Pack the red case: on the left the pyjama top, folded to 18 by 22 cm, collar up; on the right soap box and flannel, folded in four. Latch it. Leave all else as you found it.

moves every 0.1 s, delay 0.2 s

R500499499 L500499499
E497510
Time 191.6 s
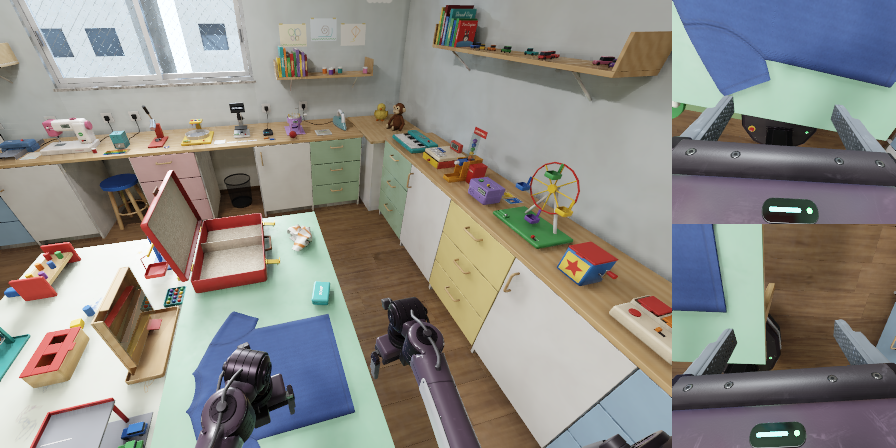C536 R537688350500600500593500536110e547632260 L459685318500600500593500536110e446631228 E479536

E490536
L499500498 E481568
R499499498 E474593
E472599
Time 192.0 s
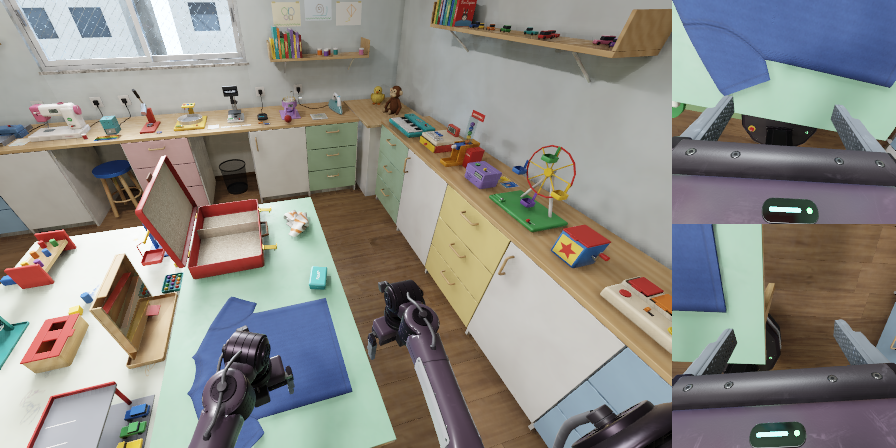C543 R533686353500600500592500540110e546630263 L456682318500600500592500540110e446628227 E476543

E477583
E486552
hold
hold
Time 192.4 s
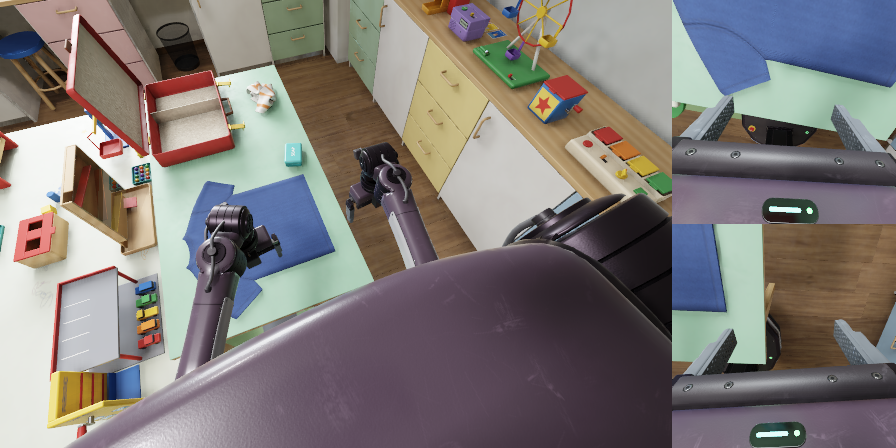C564 R520679361500600500587500549110e543623273 L447676318500600500587500549110e447622227 E471564

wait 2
L500499499
hold
E497499
E480492
E452481
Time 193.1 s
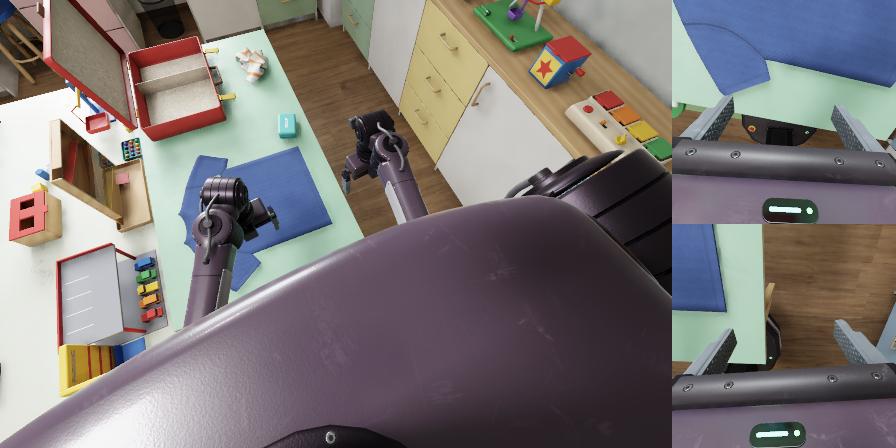C566 R519679361500600500587500550110e542623274 L446675318500600500587500550110e447621227 E470566

E418469
E389458
E370451
E366449
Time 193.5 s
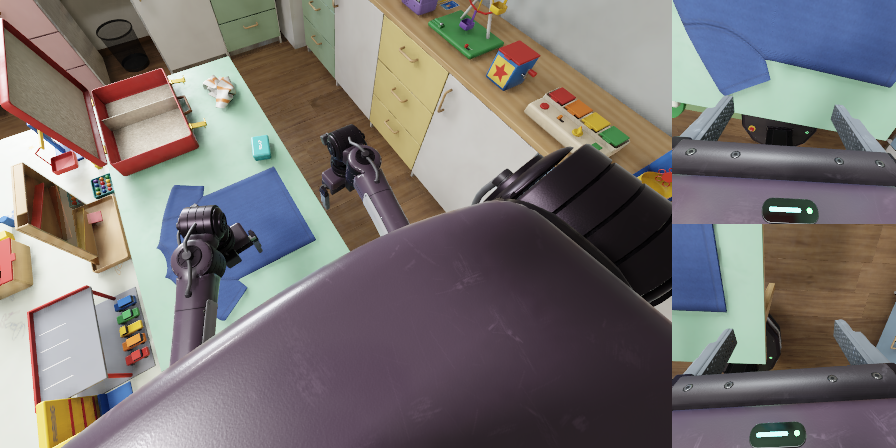C561 R489680361500600500573500568110e532624282 L429677303500600500573500568110e450623214 E457561

E377453
E401462
E436475
hold
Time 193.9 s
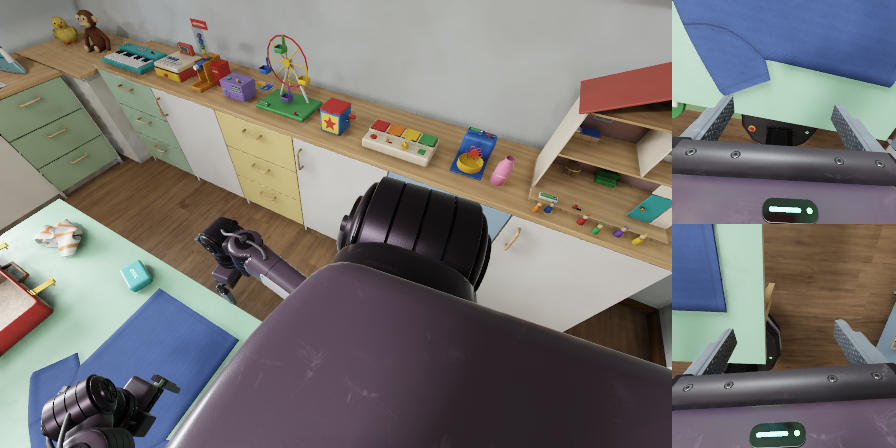C549 R423684334500600500525500597110e502628290 L403680252500600500525500597110e468626189 E424549

hold
hold
hold
hold
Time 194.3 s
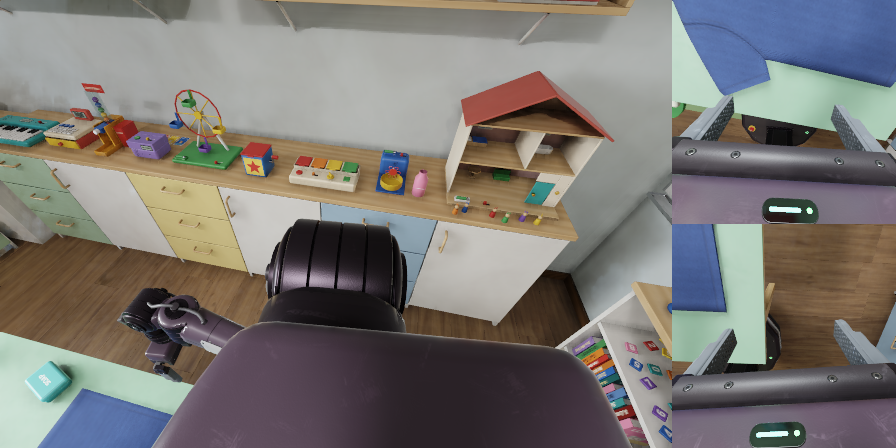C545 R407685320500600500509500600110e493629289 L401681236500600500509500600110e476627184 E415545

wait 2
E509501
E529503
E559505
E590507
E618510
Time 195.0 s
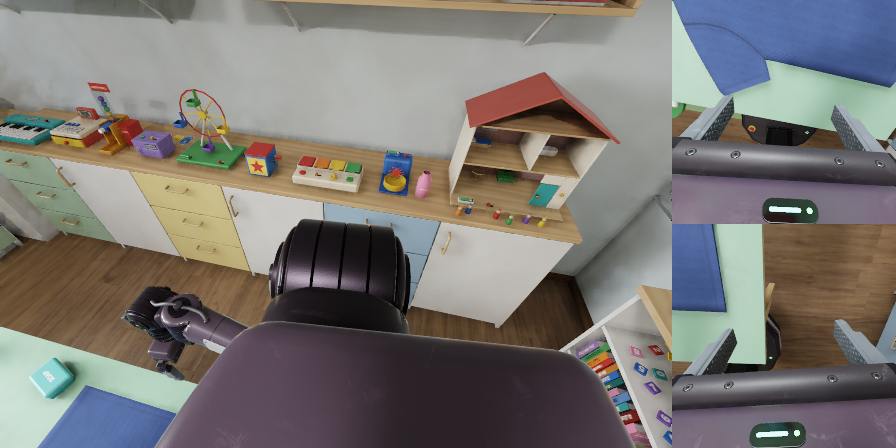C545 R413685326500600500516500599110e496629289 L401681242500600500516500599110e473627186 E419545

E639512
E652513
E656513
E651512
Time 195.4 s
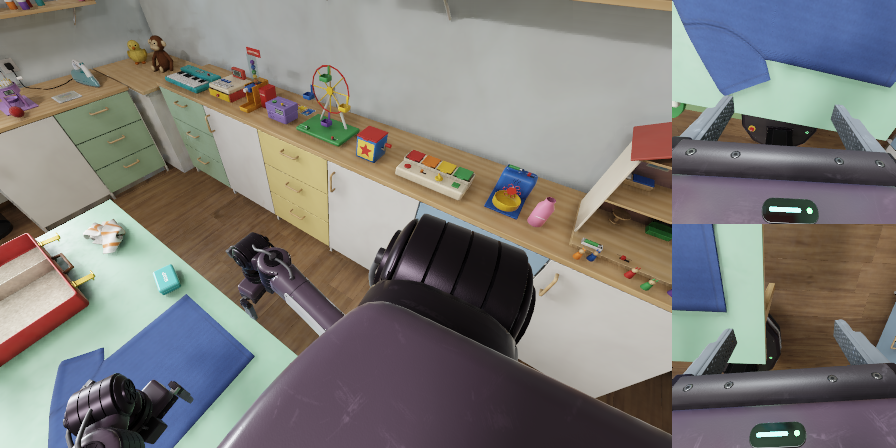C548 R472684356500600500563500578110e525628283 L420680289500600500563500578110e453626205 E449548

E637511
E616509
E587507
E553504
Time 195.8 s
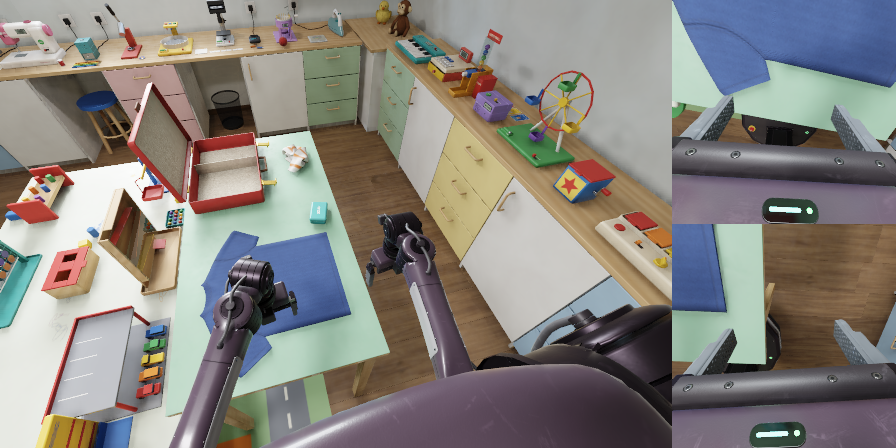C551 R552683347500600500597500524110e551627256 L470679325500600500597500524110e446626238 E486551

hold
hold
hold
hold
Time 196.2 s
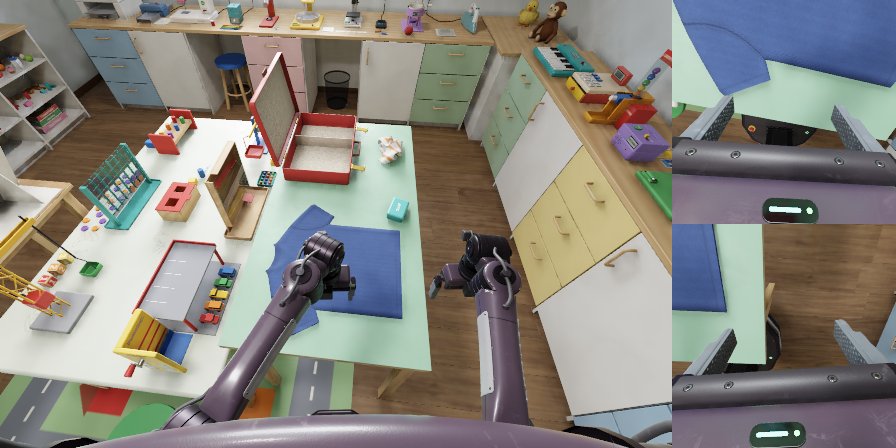C552 R578683331500600500600500500110e555627243 L493679329500600500600500500110e449625250 E500552

hold
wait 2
B500496500
B500488500
B500477500
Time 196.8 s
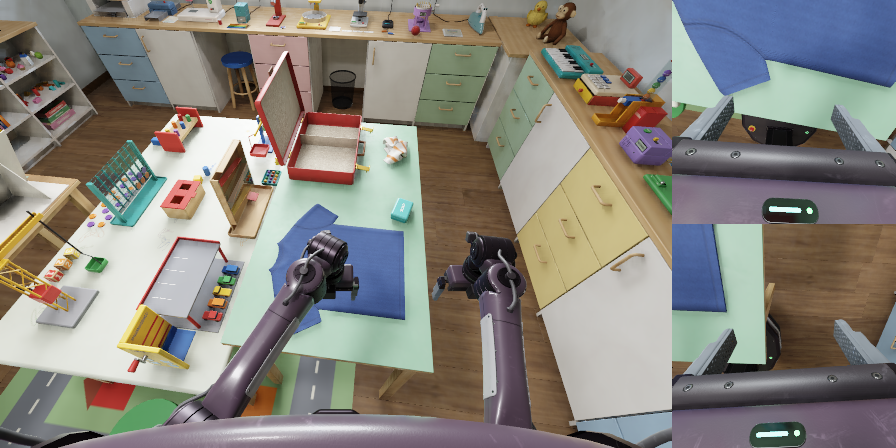C552 R579683331500600500600500500110e555627243 L494679329500600500600500500110e449625250 E500552

B500468500
B500459500
B500453500
B500448500
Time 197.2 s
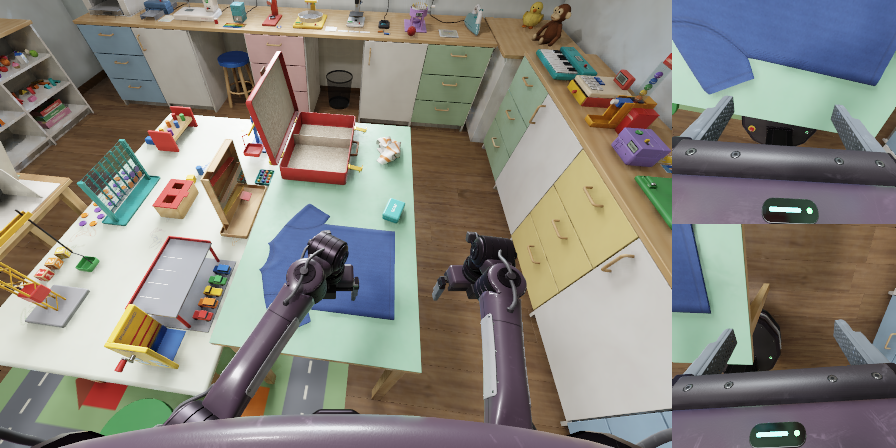C552 R579682331500600500600500500110e557627243 L495679329500600500600500500110e451625250 E500552

B500445500
B500444500
B500445500
B500447500
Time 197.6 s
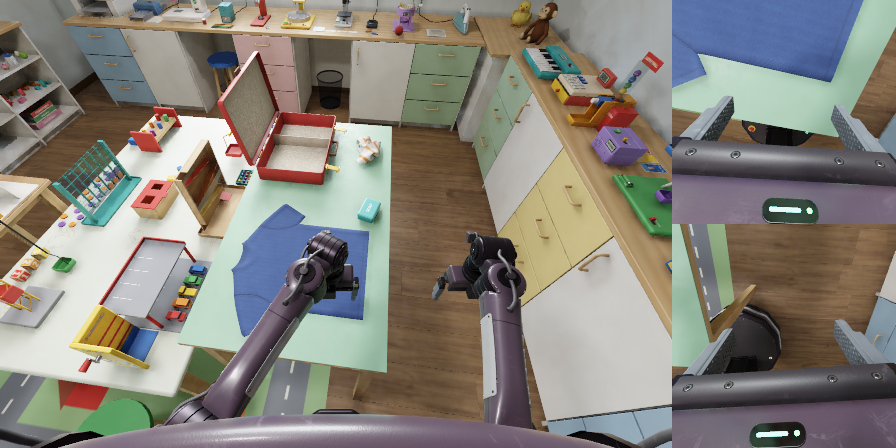C552 R579683331500600500600500500110e555627243 L494679329500600500600500500110e449625250 E500552

B500452500
B500458500
B500466500
B500475500
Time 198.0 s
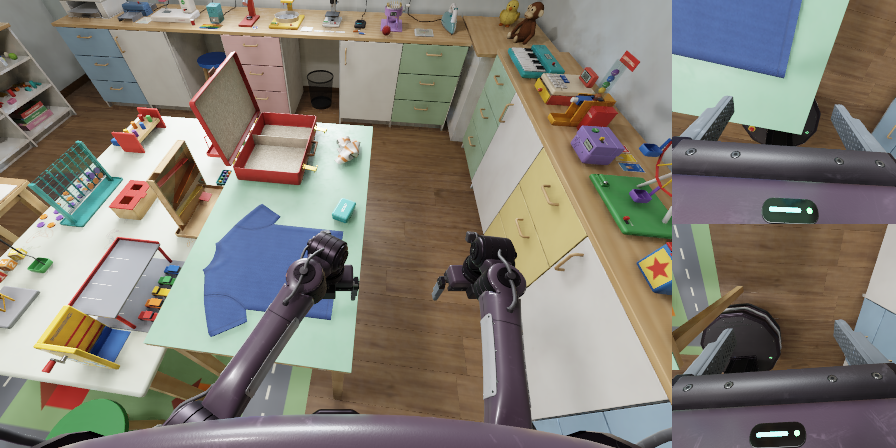C552 R578683331500600500600500500110e554627243 L493679329500600500600500500110e448625250 E500552

B500485499
B500494500
B500497504
B500495511
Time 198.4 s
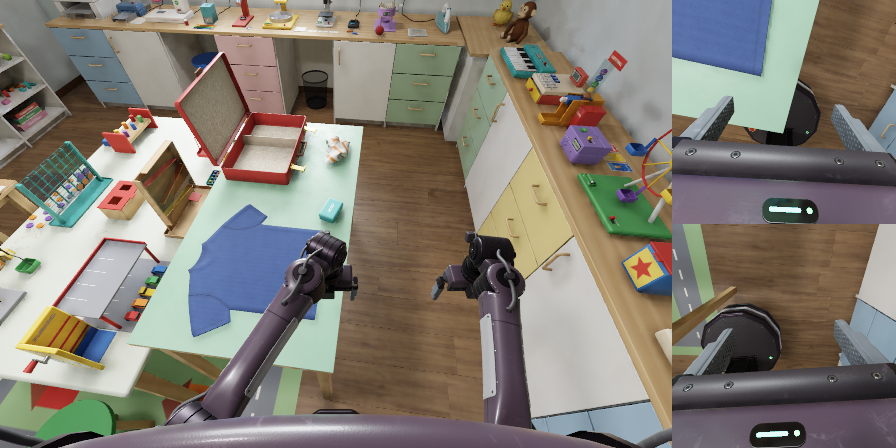C552 R577683331500600500600500500110e554627243 L493679329500600500600500500110e448625250 E500552

B500491518
B500486525
B500481532
B501478538
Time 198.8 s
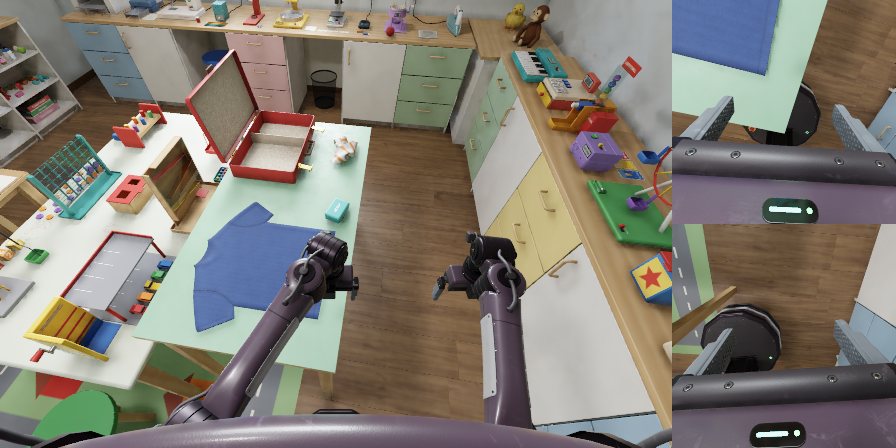C552 R579682331500600500600500500110e556627243 L494679329500600500600500500110e450625250 E500552

B501475544
B501472551
B502469556
B502467561
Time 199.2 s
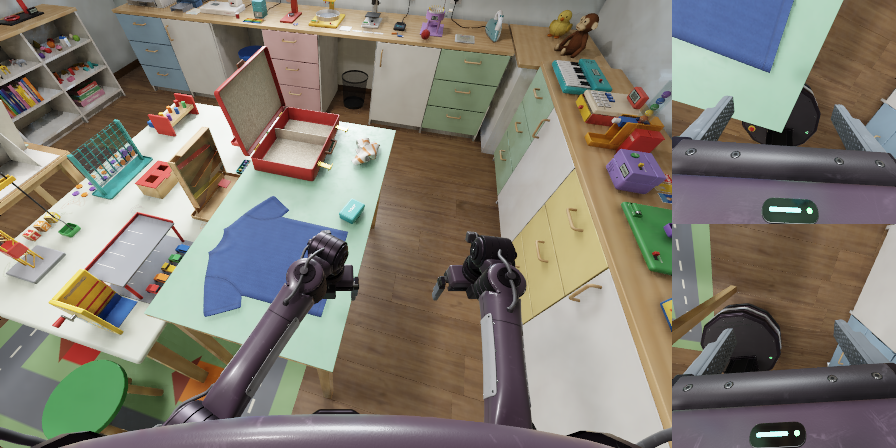C552 R579683331500600500600500500110e554627242 L494679329500600500600500500110e448625251 E500552

B502464565
B503461570
B503459574
B503458576
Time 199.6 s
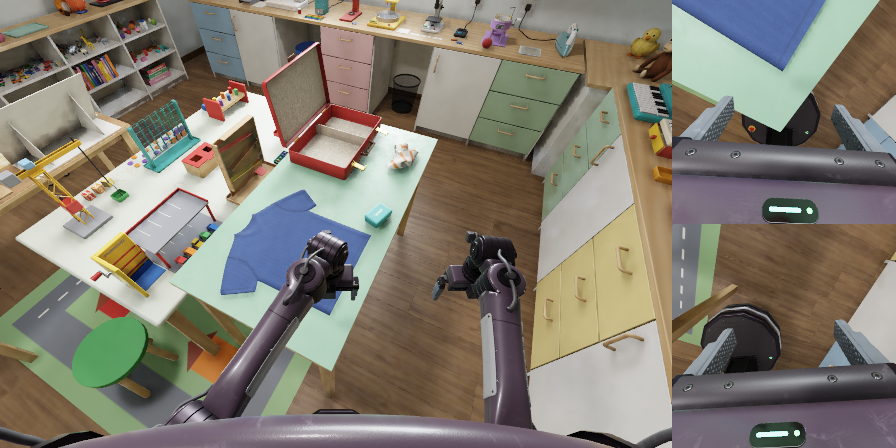C552 R579683331500600500600500500110e556627243 L494679330500600500600500500110e450625251 E500552

B503457578
B503456581
B503455582
B504455582
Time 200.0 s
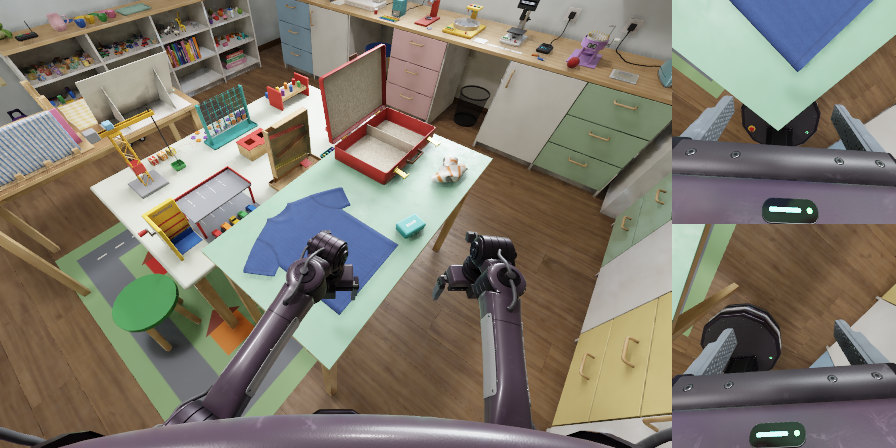C552 R579683331500600500600500500110e555627243 L494679330500600500600500500110e449625250 E500552

B504454583
B504455582
B503456580
B503457578
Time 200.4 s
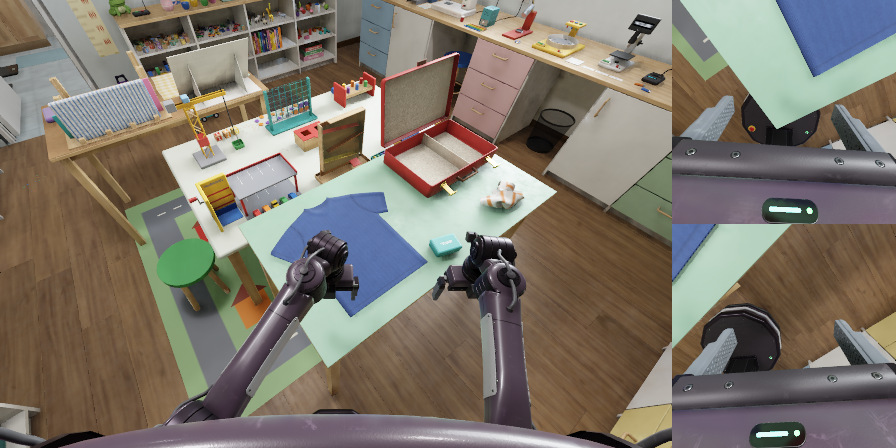C552 R578683331500600500600500500110e555627243 L494679330500600500600500500110e449625251 E500552

B503458576
B503460573
B502462570
B502464566
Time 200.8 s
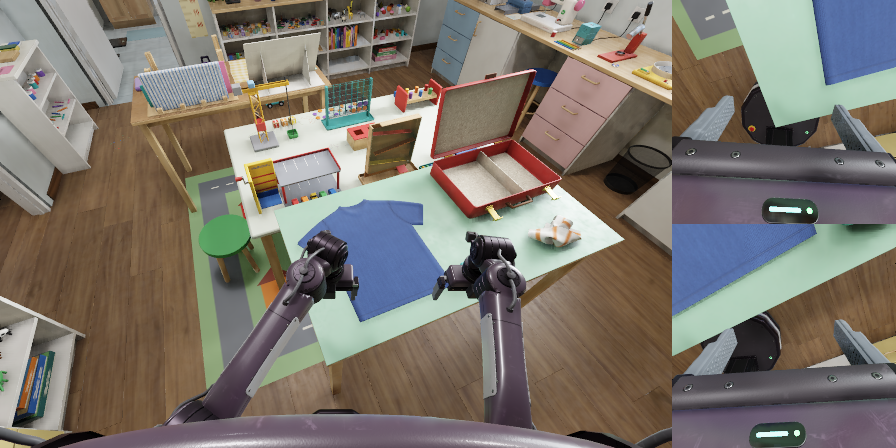C552 R578683331500600500600500500110e554627242 L494679330500600500600500500110e448625252 E500552

B502466560
B502469555
B501472550
B501476545
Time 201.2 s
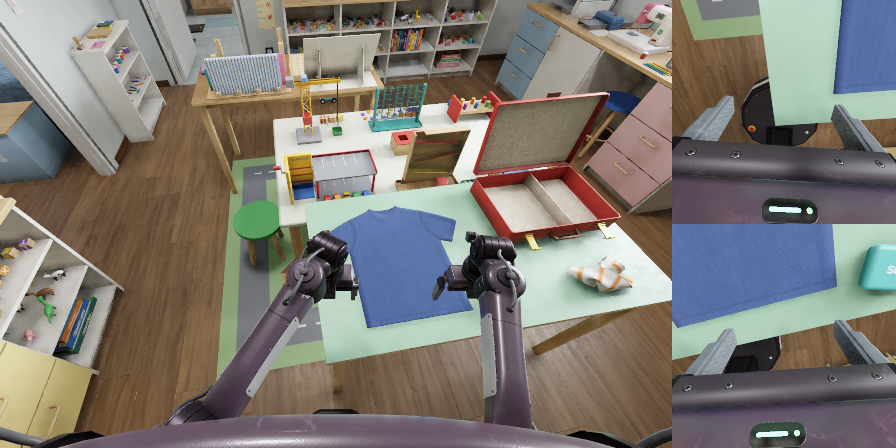C552 R578683331500600500600500500110e555627243 L494679329500600500600500500110e449625250 E500552

B501479538
B501483531
B500487525
B500490518
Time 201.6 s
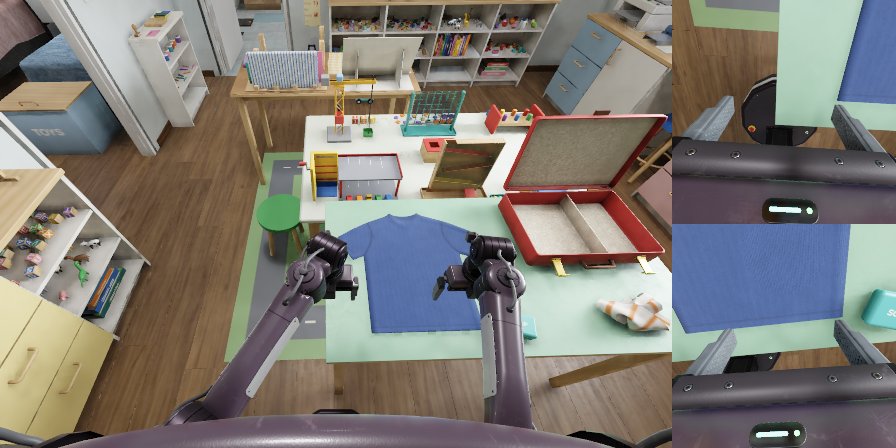C552 R578683331500600500600500500110e555627243 L494679329500600500600500500110e449625250 E500552

B500494510
B500497504
B500494501
B501485500
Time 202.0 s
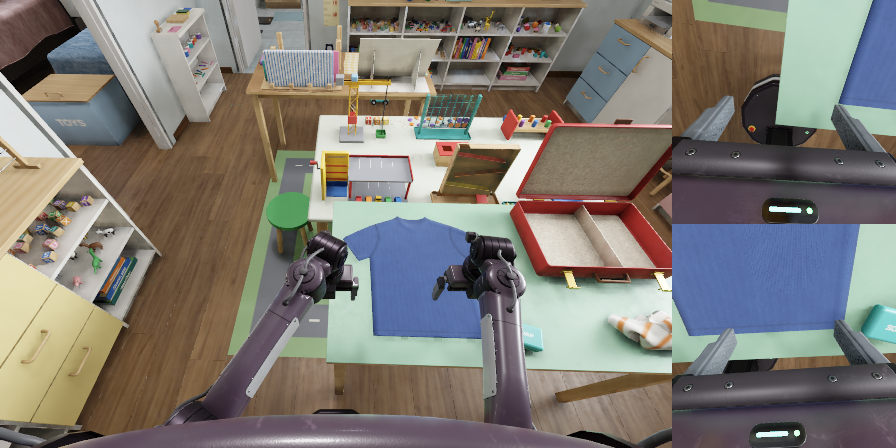C552 R578683331500600500600500500110e555627243 L494679329500600500600500500110e449625250 E500552

B501475499
B502466499
B502458500
B503451500
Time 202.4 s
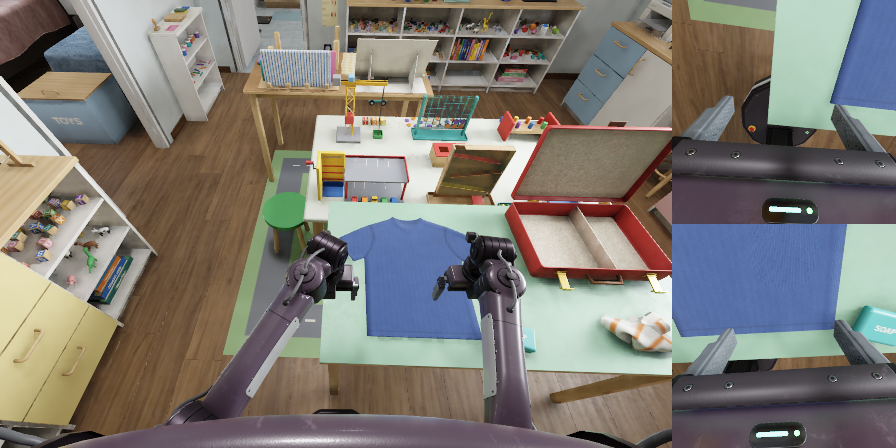C552 R580682331500600500600500500110e557627243 L495679329500600500600500500110e451625250 E500552

B503447499
B503444499
B503444500
B503445500
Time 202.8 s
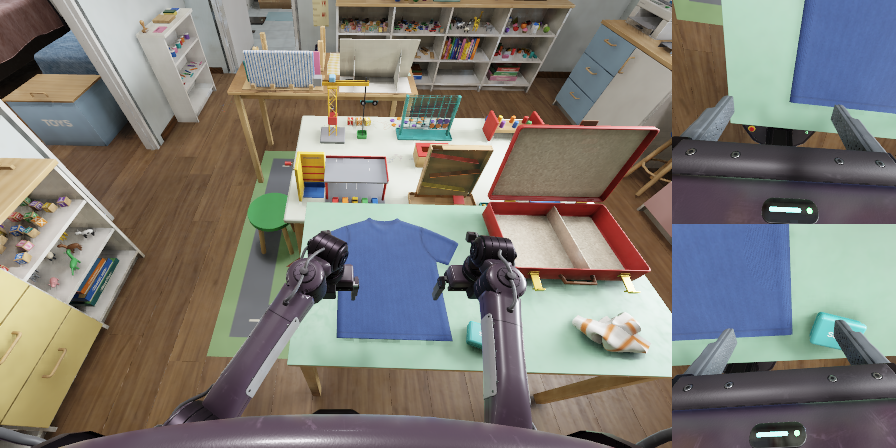C552 R579683331500600500600500500110e552627243 L494679329500600500600500500110e446625250 E500552

B503448500
B503452500
B503459500
B502466499
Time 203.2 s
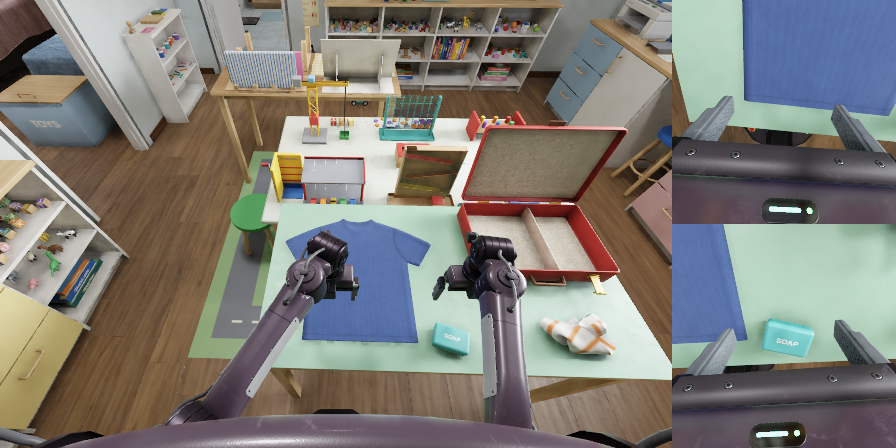C552 R578683331500600500600500500110e554627243 L493679329500600500600500500110e448625250 E500552

B501475499
B501485500
hold
hold
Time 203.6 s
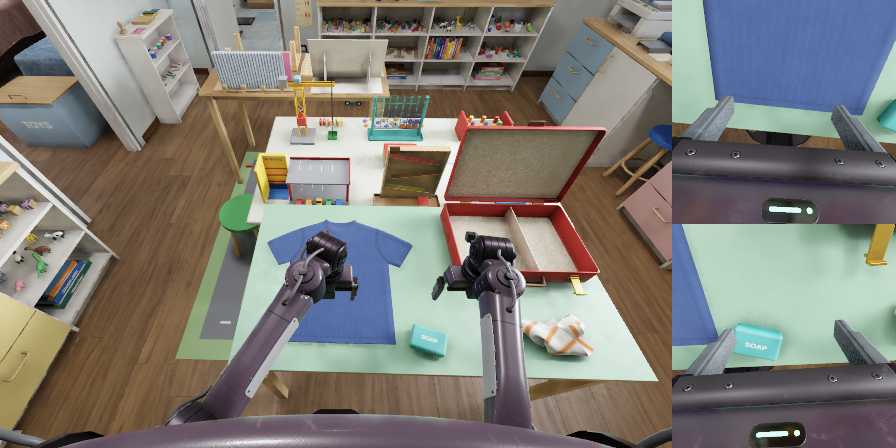C552 R577683331499600500600501500110e554627243 L493679329500600500600500500110e447625250 E500552

hold
hold
hold
hold
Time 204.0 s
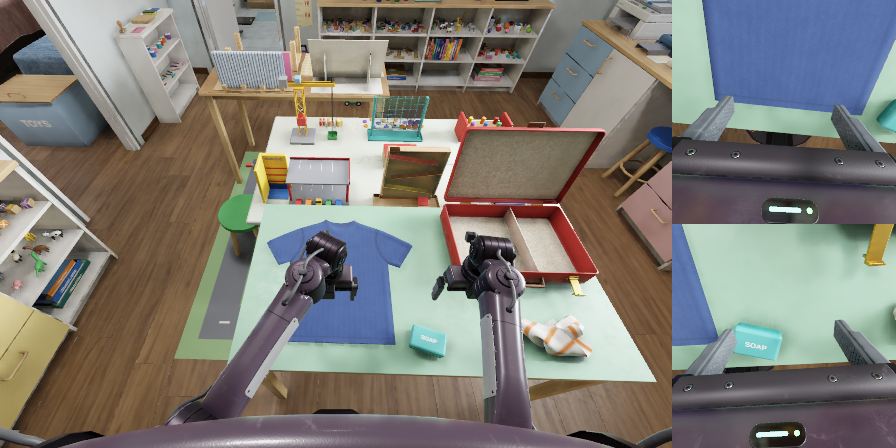C552 R579682331500600500600500500110e556627243 L494679329500600500600500500110e450625250 E500552

hold
hold
hold
B501500500
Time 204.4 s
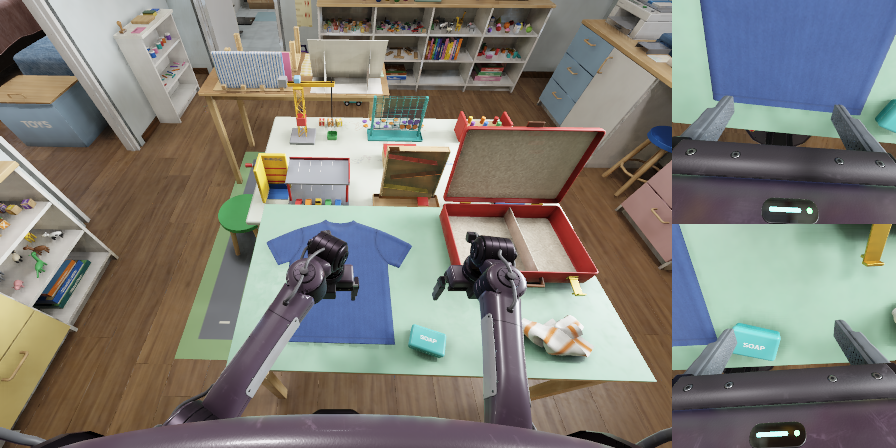C552 R578683331500600500600500500110e555627243 L494679329500600500600500500110e449625250 E500552

B508499500
B520498500
B530497500
B535496501
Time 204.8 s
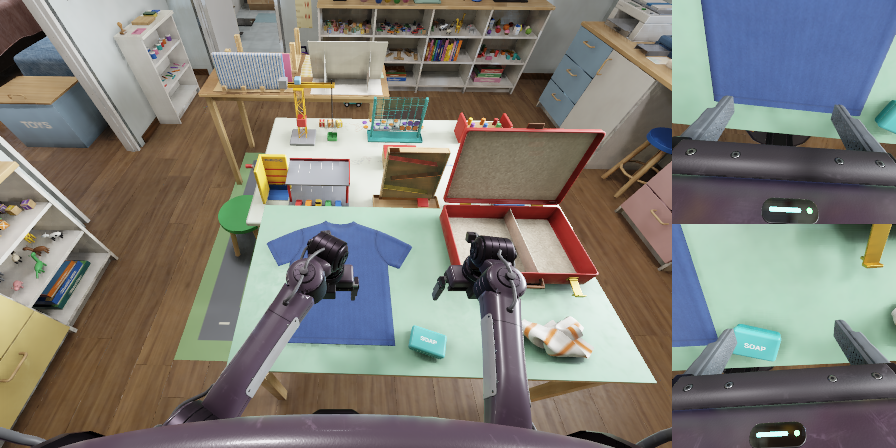C552 R579682332500600500600500500110e556627246 L494679331500600500600500500110e450625253 E500552

B533496501
B525497500
B512499500
hold
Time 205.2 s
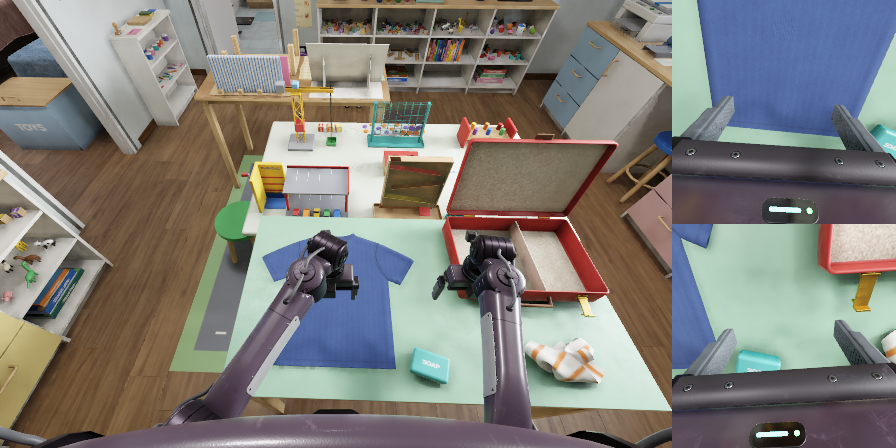C552 R578683330500600499600500500110e555626240 L494680328500600499600500500110e449625247 E500552

hold
hold
hold
hold
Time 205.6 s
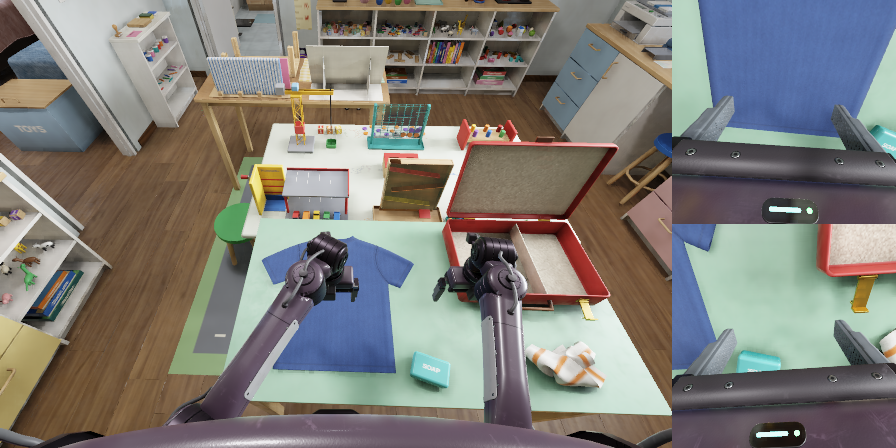C552 R579682330500600500600500500110e555627243 L494679329500600500600500500110e449626251 E500552

hold
hold
hold
hold
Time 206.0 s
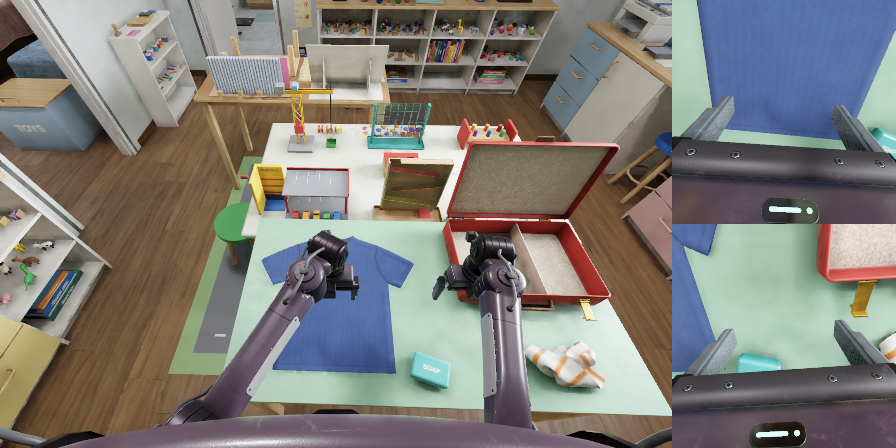C552 R578683330500600500600500500110e555627242 L494679329500600500600500500110e449625249 E500552

L496499500501503499500
L494500502502507499495
L492500503503508499500
L491499503503509499492
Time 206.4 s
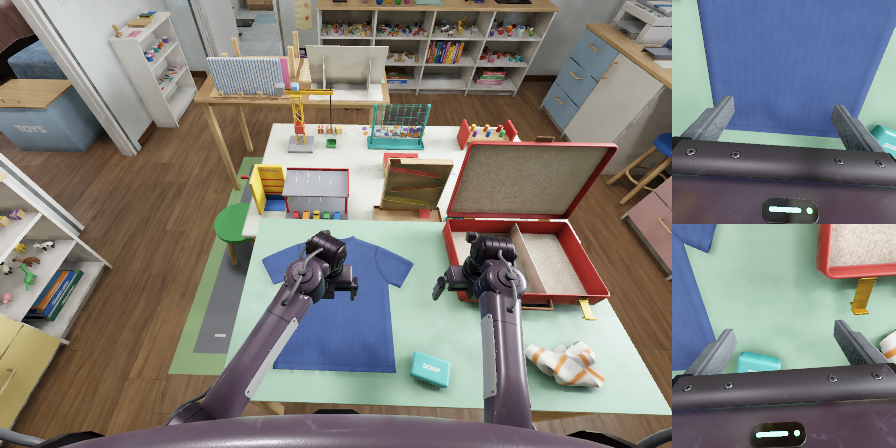C552 R578683331500600500600500500110e555627243 L493679330501600501600499495110e449625249 E500552

L491498502503510499500
L490498503504511498496
L488498504504512498500
L488498505504513498496
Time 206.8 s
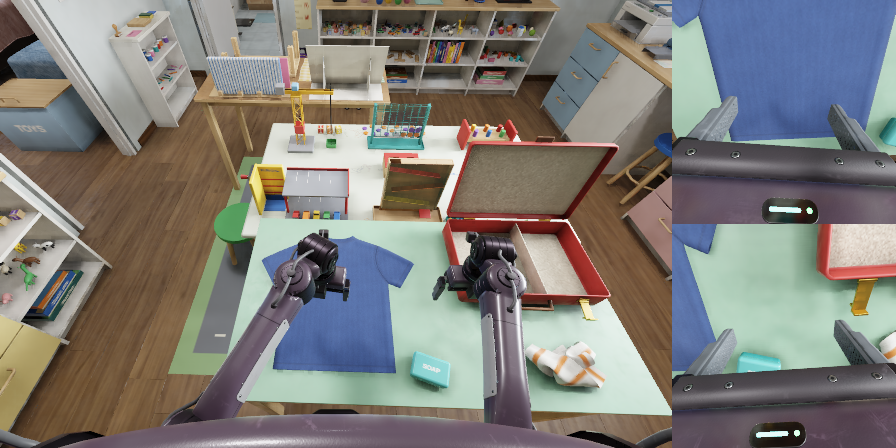C552 R579683331500600500600500500110e555627243 L489679331503600506598498480098e447626247 E500552

L487499506504514498500
L487498506505514498495
L486497507505514498500
L485498507505515498495
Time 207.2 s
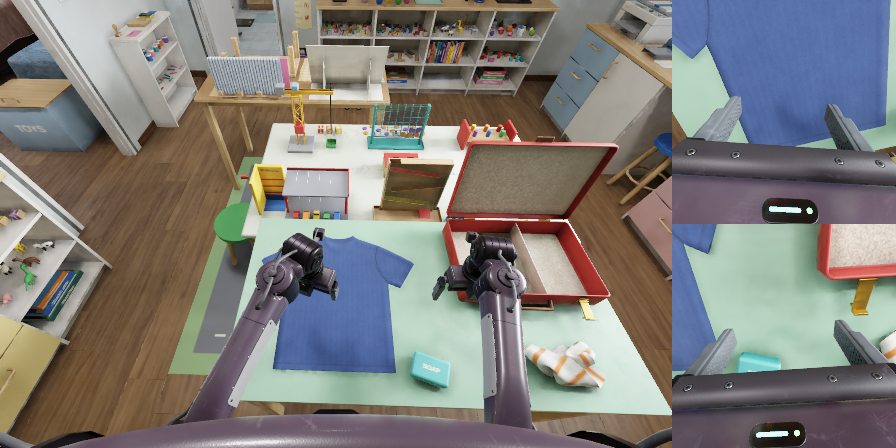C552 R579683331500600500600500500110e555627243 L484678334508599511591497459089e446626244 E500552

L485498508505516498500
L485497509505516498495
L484496511505515497500
L483497511505514497496
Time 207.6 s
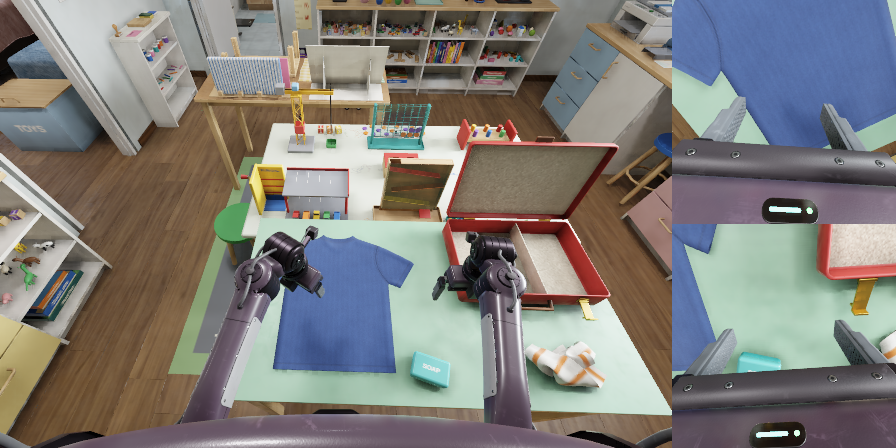C552 R579683331500600500600500500110e555627243 L477677339515598516579498438079e448626243 E500552

L484496511505510497500
L484496510504506496500
L490498506502503497500e503499509
L497499501501501499500e493500509
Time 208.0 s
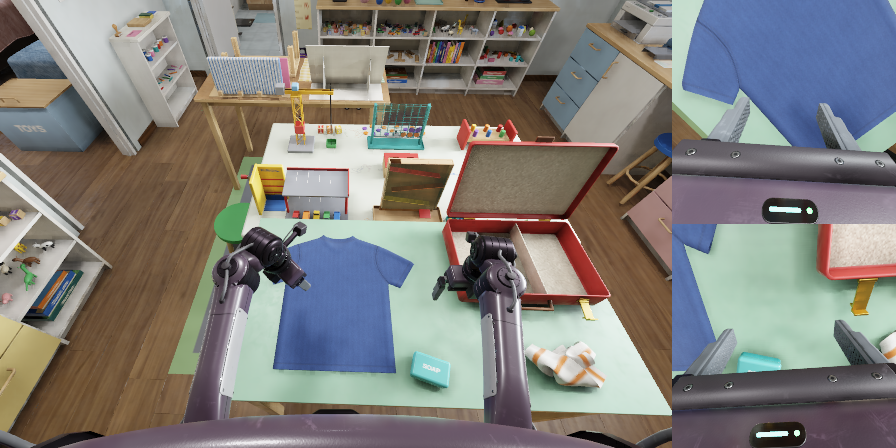C552 R579683331500600500600500500110e555627243 L470676344523595520568499426075e453626245 E500552

Le489500508
L498499499500500500496e489500508
L493498504501502498500e493499512
L487496511503504496492e498497516
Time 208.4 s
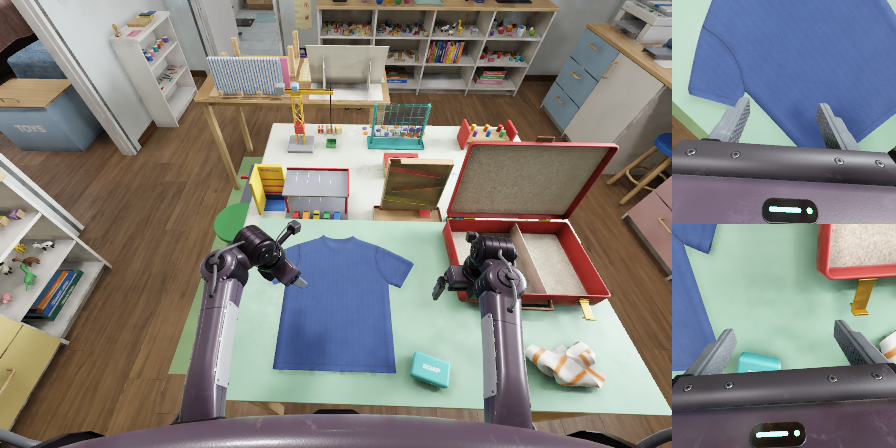C552 R579683331500600500600500500110e555627243 L469676344524595520567499426075e449626248 E500552

L483495514503505495500
L483495515503505495497
L484495515504505495500
L484494515504505495496
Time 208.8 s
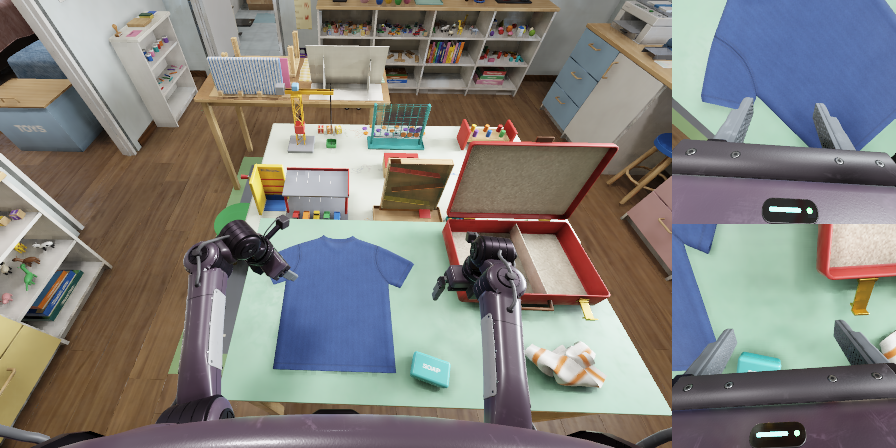C552 R579683331500600500600500500110e556627243 L464674349530593522562498422063e449625253 E500552

L483494515503504496500
L484494515503504496497
L485493515503504496500
L485493515503504496500
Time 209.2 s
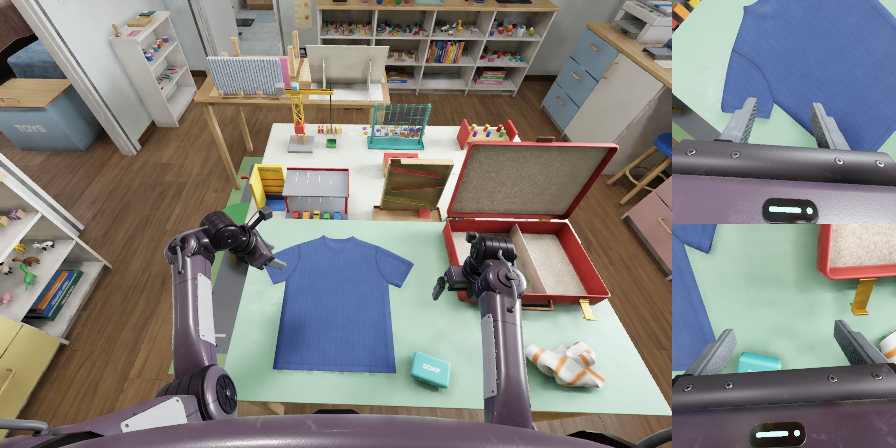C552 R579683331500600500600500500110e556627243 L456672357540588525556498417057e447621264 E500552

L486494514503504496500
L487495512503503497495
R500499499 L488495512503503497500
L489494511502503497500
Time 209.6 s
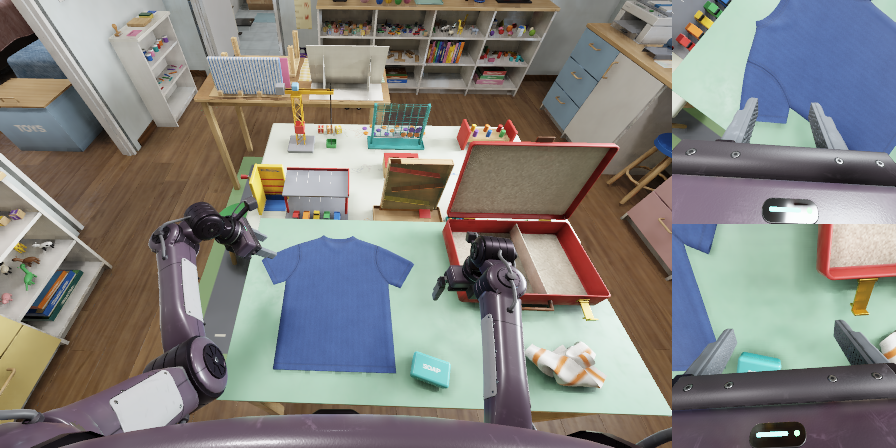C552 R579683330500600500600500500110e556627242 L450670364546585526551499414052e442618272 E500552

L490495510502503498500
L491496509502502498500
L494497505
hold
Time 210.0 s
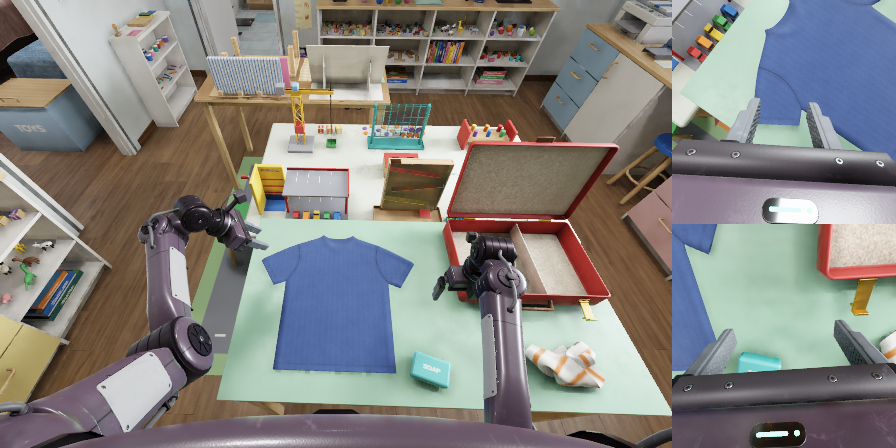C552 R579683330500600500600500500110e556627243 L446669369550582526547500412052e438615277 E500552

hold
hold
hold
hold
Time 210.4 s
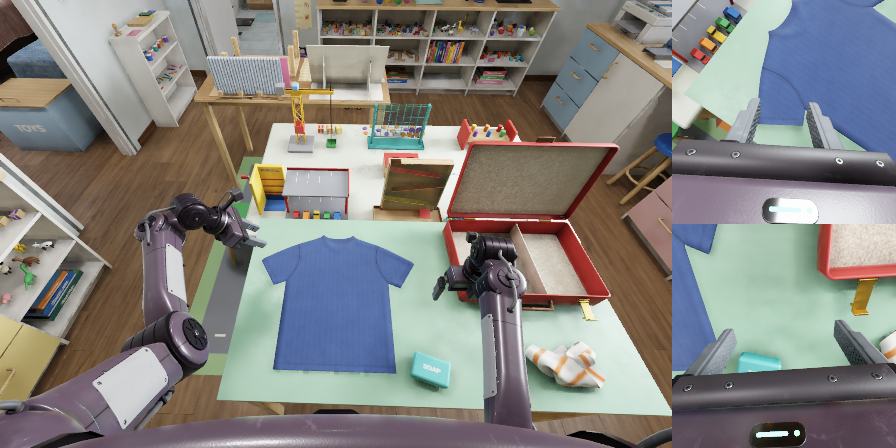C552 R579683330500600500600500500110e556627243 L445668370551582527547500412052e436613278 E500552

L501498498
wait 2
L500499498
R498499501
R492497507502498500500
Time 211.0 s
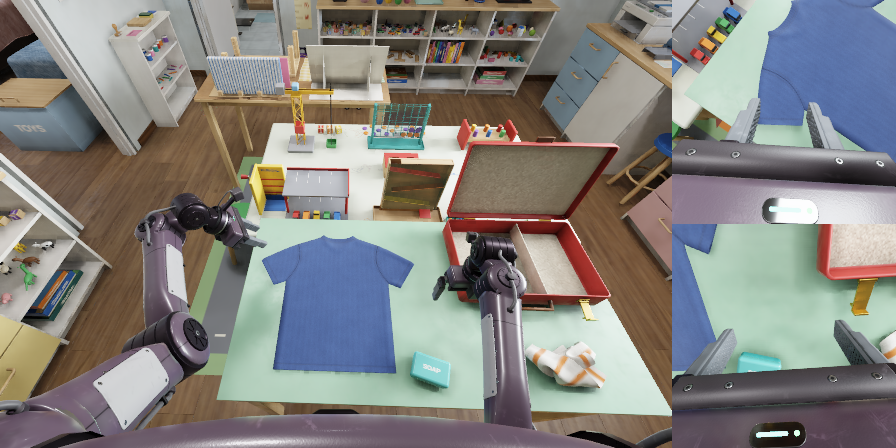C552 R579683330500600500600500500110e556627243 L445668369551582527547500412052e436614278 E500552

R483494515504495499500
R473490524507492499500
R462487532509490500500
R450483538511487500500
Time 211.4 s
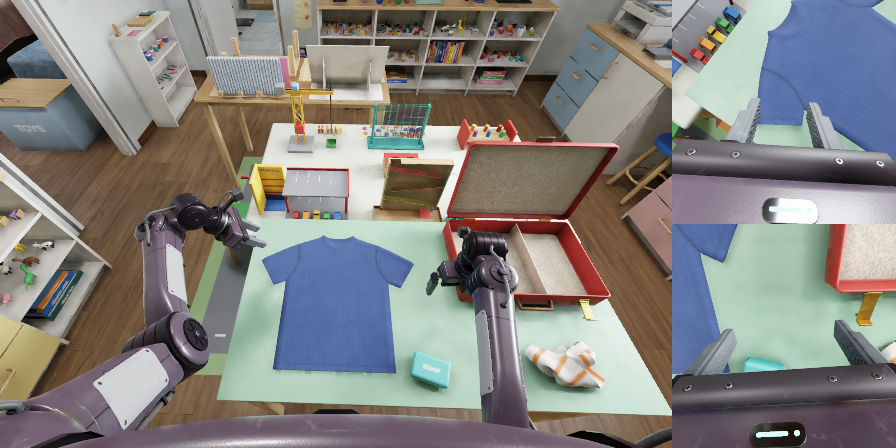C552 R572680337501600506600499507110e555626245 L445668369551582527547500412052e436614278 E500552

R438478539513484500500e499497520
R427474538514482501500e499496522
R417471533515480503500e497494524
R408469524515478504500e496493524
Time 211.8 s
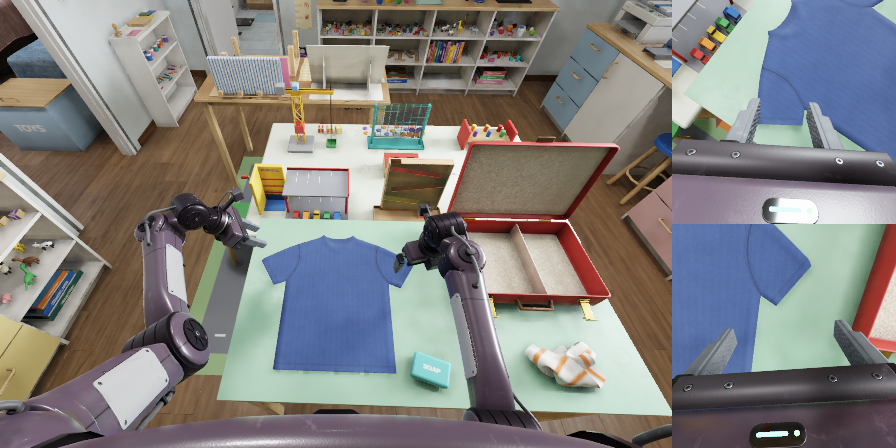C552 R545671355497597524595496530110e555625252 L445668369551582527547500412052e436614278 E500552

R402469512514476505500e495493524
R400472498512474506500e495492525
R402476483509473506500e495490525
R408483469507473505500e495490524
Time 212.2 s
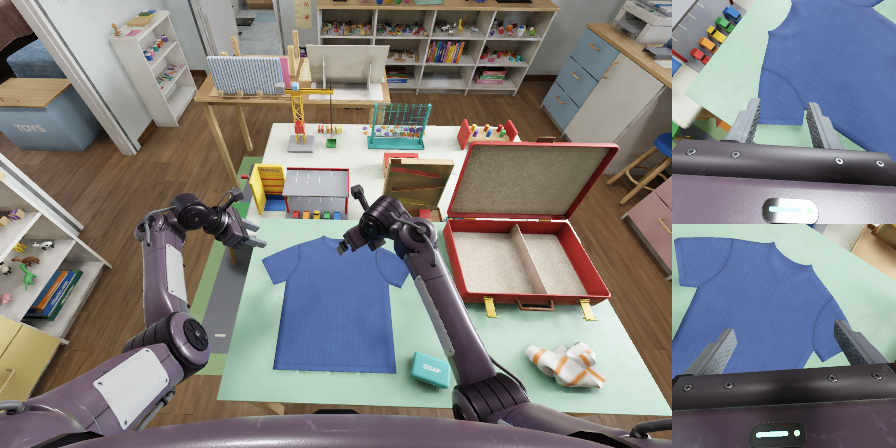C552 R503659361480590539579492560110e554622262 L445668369551582527547500412052e437614278 E500552

R418491456504473504500e496490523
R433499446501474502500e496489522
R448506441498475499500e496488520
R464513440496476497500e496488519
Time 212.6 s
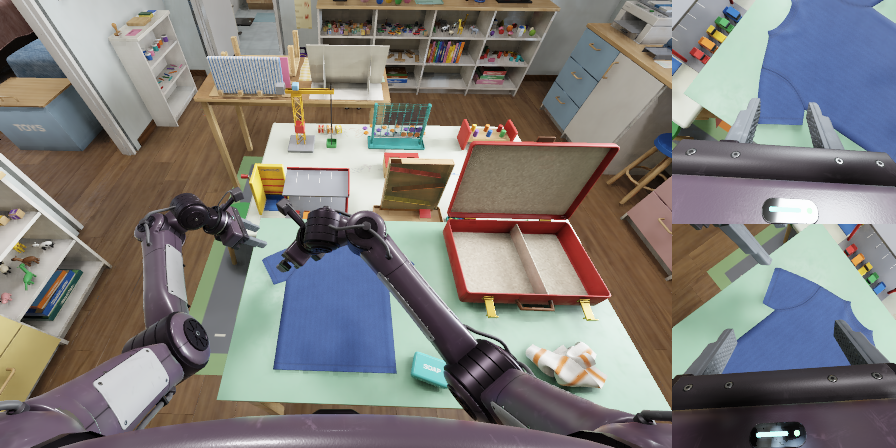C552 R469654347463586535554490584110e553619269 L446668369551582527547500412052e437614278 E500552

R478517442494479496500e497489517
R491519446494482494500e497490515
R500519453494485493500e498490514
R506517462494488493500e498491512
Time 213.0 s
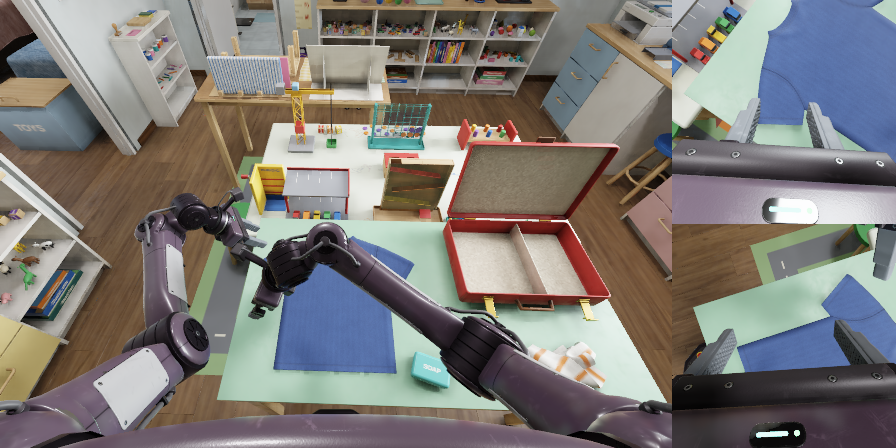C552 R455662319460590514520494598110e552614278 L446668369551582527547500412052e437614278 E500552

R509515470495491493500e498493510
R509511478497494495500e498495507
R507506487498496496500e499496505
R504502493
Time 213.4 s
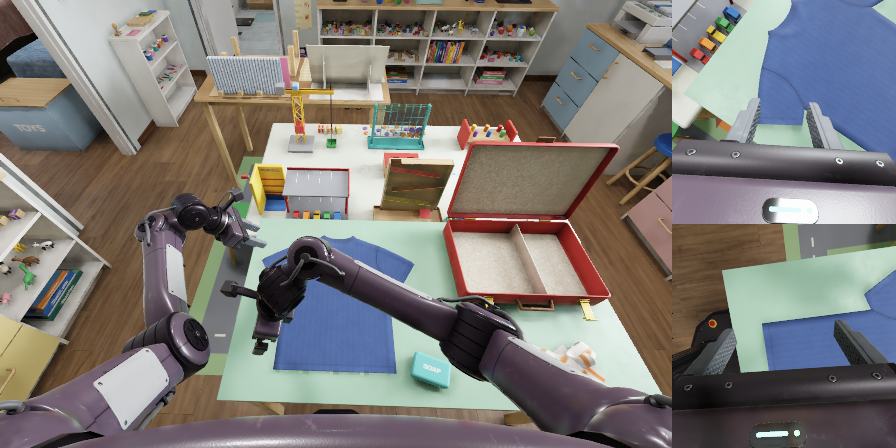C552 R457669305468595503506499600110e552611282 L446668369551582527547500412052e437614278 E500552

R502500497
hold
hold
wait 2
R502499499
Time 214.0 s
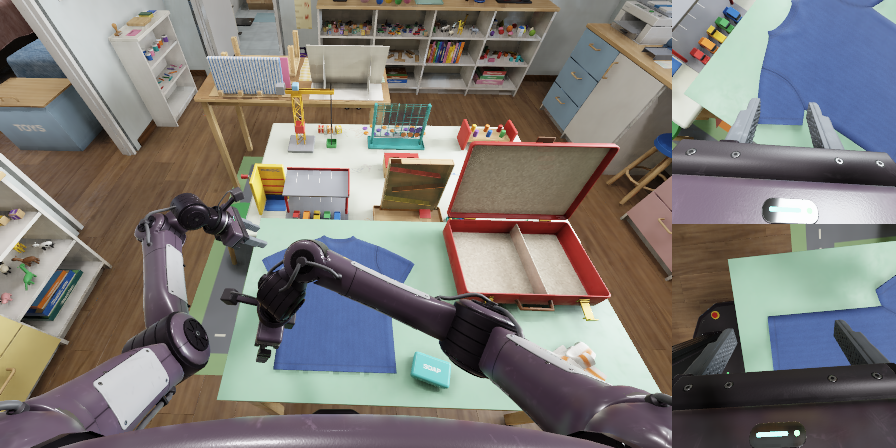C552 R458669304469595501504500600110e551611282 L446668369551582527547500412052e437614278 E500552

hold
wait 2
R501501499 L501500499
R501505499e499506501 L501505499e499505502
R501512498e499513501 L501512498e499513502
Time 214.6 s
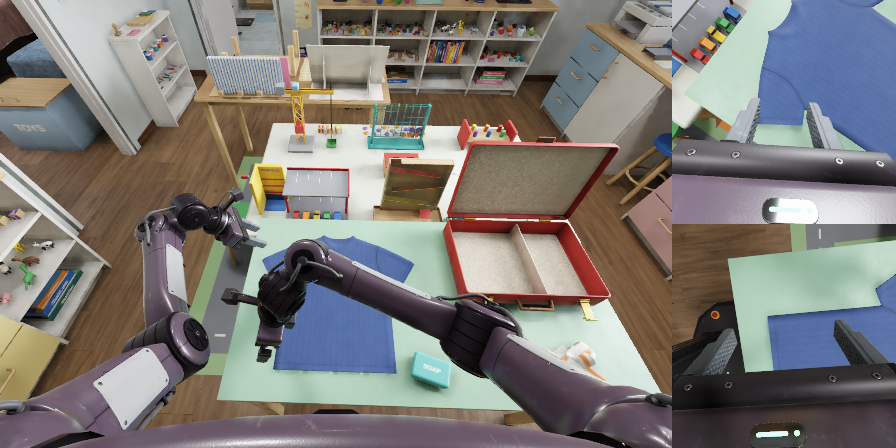C552 R458669304469595501504500600110e552611282 L446668369551582527547500412052e437614278 E500552

R501518499e500518501 L502518498e499518502
R501523500e500520501 L501522499e497519501
R501524499e500521500 L501524499e497520501
R501523498e500521500 L501523499e498520501
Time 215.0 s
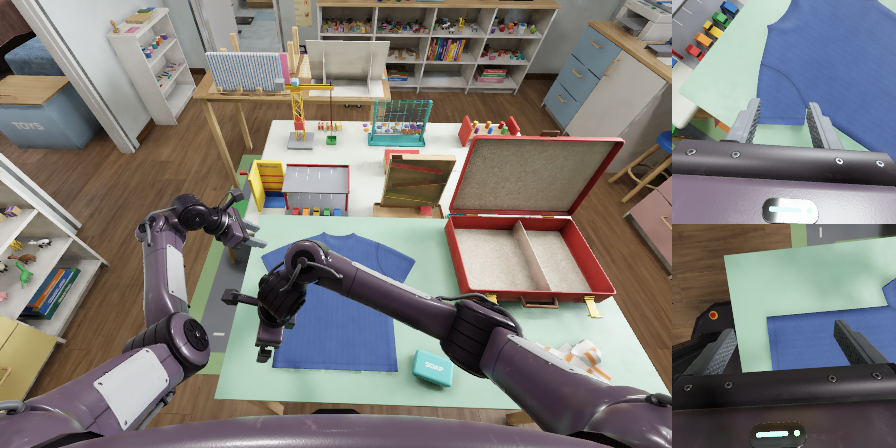C552 R458670304469595501504500600110e552611282 L446669369551582527547500412052e437614278 E500552

R501520499e500520501 L501520498e499519501
R501519499e500519501 L501518498e498519502
R501519499e499520501 L501518499e498519502
R501519499e499520501 L501519499e499519502
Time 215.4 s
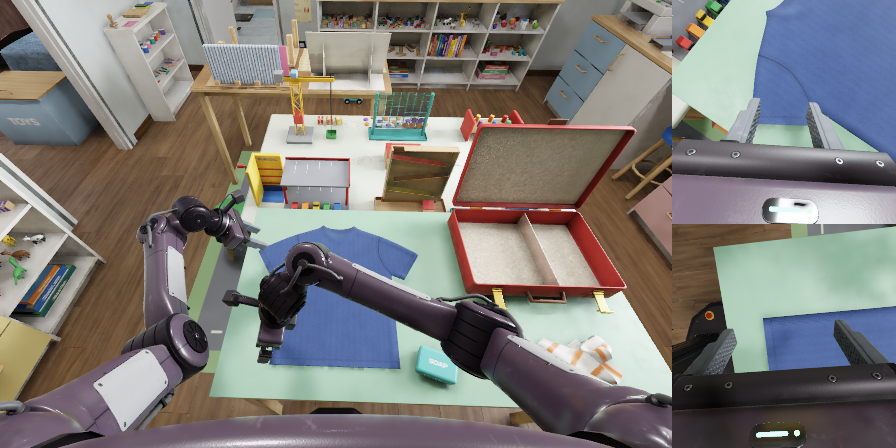C552 R458671304469595501504500600110e552611282 L446670369551582527547500412052e436614278 E500552

R501519499e499519501 L500518499e499519502
R501519499e499519501 L501518499e498518502
R501518499e499519501 L501517499e499518502
R501518499e499519501 L501518499e499518502
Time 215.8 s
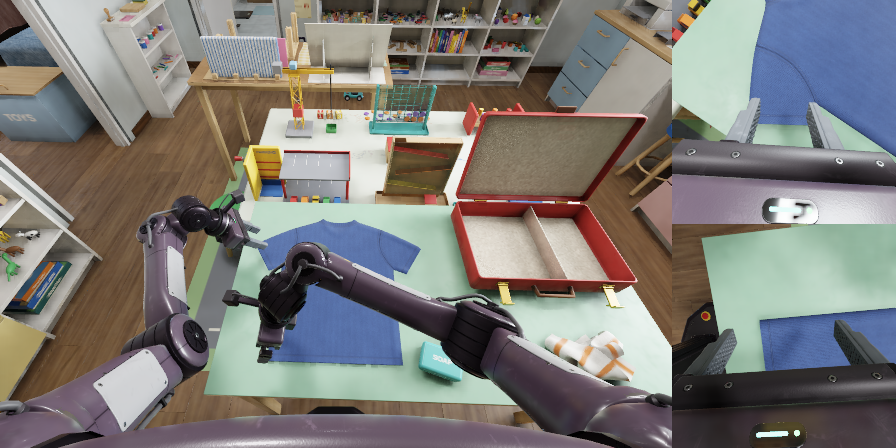C552 R458671304469595501504500600110e552610282 L446670369551582527547500412052e436613278 E500552

R501518499e499519501 L501518499e499518502
R501517499e499519501 L501516498e499518502
R501513499e498518502 L501512498e500518503
R500506499e498511502 L501505499e500510503
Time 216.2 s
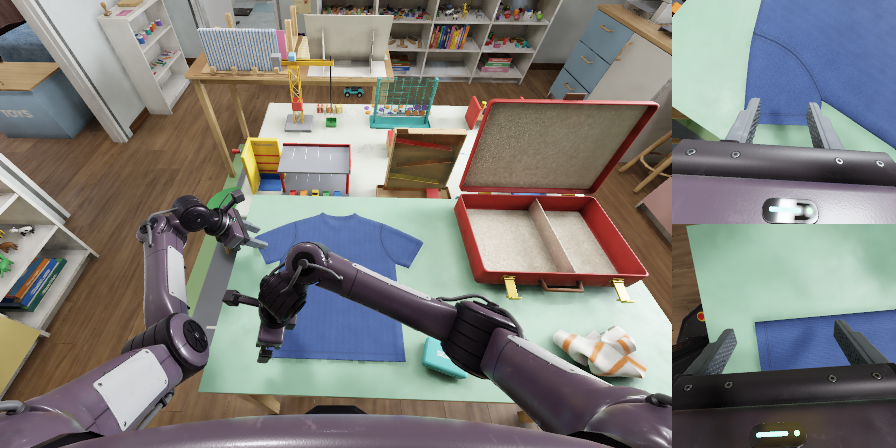C552 R459671304469595501504500600110e552611282 L446669369551582527547500412052e437614278 E500552

hold
R501499499
L501500498
hold
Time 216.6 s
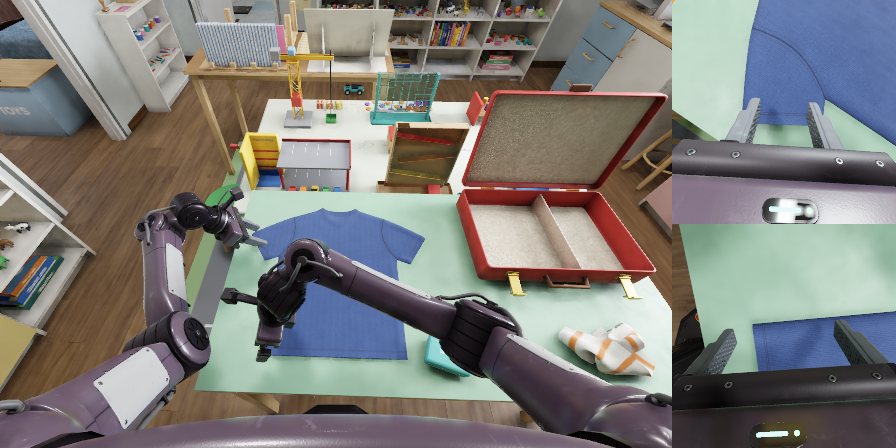C552 R458669304469595501504500600110e551611282 L446667370551582527547500412052e437614278 E500552

R501500499500500500491
R501501499 L501500499
R500502499500500500478 L501502499
R500504499 L502504498
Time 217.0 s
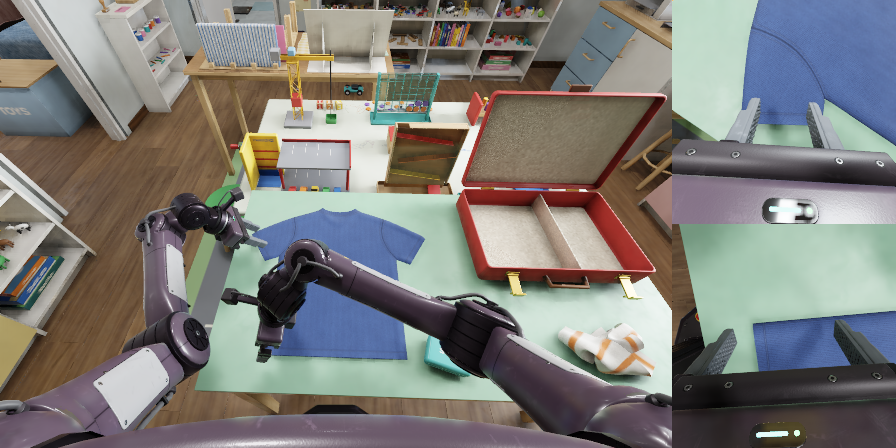C552 R458669304469595501504500600110e551611282 L446668370551582527547500412052e437614278 E500552

R500505498500500500462 L503505498
R500506498 L503506499
R500506498500500501475 L502506499
R500506498 L502506499
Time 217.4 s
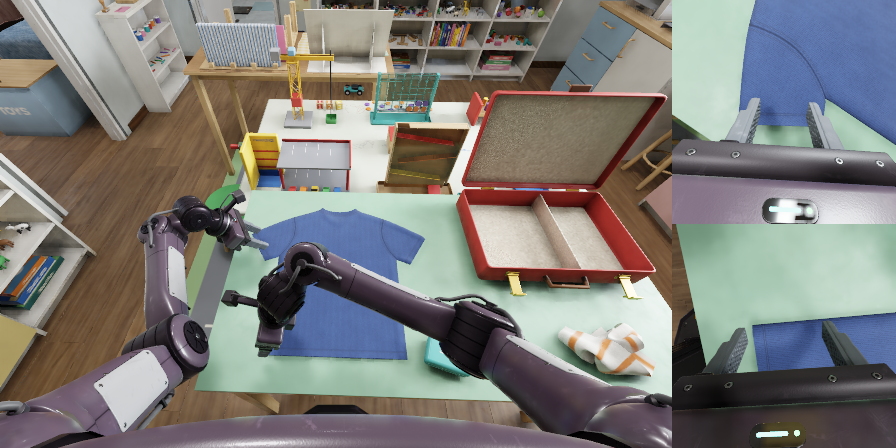C552 R458672304470595501504500600072e551611282 L446671369551582527547500412052e436614277 E500552

R500506498500500500491 L502505499
R499505498 L502505499
R499503498 L501504499
R500502499 L501502499
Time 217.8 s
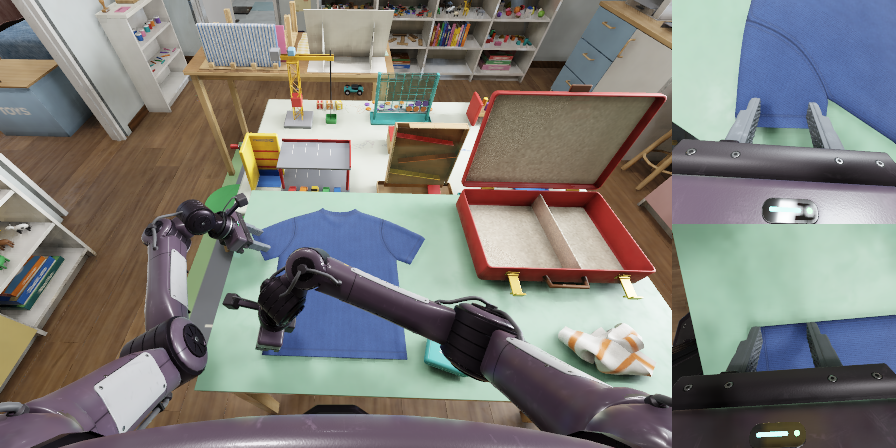C552 R457675303469595501504500600050e551611281 L447674370551582527547500412052e436615277 E500552

hold
hold
hold
R501500499 L501500498
R501502499 L501501498
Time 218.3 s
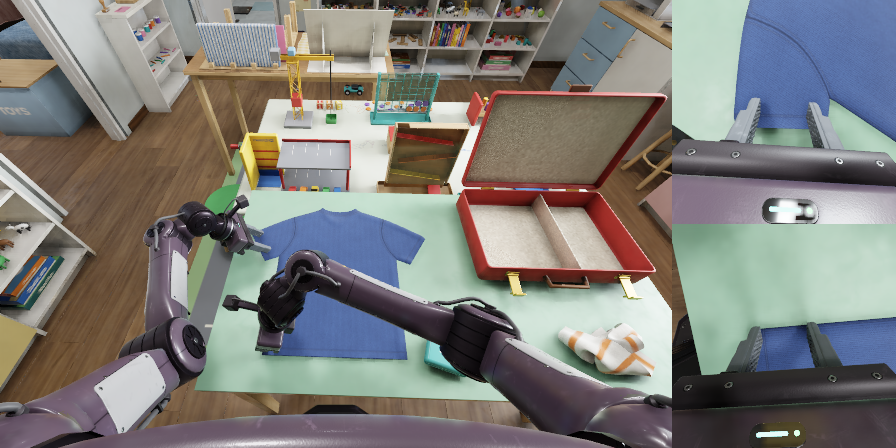C552 R457675303469595501504500600050e551611281 L447674370551582527547500412052e436615277 E500552

R501503499 L501502499
R501504499 L501502499
R501504499 L501502499
L501502499501501500497
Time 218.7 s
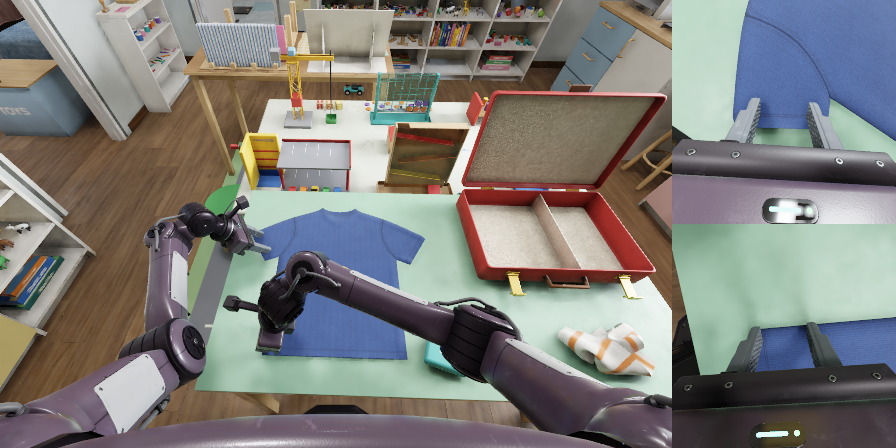C552 R457676303469595501504500600050e552612281 L447676369551582527547500412052e435615276 E500552

L501502499
L501502499500500500500
R501502499 L501502499499499500508
hold
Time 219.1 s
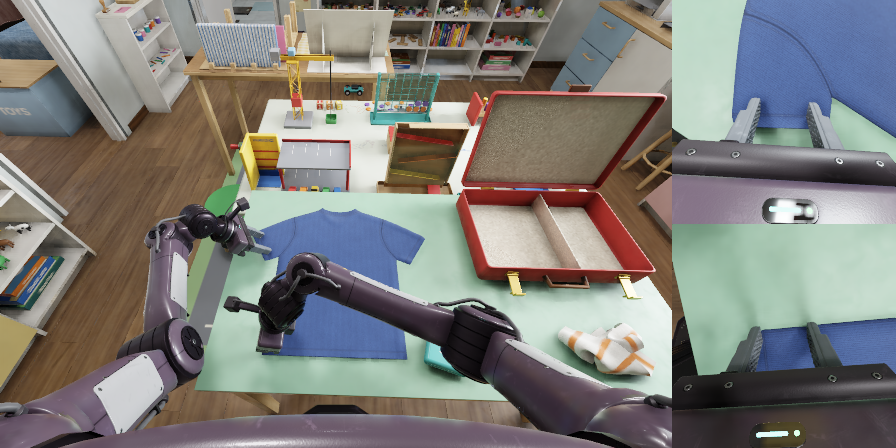C552 R457677304469595501504500600050e552612281 L447676370551582527546501411052e435615277 E500552

R501503499 L501502498
hold
hold
R501502499
hold
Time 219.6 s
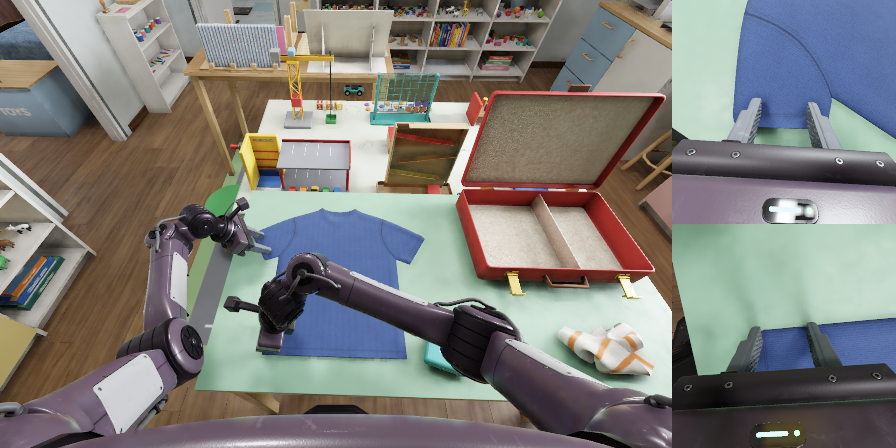C552 R457677304469595501504500600050e551612281 L447676370551582527547500412049e435615277 E500552

hold
hold
R501502499500500500493 L501502498500500500493
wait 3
L501501498
hold
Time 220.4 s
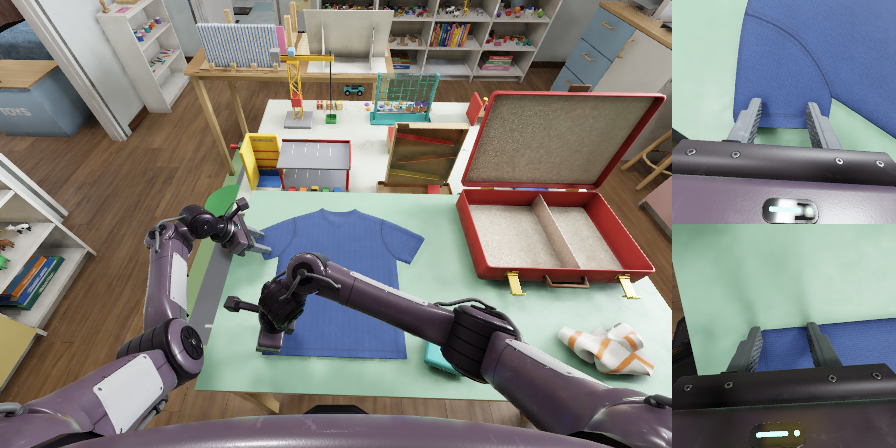C552 R457677304469595501504500600045e551612281 L447676370551581527547500412049e435615277 E500552

R502501499500500500491 L501502499499500501492
hold
R501502500 L501502498500500500497
L501501498500500500500
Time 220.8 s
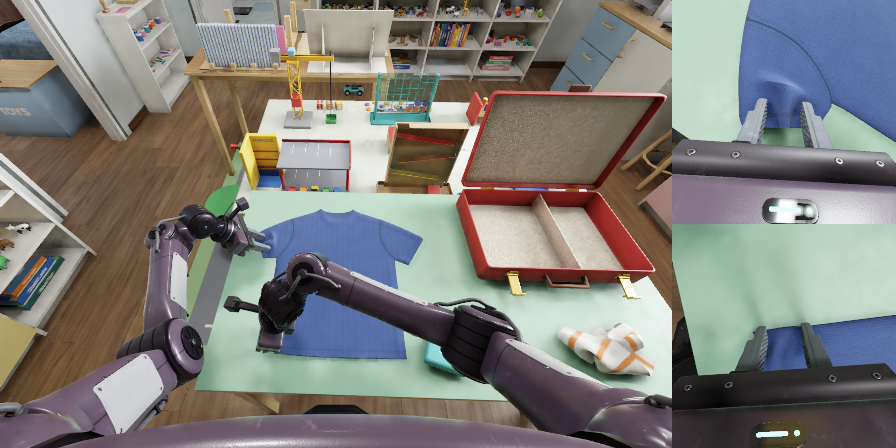C552 R457677304469595501504500600035e552612281 L447676370551582527547500412035e435615277 E500552

R502502500500500500492 L501501498499500501494
R502502501
R502502502500500499492 L501502498500500500492
R502502503
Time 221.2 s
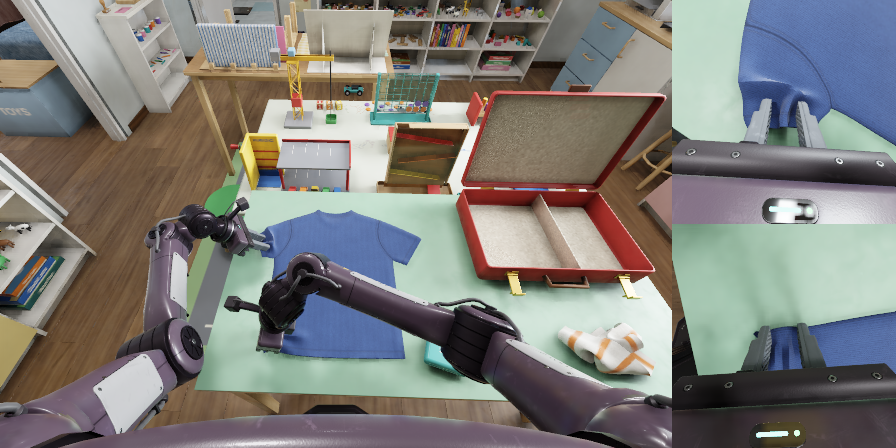C552 R457677304468595501504500600027e552612281 L447676370551582527547500412027e435615277 E500552

R502502504500500499490 L501501499500500500491
R502502505 L501502499
R502502505501500500495 L501502499499500500496
R502502504
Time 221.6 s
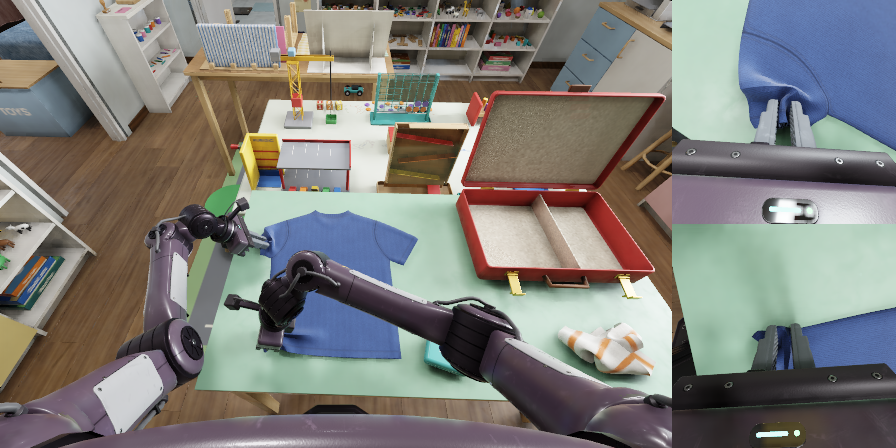C552 R457677305469595500504501600012e551611282 L447676370551582527546501411011e435615277 E500552

R503502504
hold
hold
hold
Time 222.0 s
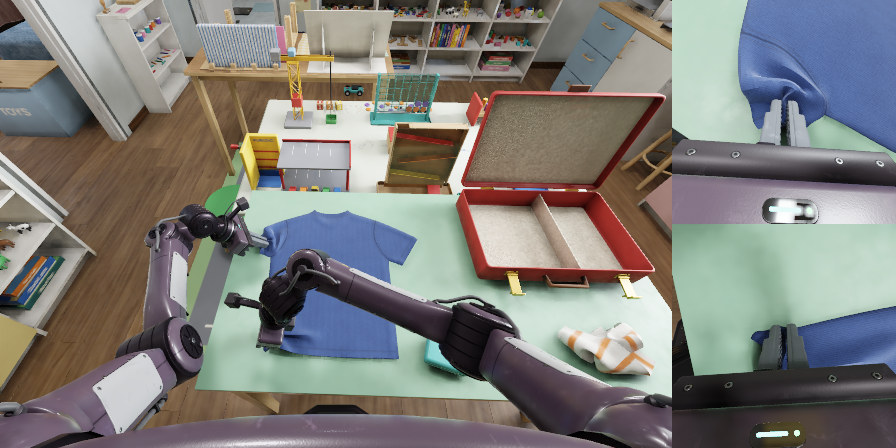C552 R457677305468595500503501600006e551611282 L447676370551582527546500411006e435614278 E500552

hold
hold
hold
hold
R503503503
hold
R503502504
hold
hold
R503502503
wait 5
R503501503
hold
R503502503501501499490
hold
hold
hold
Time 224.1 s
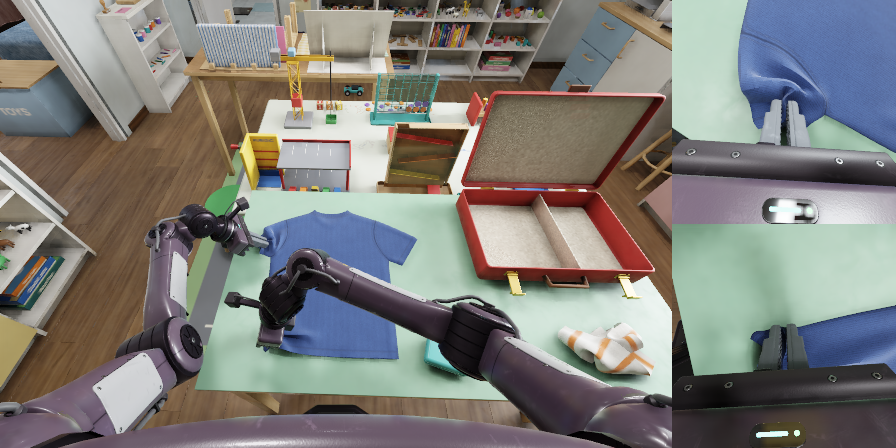C552 R457677306469595500504501600006e551611282 L447676370551582527546500411006e435614278 E500552

hold
R503501504
hold
R503502504
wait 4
L501503499
hold
L501502499
hold
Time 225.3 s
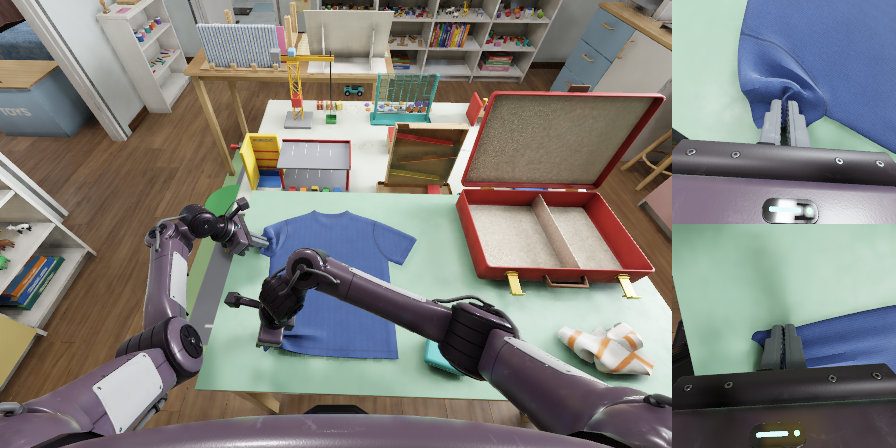C552 R457677306469595500504501600003e551611283 L447676370551581527546500411006e435614278 E500552

hold
hold
hold
hold
hold
R503501504
hold
R503502504
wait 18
R503499504502500501500 L502498499500502502500
R504497504 L502494499499504504500
R505495504502501502500 L504489500499505505500
R505493504502501503500 L505486499500506506500
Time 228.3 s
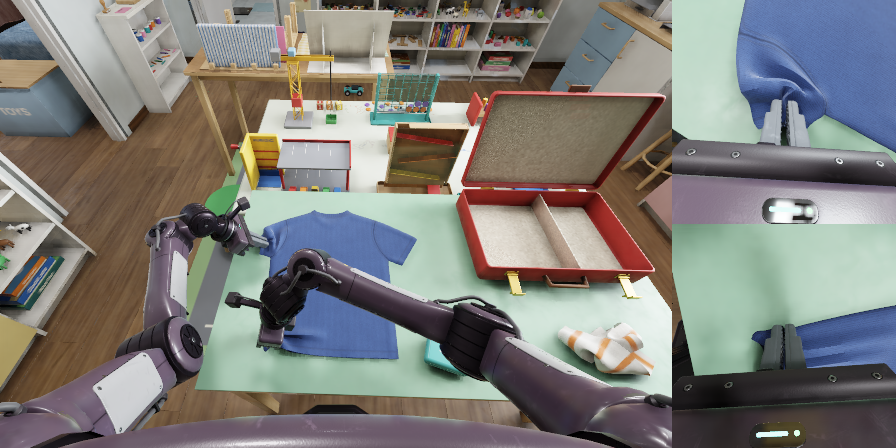C552 R457676305467595500503501600003e552611282 L447676370550583525544500410005e435614278 E500552

R506492504502501504500 L506486499500507507500
R507491504502501504500 L507485499499508507500
R508490505503501504500 L510484499499509507500
R510489506503501504500 L513484500500509508500e511495508
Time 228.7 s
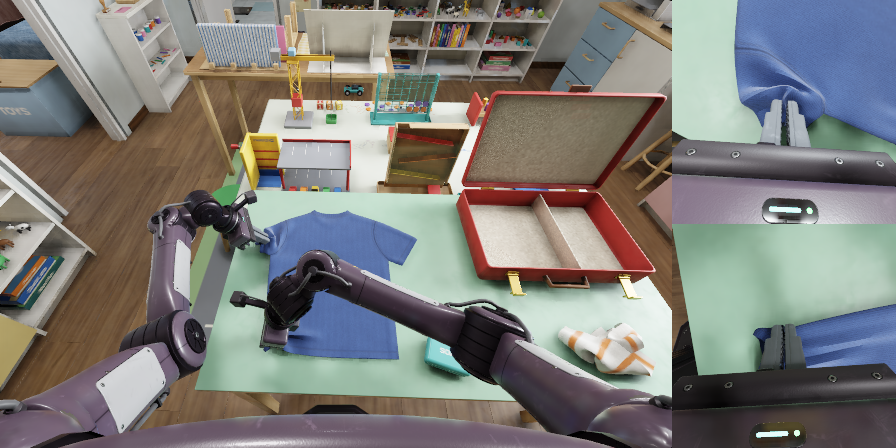C552 R458674305462592500503501600003e557612281 L449670370544588519534504406005e436612281 E500552

R512489506502501505500 L516484500501509508500e517497505
R513488507502501505500 L518484499501509508500e519497504
R514488507502501505500 L520486498501509509500e518498502
R515489507502501504500 L521488498501508509500e516499500
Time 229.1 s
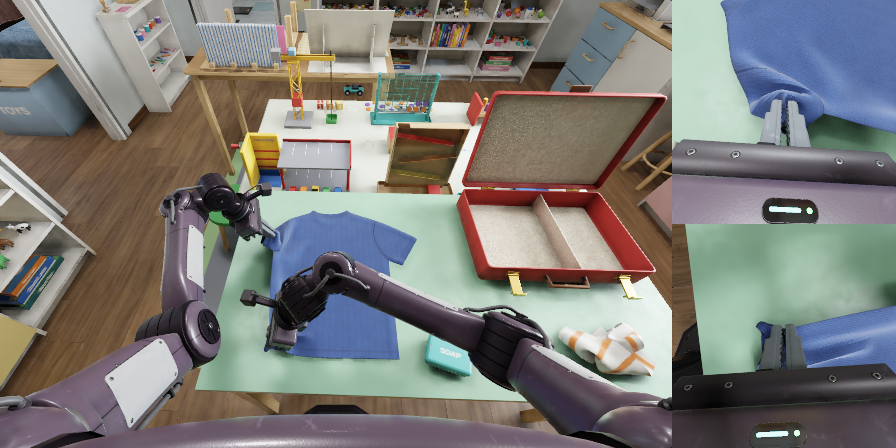C552 R461671304455589501503501600003e565613278 L456663370535592514520508402005e444611283 E500552

R516489507503501504500 L520491499501508508500e512499499
R517489507503502504500 L520492499501508508500
R517490507502502503500 L520493498501507507500
R516490507502501503500 L519494499502506506500
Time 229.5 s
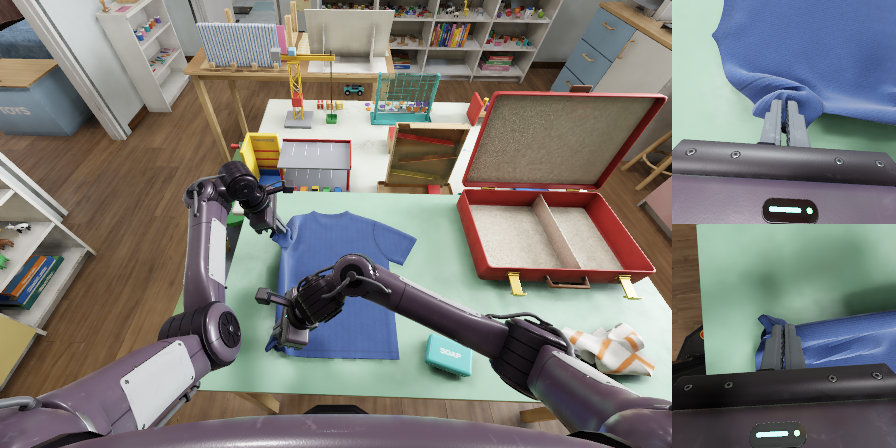C552 R466669304448585501503501600002e573614275 L464659369525596512506511401005e450611282 E500552

R515491507503501502500 L516496499502505506500
R514492507503502502500 L513497498501504505500
L508498498
R509492506
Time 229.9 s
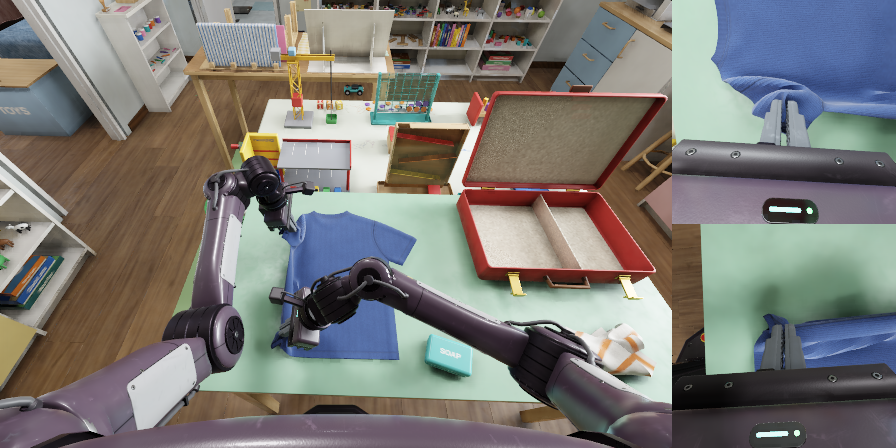C552 R469668304444583502503500600002e578613272 L471657369517598512497513401005e451611282 E500552

R508492507502501499500
hold
hold
hold
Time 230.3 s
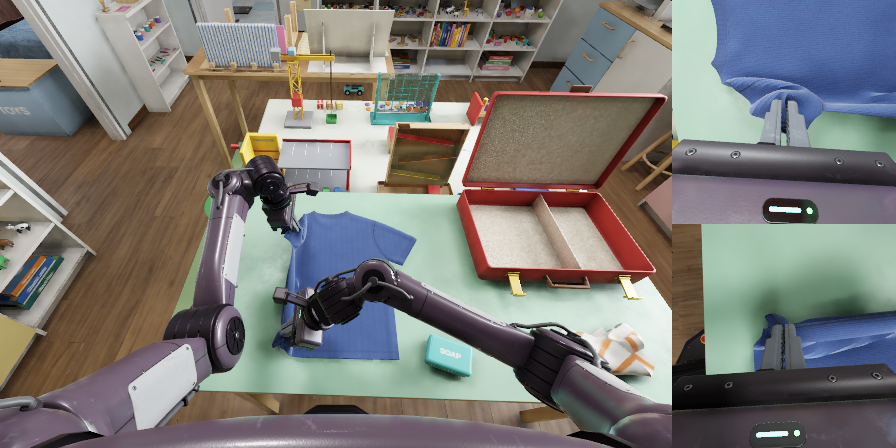C552 R469668304444583501503500600002e578613272 L471657369517598512497513401005e451611282 E500552

L503498499
L504498500
hold
hold
hold
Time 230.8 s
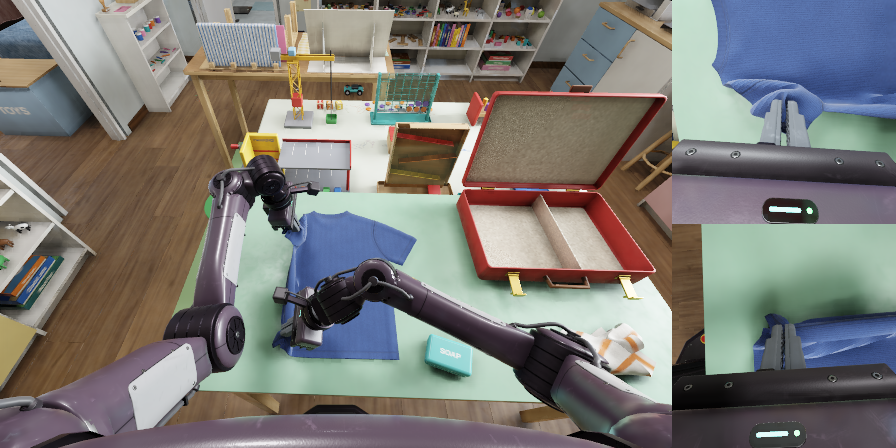C552 R469668304444583501503500600002e578613272 L472657369517598512497513401005e451610282 E500552

R507492506
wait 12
R509493506
R510493506
R511492506
R511492506
R511492506
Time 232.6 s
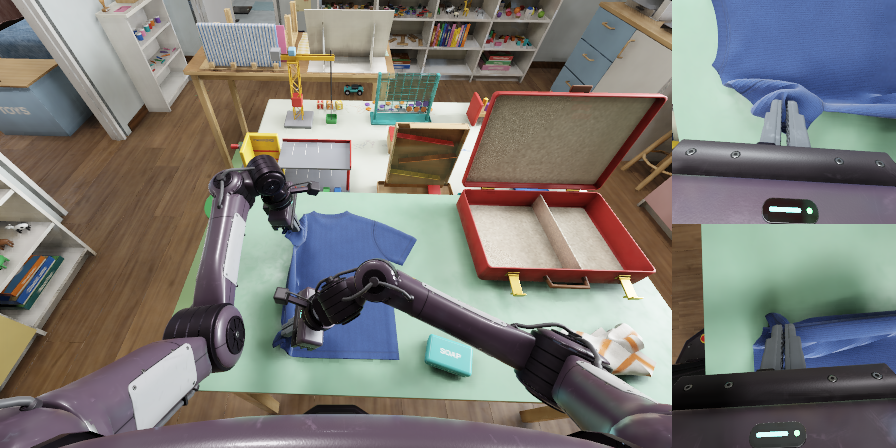C552 R470668304444583501503500600002e579613272 L472657369517598512497513401005e451610282 E500552

R511492506
R511492506
R511492506
hold
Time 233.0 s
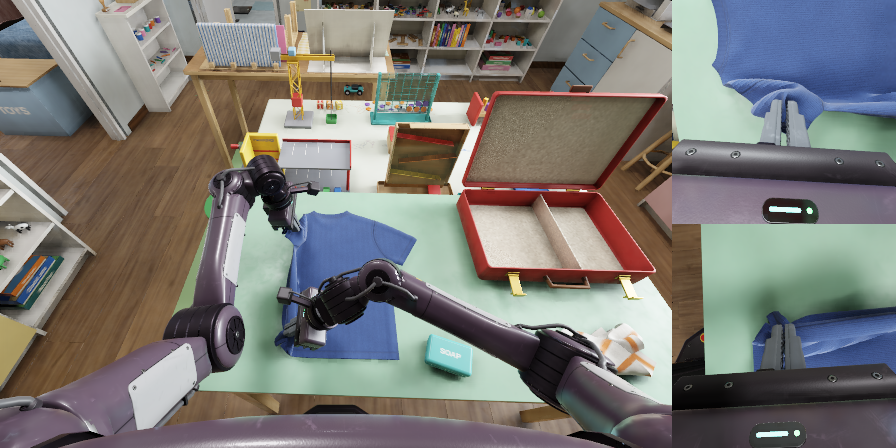C552 R471668304444583502503500600002e580613271 L472657369517598512497513401005e451610282 E500552

R509493505
hold
hold
hold
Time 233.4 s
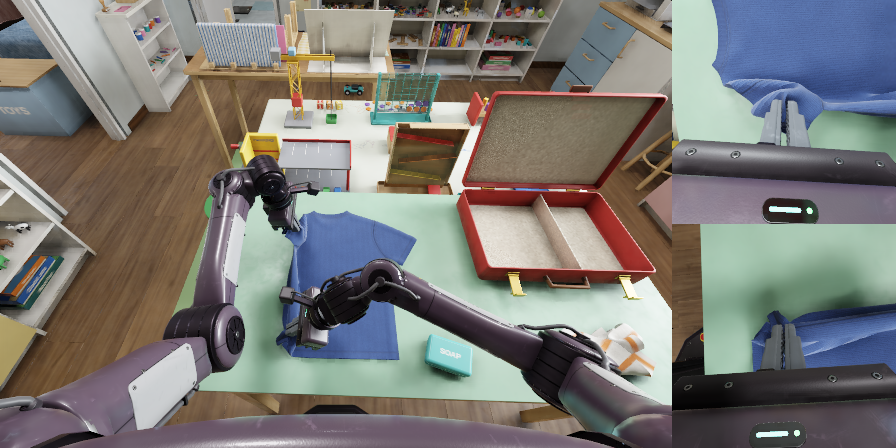C552 R472668304444583502503500600002e581613271 L472657369517598512497513401005e451610282 E500552

R510492505501501500500 L507498498501502503500
R512492505502501501500 L512498498502504505500
R514493505502501502500 L516499498502505506500
R516493506502502502500 L517499499502506506500
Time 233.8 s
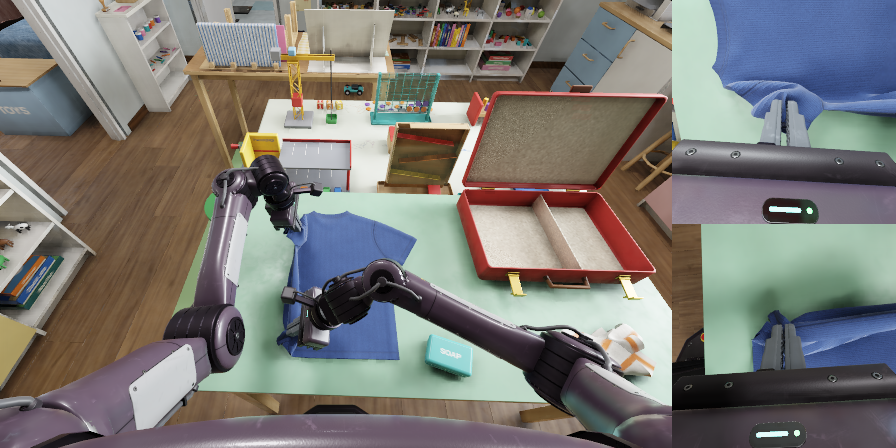C552 R473668304443582502503500600002e582613270 L474657369514598513493514401005e451610282 E500552

R517493505502501503500 L519499499503506507500
R517493505502501503500 L520500499504507508500
R517494505502501504500 L521502498504508508500
R518496504501501504500 L521504498504508509500
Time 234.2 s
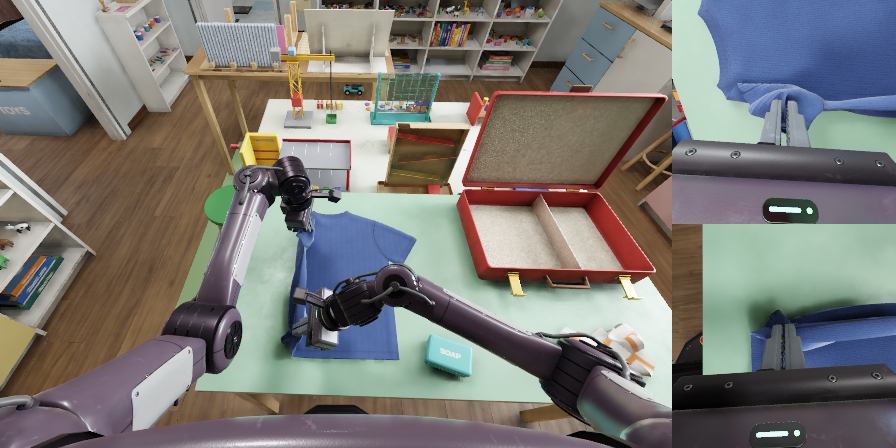C552 R477668304438579502504500600002e587612267 L482658369505599516482517403005e450610283 E500552

R518496504501501504500 L519507499505507509500
R518496504502501504500 L518509499505508509500
R517497504502501504500 L517509499505508509500
R516497504502501504500 L515510498505507509500
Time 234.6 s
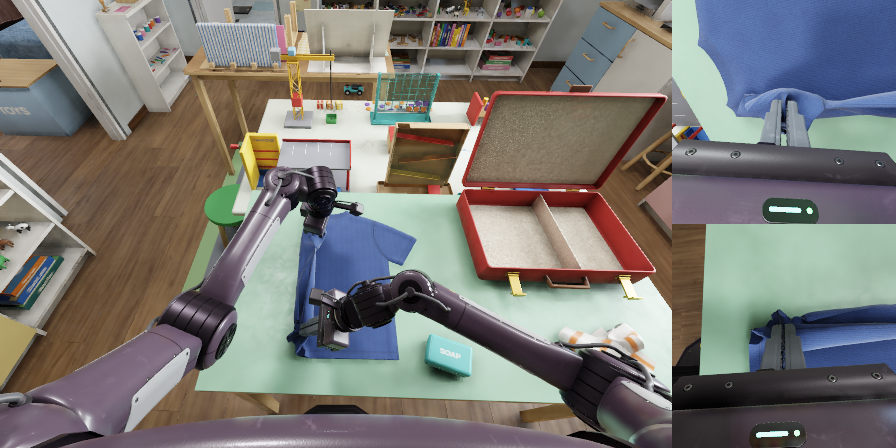C552 R481669304433574503504500600002e592611263 L490661369494597523468519407005e447608286 E500552

R516497504501501504500 L511511498505507509500
R514497504501501504500 L508511499505507508500
R513498504501501503500 L506511499505506507500
R512498503501501503500 L505510498505506506500
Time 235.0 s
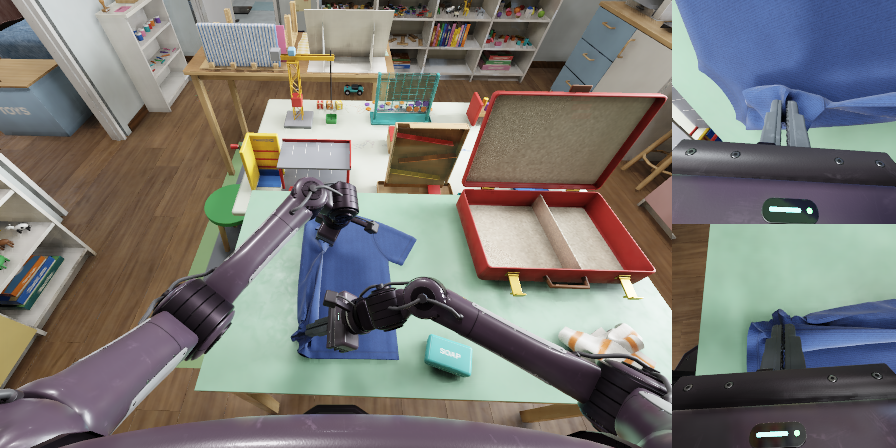C552 R483670304427568503504500600002e595610260 L494666369484594531456521413005e446605289 E500552

R512497503501501502500 L504508499504505505500
R511497503501501501500 L503506499503504505500
R510497503501501500500 L502504499502502503500
hold
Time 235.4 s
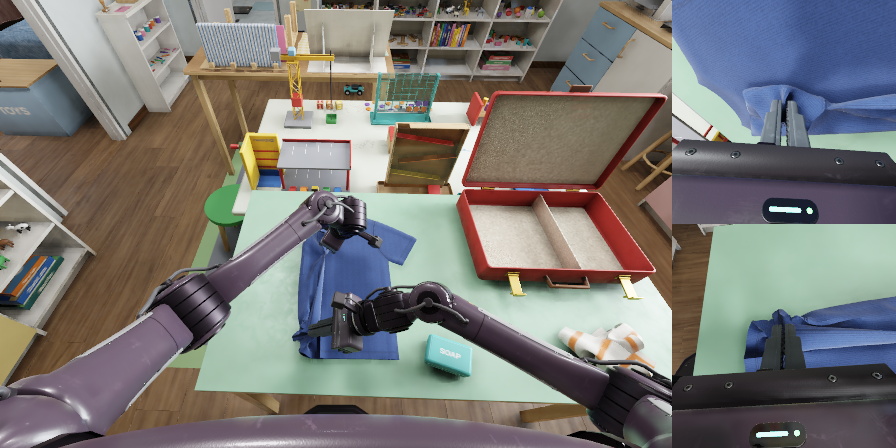C552 R484671304424565503504500600002e597610258 L495671369478590538447522418005e445604290 E500552

hold
hold
hold
R509495503501501498500 L502495499499499498500
R508493503501501496500 L501490499498497496500
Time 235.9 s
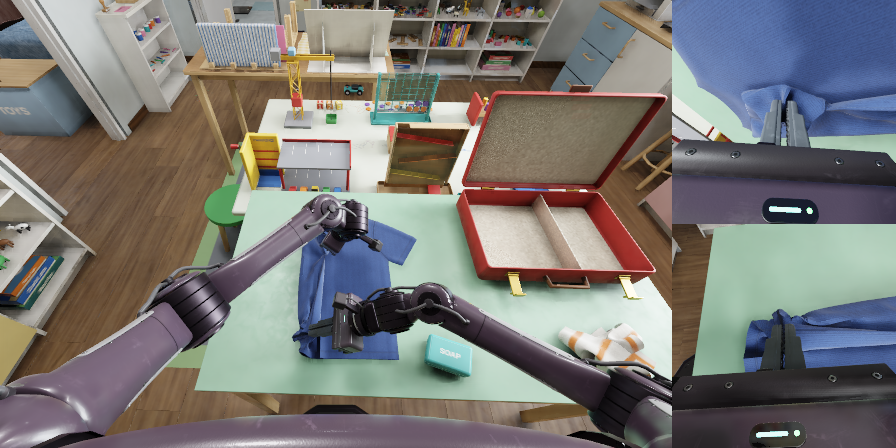C552 R484671304423564503504500600002e597610258 L495671369478590538447522418005e445604290 E500552

R507491503501500495500 L500488498497496495500
R506491503501500495500 L498488498496495495500
R505490504501501496500 L497487499495495494500
R504489504501501496500 L497486499495494493500
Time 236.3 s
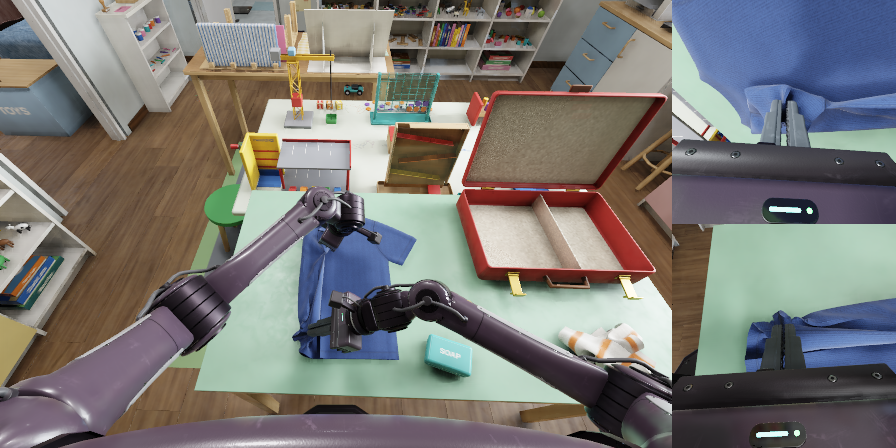C552 R483669304427568503504500600002e596610259 L495667369482593533454522414005e445605289 E500552

R503489503501501495500 L495486498496494493500
R502488503501500494500 L492486499496493493500
R500488503501500494500 L488486499495493492500
R497489503500501495500 L486487499495493491500
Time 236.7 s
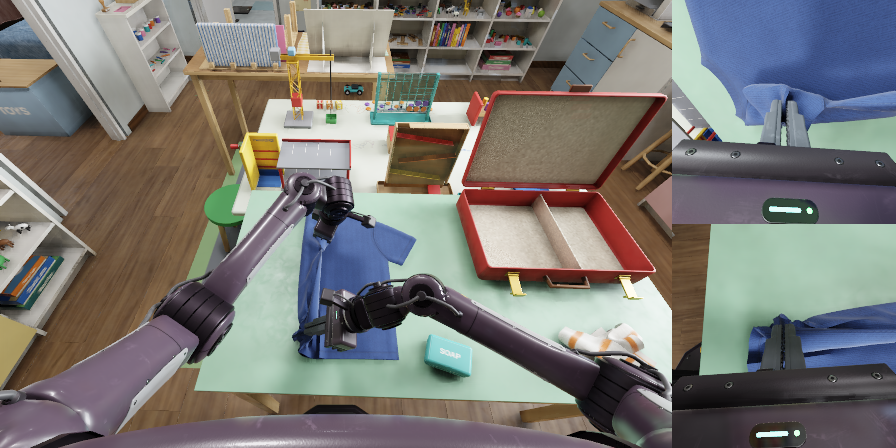C552 R482667304431572503504500600002e593611262 L491661369491596525464520409005e447607286 E500552

R495489503500501495500 L483488499496492491500
R493489502501500494500 L481489499496491491500
R490490502501500494500 L479492499496491490500
R487490502501500494500 L477495499496491490500
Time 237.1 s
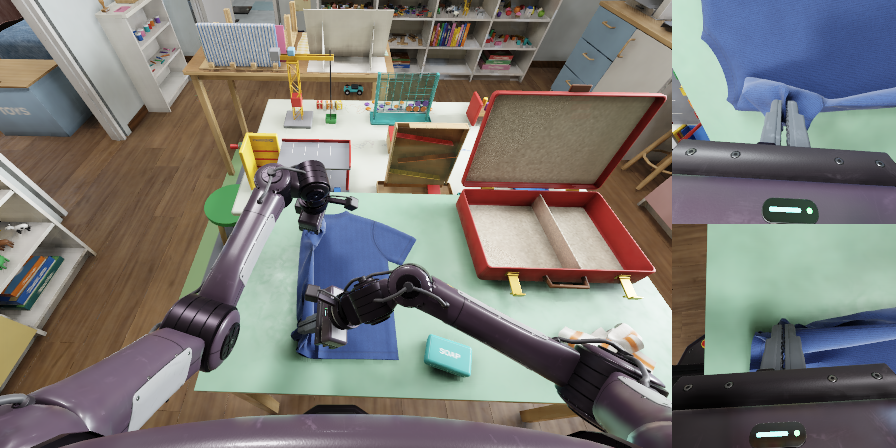C552 R478666304437578502504500600002e588611267 L483656369502598518479518404005e449609283 E500552

R486491502501500495500 L475497499496491490500
R485492502501500495500 L474499499496491490500
R484491501501501495500 L474501498497491490500
R484494501501501495500 L474503499498490490500
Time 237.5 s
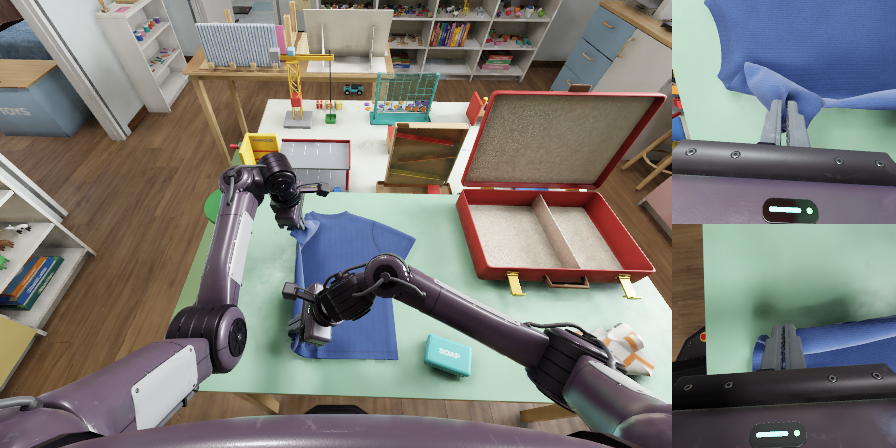C552 R471665305445583502504500600002e579612273 L472655369516598513495514401005e452610282 E500552

R483498500500500495500 L474506499498490490500
R483500500500500495500 L475508499498491491500
R484502500501500496500 L477510499498491491500
R485502500501500496500 L479512499499490491500
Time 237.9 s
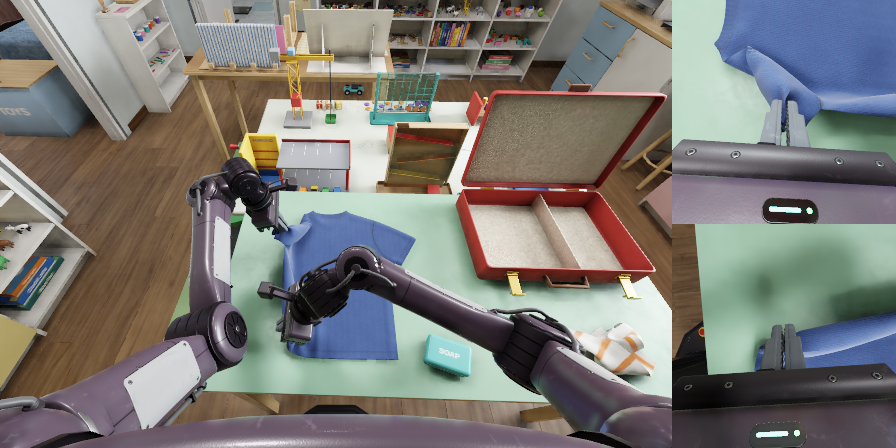C552 R465666305453588502504500600002e568612278 L461658369529595512511510401005e450611282 E500552

R487502500500500497500 L481513499500490492500
R488502499500500497500 L484514498500491492500
R489502500501500497500 L486514499500492493500
R490502500501500498500 L489514499500492493500
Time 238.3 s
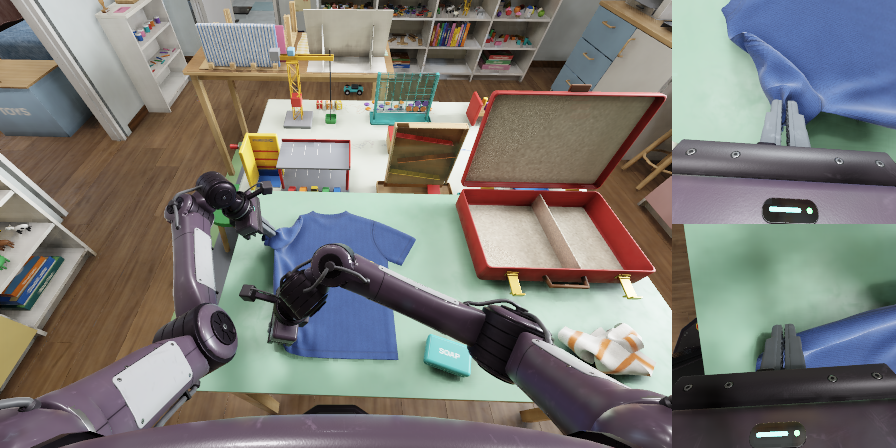C552 R461669305460591502504500600002e562612280 L453664369538591516525506403005e447612281 E500552

R491502499500500499500 L490514499500492493500
R491502499500500499500 L492512499501492494500
R491502499500500499500 L493510499501493495500
R492502499500500499500 L494510499501494496500
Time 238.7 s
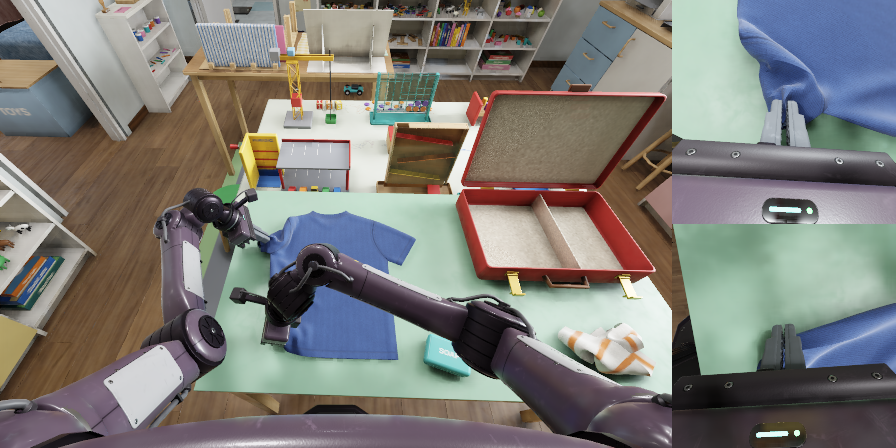C552 R459672305466594502504499600002e554611282 L448671369546586521538502408005e442614278 E500552

R493502499501500499500 L495509498501494496500
R493501499501500500500 L497507498501495496500
L498503499
R495498499500500502500 L499501499
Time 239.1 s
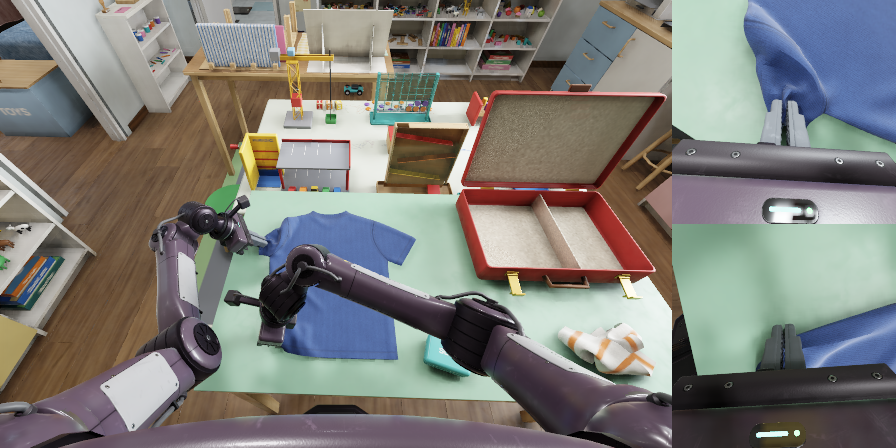C552 R458674306470595502504499600002e551610283 L446676369550583527546501411005e441615276 E500552

hold
hold
R495494499 L499495499
R495490499 L499490499
R495487498 L498486499
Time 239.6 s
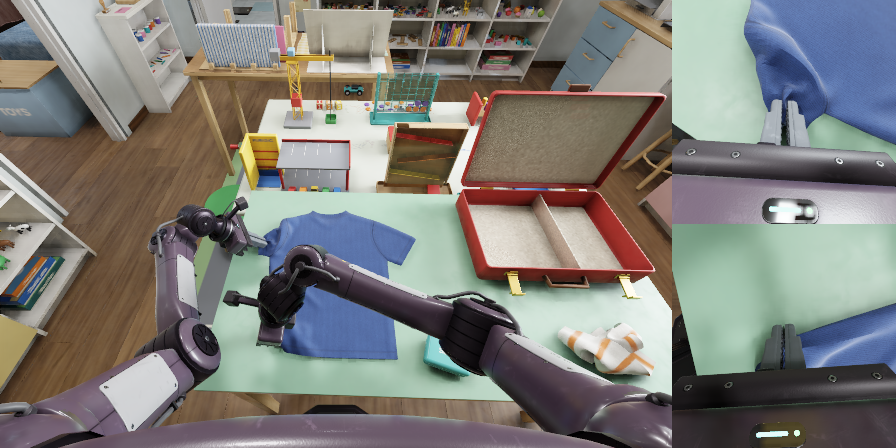C552 R458674306470595502504499600002e550610283 L445676370550582527547500412005e440615277 E500552

R494485498 L498484499
R493484498 L497485499500500501500
R493483498500500503500 L496488499499500502500
R493482499500500505500 L496490499498500503500
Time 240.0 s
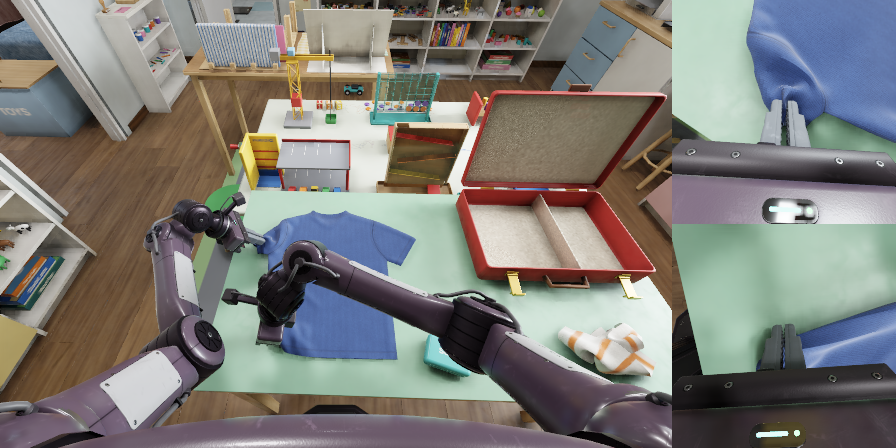C552 R458671305471596502504499600002e550610283 L445671369550582527547501412005e442614277 E500552

R492481499 L496491499498500504500
R491482499501500505500 L496493499498500504500
R490483499501500505500 L496496499498500503500
hold
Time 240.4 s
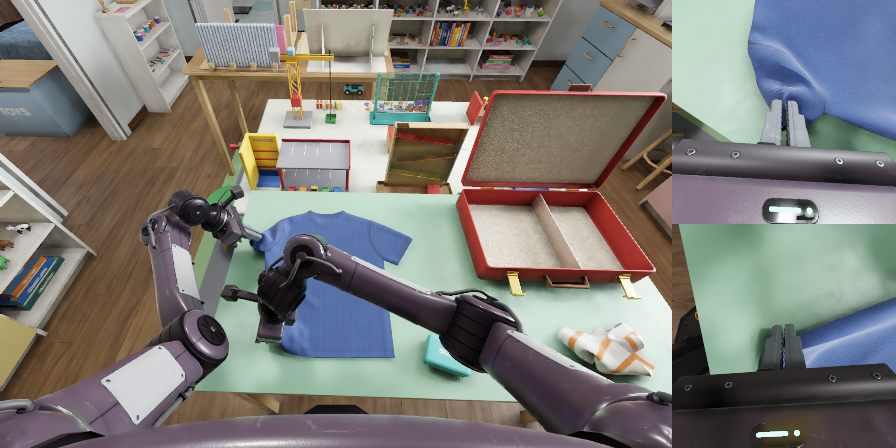C552 R458667305469595501504500600002e551609284 L443666369545586524547501412005e443613279 E500552

R494490499
R501503499 L500499498500500500495
hold
R502501499
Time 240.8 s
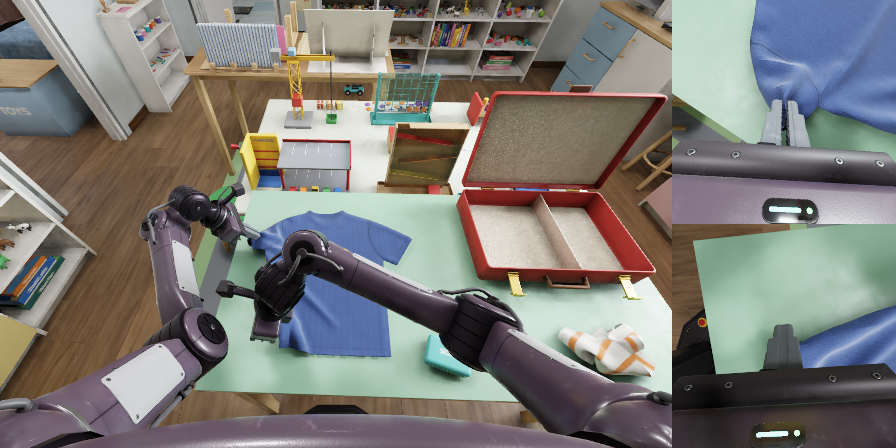C552 R457663305466594502504499600000e552609284 L443666370544587523547500412005e444613280 E500552

hold
hold
hold
hold
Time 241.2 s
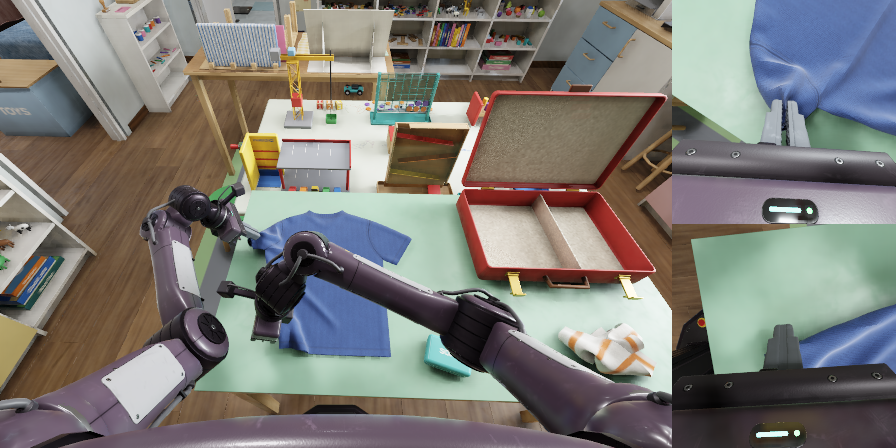C552 R456664305466594502504499600000e551609284 L443666369544587523547500412003e444613279 E500552

hold
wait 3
R502498498500503501500 L500500499
R504497497500506502510 L500501499
R505496496501507502507 L500501498501500499500
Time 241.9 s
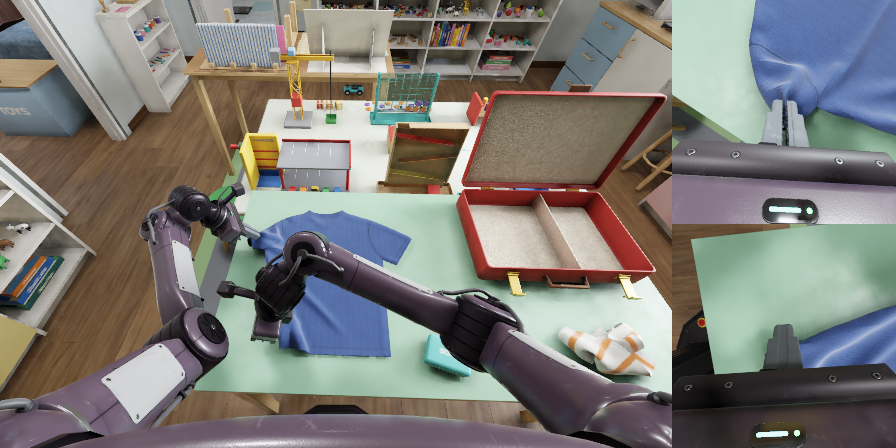C552 R456664305465594502504499600000e552610284 L443666369544587523547500412003e443613279 E500552

R505496496501508502508 L499501498
R506496496501509503500 L499502498
R506497496501510503500 L499502499500500499500
R506497496501511503504 L499502499501500498500
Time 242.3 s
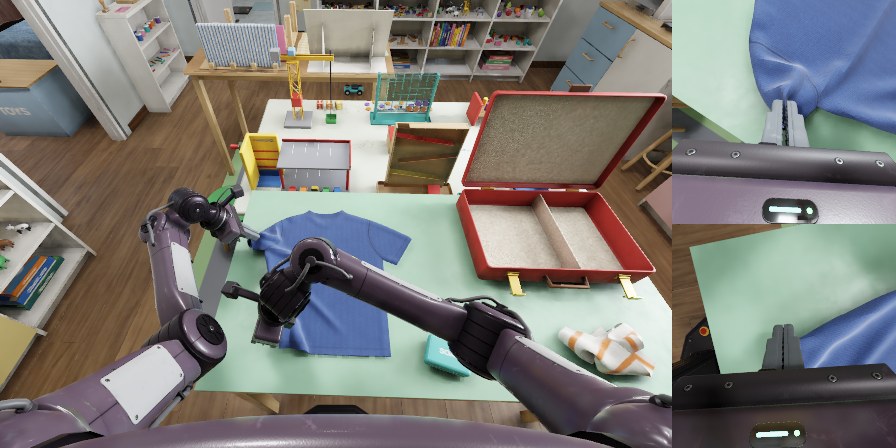C552 R458662304463593507516499599010e557612280 L442667369545586524547500411003e443613279 E500552

R506497496501512503506 L498502499
R507497495501512503500 L499502498501500499500
R507498495501512504503 L499502498501500499500
R507499496501513504500 L499502498501500499500
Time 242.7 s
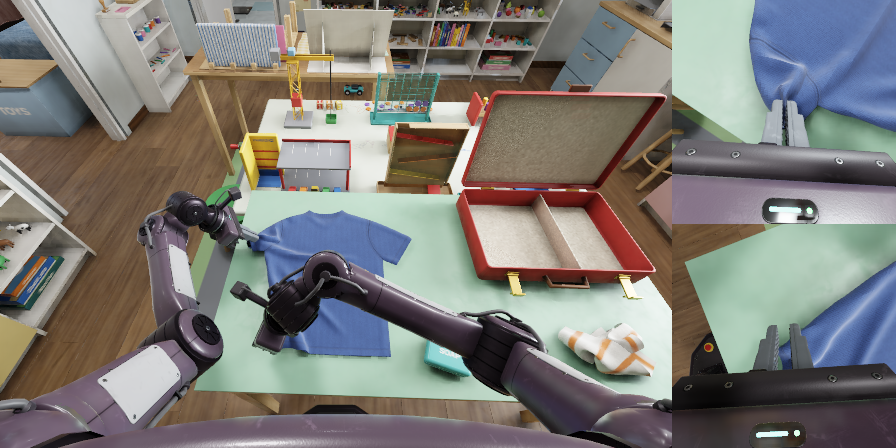C552 R461661302461591515533499594012e562615276 L441669369546585525546500411003e441613279 E500552

R508499497501514504503 L500502499501500498500
R507499496502515503500 L500501499
R507500497502516502503 L499500499500500500513
R507501497502516502500 L499500499
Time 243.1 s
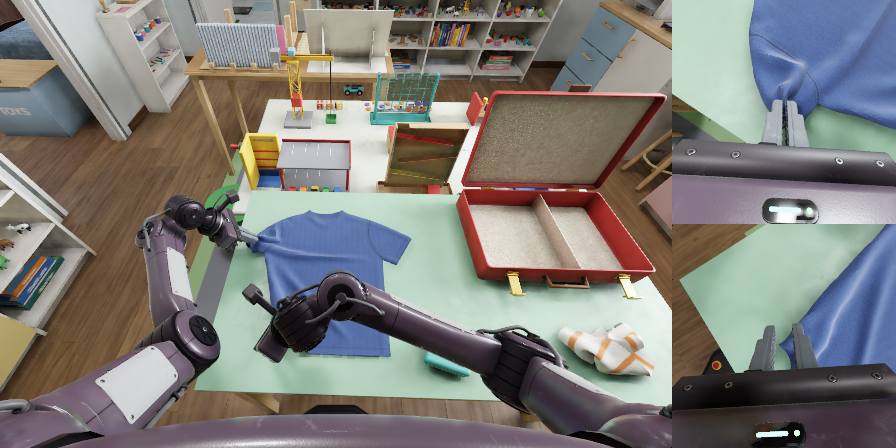C552 R463661301460588523549500587018e567617272 L441670369548584525546500411003e440613279 E500552

R506501497503516503503 L500499499500500500527
R506502497503515503500 L500499499
R507503497503515502500 L500499499500500500534
R505503498503514502500 L500498499
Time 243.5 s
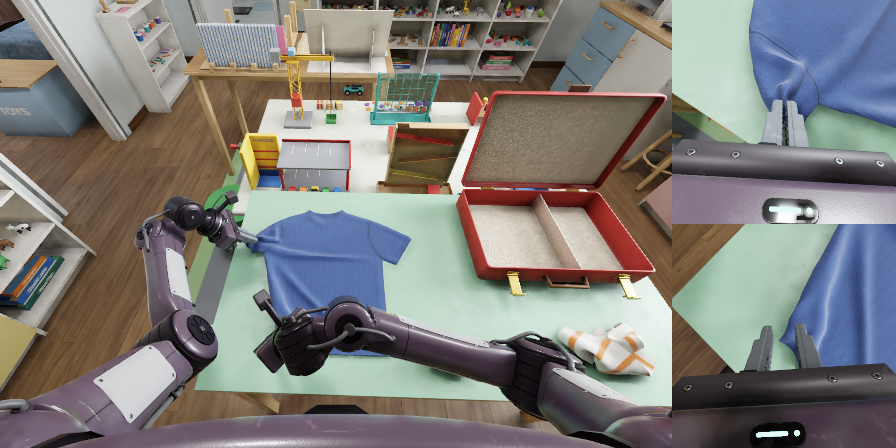C552 R466661300465586537571499570024e573615272 L440671369549584525546500411016e439613279 E500552

R505503498502513502505 L500498499500500500515
R505503498502512502500 L501498499
R505503498502510502500 L501498499500499501507
R504503499501509501500
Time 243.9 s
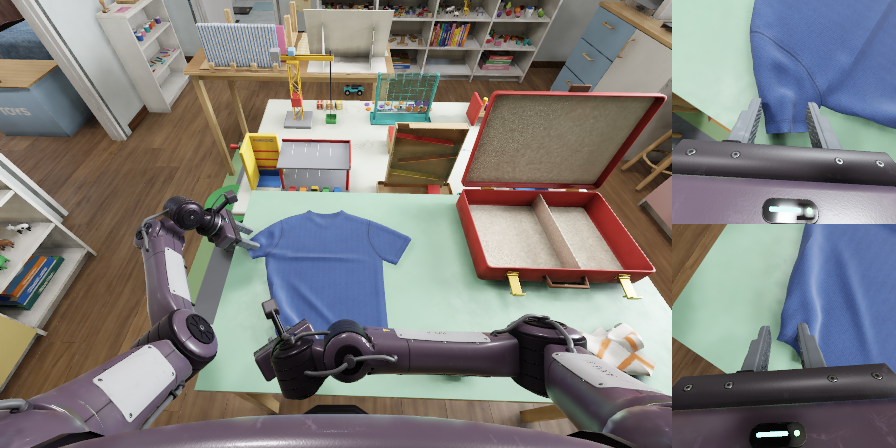C552 R468663299471583547584499554029e573611278 L440671369549584525546500411052e439613279 E500552

R503502498501508501500 L501498498500500500500
hold
hold
hold
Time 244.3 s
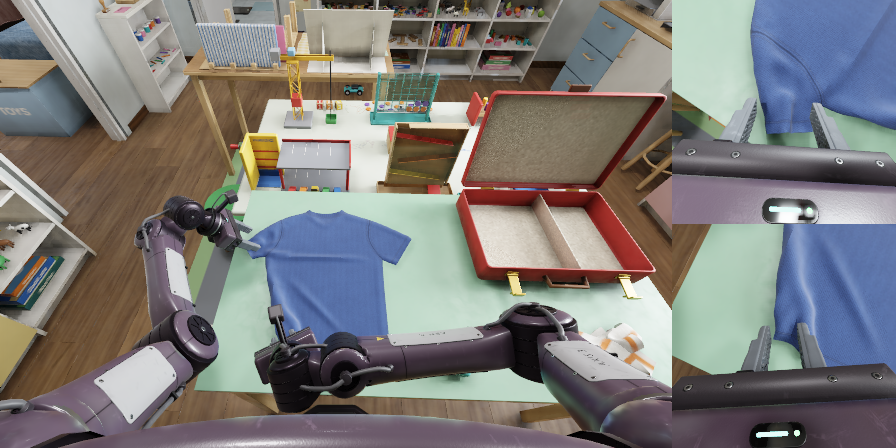C552 R470664299476582552591500542029e572609281 L440670369548584525547500412060e440613279 E500552

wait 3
L500499499
L499499499
hold
hold
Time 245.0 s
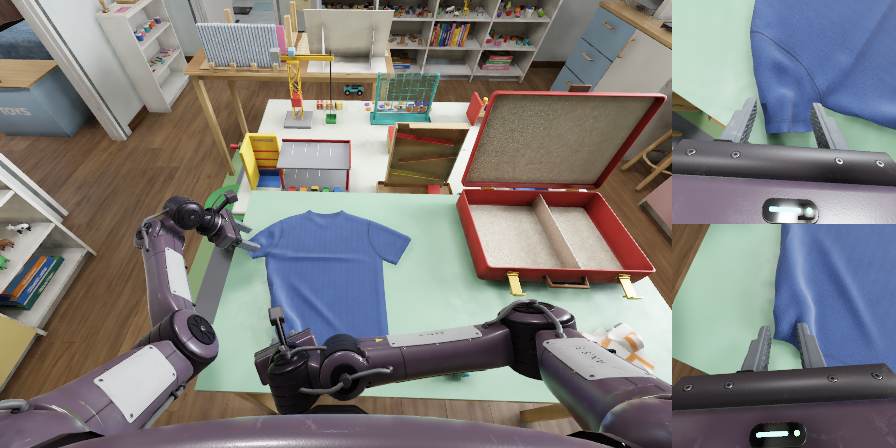C552 R470664299476582552591500542029e572609281 L440670369548584525547500412060e439613279 E500552

hold
Le493499501
L500498499e484498501
Le477497500
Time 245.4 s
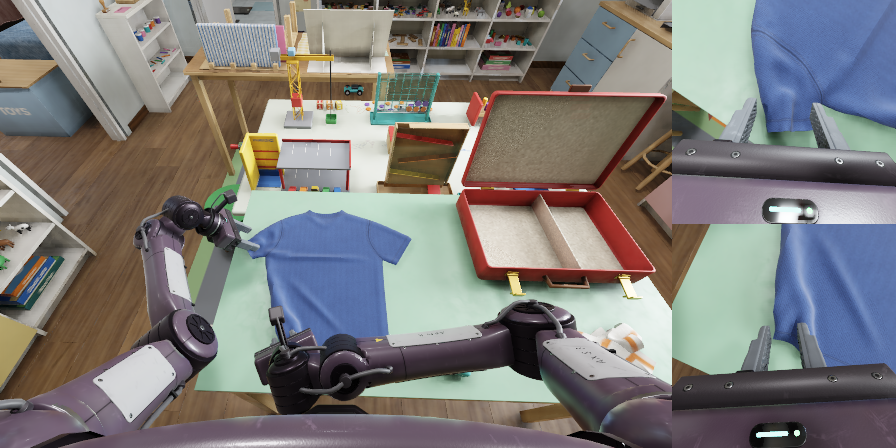C552 R470664299476582552591500542029e572609281 L439670369548584525547500412060e438613279 E500552

Le475497500
Le475496499
Le476494500
Le477493500
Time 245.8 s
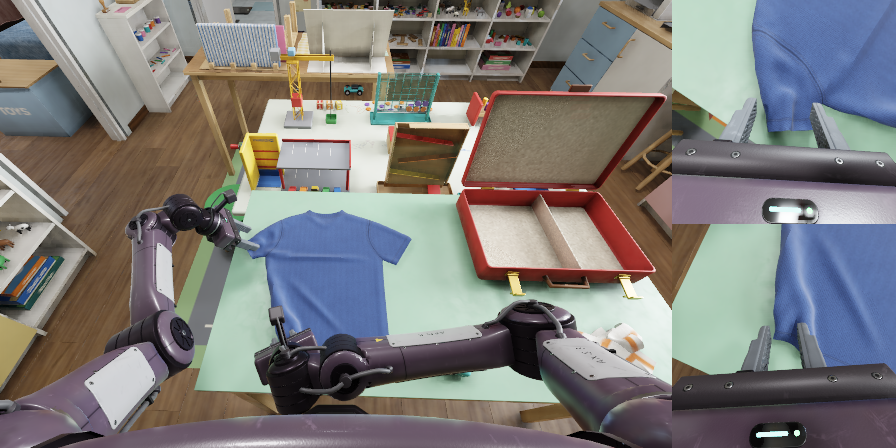C552 R470664299476582552591500542029e572609281 L439670369548584525547500412060e429612278 E500552

Le478493500
Le478492501
Le479490501
Le480489502
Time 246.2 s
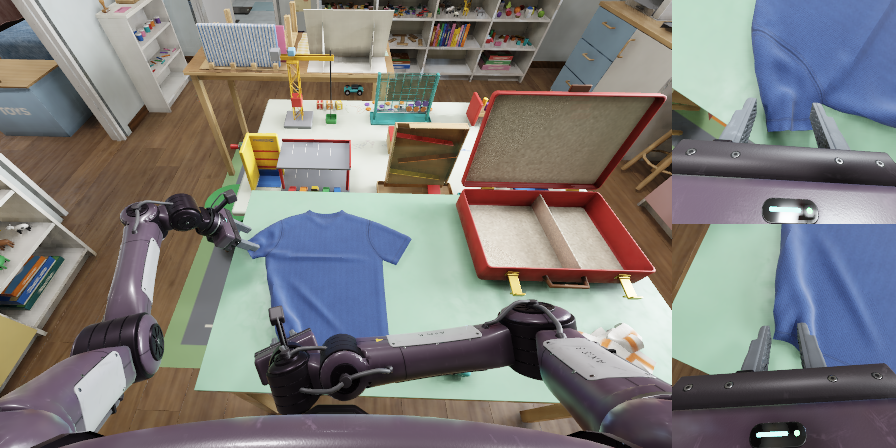C552 R470664299476582552591500542029e572609281 L439670369548584525547500412060e421611278 E500552

Le481488502
L501499499e482487503
Le482487503
Le483486504
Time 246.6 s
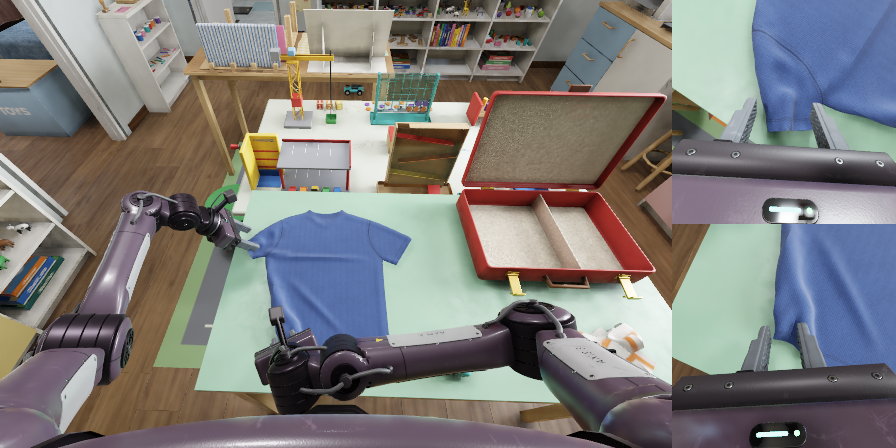C552 R470664299476582552591500542029e572609281 L439670369548584525547500412060e412607278 E500552

Le485485504
Le486484505
Le488485505
hold
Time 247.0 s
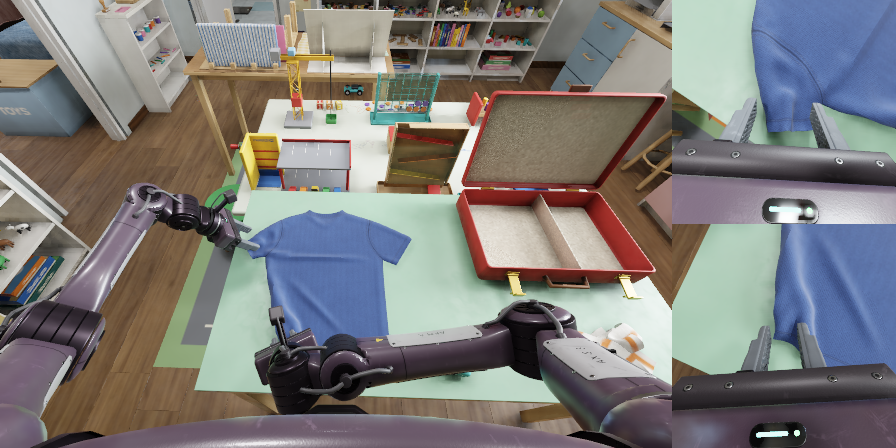C552 R470664299476582552591500542029e572609281 L440670369548584525547500412060e402599279 E500552

hold
hold
hold
R505498500 L501495498
R509497500499501500500 L500492498
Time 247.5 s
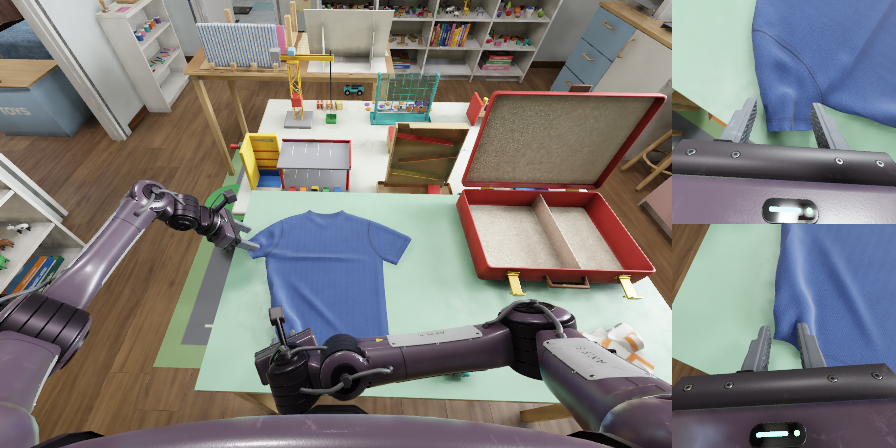C552 R470664299476582552591500542029e572609281 L439670369548584525547500412060e401597279 E500552

R511496499498501499500 L499490498
R512496499498500499500 L499489497
R513495500498500499500 L499488496
R514495500498500499500 L499488496e494495499
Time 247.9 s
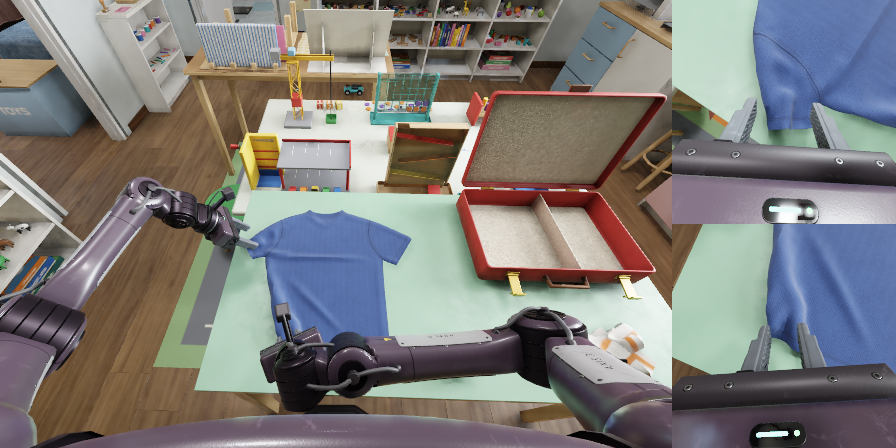C552 R474663299477583550591500542029e576610278 L439667369548584525547500412060e399597278 E500552

R515495499498500499500 L500489495
R516496499498500499500 L501490494
R516495499498500499500 L501492493
R517495500497500499500 L501493492501500499500
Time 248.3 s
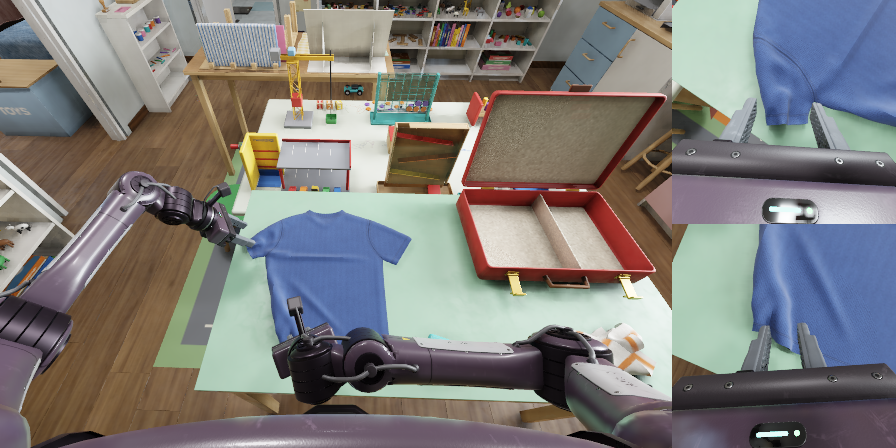C552 R480661299478586547591500542029e582613270 L438662367548584525547500412060e396595276 E500552

R517496500497500499500 L502494488501499498500
R517496499498500498500 L502495483501498498497
R518496499498500498500 L503497476502498498500
R518497499497500499500 L505497471502498497500
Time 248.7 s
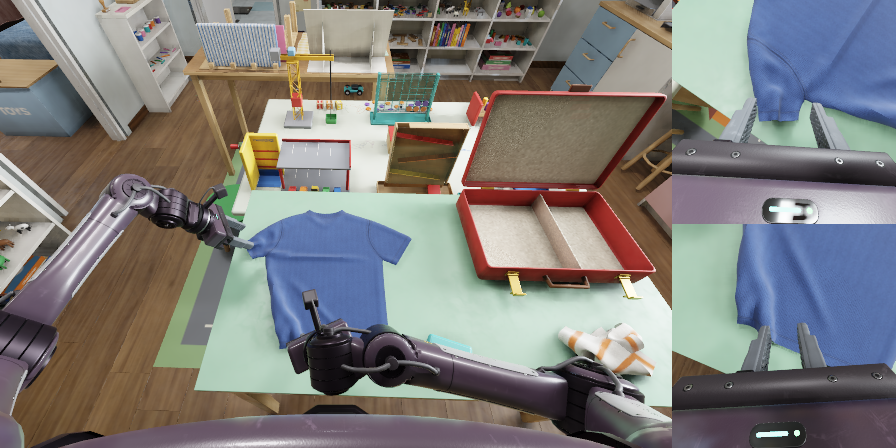C552 R487659300480588543591500542029e586616259 L439660362549583527548500412060e392596271 E500552

R518498499497500499500 L506497465502497497500
R519499499497501498500 L507497461502497497497
R519500500497501498500 L508497458502498497500
R518499500498501499500 L509498457502498497500
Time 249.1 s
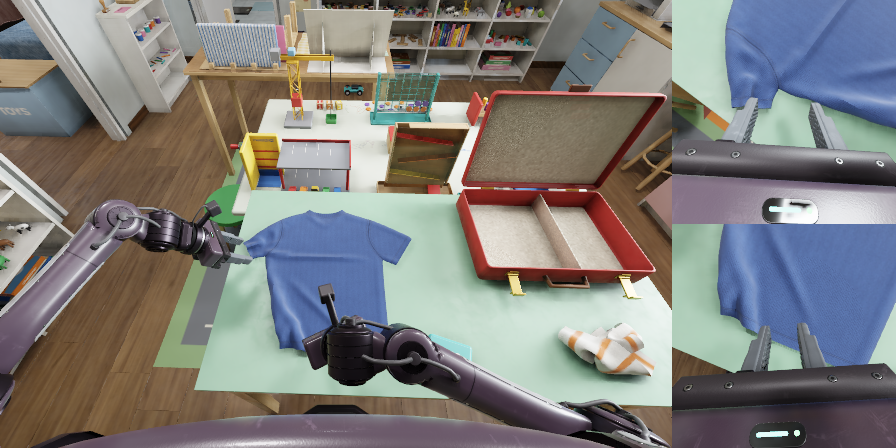C552 R494658300481590539591500542029e587618248 L440659350551580531552501414053e387597259 E500552

R518500499498501499500 L509499458502498497500
R518501499498502499500 L509498460502498496496
R517501499498502499500 L509498463502498496500
R517500499498501499500 L509499467502498497500
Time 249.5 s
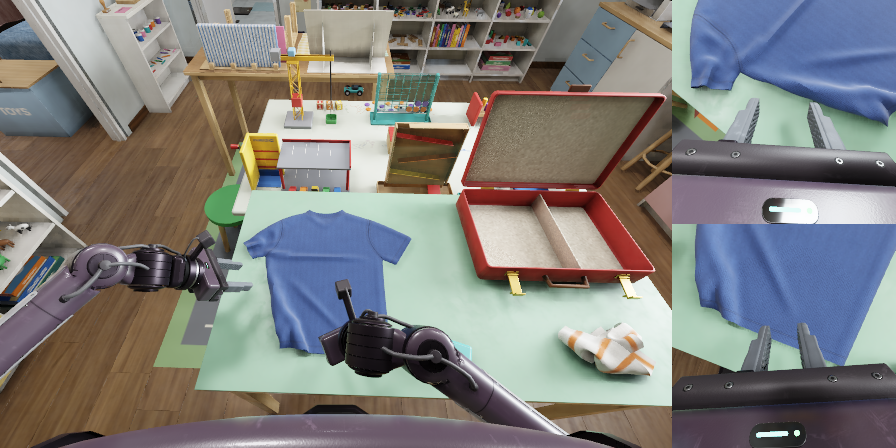C552 R503658300484592536591500540029e586620233 L444658330554576536555501416050e378590238 E500552

R517501498498501499500 L508500472502498497500
R517501498498502499500 L508502475502498497497
R516502498498502499500 L508504477502498497500
R516503498498501498500 L507505479502498497500
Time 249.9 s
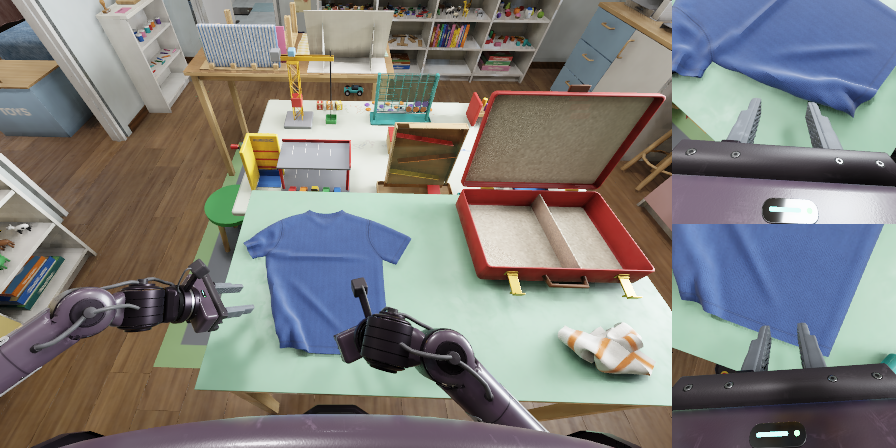C552 R510659300486593533592500539029e583620223 L448658317556572540558500418047e375583227 E500552

R515502499498501499500 L508506480502498497500
R514502498498501499500 L508507481502498498497
R513503498498501499500 L508508482502498498500
R513503498498501499500 L508509483502499498500
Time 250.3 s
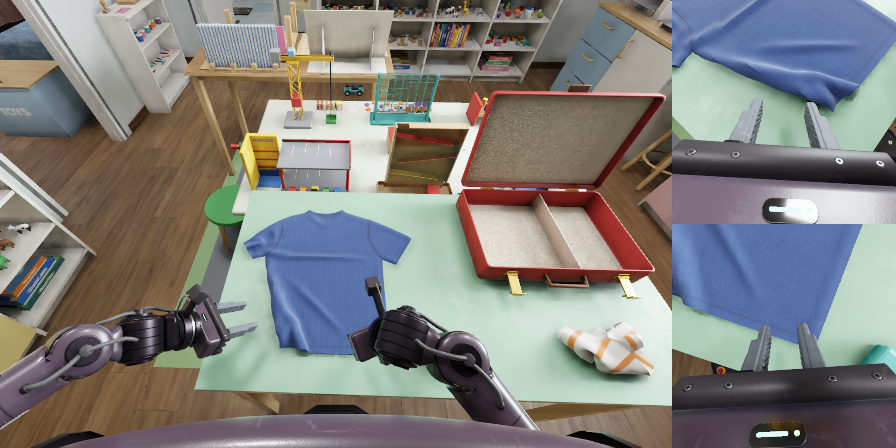C552 R517660299488595530593500537029e578620215 L451661309558569544560500420044e375582219 E500552

R513503498498501499500 L508509485502499498500
R512503498499501499500 L507509486502498498500
R511503498499501499500 L507509487502498498500
R510504497498501499500 L507509490502499498497
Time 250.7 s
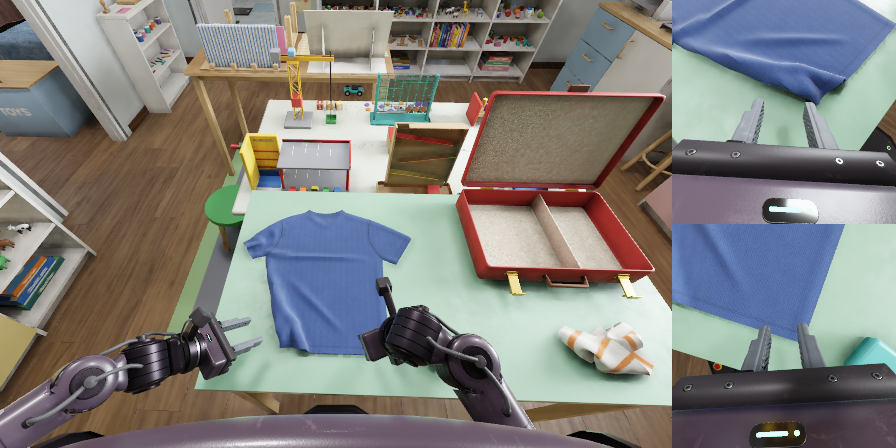C552 R522662299490596527593500536029e574620210 L454666302559566547562501421044e378583213 E500552

R509504498 L506508491501499498500
R508503498499501500500 L506507492501499498500
R508503498 L506507492
R506503498499501499500 L505506493501499499500
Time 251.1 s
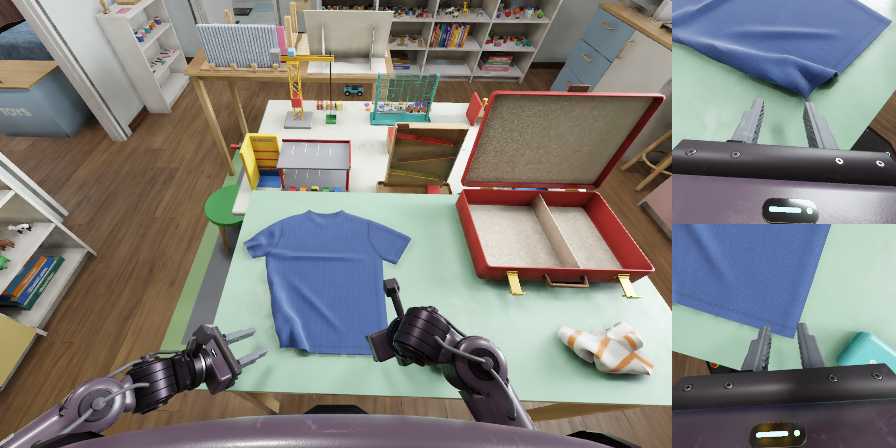C552 R525663298491596525594500535029e571619208 L456669299560563549563500422044e380585210 E500552

R504502499e497501503 L503503496
R502500499500500500500e496501502
hold
hold
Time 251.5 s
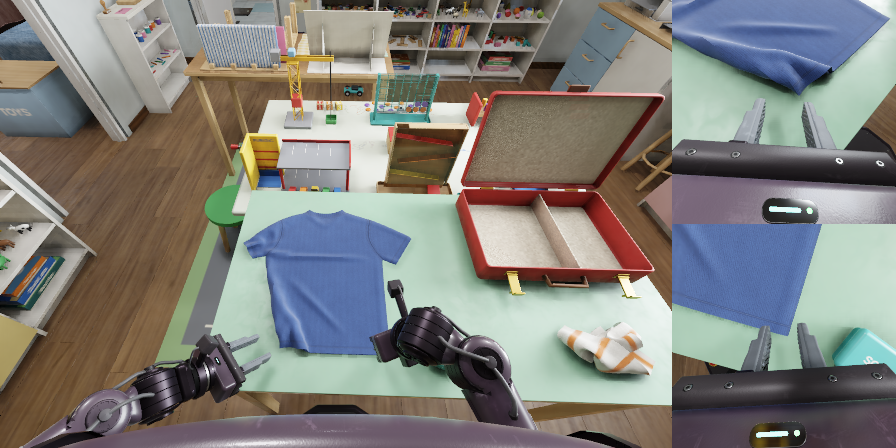C552 R527665298491597524594500534029e569619207 L457671297560562550564500423041e382587208 E500552

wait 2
R501500500 L501500500
R501500502 L501500502 B498500500
R501499505 L500499504 B495500500
R501499506 L500499506 B493500500
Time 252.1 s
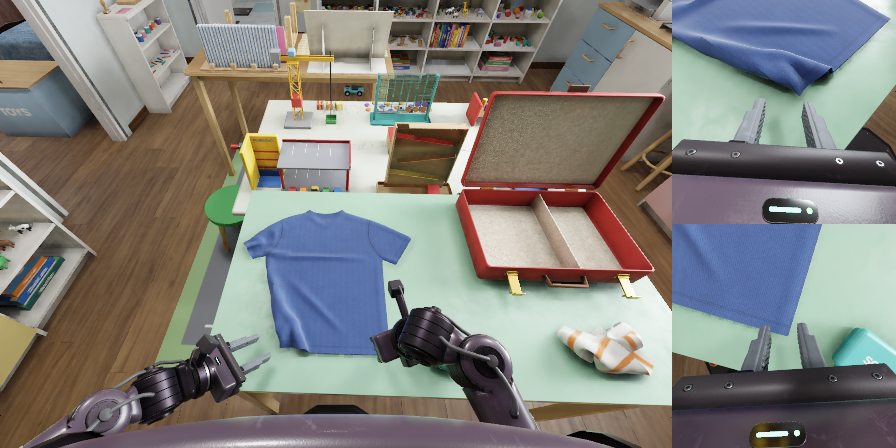C552 R527665298491597524594500534029e569620207 L457672297560562550564500423041e382587208 E500552

R500499507 L500499507 B491500500
R500499509 L501500509 B489500500
R501499512 L501499512 B488500500
R501500513 L501499513 B487500500
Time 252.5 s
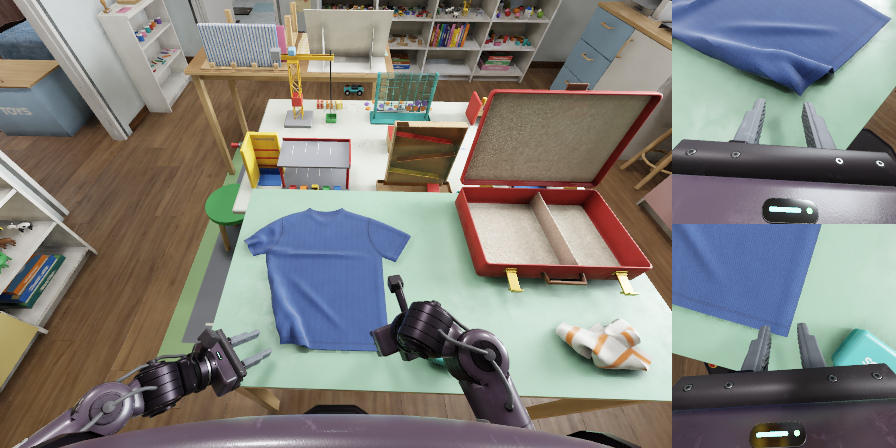C552 R527664301491597524594500534029e564621209 L457671300560562550564500423041e382589210 E500552

R500500514 L501500513 B486500500
R501500514 L500499514 B485500500
R501499514 L500499515 B485500500
R501499514 L501499514 B485500500
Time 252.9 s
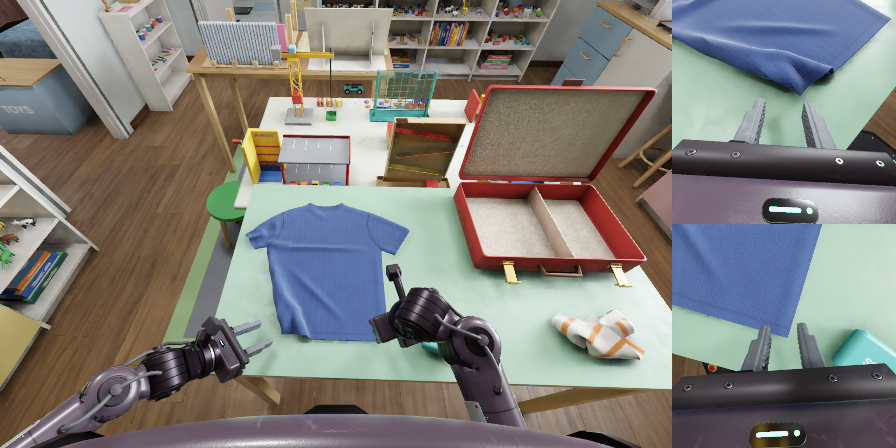C552 R527665308491597524594500534029e559624213 L457672306560562550564500423041e383593213 E500552

R501499515 L501499514 B485500500
R501500513 L501499513 B486500500
R501499512 L501499512 B487500500
R501499511 L501499511 B489500500
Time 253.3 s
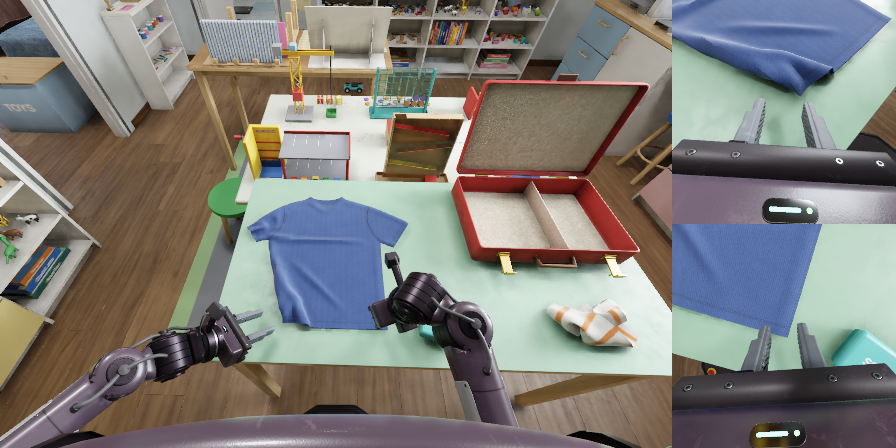C552 R527665314491597524594500534029e555625219 L457671313560562550564500423041e384596217 E500552

R501500509 L501499509 B490500500
R501500507 L500500507 B492500500
R501499504 L500499505 B494500500
R501499502 L501499502
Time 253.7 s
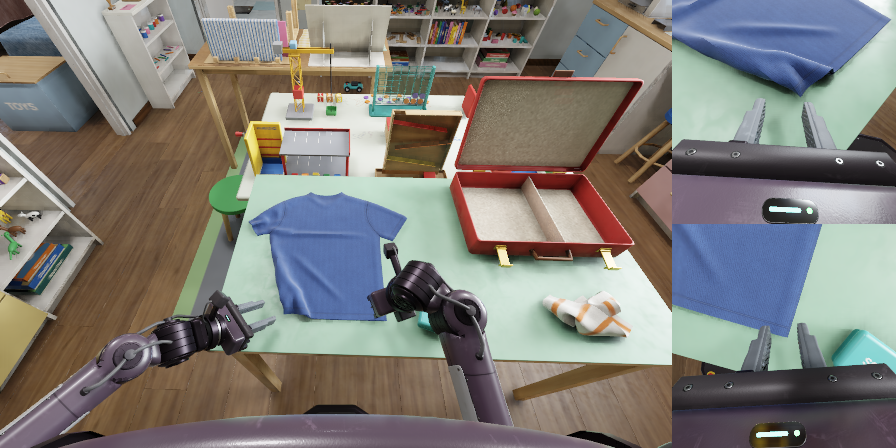C552 R527665319491597524594500534029e553626223 L457671318560562550564500423041e385599220 E500552

hold
hold
hold
hold
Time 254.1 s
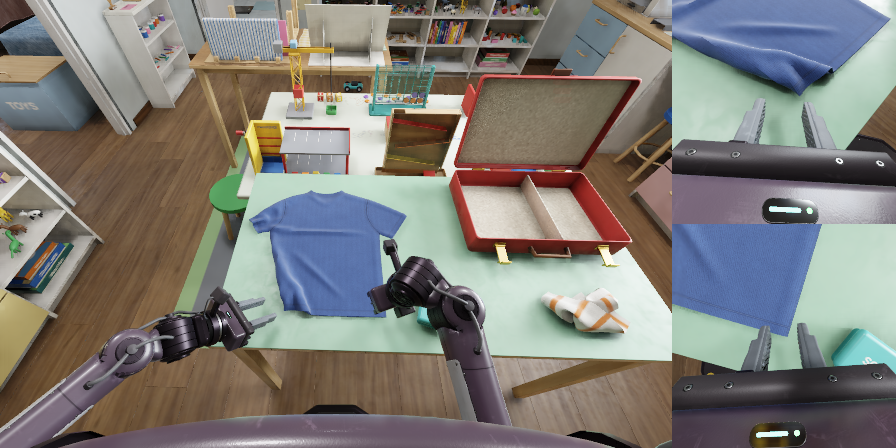C552 R527664320491597524594500534029e553626225 L457672319560562550564500423041e386599221 E500552

hold
R501500499499503500500 L501498499499497501500
R501501499499506500500 L502497499498494501500
R501501499499507501500 L503496499497492502500
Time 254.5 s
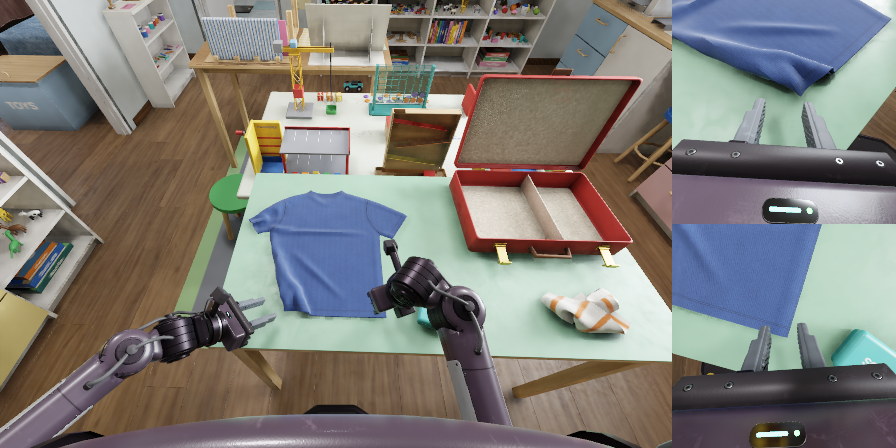C552 R527664320492597524594500533029e553626225 L457671319560562551564500423041e386599221 E500552

R501501499498508501500 L502496499497491502503
R500502498498510501500 L502495500497489502500
R500502498498511501500 L503495499496488503500
R501502498497511500500 L503495499496488503500
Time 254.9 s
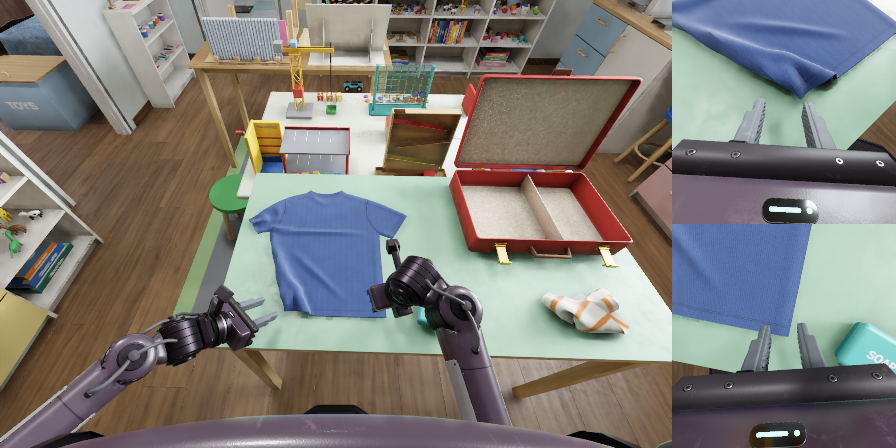C552 R527665320494597522598501522029e555626225 L458670319552566555574499432041e388600217 E500552

R501502498497512500500 L503495500496487503505
R501503499497513501500 L504496500496486503500
R501503499497513501500 L505496500495486503500
R500502498497513501500 L504497500495486504500
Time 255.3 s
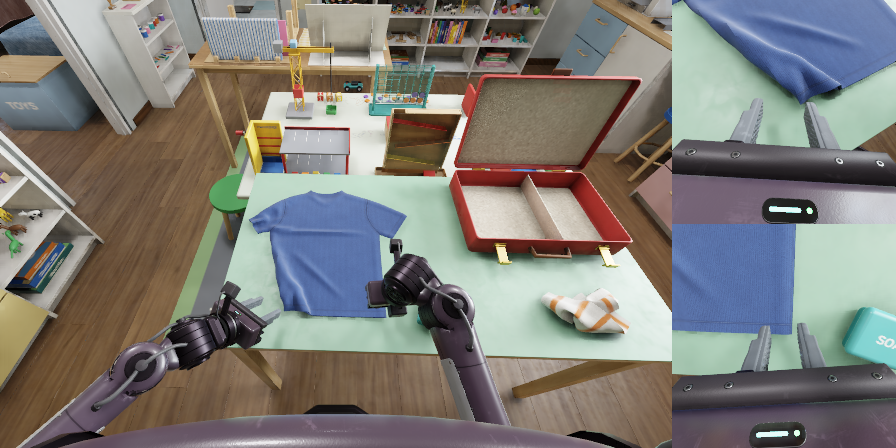C552 R527666319497598520600502506029e556626226 L459668319539571559584498446046e391602215 E500552

R500503498497514501500 L504497500495485504500
R500503498497514501500 L504498500495485503500
R501503498497514501500 L505499500494486502503
R500503498497514501500 L505500501493487501500
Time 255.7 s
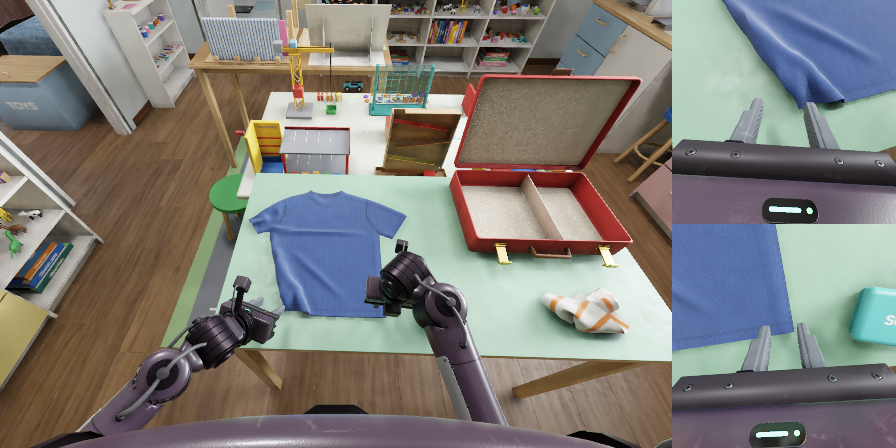C552 R527668319499599515598504482029e556627228 L460667320520578560595500469046e400610213 E500552

R500503498497514501500 L505499502493488501500
R500502499497514501500 L505500502493489501500
R500502499497513501500 L505500502494489500500
R500502498497512500500 L505500503494489500500
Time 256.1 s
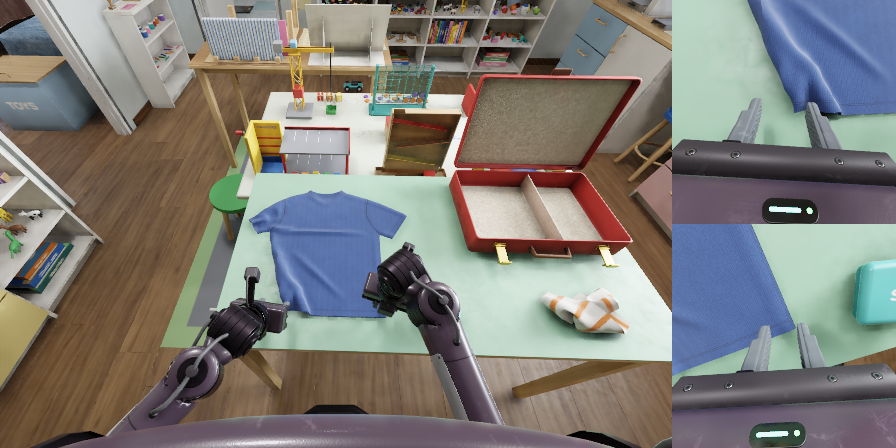C552 R527670319500600510592504461029e555627229 L462667320507584554599499488049e407616218 E500552

R500503497497512500500 L505501503494490500500
R501503498497512501500 L505501503494491500500
R500502499498511501500 L504501503495491501500
R500501499498510500500 L505500503495491501500
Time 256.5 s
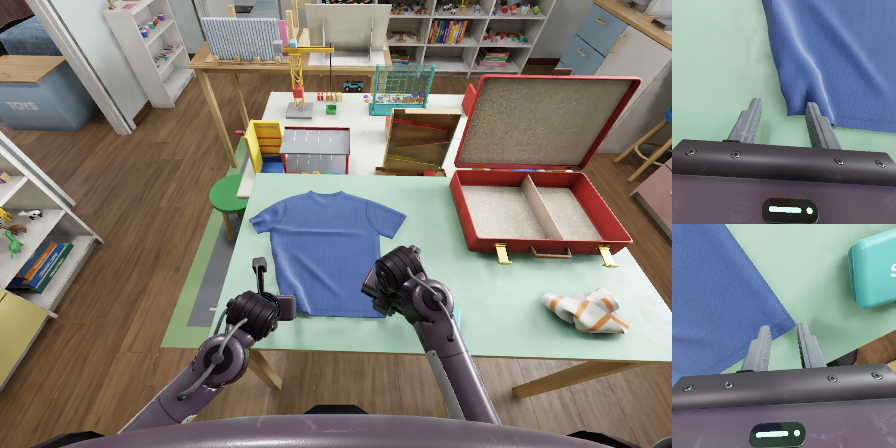C552 R527671318501600505584502446029e554627231 L464668322500588547600498502049e409618224 E500552

R500501498498509500500 L504501503495492500500
R500501498498507501500 L504501502496494500500
R500501498499506501500 L503501501497495500500
R500500499499504500500
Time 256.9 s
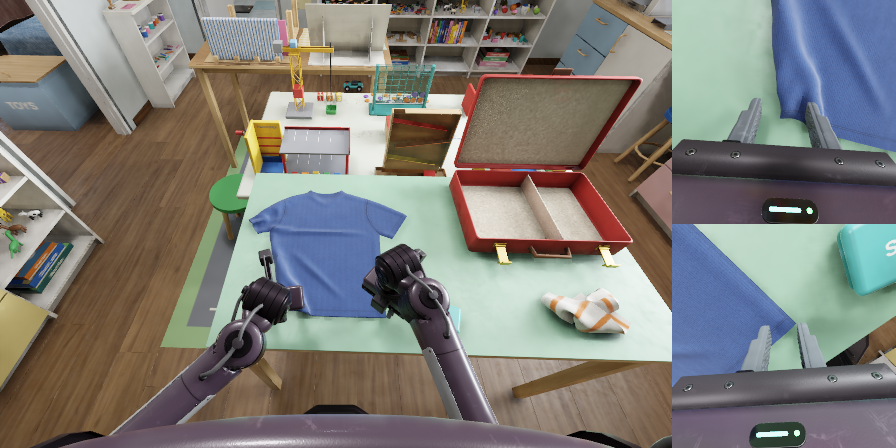C552 R527672318501600501574500432029e553627231 L466668323494592539599500517049e413621234 E500552

hold
hold
hold
hold
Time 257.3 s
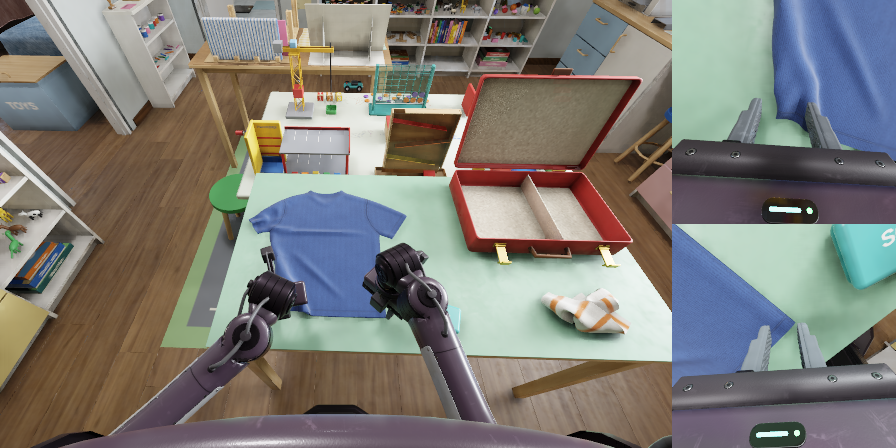C552 R527672318500600500570500429029e553627232 L467669324492593537598500520049e414621235 E500552

hold
R500500499 L500501500
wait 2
L501499499
hold
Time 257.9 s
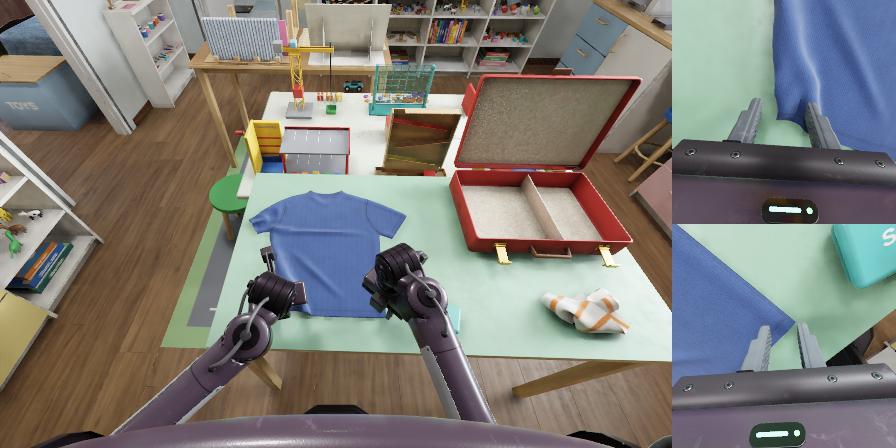C552 R527672318500600500570500429029e553627232 L467669324493593537598500520049e414622235 E500552

R500500499
R500502499 L501502499
R500504499 L501505499
R500505499 L501507499
R501507499 L501509500
R501507499 L502510500
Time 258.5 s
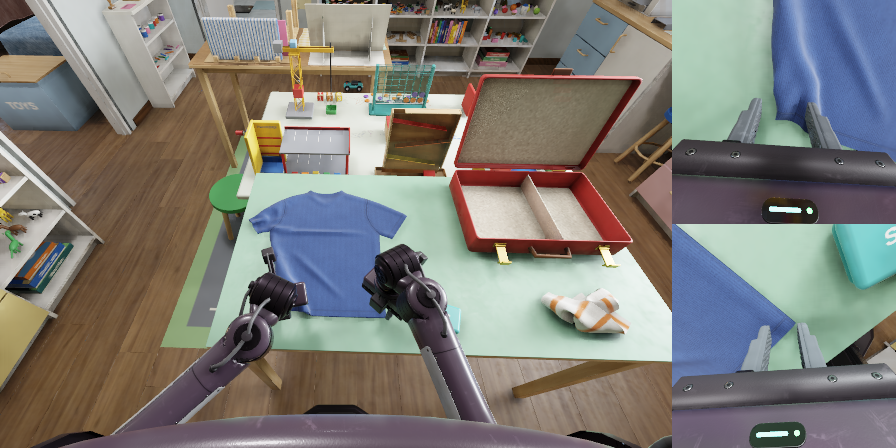C552 R526673318500600500571499429029e553627232 L467671324492593537598500520049e414622235 E500552

R500507499 L502509499
R500506499 L502507499
R500504499 L501506499
R501502499
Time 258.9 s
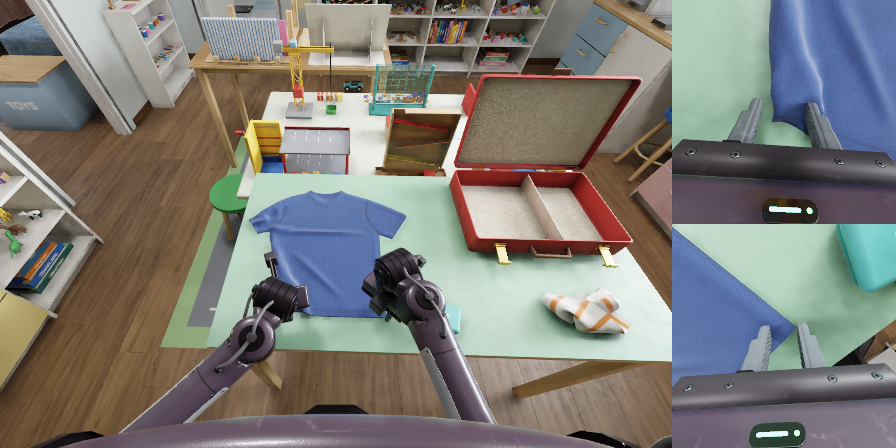C552 R526677317500600500571500429029e554627232 L467675324492593537598500520049e415622234 E500552

hold
hold
hold
hold
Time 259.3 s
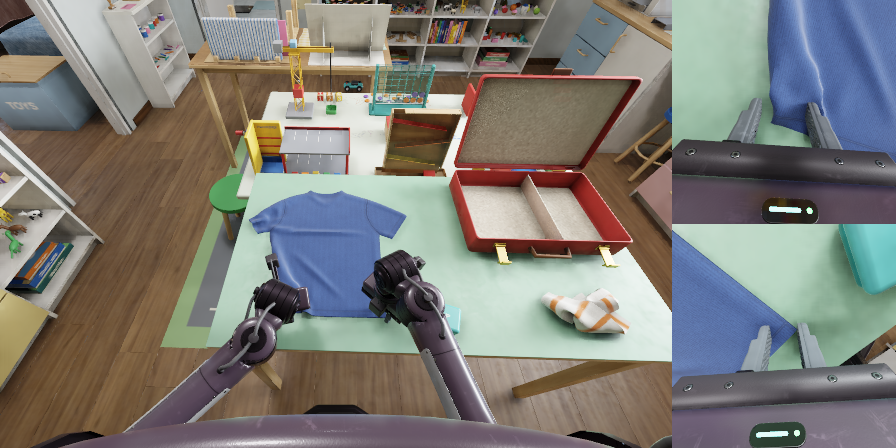C552 R527678317500600500570500429029e554627232 L468676324493593537598500520049e416622234 E500552

R500500499
hold
hold
R500501499 L501500499
hold
R500501499 L500500500
hold
L500500499
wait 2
R500501499500500500490 L500500499500499500460
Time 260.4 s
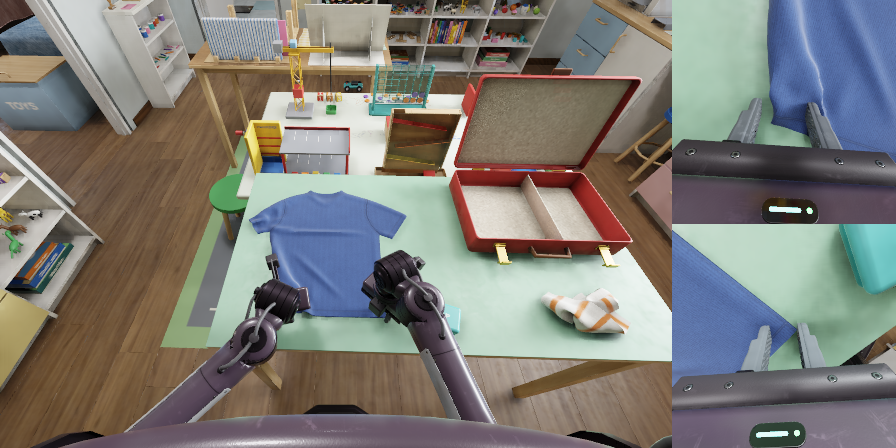C552 R526678318500600500570500429029e554627232 L468676324493593537598500520049e416622234 E500552

R500501499500500500490 L500500499500499500460
R500501499500500500490 L500499500500500500460
hold
L500500499500500500490
R501501499500500500490 L500500499500500501490
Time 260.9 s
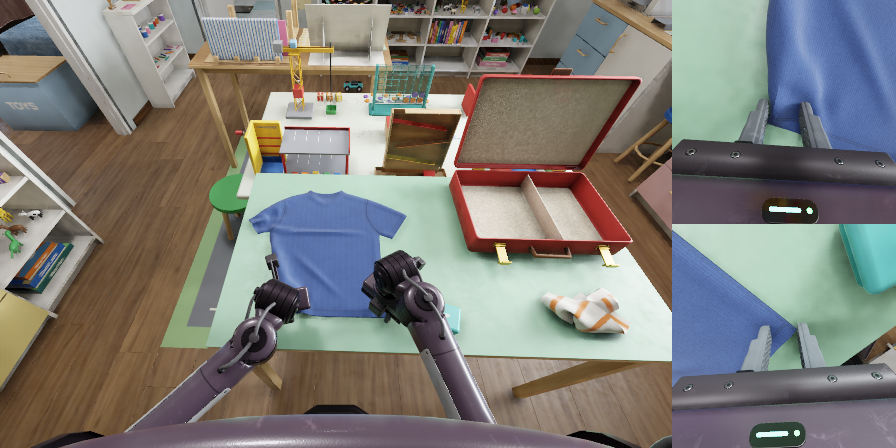C552 R526678318500600500570500429022e554627232 L468676324493593537598500521019e416622234 E500552

R501501499500500500491 L500500499500500501495
R501501499500500500494
R501501499500500500495
L501499500500500500490
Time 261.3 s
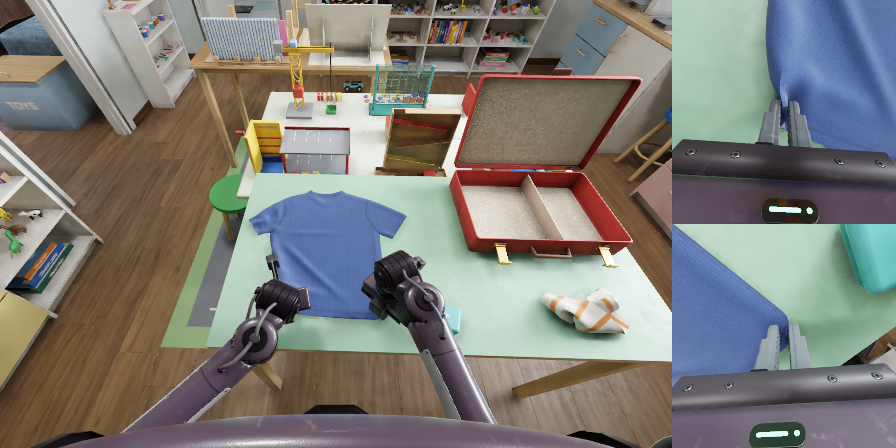C552 R527678318500600501570500429003e554627232 L468677324492593537598501521021e415622235 E500552

L501499500500500500495
hold
hold
hold
hold
hold
hold
hold
hold
L500500499
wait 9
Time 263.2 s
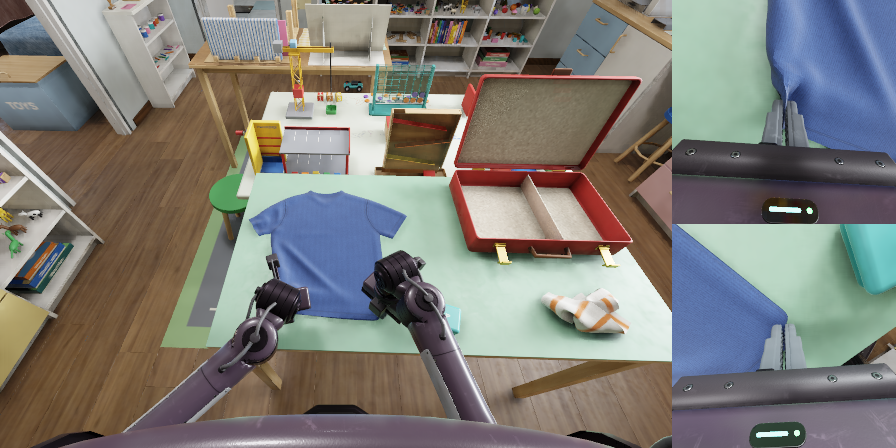C552 R526678318500600501570500429003e554627232 L468676324492593536598500521003e416622235 E500552

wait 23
R501500499 L500499499
R501499499 L500498499
R501497498 L500497499
R500496498 L500496498
R500496498 L500496496
R500497497 L500498495
R500498495 L500499495
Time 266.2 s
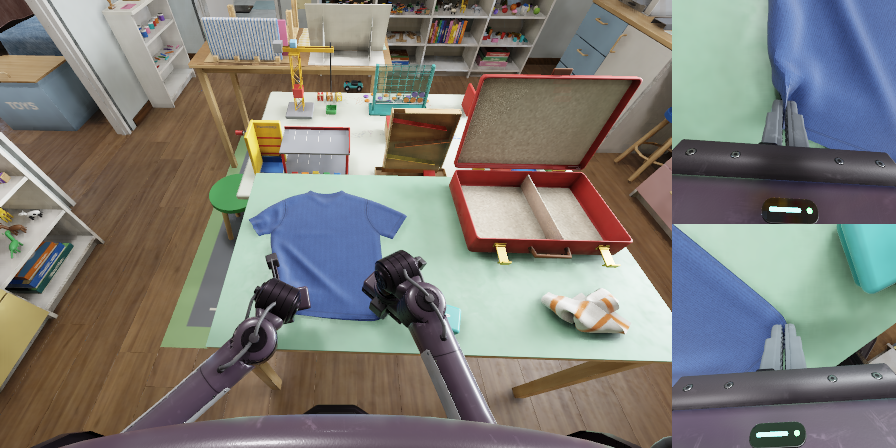C552 R526677317500600500570500429003e554627231 L468675324492593536598500521003e415622235 E500552

R500499494 L499499494
R501499494 L499499493
R501499495 L499499493
R500499495 L499499494
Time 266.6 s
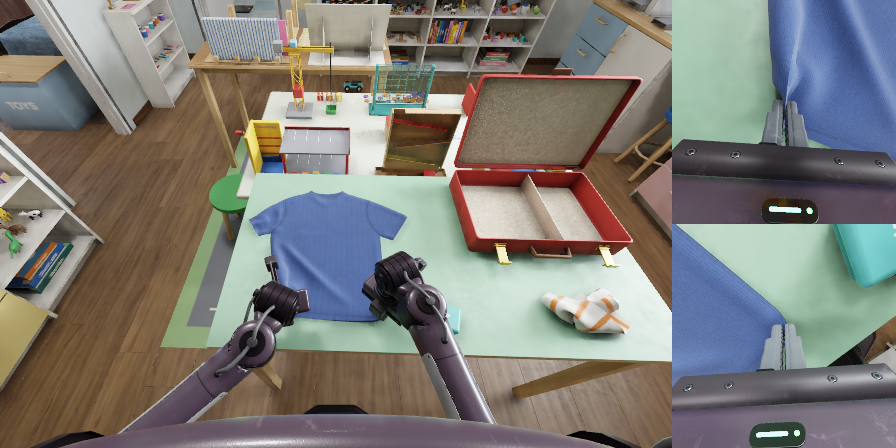C552 R526676316500600500570500429003e554627230 L468675322492593537598500521003e413621234 E500552

R500499494 L499499494
R500499494 L498499493
R500500494 L498499493
R500500494 L498499493
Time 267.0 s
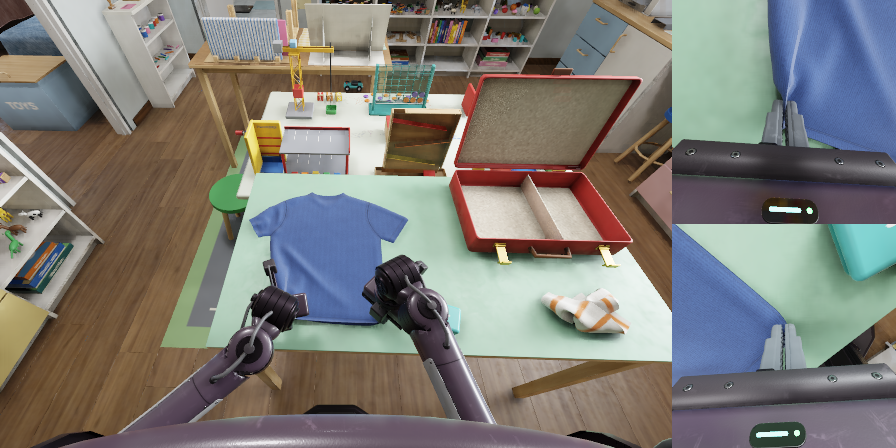C552 R526676314500600500570500429003e555626228 L467675320492593537598500520003e412621233 E500552

R500499494 L498499493
R500499495 L498500493
R500499496 L498500494
hold
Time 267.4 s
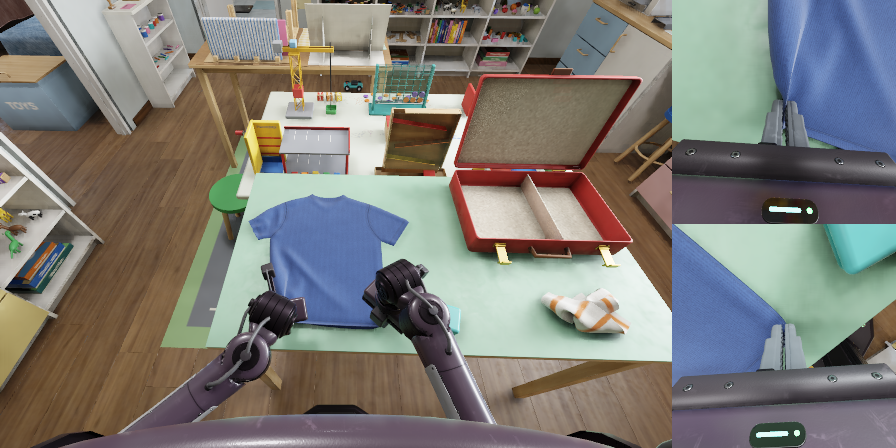C552 R526676311500600500570500429003e556626225 L467675317493593537598500520004e409620232 E500552

hold
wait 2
R500500498 L498499496
R500500496 L498499494
R500499494 L498500492
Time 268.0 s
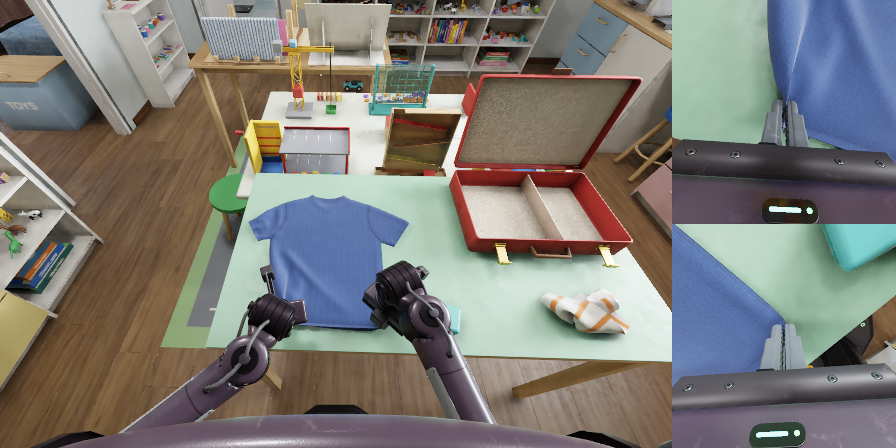C552 R526676311500600500570500429003e556626225 L467675316493593537598500520004e409619231 E500552

R500499493 L498500491
R500499493 L499499492
R500499494 L499500492
R500500494 L499500491
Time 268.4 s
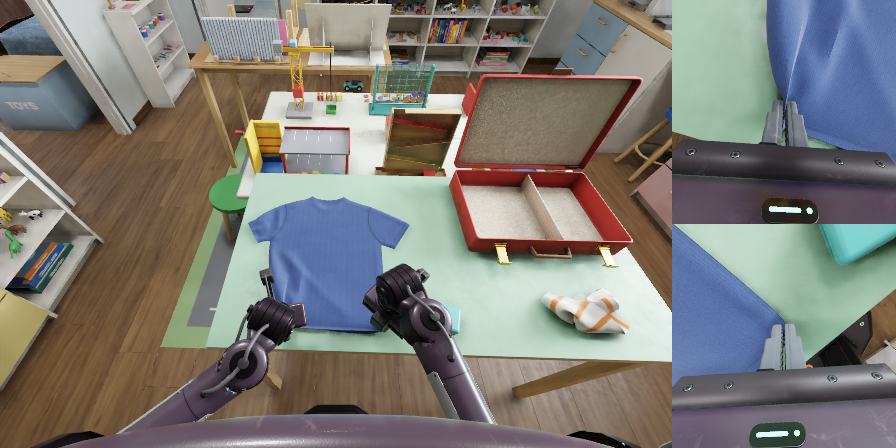C552 R526676309500600500570500429003e556626223 L467675314492593537598500520003e407618232 E500552

R500500493 L500499491
R500499493 L500500491
R500499494 L499500491
R500499494 L499500490
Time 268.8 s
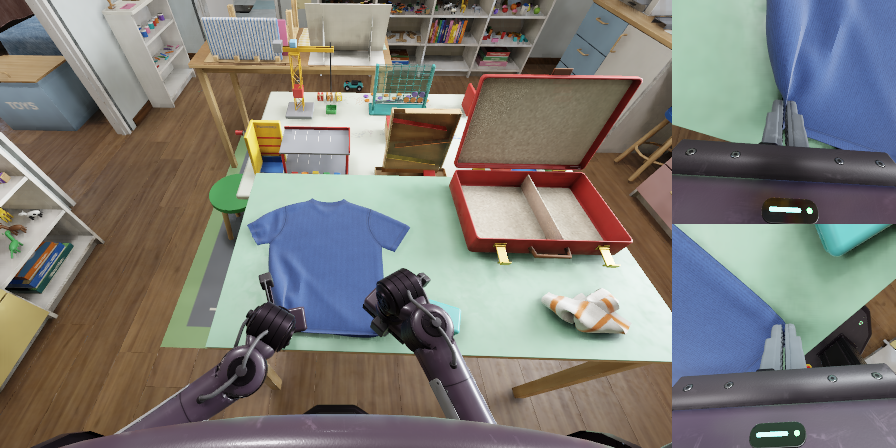C552 R526676306500600500570500429003e558625221 L467675312493592537598500520003e405617232 E500552

R500500493 L500500489
R500500493 L500500490
R500499493 L499499490
R500499493 L499499488
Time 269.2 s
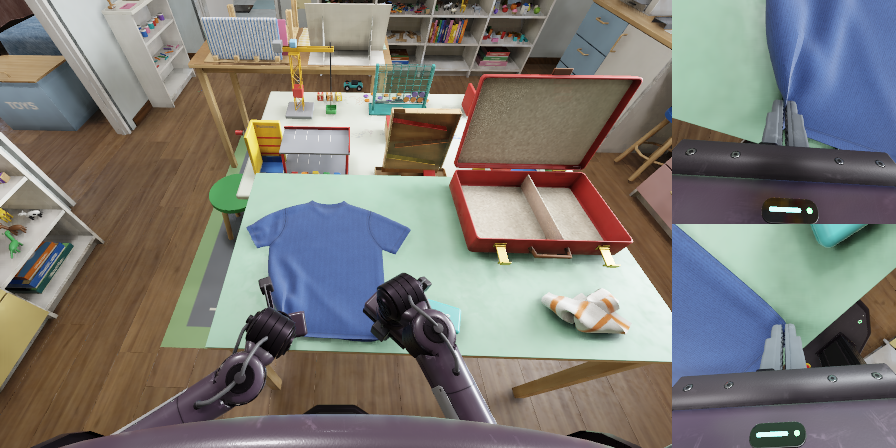C552 R526676303500600500570500429003e559625218 L467675310493592538598499520003e403616232 E500552

R500499493 L499500488
R500499493 L498500488
R500500493 L498500487
R500500493 L499499488
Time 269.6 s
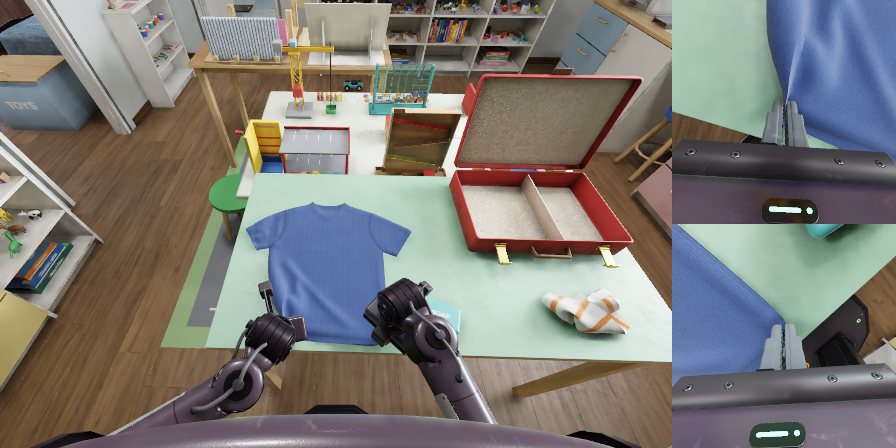C552 R526676301500600500570500429003e560624216 L467675307493592538598499520003e401615233 E500552

R500499493 L500499488
R500499493 L499500487
R500499493 L499500486
R500499493 L499500487
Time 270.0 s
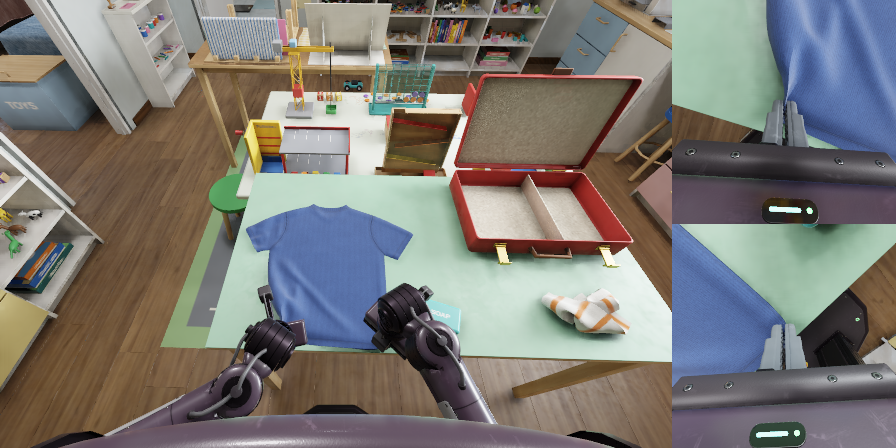C552 R526676298500600500570500429003e561623214 L467675305493592538598499520003e399614234 E500552

R500499494 L500500487
R500500494 L499500488
R500500493 L499500488
R500499493 L500500488
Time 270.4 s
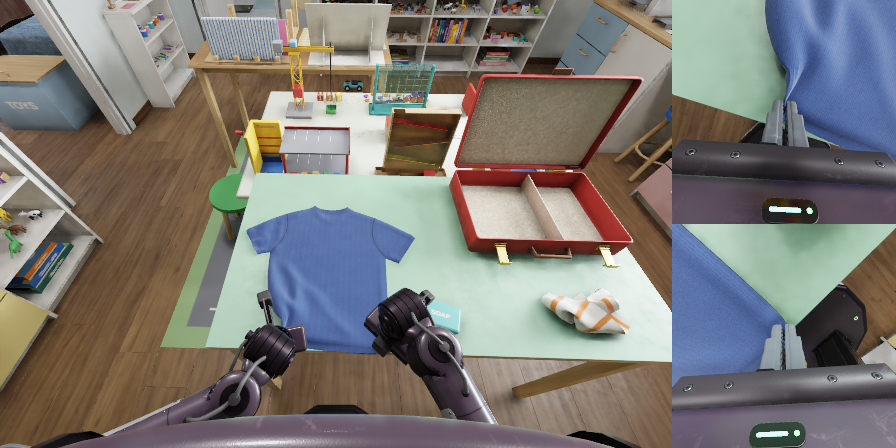C552 R526676297500600500570500429003e562623213 L467675303493592538598500520002e398613236 E500552

R500499493 L500499487
R500500493 L500499487499500500490
R500500493e497499497 L500500488
R500499493e497499497 L500500487498500501500
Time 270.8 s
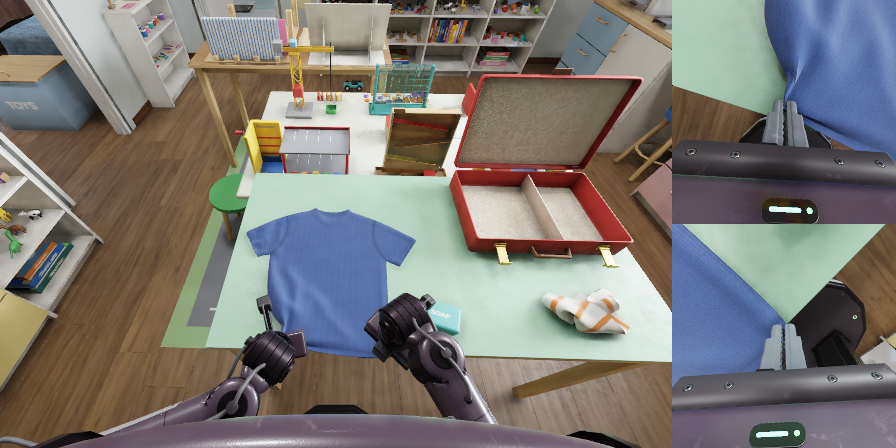C552 R526676294500600500570500429003e564622211 L467675300493592538598499520002e395611238 E500552

R500499495e500500499 L499500488
L499500490
hold
hold
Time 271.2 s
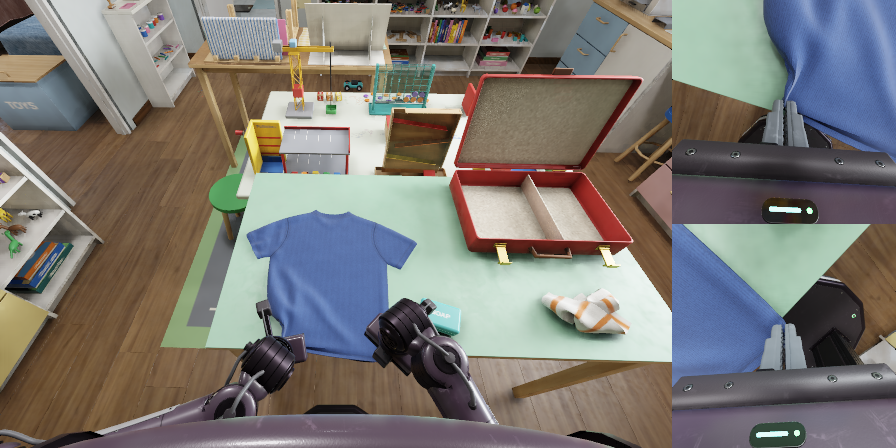C552 R526676292500600500570500429003e564621209 L468675298493592538598499520002e394610239 E500552

hold
hold
hold
R500499498
hold
R499499498
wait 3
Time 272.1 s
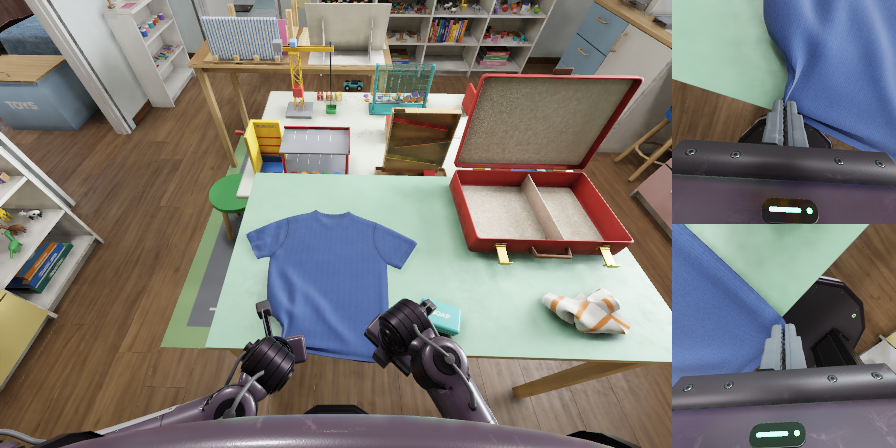C552 R526676292500600500570500429003e564621209 L468675298493592538598499520002e394610239 E500552

L499500489
L499500487497499501500
L499501485
L500501484496500501500
L499501484
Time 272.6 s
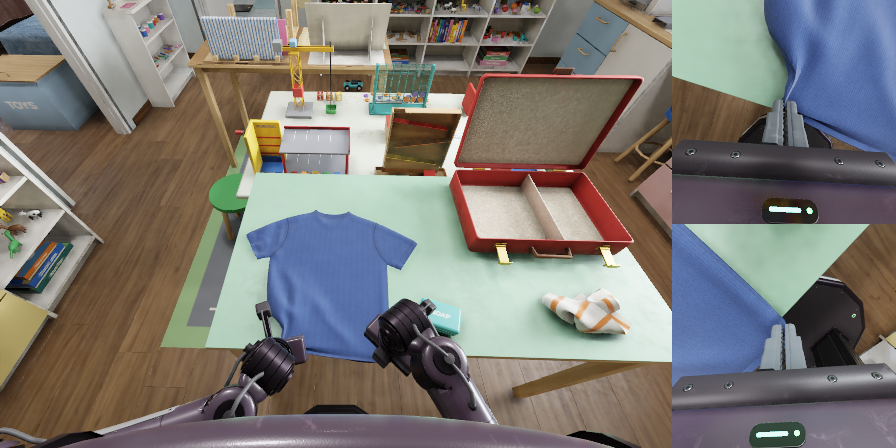C552 R526676292500600500570500429003e564621209 L468675297493592538598499520002e394610239 E500552

L500501483496500500500
L500501484
L500502484496499501500
L499501485496499501500
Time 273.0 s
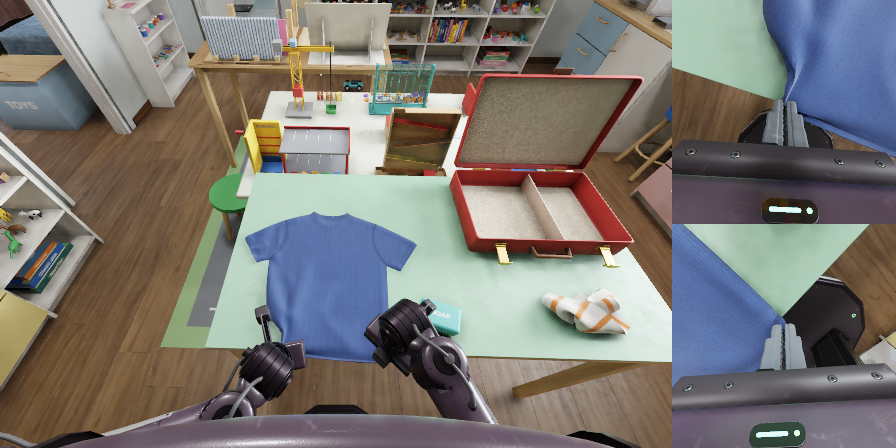C552 R526676292500600500570500429003e564621209 L468676294494593536598499520002e394610237 E500552

L500501484
L500501483496500500500
L500501484
L500501483496500501500
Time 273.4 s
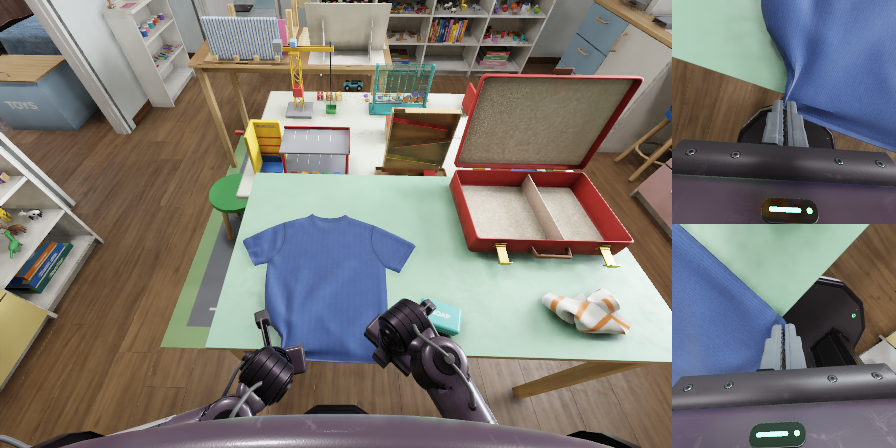C552 R526676292500600500570500429003e564621209 L468676292494594534598499520002e394609236 E500552

L500501484496500501500
L500501483
L500501483496500501500
L500501483495500501500
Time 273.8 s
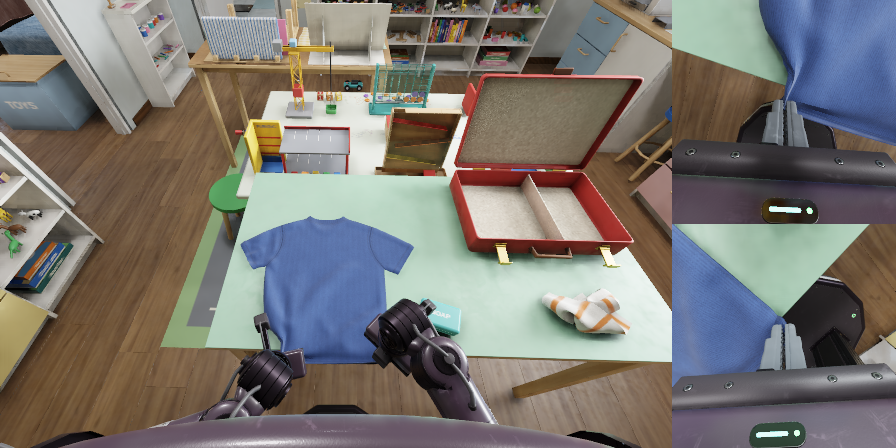C552 R526676292500600500570500429003e564621209 L468677289494594533598499520002e393609236 E500552

L501501483495500500500
L501501483496500500500
L500501484496500501500
L500501486496500501500
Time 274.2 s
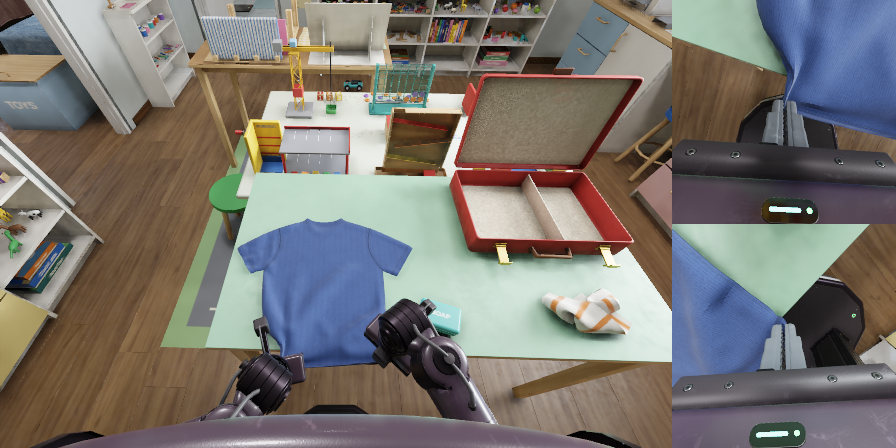C552 R526676292500600500570500429003e564621209 L468677287495595530598499520002e393609233 E500552

hold
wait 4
L500500488
L500501485
L500501484
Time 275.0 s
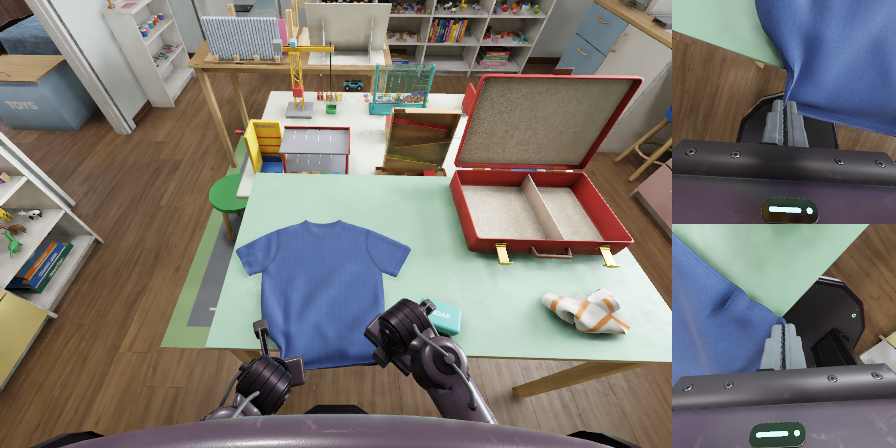C552 R526676292500600500570500429003e564621209 L468677286495595529598499520002e393609233 E500552

L500500484
L501500483
L501501484
hold
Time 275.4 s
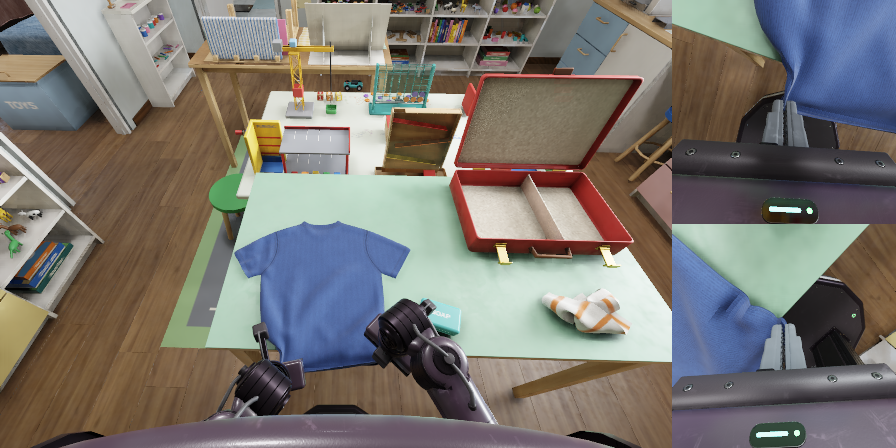C552 R526676292500600500570500429003e564621209 L468677284495595530598499520002e392608235 E500552

hold
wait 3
L500500488
L500500486
L501500483
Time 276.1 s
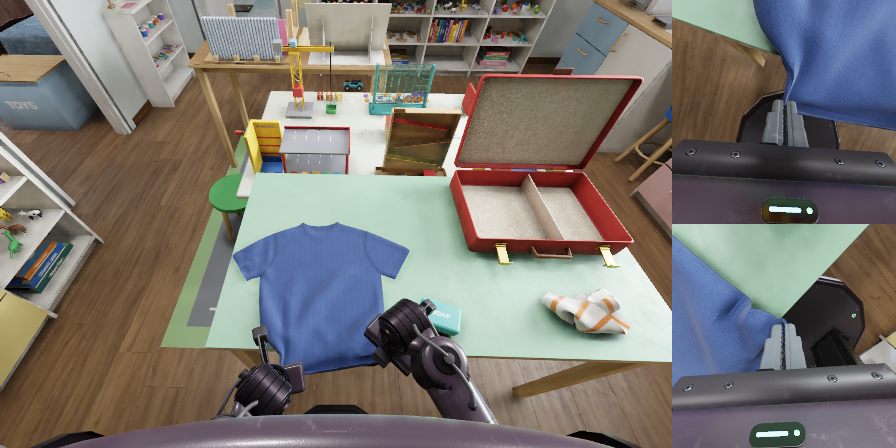C552 R526676292500600500570500429003e564621209 L468678283495595530598499520002e392608236 E500552

L501500483
L500500483
L500500483
hold
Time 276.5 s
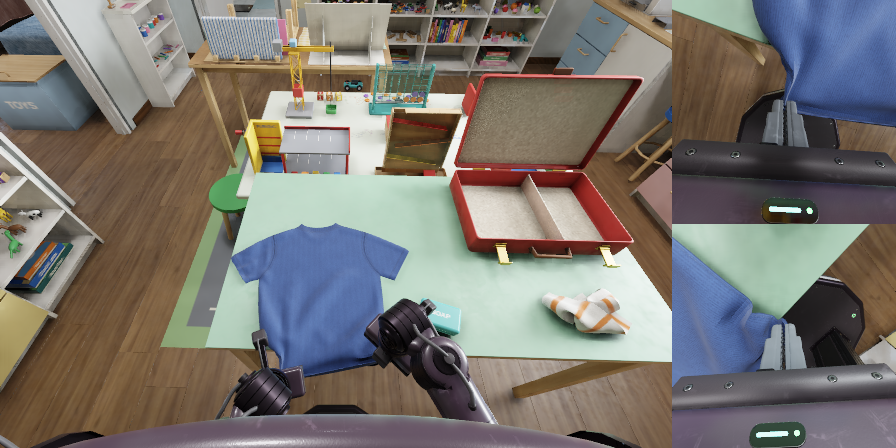C552 R526676292500600500570500429003e564621209 L468678281495595529598499520002e391607239 E500552

hold
hold
hold
hold
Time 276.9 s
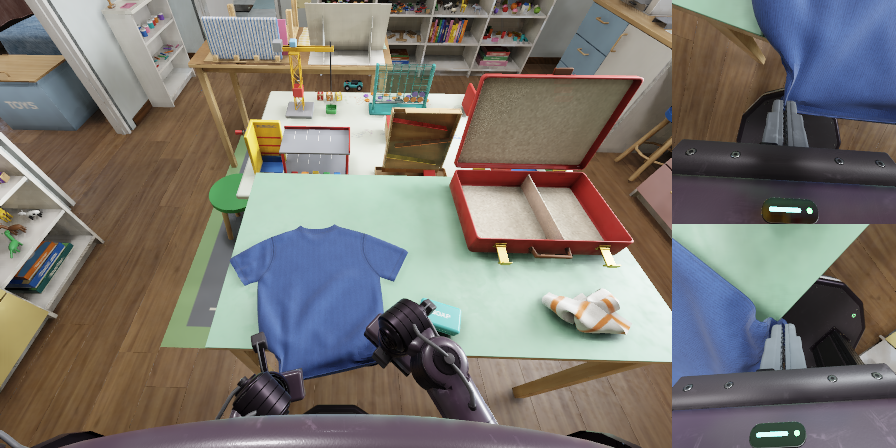C552 R526676292500600500570500429003e564621209 L468678280495595529598499520002e390606240 E500552

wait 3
L501500486
L501500484
L500500483
L500500482
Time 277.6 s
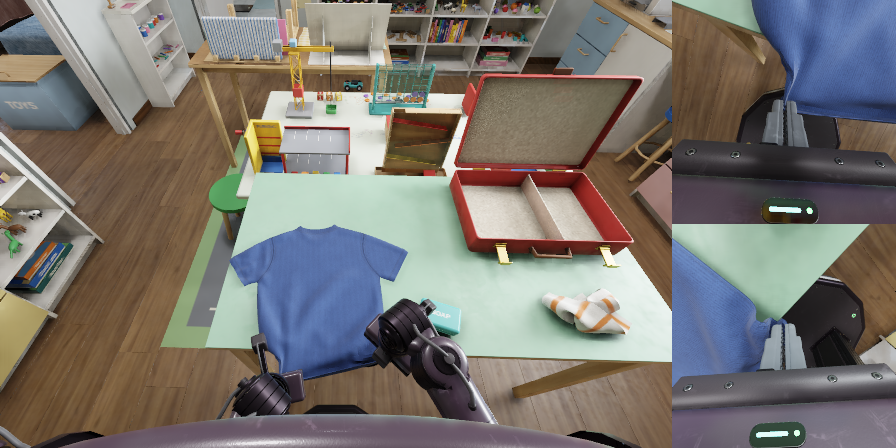C552 R526676292500600500570500429003e564621209 L468678279495595529598499520002e390606241 E500552

L500500483
hold
hold
hold
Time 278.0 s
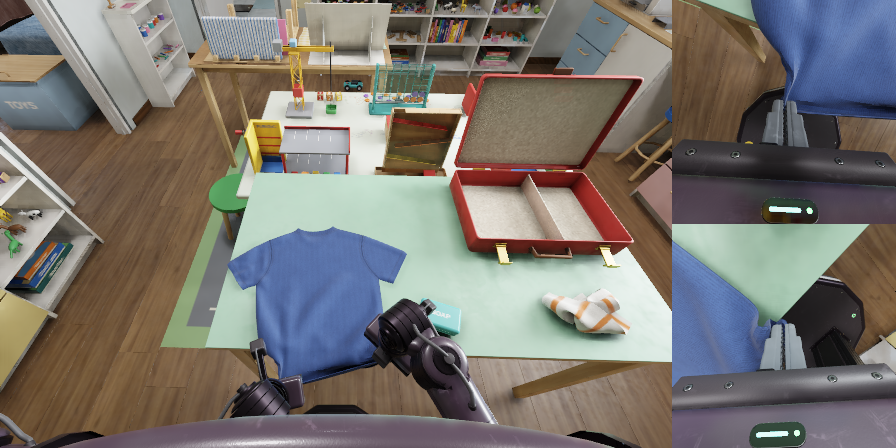C552 R526676292500600500570500429003e564621209 L468678278495595530598499520002e390605243 E500552

hold
hold
hold
R501499497 L501500487
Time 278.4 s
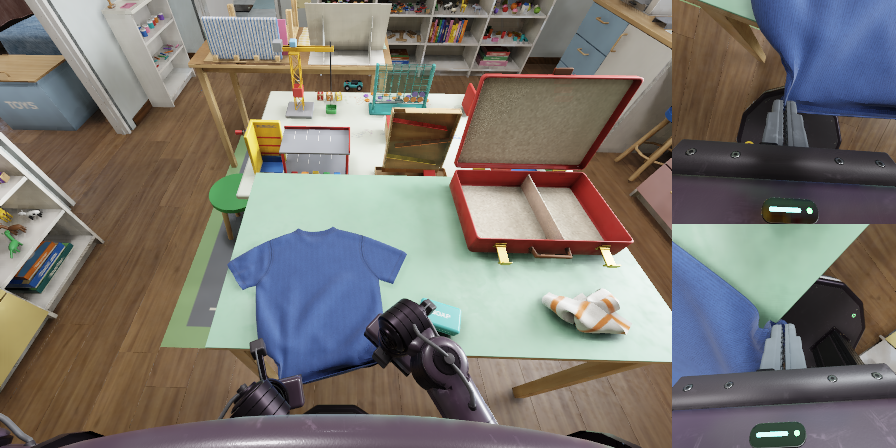C552 R526676292500600500570500429003e564621209 L468678278495595529598499520002e390605243 E500552

R501499495 L501500485496500501500
R500500493 L500499483495500500500
R500500493 L500499482
R500499493 L500500482496500501500
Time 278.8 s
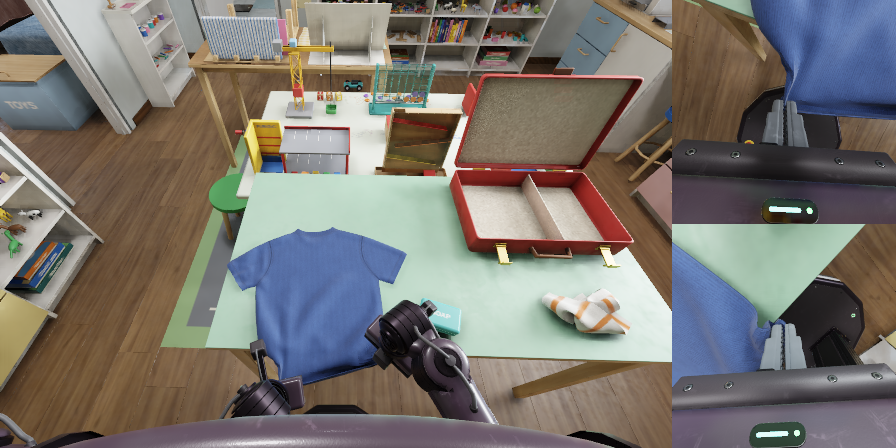C552 R526676290500600500570500429003e565621208 L468678276495596528598499521002e389605241 E500552

R501499493 L501500484496500501500
L501500485
hold
hold
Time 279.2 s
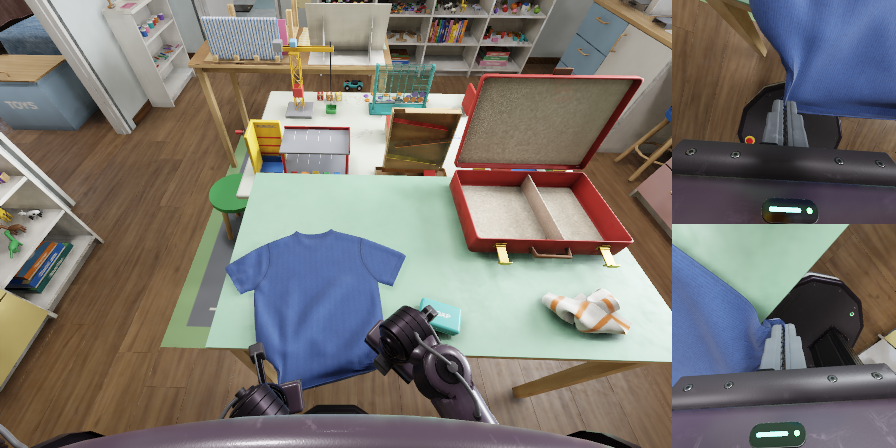C552 R526676288500600500570500429003e566620207 L468678275495596527598499521002e389605241 E500552

hold
hold
hold
hold
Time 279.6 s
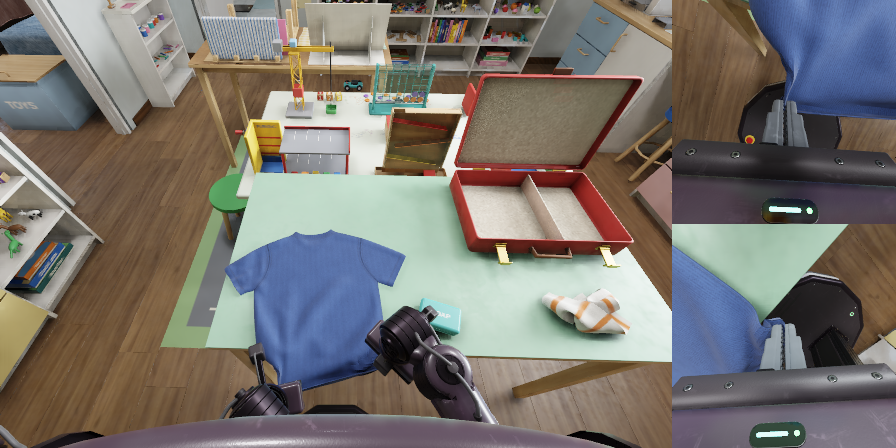C552 R526676288500600500570500429003e566620207 L468678275495596527598499521002e389605241 E500552

hold
R500499497 L501499486
R500499494 L501499484
R500499493 L500500483
R500500493 L500500486
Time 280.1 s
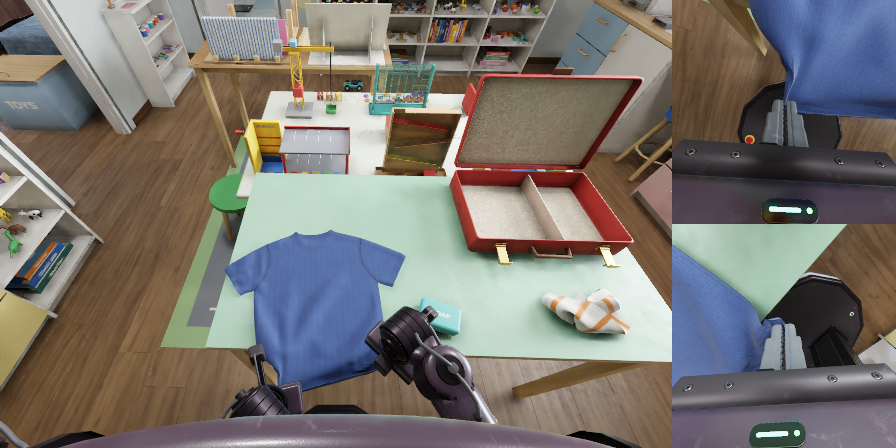C552 R526676288500600500570500429003e566620207 L468678273495596526598499521002e389605242 E500552

R500500494 L501500486
L501499488
R500499497
hold
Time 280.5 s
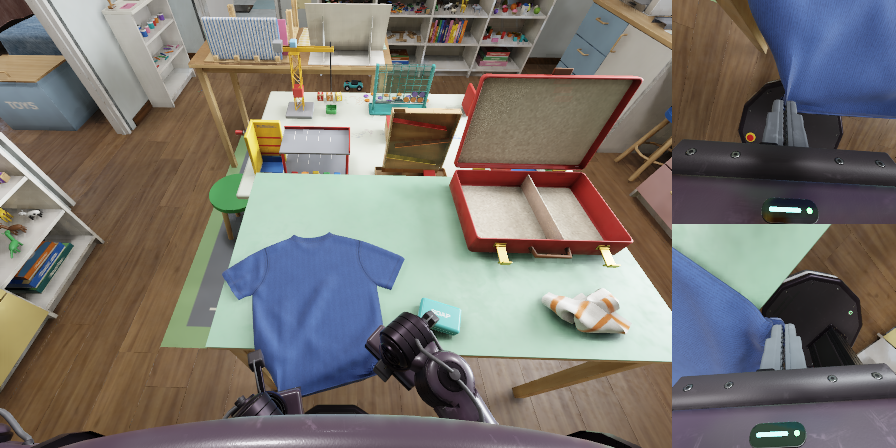C552 R526676286500600500570500429003e568619205 L468678272495596526598499521002e389604246 E500552

hold
hold
hold
hold
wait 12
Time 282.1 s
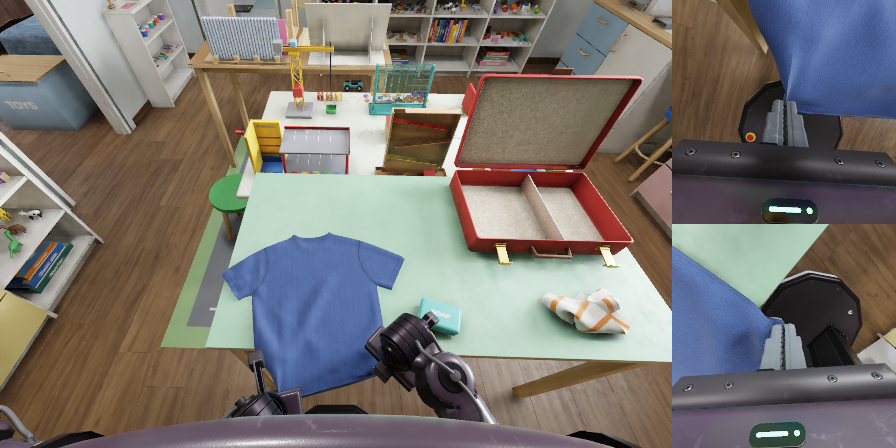C552 R526676285500600500570500429003e568619205 L468678271495596526598499521002e389604246 E500552

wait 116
R501499498 L500499489
R500499496500500499500 L500497490
R500500494501500499500 L500496490
R500500493502500499500 L501496491
R500499493 L501496492
R500499493501500499500 L501495492
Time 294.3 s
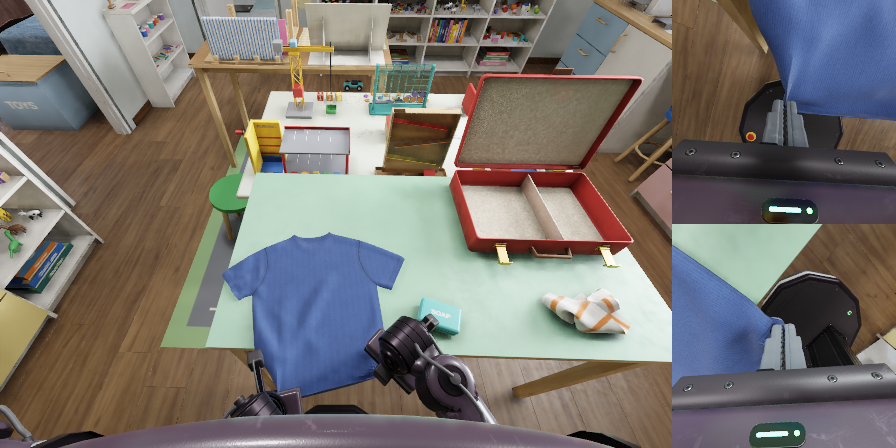C552 R526676284501600501570500429002e572618205 L468677272495596526598500521002e389604247 E500552

R499500493501500499500 L501495492
R499500494501500499500 L501495493
R499499494501500499500 L500495493
R500499493501500499500 L500495493
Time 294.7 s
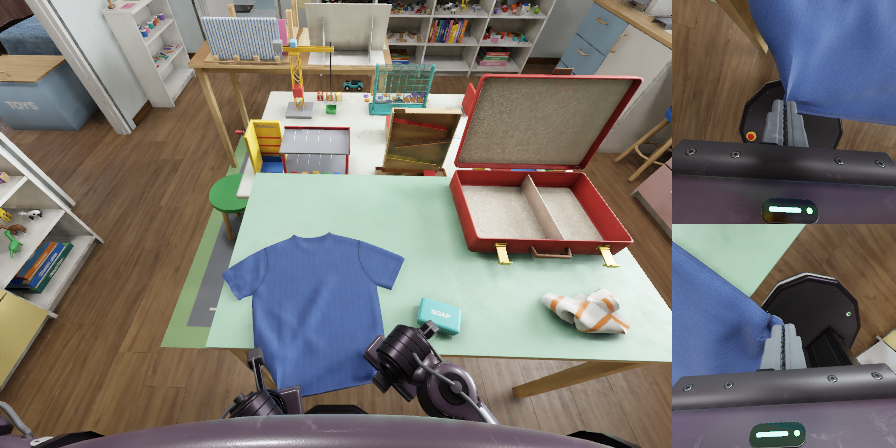C552 R526676281503600503570500429002e577617206 L468675272495597526598500521002e389604247 E500552

R500499493501500499500 L501495493
R500499493501500499500 L501495493
R499500494501500499500 L501495493
R499500494501500499500 L500495494
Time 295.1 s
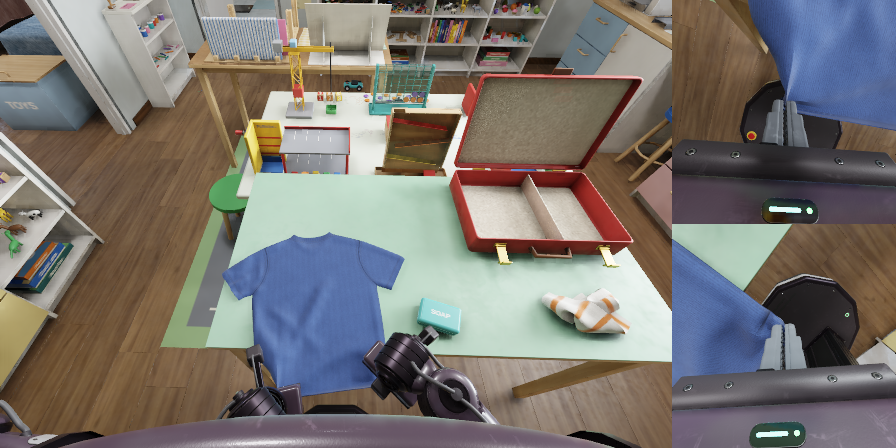C552 R526676279505600504570500429002e582616208 L468674273495597525598500521002e388603248 E500552

R500500493501500499500 L500494494
R500499493 L501494494498500500500
R500499494501500499500 L501495494
hold
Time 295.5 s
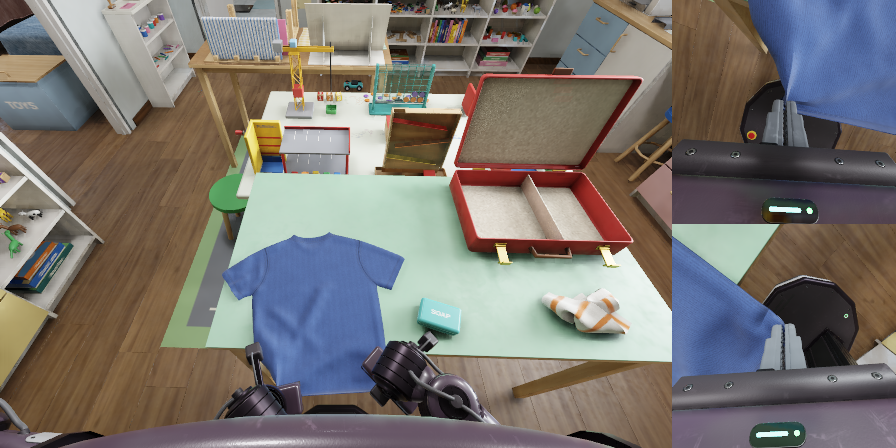C552 R525676277506600505570500429002e586615210 L468672273495597525598500521002e388603247 E500552

R500500498 L500498494
R500500498
hold
hold
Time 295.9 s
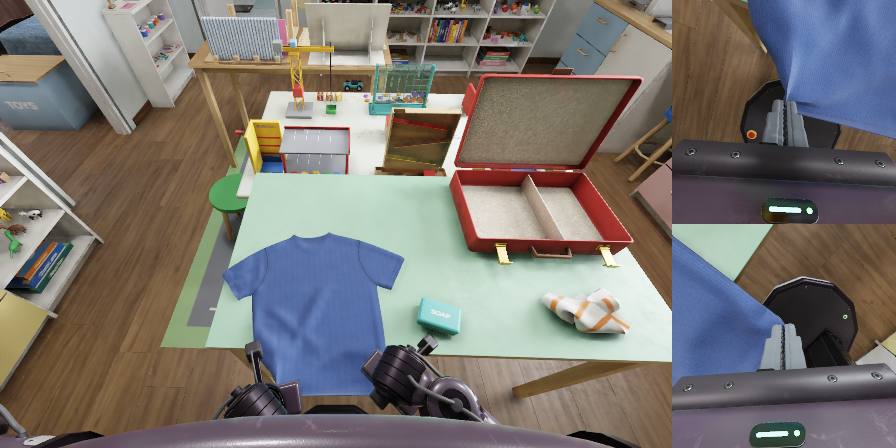C552 R525676276507600506570500429002e588615211 L468672273495597525598500521002e388603247 E500552

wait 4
L501498493
R502499499 L503498494
R504499500 L505498496498500500500
R505499501 L506498496
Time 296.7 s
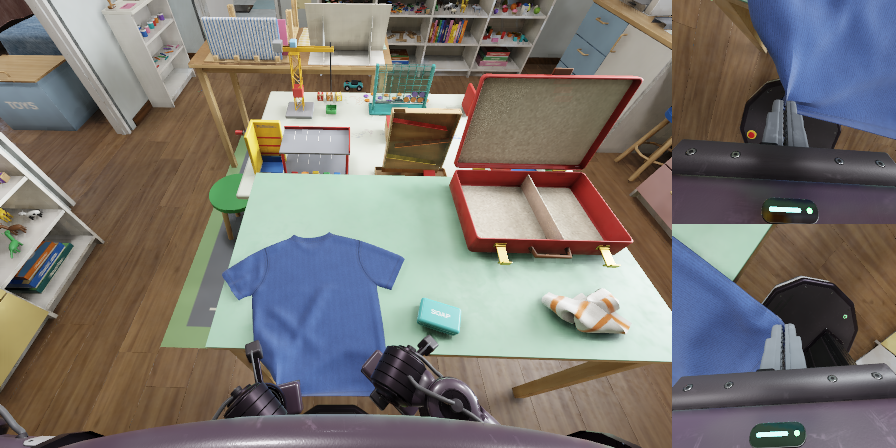C552 R525676276507600506570500429002e588614211 L468672273495597525598500521002e388603247 E500552

R505499500 L506498496498501501500
R505499500 L505498498498501501500
R505500501 L506498498498500500500
R505500501 L506498498
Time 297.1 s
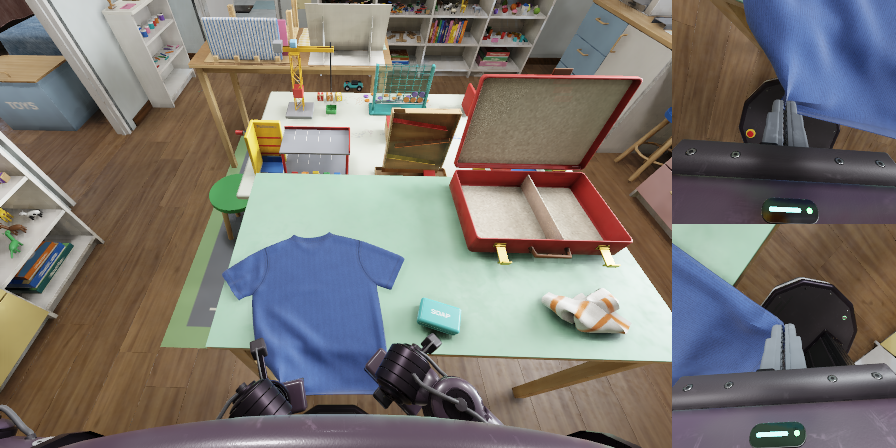C552 R527676277507600506570500429002e587614209 L470672274495597523598501520002e391606246 E500552

R505499501 L506499498498500500500
R504499501 L506499499
R504499501 L507499499
R505500501 L506499500499501500500
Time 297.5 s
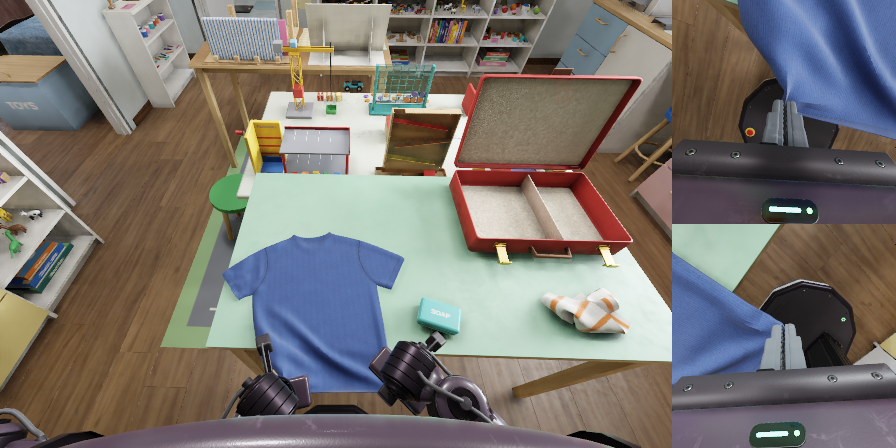C552 R529676278507600506570500429002e586614208 L472672275495598521598501521002e393608245 E500552

R505500500 L506499501
R505499500 L506499500499500499500
R504499501 L506499501499500499500
R504500501 L506499501
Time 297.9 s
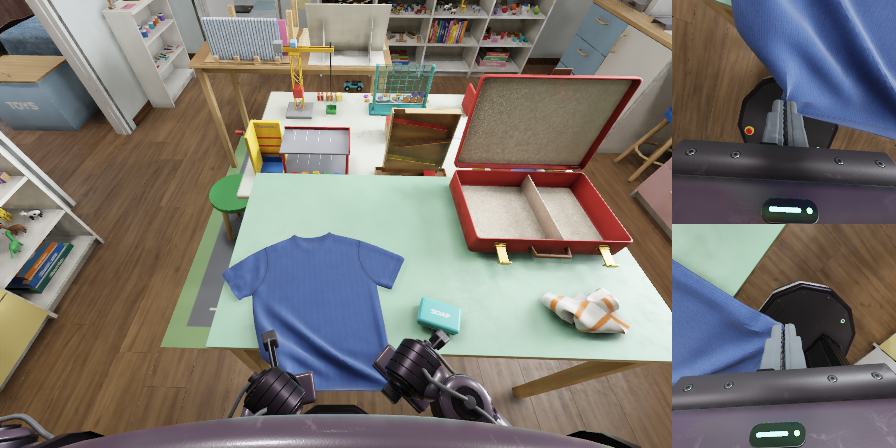C552 R531676279507600506570500429002e585613206 L474672277495598520598501520002e395610244 E500552

R505500501 L506499501499501500500
R505500502 L506500502
R504499501 L506500502499500500500
R505499501 L506499502
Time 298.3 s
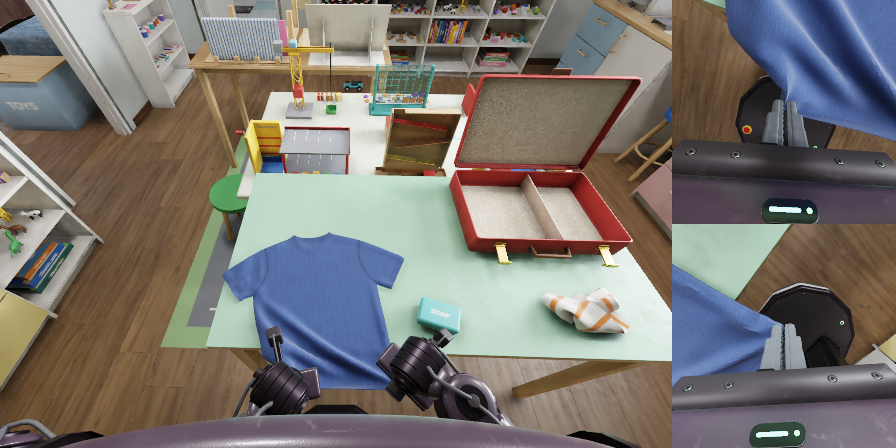C552 R533676280507600506570500429002e584613205 L476672278495598519598501520002e398612242 E500552

R505499502 L505500502499500500500
R504500502 L504500503
R504500501 L505500502499500499500
R504500501 L505501502
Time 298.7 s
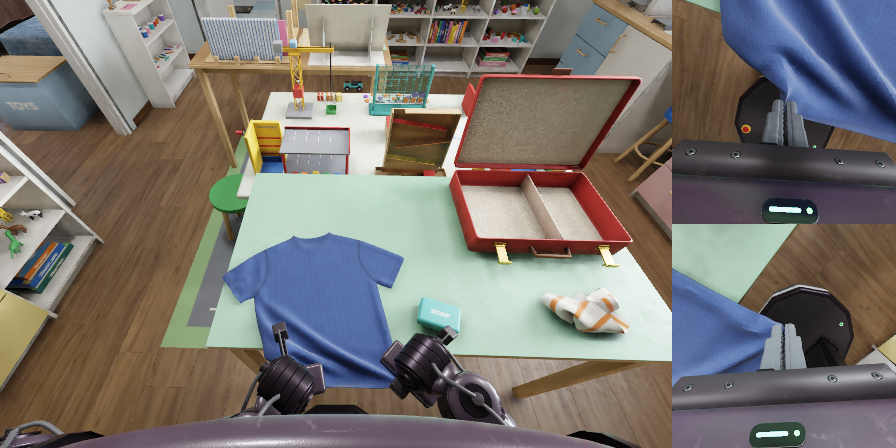C552 R535676281506600506570500429002e582613203 L478673280495598518598501521002e400614242 E500552

R504499501 L505501503
R504499501 L504501504
R504500502 L504501503499500500500
R504500502 L504501502
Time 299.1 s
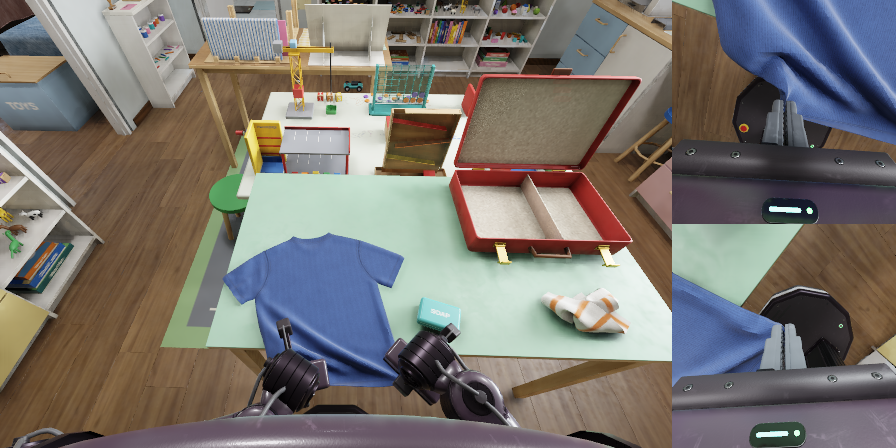C552 R537676282506600506570500429002e581613203 L480674281496598517598501520002e403616241 E500552

R503499501 L503501503
R502499500 L502500502
hold
hold
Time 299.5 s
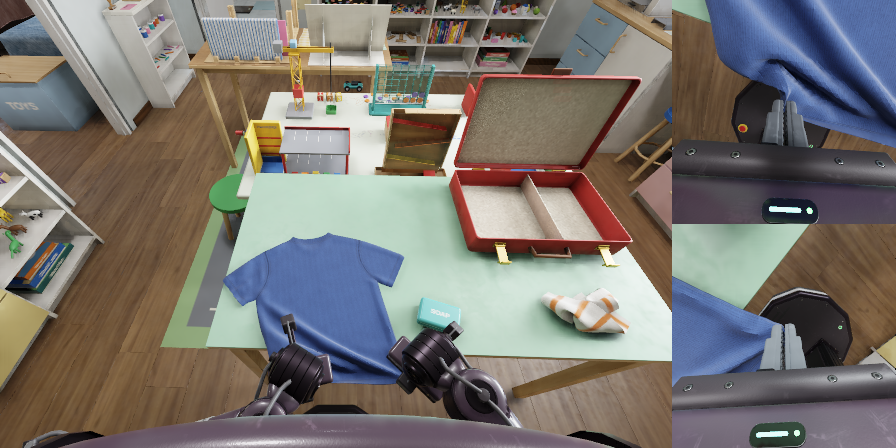C552 R538676283506600506570500429002e579613202 L481674283496599516598501521002e405618240 E500552

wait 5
R500500500
hold
hold
R500499500
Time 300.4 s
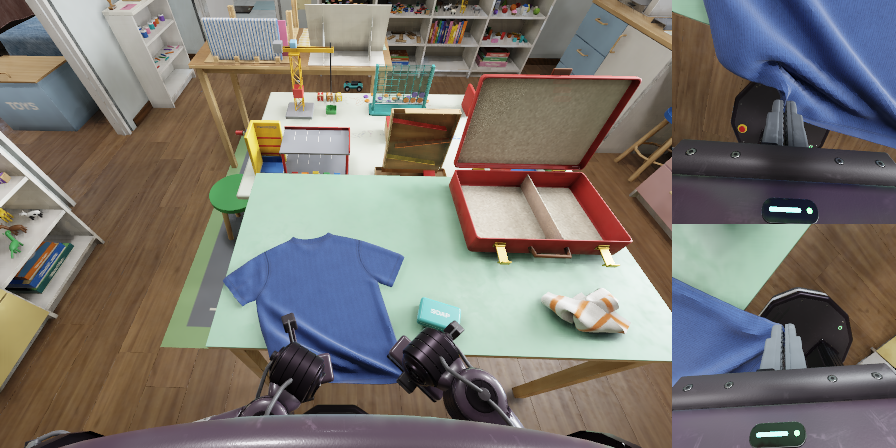C552 R538676283507600506570500429002e579613202 L481674283496599516598501521002e405618240 E500552

hold
hold
L500500499500501500510
L500500499500501500505
L501499499500500499508
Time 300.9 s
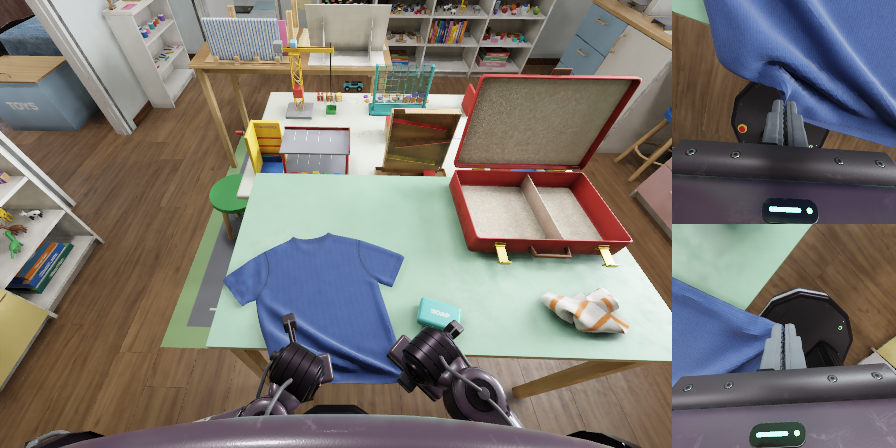C552 R538676283507600506570500429002e579614202 L481674283496599516598501520002e405618240 E500552

hold
L500499499500500500500
hold
L499500500500500500507
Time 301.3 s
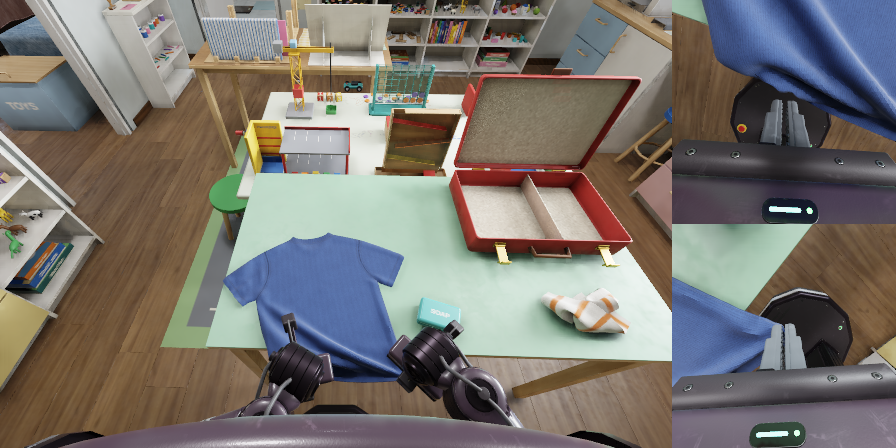C552 R538676283507600506570500429002e579614202 L481674283496599516598500520004e406618239 E500552

L500500499
L500500499500500500508
L500499499
L500499499500500500509
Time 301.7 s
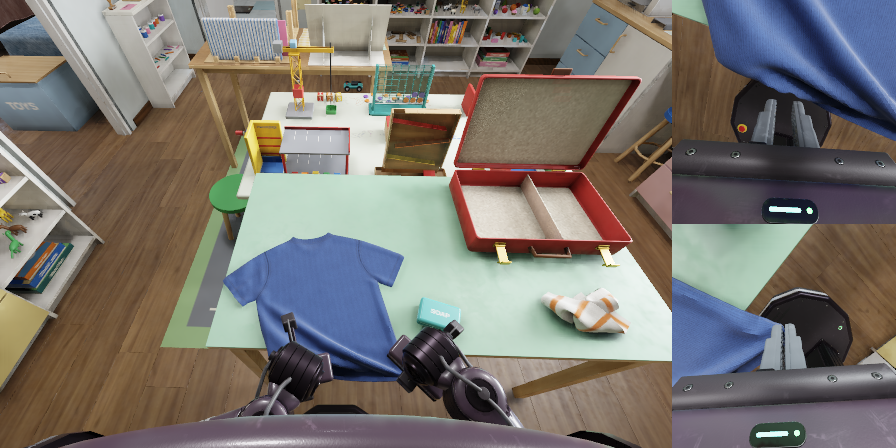C552 R538676283507600506570500429002e579614202 L481674283496599516598500520023e406618239 E500552

hold
L500499499500500500505
L499496499501503500500
L498493498502506500504
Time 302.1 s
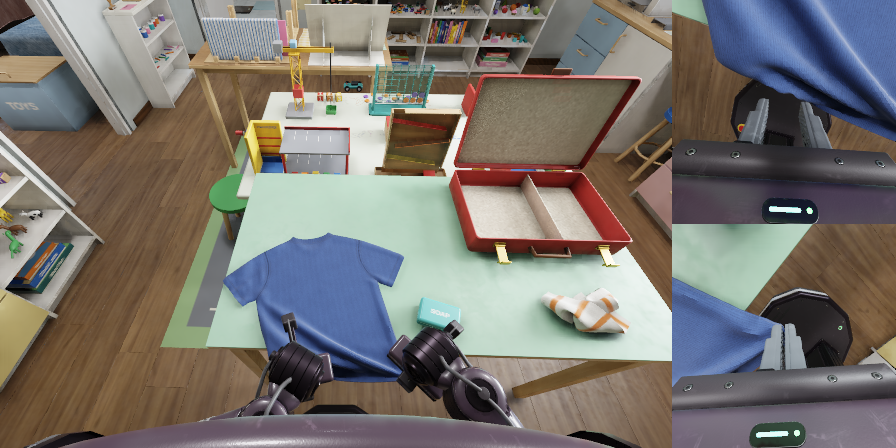C552 R538676283507600506570500429002e579614202 L481674283496599516598501520039e406618239 E500552

L497489497503507501500
L496485497503508501504
L495485497503508500500
L495487496503508500503
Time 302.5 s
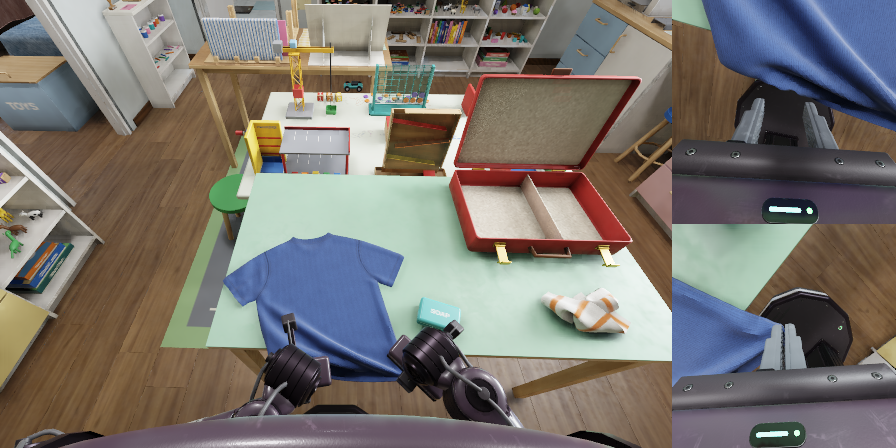C552 R538676283507600506570500429002e579614202 L480670282497598519599501511047e400614243 E500552

L494490498503510500500
L494495499504512499500
L493498499505514498500
L493499499505516497500
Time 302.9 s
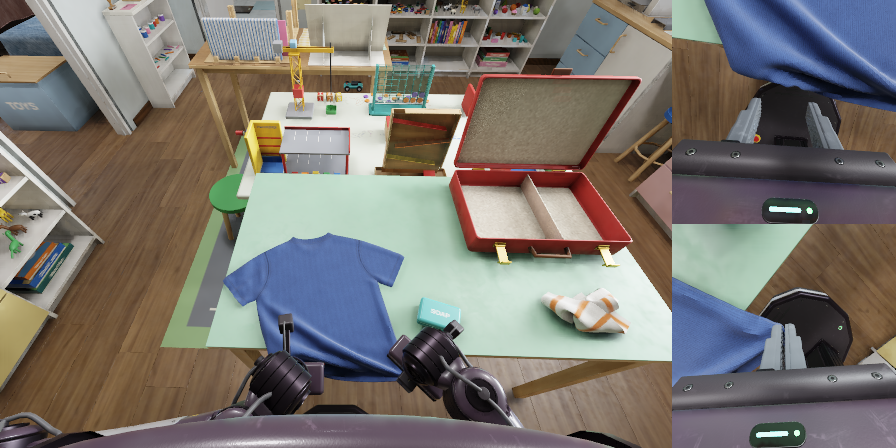C552 R538676283507600506570500429002e579614202 L478665282501597524600500497050e394610242 E500552

L493500499505516497500e497491439
L492501499506515498500e501486436
L491501500506515498500e507483437
L490501500506515498500
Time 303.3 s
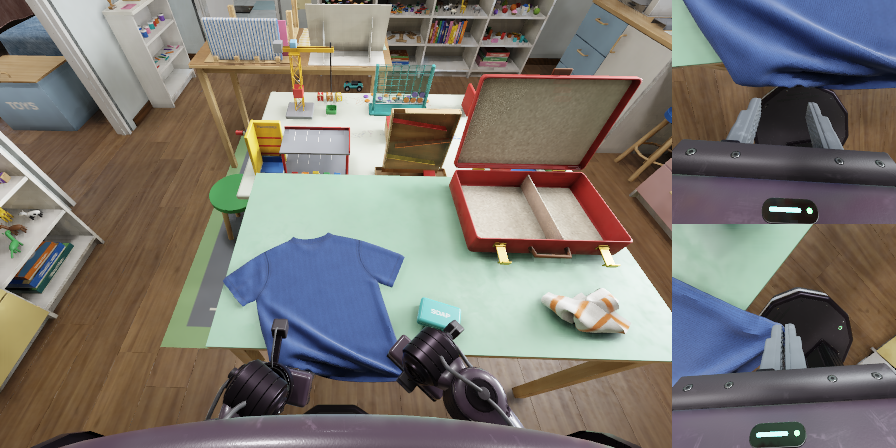C552 R538676283507600506570500429002e579613202 L475665282511595530596497473050e393606218 E500552

L488502500506515498500
L489503500505515498500
L490503499505514498500e496485486
L490503499504513497500
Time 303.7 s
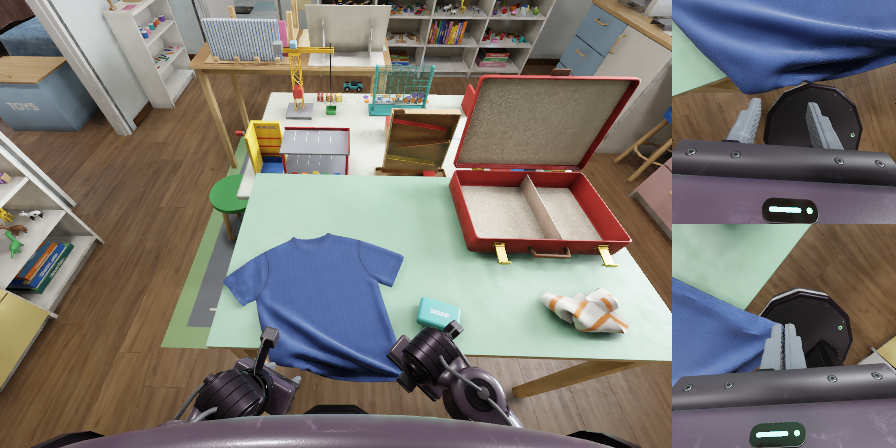C552 R538676283507600506570500429002e579614202 L470666282521591534587498451050e395598200 E500552

L490503499504512498500
L490503499504511498500
L492503499503510498500
L493503499503510499500
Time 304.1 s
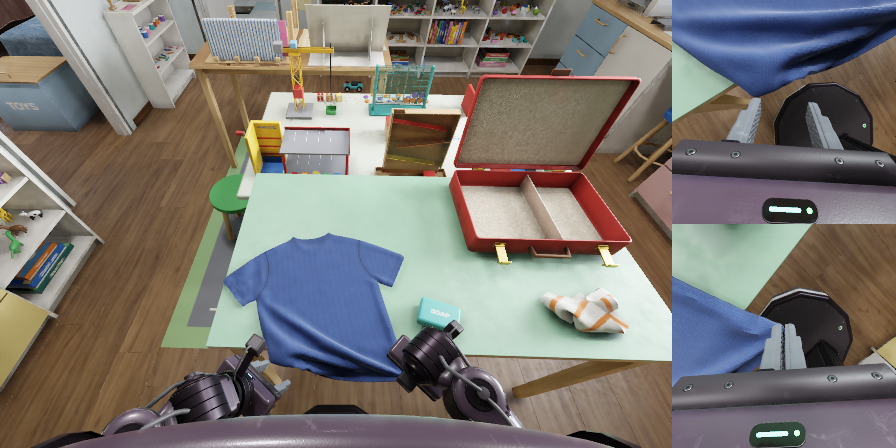C552 R538676283507600506570500429002e579614202 L466668282531588535576499435050e390592200 E500552

L493504500503509499500
L493503500503507499500
L496501500502504499500
L499500499
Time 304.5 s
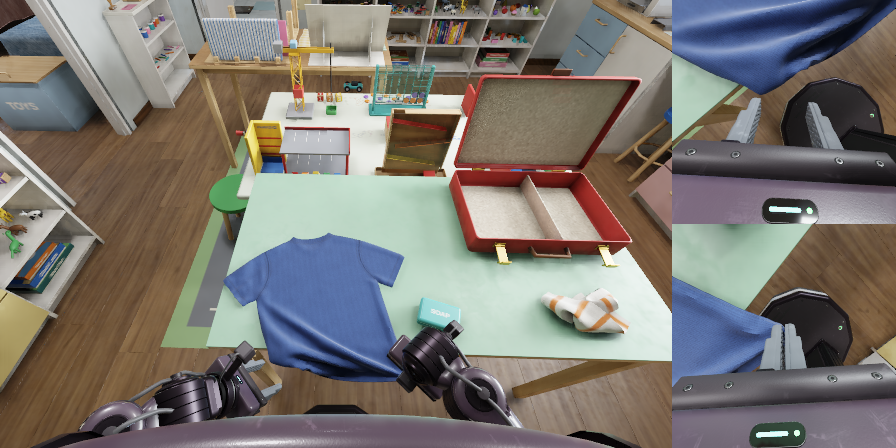C552 R538676283507600506570500429002e579614202 L463670282538586534566500425050e385588203 E500552

hold
hold
hold
L500503499502501497500
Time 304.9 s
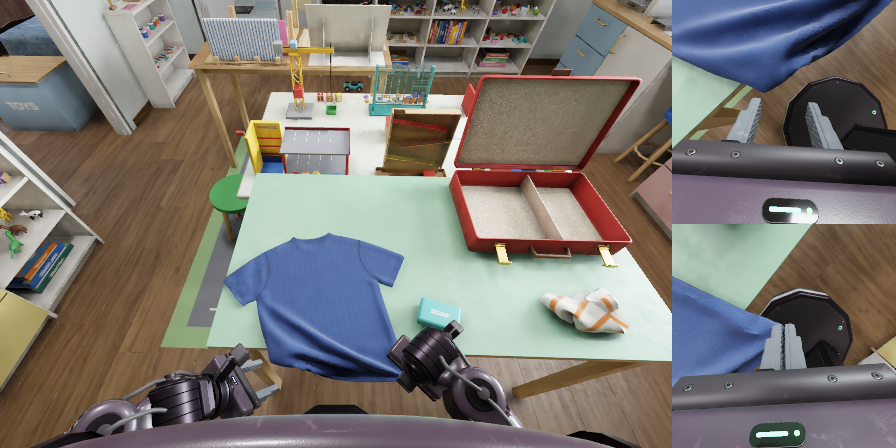C552 R538676283507600506570500429002e579614202 L462670282540585534564501423050e385587203 E500552

L499507499505501494500
L499510498507501492500
L499511498508502490500
L498512498509502488500
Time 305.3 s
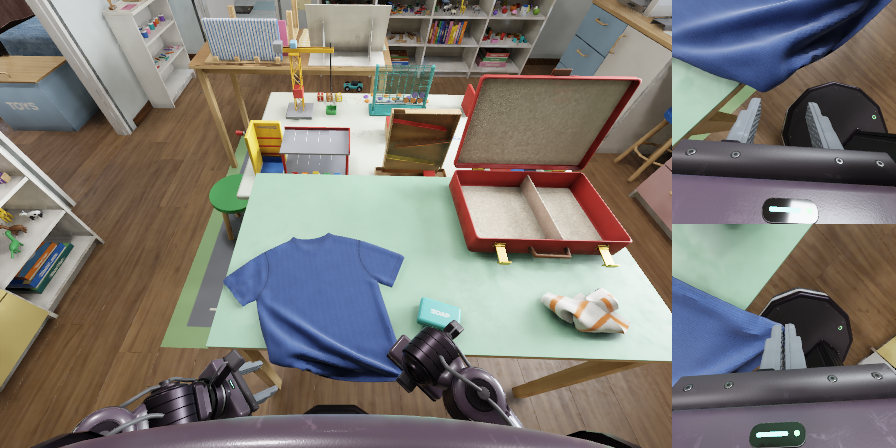C552 R538676283507600506570500429002e579614202 L462672281545581537563500423050e385586202 E500552

L498513497510502487500
L498513497510503487500
L498513497510502488500
L498512497509502488500
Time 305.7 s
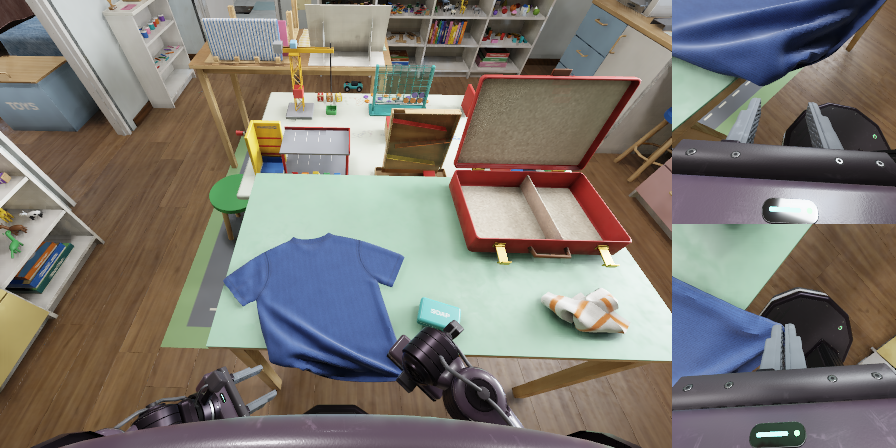C552 R538676283507600506570500429002e579614202 L461678280562563547560500420050e387586199 E500552

L499511498508502489500
L499510498507502491500
L499508498506501493500
hold
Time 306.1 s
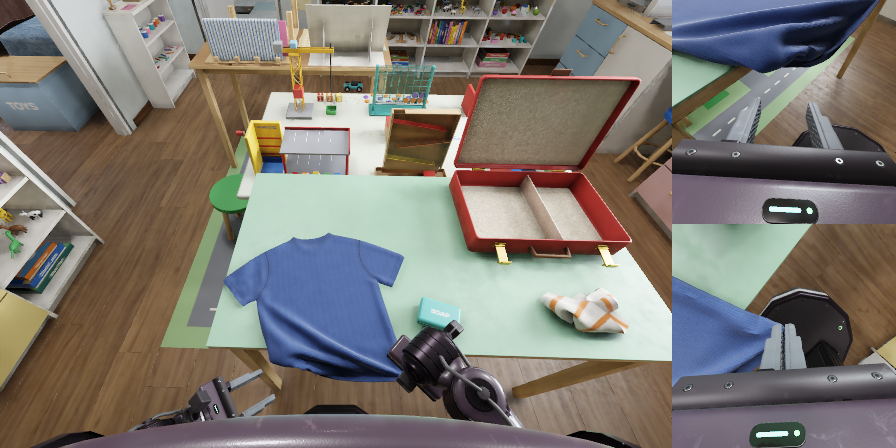C552 R538676283507600506570500429002e579614202 L460684279573546551558500418050e389591201 E500552

L501501499501500499500
hold
hold
L500499500497499498500
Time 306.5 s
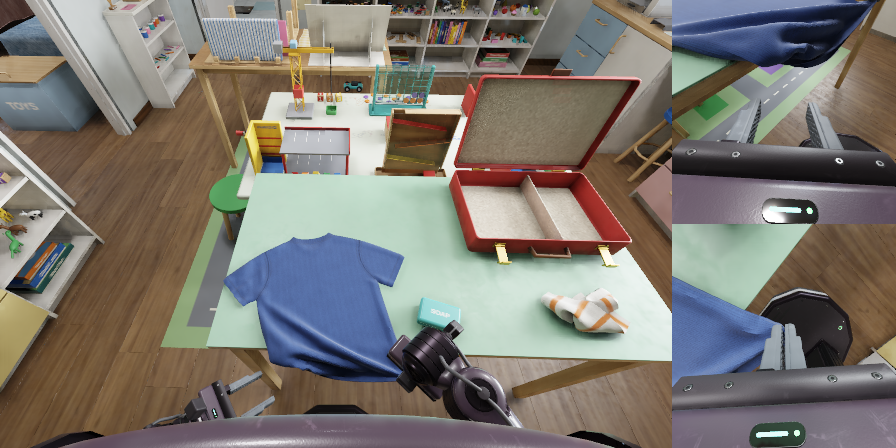C552 R538676283507600506570500429002e579614202 L460685279574541553558501418050e390593201 E500552

L499498500495499496500
L499498500493498495500
L500498500492498494500
L500498501492497493500
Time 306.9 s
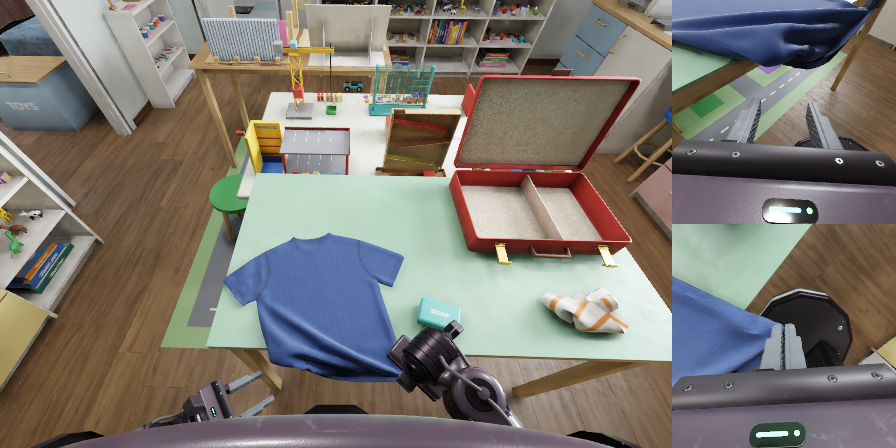C552 R539676283507600506570500429002e579614202 L459684279575541551559492420050e390593201 E500552

L500498501492497492503
L500497501491497492500
L500497501490497492500
L500497501489497491500
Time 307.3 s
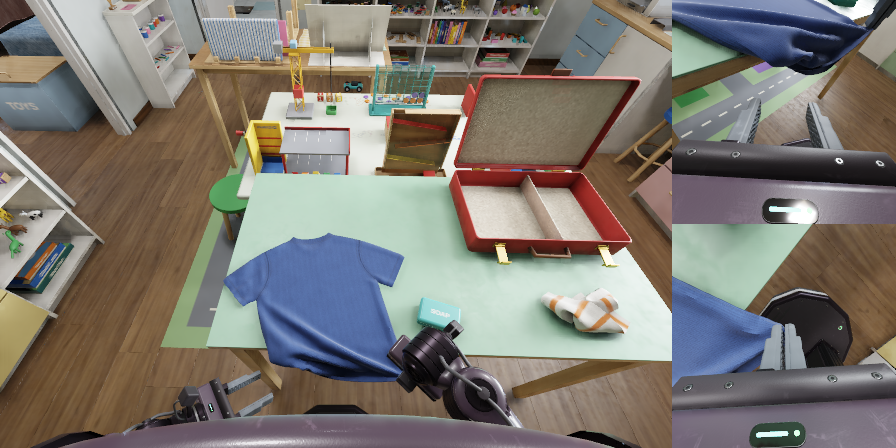C552 R538676283507600506570500429002e579614202 L459684280578539549561475424051e391594202 E500552

L499497501489497490500
L499497501489496490500
L500497501488496490500
L500497501488496490500
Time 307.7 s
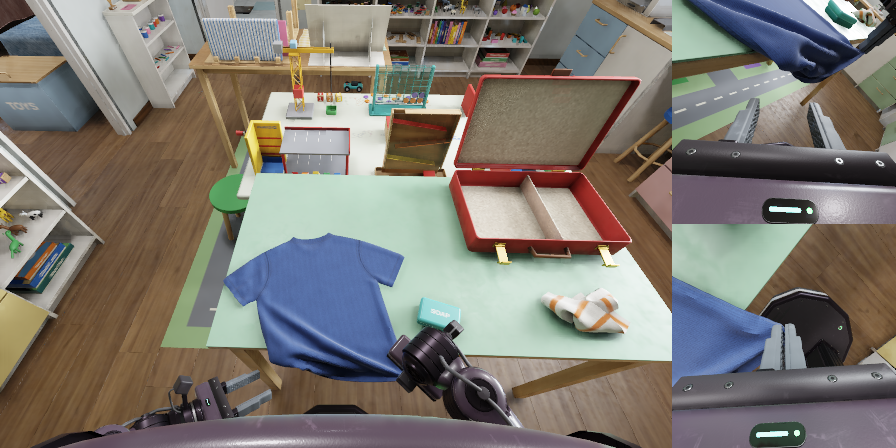C552 R539676283507600506570500429002e579614202 L458683281581536547559454434053e391595202 E500552

L499497501488496490503
L499497501487496489500
L499497501487496489504
L500497501488496489500
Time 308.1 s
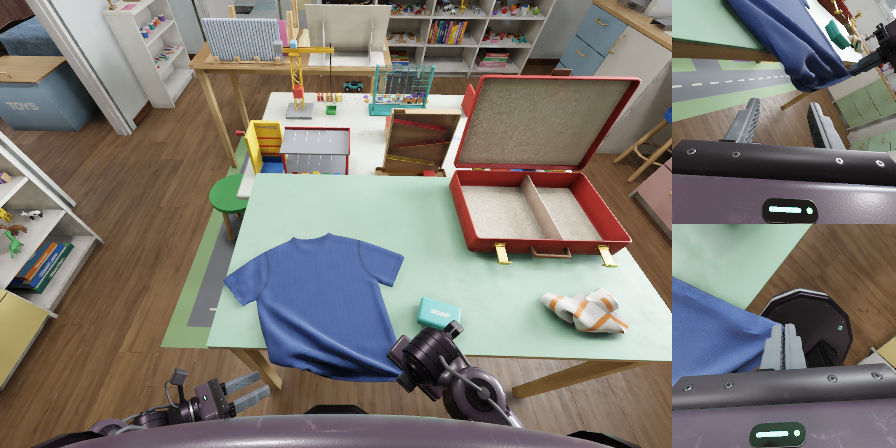C552 R538676283507600506570500429002e579614202 L458681281583531546554433449053e392597203 E500552

L500496501488496489500
L499497501488496490500
L499497501488496490500
L500497501488497490500
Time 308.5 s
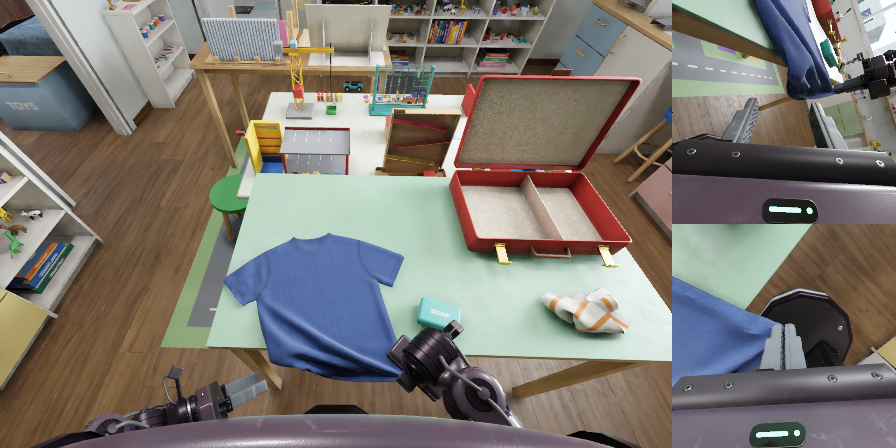C552 R538676283507600506570500429002e579614202 L457680282585527546545418464057e394599203 E500552

L500497501489497490503
L499497501490496491500
L499498500490497492500
L500498500490497492500
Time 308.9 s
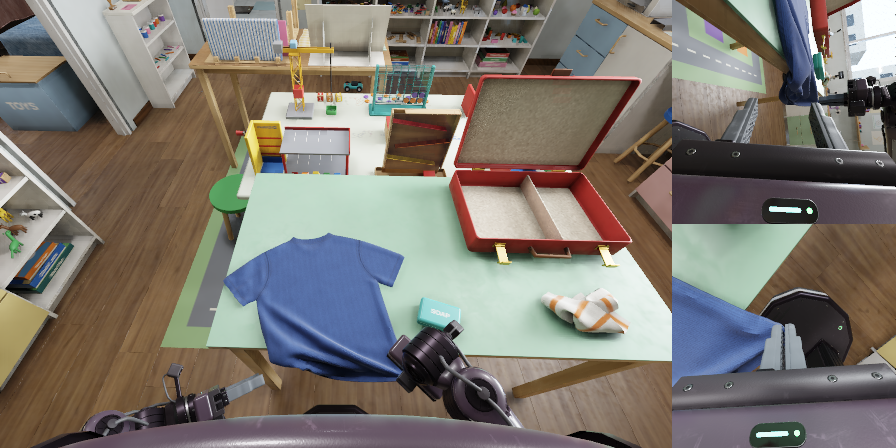C552 R539676283507600506570500429002e579614202 L457679283586521546532407484057e396601204 E500552

L500497501491497492500
L500497500492497493500
L500498500493498494500
L500498500494498494500
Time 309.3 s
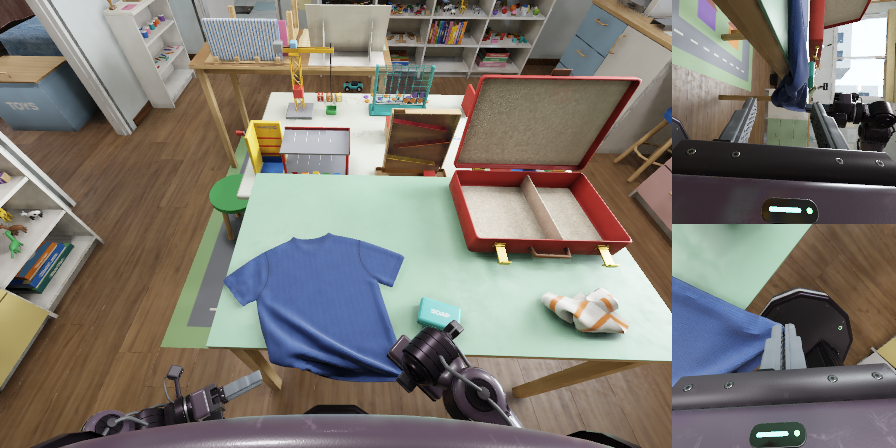C552 R538676283507600506570500429002e579614202 L456678283586518547521402499060e398603204 E500552

L500498501495498495500
L500499500497499497500
hold
L501500499
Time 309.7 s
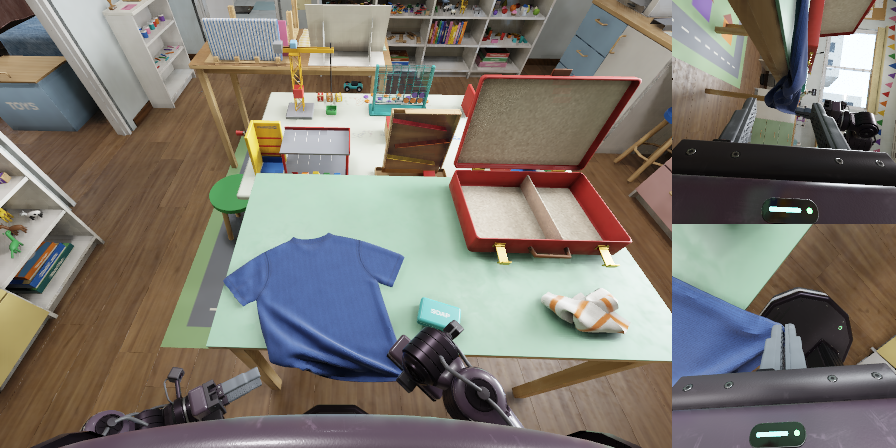C552 R539676283507600506570500429002e579614202 L456678283586515548514401507060e398603204 E500552

hold
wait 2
L505500502
L509500505
L513500508
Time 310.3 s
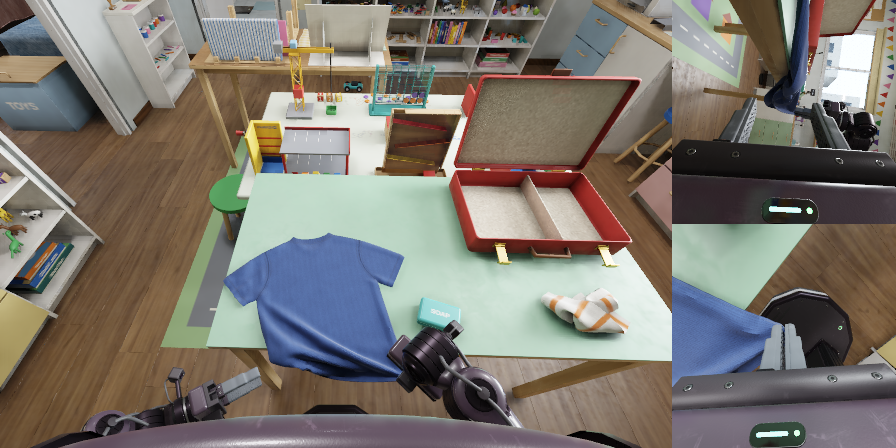C552 R539676283507600506570500429002e579614202 L456678283586515548513401507060e399604204 E500552

L515500510
L517500510
L518500510
L517501510
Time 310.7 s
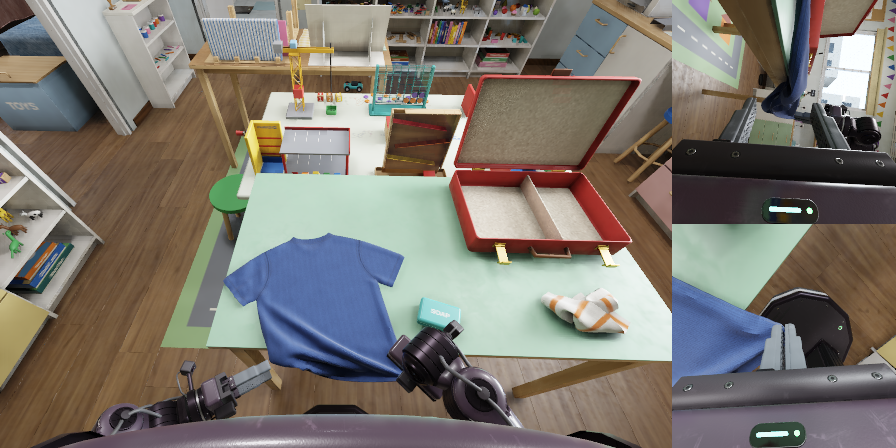C552 R538676283507600506570500429002e579614202 L463678288586515548513401507060e402607205 E500552

L516501510
L514500508
L511500506
hold
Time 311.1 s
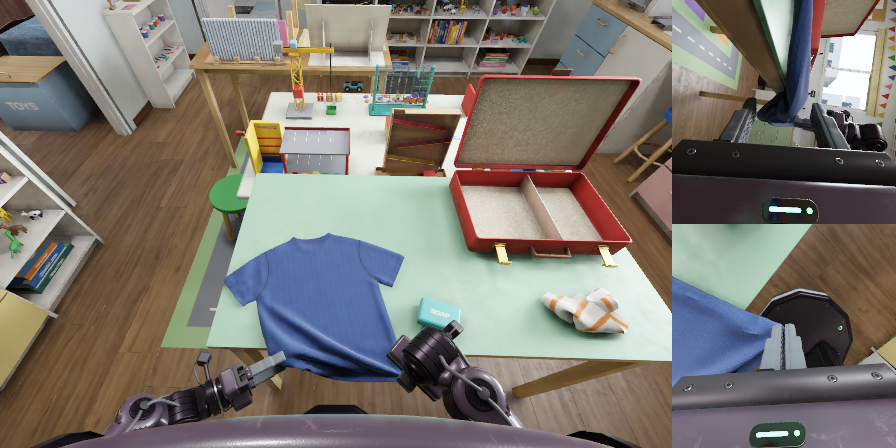C552 R538676283507600506570500429002e579614202 L470679292586515548513401507060e405610207 E500552

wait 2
L501499499500500500460
L501499499500500500460
L501500500500500500460
L500500500
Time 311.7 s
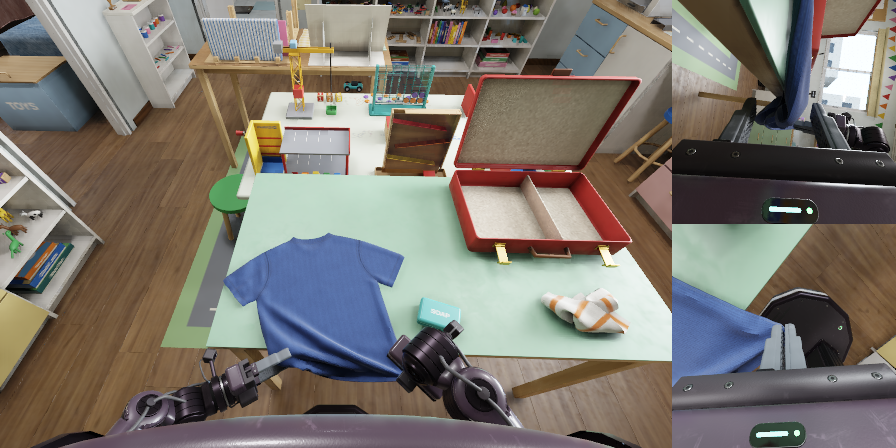C552 R538676283507600506570500429002e579614202 L472679293586515548513401507060e406611208 E500552

hold
L500499499500500500460
L500499499500500500465
hold
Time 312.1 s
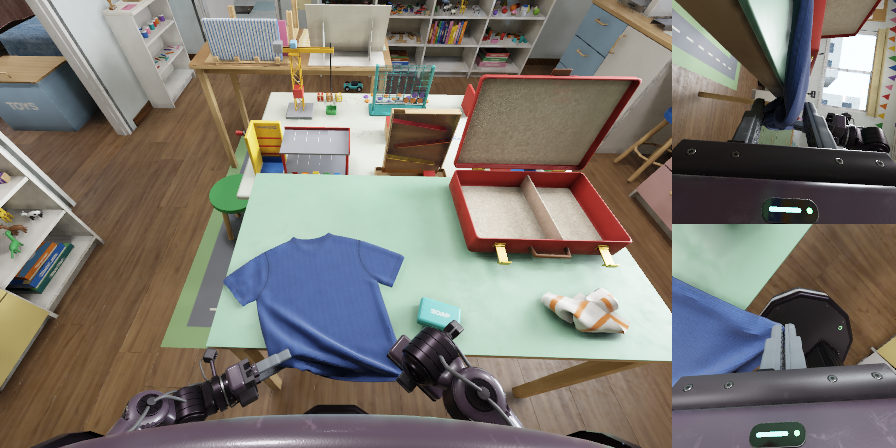C552 R538676283507600506570500429002e579614202 L471679293586515548513401507035e406611208 E500552

hold
L501500499
hold
hold
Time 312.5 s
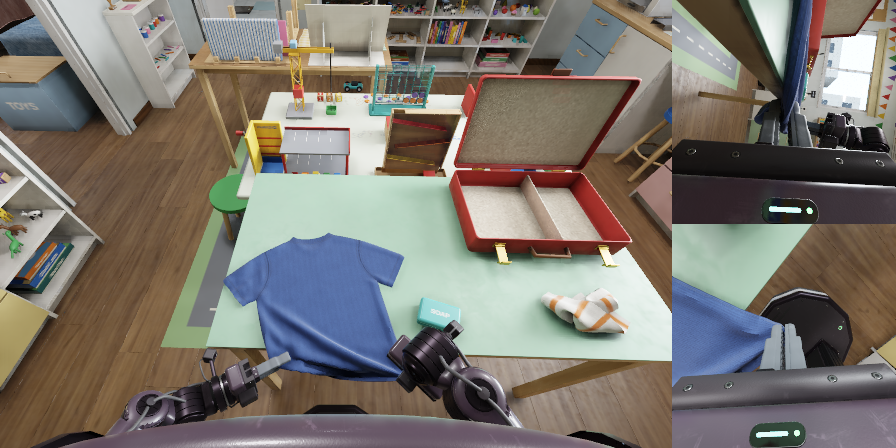C552 R538676283507600506570500429002e579614202 L471679293586515548513401507007e406611208 E500552

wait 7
L502499498
L502499496
L501499494
L501499492
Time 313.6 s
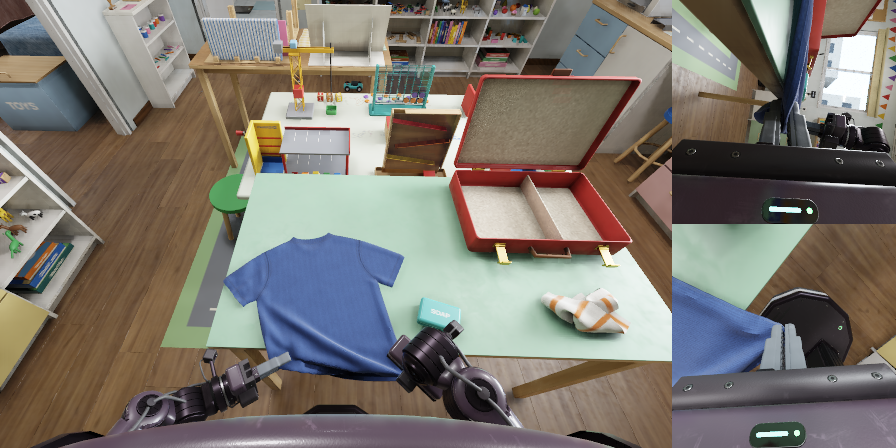C552 R539676283507600506570500429002e579614202 L472679293586515549513401507007e406611207 E500552

L502499490
L502499488
L502499488
hold
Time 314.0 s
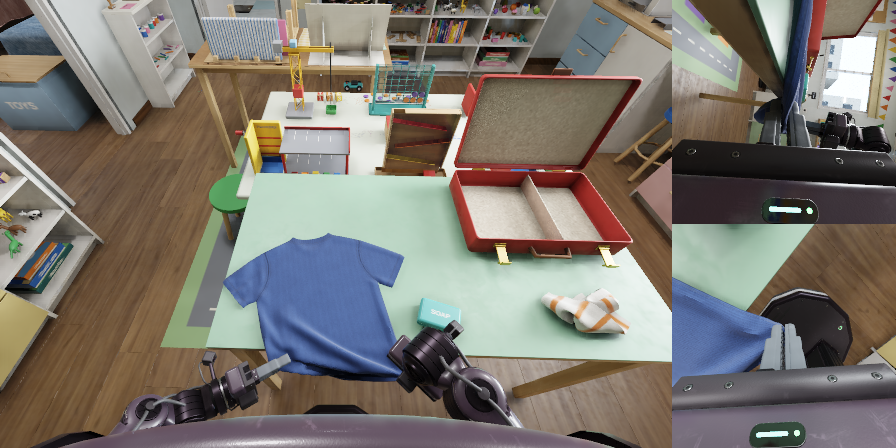C552 R539676283507600506570499429002e580613201 L471679291586515549514401507006e406610205 E500552

L502499490
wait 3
L502499489
L502499487
L502499485
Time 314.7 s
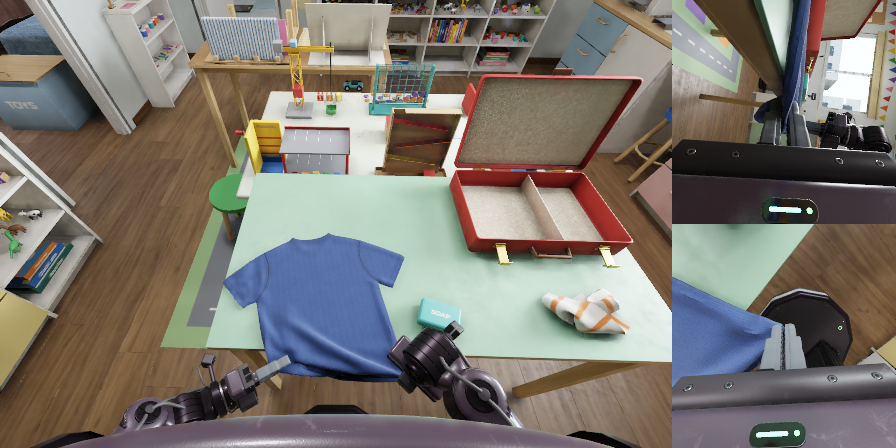C552 R539676283507600506570499429002e580613201 L471679291585515550514401507006e406610205 E500552

L502499483
L503499482
L503500485
hold
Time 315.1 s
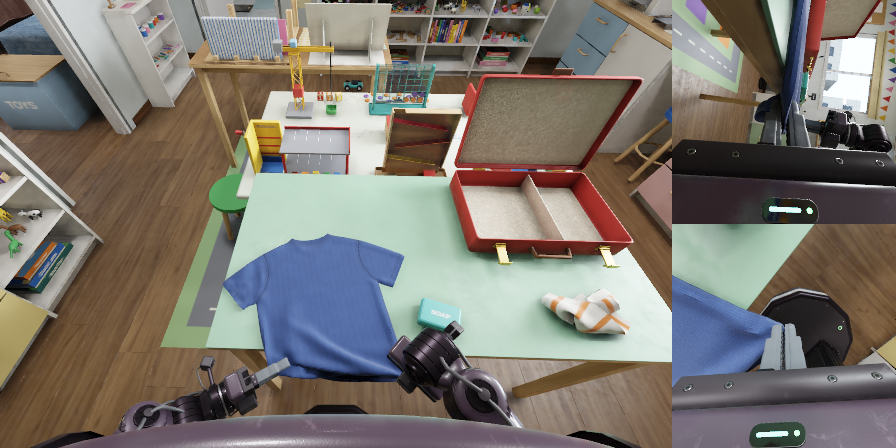C552 R539676282507600506570499429002e580613201 L471679289585515550514401506005e406609203 E500552

hold
hold
hold
hold
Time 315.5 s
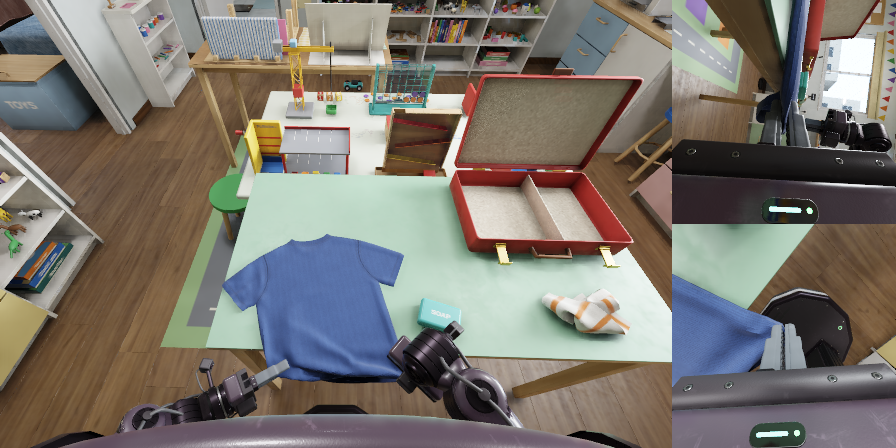C552 R539676282507600506570499429002e580613201 L471679289585515551514401506005e406609203 E500552

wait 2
L504500485
L504500483
L503500481
L503500481
L504501482498503500500
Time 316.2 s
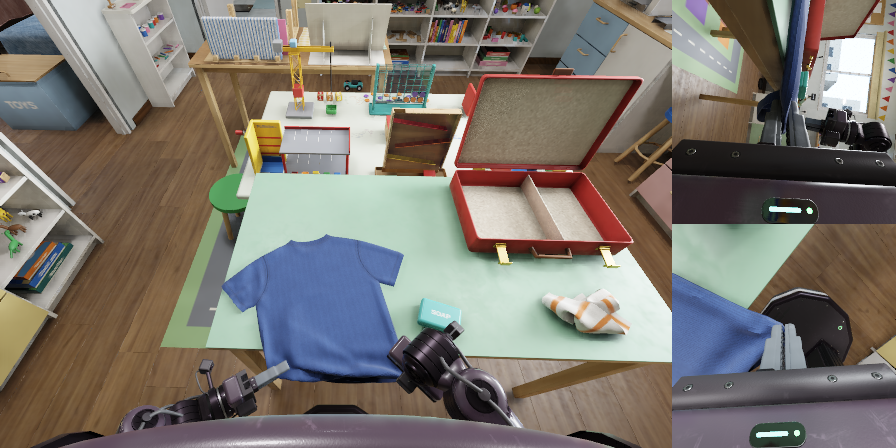C552 R539676282507600506570499429002e580613201 L471678287585515551514401506005e406608202 E500552

L503501484
hold
hold
hold
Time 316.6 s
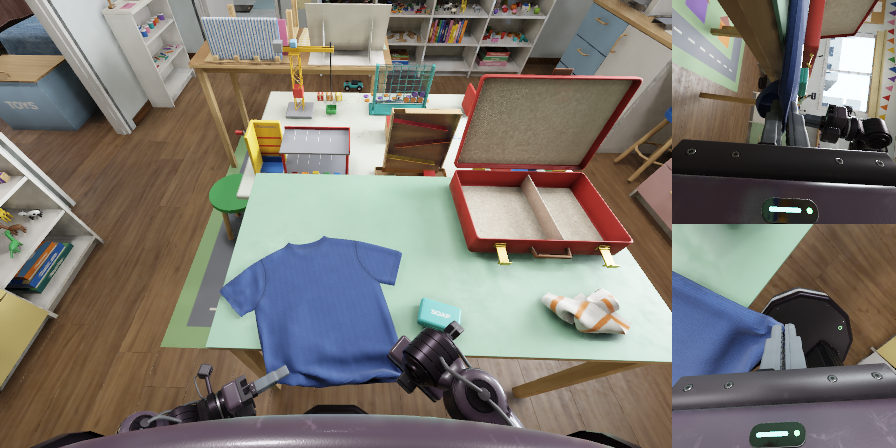C552 R539676283507600506570499429002e580613201 L471678286585515550514401506004e406608201 E500552

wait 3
L503501489
L503501491
L503501493
L502500495
L499499503
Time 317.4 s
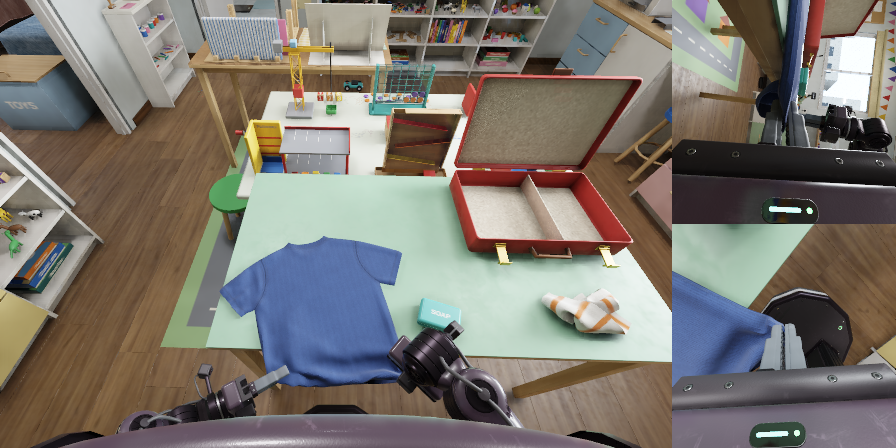C552 R539676283507600506570499429002e580613201 L472678285586515549514401507004e406608202 E500552

hold
hold
hold
hold
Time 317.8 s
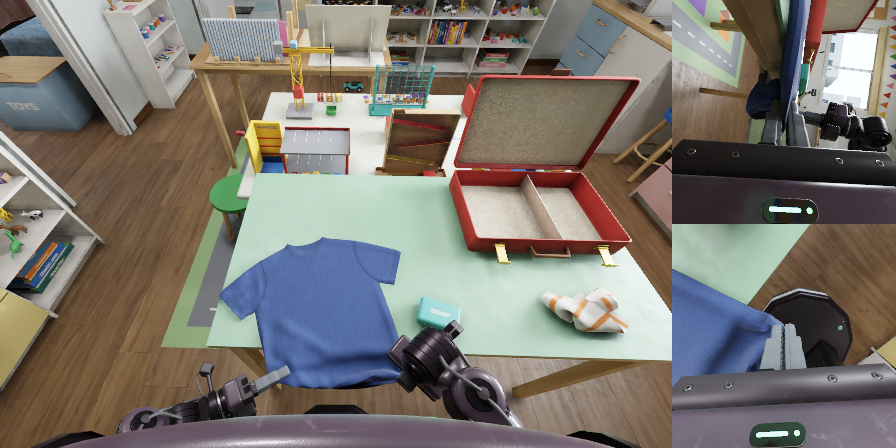C552 R538676283507600506570500429002e579614202 L472678286586516548514401507004e406608203 E500552

hold
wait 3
L500499500
L500497500
L500494499
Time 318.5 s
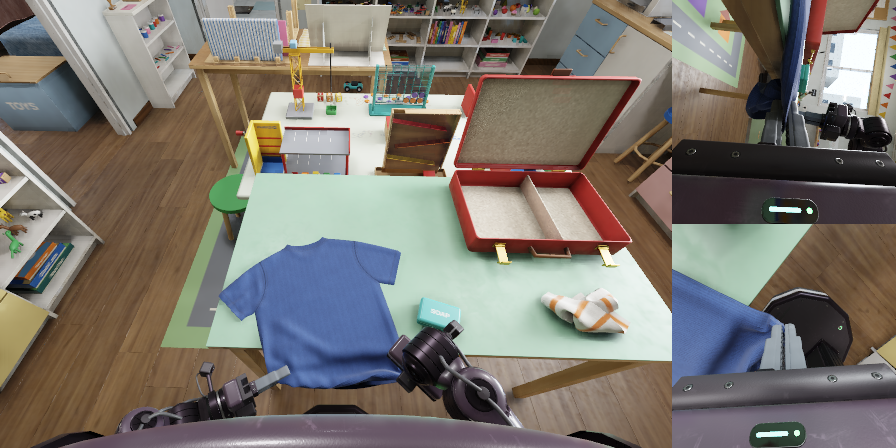C552 R538676283507600506570500429002e579614202 L472678286586516548514401507004e406608203 E500552

L500494499
L501494499
L501495500
hold
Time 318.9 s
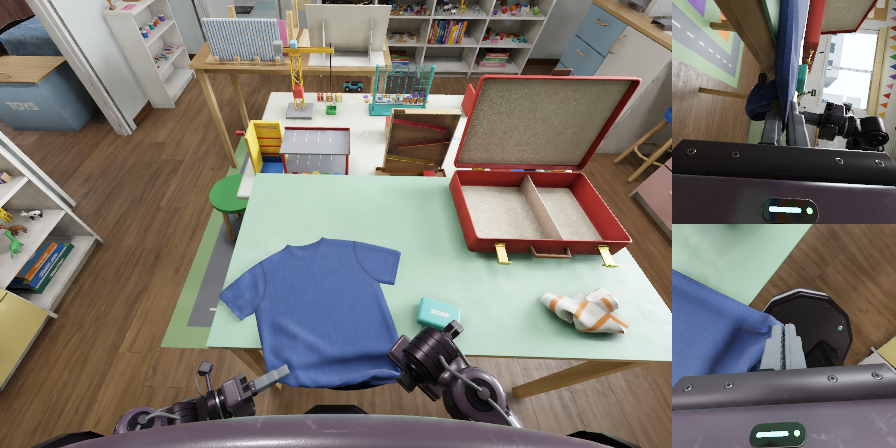C552 R538676283507600506570500429002e579614202 L472676286586516548514401507004e405607202 E500552

L500499499
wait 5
L500500500
hold
hold
hold
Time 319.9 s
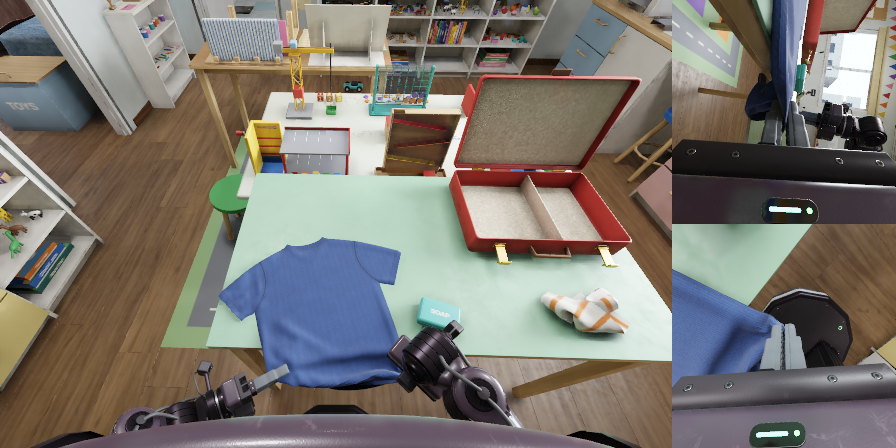C552 R538676283507600506570500429002e579614202 L472676286586516548514401507004e405607202 E500552

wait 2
L500497499
L500495499
L500494500
L500494500
L500495499
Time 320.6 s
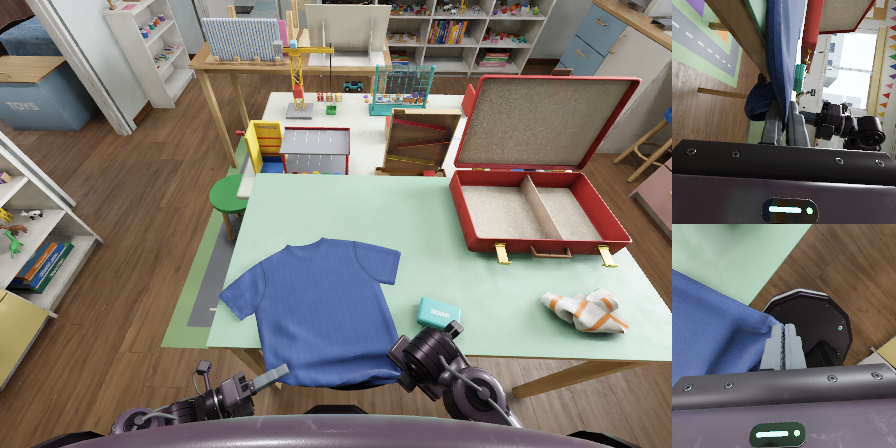C552 R538676283507600506570500429002e579614202 L471674286586516548514401507004e405606201 E500552

L501497499
hold
hold
hold
hold
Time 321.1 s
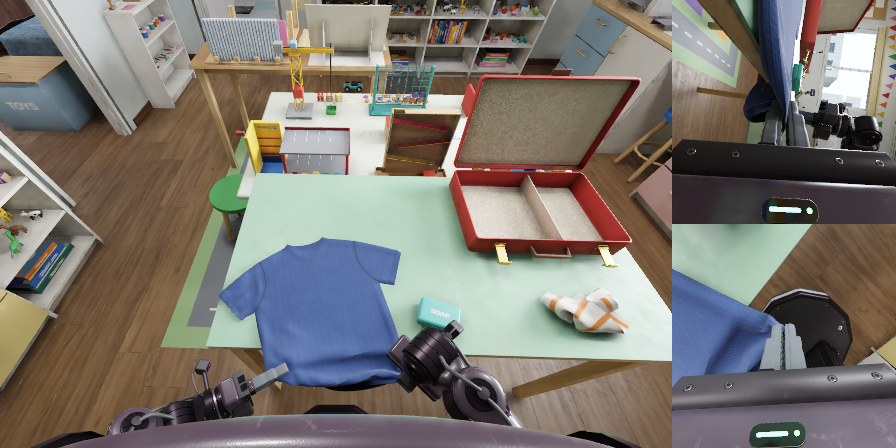C552 R538676283507600506570500429002e579614202 L472673286586516548514401507004e405606200 E500552

L500499499
L500497497
L500496496
L500496495
L500496495
L500496495
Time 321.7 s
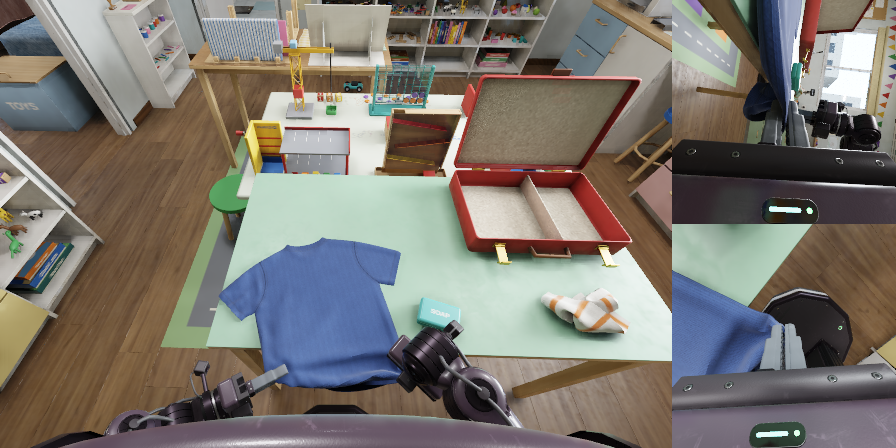C552 R538676283507600506570500429002e579614202 L472671285586516548514401507004e405605199 E500552

L501496495
hold
hold
hold
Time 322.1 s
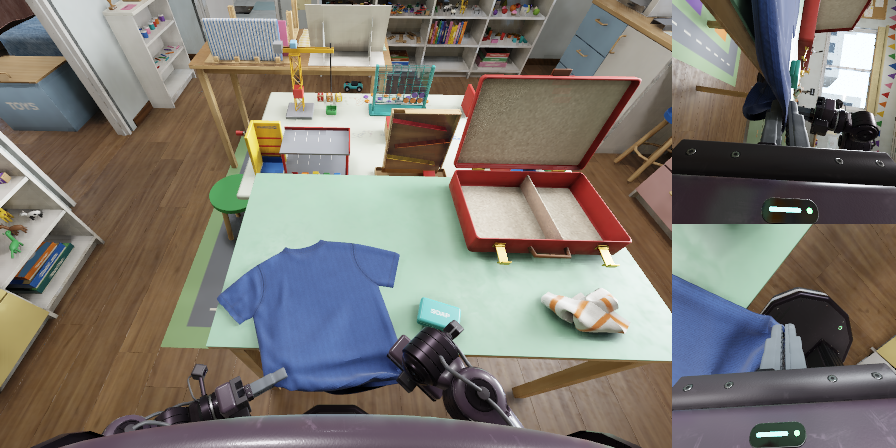C552 R538676283507600506570500429002e579614202 L472670283586516548514401507004e405603197 E500552

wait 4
B503500500
B512500500
B522500499
B524500499
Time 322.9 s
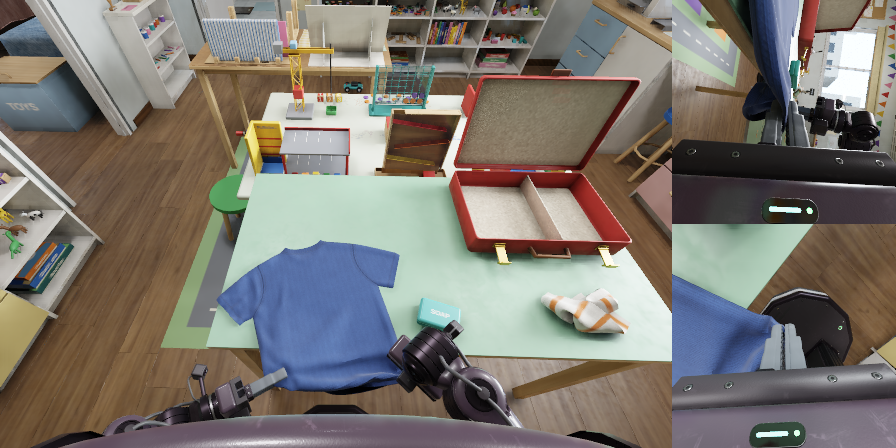C552 R538676284507600506570500429002e579614203 L472670284586515548514401507004e405604198 E500552

B516500500
hold
hold
hold
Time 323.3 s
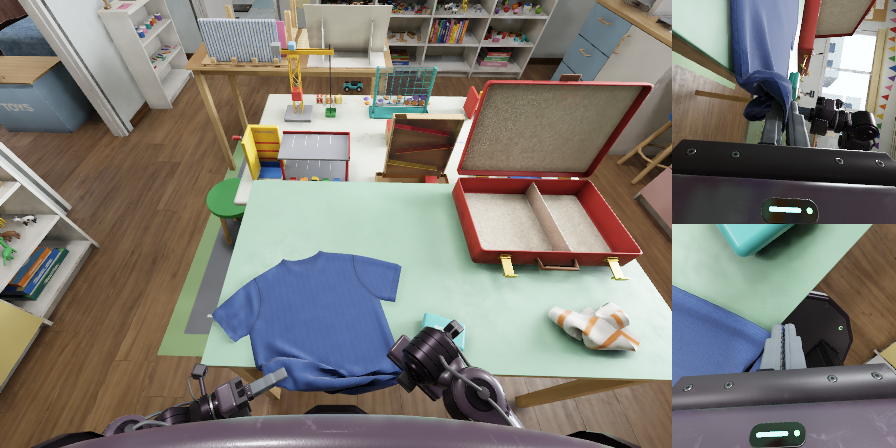C552 R538676282507600505570499429002e579613199 L472670282586516548514401508004e404603195 E500552

hold
hold
hold
hold
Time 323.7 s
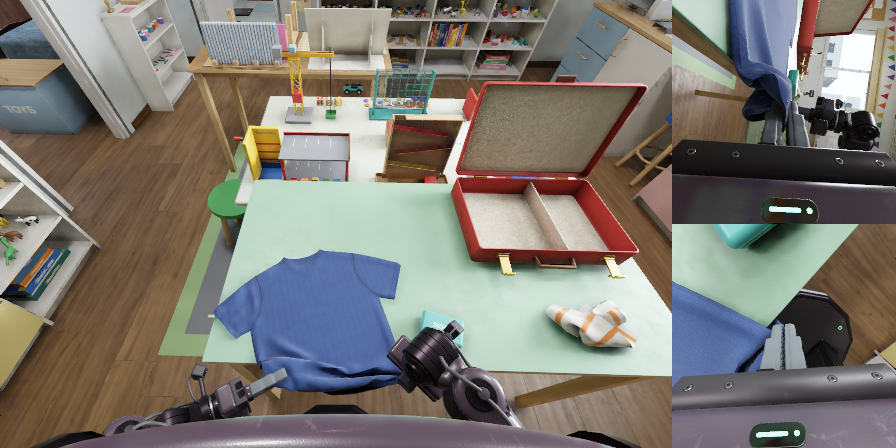C552 R538676284507600506570500429002e579614203 L472670283586515548514401507004e405604198 E500552

hold
hold
hold
hold
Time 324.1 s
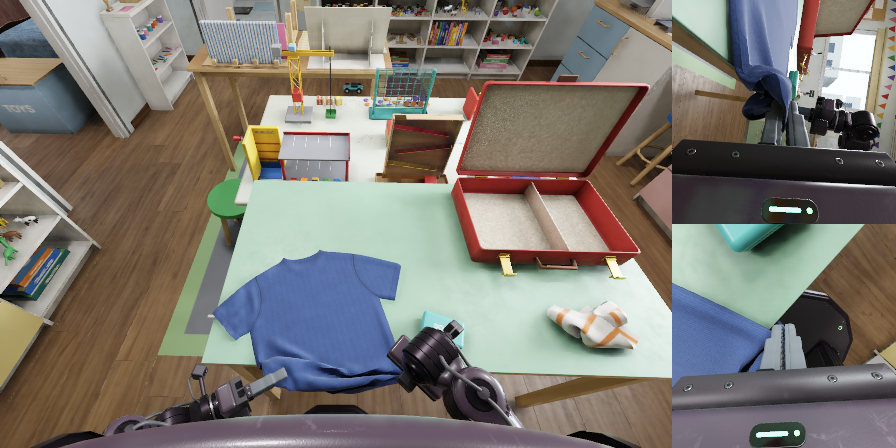C552 R538676283507600506570500429002e579614202 L472670283586516548514401507004e405603197 E500552

hold
R501500499500500500505
R501500498500500500507
R501499498
R501499498500500500510
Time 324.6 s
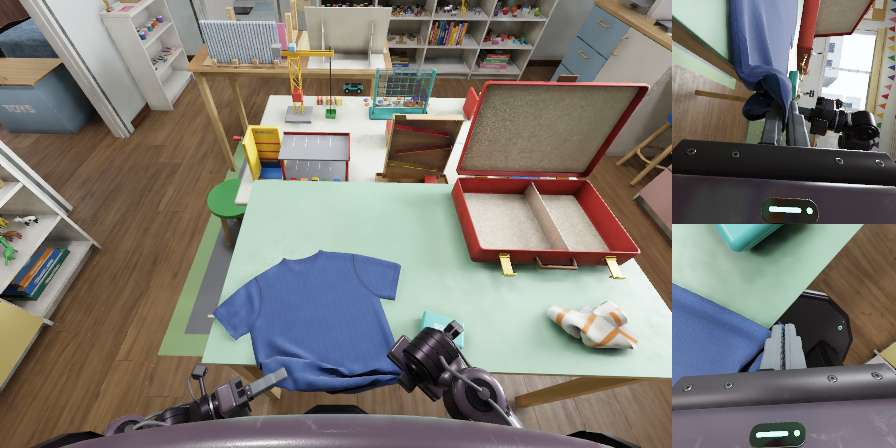C552 R539676283507600506570500429002e579614202 L472670283586516548514401507004e405603197 E500552

hold
R501500498500500500506
R502499498
R502499499500500500505
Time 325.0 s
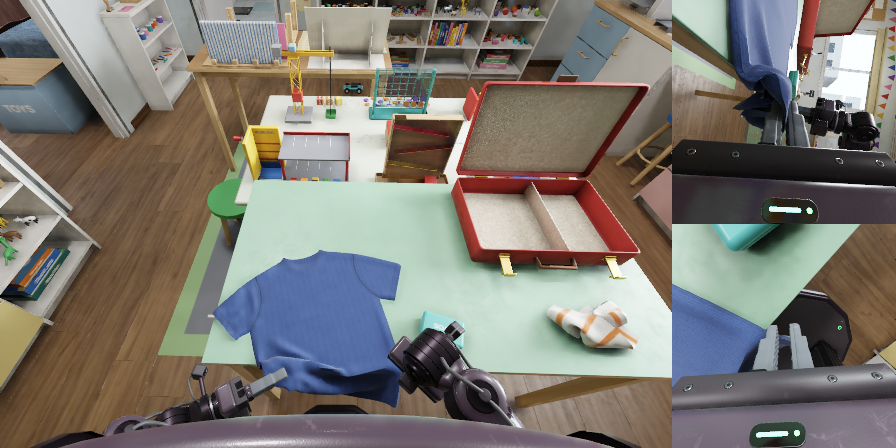C552 R539676283507600506570499429018e580613202 L472670283586516548514401507004e405603197 E500552

R501499499501499500500
R501498499501498500500
R502496500503495500500
R502494502504493500500
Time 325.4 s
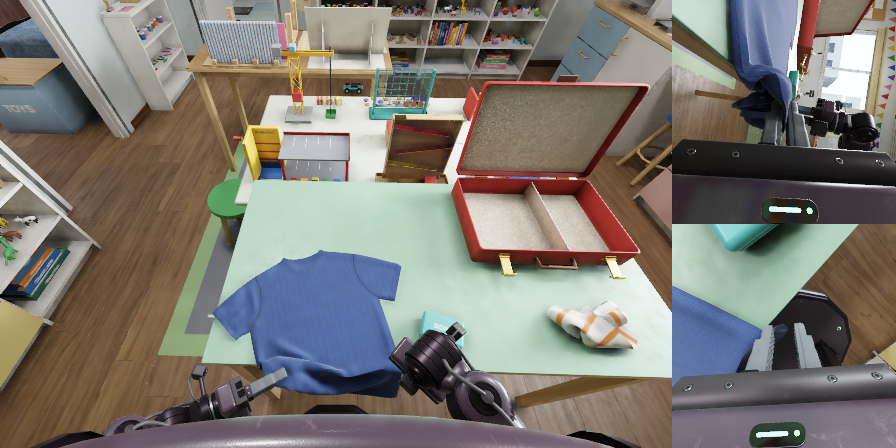C552 R539675282507600507571500430023e580613201 L472670283586516548514401507004e405603197 E500552

R503492502505491499500
R503490503505491499503
R503488504505490500500
R503487505505490500505
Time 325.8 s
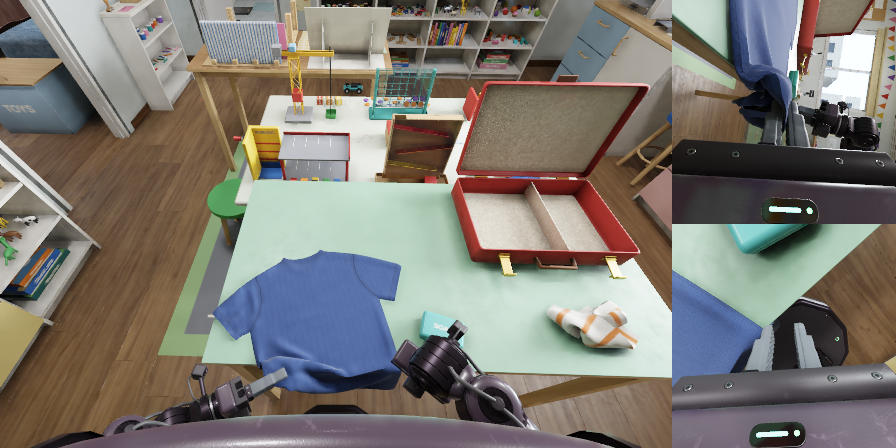C552 R540672283507599514579503438023e587610202 L472670283586516548514401507004e405603197 E500552

R503487505506490499500
R502488506506490499500
R502492507505489499500
R500495509504487498500
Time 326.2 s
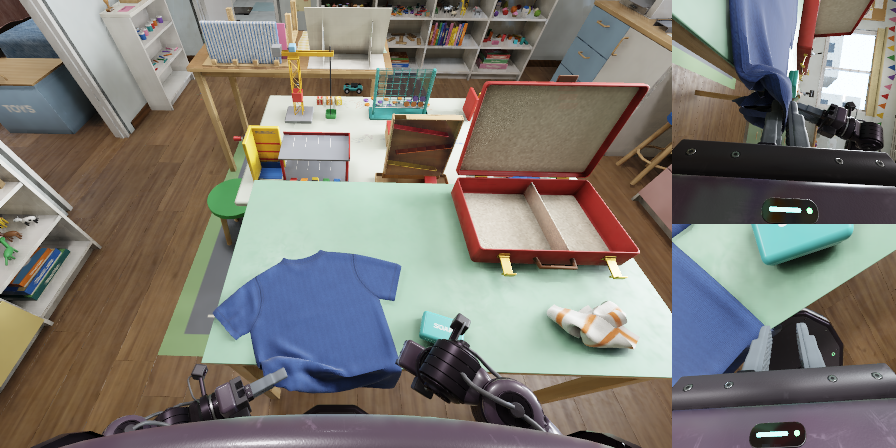C552 R542666286504597524588507453028e595605203 L472670283586516548514401507004e405603197 E500552

R498496511503486496500
R496497513502485495500
R495498517501484495500
R492498521501483495500
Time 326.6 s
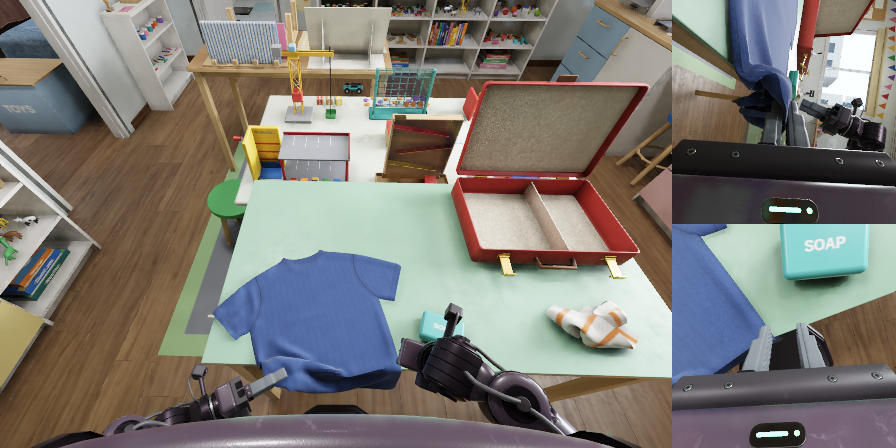C552 R541665291504596529596504474028e598606208 L472670283586516548514401507004e404603197 E500552

R490497523501483495500
R489498525501483495500
R489498527502484495500
R488498528502484495500
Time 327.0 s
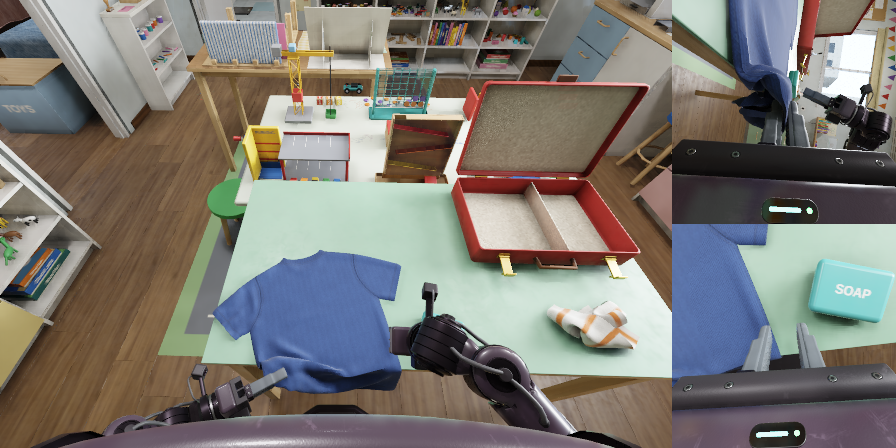C552 R537664301503595531600497500028e589615214 L472670283586516548514401507004e405603197 E500552

R487498529501483495500
R487498530501483495503
R487498529502483495500
R487499528502483495500
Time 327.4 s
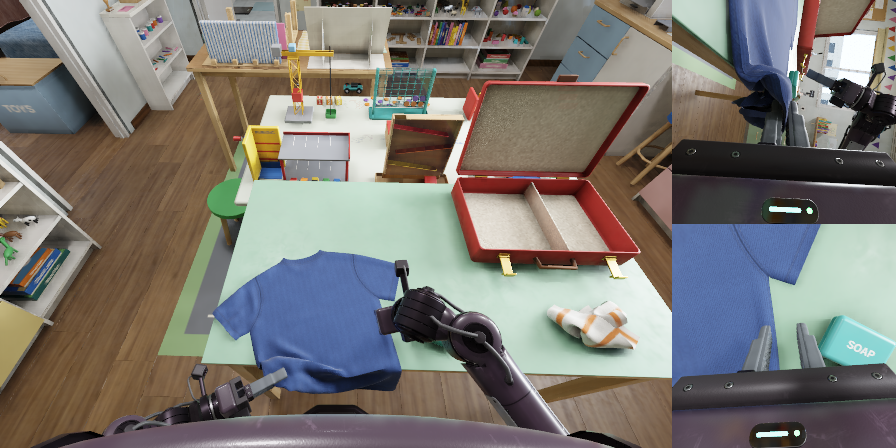C552 R531663314502594534596489525028e580621225 L472670283586516548514401507004e405603197 E500552

R488499527502484495500
R489499526501484495500
R490499525499483496500
R490499524498483497500
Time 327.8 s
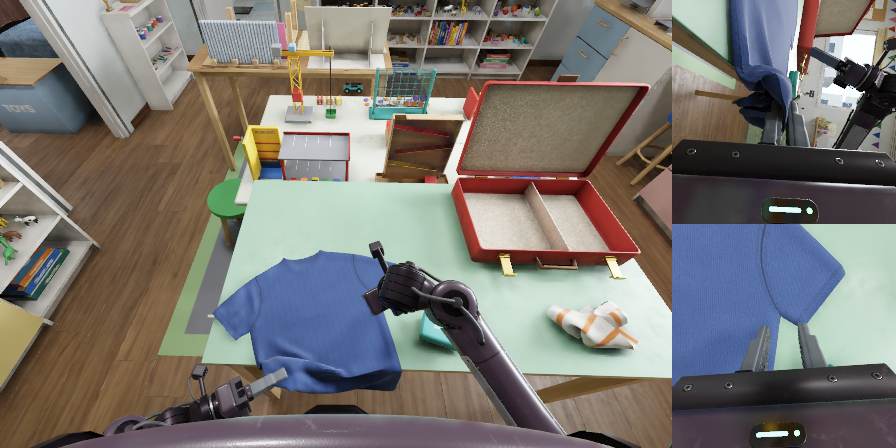C552 R526663327501593536585480548031e575624237 L472670283586516548514401507004e405603197 E500552

R491500523496484497500
R491501523495484497500
R491502522495484497500
R492503522495484497500
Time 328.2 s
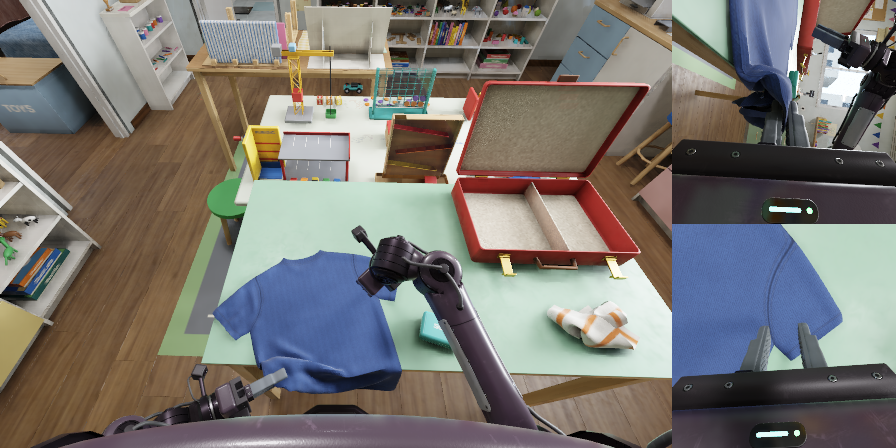C552 R522663336497595532571480567031e564626244 L472670283586516548514401507004e405603197 E500552

R492503520495485497500
R492503518495485497500
R493503516495486497500e488489531
R494503514496487497500
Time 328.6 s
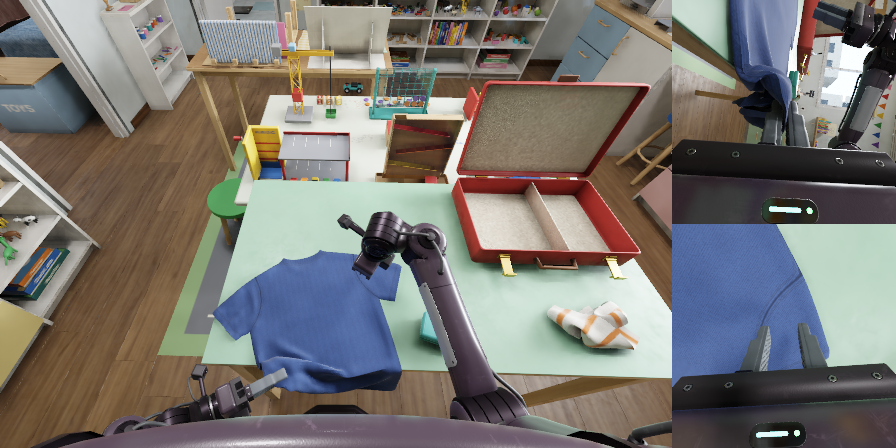C552 R517665347495598521549484586031e551623259 L472670283586516548514401507004e405603196 E500552

R496502512496488498500
R496502509496490499500
R496502507496493500500
R498503507496494500500
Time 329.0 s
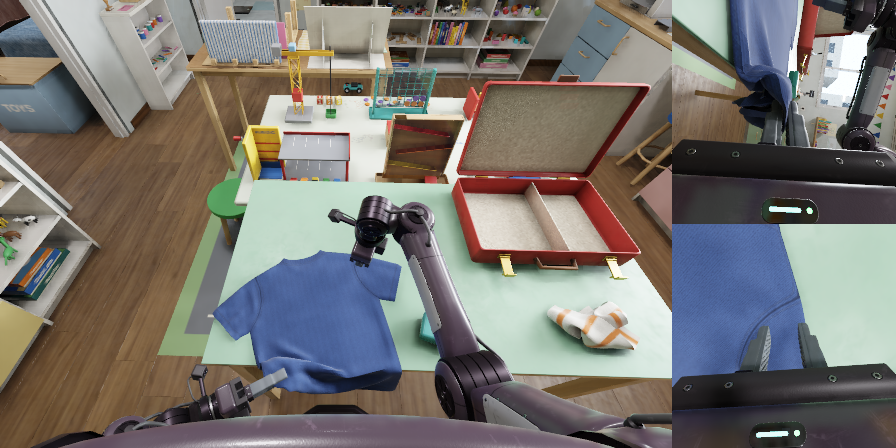C552 R515667353495599514532489594031e548619270 L472670283586516548514401507004e405603196 E500552

R498503506497495500500
R497503505497495500500
R498503504497495499500
R498502504497496499500
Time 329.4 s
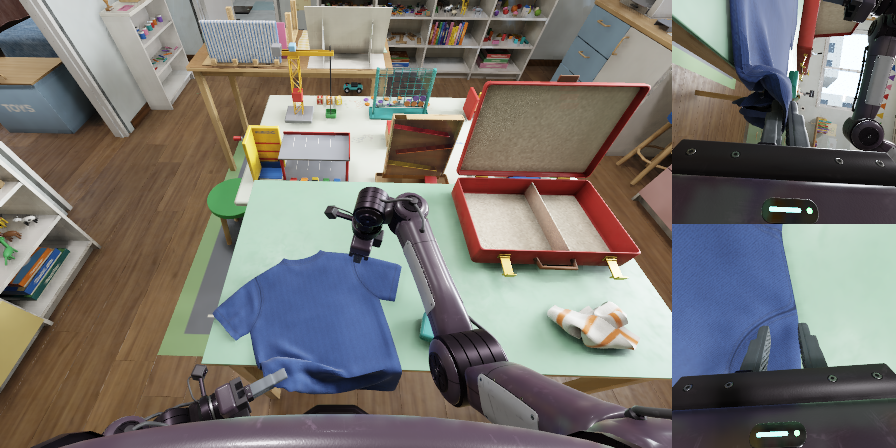C552 R513669356494600507524494597031e546615276 L472670283586516548514401507004e405603196 E500552

R499502503498496500500
R499502502498496500500
R500503501497496500500
R499502501498497500500
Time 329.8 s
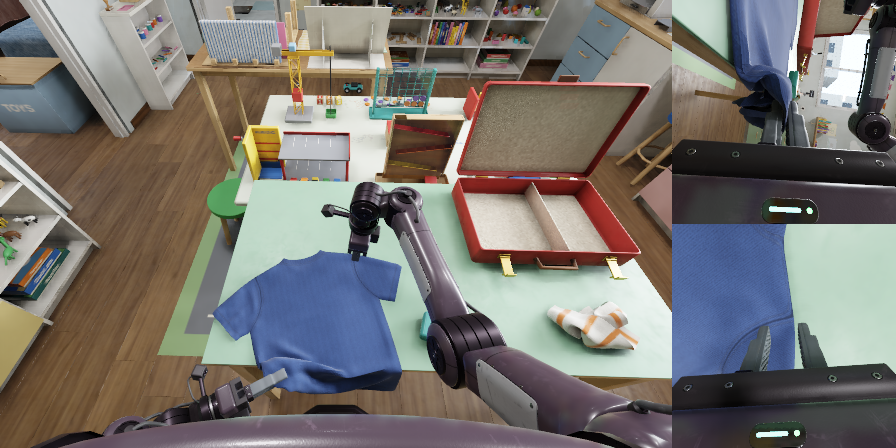C552 R512670357495600503517498598031e546612280 L472670283586516548514401507004e405603196 E500552

R500501500499498500500
hold
hold
hold
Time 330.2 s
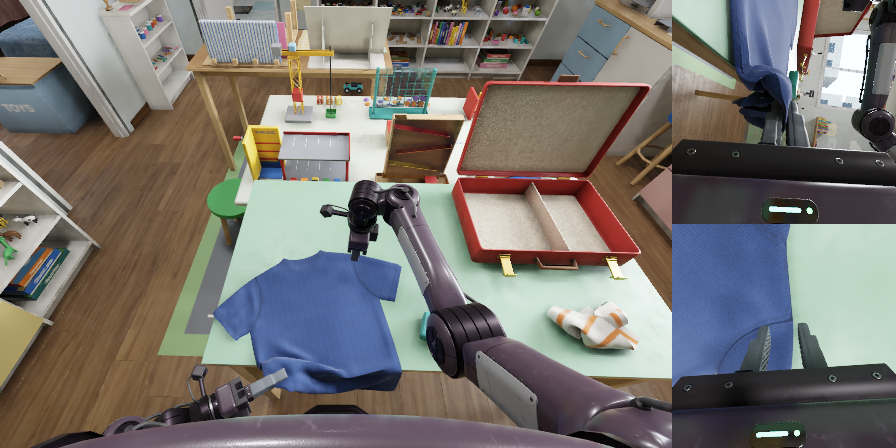C552 R512671358495600500514500599031e546611282 L472670283586516548514401507004e405603196 E500552

hold
R501504500
R501509500
R501510500
R501510500
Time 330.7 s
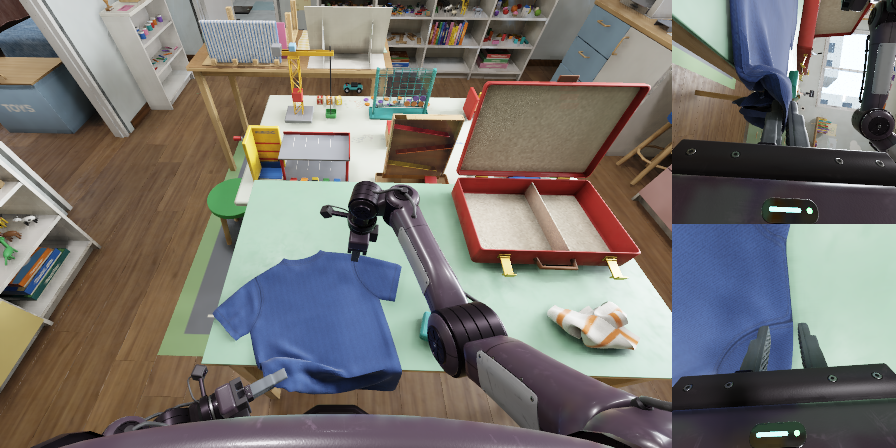C552 R512673358495600500514500599031e547610283 L472670283586516548514401507004e405603196 E500552

R501509499
R501506499
R500504499
R501502499
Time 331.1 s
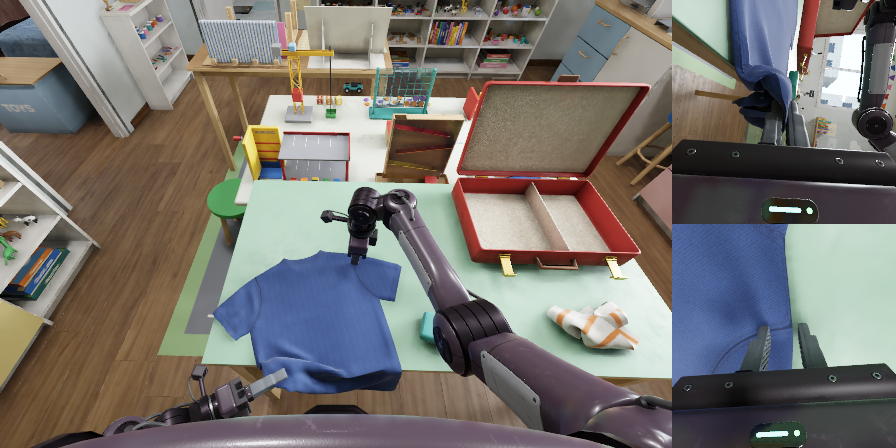C552 R512677358495600500514500599031e548610283 L472670283586516548514401507004e405603196 E500552

R501501499
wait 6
R501501499500500500469
hold
hold
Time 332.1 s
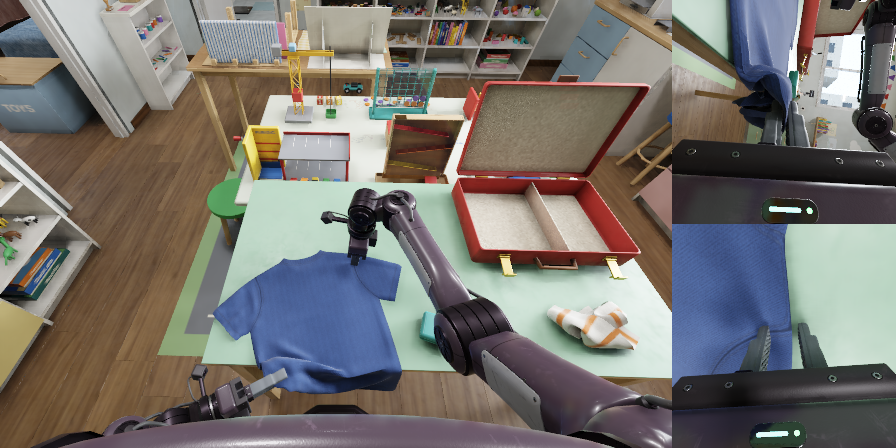C552 R512678359495600500514501599031e549610284 L472670283586515548514401507004e405603197 E500552

hold
hold
hold
hold
hold
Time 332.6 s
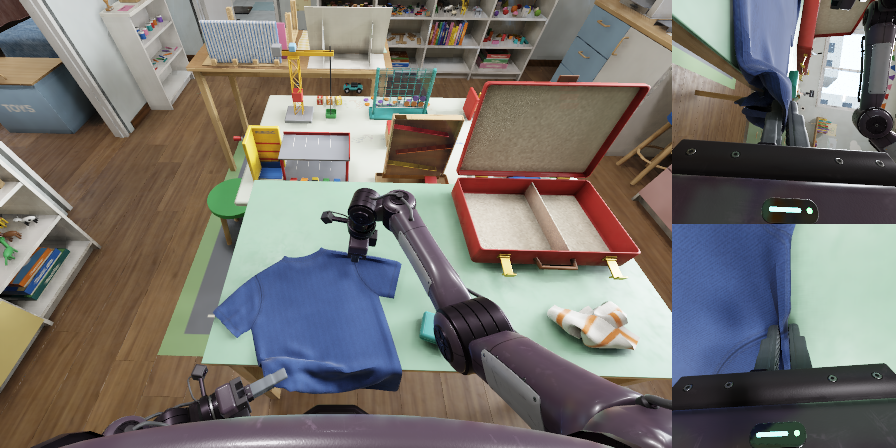C552 R512678359495600500514501599003e549610284 L472670283586515548514401507004e405603197 E500552

hold
hold
hold
hold
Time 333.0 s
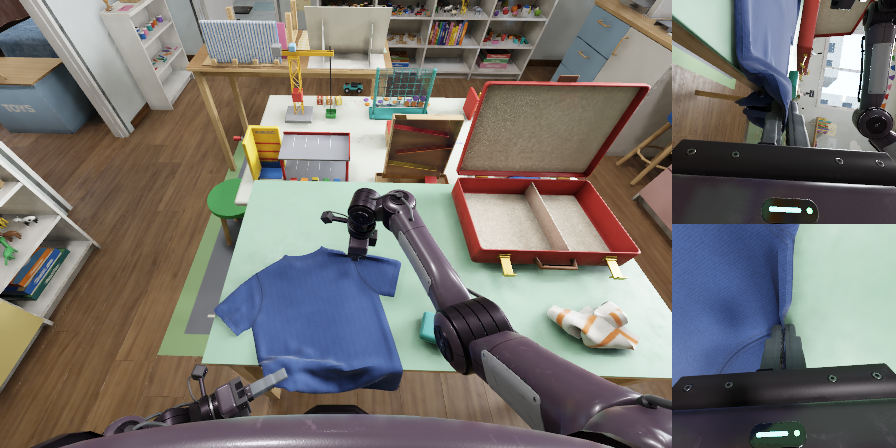C552 R512678359495600500514501599003e549610284 L472670283586515548514401507004e405603197 E500552

R500500498 L501500499500500500510
L501500498500500500506
R501499499 L501499497
L501499497500500500511
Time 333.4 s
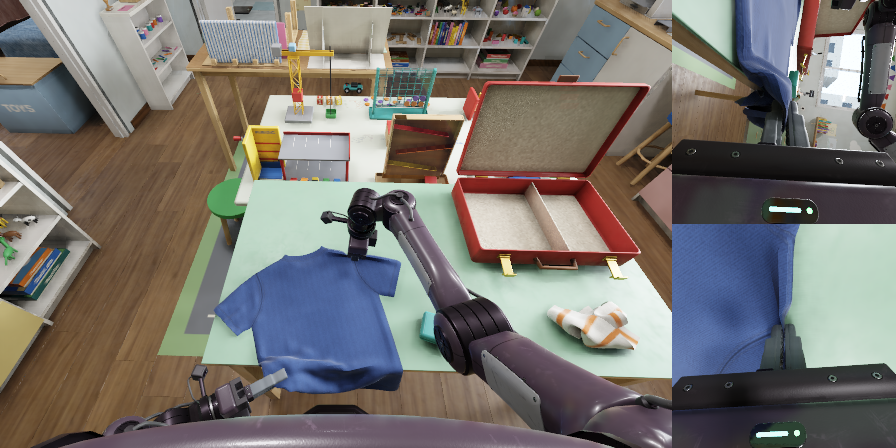C552 R512678359495600500514500599003e549610284 L472670282586516548514401507004e405603196 E500552

R500498499 L500499497
L500499496500500500507
R501498499 L500500496
R501497499 L500500497500500500507
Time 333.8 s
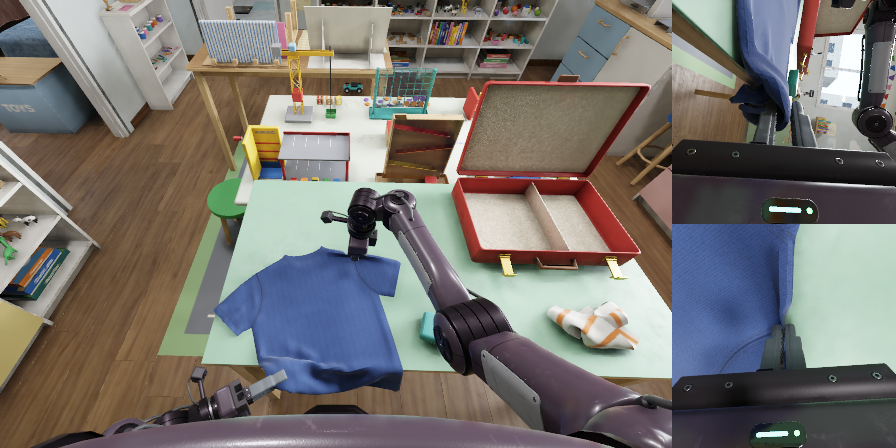C552 R512677359495600500514501599003e549610284 L472670281586515548513401508021e405603196 E500552

L501500497
R501498499 L501499496500500500507
R501498499 L500499496
R501497499 L500500496501500501505
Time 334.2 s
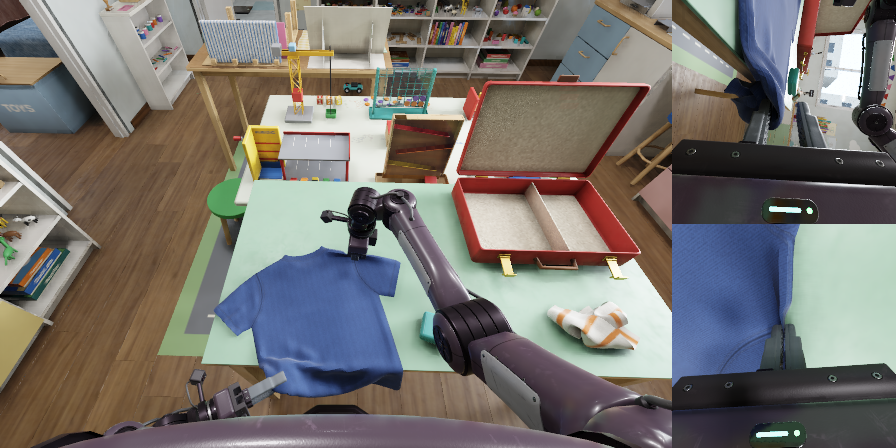C552 R512677358495600500514501599003e549610283 L472670280586515548513401508035e405602195 E500552

L500500495
L500499495500500500500
R500499499 L498499495
L496500495500500500503
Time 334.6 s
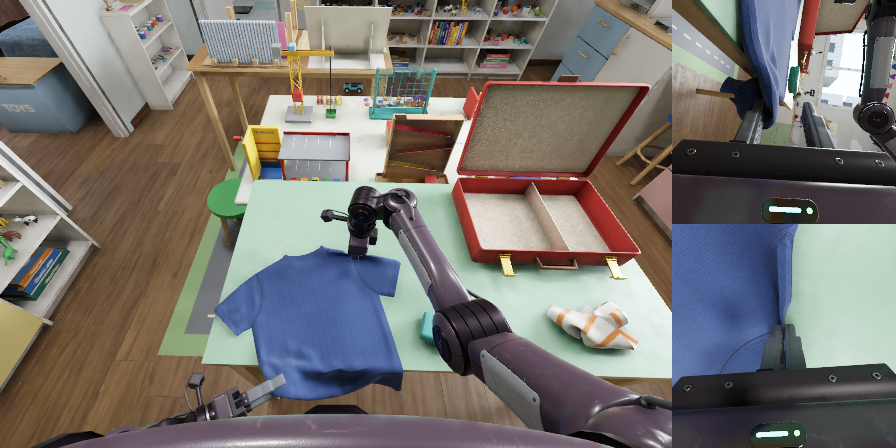C552 R512676358495600500514501599003e548610283 L471670278586516548514401507040e404601194 E500552

R501499499 L493500494
L491500493
L490500492
R501499499 L488500492500499500503
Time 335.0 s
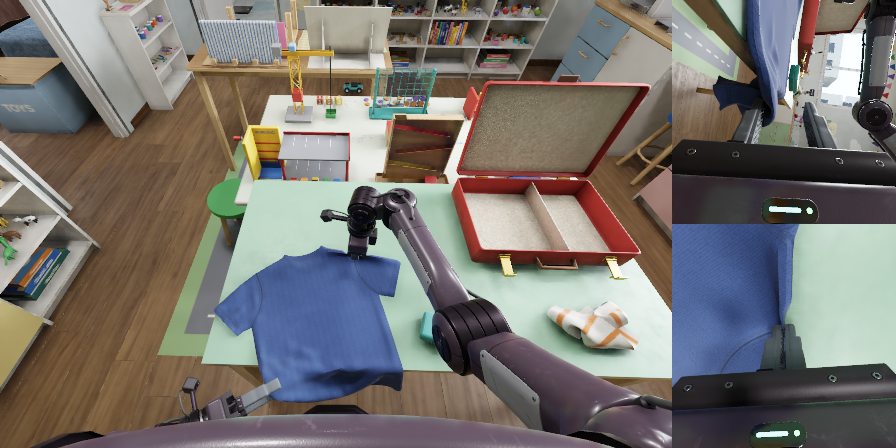C552 R512676359495600500514501599003e548610283 L468670276586516548514401507043e403599193 E500552

L486500493
L486501493
L486501493500500499500
L486500494500500499503
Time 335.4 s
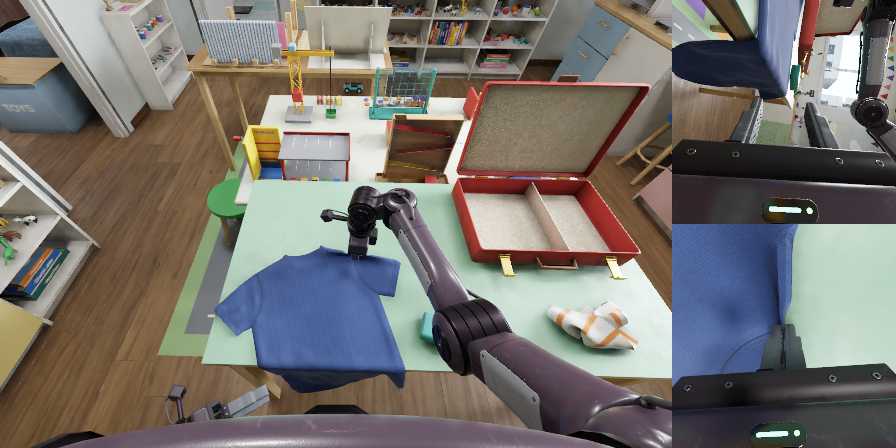C552 R512676359495600500514501599003e548610283 L462671273586516549514401508046e401597193 E500552

L487500496
L488499497501500501500
L489499498502501505500
L491498500503502510500
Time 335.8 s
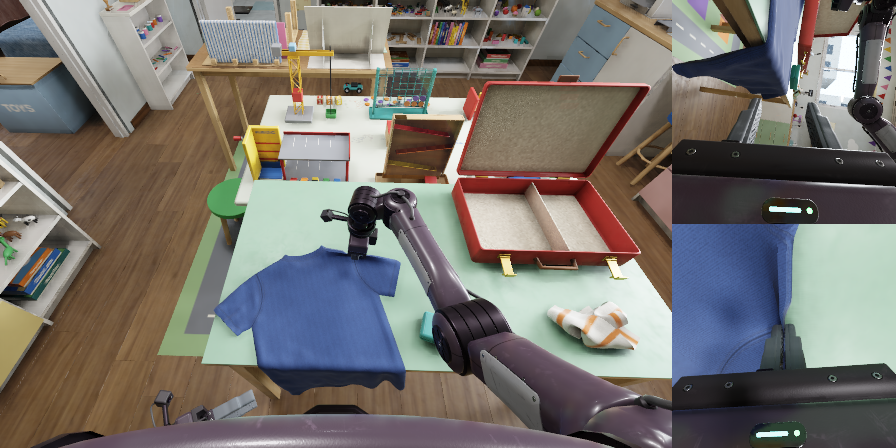C552 R512676359495600500514501599003e548610283 L456671271586515549513401507049e398595193 E500552

L491495504504503513500
L491493506504503515496
L491491509504503517500
L492489511505504517495
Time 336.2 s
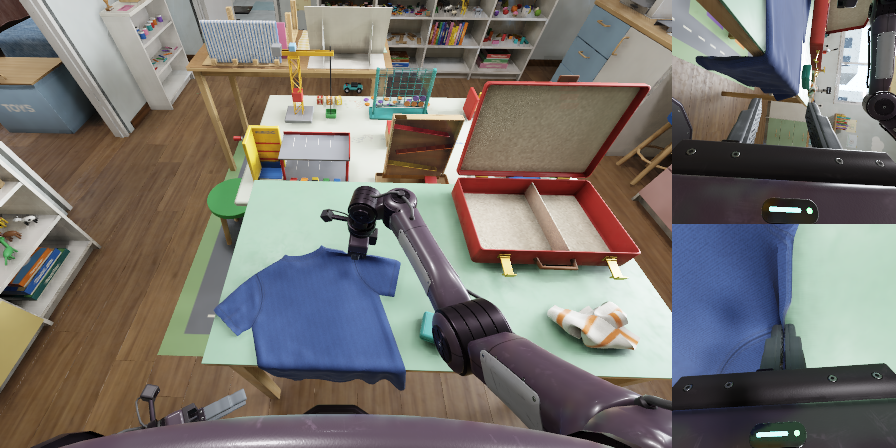C552 R512676359495600500514501599003e548610283 L451669273584529547532405501049e395589191 E500552

L492488513505504517500
L493487515505504517500
L494487516505503516500e499495498
L494489517504503516496e505503496
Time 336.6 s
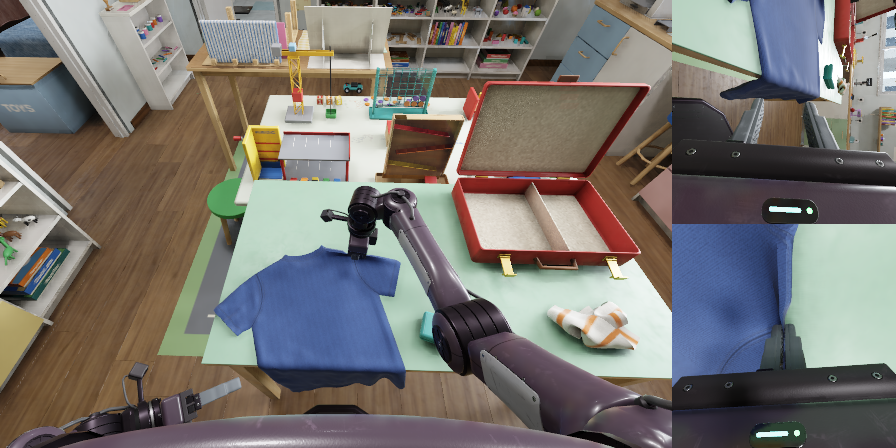C552 R512676359495600500514501599003e548610283 L448665278578544545552415493044e393584190 E500552

L495491517504503517500e507508498
L497492516505504517500e506510501
L499495516504505516500e499509507
L500497516503506514500
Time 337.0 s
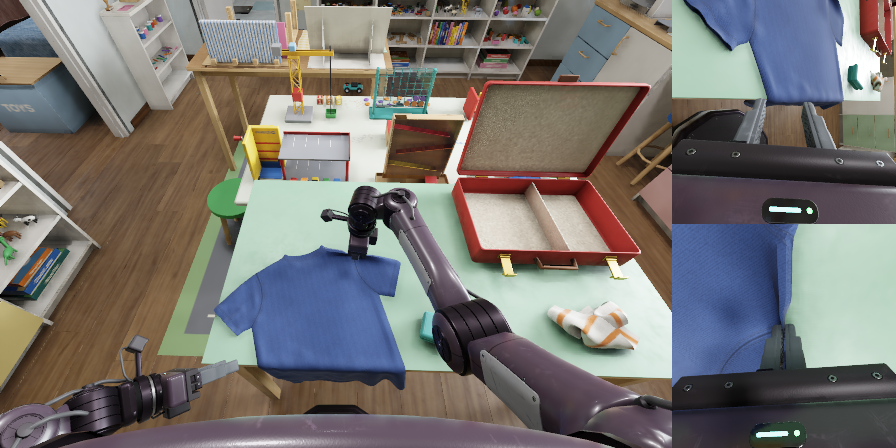C552 R512676359495600500514501599003e548610283 L445660287565561544573434483040e395585188 E500552

L501499516501508512500
L501500516500509511497
L501499517500509510500
L501499517500509510496
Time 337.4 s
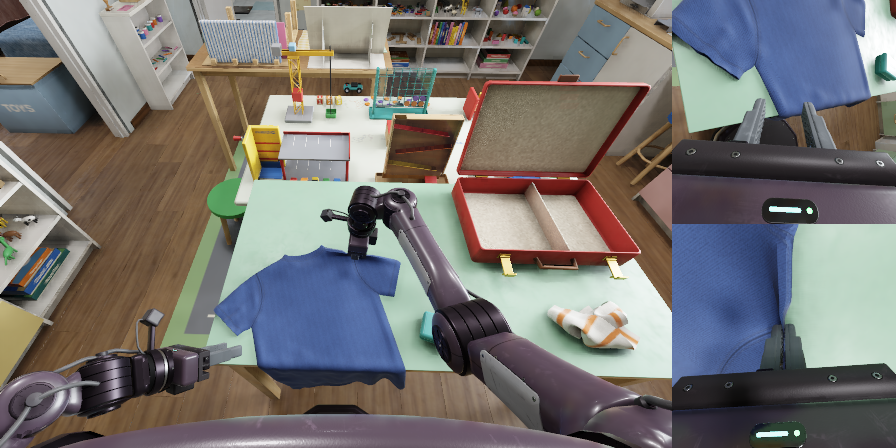C552 R512676359495600500514501599003e548610283 L445660294557572539582450473040e389588197 E500552

L501499518500509511500
L502500518500509511500
L501500518500509510500
L501499519500509510500
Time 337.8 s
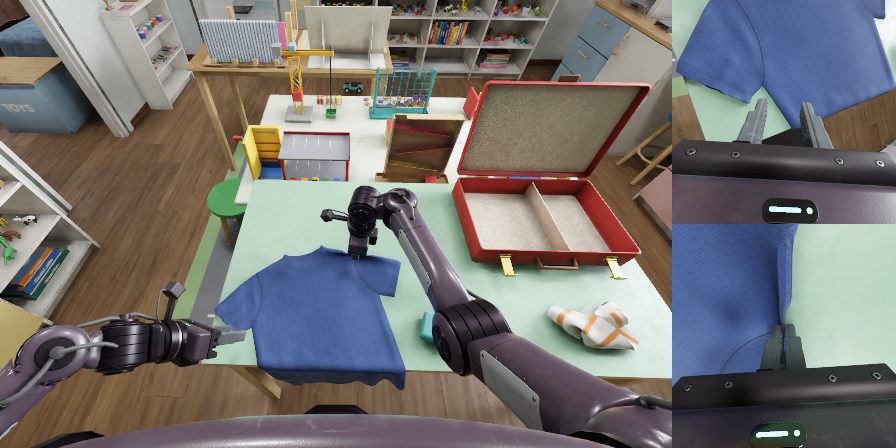C552 R512676358495600500514500599003e548610283 L445660303549581532585463461036e382590213 E500552

L501499518500508510500
L501500518500508510497
L501500517500509510500
L502499517500509509496
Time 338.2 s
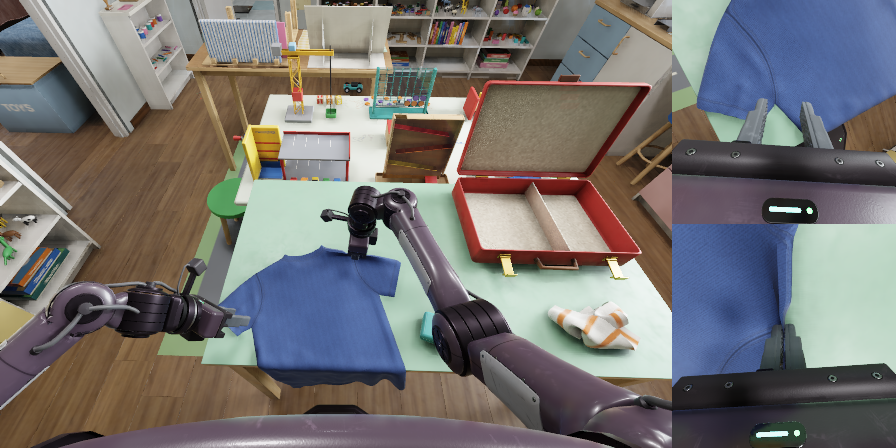C552 R512676358495600500514501599003e548610283 L445660311540588526583476450036e380593229 E500552

L502500517499508509500
L502500516499508510500e508508535
L502500515500508510500e506501535
L501500514500508509500e505498533
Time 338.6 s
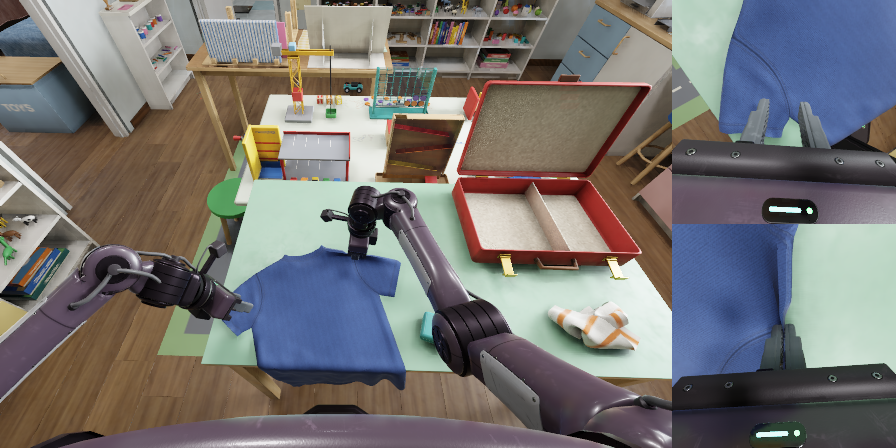C552 R512676358495600500514501599003e548610283 L446661319530593520579488439032e383597244 E500552

L501499513500508509500e506497531
L502499512500507509500e508497530
L502500511499505507497e509499526
L502501510498502505500e509500522
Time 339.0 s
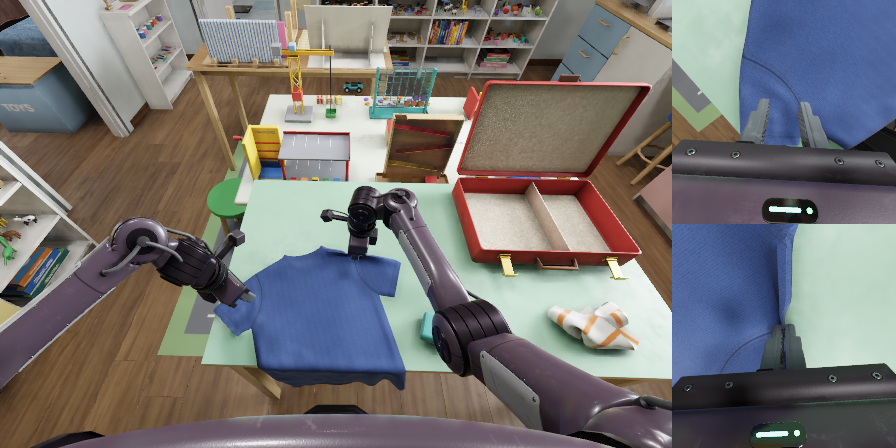C552 R512676358495600500514501599003e548610283 L446661325519597517572498430032e385596257 E500552

L502501510498500503500e509500520
L502502510497500503500e509499520
L501503508497500503500e510499519
L502503508497500503500e509498518
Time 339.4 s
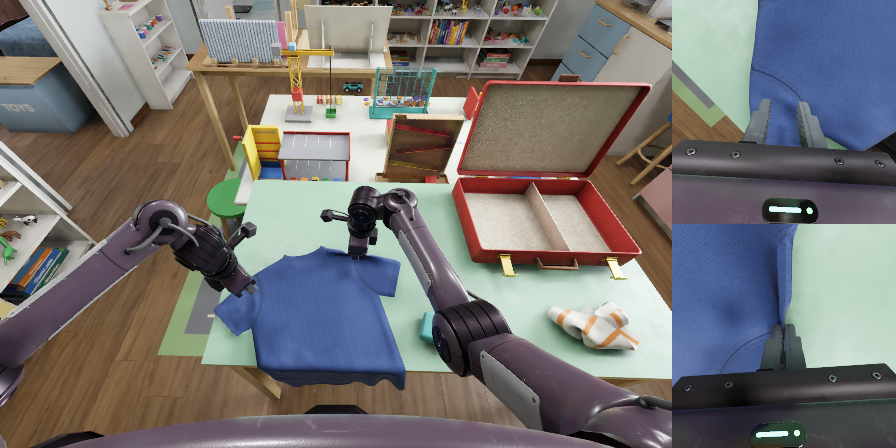C552 R512676358495600500514501599003e548610283 L446662330514598513571500429029e389595266 E500552

L502503508498500503500e508496518
L502503508498500503500e508495517
L502504507498500502500e508495516
L502504506498500502500e508495515
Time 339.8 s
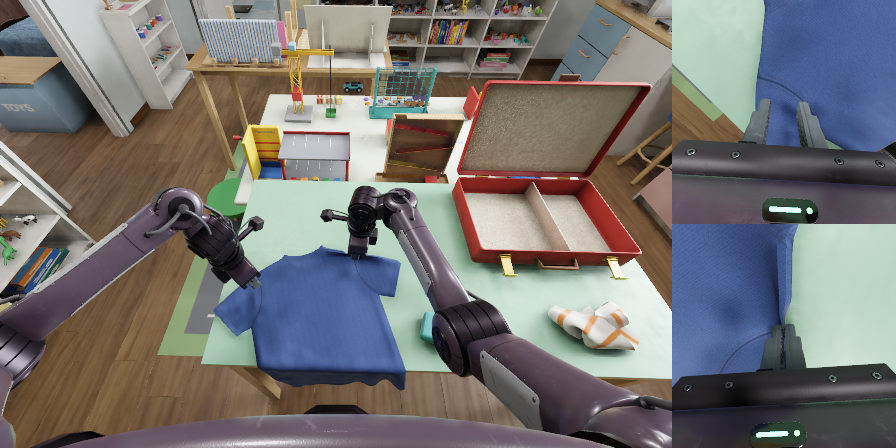C552 R512676358495600500514501599003e548610282 L446664334509599509571500429029e392593273 E500552

L501504505498500503500e509496514
L501504505498500503500e510497514
L502505505498500502500e510497514
L502504505498500502500e509497513
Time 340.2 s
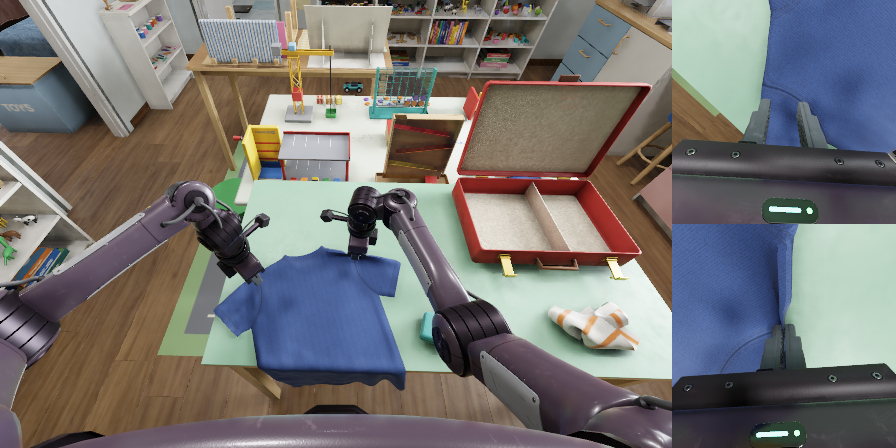C552 R512676358495600500514501599003e548610282 L447666337506600506570500429029e395592278 E500552

L502503505498500502500e509498511
L502503504498500502500e509498510
L502504503498500502500e509498510
L502503504499500502500e509498510
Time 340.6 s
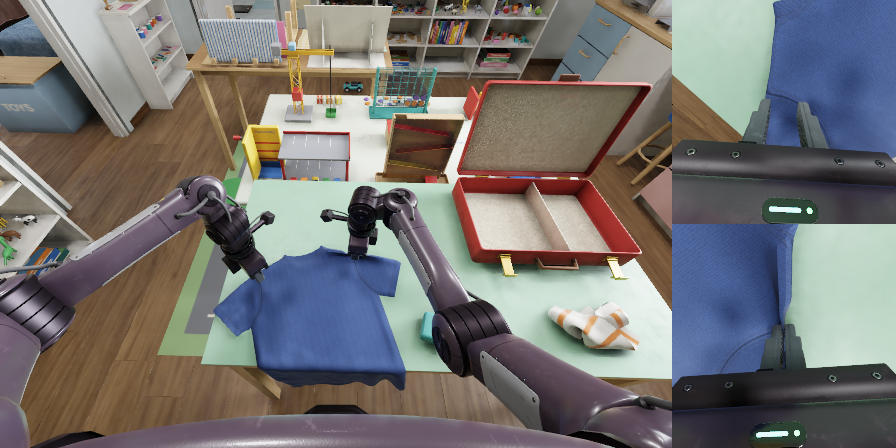C552 R512676358495600500514501599003e548610282 L447668339503600503571500429029e397591282 E500552

L501503503499500502500e508497509
L502503502499500501500e507496509
L501502501499500501500
hold
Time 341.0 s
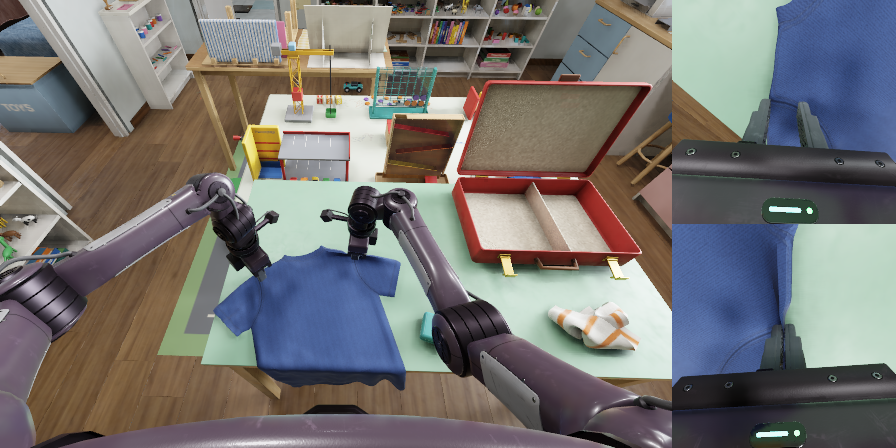C552 R512676358495600500514501599003e548610282 L448670341501600500570500429029e401589286 E500552

hold
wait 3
R502498498
hold
hold
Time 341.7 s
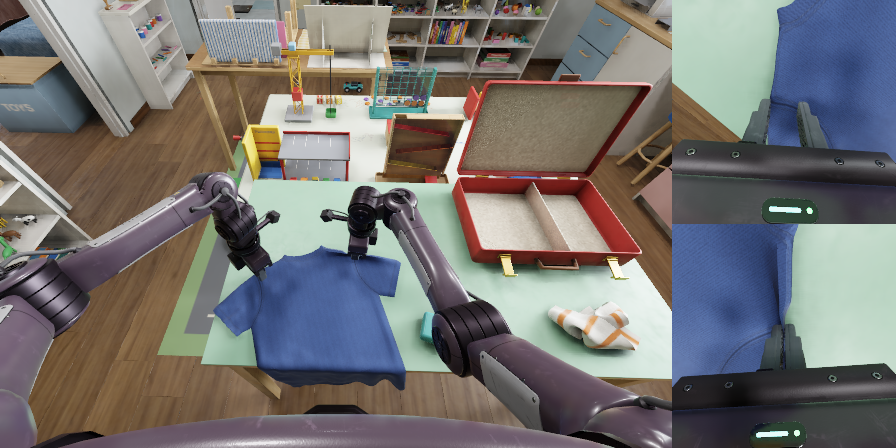C552 R512676358495600500514501599003e548610282 L448670342500600500570500429029e401589287 E500552

hold
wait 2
L500504500
L498509501e503499502
L498511501e502497503
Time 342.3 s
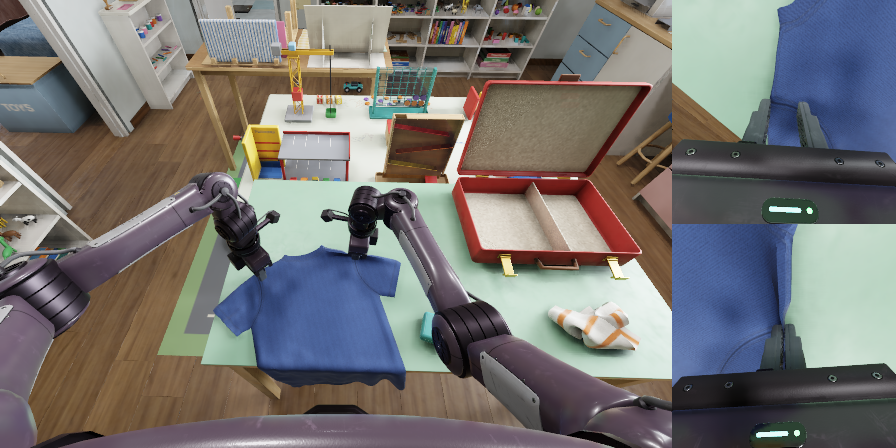C552 R512676358495600500514501599003e548610282 L448671342500600500570500429029e401589287 E500552

L498510501e503498504
L499509501e503500503
L501506501
L501504499
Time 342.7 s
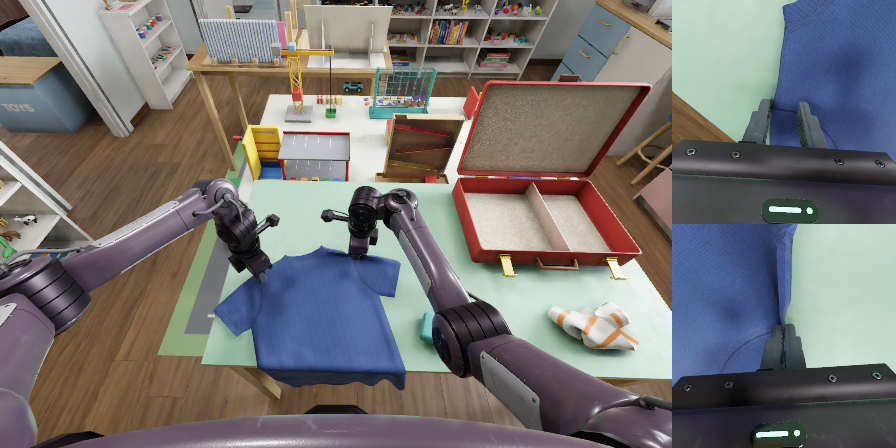C552 R512676358495600500514501599003e548610282 L447675342500600499570500429029e402588287 E500552

L501503499
hold
hold
hold
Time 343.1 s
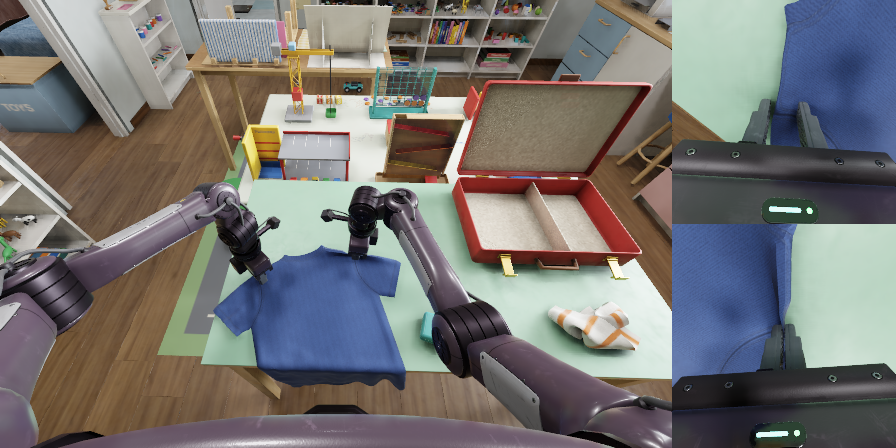C552 R512676358495600500514501599003e548610282 L447678343500600500570500429029e402589288 E500552

hold
hold
hold
hold
L500500499500500500471
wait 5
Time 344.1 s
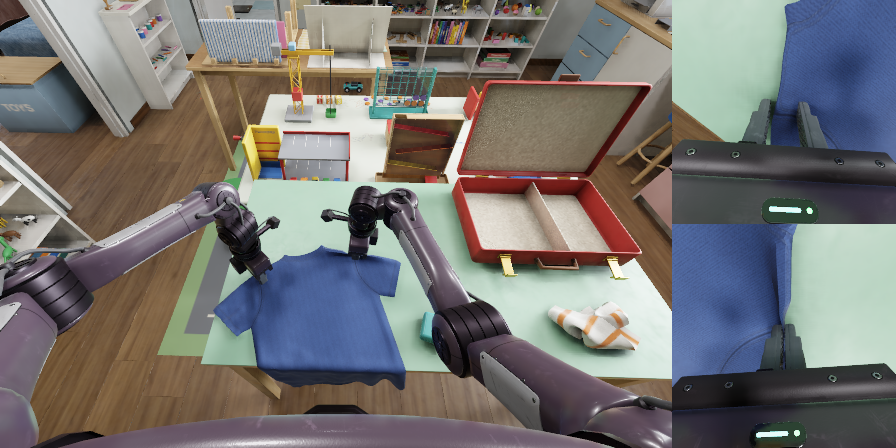C552 R512676358495600500514501599003e548610282 L447678343500600499570499429016e402589288 E500552

hold
hold
hold
hold
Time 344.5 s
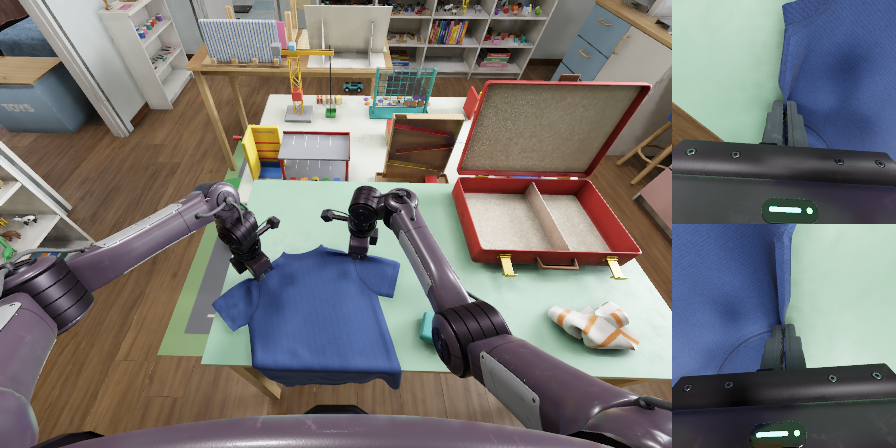C552 R512676358495600500514501599003e548610282 L447678343500600499570499429002e402589288 E500552

hold
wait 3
L500498498
L500496498e500496502
L500495499e500493504
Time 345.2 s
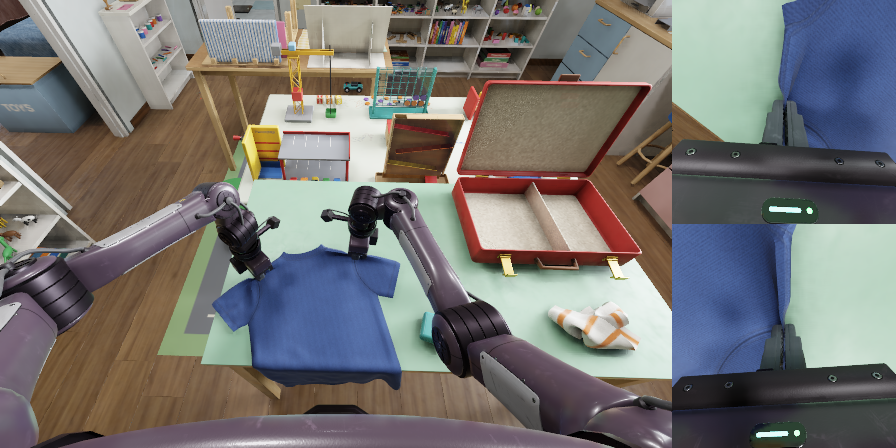C552 R512676358495600500514501599003e548610282 L447677343500600499570499429002e402589288 E500552

R501499498 L500495500e500493505
R501499498501501500500 L501497499501501500500
R501499499502502501500 L502497500
R504499499502502501500 L503498501502502501500
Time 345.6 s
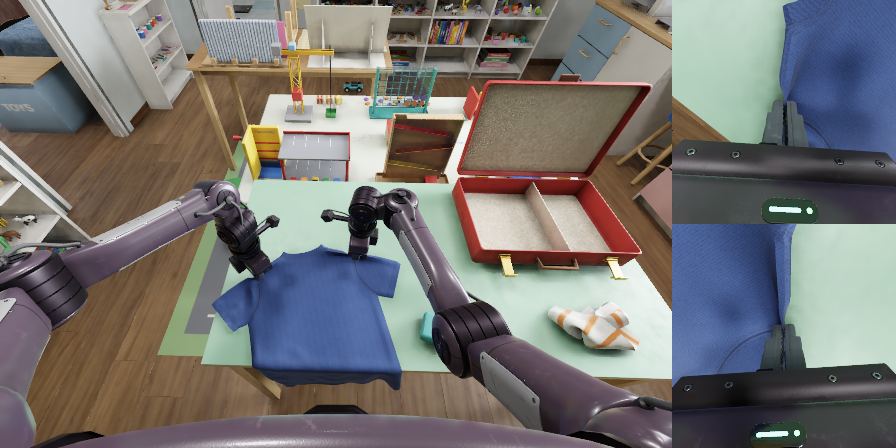C552 R512676358495600500514500599003e548610282 L447676343500600500570500429002e401586288 E500552

R507499499502502500500 L505498504502503501500
R509499500502503500500 L508499506502503500500
R511499500502503500500 L510499508503503500500
R513499500502503500500 L512499509503503500500
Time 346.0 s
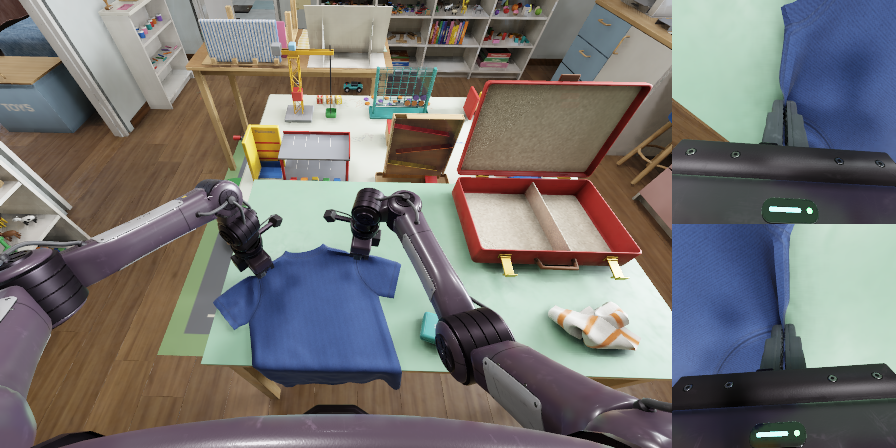C552 R514675358495600504518497598003e550612280 L449676345500600503567502426002e402586289 E500552

R514498500503504500500 L512499510503504500500
R514499500503504500500 L513499510503504500500
R515499500503504500500 L513498510503504501500
R514498500503504501500 L513498509503504501500
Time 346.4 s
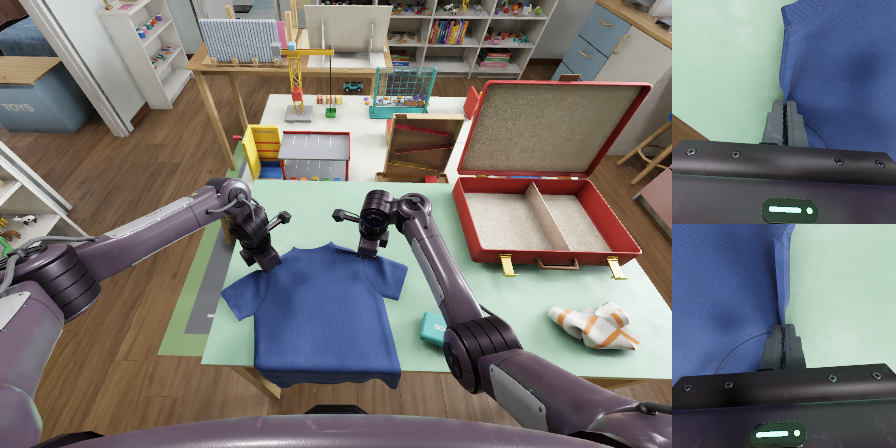C552 R520675358495600508524494597003e553615277 L454676349500600507563505423002e406586292 E500552

R514499499503504501500 L514499508503504500500
R515499499503504500500 L514500508503504500500
R516499498503505500500 L515499508503505501500
R516500498503505501500 L515499507503505501500
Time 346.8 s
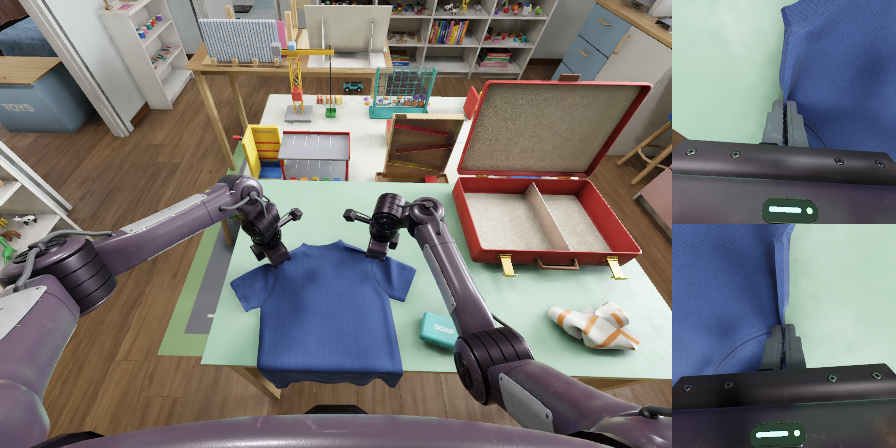C552 R526675358495599513530489595003e557617273 L459676354500599511558509419002e410586294 E500552

R514500498503505501500 L513499507504505501500
R511499499503505500500 L511499508504505501500
R508498499503504500500 L508498508503504501500
R505499500503503500500 L505499508503502500500
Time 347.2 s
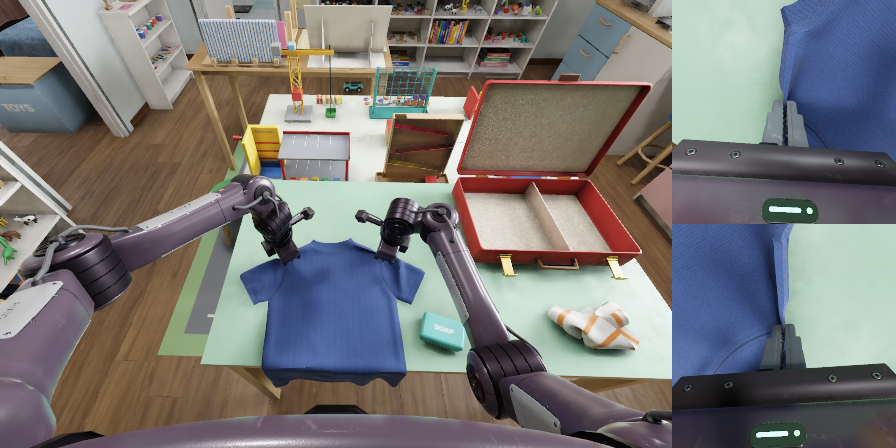C552 R532675358495598517537486592003e561618269 L465676358500599516551514415002e414586296 E500552

R503500501503501500500 L502499508503501500500
R502500502503500501500 L501499508503501500500
R502499504503500500500 L501499509503500500500
R501499505503500500500 L501500508
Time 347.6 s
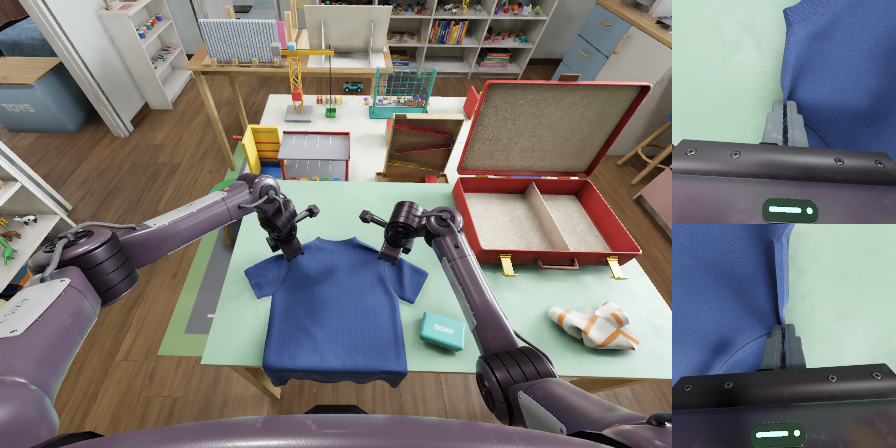C552 R534675359495597522539482590003e565619268 L467675362500598520549517415002e416586297 E500552

R501499506 L501499508502500500500
R502499507502500500500 L502499508503500500500
R501498508503500500500 L501499508503500500500
R501498508503500500500 L501499507503500500500
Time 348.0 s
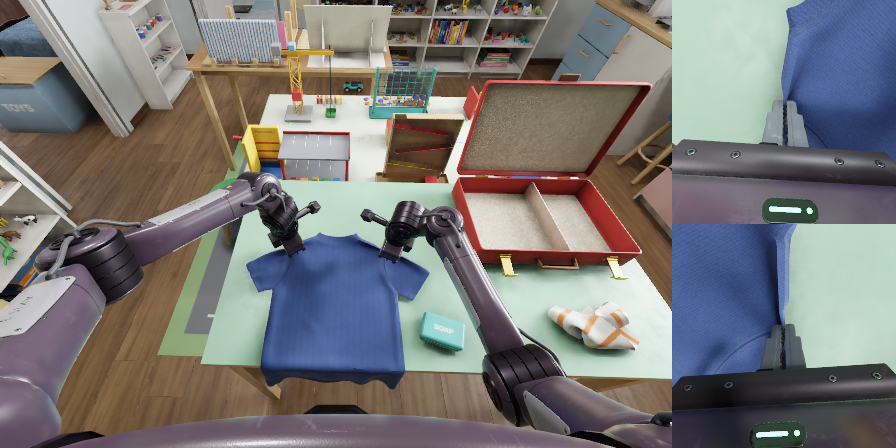C552 R534675362495597525539479590003e567618269 L467675366500597523550520416002e417586298 E500552

R501499508502500500500 L500499506
R501500508502500500500 L500499506502500500500
R500499509502500500500 L500499507502500500500
R500498508502500500500 L500499506502500500500
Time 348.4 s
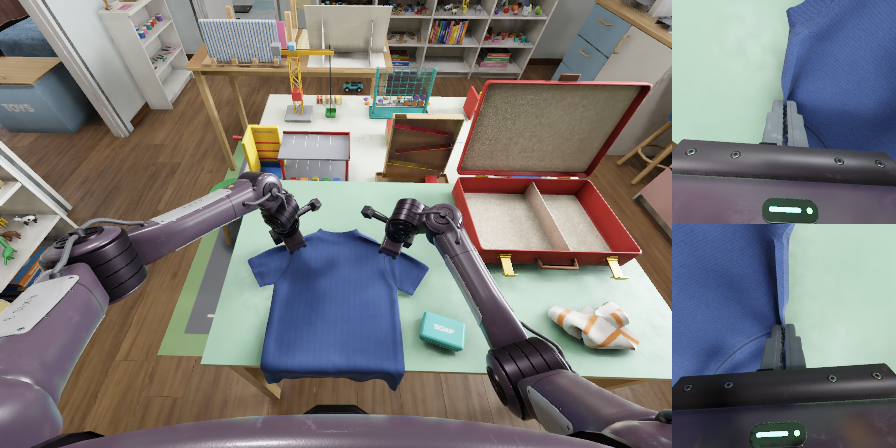C552 R535675366495596528539476589003e568617271 L467675369500596526550523416002e418586298 E500552

R501499507502500500500 L501498505502500500500
R500499506502500500500 L500498504
R500499505 L500499504501500500500
R500499503501500500500
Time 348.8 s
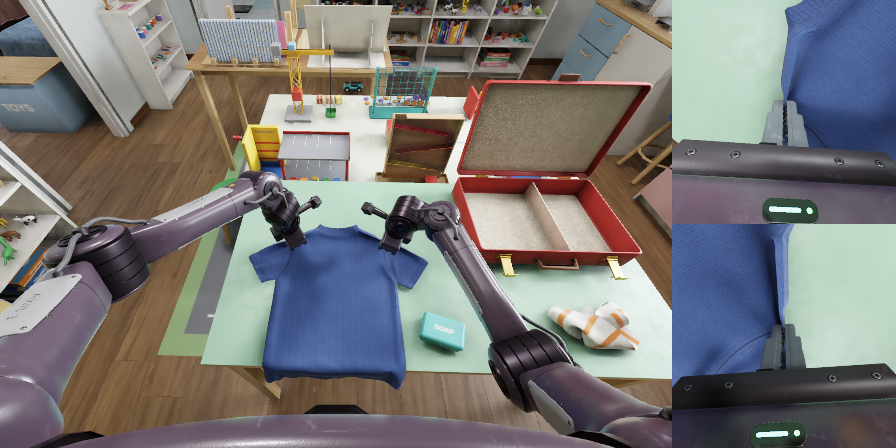C552 R535675370495595530539474588003e569615273 L468675372500596528550525417002e419586299 E500552

hold
hold
hold
hold
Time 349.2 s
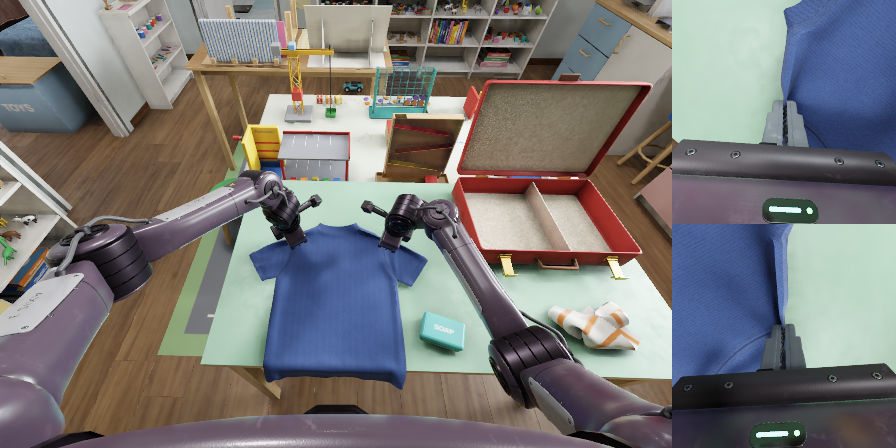C552 R535675371495595531539473588003e569615273 L468675373500596529550525417002e420586299 E500552

hold
hold
R499499499 L499499498
hold
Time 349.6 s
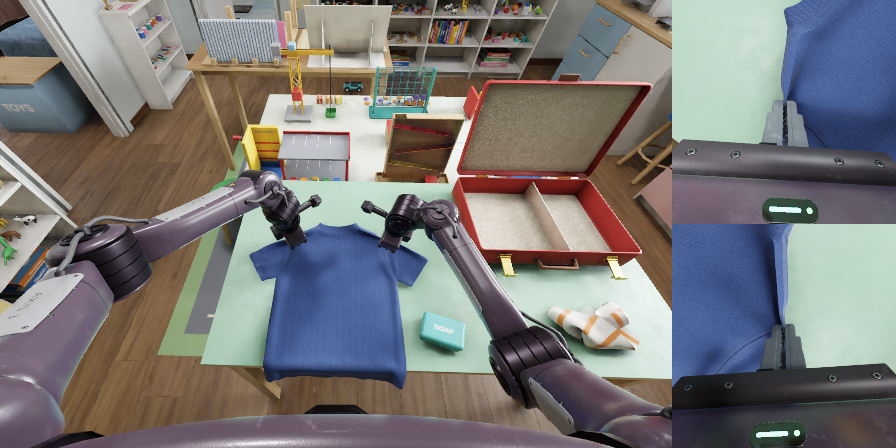C552 R535675371495595531539473588003e569615273 L468675373500596529550525417002e420586299 E500552

hold
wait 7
R500500502 L500499502
R500500504 L500500504
R500500505 L499500505
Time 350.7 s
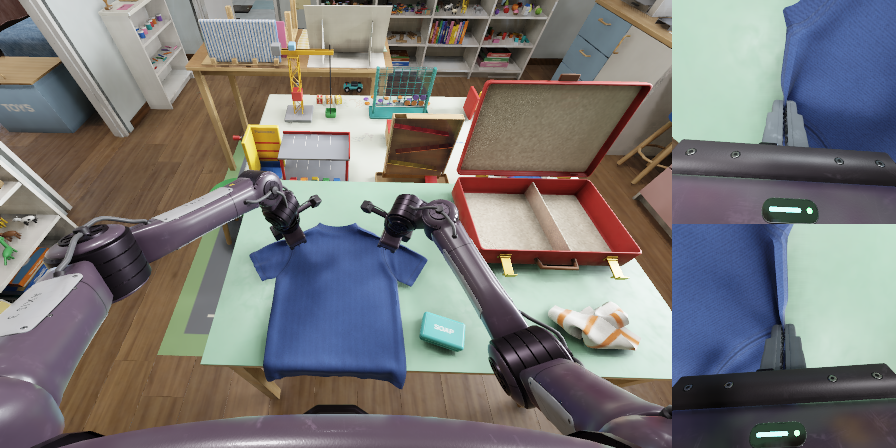C552 R534675371495595531539473588003e569615273 L467675373500596529550525417002e419586299 E500552

R501500504 L499500504
R501499503 L500499502
R500499502 L500499501
hold
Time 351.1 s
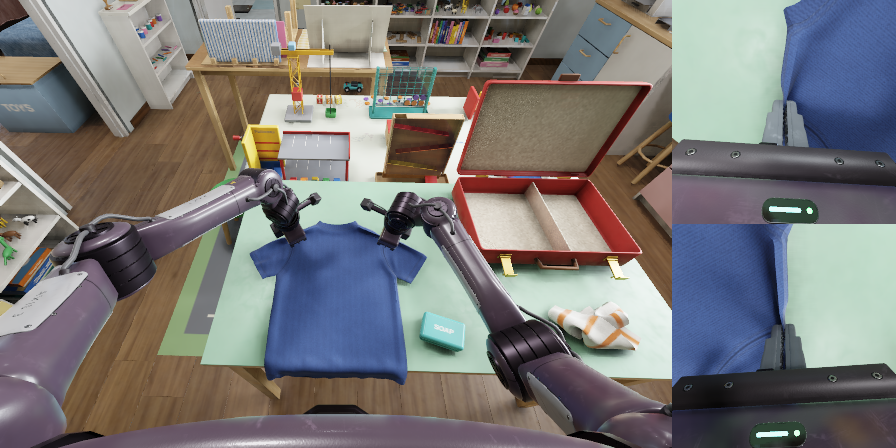C552 R535676373495595531539473588003e568614276 L467676375500596529550525417002e422585300 E500552

hold
hold
R501499499500500500510 L500499499500500500510
R501499500 L499499500
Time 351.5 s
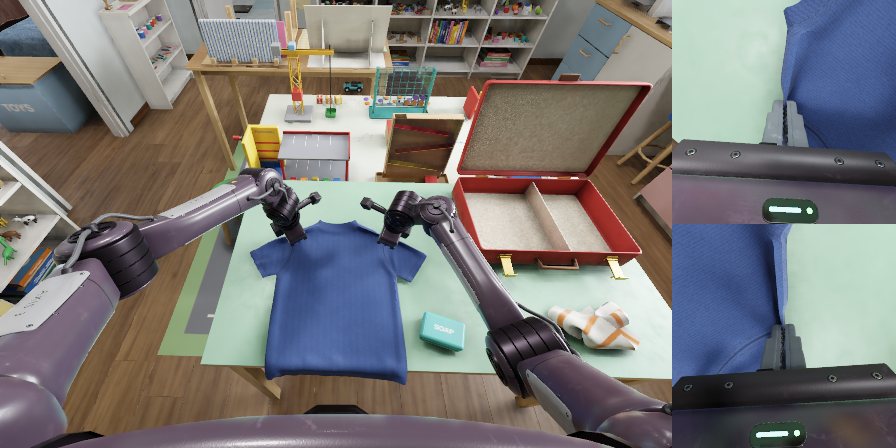C552 R534676374495595531539473588003e568613276 L467676376500596529550525417002e422585300 E500552

R500499501500500500519 L499499501501500500519
R500499501 L500499501
R501499501500500500524 L500499500500500500516
R501498500 L500498500
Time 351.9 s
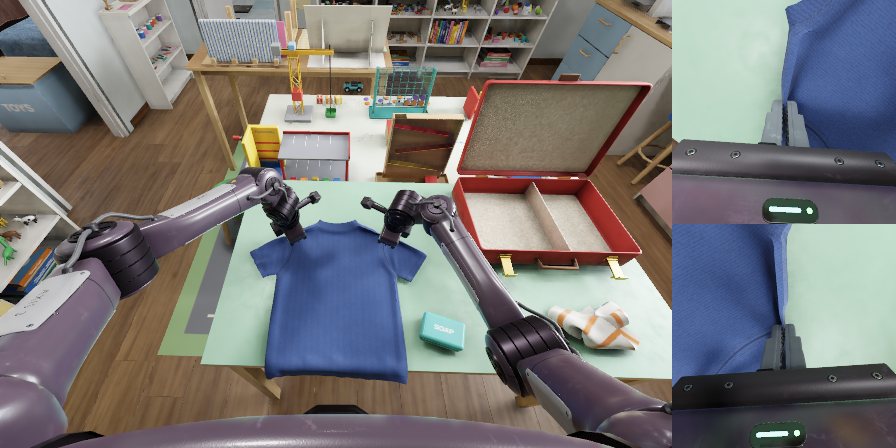C552 R535676375495595531539473588004e568613277 L467676376500596529550525417017e422585300 E500552

R500497499500500500503 L499497499
R500495499 L499495499
R500493499 L499493499
R501491498 L500490498
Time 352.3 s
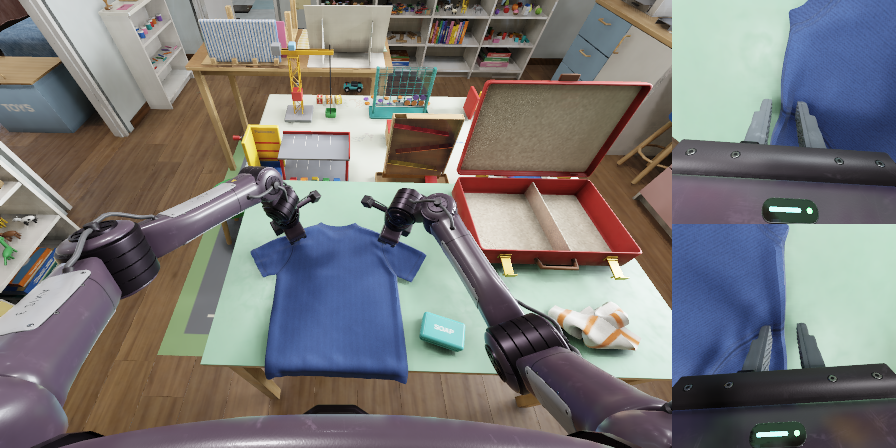C552 R535675375495595531539474588028e568613277 L467675377500596529550525417026e422585300 E500552

R501489497 L499488498500500500503
R500486498 L499486498
R500485498500500500503 L500485498500500500504
R500483497 L499484497
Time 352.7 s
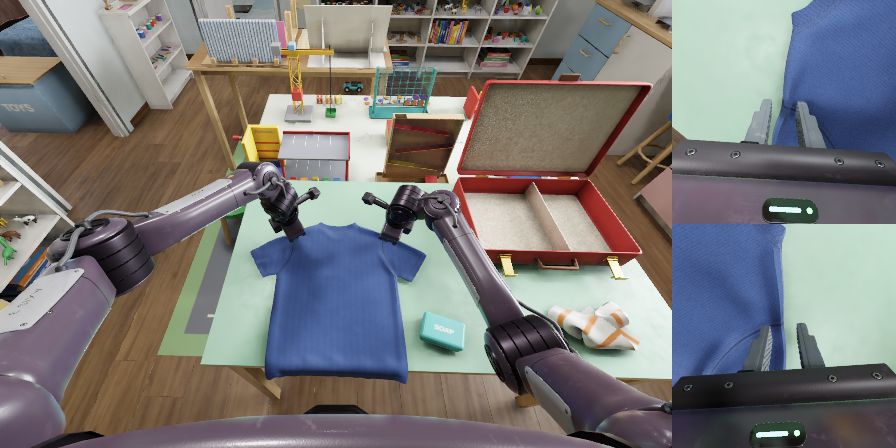C552 R535671375495595531539473588028e567613277 L467671376500596529550525417026e420583300 E500552

R500484497 L499484497
R500490498 L500489497
R500496499 L500496498
hold
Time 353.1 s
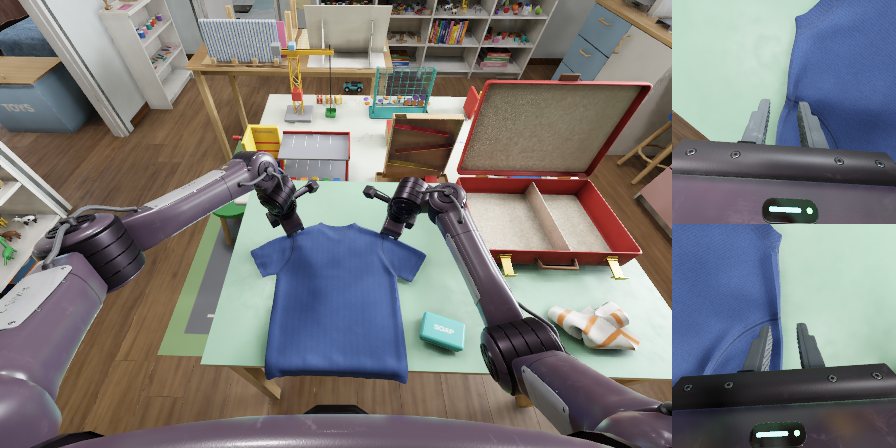C552 R535665374495595531539473588031e566614277 L467664376500596529550525417030e418582300 E500552

hold
hold
hold
R499498491501501501500 L498498497500498499500
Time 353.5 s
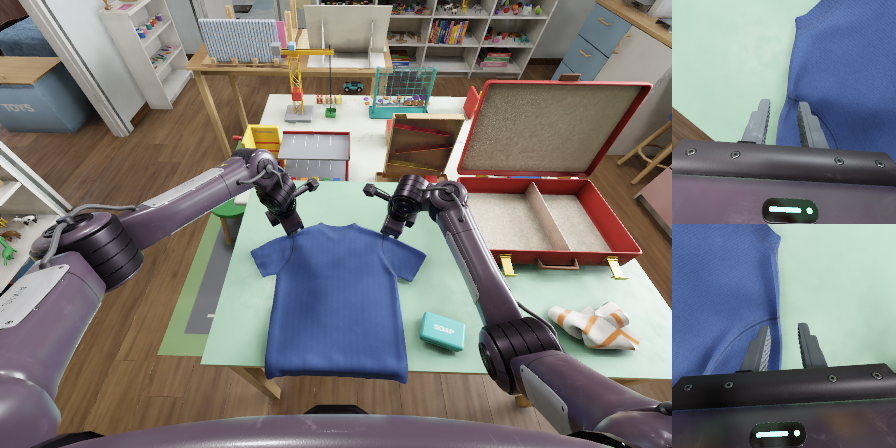C552 R535664374495595531539474588031e565613277 L466664376500596529550525417030e418582300 E500552

R498497484501503501500 L495498495500495499500
R497496480501503502500 L493498494500493498500
R495495479501503502500 L493498494500492498500
R494496477500504502500 L493499493499492498500
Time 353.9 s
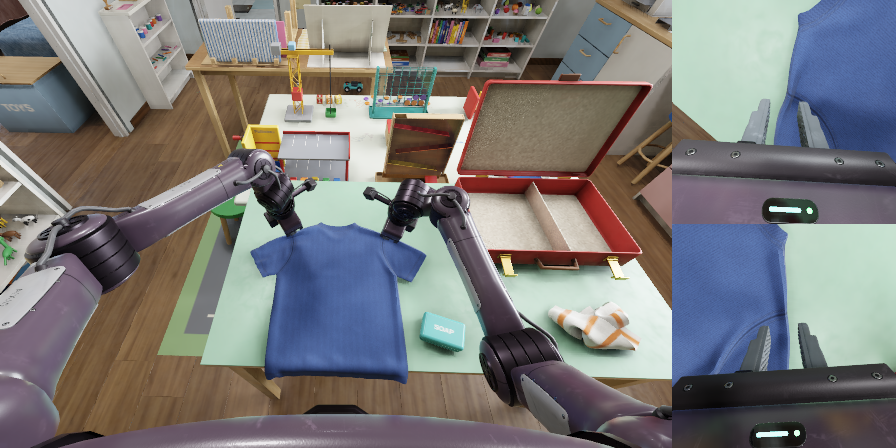C552 R534663369494595532542473587031e565617271 L465664374500596529556524420030e416582299 E500552

R494497476500504502500 L493499493499491497500
R493497474501504503500 L492498493499490497500
R491497473501504503500 L492498493499490497500
R489497472501504503500 L492498492500490497500
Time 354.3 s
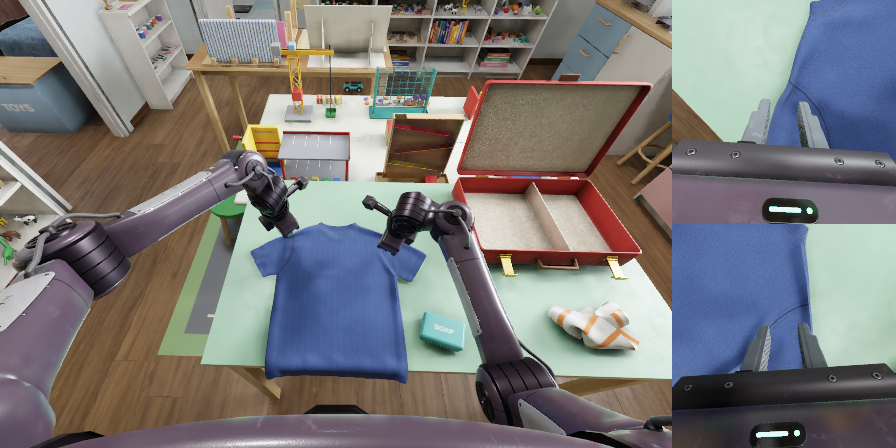C552 R532662360493594533548474584031e563620265 L462664372500596528566521427030e414583298 E500552

R488497471501505503500 L492499492500489497500
R487498470501505503500 L491499492499488497500
R486498469501505503500 L491499492499488497500
R486498469501505503500 L492499492499487497500
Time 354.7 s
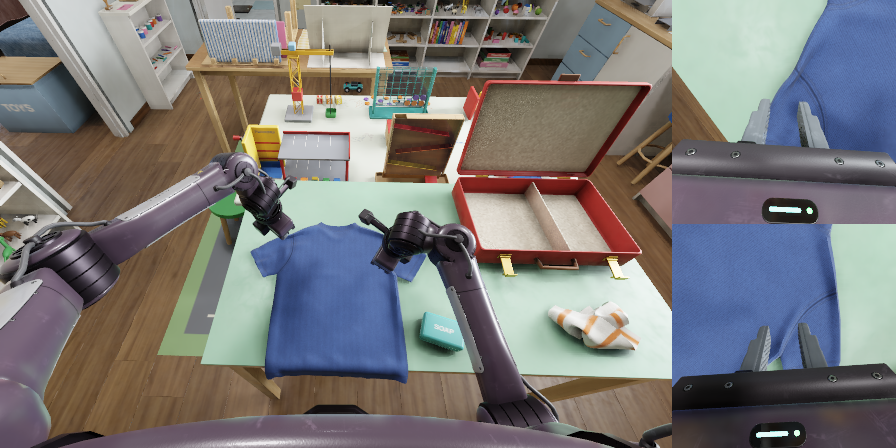C552 R526661346491593536556475579031e562625250 L458663369500596527579517441030e409585295 E500552

R484499469501506503500 L492498492499487497500
R482500468500507504500 L493499492499487496500
R481500467499507505500 L493499492499487496500
R478500467497508505500 L493499492499486496500
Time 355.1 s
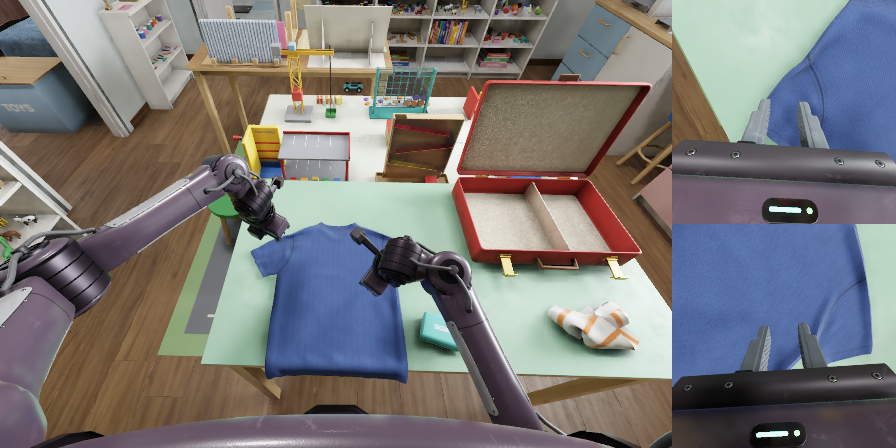C552 R519661333490592538564477573031e567626239 L454663366500597525590511458030e406586292 E500552

R475501466496509505500 L494500492499486496500
R472502466495510505500 L495500492499486497500
R471502468494510505500 L495500492498486497500
R469503469494510505500 L496501493497486497500
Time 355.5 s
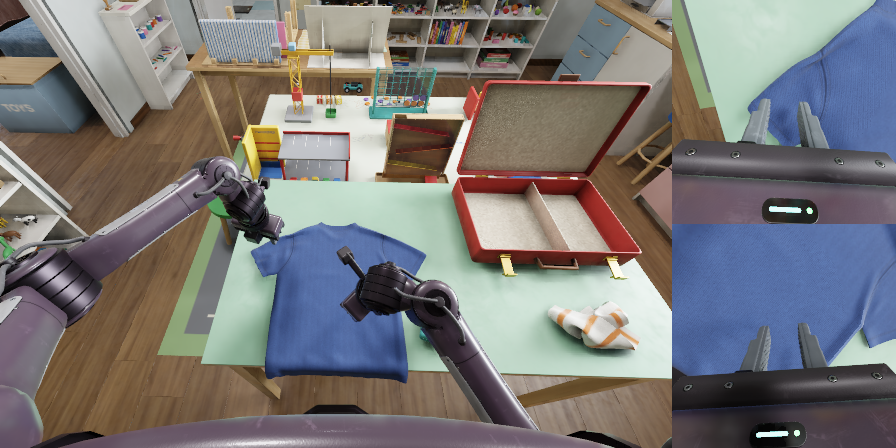C552 R508661318488593534575486565031e570625233 L451663363500597524597505478030e404588290 E500552

R468503472495510505500 L496501493497486498500
R470503476495509505500 L496502493498486498500
R471503479495508504500 L496503493498486497500
R471504482496507502500 L496504493498487497500
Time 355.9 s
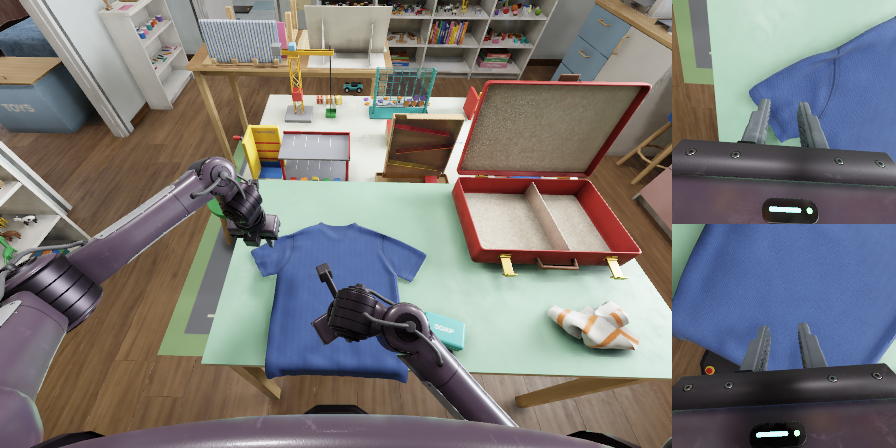C552 R494663306486595528585497553031e569626234 L449664361499598520600501500030e404590289 E500552

R472505484497505500500 L497503494498487498500
R474505486498504499500 L498504494498487498500
R476505488498504499500 L499504494498488498500
R477505489498504499500 L498504494498489498500
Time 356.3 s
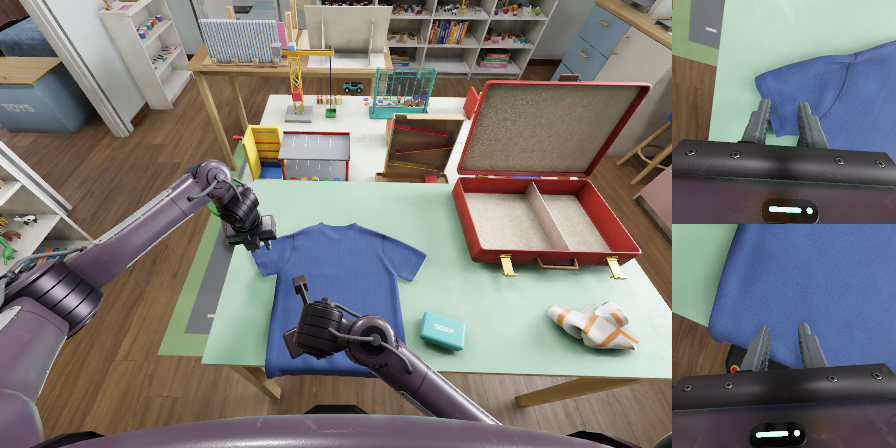C552 R482665299488596525589500545031e565626241 L448666358500599516598497520030e404591288 E500552

R477505490498504500500 L499504495498490498500
R478505491498504500500 L499504495498490498500e501499500
R480505493498503500500 L499503495499490498500
R482505495498503500500 L499503496499491498500
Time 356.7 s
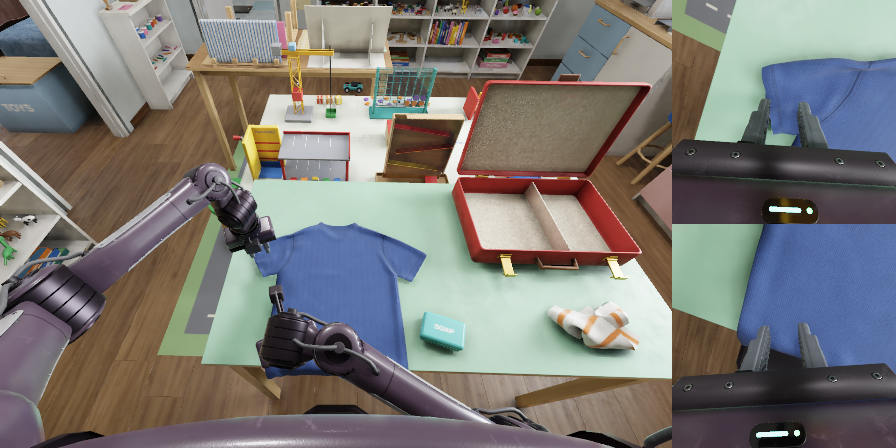C552 R473667296490597523592500540031e560626246 L447668356500599514594495534030e405593287 E500552

R483505495498503499500 L500504496499492498500
R485504496499502499500 L501502497499493499500
R487503498499502500500 L501502497499494499500
R493502498
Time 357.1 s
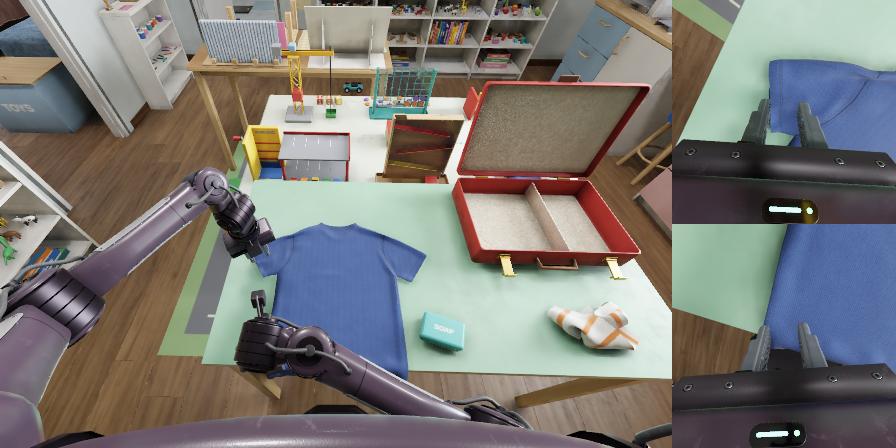C552 R464670294493598520594500535031e551626250 L447671355501599512587493548030e405594286 E500552

hold
hold
hold
hold
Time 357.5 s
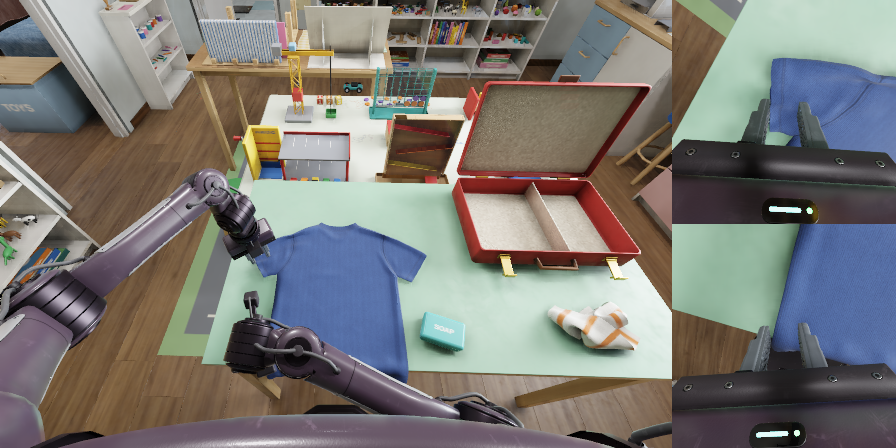C552 R461671293493598520594500534031e549625251 L447671355502599511586493550030e405594286 E500552

L500499499
hold
hold
R502500499
hold
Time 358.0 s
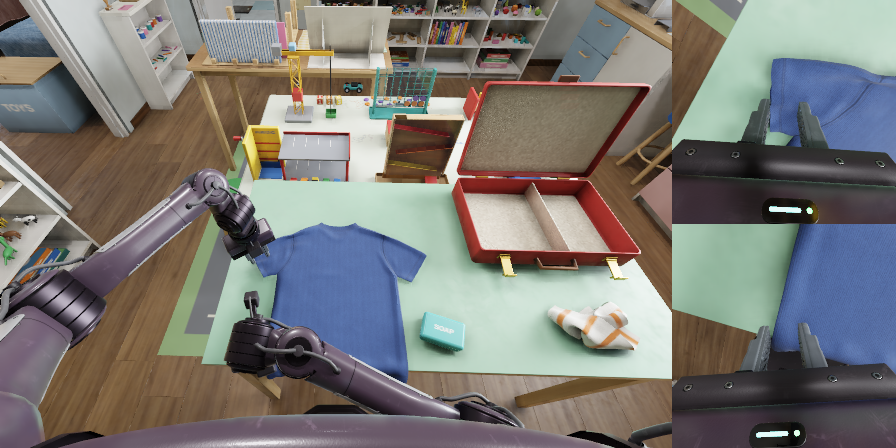C552 R462671293493598520594500534031e549625250 L447671355502599511586493550030e405594286 E500552

hold
hold
R500503499 L500504498
R499508499 L499508498
R500510499 L499510498
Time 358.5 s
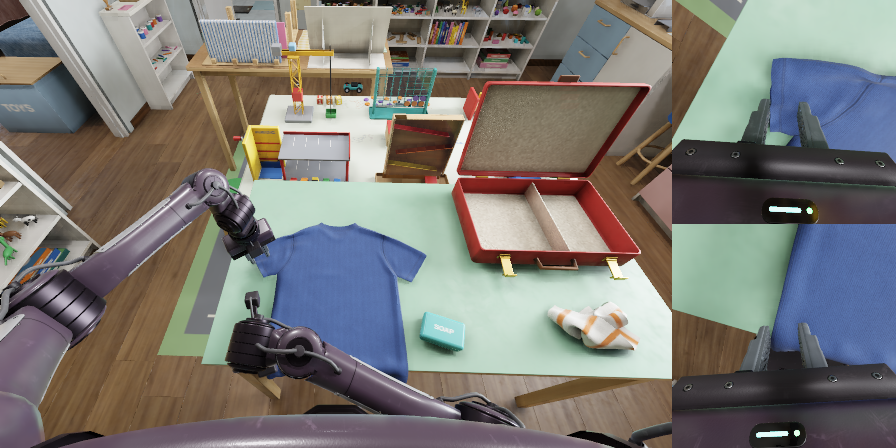C552 R462671293493598520594500534031e550625251 L447671355502599511586493550030e405594285 E500552

R500509499 L499509499
R500508499 L500508498
R500506499 L501506498
R501504499 L501504499
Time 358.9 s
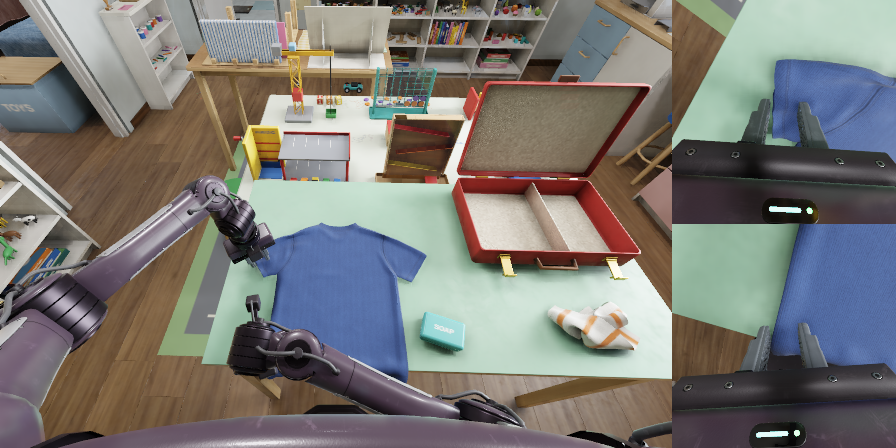C552 R461676293493598520594500534031e550625252 L446676354502599511586493550030e405595285 E500552

R501502499 L500502499
hold
R501500499 L501500499
hold
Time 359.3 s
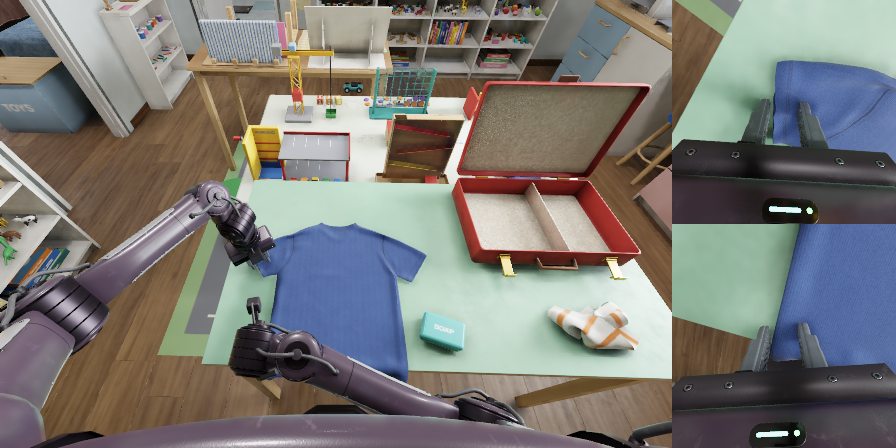C552 R461677293493598520594500534031e550625252 L446678354502599511586493550030e405596284 E500552

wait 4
R501500499500500500490 L501499499500500500470
R501500499500500500490
R501500499500500500490
hold
R500500499500500500490
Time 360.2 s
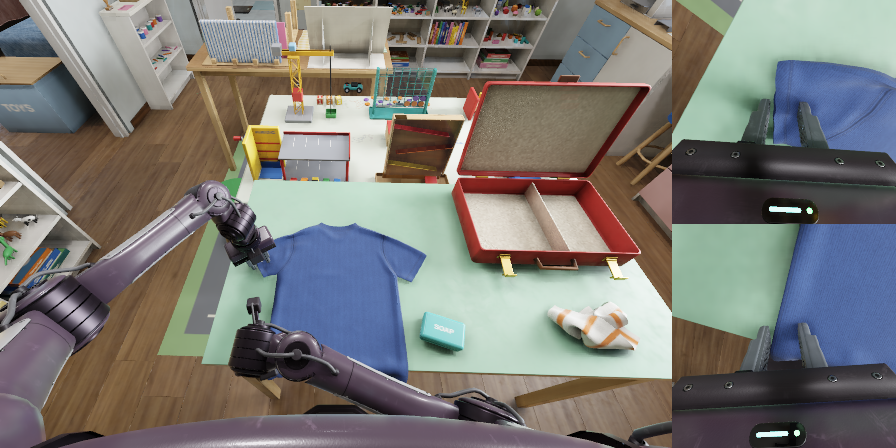C552 R461677293493598520594500534030e550625252 L446678354502599511586493550029e405596285 E500552

R500500499500500500490
R500500500500500501493 L500500499
R501500500500500501495
R501500499
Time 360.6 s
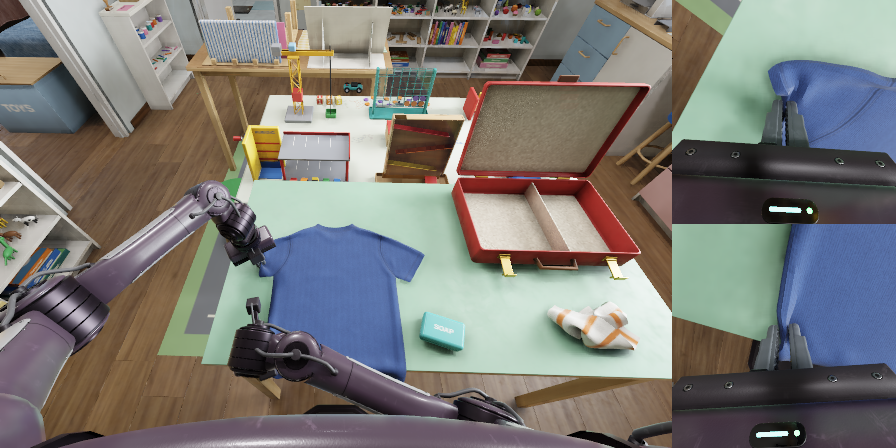C552 R461677293493598519594500534006e550625252 L446678354502599511586493550003e405596285 E500552

hold
hold
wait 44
R501499499500501501500e497500503 L501496499500501501500
R501497499499502501500 L501492499500503502500
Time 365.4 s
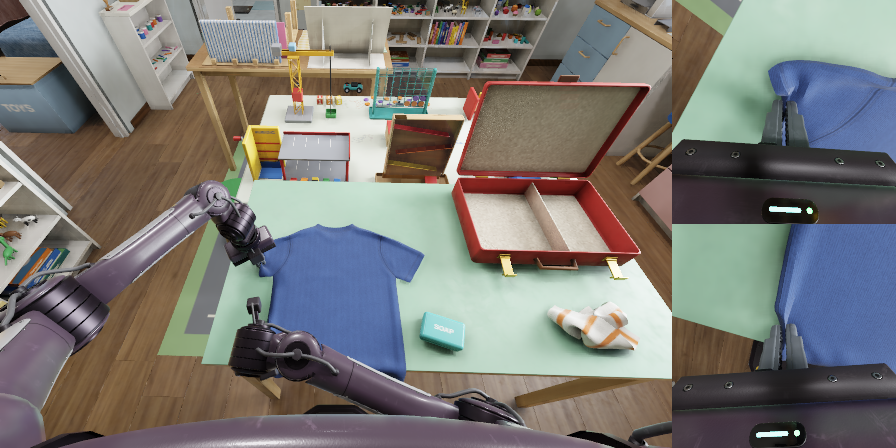C552 R461677293493598519594500534005e550625252 L446678354502599511586493550003e405596285 E500552

R502496500499502502500 L502489499500505502500
R502495499499502502500 L503487498500505501500
R502495498499502502500 L504486499501505502500
R502494499499502503500 L504486499500506502500
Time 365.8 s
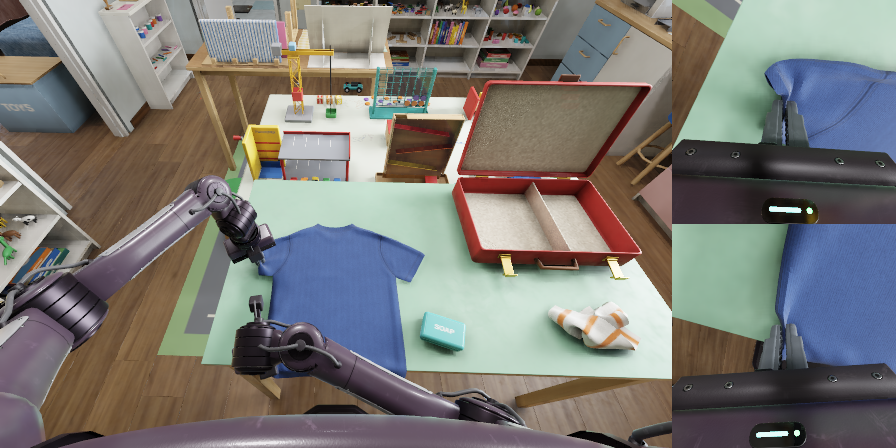C552 R462676293491598518595503531005e550625251 L446674354500599511589495545003e405594285 E500552

R503494500499502503500 L505486499500506502500e501490508
R503494499499503503500 L507486499500506502500e499486510
R504494499499503503500 L509485499500507503500e501486511
R506494499499503503500 L511485499500508503500e503486512
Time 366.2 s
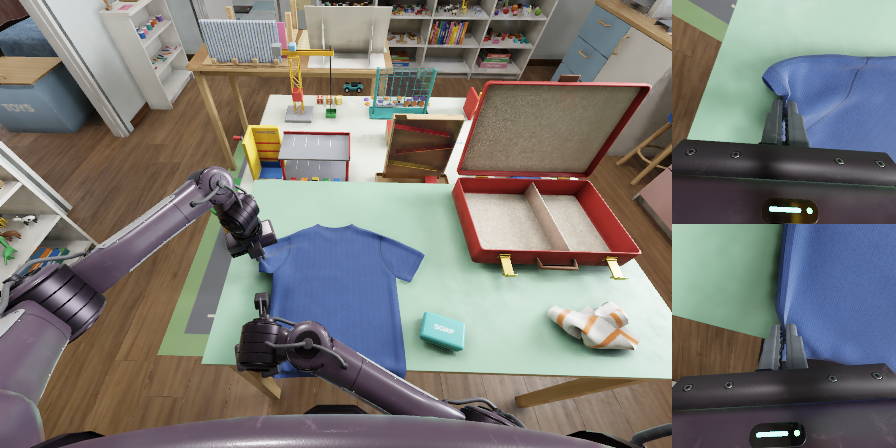C552 R462673293487598517596508528005e551626248 L448668354498599512593497537003e404591288 E500552

R506493499499503503500 L513484499500508503500e504485512
R507494499498503503500 L515485499500508503500e505485512
R508494499498503503500 L516485499500508503500e507485513
R508494499498504504500 L518486498500508503500e509485513
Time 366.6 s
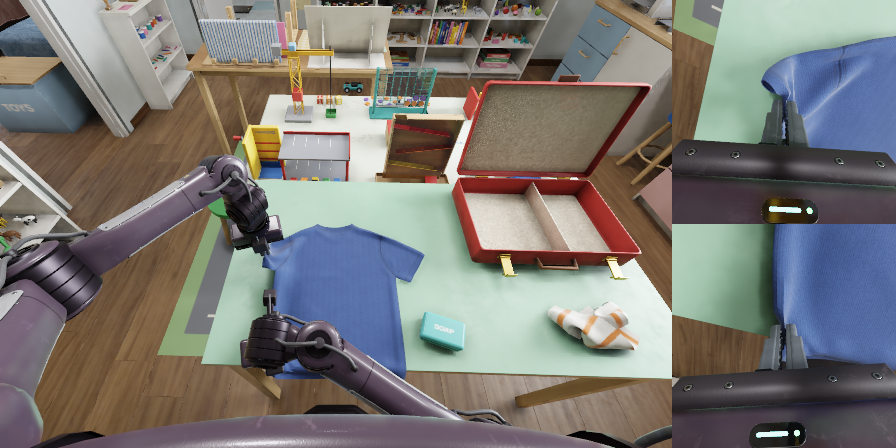C552 R465671293484597515596513523005e552627244 L453662354495599513597501525003e406584293 E500552

R509494499499504504500 L520486499500509503500e512485514
R510494499499503503500 L522488499500509503500e514487513
R511495499498503503500 L523489499501509503500e516487513
R511495499498504504500 L524490499501509503500e517486513
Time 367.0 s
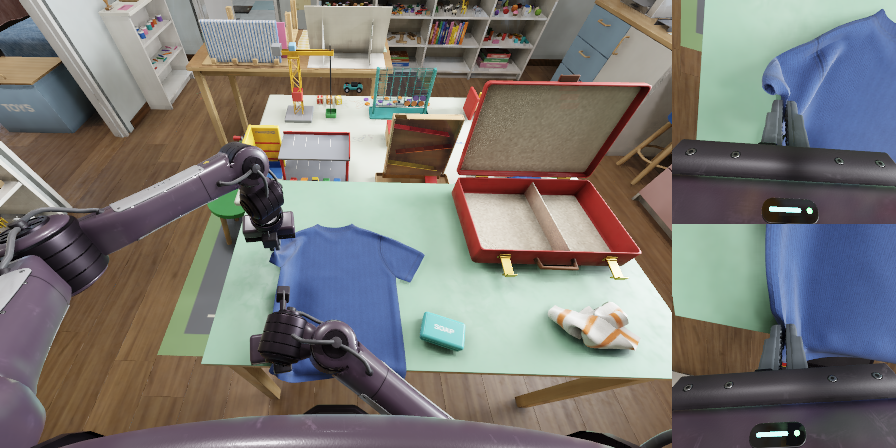C552 R468668293479597514597518518005e554627238 L462656354493599514599505512003e410578299 E500552

R511496499499504504500 L524492498500509503500e519486513
R512497499499504504500 L525495498500510503500e522486513
R512498499498504504500 L526497499501510503500e524487512
R511498499498504504500 L526499499501509503500e525487511
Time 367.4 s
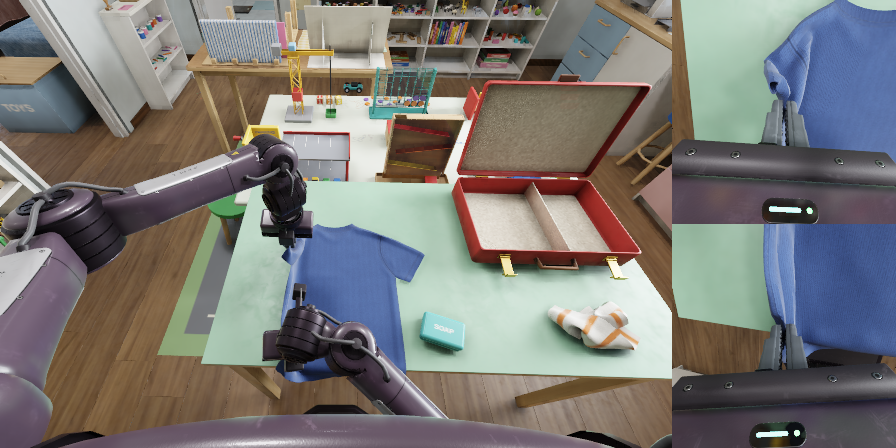C552 R473667293474596513596525511005e556627230 L472653353491598515599510498003e418572305 E500552

R511499499498504504500 L525500498500509503500e527488510
R511499499498503504500 L524501498500510503500e526489508
R510500499499503503500 L523503499501509503500e527489507
R510501499499504503500 L521505499501509503500e525491505
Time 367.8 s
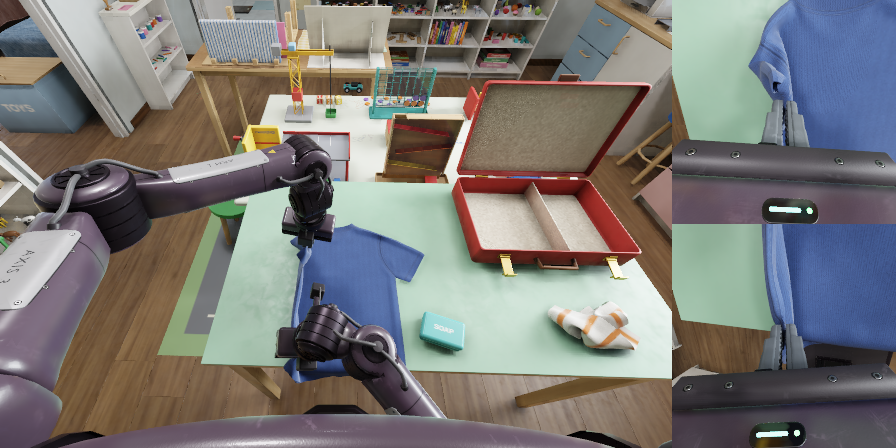C552 R478666293469594511595531505005e554626221 L483653353488598517597515483003e429566309 E500552

R509502500498504503500 L520507499501509503500e526492504
R508502499498504504500 L518508499500509503500
R507503499499503504500 L515509499500508503500
R506503499499503503500 L514511498501508502500
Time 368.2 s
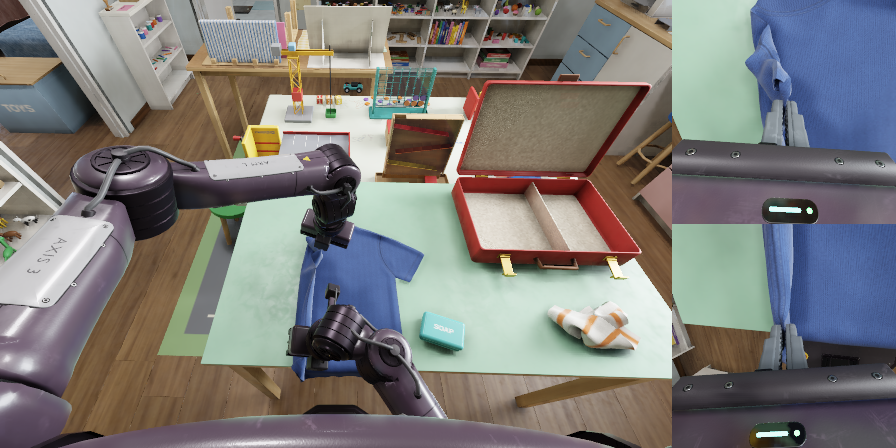C552 R481667293465593511594535500005e552624217 L491656353486597520594519472003e437563310 E500552

R505504499499503503500 L513511498501508502500
R505504499498503503500 L510511499500507502500
R504504499498503503500 L508512499500507502500
R503504499499503502500 L506511499501507502500
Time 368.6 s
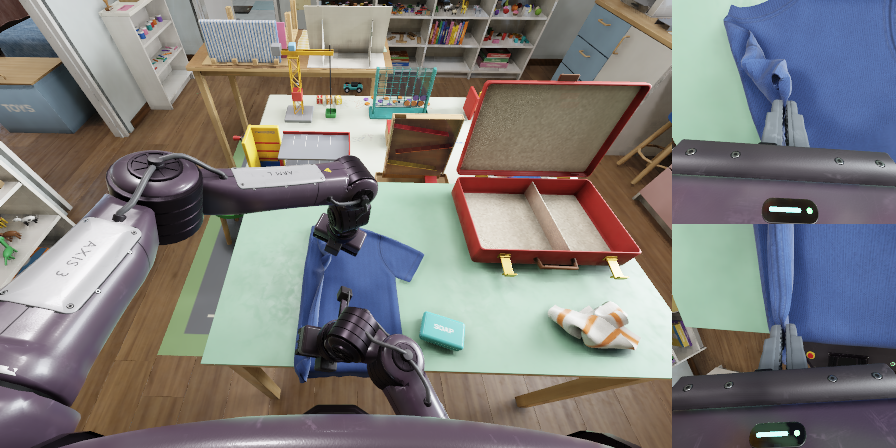C552 R484669293460591510591541494005e548622210 L497662353485596522589523460003e446565310 E500552

R502504499499503502500 L504511499501507502500
R502504499499503502500 L504510498500506502500
R501503499499502502500 L503510498500505502500
R501503499499502502500 L502510499501505502500
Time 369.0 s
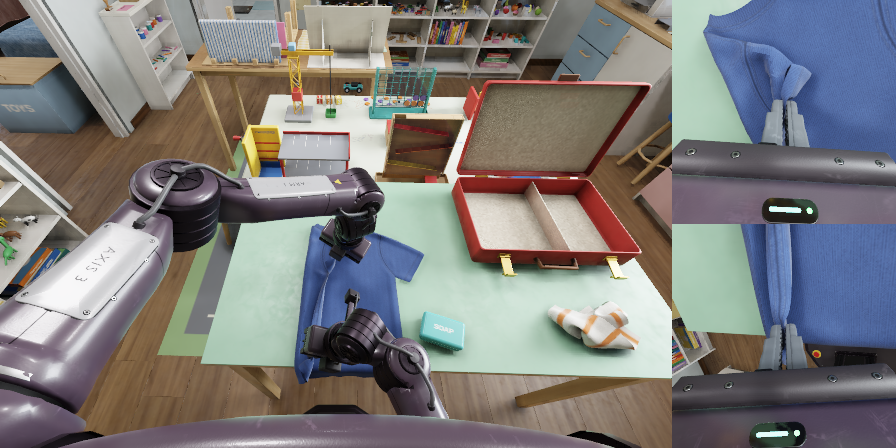C552 R485671293457590510589544489005e546621207 L500667353484596524583526451003e451568309 E500552

R500503499499502502500 L502509500501505502500
R500503499500501502500 L501507499500504501500
R500502499500501501500 L500504498
L499501499500501500500
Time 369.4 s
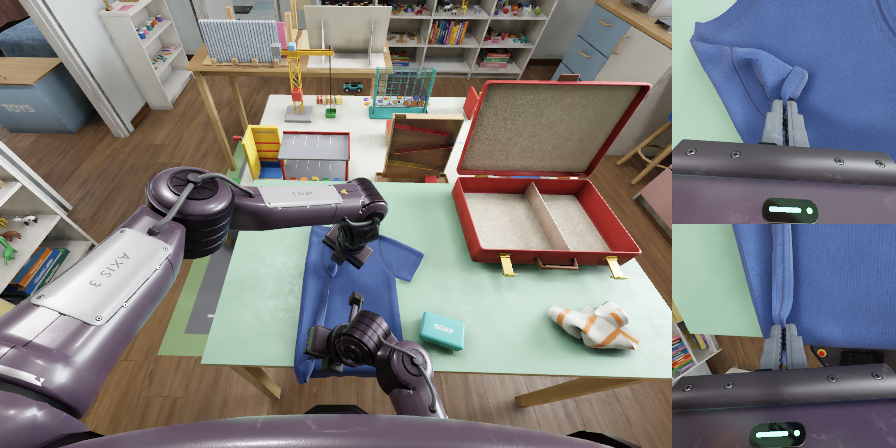C552 R486672293455589510587546486005e543620206 L501671353483595525579528446003e453570308 E500552

hold
hold
R500499500
L500499499
hold
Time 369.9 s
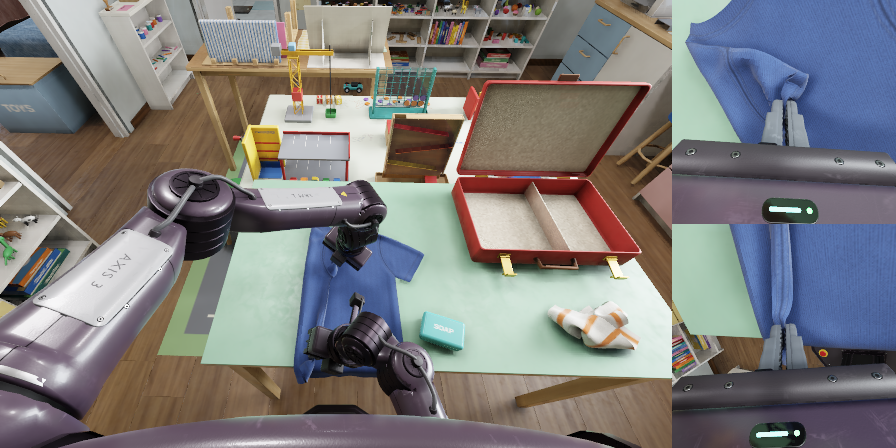C552 R486672293455589510587546486005e543620206 L500672353484595526579528445003e453570308 E500552

hold
R503502499 L502502501
R506505499 L504505503
R505504499 L503504502
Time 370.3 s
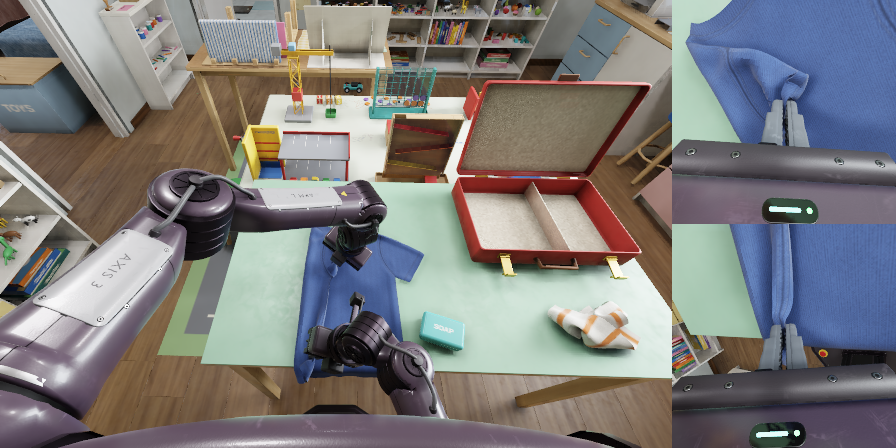C552 R486673293455589510587546486005e543620206 L501672353484595525579528445003e454570308 E500552

hold
hold
hold
hold
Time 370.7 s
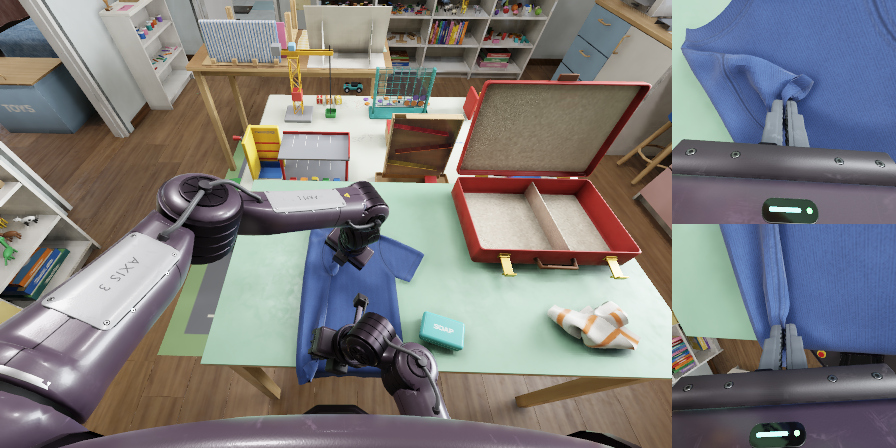C552 R488674293455588510587547486005e542619205 L502673354484595525579528445003e455571307 E500552

hold
R499500499
hold
hold
hold
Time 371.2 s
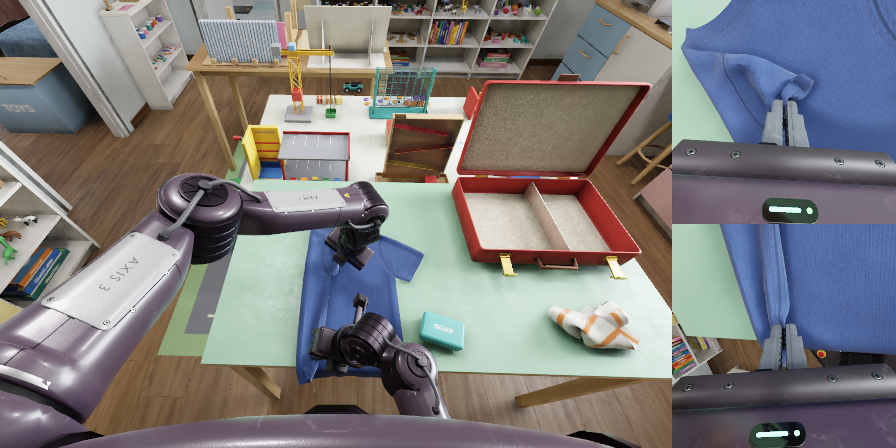C552 R487674293455589510587546486005e543619205 L502673354484595526579528445003e455571308 E500552

R496498499501498499500 L493495499500497499500
R493496499502497497500 L487491499500493498500
R492496500502497496500 L484489500500491497500
R492496499501497496500 L484489499500491497500e481493503
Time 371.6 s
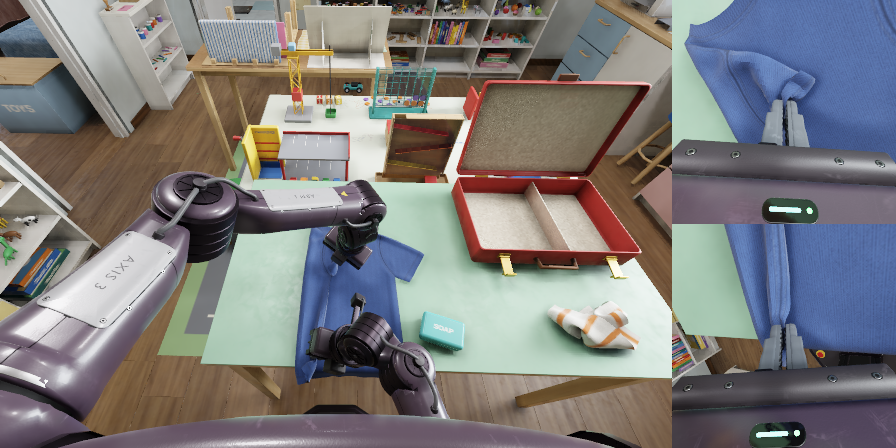C552 R486673293455589510588546488005e543620206 L499672354483595525581528448003e454571308 E500552

R491496499501496497500 L484489499500491497500e483492503
R491496499502496497500 L484489498499491497500
R492496499502496496500 L483488498499491497500
R492495499502496496500 L482487499500490497500
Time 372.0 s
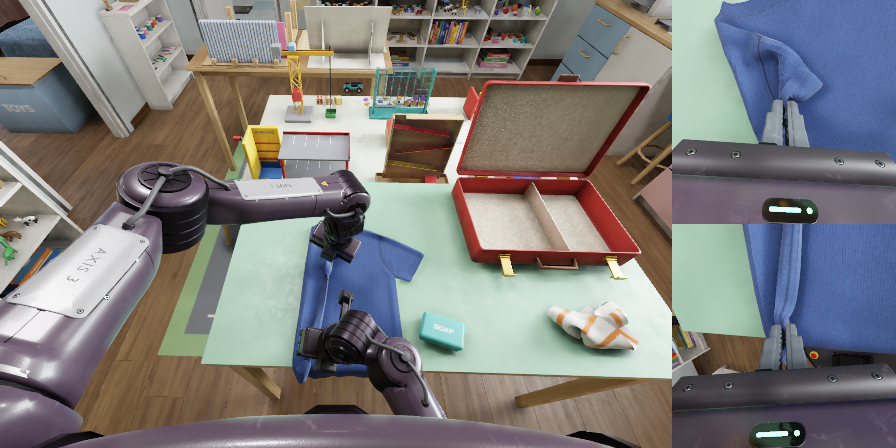C552 R482672293461591510591540494005e551623212 L492667354485596522589523461003e443568310 E500552

R490495499502496496500 L482487499500490497500
R491496499502496496500 L482488499499490496500
R491495499502496496500 L482487499499490496500
R490495499502496496500 L481487499499490497500
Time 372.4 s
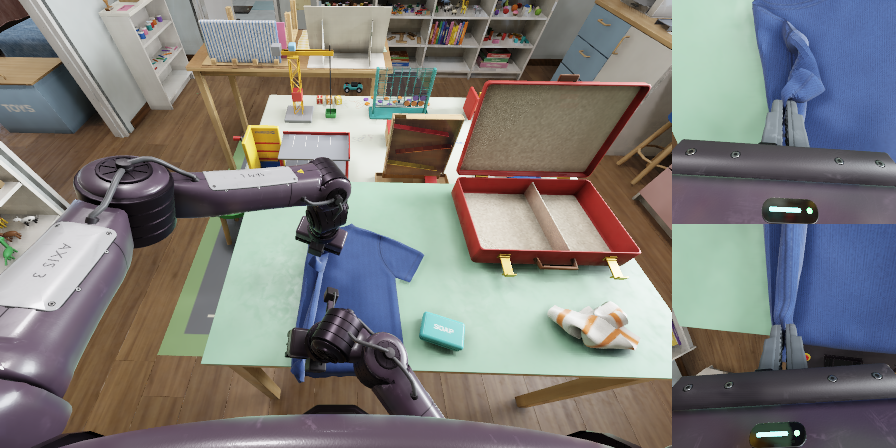C552 R478670293466593511594534501005e554625219 L484662354487597519595518475003e433565310 E500552

R490495499503496496500 L480486499500489497500
R490495499503496496500 L480485499500489496500
R489494499502495496500 L480486499499489496500
R491495499502495496500 L482487499499490497500
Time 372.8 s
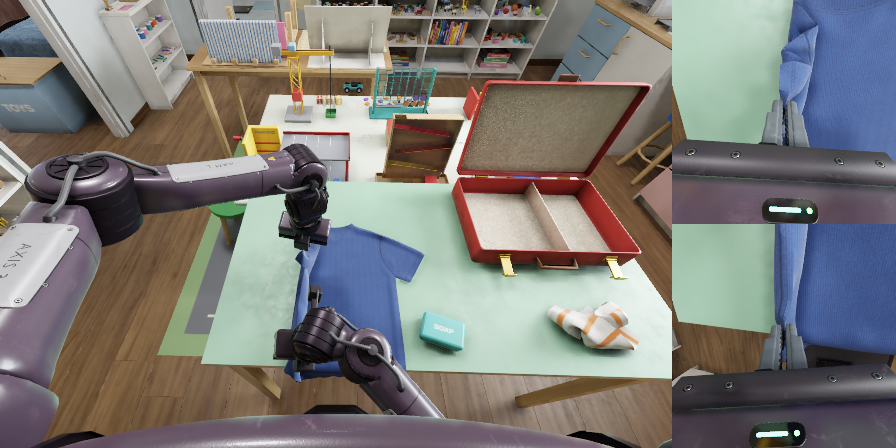C552 R474668293471595513596528508004e556626227 L475656354489598517599512491003e423563308 E500552

R494497499501497497500 L488492499500493498500
R499499499 L497497499
R503500499500501501500 L506503499500502501500e508498503
R507502499499503503500 L513507499500507503500
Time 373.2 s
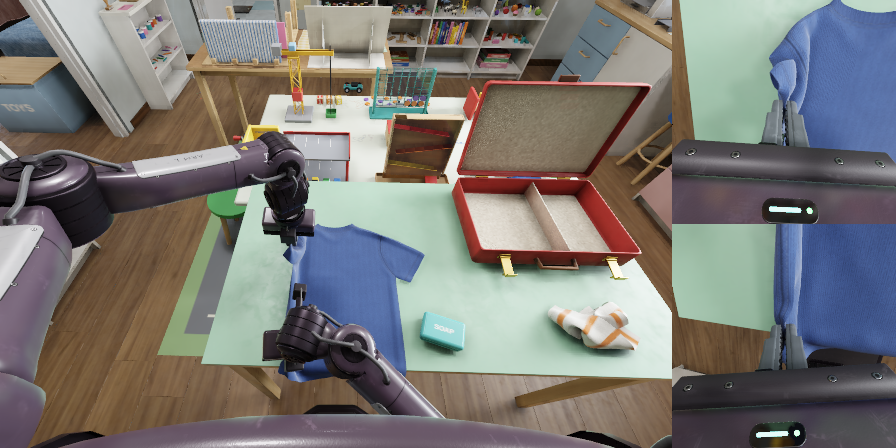C552 R472667293475596513596523513004e555627231 L470652354491598515600509501003e418562306 E500552

R509503499498504505500 L518510499501510504500
R510504499498504505500 L521512499501510503500
R509504499498504504500 L520512499501510503500
R508504499498504503500 L518511499501510503500
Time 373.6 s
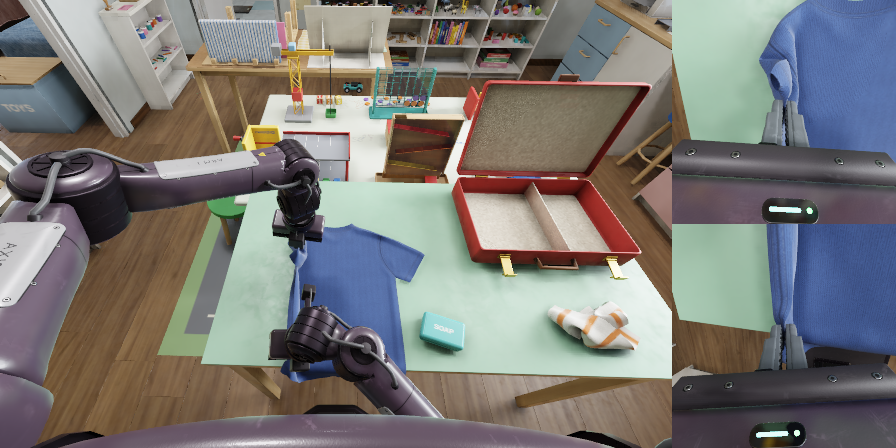C552 R475668293470595512595529507004e555626225 L477657354489598517598513488003e425563308 E500552

R507503499499504504500 L517511499501509503500
R508503499499504504500 L517511499500509503500
R508504499498504504500 L517510499500509503500
R508504499498504504500 L516509500501509503500
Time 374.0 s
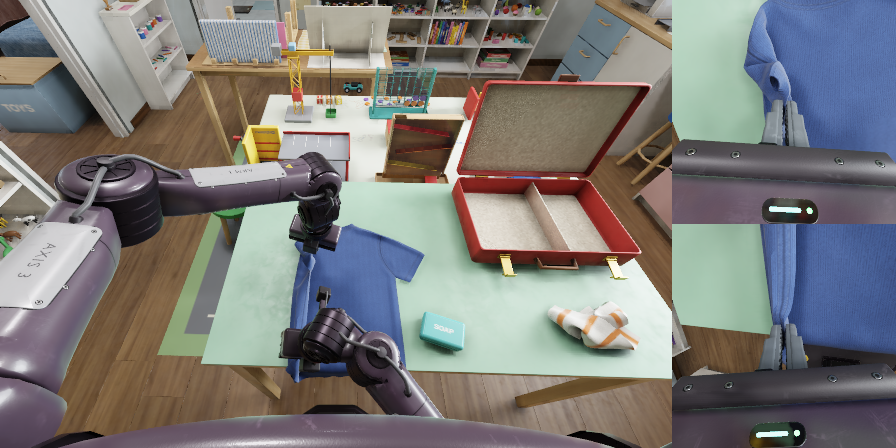C552 R478670293465593511594535501004e555625219 L485662354487597519595518474003e434566310 E500552

R507503499499503503500 L515510500501509503500
R507503499499503503500 L516510499501509503500
R507503500498504503500 L516509499501509503500
R507503499498504503500 L515508499500509503500
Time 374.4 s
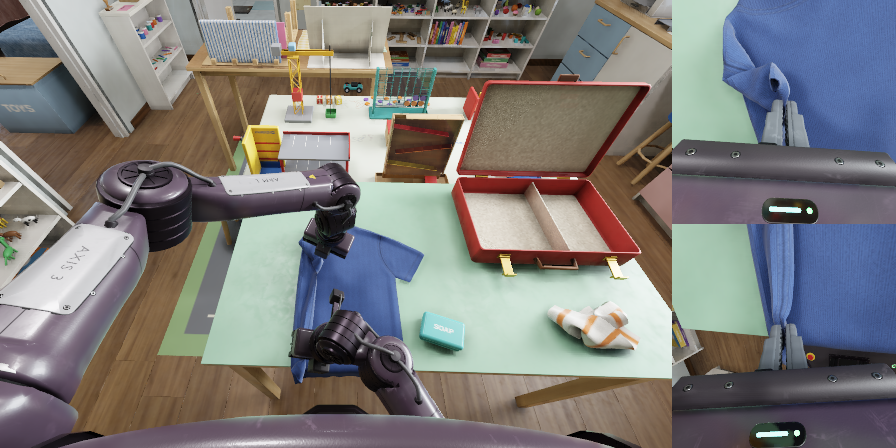C552 R481672293461591511592540495004e552623213 L492667354485596522590523462003e443568309 E500552

R507503499499503503500 L514508499500508503500
R506503499499503504500 L513509499501508503500
R506502499498503503500 L513509499501508502500
R505502499498503503500 L512507499500507502500
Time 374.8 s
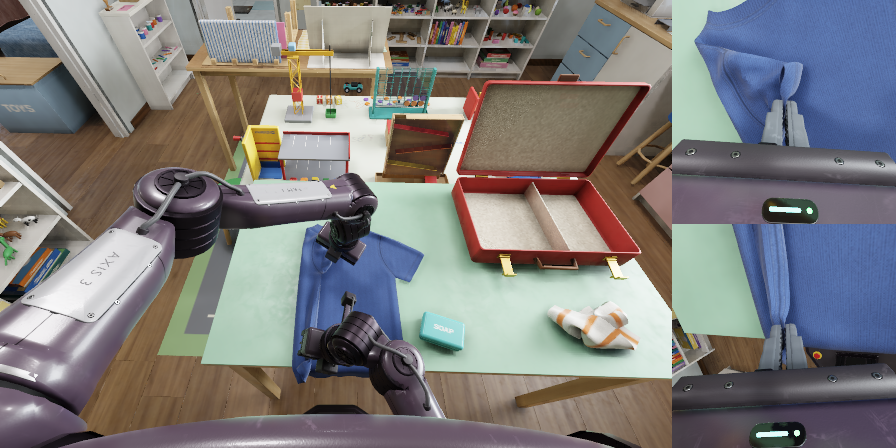C552 R484673293457589511589545489004e547621208 L498671354483596524583527451003e451571308 E500552

R503502499 L507504499500504501500
R501501499
hold
hold
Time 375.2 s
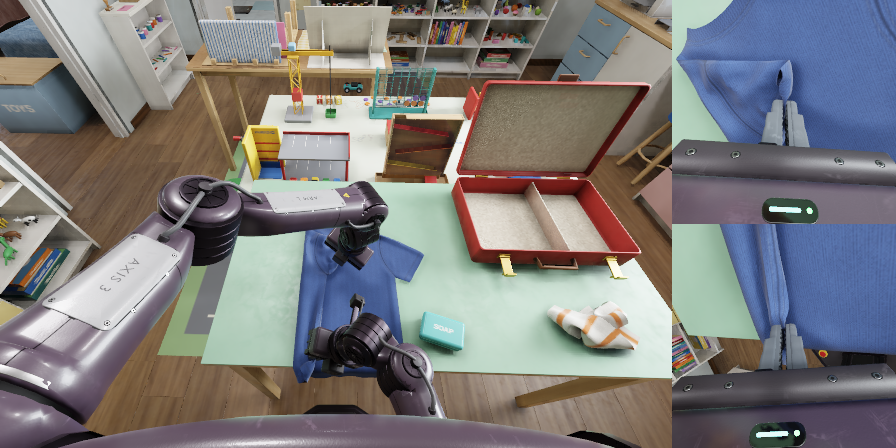C552 R486674293454588510587547486004e543620206 L501674354484595526579528445003e455572307 E500552

hold
hold
R500499499500500500504 L500499499500501500510
L500499499500501500505
hold
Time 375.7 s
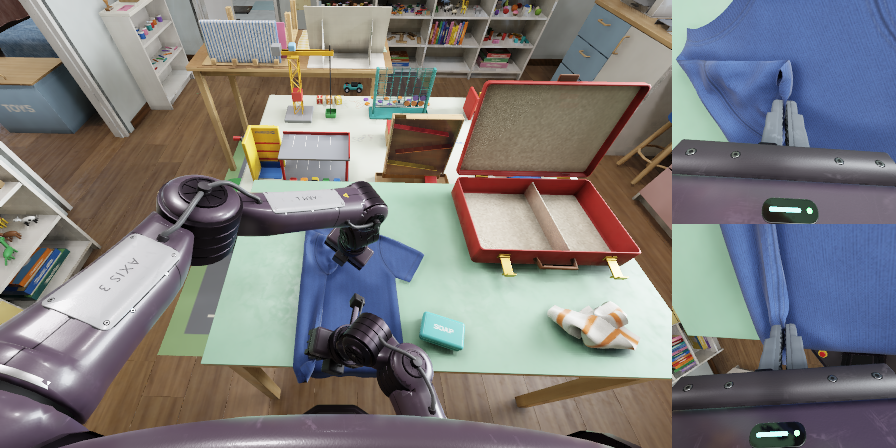C552 R486674293454588510587547486004e543620206 L501674354484595526579528445003e455572307 E500552

hold
hold
hold
R500499499500500500508 L499499499500500500508
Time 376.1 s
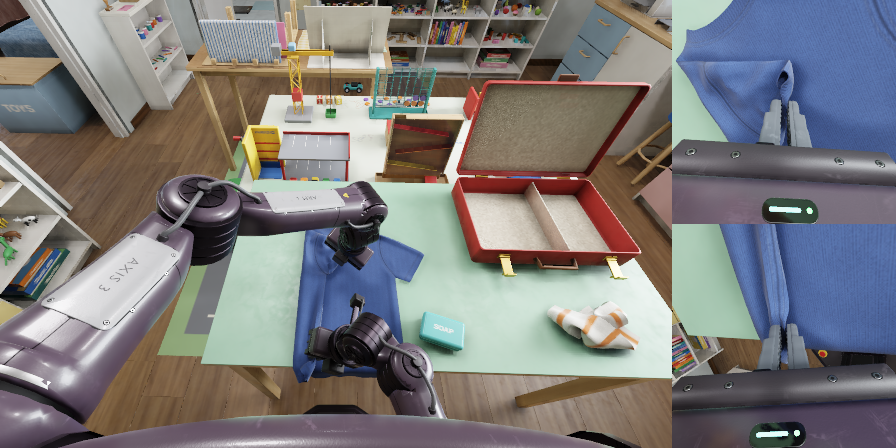C552 R486674293454588510587547486007e543620206 L502674354484595526578528445007e455572307 E500552

hold
L500498498
hold
hold
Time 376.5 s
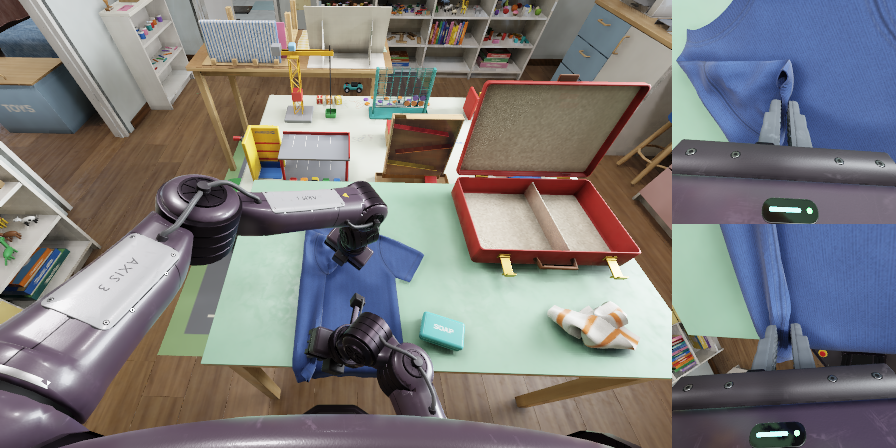C552 R486674293454588510587547486015e542619205 L502673354484595526578528445015e455572307 E500552

hold
R501500499501500500507 L499500499500499500507
L500500499e506497500
R501499500500500498500 L501499498500500499500e503497501
R502499500501499494500 L502499498500501497500
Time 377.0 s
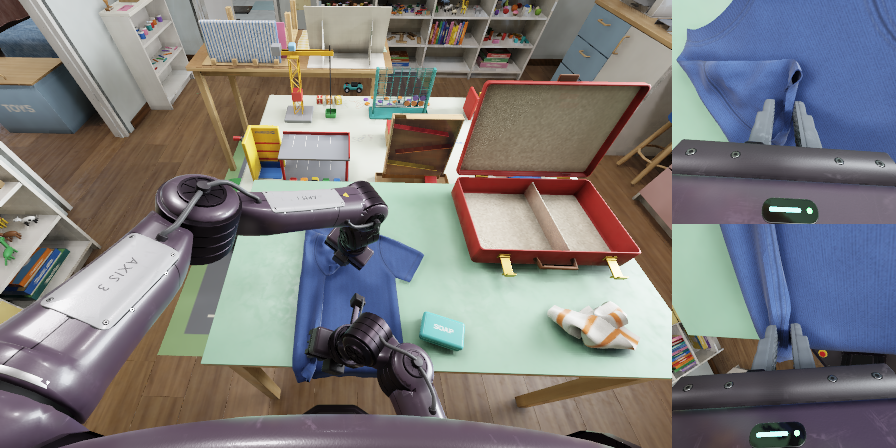C552 R486674293454588511587547486015e543619205 L501673354484595525579528445022e456571307 E500552

R503499499501499491500 L503499498500500495500
R505500499501499490500 L504499497499500494500
R506500499502498491500 L505500496499500494500
R507500499502498491500 L506500495499499494500
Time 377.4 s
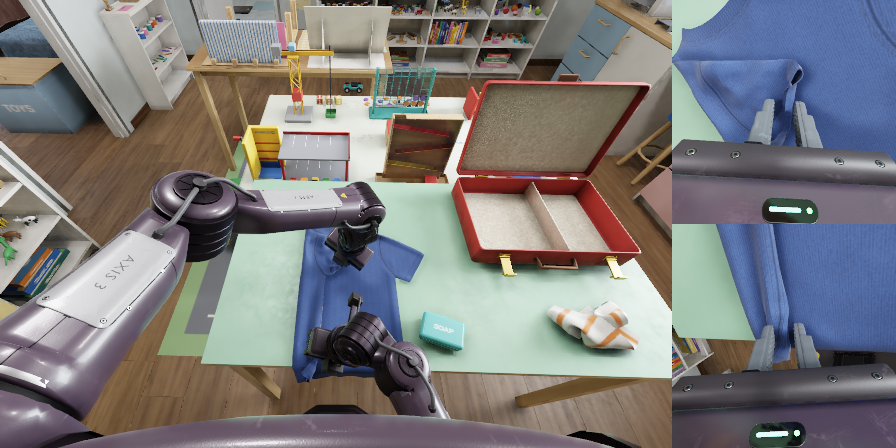C552 R487674293463592511592538487022e554623211 L503673354489596525580524445022e452571308 E500552

R508500499501499491500 L508500494499499494500
R508500499501499491500 L508500495499500494500
R508500499501499491500 L508500494499500495500
R509500500501499491500 L508500495499500495500
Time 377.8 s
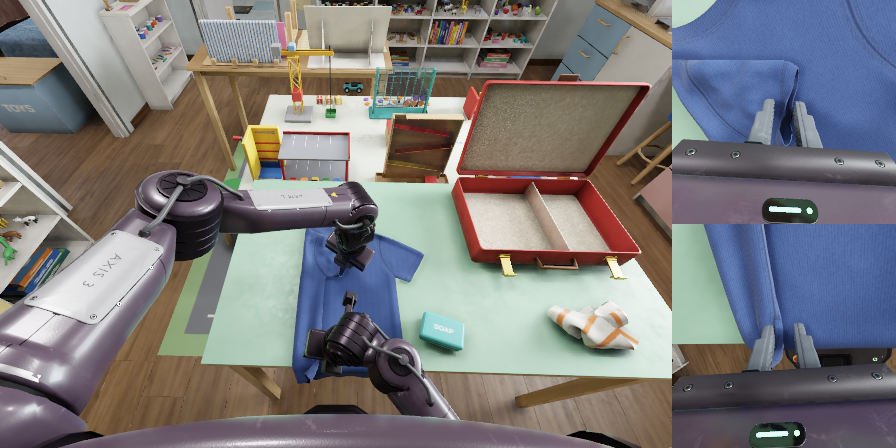C552 R490674293475596512596527490022e561624217 L505674352496597524582516445022e449571308 E500552

R508500499502498491500 L507500495499499494500
R508499499502498492500 L506498495499498495500
R508496500502498494504 L505495496500497496504
R507491500502498496500 L506491496501496496500
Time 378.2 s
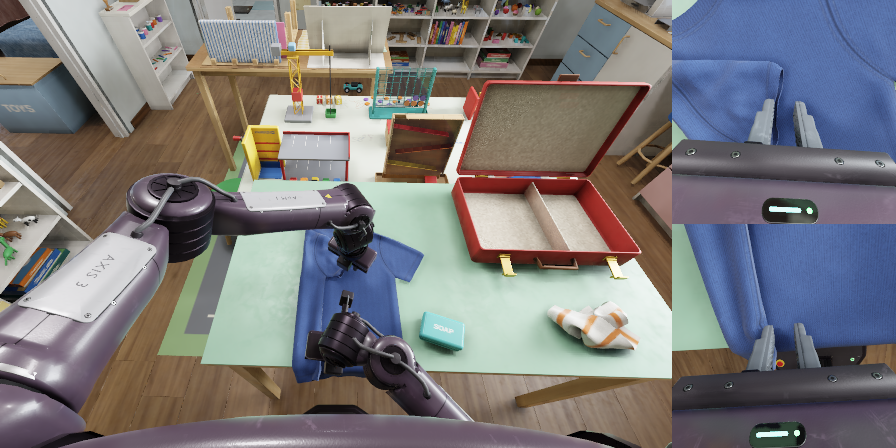C552 R495674293489598514599512493022e569625228 L509674350505598522584508446022e445572308 E500552

R508487500503497496506 L506487496500495497506
R508485501503497496500 L506484496500495497500
R508483502503498496508 L505482496500495497500
R508481502502498496500 L505481496500495497500
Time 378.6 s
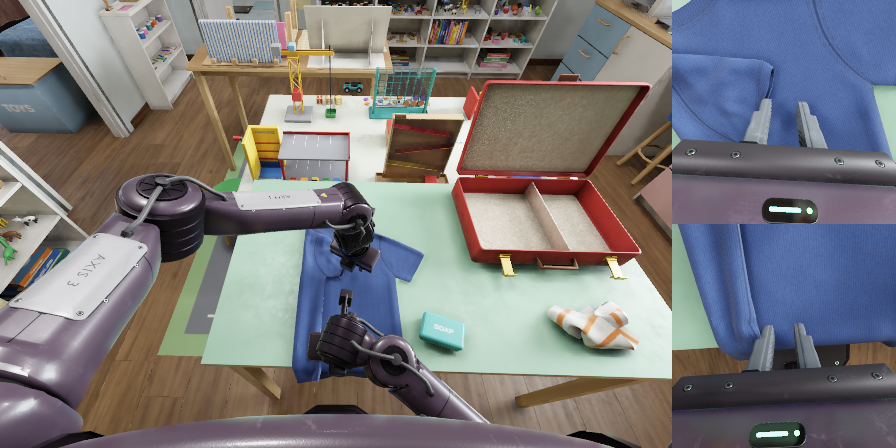C552 R499670293496598518600505497025e573624231 L512669349509597522587503452028e443571309 E500552

R506485501502498497500 L504484497500496498500
R502493500
L500498499501500499503
hold
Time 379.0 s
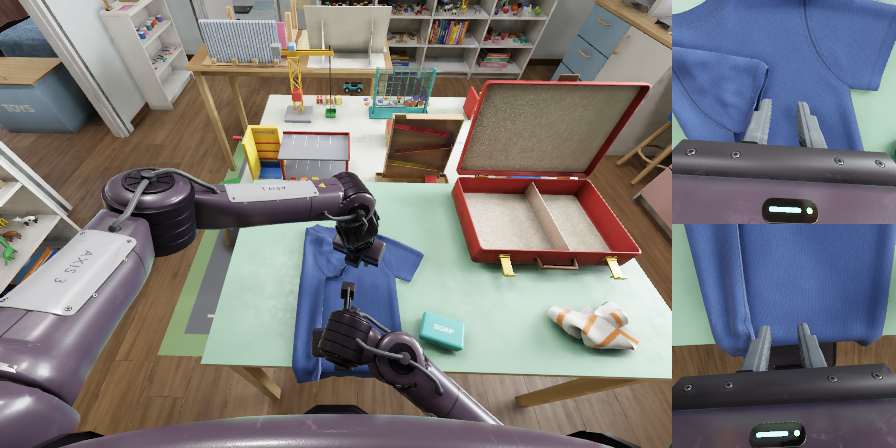C552 R502663294500598521600500500030e574624232 L514663347511597523590500457028e441570309 E500552

L499499499500500500500
hold
hold
hold
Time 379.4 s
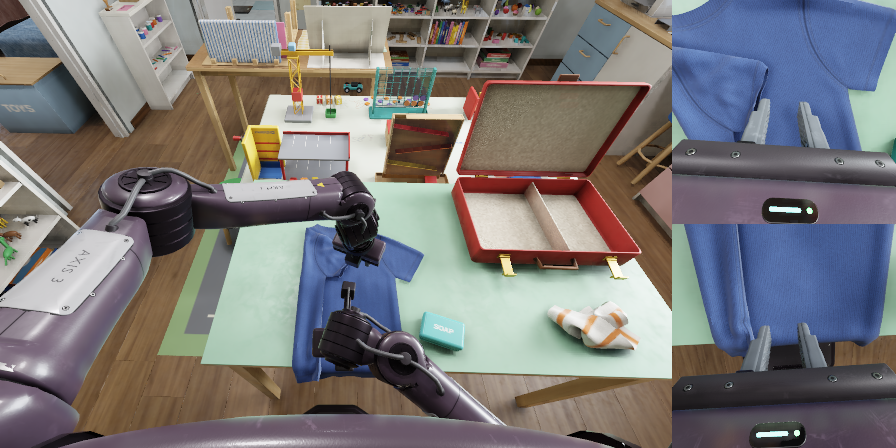C552 R502663294500598521600500500030e574624232 L514663347511597523590500457031e440570309 E500552

R509497499500501500500 L493498497e495495501
R519495499501503500500 L486497496
R524494499502504499500 L483496495
R526494501502504499500 L483496494501500500500
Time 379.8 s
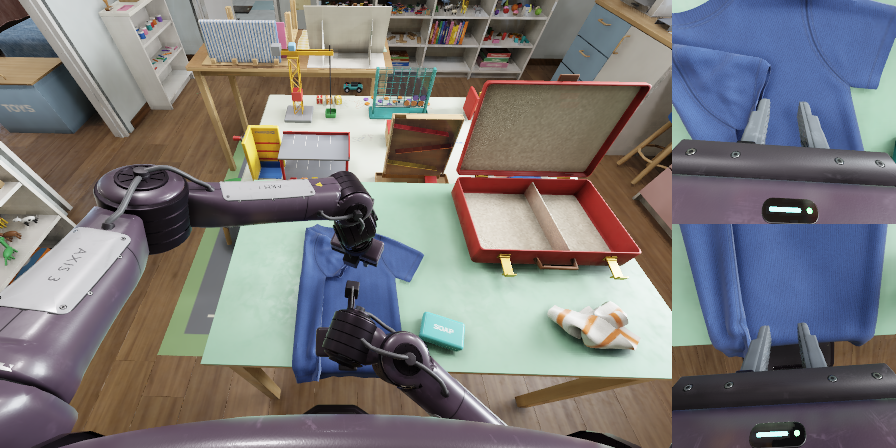C552 R506662294500598521600500498030e576623229 L511662347511597524590500457031e438568309 E500552

R527494502501504500500 L483496494
R528494503502504500500 L482496492501500499500
R530493504502504499500 L482495491
R530493505502505499500 L482495491501500499500
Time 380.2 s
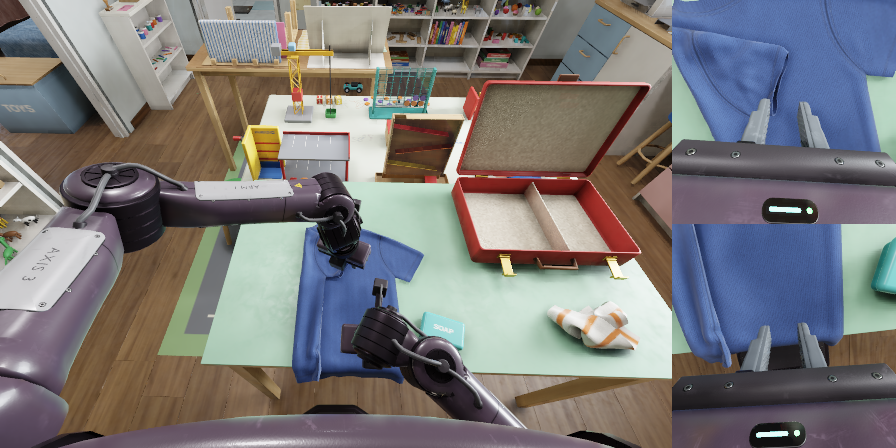C552 R516660295501597523600500492030e580621224 L505661345511596525590500457031e431568309 E500552

R530494506502506499500 L483496489
R530494508503506499500e497496483 L484497488501500500500
R529495509503506500500e494497484 L487497487501500500500
R528496510503506499500e494498488 L489497485501500500500
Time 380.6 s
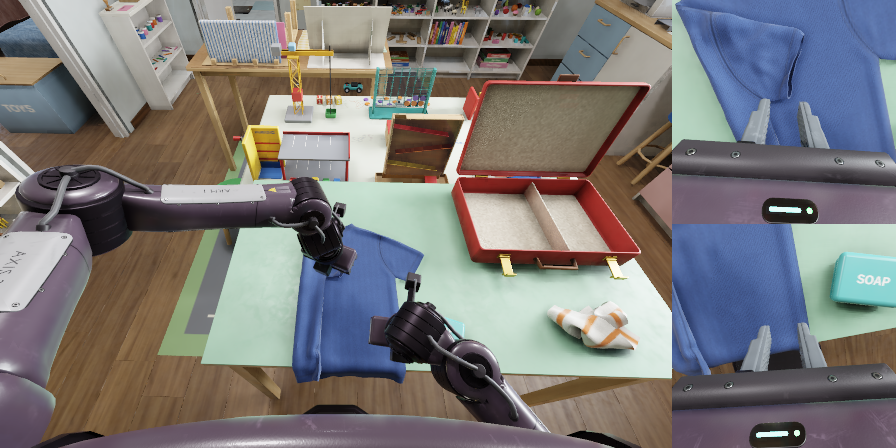C552 R531657299505596527599500483030e583617213 L496659340513596526590500457031e419567307 E500552

R525497511502506499500e492500493 L493498484501500500500
R523498513502507499500e489503496 L496499484501500499500
R522499517501507500500e480508502 L500500481
R521500522499506500500 L503500477500499500500
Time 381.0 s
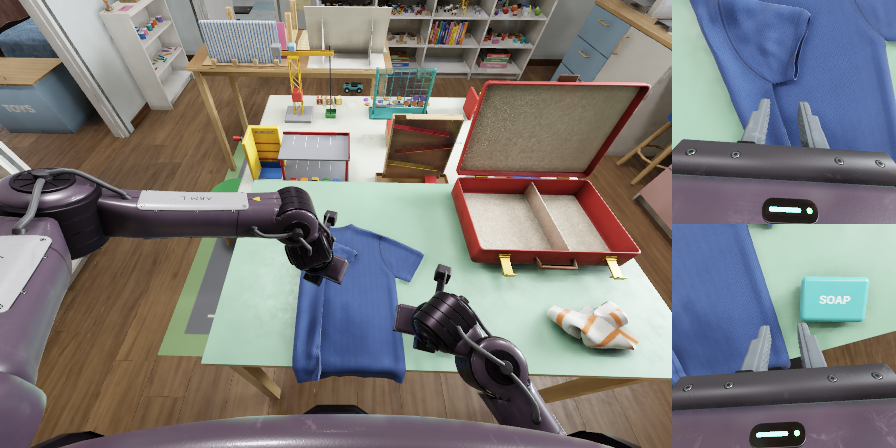C552 R543656304508595529597500474030e579617209 L493658334513595528590500457031e414566305 E500552

R520500528499506500500 L507500472500498500500e507503502
R520501534499506500500 L510501470e511503503
R519501536499506500500 L511502468500499501500
R517501537499506500500 L513502467
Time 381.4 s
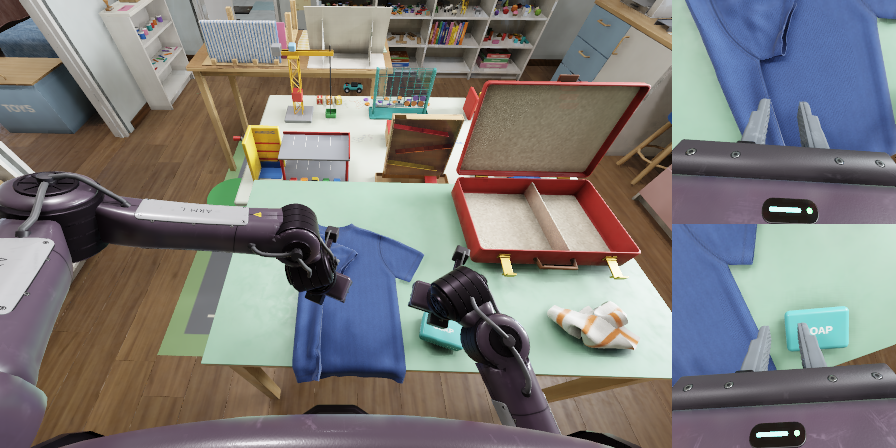C552 R552657317510596527594500465030e566623216 L496659322513595528591500459031e417568305 E500552

R513501535499506500500 L515502468500499500500
R510501531499506501500 L516502469500498500500
R506502525499506501500 L516502472
R502502520499505501500 L516502476500499500500e524506503
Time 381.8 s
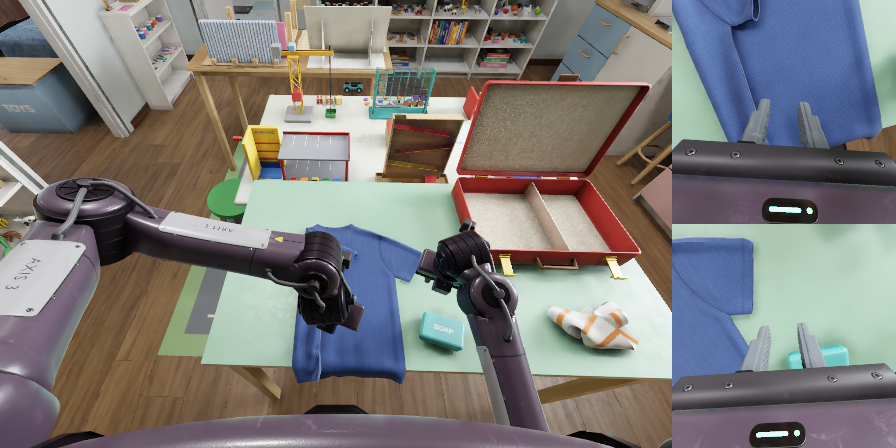C552 R558657331511596524590500457030e563626229 L501660310512595528592500460031e422571306 E500552

R500503516499503502500 L516503481
R499504514498501503500 L516503485499499500500
R499505513498501503500 L516503488498499501500
R498505513498501502500 L517504489498499501500
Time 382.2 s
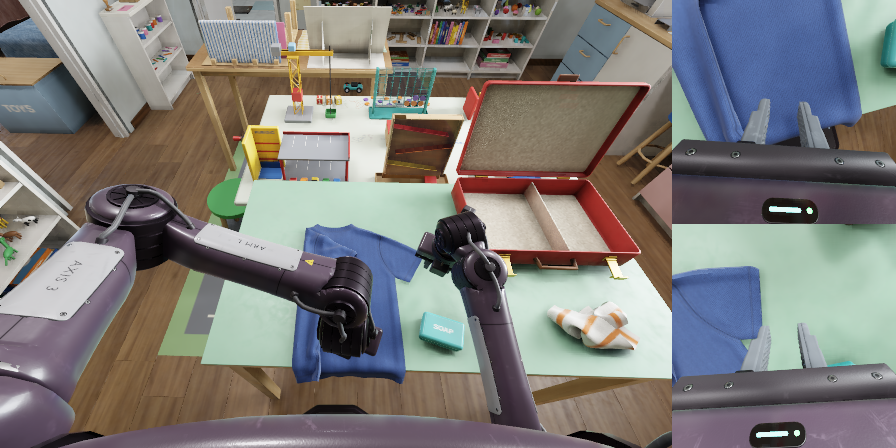C552 R559660340509598520588502452030e559627242 L509661300512595528593500462031e435576307 E500552

R498506512498501502500 L517505489498499501500
R498506510499501502500 L518505490498499501500
R497506508499501502500 L518506491498500500500
R495506507498501503500 L518506492498500500500
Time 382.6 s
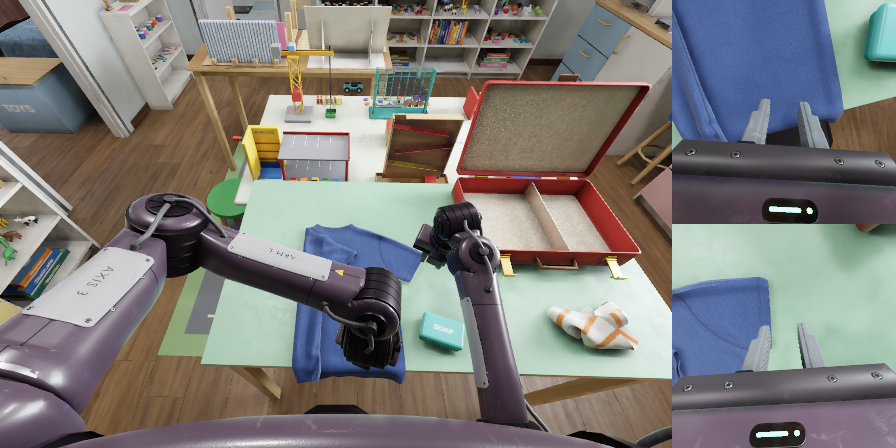C552 R558663346506598517587503450030e557626248 L517664295509596525593500464031e445579306 E500552

R494507506498501503500 L517505493
R494507505499501502500 L517505494499499500500
R495507504499501501500 L516506495498499501500
R494506503499500502500 L516505495e517501496
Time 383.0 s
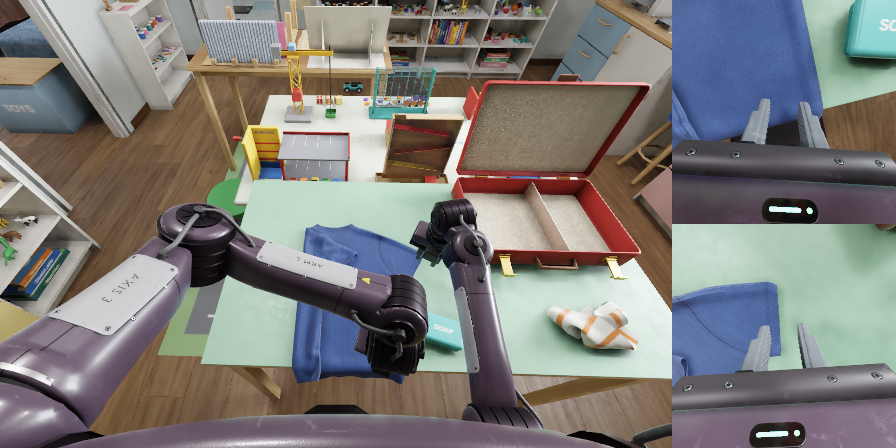C552 R556666349502599514586505449030e555625252 L525667293509597523593500464031e453582304 E500552

R493506502499500502500 L515505497499500500500e515500497
R493505501499501501500 L513505498499499500500
R493505500499501501500 L512504498
R494504500499501501500 L511503498499500500500
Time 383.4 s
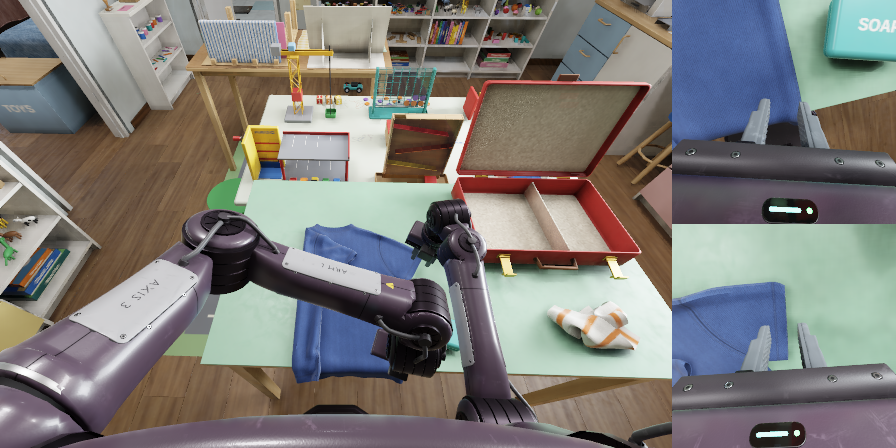C552 R554669351500599512585507448030e553625254 L532669292507598521594500465031e459582302 E500552

L506502499
hold
R499499499
hold
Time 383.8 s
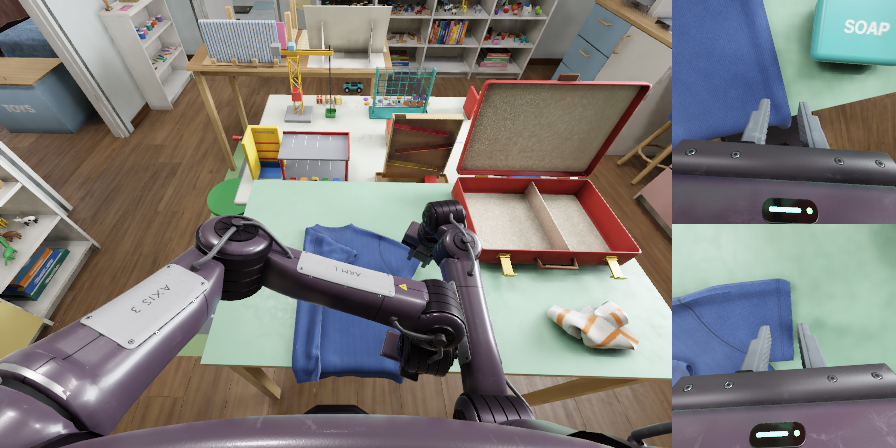C552 R552670351499599511585507447030e553625255 L536670291507598519594500465031e463583301 E500552

hold
hold
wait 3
R499504499 L498504500
R498509500 L497509499
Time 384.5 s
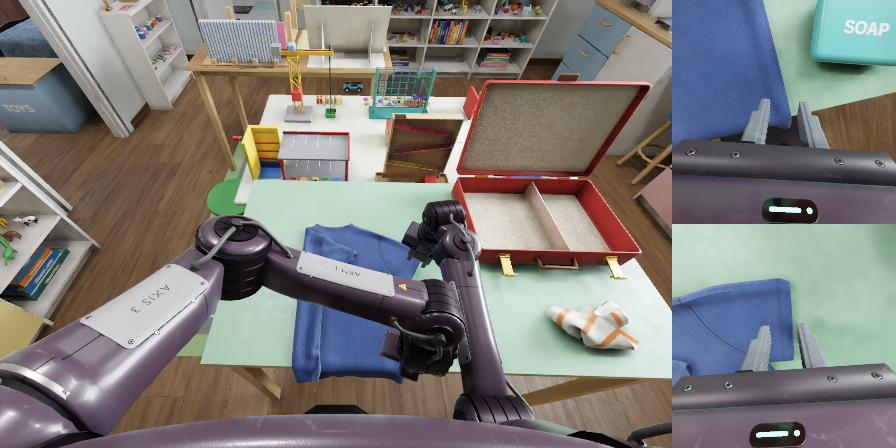C552 R552670351499599511585507447030e553625254 L536670291507598519594500465031e463583301 E500552

R498511500 L496511499
R498510500 L497510499
R498509499 L498508499
R498507499 L499506498e497507497
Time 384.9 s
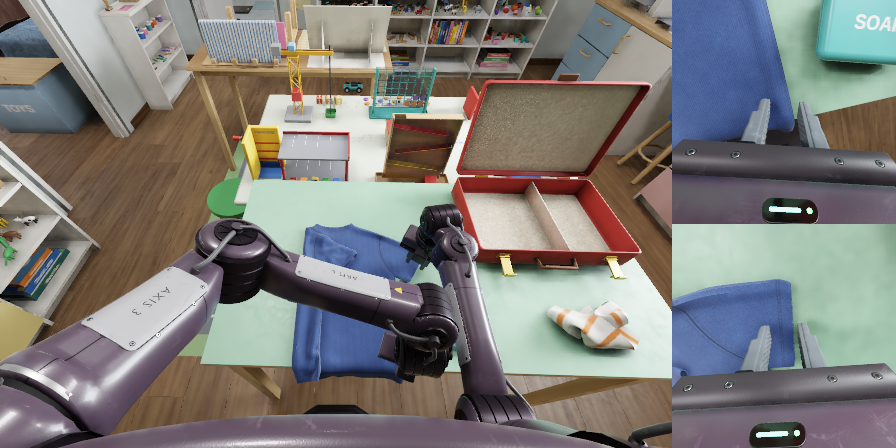C552 R552675351499599511585507447030e553625254 L535675292507598519594500465031e462585300 E500552

R499504499 L499504498e496509496
R499502500 L499503499e497507497
Le498504498
L499500500500500500497
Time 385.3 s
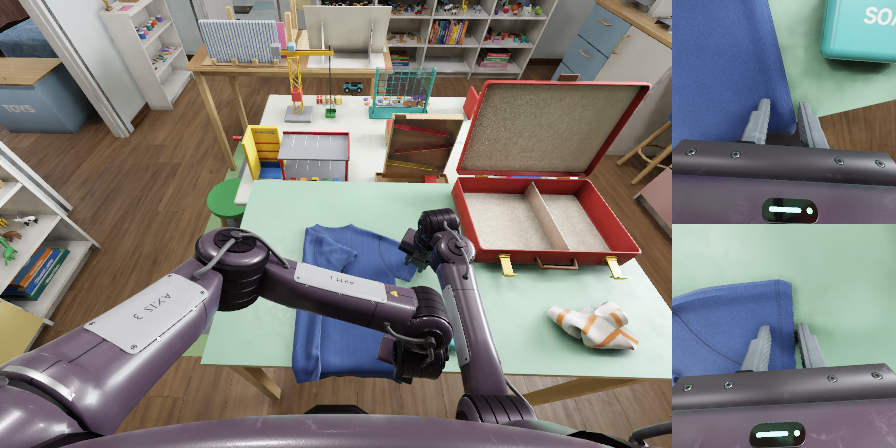C552 R552678351499599511585507447030e554625254 L534677291507598519594500465031e461588299 E500552

L499500500
hold
L499500499500500500496
L499500499500500500509
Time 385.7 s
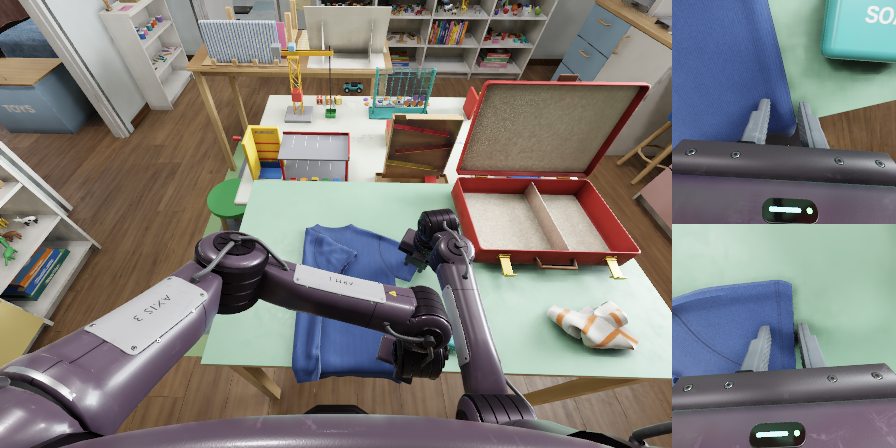C552 R552678351499599511585507447030e554625255 L534677291507598519594500465030e461589298 E500552

hold
hold
hold
hold
hold
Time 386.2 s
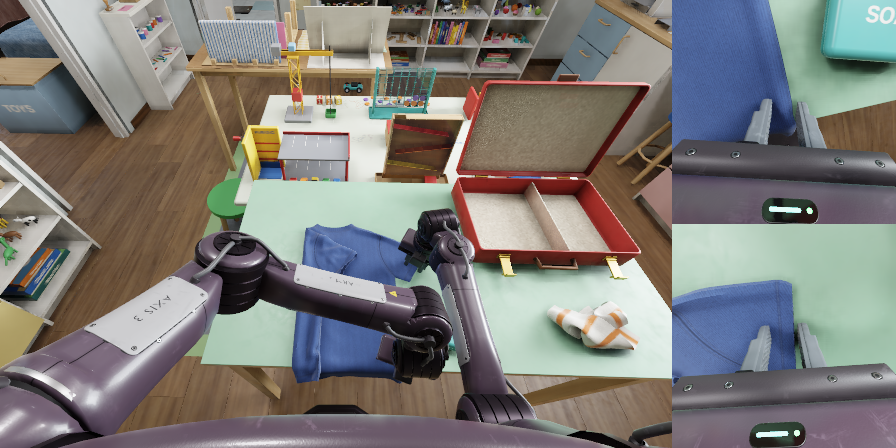C552 R552678351499599511585507447030e554625255 L534677291507598519594500465029e461589298 E500552

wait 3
R499500499500500500470 L500499500500500499470
hold
L499500499
L499500499
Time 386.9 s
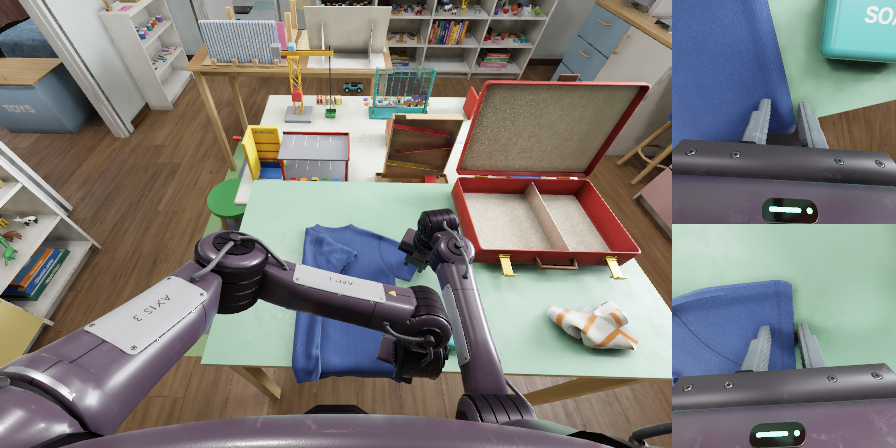C552 R552678351499599511585507447030e554625255 L535677291507598519594500465030e461589299 E500552

hold
hold
R500500499
hold
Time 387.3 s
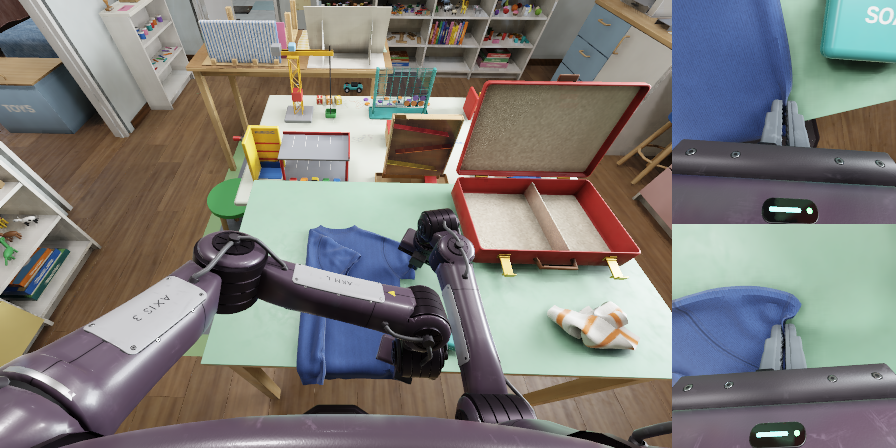C552 R552678351499599511585507447003e554625255 L534677291507598519594500465004e461589299 E500552

hold
hold
hold
hold
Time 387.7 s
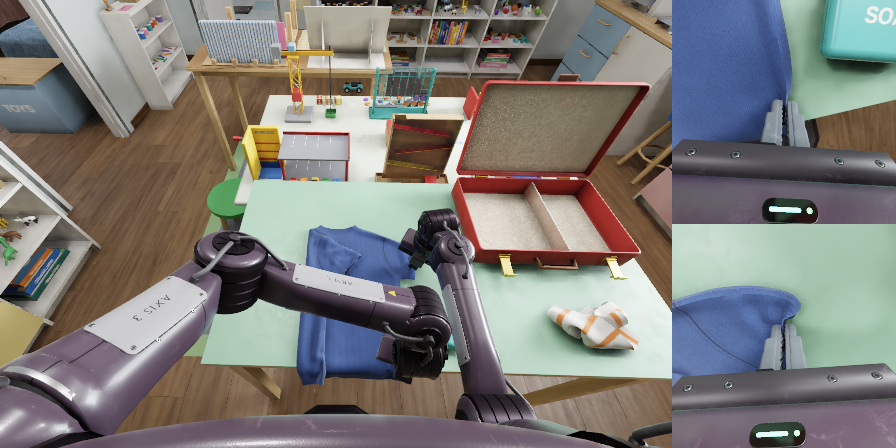C552 R552678351499599511585507447003e554625255 L535677291507598519594500465004e461589299 E500552

hold
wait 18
R494495499500497499500 L497498499500499499500
R489490498500494498500 L495495499499498498500
R487486499501492498500 L494494499499497497500
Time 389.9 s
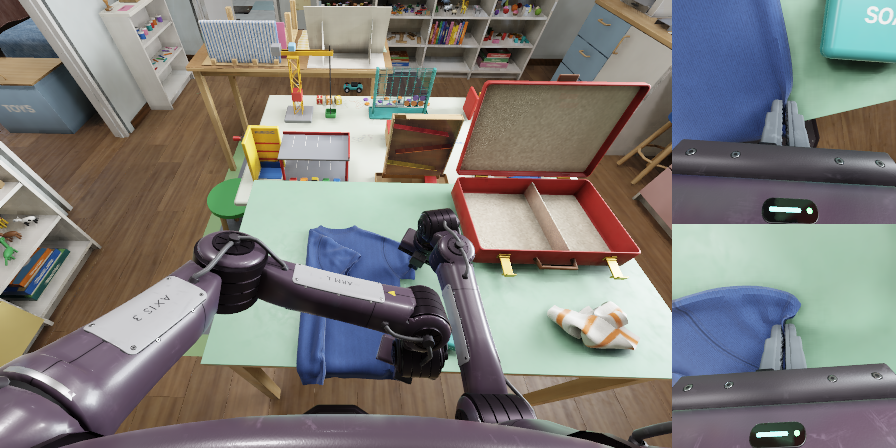C552 R552678351499599511585507448003e554625255 L534677291508598519594500465004e460589299 E500552

R486486499501492498500 L494494499499497497500
R485486499500493497500 L494494499498497497500
R485485500500492497500 L494494499498497496500
R485485499500491497500 L494494500499497496500
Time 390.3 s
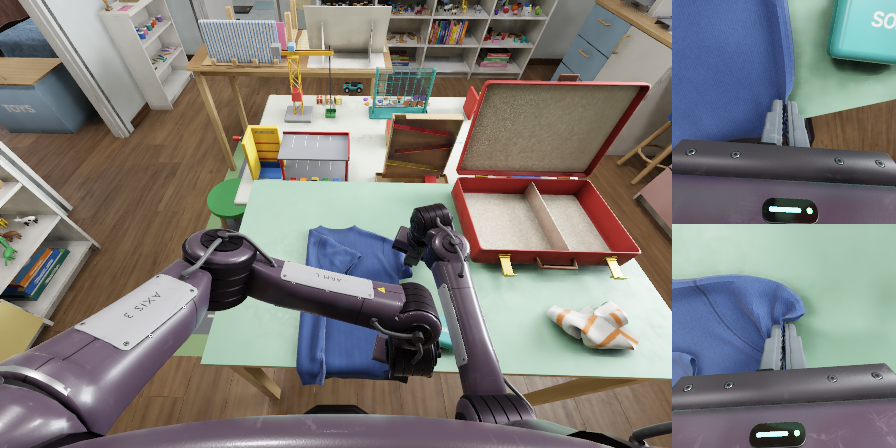C552 R547673351500599512590505456003e554625254 L532675291510598518595496469004e457589300 E500552

R485485499500492498500 L493494500499496497500
R484485499501492498500 L493493499498496497500
R483484499501491497500 L493493498498497496500
R483484499500491497500 L493493499498497496500
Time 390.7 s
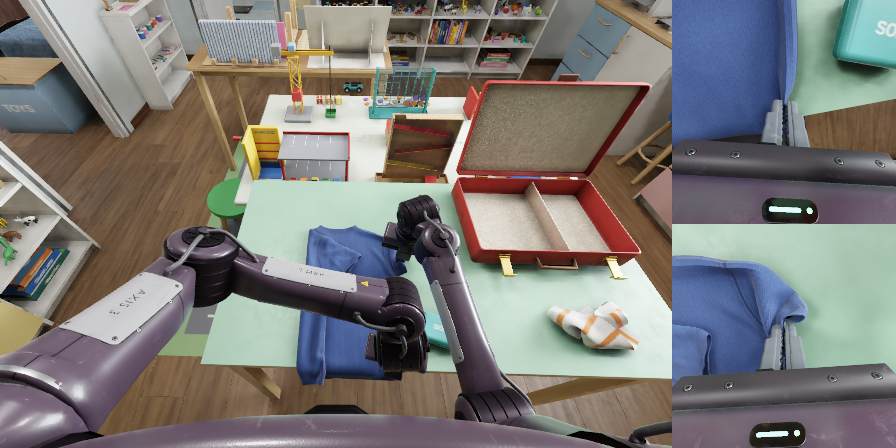C552 R540666351503599512595501469003e553624256 L530672291515598516596489475004e449589301 E500552

R484484499500491497500 L492493499498496496500
R483483499500491497500 L492493499498496496500
R483481499500491497500 L493492499499497496500
R483483500500491497500 L493493499499497497500
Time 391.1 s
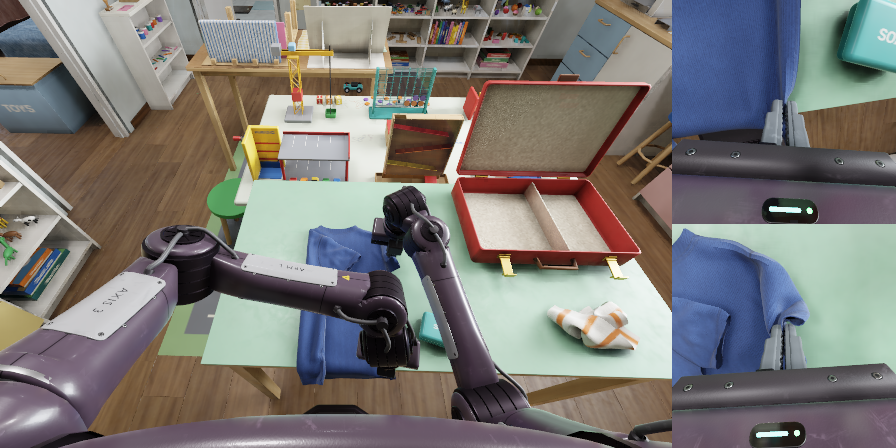C552 R533659351506599513598496483003e553623259 L527669291520597514597483481004e441589301 E500552

R483487499500490497500 L493495499498496497500e483504497
R482496499501490497500 L493498499498496496500e479509493
R482505499501489496500 L492501499498496495500e476510491
R483511499500489496500 L492504499498495495500e476510490
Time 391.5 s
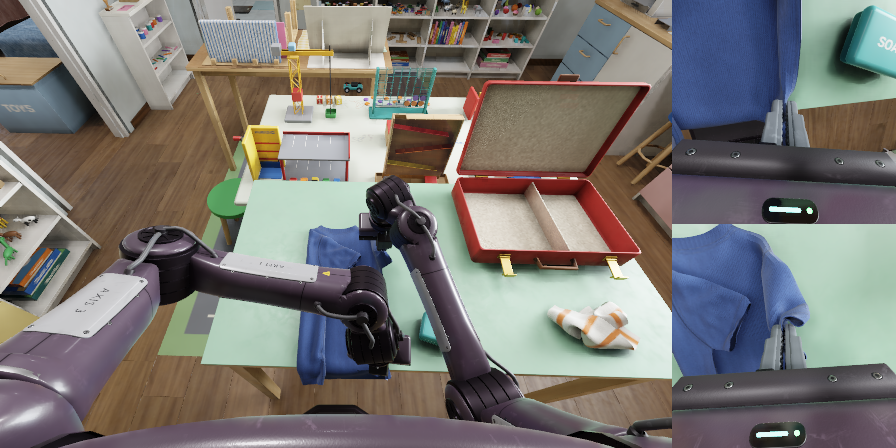C552 R525653351509598515600491497003e551622262 L524667291524596513596477486004e434591300 E500552

R483513500500489497500 L492505499498495495500e477510488
R482513500501488497500 L492505499498496495500e477509488
R482511499501489496500 L492503499498496495500e478508487
R483510499501489497500 L492503499498496496500
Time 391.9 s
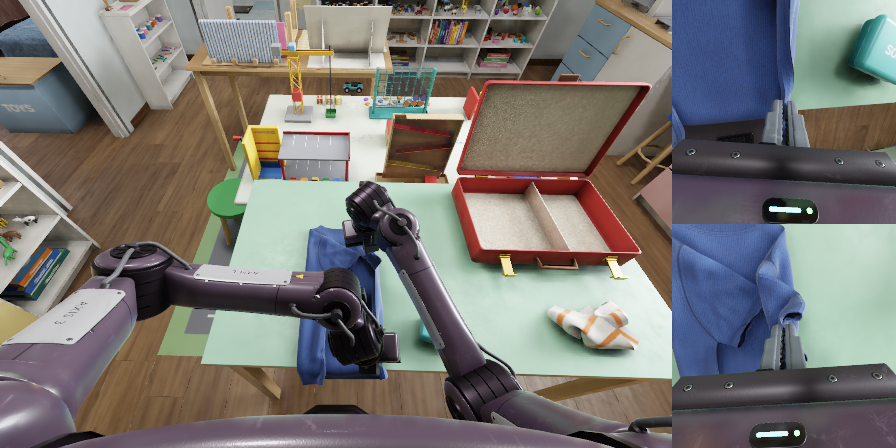C552 R517658351512598517598486514003e552621264 L520669291530595511595470494004e424595295 E500552

R483510499501489497500 L493504499498496496500
R484511499500490497500 L493504499498496495500
R485510500500490497500 L493503499498496495500
R484509500501490497500 L493503499498496496500
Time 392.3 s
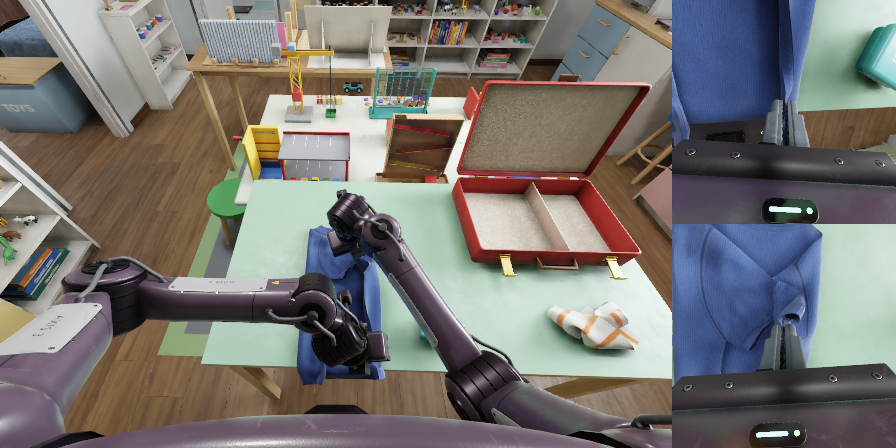C552 R510663351514597520593480530003e552620267 L517671291536593511593464501004e416596291 E500552

R484509499501490497500 L493503499498496496500
R486509499500490497500 L494503499499496496500
R486509499500491497500 L494503499499496496500
R487508499501491497500 L494503499498497497500
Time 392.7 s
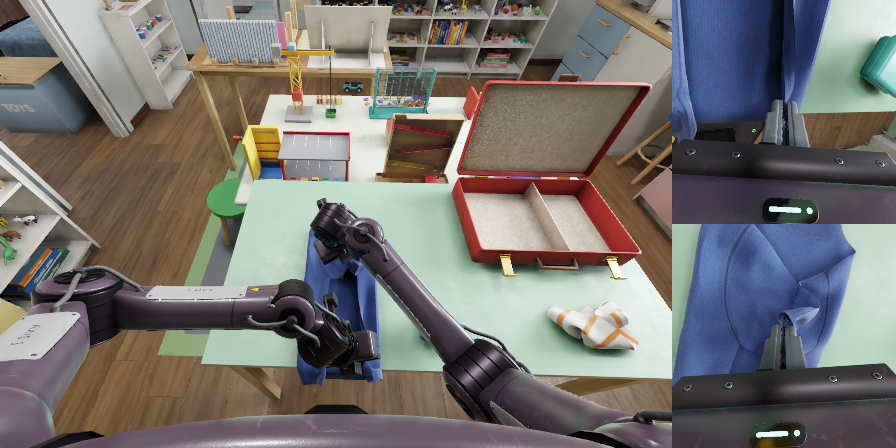C552 R503668352516596523586475544003e552618271 L514672291541590510590458508004e409596287 E500552

R488508499501492498500 L495503499498497497500
R493504500500495499500 L497501500
L499500499500499499500
hold
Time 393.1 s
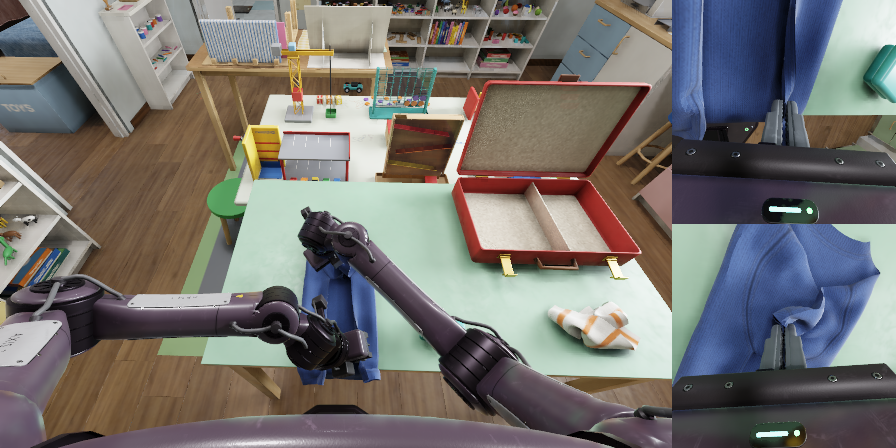C552 R497672352517595526579471554003e551617274 L512674291545589510588454513004e405596284 E500552

L501500499
hold
hold
hold
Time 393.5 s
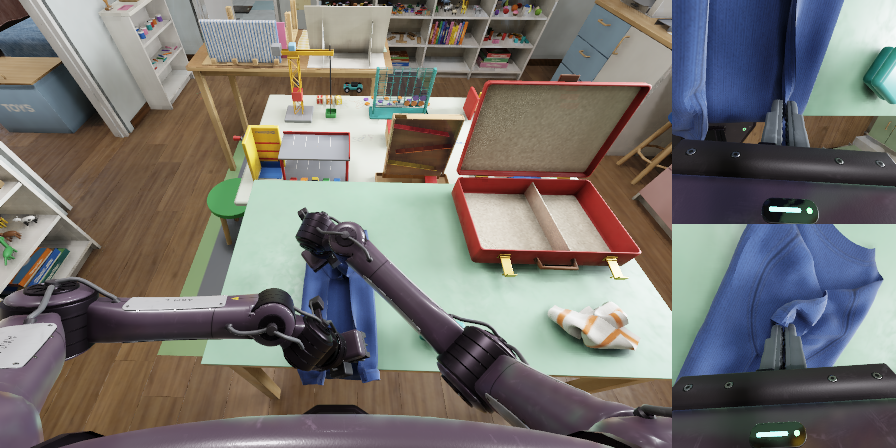C552 R497672352517595526579472554003e550617274 L511673291546588510587453514004e404596284 E500552

hold
L501500499
R501499498 L502500499
hold
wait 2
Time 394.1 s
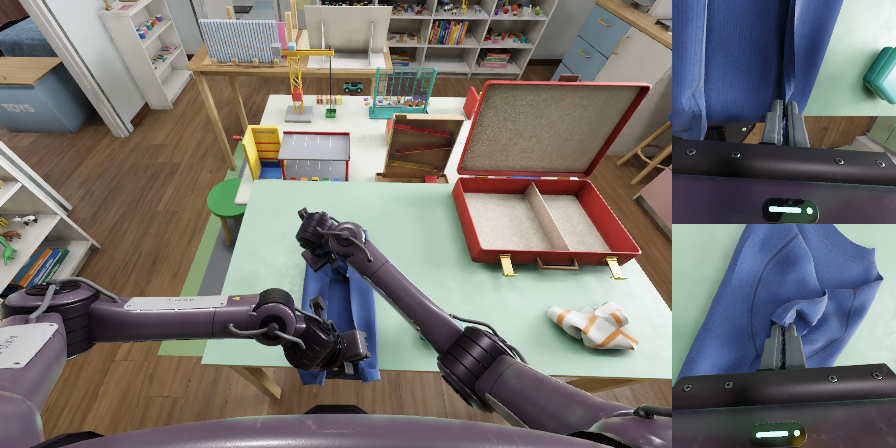C552 R497672352517595526579472554003e551617273 L512674291546588510587453514004e405596284 E500552

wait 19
R498500499 L498500499
R494501499 L496501499
R492501499 L495501499
R494501499 L495501499
R497501500 L497501499
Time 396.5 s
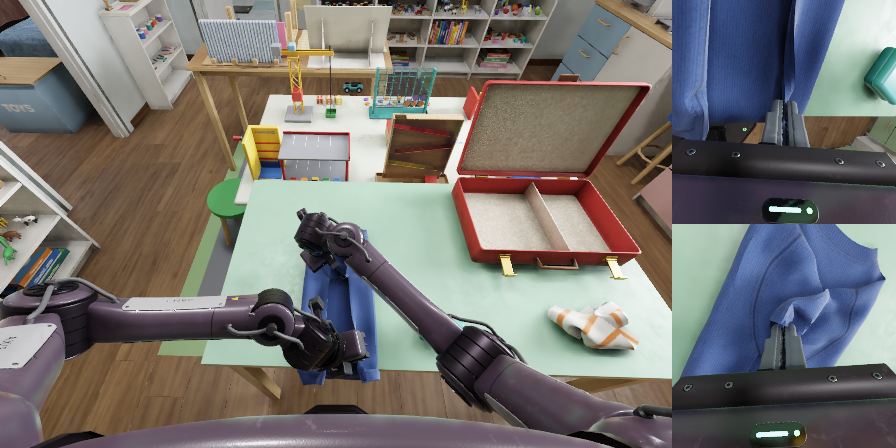C552 R495672352517595525579472554003e549616274 L511674291545588510587453514004e403596283 E500552

hold
hold
hold
hold
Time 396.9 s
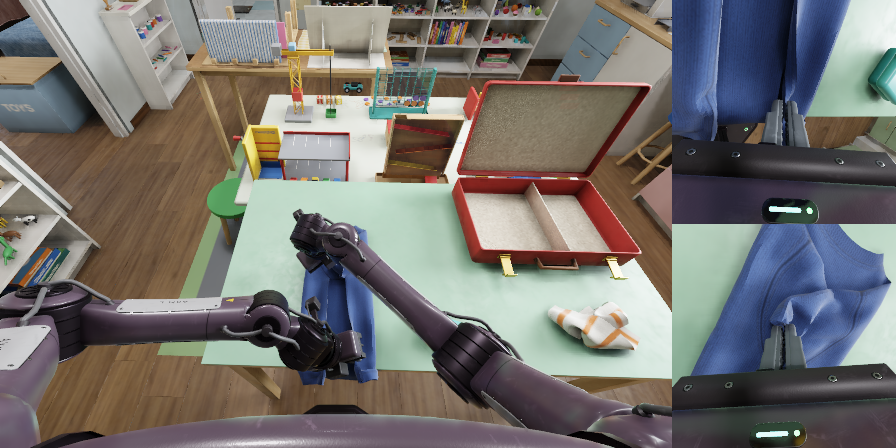C552 R494673352517595526579472554003e549616275 L509674291546588510587453514004e403596283 E500552

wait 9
R500499499500500500519 L500499499500500500518
hold
hold
R501499499 L501500499
hold
hold
hold
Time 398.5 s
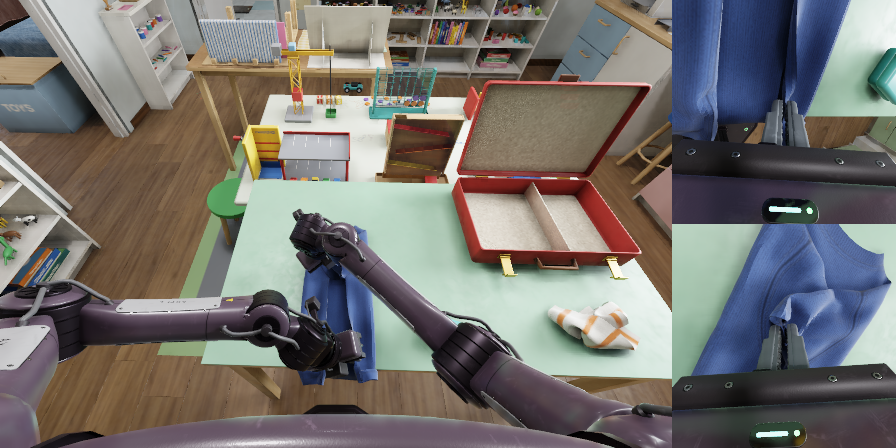C552 R494673352517595525579472554014e549616275 L509674291546588510587453514003e403596283 E500552

hold
hold
hold
hold
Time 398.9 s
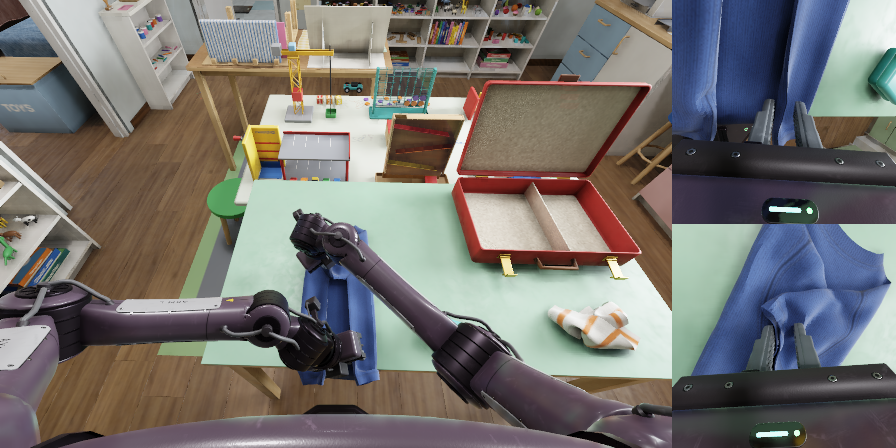C552 R494673352517595525579472554022e549616275 L509674291546588510587453514021e403596283 E500552

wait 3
R497499499500499501500 L499499499501502502500
R492499500500499503500 L496499499501505504500
R490499501499499503500 L495500500501506504500
R491499501499498503500 L495500500502505504500
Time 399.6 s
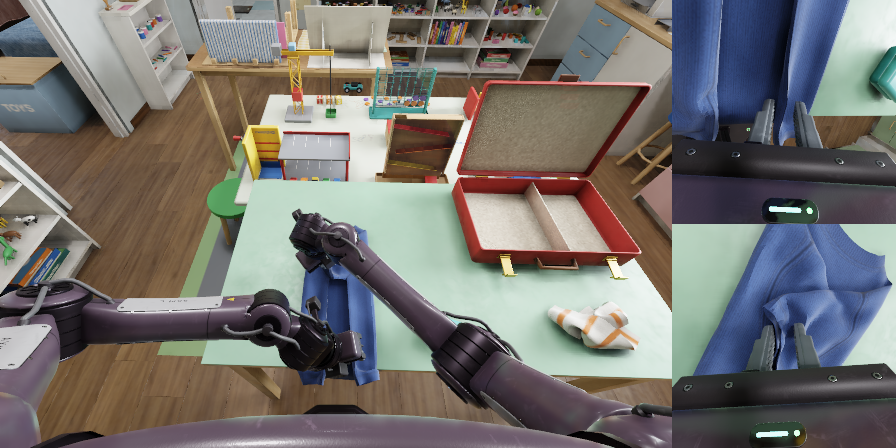C552 R492673352515596525579473555022e548616275 L508674291543590509589456510021e403595284 E500552

R491499501499498504500 L495499499502506505500e505494509
R491500500499498504500 L495499499502507505500
R492499501499498504500 L495500500502507505500
R493499502499498504500 L494500499502507506500
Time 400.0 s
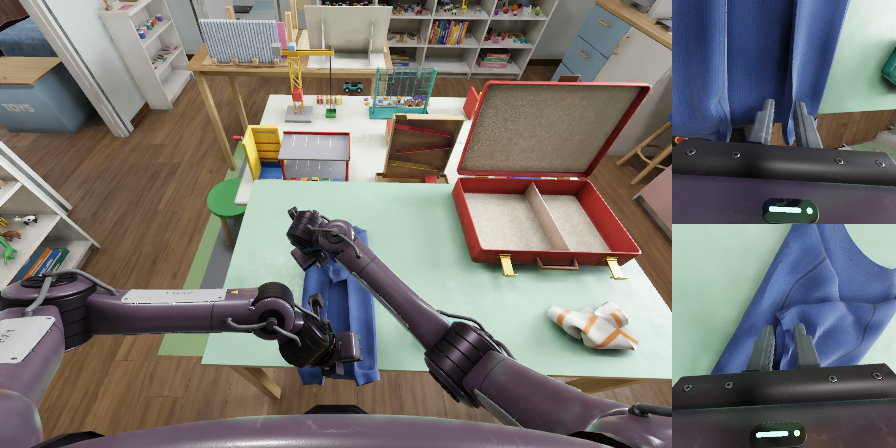C552 R488673353509597524579478558022e545615275 L506674291538592508592461500021e405593286 E500552

R494499503499498504500 L493499500502507506500
R496499503499498504500 L493499500502507506500
R499499502500498504500 L492499500503508506500
R500498502500497505503 L492498501504508505503
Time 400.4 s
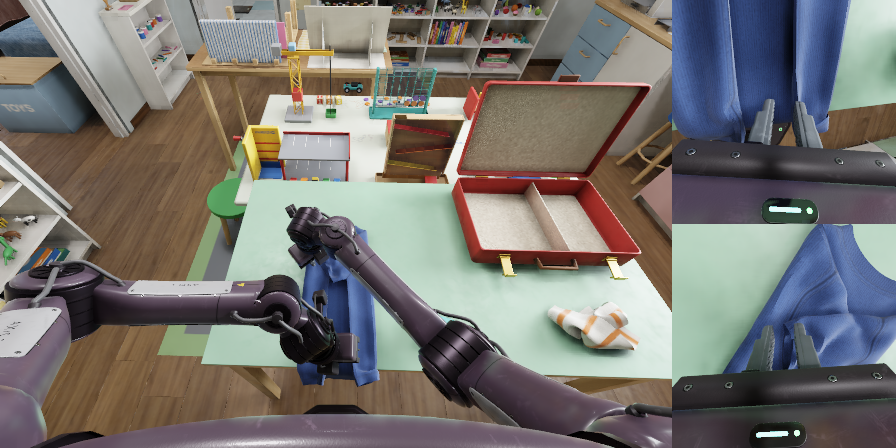C552 R485673354503597522578483560022e543615275 L503674292532594507594468491021e407592288 E500552

R501495503500497505500 L493495502506509504500
R501492504501497505504 L492493503507510504504
R501490504501497505500 L491491504507509504500
R502488503501498505500 L491489505507509504505
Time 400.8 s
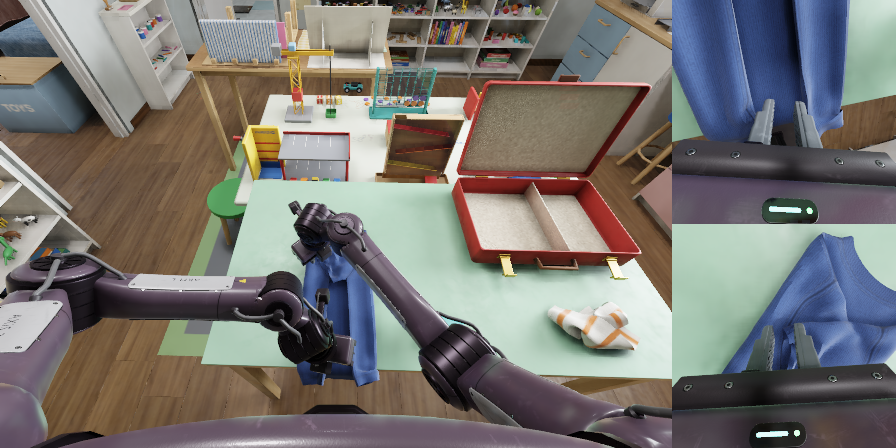C552 R485671356494597523576490564026e543616274 L499672293526596511594478474021e407590291 E500552

R503485503501498505500 L491486507507509504500e499487507
R504483504501497505500 L492485508507509504500
R504483504501497505500 L492484508507509504500
R505483504501498504503 L492484508507508504500
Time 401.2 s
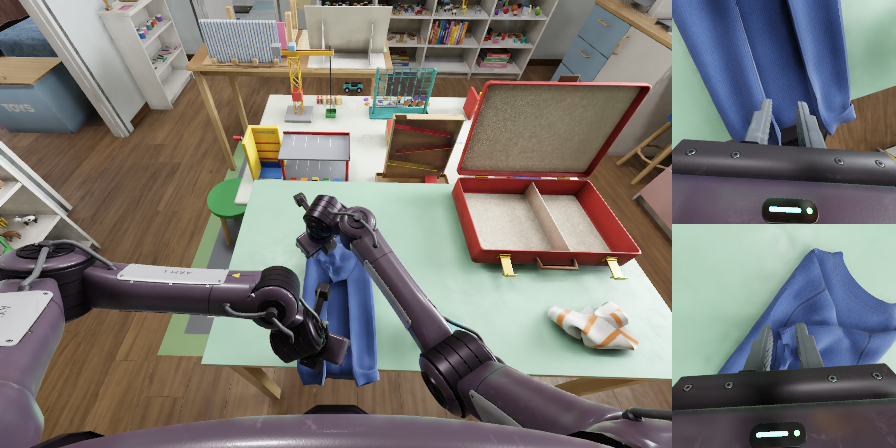C552 R486665358486596524574494567026e543617272 L495667296523596518590487459026e406584293 E500552

R505482504501498504500 L492483508506508503503
R506483503500498504500e496497505 L493484507505507503500
R503489501500499502500e501495510 L496491505503504502500
Re505494512 L500497501
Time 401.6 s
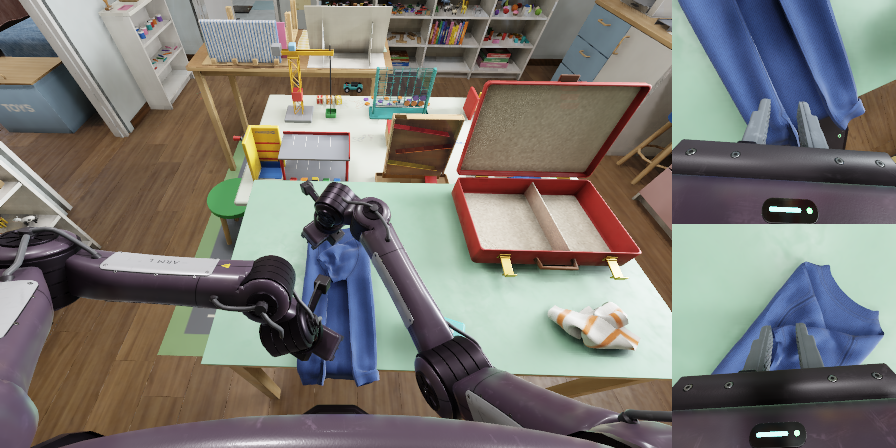C552 R488657360479595524572499569029e541617271 L491660300521595524585495447029e404580295 E500552

Re507494512
R502499500e507493513 L501499499501500500500
R504494501500499502500e505494511 L498494502502502501500
R506487502501498503500e500496507 L495489505504505502500
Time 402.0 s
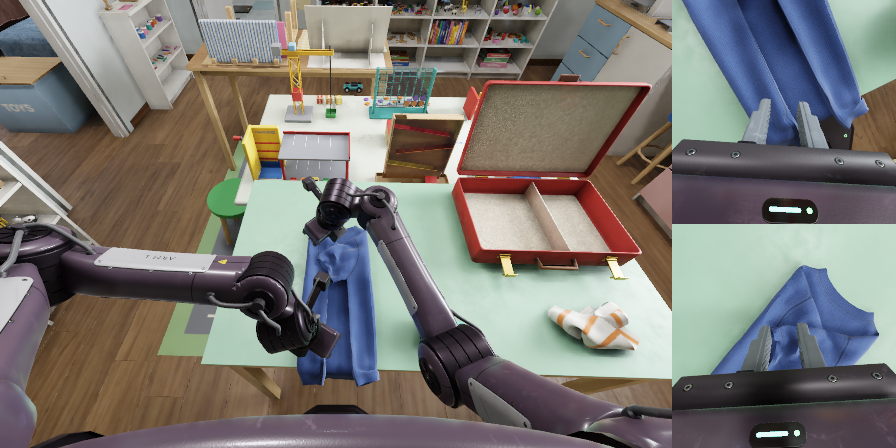C552 R488657360479595524572498569029e543615276 L491659300520595525584496446029e404579295 E500552

R504490501 L497490504
hold
hold
R501499499
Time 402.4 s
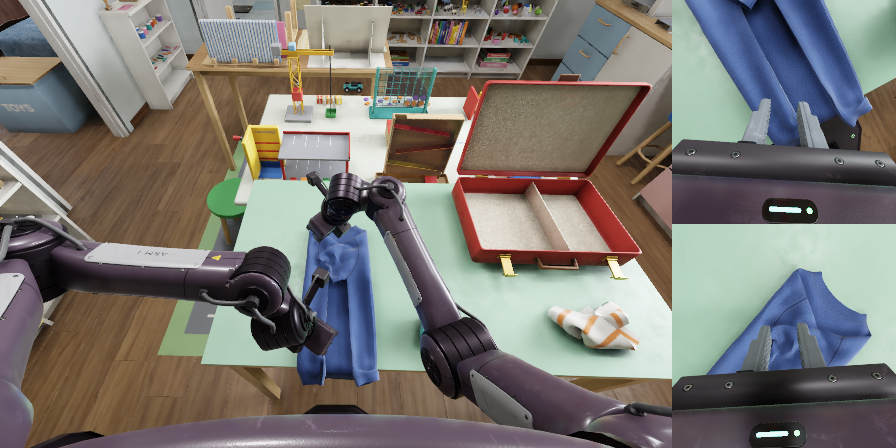C552 R489653361476594524571500571029e543614277 L489656302520594528582500442029e403577295 E500552

R502499499 L500500500
R508499501 L496499508500501500500
R515499504 L492497517500502500500
R521499506 L489496523501502500500
R523500507 L488497526501502500500e486488494
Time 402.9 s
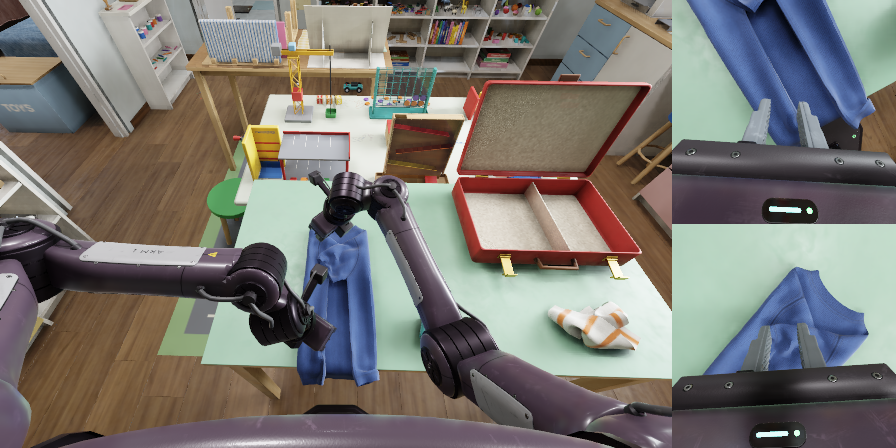C552 R493653362476594524571500571029e544614277 L488655306520594527581500441029e400575294 E500552

R525500508 L487497529500503500500e487488494
R527500509 L487497532500503500500e489490495
R527501509 L487497533501503499500e491491495
R526501509 L487497535501503499500
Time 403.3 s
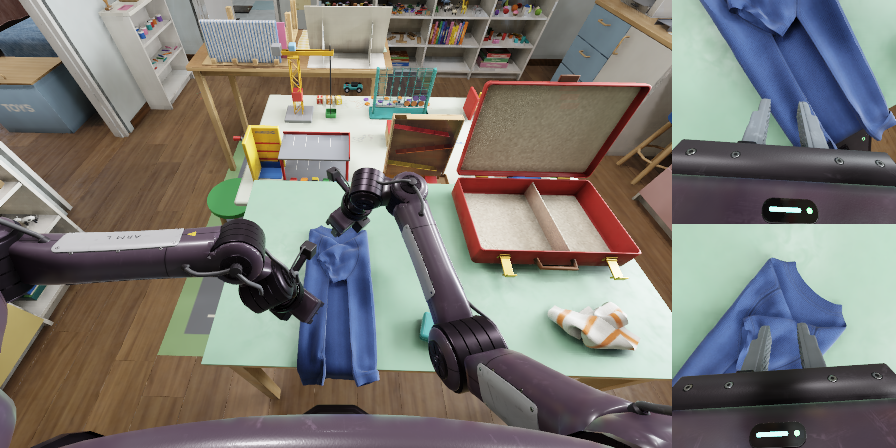C552 R504654366476594524571500571029e547613278 L482655319522594527578500438029e395571291 E500552

R524501509 L488497536501503500500
R521502509 L489498536501504500500
R517503509 L491498536501504499500
R513503509 L492498537501504499500
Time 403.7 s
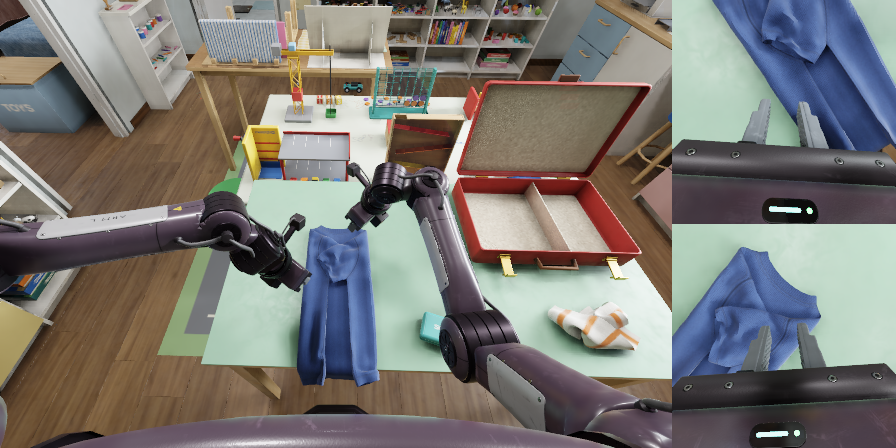C552 R514655371476594524571500571029e552612281 L476654335524593527575500434029e393568290 E500552

R508504509499500500500 L494499535501504500500
R505507509498500500500 L497500534501503500500e513496512
R502511509497499499500 L500501533499502500500
R502514509497499499500 L501502532498501501500
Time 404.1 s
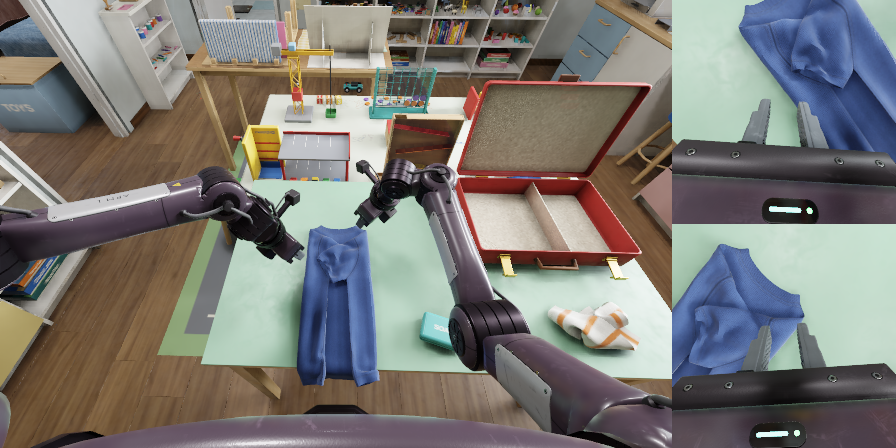C552 R518658375476594523571501571029e555609284 L474654352526593526571500430029e396567293 E500552

R503514508498500500500 L502506530497501502500
R503514507498500500500 L503510527497501502500
R502514506498500499500 L504513525497500501500
R501512504498500499500 L505514524498500501500
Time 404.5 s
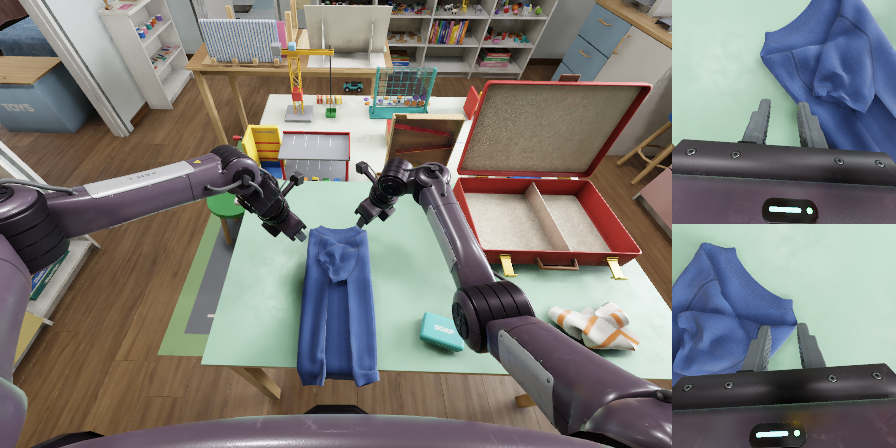C552 R518664379477595519570503571029e556605288 L474656364525594522570498428029e404567298 E500552

R500509502498500499500 L506515521498500501500
R500506500 L507516519498500501500
R501503499499500500500 L507515516498500502500
R501502498 L507513514498500502500
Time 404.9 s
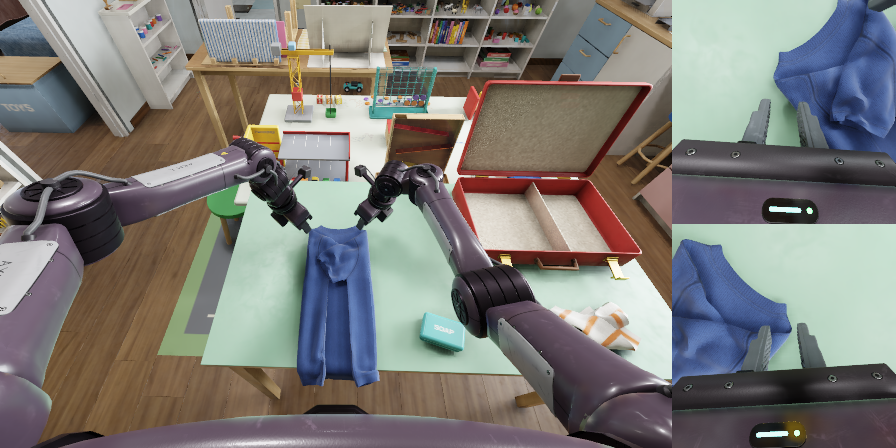C552 R518669381478596515570505571029e555601292 L477664376524596517569496428029e421570305 E500552

L507512512
R500500498 L506511510499500501500
L503505505
R500499498
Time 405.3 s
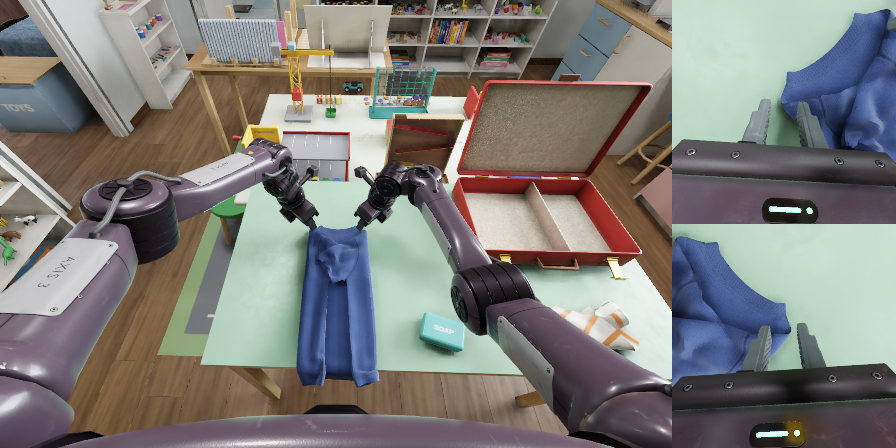C552 R519670381478596514570506571029e554600293 L479670382522597514569495428029e439573307 E500552

hold
hold
L499499497
L500499497
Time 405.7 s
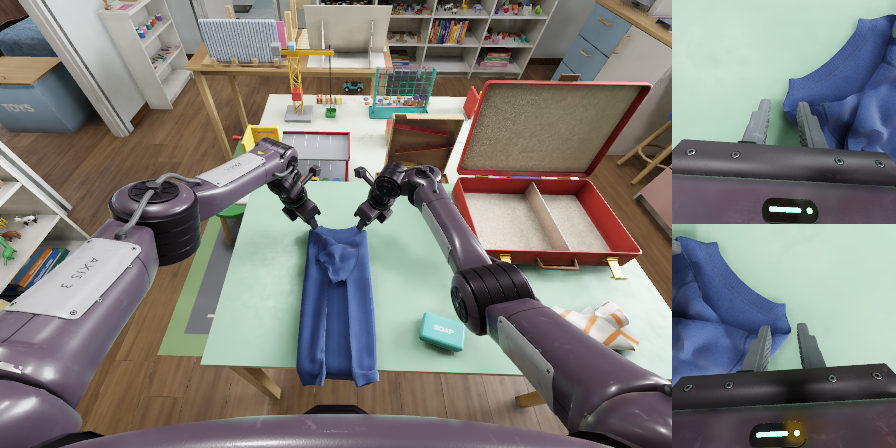C552 R518670381478596514570505571029e554600293 L480670383522597514569495428029e441574307 E500552

hold
hold
L499498496
R500498497 L499497495
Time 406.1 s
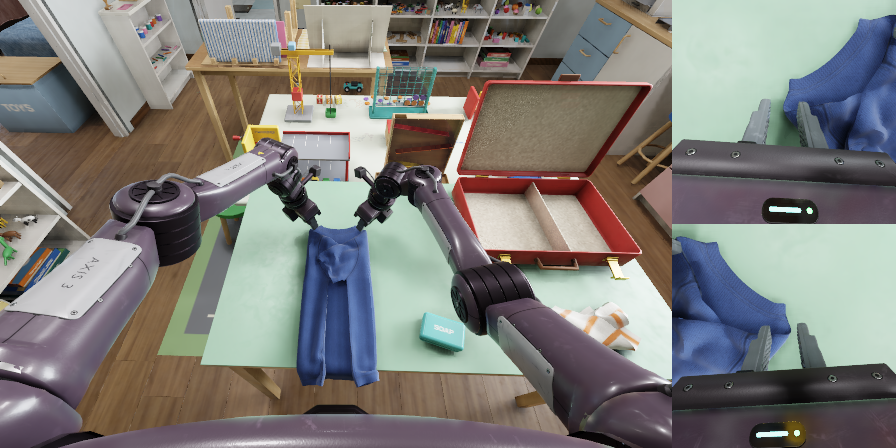C552 R518671381478596514570506571029e554600293 L480671383522597514569495428029e441574307 E500552

L498497495
R500498498
hold
hold
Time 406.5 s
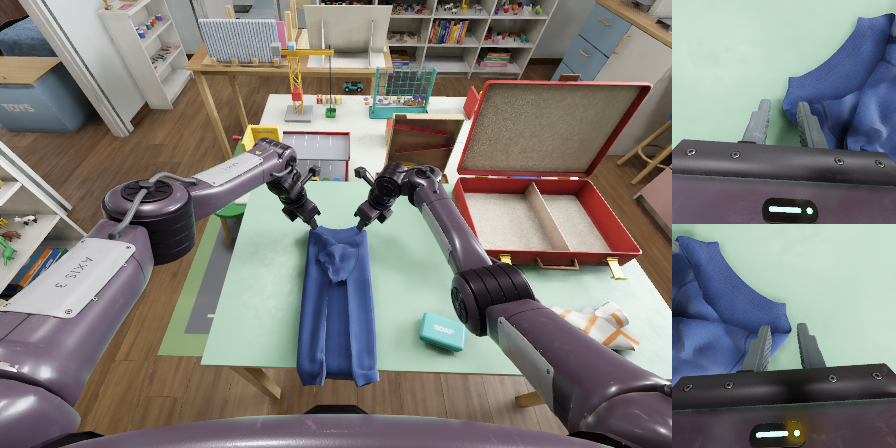C552 R519670381478596514570505571029e555600293 L479670382522597514570495428029e439573307 E500552

R500503497 L501503495
R500507496 L502508493
R500509496 L502509493
R500508497 L502508494
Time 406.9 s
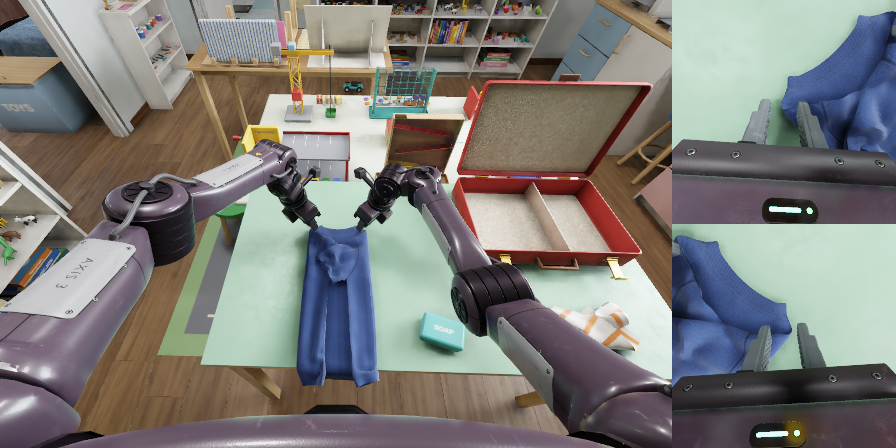C552 R518671381478596514570506571029e554600292 L480671382522597514569495428029e439574307 E500552

R500507497 L501507495
R500506497 L500506495
R500504497 L500503496
R500502498 L500501497
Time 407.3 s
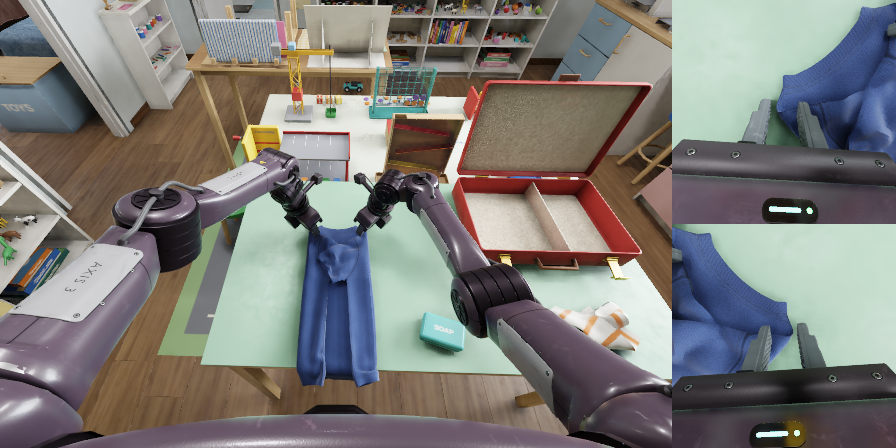C552 R518676380478596514570506571029e554601292 L481676380522597514569495428029e441577306 E500552

hold
L500499497
hold
hold
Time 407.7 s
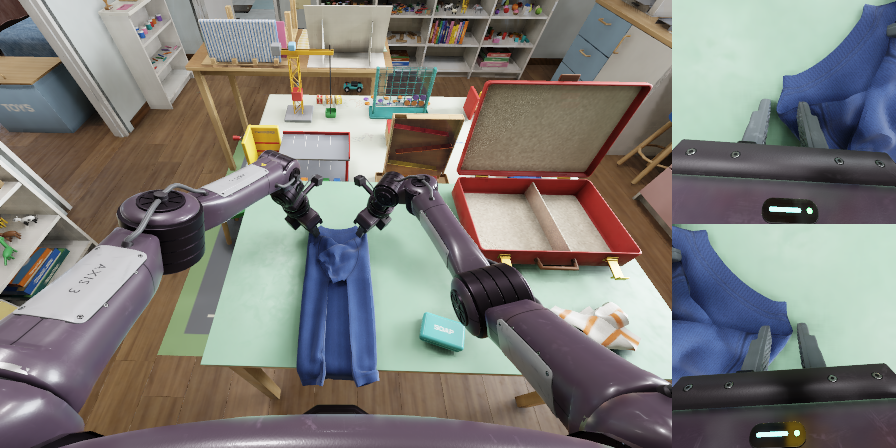C552 R518677380478596514570505571029e554601292 L481677380522597514569495428029e442577306 E500552

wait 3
R500499498500500500494 L499499497500500500493
hold
L500499496
hold
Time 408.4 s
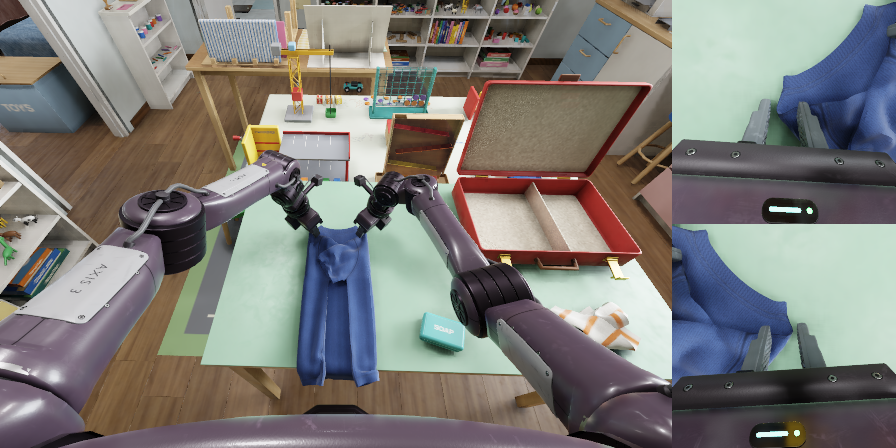C552 R518677380478596514570506571029e554601292 L481677380522597514569495428029e442577306 E500552

hold
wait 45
R499499498500500500492 L499499497500500500492
hold
hold
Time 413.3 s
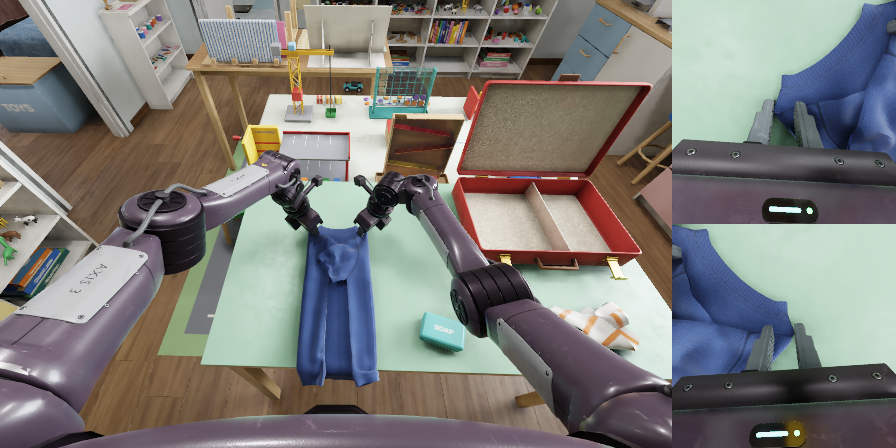C552 R518677380478596514570506571023e554600292 L481677380522597514569495428023e442577306 E500552

hold
hold
hold
R500499498501500500494 L500499497501500500494
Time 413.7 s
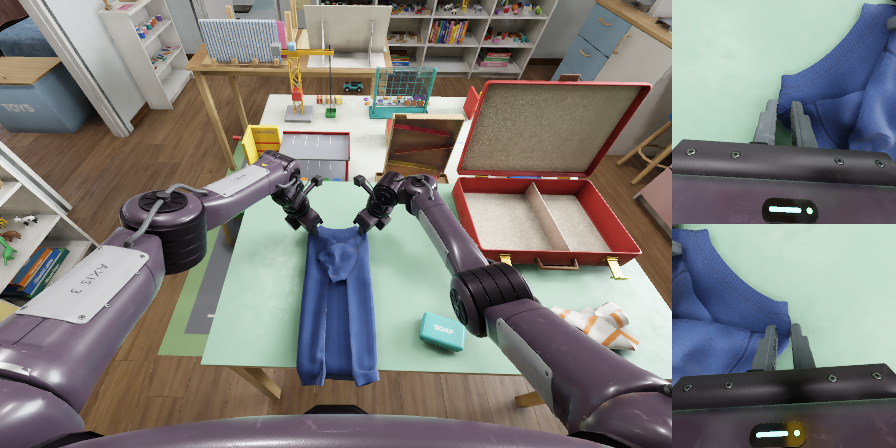C552 R518677380478596514570506571015e554600293 L481677380522597514569495428015e442577306 E500552

hold
R500499497500500500497 L500499496500500500497
hold
hold
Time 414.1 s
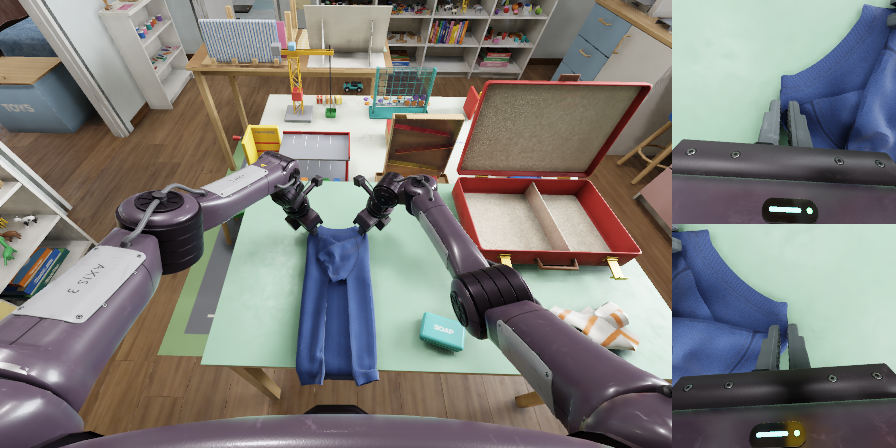C552 R518677380478596515570505571004e554601292 L481677380522596515569495428003e441577306 E500552

hold
hold
hold
hold
hold
hold
hold
hold
hold
hold
hold
R500499498
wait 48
Le508505498
Re501489509
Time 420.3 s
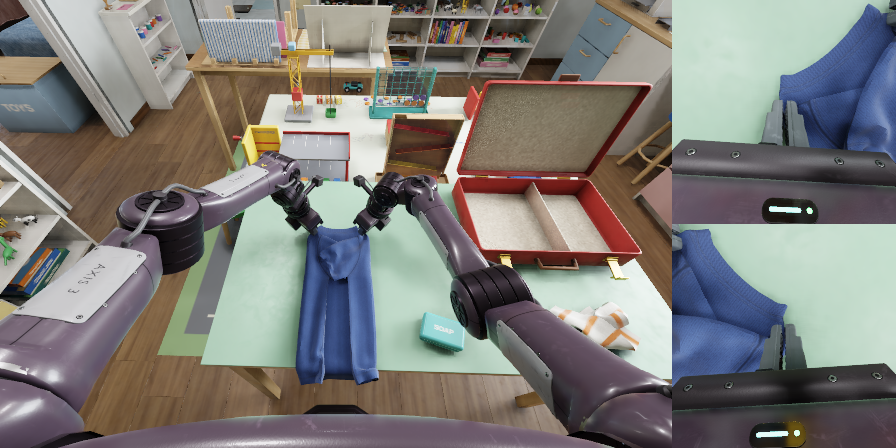C552 R518677380478596515570505571004e554601292 L481677380522597514569495428003e442577306 E500552

Re504483513
Re503482514
R500499498e501482513
Re499482513
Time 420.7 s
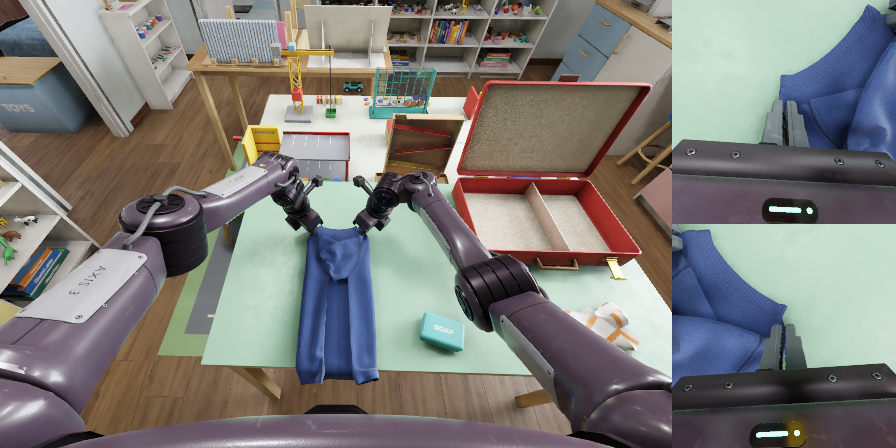C552 R518677380478596515570505571004e556598294 L481677380522597514569495428003e442578306 E500552

Re497483512
Re496484511
Re494484510
Re493485509
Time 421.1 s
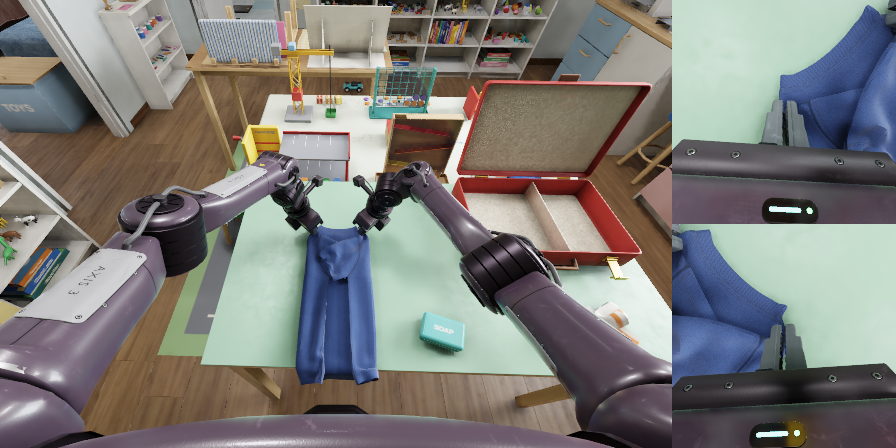C552 R518677380478596515570505571004e557591299 L481677380522597514569495428003e442578306 E500552

Re492486508
Re491487507
hold
Re491490505
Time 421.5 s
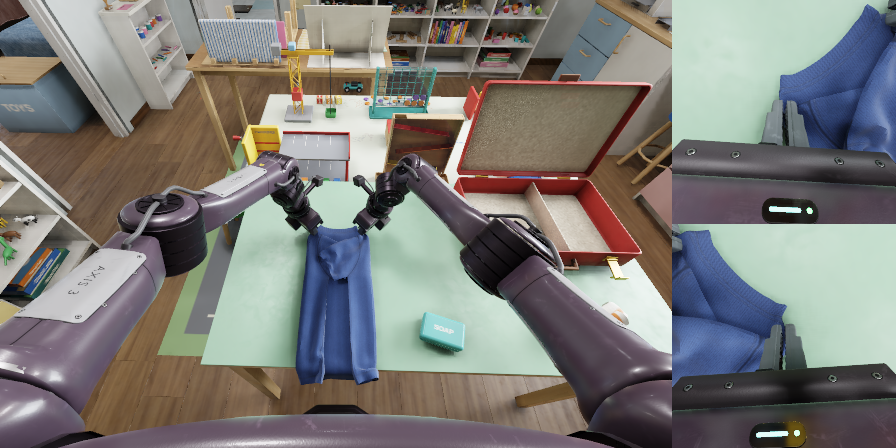C552 R518677380478596515570505571004e556586302 L481677380522597514569495428003e442578306 E500552

hold
Re493490505
R500498495 L499499496
R501494492 L499495492
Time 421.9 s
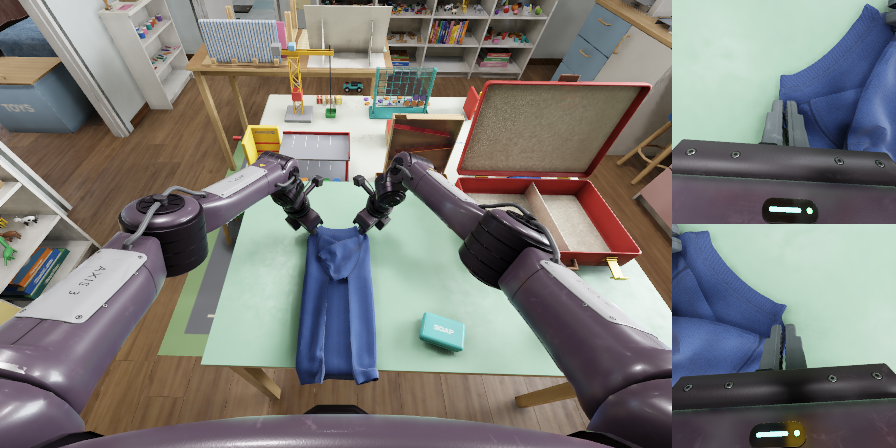C552 R518677380478596515570506571004e556583304 L481677380522597514569495428003e442578306 E500552

R500491488501500500500e523500498 L500490488501500500500
R500487486 L499487487502500500500
R500486485502500500500 L499486486502500500500
R500487486 L500487486
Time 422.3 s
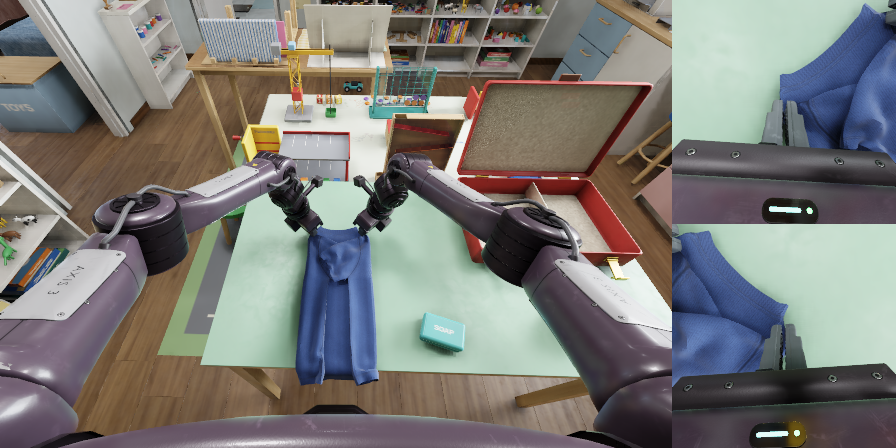C552 R518673377478596516570504571003e566582302 L481674376522596516569496428003e431577305 E500552

R501488487501499500500 L500488486501500500500
R500487487501500500500 L500487487501500500500
R500487486501500500500 L499487487501500500500
R500486486502500500500 L500487486502500500500
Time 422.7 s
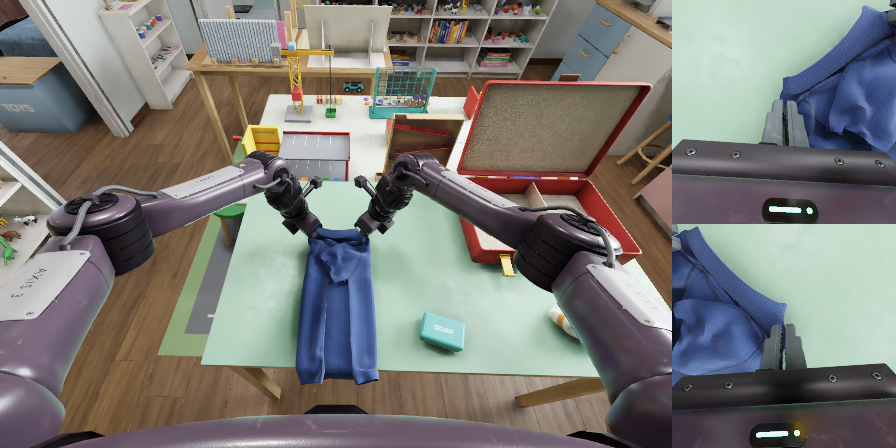C552 R518668371478596518570503571003e576583300 L481668371521596518570498428003e422576304 E500552

R500486486 L500486486
R500486486501500500500 L500486486501500500500
R500486486501500499500 L500486485501500500500
R500486485502500500500 L499486485502500500500
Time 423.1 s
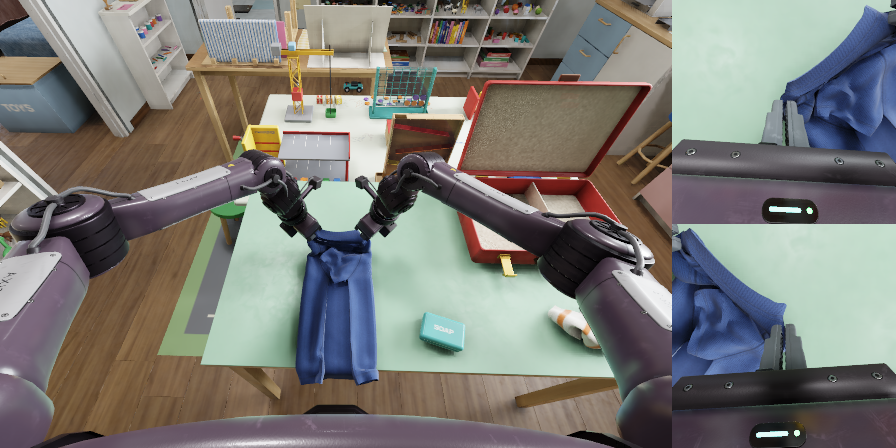C552 R518662366478595520570501571003e583583297 L481662366521596520570499428003e415574302 E500552

R500485485502500500500e511493498 L499485486
R501486485 L500485485501500500500
R500485486501500500500 L500485485502500500500
R500485484502500500500 L500485485
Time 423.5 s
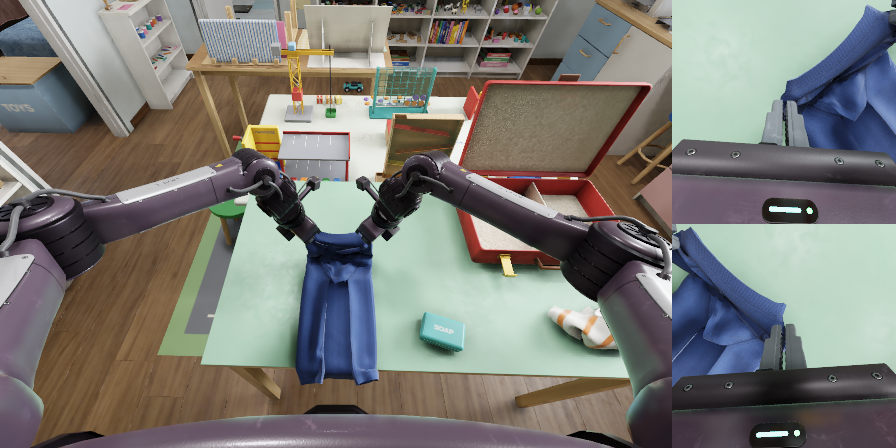C552 R518656360479595523570499571003e589580296 L481656359521595522570501428003e408573300 E500552

R500485484 L500485484501500500500
R500485484501500500500 L500485484502500500500
R500484485502500500500 L500485484502500500500
R501484484502500499500 L500484484502500501500e495492499
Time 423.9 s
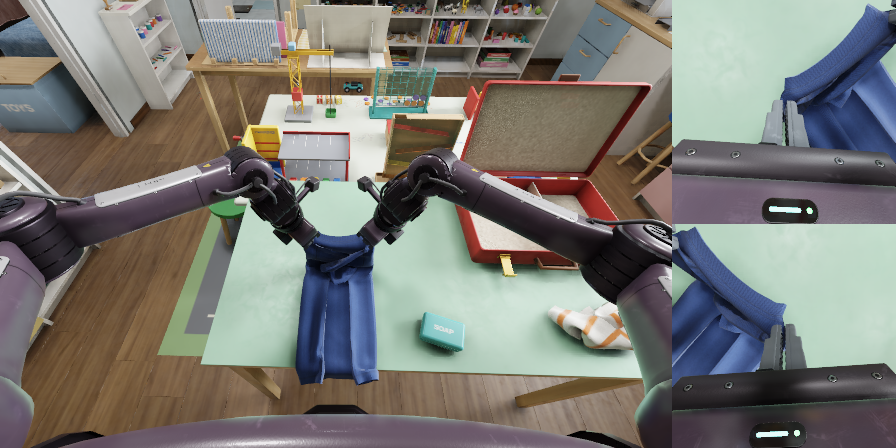C552 R518650353479594525570497571003e593579293 L481650353521594525570503429003e403571297 E500552

R500484484502500500500 L500484484e494487500
R500484484502500500500 L500484484501500500500e494489499
R500484484e507489500 L500483484502500500500
R500482484501500500500e507482502 L499482484
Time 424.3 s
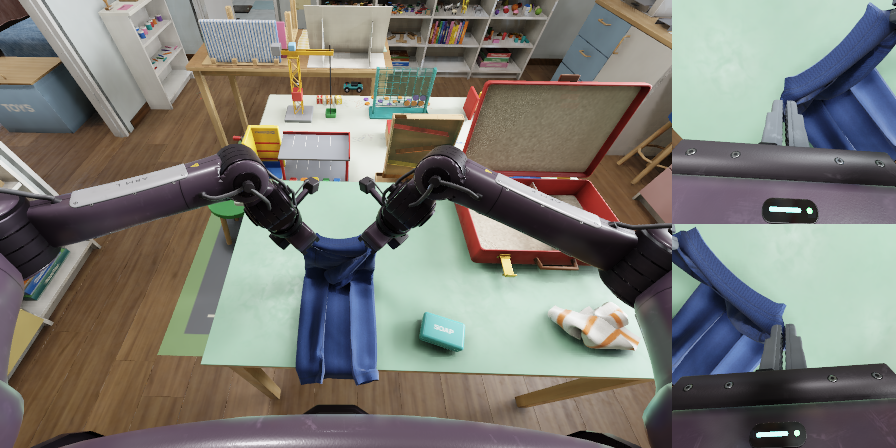C552 R518643346479594528570495571003e597578291 L481643346521594528570505429003e400567296 E500552

R500479484502500500500e507480502 L499480483501500500500
R500480483502500499500e507481502 L500480483502500500500
R500481483e506481502 L500481483502500500500
R500485483501500500500e504482501 L500485484502500500500
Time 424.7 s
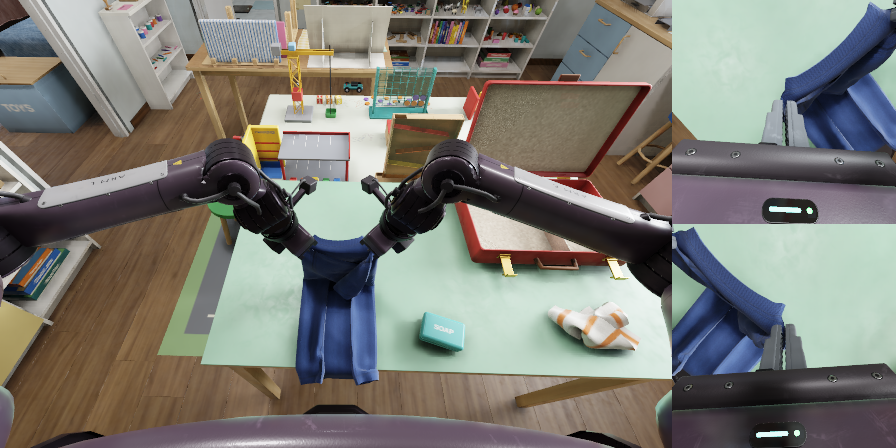C552 R518635341479593530571493571003e600571291 L481635340521593530570507429003e397564295 E500552

R500490483502500500500e504484500 L500490484e497502497
R500498484502500500500e504488499 L500498483502500501500
R500505484502500500500e503495498 L500505483502500501500
R500510483502500499500 L500511484502500500500
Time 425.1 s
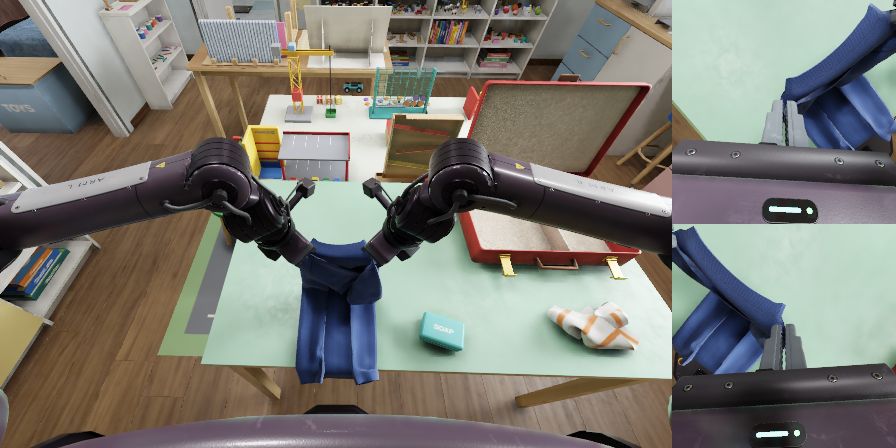C552 R518630333479592533571490570003e604562291 L481630333521592533570510429003e395564294 E500552

R500514483502500500500 L500514484502500500500
R499516484502500500500 L500516483502500500500
R500517484502500499500 L501516483503500500500
R500515484503500500500 L500515484
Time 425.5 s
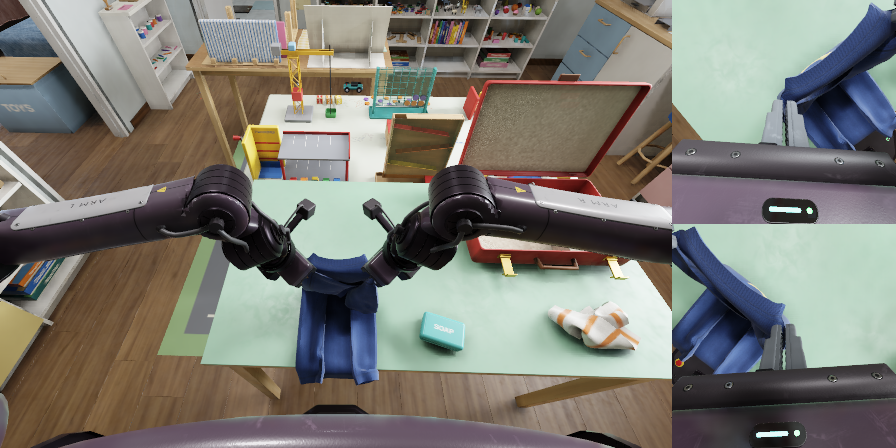C552 R518636326480591536571488570003e605565290 L481636326520591536570512430003e394567292 E500552

R500514483503500500500 L499514484502500500500
R500513484502500500500 L500513483502500500500
R500512484502500500500e503513492 L500513484503500501500
R500512484502500500500e503513492 L500513485
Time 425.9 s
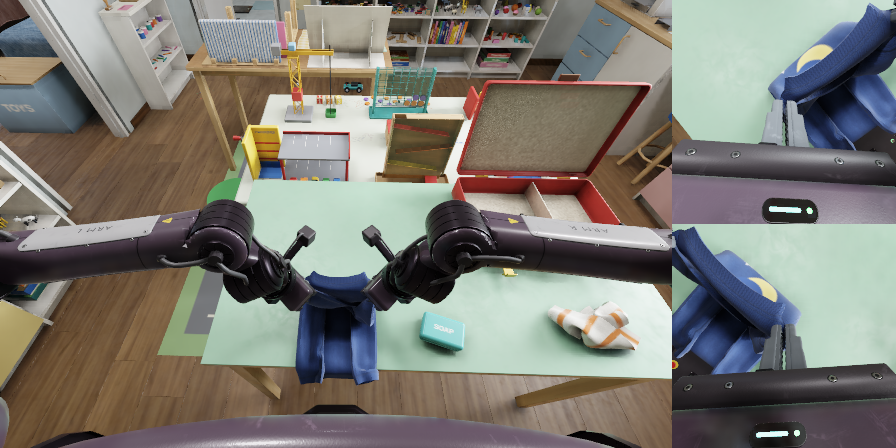C552 R518643319480590539571485569003e606569288 L481643319520590539570515430003e392571289 E500552

R500512484502500500500e502509494 L501512484502500500500
R500513485502500500500 L500512484502500500500
R500512485503500500500 L500512484502500500500
R500512485 L500512485502500500500
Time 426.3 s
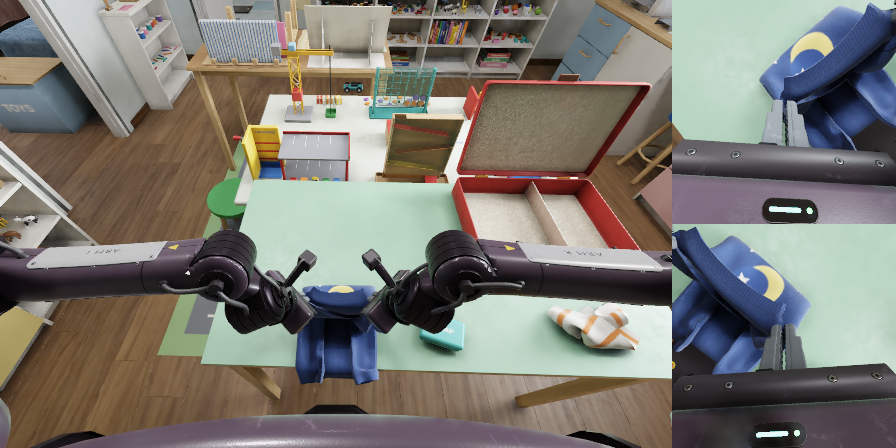C552 R518649313480589542571483569003e607574284 L481649312519589542570518431003e392575287 E500552

R500512484502500499500 L500512485503500500500
R500512485502500499500 L500511486
R499511486502500500500 L500511486502500500500e497501496
R500511486503500500500 L500511485502500500500
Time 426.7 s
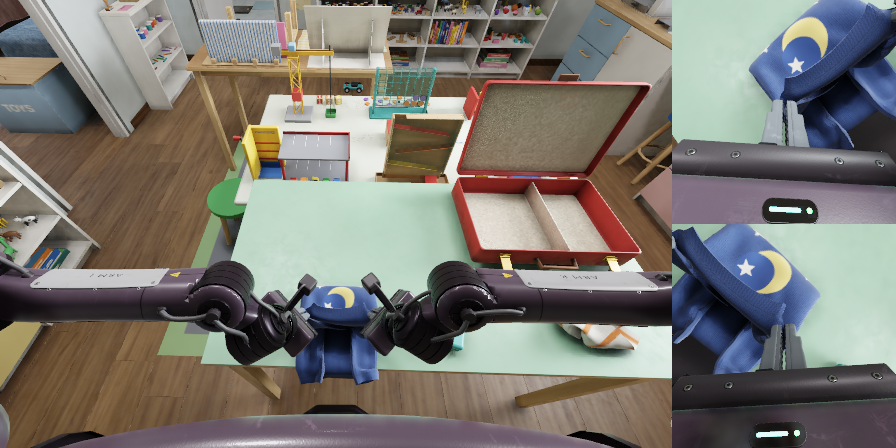C552 R518654306481587545571480568003e608577282 L481654307519587545570520431003e390579284 E500552

R500511486 L500511486502500500500
R500511486502500501500 L500511486502500500500
R500510487502500501500 L500510487502500500500
R500510487502500500500e492492513 L501510487502500500500
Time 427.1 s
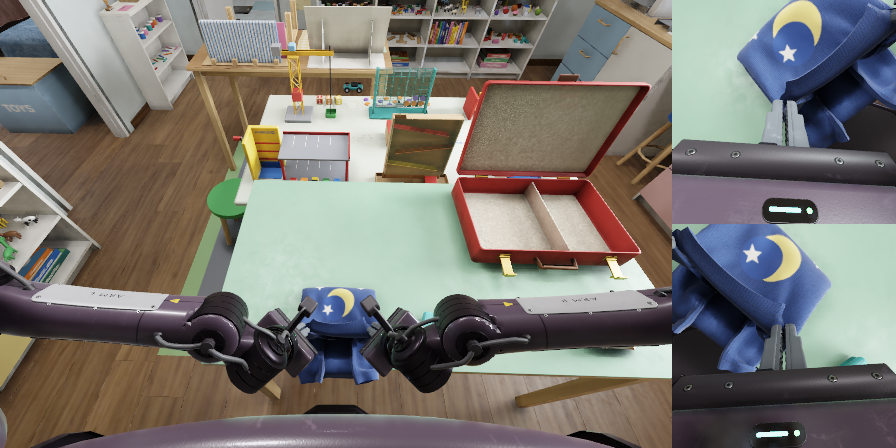C552 R518660301481586548571478567003e610577280 L481660301519586548570522432003e390578284 E500552

R499510487502500500500 L501510487502500500500
R500510488502500500500 L499510488502500500500
R500510488502500500500 L499510488502500499500
R500509487502500500500 L500510488
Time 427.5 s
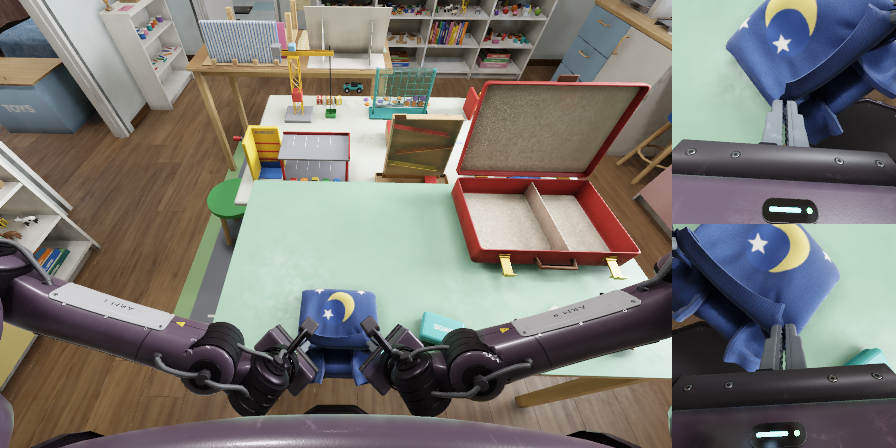C552 R518665295481585550571476567003e604574287 L481665295519585550570524433003e395575291 E500552

R500509488502500500500e478502517 L500509488502500500500
R499507490e491514501 L500507489
R500506491e503522488 L501505491e504511499
R501505493501501500500e505522486 L503505491e487528482
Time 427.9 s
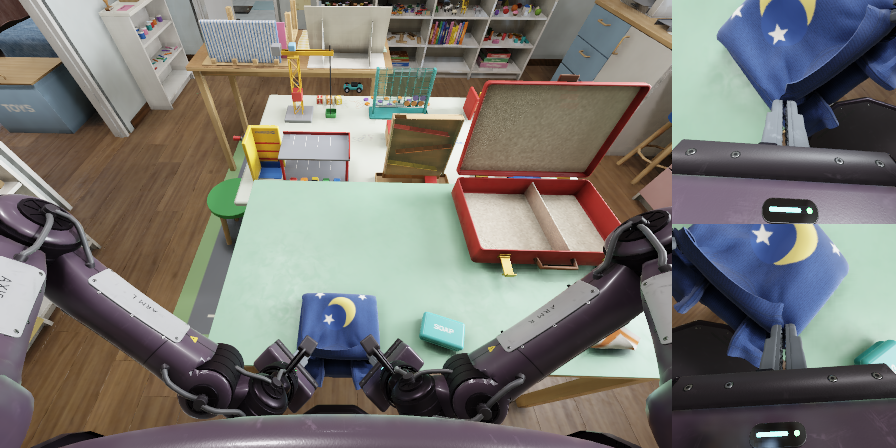C552 R518668291481583552570474566003e596575294 L481668291519583552570525434003e408571300 E500552

R501503494e503518489 L498504493501499500500e484532477
R500501496501500500500e502509494 L495502498e491518486
Re501503497 L497501500501500500500
hold
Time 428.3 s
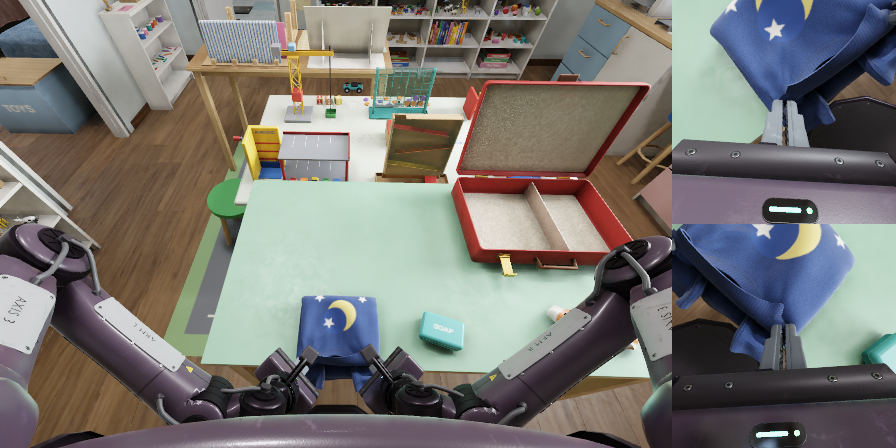C552 R518670289482583553571474565004e597582291 L481670289519583553571526434003e403581294 E500552

hold
hold
L500499498
hold
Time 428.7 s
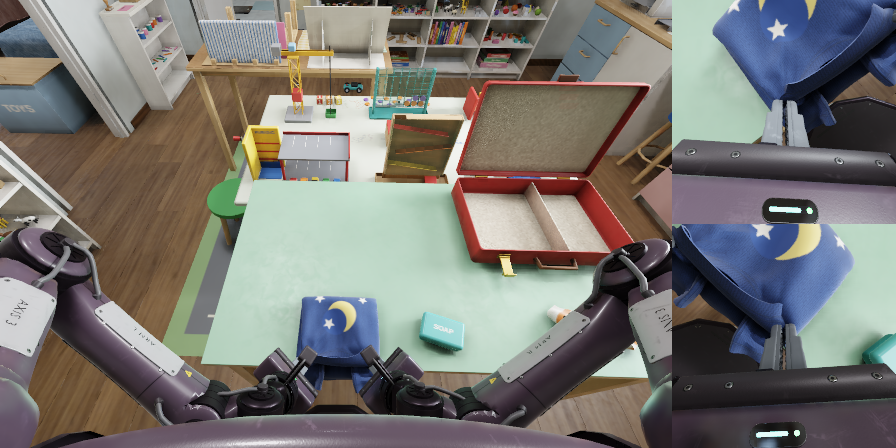C552 R518670289482583553571474566004e596583290 L480670289519583553571526434003e403581294 E500552

hold
hold
R499500498502498499500e501511493 L503500498502503501500e494517487
R499500498505496498500e499521488 L501500498504504502500e494531477
R500500497506495498500e496522488 L497500497506504503500e502529483
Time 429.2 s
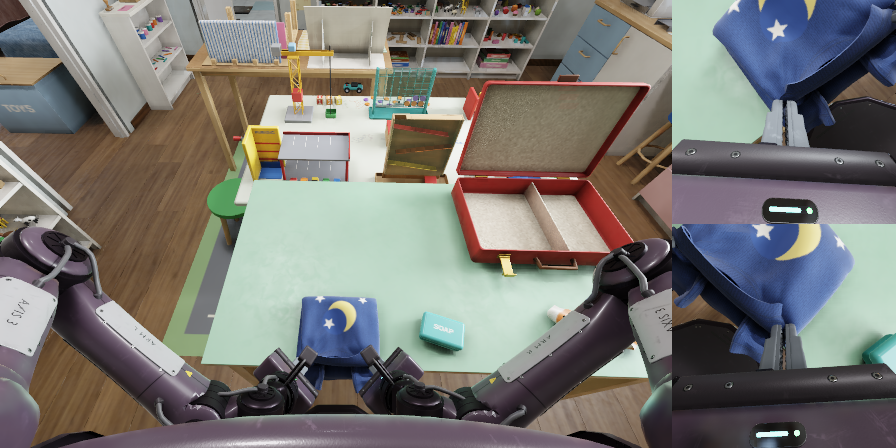C552 R518670289482583553571473566004e597582290 L481670289519582553570527434003e404581294 E500552

R501500497507495498500e493519491 L498500497507505503500e510521492
R501501497507495497500e491518493 L500501499507506503500e512518495
R501501498507494497500e492517492 L500501499507506503500e509517492
R500500498508494497500e496516489 L500501498508506503500e500520482
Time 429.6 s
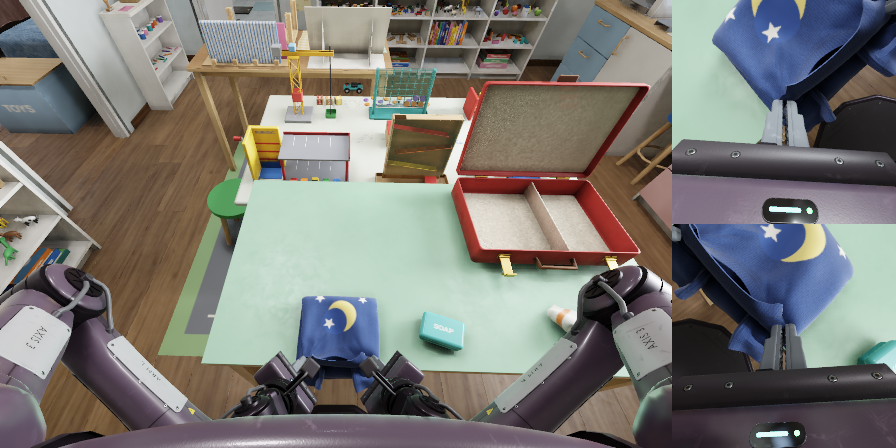C552 R518671288480579559564466568004e595591286 L481670288520579558564535431003e404593288 E500552

R500501497508494496500e502516483 L500500497508506503500e489521469
R499501496508493496500e509515476 L499500496509507503500e484517466
R500500497509493496500e512512474 L499500497509508503500e487512472
R501500498509492496500e511509476 L500500498509508504500e491509478
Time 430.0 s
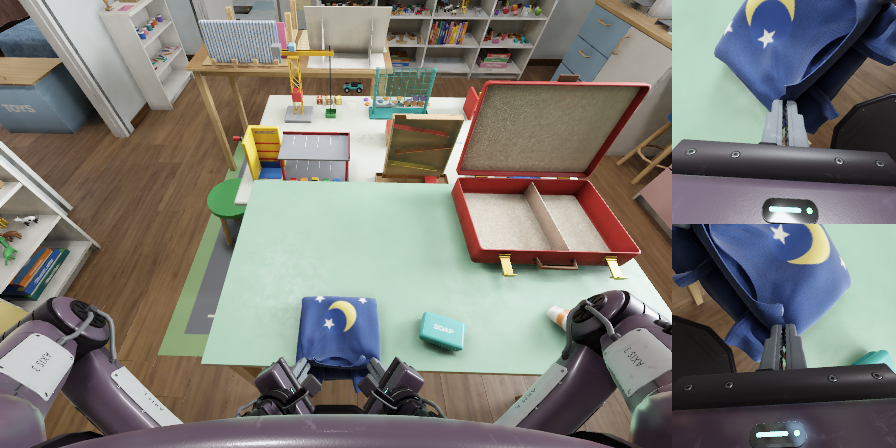C552 R518671288477572566554453570004e595600277 L481671287523572566554547430003e402602276 E500552

R501501498509492497500e508507481 L500501498509507504500e494507481
R500501498509492497500e506505484 L500501498509508503500e494505483
R499500497510492496500e505505485 L500500497510508503500e494503485
R500501497510492496500e506504485 L500500497510508504500e494503485
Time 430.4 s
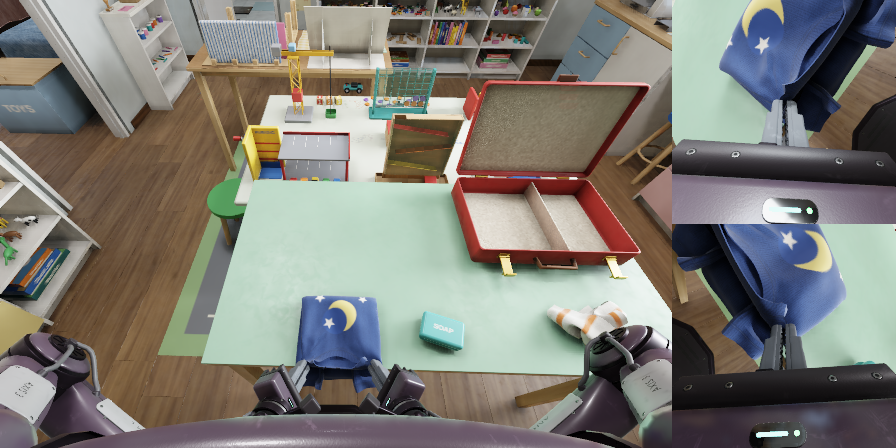C552 R518671287473565571544443569003e598603270 L481671287527565571544557431003e400605269 E500552

R500501497509492497500e507502486 L500501497509508504500e494502485
R500501497509492497500e507501486 L500501497509508504500e493501486
R500500497509492496500e507501486 L500500497509508504500e494500487
R500500497509492496500e506500487 L500500497509508503500e494500488
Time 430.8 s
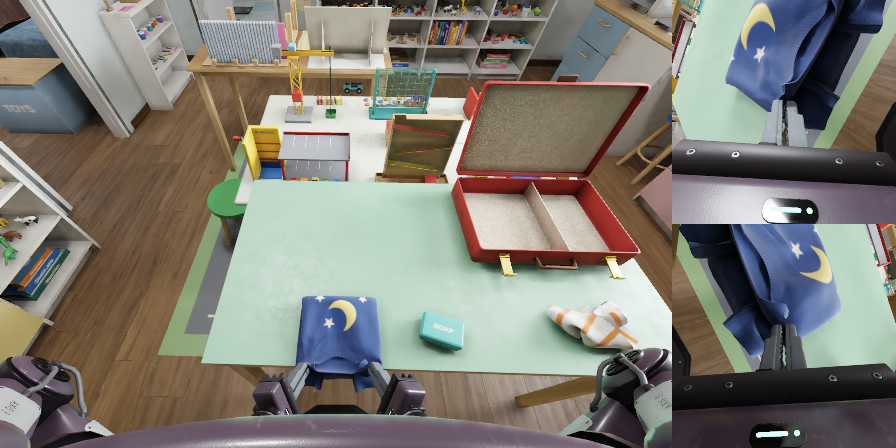C552 R518672286467555577531429564003e601605262 L481672286533555577530571436003e396607260 E500552

R500501497509492496500e506500488 L500501497509508503500e494499488
R500501498509492497500e506499488 L500501497509508503500e494499488
R500501497508492497500e506499489 L500501498509508503500e494499488
R500500497508493497500e506499489 L500500498508507504500e494499488
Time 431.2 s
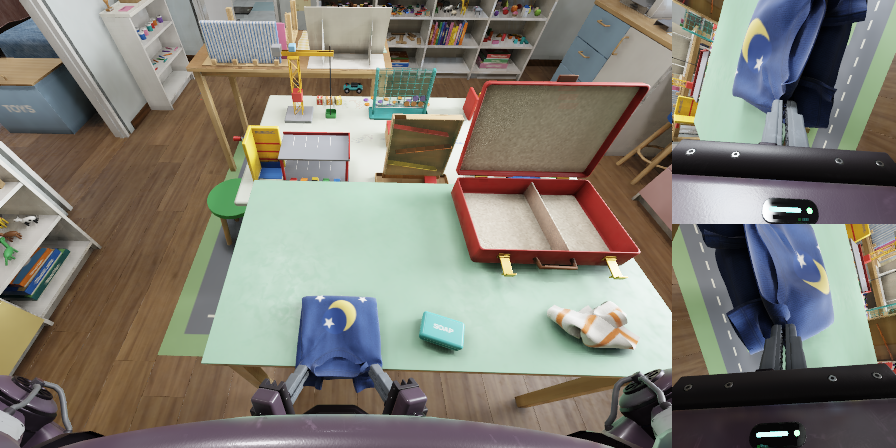C552 R518672285460546579519420556003e604605256 L481672285540546579519580444003e394607255 E500552

R500500498508493497500e505499489 L501500497507507504500e495499489
R500501497507493497500e505498489 L500500497507506503500e495498490
R501501498507494497500e504498490 L500501498507506502500e496498490
R500500498507495497500 L500501498507506502500
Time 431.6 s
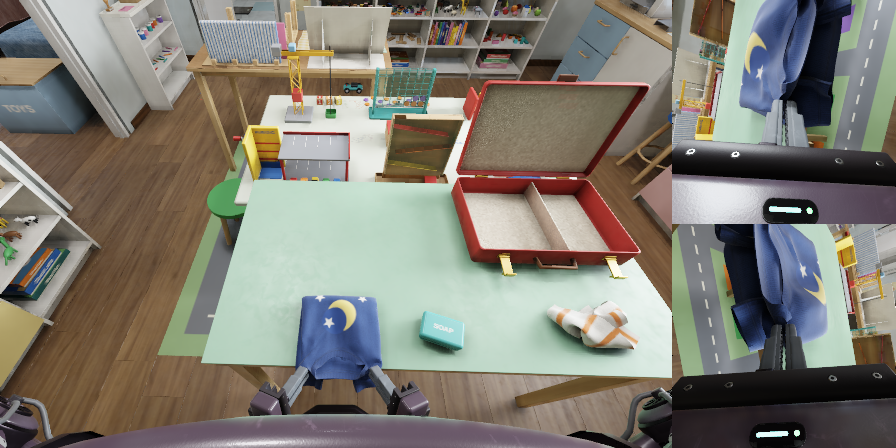C552 R518673285454539579509413548003e606604251 L481672285546539580509587452003e391606250 E500552

R500500498506495498500e502499494 L500500498506506503500e497498495
R500500498505495498500 L500500498505505503500
R500500498505495498500e503499495 L500500498505504502500e498499495
R500500499
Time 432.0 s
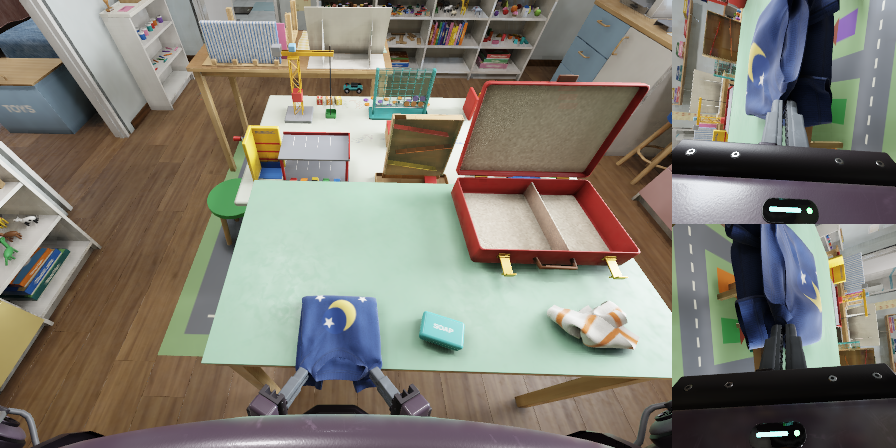C552 R518673284449534579502409540003e607604249 L481673284552534579501591460003e390605248 E500552

L500500499501501500500
hold
hold
hold
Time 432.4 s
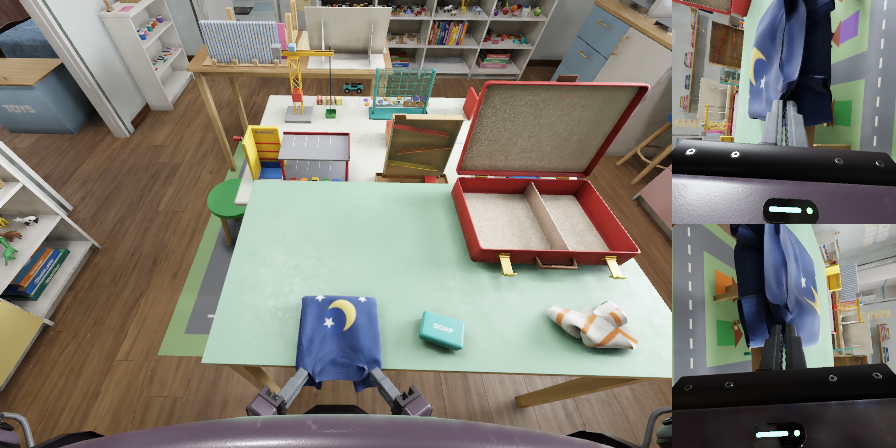C552 R518673284447532579500407538003e607604248 L481673284553532578500593462003e390605247 E500552

hold
hold
R500500499 L500500500
R500501500 L500500501
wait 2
R500499499501500499517 L500500499500500500517
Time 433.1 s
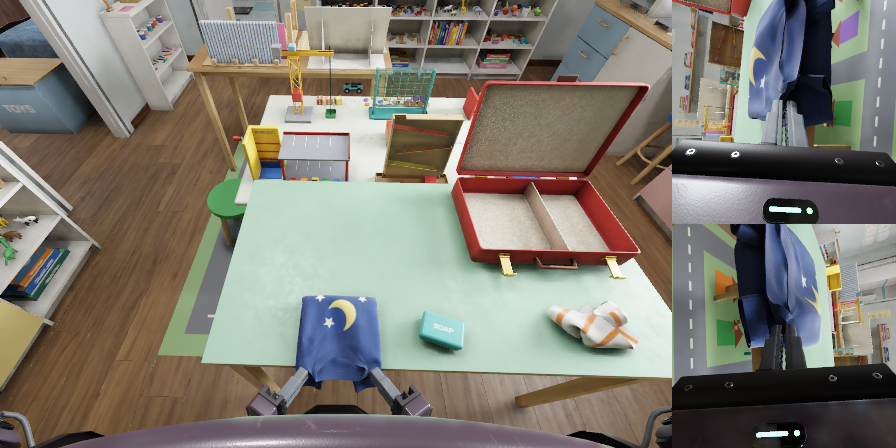C552 R518674284447532579500408538003e607604248 L481673284553532578500593462003e390605247 E500552

hold
R499500499500500500500
hold
R500499499
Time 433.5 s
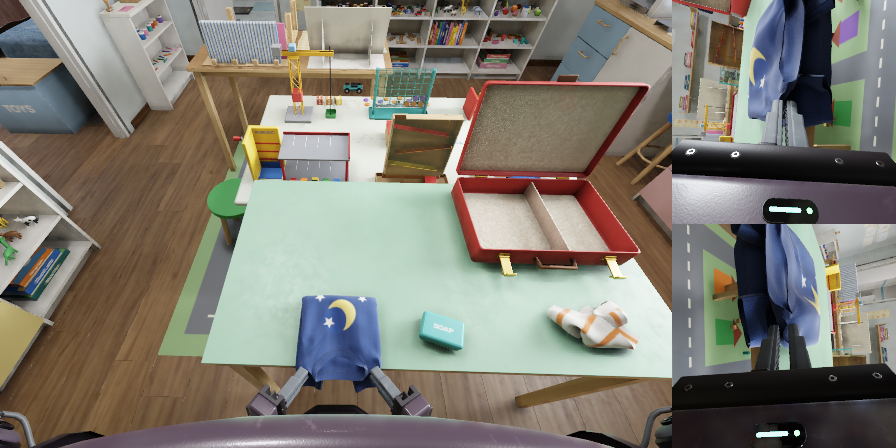C552 R518673284447532579500407538021e607604248 L481673284553532578500593462003e390605247 E500552

hold
hold
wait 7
R504498493501501500500e502499492 L495498494501499501500
R509497487502502499503e504499483 L491497488502498501503e497499488
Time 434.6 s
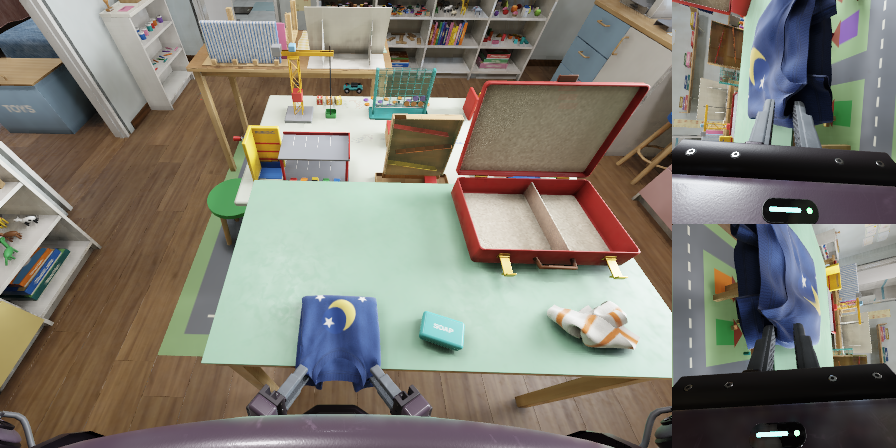C552 R518673284447532579500407538020e607604248 L481673284553532578500593462020e390605247 E500552

R510497483502502499500e504499480 L490497484503498501500e497500481
R509497483503502499505e502500480 L491497484503498501505e498500479
R508498484503503499500e500501479 L492498485503497500500e500500479
R506499485503503499516e497503478 L494499485503497501516e503503479
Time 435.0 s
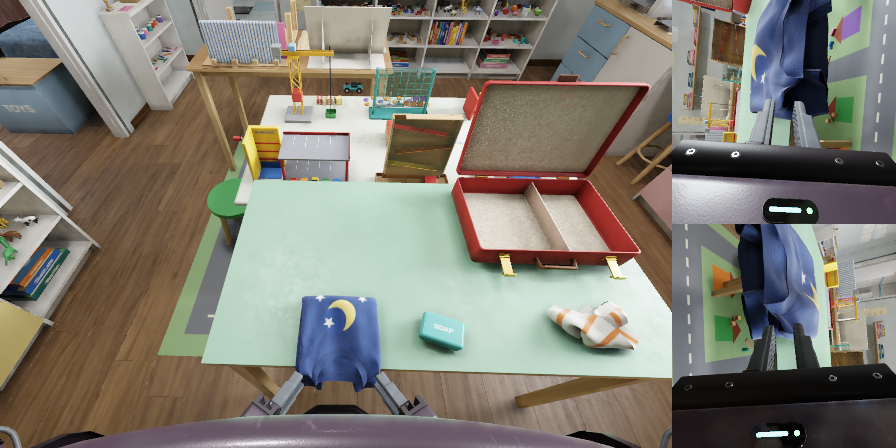C552 R521672279450531581500406535026e609603240 L478672279551530581499594465025e388605240 E500552

R503500484504504499500e493507477 L497500485504496501500e507506477
R501502485506505499530e487511475 L500502486506495501530e513511474
R497505487508507499500e479515472 L503505488508493502500e522515472
R496508490508508498529e473517471 L505508491508492502529e528517471
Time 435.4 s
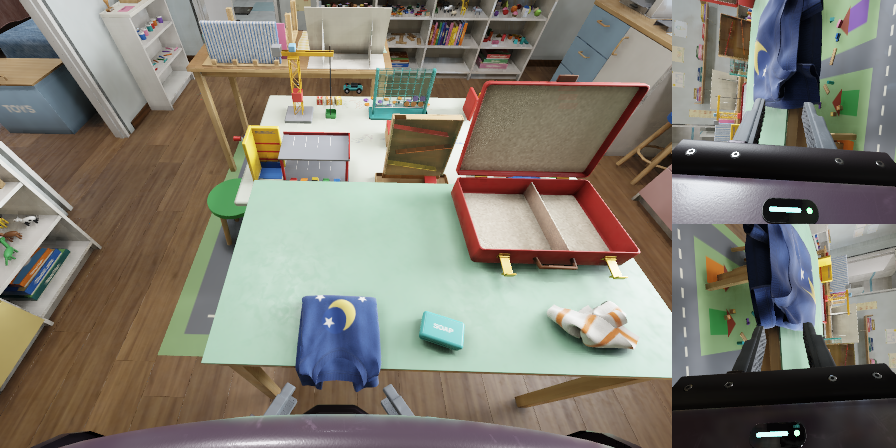C552 R524672272455527585500405530048e606606230 L475672273546526585500595470047e392607230 E500552

R495510494507506498500e475514475 L505510495507494502500e526514475
R495511498506504499513e478511479 L505512498506496501513e523510479
R495513500505503500500e479509482 L505513500504497500500e522508482
R495513500504502500500e480507484 L504513500503498500500e520506484
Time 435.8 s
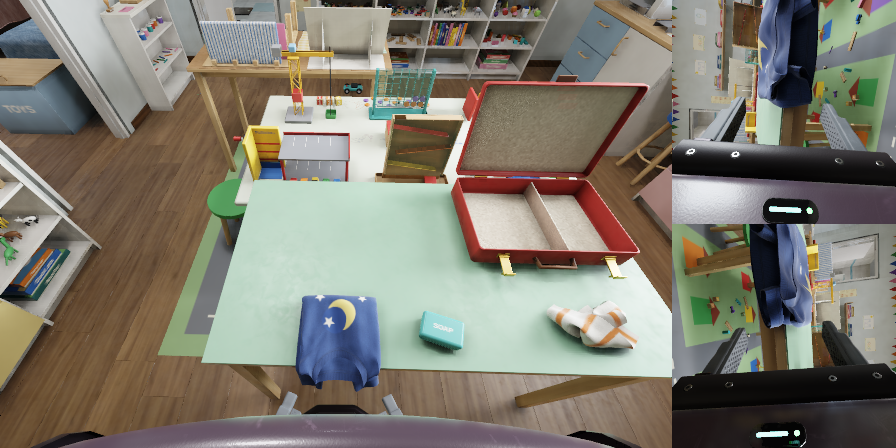C552 R522676269463517591500402519090e595613219 L477676270537517591499598482090e403614219 E500552

R497508500e488504490 L502508500502499501500
hold
hold
hold
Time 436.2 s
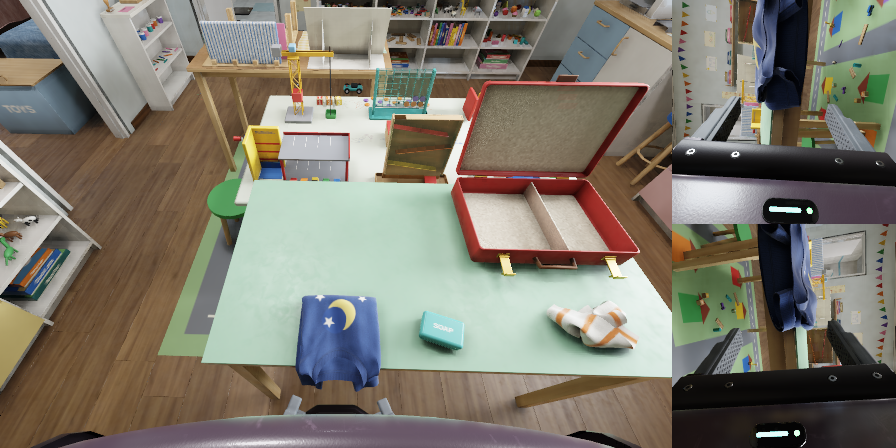C552 R520680269466513593501401514095e589614215 L479680270535513593499599486095e408615215 E500552

L500500500
hold
R500500501 L500501500
L500501501
hold
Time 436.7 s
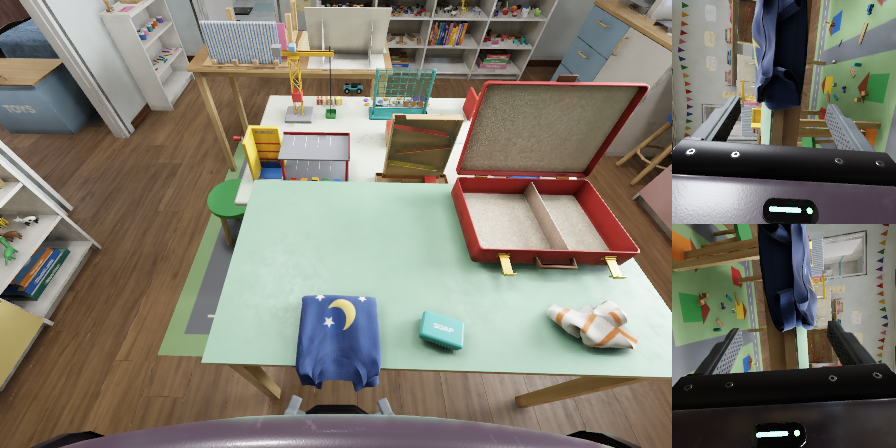C552 R520680269466513593500401514095e589614215 L479680270534513593499599486095e408615215 E500552

hold
hold
R498500506 L501500506
R497500512 L503500511e500500500
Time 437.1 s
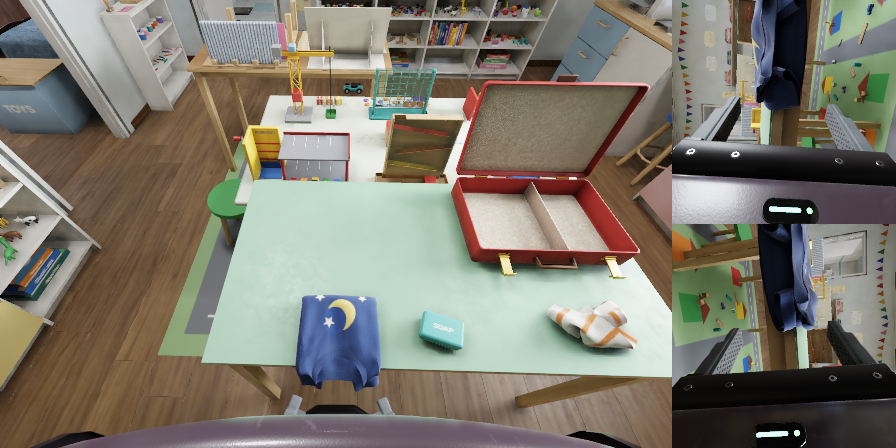C552 R520680269466513593500401514095e589614215 L479680270534513593499599486095e408615215 E500552

R496500514e500500500 L504499513e501500499
R496500513e500499497 L504499513e501500500
R496500511e500500499 L503500513e501500501
R496500512e500500501 L503500512e501501500
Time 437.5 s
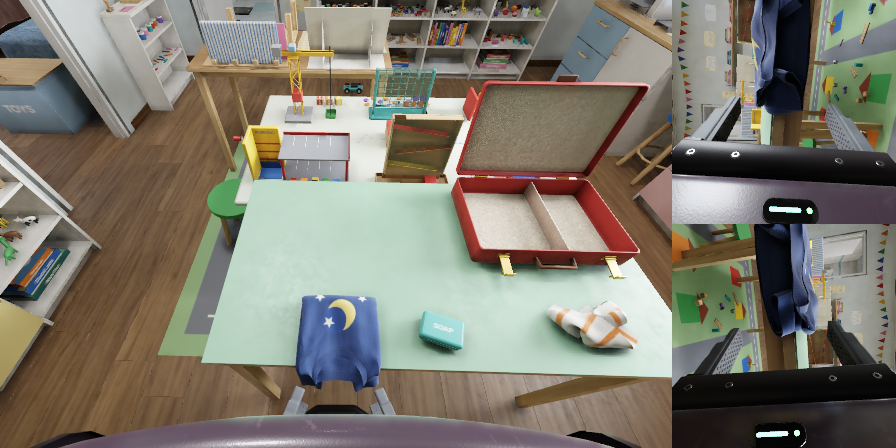C552 R519680275466513593500401514095e589615215 L480680276534513593499599486095e408616215 E500552

R496499512e500501501 L503500511e501501500
R497499511e499501500 L503500511e501501501
R497500511 L503500511e501501502
R497500510 L503499511
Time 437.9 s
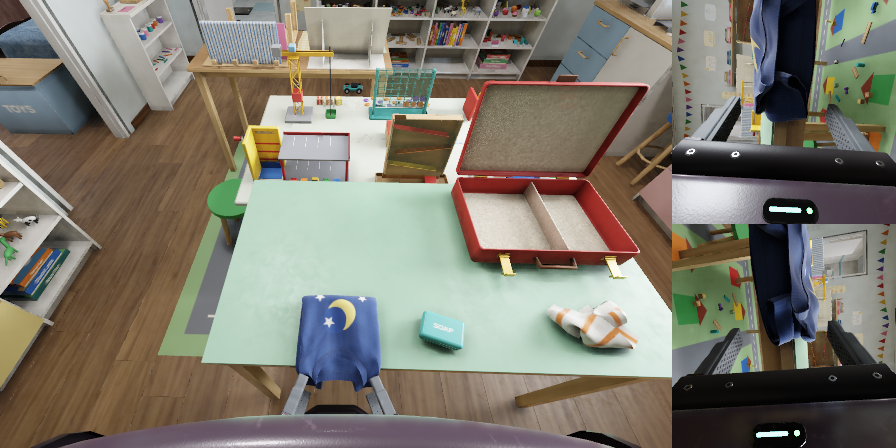C552 R517680280466513593500401514095e589615215 L482681281534513593499599486095e409616216 E500552

R497500510 L503500509
R497500510 L502500509
R498500509 L502500509
R498500508 L503499509
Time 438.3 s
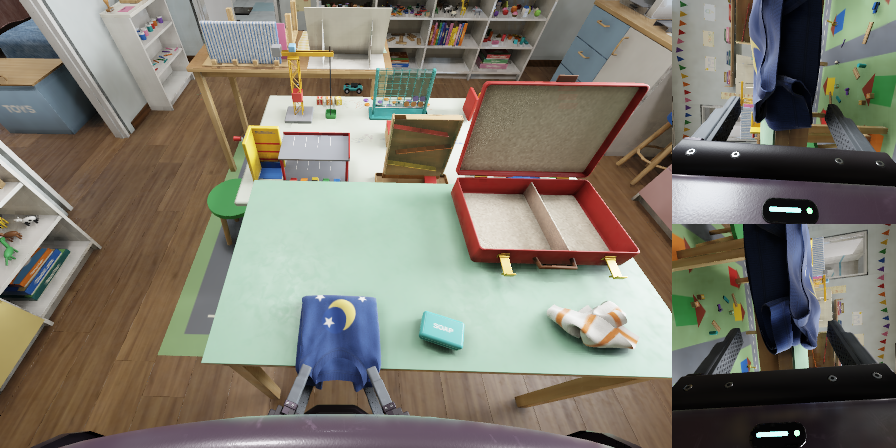C552 R516681284466513593500401514095e589616217 L483681285534514593499599486095e409617217 E500552

R497499507 L503500507
R497499506 L502500506
R498500506 L501499506
R499500506 L501499506
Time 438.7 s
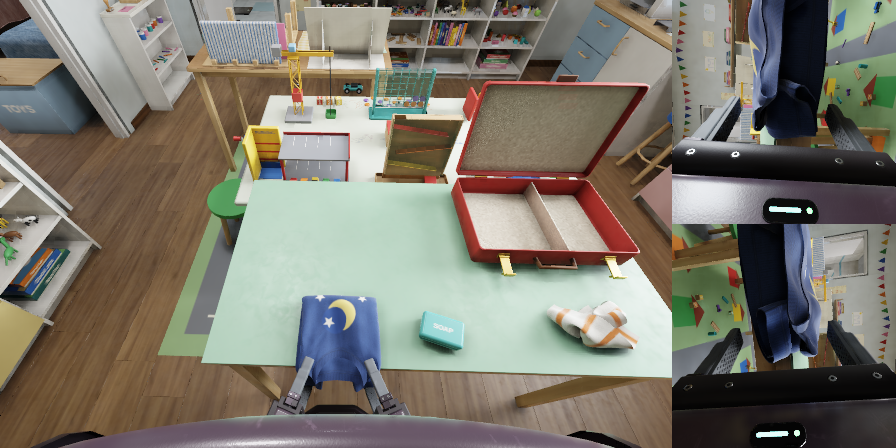C552 R515680288466513593500401514095e588616219 L484681289534514593499599486095e410617219 E500552

R499498505 L502499505
R498497504 L502498504
L501497502
R500498500 L500497500
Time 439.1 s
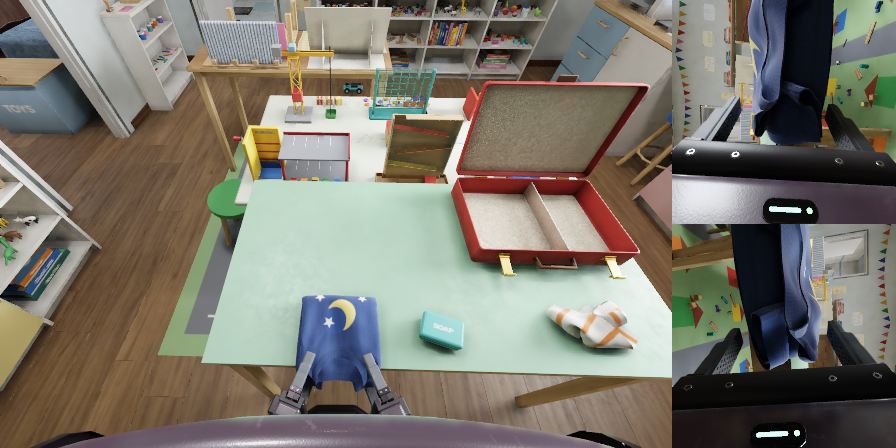C552 R514680290466513593500401514095e588617220 L485680291534513593499599486095e410618220 E500552

R500496498 L500497499
R500496498 L500497498
R500496498 L500496497
R500496497 L500496497
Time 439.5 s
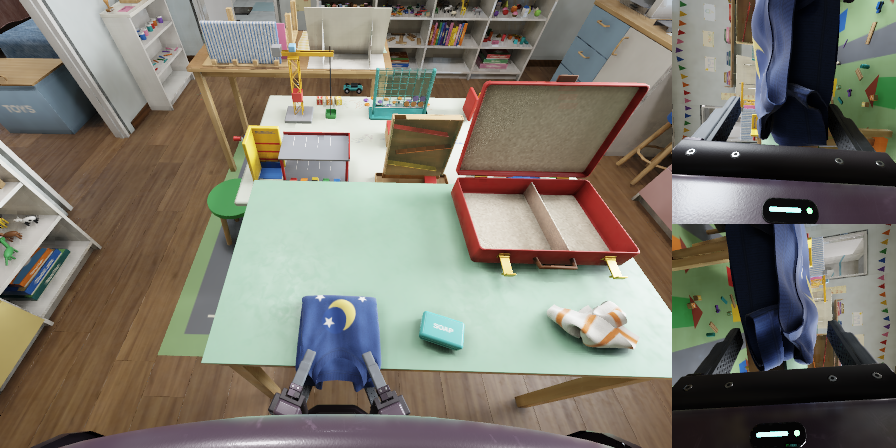C552 R514679290466513593500401514095e589616220 L485679291534514593499599486095e409617220 E500552

R500496497 L499496498
R500496497 L499496497
R500496497 L500496497
R500496496 L501496496
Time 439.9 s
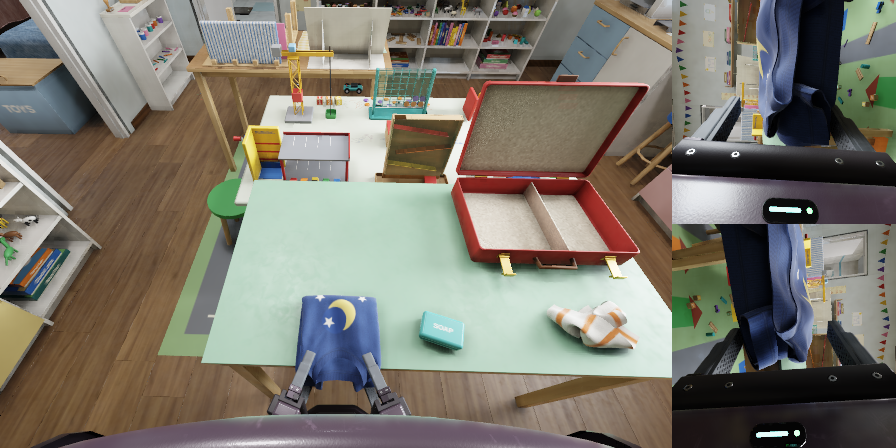C552 R514677289466513593500401514095e590615219 L485677290534514593499599486095e408616219 E500552

R500496496 L500496496
R500496497 L500495496
R500496497 L500495496
R500496497 L500496497
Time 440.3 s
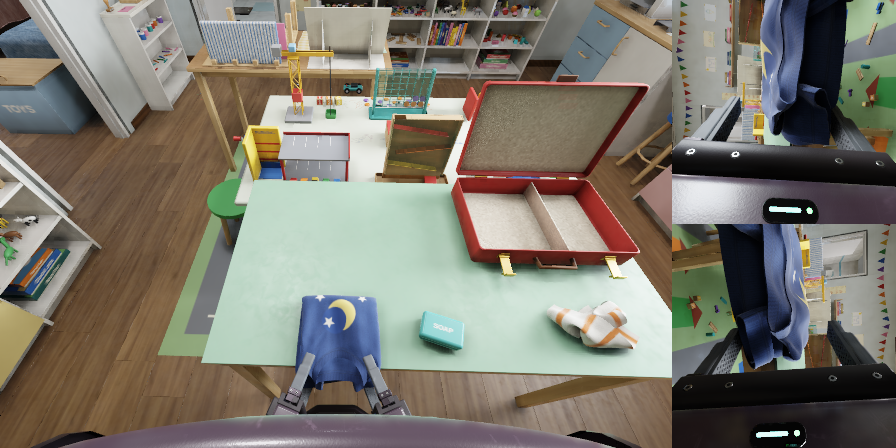C552 R514675288466513593500401514095e591615219 L485675289534514593499599486095e407616219 E500552

R500496497 L500496498
R500496498 L500496498
R500496498 L500496498
R500496498 L500496498
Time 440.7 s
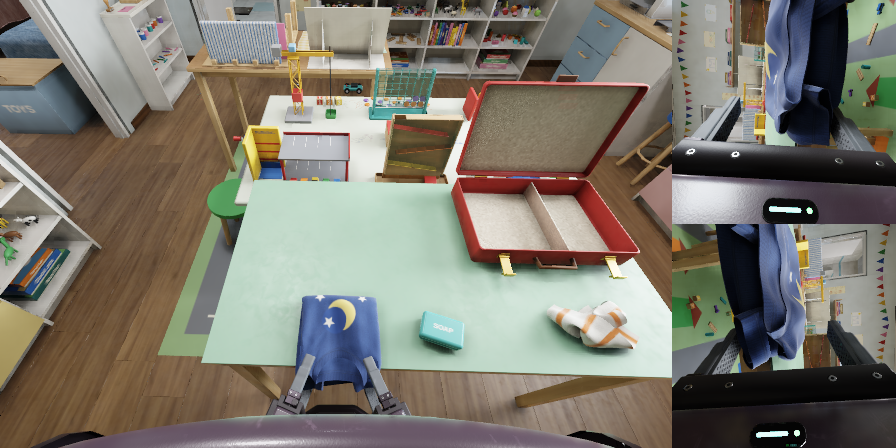C552 R514674286466513593500401514095e592614218 L485674288534514593499599486095e406615218 E500552

R500496498 L500496498
R500496499 L500497499
L500498499
hold
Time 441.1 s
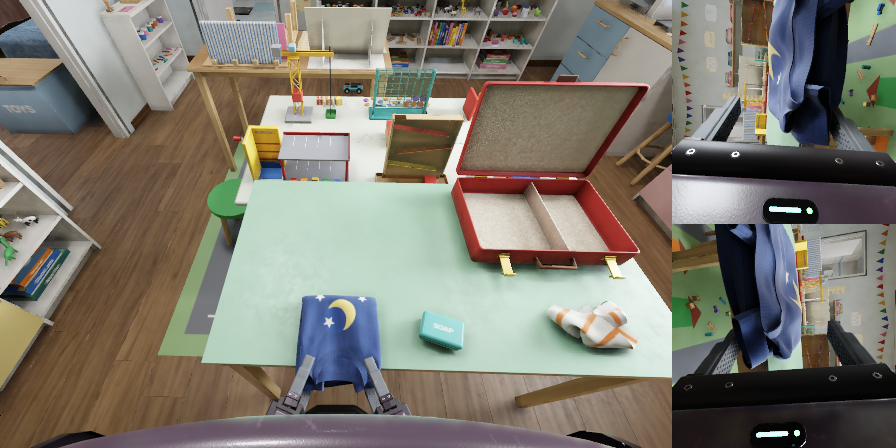C552 R514672286466513593500401514095e593613218 L485672287534514593499599486095e405615218 E500552

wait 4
R500500498500500499490 L500499500500500500490
R500499497500500499480 L500499499500500500480
R500499497
R500499498500500501471 L500499498500500500471
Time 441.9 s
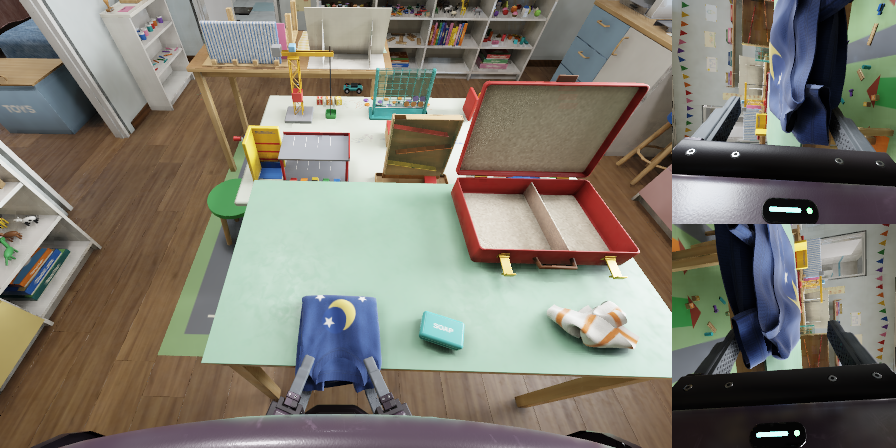C552 R514672285466513593500401514095e593613218 L485672287534514593499599486095e405614218 E500552

R500499498
R500499498500500500474 L500499499500500500476
R500500497
R500500497 L500499499
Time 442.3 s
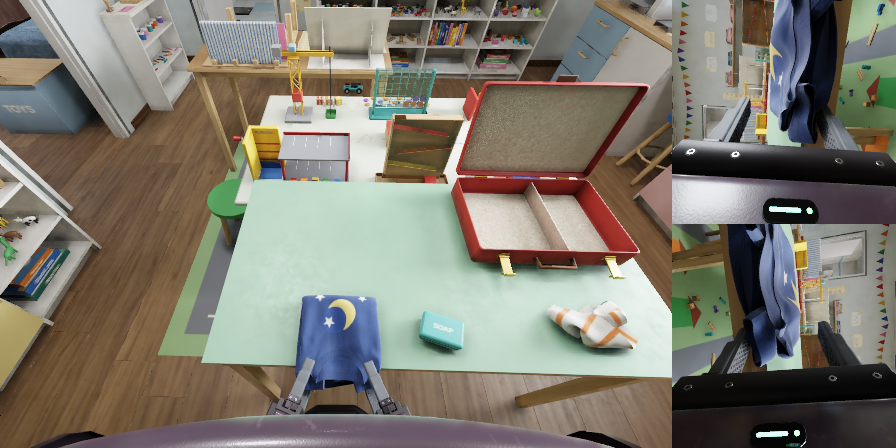C552 R514672285466513593500401514060e593613217 L485672286534514593499599486060e405614218 E500552

hold
L500500499
hold
hold
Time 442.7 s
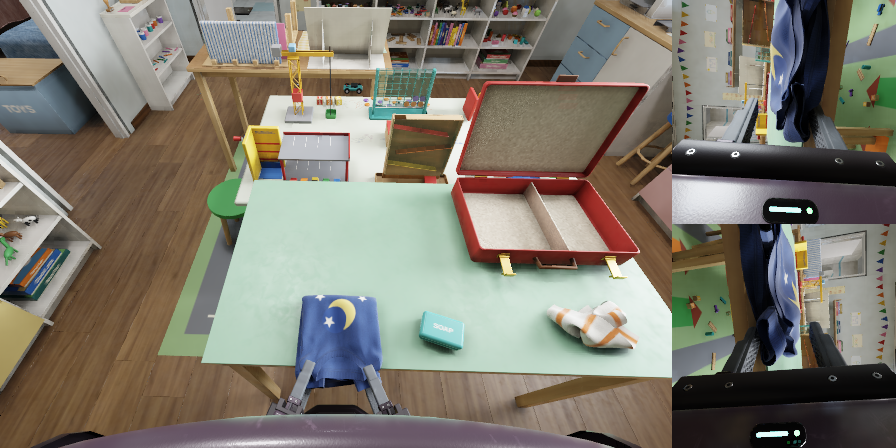C552 R514672284466513593500401514056e593613217 L485672286534514593499599486056e405614217 E500552

R500498500500500500493 L500499500500500500492
R500497500500500500485 L500498499500500500485
R500497499 L500497499
R500497499500500500480 L500497499500500500477
L500497499
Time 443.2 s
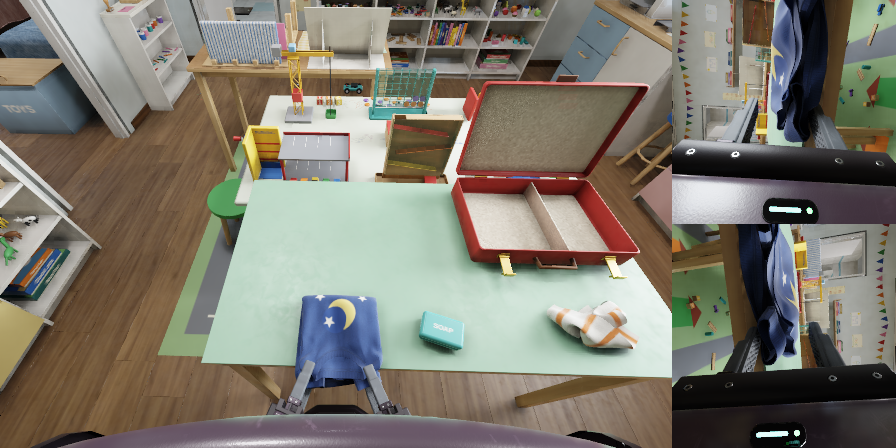C552 R514671284466513593500401514041e594613217 L485671286534514593499599486056e404614217 E500552

R499497500500500500492 L500497499500500500479
R499497500 L500497499
R500498499 L500497499
R500498499
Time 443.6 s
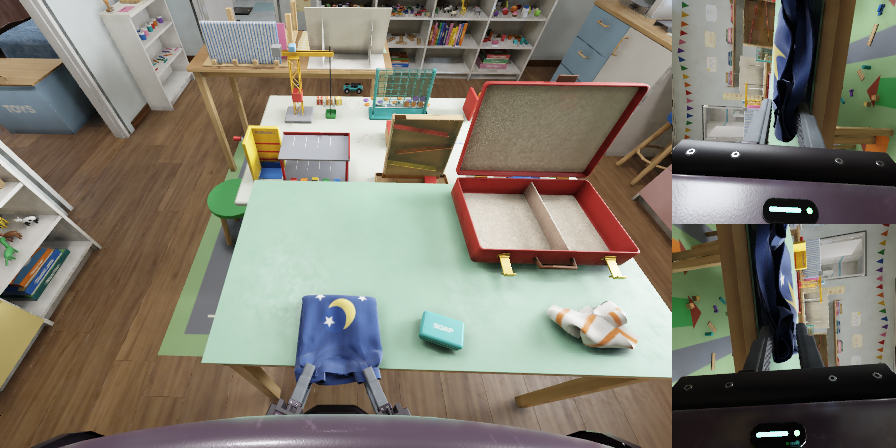C552 R514670284466514593500401514026e594612217 L485670286534514593499599486026e404614217 E500552

hold
L501500500
R500500500
L500500500
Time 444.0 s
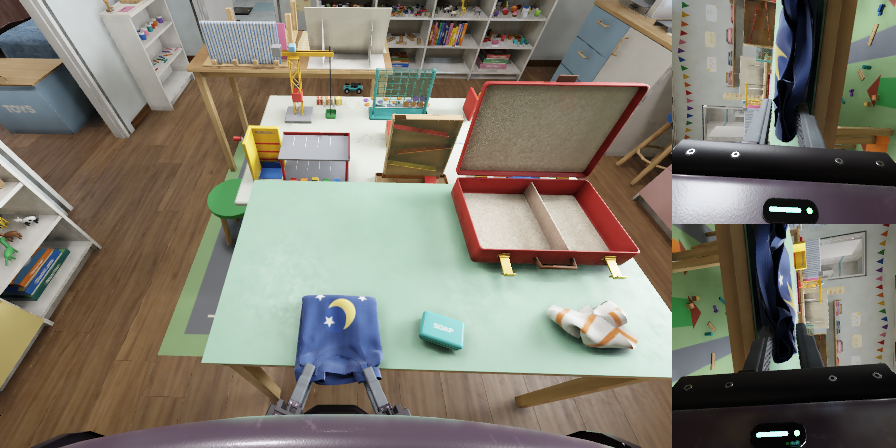C552 R514669284466514593500401514026e594612217 L485669286534514593499599486026e404613217 E500552

hold
hold
R500500498503500500503 L500500498503500500503
R499500496505500500506 L500500496505500500506
R499501495505500500500 L500500496505500500500
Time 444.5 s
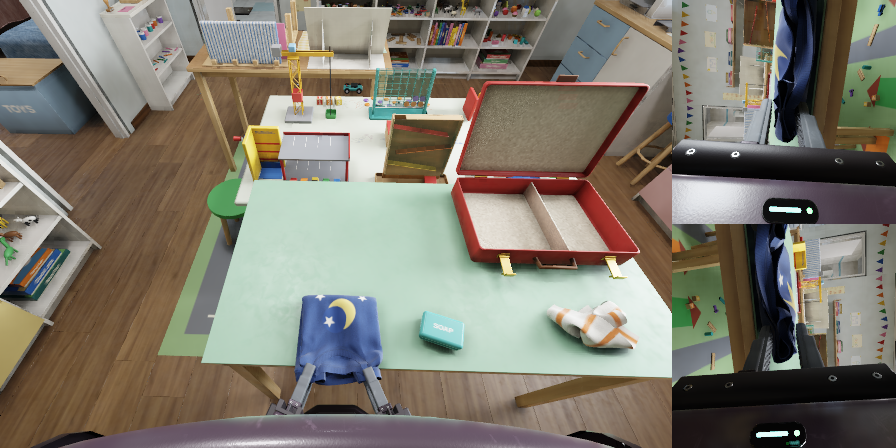C552 R514669283466512593500401513026e594613217 L485669285534512593499599487026e404614217 E500552

R500501495505500500510 L500501496506500500510
R500501496506500500500e489503491 L501501496506500499500
R500501496507500500503e488503489 L500501497506500500503
R500502496507501500500e487504490 L500502497507500500500e513504493
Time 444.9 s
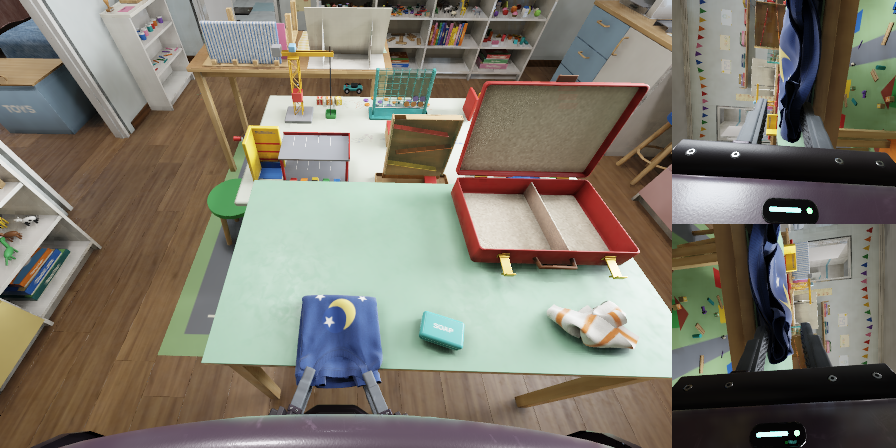C552 R514670281466504594500400504036e590614214 L485670284535504594500600496036e408615216 E500552

R500502496507501500503e486504491 L500502497507500500503
R499501496507500500500e485504492 L501501496507500500500e516504491
R499502496507500500503e483504492 L501502497508500500503e518504491
R499502497508500500500e482504493 L501503497508500500500
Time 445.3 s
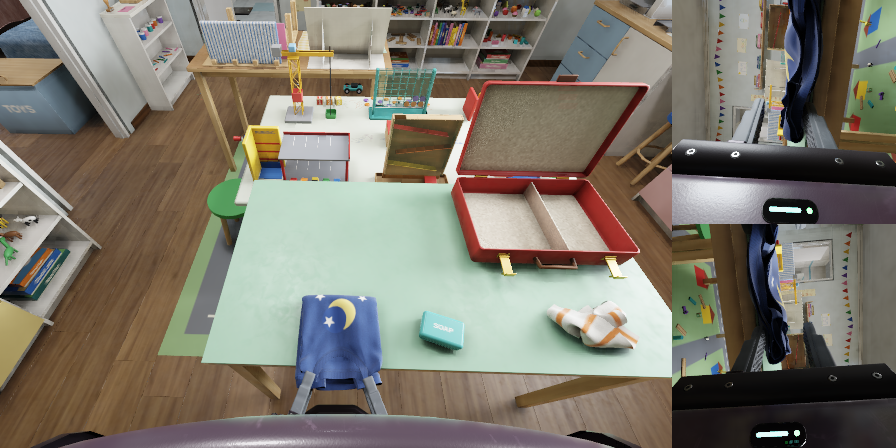C552 R514670280466494594500400493042e583616210 L485670282535494594500600507042e414617213 E500552

R499503497507500500503 L501502498507500500500e518504493
R500503498506500500500e481503494 L500502498506500500500
R500502498506500500500 L500502498505500500500
L500502499503500500500
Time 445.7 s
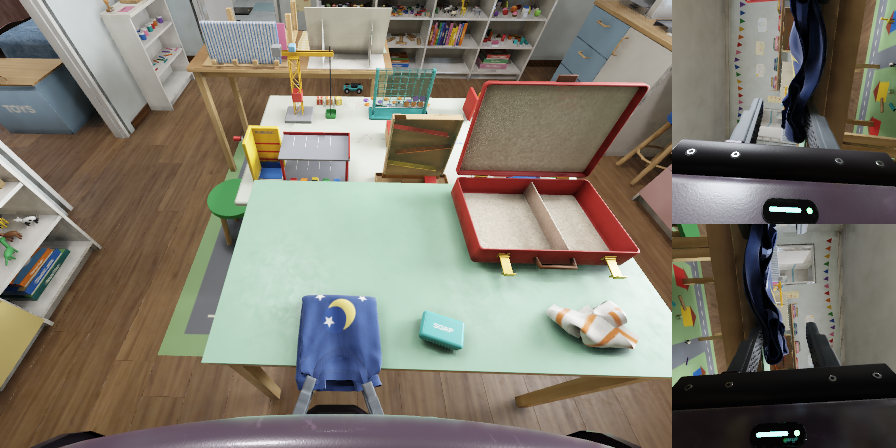C552 R513672279466484593500402483048e575618208 L486672281535483592500598518045e422619210 E500552

R499500500 L500501500501500500503
hold
hold
R500500500
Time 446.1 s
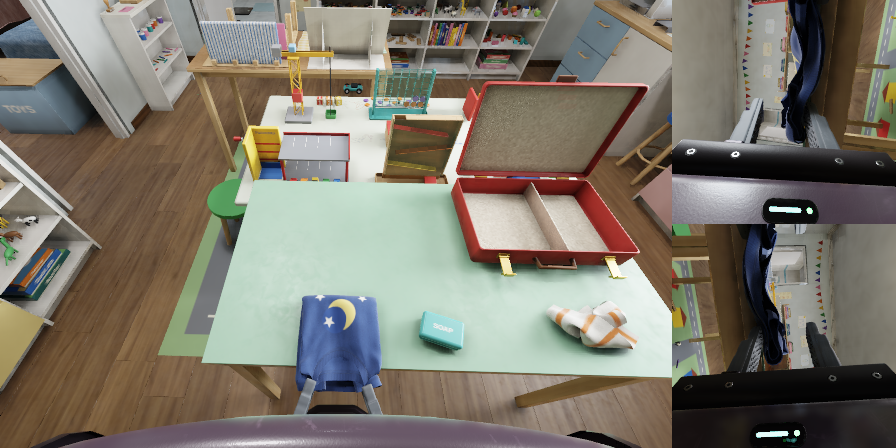C552 R513672278466481592500402480048e572618207 L486672281535481592500598521045e424620210 E500552

hold
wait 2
R501498501504500500500 L500498500504500500500e509501495
R501497501508500500500e484503495 L499497500508500500500e517502494
R501498501509500500500 L499497500509500500500
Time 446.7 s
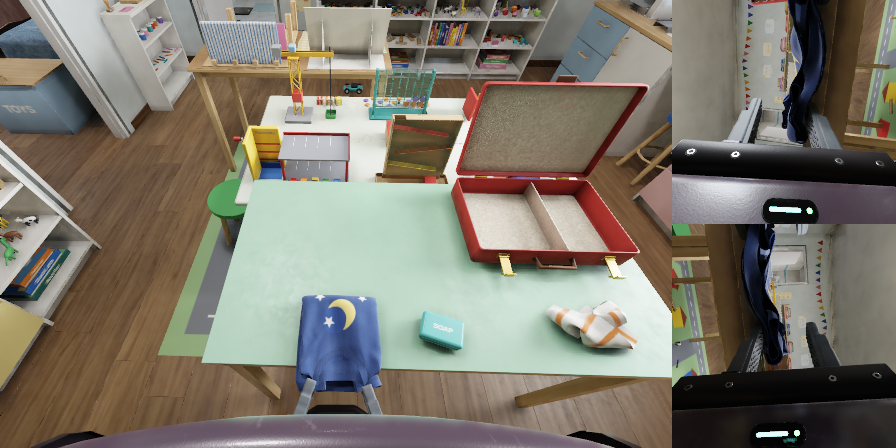C552 R513672278466481592500402480048e572618207 L486672281535481592500598520048e424620210 E500552

R501499500508500500500 L499498499508500500500
R501499501506500500500 L499499500506500500500
R501499502504500500500e490500497 L499500501504500500500e513499496
R501500503503500500500e495499497 L500500502503500500500e508499496
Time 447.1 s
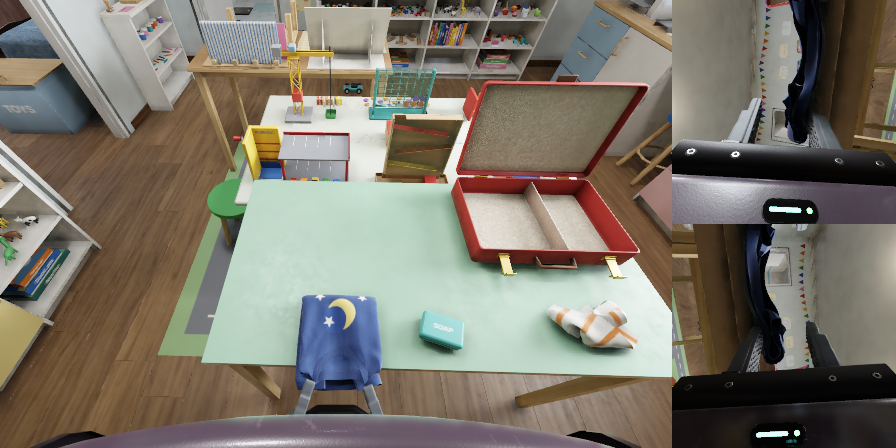C552 R514671279466469589500406467048e562620206 L485671281535469588500594533048e435621208 E500552

R501500504502500500500e496500500 L499500502502500500500e506500499
R501500506502500500500e496501502 L499500504502500500500e505500500
R501500507502500500500e496501502 L499500505502500500500e505501501
R500501506502500500500e495502503 L499501505502500500500e505502503
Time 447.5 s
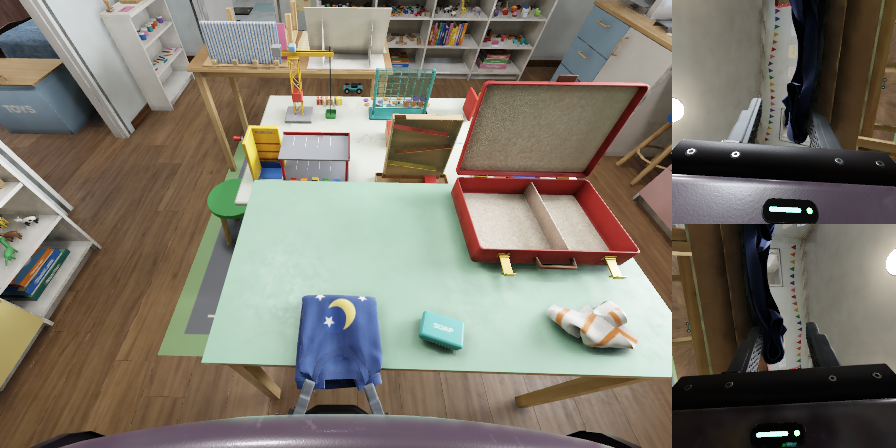C552 R514671280466465587500407463048e559620206 L485671282535465587500593537048e438621207 E500552

R501501506502500500500 L499501506502500500500e505502503
Le503501502
R500500501
hold
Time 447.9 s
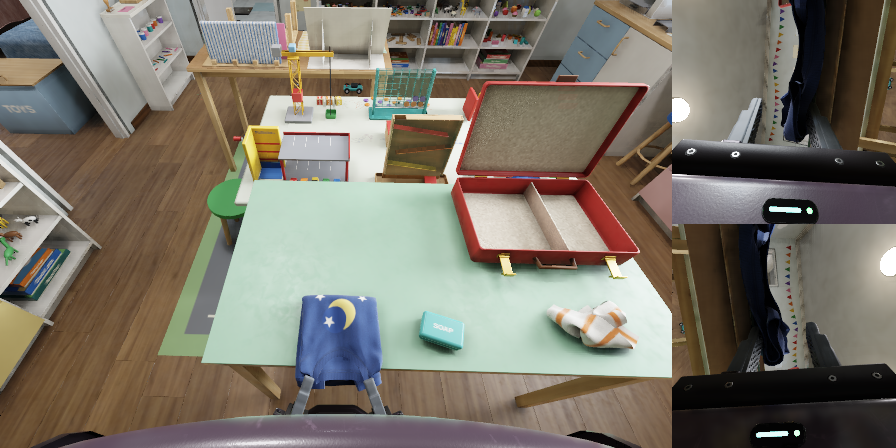C552 R515672283466462586500408460048e558621207 L485672284535462586500591540048e440621208 E500552

hold
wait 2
R500500502496500499500 L500500502496500500500
R500500503492500500500 L500500503492500500500
R500500503490500500500 L500500503490500500500
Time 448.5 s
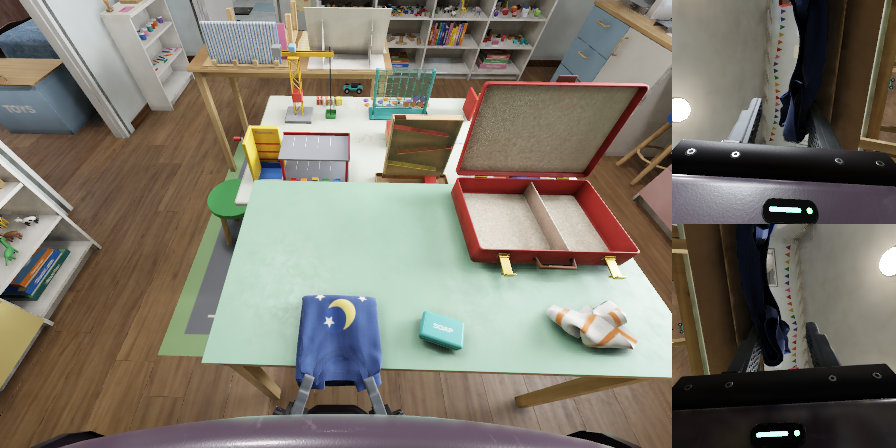C552 R514672283466463586500408461048e560621207 L485672284535463586500592540048e437621208 E500552

R500501503489500500500 L500500503489500500500
R500501503489500500500 L500501503489500500500
R500501502488500500500 L501501503488500500500
R500501502488500500500 L501501502488500500500
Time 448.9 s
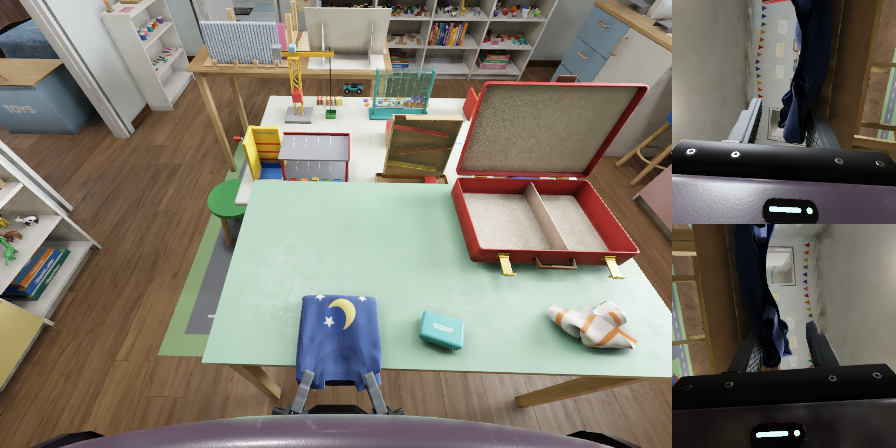C552 R514672285466477591500403475048e573618207 L485672286534477591500597525048e425619208 E500552

R500501502488500500497 L501501502488500500497
R499501502488500500500 L501501502488500500500
R499501502488500500500 L500501502488500500500
R499501502488500500500 L500501501489500500500
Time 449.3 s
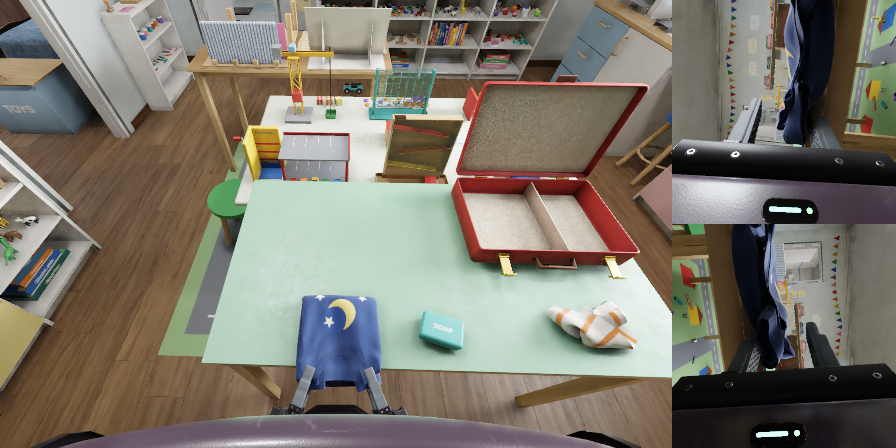C552 R514673285466494594500400494048e583615207 L485672287534494594500600506048e415616209 E500552

R499501502489500500495 L501502501489501500500
R500501502490500500500 L501502502490500500495
R500502502491499500500 L501502502491500500493
R499502501491500500500 L501502501491500500500
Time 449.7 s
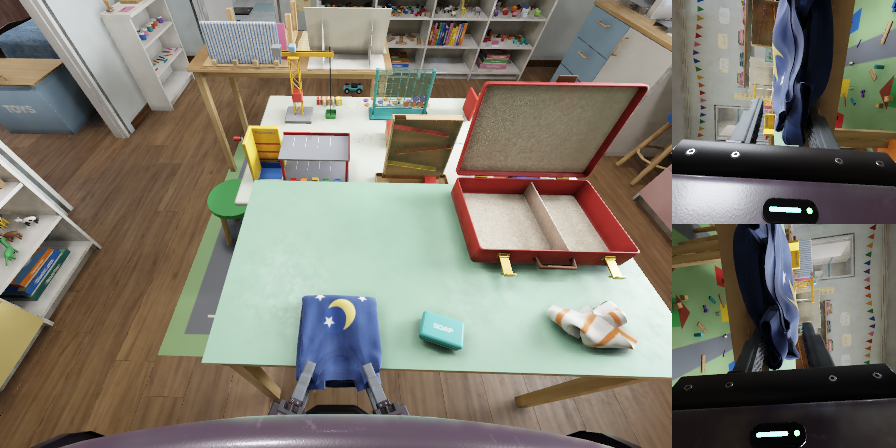C552 R514673286466509594500400510040e588612208 L485673287535509593500600491045e409614209 E500552

R499501501492500500500 L500501501492500500500
R500501500495500500500 L500500500495500500500
R500500500499500500497
L500500500
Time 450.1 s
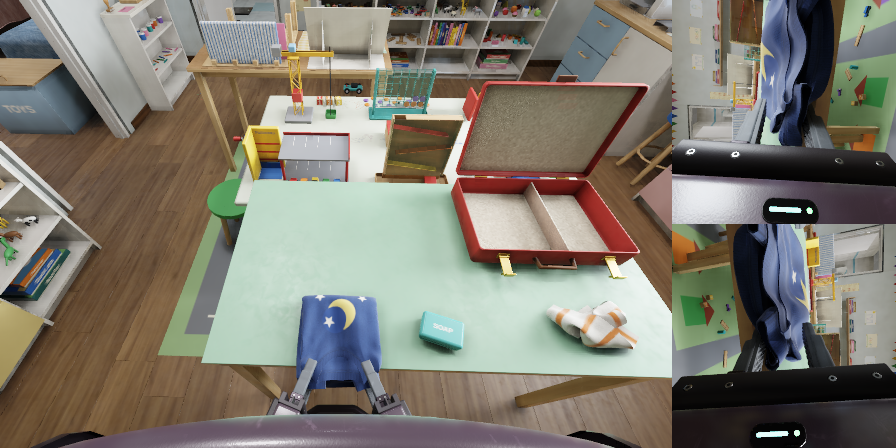C552 R514674287466523591500403524040e593610208 L486674288534522591500597477038e405611209 E500552

hold
hold
hold
hold
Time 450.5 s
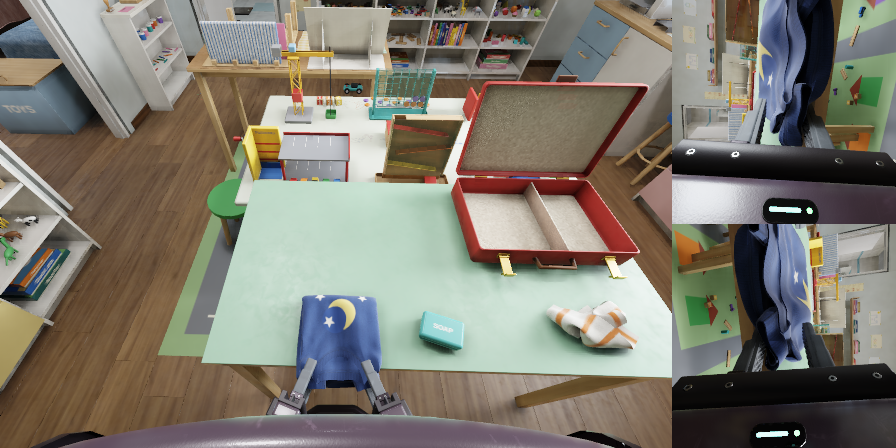C552 R514674287466523591500403524037e593610208 L486674288534523591499597476038e405611209 E500552

hold
R500500500
R500502499500500500463 L500502499500500500462
R500505498 L500505498
R500505498 L500505498
L500503499
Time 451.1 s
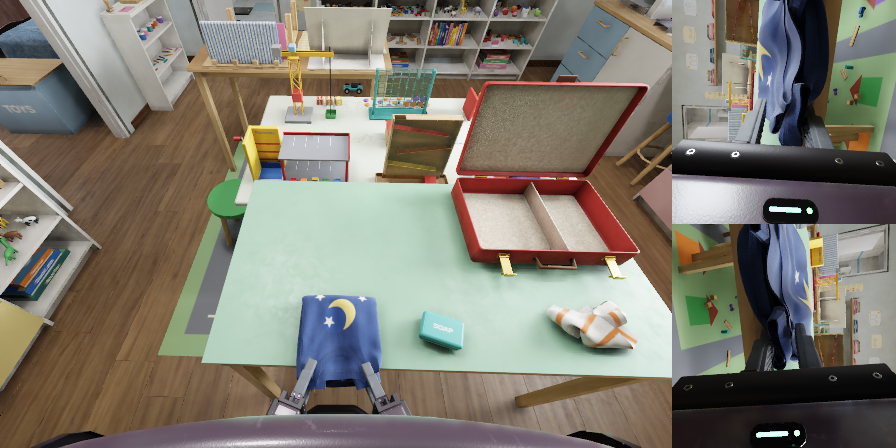C552 R514675286466523591500403524010e592610208 L486675288534523591500597476038e406612209 E500552

hold
hold
hold
hold
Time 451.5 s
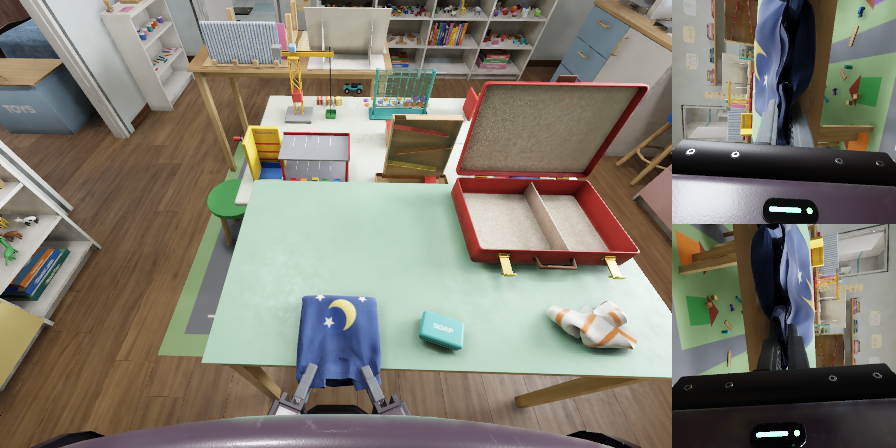C552 R514676286466522591500403524007e592610208 L486676287534523591500597476007e406612209 E500552

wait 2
Le497502507
Le494505518
Le493506524
R500500500 Le495506525
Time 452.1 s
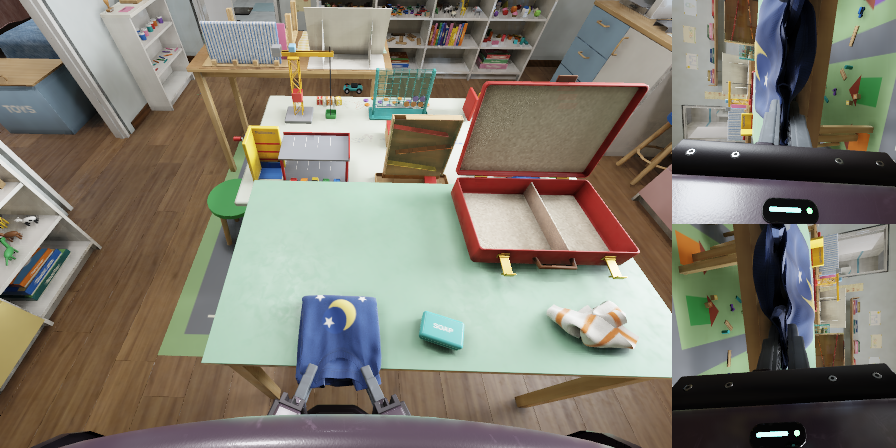C552 R514676286466523591500403524007e592610208 L486676287534523591500597476007e405613213 E500552

Le496505525
Le498505526
Le499505526
Le501504526
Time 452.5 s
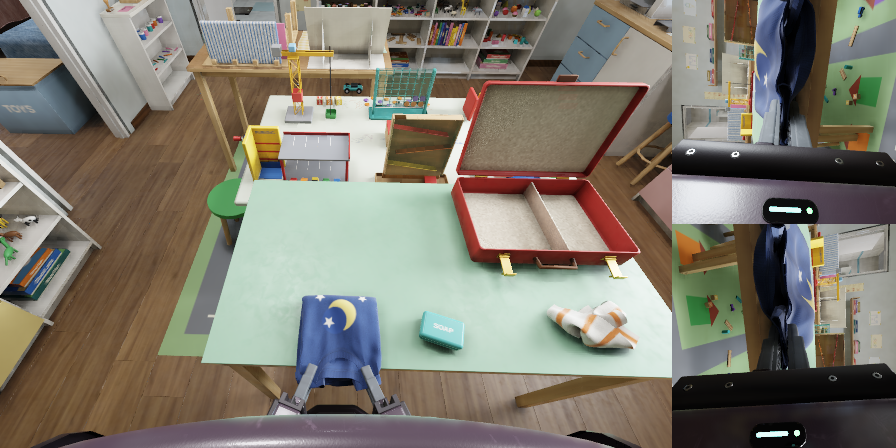C552 R514676286466523591500403524007e592610208 L486676287534523591500597476007e403615224 E500552

Le502504526
Le504504526
Re502502506 Le504503521
Re505504516
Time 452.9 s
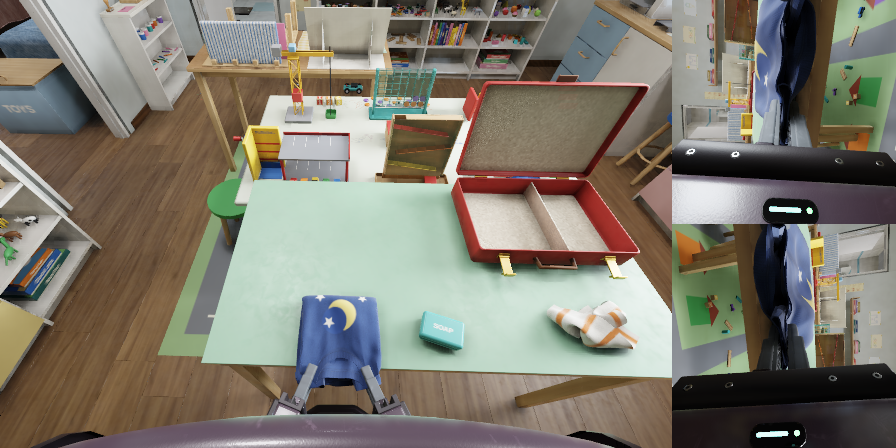C552 R514676286466523591500403524007e592610208 L486676287534523591500597476007e404617235 E500552

Re506506523
Re505506525
Re504506526
Re502506526
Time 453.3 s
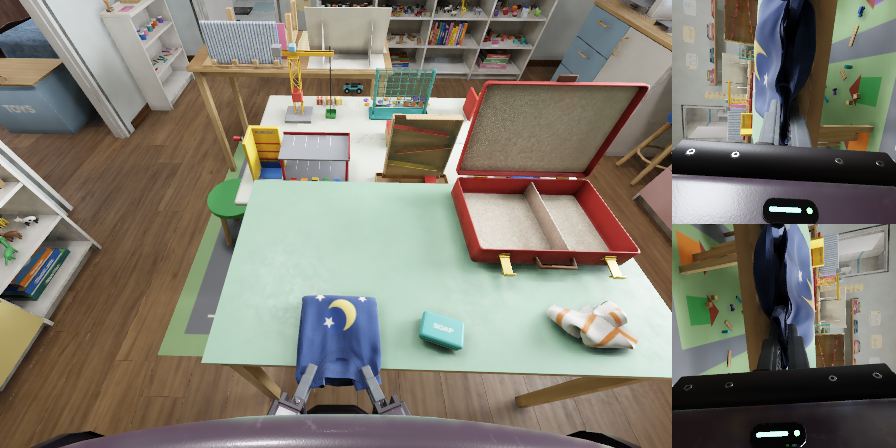C552 R514676286466523591500403524007e593612214 L486676287534523591500597476007e405617238 E500552

Re501505526
Re499505526
Re498505526
Re496505525
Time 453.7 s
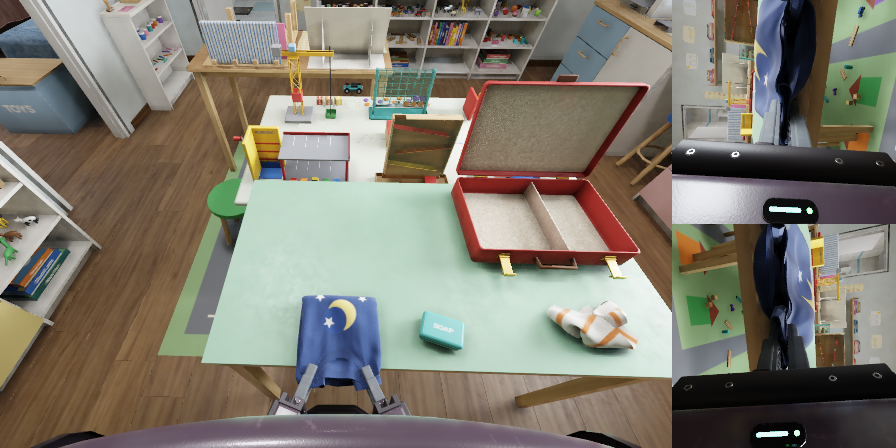C552 R514676286466523591500403524007e595614225 L486676287534523591500597476007e405617238 E500552

Re495504525
Re494503523
R500496500498500500500 L500495500498500500500
R500490500496500500500 L500490500497500500500e492495509
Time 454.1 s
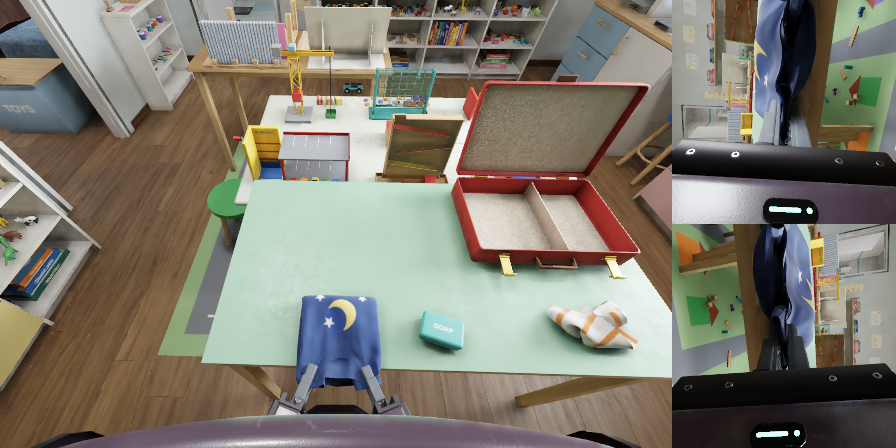C552 R514676286466523591500403524007e593616239 L486676287534523591500597476007e405617237 E500552

R500487500495500500500 L500486500496500500500e490494511
R499485501496500500500 L500485500495500500500
R499484501495500500500 L500485501495500500500
R500484502495500500500e511491508 L500484502495500500500
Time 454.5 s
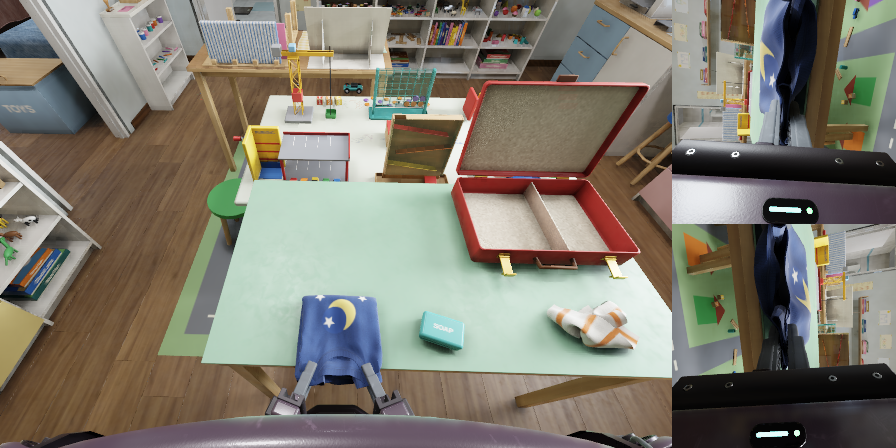C552 R514670287466529590500405530007e597614241 L486670288534529590500595470007e401615241 E500552

R500483503495500500500 L500483503495500500500
R500483504494500500500 L500483504494500500500
R500482504493500500500 L500483504493500500500
R500482505493500500500 L500482505493500500500
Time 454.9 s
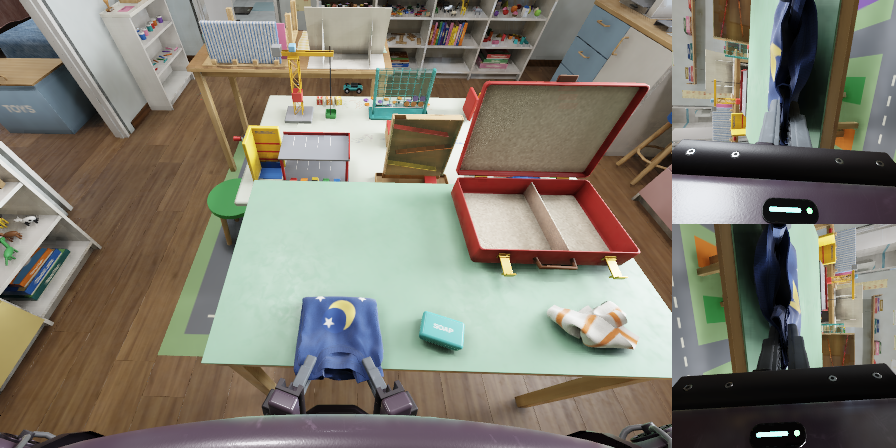C552 R514663288466537587500408539007e602610244 L486663289534536587500592462007e396611242 E500552

R500482507492500501500 L500481507492500499500
R500481509492500501500 L499481509492500500500
R500481510492500500500 L500481510492500500500
R500481511491500500500 L500482511491500500500e491490512
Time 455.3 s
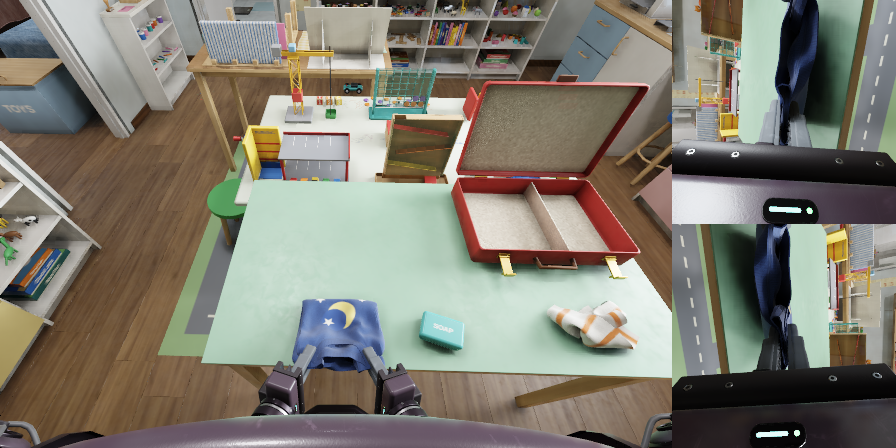C552 R514655291466546582500413550007e607605247 L485655293534546582500587451007e391607245 E500552

R500482512491500500500 L500482512491500500500e491489514
R500483513491500500500 L501482513490501500500
R500483515490500500500 L500483515490500500500
R499483516490500500500 L500483516491500500500
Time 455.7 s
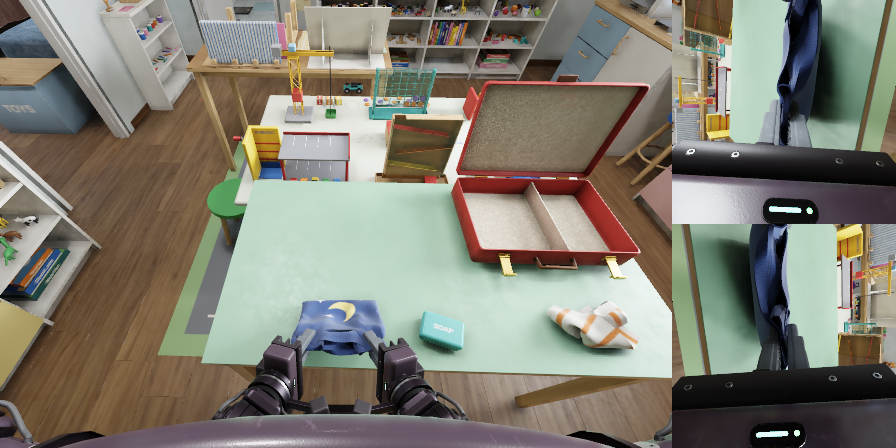C552 R514648297466557575500421561007e611599250 L486648298534558574500579439007e388602250 E500552

R499485516491499500500 L501485515491501499500
R499487514492499501500 L501487514491501499500
R499489513492500501500 L501489513492500500500
R499491511493500500500 L501491511494500500500
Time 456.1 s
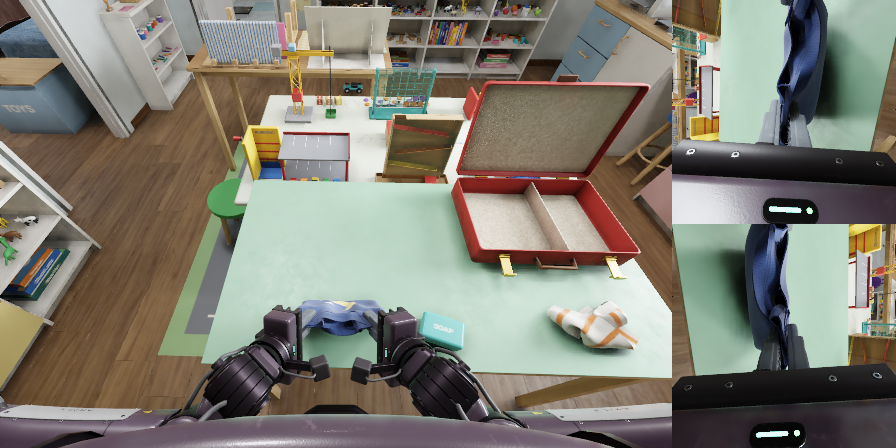C552 R513642304466566567500429570007e615593254 L486642305535566567500571430007e384597254 E500552

R499494509495499500500 L501494510495501500500
R500496509495499500500 L500496509495501500500
R500497511495500500500 L499497510495500500500
R501497513494500500500e492503517 L499497513494500500500
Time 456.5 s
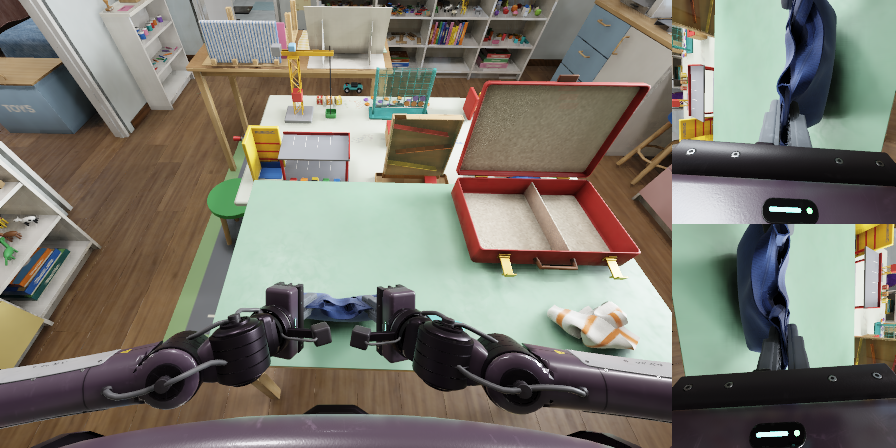C552 R513638309465571561500435576007e619584257 L486638311535571561499565424007e380590256 E500552

R502497515493500500500 L499497514493500500500e517514518
R502496515492500499500 L498496515493500500500e518507526
R501494514492500499500 L499494515492500501500e519505531
R501491512493500499500 L499492512493500501500e518504528
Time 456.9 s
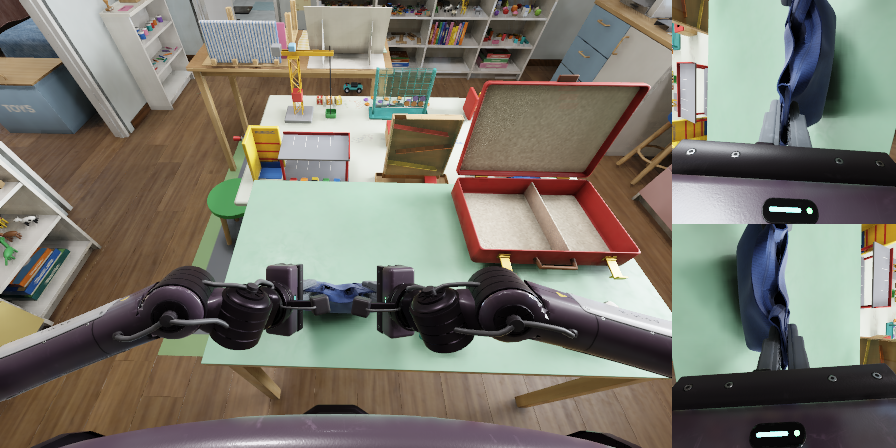C552 R513635317465577554500443582007e615585265 L486635318535576554500558418007e386594263 E500552

R501489510495500499500 L499490509495500501500e514500522
R500488507497500500500 L499488507496500501500e509494521
R500487506497500500500 L500486506497500500500e506487522
R500486506497500500500 L501486505497500500500e503483522
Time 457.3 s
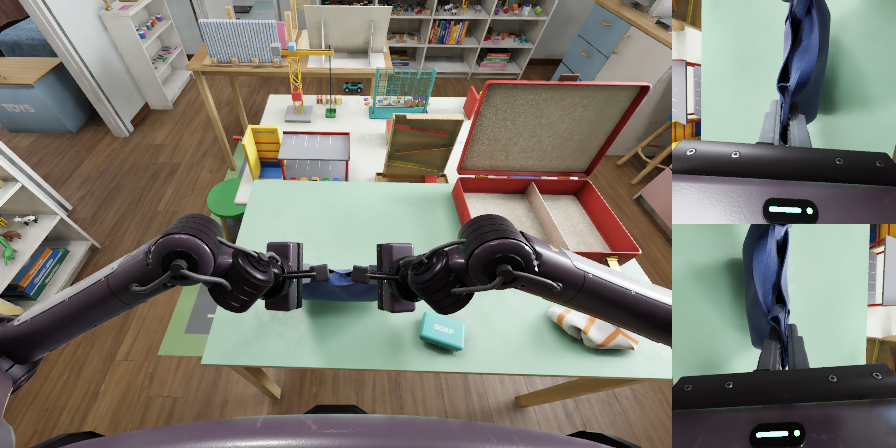C552 R514631322466581548500449586007e611584273 L486631323534581547500551414007e391594273 E500552

R500485506497500500500 L500485506497500500500e502480520
R499485505497500500500e495487516 L499484505497500500500e501478517
R499484504498500499500e497481517 L500484504e501479516
R500484503498500499500e498479514 L500484503498500500500e501479515
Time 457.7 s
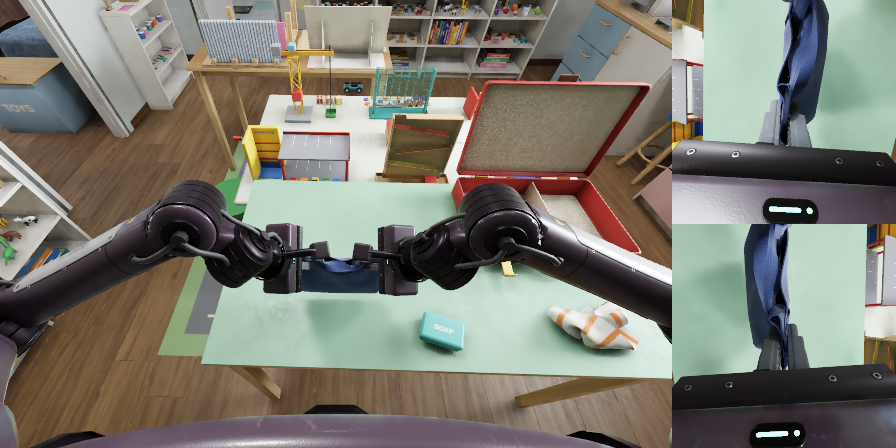C552 R514626325465583545500453588007e609583277 L486626326535583545500548412007e392588280 E500552

R500484502497500500500e499480512 L500484502497500500500e501479513
R500484502e499480510 L500484501e500479511
R500484501498500500500e500480509 L500484500498500500500e500479510
R500485500498500500500e499482507 L500485500498500500500e500481508
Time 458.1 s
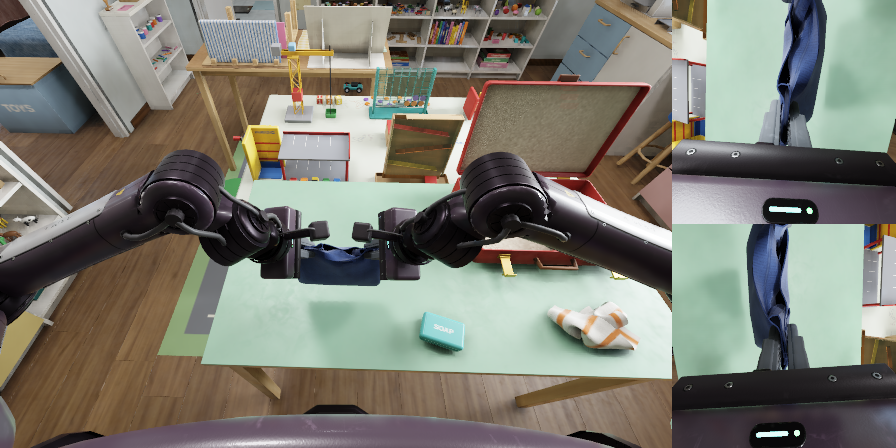C552 R514619327466584542500455590007e608574283 L486619328534584542500545411007e392578286 E500552

R500486499498500500500e499485506 L500486499498501500500e502484506
R500490499e499490504 L500490499e501491503
L500496499499500500500e501496502
hold
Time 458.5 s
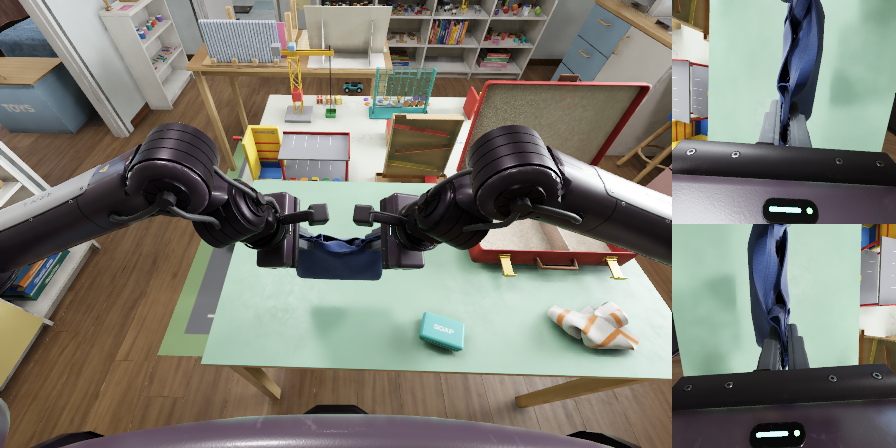C552 R514612327466585540500458591007e608565286 L486612328534585539499542409007e392569290 E500552

hold
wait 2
R499499498 L500499498
L500498498
R499499498
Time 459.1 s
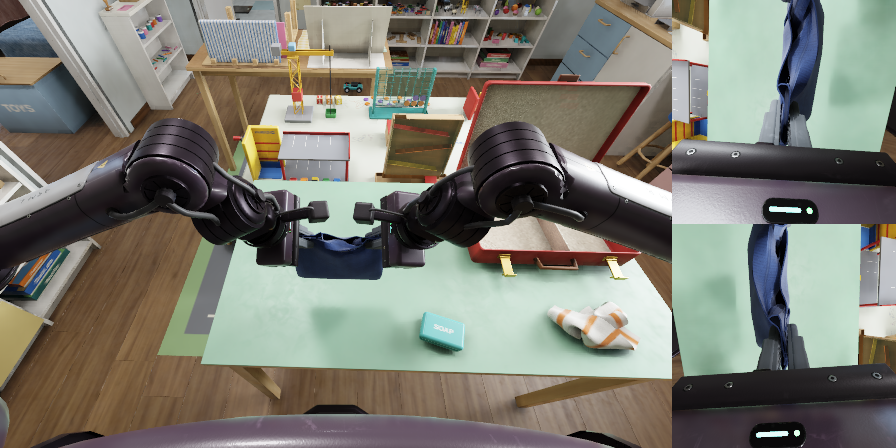C552 R514612327466585540500458591007e608565286 L486612328534585539500542409007e392569290 E500552

hold
R500499498
hold
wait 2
B500499500
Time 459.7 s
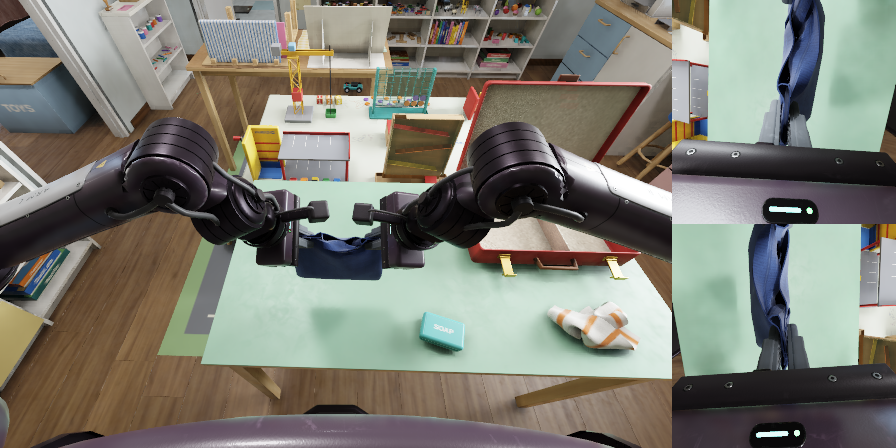C552 R514612327466585540500458591007e608565287 L486612328534585539500542409007e392569290 E500552

B500495500
B501488500
B502481500
B503474500
B504467499
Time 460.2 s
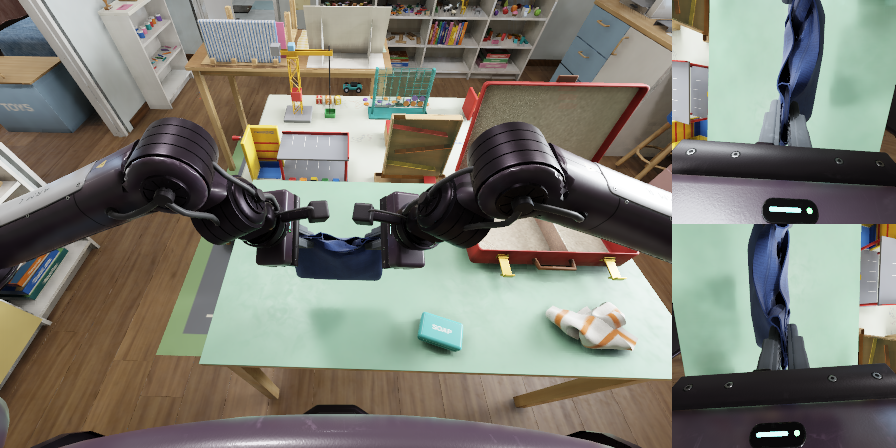C552 R514612327466585540500458591007e611565287 L486612328535585539500542409007e395569290 E500552

B504460499
B504455500
B505450500
B506445500
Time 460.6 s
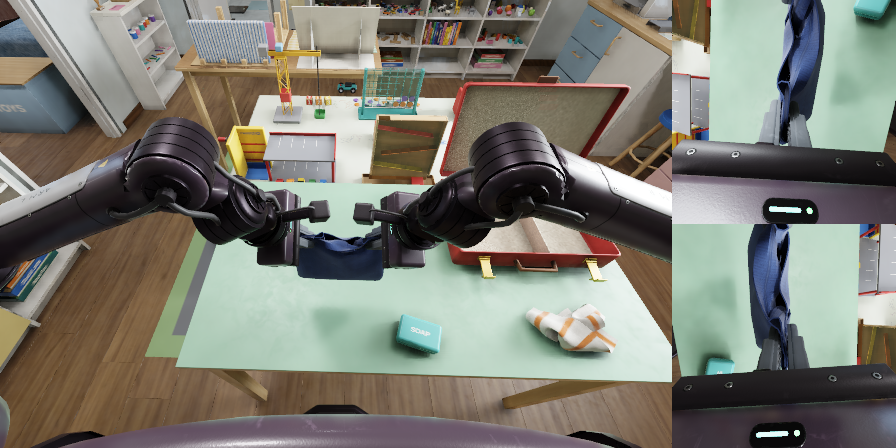C552 R514612327466585540500458591007e611565287 L486612328534585539500542409007e395569290 E500552

B506442500
L502500499 B506439500
B506437499
B506435499
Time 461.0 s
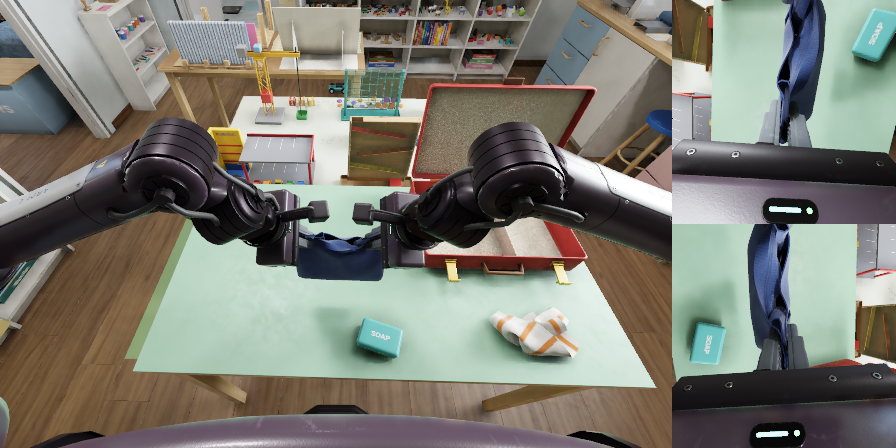C552 R514612327466585540500458591007e612565287 L486612328534585539500542409007e396569290 E500552

B506435500
B507436500
B507437500
B506438500
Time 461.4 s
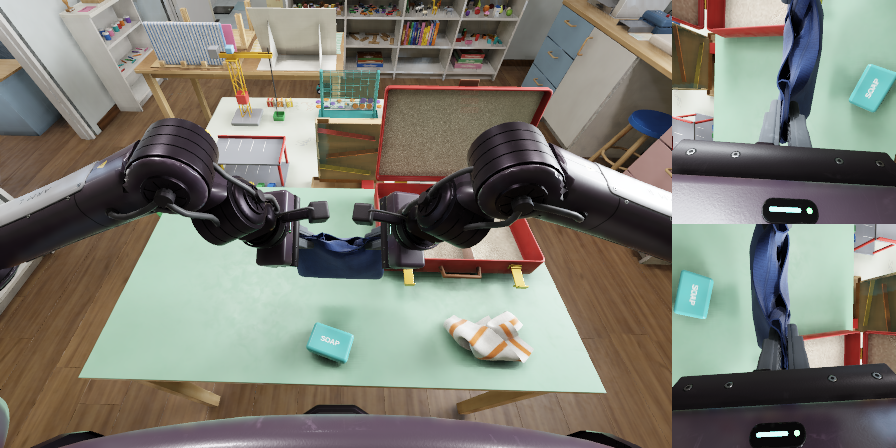C552 R514612327466585540500458591007e611565287 L486612328534585539500542409007e395569290 E500552

B506441500
B505445499
B505450499
B505455500
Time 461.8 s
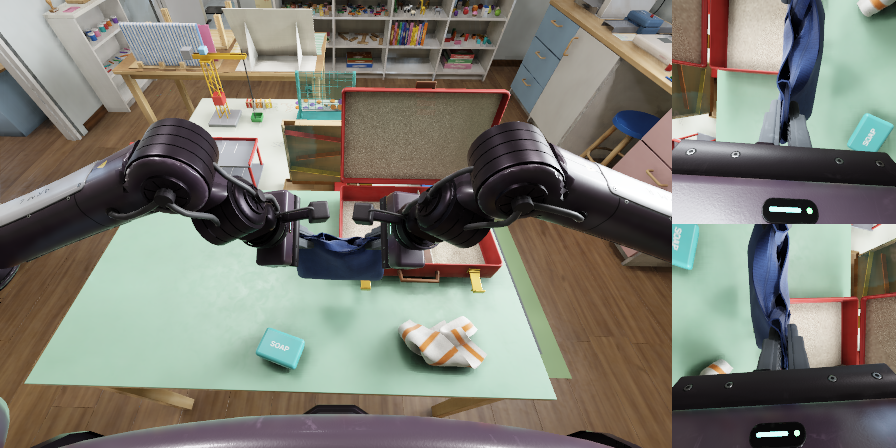C552 R513612327466585540500458591007e610565287 L486612328534585539500542409007e395569290 E500552

B504460500
B503466500
B503473500
B502480500
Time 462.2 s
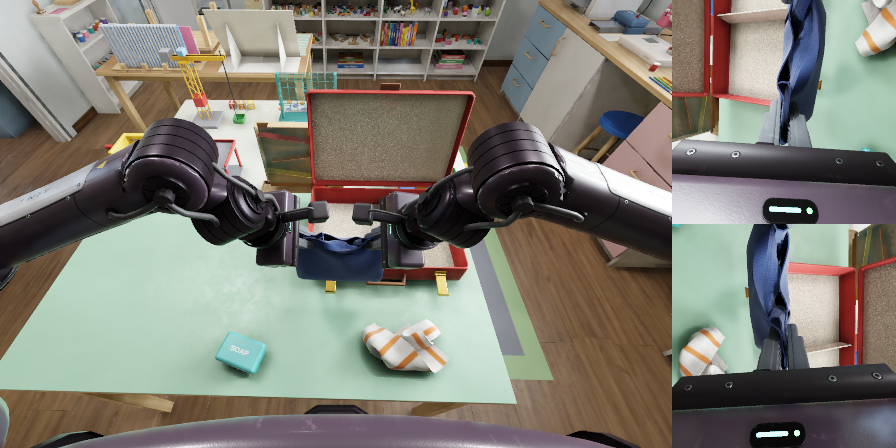C552 R513612327466585540500458591007e609565287 L485612328534585539500542409007e393569290 E500552

B501487500
B500494500
hold
hold
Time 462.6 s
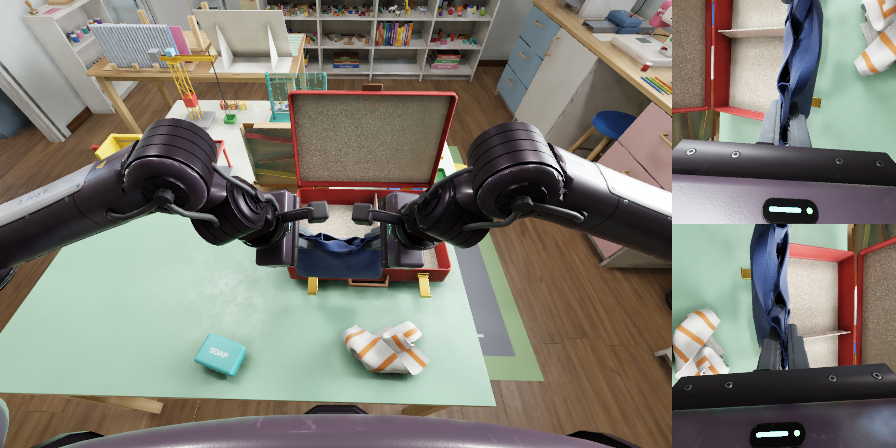C552 R513612327466585540500458591007e607565287 L485612328534585539500542409007e391569289 E500552

hold
hold
hold
hold
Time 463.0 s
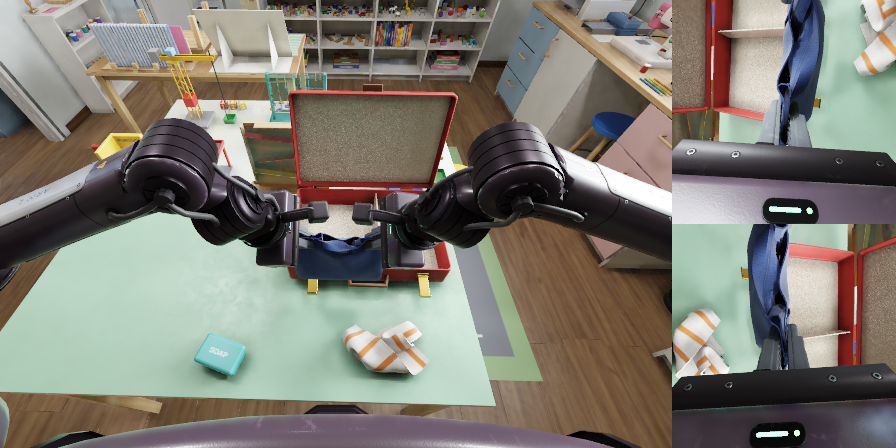C552 R514612327466585540500458591007e608565287 L486612328534585539500542409007e393569290 E500552

hold
hold
hold
R499499504 L499499504
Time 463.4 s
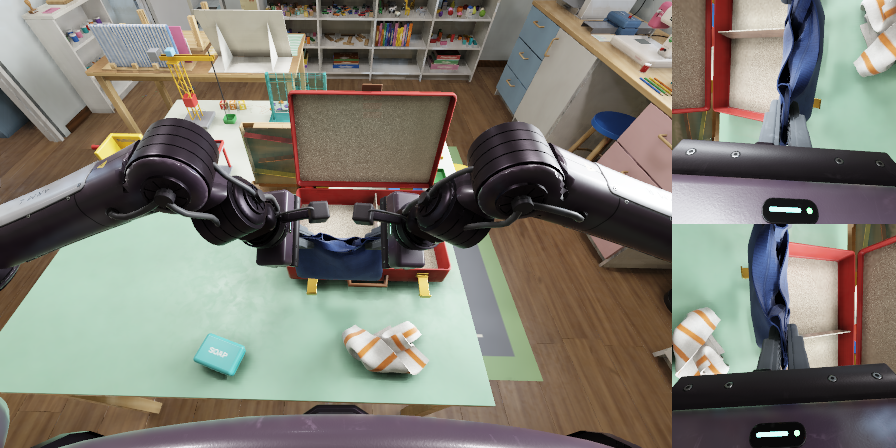C552 R514612327466585540500458591007e608565287 L486612328534585539500542409007e392569290 E500552

R499498509e499494503 L499498509e499494501
R499498512e500489503 L499498512e498488502
R499497514501500500500e499488503 L499497514501500500500e498486502
R499497515e498488504 L499497515e498487502
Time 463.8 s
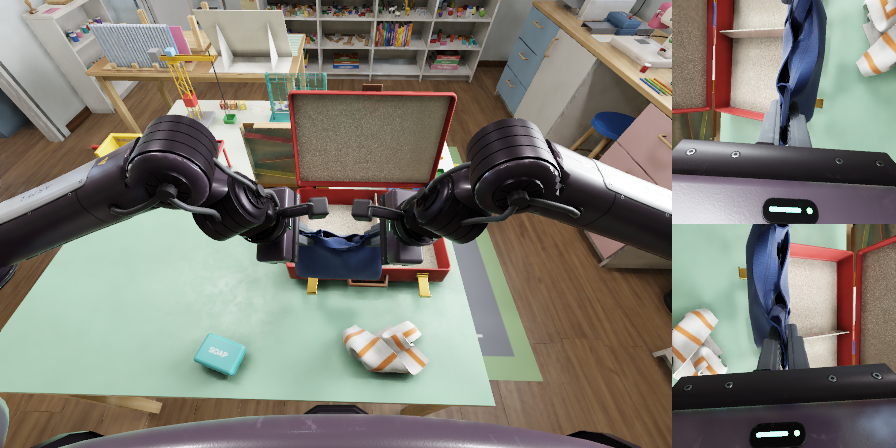C552 R513612330466585540500458591007e608562288 L486612331534585539499542409007e392566290 E500552

R499497516e497492504 L499497516e499486503
R499497519 L498498518e501488503
R498498520501500500500 L498498520501500500500e503494503
R498498522 L498498522e502498503
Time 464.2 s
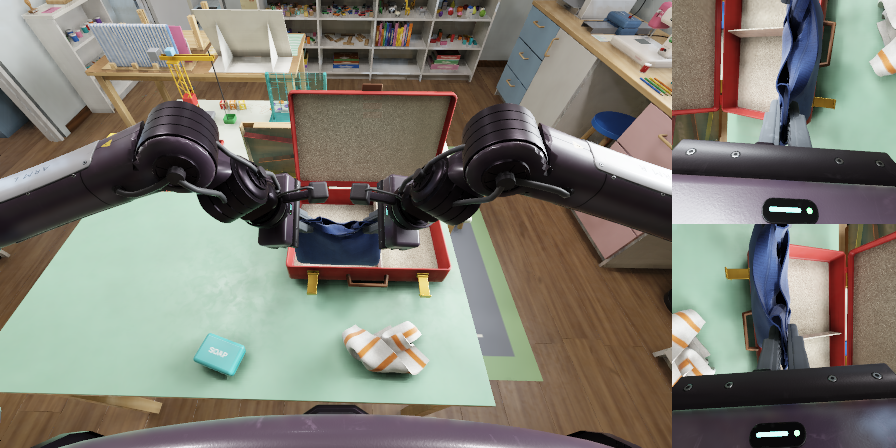C552 R513611337466585540500457590007e606559289 L485611338534585540499543410007e391560291 E500552

R499498523 L498498523
R499498523501500500500 L499498524501499500500
R499498525 L499498525
R499499526 L499498525501500500500
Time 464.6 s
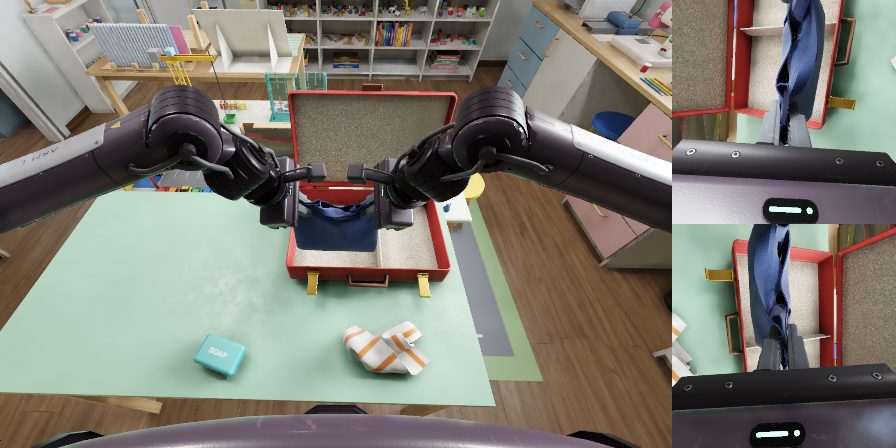C552 R512611348466585541500457590007e604559292 L484611348534585541499543410007e394559293 E500552

R499499526501500500500 L499499526
R499499527 L499499527501500500500
R500498528501500500500 L500499527
R500499529 L500500529501499500500
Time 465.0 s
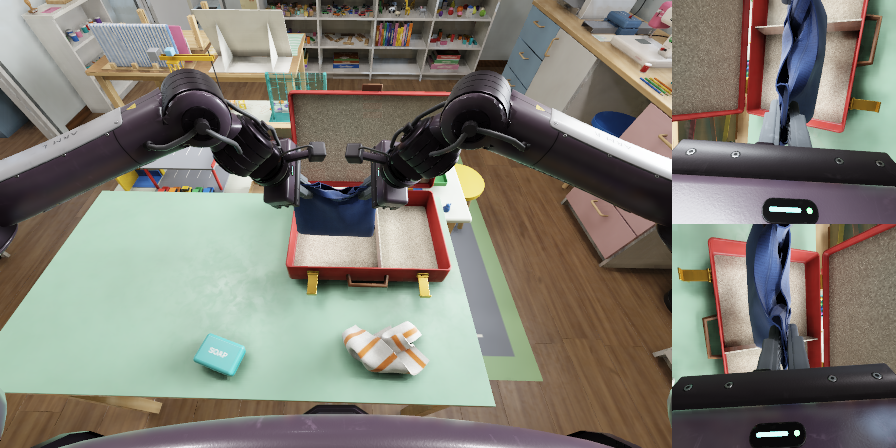C552 R512611360466584542500455590007e599559295 L484611361534584542500544410007e397559296 E500552

R500500530501500500500 L500500531
R500502531 L500501531501500500500
R501503532 L500502532
R501504531501500500500 L500503531
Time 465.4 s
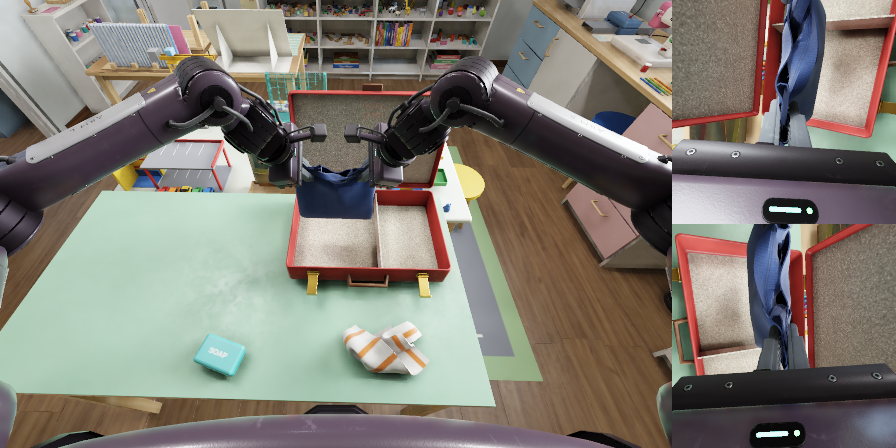C552 R512611373466584543500455589007e593559299 L484611374534584542500545411007e403559300 E500552

R500504529 L500504529501500500500
R500504524 L500505525
R500505520 L499505520
R501506516501500500500 L500505515
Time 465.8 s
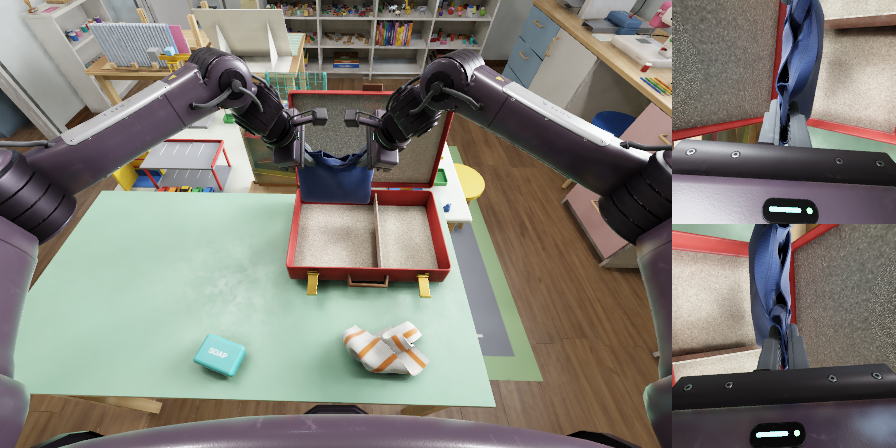C552 R512613387466584543499454589007e586558303 L484613388534584543500546411007e411559304 E500552

R501506511 L500507511501500500500
R500508508 L500509508
R500511506 L500511506
R500514505 L499513505
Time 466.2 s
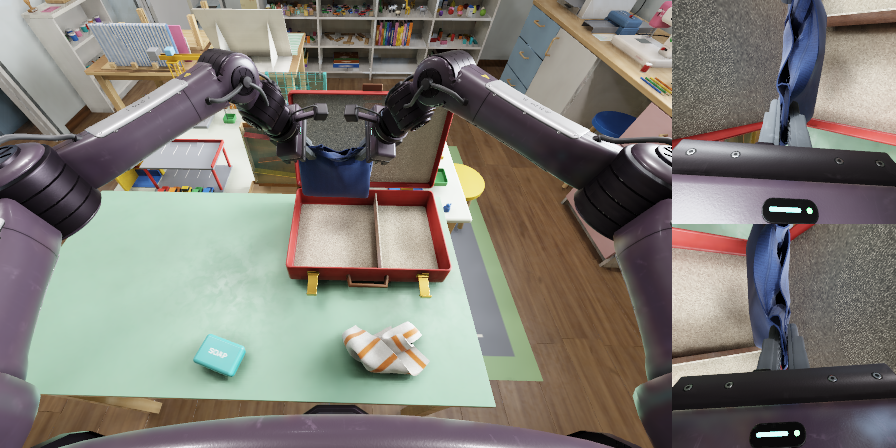C552 R512616394466583544499453588007e581559305 L484617395534583544500546411007e416559305 E500552

R500515504 L500514504
R500515503 L500515503
R500514502 L500515502
R500514500 L500514500
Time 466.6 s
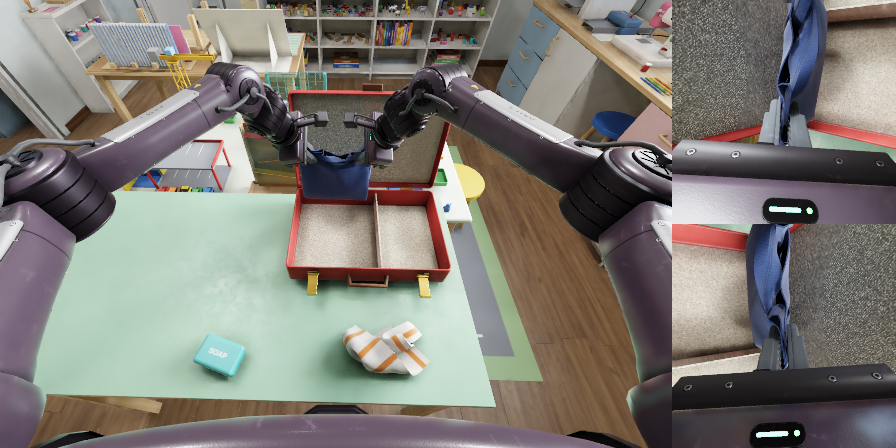C552 R512623397466583544499453588007e579562305 L484623398534583544499546411007e418562306 E500552

R500513499 L500512500
R500511499 L500511499
R500509499 L500510498
R500505498 L499505499
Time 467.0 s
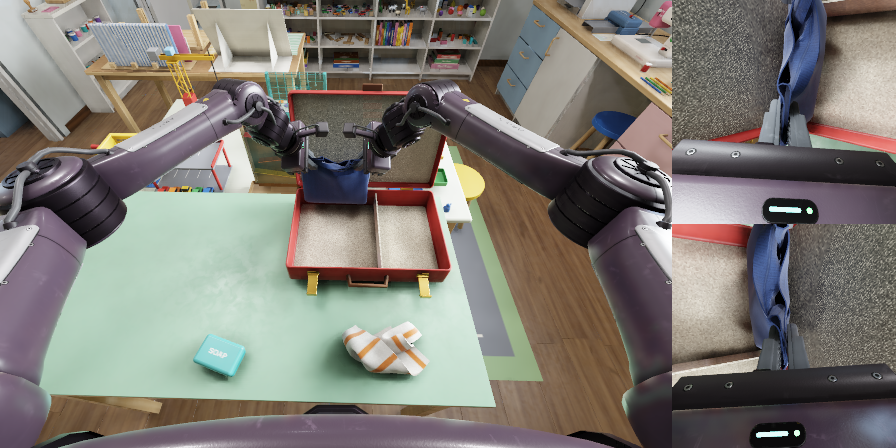C552 R512629398466583544499453588007e578565305 L484629399534583544500547412007e420565306 E500552

hold
hold
hold
hold
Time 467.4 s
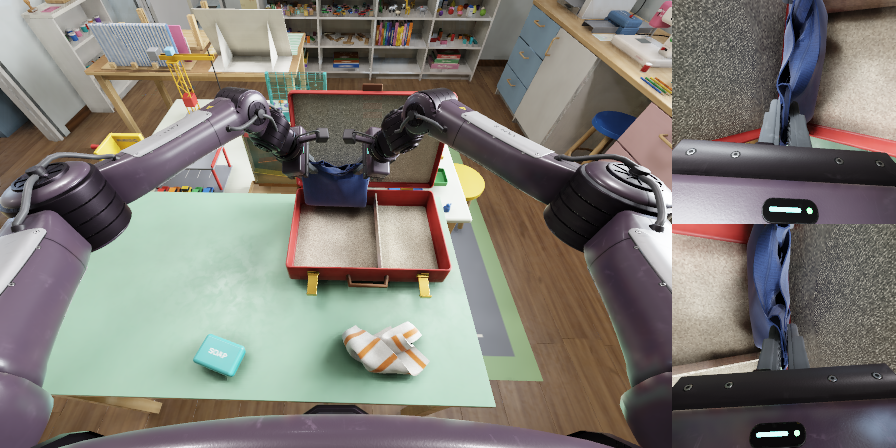C552 R512632398466583544499453588007e577565305 L484631399534583544500547412007e420565306 E500552

hold
L499499498
R500498498
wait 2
L500498498
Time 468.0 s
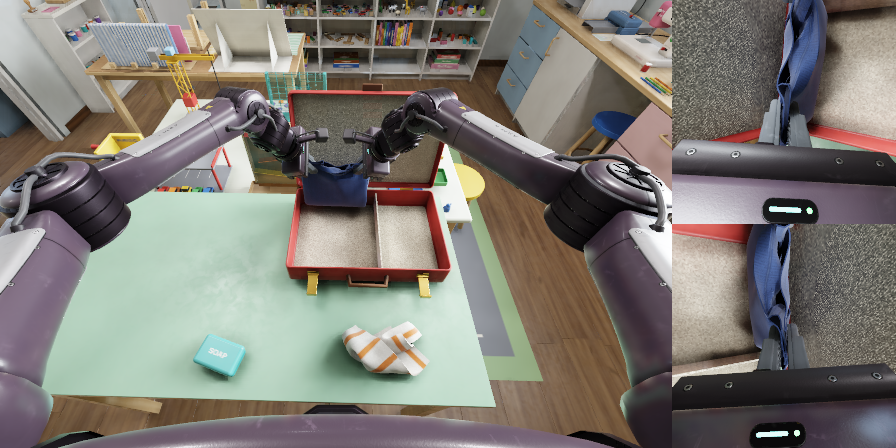C552 R512631398466583544499453588007e577565305 L484631399534583544500547412007e420565306 E500552

hold
L500499498
hold
hold
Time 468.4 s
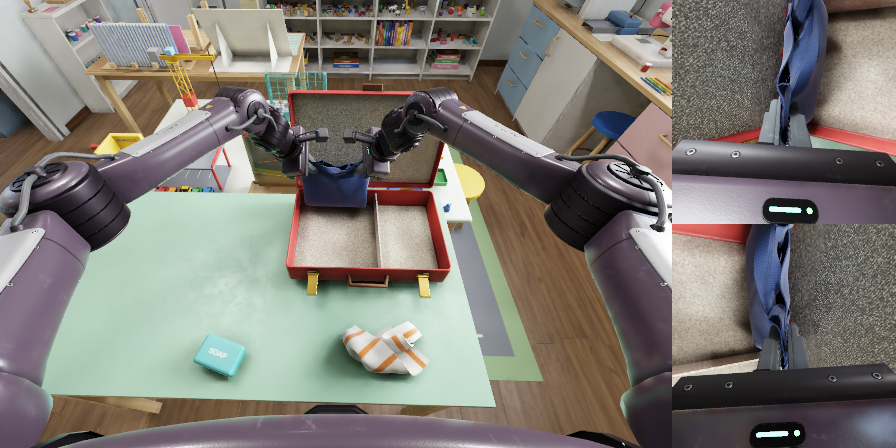C552 R512631398466583544499453588007e577565305 L484631399534583544500547412007e419565306 E500552

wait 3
R501503498 L500502497
R502506497 L501506497
R501508495 L501508496
R501508494 L501508494
R501510492 L500509492
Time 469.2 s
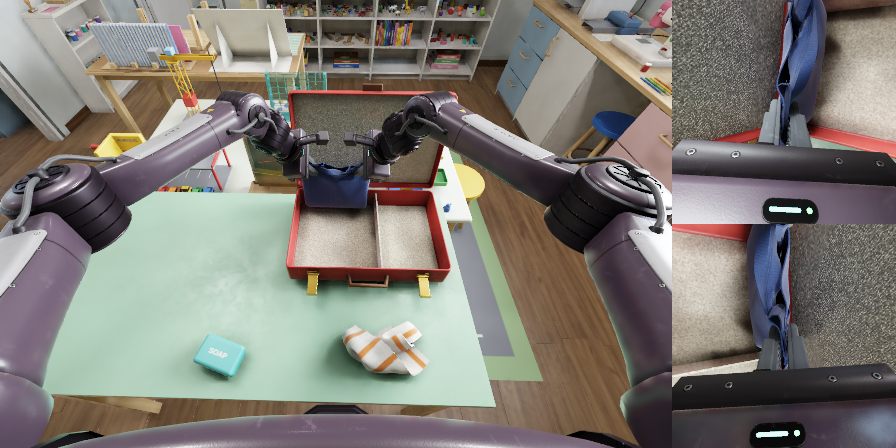C552 R512634397466583544499453588007e578566305 L484634398534583544500547411007e420567305 E500552

R500510491 L500510490
R500511488 L500511488
R500512486 L500512486
R500512485499500500500 L500512485499500499500
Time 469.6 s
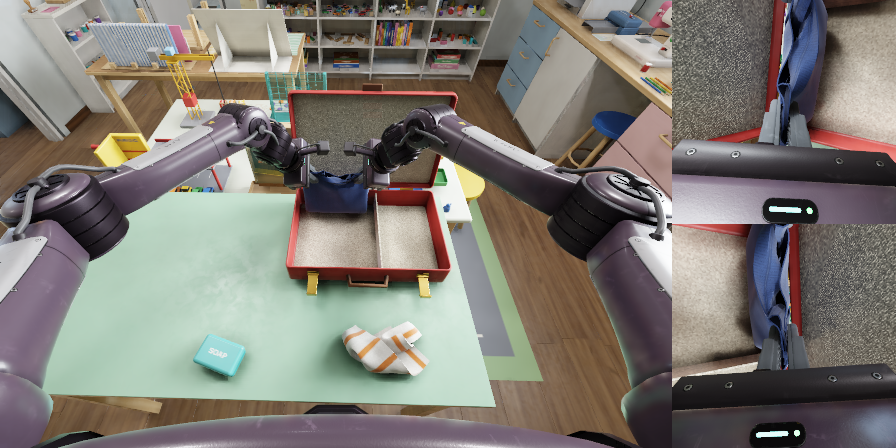C552 R513639394466583544499453588007e580569303 L484639395534583544500547412007e417570304 E500552

R500512484498500500500 L500513484498500499500
R500513483497500500500 L499513484498500500500
R500514483497500500500 L499513483497500500500
R500514482497500500500 L499514482497500500500
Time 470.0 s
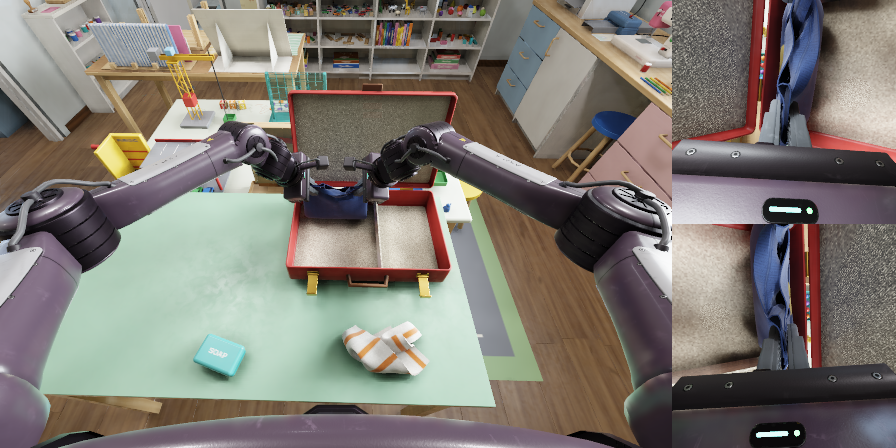C552 R513645388466584542500455590007e584572301 L484645389534584542500545411007e413573302 E500552

R500514482497500500500 L500514482497500500500
R500514482497500500500 L500514482497500500500
R499514483497500500500e501505497 L500513483497500500500
R500514483497500500500e501503498 L500514482497500500500
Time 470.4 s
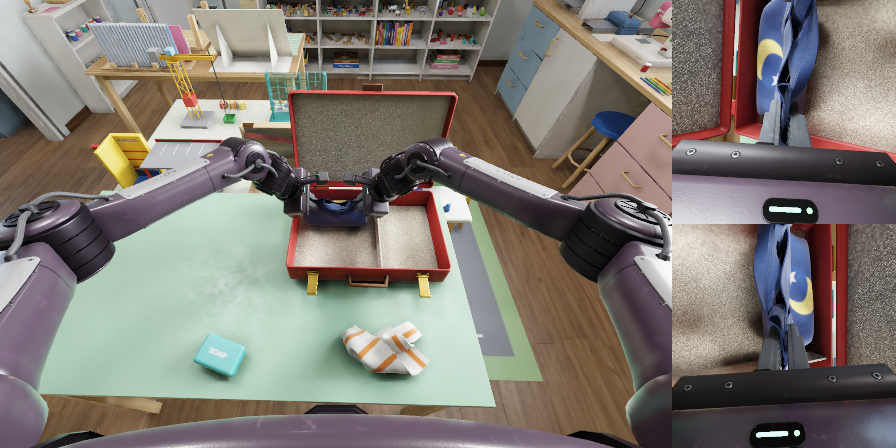C552 R512651380466586538500459591007e586576299 L484651381534586538500541409007e411576300 E500552

R500514483497500500500 L499514483497500500500
R500513483497500500500 L499513483497500500500e499503498
R500513483497500500500 L500513483497500500500e500503499
R500512484497500500500 L500512485497500500500
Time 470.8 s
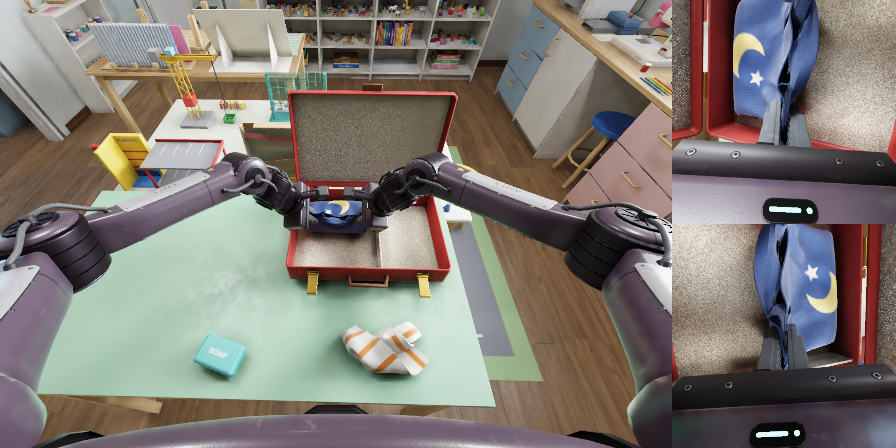C552 R512658373466587534500463593007e587578297 L484658374534587535500537407007e409578298 E500552

R500512485497500500500 L500512485497500500500
R500510487498500500500 L500511486497500500500
R500510487498500500500 L499510487497500500500
R500509488497500500500 L500508488498500500500
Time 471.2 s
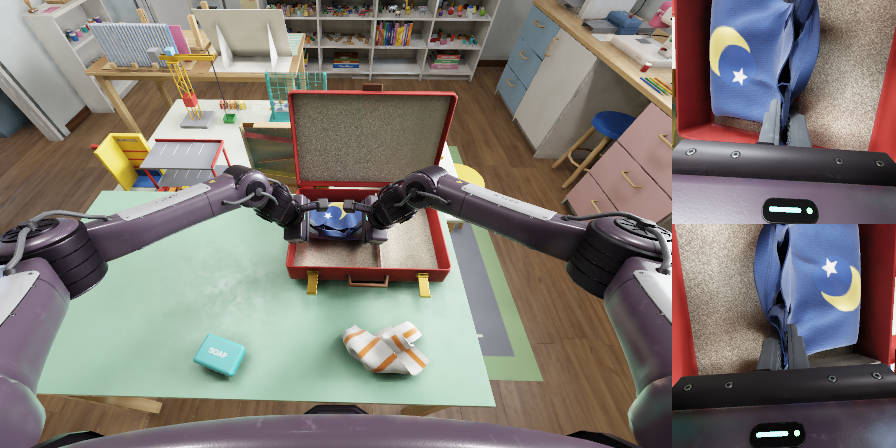C552 R512663367466589531500467594007e589580296 L484663368534589531500533406007e408580296 E500552

R499507489 L500507488498500500500
R499506490498500500500 L500507490498500500500
R500506491497500500500 L499506491498500500500
R500506492 L500505492498500500500
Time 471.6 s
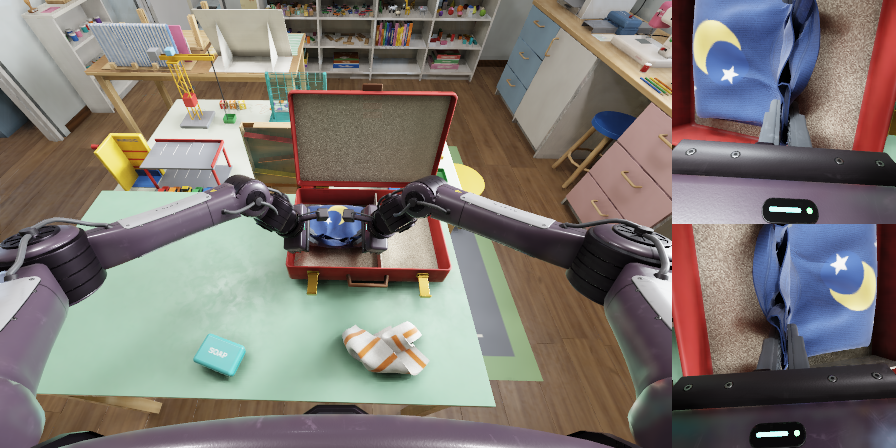C552 R512667363466590528500470595007e589582295 L484667364534590528500530405007e407582295 E500552

R500504493498500500500 L500504493498500500500
R500502495 L500503495
R500500498
hold
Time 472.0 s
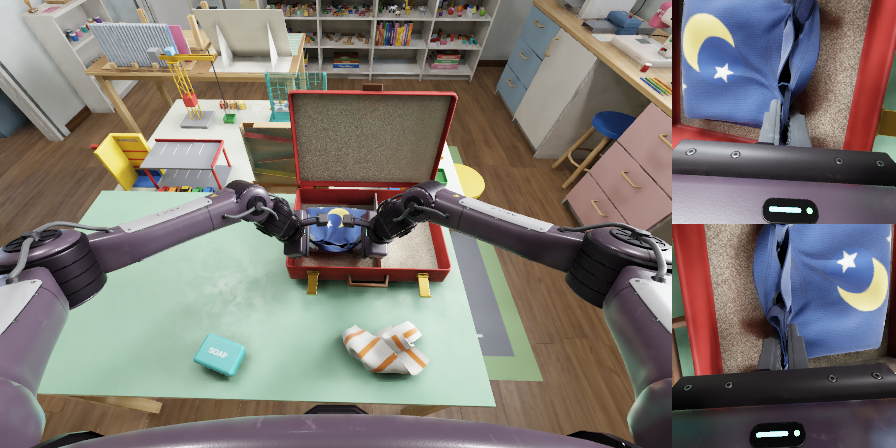C552 R512669361466590526500473596007e589583295 L484669361534590526500528404007e407583295 E500552

hold
hold
hold
L500499499
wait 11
R500499499500500500513 L500499499500500500513
hold
hold
hold
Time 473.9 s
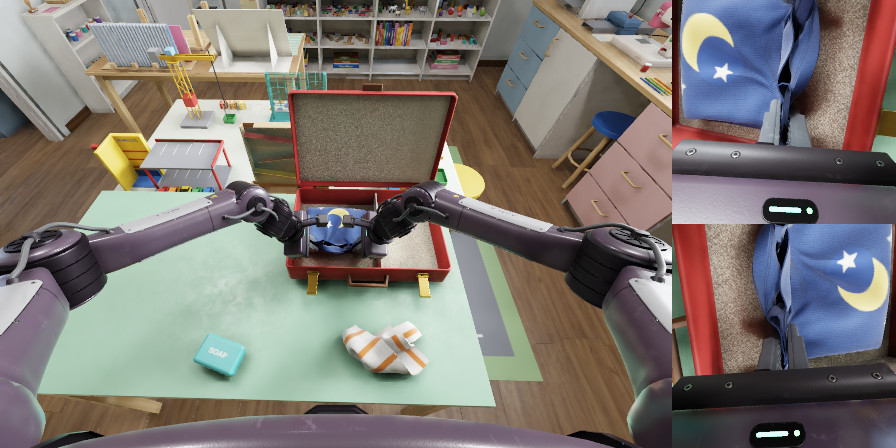C552 R512669361466590526500473596007e589583295 L484669362534590526500528404012e407583295 E500552

hold
hold
hold
hold
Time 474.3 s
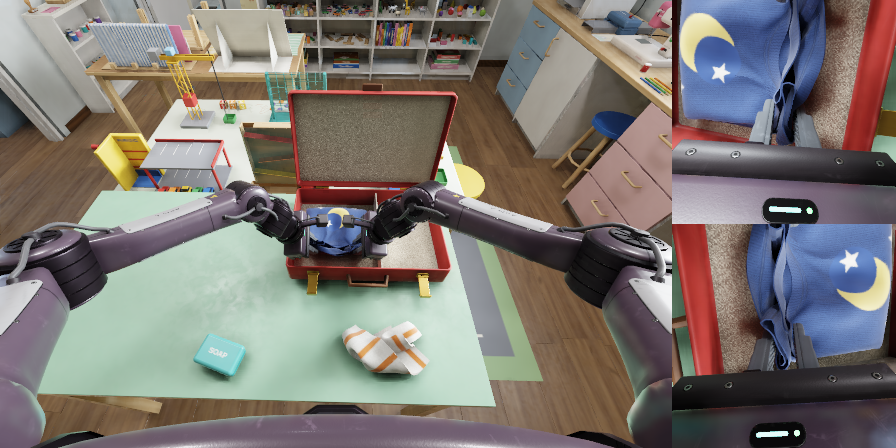C552 R512669361466590526500473596020e589583295 L484669362534590526500528404020e407583295 E500552

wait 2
R500499495 L500499496499500500500
R500499492498500500500 L500499493498500500500
R501499491497500500500 L500499491497500500500
R500499491497500500500 L500499490497500500500
R500499489497500500500 L500499489497500500500
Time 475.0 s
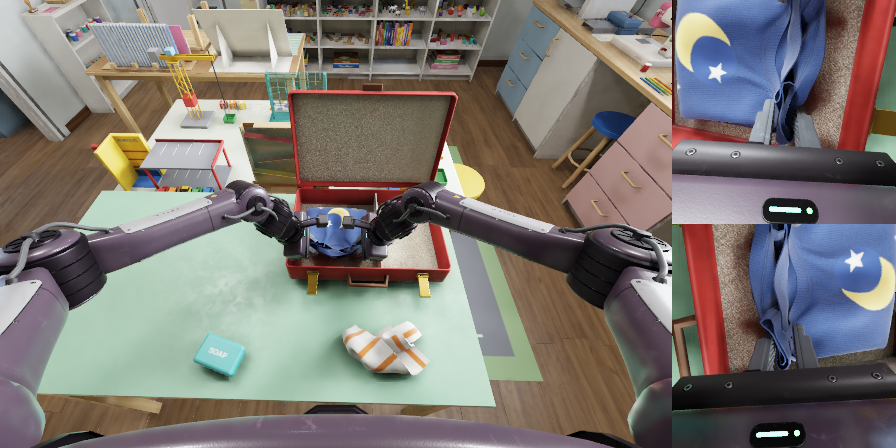C552 R512669358466591523500475597020e589583294 L484669359534591524500525403020e407583295 E500552

R500498489497500500500 L500498489497500500500
R501497489497500500500 L500497489497500500500
R500497489497500500500 L500497490497500500500
R500497491498500500500 L500497491497500500500
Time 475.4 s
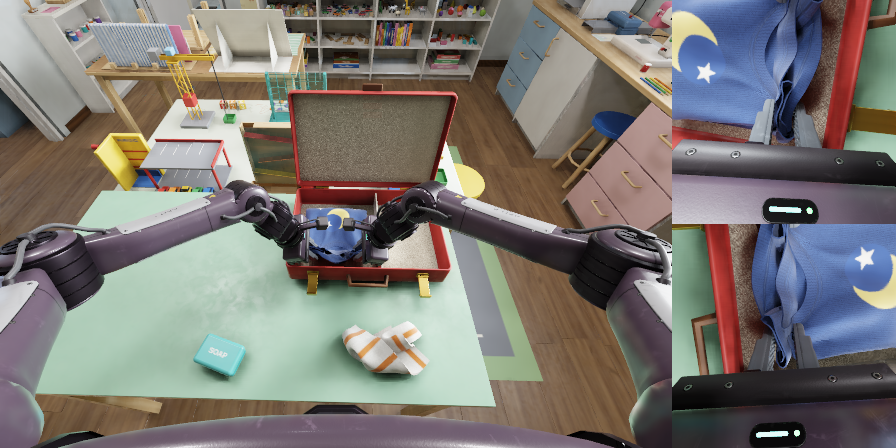C552 R512668354466592519500480598020e590583294 L484669355534592519500521402020e406583294 E500552

R500497492498500500500 L500497492
L500498495499500500500
R500499498
L500499499
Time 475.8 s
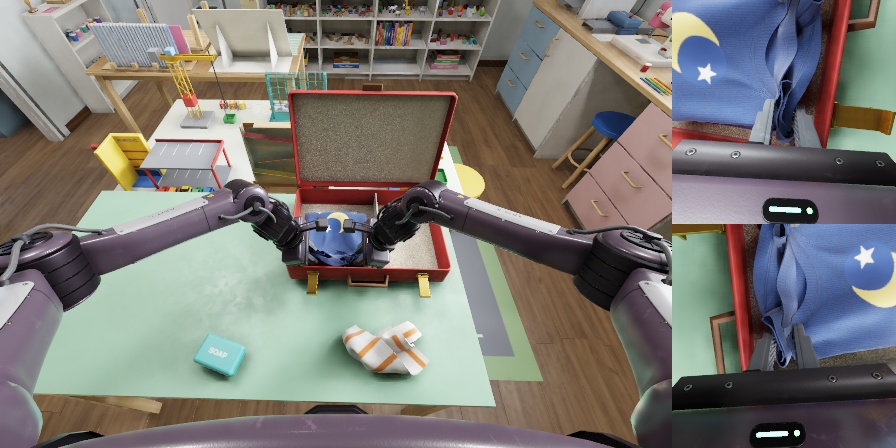C552 R512668351466592517500482598020e591582293 L484668352534592517501518402020e405583294 E500552

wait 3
R500499499500500500490 L500499499500500500490
R500499499500500500490 L500499499500500500490
R500499499500500500490 L500499499500500500490
R500499499500500500491
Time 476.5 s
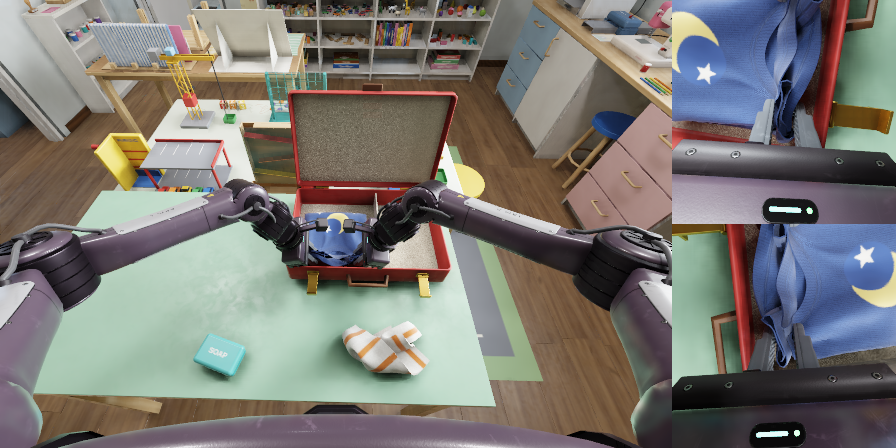C552 R512668351466592516500483598018e591582293 L484668352534593516500517401020e406583294 E500552

R500499499500500500495 L500499499500500500495
R500499499500500500495 L500499499500500500495
R500499499500500500495 L500499499500500500495
hold
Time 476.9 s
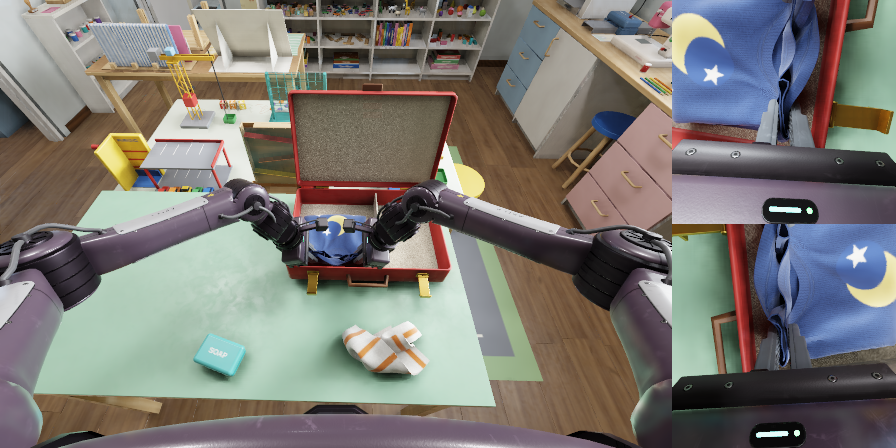C552 R512668351466592516500483599007e591582293 L484668352534593516500517401008e406583294 E500552

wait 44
R500501500 L500501500
R501503501 L501503501
R501505502 L501504502
R500504503 L500504503
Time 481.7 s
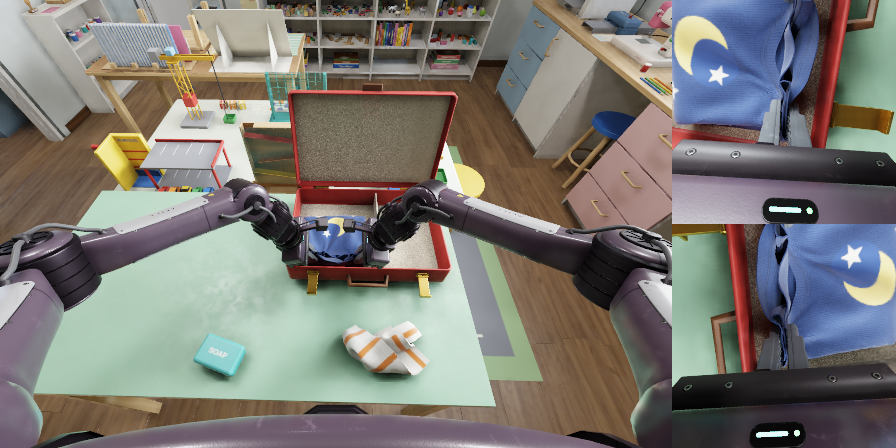C552 R512668352466593516500483599007e591583294 L484668353534593516500517401007e406583294 E500552

R500503504502499500500 L500503504502500500500
R500502505503500500500 L500502506503500500500
R500502506504500500500 L499502506504500500500
R500502507504500500500 L500502507504500500500
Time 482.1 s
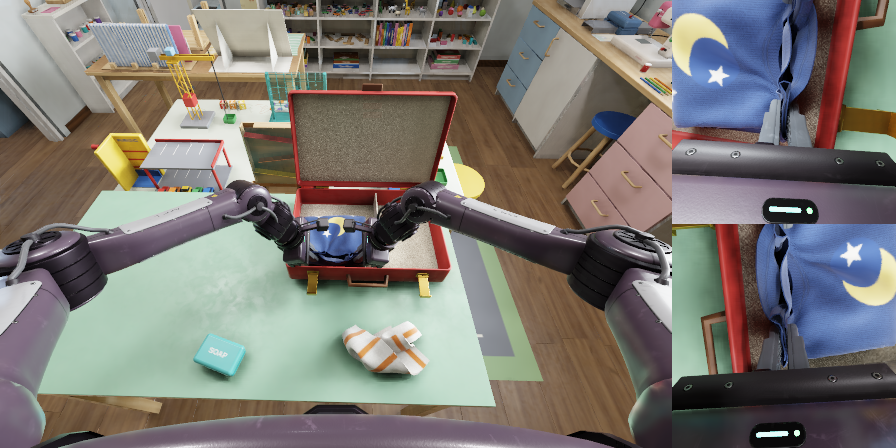C552 R512670354465592517500481598007e590583294 L484670354534592518500519402007e407584294 E500552

R501502507504500500500 L500502508504500500500
R500501508505500500500 L500501508505500500500
R501501509504500499500 L500501508505500500500
R500500508504500500500e496498503 L499501508504500500500
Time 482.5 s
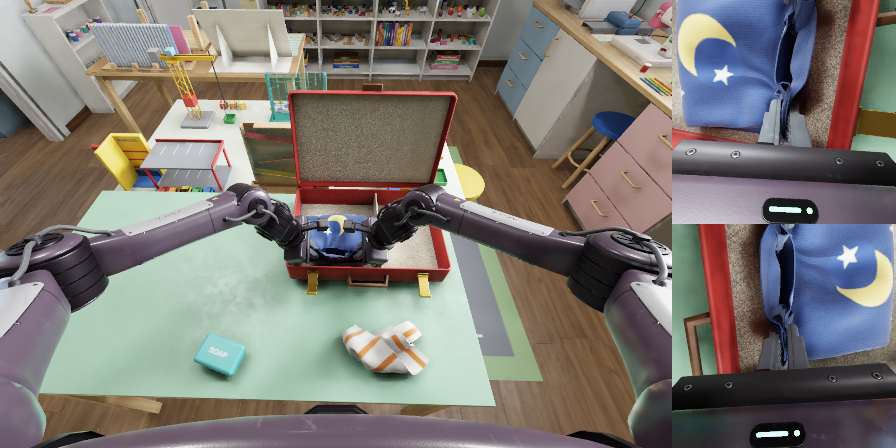C552 R512671357465591522500476597007e590584294 L484671358534591522500523403007e407584294 E500552

R500500508504500500500 L499501508503500501500
R500500507503500500500 L500501507503500501500
R500500504502500500500 L501500504502500500500
hold
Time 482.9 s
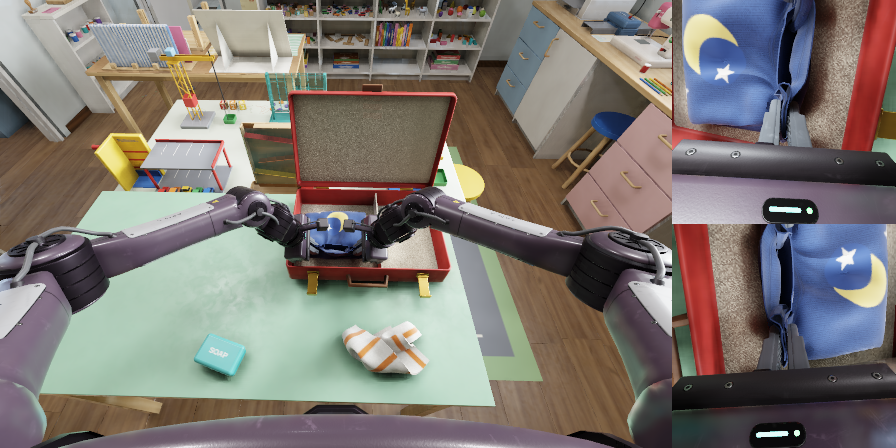C552 R512672361466590528500470595007e589584294 L484672362534590528500530404007e408585294 E500552

hold
hold
hold
R500495496 L500495496
R500490494 L500490494
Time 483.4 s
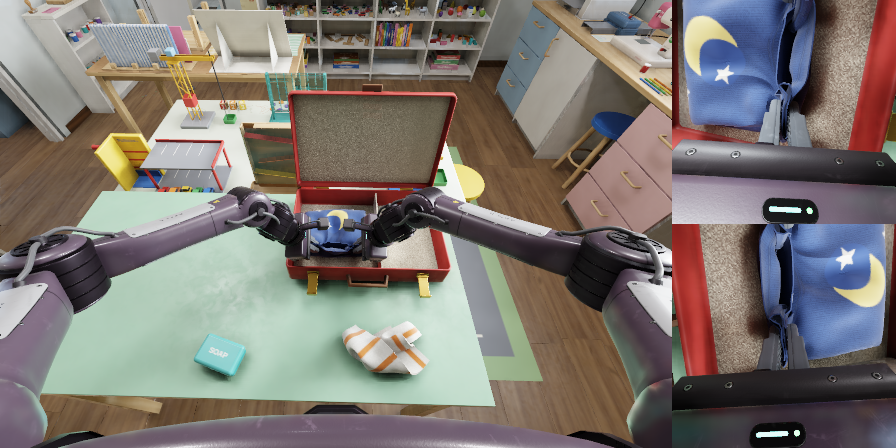C552 R512672362466589529500469595007e589584294 L484672363534589529500531405007e408585294 E500552

R500487494 L500487494
R500486494 L500486494
R500485497501500500500 L500485497501500500500e496492502
R500484500502500500500 L500484500502500500500
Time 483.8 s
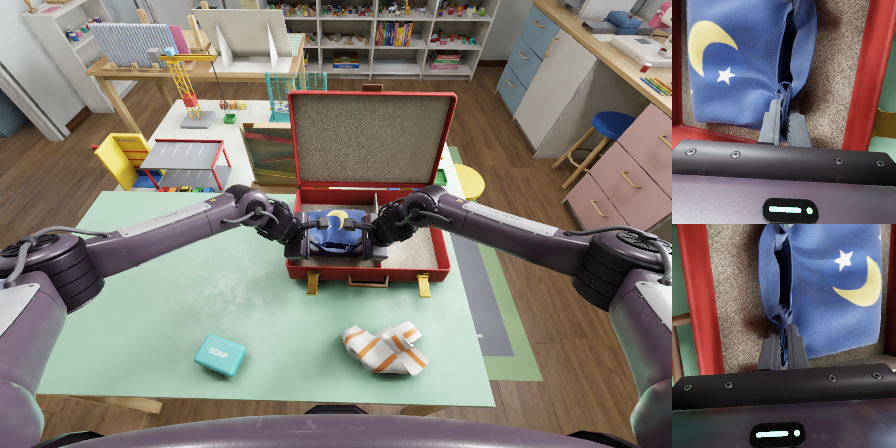C552 R512668359466589529500469595007e592582293 L484668361534589529500531405007e405583293 E500552

R499483502502500500500 L500484502502500500500
R500483505503500500500 L500483504502500500500
R500484507503500500500 L500483507503500500500
R500484509503500500500 L500483510503500500500
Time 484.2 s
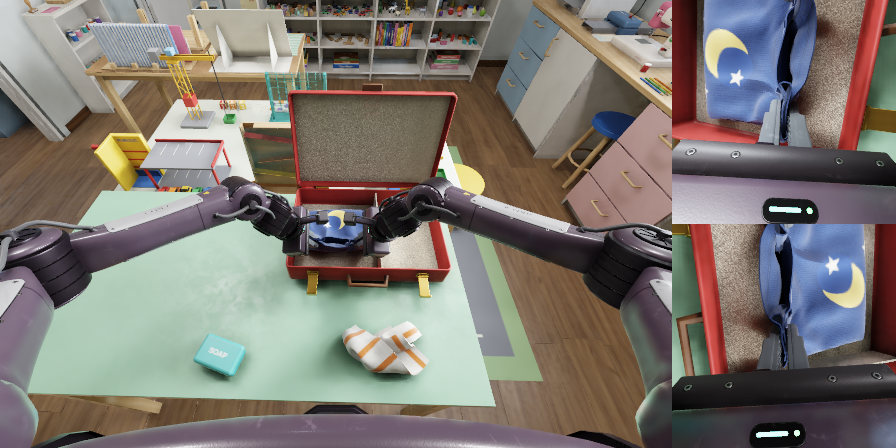C552 R512660360466589531500467594007e594580293 L484661361534589531500533406007e403580294 E500552

R500483512503500500500 L500483512503500500500
R500484514502500500500 L501484514
R500485516502500500500 L501486515502500500500
R500486517503500500500 L500486517503500500500
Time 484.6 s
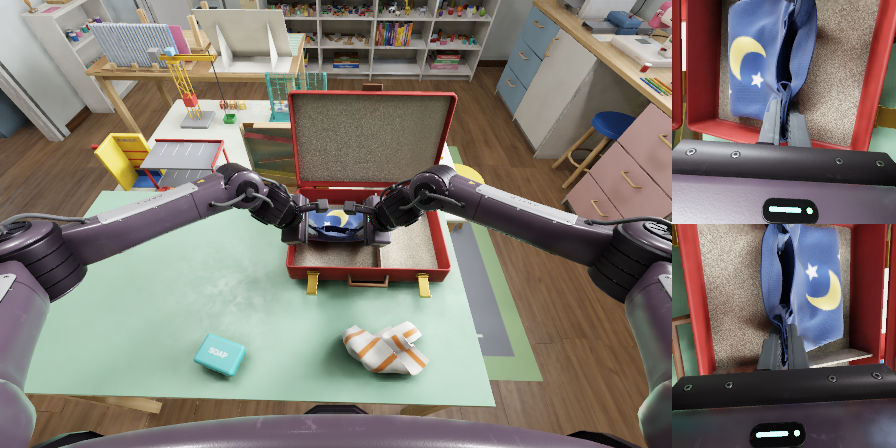C552 R512654365466587535500463593007e593577295 L484654366534587535500537407007e404577295 E500552

R500487516 L500487517503500500500
R500489515502500500500 L500488515
R500493509 L500493509501500500500
R500497502
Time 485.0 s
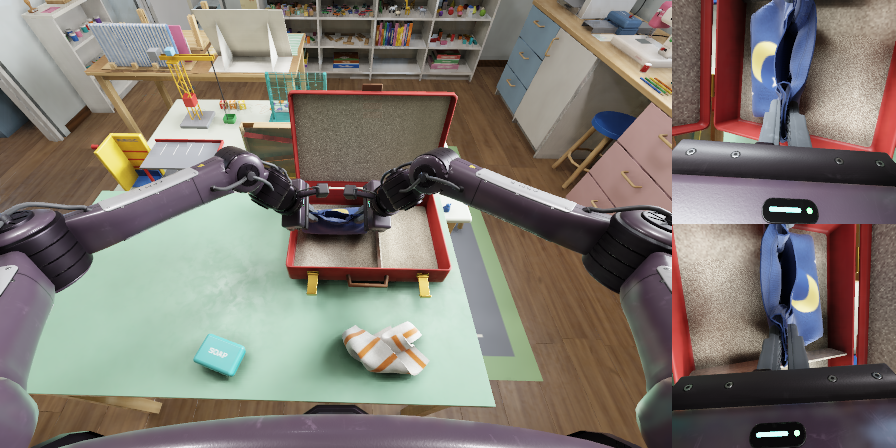C552 R512648373466586537500460592007e591575297 L484648374534586538500540408007e406575298 E500552

hold
hold
hold
hold
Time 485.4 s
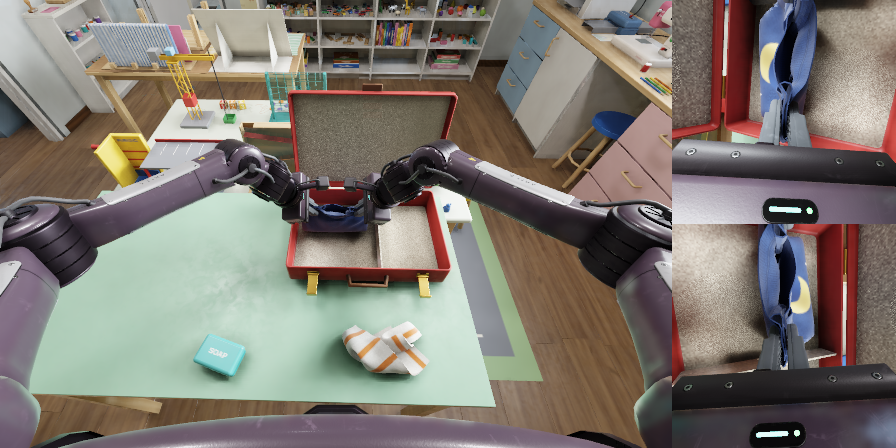C552 R512647375466586538500460591007e590575297 L484647376534586538500540409007e407575298 E500552

R501500499 L500499499
hold
R500500499
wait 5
R500493502501500500500e497494504 L500493502501500500500
R500486506 L499486506
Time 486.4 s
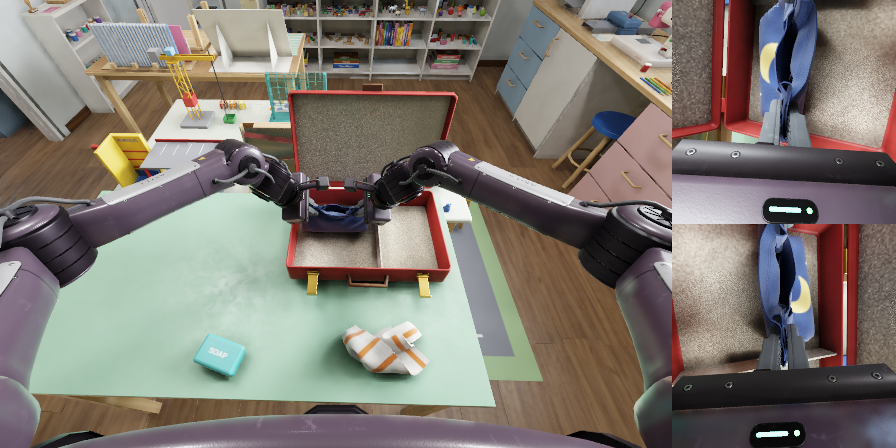C552 R512647375466586538500460591007e590575297 L484647376534586538500540409007e407575298 E500552

R500482509502500500500 L499482509501500500500
R499482510 L500481510502500500500
R499480512502500500500 L500481511
R500480514502500500500 L500480514502500500500
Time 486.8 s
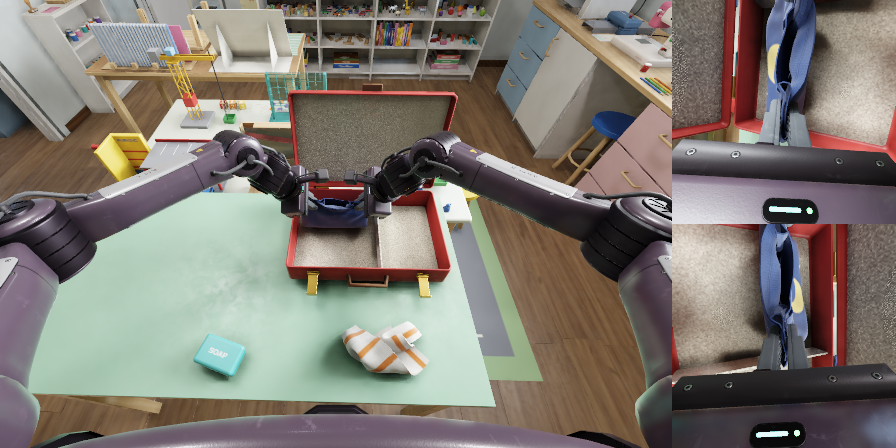C552 R512642378466585539500458591007e589571299 L484642379534585539500542409007e408572299 E500552

R501483515502500500500 L500482516502500500500
R500485516502500500500 L500486516502500500500
R500489517502500500500 L500490516502500500500
R500493517502500500500 L499493516502500500500
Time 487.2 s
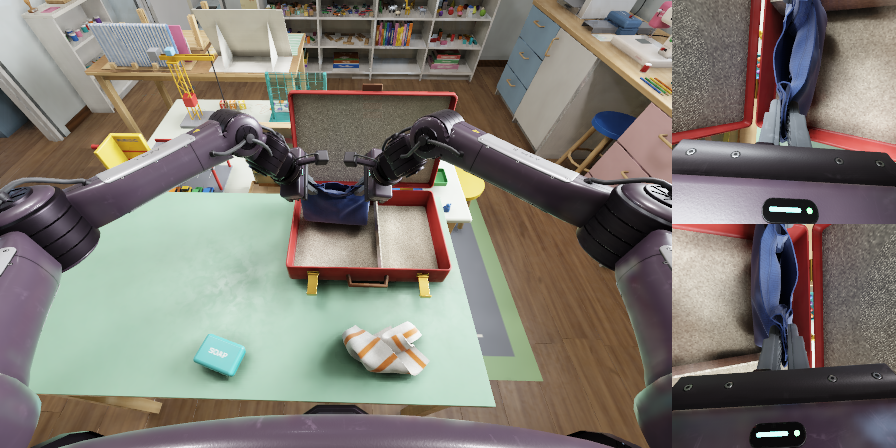C552 R512634385466584541500456590007e586568301 L484634386534584541500544410007e411569302 E500552

R500496516 L499495517
R500496516 L500496516501500500500
R500496515501500500500 L500497515
R500497514 L500497513501500500500
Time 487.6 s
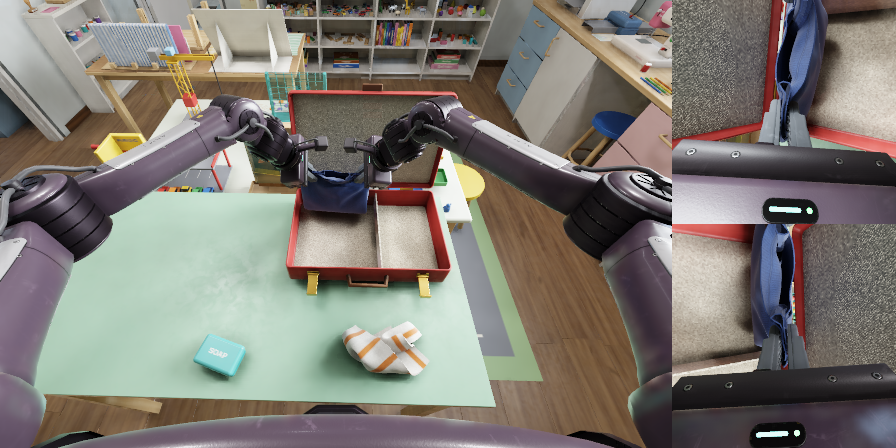C552 R512632393465584543500454589007e581566304 L484631394534584543500546411007e416567304 E500552

R501498512501501500500 L501498511
R501499508 L500498509501500500500
R500499504501500500500 L500498504
L500499500
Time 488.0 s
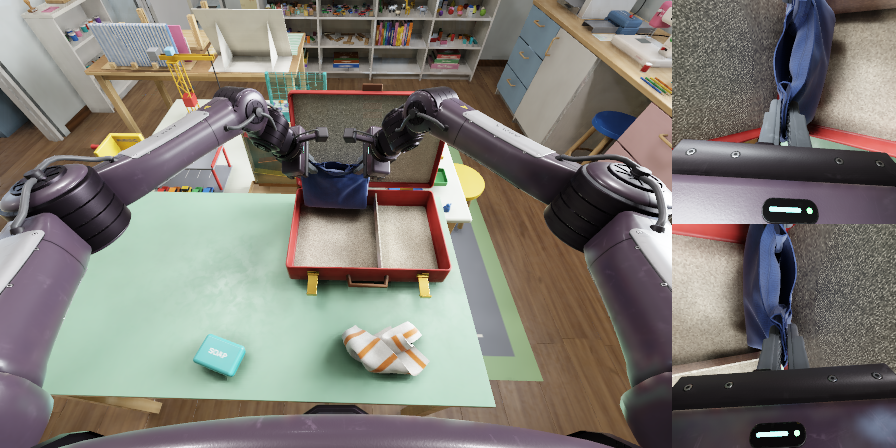C552 R512631399466583544500454589007e576565305 L484631400534583543500546411007e421566306 E500552

hold
hold
hold
hold
hold
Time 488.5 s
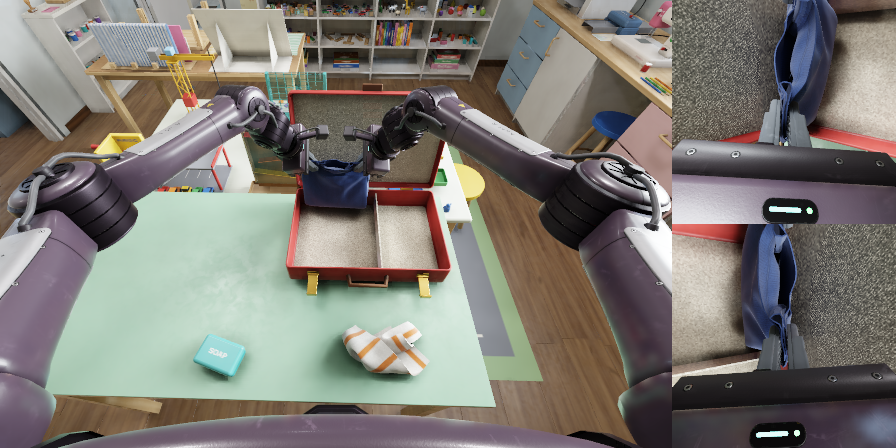C552 R512631400466583544500453588007e576565306 L484631401534583544500547412007e421566306 E500552

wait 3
R500502497 L500503498
R500507497 L500507497
R501509497 L500509496
R500510495 L500509495e503501501
R500510493 L500510493
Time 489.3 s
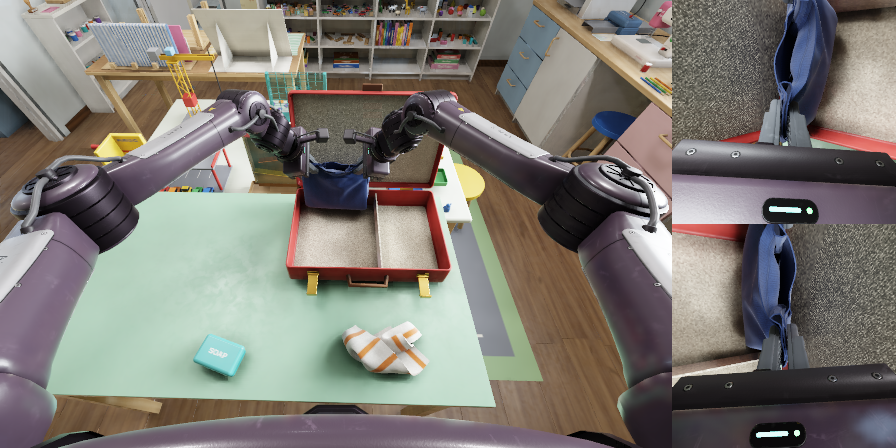C552 R512634400466583544500453588007e576567305 L484634400534583544500547412007e421567306 E500552

R500511491 L500510492
R500511489 L499512489
R500512487 L499512487
R500512486500500500500 L500513485
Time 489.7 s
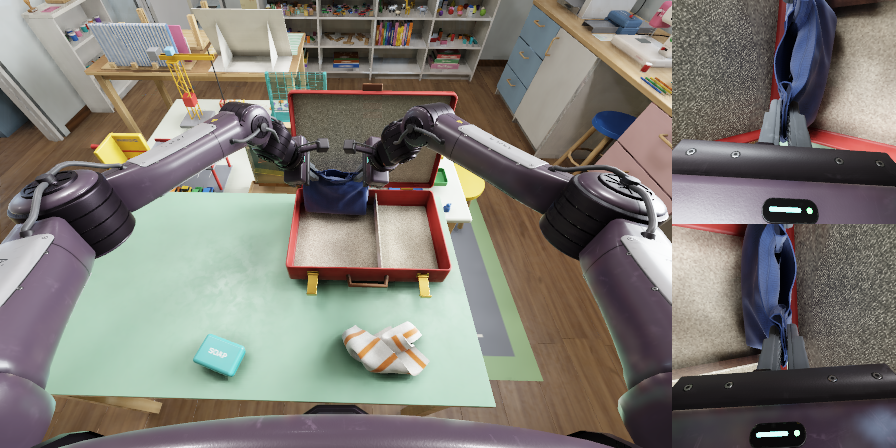C552 R512639396466583544500453588007e578570304 L484639397534583544500547412007e419569305 E500552

R500513485499500500500 L501513485499500500500
R500514484498500500500 L500514484498500500500
R500514484498500500500 L500513483498500500500
R500514483498500500500e503504497 L499514482498500500500
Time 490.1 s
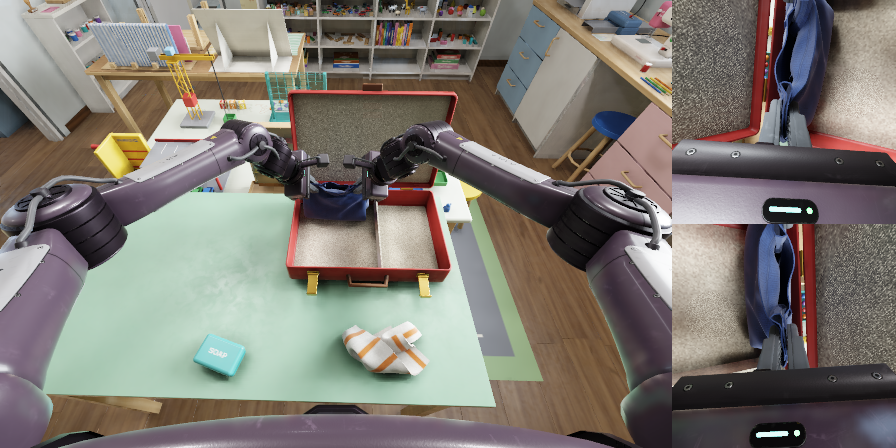C552 R512644391466584543500454589007e581572302 L484644392534584543500546411007e416572303 E500552

R500513482 L499514483498500500500
R500514482498500500500 L500514482498500500500
R500515483 L500514483498500500500
R500514484498499500500 L500514484
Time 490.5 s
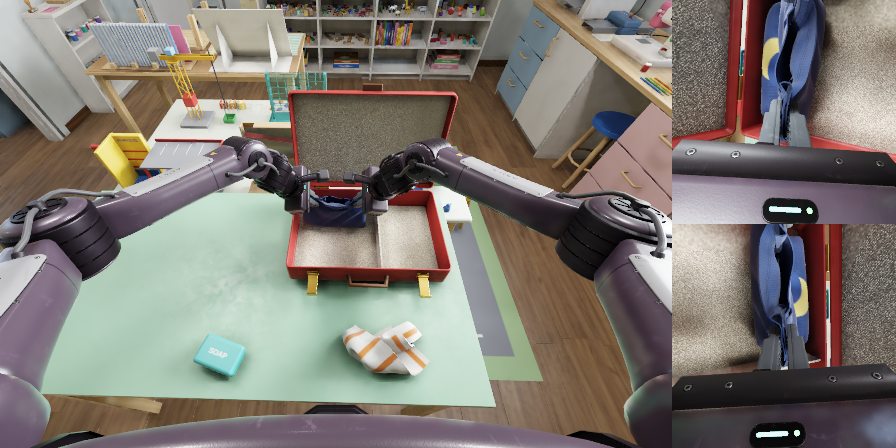C552 R512652383466585540500458591007e584576300 L484652384534585540500542409007e413576300 E500552

R500514483 L500514483499501500500
R500513484499500500500 L499513484498500500500
R500513484498500500500 L499513484498500500500
R500513485498500500500 L500512485498500500500
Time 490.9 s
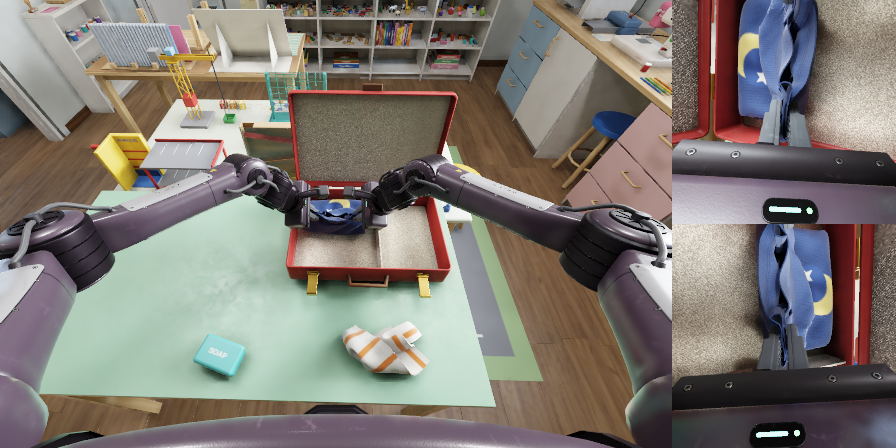C552 R512658377466586538500460592007e587579297 L484658377534586538500540408007e410579298 E500552

R500512486 L500512486
R500510486499500500500 L500510487499500500500
R500508487499500500500 L500508487
R500508488 L500508488
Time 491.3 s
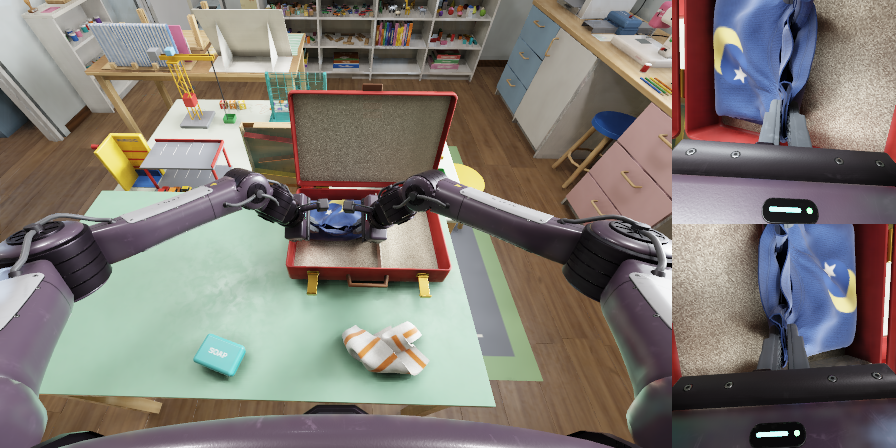C552 R512664371466587536500462592007e588581296 L484663372534587536500538408007e409581296 E500552

R500507489 L499507489
R500505491 L500506490
R500505491 L500505490
R500505491 L499504491
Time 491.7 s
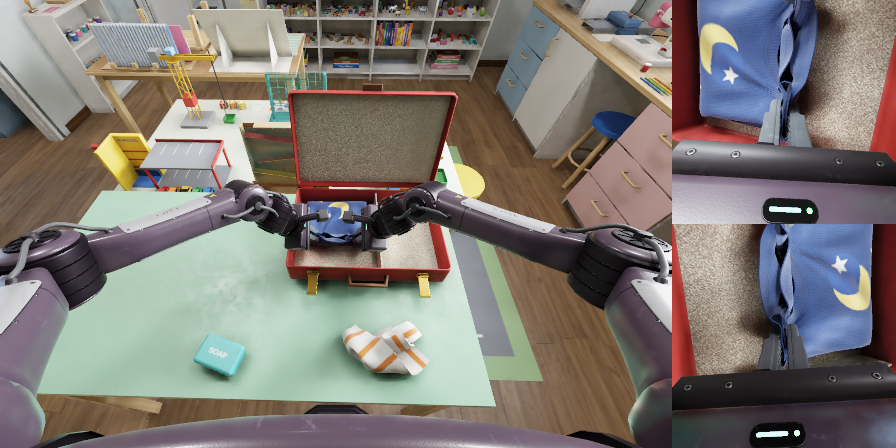C552 R512667366465587535500462593007e590583294 L484667367534587535500538407007e407583294 E500552

R500503492 L499503493
R499501495 L500502495
hold
hold
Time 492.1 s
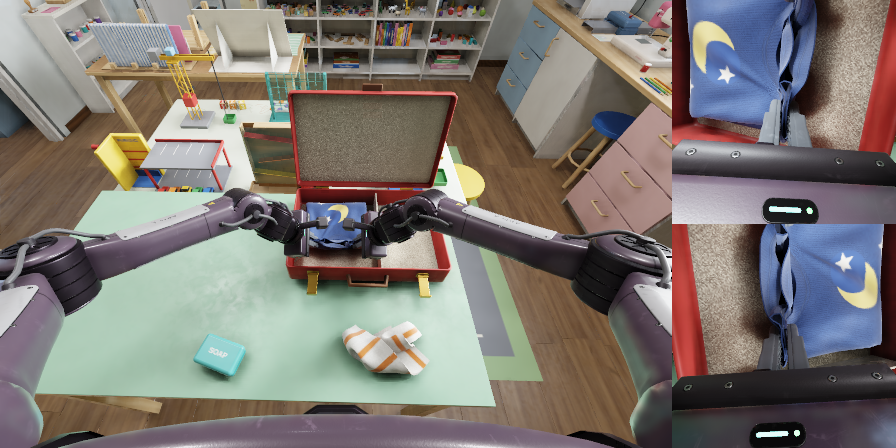C552 R512669364466587535500462593007e591584293 L484669365534587535500538407007e405584293 E500552

hold
hold
R500498497498500500540 L500498497497500500540
R500498495495500500540 L500498495495500500540
R500497494494500500540 L500497494495500500540
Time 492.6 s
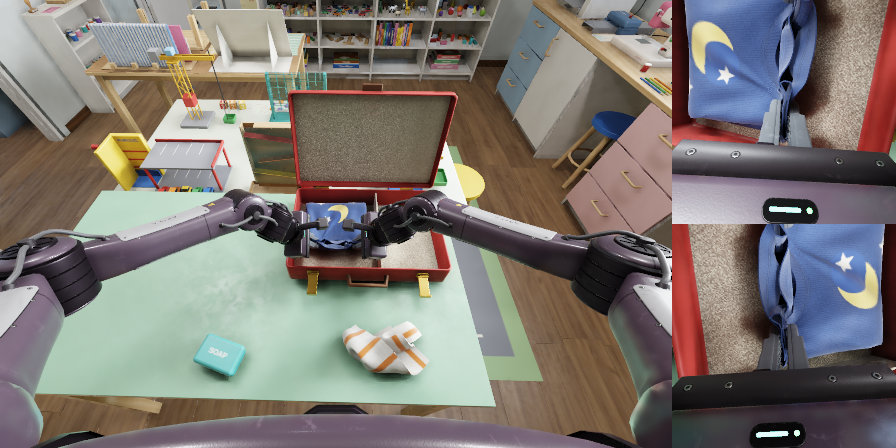C552 R512669363466588534500464593007e591584293 L484669364534588534500536407007e406584293 E500552

R500497493494500500540 L500497493494500500540
R500496493494500500540 L500496493493500500540
R501496493494500500533 L500496493494500500538
R501496493495500500500 L500495493496500500500
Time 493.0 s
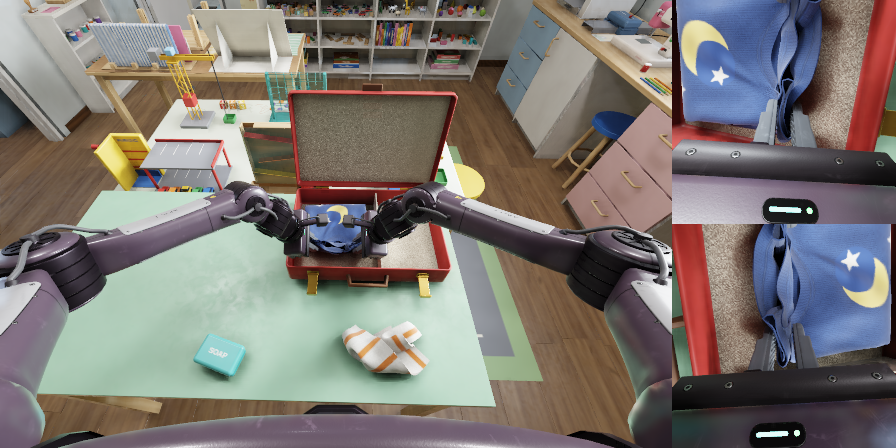C552 R512668361465590526500472596034e589583294 L484668362534590526500527404028e407583295 E500552

R500496493 L500495493497500500500
R499494494499500500500 L500495494
R500494494498500500500 L500495494499500500500
R501494495 L500495494498500500500
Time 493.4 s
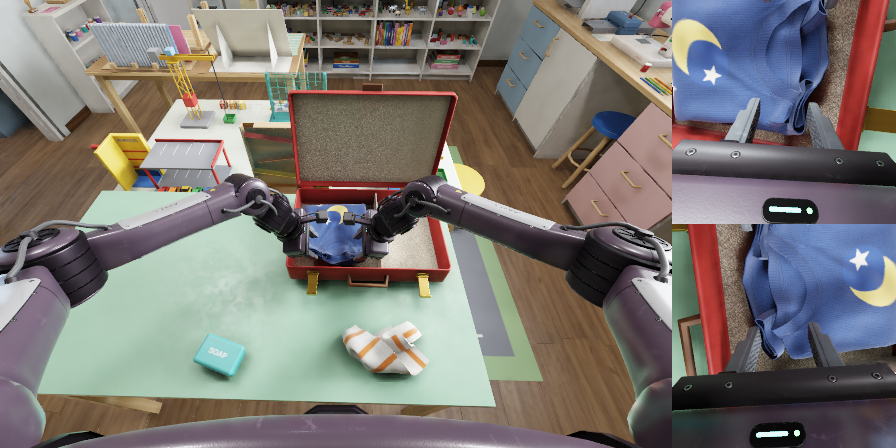C552 R512667358465591521500477597052e589582294 L484666359534591521500523403052e407582295 E500552

R500495495499500500500 L500495495e501495503
hold
hold
hold
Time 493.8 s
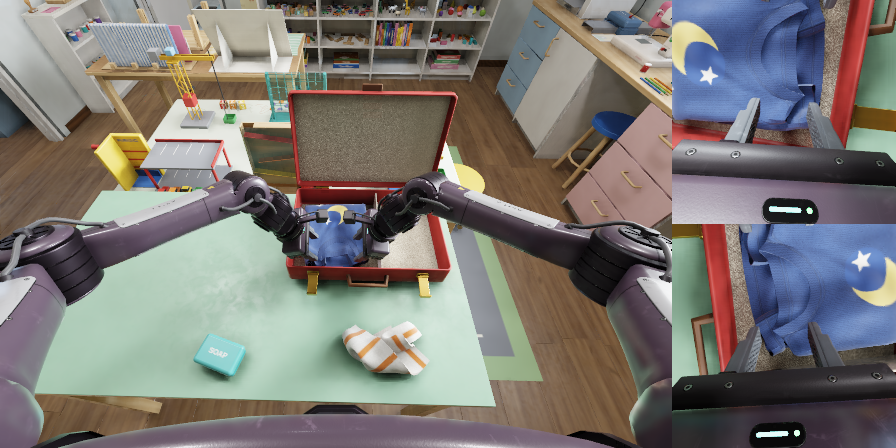C552 R512665357465592520500479598052e590582294 L484665358534592520500521402052e406581295 E500552

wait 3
Re497496503 L500498499
R500495499 L500495499
R500489499e497490502 L500490499e503491502
R501484498e497484502 L499484499e503484502
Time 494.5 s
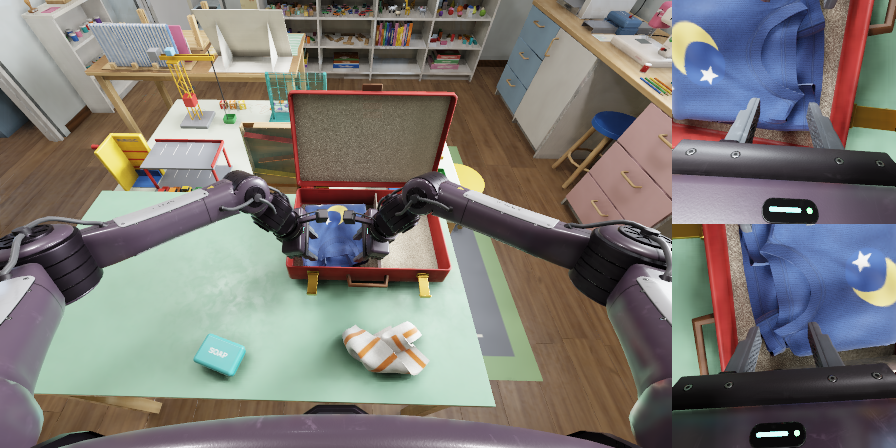C552 R512665357465592520500479598052e590581295 L484665358534592520500521402052e407581295 E500552

R500479499e497480502 L500478499e503480502
R500475499e497479502 L500475498e502479502
R500474499e497479502 L500475499e502479502
R500478499e497480502 L499478499e503480502
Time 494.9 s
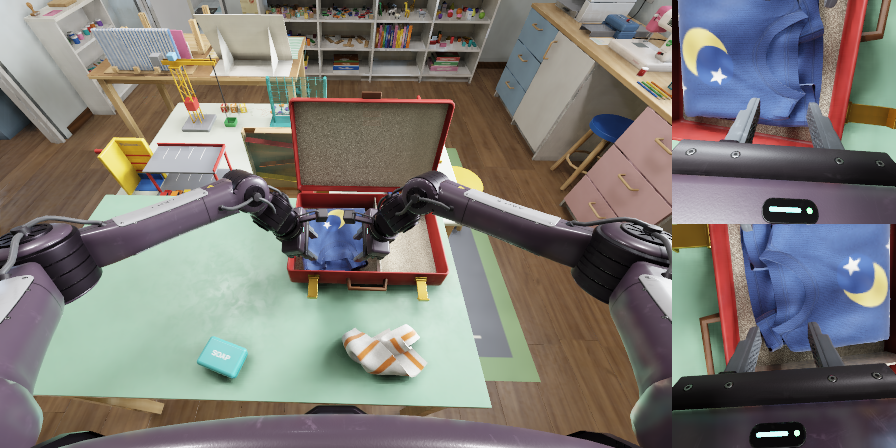C552 R512664357465592520500479598052e590579295 L484664358534592520500521402052e406579295 E500552

R500480499e497481502 L500480499e503481502
R500481499e497482502 L500481499e504482502
R500480498e497482501 L500480498e503482502
R500479498e497481502 L500479498e503481502
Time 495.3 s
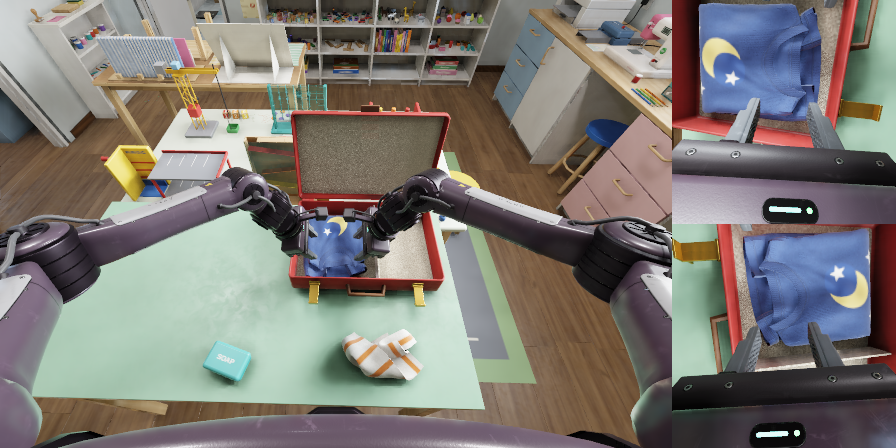C552 R512663357465592520500479598052e590580295 L484663358534592520501521402052e406580295 E500552

R500480499e496481502 L500480499e504481502
R500479499e496480502 L500479499e504480502
R500480499e496480502 L500480499e504480502
R500478499e497479502 L500478499e503480502
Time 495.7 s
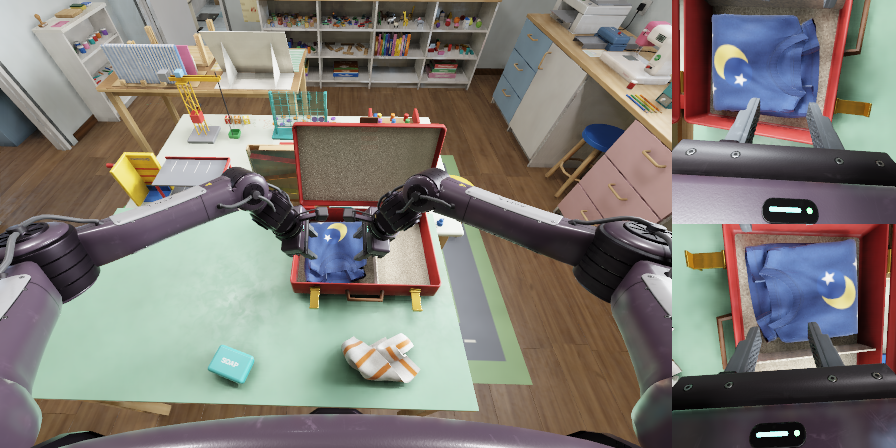C552 R512663357465592520500479598052e590579295 L484663358534592520500521402052e406579295 E500552

R500479498e497480502 L500479498e503480502
R500479499e497481502 L500479499e503480502
R500481498e496482502 L500481499e504482502
R500484499e495483502 L500484499e505483501
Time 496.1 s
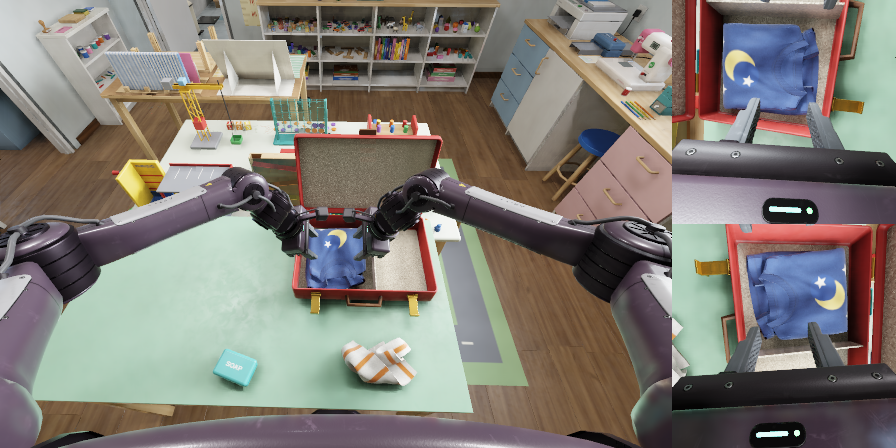C552 R512663357465592520500479598052e590579295 L484663357534592520500521402052e406579295 E500552

R500489499e495486501 L500490498e505486501
L500496498
hold
hold
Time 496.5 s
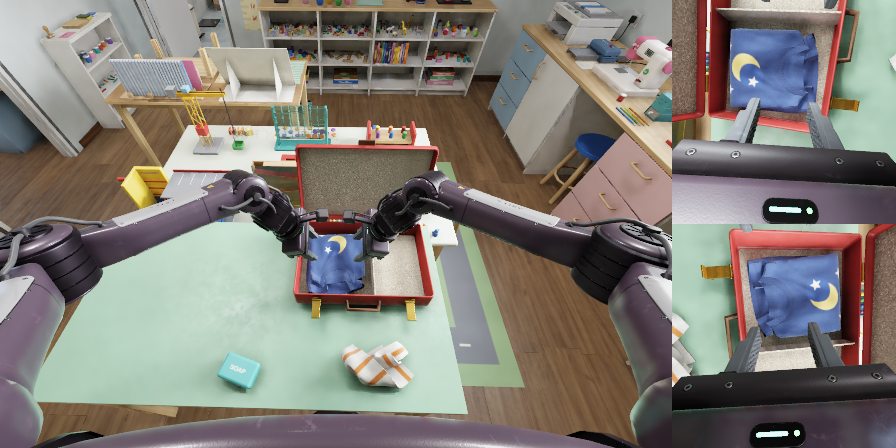C552 R512665357465592520500479598052e590581295 L484665357534592520500521402052e407581295 E500552

hold
hold
R506499493499497499500 L501499494
R511499487499493498497 L504499489499500501497
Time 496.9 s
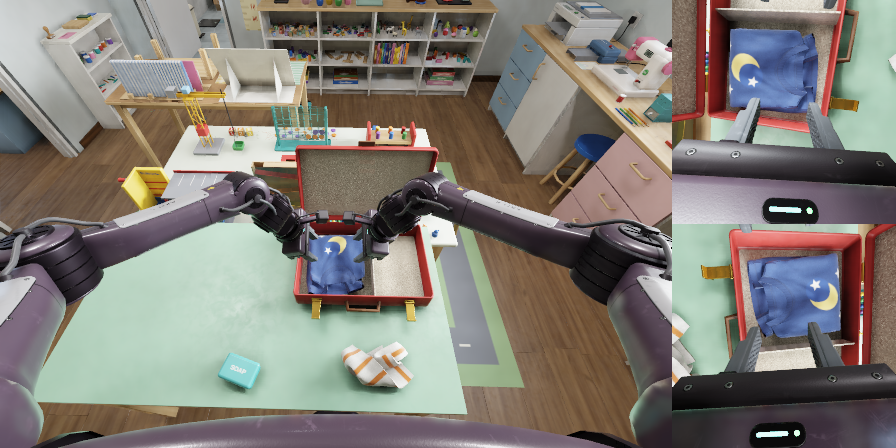C552 R512665356465592520500479598052e590581294 L484665357534592520500521402052e407581295 E500552

R514500483499491497500 L505500486
R516501482499490497500 L506501485
R517501481499489497495 L507503483499500501500
R518502480498489496494 L507503482
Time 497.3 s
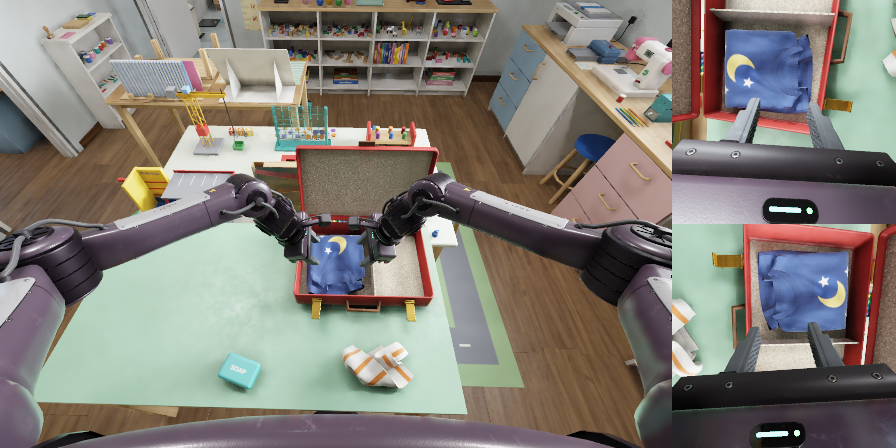C552 R517666351467593515489481598049e594579293 L486665353533592519500520402052e406582294 E500552

R519503478498488496500 L508504481499500501494
R519504477498486496497 L507506481499500501491
R519506475498485495500 L509507480499500501500
R518507475498485495497 L509508479499500502497
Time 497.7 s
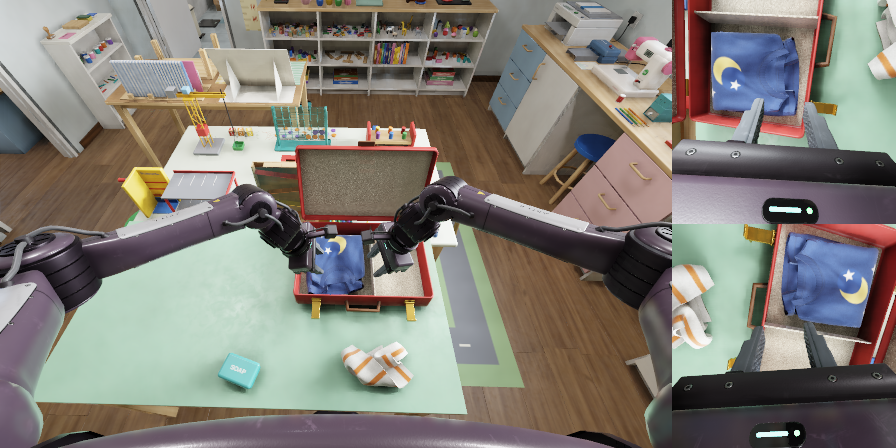C552 R525667342470595506470484594040e599577290 L489667346532593518500519402040e406584293 E500552

R518508474497485495500 L509509479498500502500
R518509474497484495497 L509509479498500501497
R517510473498484495500 L509510479499500501500
R515511473498484495496 L509511479499499501496
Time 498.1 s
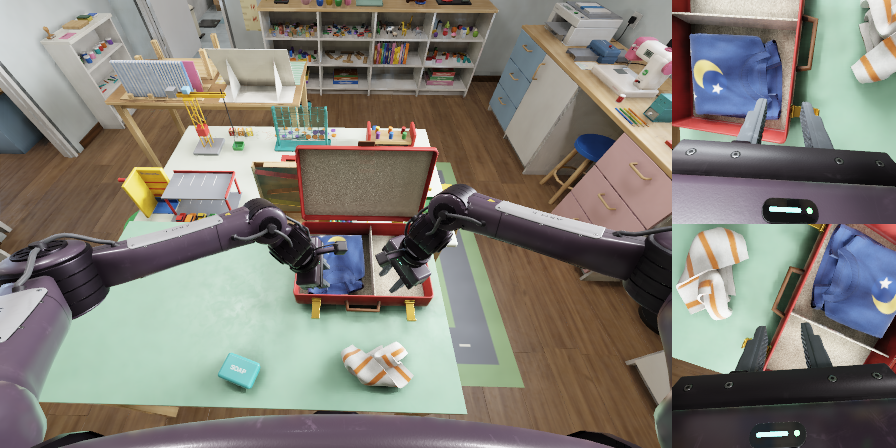C552 R533671332477597497448491585034e602576288 L493671337530594515500516401034e408587293 E500552

R513511473498483495500 L509512480499499501500
R512512474498483495500 L509513479498500502500
R510513474500483496500e500499501 L510513480
R509514474502483497500 L510514481498500501500e511506502
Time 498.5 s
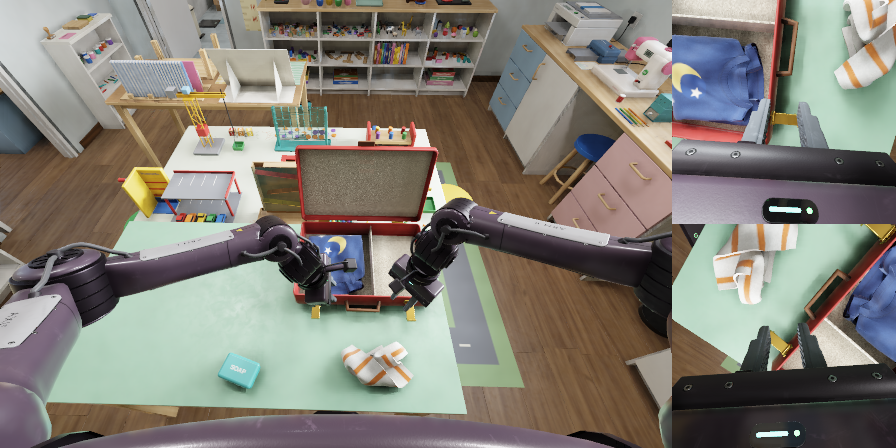C552 R540676321486598489428497569030e603576287 L497677328528595514500514401030e411591292 E500552

R509515476504484498500 L509516482497500502500
R508517475504484498500 L509516483498500502500
R507519476504484499500 L509518482498500501500
R505520478504485499500 L508519484498500501500
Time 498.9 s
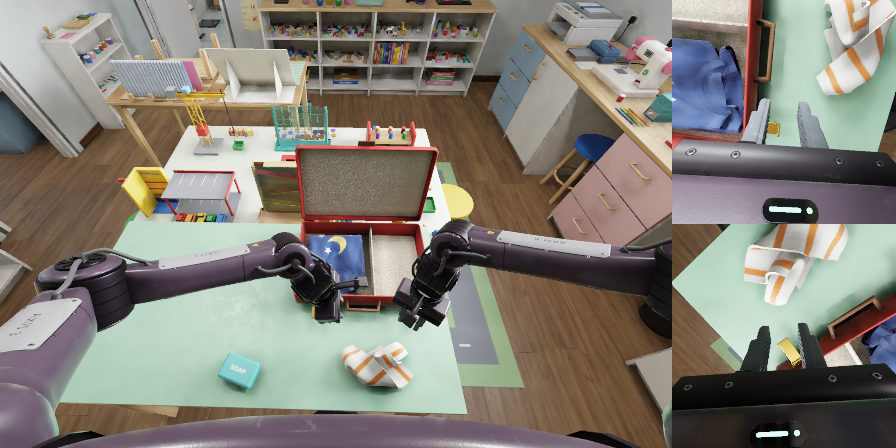C552 R544683310493599490412499548030e605577285 L502684321525596510500511401030e416595292 E500552

R504520480504486499500 L507519486498500501500
R504520481503486499500 L506519487498500501500
R504520482503487499500 L506519487498500501500
R502519483503488499500 L507518488498500501500
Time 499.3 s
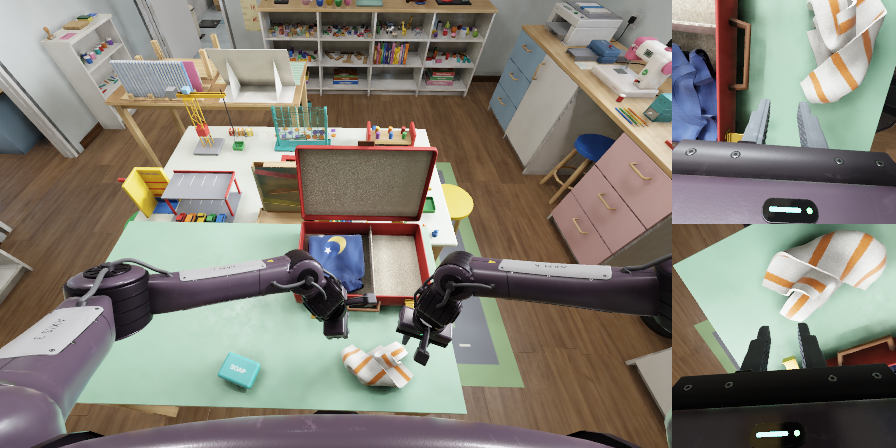C552 R546692301497600494404498527030e606580282 L505693314523597507500508400030e421599290 E500552

R501517485503489499500 L506516490499500501500
R501517486503490499500 L505515491499500501500
R500515487503491499500 L504514491499499501500
R500512489502493499500 L503512493499499501500
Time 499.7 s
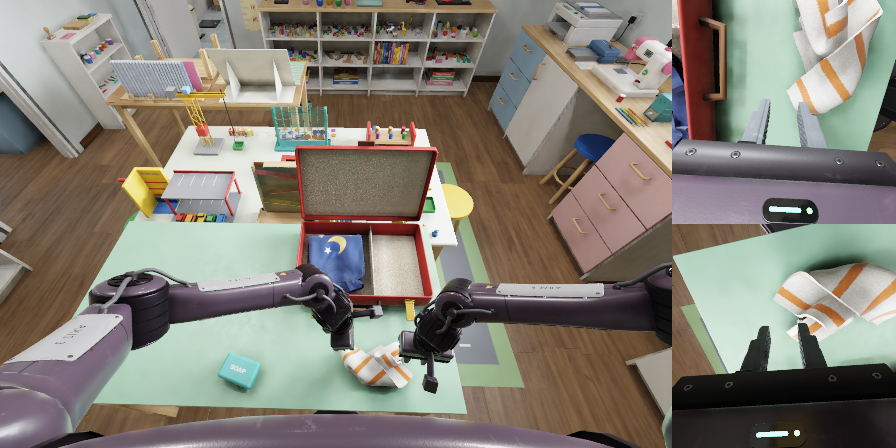C552 R548700294499600498400499509030e605583281 L508701310522598505500505400030e426603289 E500552

R500507494501496499500 L501507496
L500501498
hold
hold
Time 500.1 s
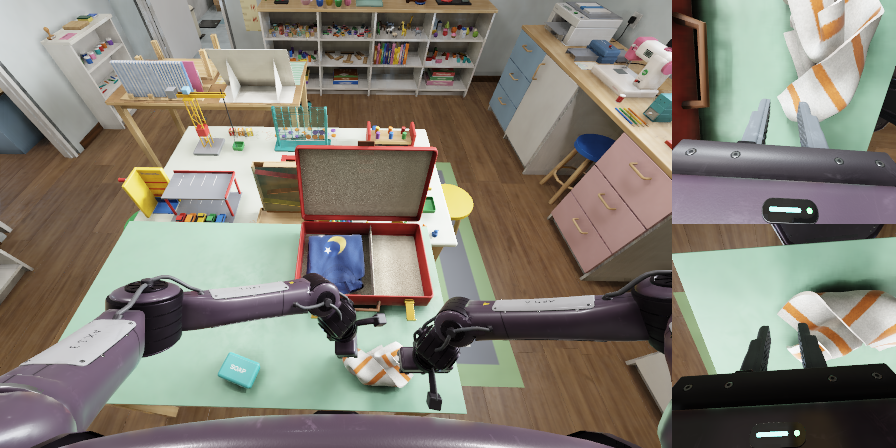C552 R548705290500600500400500500030e604585281 L510705308520598504500504400030e429604288 E500552

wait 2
R498499499
L498500499
hold
R499499500
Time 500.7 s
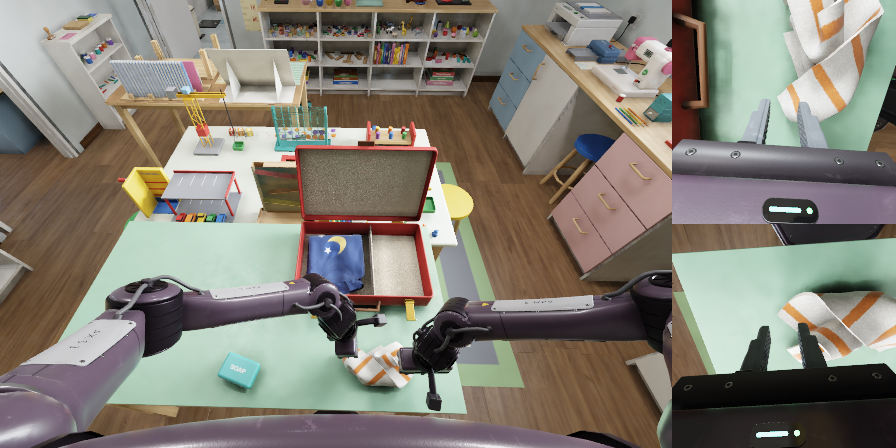C552 R548705290500600500400500500030e604585281 L509705308520598504500504400030e428604288 E500552

hold
R499499499
R499501499500500501500 L500501499499500500500
R499506499500500502500 L500505499497501501500
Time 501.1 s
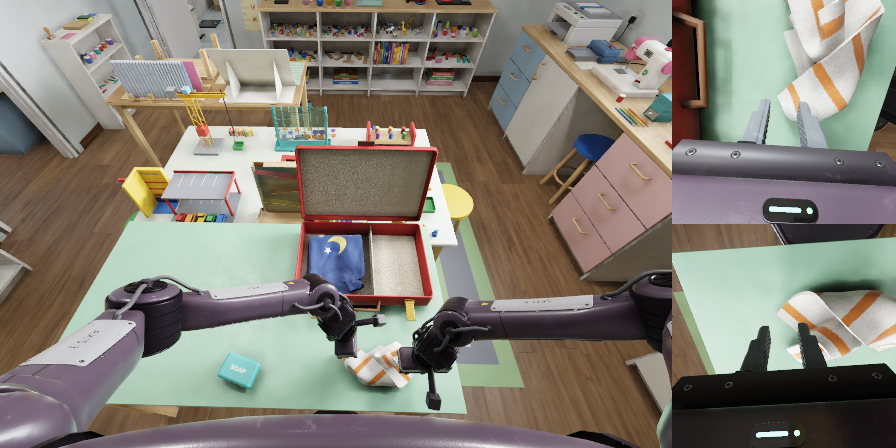C552 R548705291500600500400500500030e604585281 L509705308520598504500504400030e428604288 E500552

R500510499500500502500 L499509499496501502500
R500511499501500502500 L500510500495500502500
R500512499501500503500 L500511500494500502500
R499513499500500503500 L500511500494500502500
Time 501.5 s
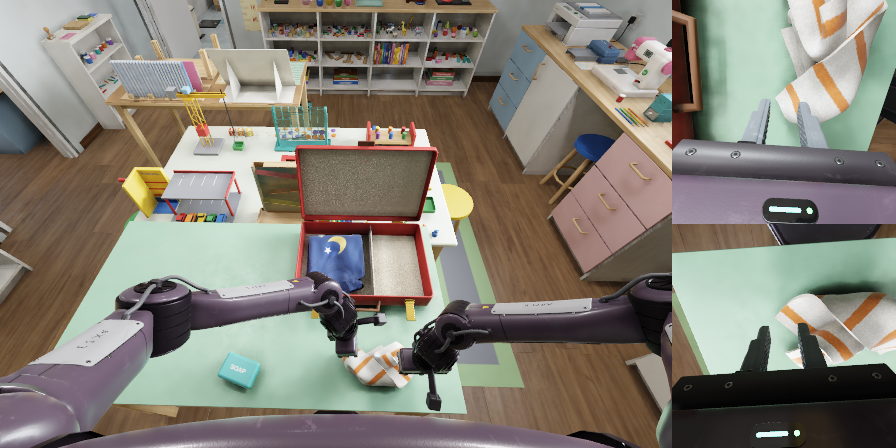C552 R548709291497600500400497500030e604586280 L509709308518598497500498400030e433605288 E500552

R500512499500500503500 L499511499494500502500
R499511499500500503500 L499511499494500502500
R500510499500500502500 L499510499495500502500
R499508499 L499508499
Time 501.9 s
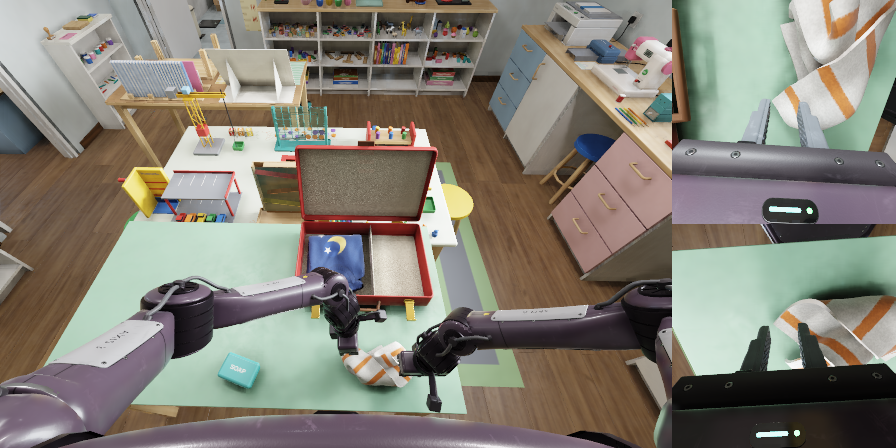C552 R548715290493600500400493500030e603589279 L510714308515598488500488401030e442606288 E500552

R499507499 L499506499
R499506499 L498506499
R499503499 L499504498
hold
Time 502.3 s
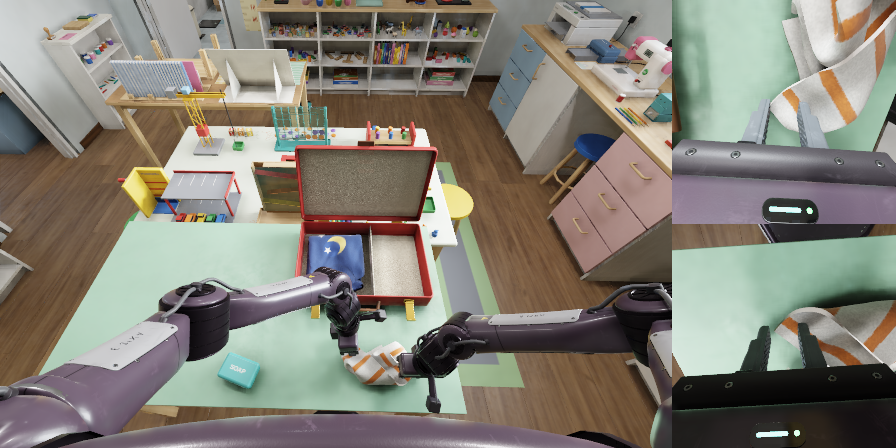C552 R548718290492600500400492500030e601591279 L509718308514598486500486401030e446606287 E500552

hold
hold
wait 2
R498501499500500500470e497499504 L499500499500500500490
R498502499 L499501499500500500490
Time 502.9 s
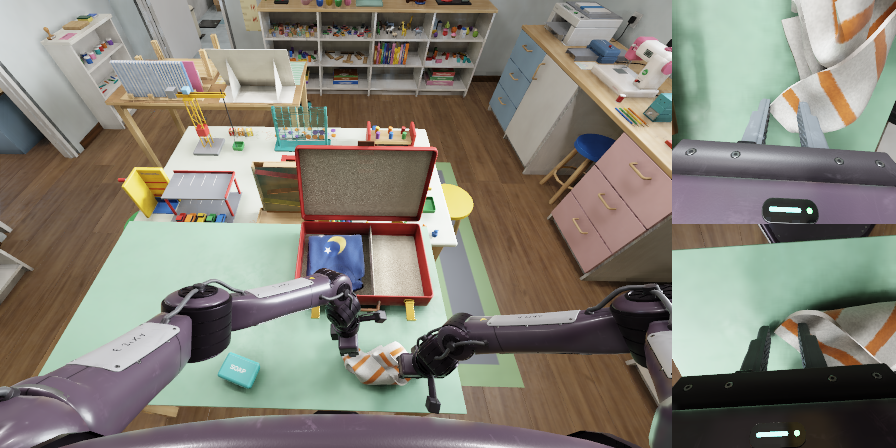C552 R548719290492600500400492500030e601591279 L510718308514598486500486401030e447607287 E500552

L499501499500500500490
L499500499501500500490
L499499499501500500490
L499500499500500500490
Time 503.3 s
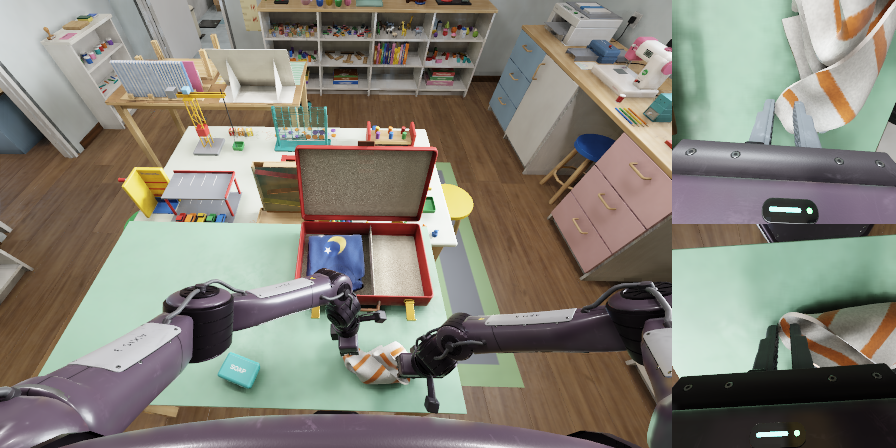C552 R547719291491600500400491500003e601591280 L510718308514598486500486401020e447607287 E500552

L499500499500500500490
hold
L499499499500500500495
L499499499500500500495
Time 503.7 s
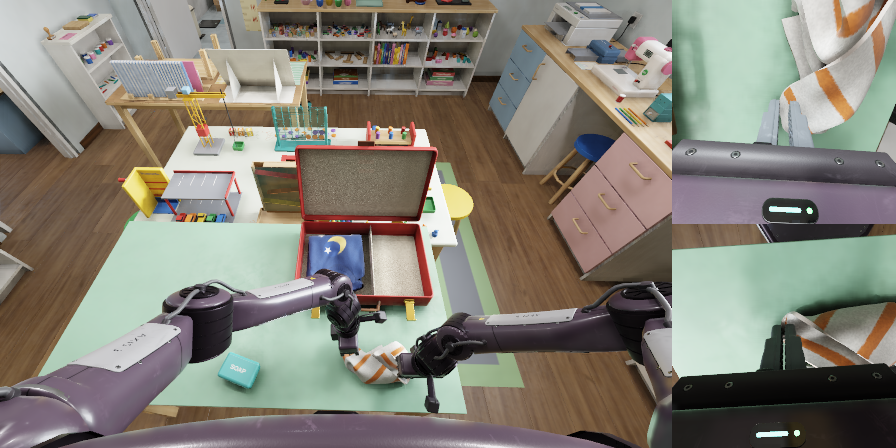C552 R547719291491600500400491500003e600591280 L510718308514598486500486401010e447607287 E500552

hold
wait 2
L499498500501500501510
L499496500502500502521
L499496500503500503500
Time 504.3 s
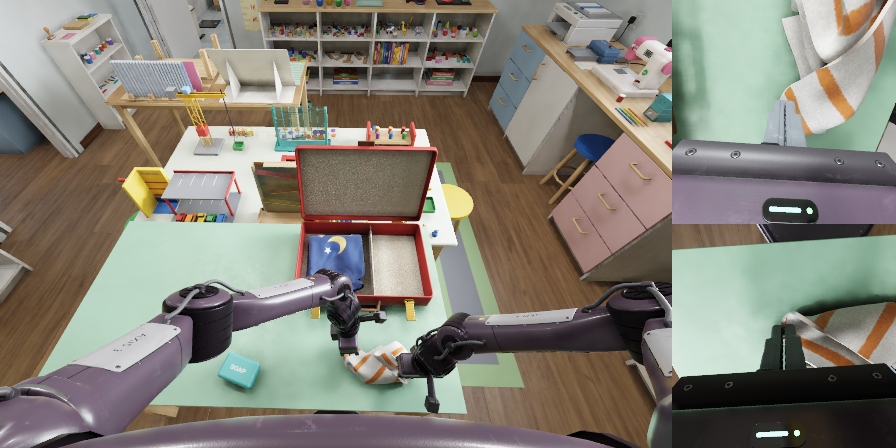C552 R547719291491600500400491500003e601591280 L510718308513598486500486401006e447607287 E500552

L499496500502501503510
L500495499502501503500
L500496499502500503500
L499497499
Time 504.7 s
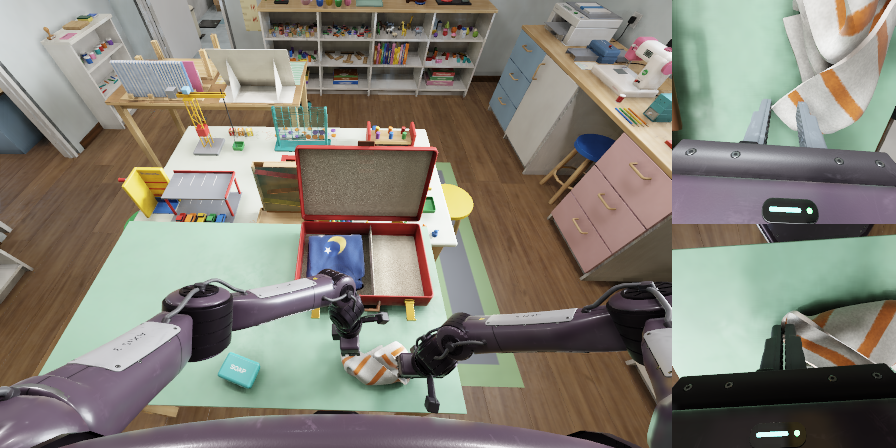C552 R547719291491600500400491500003e601591280 L510717308510599489500489401032e447606287 E500552

hold
L499499500501500500500
hold
hold
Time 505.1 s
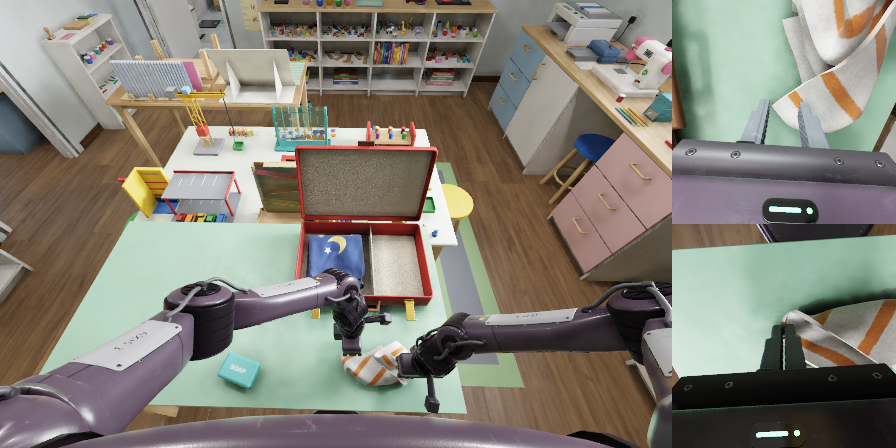C552 R547719291491600500400491500003e600591280 L510716308507599491500491400031e448606288 E500552

L499501500
L499503501
L499504501
L499504500
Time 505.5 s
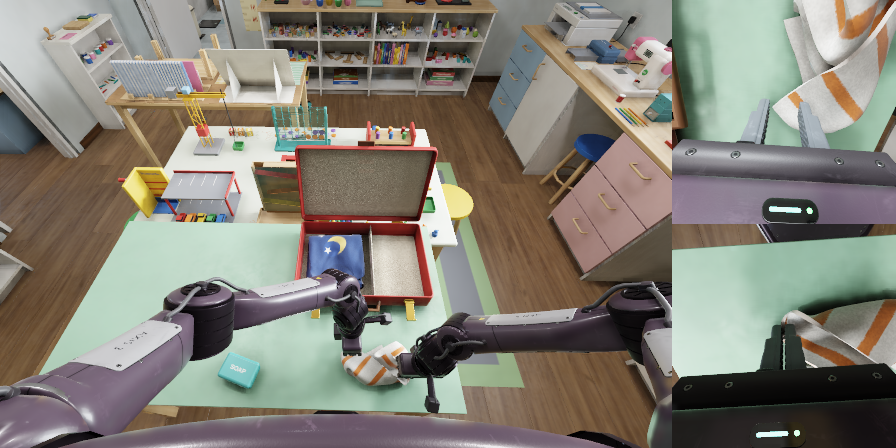C552 R547719291491600500400491500003e601591280 L510716309507599491500491400031e448606288 E500552

L500504499
L499504499
L499502499
hold
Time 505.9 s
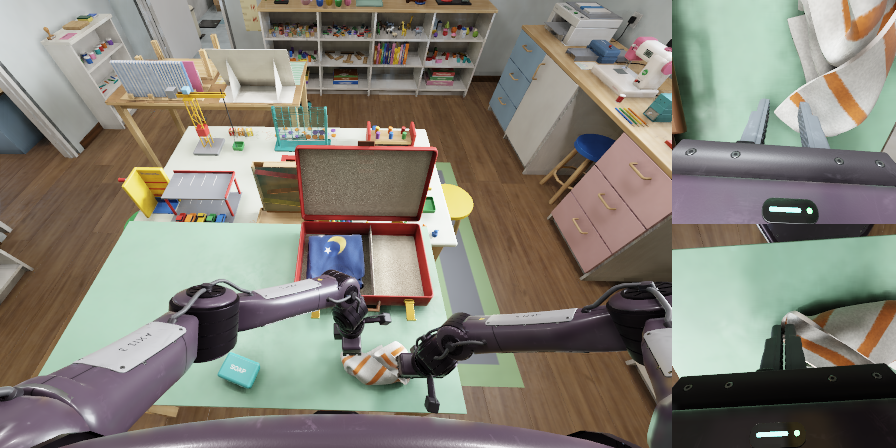C552 R547719291491600500400491500003e601591280 L510719309507599491500491400031e450606287 E500552

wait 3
L499501499500500500468
L499501498
hold
hold
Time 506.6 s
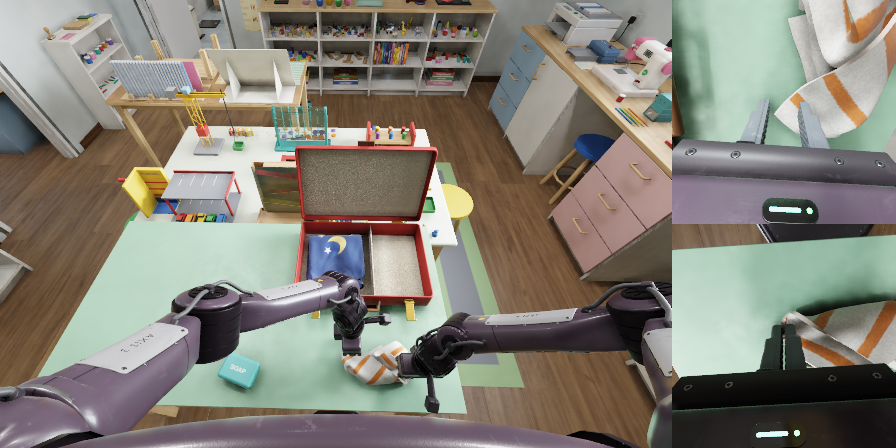C552 R547719291491600500400491500003e600591280 L510719309507599491500491400031e450606287 E500552

hold
hold
hold
hold
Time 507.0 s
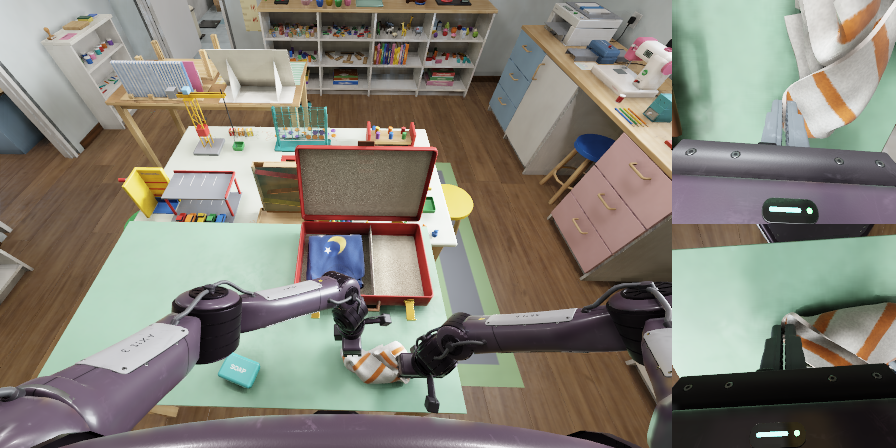C552 R547719291491600500400491500003e600591280 L510719309507599491500491400003e450607287 E500552

hold
R500497499500501499500 L498498499501500499500
R500494499499503498500 L498494499
R499492499498504497500 L498492499502500498500
R499490500498504497500 L499490499502500497500e488496505
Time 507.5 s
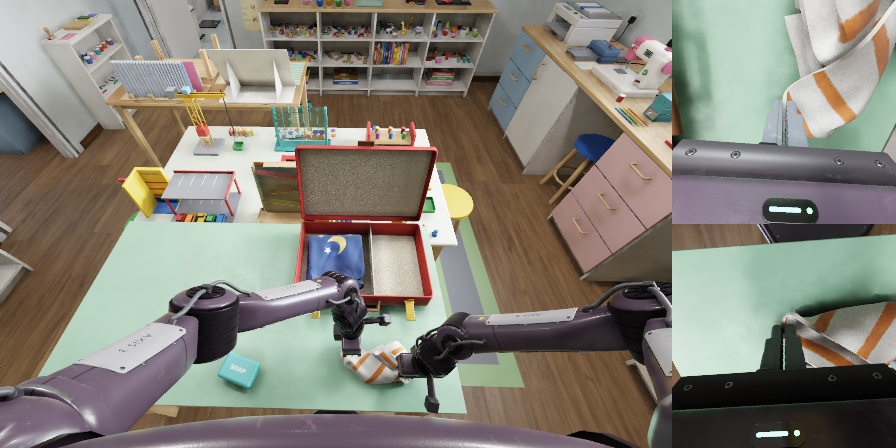C552 R547718291492600500400492502003e601590280 L509718309507599492500492400003e448606287 E500552

R499489500498504497500 L498489499502500497500e487496505
R500488499498505497500 L499488499502500497500e487497504
R499488499498506497500 L499488499502499497500
R498487500497507497500 L498487499502499497500
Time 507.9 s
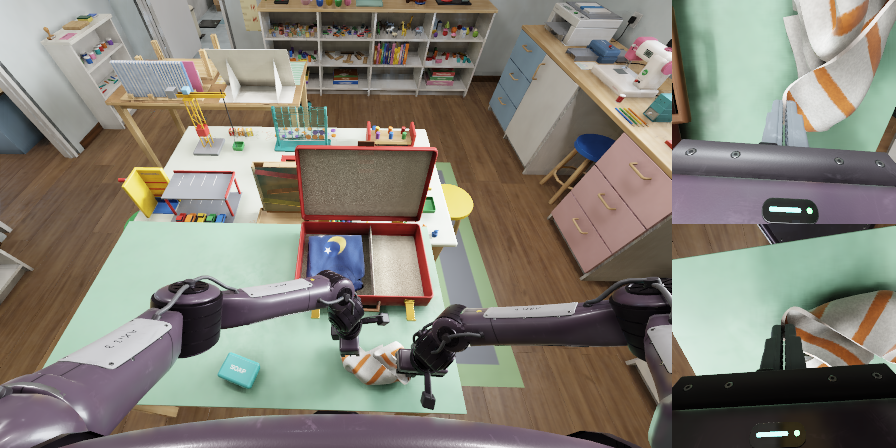C552 R547713291497600497400497509003e601589281 L509713308512599495500495400003e441605289 E500552

R498486500496509499500 L497485498502500496500
R498484501496510501500 L496484498501500496500
R497483501496511502500 L494484498501500496500
R496483502496512502500 L492483497501500495500
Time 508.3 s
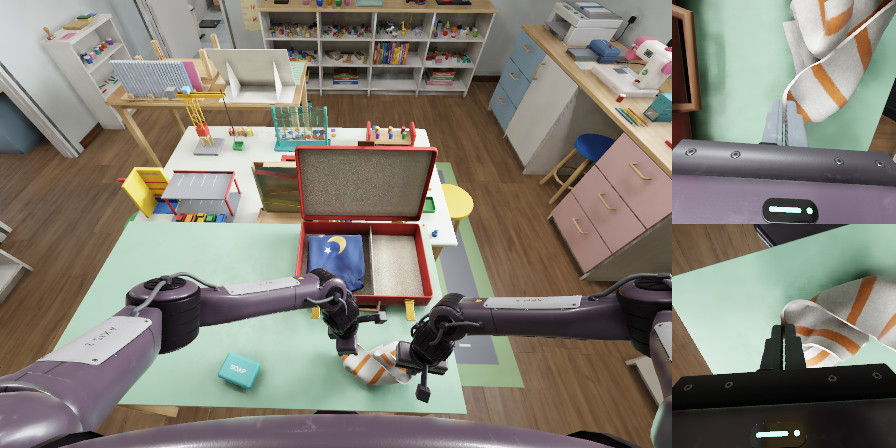C552 R547707291497600492402499522003e603587281 L508707308517599497500497400003e433604289 E500552

R495482502495513503500 L490482497501500495500
R494481502495513503500 L489481497501500495500
R494481503495513502500 L488480497501500494500
R493480504495514502500 L487480497502500494500
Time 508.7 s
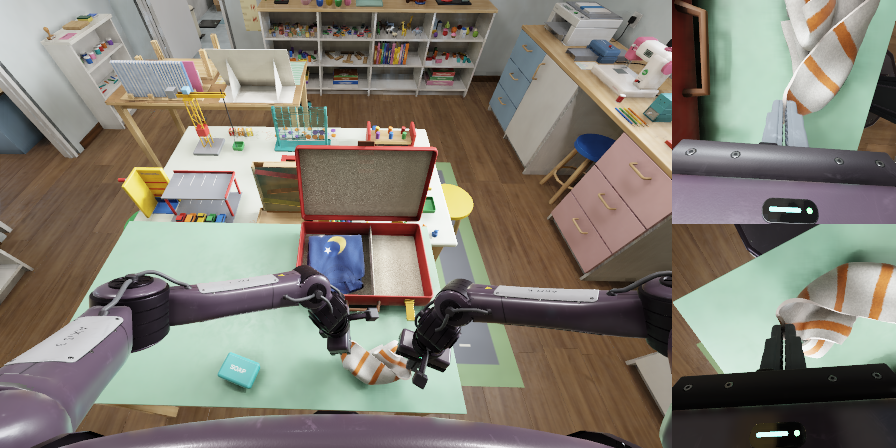C552 R545699292491599486409497541003e606584279 L505699307524597499500499400003e421602288 E500552

R492479504495514503500 L485480496502501495500
R491479504495514503500 L485479496501501495500
R492479504495514503500 L485479496501500494500
R492479504495514503500 L484480496501500494500
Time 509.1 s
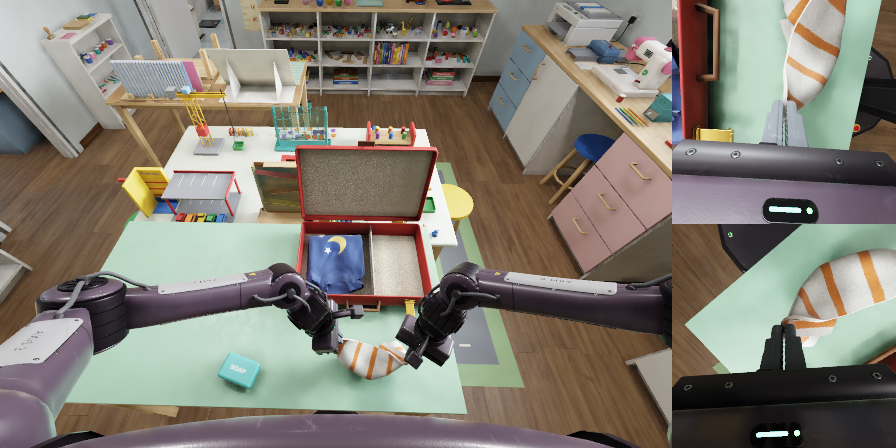C552 R542690295483597482419498559003e608582278 L499690306532595501499501400003e409598286 E500552

R491479503494514503500 L485480496501500495500e475486492
R491479503495514503500 L486479496502500495500e476485492
R492479503497514504500 L486479497502500495500
R491480502499514506500 L486480497501500495500
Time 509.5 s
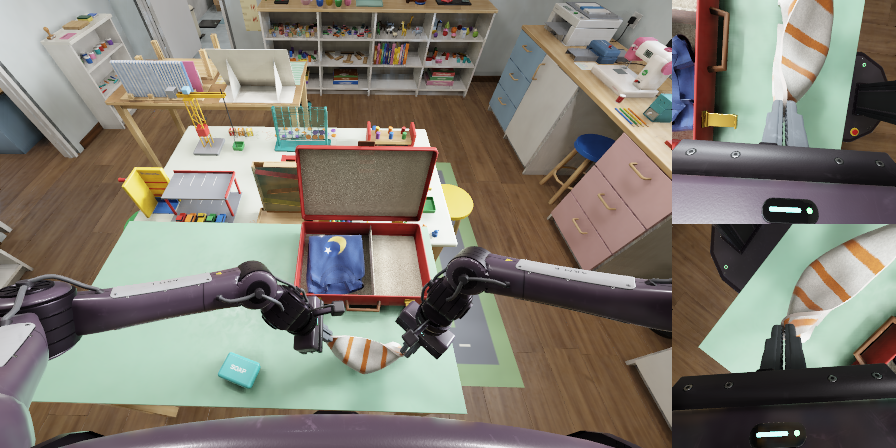C552 R539681297475594478434500575003e611579277 L492681305540592503500503400003e397592281 E500552

R491480502500514507500 L487480497501500495500
R491480502500514507500 L487481496502501496500
R491481501500513506500 L487481496502501496500
R490482501500513506500 L488481497501500496500
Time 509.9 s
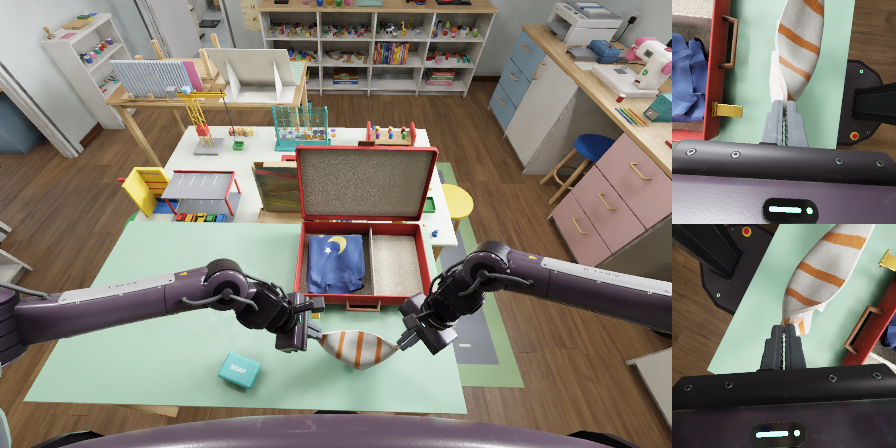C552 R535672298462591484452495588003e616576271 L486672304546589505500506400003e388586276 E500552

R490482502500513506500 L488483498501500496500
R491483501500512505500 L488484497501500496500
R491484501500511505500 L488484497501500496500
R491485501500511505500 L489484497501501496500
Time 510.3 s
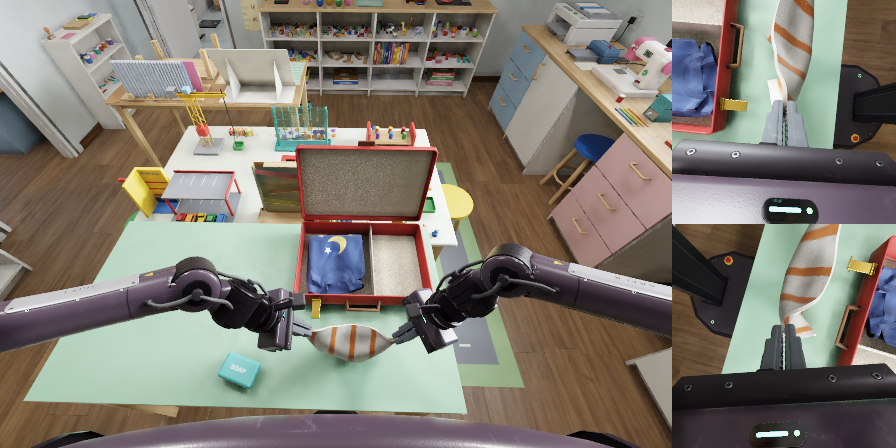C552 R531665299452588493471492595003e620573265 L481665303551586506500507400003e381580269 E500552

R491485501501510505500 L490485497501501497500
R492486500501510505500 L490486498502500497500
R493487500500509504500 L490487498501500497500
R493488501500508504500 L491488497501500497500
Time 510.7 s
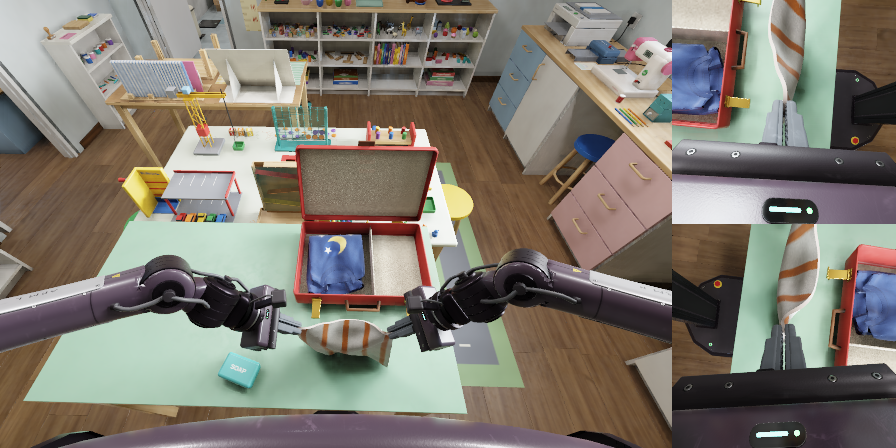C552 R527658300445584501487490599003e623571260 L476658303555583508500509400003e376575264 E500552

R493489501500507503500 L492490498501500498500
R494490500500506503500 L494491498501500498500
R497494499500504502500 L496494499
hold
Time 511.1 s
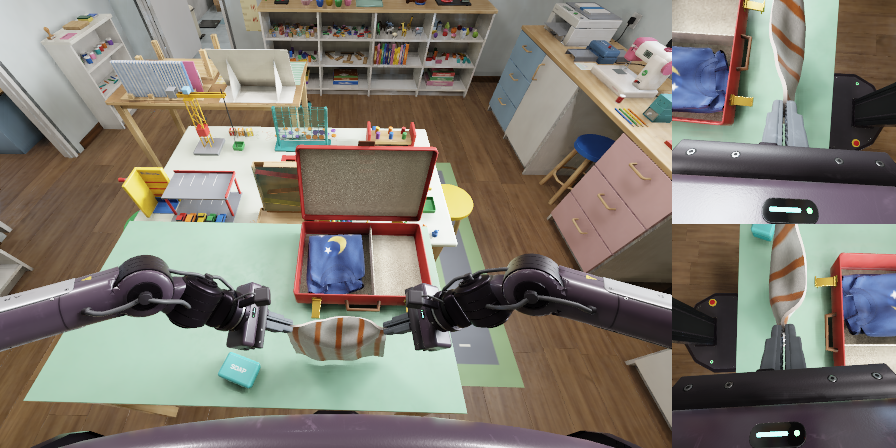C552 R524654301442581507497490599003e624570259 L473654302558581508500510401003e373572260 E500552

hold
hold
hold
R500500499
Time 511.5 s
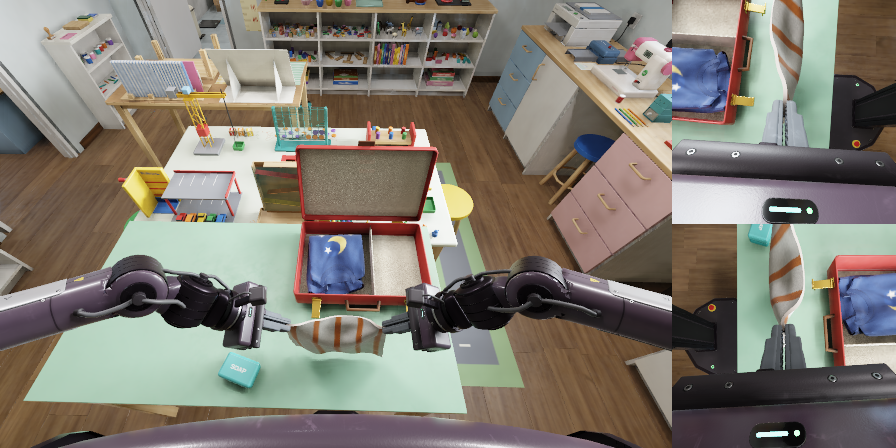C552 R524653301441581508499490599003e624570258 L473653302559581509500510401003e372570259 E500552

L501500498
R501500499
L500500499
R500500499
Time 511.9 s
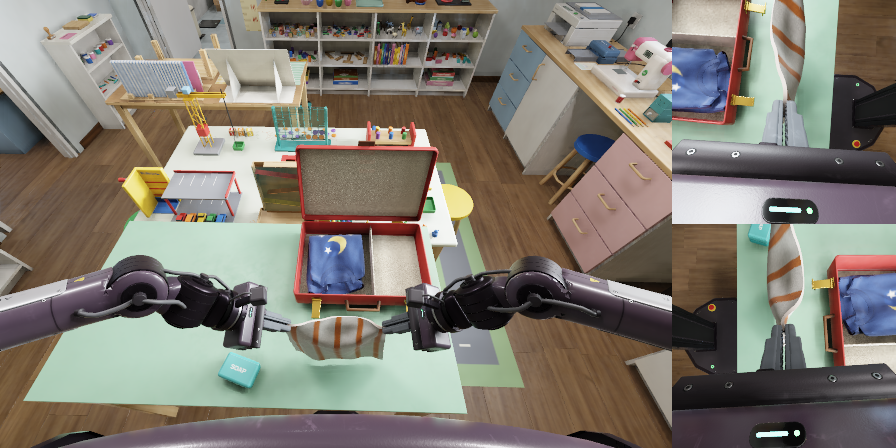C552 R524653301441581508499490599003e624570258 L473653302559581509500511401003e372570259 E500552

Re499498504
hold
hold
hold
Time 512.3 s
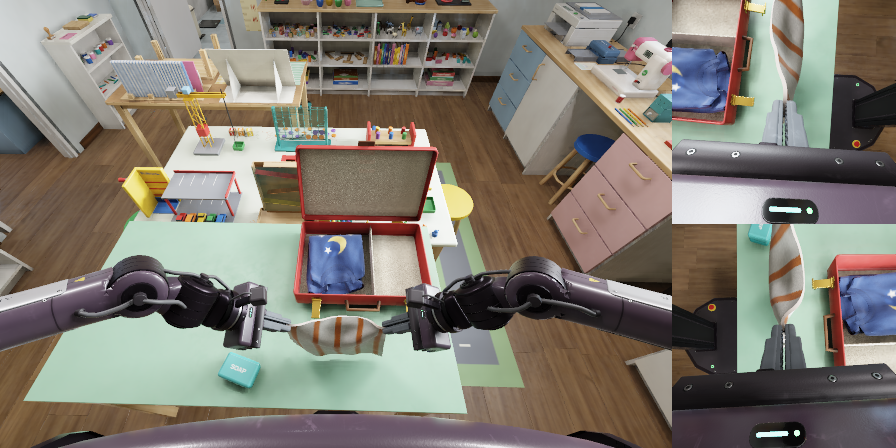C552 R524653301441581508499490599003e624569258 L473653302559581509500510401003e372570259 E500552

hold
hold
hold
hold
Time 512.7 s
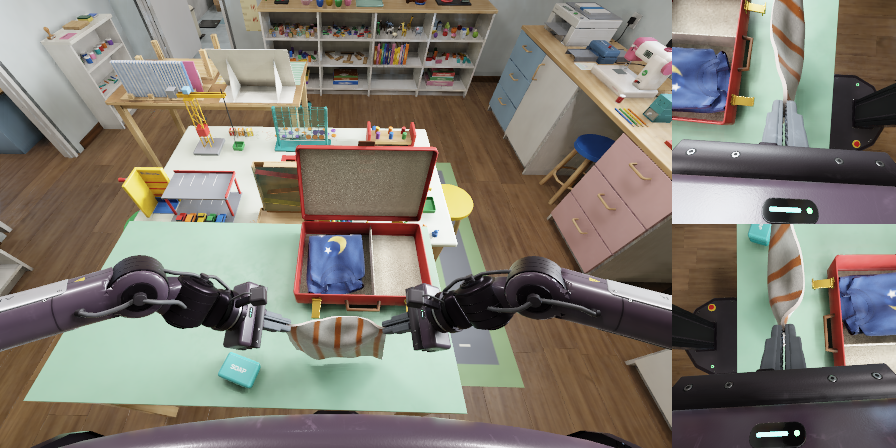C552 R524653301441581508499490599003e624569258 L473653302559581509500510401003e372570259 E500552

hold
hold
hold
hold
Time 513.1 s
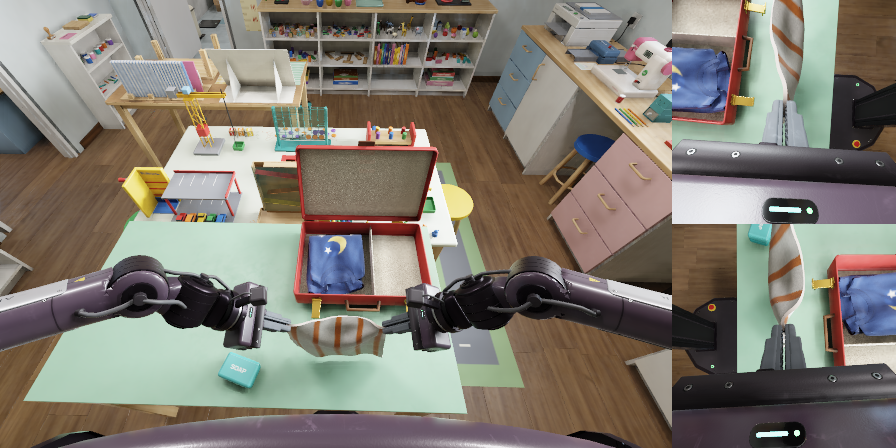C552 R524653301441581508499490599003e624569258 L473653302559581509500510401003e372570259 E500552

hold
hold
hold
hold
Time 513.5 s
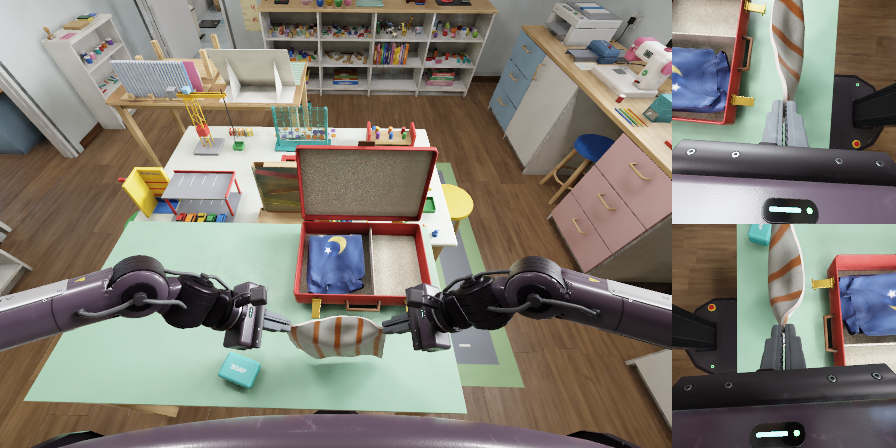C552 R524653301441581508499490599003e624569258 L473653302559581509500510401003e372570259 E500552

R504499495499501500500 L503499496498500500500
R509499492497501500500 L507499492497500500500
R512500489495500500500 L509500489496500500500
R514500488494499500500 L510500488494500500500
R514501487494500500500 L511500487494501500500
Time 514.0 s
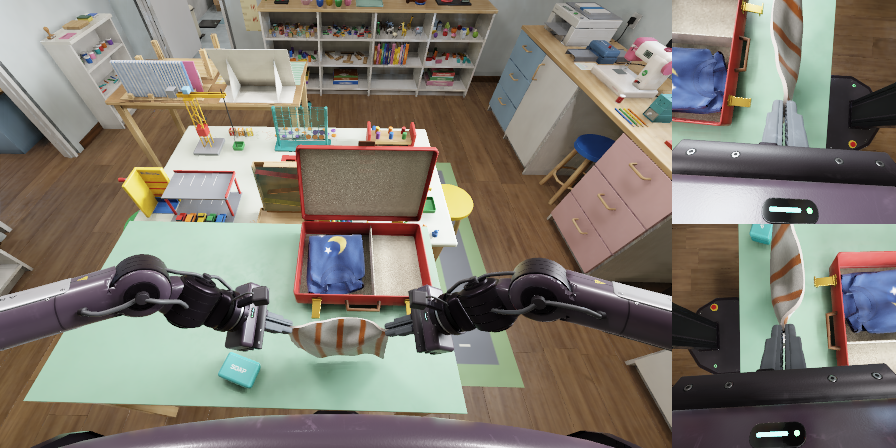C552 R526653299441581506500493600003e625567256 L475653300559581506500507400003e373572260 E500552

R513501487493500500500 L511501487493501500500
R511502487492500500500 L509502487492500500500
R509502488492500500500 L507502488492500500500
R506503489493500500500 L504503489493500500500
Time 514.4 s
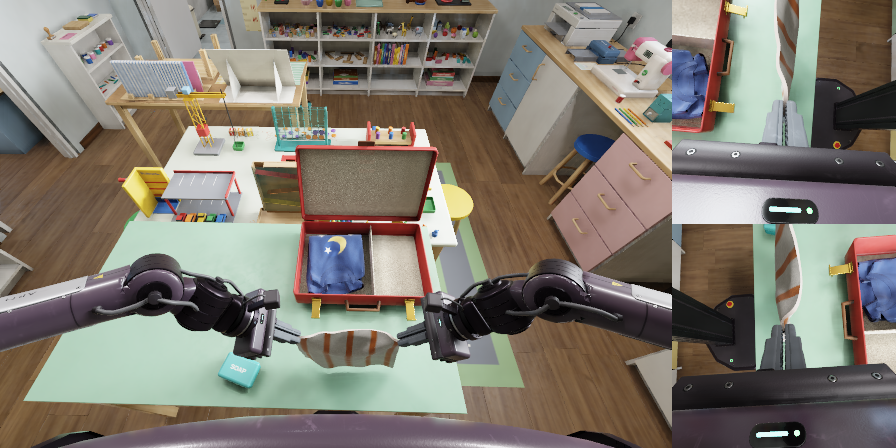C552 R532654293441581497500503600003e626565253 L479654295559581497500497400003e376575264 E500552

R504505490494500500500 L503505491494500500500
R502507491495500500500 L502508492496500500500
R501509493496500499500 L501509493496500500500
R500509495497500499500 L500508494497500500500e503502505
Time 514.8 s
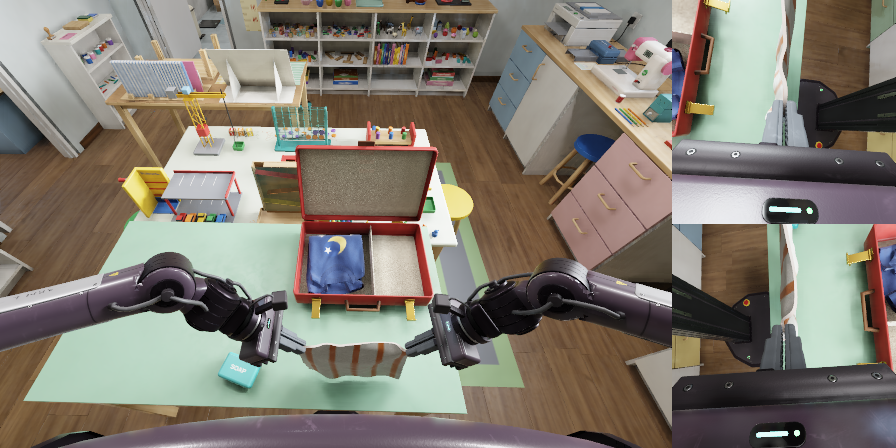C552 R535656289441580489500513599003e626565253 L481656291559580489500487401003e377577266 E500552

R500507496498500500500 L500507496498500500500
R500503497
hold
hold
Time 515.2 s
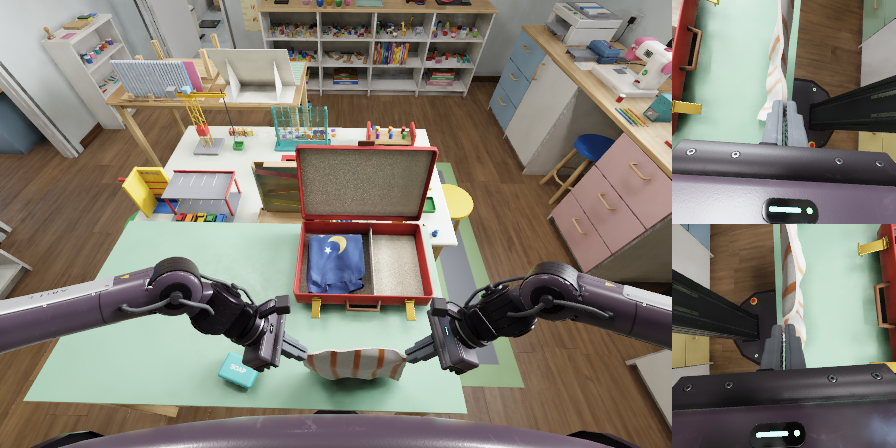C552 R535659287441580486500517599003e625567254 L482659289559580486500483401003e378578267 E500552

hold
R499500499
hold
hold
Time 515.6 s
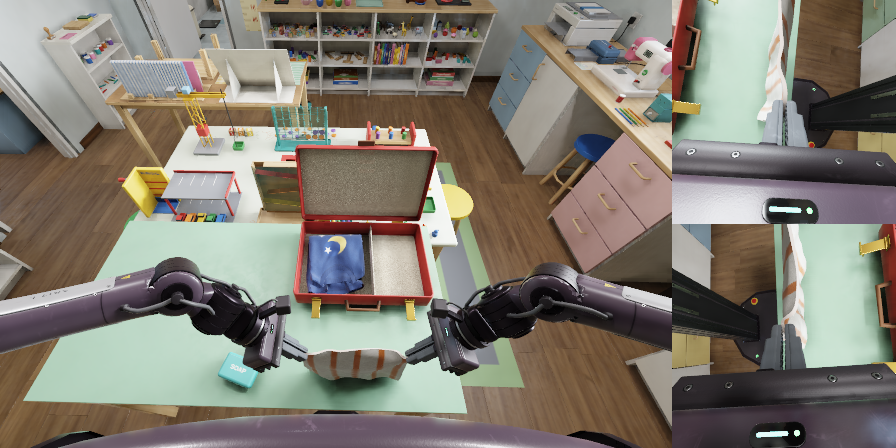C552 R535659287441580486500517599003e625567254 L482659289559580486500483401003e378578267 E500552

hold
hold
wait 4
R500503501499500500500 L499503501499500500500
R501506504498500500500 L499507503498500500500
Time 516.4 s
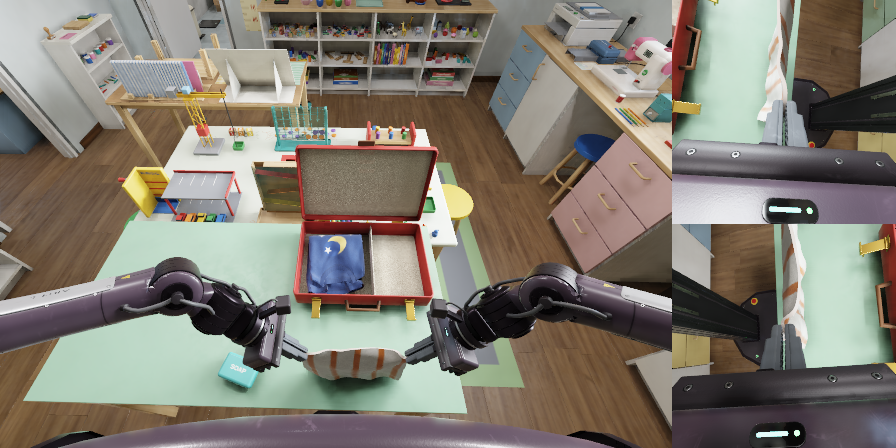C552 R535659287441580486500517599003e625567254 L482659289559580486500483401003e378578267 E500552

R501508505497500500500 L499508505497500500500
R501508507497500500500 L498508506497500500500
R500508508497500500500 L499509507497500500500
R500508508 L499509508
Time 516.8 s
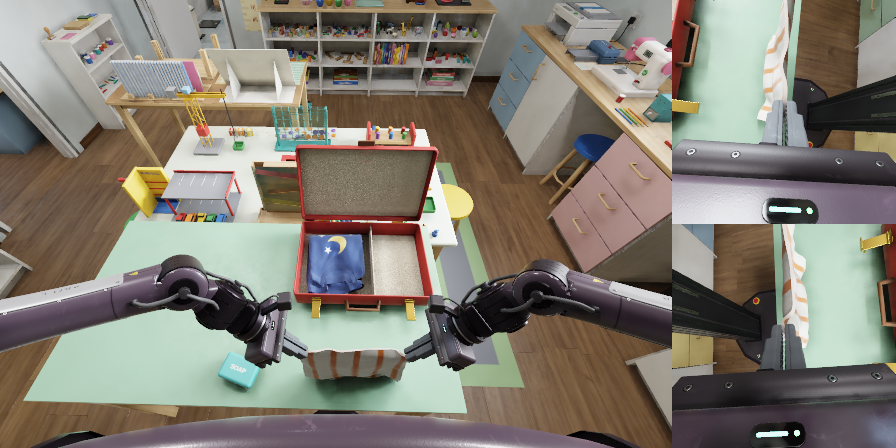C552 R536663290441579483500521598003e624570258 L481663292559579483500479402003e380579269 E500552

R500509509499500499500 L499509509499500500500
R500509509 L499508510
R500509511 L499508511
R500508512 L500508512
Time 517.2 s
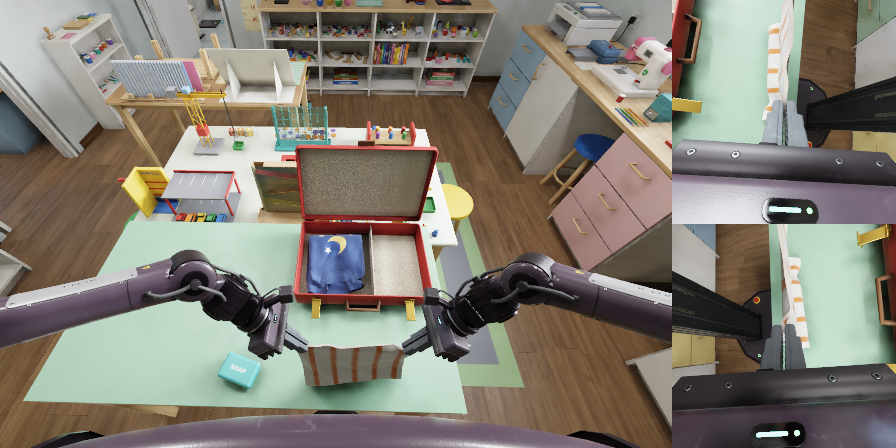C552 R536667294442579481500523597003e621573262 L481667296559579481500477403003e383582272 E500552

R500507511499500500500 L500507512499500500500
R500506511 L500506511
R499505511 L499506511
R499504509 L499505509
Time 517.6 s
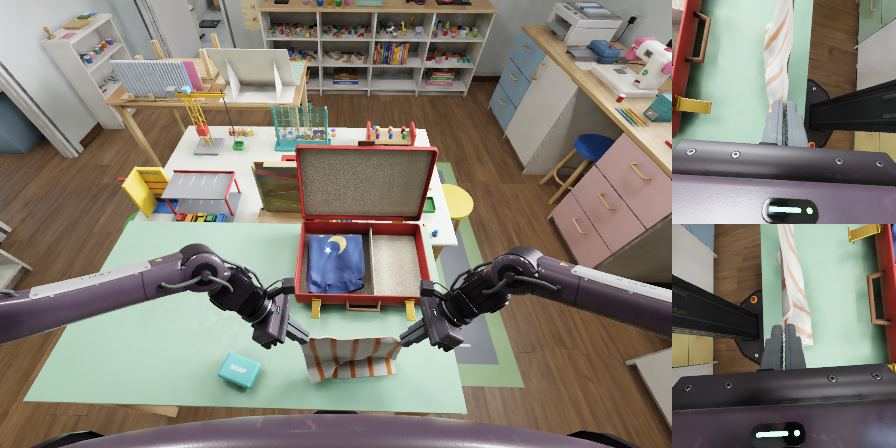C552 R536670300442579480500524597003e619576266 L481670301559578481500476403003e386584275 E500552

R500502505 L499502505
hold
hold
hold
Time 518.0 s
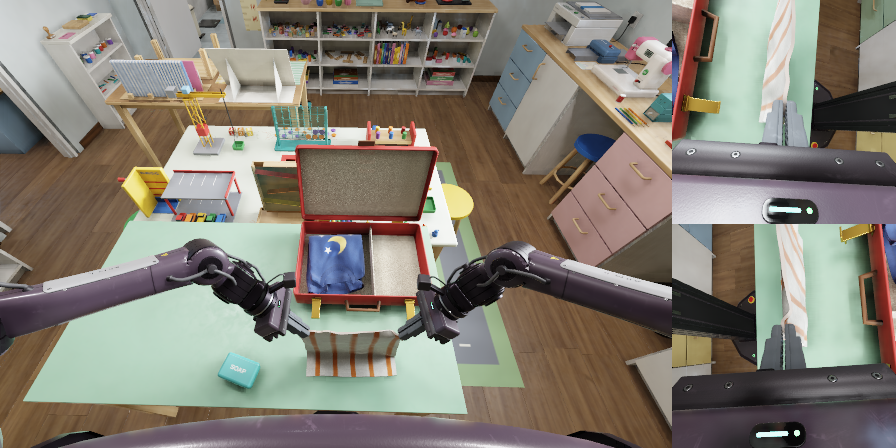C552 R536672303442579480500524597003e617577267 L481672304559579481500476403003e387584276 E500552

hold
hold
hold
hold
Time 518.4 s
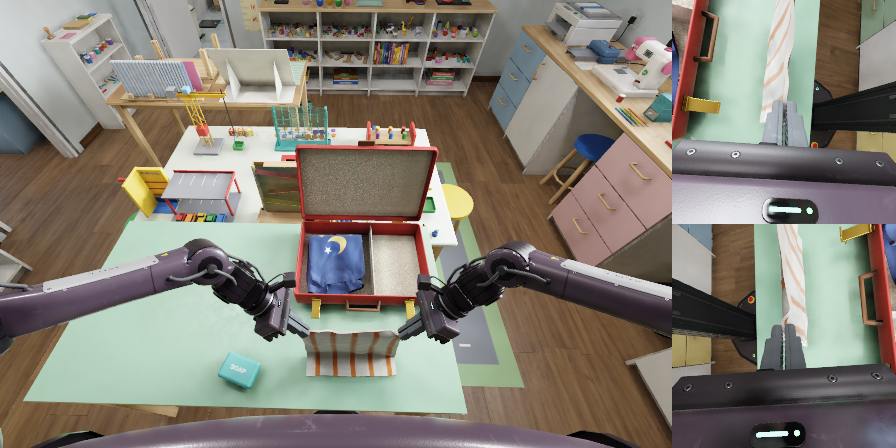C552 R536672303442579480500524597003e617577267 L481672304559579481500476403003e387584276 E500552

hold
hold
hold
hold
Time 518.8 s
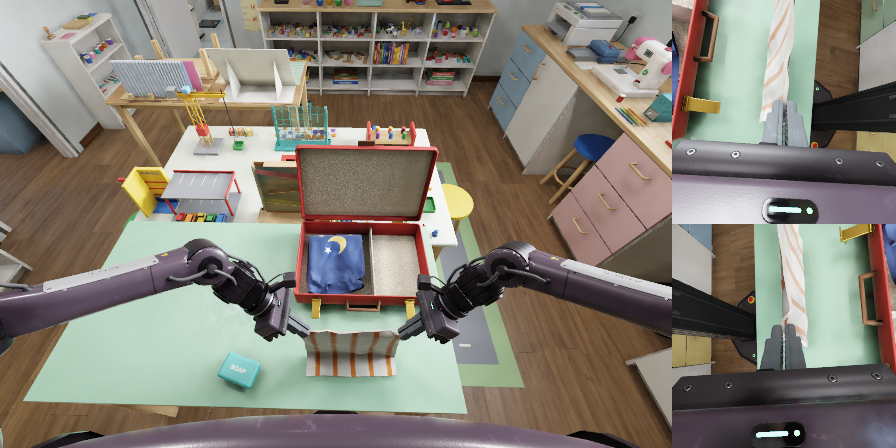C552 R536672303442579480500524597003e617577267 L481672304559579481500476403003e387584276 E500552

hold
R500500500 L500500499
R500503502 L500503502
R499506505e495501508 L499506506
R499507507501500500500 L499507508501500501500
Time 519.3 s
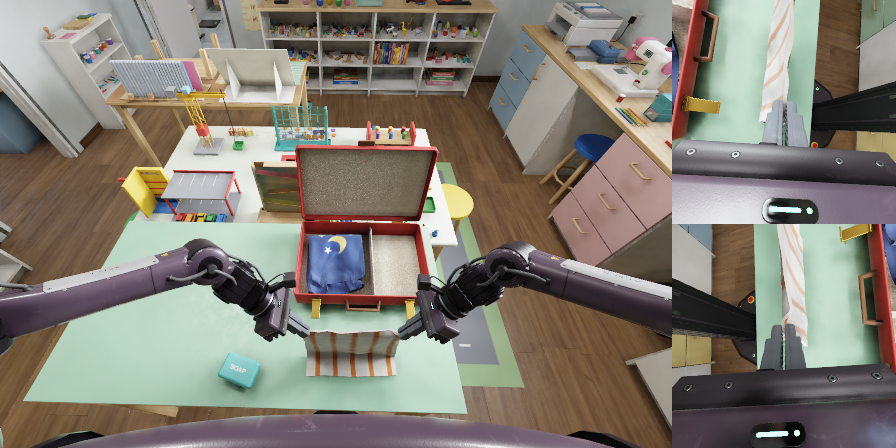C552 R536672303442579480500524597003e617577267 L481672304559579481500476403003e387584276 E500552

R500507509 L500507508
R500508508501500499500 L500508508
R500508507 L499508508501500501500
R500509508501500499500 L499508508
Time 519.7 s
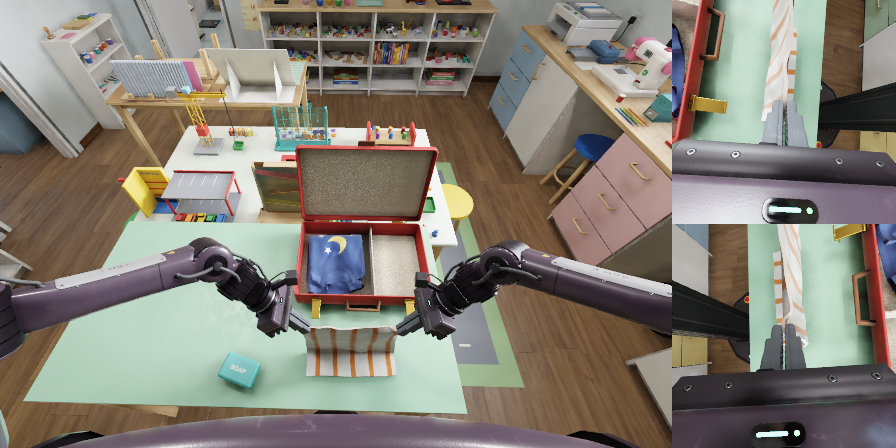C552 R535676307442579481500523597003e615579271 L481676308558579481500477403003e390586278 E500552

R500509509502500499500 L500509509502500500500
R500509510502500499500 L500510510503500500500
R500509510503500499500 L499510509503500501500
R500510511504500499500 L499510511503500501500
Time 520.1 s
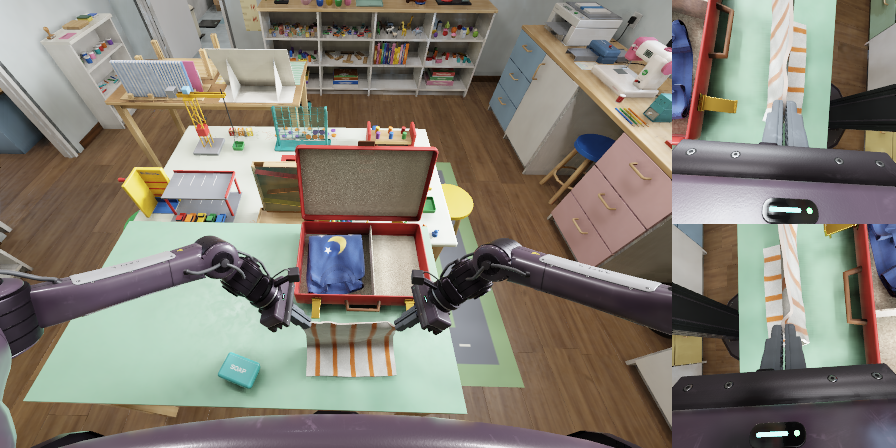C552 R536680311443580483500521598003e612581274 L481680313558580483500479402003e393588280 E500552

R499510512504500499500 L500510512504500501500
R500510511504500499500 L500510511505500501500
R500510509505500499500 L499510509505500501500
R500511506506500499500 L499510506506500501500
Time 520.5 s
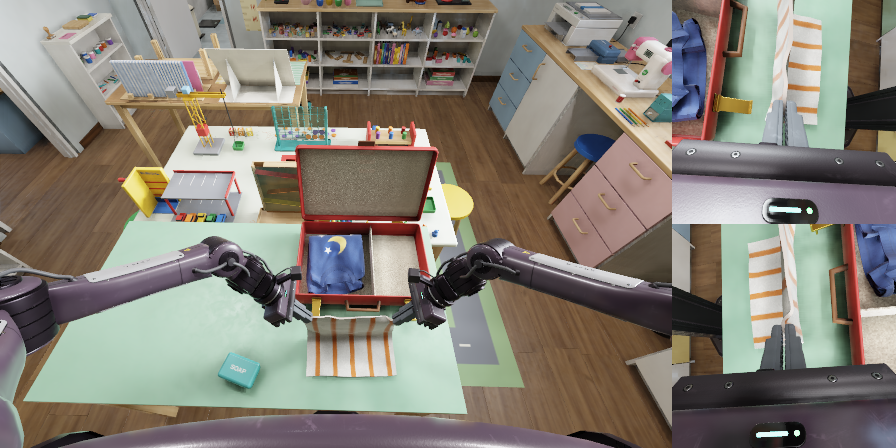C552 R535685316444582487500516599003e609583276 L481685318557581487500484401003e396590282 E500552

R500510502507500499500 L499510502507500501500
R500510498509500499500 L499510498509500501500
R500510494510500498500 L499510495510500502500e496502494
R500510492510500498500 L500510492510499502500e495502493
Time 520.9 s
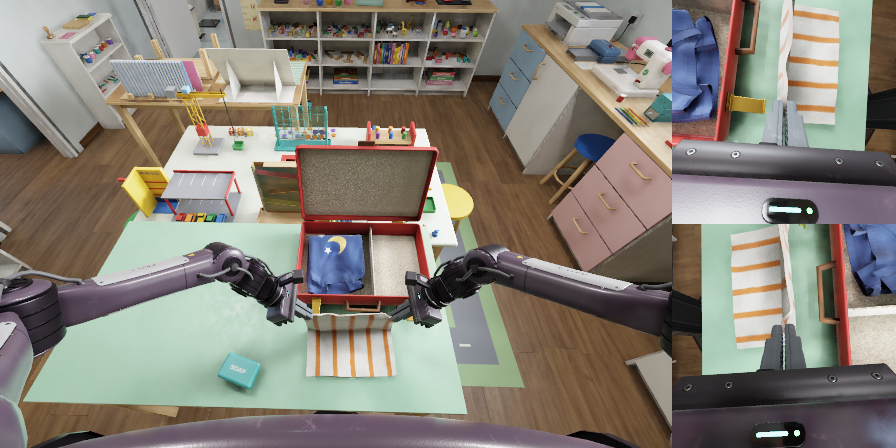C552 R536689319445583493500508600003e609585275 L481689320556583493500492400003e396591281 E500552

R500510491510500498500 L500510491510499502500
R500510488510501499500 L499510488510500502500
R500509487510501499500 L500509487510500501500
R500509486510500498500 L499510485510500501500
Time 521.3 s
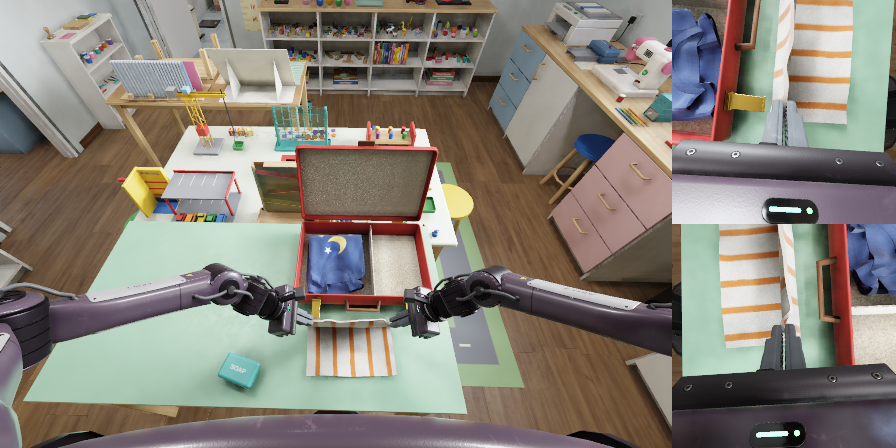C552 R536694316447585507500491600003e612586268 L481694317553585508500509400003e393593276 E500552

R500510485510500498500 L499510485510500502500
R500510485510501499500 L500510486510499502500
R500510486510501499500 L500510486509499501500
R500509487509500498500 L500509487509500501500
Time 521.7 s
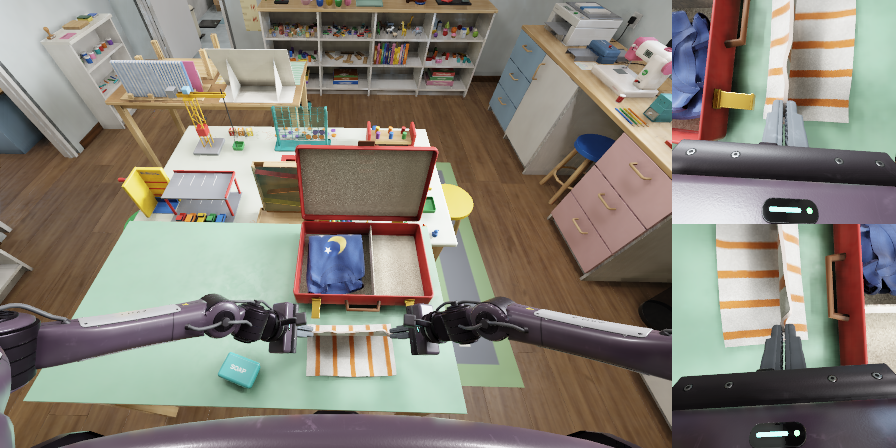C552 R535699310449584520500477597003e614588263 L481699311551584520500523403003e391595270 E500552

R500509488509500498500 L499510488509500502500
R500510489509501499500 L499510489509499501500
R500510489508501499500 L500509489508499501500
R500509489508501499500 L500509489508499501500
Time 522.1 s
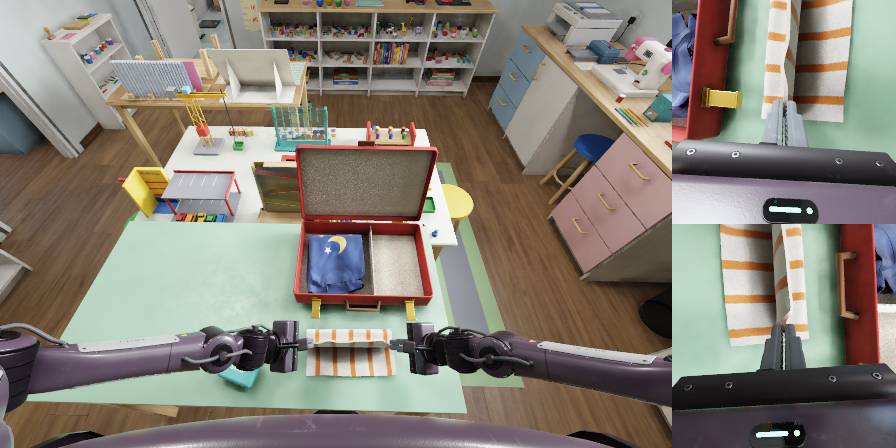C552 R536704305451582531500464593003e614591258 L481704306549581531500536407003e391599266 E500552

R500508490508501499500 L500509490508499501500
R500508491507501499500 L500509490507499501500
R499508491507500499500e494509498 L499508491507499501500
R499508490507500499500 L499508491507500501500
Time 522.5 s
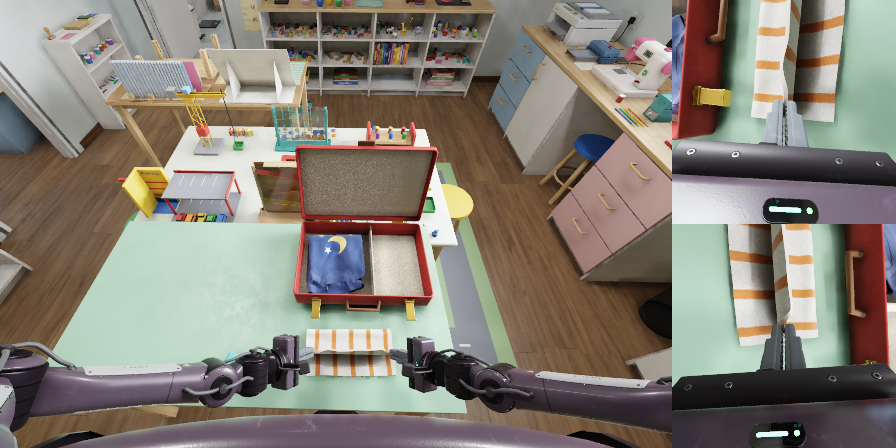C552 R536708301453578541500453588003e613595255 L481708302547578541500547412003e393603262 E500552

R500508492507501499500 L500508491507500501500
R500508492506501499500 L500507492506499501500
R500506493506501499500 L499506492506499501500
R500503495 L500503495
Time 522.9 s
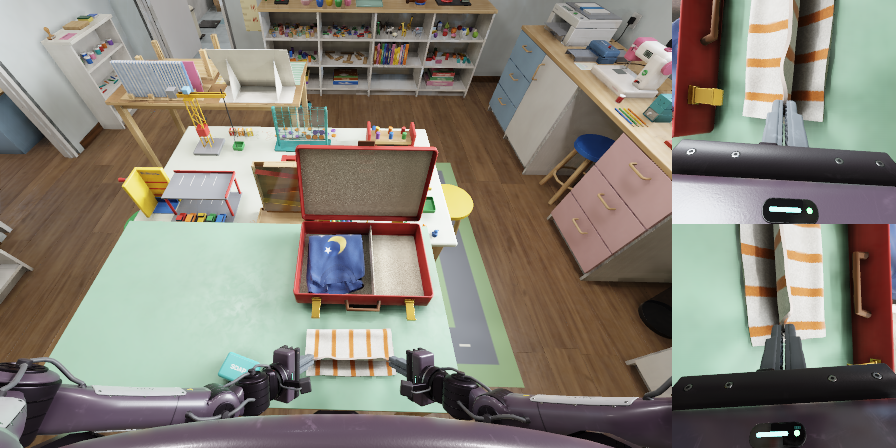C552 R536712297454574549500445583003e610599253 L481712298546574549500555417003e396607259 E500552

hold
R500500499
hold
L500500499
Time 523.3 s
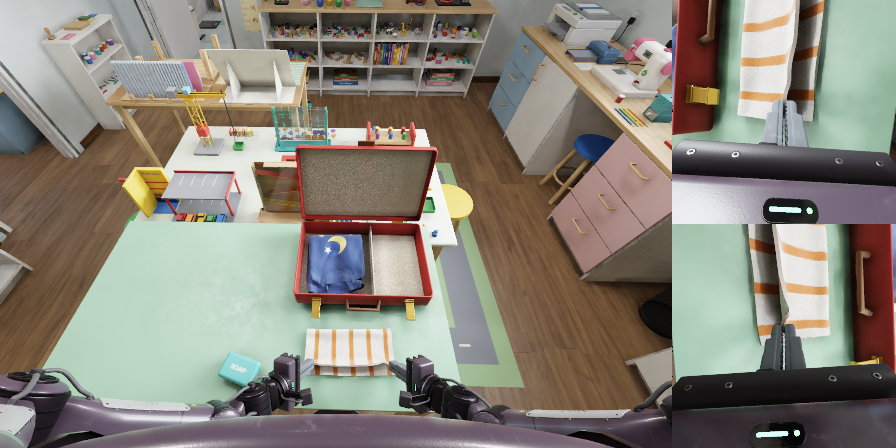C552 R536713296455572552500441581003e609601253 L481713297545572552500559419003e397608258 E500552

R500501497 L500501497
R500503496 L500503496
R500503496 L499504496
R499503496 L499503496
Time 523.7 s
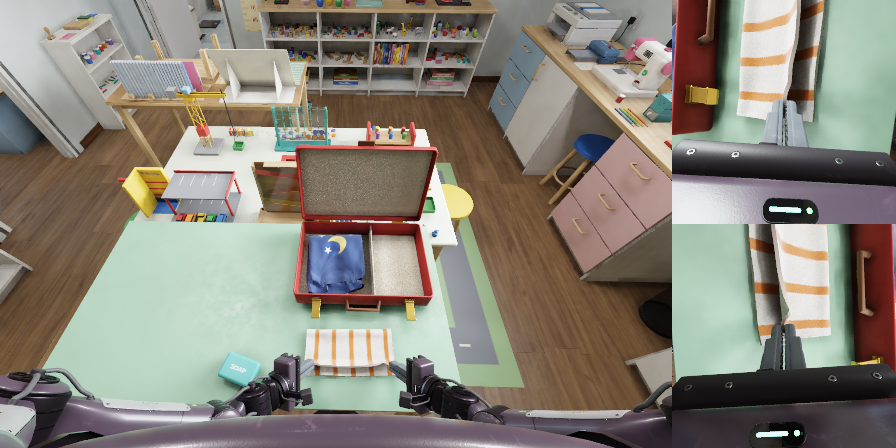C552 R536714295455572552500442581003e609601252 L481713297545572552500558419003e397609258 E500552

hold
L500500499
hold
hold
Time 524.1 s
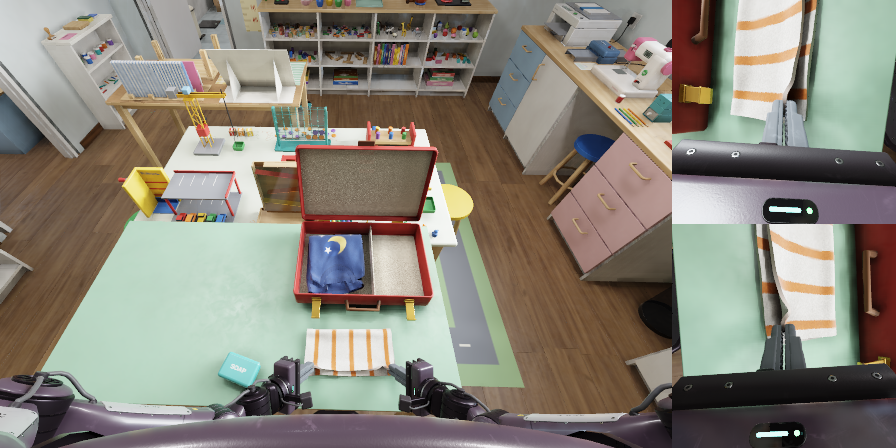C552 R535715294455572552500442581003e608602252 L481715296545572552500558419003e398609257 E500552

hold
R501499498499500500524 L499499498499500500523
R501499496498500500500 L499499496
R500499495498500499500 L499499495498499501500
R500499494498500499500 L499499494497499501500
R500498494497500499500 L499498494497500501500e498496504
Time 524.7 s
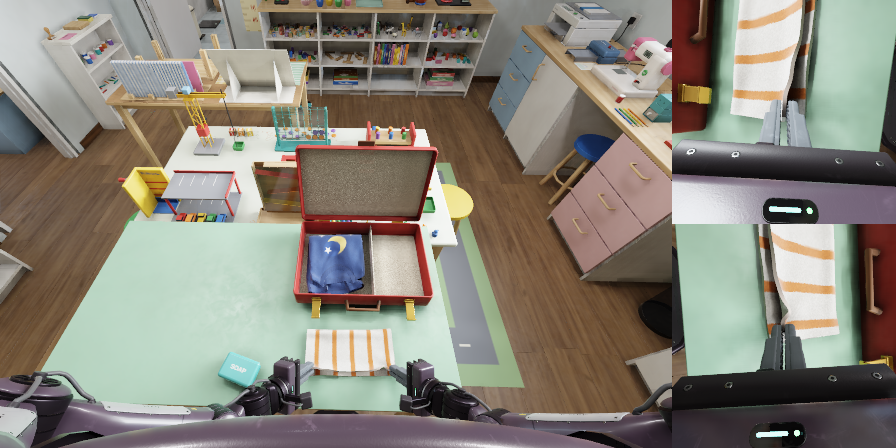C552 R536715293455574550500444583008e609601252 L481715294545574551500557418021e397609257 E500552

R501498494496501499500 L499498494497500501500
R501498494497501499500 L499498493496500501500
R501497493497500499500 L498498492496499501500
R501497492496500500500 L498497493497499500500
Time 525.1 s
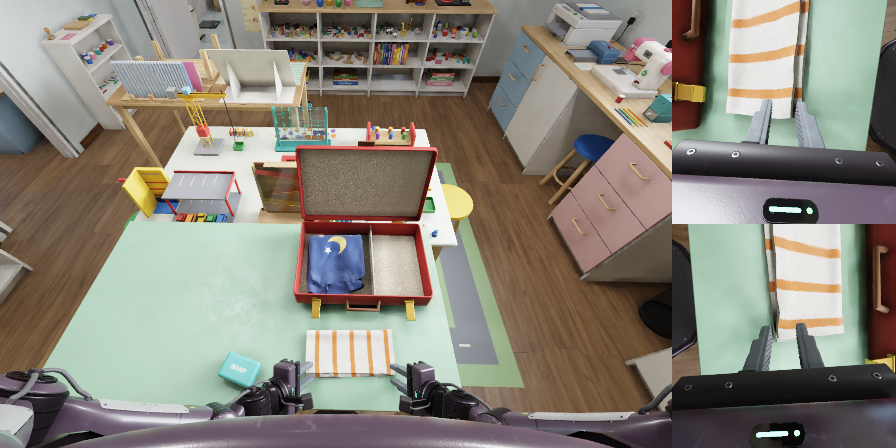C552 R536714291457577547500448585027e610600252 L481714292543577547500552415026e396607258 E500552

R501496493497500500500 L498497493497500500500
R502496494497500499500 L498496494497500501500
R501496495 L498496495
R500498497499500500500 L499498497499500500500
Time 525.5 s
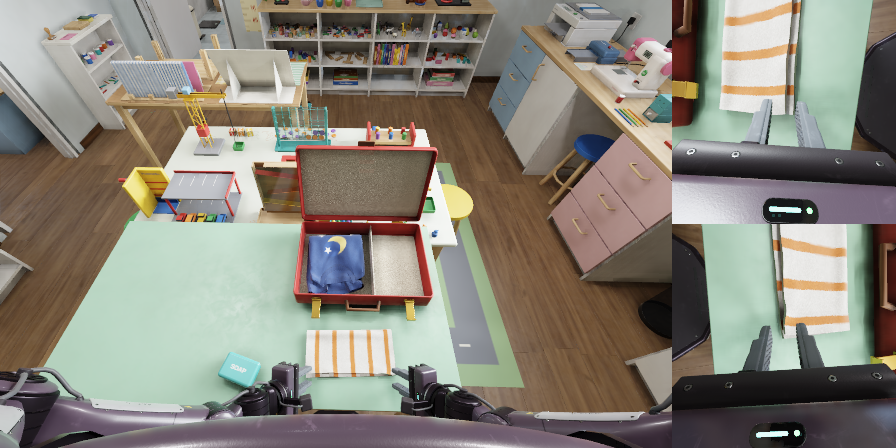C552 R537713288457579544499452588027e611598252 L480713290542579544500548412026e394606258 E500552

hold
hold
hold
R500497500498503500500 L500496499499500500503
R501495501496505500500 L500492499498500500505
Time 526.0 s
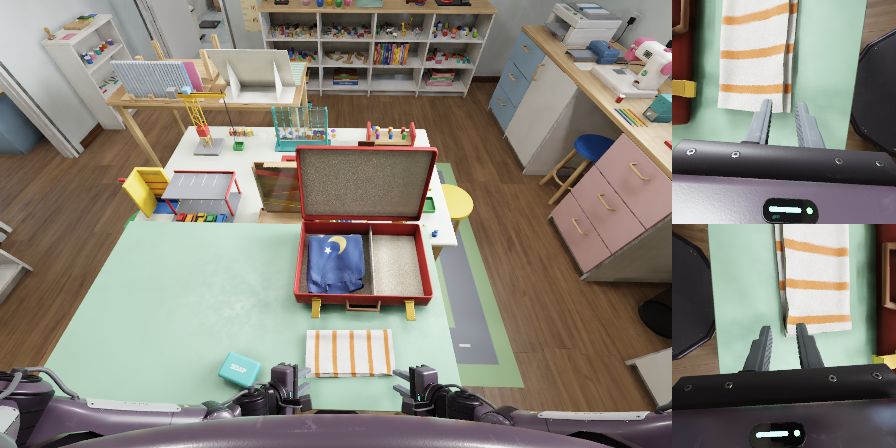C552 R537712287458580542499453588027e612597252 L480712289542580542500547412026e393606258 E500552

R501494502495506500500 L499491500498500500500
R501493502494507500500 L499491500498500499507
R500492502494508500500 L499490499497500499500
R500492503494508500500 L498489500497500500503
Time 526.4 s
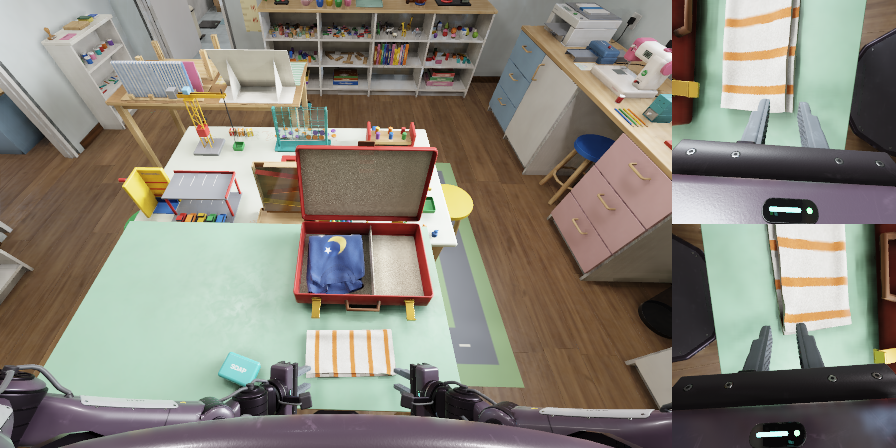C552 R537710288461583540507459591027e614595252 L479709289542581540500544410034e391603258 E500552

R501493503493509501500 L498489500497500500500
R501493503492510501500 L498489500497500500504
R501492503492510500500 L497489500497501500500
R501492503492510500503 L497489500496501499505
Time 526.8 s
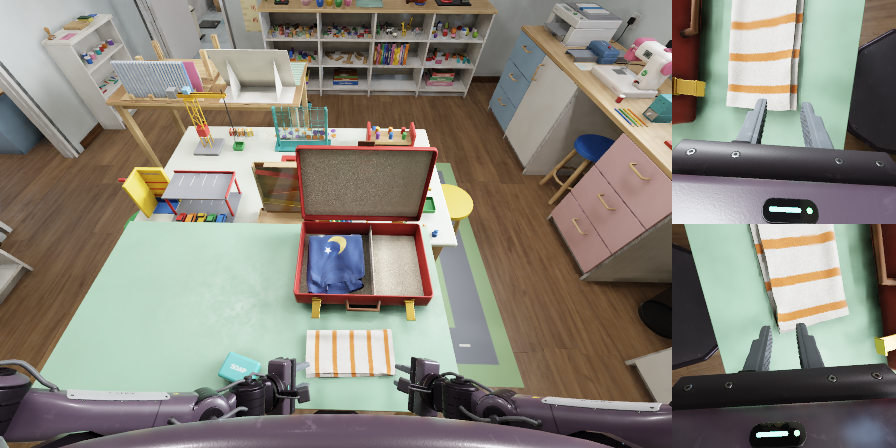C552 R538707289465586536519469593027e615593252 L479705289542583536500540408041e388600259 E500552

R501493504491511501500 L495490500496500499500
R500494504491511501500 L495491500496500499505
R500494504491511500500 L495492500496500500500
R500495504490512500500 L494493501495501500506
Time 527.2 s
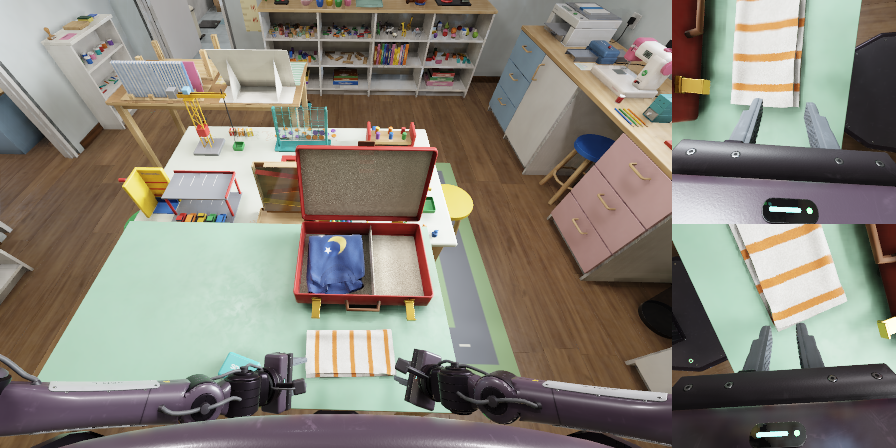C552 R538704291470591530535481592027e616591253 L477700289543585531500535406051e385596259 E500552

R500496505490512501500e497500510 L490495500495503500500
R500497505490512501500 L486496501495505500506
R500498505491513500500 L480496501494506500500
R499499505493514500500 L475496501494506499507
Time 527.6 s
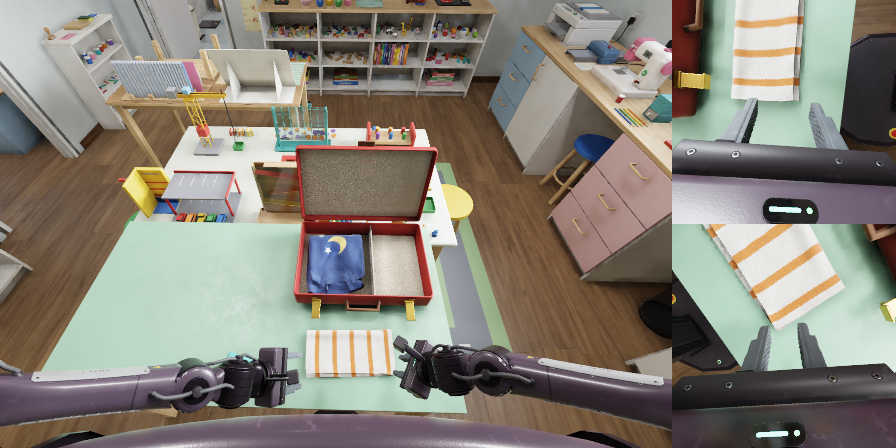C552 R539702294474594521551495586030e615591256 L474698290544586524497528404063e382591260 E500552

R499500505495515500500 L470496501494506499500
R500501505495515500500 L468497502494506500506e491482502
R499501505495515500500 L468497502494506500500e493484502
R499501506496515499500 L468497502495505500506e494486501
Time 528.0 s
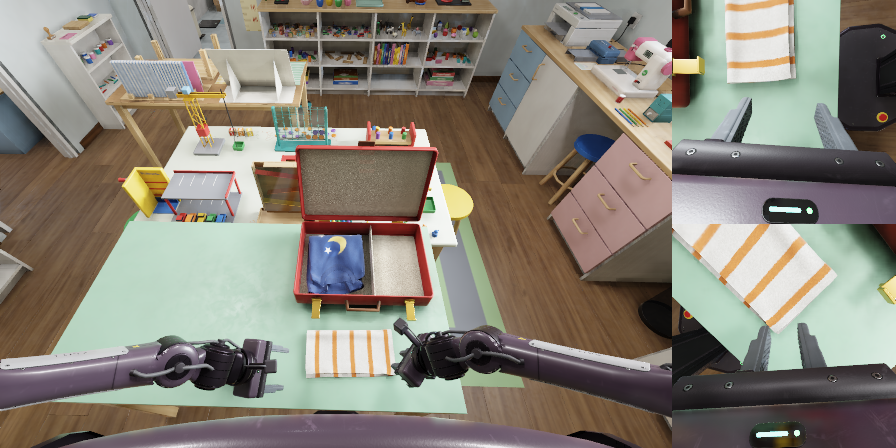C552 R539702296478596517569503572030e613594257 L462696291546588512488519403076e378583260 E500552

R499502506496515499500 L470498501495505500500e495489500
R499502505496514500500 L473499500494506500504
R499502505496514500500 L478499501495505500500
R499503505496513500500 L482500501496504500500
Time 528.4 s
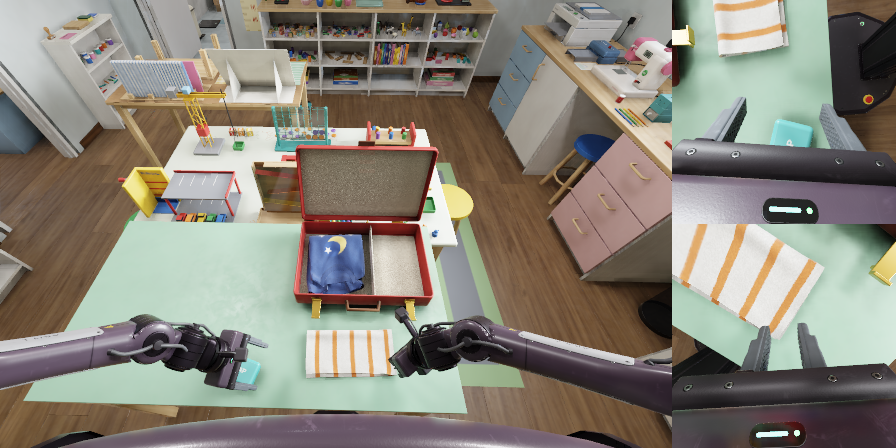C552 R538703299482597515584507554030e610597258 L448695292547588501480511403086e375578260 E500552

R500504505497513499500 L485502500497504501500
R499504504497512499500 L487503500498504501500
R499504505497512500500 L489505500498504501500
R498504505497511500503 L490507500498503501500
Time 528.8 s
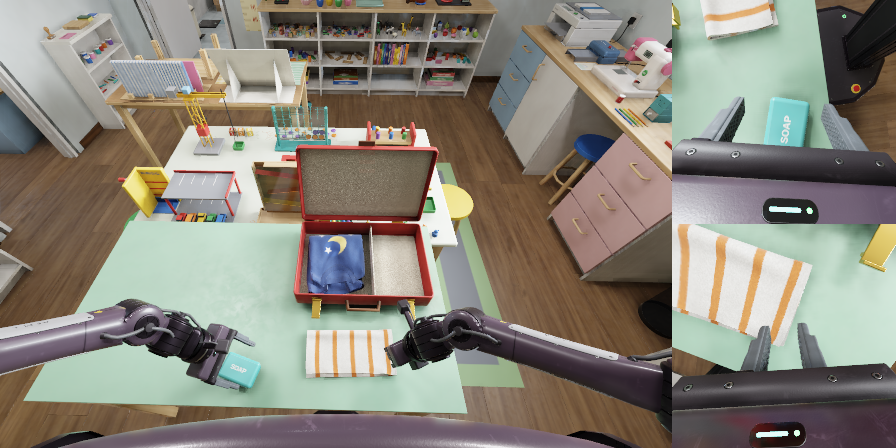C552 R538705302486598513593509536030e607600259 L440696292546588492474506404086e376577261 E500552

R499505504497511500500 L491508499498502501500
R499505504497510500500 L493508499498502500500
R499505503497509500500 L493508499499503500500
R498504503498508500500 L494508500499503501500
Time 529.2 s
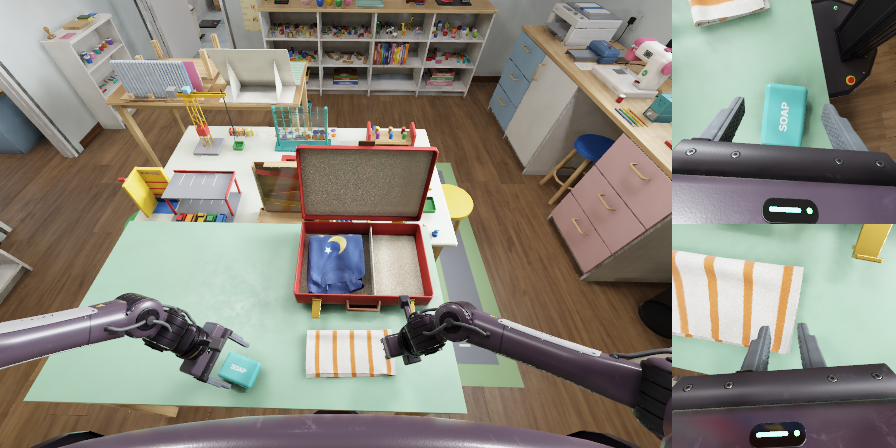C552 R537707304488599511598510518030e604603260 L436699293545588488470502405086e377579263 E500552

R499504502498507500500 L495507500499502501500
R500504502498507500500 L497506500
R500502502 L499503499
hold
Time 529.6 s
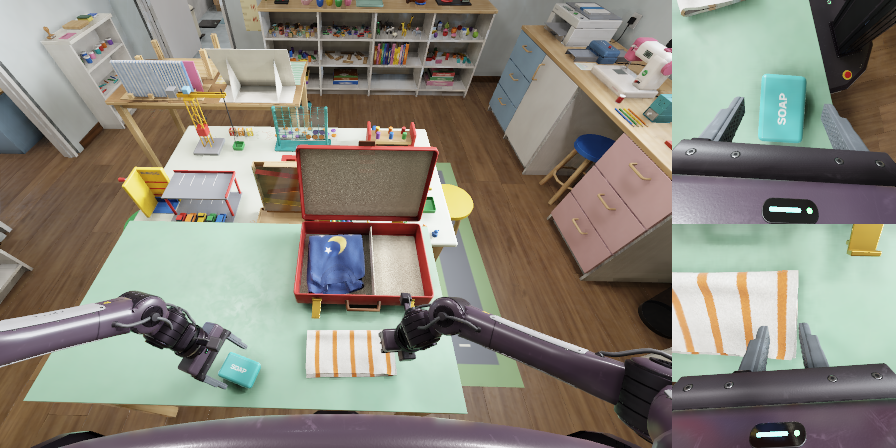C552 R536709305489599508599511506033e601606260 L433703293544588485466500406086e379581265 E500552

hold
hold
L500500499
hold
R501499500
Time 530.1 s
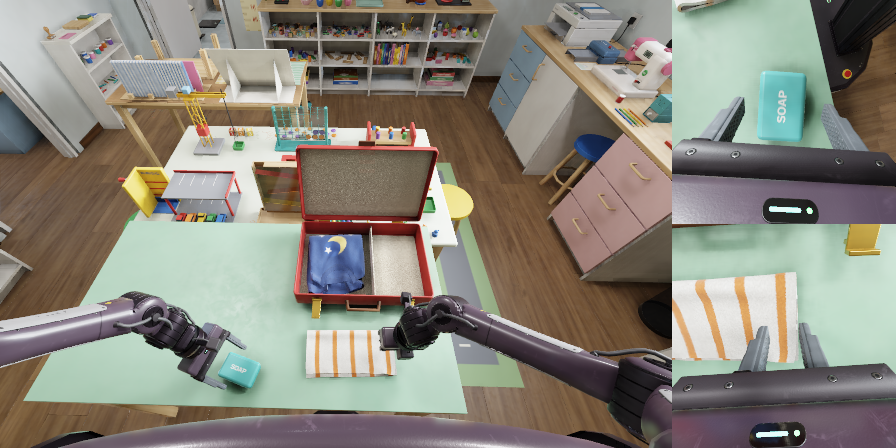C552 R536709306489599508599511504033e600606261 L433703293544588485466500406086e379581265 E500552

L501499499500501500500
hold
R501500499
hold
L500500499
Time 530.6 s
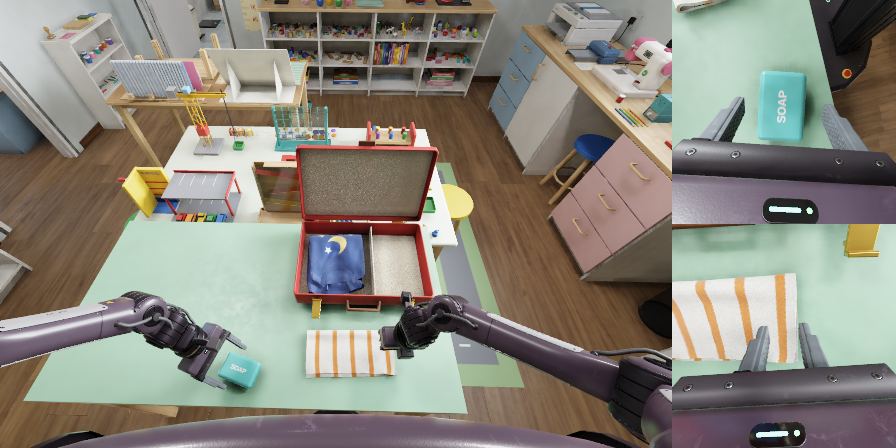C552 R536709306489599508599511504033e600606261 L433703293544588484466500406086e379581265 E500552

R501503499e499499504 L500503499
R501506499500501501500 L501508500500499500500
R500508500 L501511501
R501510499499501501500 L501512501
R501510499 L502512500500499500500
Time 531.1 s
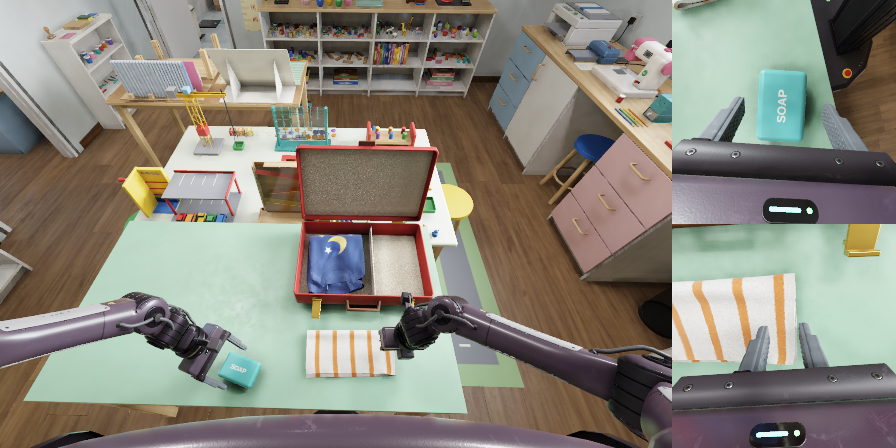C552 R536711306488599508599511503033e600606261 L433706293544588484466500406086e381583266 E500552

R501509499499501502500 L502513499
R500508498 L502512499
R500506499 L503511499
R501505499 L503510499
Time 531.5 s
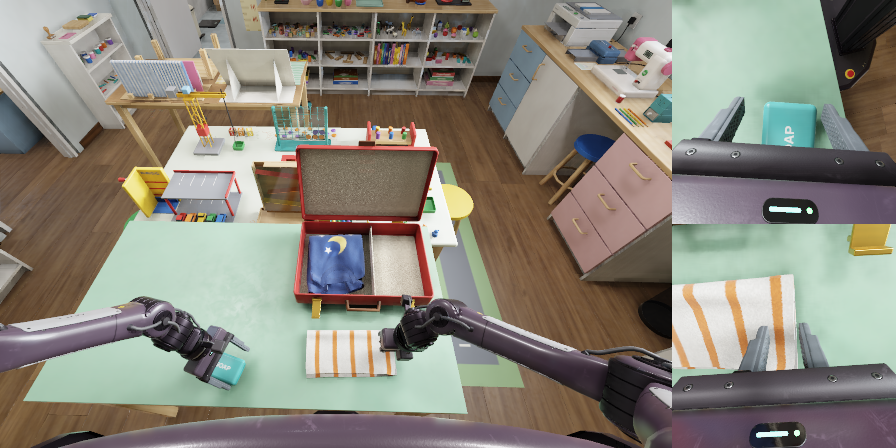C552 R537715306487599506599513502033e598607261 L433711293545588484467500406086e383586267 E500552

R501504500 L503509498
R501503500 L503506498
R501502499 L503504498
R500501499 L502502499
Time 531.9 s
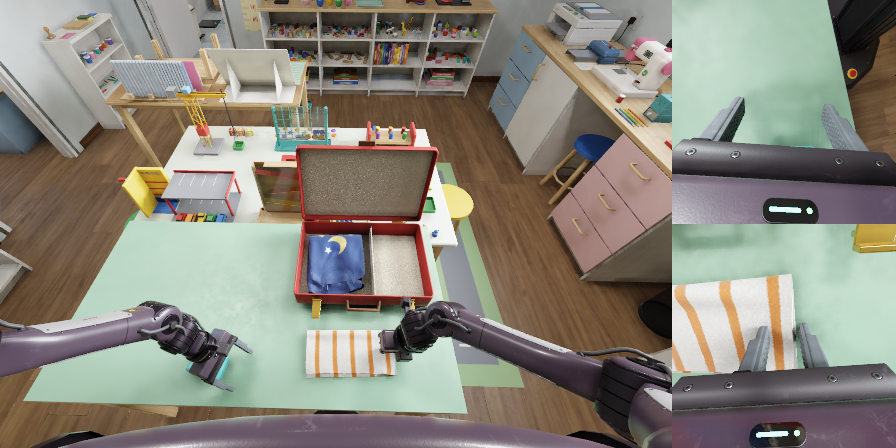C552 R536718306486599506599514502033e597608261 L435716293545588484467500406086e386590268 E500552

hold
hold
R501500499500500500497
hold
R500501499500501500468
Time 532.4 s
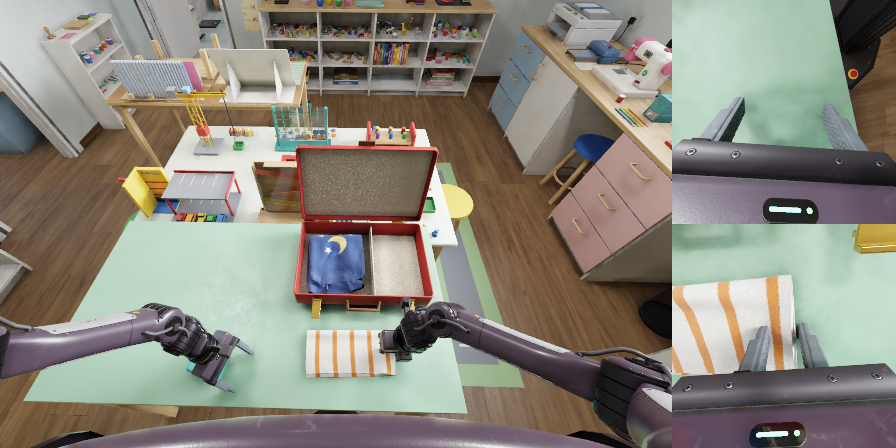C552 R536718306486599506599514502033e597608261 L435717293545588485467500406086e386591268 E500552

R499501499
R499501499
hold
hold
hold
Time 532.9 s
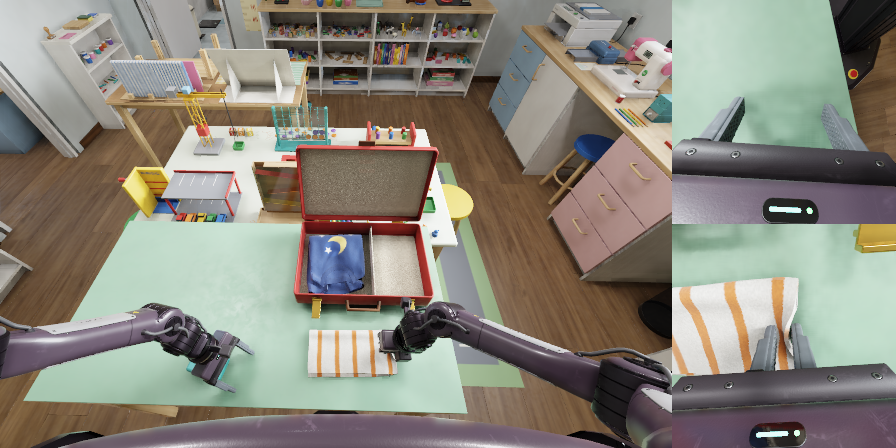C552 R536718307486599507599514501008e597608262 L435717293545588485467500406086e386591269 E500552

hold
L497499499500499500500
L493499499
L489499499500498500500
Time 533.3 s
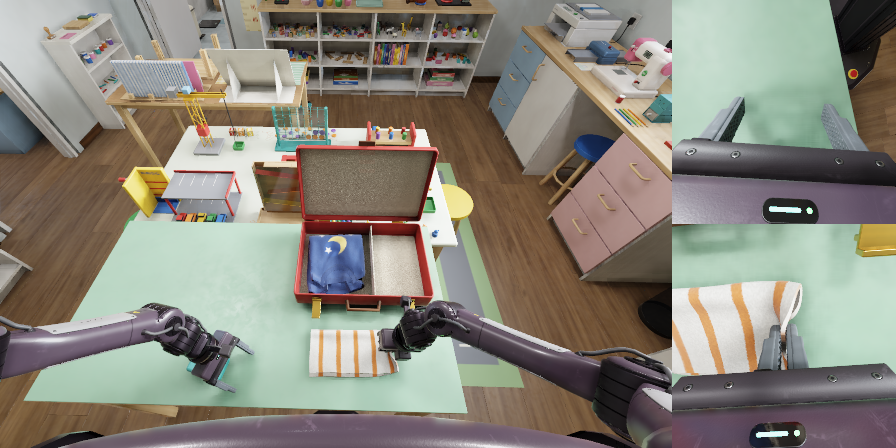C552 R536718307486599507599514501006e597608262 L435717293545588485467500405086e386591268 E500552

L488499500500498500503
L486499500500498501500
L484499500500498501500
L483499501500498500500
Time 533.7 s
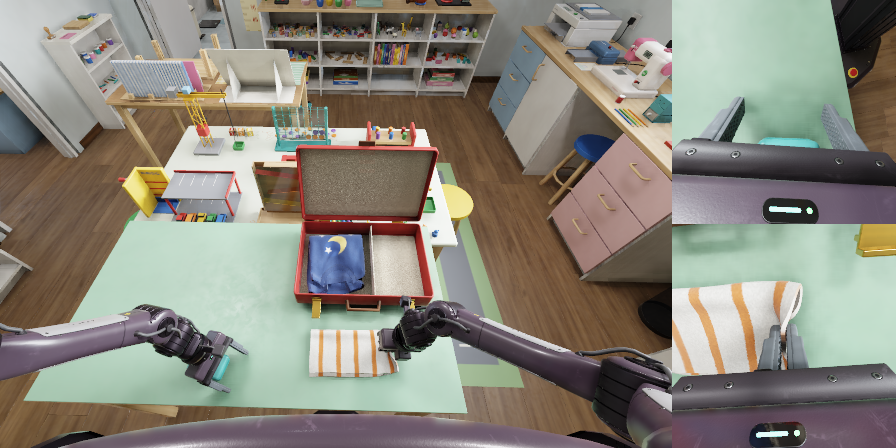C552 R536718307486599507599514501006e597608262 L431717293545588486470500405086e385590267 E500552

L483499502
L483499504
L483499505
L485500505
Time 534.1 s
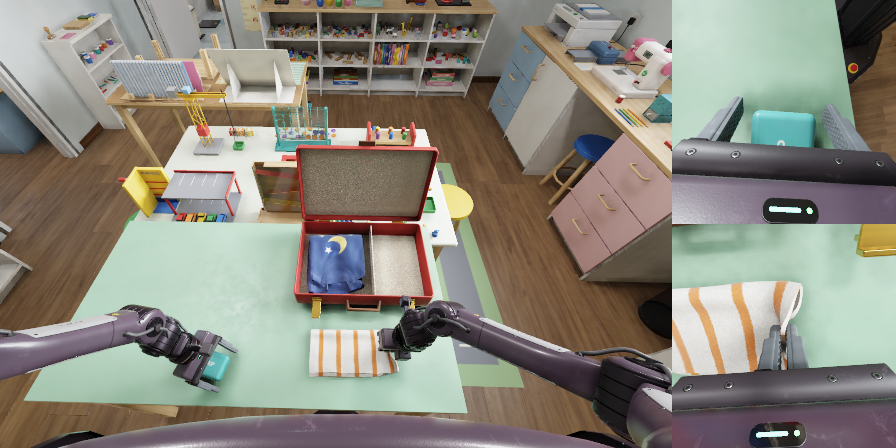C552 R536718307486599507599514501006e597608262 L422717294545588487472500404089e384589266 E500552

L486500505
L488499504
L490499503
L495499502
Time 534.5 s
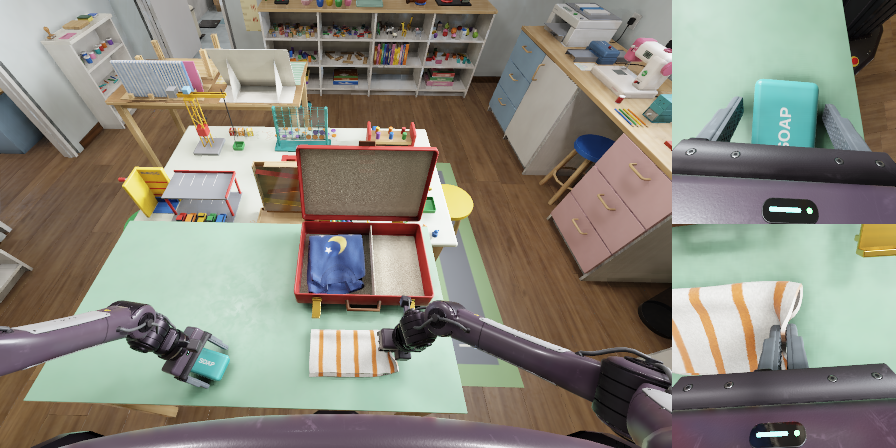C552 R536718307486599507599514501006e597608262 L415717297545588487472500404089e385589267 E500552

hold
hold
hold
hold
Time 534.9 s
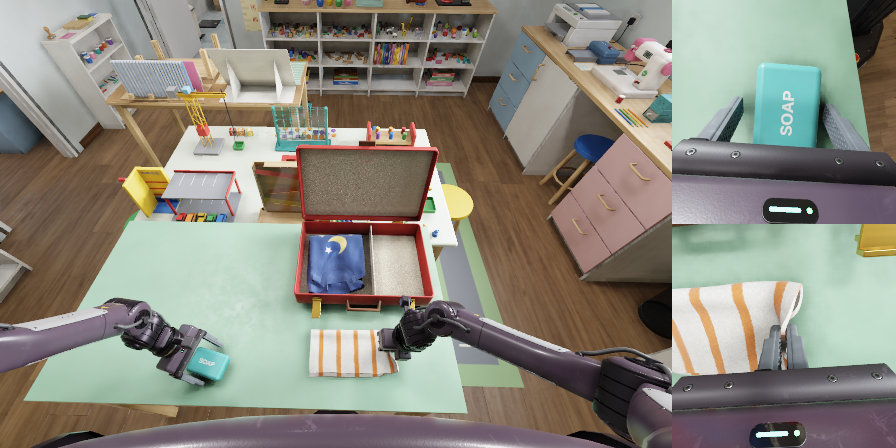C552 R536718307486599507599514501006e597608262 L413717298545588487472500404089e385589268 E500552

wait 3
L502499499500500500460
L502499499500500500460
L501499500500500500460
hold
L501499499500500500460
L501499499500500500490
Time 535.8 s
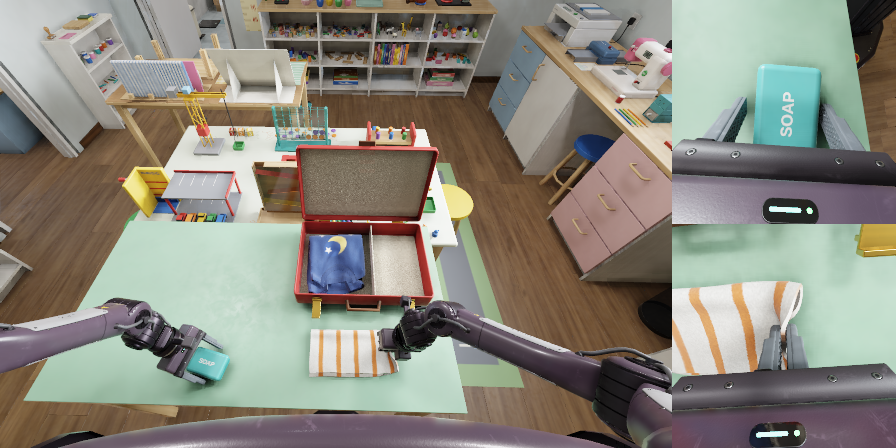C552 R536718307486599507599514501006e597608262 L413717298545588487472500404067e385589268 E500552

L501499499500500500490
L501499499500500500490
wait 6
R503503496 L501497500
R502500496 L501494500e498494503
R502497497 L501492500
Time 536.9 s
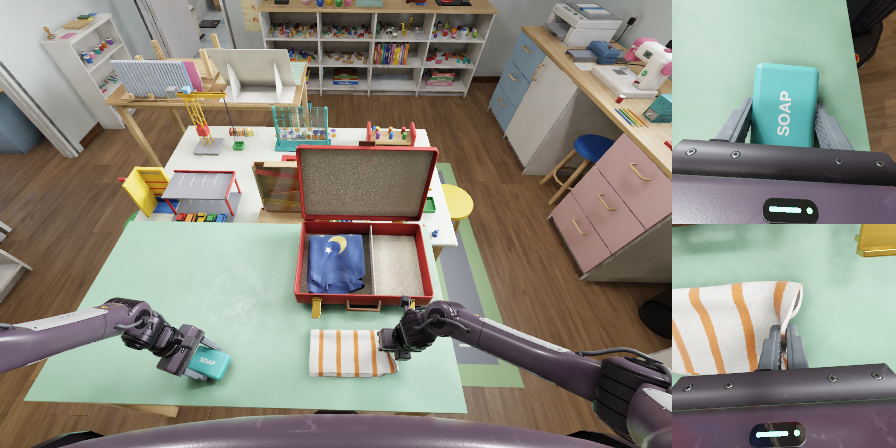C552 R536717307486599507599514501005e597608262 L413717297545588486472500404065e385589268 E500552

R502495498 L501491499
R501492498 L501491498
R500490498 L501490498
R500490499 L501491499
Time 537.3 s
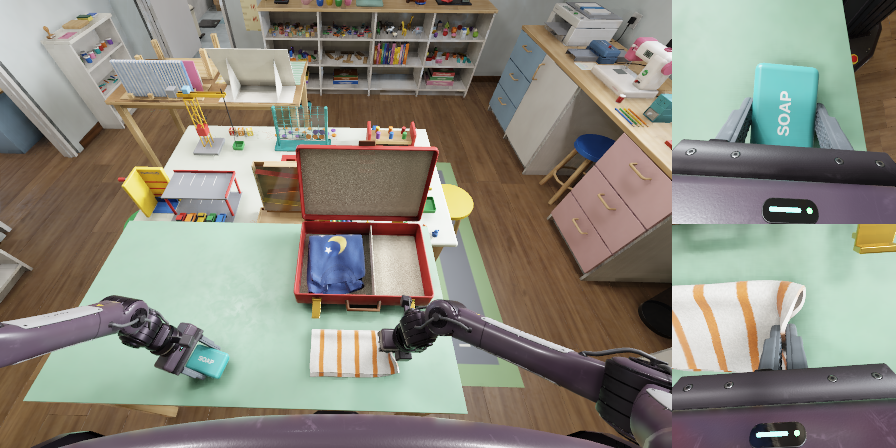C552 R536715306486599506599514501005e598607261 L413713297545588487472500404065e382585267 E500552

R500491500 L500491500
R500492500 L501492500
R500494499 L501494499
hold
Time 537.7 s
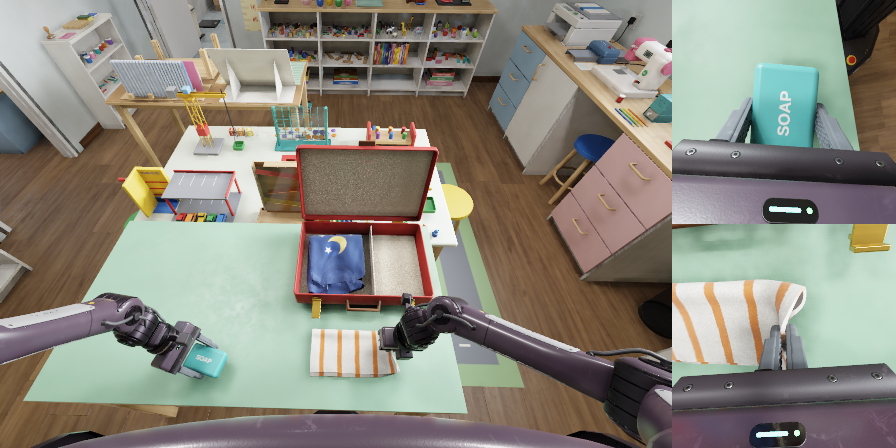C552 R535711306486599506599514501005e600607261 L413710297545588487472500404065e381584266 E500552

L501498499
hold
hold
R498496499 L501496499
R496493499 L501493499
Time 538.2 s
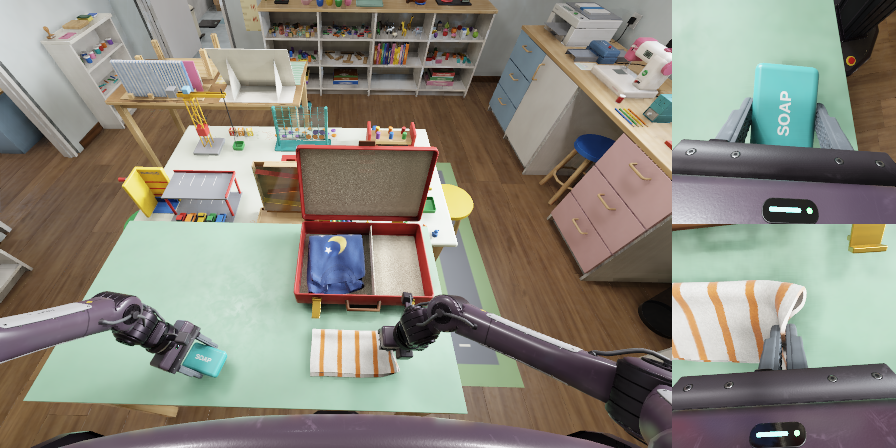C552 R535710306486599506599514501005e600606261 L413709297545588487472500404065e380582266 E500552

R495491500501500499500 L501491500
R494491500501500498500 L502490500
R492490499500500498500 L502489500
R493489499500500498500 L503489500
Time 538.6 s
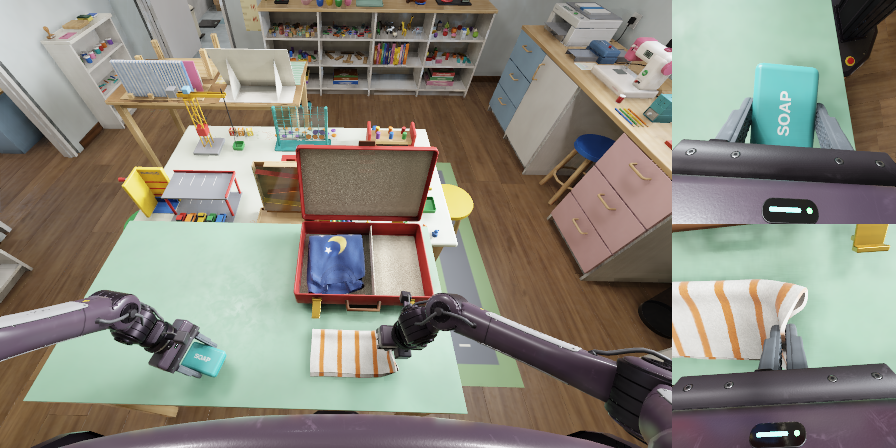C552 R533707306487599507599513501005e600606261 L413707298545588487472500404065e379580265 E500552

R492487500500500498500e496499507 L503489500
R492486500500500498500 L503488499
R492485499501500498500 L503487500
R492485499501500498500 L504487501
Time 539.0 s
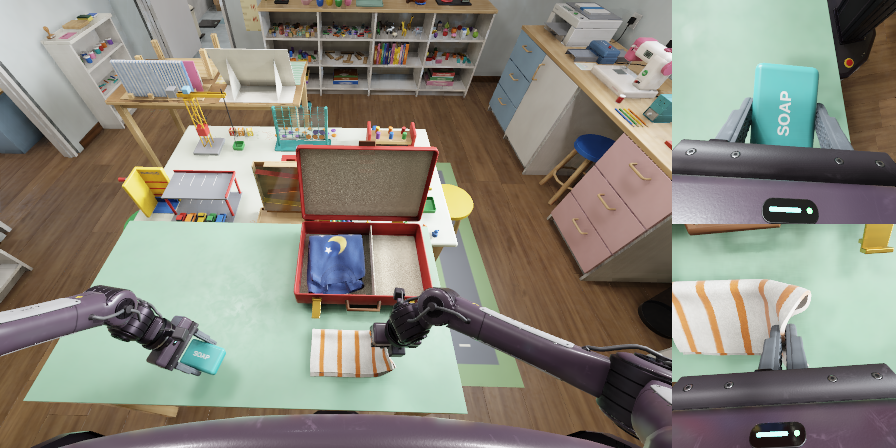C552 R530703306491599507600509501005e598607264 L414702298545588487472500404065e377577263 E500552

R493484499500500498500 L504486501
R493482500500500497500 L505486501
R493481500500500497500 L505486501
R493481500500500497500 L505486501
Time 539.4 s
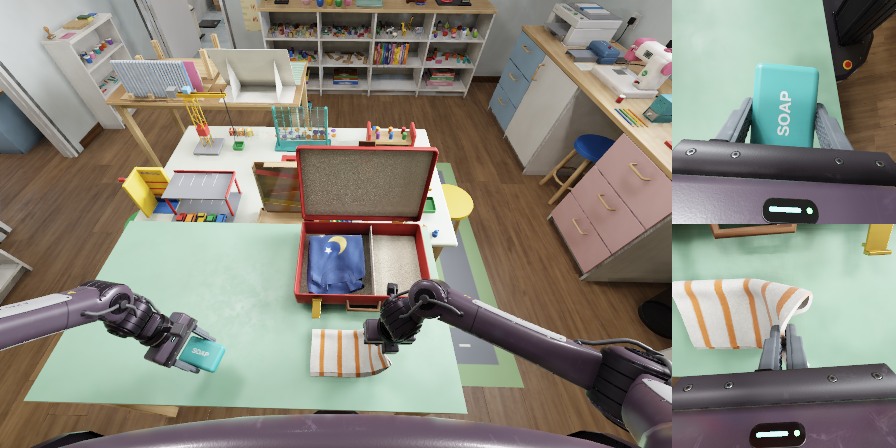C552 R526696306494600508600506501005e595608265 L415697299545588487472500404065e375574262 E500552

R495480500501500497500 L505487501501500501500
R495479500 L505487502
R496478499500500498500e492496516 L506486502500500500500
R497477499e495490523 L506487502
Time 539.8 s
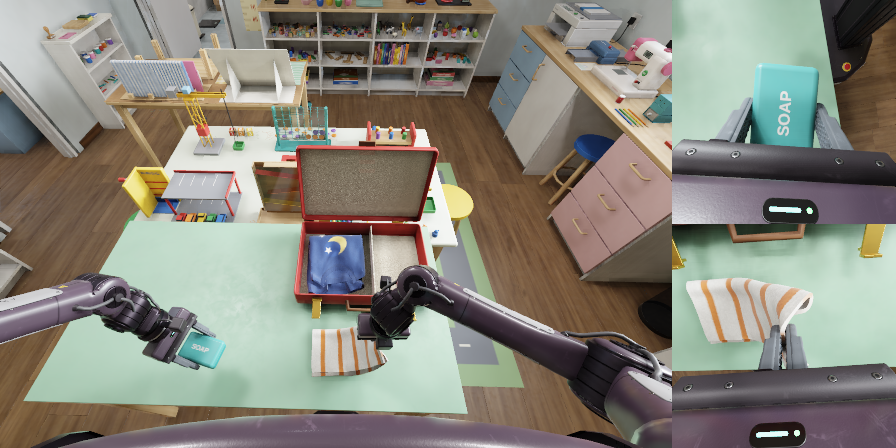C552 R523687307498600509600502501005e592609268 L417691299545589487472500404065e374571260 E500552

R496476500500499499500e498482528 L506488502500499500500
R496475500500498500500e501472534 L507488502500498500500
R497473500e502465536 L507488503500497500500
R499473499500499500500e501464532 L507488502500497500500
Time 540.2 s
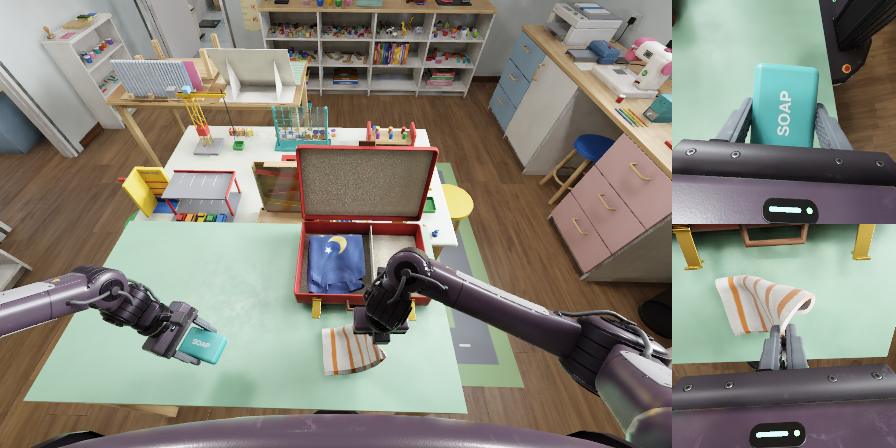C552 R520676307499600510600501502005e591601280 L420686301545589488473500404065e373569259 E500552

R499474499e499465528 L507488503500498500500
R499475499500498500500e497468523 L508489503500498500500
R499476500e496471519 L508490503500498500500
R500478500500498500500e497474515 L508490503500497500500
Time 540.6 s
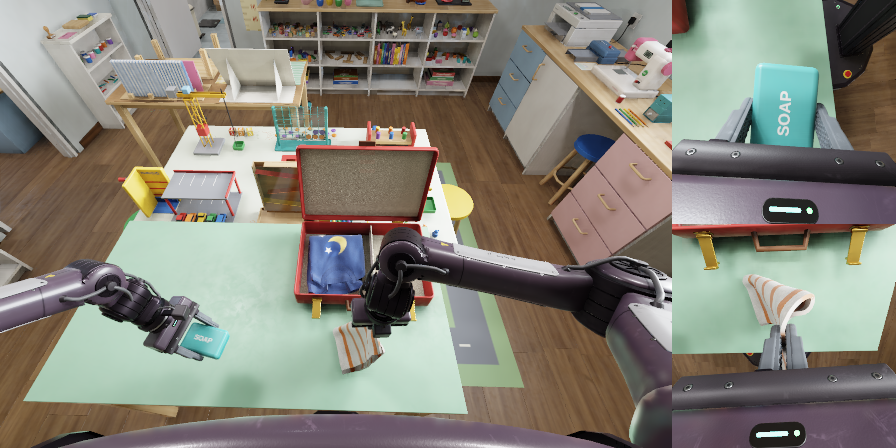C552 R519666307499599510600501503005e592589290 L422682302545589489477500403065e372568258 E500552

R501480500501496500500e499477511 L508491503
R501482500501493500500e500477509 L508491503500498500500
R502484501501490500500e502477507 L509492503500498500500
R503485502501488500500e503478505 L508492503500498500500
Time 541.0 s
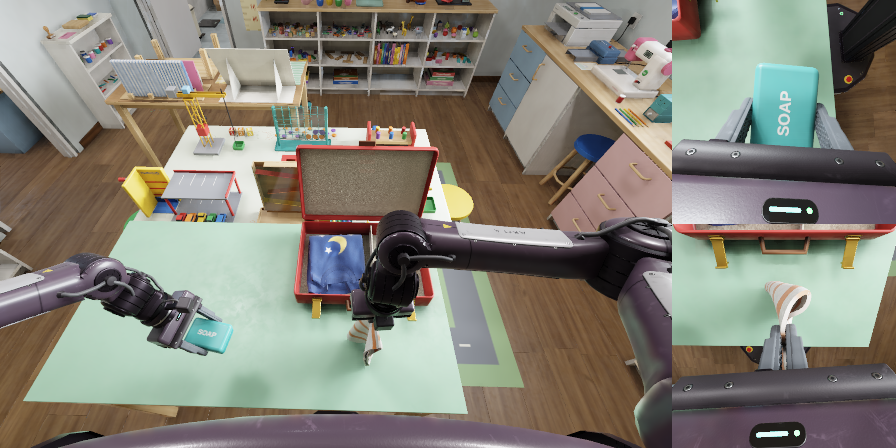C552 R519655308498599511600501509005e592574297 L425677304546589491480500402065e372566257 E500552

R503486502501487500500e504478504 L508493503500498500500
R503487501501488500500e506478503 L507493503501498500500
R504489501501489500500e504478502 L507494503
R504490502501490501500e505478500 L506494503500498500500
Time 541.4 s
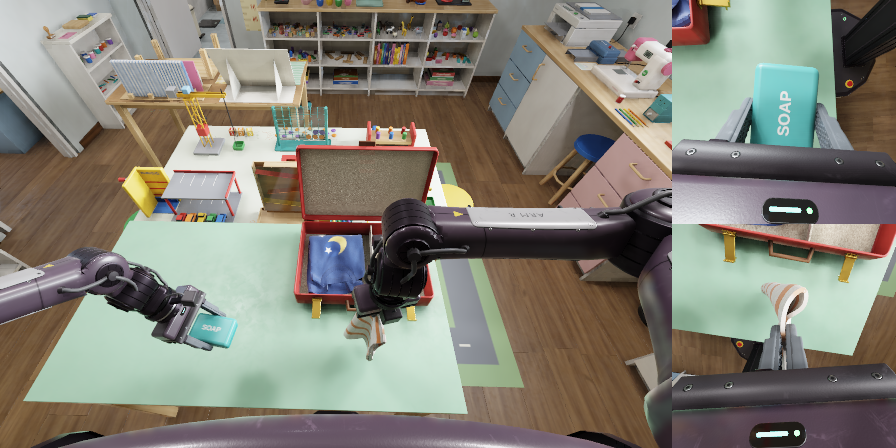C552 R520649309496599512596500527005e594564299 L429674306546589492484500401065e372566257 E500552

R504491502501491501500e504481499 L506495502
R503493501501492500500e504487500 L505496502500499500500
R503496500500495500500 L504497500
L502498499
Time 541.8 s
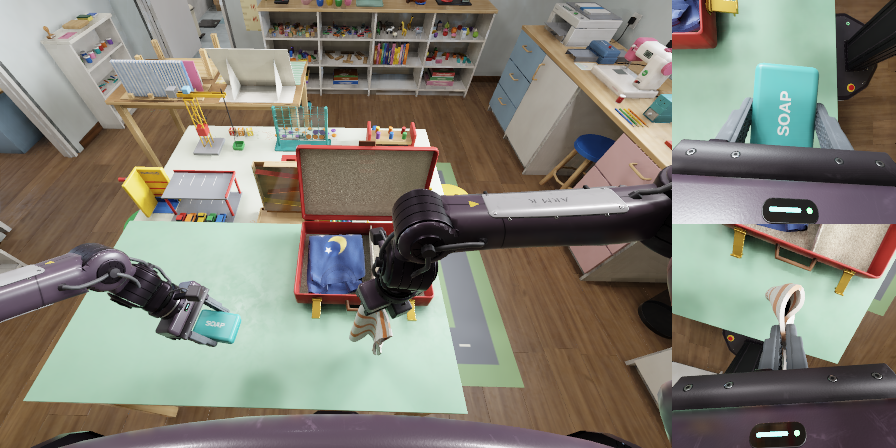C552 R521645310494599513592500540005e596556299 L431672308546589493486500401065e372566258 E500552

R501499499
hold
hold
hold
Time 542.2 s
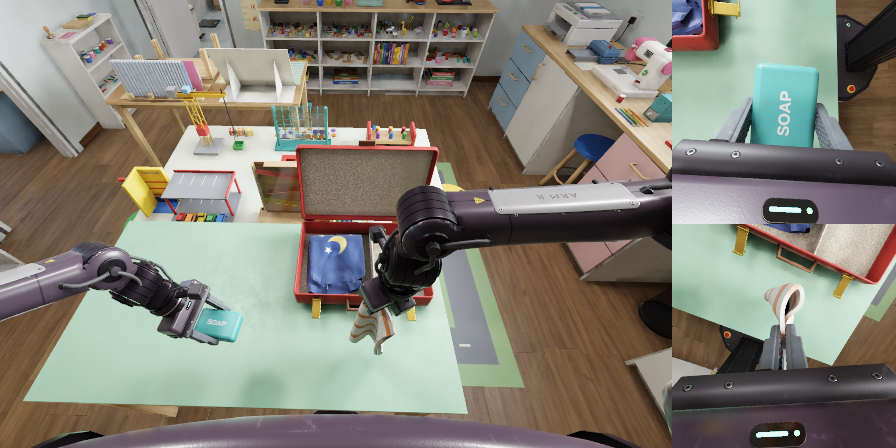C552 R521645310494599512590500543005e596556298 L431672308546588494486500401065e372566258 E500552

hold
hold
hold
hold
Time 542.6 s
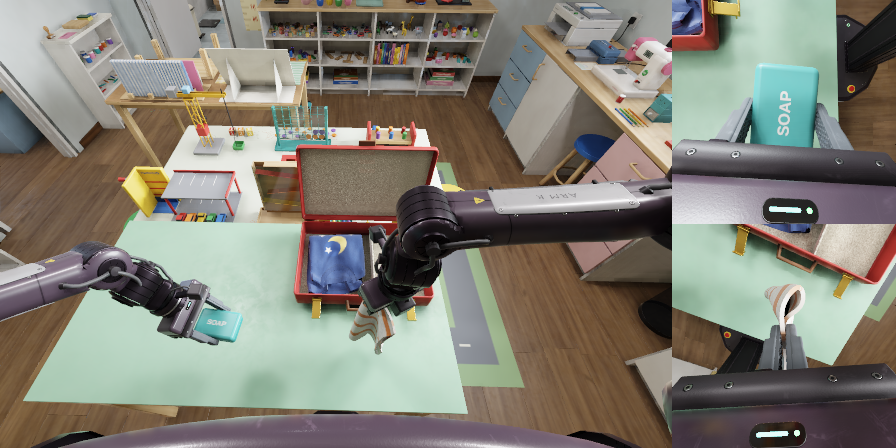C552 R521645310494599512590500543005e596556298 L431672308546588494486500401065e372566258 E500552

R501499498
hold
hold
hold
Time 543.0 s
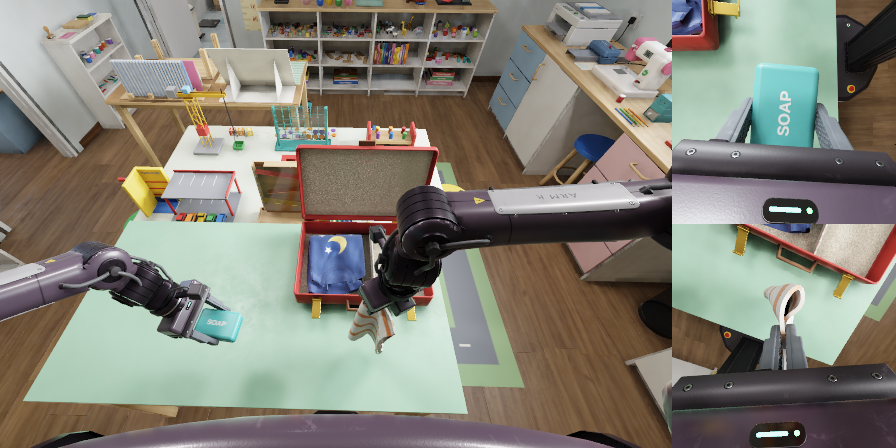C552 R521645310494599512590500543005e596556298 L431672308546588493486500401065e372566258 E500552

hold
hold
hold
hold
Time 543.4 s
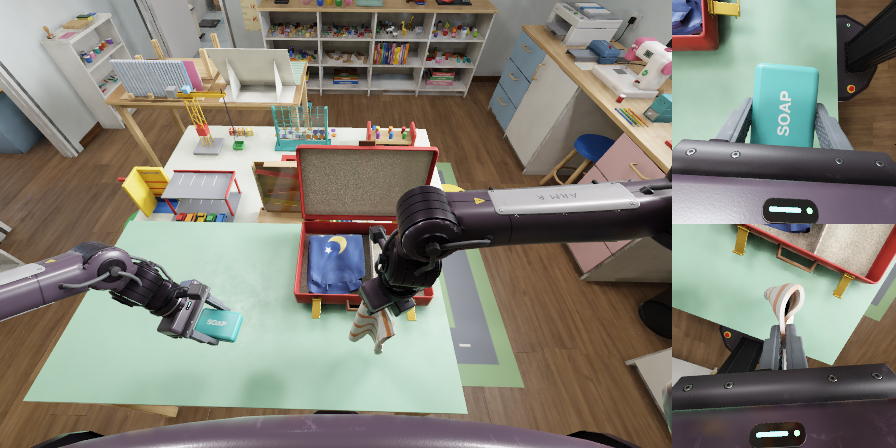C552 R521644310494599512590500543005e596556298 L431672308546588493486500401065e372566258 E500552

hold
hold
R502498499501497500500
R503497499501495500500
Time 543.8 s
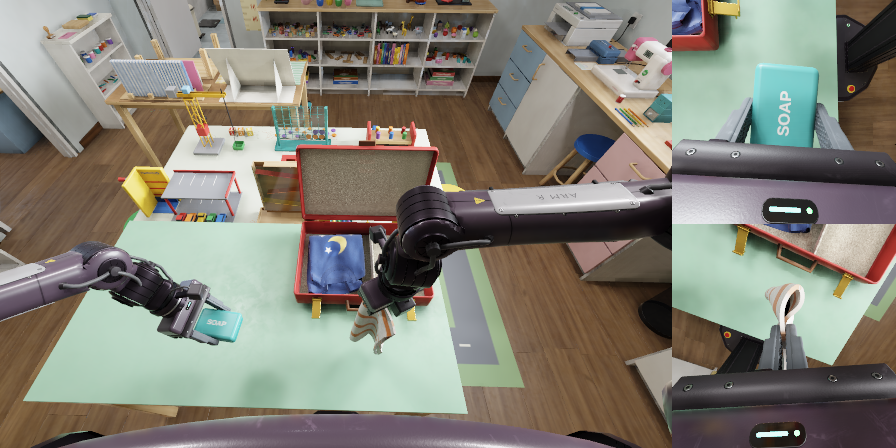C552 R521644310494599512590500543005e596556298 L431672308546588493486500401065e372566258 E500552

R503496499500494500500
R503495500500492500500
R504495500500491500500
R504495501500490500500
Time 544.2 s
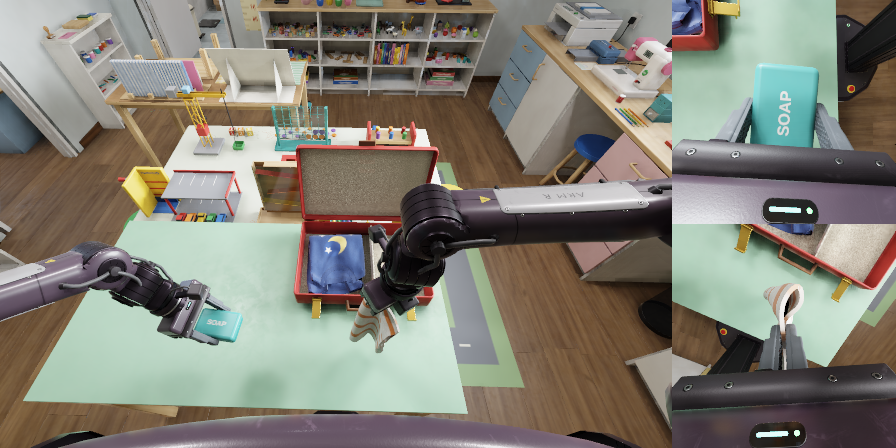C552 R522643310493599512586500551005e598555297 L431672308546588494486500401065e372566258 E500552

R504494502500490500500
R504494503500489500500
R504494504500488500500
R505494505500487500500
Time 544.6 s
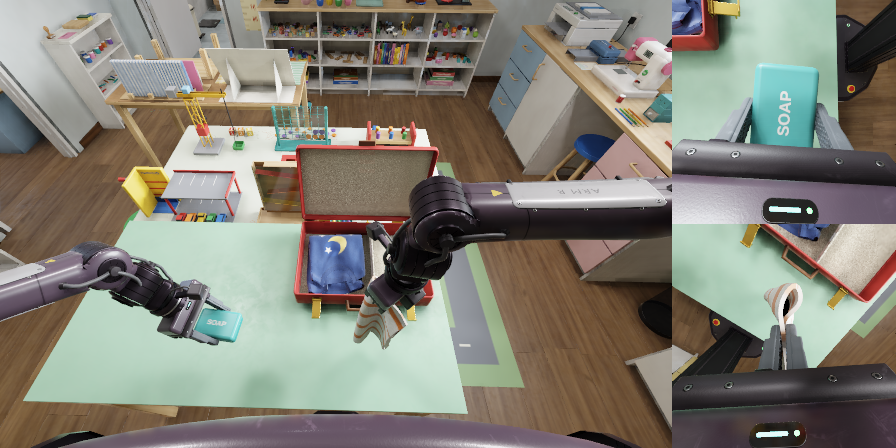C552 R523641311491599511577500564005e600553296 L431672308546588493486500401065e372566258 E500552

R505495505500486500500
R505495506500486501500
R505495507500486501500e503493497
R504496508500486500500
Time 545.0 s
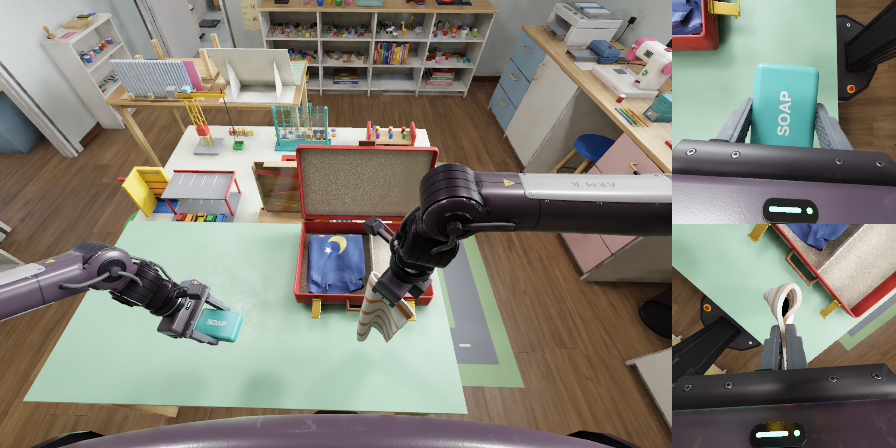C552 R525639314489599508562500578005e603552293 L431672308546588493486500401065e372566258 E500552

R504497509502486499500
R504498510504487499500
R505499512506488498500
R505499514507489497500
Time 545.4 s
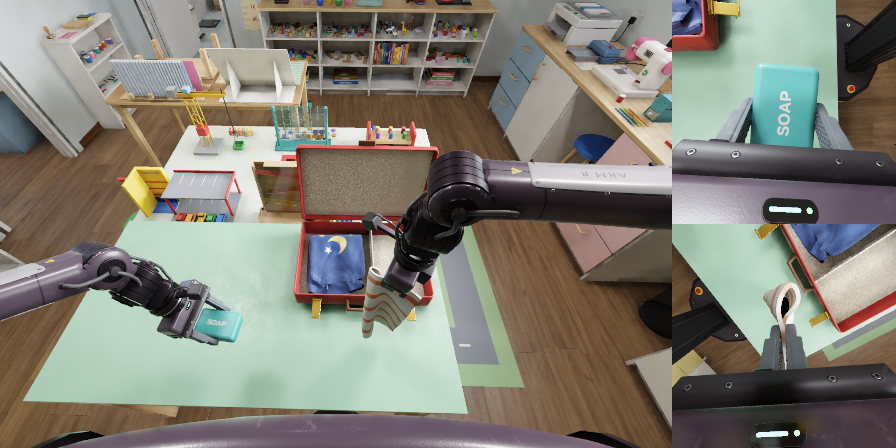C552 R527637319488599508544498590005e603550293 L431672308546588493486500401065e372566258 E500552

R504499517508489497500
R504499520508489498500
R504499521507490498500
R503499522507491498500
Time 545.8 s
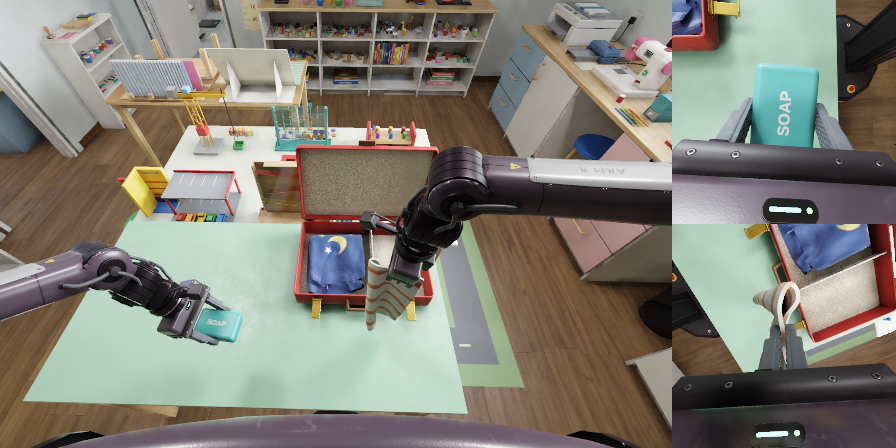C552 R528637327490598517528486595005e603549293 L431672308546588494486500401065e372566258 E500552

R503498522507491498500
R503498522507491498500e496495503
R503499521506492498500e495496504
R503499519505493498500
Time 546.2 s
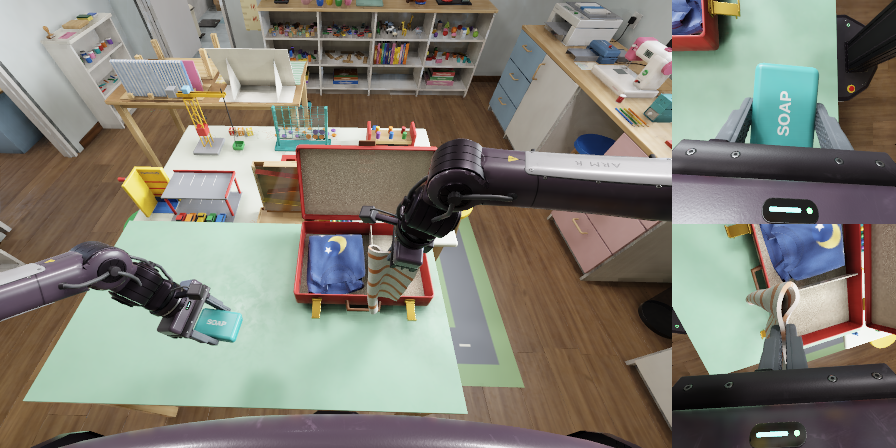C552 R529637337490596525514476596005e602548294 L431672308546588493486500401065e372566258 E500552

R503500517505493498500
R503500516505494499500
R502499514504495499500
R502499511503496499500
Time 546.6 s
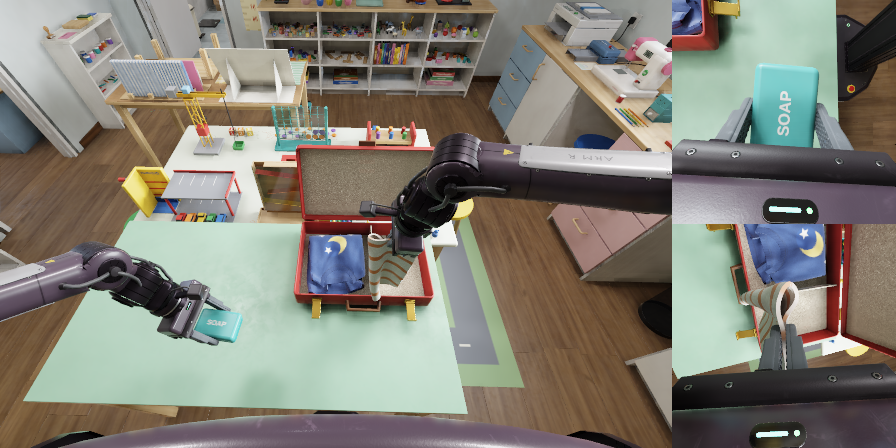C552 R530637346490594531503469595005e601548294 L431672308546588493486500401065e372566258 E500552

R501499506
R501499501501499500500
hold
hold
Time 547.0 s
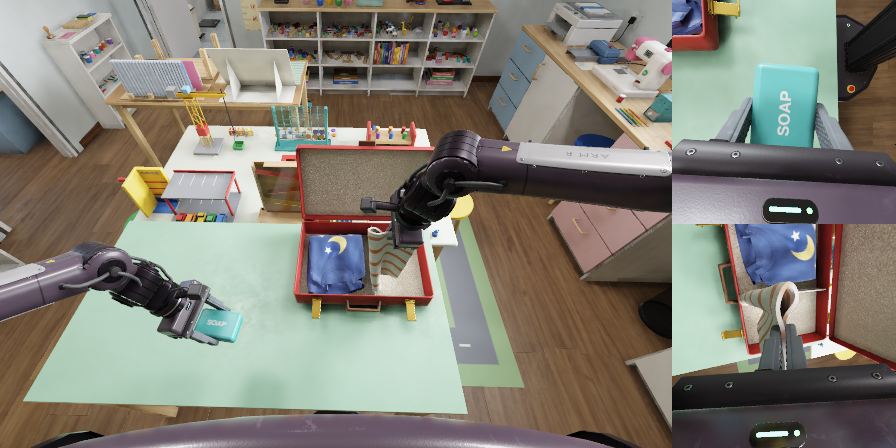C552 R530637349489594533500467594005e601548295 L431672308546588493486500401065e372566258 E500552

hold
hold
B500499500
B500490500
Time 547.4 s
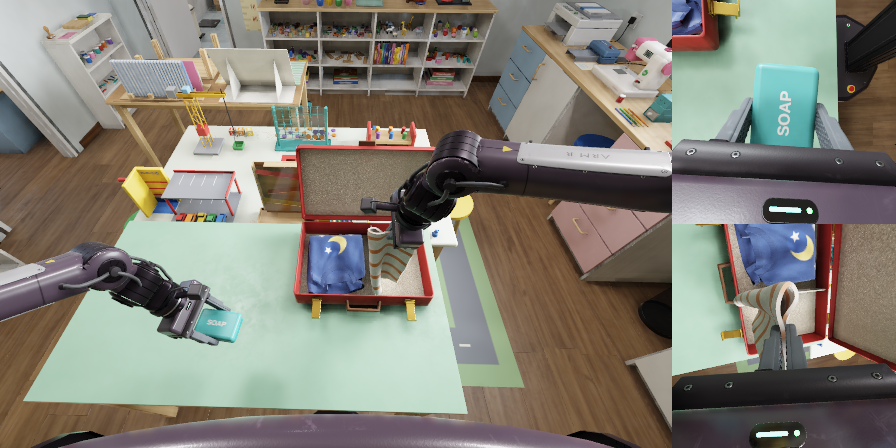C552 R530637349489594533499466594005e601548295 L431672308546588494486500401065e372566258 E500552

B500475500
B500462501
B500458501
B500463500
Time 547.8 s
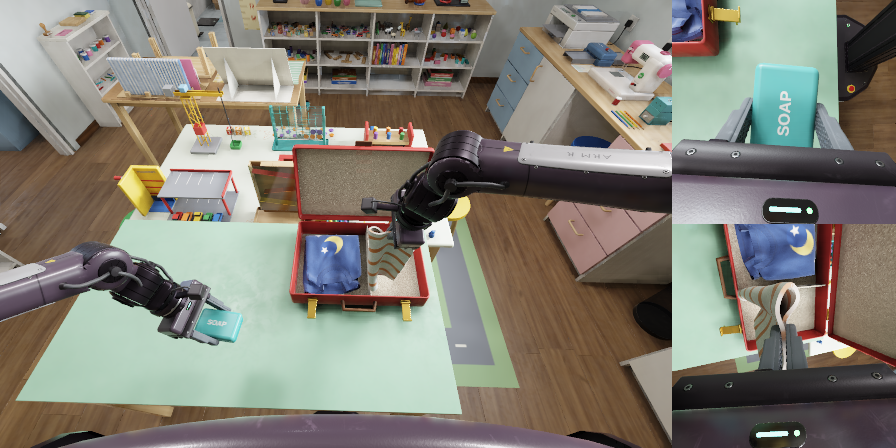C552 R532637349490594533499466594005e603548294 L433673308547588493486500401065e373566258 E500552

B500476500
hold
hold
hold
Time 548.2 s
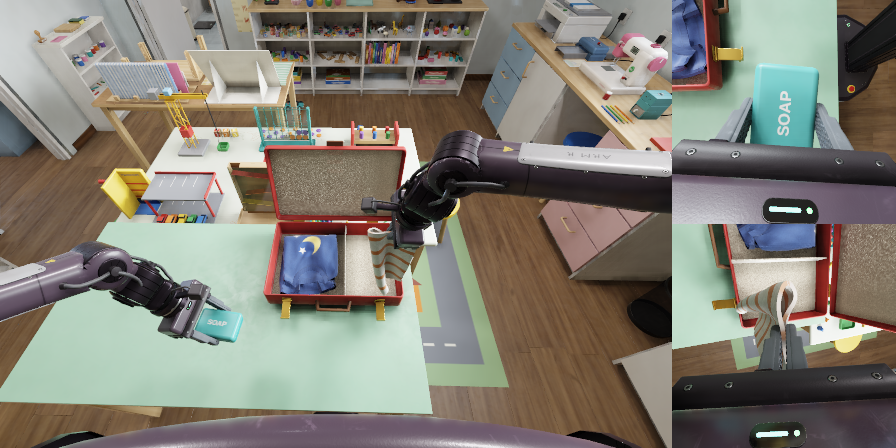C552 R528638349488594533500466594005e596548295 L429671308545589494486500401065e366566258 E500552

hold
hold
hold
hold
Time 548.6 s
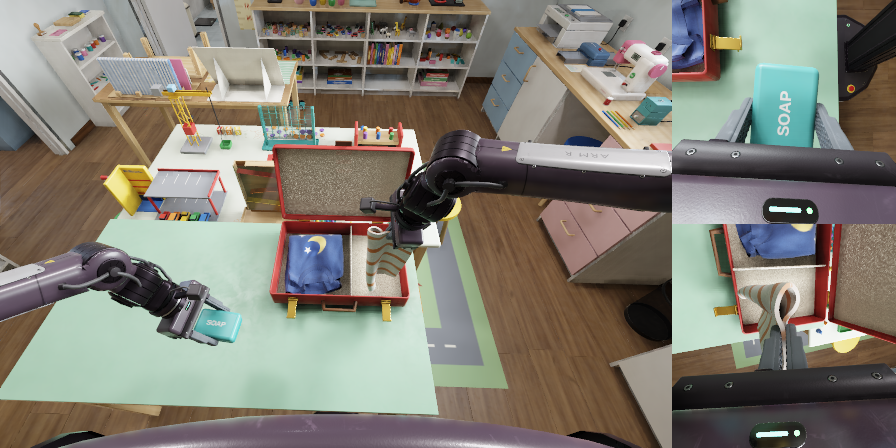C552 R531637349490594533499466594005e604548295 L432673308547588493486500401065e374566257 E500552

hold
hold
hold
hold
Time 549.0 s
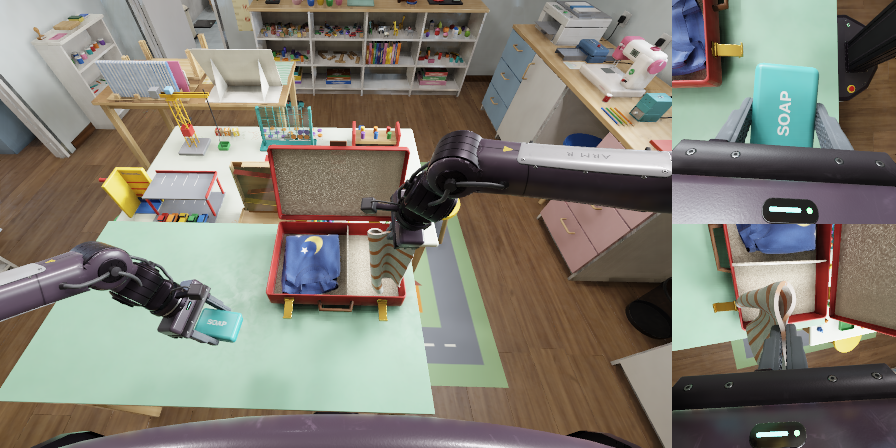C552 R530637349489594533499466594005e600548295 L431672308546589494486500401065e370566258 E500552

hold
L503498499
hold
hold
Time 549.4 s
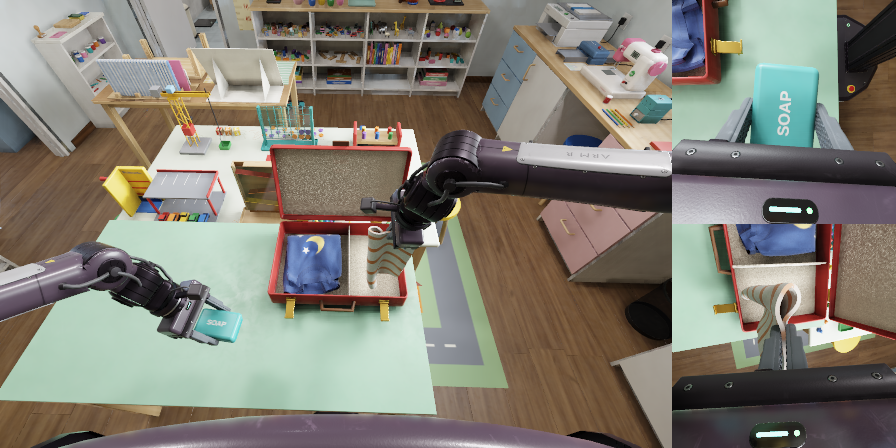C552 R530637349489594533499466594005e601548295 L431672308546588493486500401065e372566258 E500552

hold
hold
hold
hold
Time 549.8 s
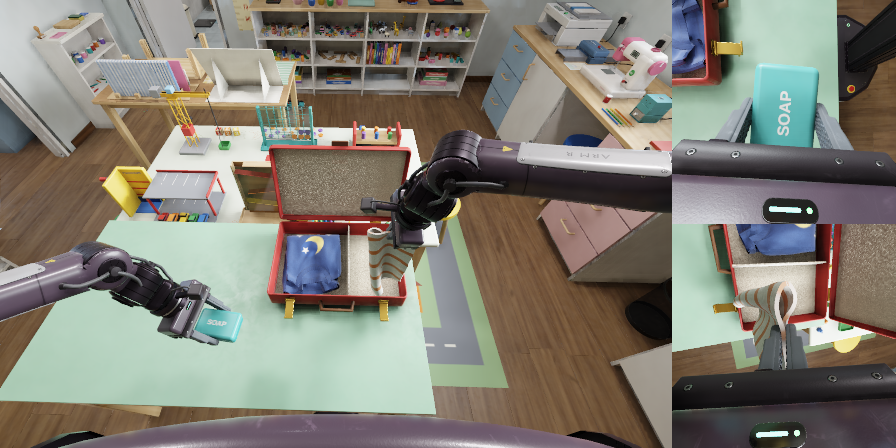C552 R530637349489594533499466594005e601548295 L431672308546588493486500401065e372566258 E500552

hold
hold
hold
hold
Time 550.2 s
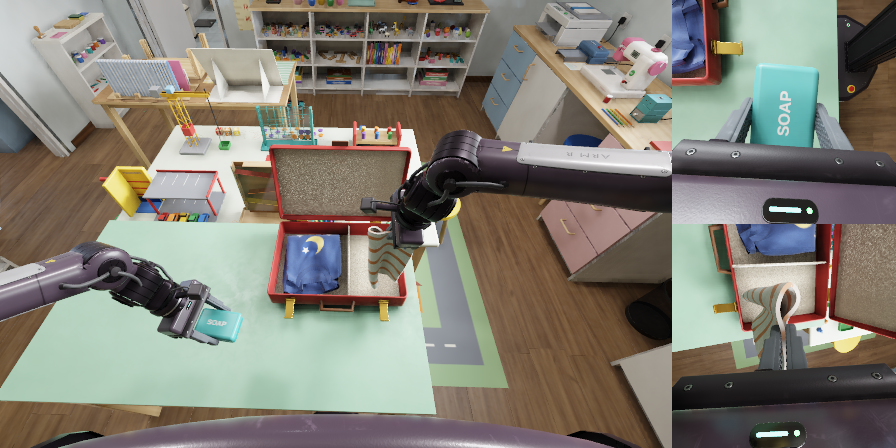C552 R530637349489594533499466594005e601548295 L431672308546588494486500401065e372566258 E500552

hold
hold
hold
hold
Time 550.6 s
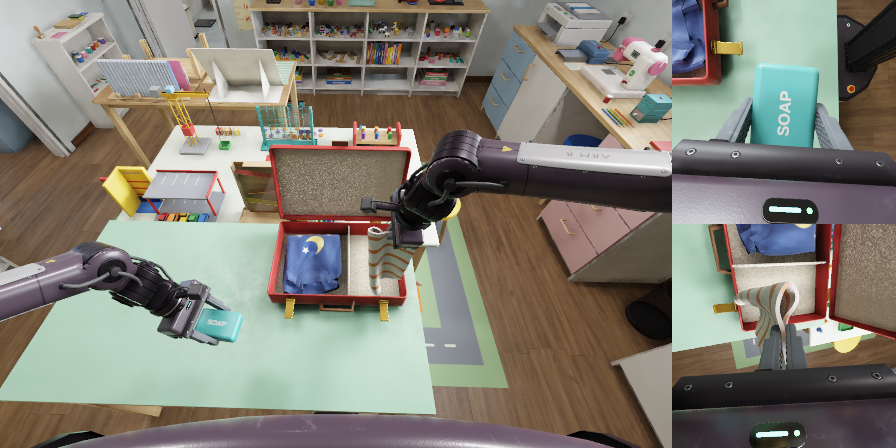C552 R530637349489594533499466594005e601548295 L431672308546588493486500401065e372566258 E500552

hold
hold
hold
hold
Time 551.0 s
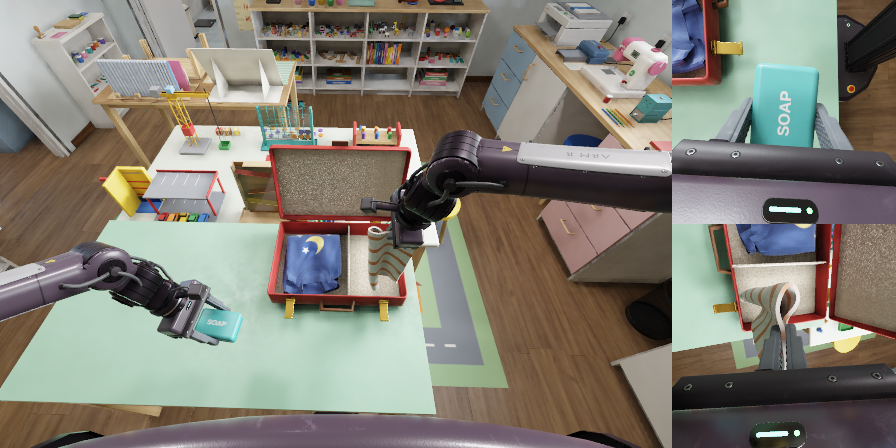C552 R530637349489594533499466594005e601548295 L431672308546588493486500401065e372566258 E500552

hold
hold
hold
hold
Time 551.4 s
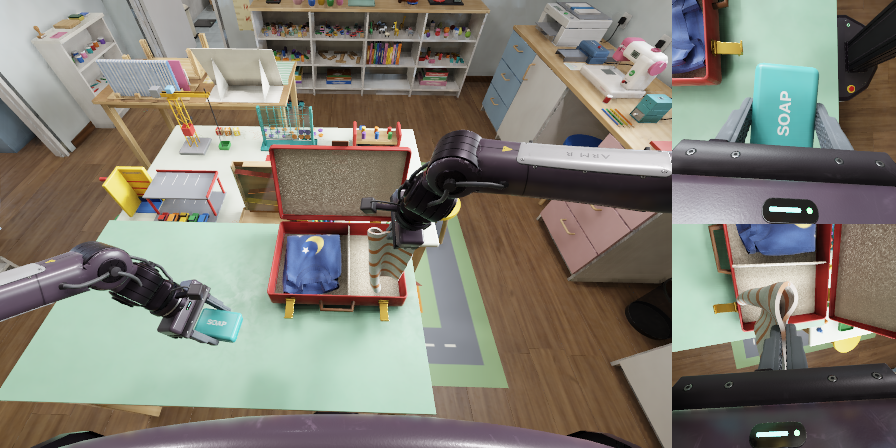C552 R530637349489594533499466594005e601548295 L431672308546588494486500401065e372566258 E500552

hold
hold
hold
hold
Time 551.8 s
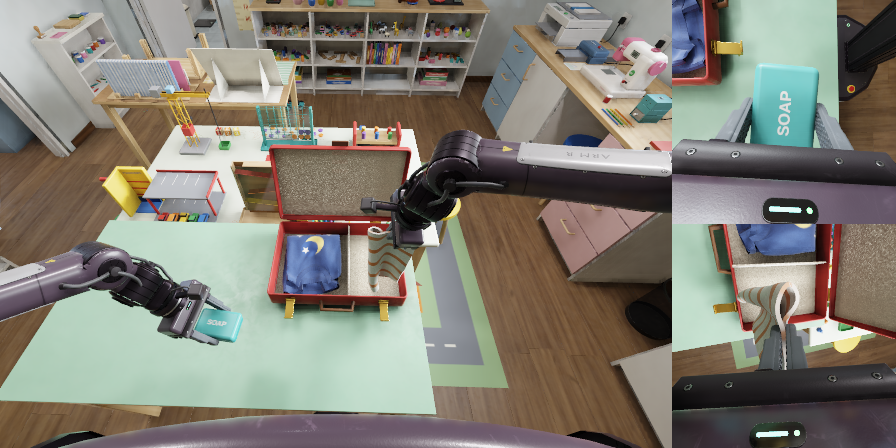C552 R530637349489594533499466594005e601548295 L431672308546588493486500401065e372566258 E500552

hold
hold
hold
hold
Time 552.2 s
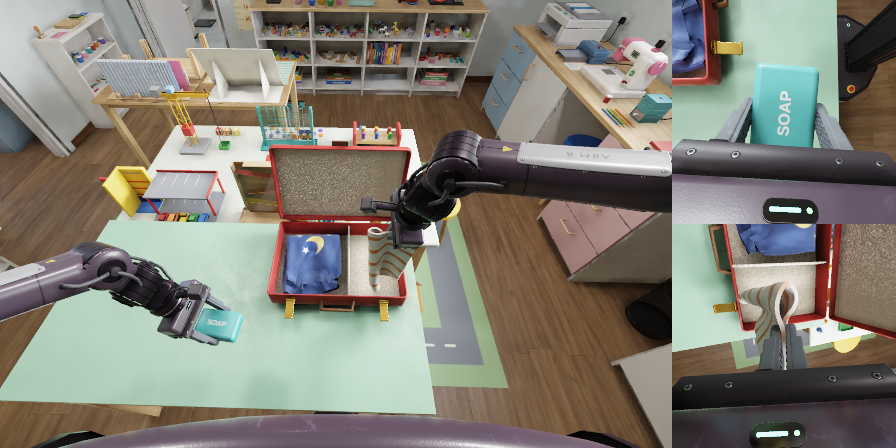C552 R530637349489594533499466594005e601548295 L431672308546588493486500401065e372566258 E500552

hold
hold
hold
hold
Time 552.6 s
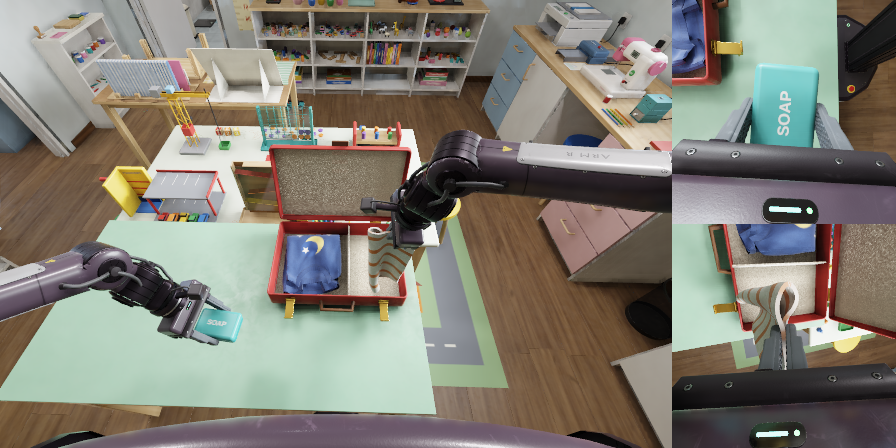C552 R530637349489594533499466594005e601548295 L431672308546588493486500401065e372566258 E500552

hold
hold
hold
R501499500500502500500
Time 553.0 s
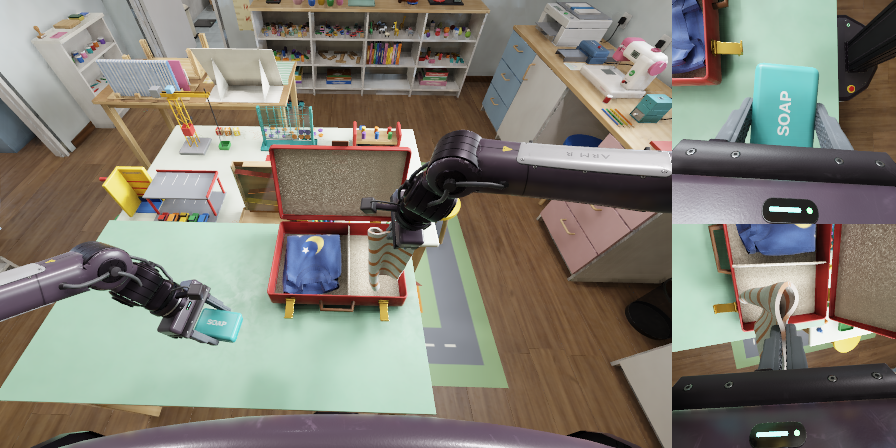C552 R530637349489594533499466594005e601548295 L431672308546588493486500401065e372566258 E500552

R500500503500504500500
R499500504501505500500
R498500505501506500500
R498499505500507500500
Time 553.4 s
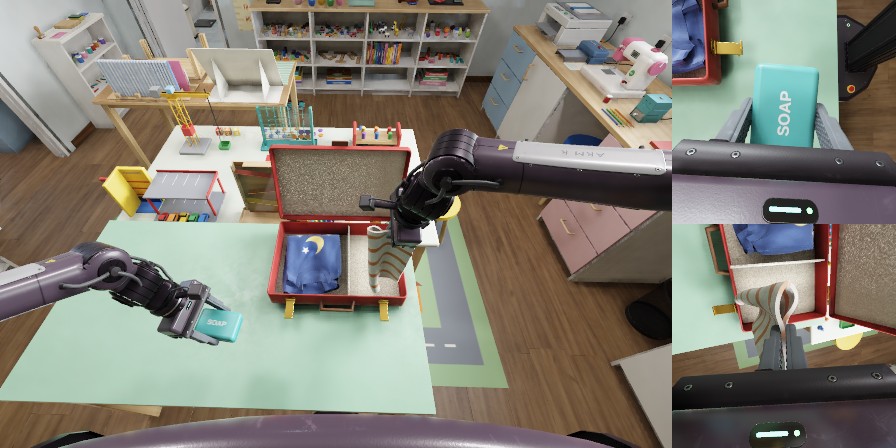C552 R530637351491594534504466594005e599548296 L431672308546588494486500401065e372566258 E500552

R499499505500507500500
R499499505501507500500
R499500504501505500500
R501500501500503500500
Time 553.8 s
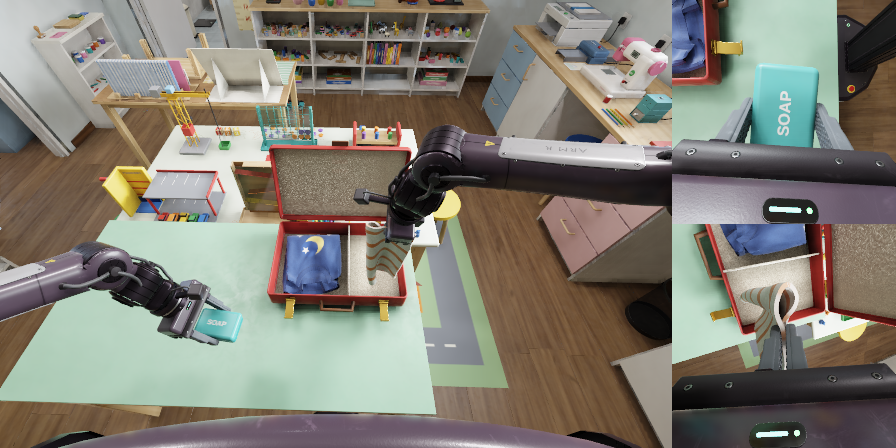C552 R529637353494594535513466593005e597549298 L431672308546588493486500401065e372566258 E500552

hold
hold
hold
R501499499
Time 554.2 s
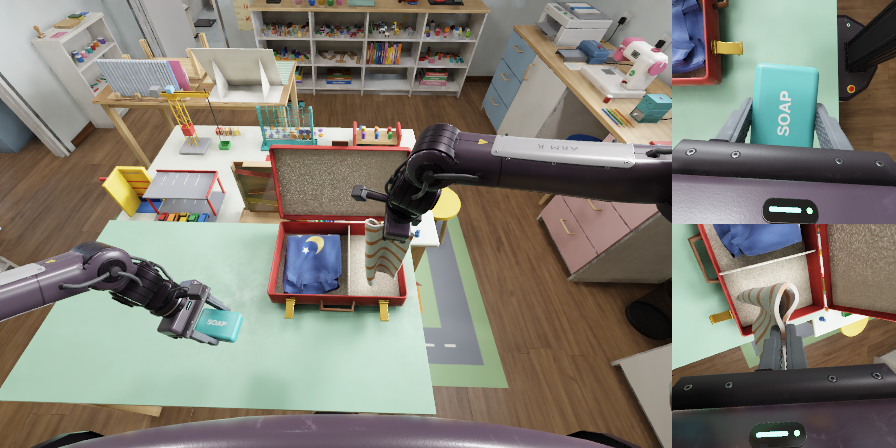C552 R529638354496594535516466593005e595549299 L431672308546588493486500401065e372566258 E500552

hold
R502499499
hold
hold
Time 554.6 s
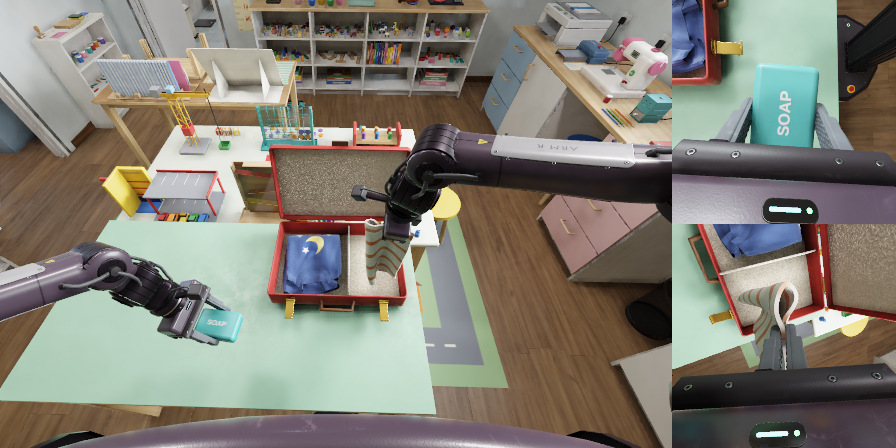C552 R529638354496594535516466593005e595549299 L431672308546588493486500401065e372566258 E500552

hold
hold
hold
R501500499 L501501499
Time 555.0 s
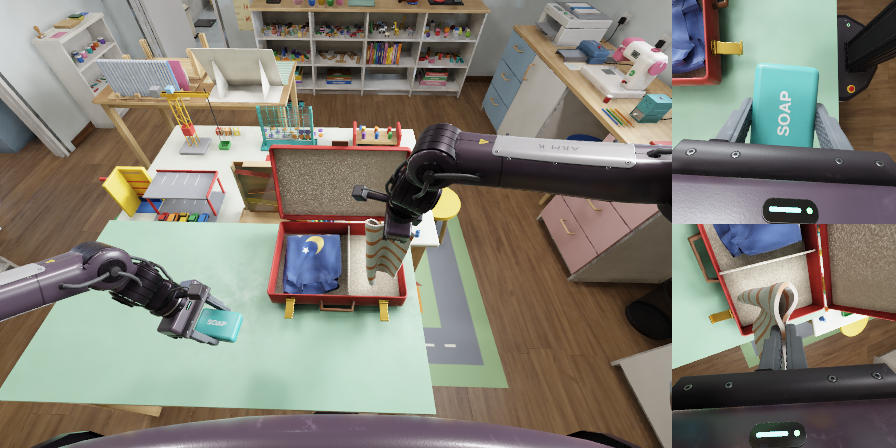C552 R529638354496594535516466593005e595549299 L431672308546588494486500401065e372566258 E500552

R501506499e498506501 L501506499e501508503
R501514499e498515501 L501513499e501516502
R501521499e498521501 L501520499e501522503
R501525499e498524501 L501525499e502524504
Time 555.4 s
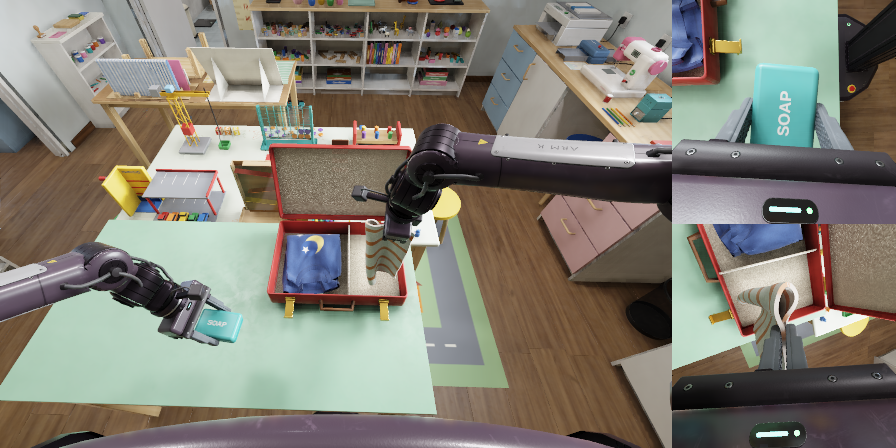C552 R529638354496594535516466593005e595549299 L431672308546588494486500401065e372566258 E500552

R501524499e498523501 L501523500e502524503
R501518499e499519501 L501517499e501520502
R501516498e499518501 L501516498e501518502
R501515498e499518501 L500516499e501518502
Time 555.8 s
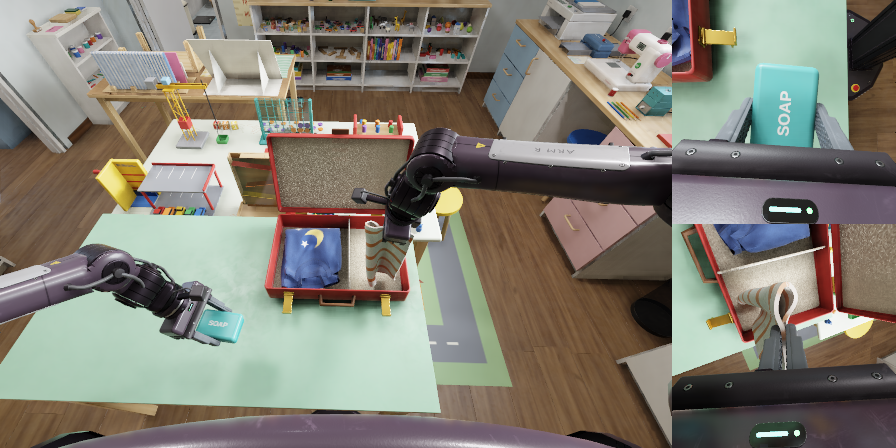C552 R529640354496594535516466593005e595549299 L432674308546588493486500401065e372567258 E500552

R501515498e499517501 L500515499e501518502
R501515499e498516501 L501514499e501517502
R501511499e499514501 L501511499e500515501
R501504499e499509500 Le499510500
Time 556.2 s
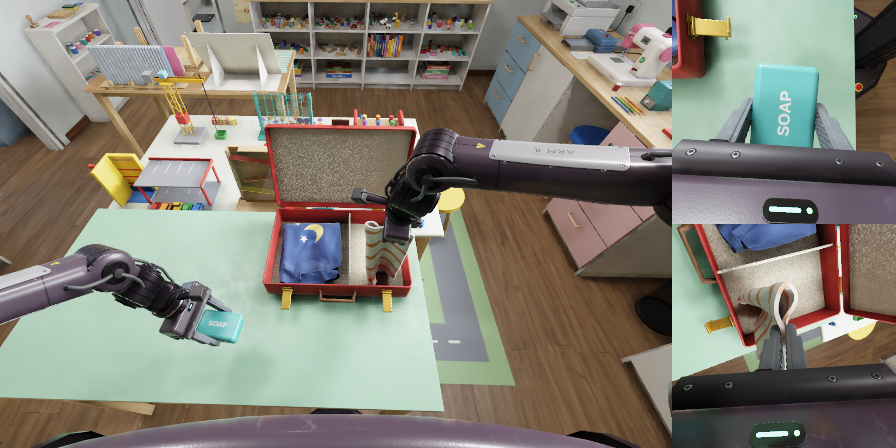C552 R529640354496594535516466593005e595549299 L431674308546588493486500401065e372566258 E500552

hold
hold
hold
hold
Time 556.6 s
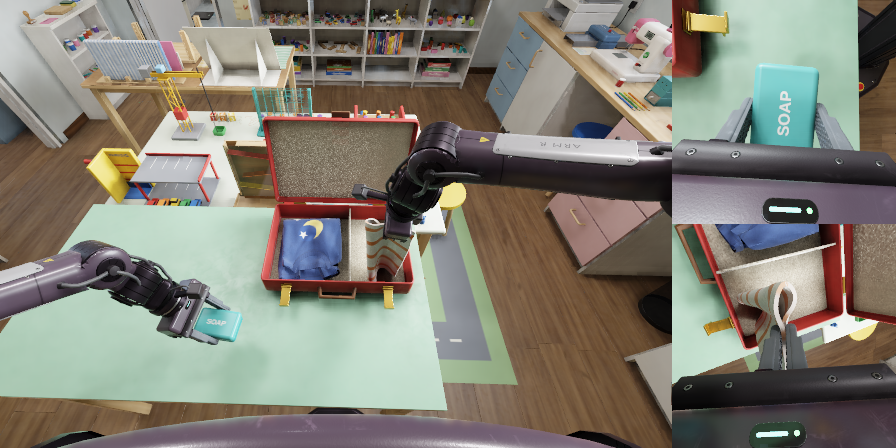C552 R529637354496594535516466593005e595548299 L431671308546588494486500401065e372566258 E500552

hold
hold
hold
hold
hold
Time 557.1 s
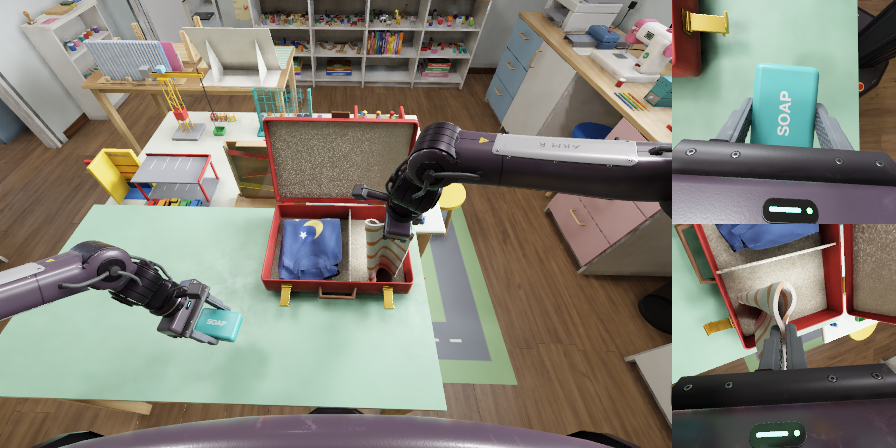C552 R529637354496594535516466593005e595548299 L431672308546588494486500401065e372566258 E500552

hold
hold
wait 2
R501501501
R501503502
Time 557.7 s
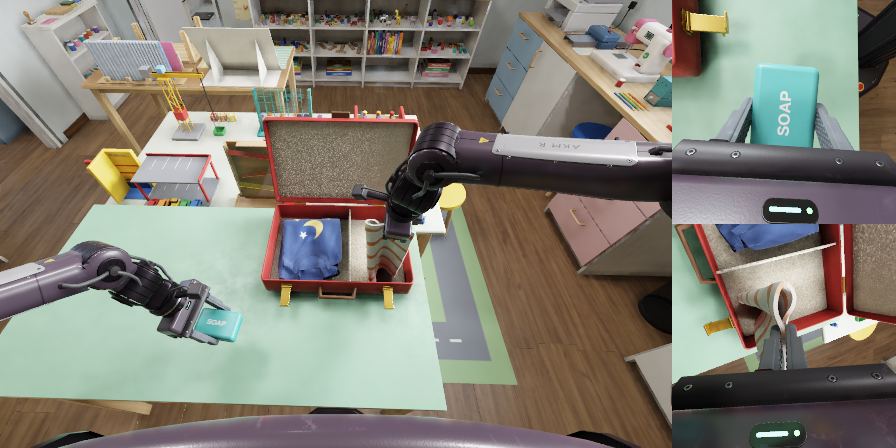C552 R529637354496594535516466593005e595548299 L431672308546588494486500401065e372566258 E500552

R501504503
R501504504501500500500
R501504505
R502504505
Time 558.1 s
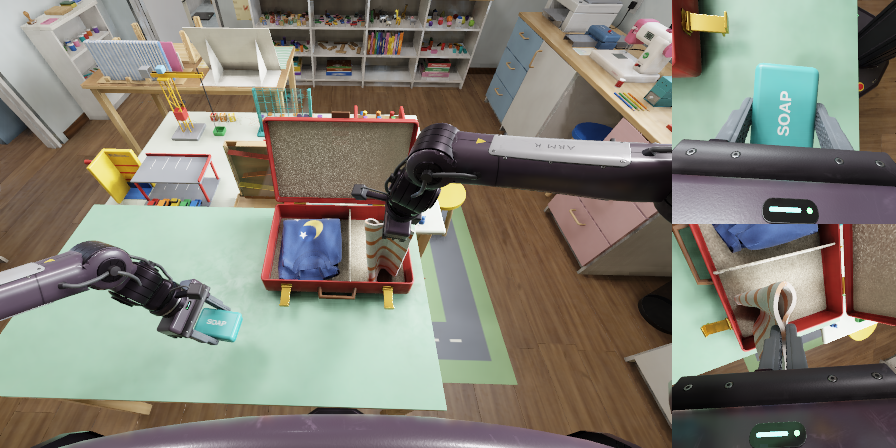C552 R529639356496593535516466593005e594549299 L431672308546588493486500401065e372566258 E500552

R502504506
R502504507
R501504508501499500500
R501504510
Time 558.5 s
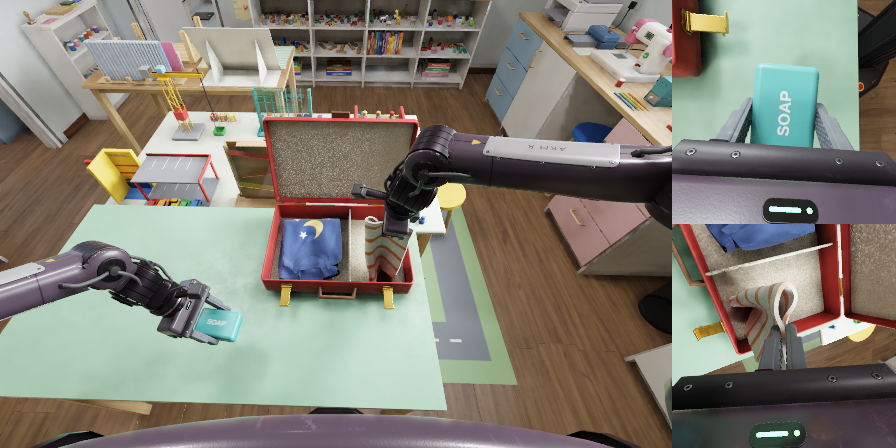C552 R529641359496593535516466593005e593550300 L431672308546588494486500401065e372566258 E500552

R501504511501498500500
R501504512502498501500
R502504512502498501500
R502504512502498500500
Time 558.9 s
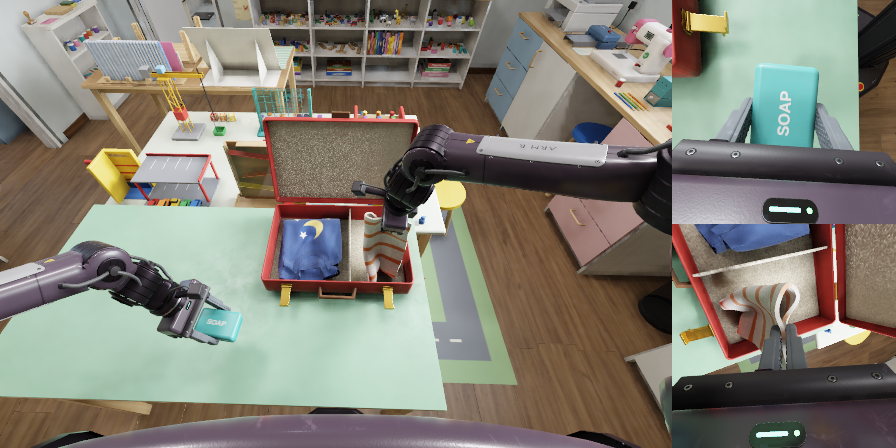C552 R529643365495593537513464592005e591552301 L431672308546588493486500401065e372566258 E500552

R501504513502498500500
R501504512501498500500
R501504511501498500500
R501504510502498500500
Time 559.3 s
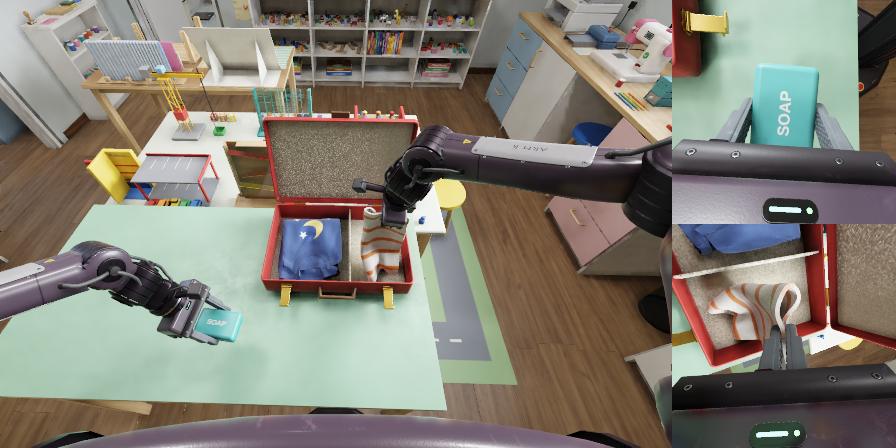C552 R529645370494592538511463592005e590553302 L431672308546588494486500401065e372566258 E500552

R501504509502498500500
R502503509502498500500
R501503509
R501503508502499500500
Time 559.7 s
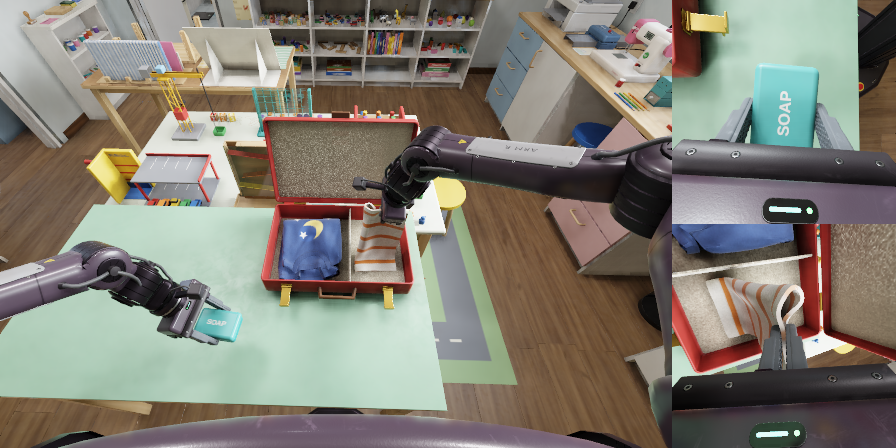C552 R529647375493591540508461592005e588554303 L431672308546588494486500401065e372566258 E500552

R501504507502498500500e493501503
R501504507502498500500
R501502506
R502503505501499500500
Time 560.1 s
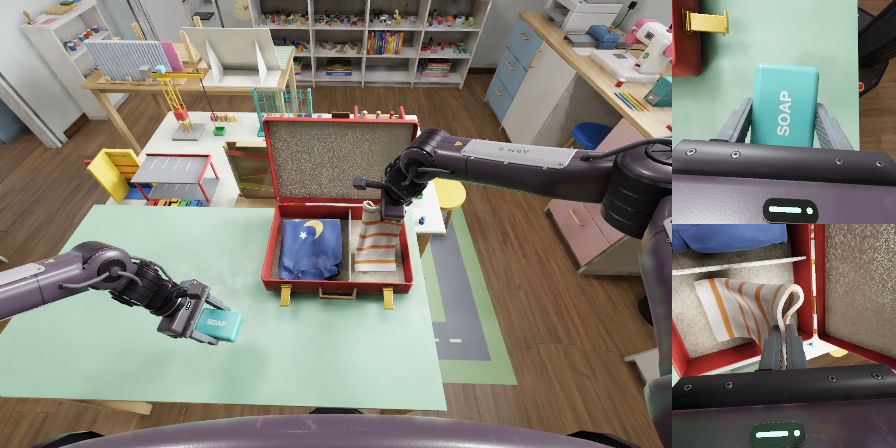C552 R529650380492591542505459591005e586555304 L431672308546588493486500401065e372566258 E500552

R502502505502498500500
R501502504
R501501502501499500500
L501499499
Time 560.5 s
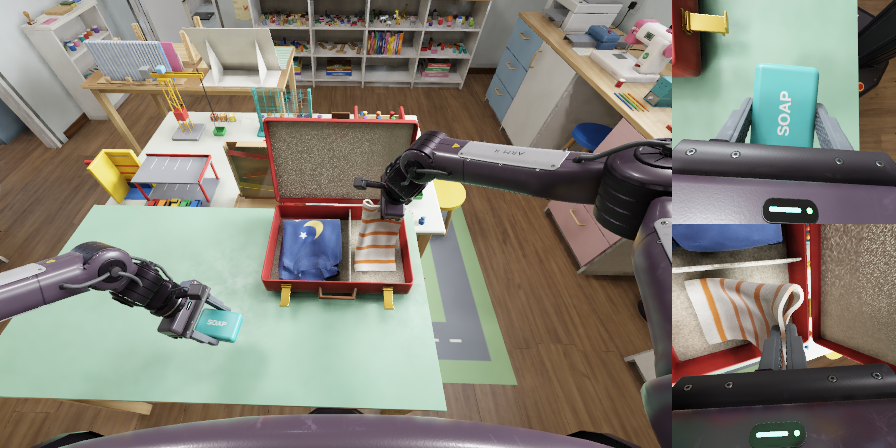C552 R530651382491590543504457590005e585556304 L431672308546588493486500401065e372566258 E500552

hold
hold
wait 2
R501499503501500500500
R501499508502500500500
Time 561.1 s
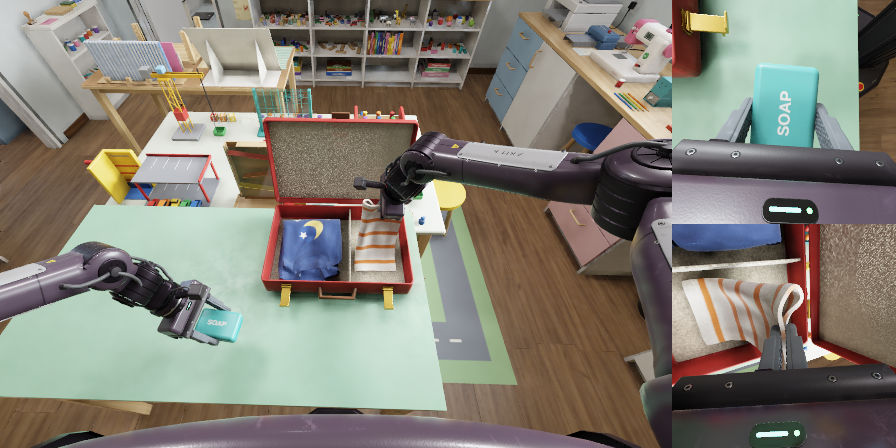C552 R530652382491590543503457590005e584557304 L431672308546588494486500401065e372566258 E500552

R502499511502500500500
R502499512502500500500
R502499511503500500500
R502499511503500500500
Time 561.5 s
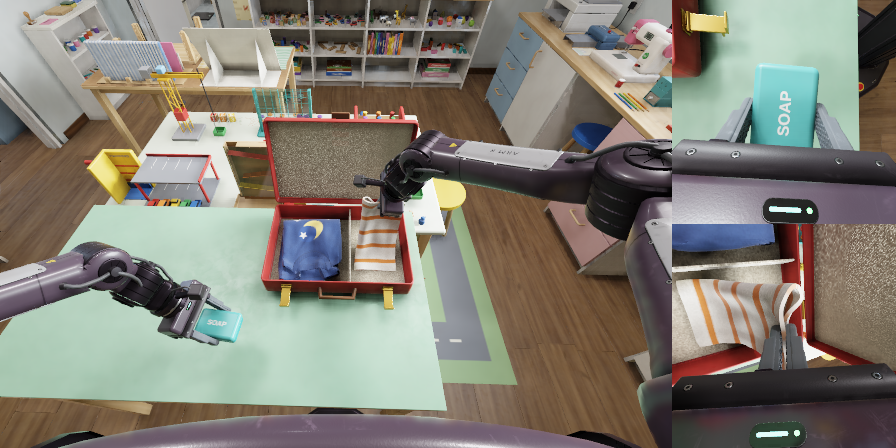C552 R530651387491589545503455589005e582557305 L431672308546588493486500401065e372566258 E500552

R502500512503500500500
R502500512504500500500
R502500511504500500500
R502499510504500500500
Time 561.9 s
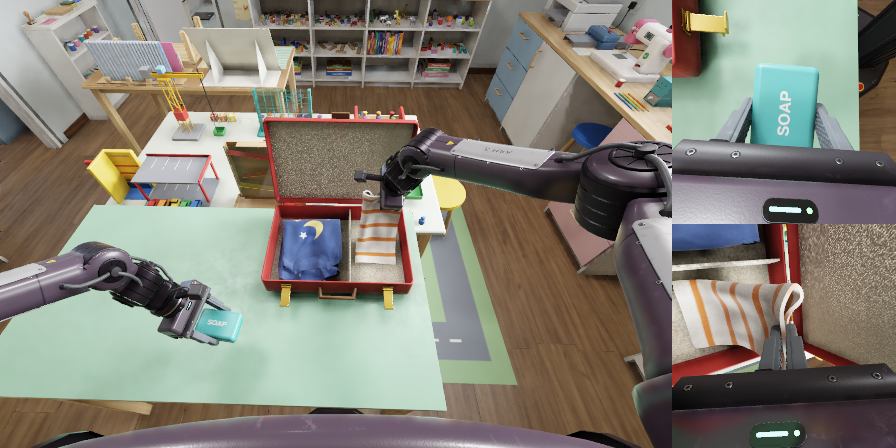C552 R530652392491587548503452588005e580559306 L431672308546588493486500401065e372566258 E500552

R502500510504499500500
R502501509503500500500
R501505508502500500500
R501508507502500500500
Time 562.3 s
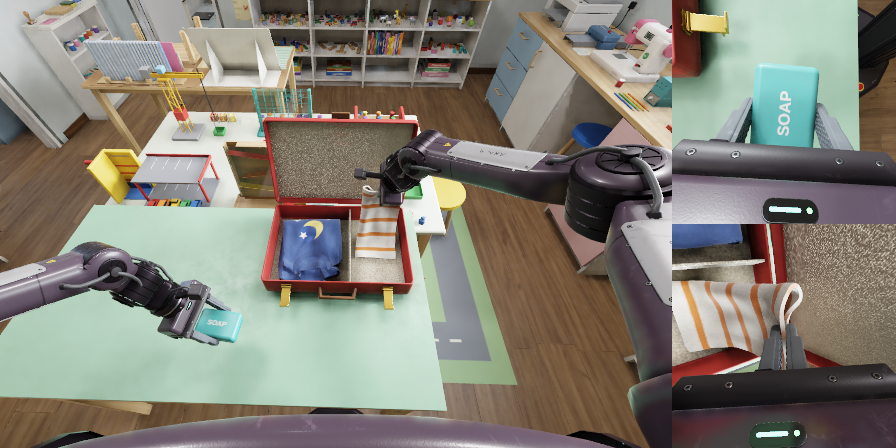C552 R531652398491585553503447585005e578561306 L431672308546588494486500401065e372566258 E500552

R502511505502500500500
R502512503502500500500
R501512501502500500500
R501511500
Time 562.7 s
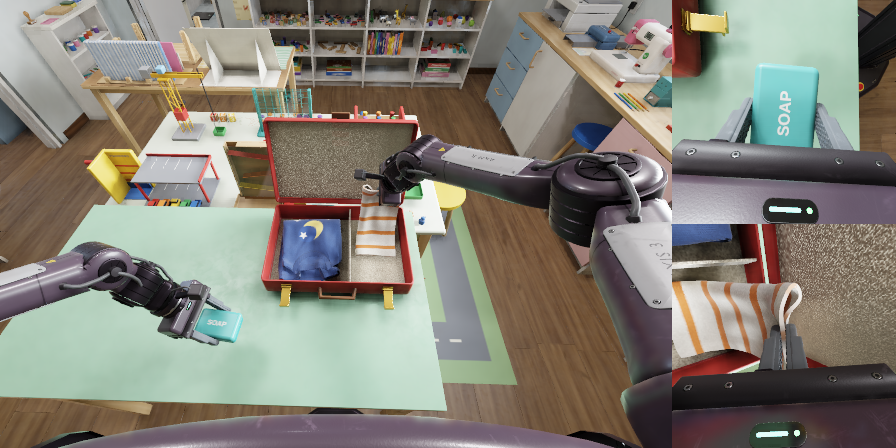C552 R531657401491584554503446584005e575564307 L431672308546588493486500401065e372566258 E500552

R501511499501500500500
R501510499
R501509499501500500500e491506501
R501508499e491505501
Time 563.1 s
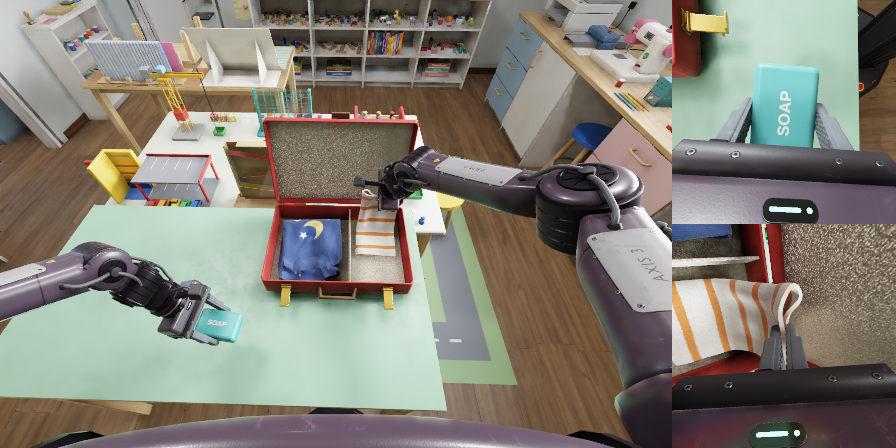C552 R531661401492583556503445583005e573567307 L431672308546588494486500401065e372566258 E500552

R502504499501500500500
hold
hold
hold
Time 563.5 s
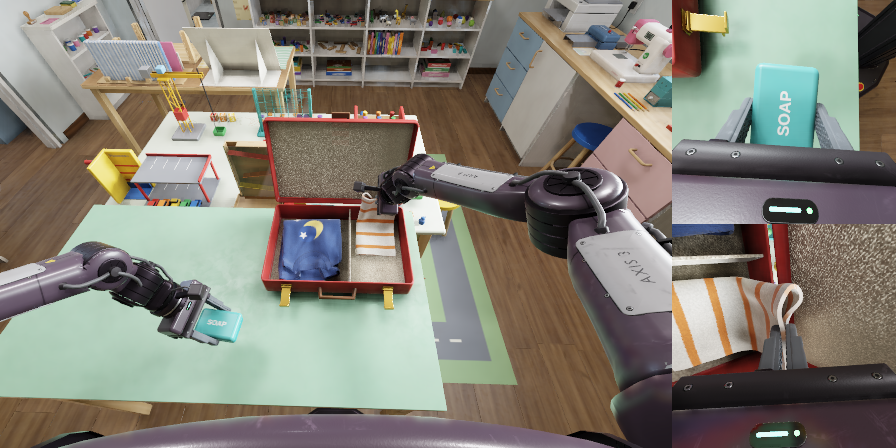C552 R531665402492582556503444583005e572569307 L432672308546588493486500401065e372566257 E500552

hold
R501500496
R500502494
R501504492
R501505491501501499500
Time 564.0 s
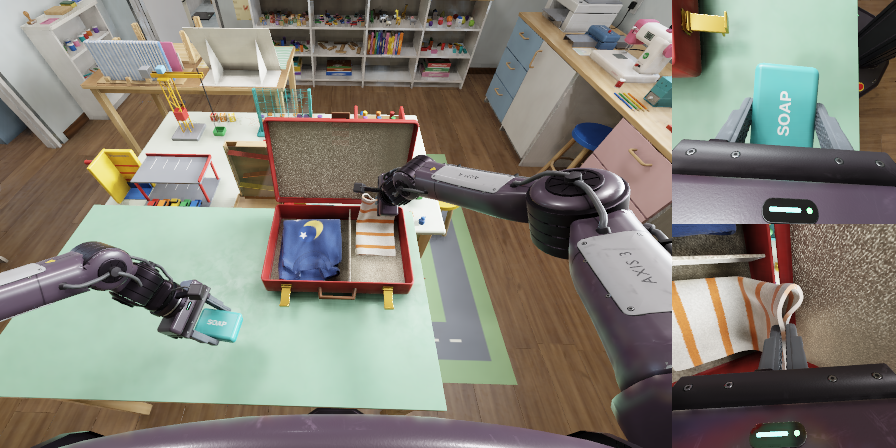C552 R531666401492582556503444583005e572569306 L431672308546588493486500401065e372566258 E500552

R501505490
R501506489
R501507489
R501507489500501500500
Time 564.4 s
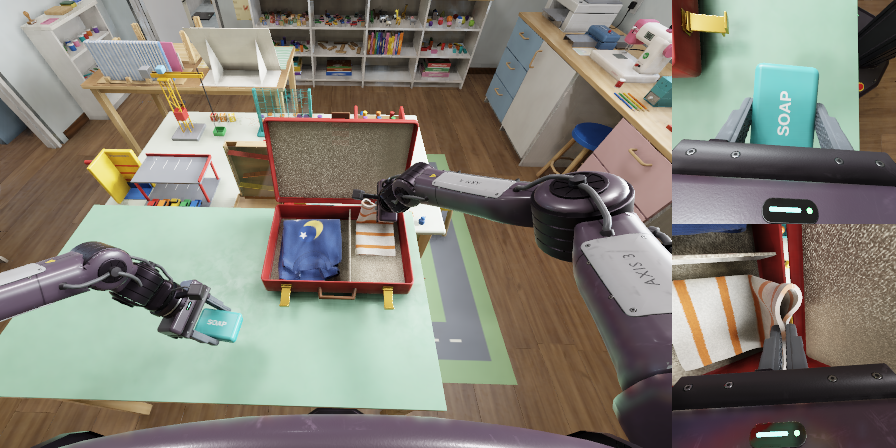C552 R531669397493582557503443582005e574570306 L431672308546588493486500401065e372566258 E500552

R501507489501501499500
R500508488
R500509488
R501509488500501499500
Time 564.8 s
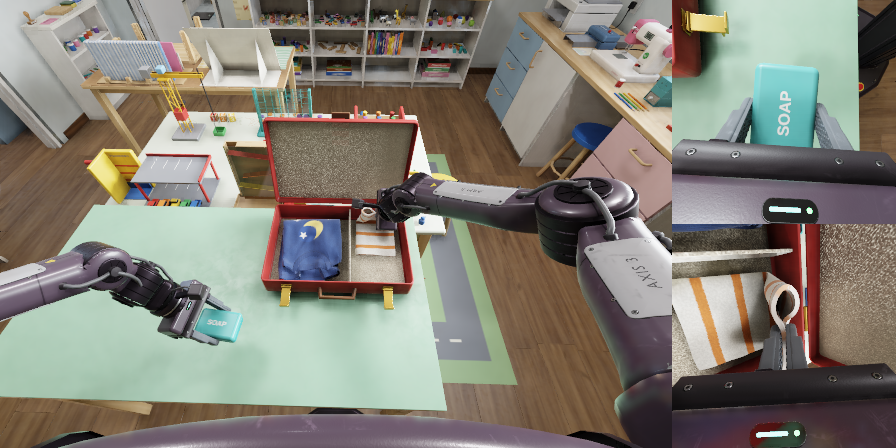C552 R531672392494582557503443582005e576571305 L431672308546588493486500401065e372566258 E500552

R501510488
R500510488501501499500
R501509488
R501510488
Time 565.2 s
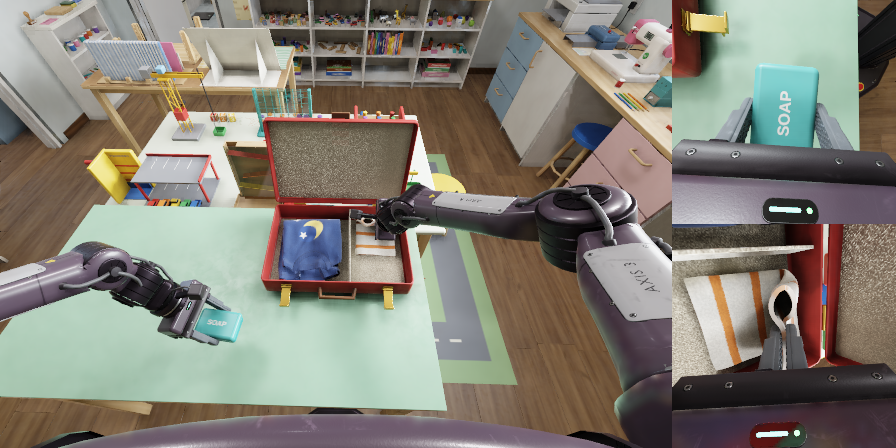C552 R531677388496582558504442582005e577574304 L431672308546588493486500401065e372566258 E500552

R501511489e496504500
R501510489500501499500
R500508490
R500509490
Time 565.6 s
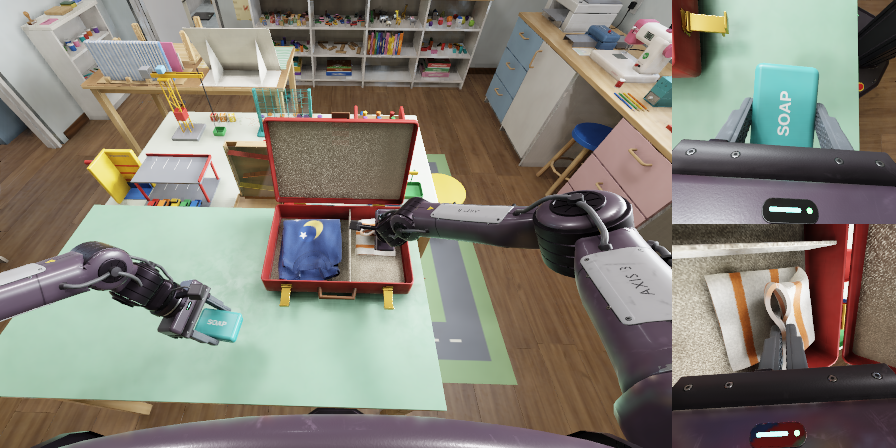C552 R531682383497582558504442582005e576575304 L431672308546588493486500401065e372566258 E500552

R501509491
R501509491
R501508492500501499500
R501507493
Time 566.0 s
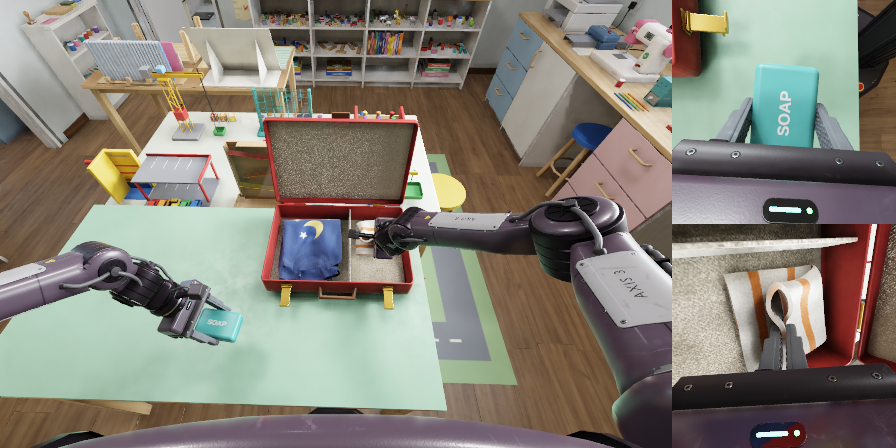C552 R530686379498582558504443582005e577578303 L431672308546588494486500401065e372566258 E500552

R500506494
R500505495
R501502496
R501500498
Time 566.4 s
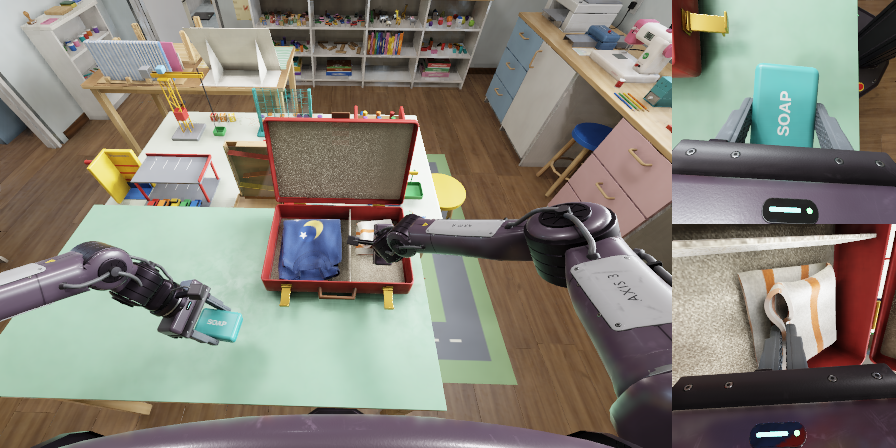C552 R530689377499582557504443582005e576579302 L431672308546588494486500401065e372566258 E500552

hold
hold
R500501497
R500502496
R499502495
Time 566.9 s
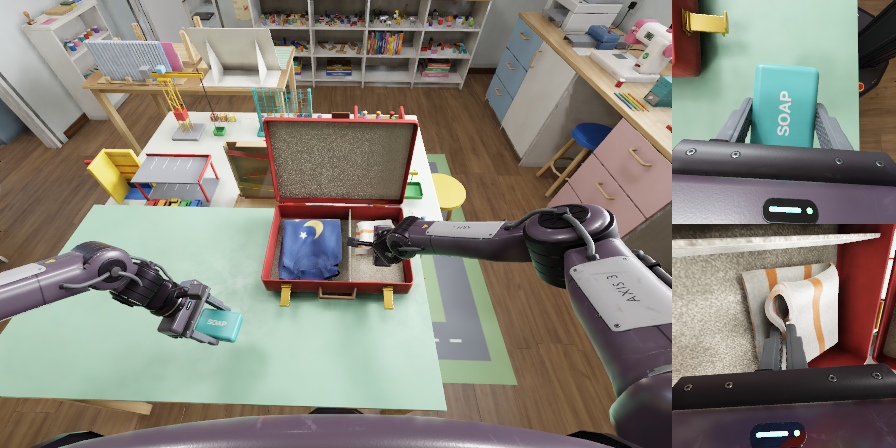C552 R530690377499582557504443582005e576580302 L431672308546588494486500401065e372566258 E500552

R499502495
hold
hold
R501500498
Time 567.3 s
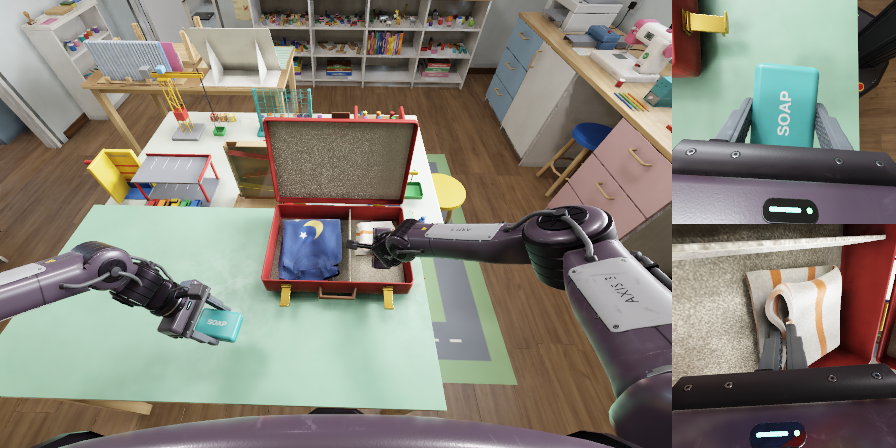C552 R530691376499582558504442582005e576580302 L431672308546588493486500401065e372566258 E500552

hold
R501499498500500500524
R501498497
R501497495499500500500
R500496493498500500500
R500495493498500500500
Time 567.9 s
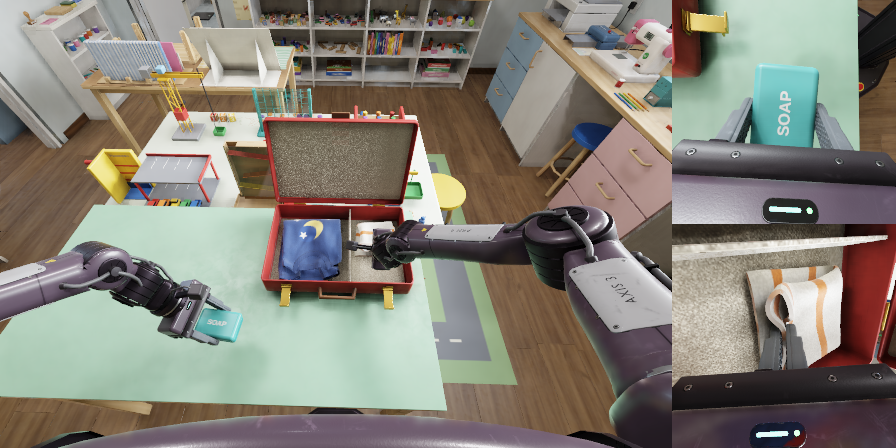C552 R530690375499582557504443582005e576580302 L431672308546588493486500401065e372566258 E500552

R501494494498500500500
R501494493498500500500
R501495493498500500500
R500496493498500501500
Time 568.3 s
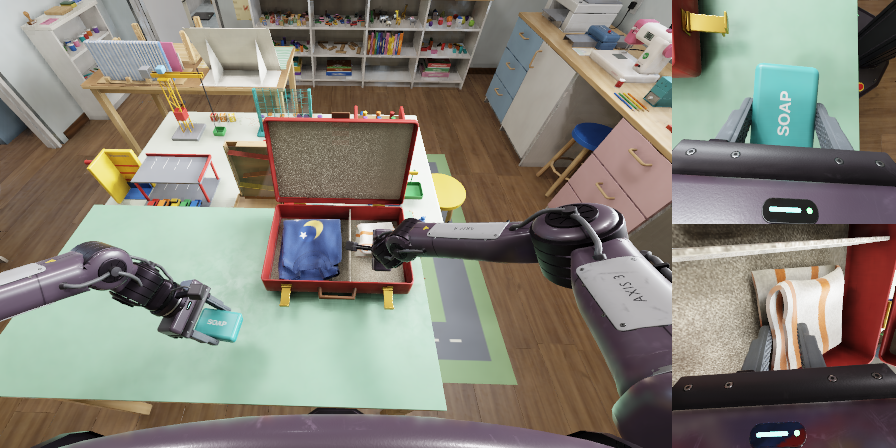C552 R530689372499584555504445584029e578578302 L431672308546588493486500401065e372566258 E500552

R501496493
R501496494499500500500
hold
hold
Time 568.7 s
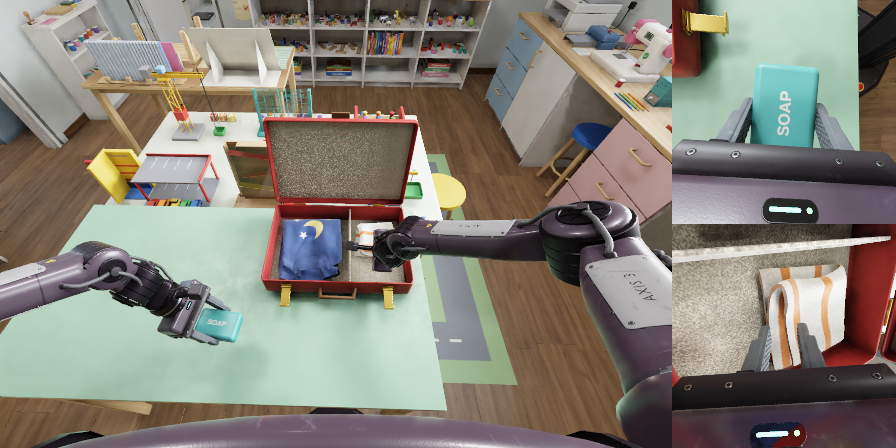C552 R529687369499585553504447585029e580577302 L431672308546588493486500401065e372566258 E500552

hold
R501495499 L501498499
R501490498 L501496499
R501487499500500501500e502492502 L502495499
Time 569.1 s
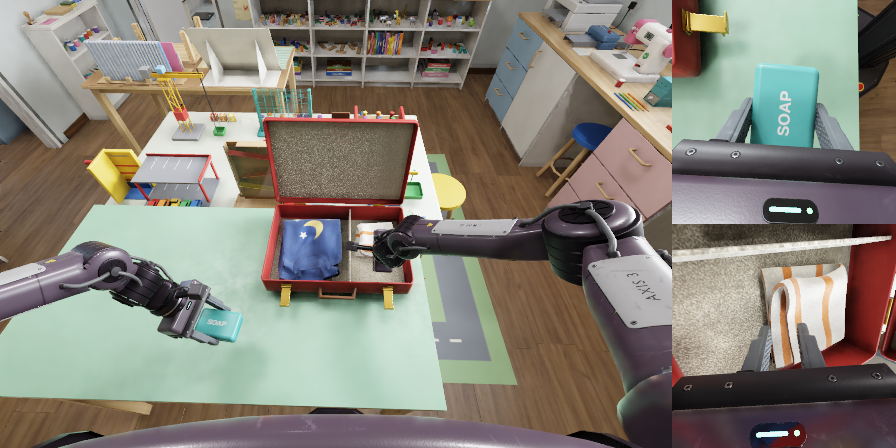C552 R529687369499585552504448585029e581577302 L431672308546588493486500401065e372566258 E500552

R501487500 L503496500
R502487500 L503496500500499500500
R502486500501499501500 L504495501
R501484500 L505495501
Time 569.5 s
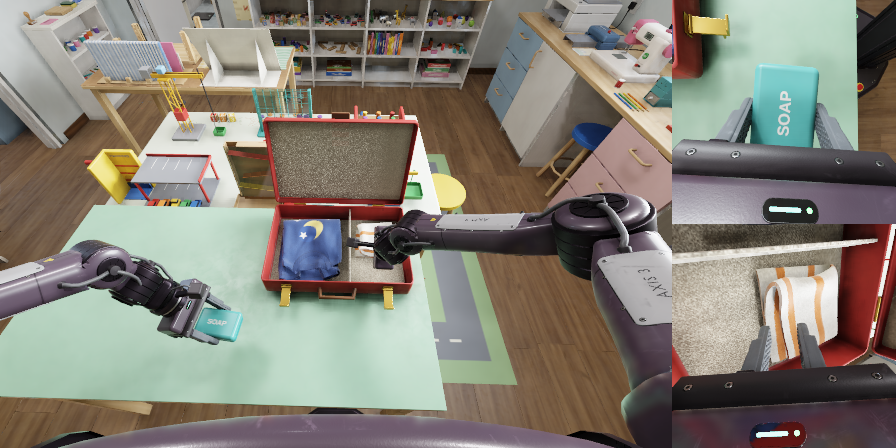C552 R529682369498585552504448585029e583573302 L432671308546588494486500401065e372566258 E500552

R501483500 L506495501
R500482500501500501500 L507495502500499500500
R501482499 L508494502
R501481501501499501500 L509494503
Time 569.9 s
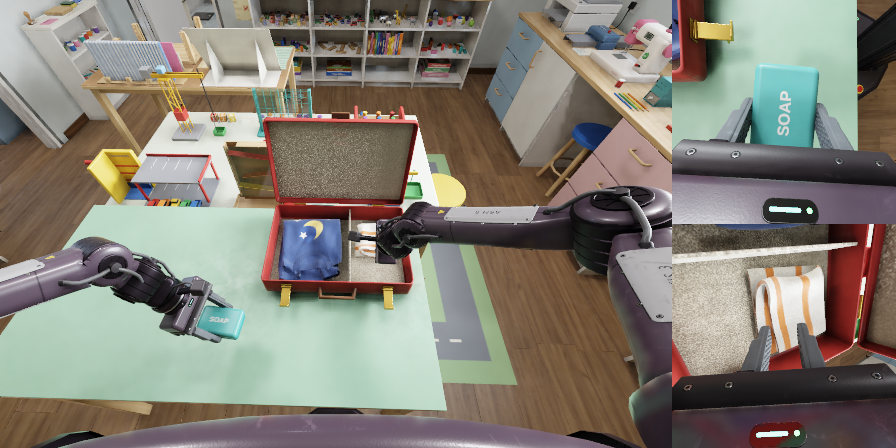C552 R529675369497585553504447585029e586570301 L434669309546588494487500401065e372566258 E500552

R501481501e504488501 L510495504
R502481500 L511495504500499500500
R500479501501499501500 L512495504
R500478501 L513495504500499500500
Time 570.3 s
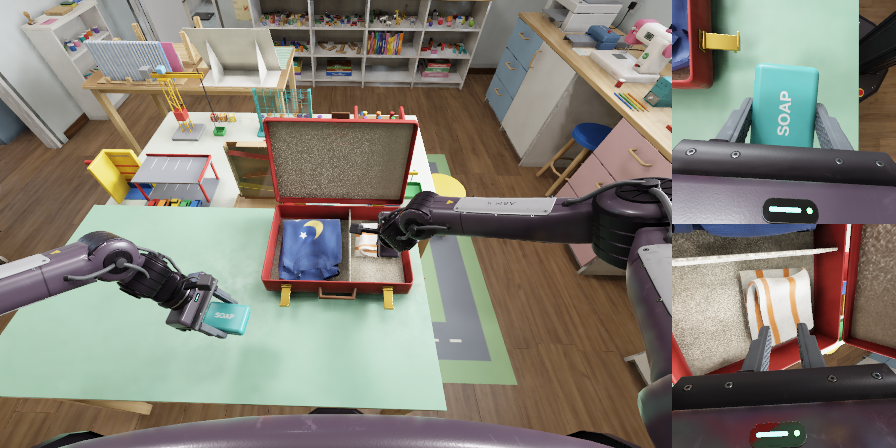C552 R530666370496584554504446584029e589564301 L438667311546588494488500401065e372566260 E500552

R501479501501499501503 L514495504
R501478502502499502500 L515495505
R501478503502499502504 L516495506500499500500
R499477504502498501500 L518495508
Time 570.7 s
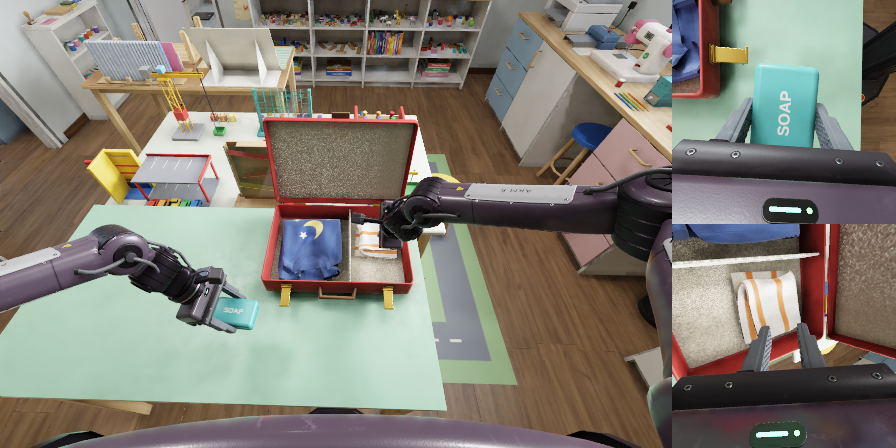C552 R529657371493583555503445583029e593560300 L443665313547588495489500401065e374568263 E500552

R498477504503498501500e504490499 L521496509501499500500
R498478505503499502500e503488500 L523496510
R497478506503499502500e502491500 L524496511500499500500
R495477507503498502500e502493500 L527496513500499500500
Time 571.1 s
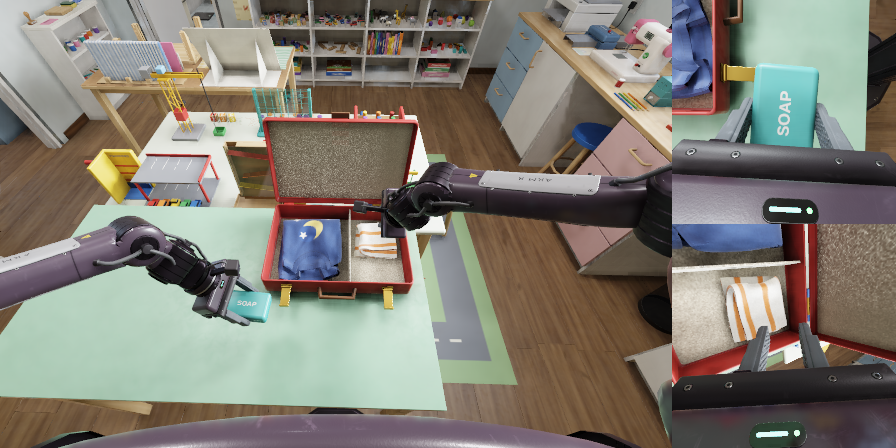C552 R529649373491581558503442581033e595557299 L450664316547588496491500400065e376569267 E500552

R495477508503498502503 L529496514500499500500
R495478509503498502500 L531495515500499500500
R494479509503498502504 L532495516
R493478509 L533496516501499500500
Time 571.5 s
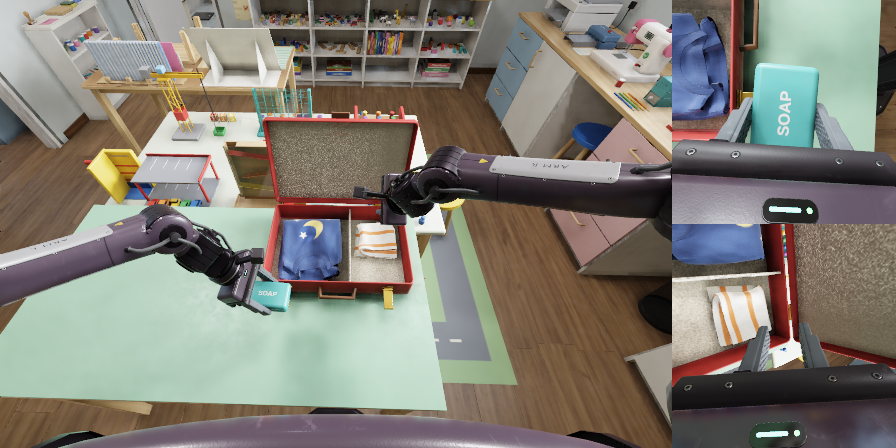C552 R526638377486578562503438579033e596553298 L463663323547588496492500400065e384574278 E500552

R493478510502499501500 L534497517
R492479510503498502500 L535497517500499500500
R492480511503498502500 L536496518500499500500e530503526
R492480511503499502500e493493504 L536497518
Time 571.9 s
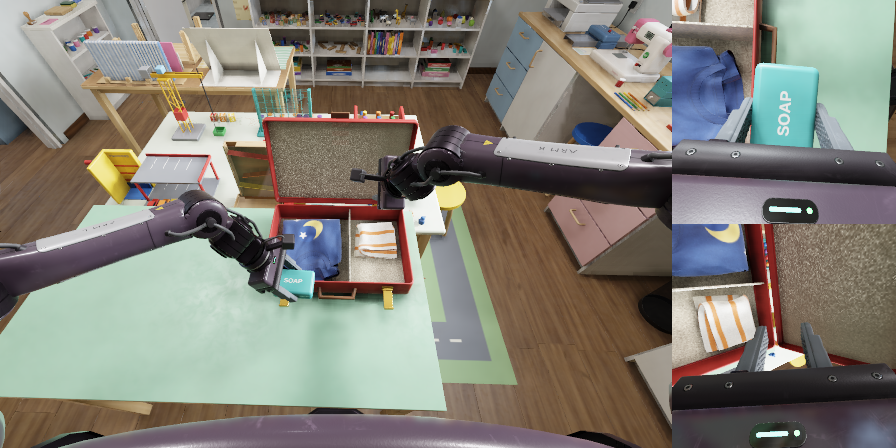C552 R523629381484575563502436577037e596550298 L476662330547588497493500400065e391576285 E500552

R492481510503499501503 L535497518501499500500
R492482510503499501500 L535497517
R491482510502499501504 L534497517500499500500
R491483510502498501500 L533497516500499500500
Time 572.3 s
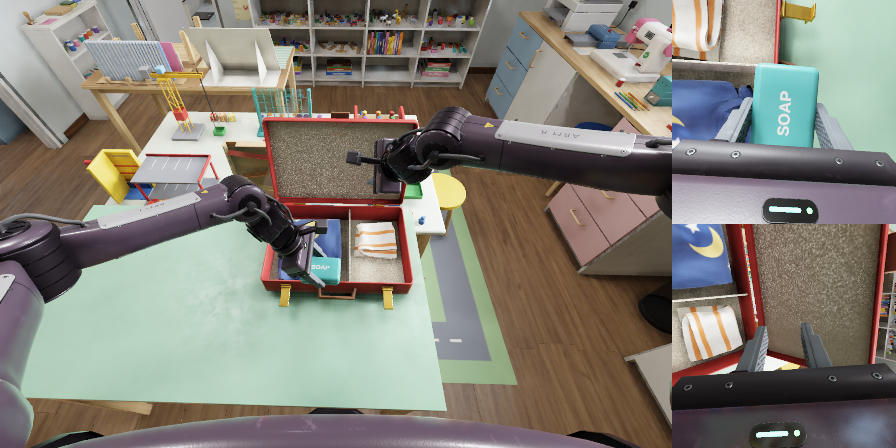C552 R519620387480572567502432574037e593547299 L494661339547588497495500400065e407578297 E500552

R492485510502498501500 L533498516
R492485509502499502500 L532498516501499500500
R492485509502499502500 L530497515
R493487508502499501500 L527497514
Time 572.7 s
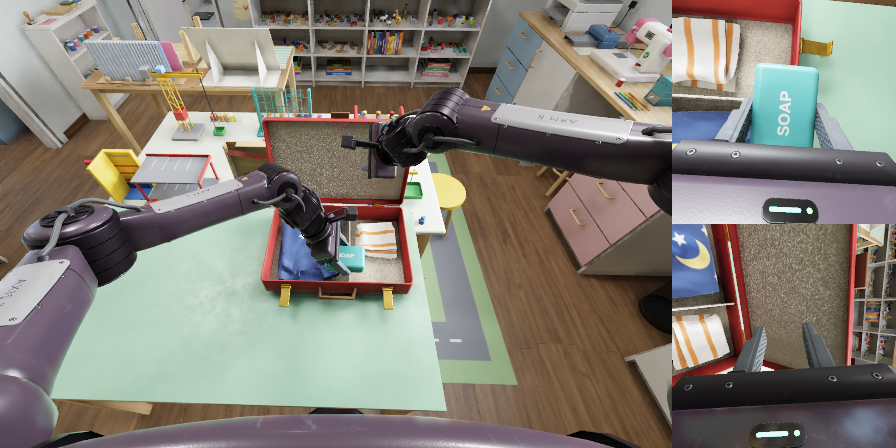C552 R515614392477570568502430572041e591546301 L509660347547588498496500400065e423579303 E500552

R493488508 L526498512500499500500
R493489507502499501500 L524499511
R494490506 L520498510
R497494502 L511498505
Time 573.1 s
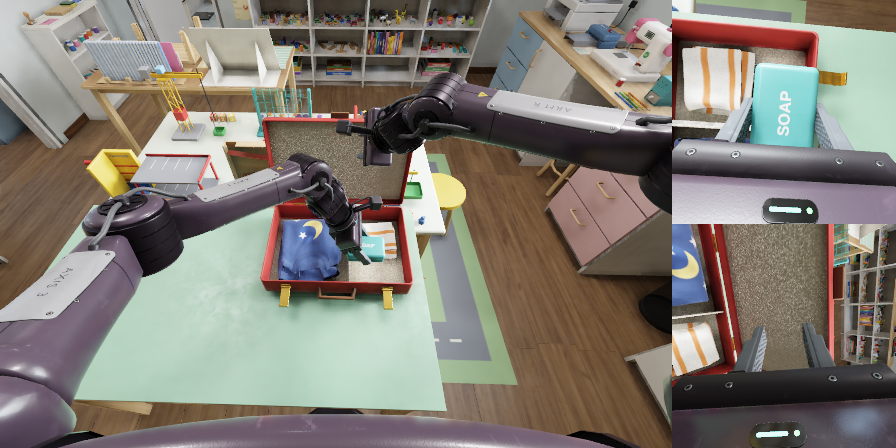C552 R512608396475567569502429570041e588545302 L521660354547588498497499400065e438577306 E500552

L503498501
hold
hold
R499499499
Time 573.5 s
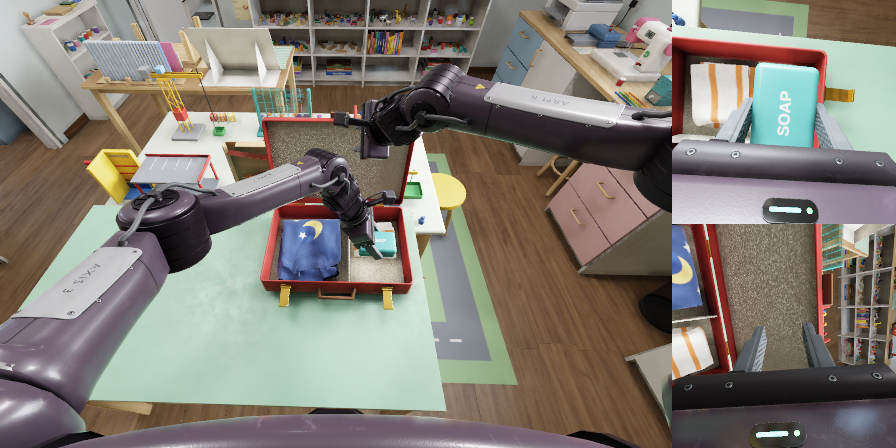C552 R511606397474567570502428569041e587544302 L526660356546589498497500400065e442577306 E500552

R499499499
L499499497
hold
L498499498
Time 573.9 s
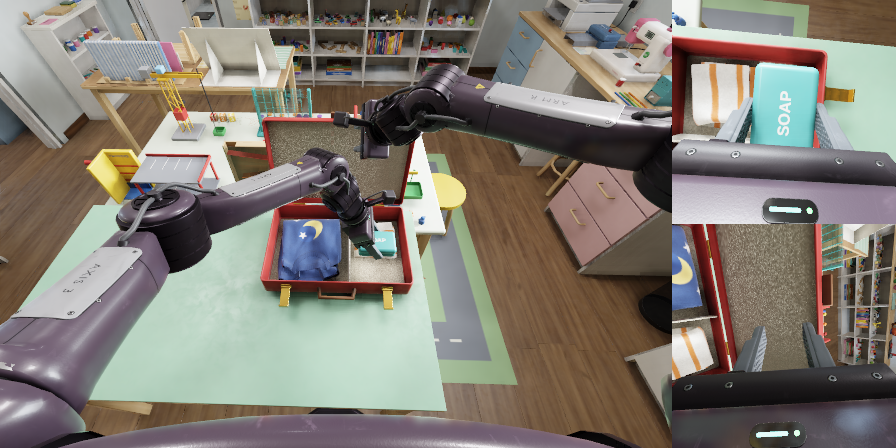C552 R511606397474567570502428569041e587544302 L526660356547588498497500400065e442577306 E500552

hold
hold
hold
R500501499 L499501498
R500506498e496505502 L499506498e504505501
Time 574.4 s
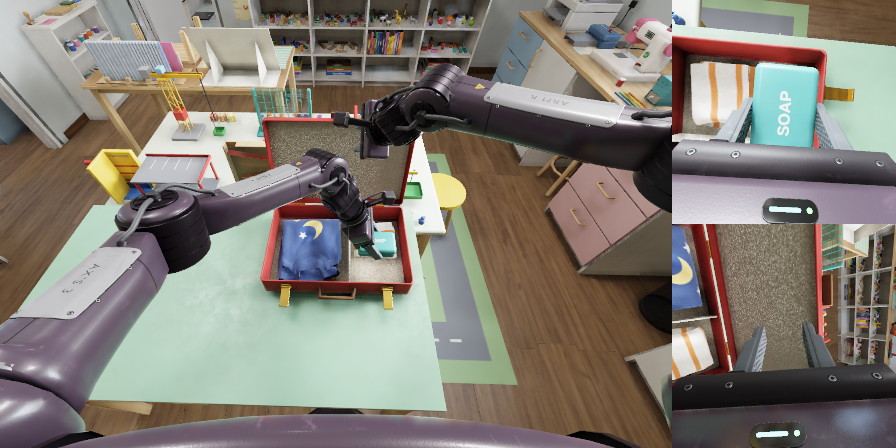C552 R511606397474567570502428569041e587544302 L526660356547588498497500400065e442577306 E500552

R499513498e496512502 L499512498e503512501
R498519499e496520502 L499518499e504519500
R499524499e497525502 L499524499e506522499
R500524499e497525502 L500524498e505522499
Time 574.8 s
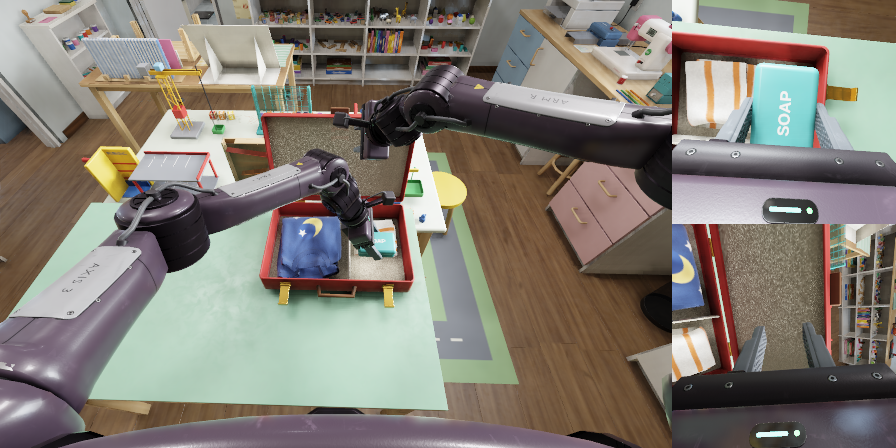C552 R511607398474567570502428569041e587542302 L526660356547588498497500400065e442575306 E500552

R500521499e497523501 L499521498e504521500
R500521498e497523502 L499520498e504521500
R499521498e497524502 L499520498e504522500
R499520498e497523502 L499520499e504522500
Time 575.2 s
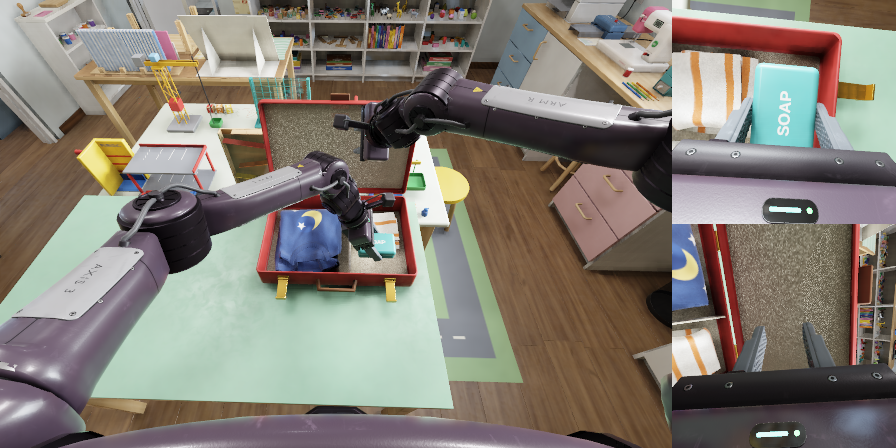C552 R511608398474567570502428569041e587543302 L526661356547588498497500400065e443576306 E500552

R499520499e497523502 L499520499e504521500
R499521499e497523502 L499520498e504521500
R499518498e498522501 L499518498e503520500
R500513498e498519501 L499513498e501517501
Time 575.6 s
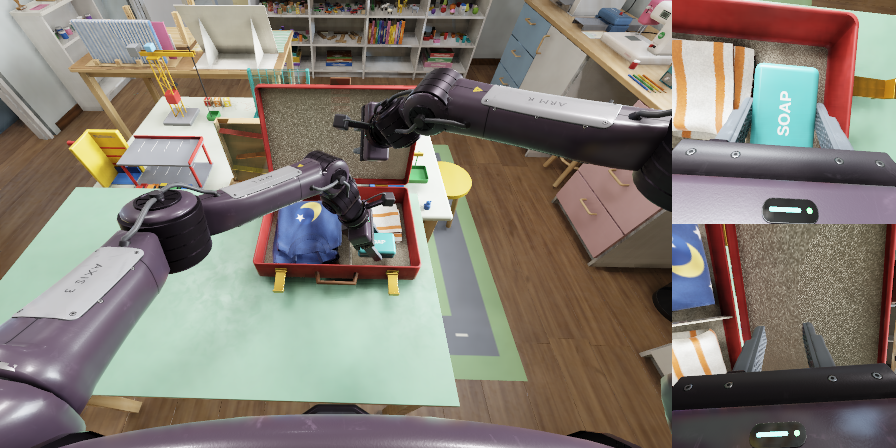C552 R511608398474567570502428569041e587544302 L526661356547588498497500400065e443577306 E500552

R500505499 Le502509501
hold
L499498499
L499500498
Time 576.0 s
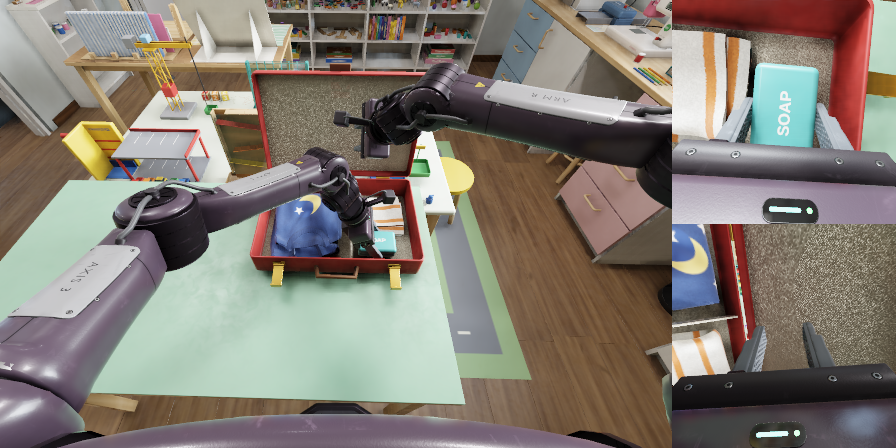C552 R511606398474567570502428569041e587543302 L526659356547588498497500400065e442576306 E500552

hold
hold
L499500499
L499501498
L499503498
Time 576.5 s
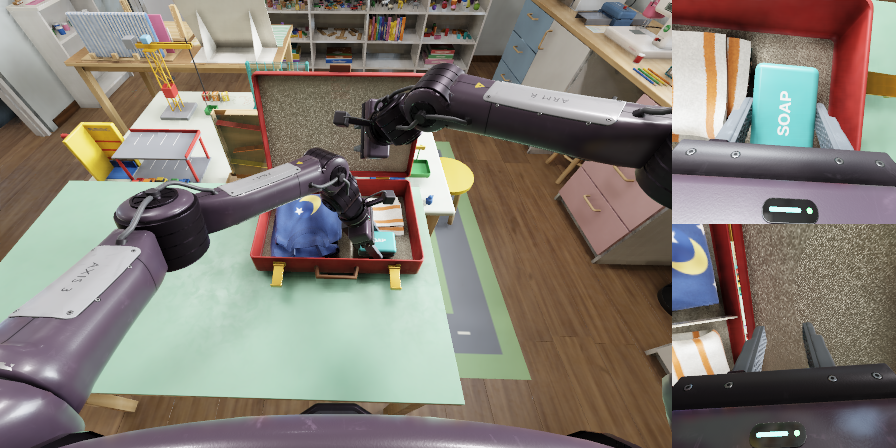C552 R511606398474567570502428569041e587543302 L526660356547588498497500400065e442576306 E500552

L499503499
L499503499
L499503498
L499503498
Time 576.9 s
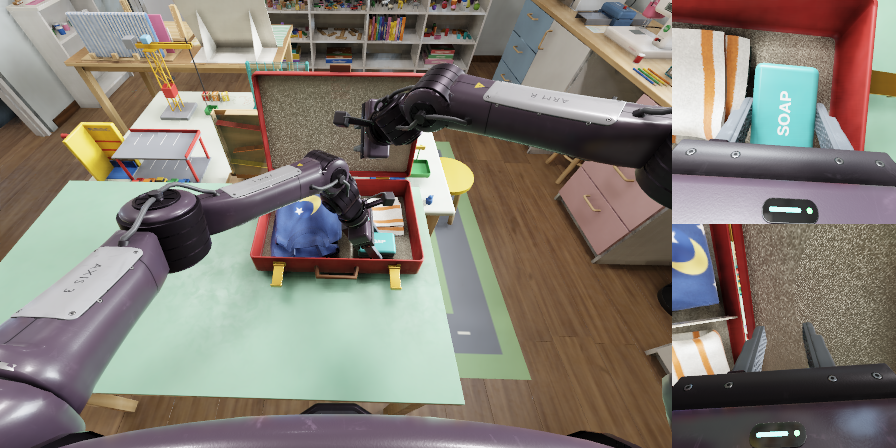C552 R511606398474567570502428569041e587543302 L526661356547588498497500400065e443577306 E500552

L499502498
L499502498
L499502499
L499501499
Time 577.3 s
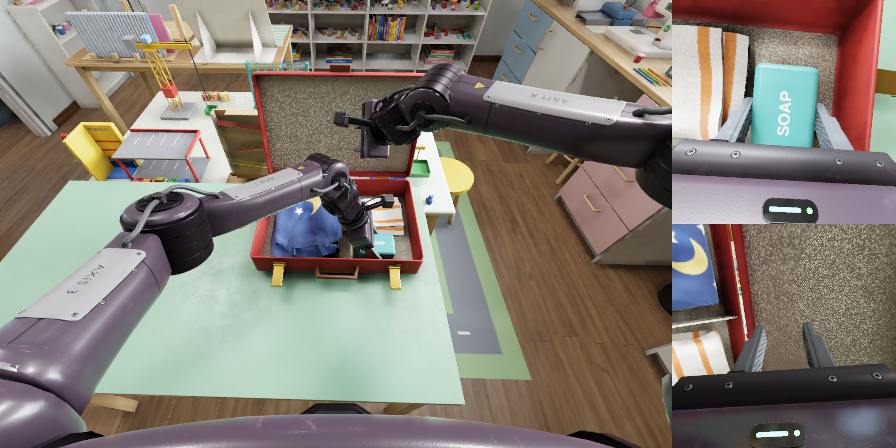C552 R511606398474567570502428569041e587543302 L526663356547588498497500400065e443578306 E500552

L499501499500499500500
hold
hold
L499499499500500500500
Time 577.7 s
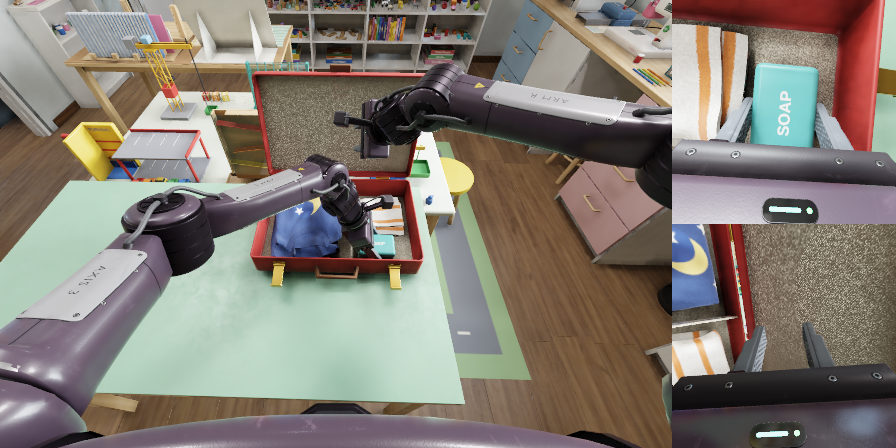C552 R511606398474567570502428569041e587543303 L526663356547588499497500400065e443578306 E500552

hold
hold
hold
L499499498500500500510
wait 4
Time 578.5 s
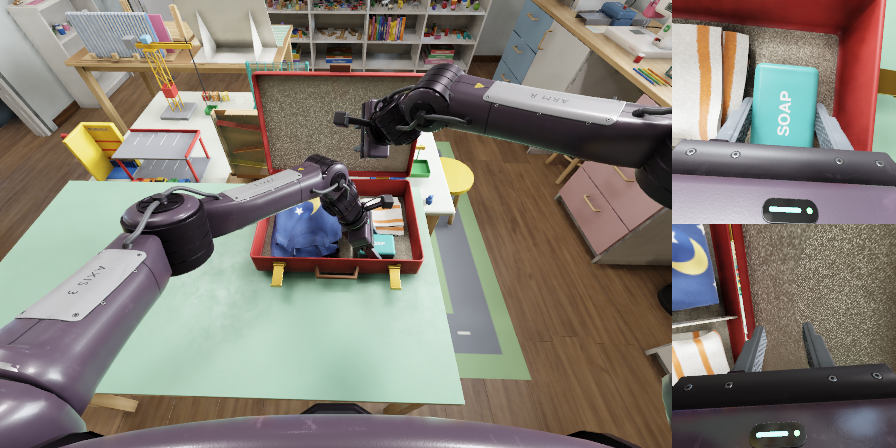C552 R511606398474567570502428569041e587543302 L526663356547588499497500400071e443578306 E500552

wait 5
L499499499
hold
hold
hold
R499497498 L499496498
R499491498e497494502 L499491498e503492500
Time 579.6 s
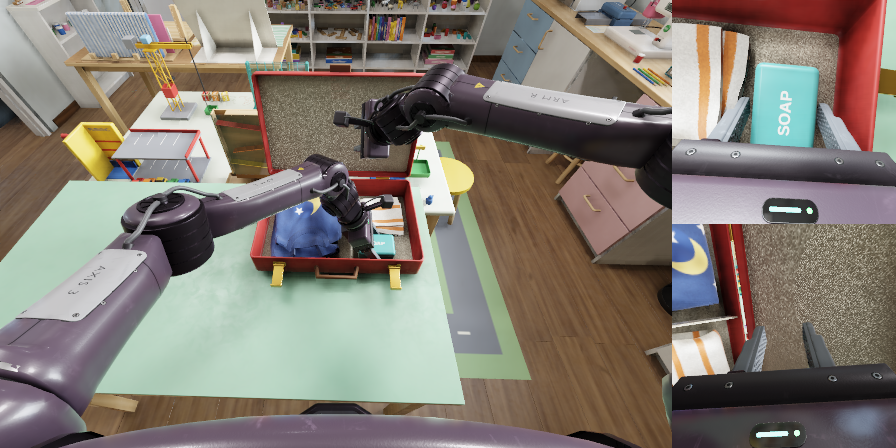C552 R511606398474567570502428569041e587543302 L526663356547588498497500400075e443578306 E500552

R499484499e497486502 L498484499e504484500
R499478499e497481502 L498478499e503480500
R499475498e497481501 L499475498e502479500
R499477498e498482501 L499477498e503480500
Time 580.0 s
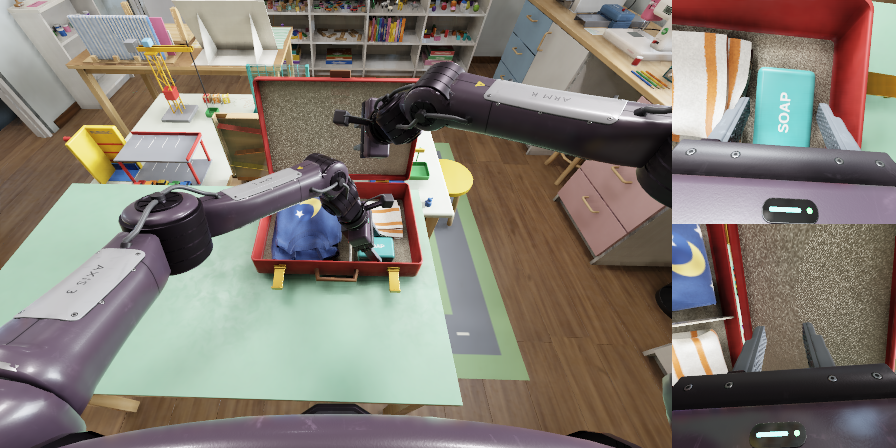C552 R511605398474567570502428569041e587543302 L526662356547588498497500400075e443577306 E500552

R500480499e497482502 L499480498e504481500
R500481499e497483502 L499481498e504482500
R499481499e497484502 L499482499e505482500
R499482498e497484502 L499482499e505482500
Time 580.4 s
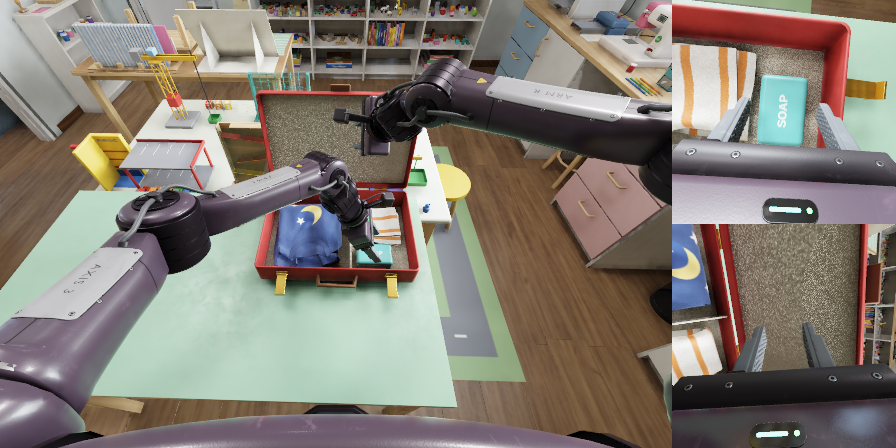C552 R511604398474567570502428569041e587542302 L526661356547588498497500400075e442577306 E500552

R499483498e497485502 L500483498e505483500
R499483499e497485502 L499483498e504483500
R499483499e497485502 L499482498e504483499
R499481499e497483502 L499481498e504482499
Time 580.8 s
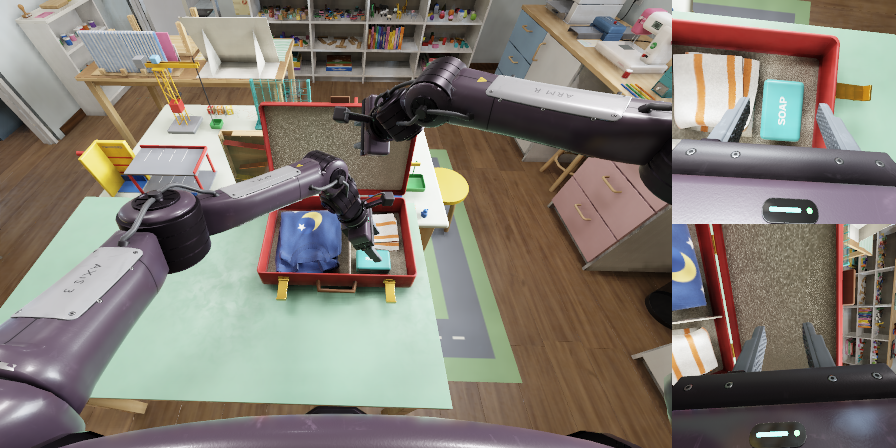C552 R511604398474567570502428569041e587542302 L526661356547588498497500400075e442577306 E500552

R500483498e497483502 L499483498e505482499
R500488498e497486502 L499488498e507484499
Le507492499
R499499499 L499498499
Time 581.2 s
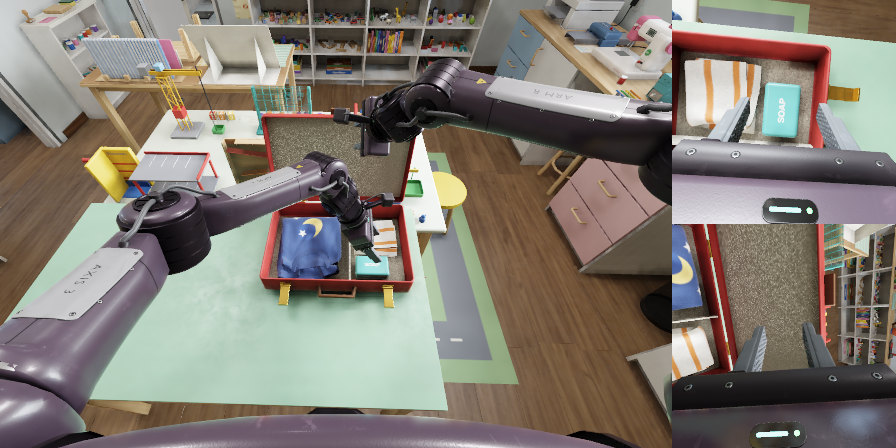C552 R511605397474567570502428569041e587543302 L526662356547588498497500400075e443578306 E500552

hold
hold
hold
R499497500 L492497495503500501503
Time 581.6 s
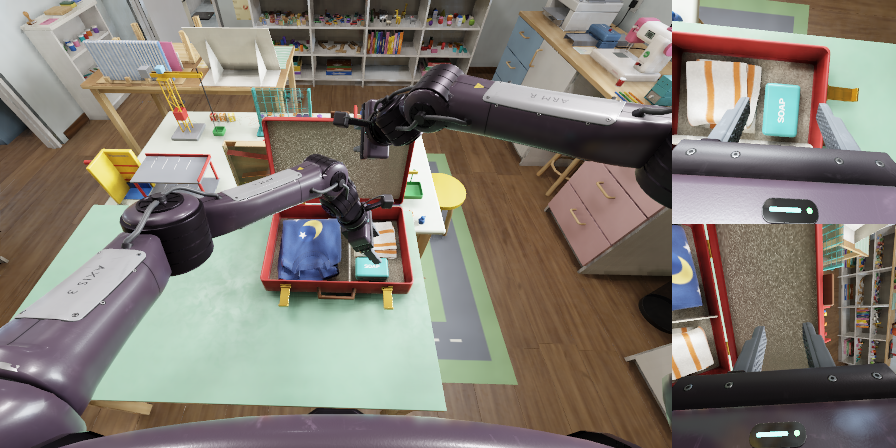C552 R511606398474567570502428569041e587543302 L526663356547588498497500400075e443578306 E500552

R498498502 L485495493505500501504
R497499503 L481494492506499501500
R496499503 L480494491506499502507
R496499504 L479495490507500502500
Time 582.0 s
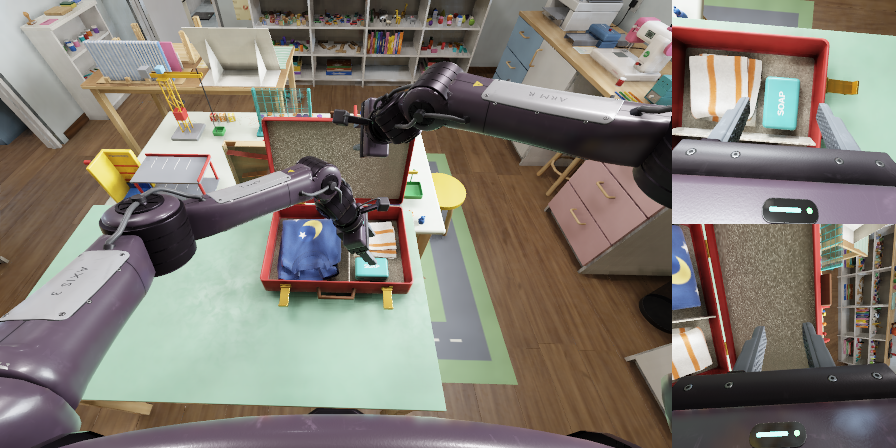C552 R511606399474567570502428569041e586543302 L521662355546589503498505400078e437578306 E500552

R497499505 L478496489508500502503
R498499505 L476496488508499502500
R498499506 L475496488509499502503
R497499506 L473497487509500503500
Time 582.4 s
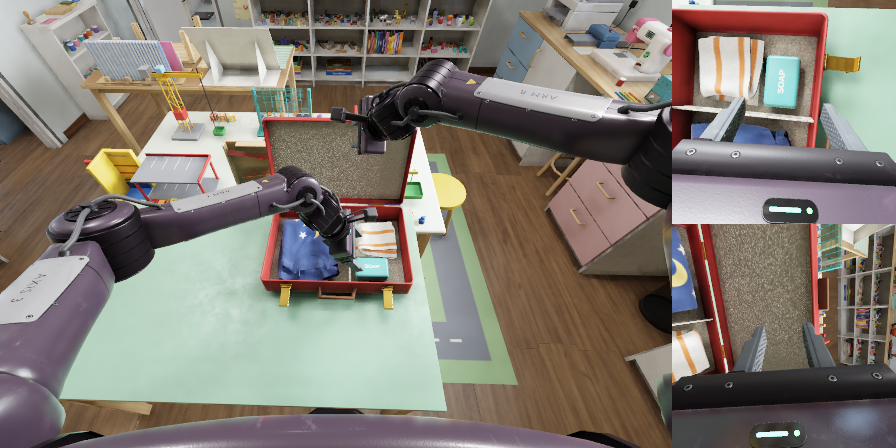C552 R510606402474567570502428569041e584544304 L511660350543589515498517402085e419579302 E500552

R497499506 L473497486510500503504
R497499507 L473498486510499503500
R497499507 L473499486510499503504e472495485
R497499507500501499500 L473499485511499503500
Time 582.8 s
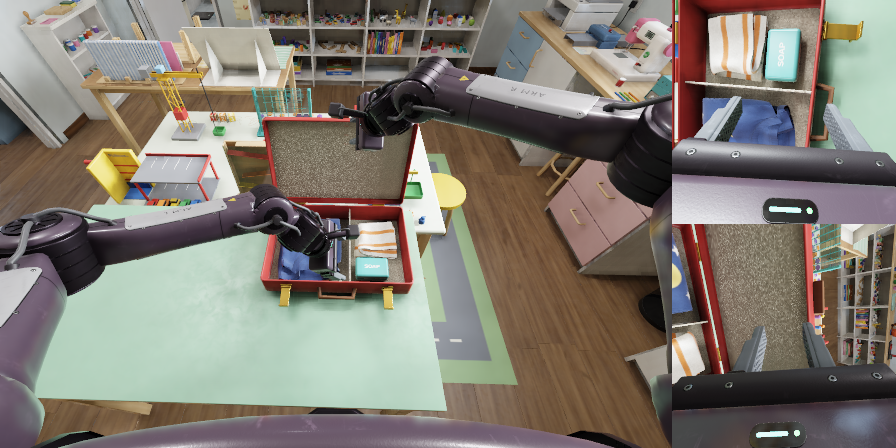C552 R509606405474567570502428569041e581544305 L499659345538588529498532405092e405578296 E500552

R497499507 L473499485512499503503
R497499507 L473501483513499503500
R497498508 L473503481515498503504
R497498508 L474506479516497503500
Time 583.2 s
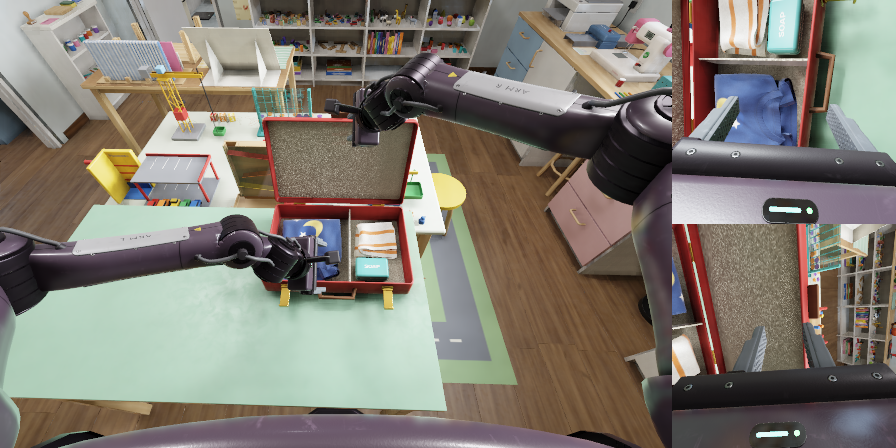C552 R507606409475567570502428570041e576545307 L487659338534582545498549413098e393577286 E500552

R498499507 L475507479516497502504
R498499507 L476509481515498502500
R498499507 L478510484515497503503e495513484
R498500507 L481511487515497503500e503520489
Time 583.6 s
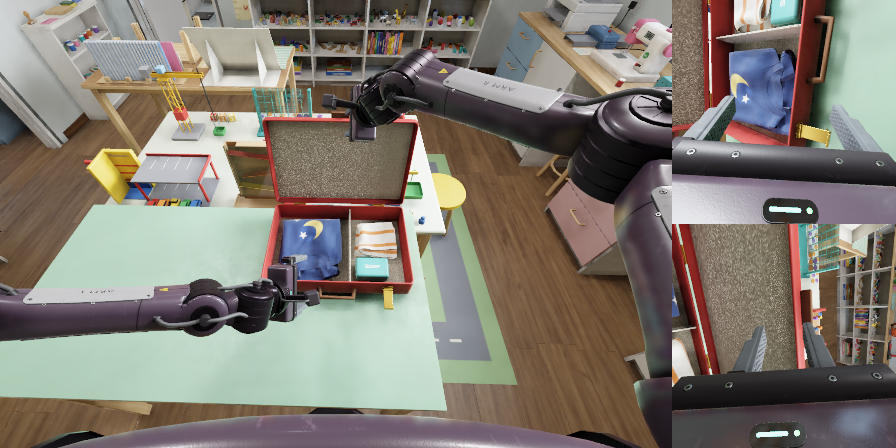C552 R506606414476567570502428569041e572546308 L476662330529571564499567426106e384578276 E500552

R499500507 L484511490515497503500e508521496
R499499507 L487510495513498502500
R499499506 L491509499510498501500
R498499505 L493509500508499501500
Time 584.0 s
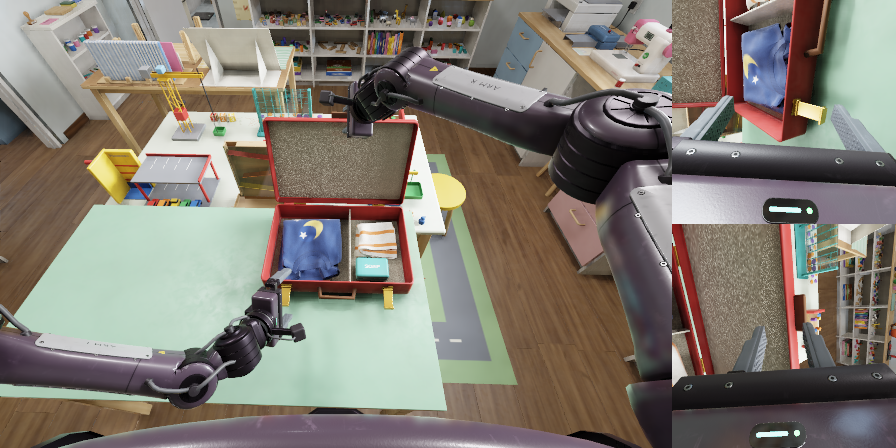C552 R505606417476567570502428570041e568546309 L468667326523558578499581441109e386586272 E500552

R499498505501501500497 L495510500506499501500
R499498504 L496510499505499501500
R499499503500500500500 L497509499505499500500
R499499503 L497509500504499500500
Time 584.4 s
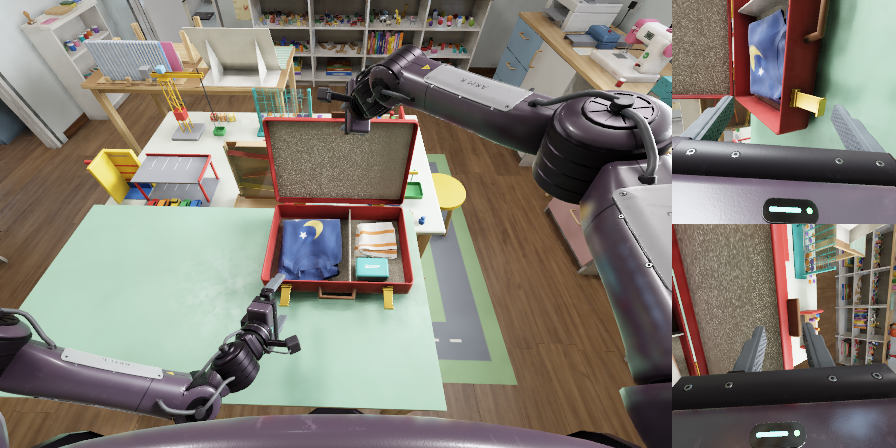C552 R504606420476567571502428569041e564547310 L465672326521550584498586449109e390592272 E500552

R500499502 L499507500504499500500
R501499501 L500504500
hold
hold
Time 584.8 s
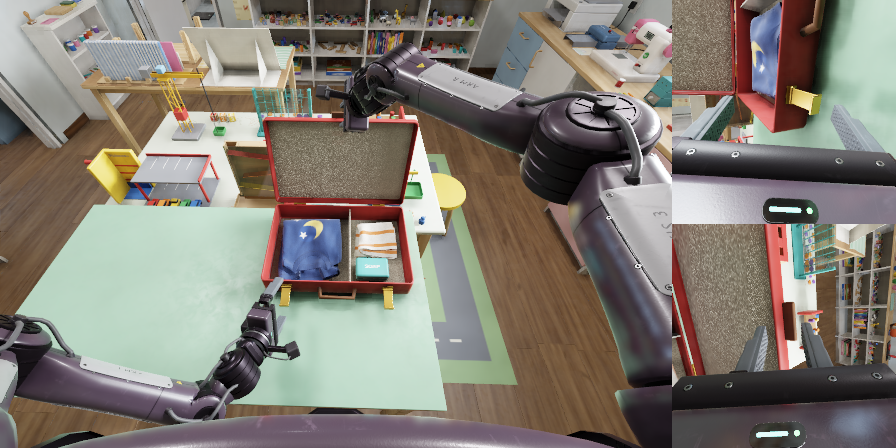C552 R503606422476567570502428569038e561548310 L464675326520546587499589454109e393596271 E500552

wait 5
R500499497 L502499499
hold
R501499498
hold
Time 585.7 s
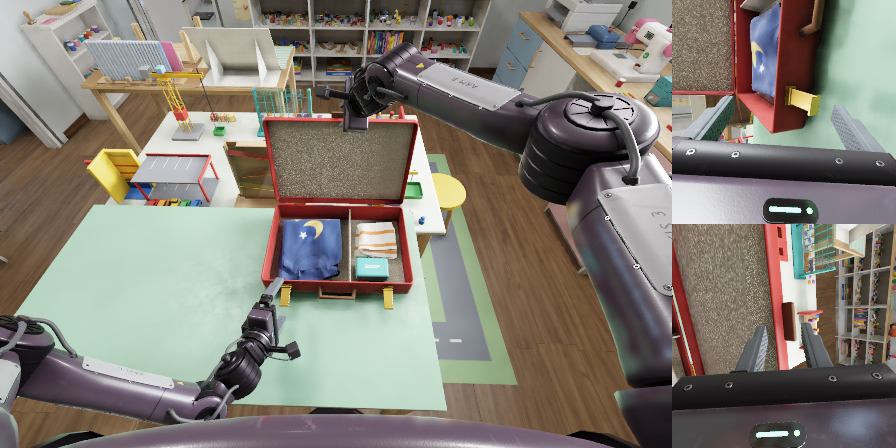C552 R503606422476567570502428569038e561548310 L464675326520546587499589453109e393596271 E500552

hold
R500501500
R500504502
R499506504
R499507505
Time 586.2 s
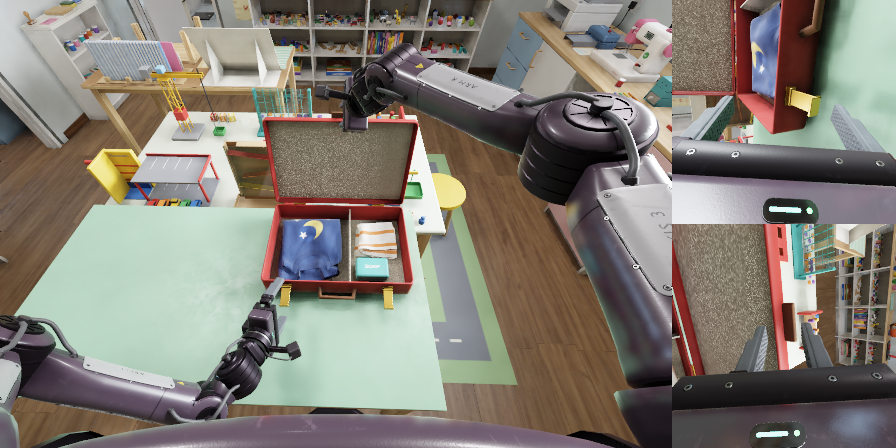C552 R502607422476567570502428569038e560549310 L464675326520546587499589453109e393596271 E500552

R498507505
R499507505
R499506504
R499503502
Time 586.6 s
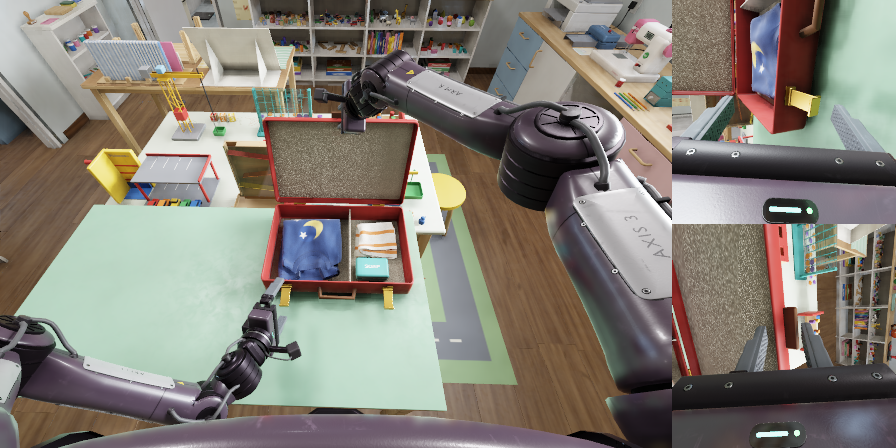C552 R501610425476567570502428569038e554552311 L464675326520546587499588453109e393596271 E500552

R501501497499500500500
R502500492498500500500
R502498488497500500500
R502498486496500500497
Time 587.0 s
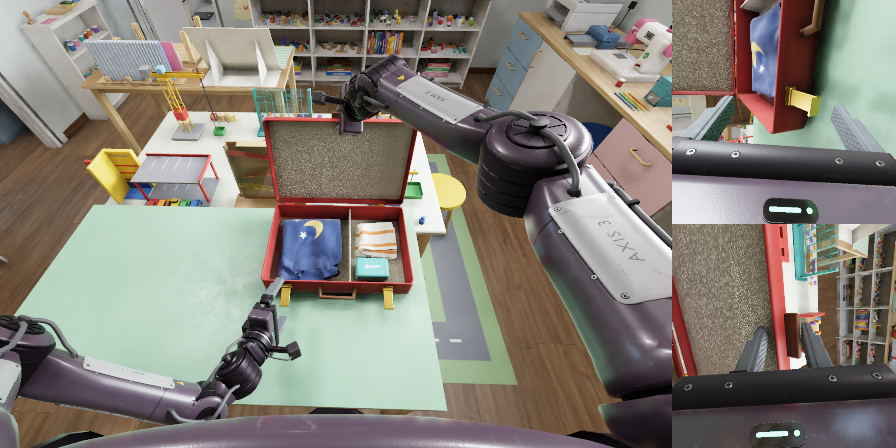C552 R501612426476568569502429570038e552552310 L464675326520546587499588453109e393596271 E500552

R502498486495501500497
R502497486494500500500
R501497485494500500500
R501497483494500500500 L501499500
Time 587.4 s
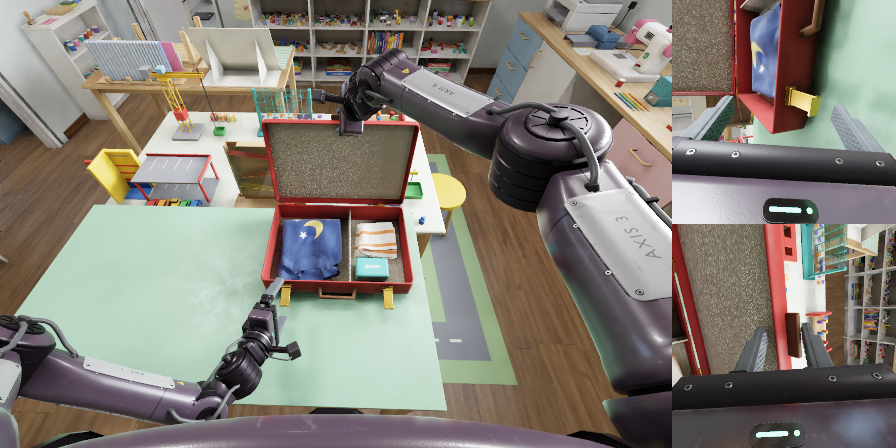C552 R501611422476572565502433574036e554550311 L464675326520546587499589453109e393596271 E500552

R501497483494500500500
R501497484495500500496
R501497483495500501500
R501497483494500501500
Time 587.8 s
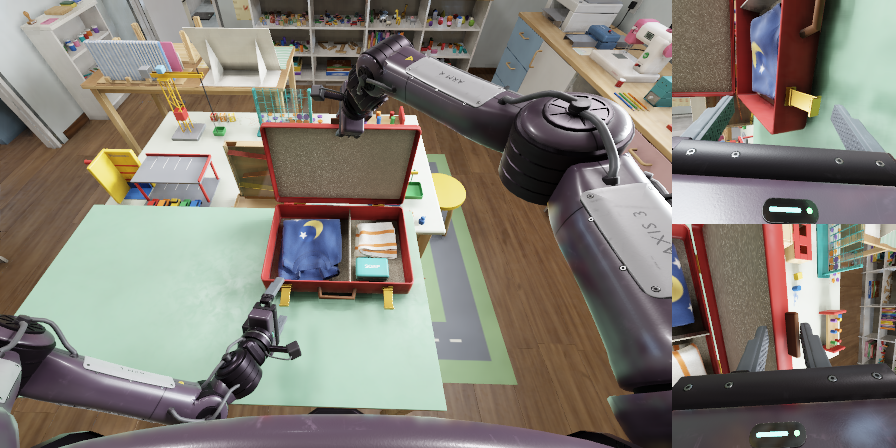C552 R501610416476577559502440580032e557547310 L464675326520546587499589453109e393596271 E500552

R501497484494500500500e498494499
R500497484495500500497e499492499
R500497484496500500500e502495499
R501498484497500500500
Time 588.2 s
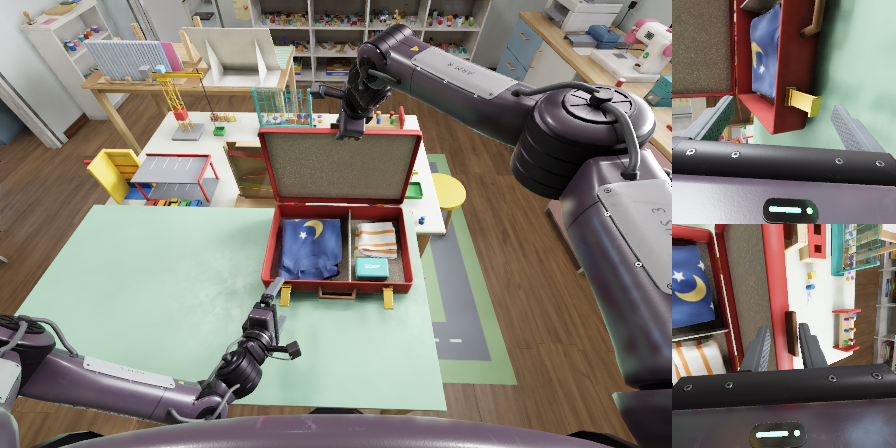C552 R501609409476582552503447585029e559544310 L464675326520546587499588453109e393596271 E500552

R501499484497500500500
R501500485497500500497
R501500485497500500500
R501500485497500501497
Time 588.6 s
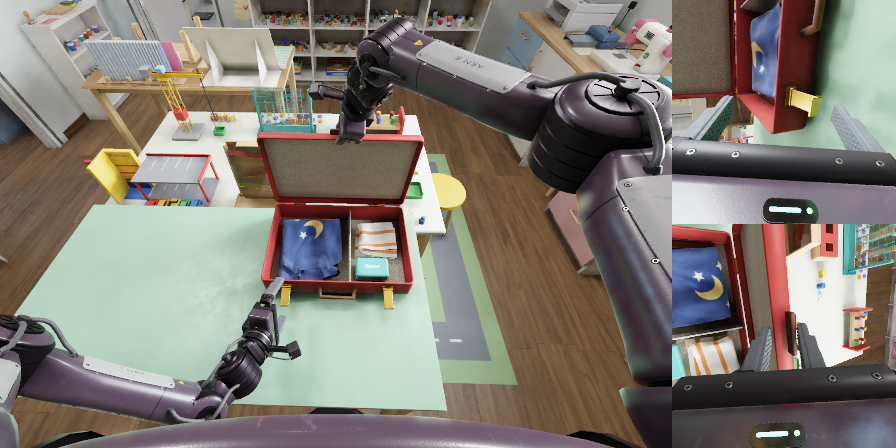C552 R500609403476584548503451587026e563543310 L464675326520546587499589453109e393596271 E500552

R501500485497500501500
R501500486498500500497
R501500488
R501500489
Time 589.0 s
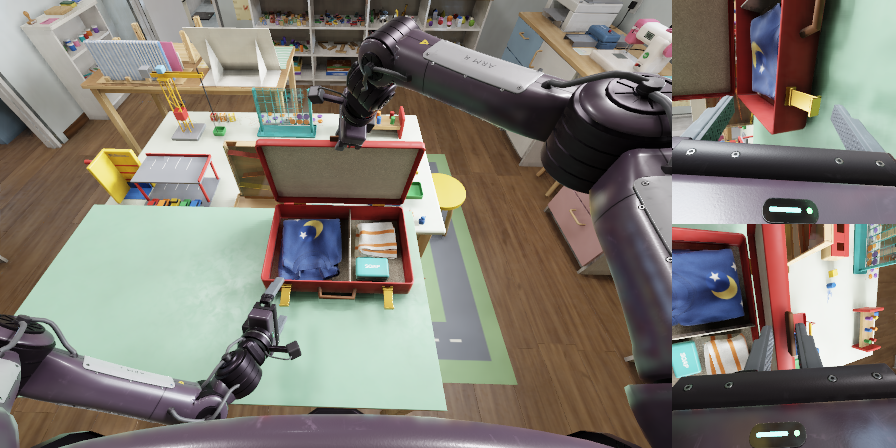C552 R500609397475586544503455589024e566543309 L464675326520546587499588453109e393596271 E500552

R501500490
R501500492500500500497
hold
hold
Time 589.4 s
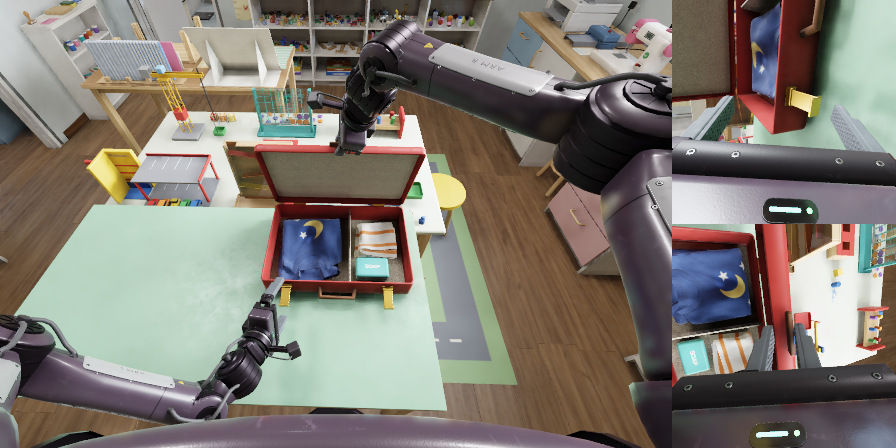C552 R500610393476587544503455589020e569543309 L464675326520546587499589453109e393596271 E500552

hold
R500500498
hold
R501499498500500500495
R502500498
R502500496501500501500
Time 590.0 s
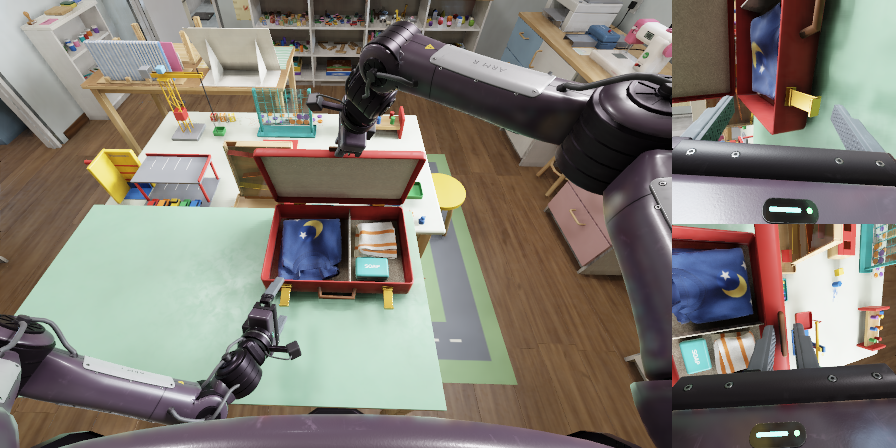C552 R500610392476587544503456590020e569543309 L464675327520546587499589453109e393596271 E500552

R503501494
R503501493
R501502491501499500495
R500502490502499500500
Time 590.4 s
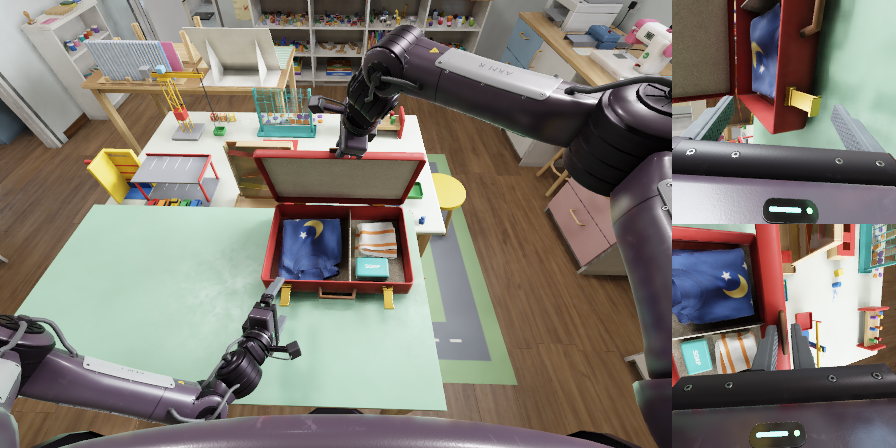C552 R501610391475586544503455589015e572543308 L464675327520546587499589453109e393596271 E500552

R501502489503500500497
R501503488503500500500
R501504487503500500500
R501505485504500500500
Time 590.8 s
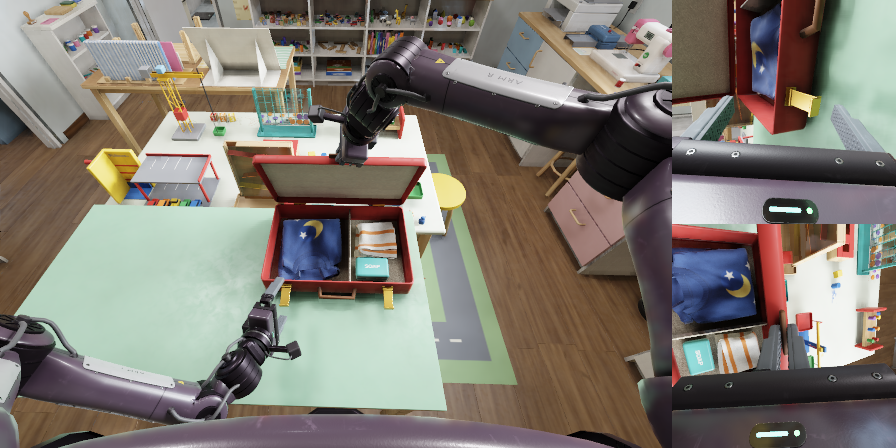C552 R501612387475585547503452588007e575544307 L464675326520546587499589453109e393596271 E500552

R501506484504500500497
R501506483504500500500
R501507483505500499500
R501508483505500500500
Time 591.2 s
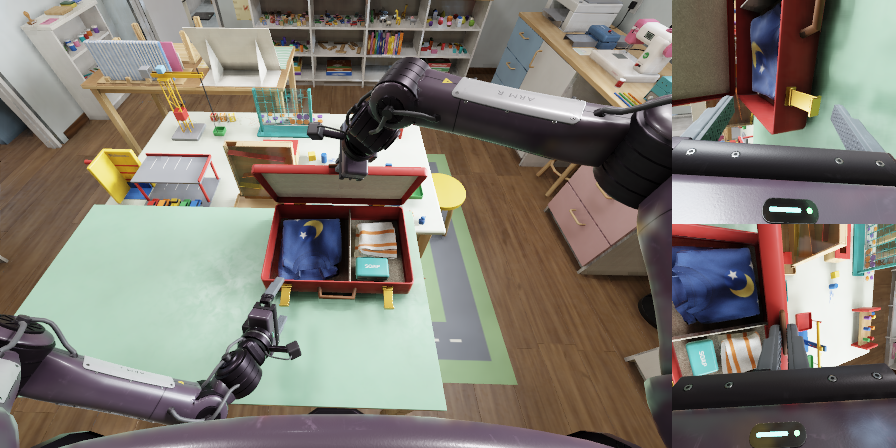C552 R500615379475582552503447585007e581546306 L464675327520546587499589453109e393596271 E500552

R501509482506500500500
R501510481506500500500e508504497
R501511481506500500500
R501512481507500500504
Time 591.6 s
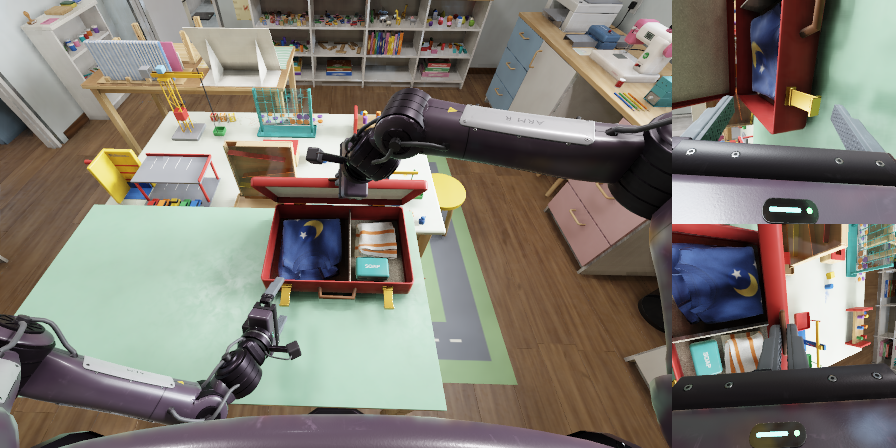C552 R500619372475578558502441580006e586548304 L464675327520546587499589453109e393596271 E500552

R501514480506500500500
R501515480506500500500
R501517480506500500500
R501518481505500500500
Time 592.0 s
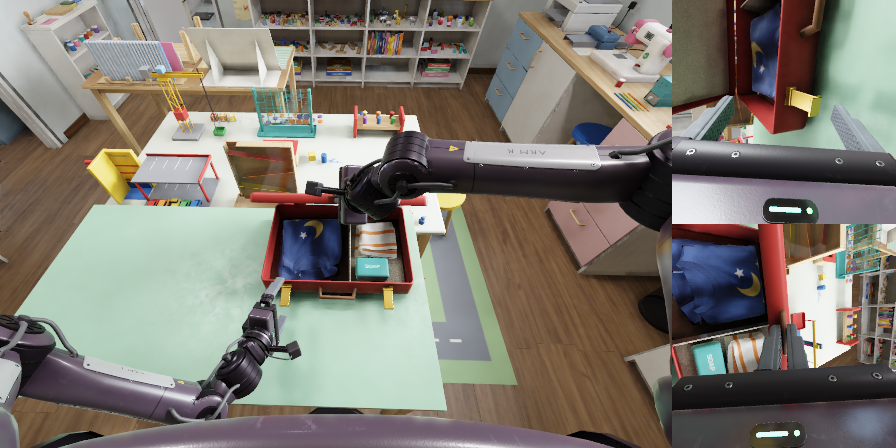C552 R500624365476572565502433574006e588551303 L464675327520546587499589453109e393596271 E500552

R501518482505500500500e500506500
R501519482506500500504
R500520483506500500500
R500521483506500500500
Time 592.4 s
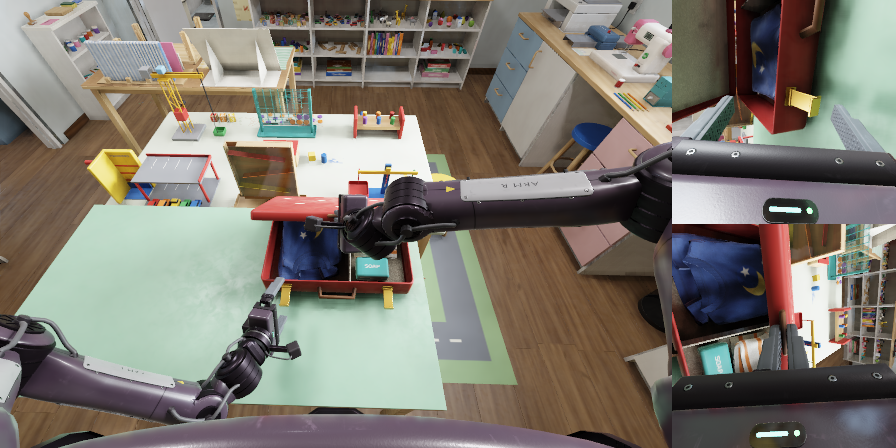C552 R500633356476564573502425566007e590556302 L464675327520546587499589453109e393596272 E500552

R500521485506500500504
R500521486506500500500
R500521487506501499500e476498511
R500522488505501499504e468497512
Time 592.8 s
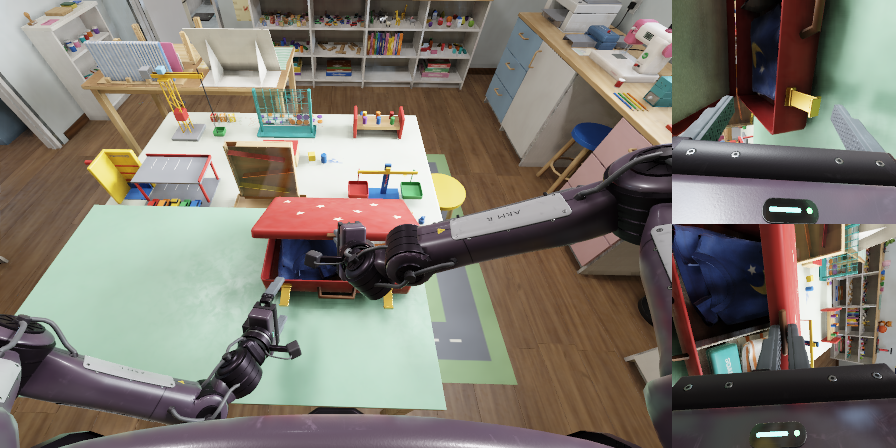C552 R499641350476557579502419559008e587557304 L464675327520546587499589454109e392596272 E500552

R500522489505501500500e467501510
R500521490505500500500e469505507
R499520491505500500504e482520501
R499517493504500500500e502538494
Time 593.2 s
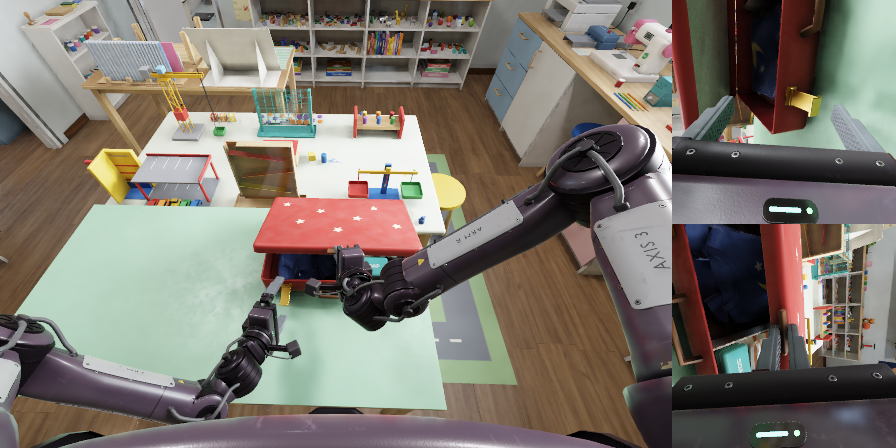C552 R499652345478548585501413550009e569557310 L464675327520546587499589454109e393596272 E500552

R500515494503500500500e510548489
R501515494504500500504e505547487
R502517494505501500500e498543486
R502518495505501499500e495537486
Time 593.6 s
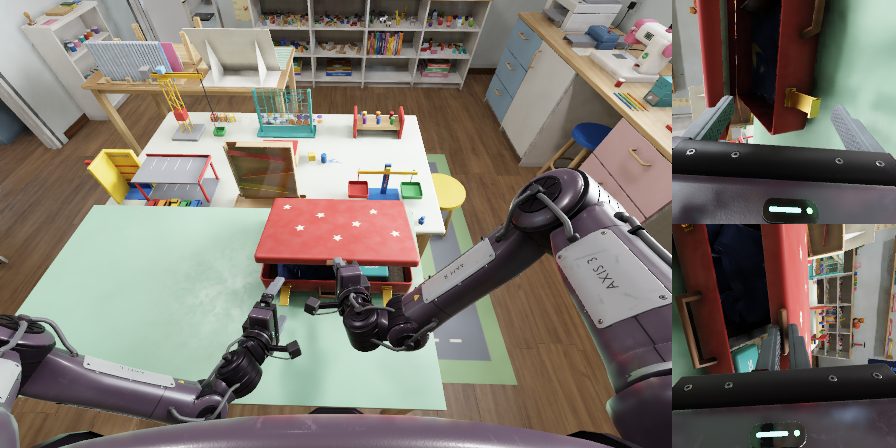C552 R499658342478544587501411545009e569570308 L464675327520546587499588453109e392596272 E500552

R502517495504502499500e495531487
R501516496503502500500e495526488
R501514496503501500504e496522488
R501513497503501500500e497519489
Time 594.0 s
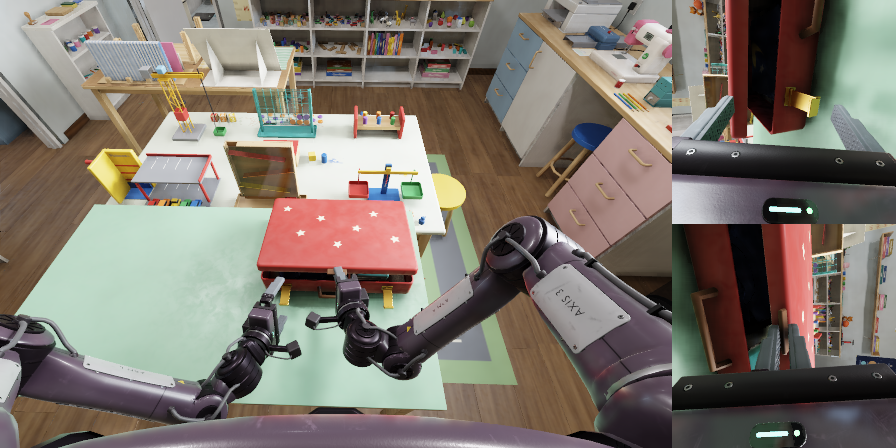C552 R499667340480537591501407538010e565588301 L464675327520546587499588453109e393596272 E500552

R501513497502501500500e498516489
R501511498502501500500e499514490
R501509498501501500504e500512491
R501507498501501500500e502510492
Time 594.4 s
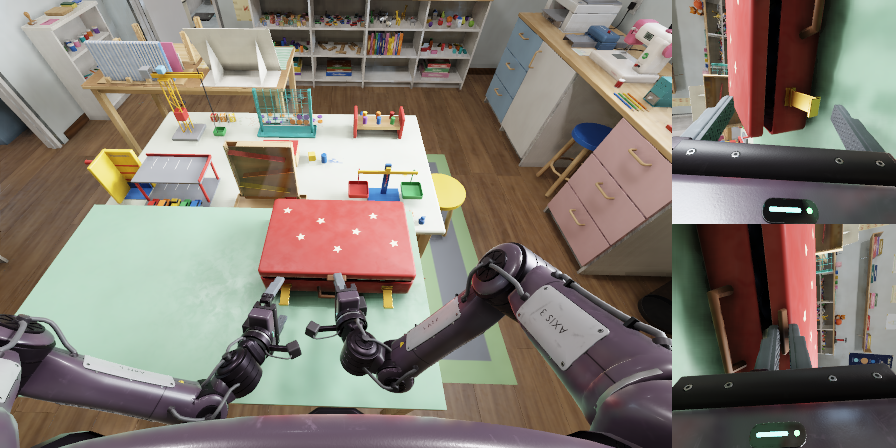C552 R499673340481532593501406533010e563597296 L464675327520546587499589454109e393596272 E500552

R502506498e502509492
R502505498500500500500e503508493
R502504498500500500500e504506494
Re503503497
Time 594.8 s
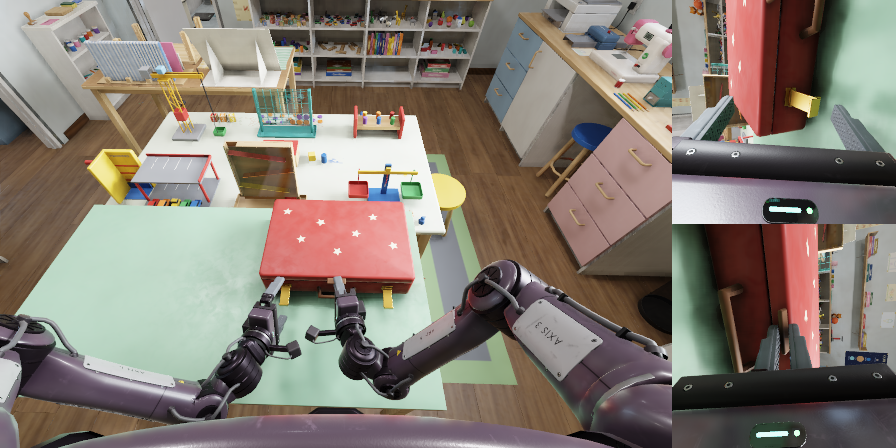C552 R499675339481530594501405530010e562601292 L464675327520546587499589453109e393596272 E500552

hold
hold
L501501503
L501502506
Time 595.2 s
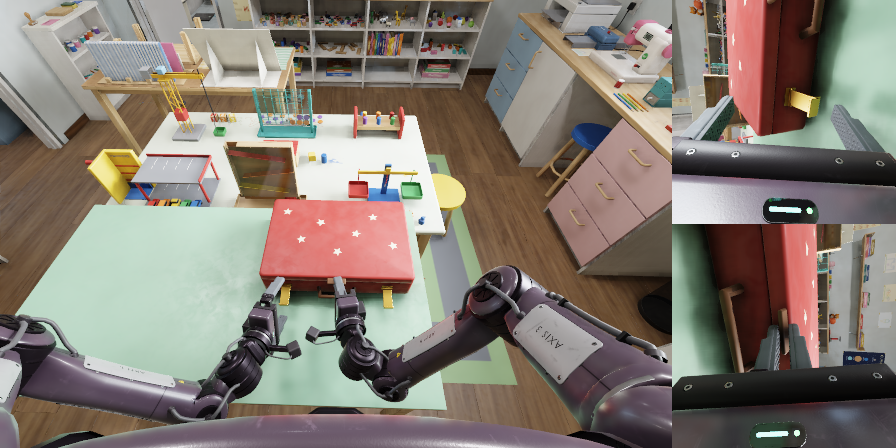C552 R499676340481529594501405530010e563602292 L464675327520546587499589453109e393596272 E500552

L500504510
L500505513
L501505515
L501505515
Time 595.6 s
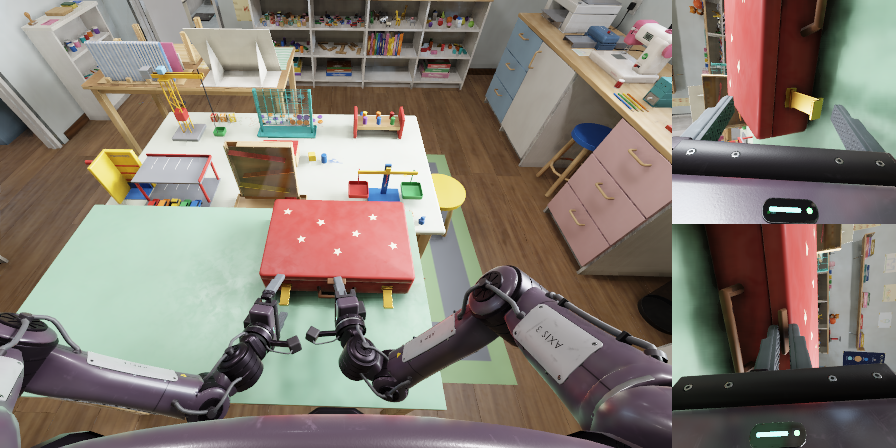C552 R499676340481529594501405530010e563602292 L464677332520546587499589454109e394596273 E500552

L500505513
L500503510
L501499506
L501494502
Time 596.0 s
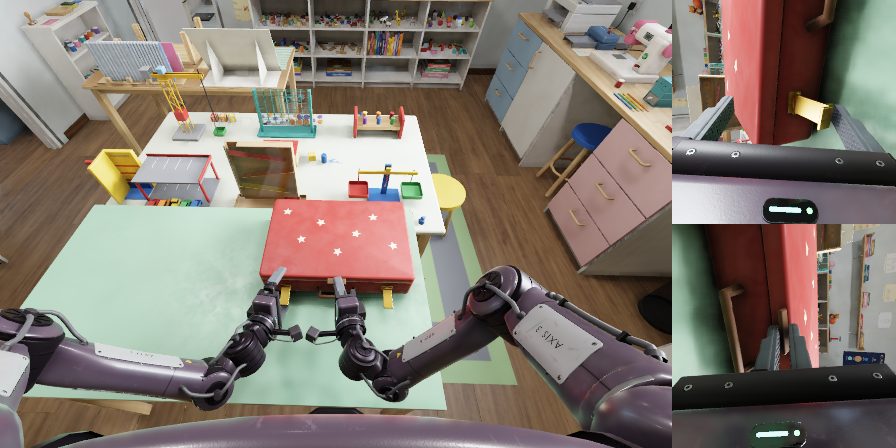C552 R499676339481529594501405530010e563602292 L464680338520546587499589454109e395596274 E500552

L501490499500499501500
L500488499500498501500
L501487499500498501500
L501487499501498501500e499496504
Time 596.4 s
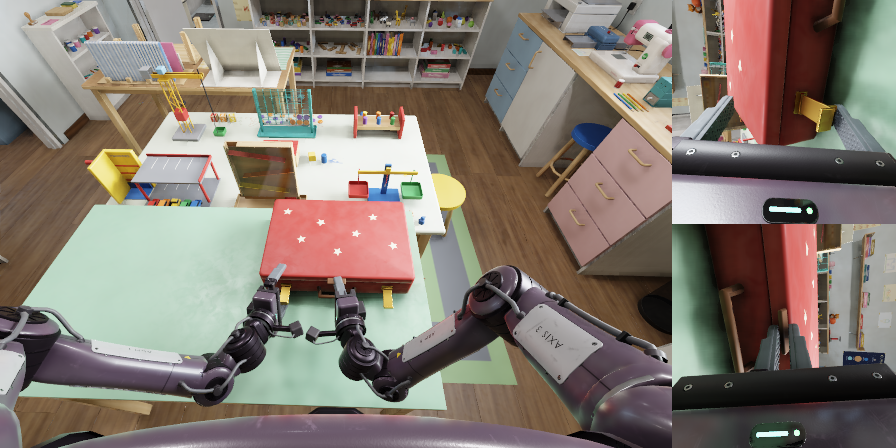C552 R499676340481529594501405530010e563602292 L464676338519546587499588453110e394595274 E500552

L501487501501497501500
L501487502
L501487503500498501500
L501488505500498502500
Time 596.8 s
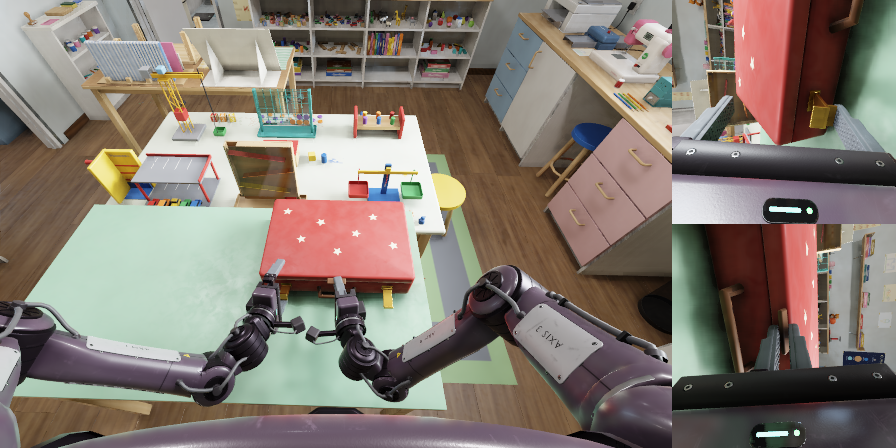C552 R499675339481529594501405530010e563602292 L464671338515546587499589453109e393593275 E500552

L501489506500498502500
L502491506500498501500
L502493506
L502495505500499500500
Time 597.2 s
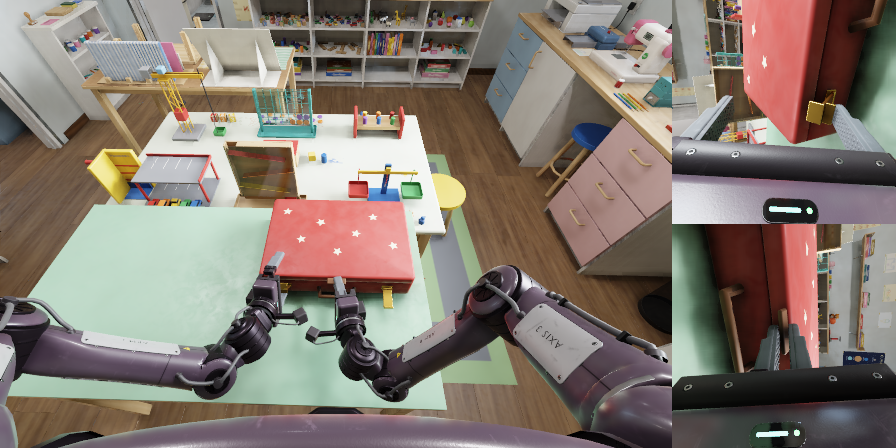C552 R499675340481529594501405530010e563602292 L464666341511547588499588453109e392592276 E500552

hold
L501498500
hold
hold
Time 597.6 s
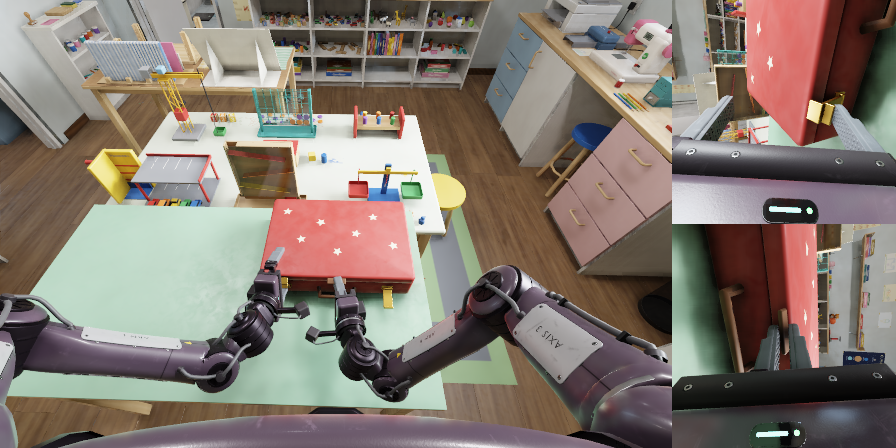C552 R499675339481529594501405530010e563602292 L464665342511547588499588453109e392591277 E500552

L501499500
L501498502501499501500
L501497503501498502500
L501498503500498501500
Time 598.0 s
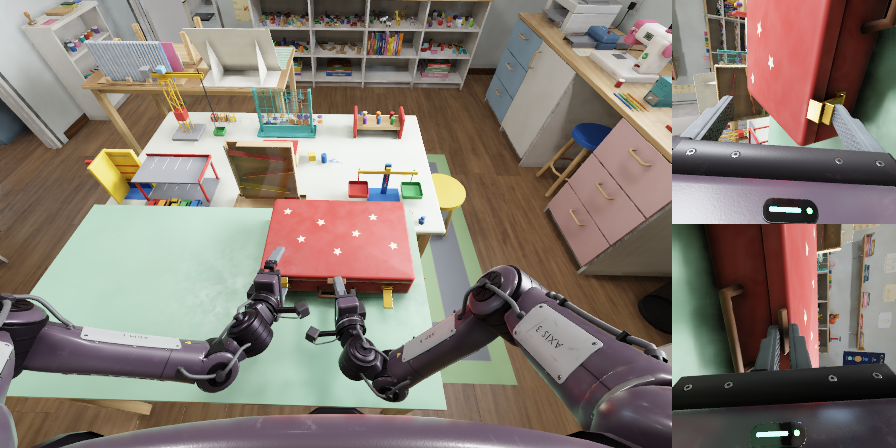C552 R499675340481529594501405530010e563602292 L464664343510546588499589454109e393591277 E500552

L501498503
L501498504
L501498504
L501499504
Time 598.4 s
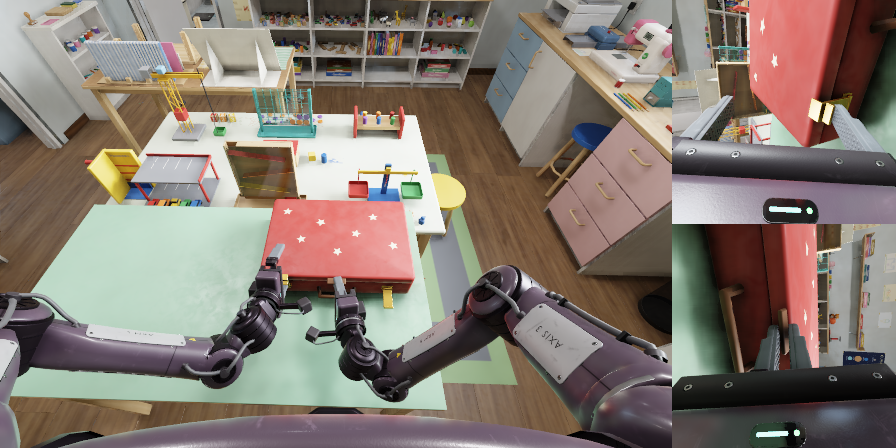C552 R499675339481529594501405530010e563602292 L464664345508546588499589454109e393592277 E500552

L501499503
L501499502
L501499503
L501498504
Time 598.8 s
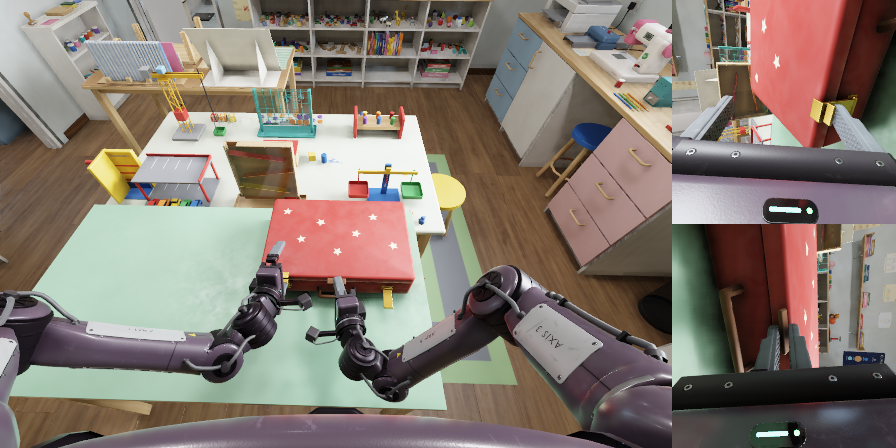C552 R499675339481529594501405530010e563602292 L464664346508547588499588453110e393591278 E500552

L501498504
L501498504
L501498504
hold
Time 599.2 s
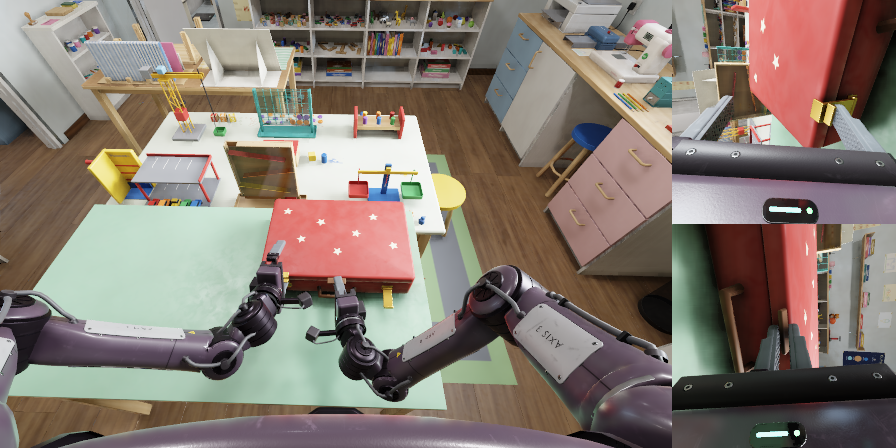C552 R499675340481529594501405530010e563602292 L464664347508548588499588452110e393591278 E500552

hold
R501500499500500500500
hold
hold
hold
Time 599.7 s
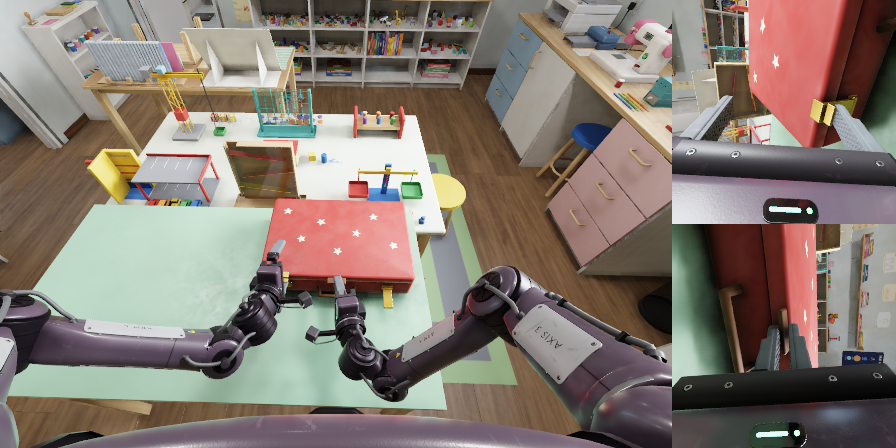C552 R499675340482528594501404529010e562602292 L464664347508548588499588452110e393591278 E500552

hold
R501499499500500500500
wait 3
R502501497499500500516 L501498498
R502502496498500500500e507502497 L501498495
R502502496e509503496 L502498492501501500500
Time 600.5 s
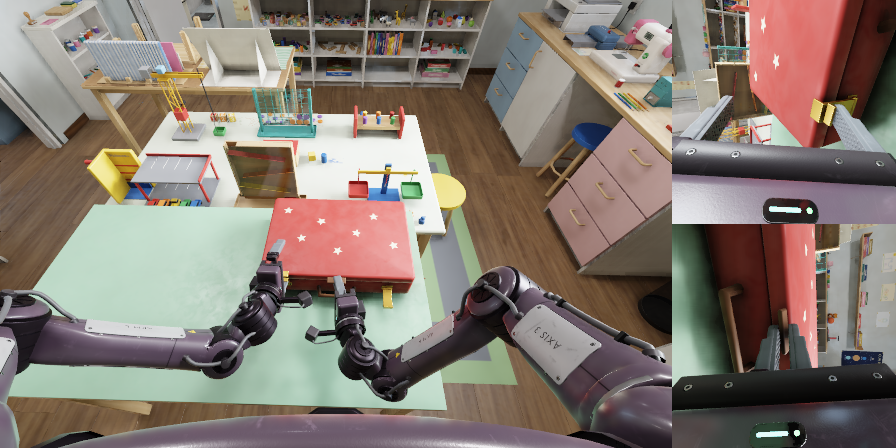C552 R499675340482528594501404529010e562602291 L464664347508547588499588453110e393591277 E500552

R502502496498500500500e508503496 L502499490
Re506502497 L500499490
R501498499 L500500492
R500498499e505503496 L501500493500501499500
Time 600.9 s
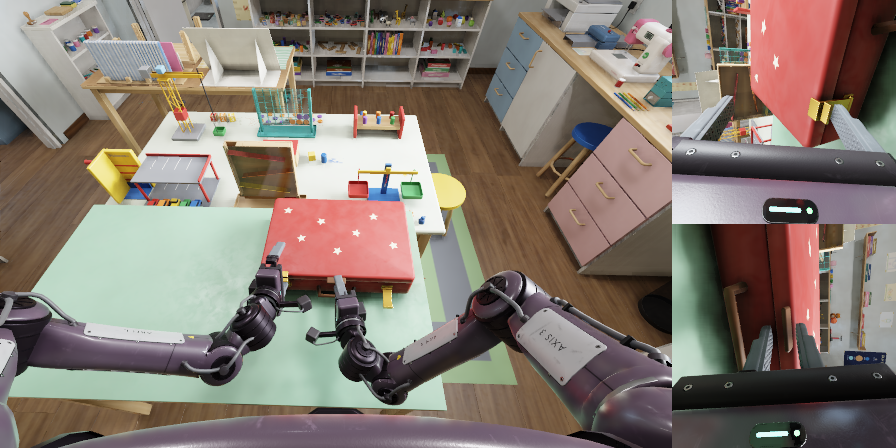C552 R499676339482530594501405531026e565604289 L464663344509546588499589454109e392591277 E500552

R500498499500500500504e506504495 L501499493
R502498496499500500500e507502496 L501498495
R503496493498500500507e509501497 L502496496499501500500
R504496489498500500500e511503494 L503493497
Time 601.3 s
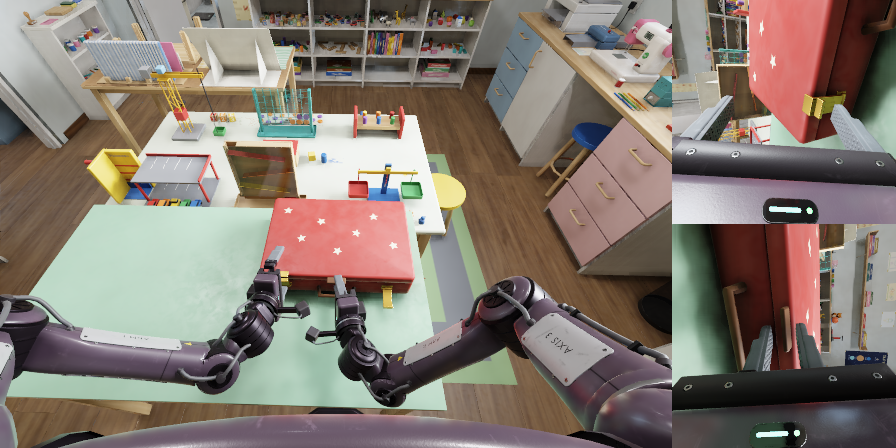C552 R499675339482531593501405531026e567605288 L464663341510546588499589454109e392591276 E500552

R506496485498500500511e512505491 L503489498499501500500
R507495484498500500500e514505490 L504486499499501499500
R508495484498500500503e514505489 L505486499499501499500
R509496486498500501500e514503491 L506489498499501500500
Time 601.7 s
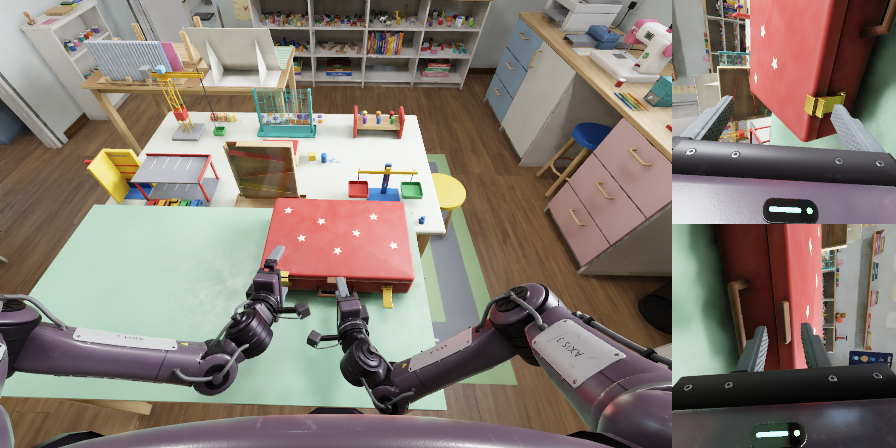C552 R501674335482534592501406534037e571606285 L465661341511548587499588452109e390590276 E500552

R510497488498500501511e513501493 L507491499499501500500
R511498492e512500494 L509495503498502499500
R512499495499501500510e513500493 L511498507498502499500
R513500495498501500500e516500491 L513499511498502499500
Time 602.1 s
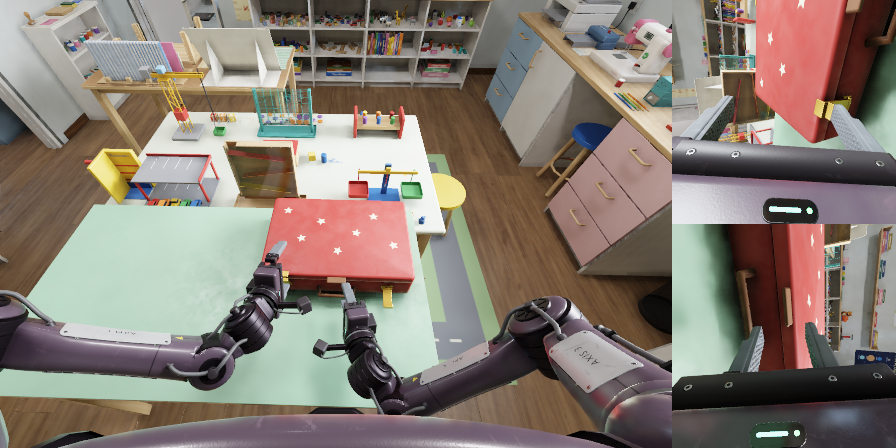C552 R505672329482537591501407538051e579607281 L468655341513549586499587450109e389587276 E500552

R515500495498500499510e518499489 L515499515498502499500
R516500496498500499500e519499487 L516499518498502499500
R517500496498501500509e519498486 L516499518497502499500
R518500496e520497486 L514499516497502498500
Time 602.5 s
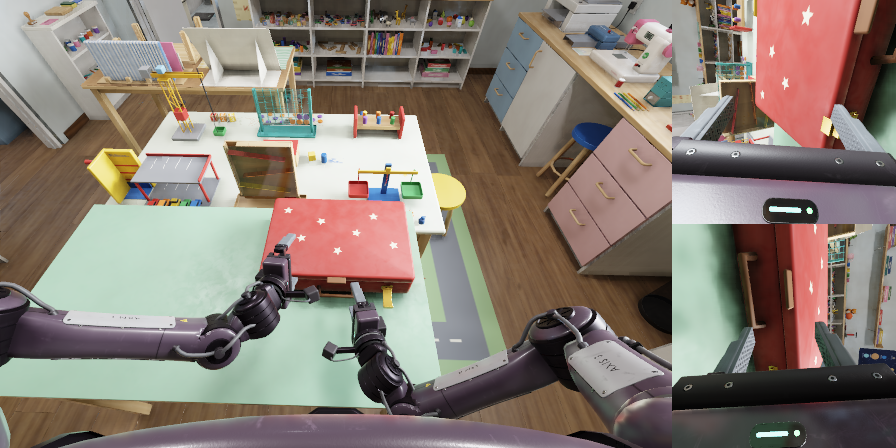C552 R510673327483539590501408540072e584607277 L472655346516551584499585448109e390586278 E500552

R519501497499500500509e520497486 L511499514
R519501497498500500500e520496486 L510500511499501499500
R520501497498501500508e519494486 L508500509499501500500
R519501497 L506501506
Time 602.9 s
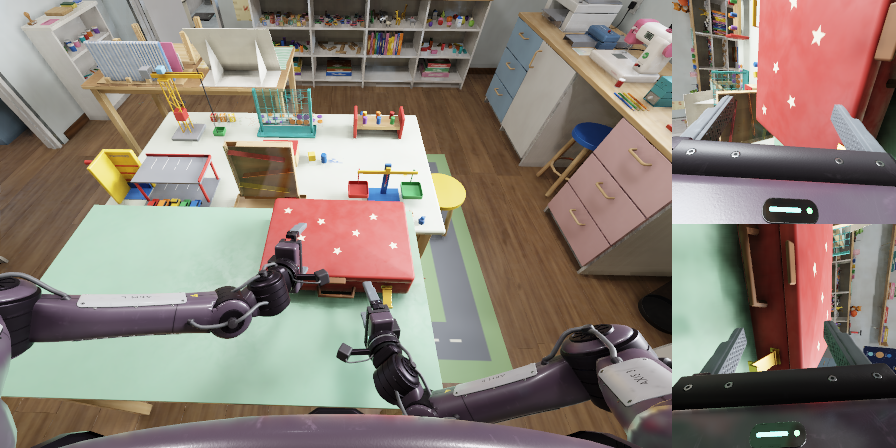C552 R519673326484542589501410543090e595606269 L479655354519554582499584445109e393587281 E500552

R518501498499500500506 L505502505499500500500
R518502499498500500500 L504504505
R518502499499501500506 L503504504
R516502499499501500500 L504503503
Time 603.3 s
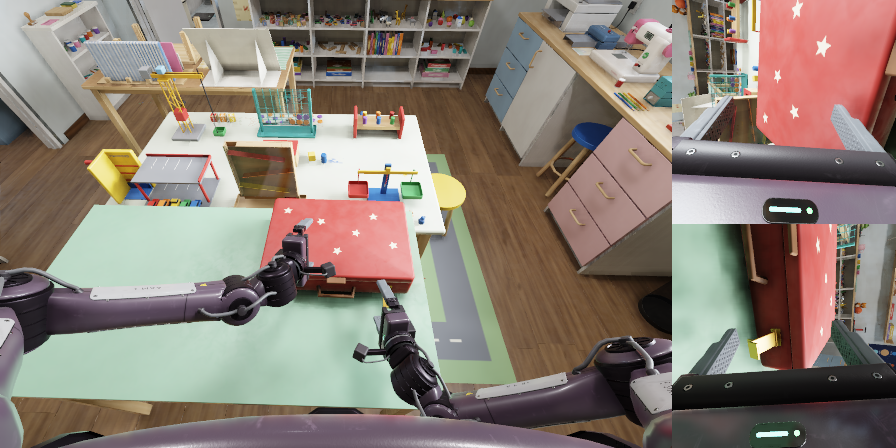C552 R526674325484544588501411545104e600603267 L481656357520555581499583444109e395588283 E500552

R514502498 L503503502499500500500
R509500499
L500500499
hold
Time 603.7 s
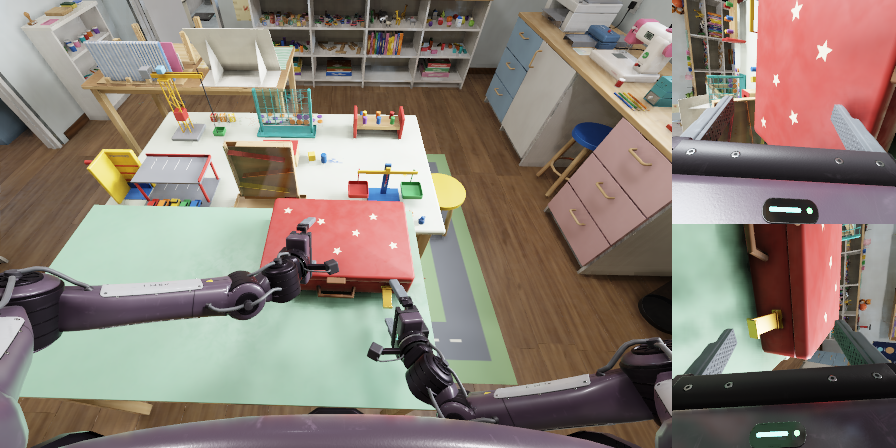C552 R534675325485546588502412547110e605599264 L483658360520556580499582443109e397589284 E500552

hold
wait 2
R499500500 L499499499
hold
hold
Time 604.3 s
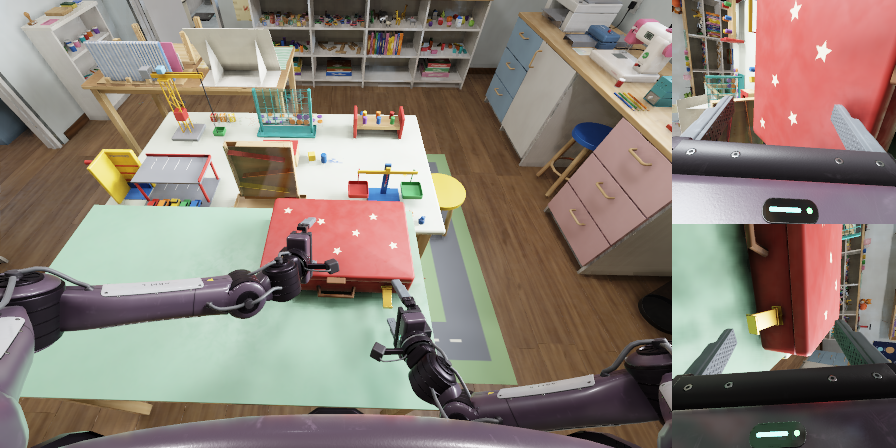C552 R534675325485546588502412547110e605599265 L483658360520556580499582443109e397589284 E500552

hold
L499500499
L499502499
L500503498
L500503498
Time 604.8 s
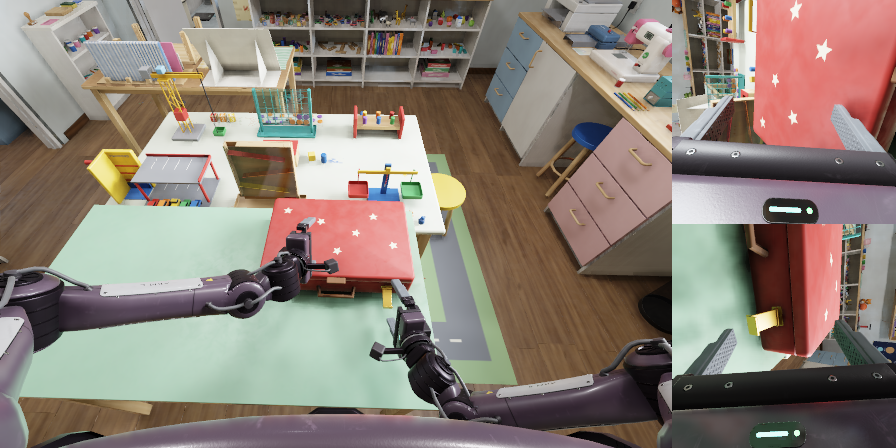C552 R534675325485546588502412547110e605600265 L482659360520556580499582443109e397589283 E500552

L500503499
L500503499
L500503499
L500504499
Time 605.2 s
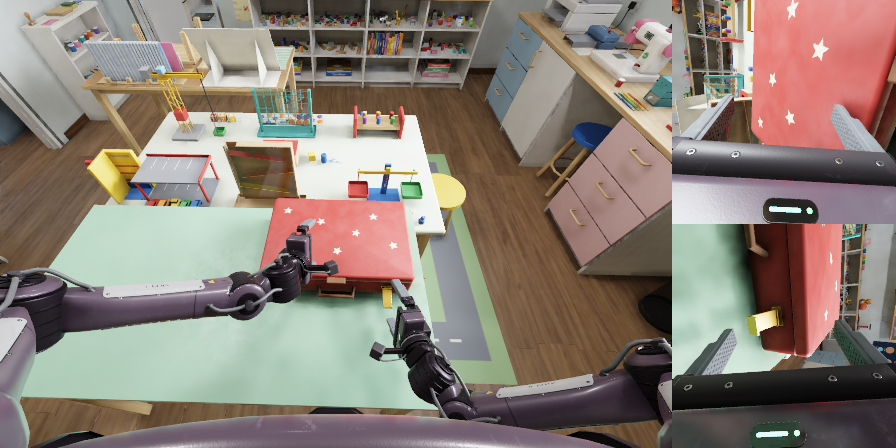C552 R534675325485546588502412547110e605600265 L483660360520556580499582443109e397590284 E500552

L500504500
L500504500
L500500499
hold
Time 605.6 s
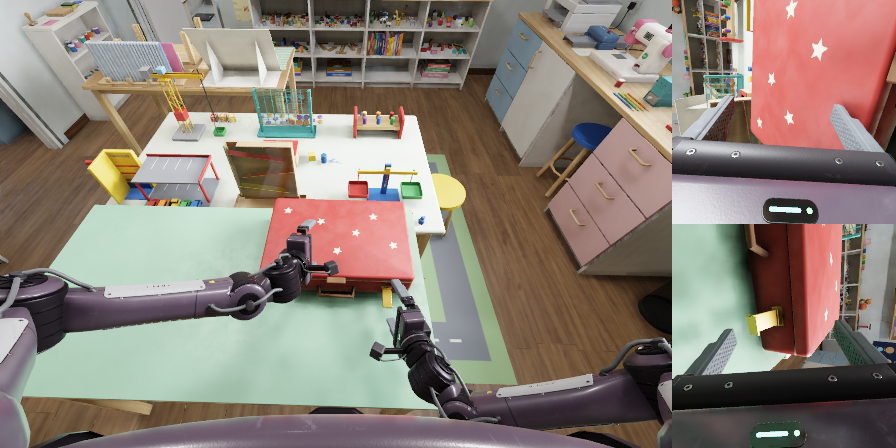C552 R534675325485546588502412547110e605600265 L483660360520556580499582443108e398590284 E500552

L500500499
hold
hold
hold
R500501502 L500501499
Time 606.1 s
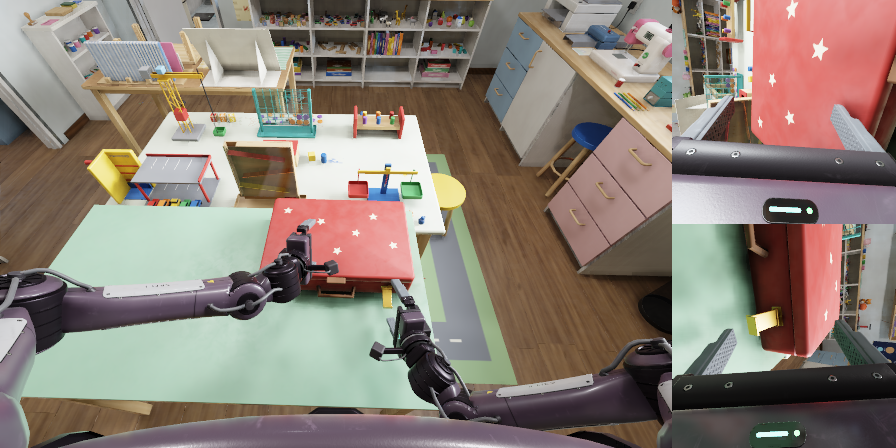C552 R534675325485546588502412547110e605600265 L483660360520556580499582443109e397590284 E500552

R499503506
R499504510 L500502499
R499505513
R498506514
R498507514
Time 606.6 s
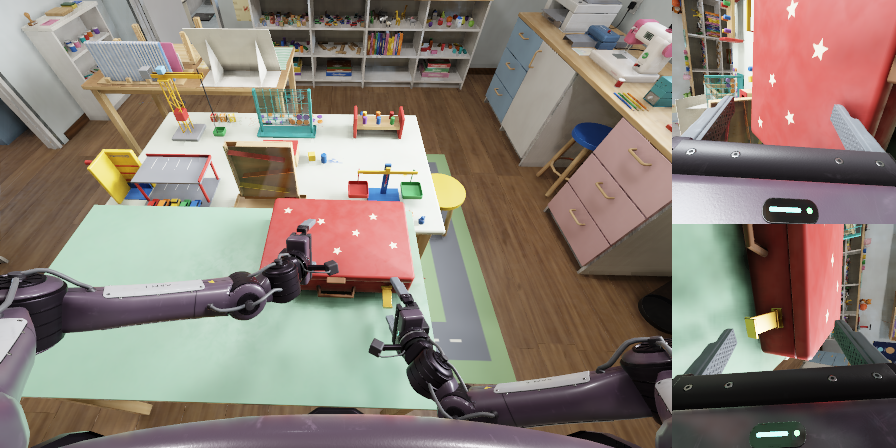C552 R534677329485546588502412547110e604600266 L483660360520556580499582443108e397590284 E500552

R499506512 L500502499
R499504510
R499499505
R500494501
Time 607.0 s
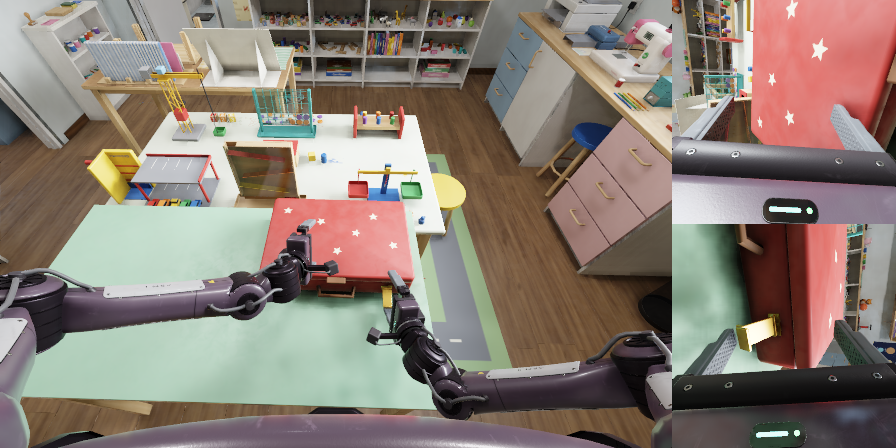C552 R533680335485546588502411547110e602601268 L483660360520556580499582443108e397590284 E500552

R500490499500501499500
R500488498500502499500
R500487499500502499500
R500487500500502499500
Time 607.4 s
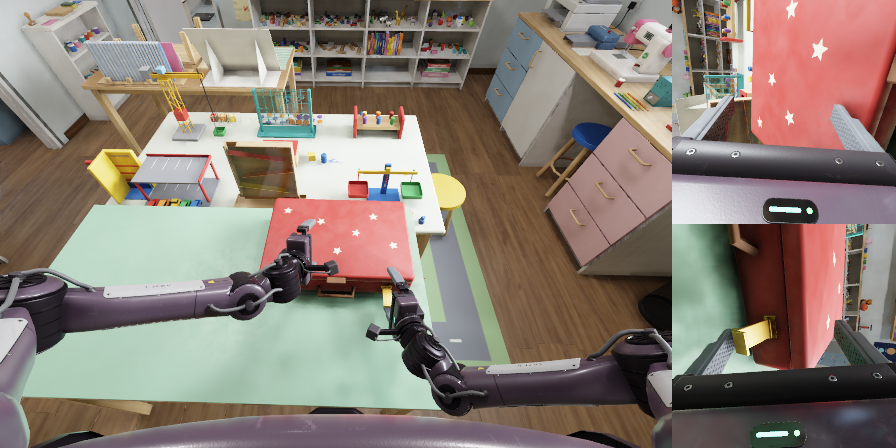C552 R533678336486546588502412547110e602600268 L483660360520556580499582443108e397590284 E500552

R500487501500502499500e500497505
R500487502500502499500
R499488504501502499500
R500488505501503499500
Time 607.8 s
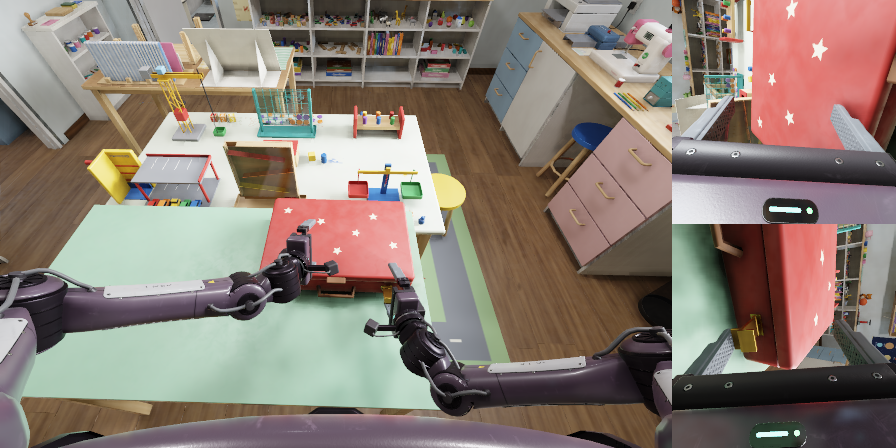C552 R533672336490547588502412547110e604598269 L483660360520556580499582443108e397590284 E500552

R500490505500502499500
R500491506500502499500
R500493506
R499495505500501499500
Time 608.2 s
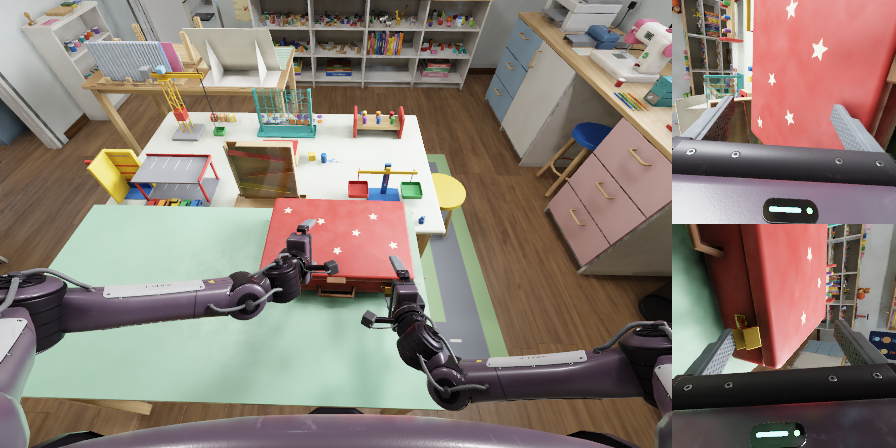C552 R533667338493546588502412547110e604597270 L483660360520556580499582443108e397590284 E500552

R500497502
hold
hold
hold
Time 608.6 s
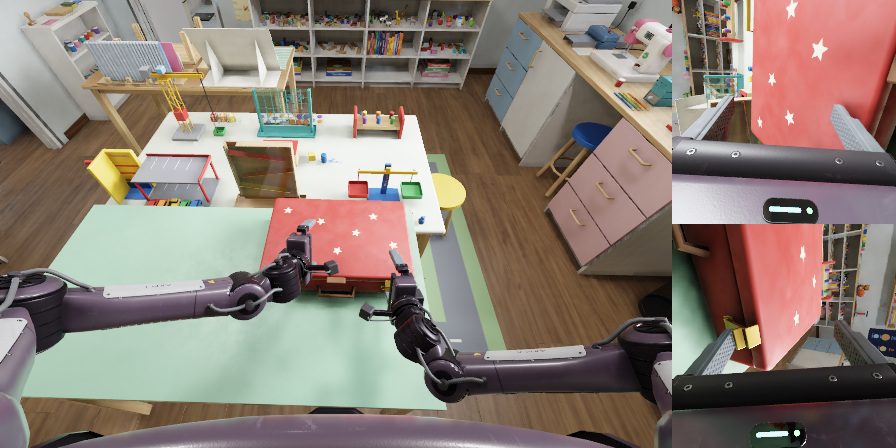C552 R533665340495547588502412547110e604597270 L483660360520556580499582443108e397590284 E500552

R500499501500501500500
R500497502500502499500
R500496503
R500497504
R500498504
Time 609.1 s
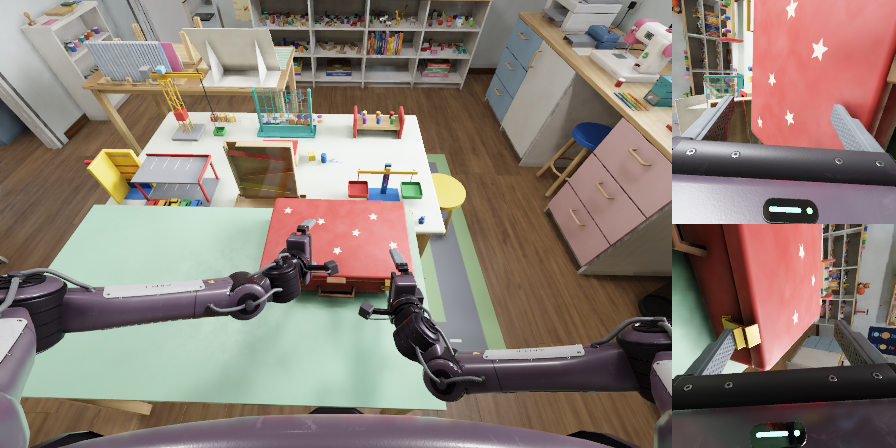C552 R533665341497547588502412547110e603597271 L483660360520556580499582443108e397590284 E500552

R500498504
R500498504
R500499503
R500500502
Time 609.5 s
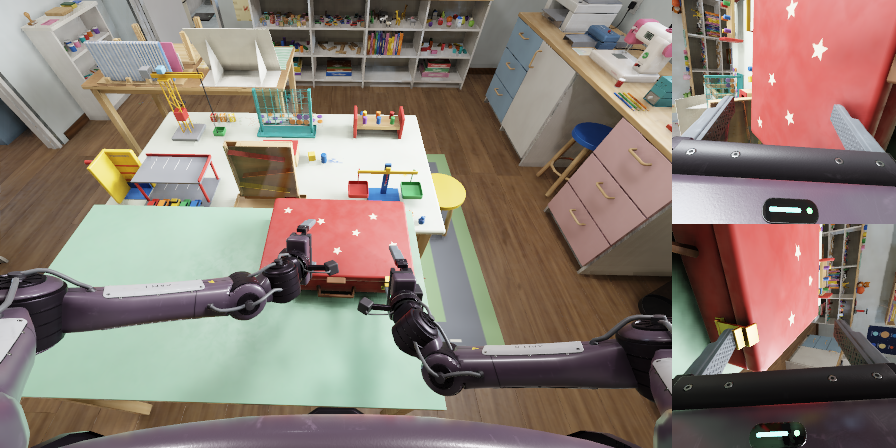C552 R533664343497547588502412547110e603597271 L483660360520556580499582443108e397590284 E500552

R500500502
R500499502
R500499503
hold
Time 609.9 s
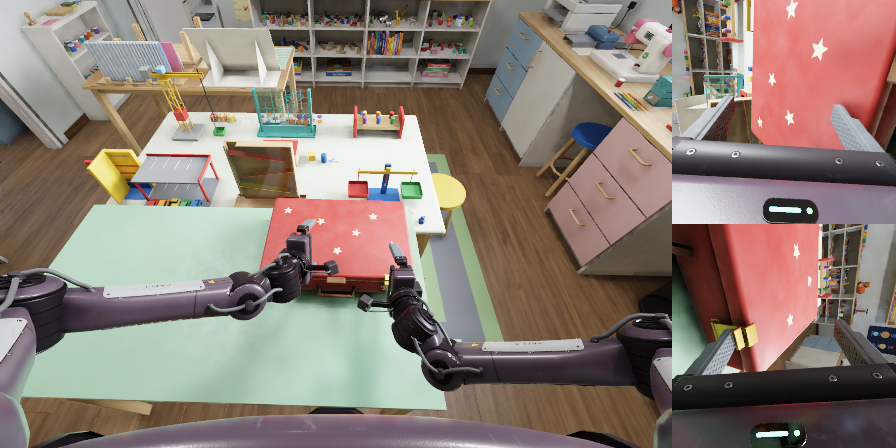C552 R533664344497547588502412547110e603597272 L483660360520556580499582443108e397590284 E500552

hold
R500499501 L500501499
R500499500 L500499499
R500499498 L500496499
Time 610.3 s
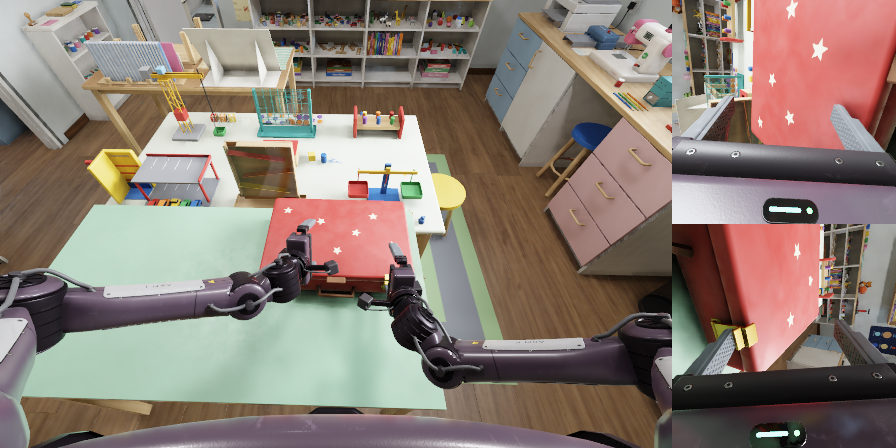C552 R533664344497548588502412548110e603596272 L483660360520556580499582443108e397590284 E500552

R500499495 L499494498
R500499493 L499491498
R500499491 L498490497
R500499491 L498490496
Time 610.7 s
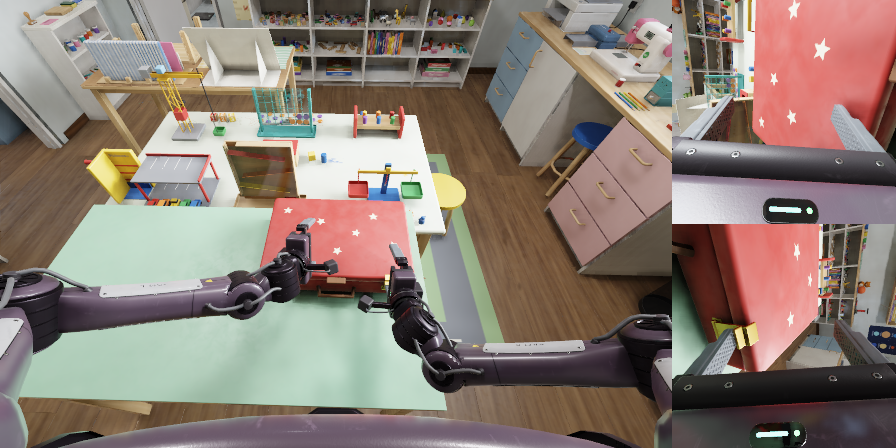C552 R533664343497547588502412547110e603597270 L482658359520556580499582443109e396589283 E500552

R500499491 L497489496
R499499490499500500500e500498501 L497488495
R500499489498500501500 L495488494499500500500
R502497490497499501500 L493488492498500500500
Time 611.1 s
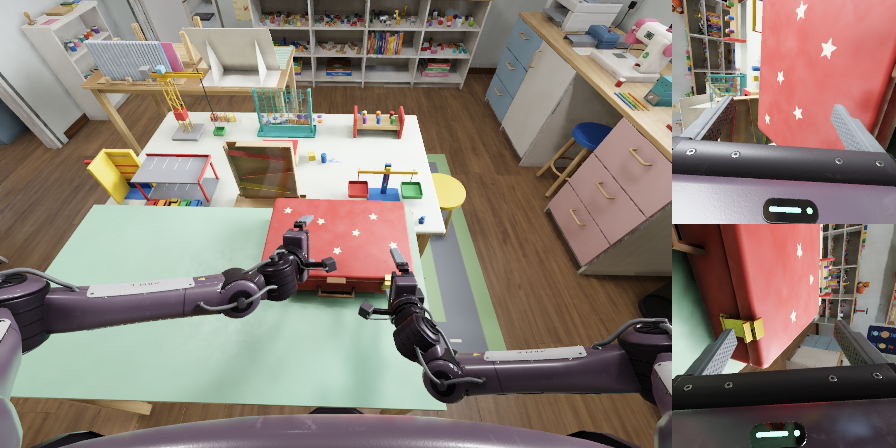C552 R533664339497547588502412547110e603597270 L481653358520556580499582443109e394587282 E500552

R503494489495498501500 L489488490497500500500
R506489489495498502500 L486487487497500500500
R507487488495498502500 L482487485497500500500
R509485488494498501500 L478488482496501500500
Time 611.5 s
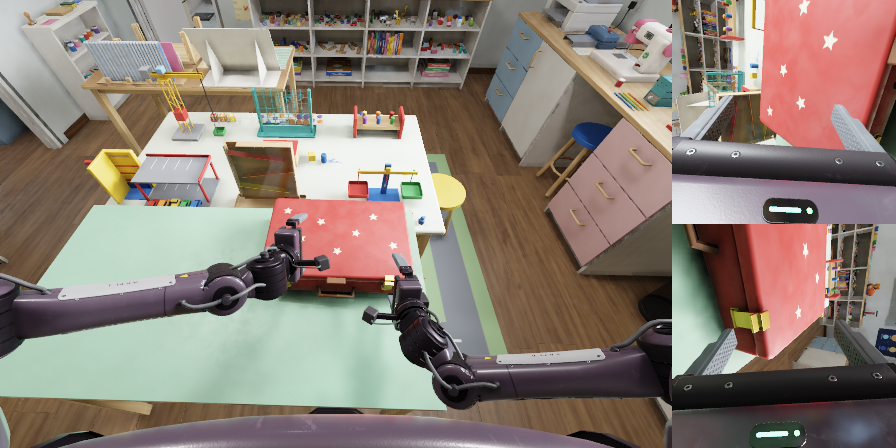C552 R535661334494553585503415553110e609593267 L477648354520559578499580440109e388584277 E500552

R511482489494498501500 L475488481496501500500
R512480490494498502500 L473488480497500500500
R513479490495498502500 L471488478497500500500
R514478490495498502500 L470489478497500500500
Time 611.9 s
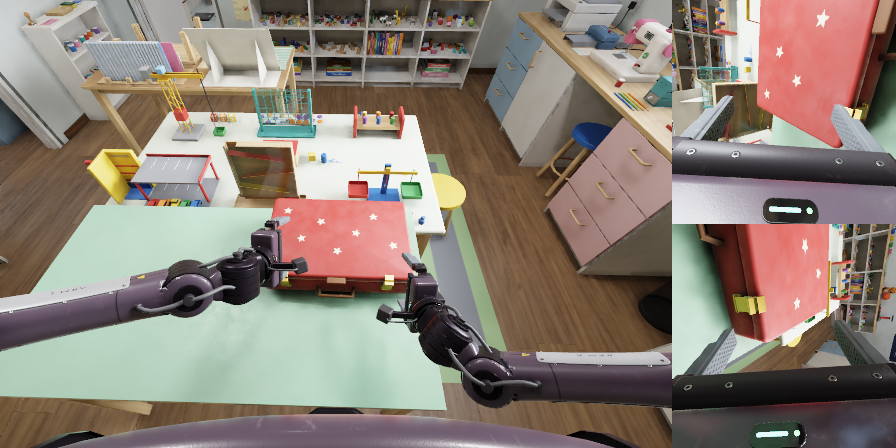C552 R540654330490560579503421561110e618582261 L466643346520564574498576435109e378577268 E500552

R513478490495498501500 L471490478497500500500
R513479491496498501500 L472491480
R512480492496499501500 L473492481498500501500
R511482493496499501500 L476493482498500501500
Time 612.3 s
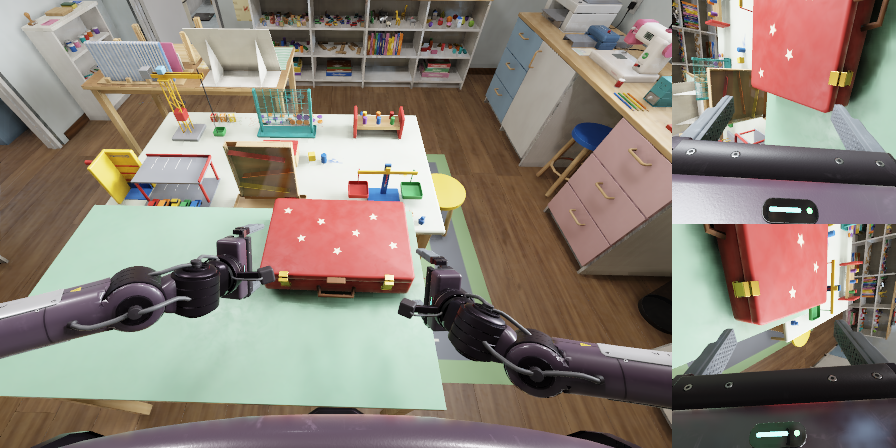C552 R545646327487565575502425566110e624572255 L454639338520567572498574432109e372569258 E500552

R510484494497499501500 L479493484498500500500
R509487495498499501500 L482495486
R507490495498499501500 L486496489499500500500
R503494497 L492498494
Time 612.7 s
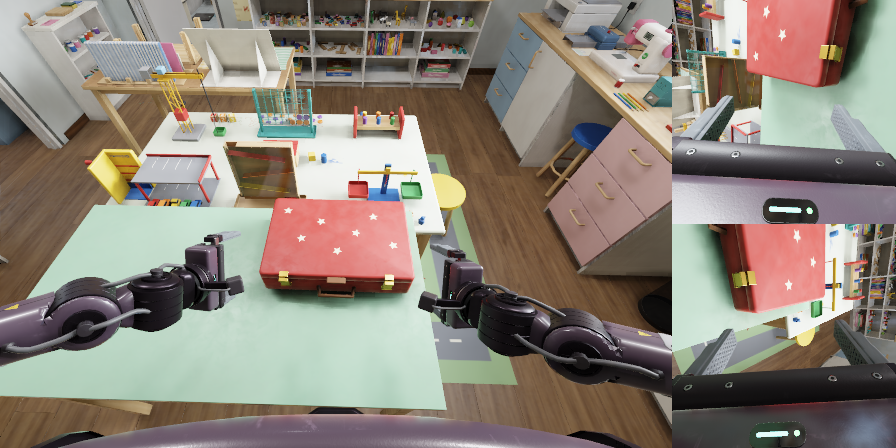C552 R550638324485568572503428569110e628561246 L444636331520569570498572430109e368559246 E500552

R501498499
hold
hold
hold
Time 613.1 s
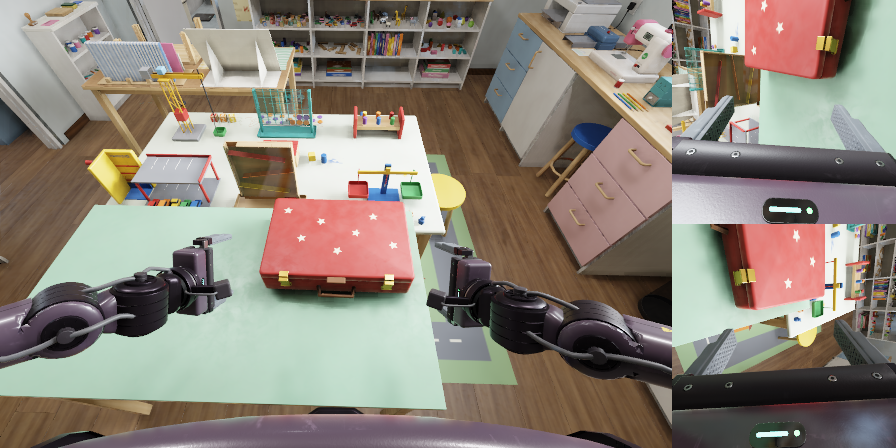C552 R551636324484569570503429570110e629558243 L441635329520569569498571430109e367556241 E500552

hold
hold
hold
hold
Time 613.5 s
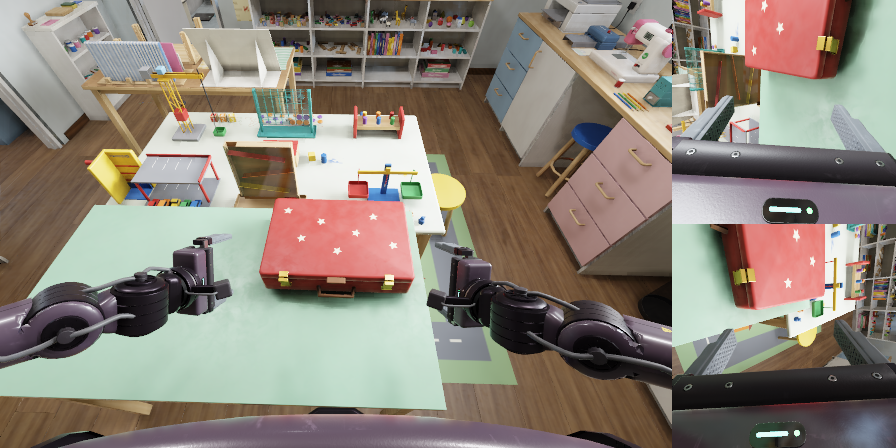C552 R551636324484569570503429570110e629558243 L441635329520569570498571430109e367556241 E500552

hold
hold
hold
hold
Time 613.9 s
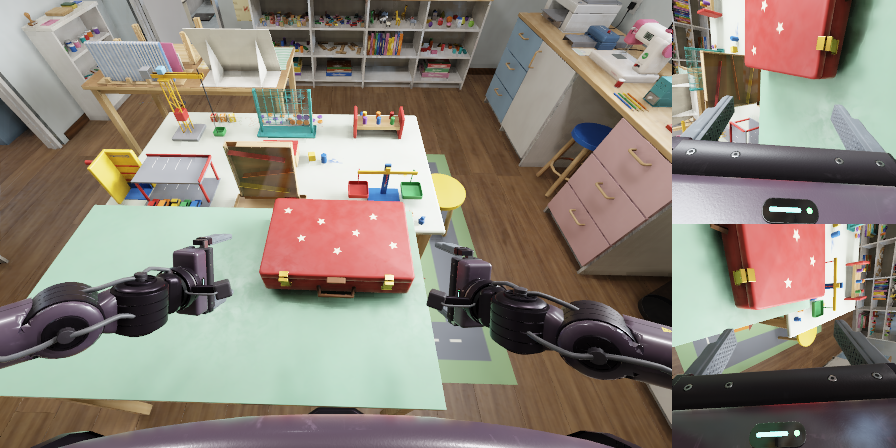C552 R551636324484569570503429570110e629558243 L441635329520569569498571430109e367556241 E500552

hold
hold
hold
hold
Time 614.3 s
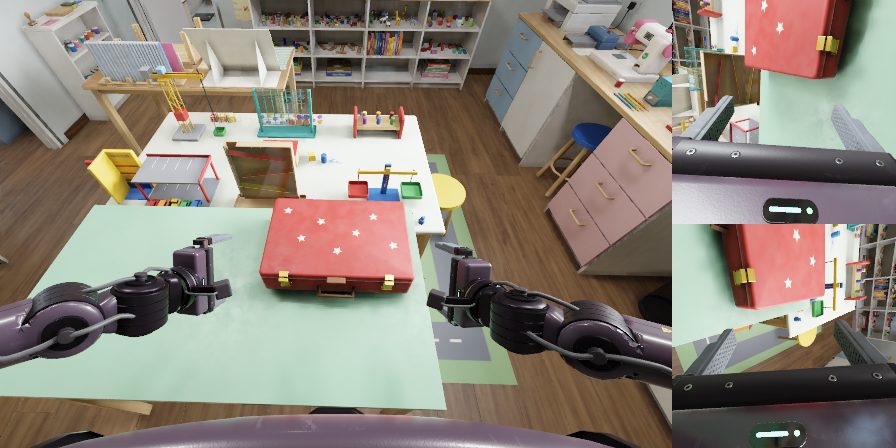C552 R551636324484569570503429570110e629558243 L441635329520569570498571430109e367556241 E500552

done
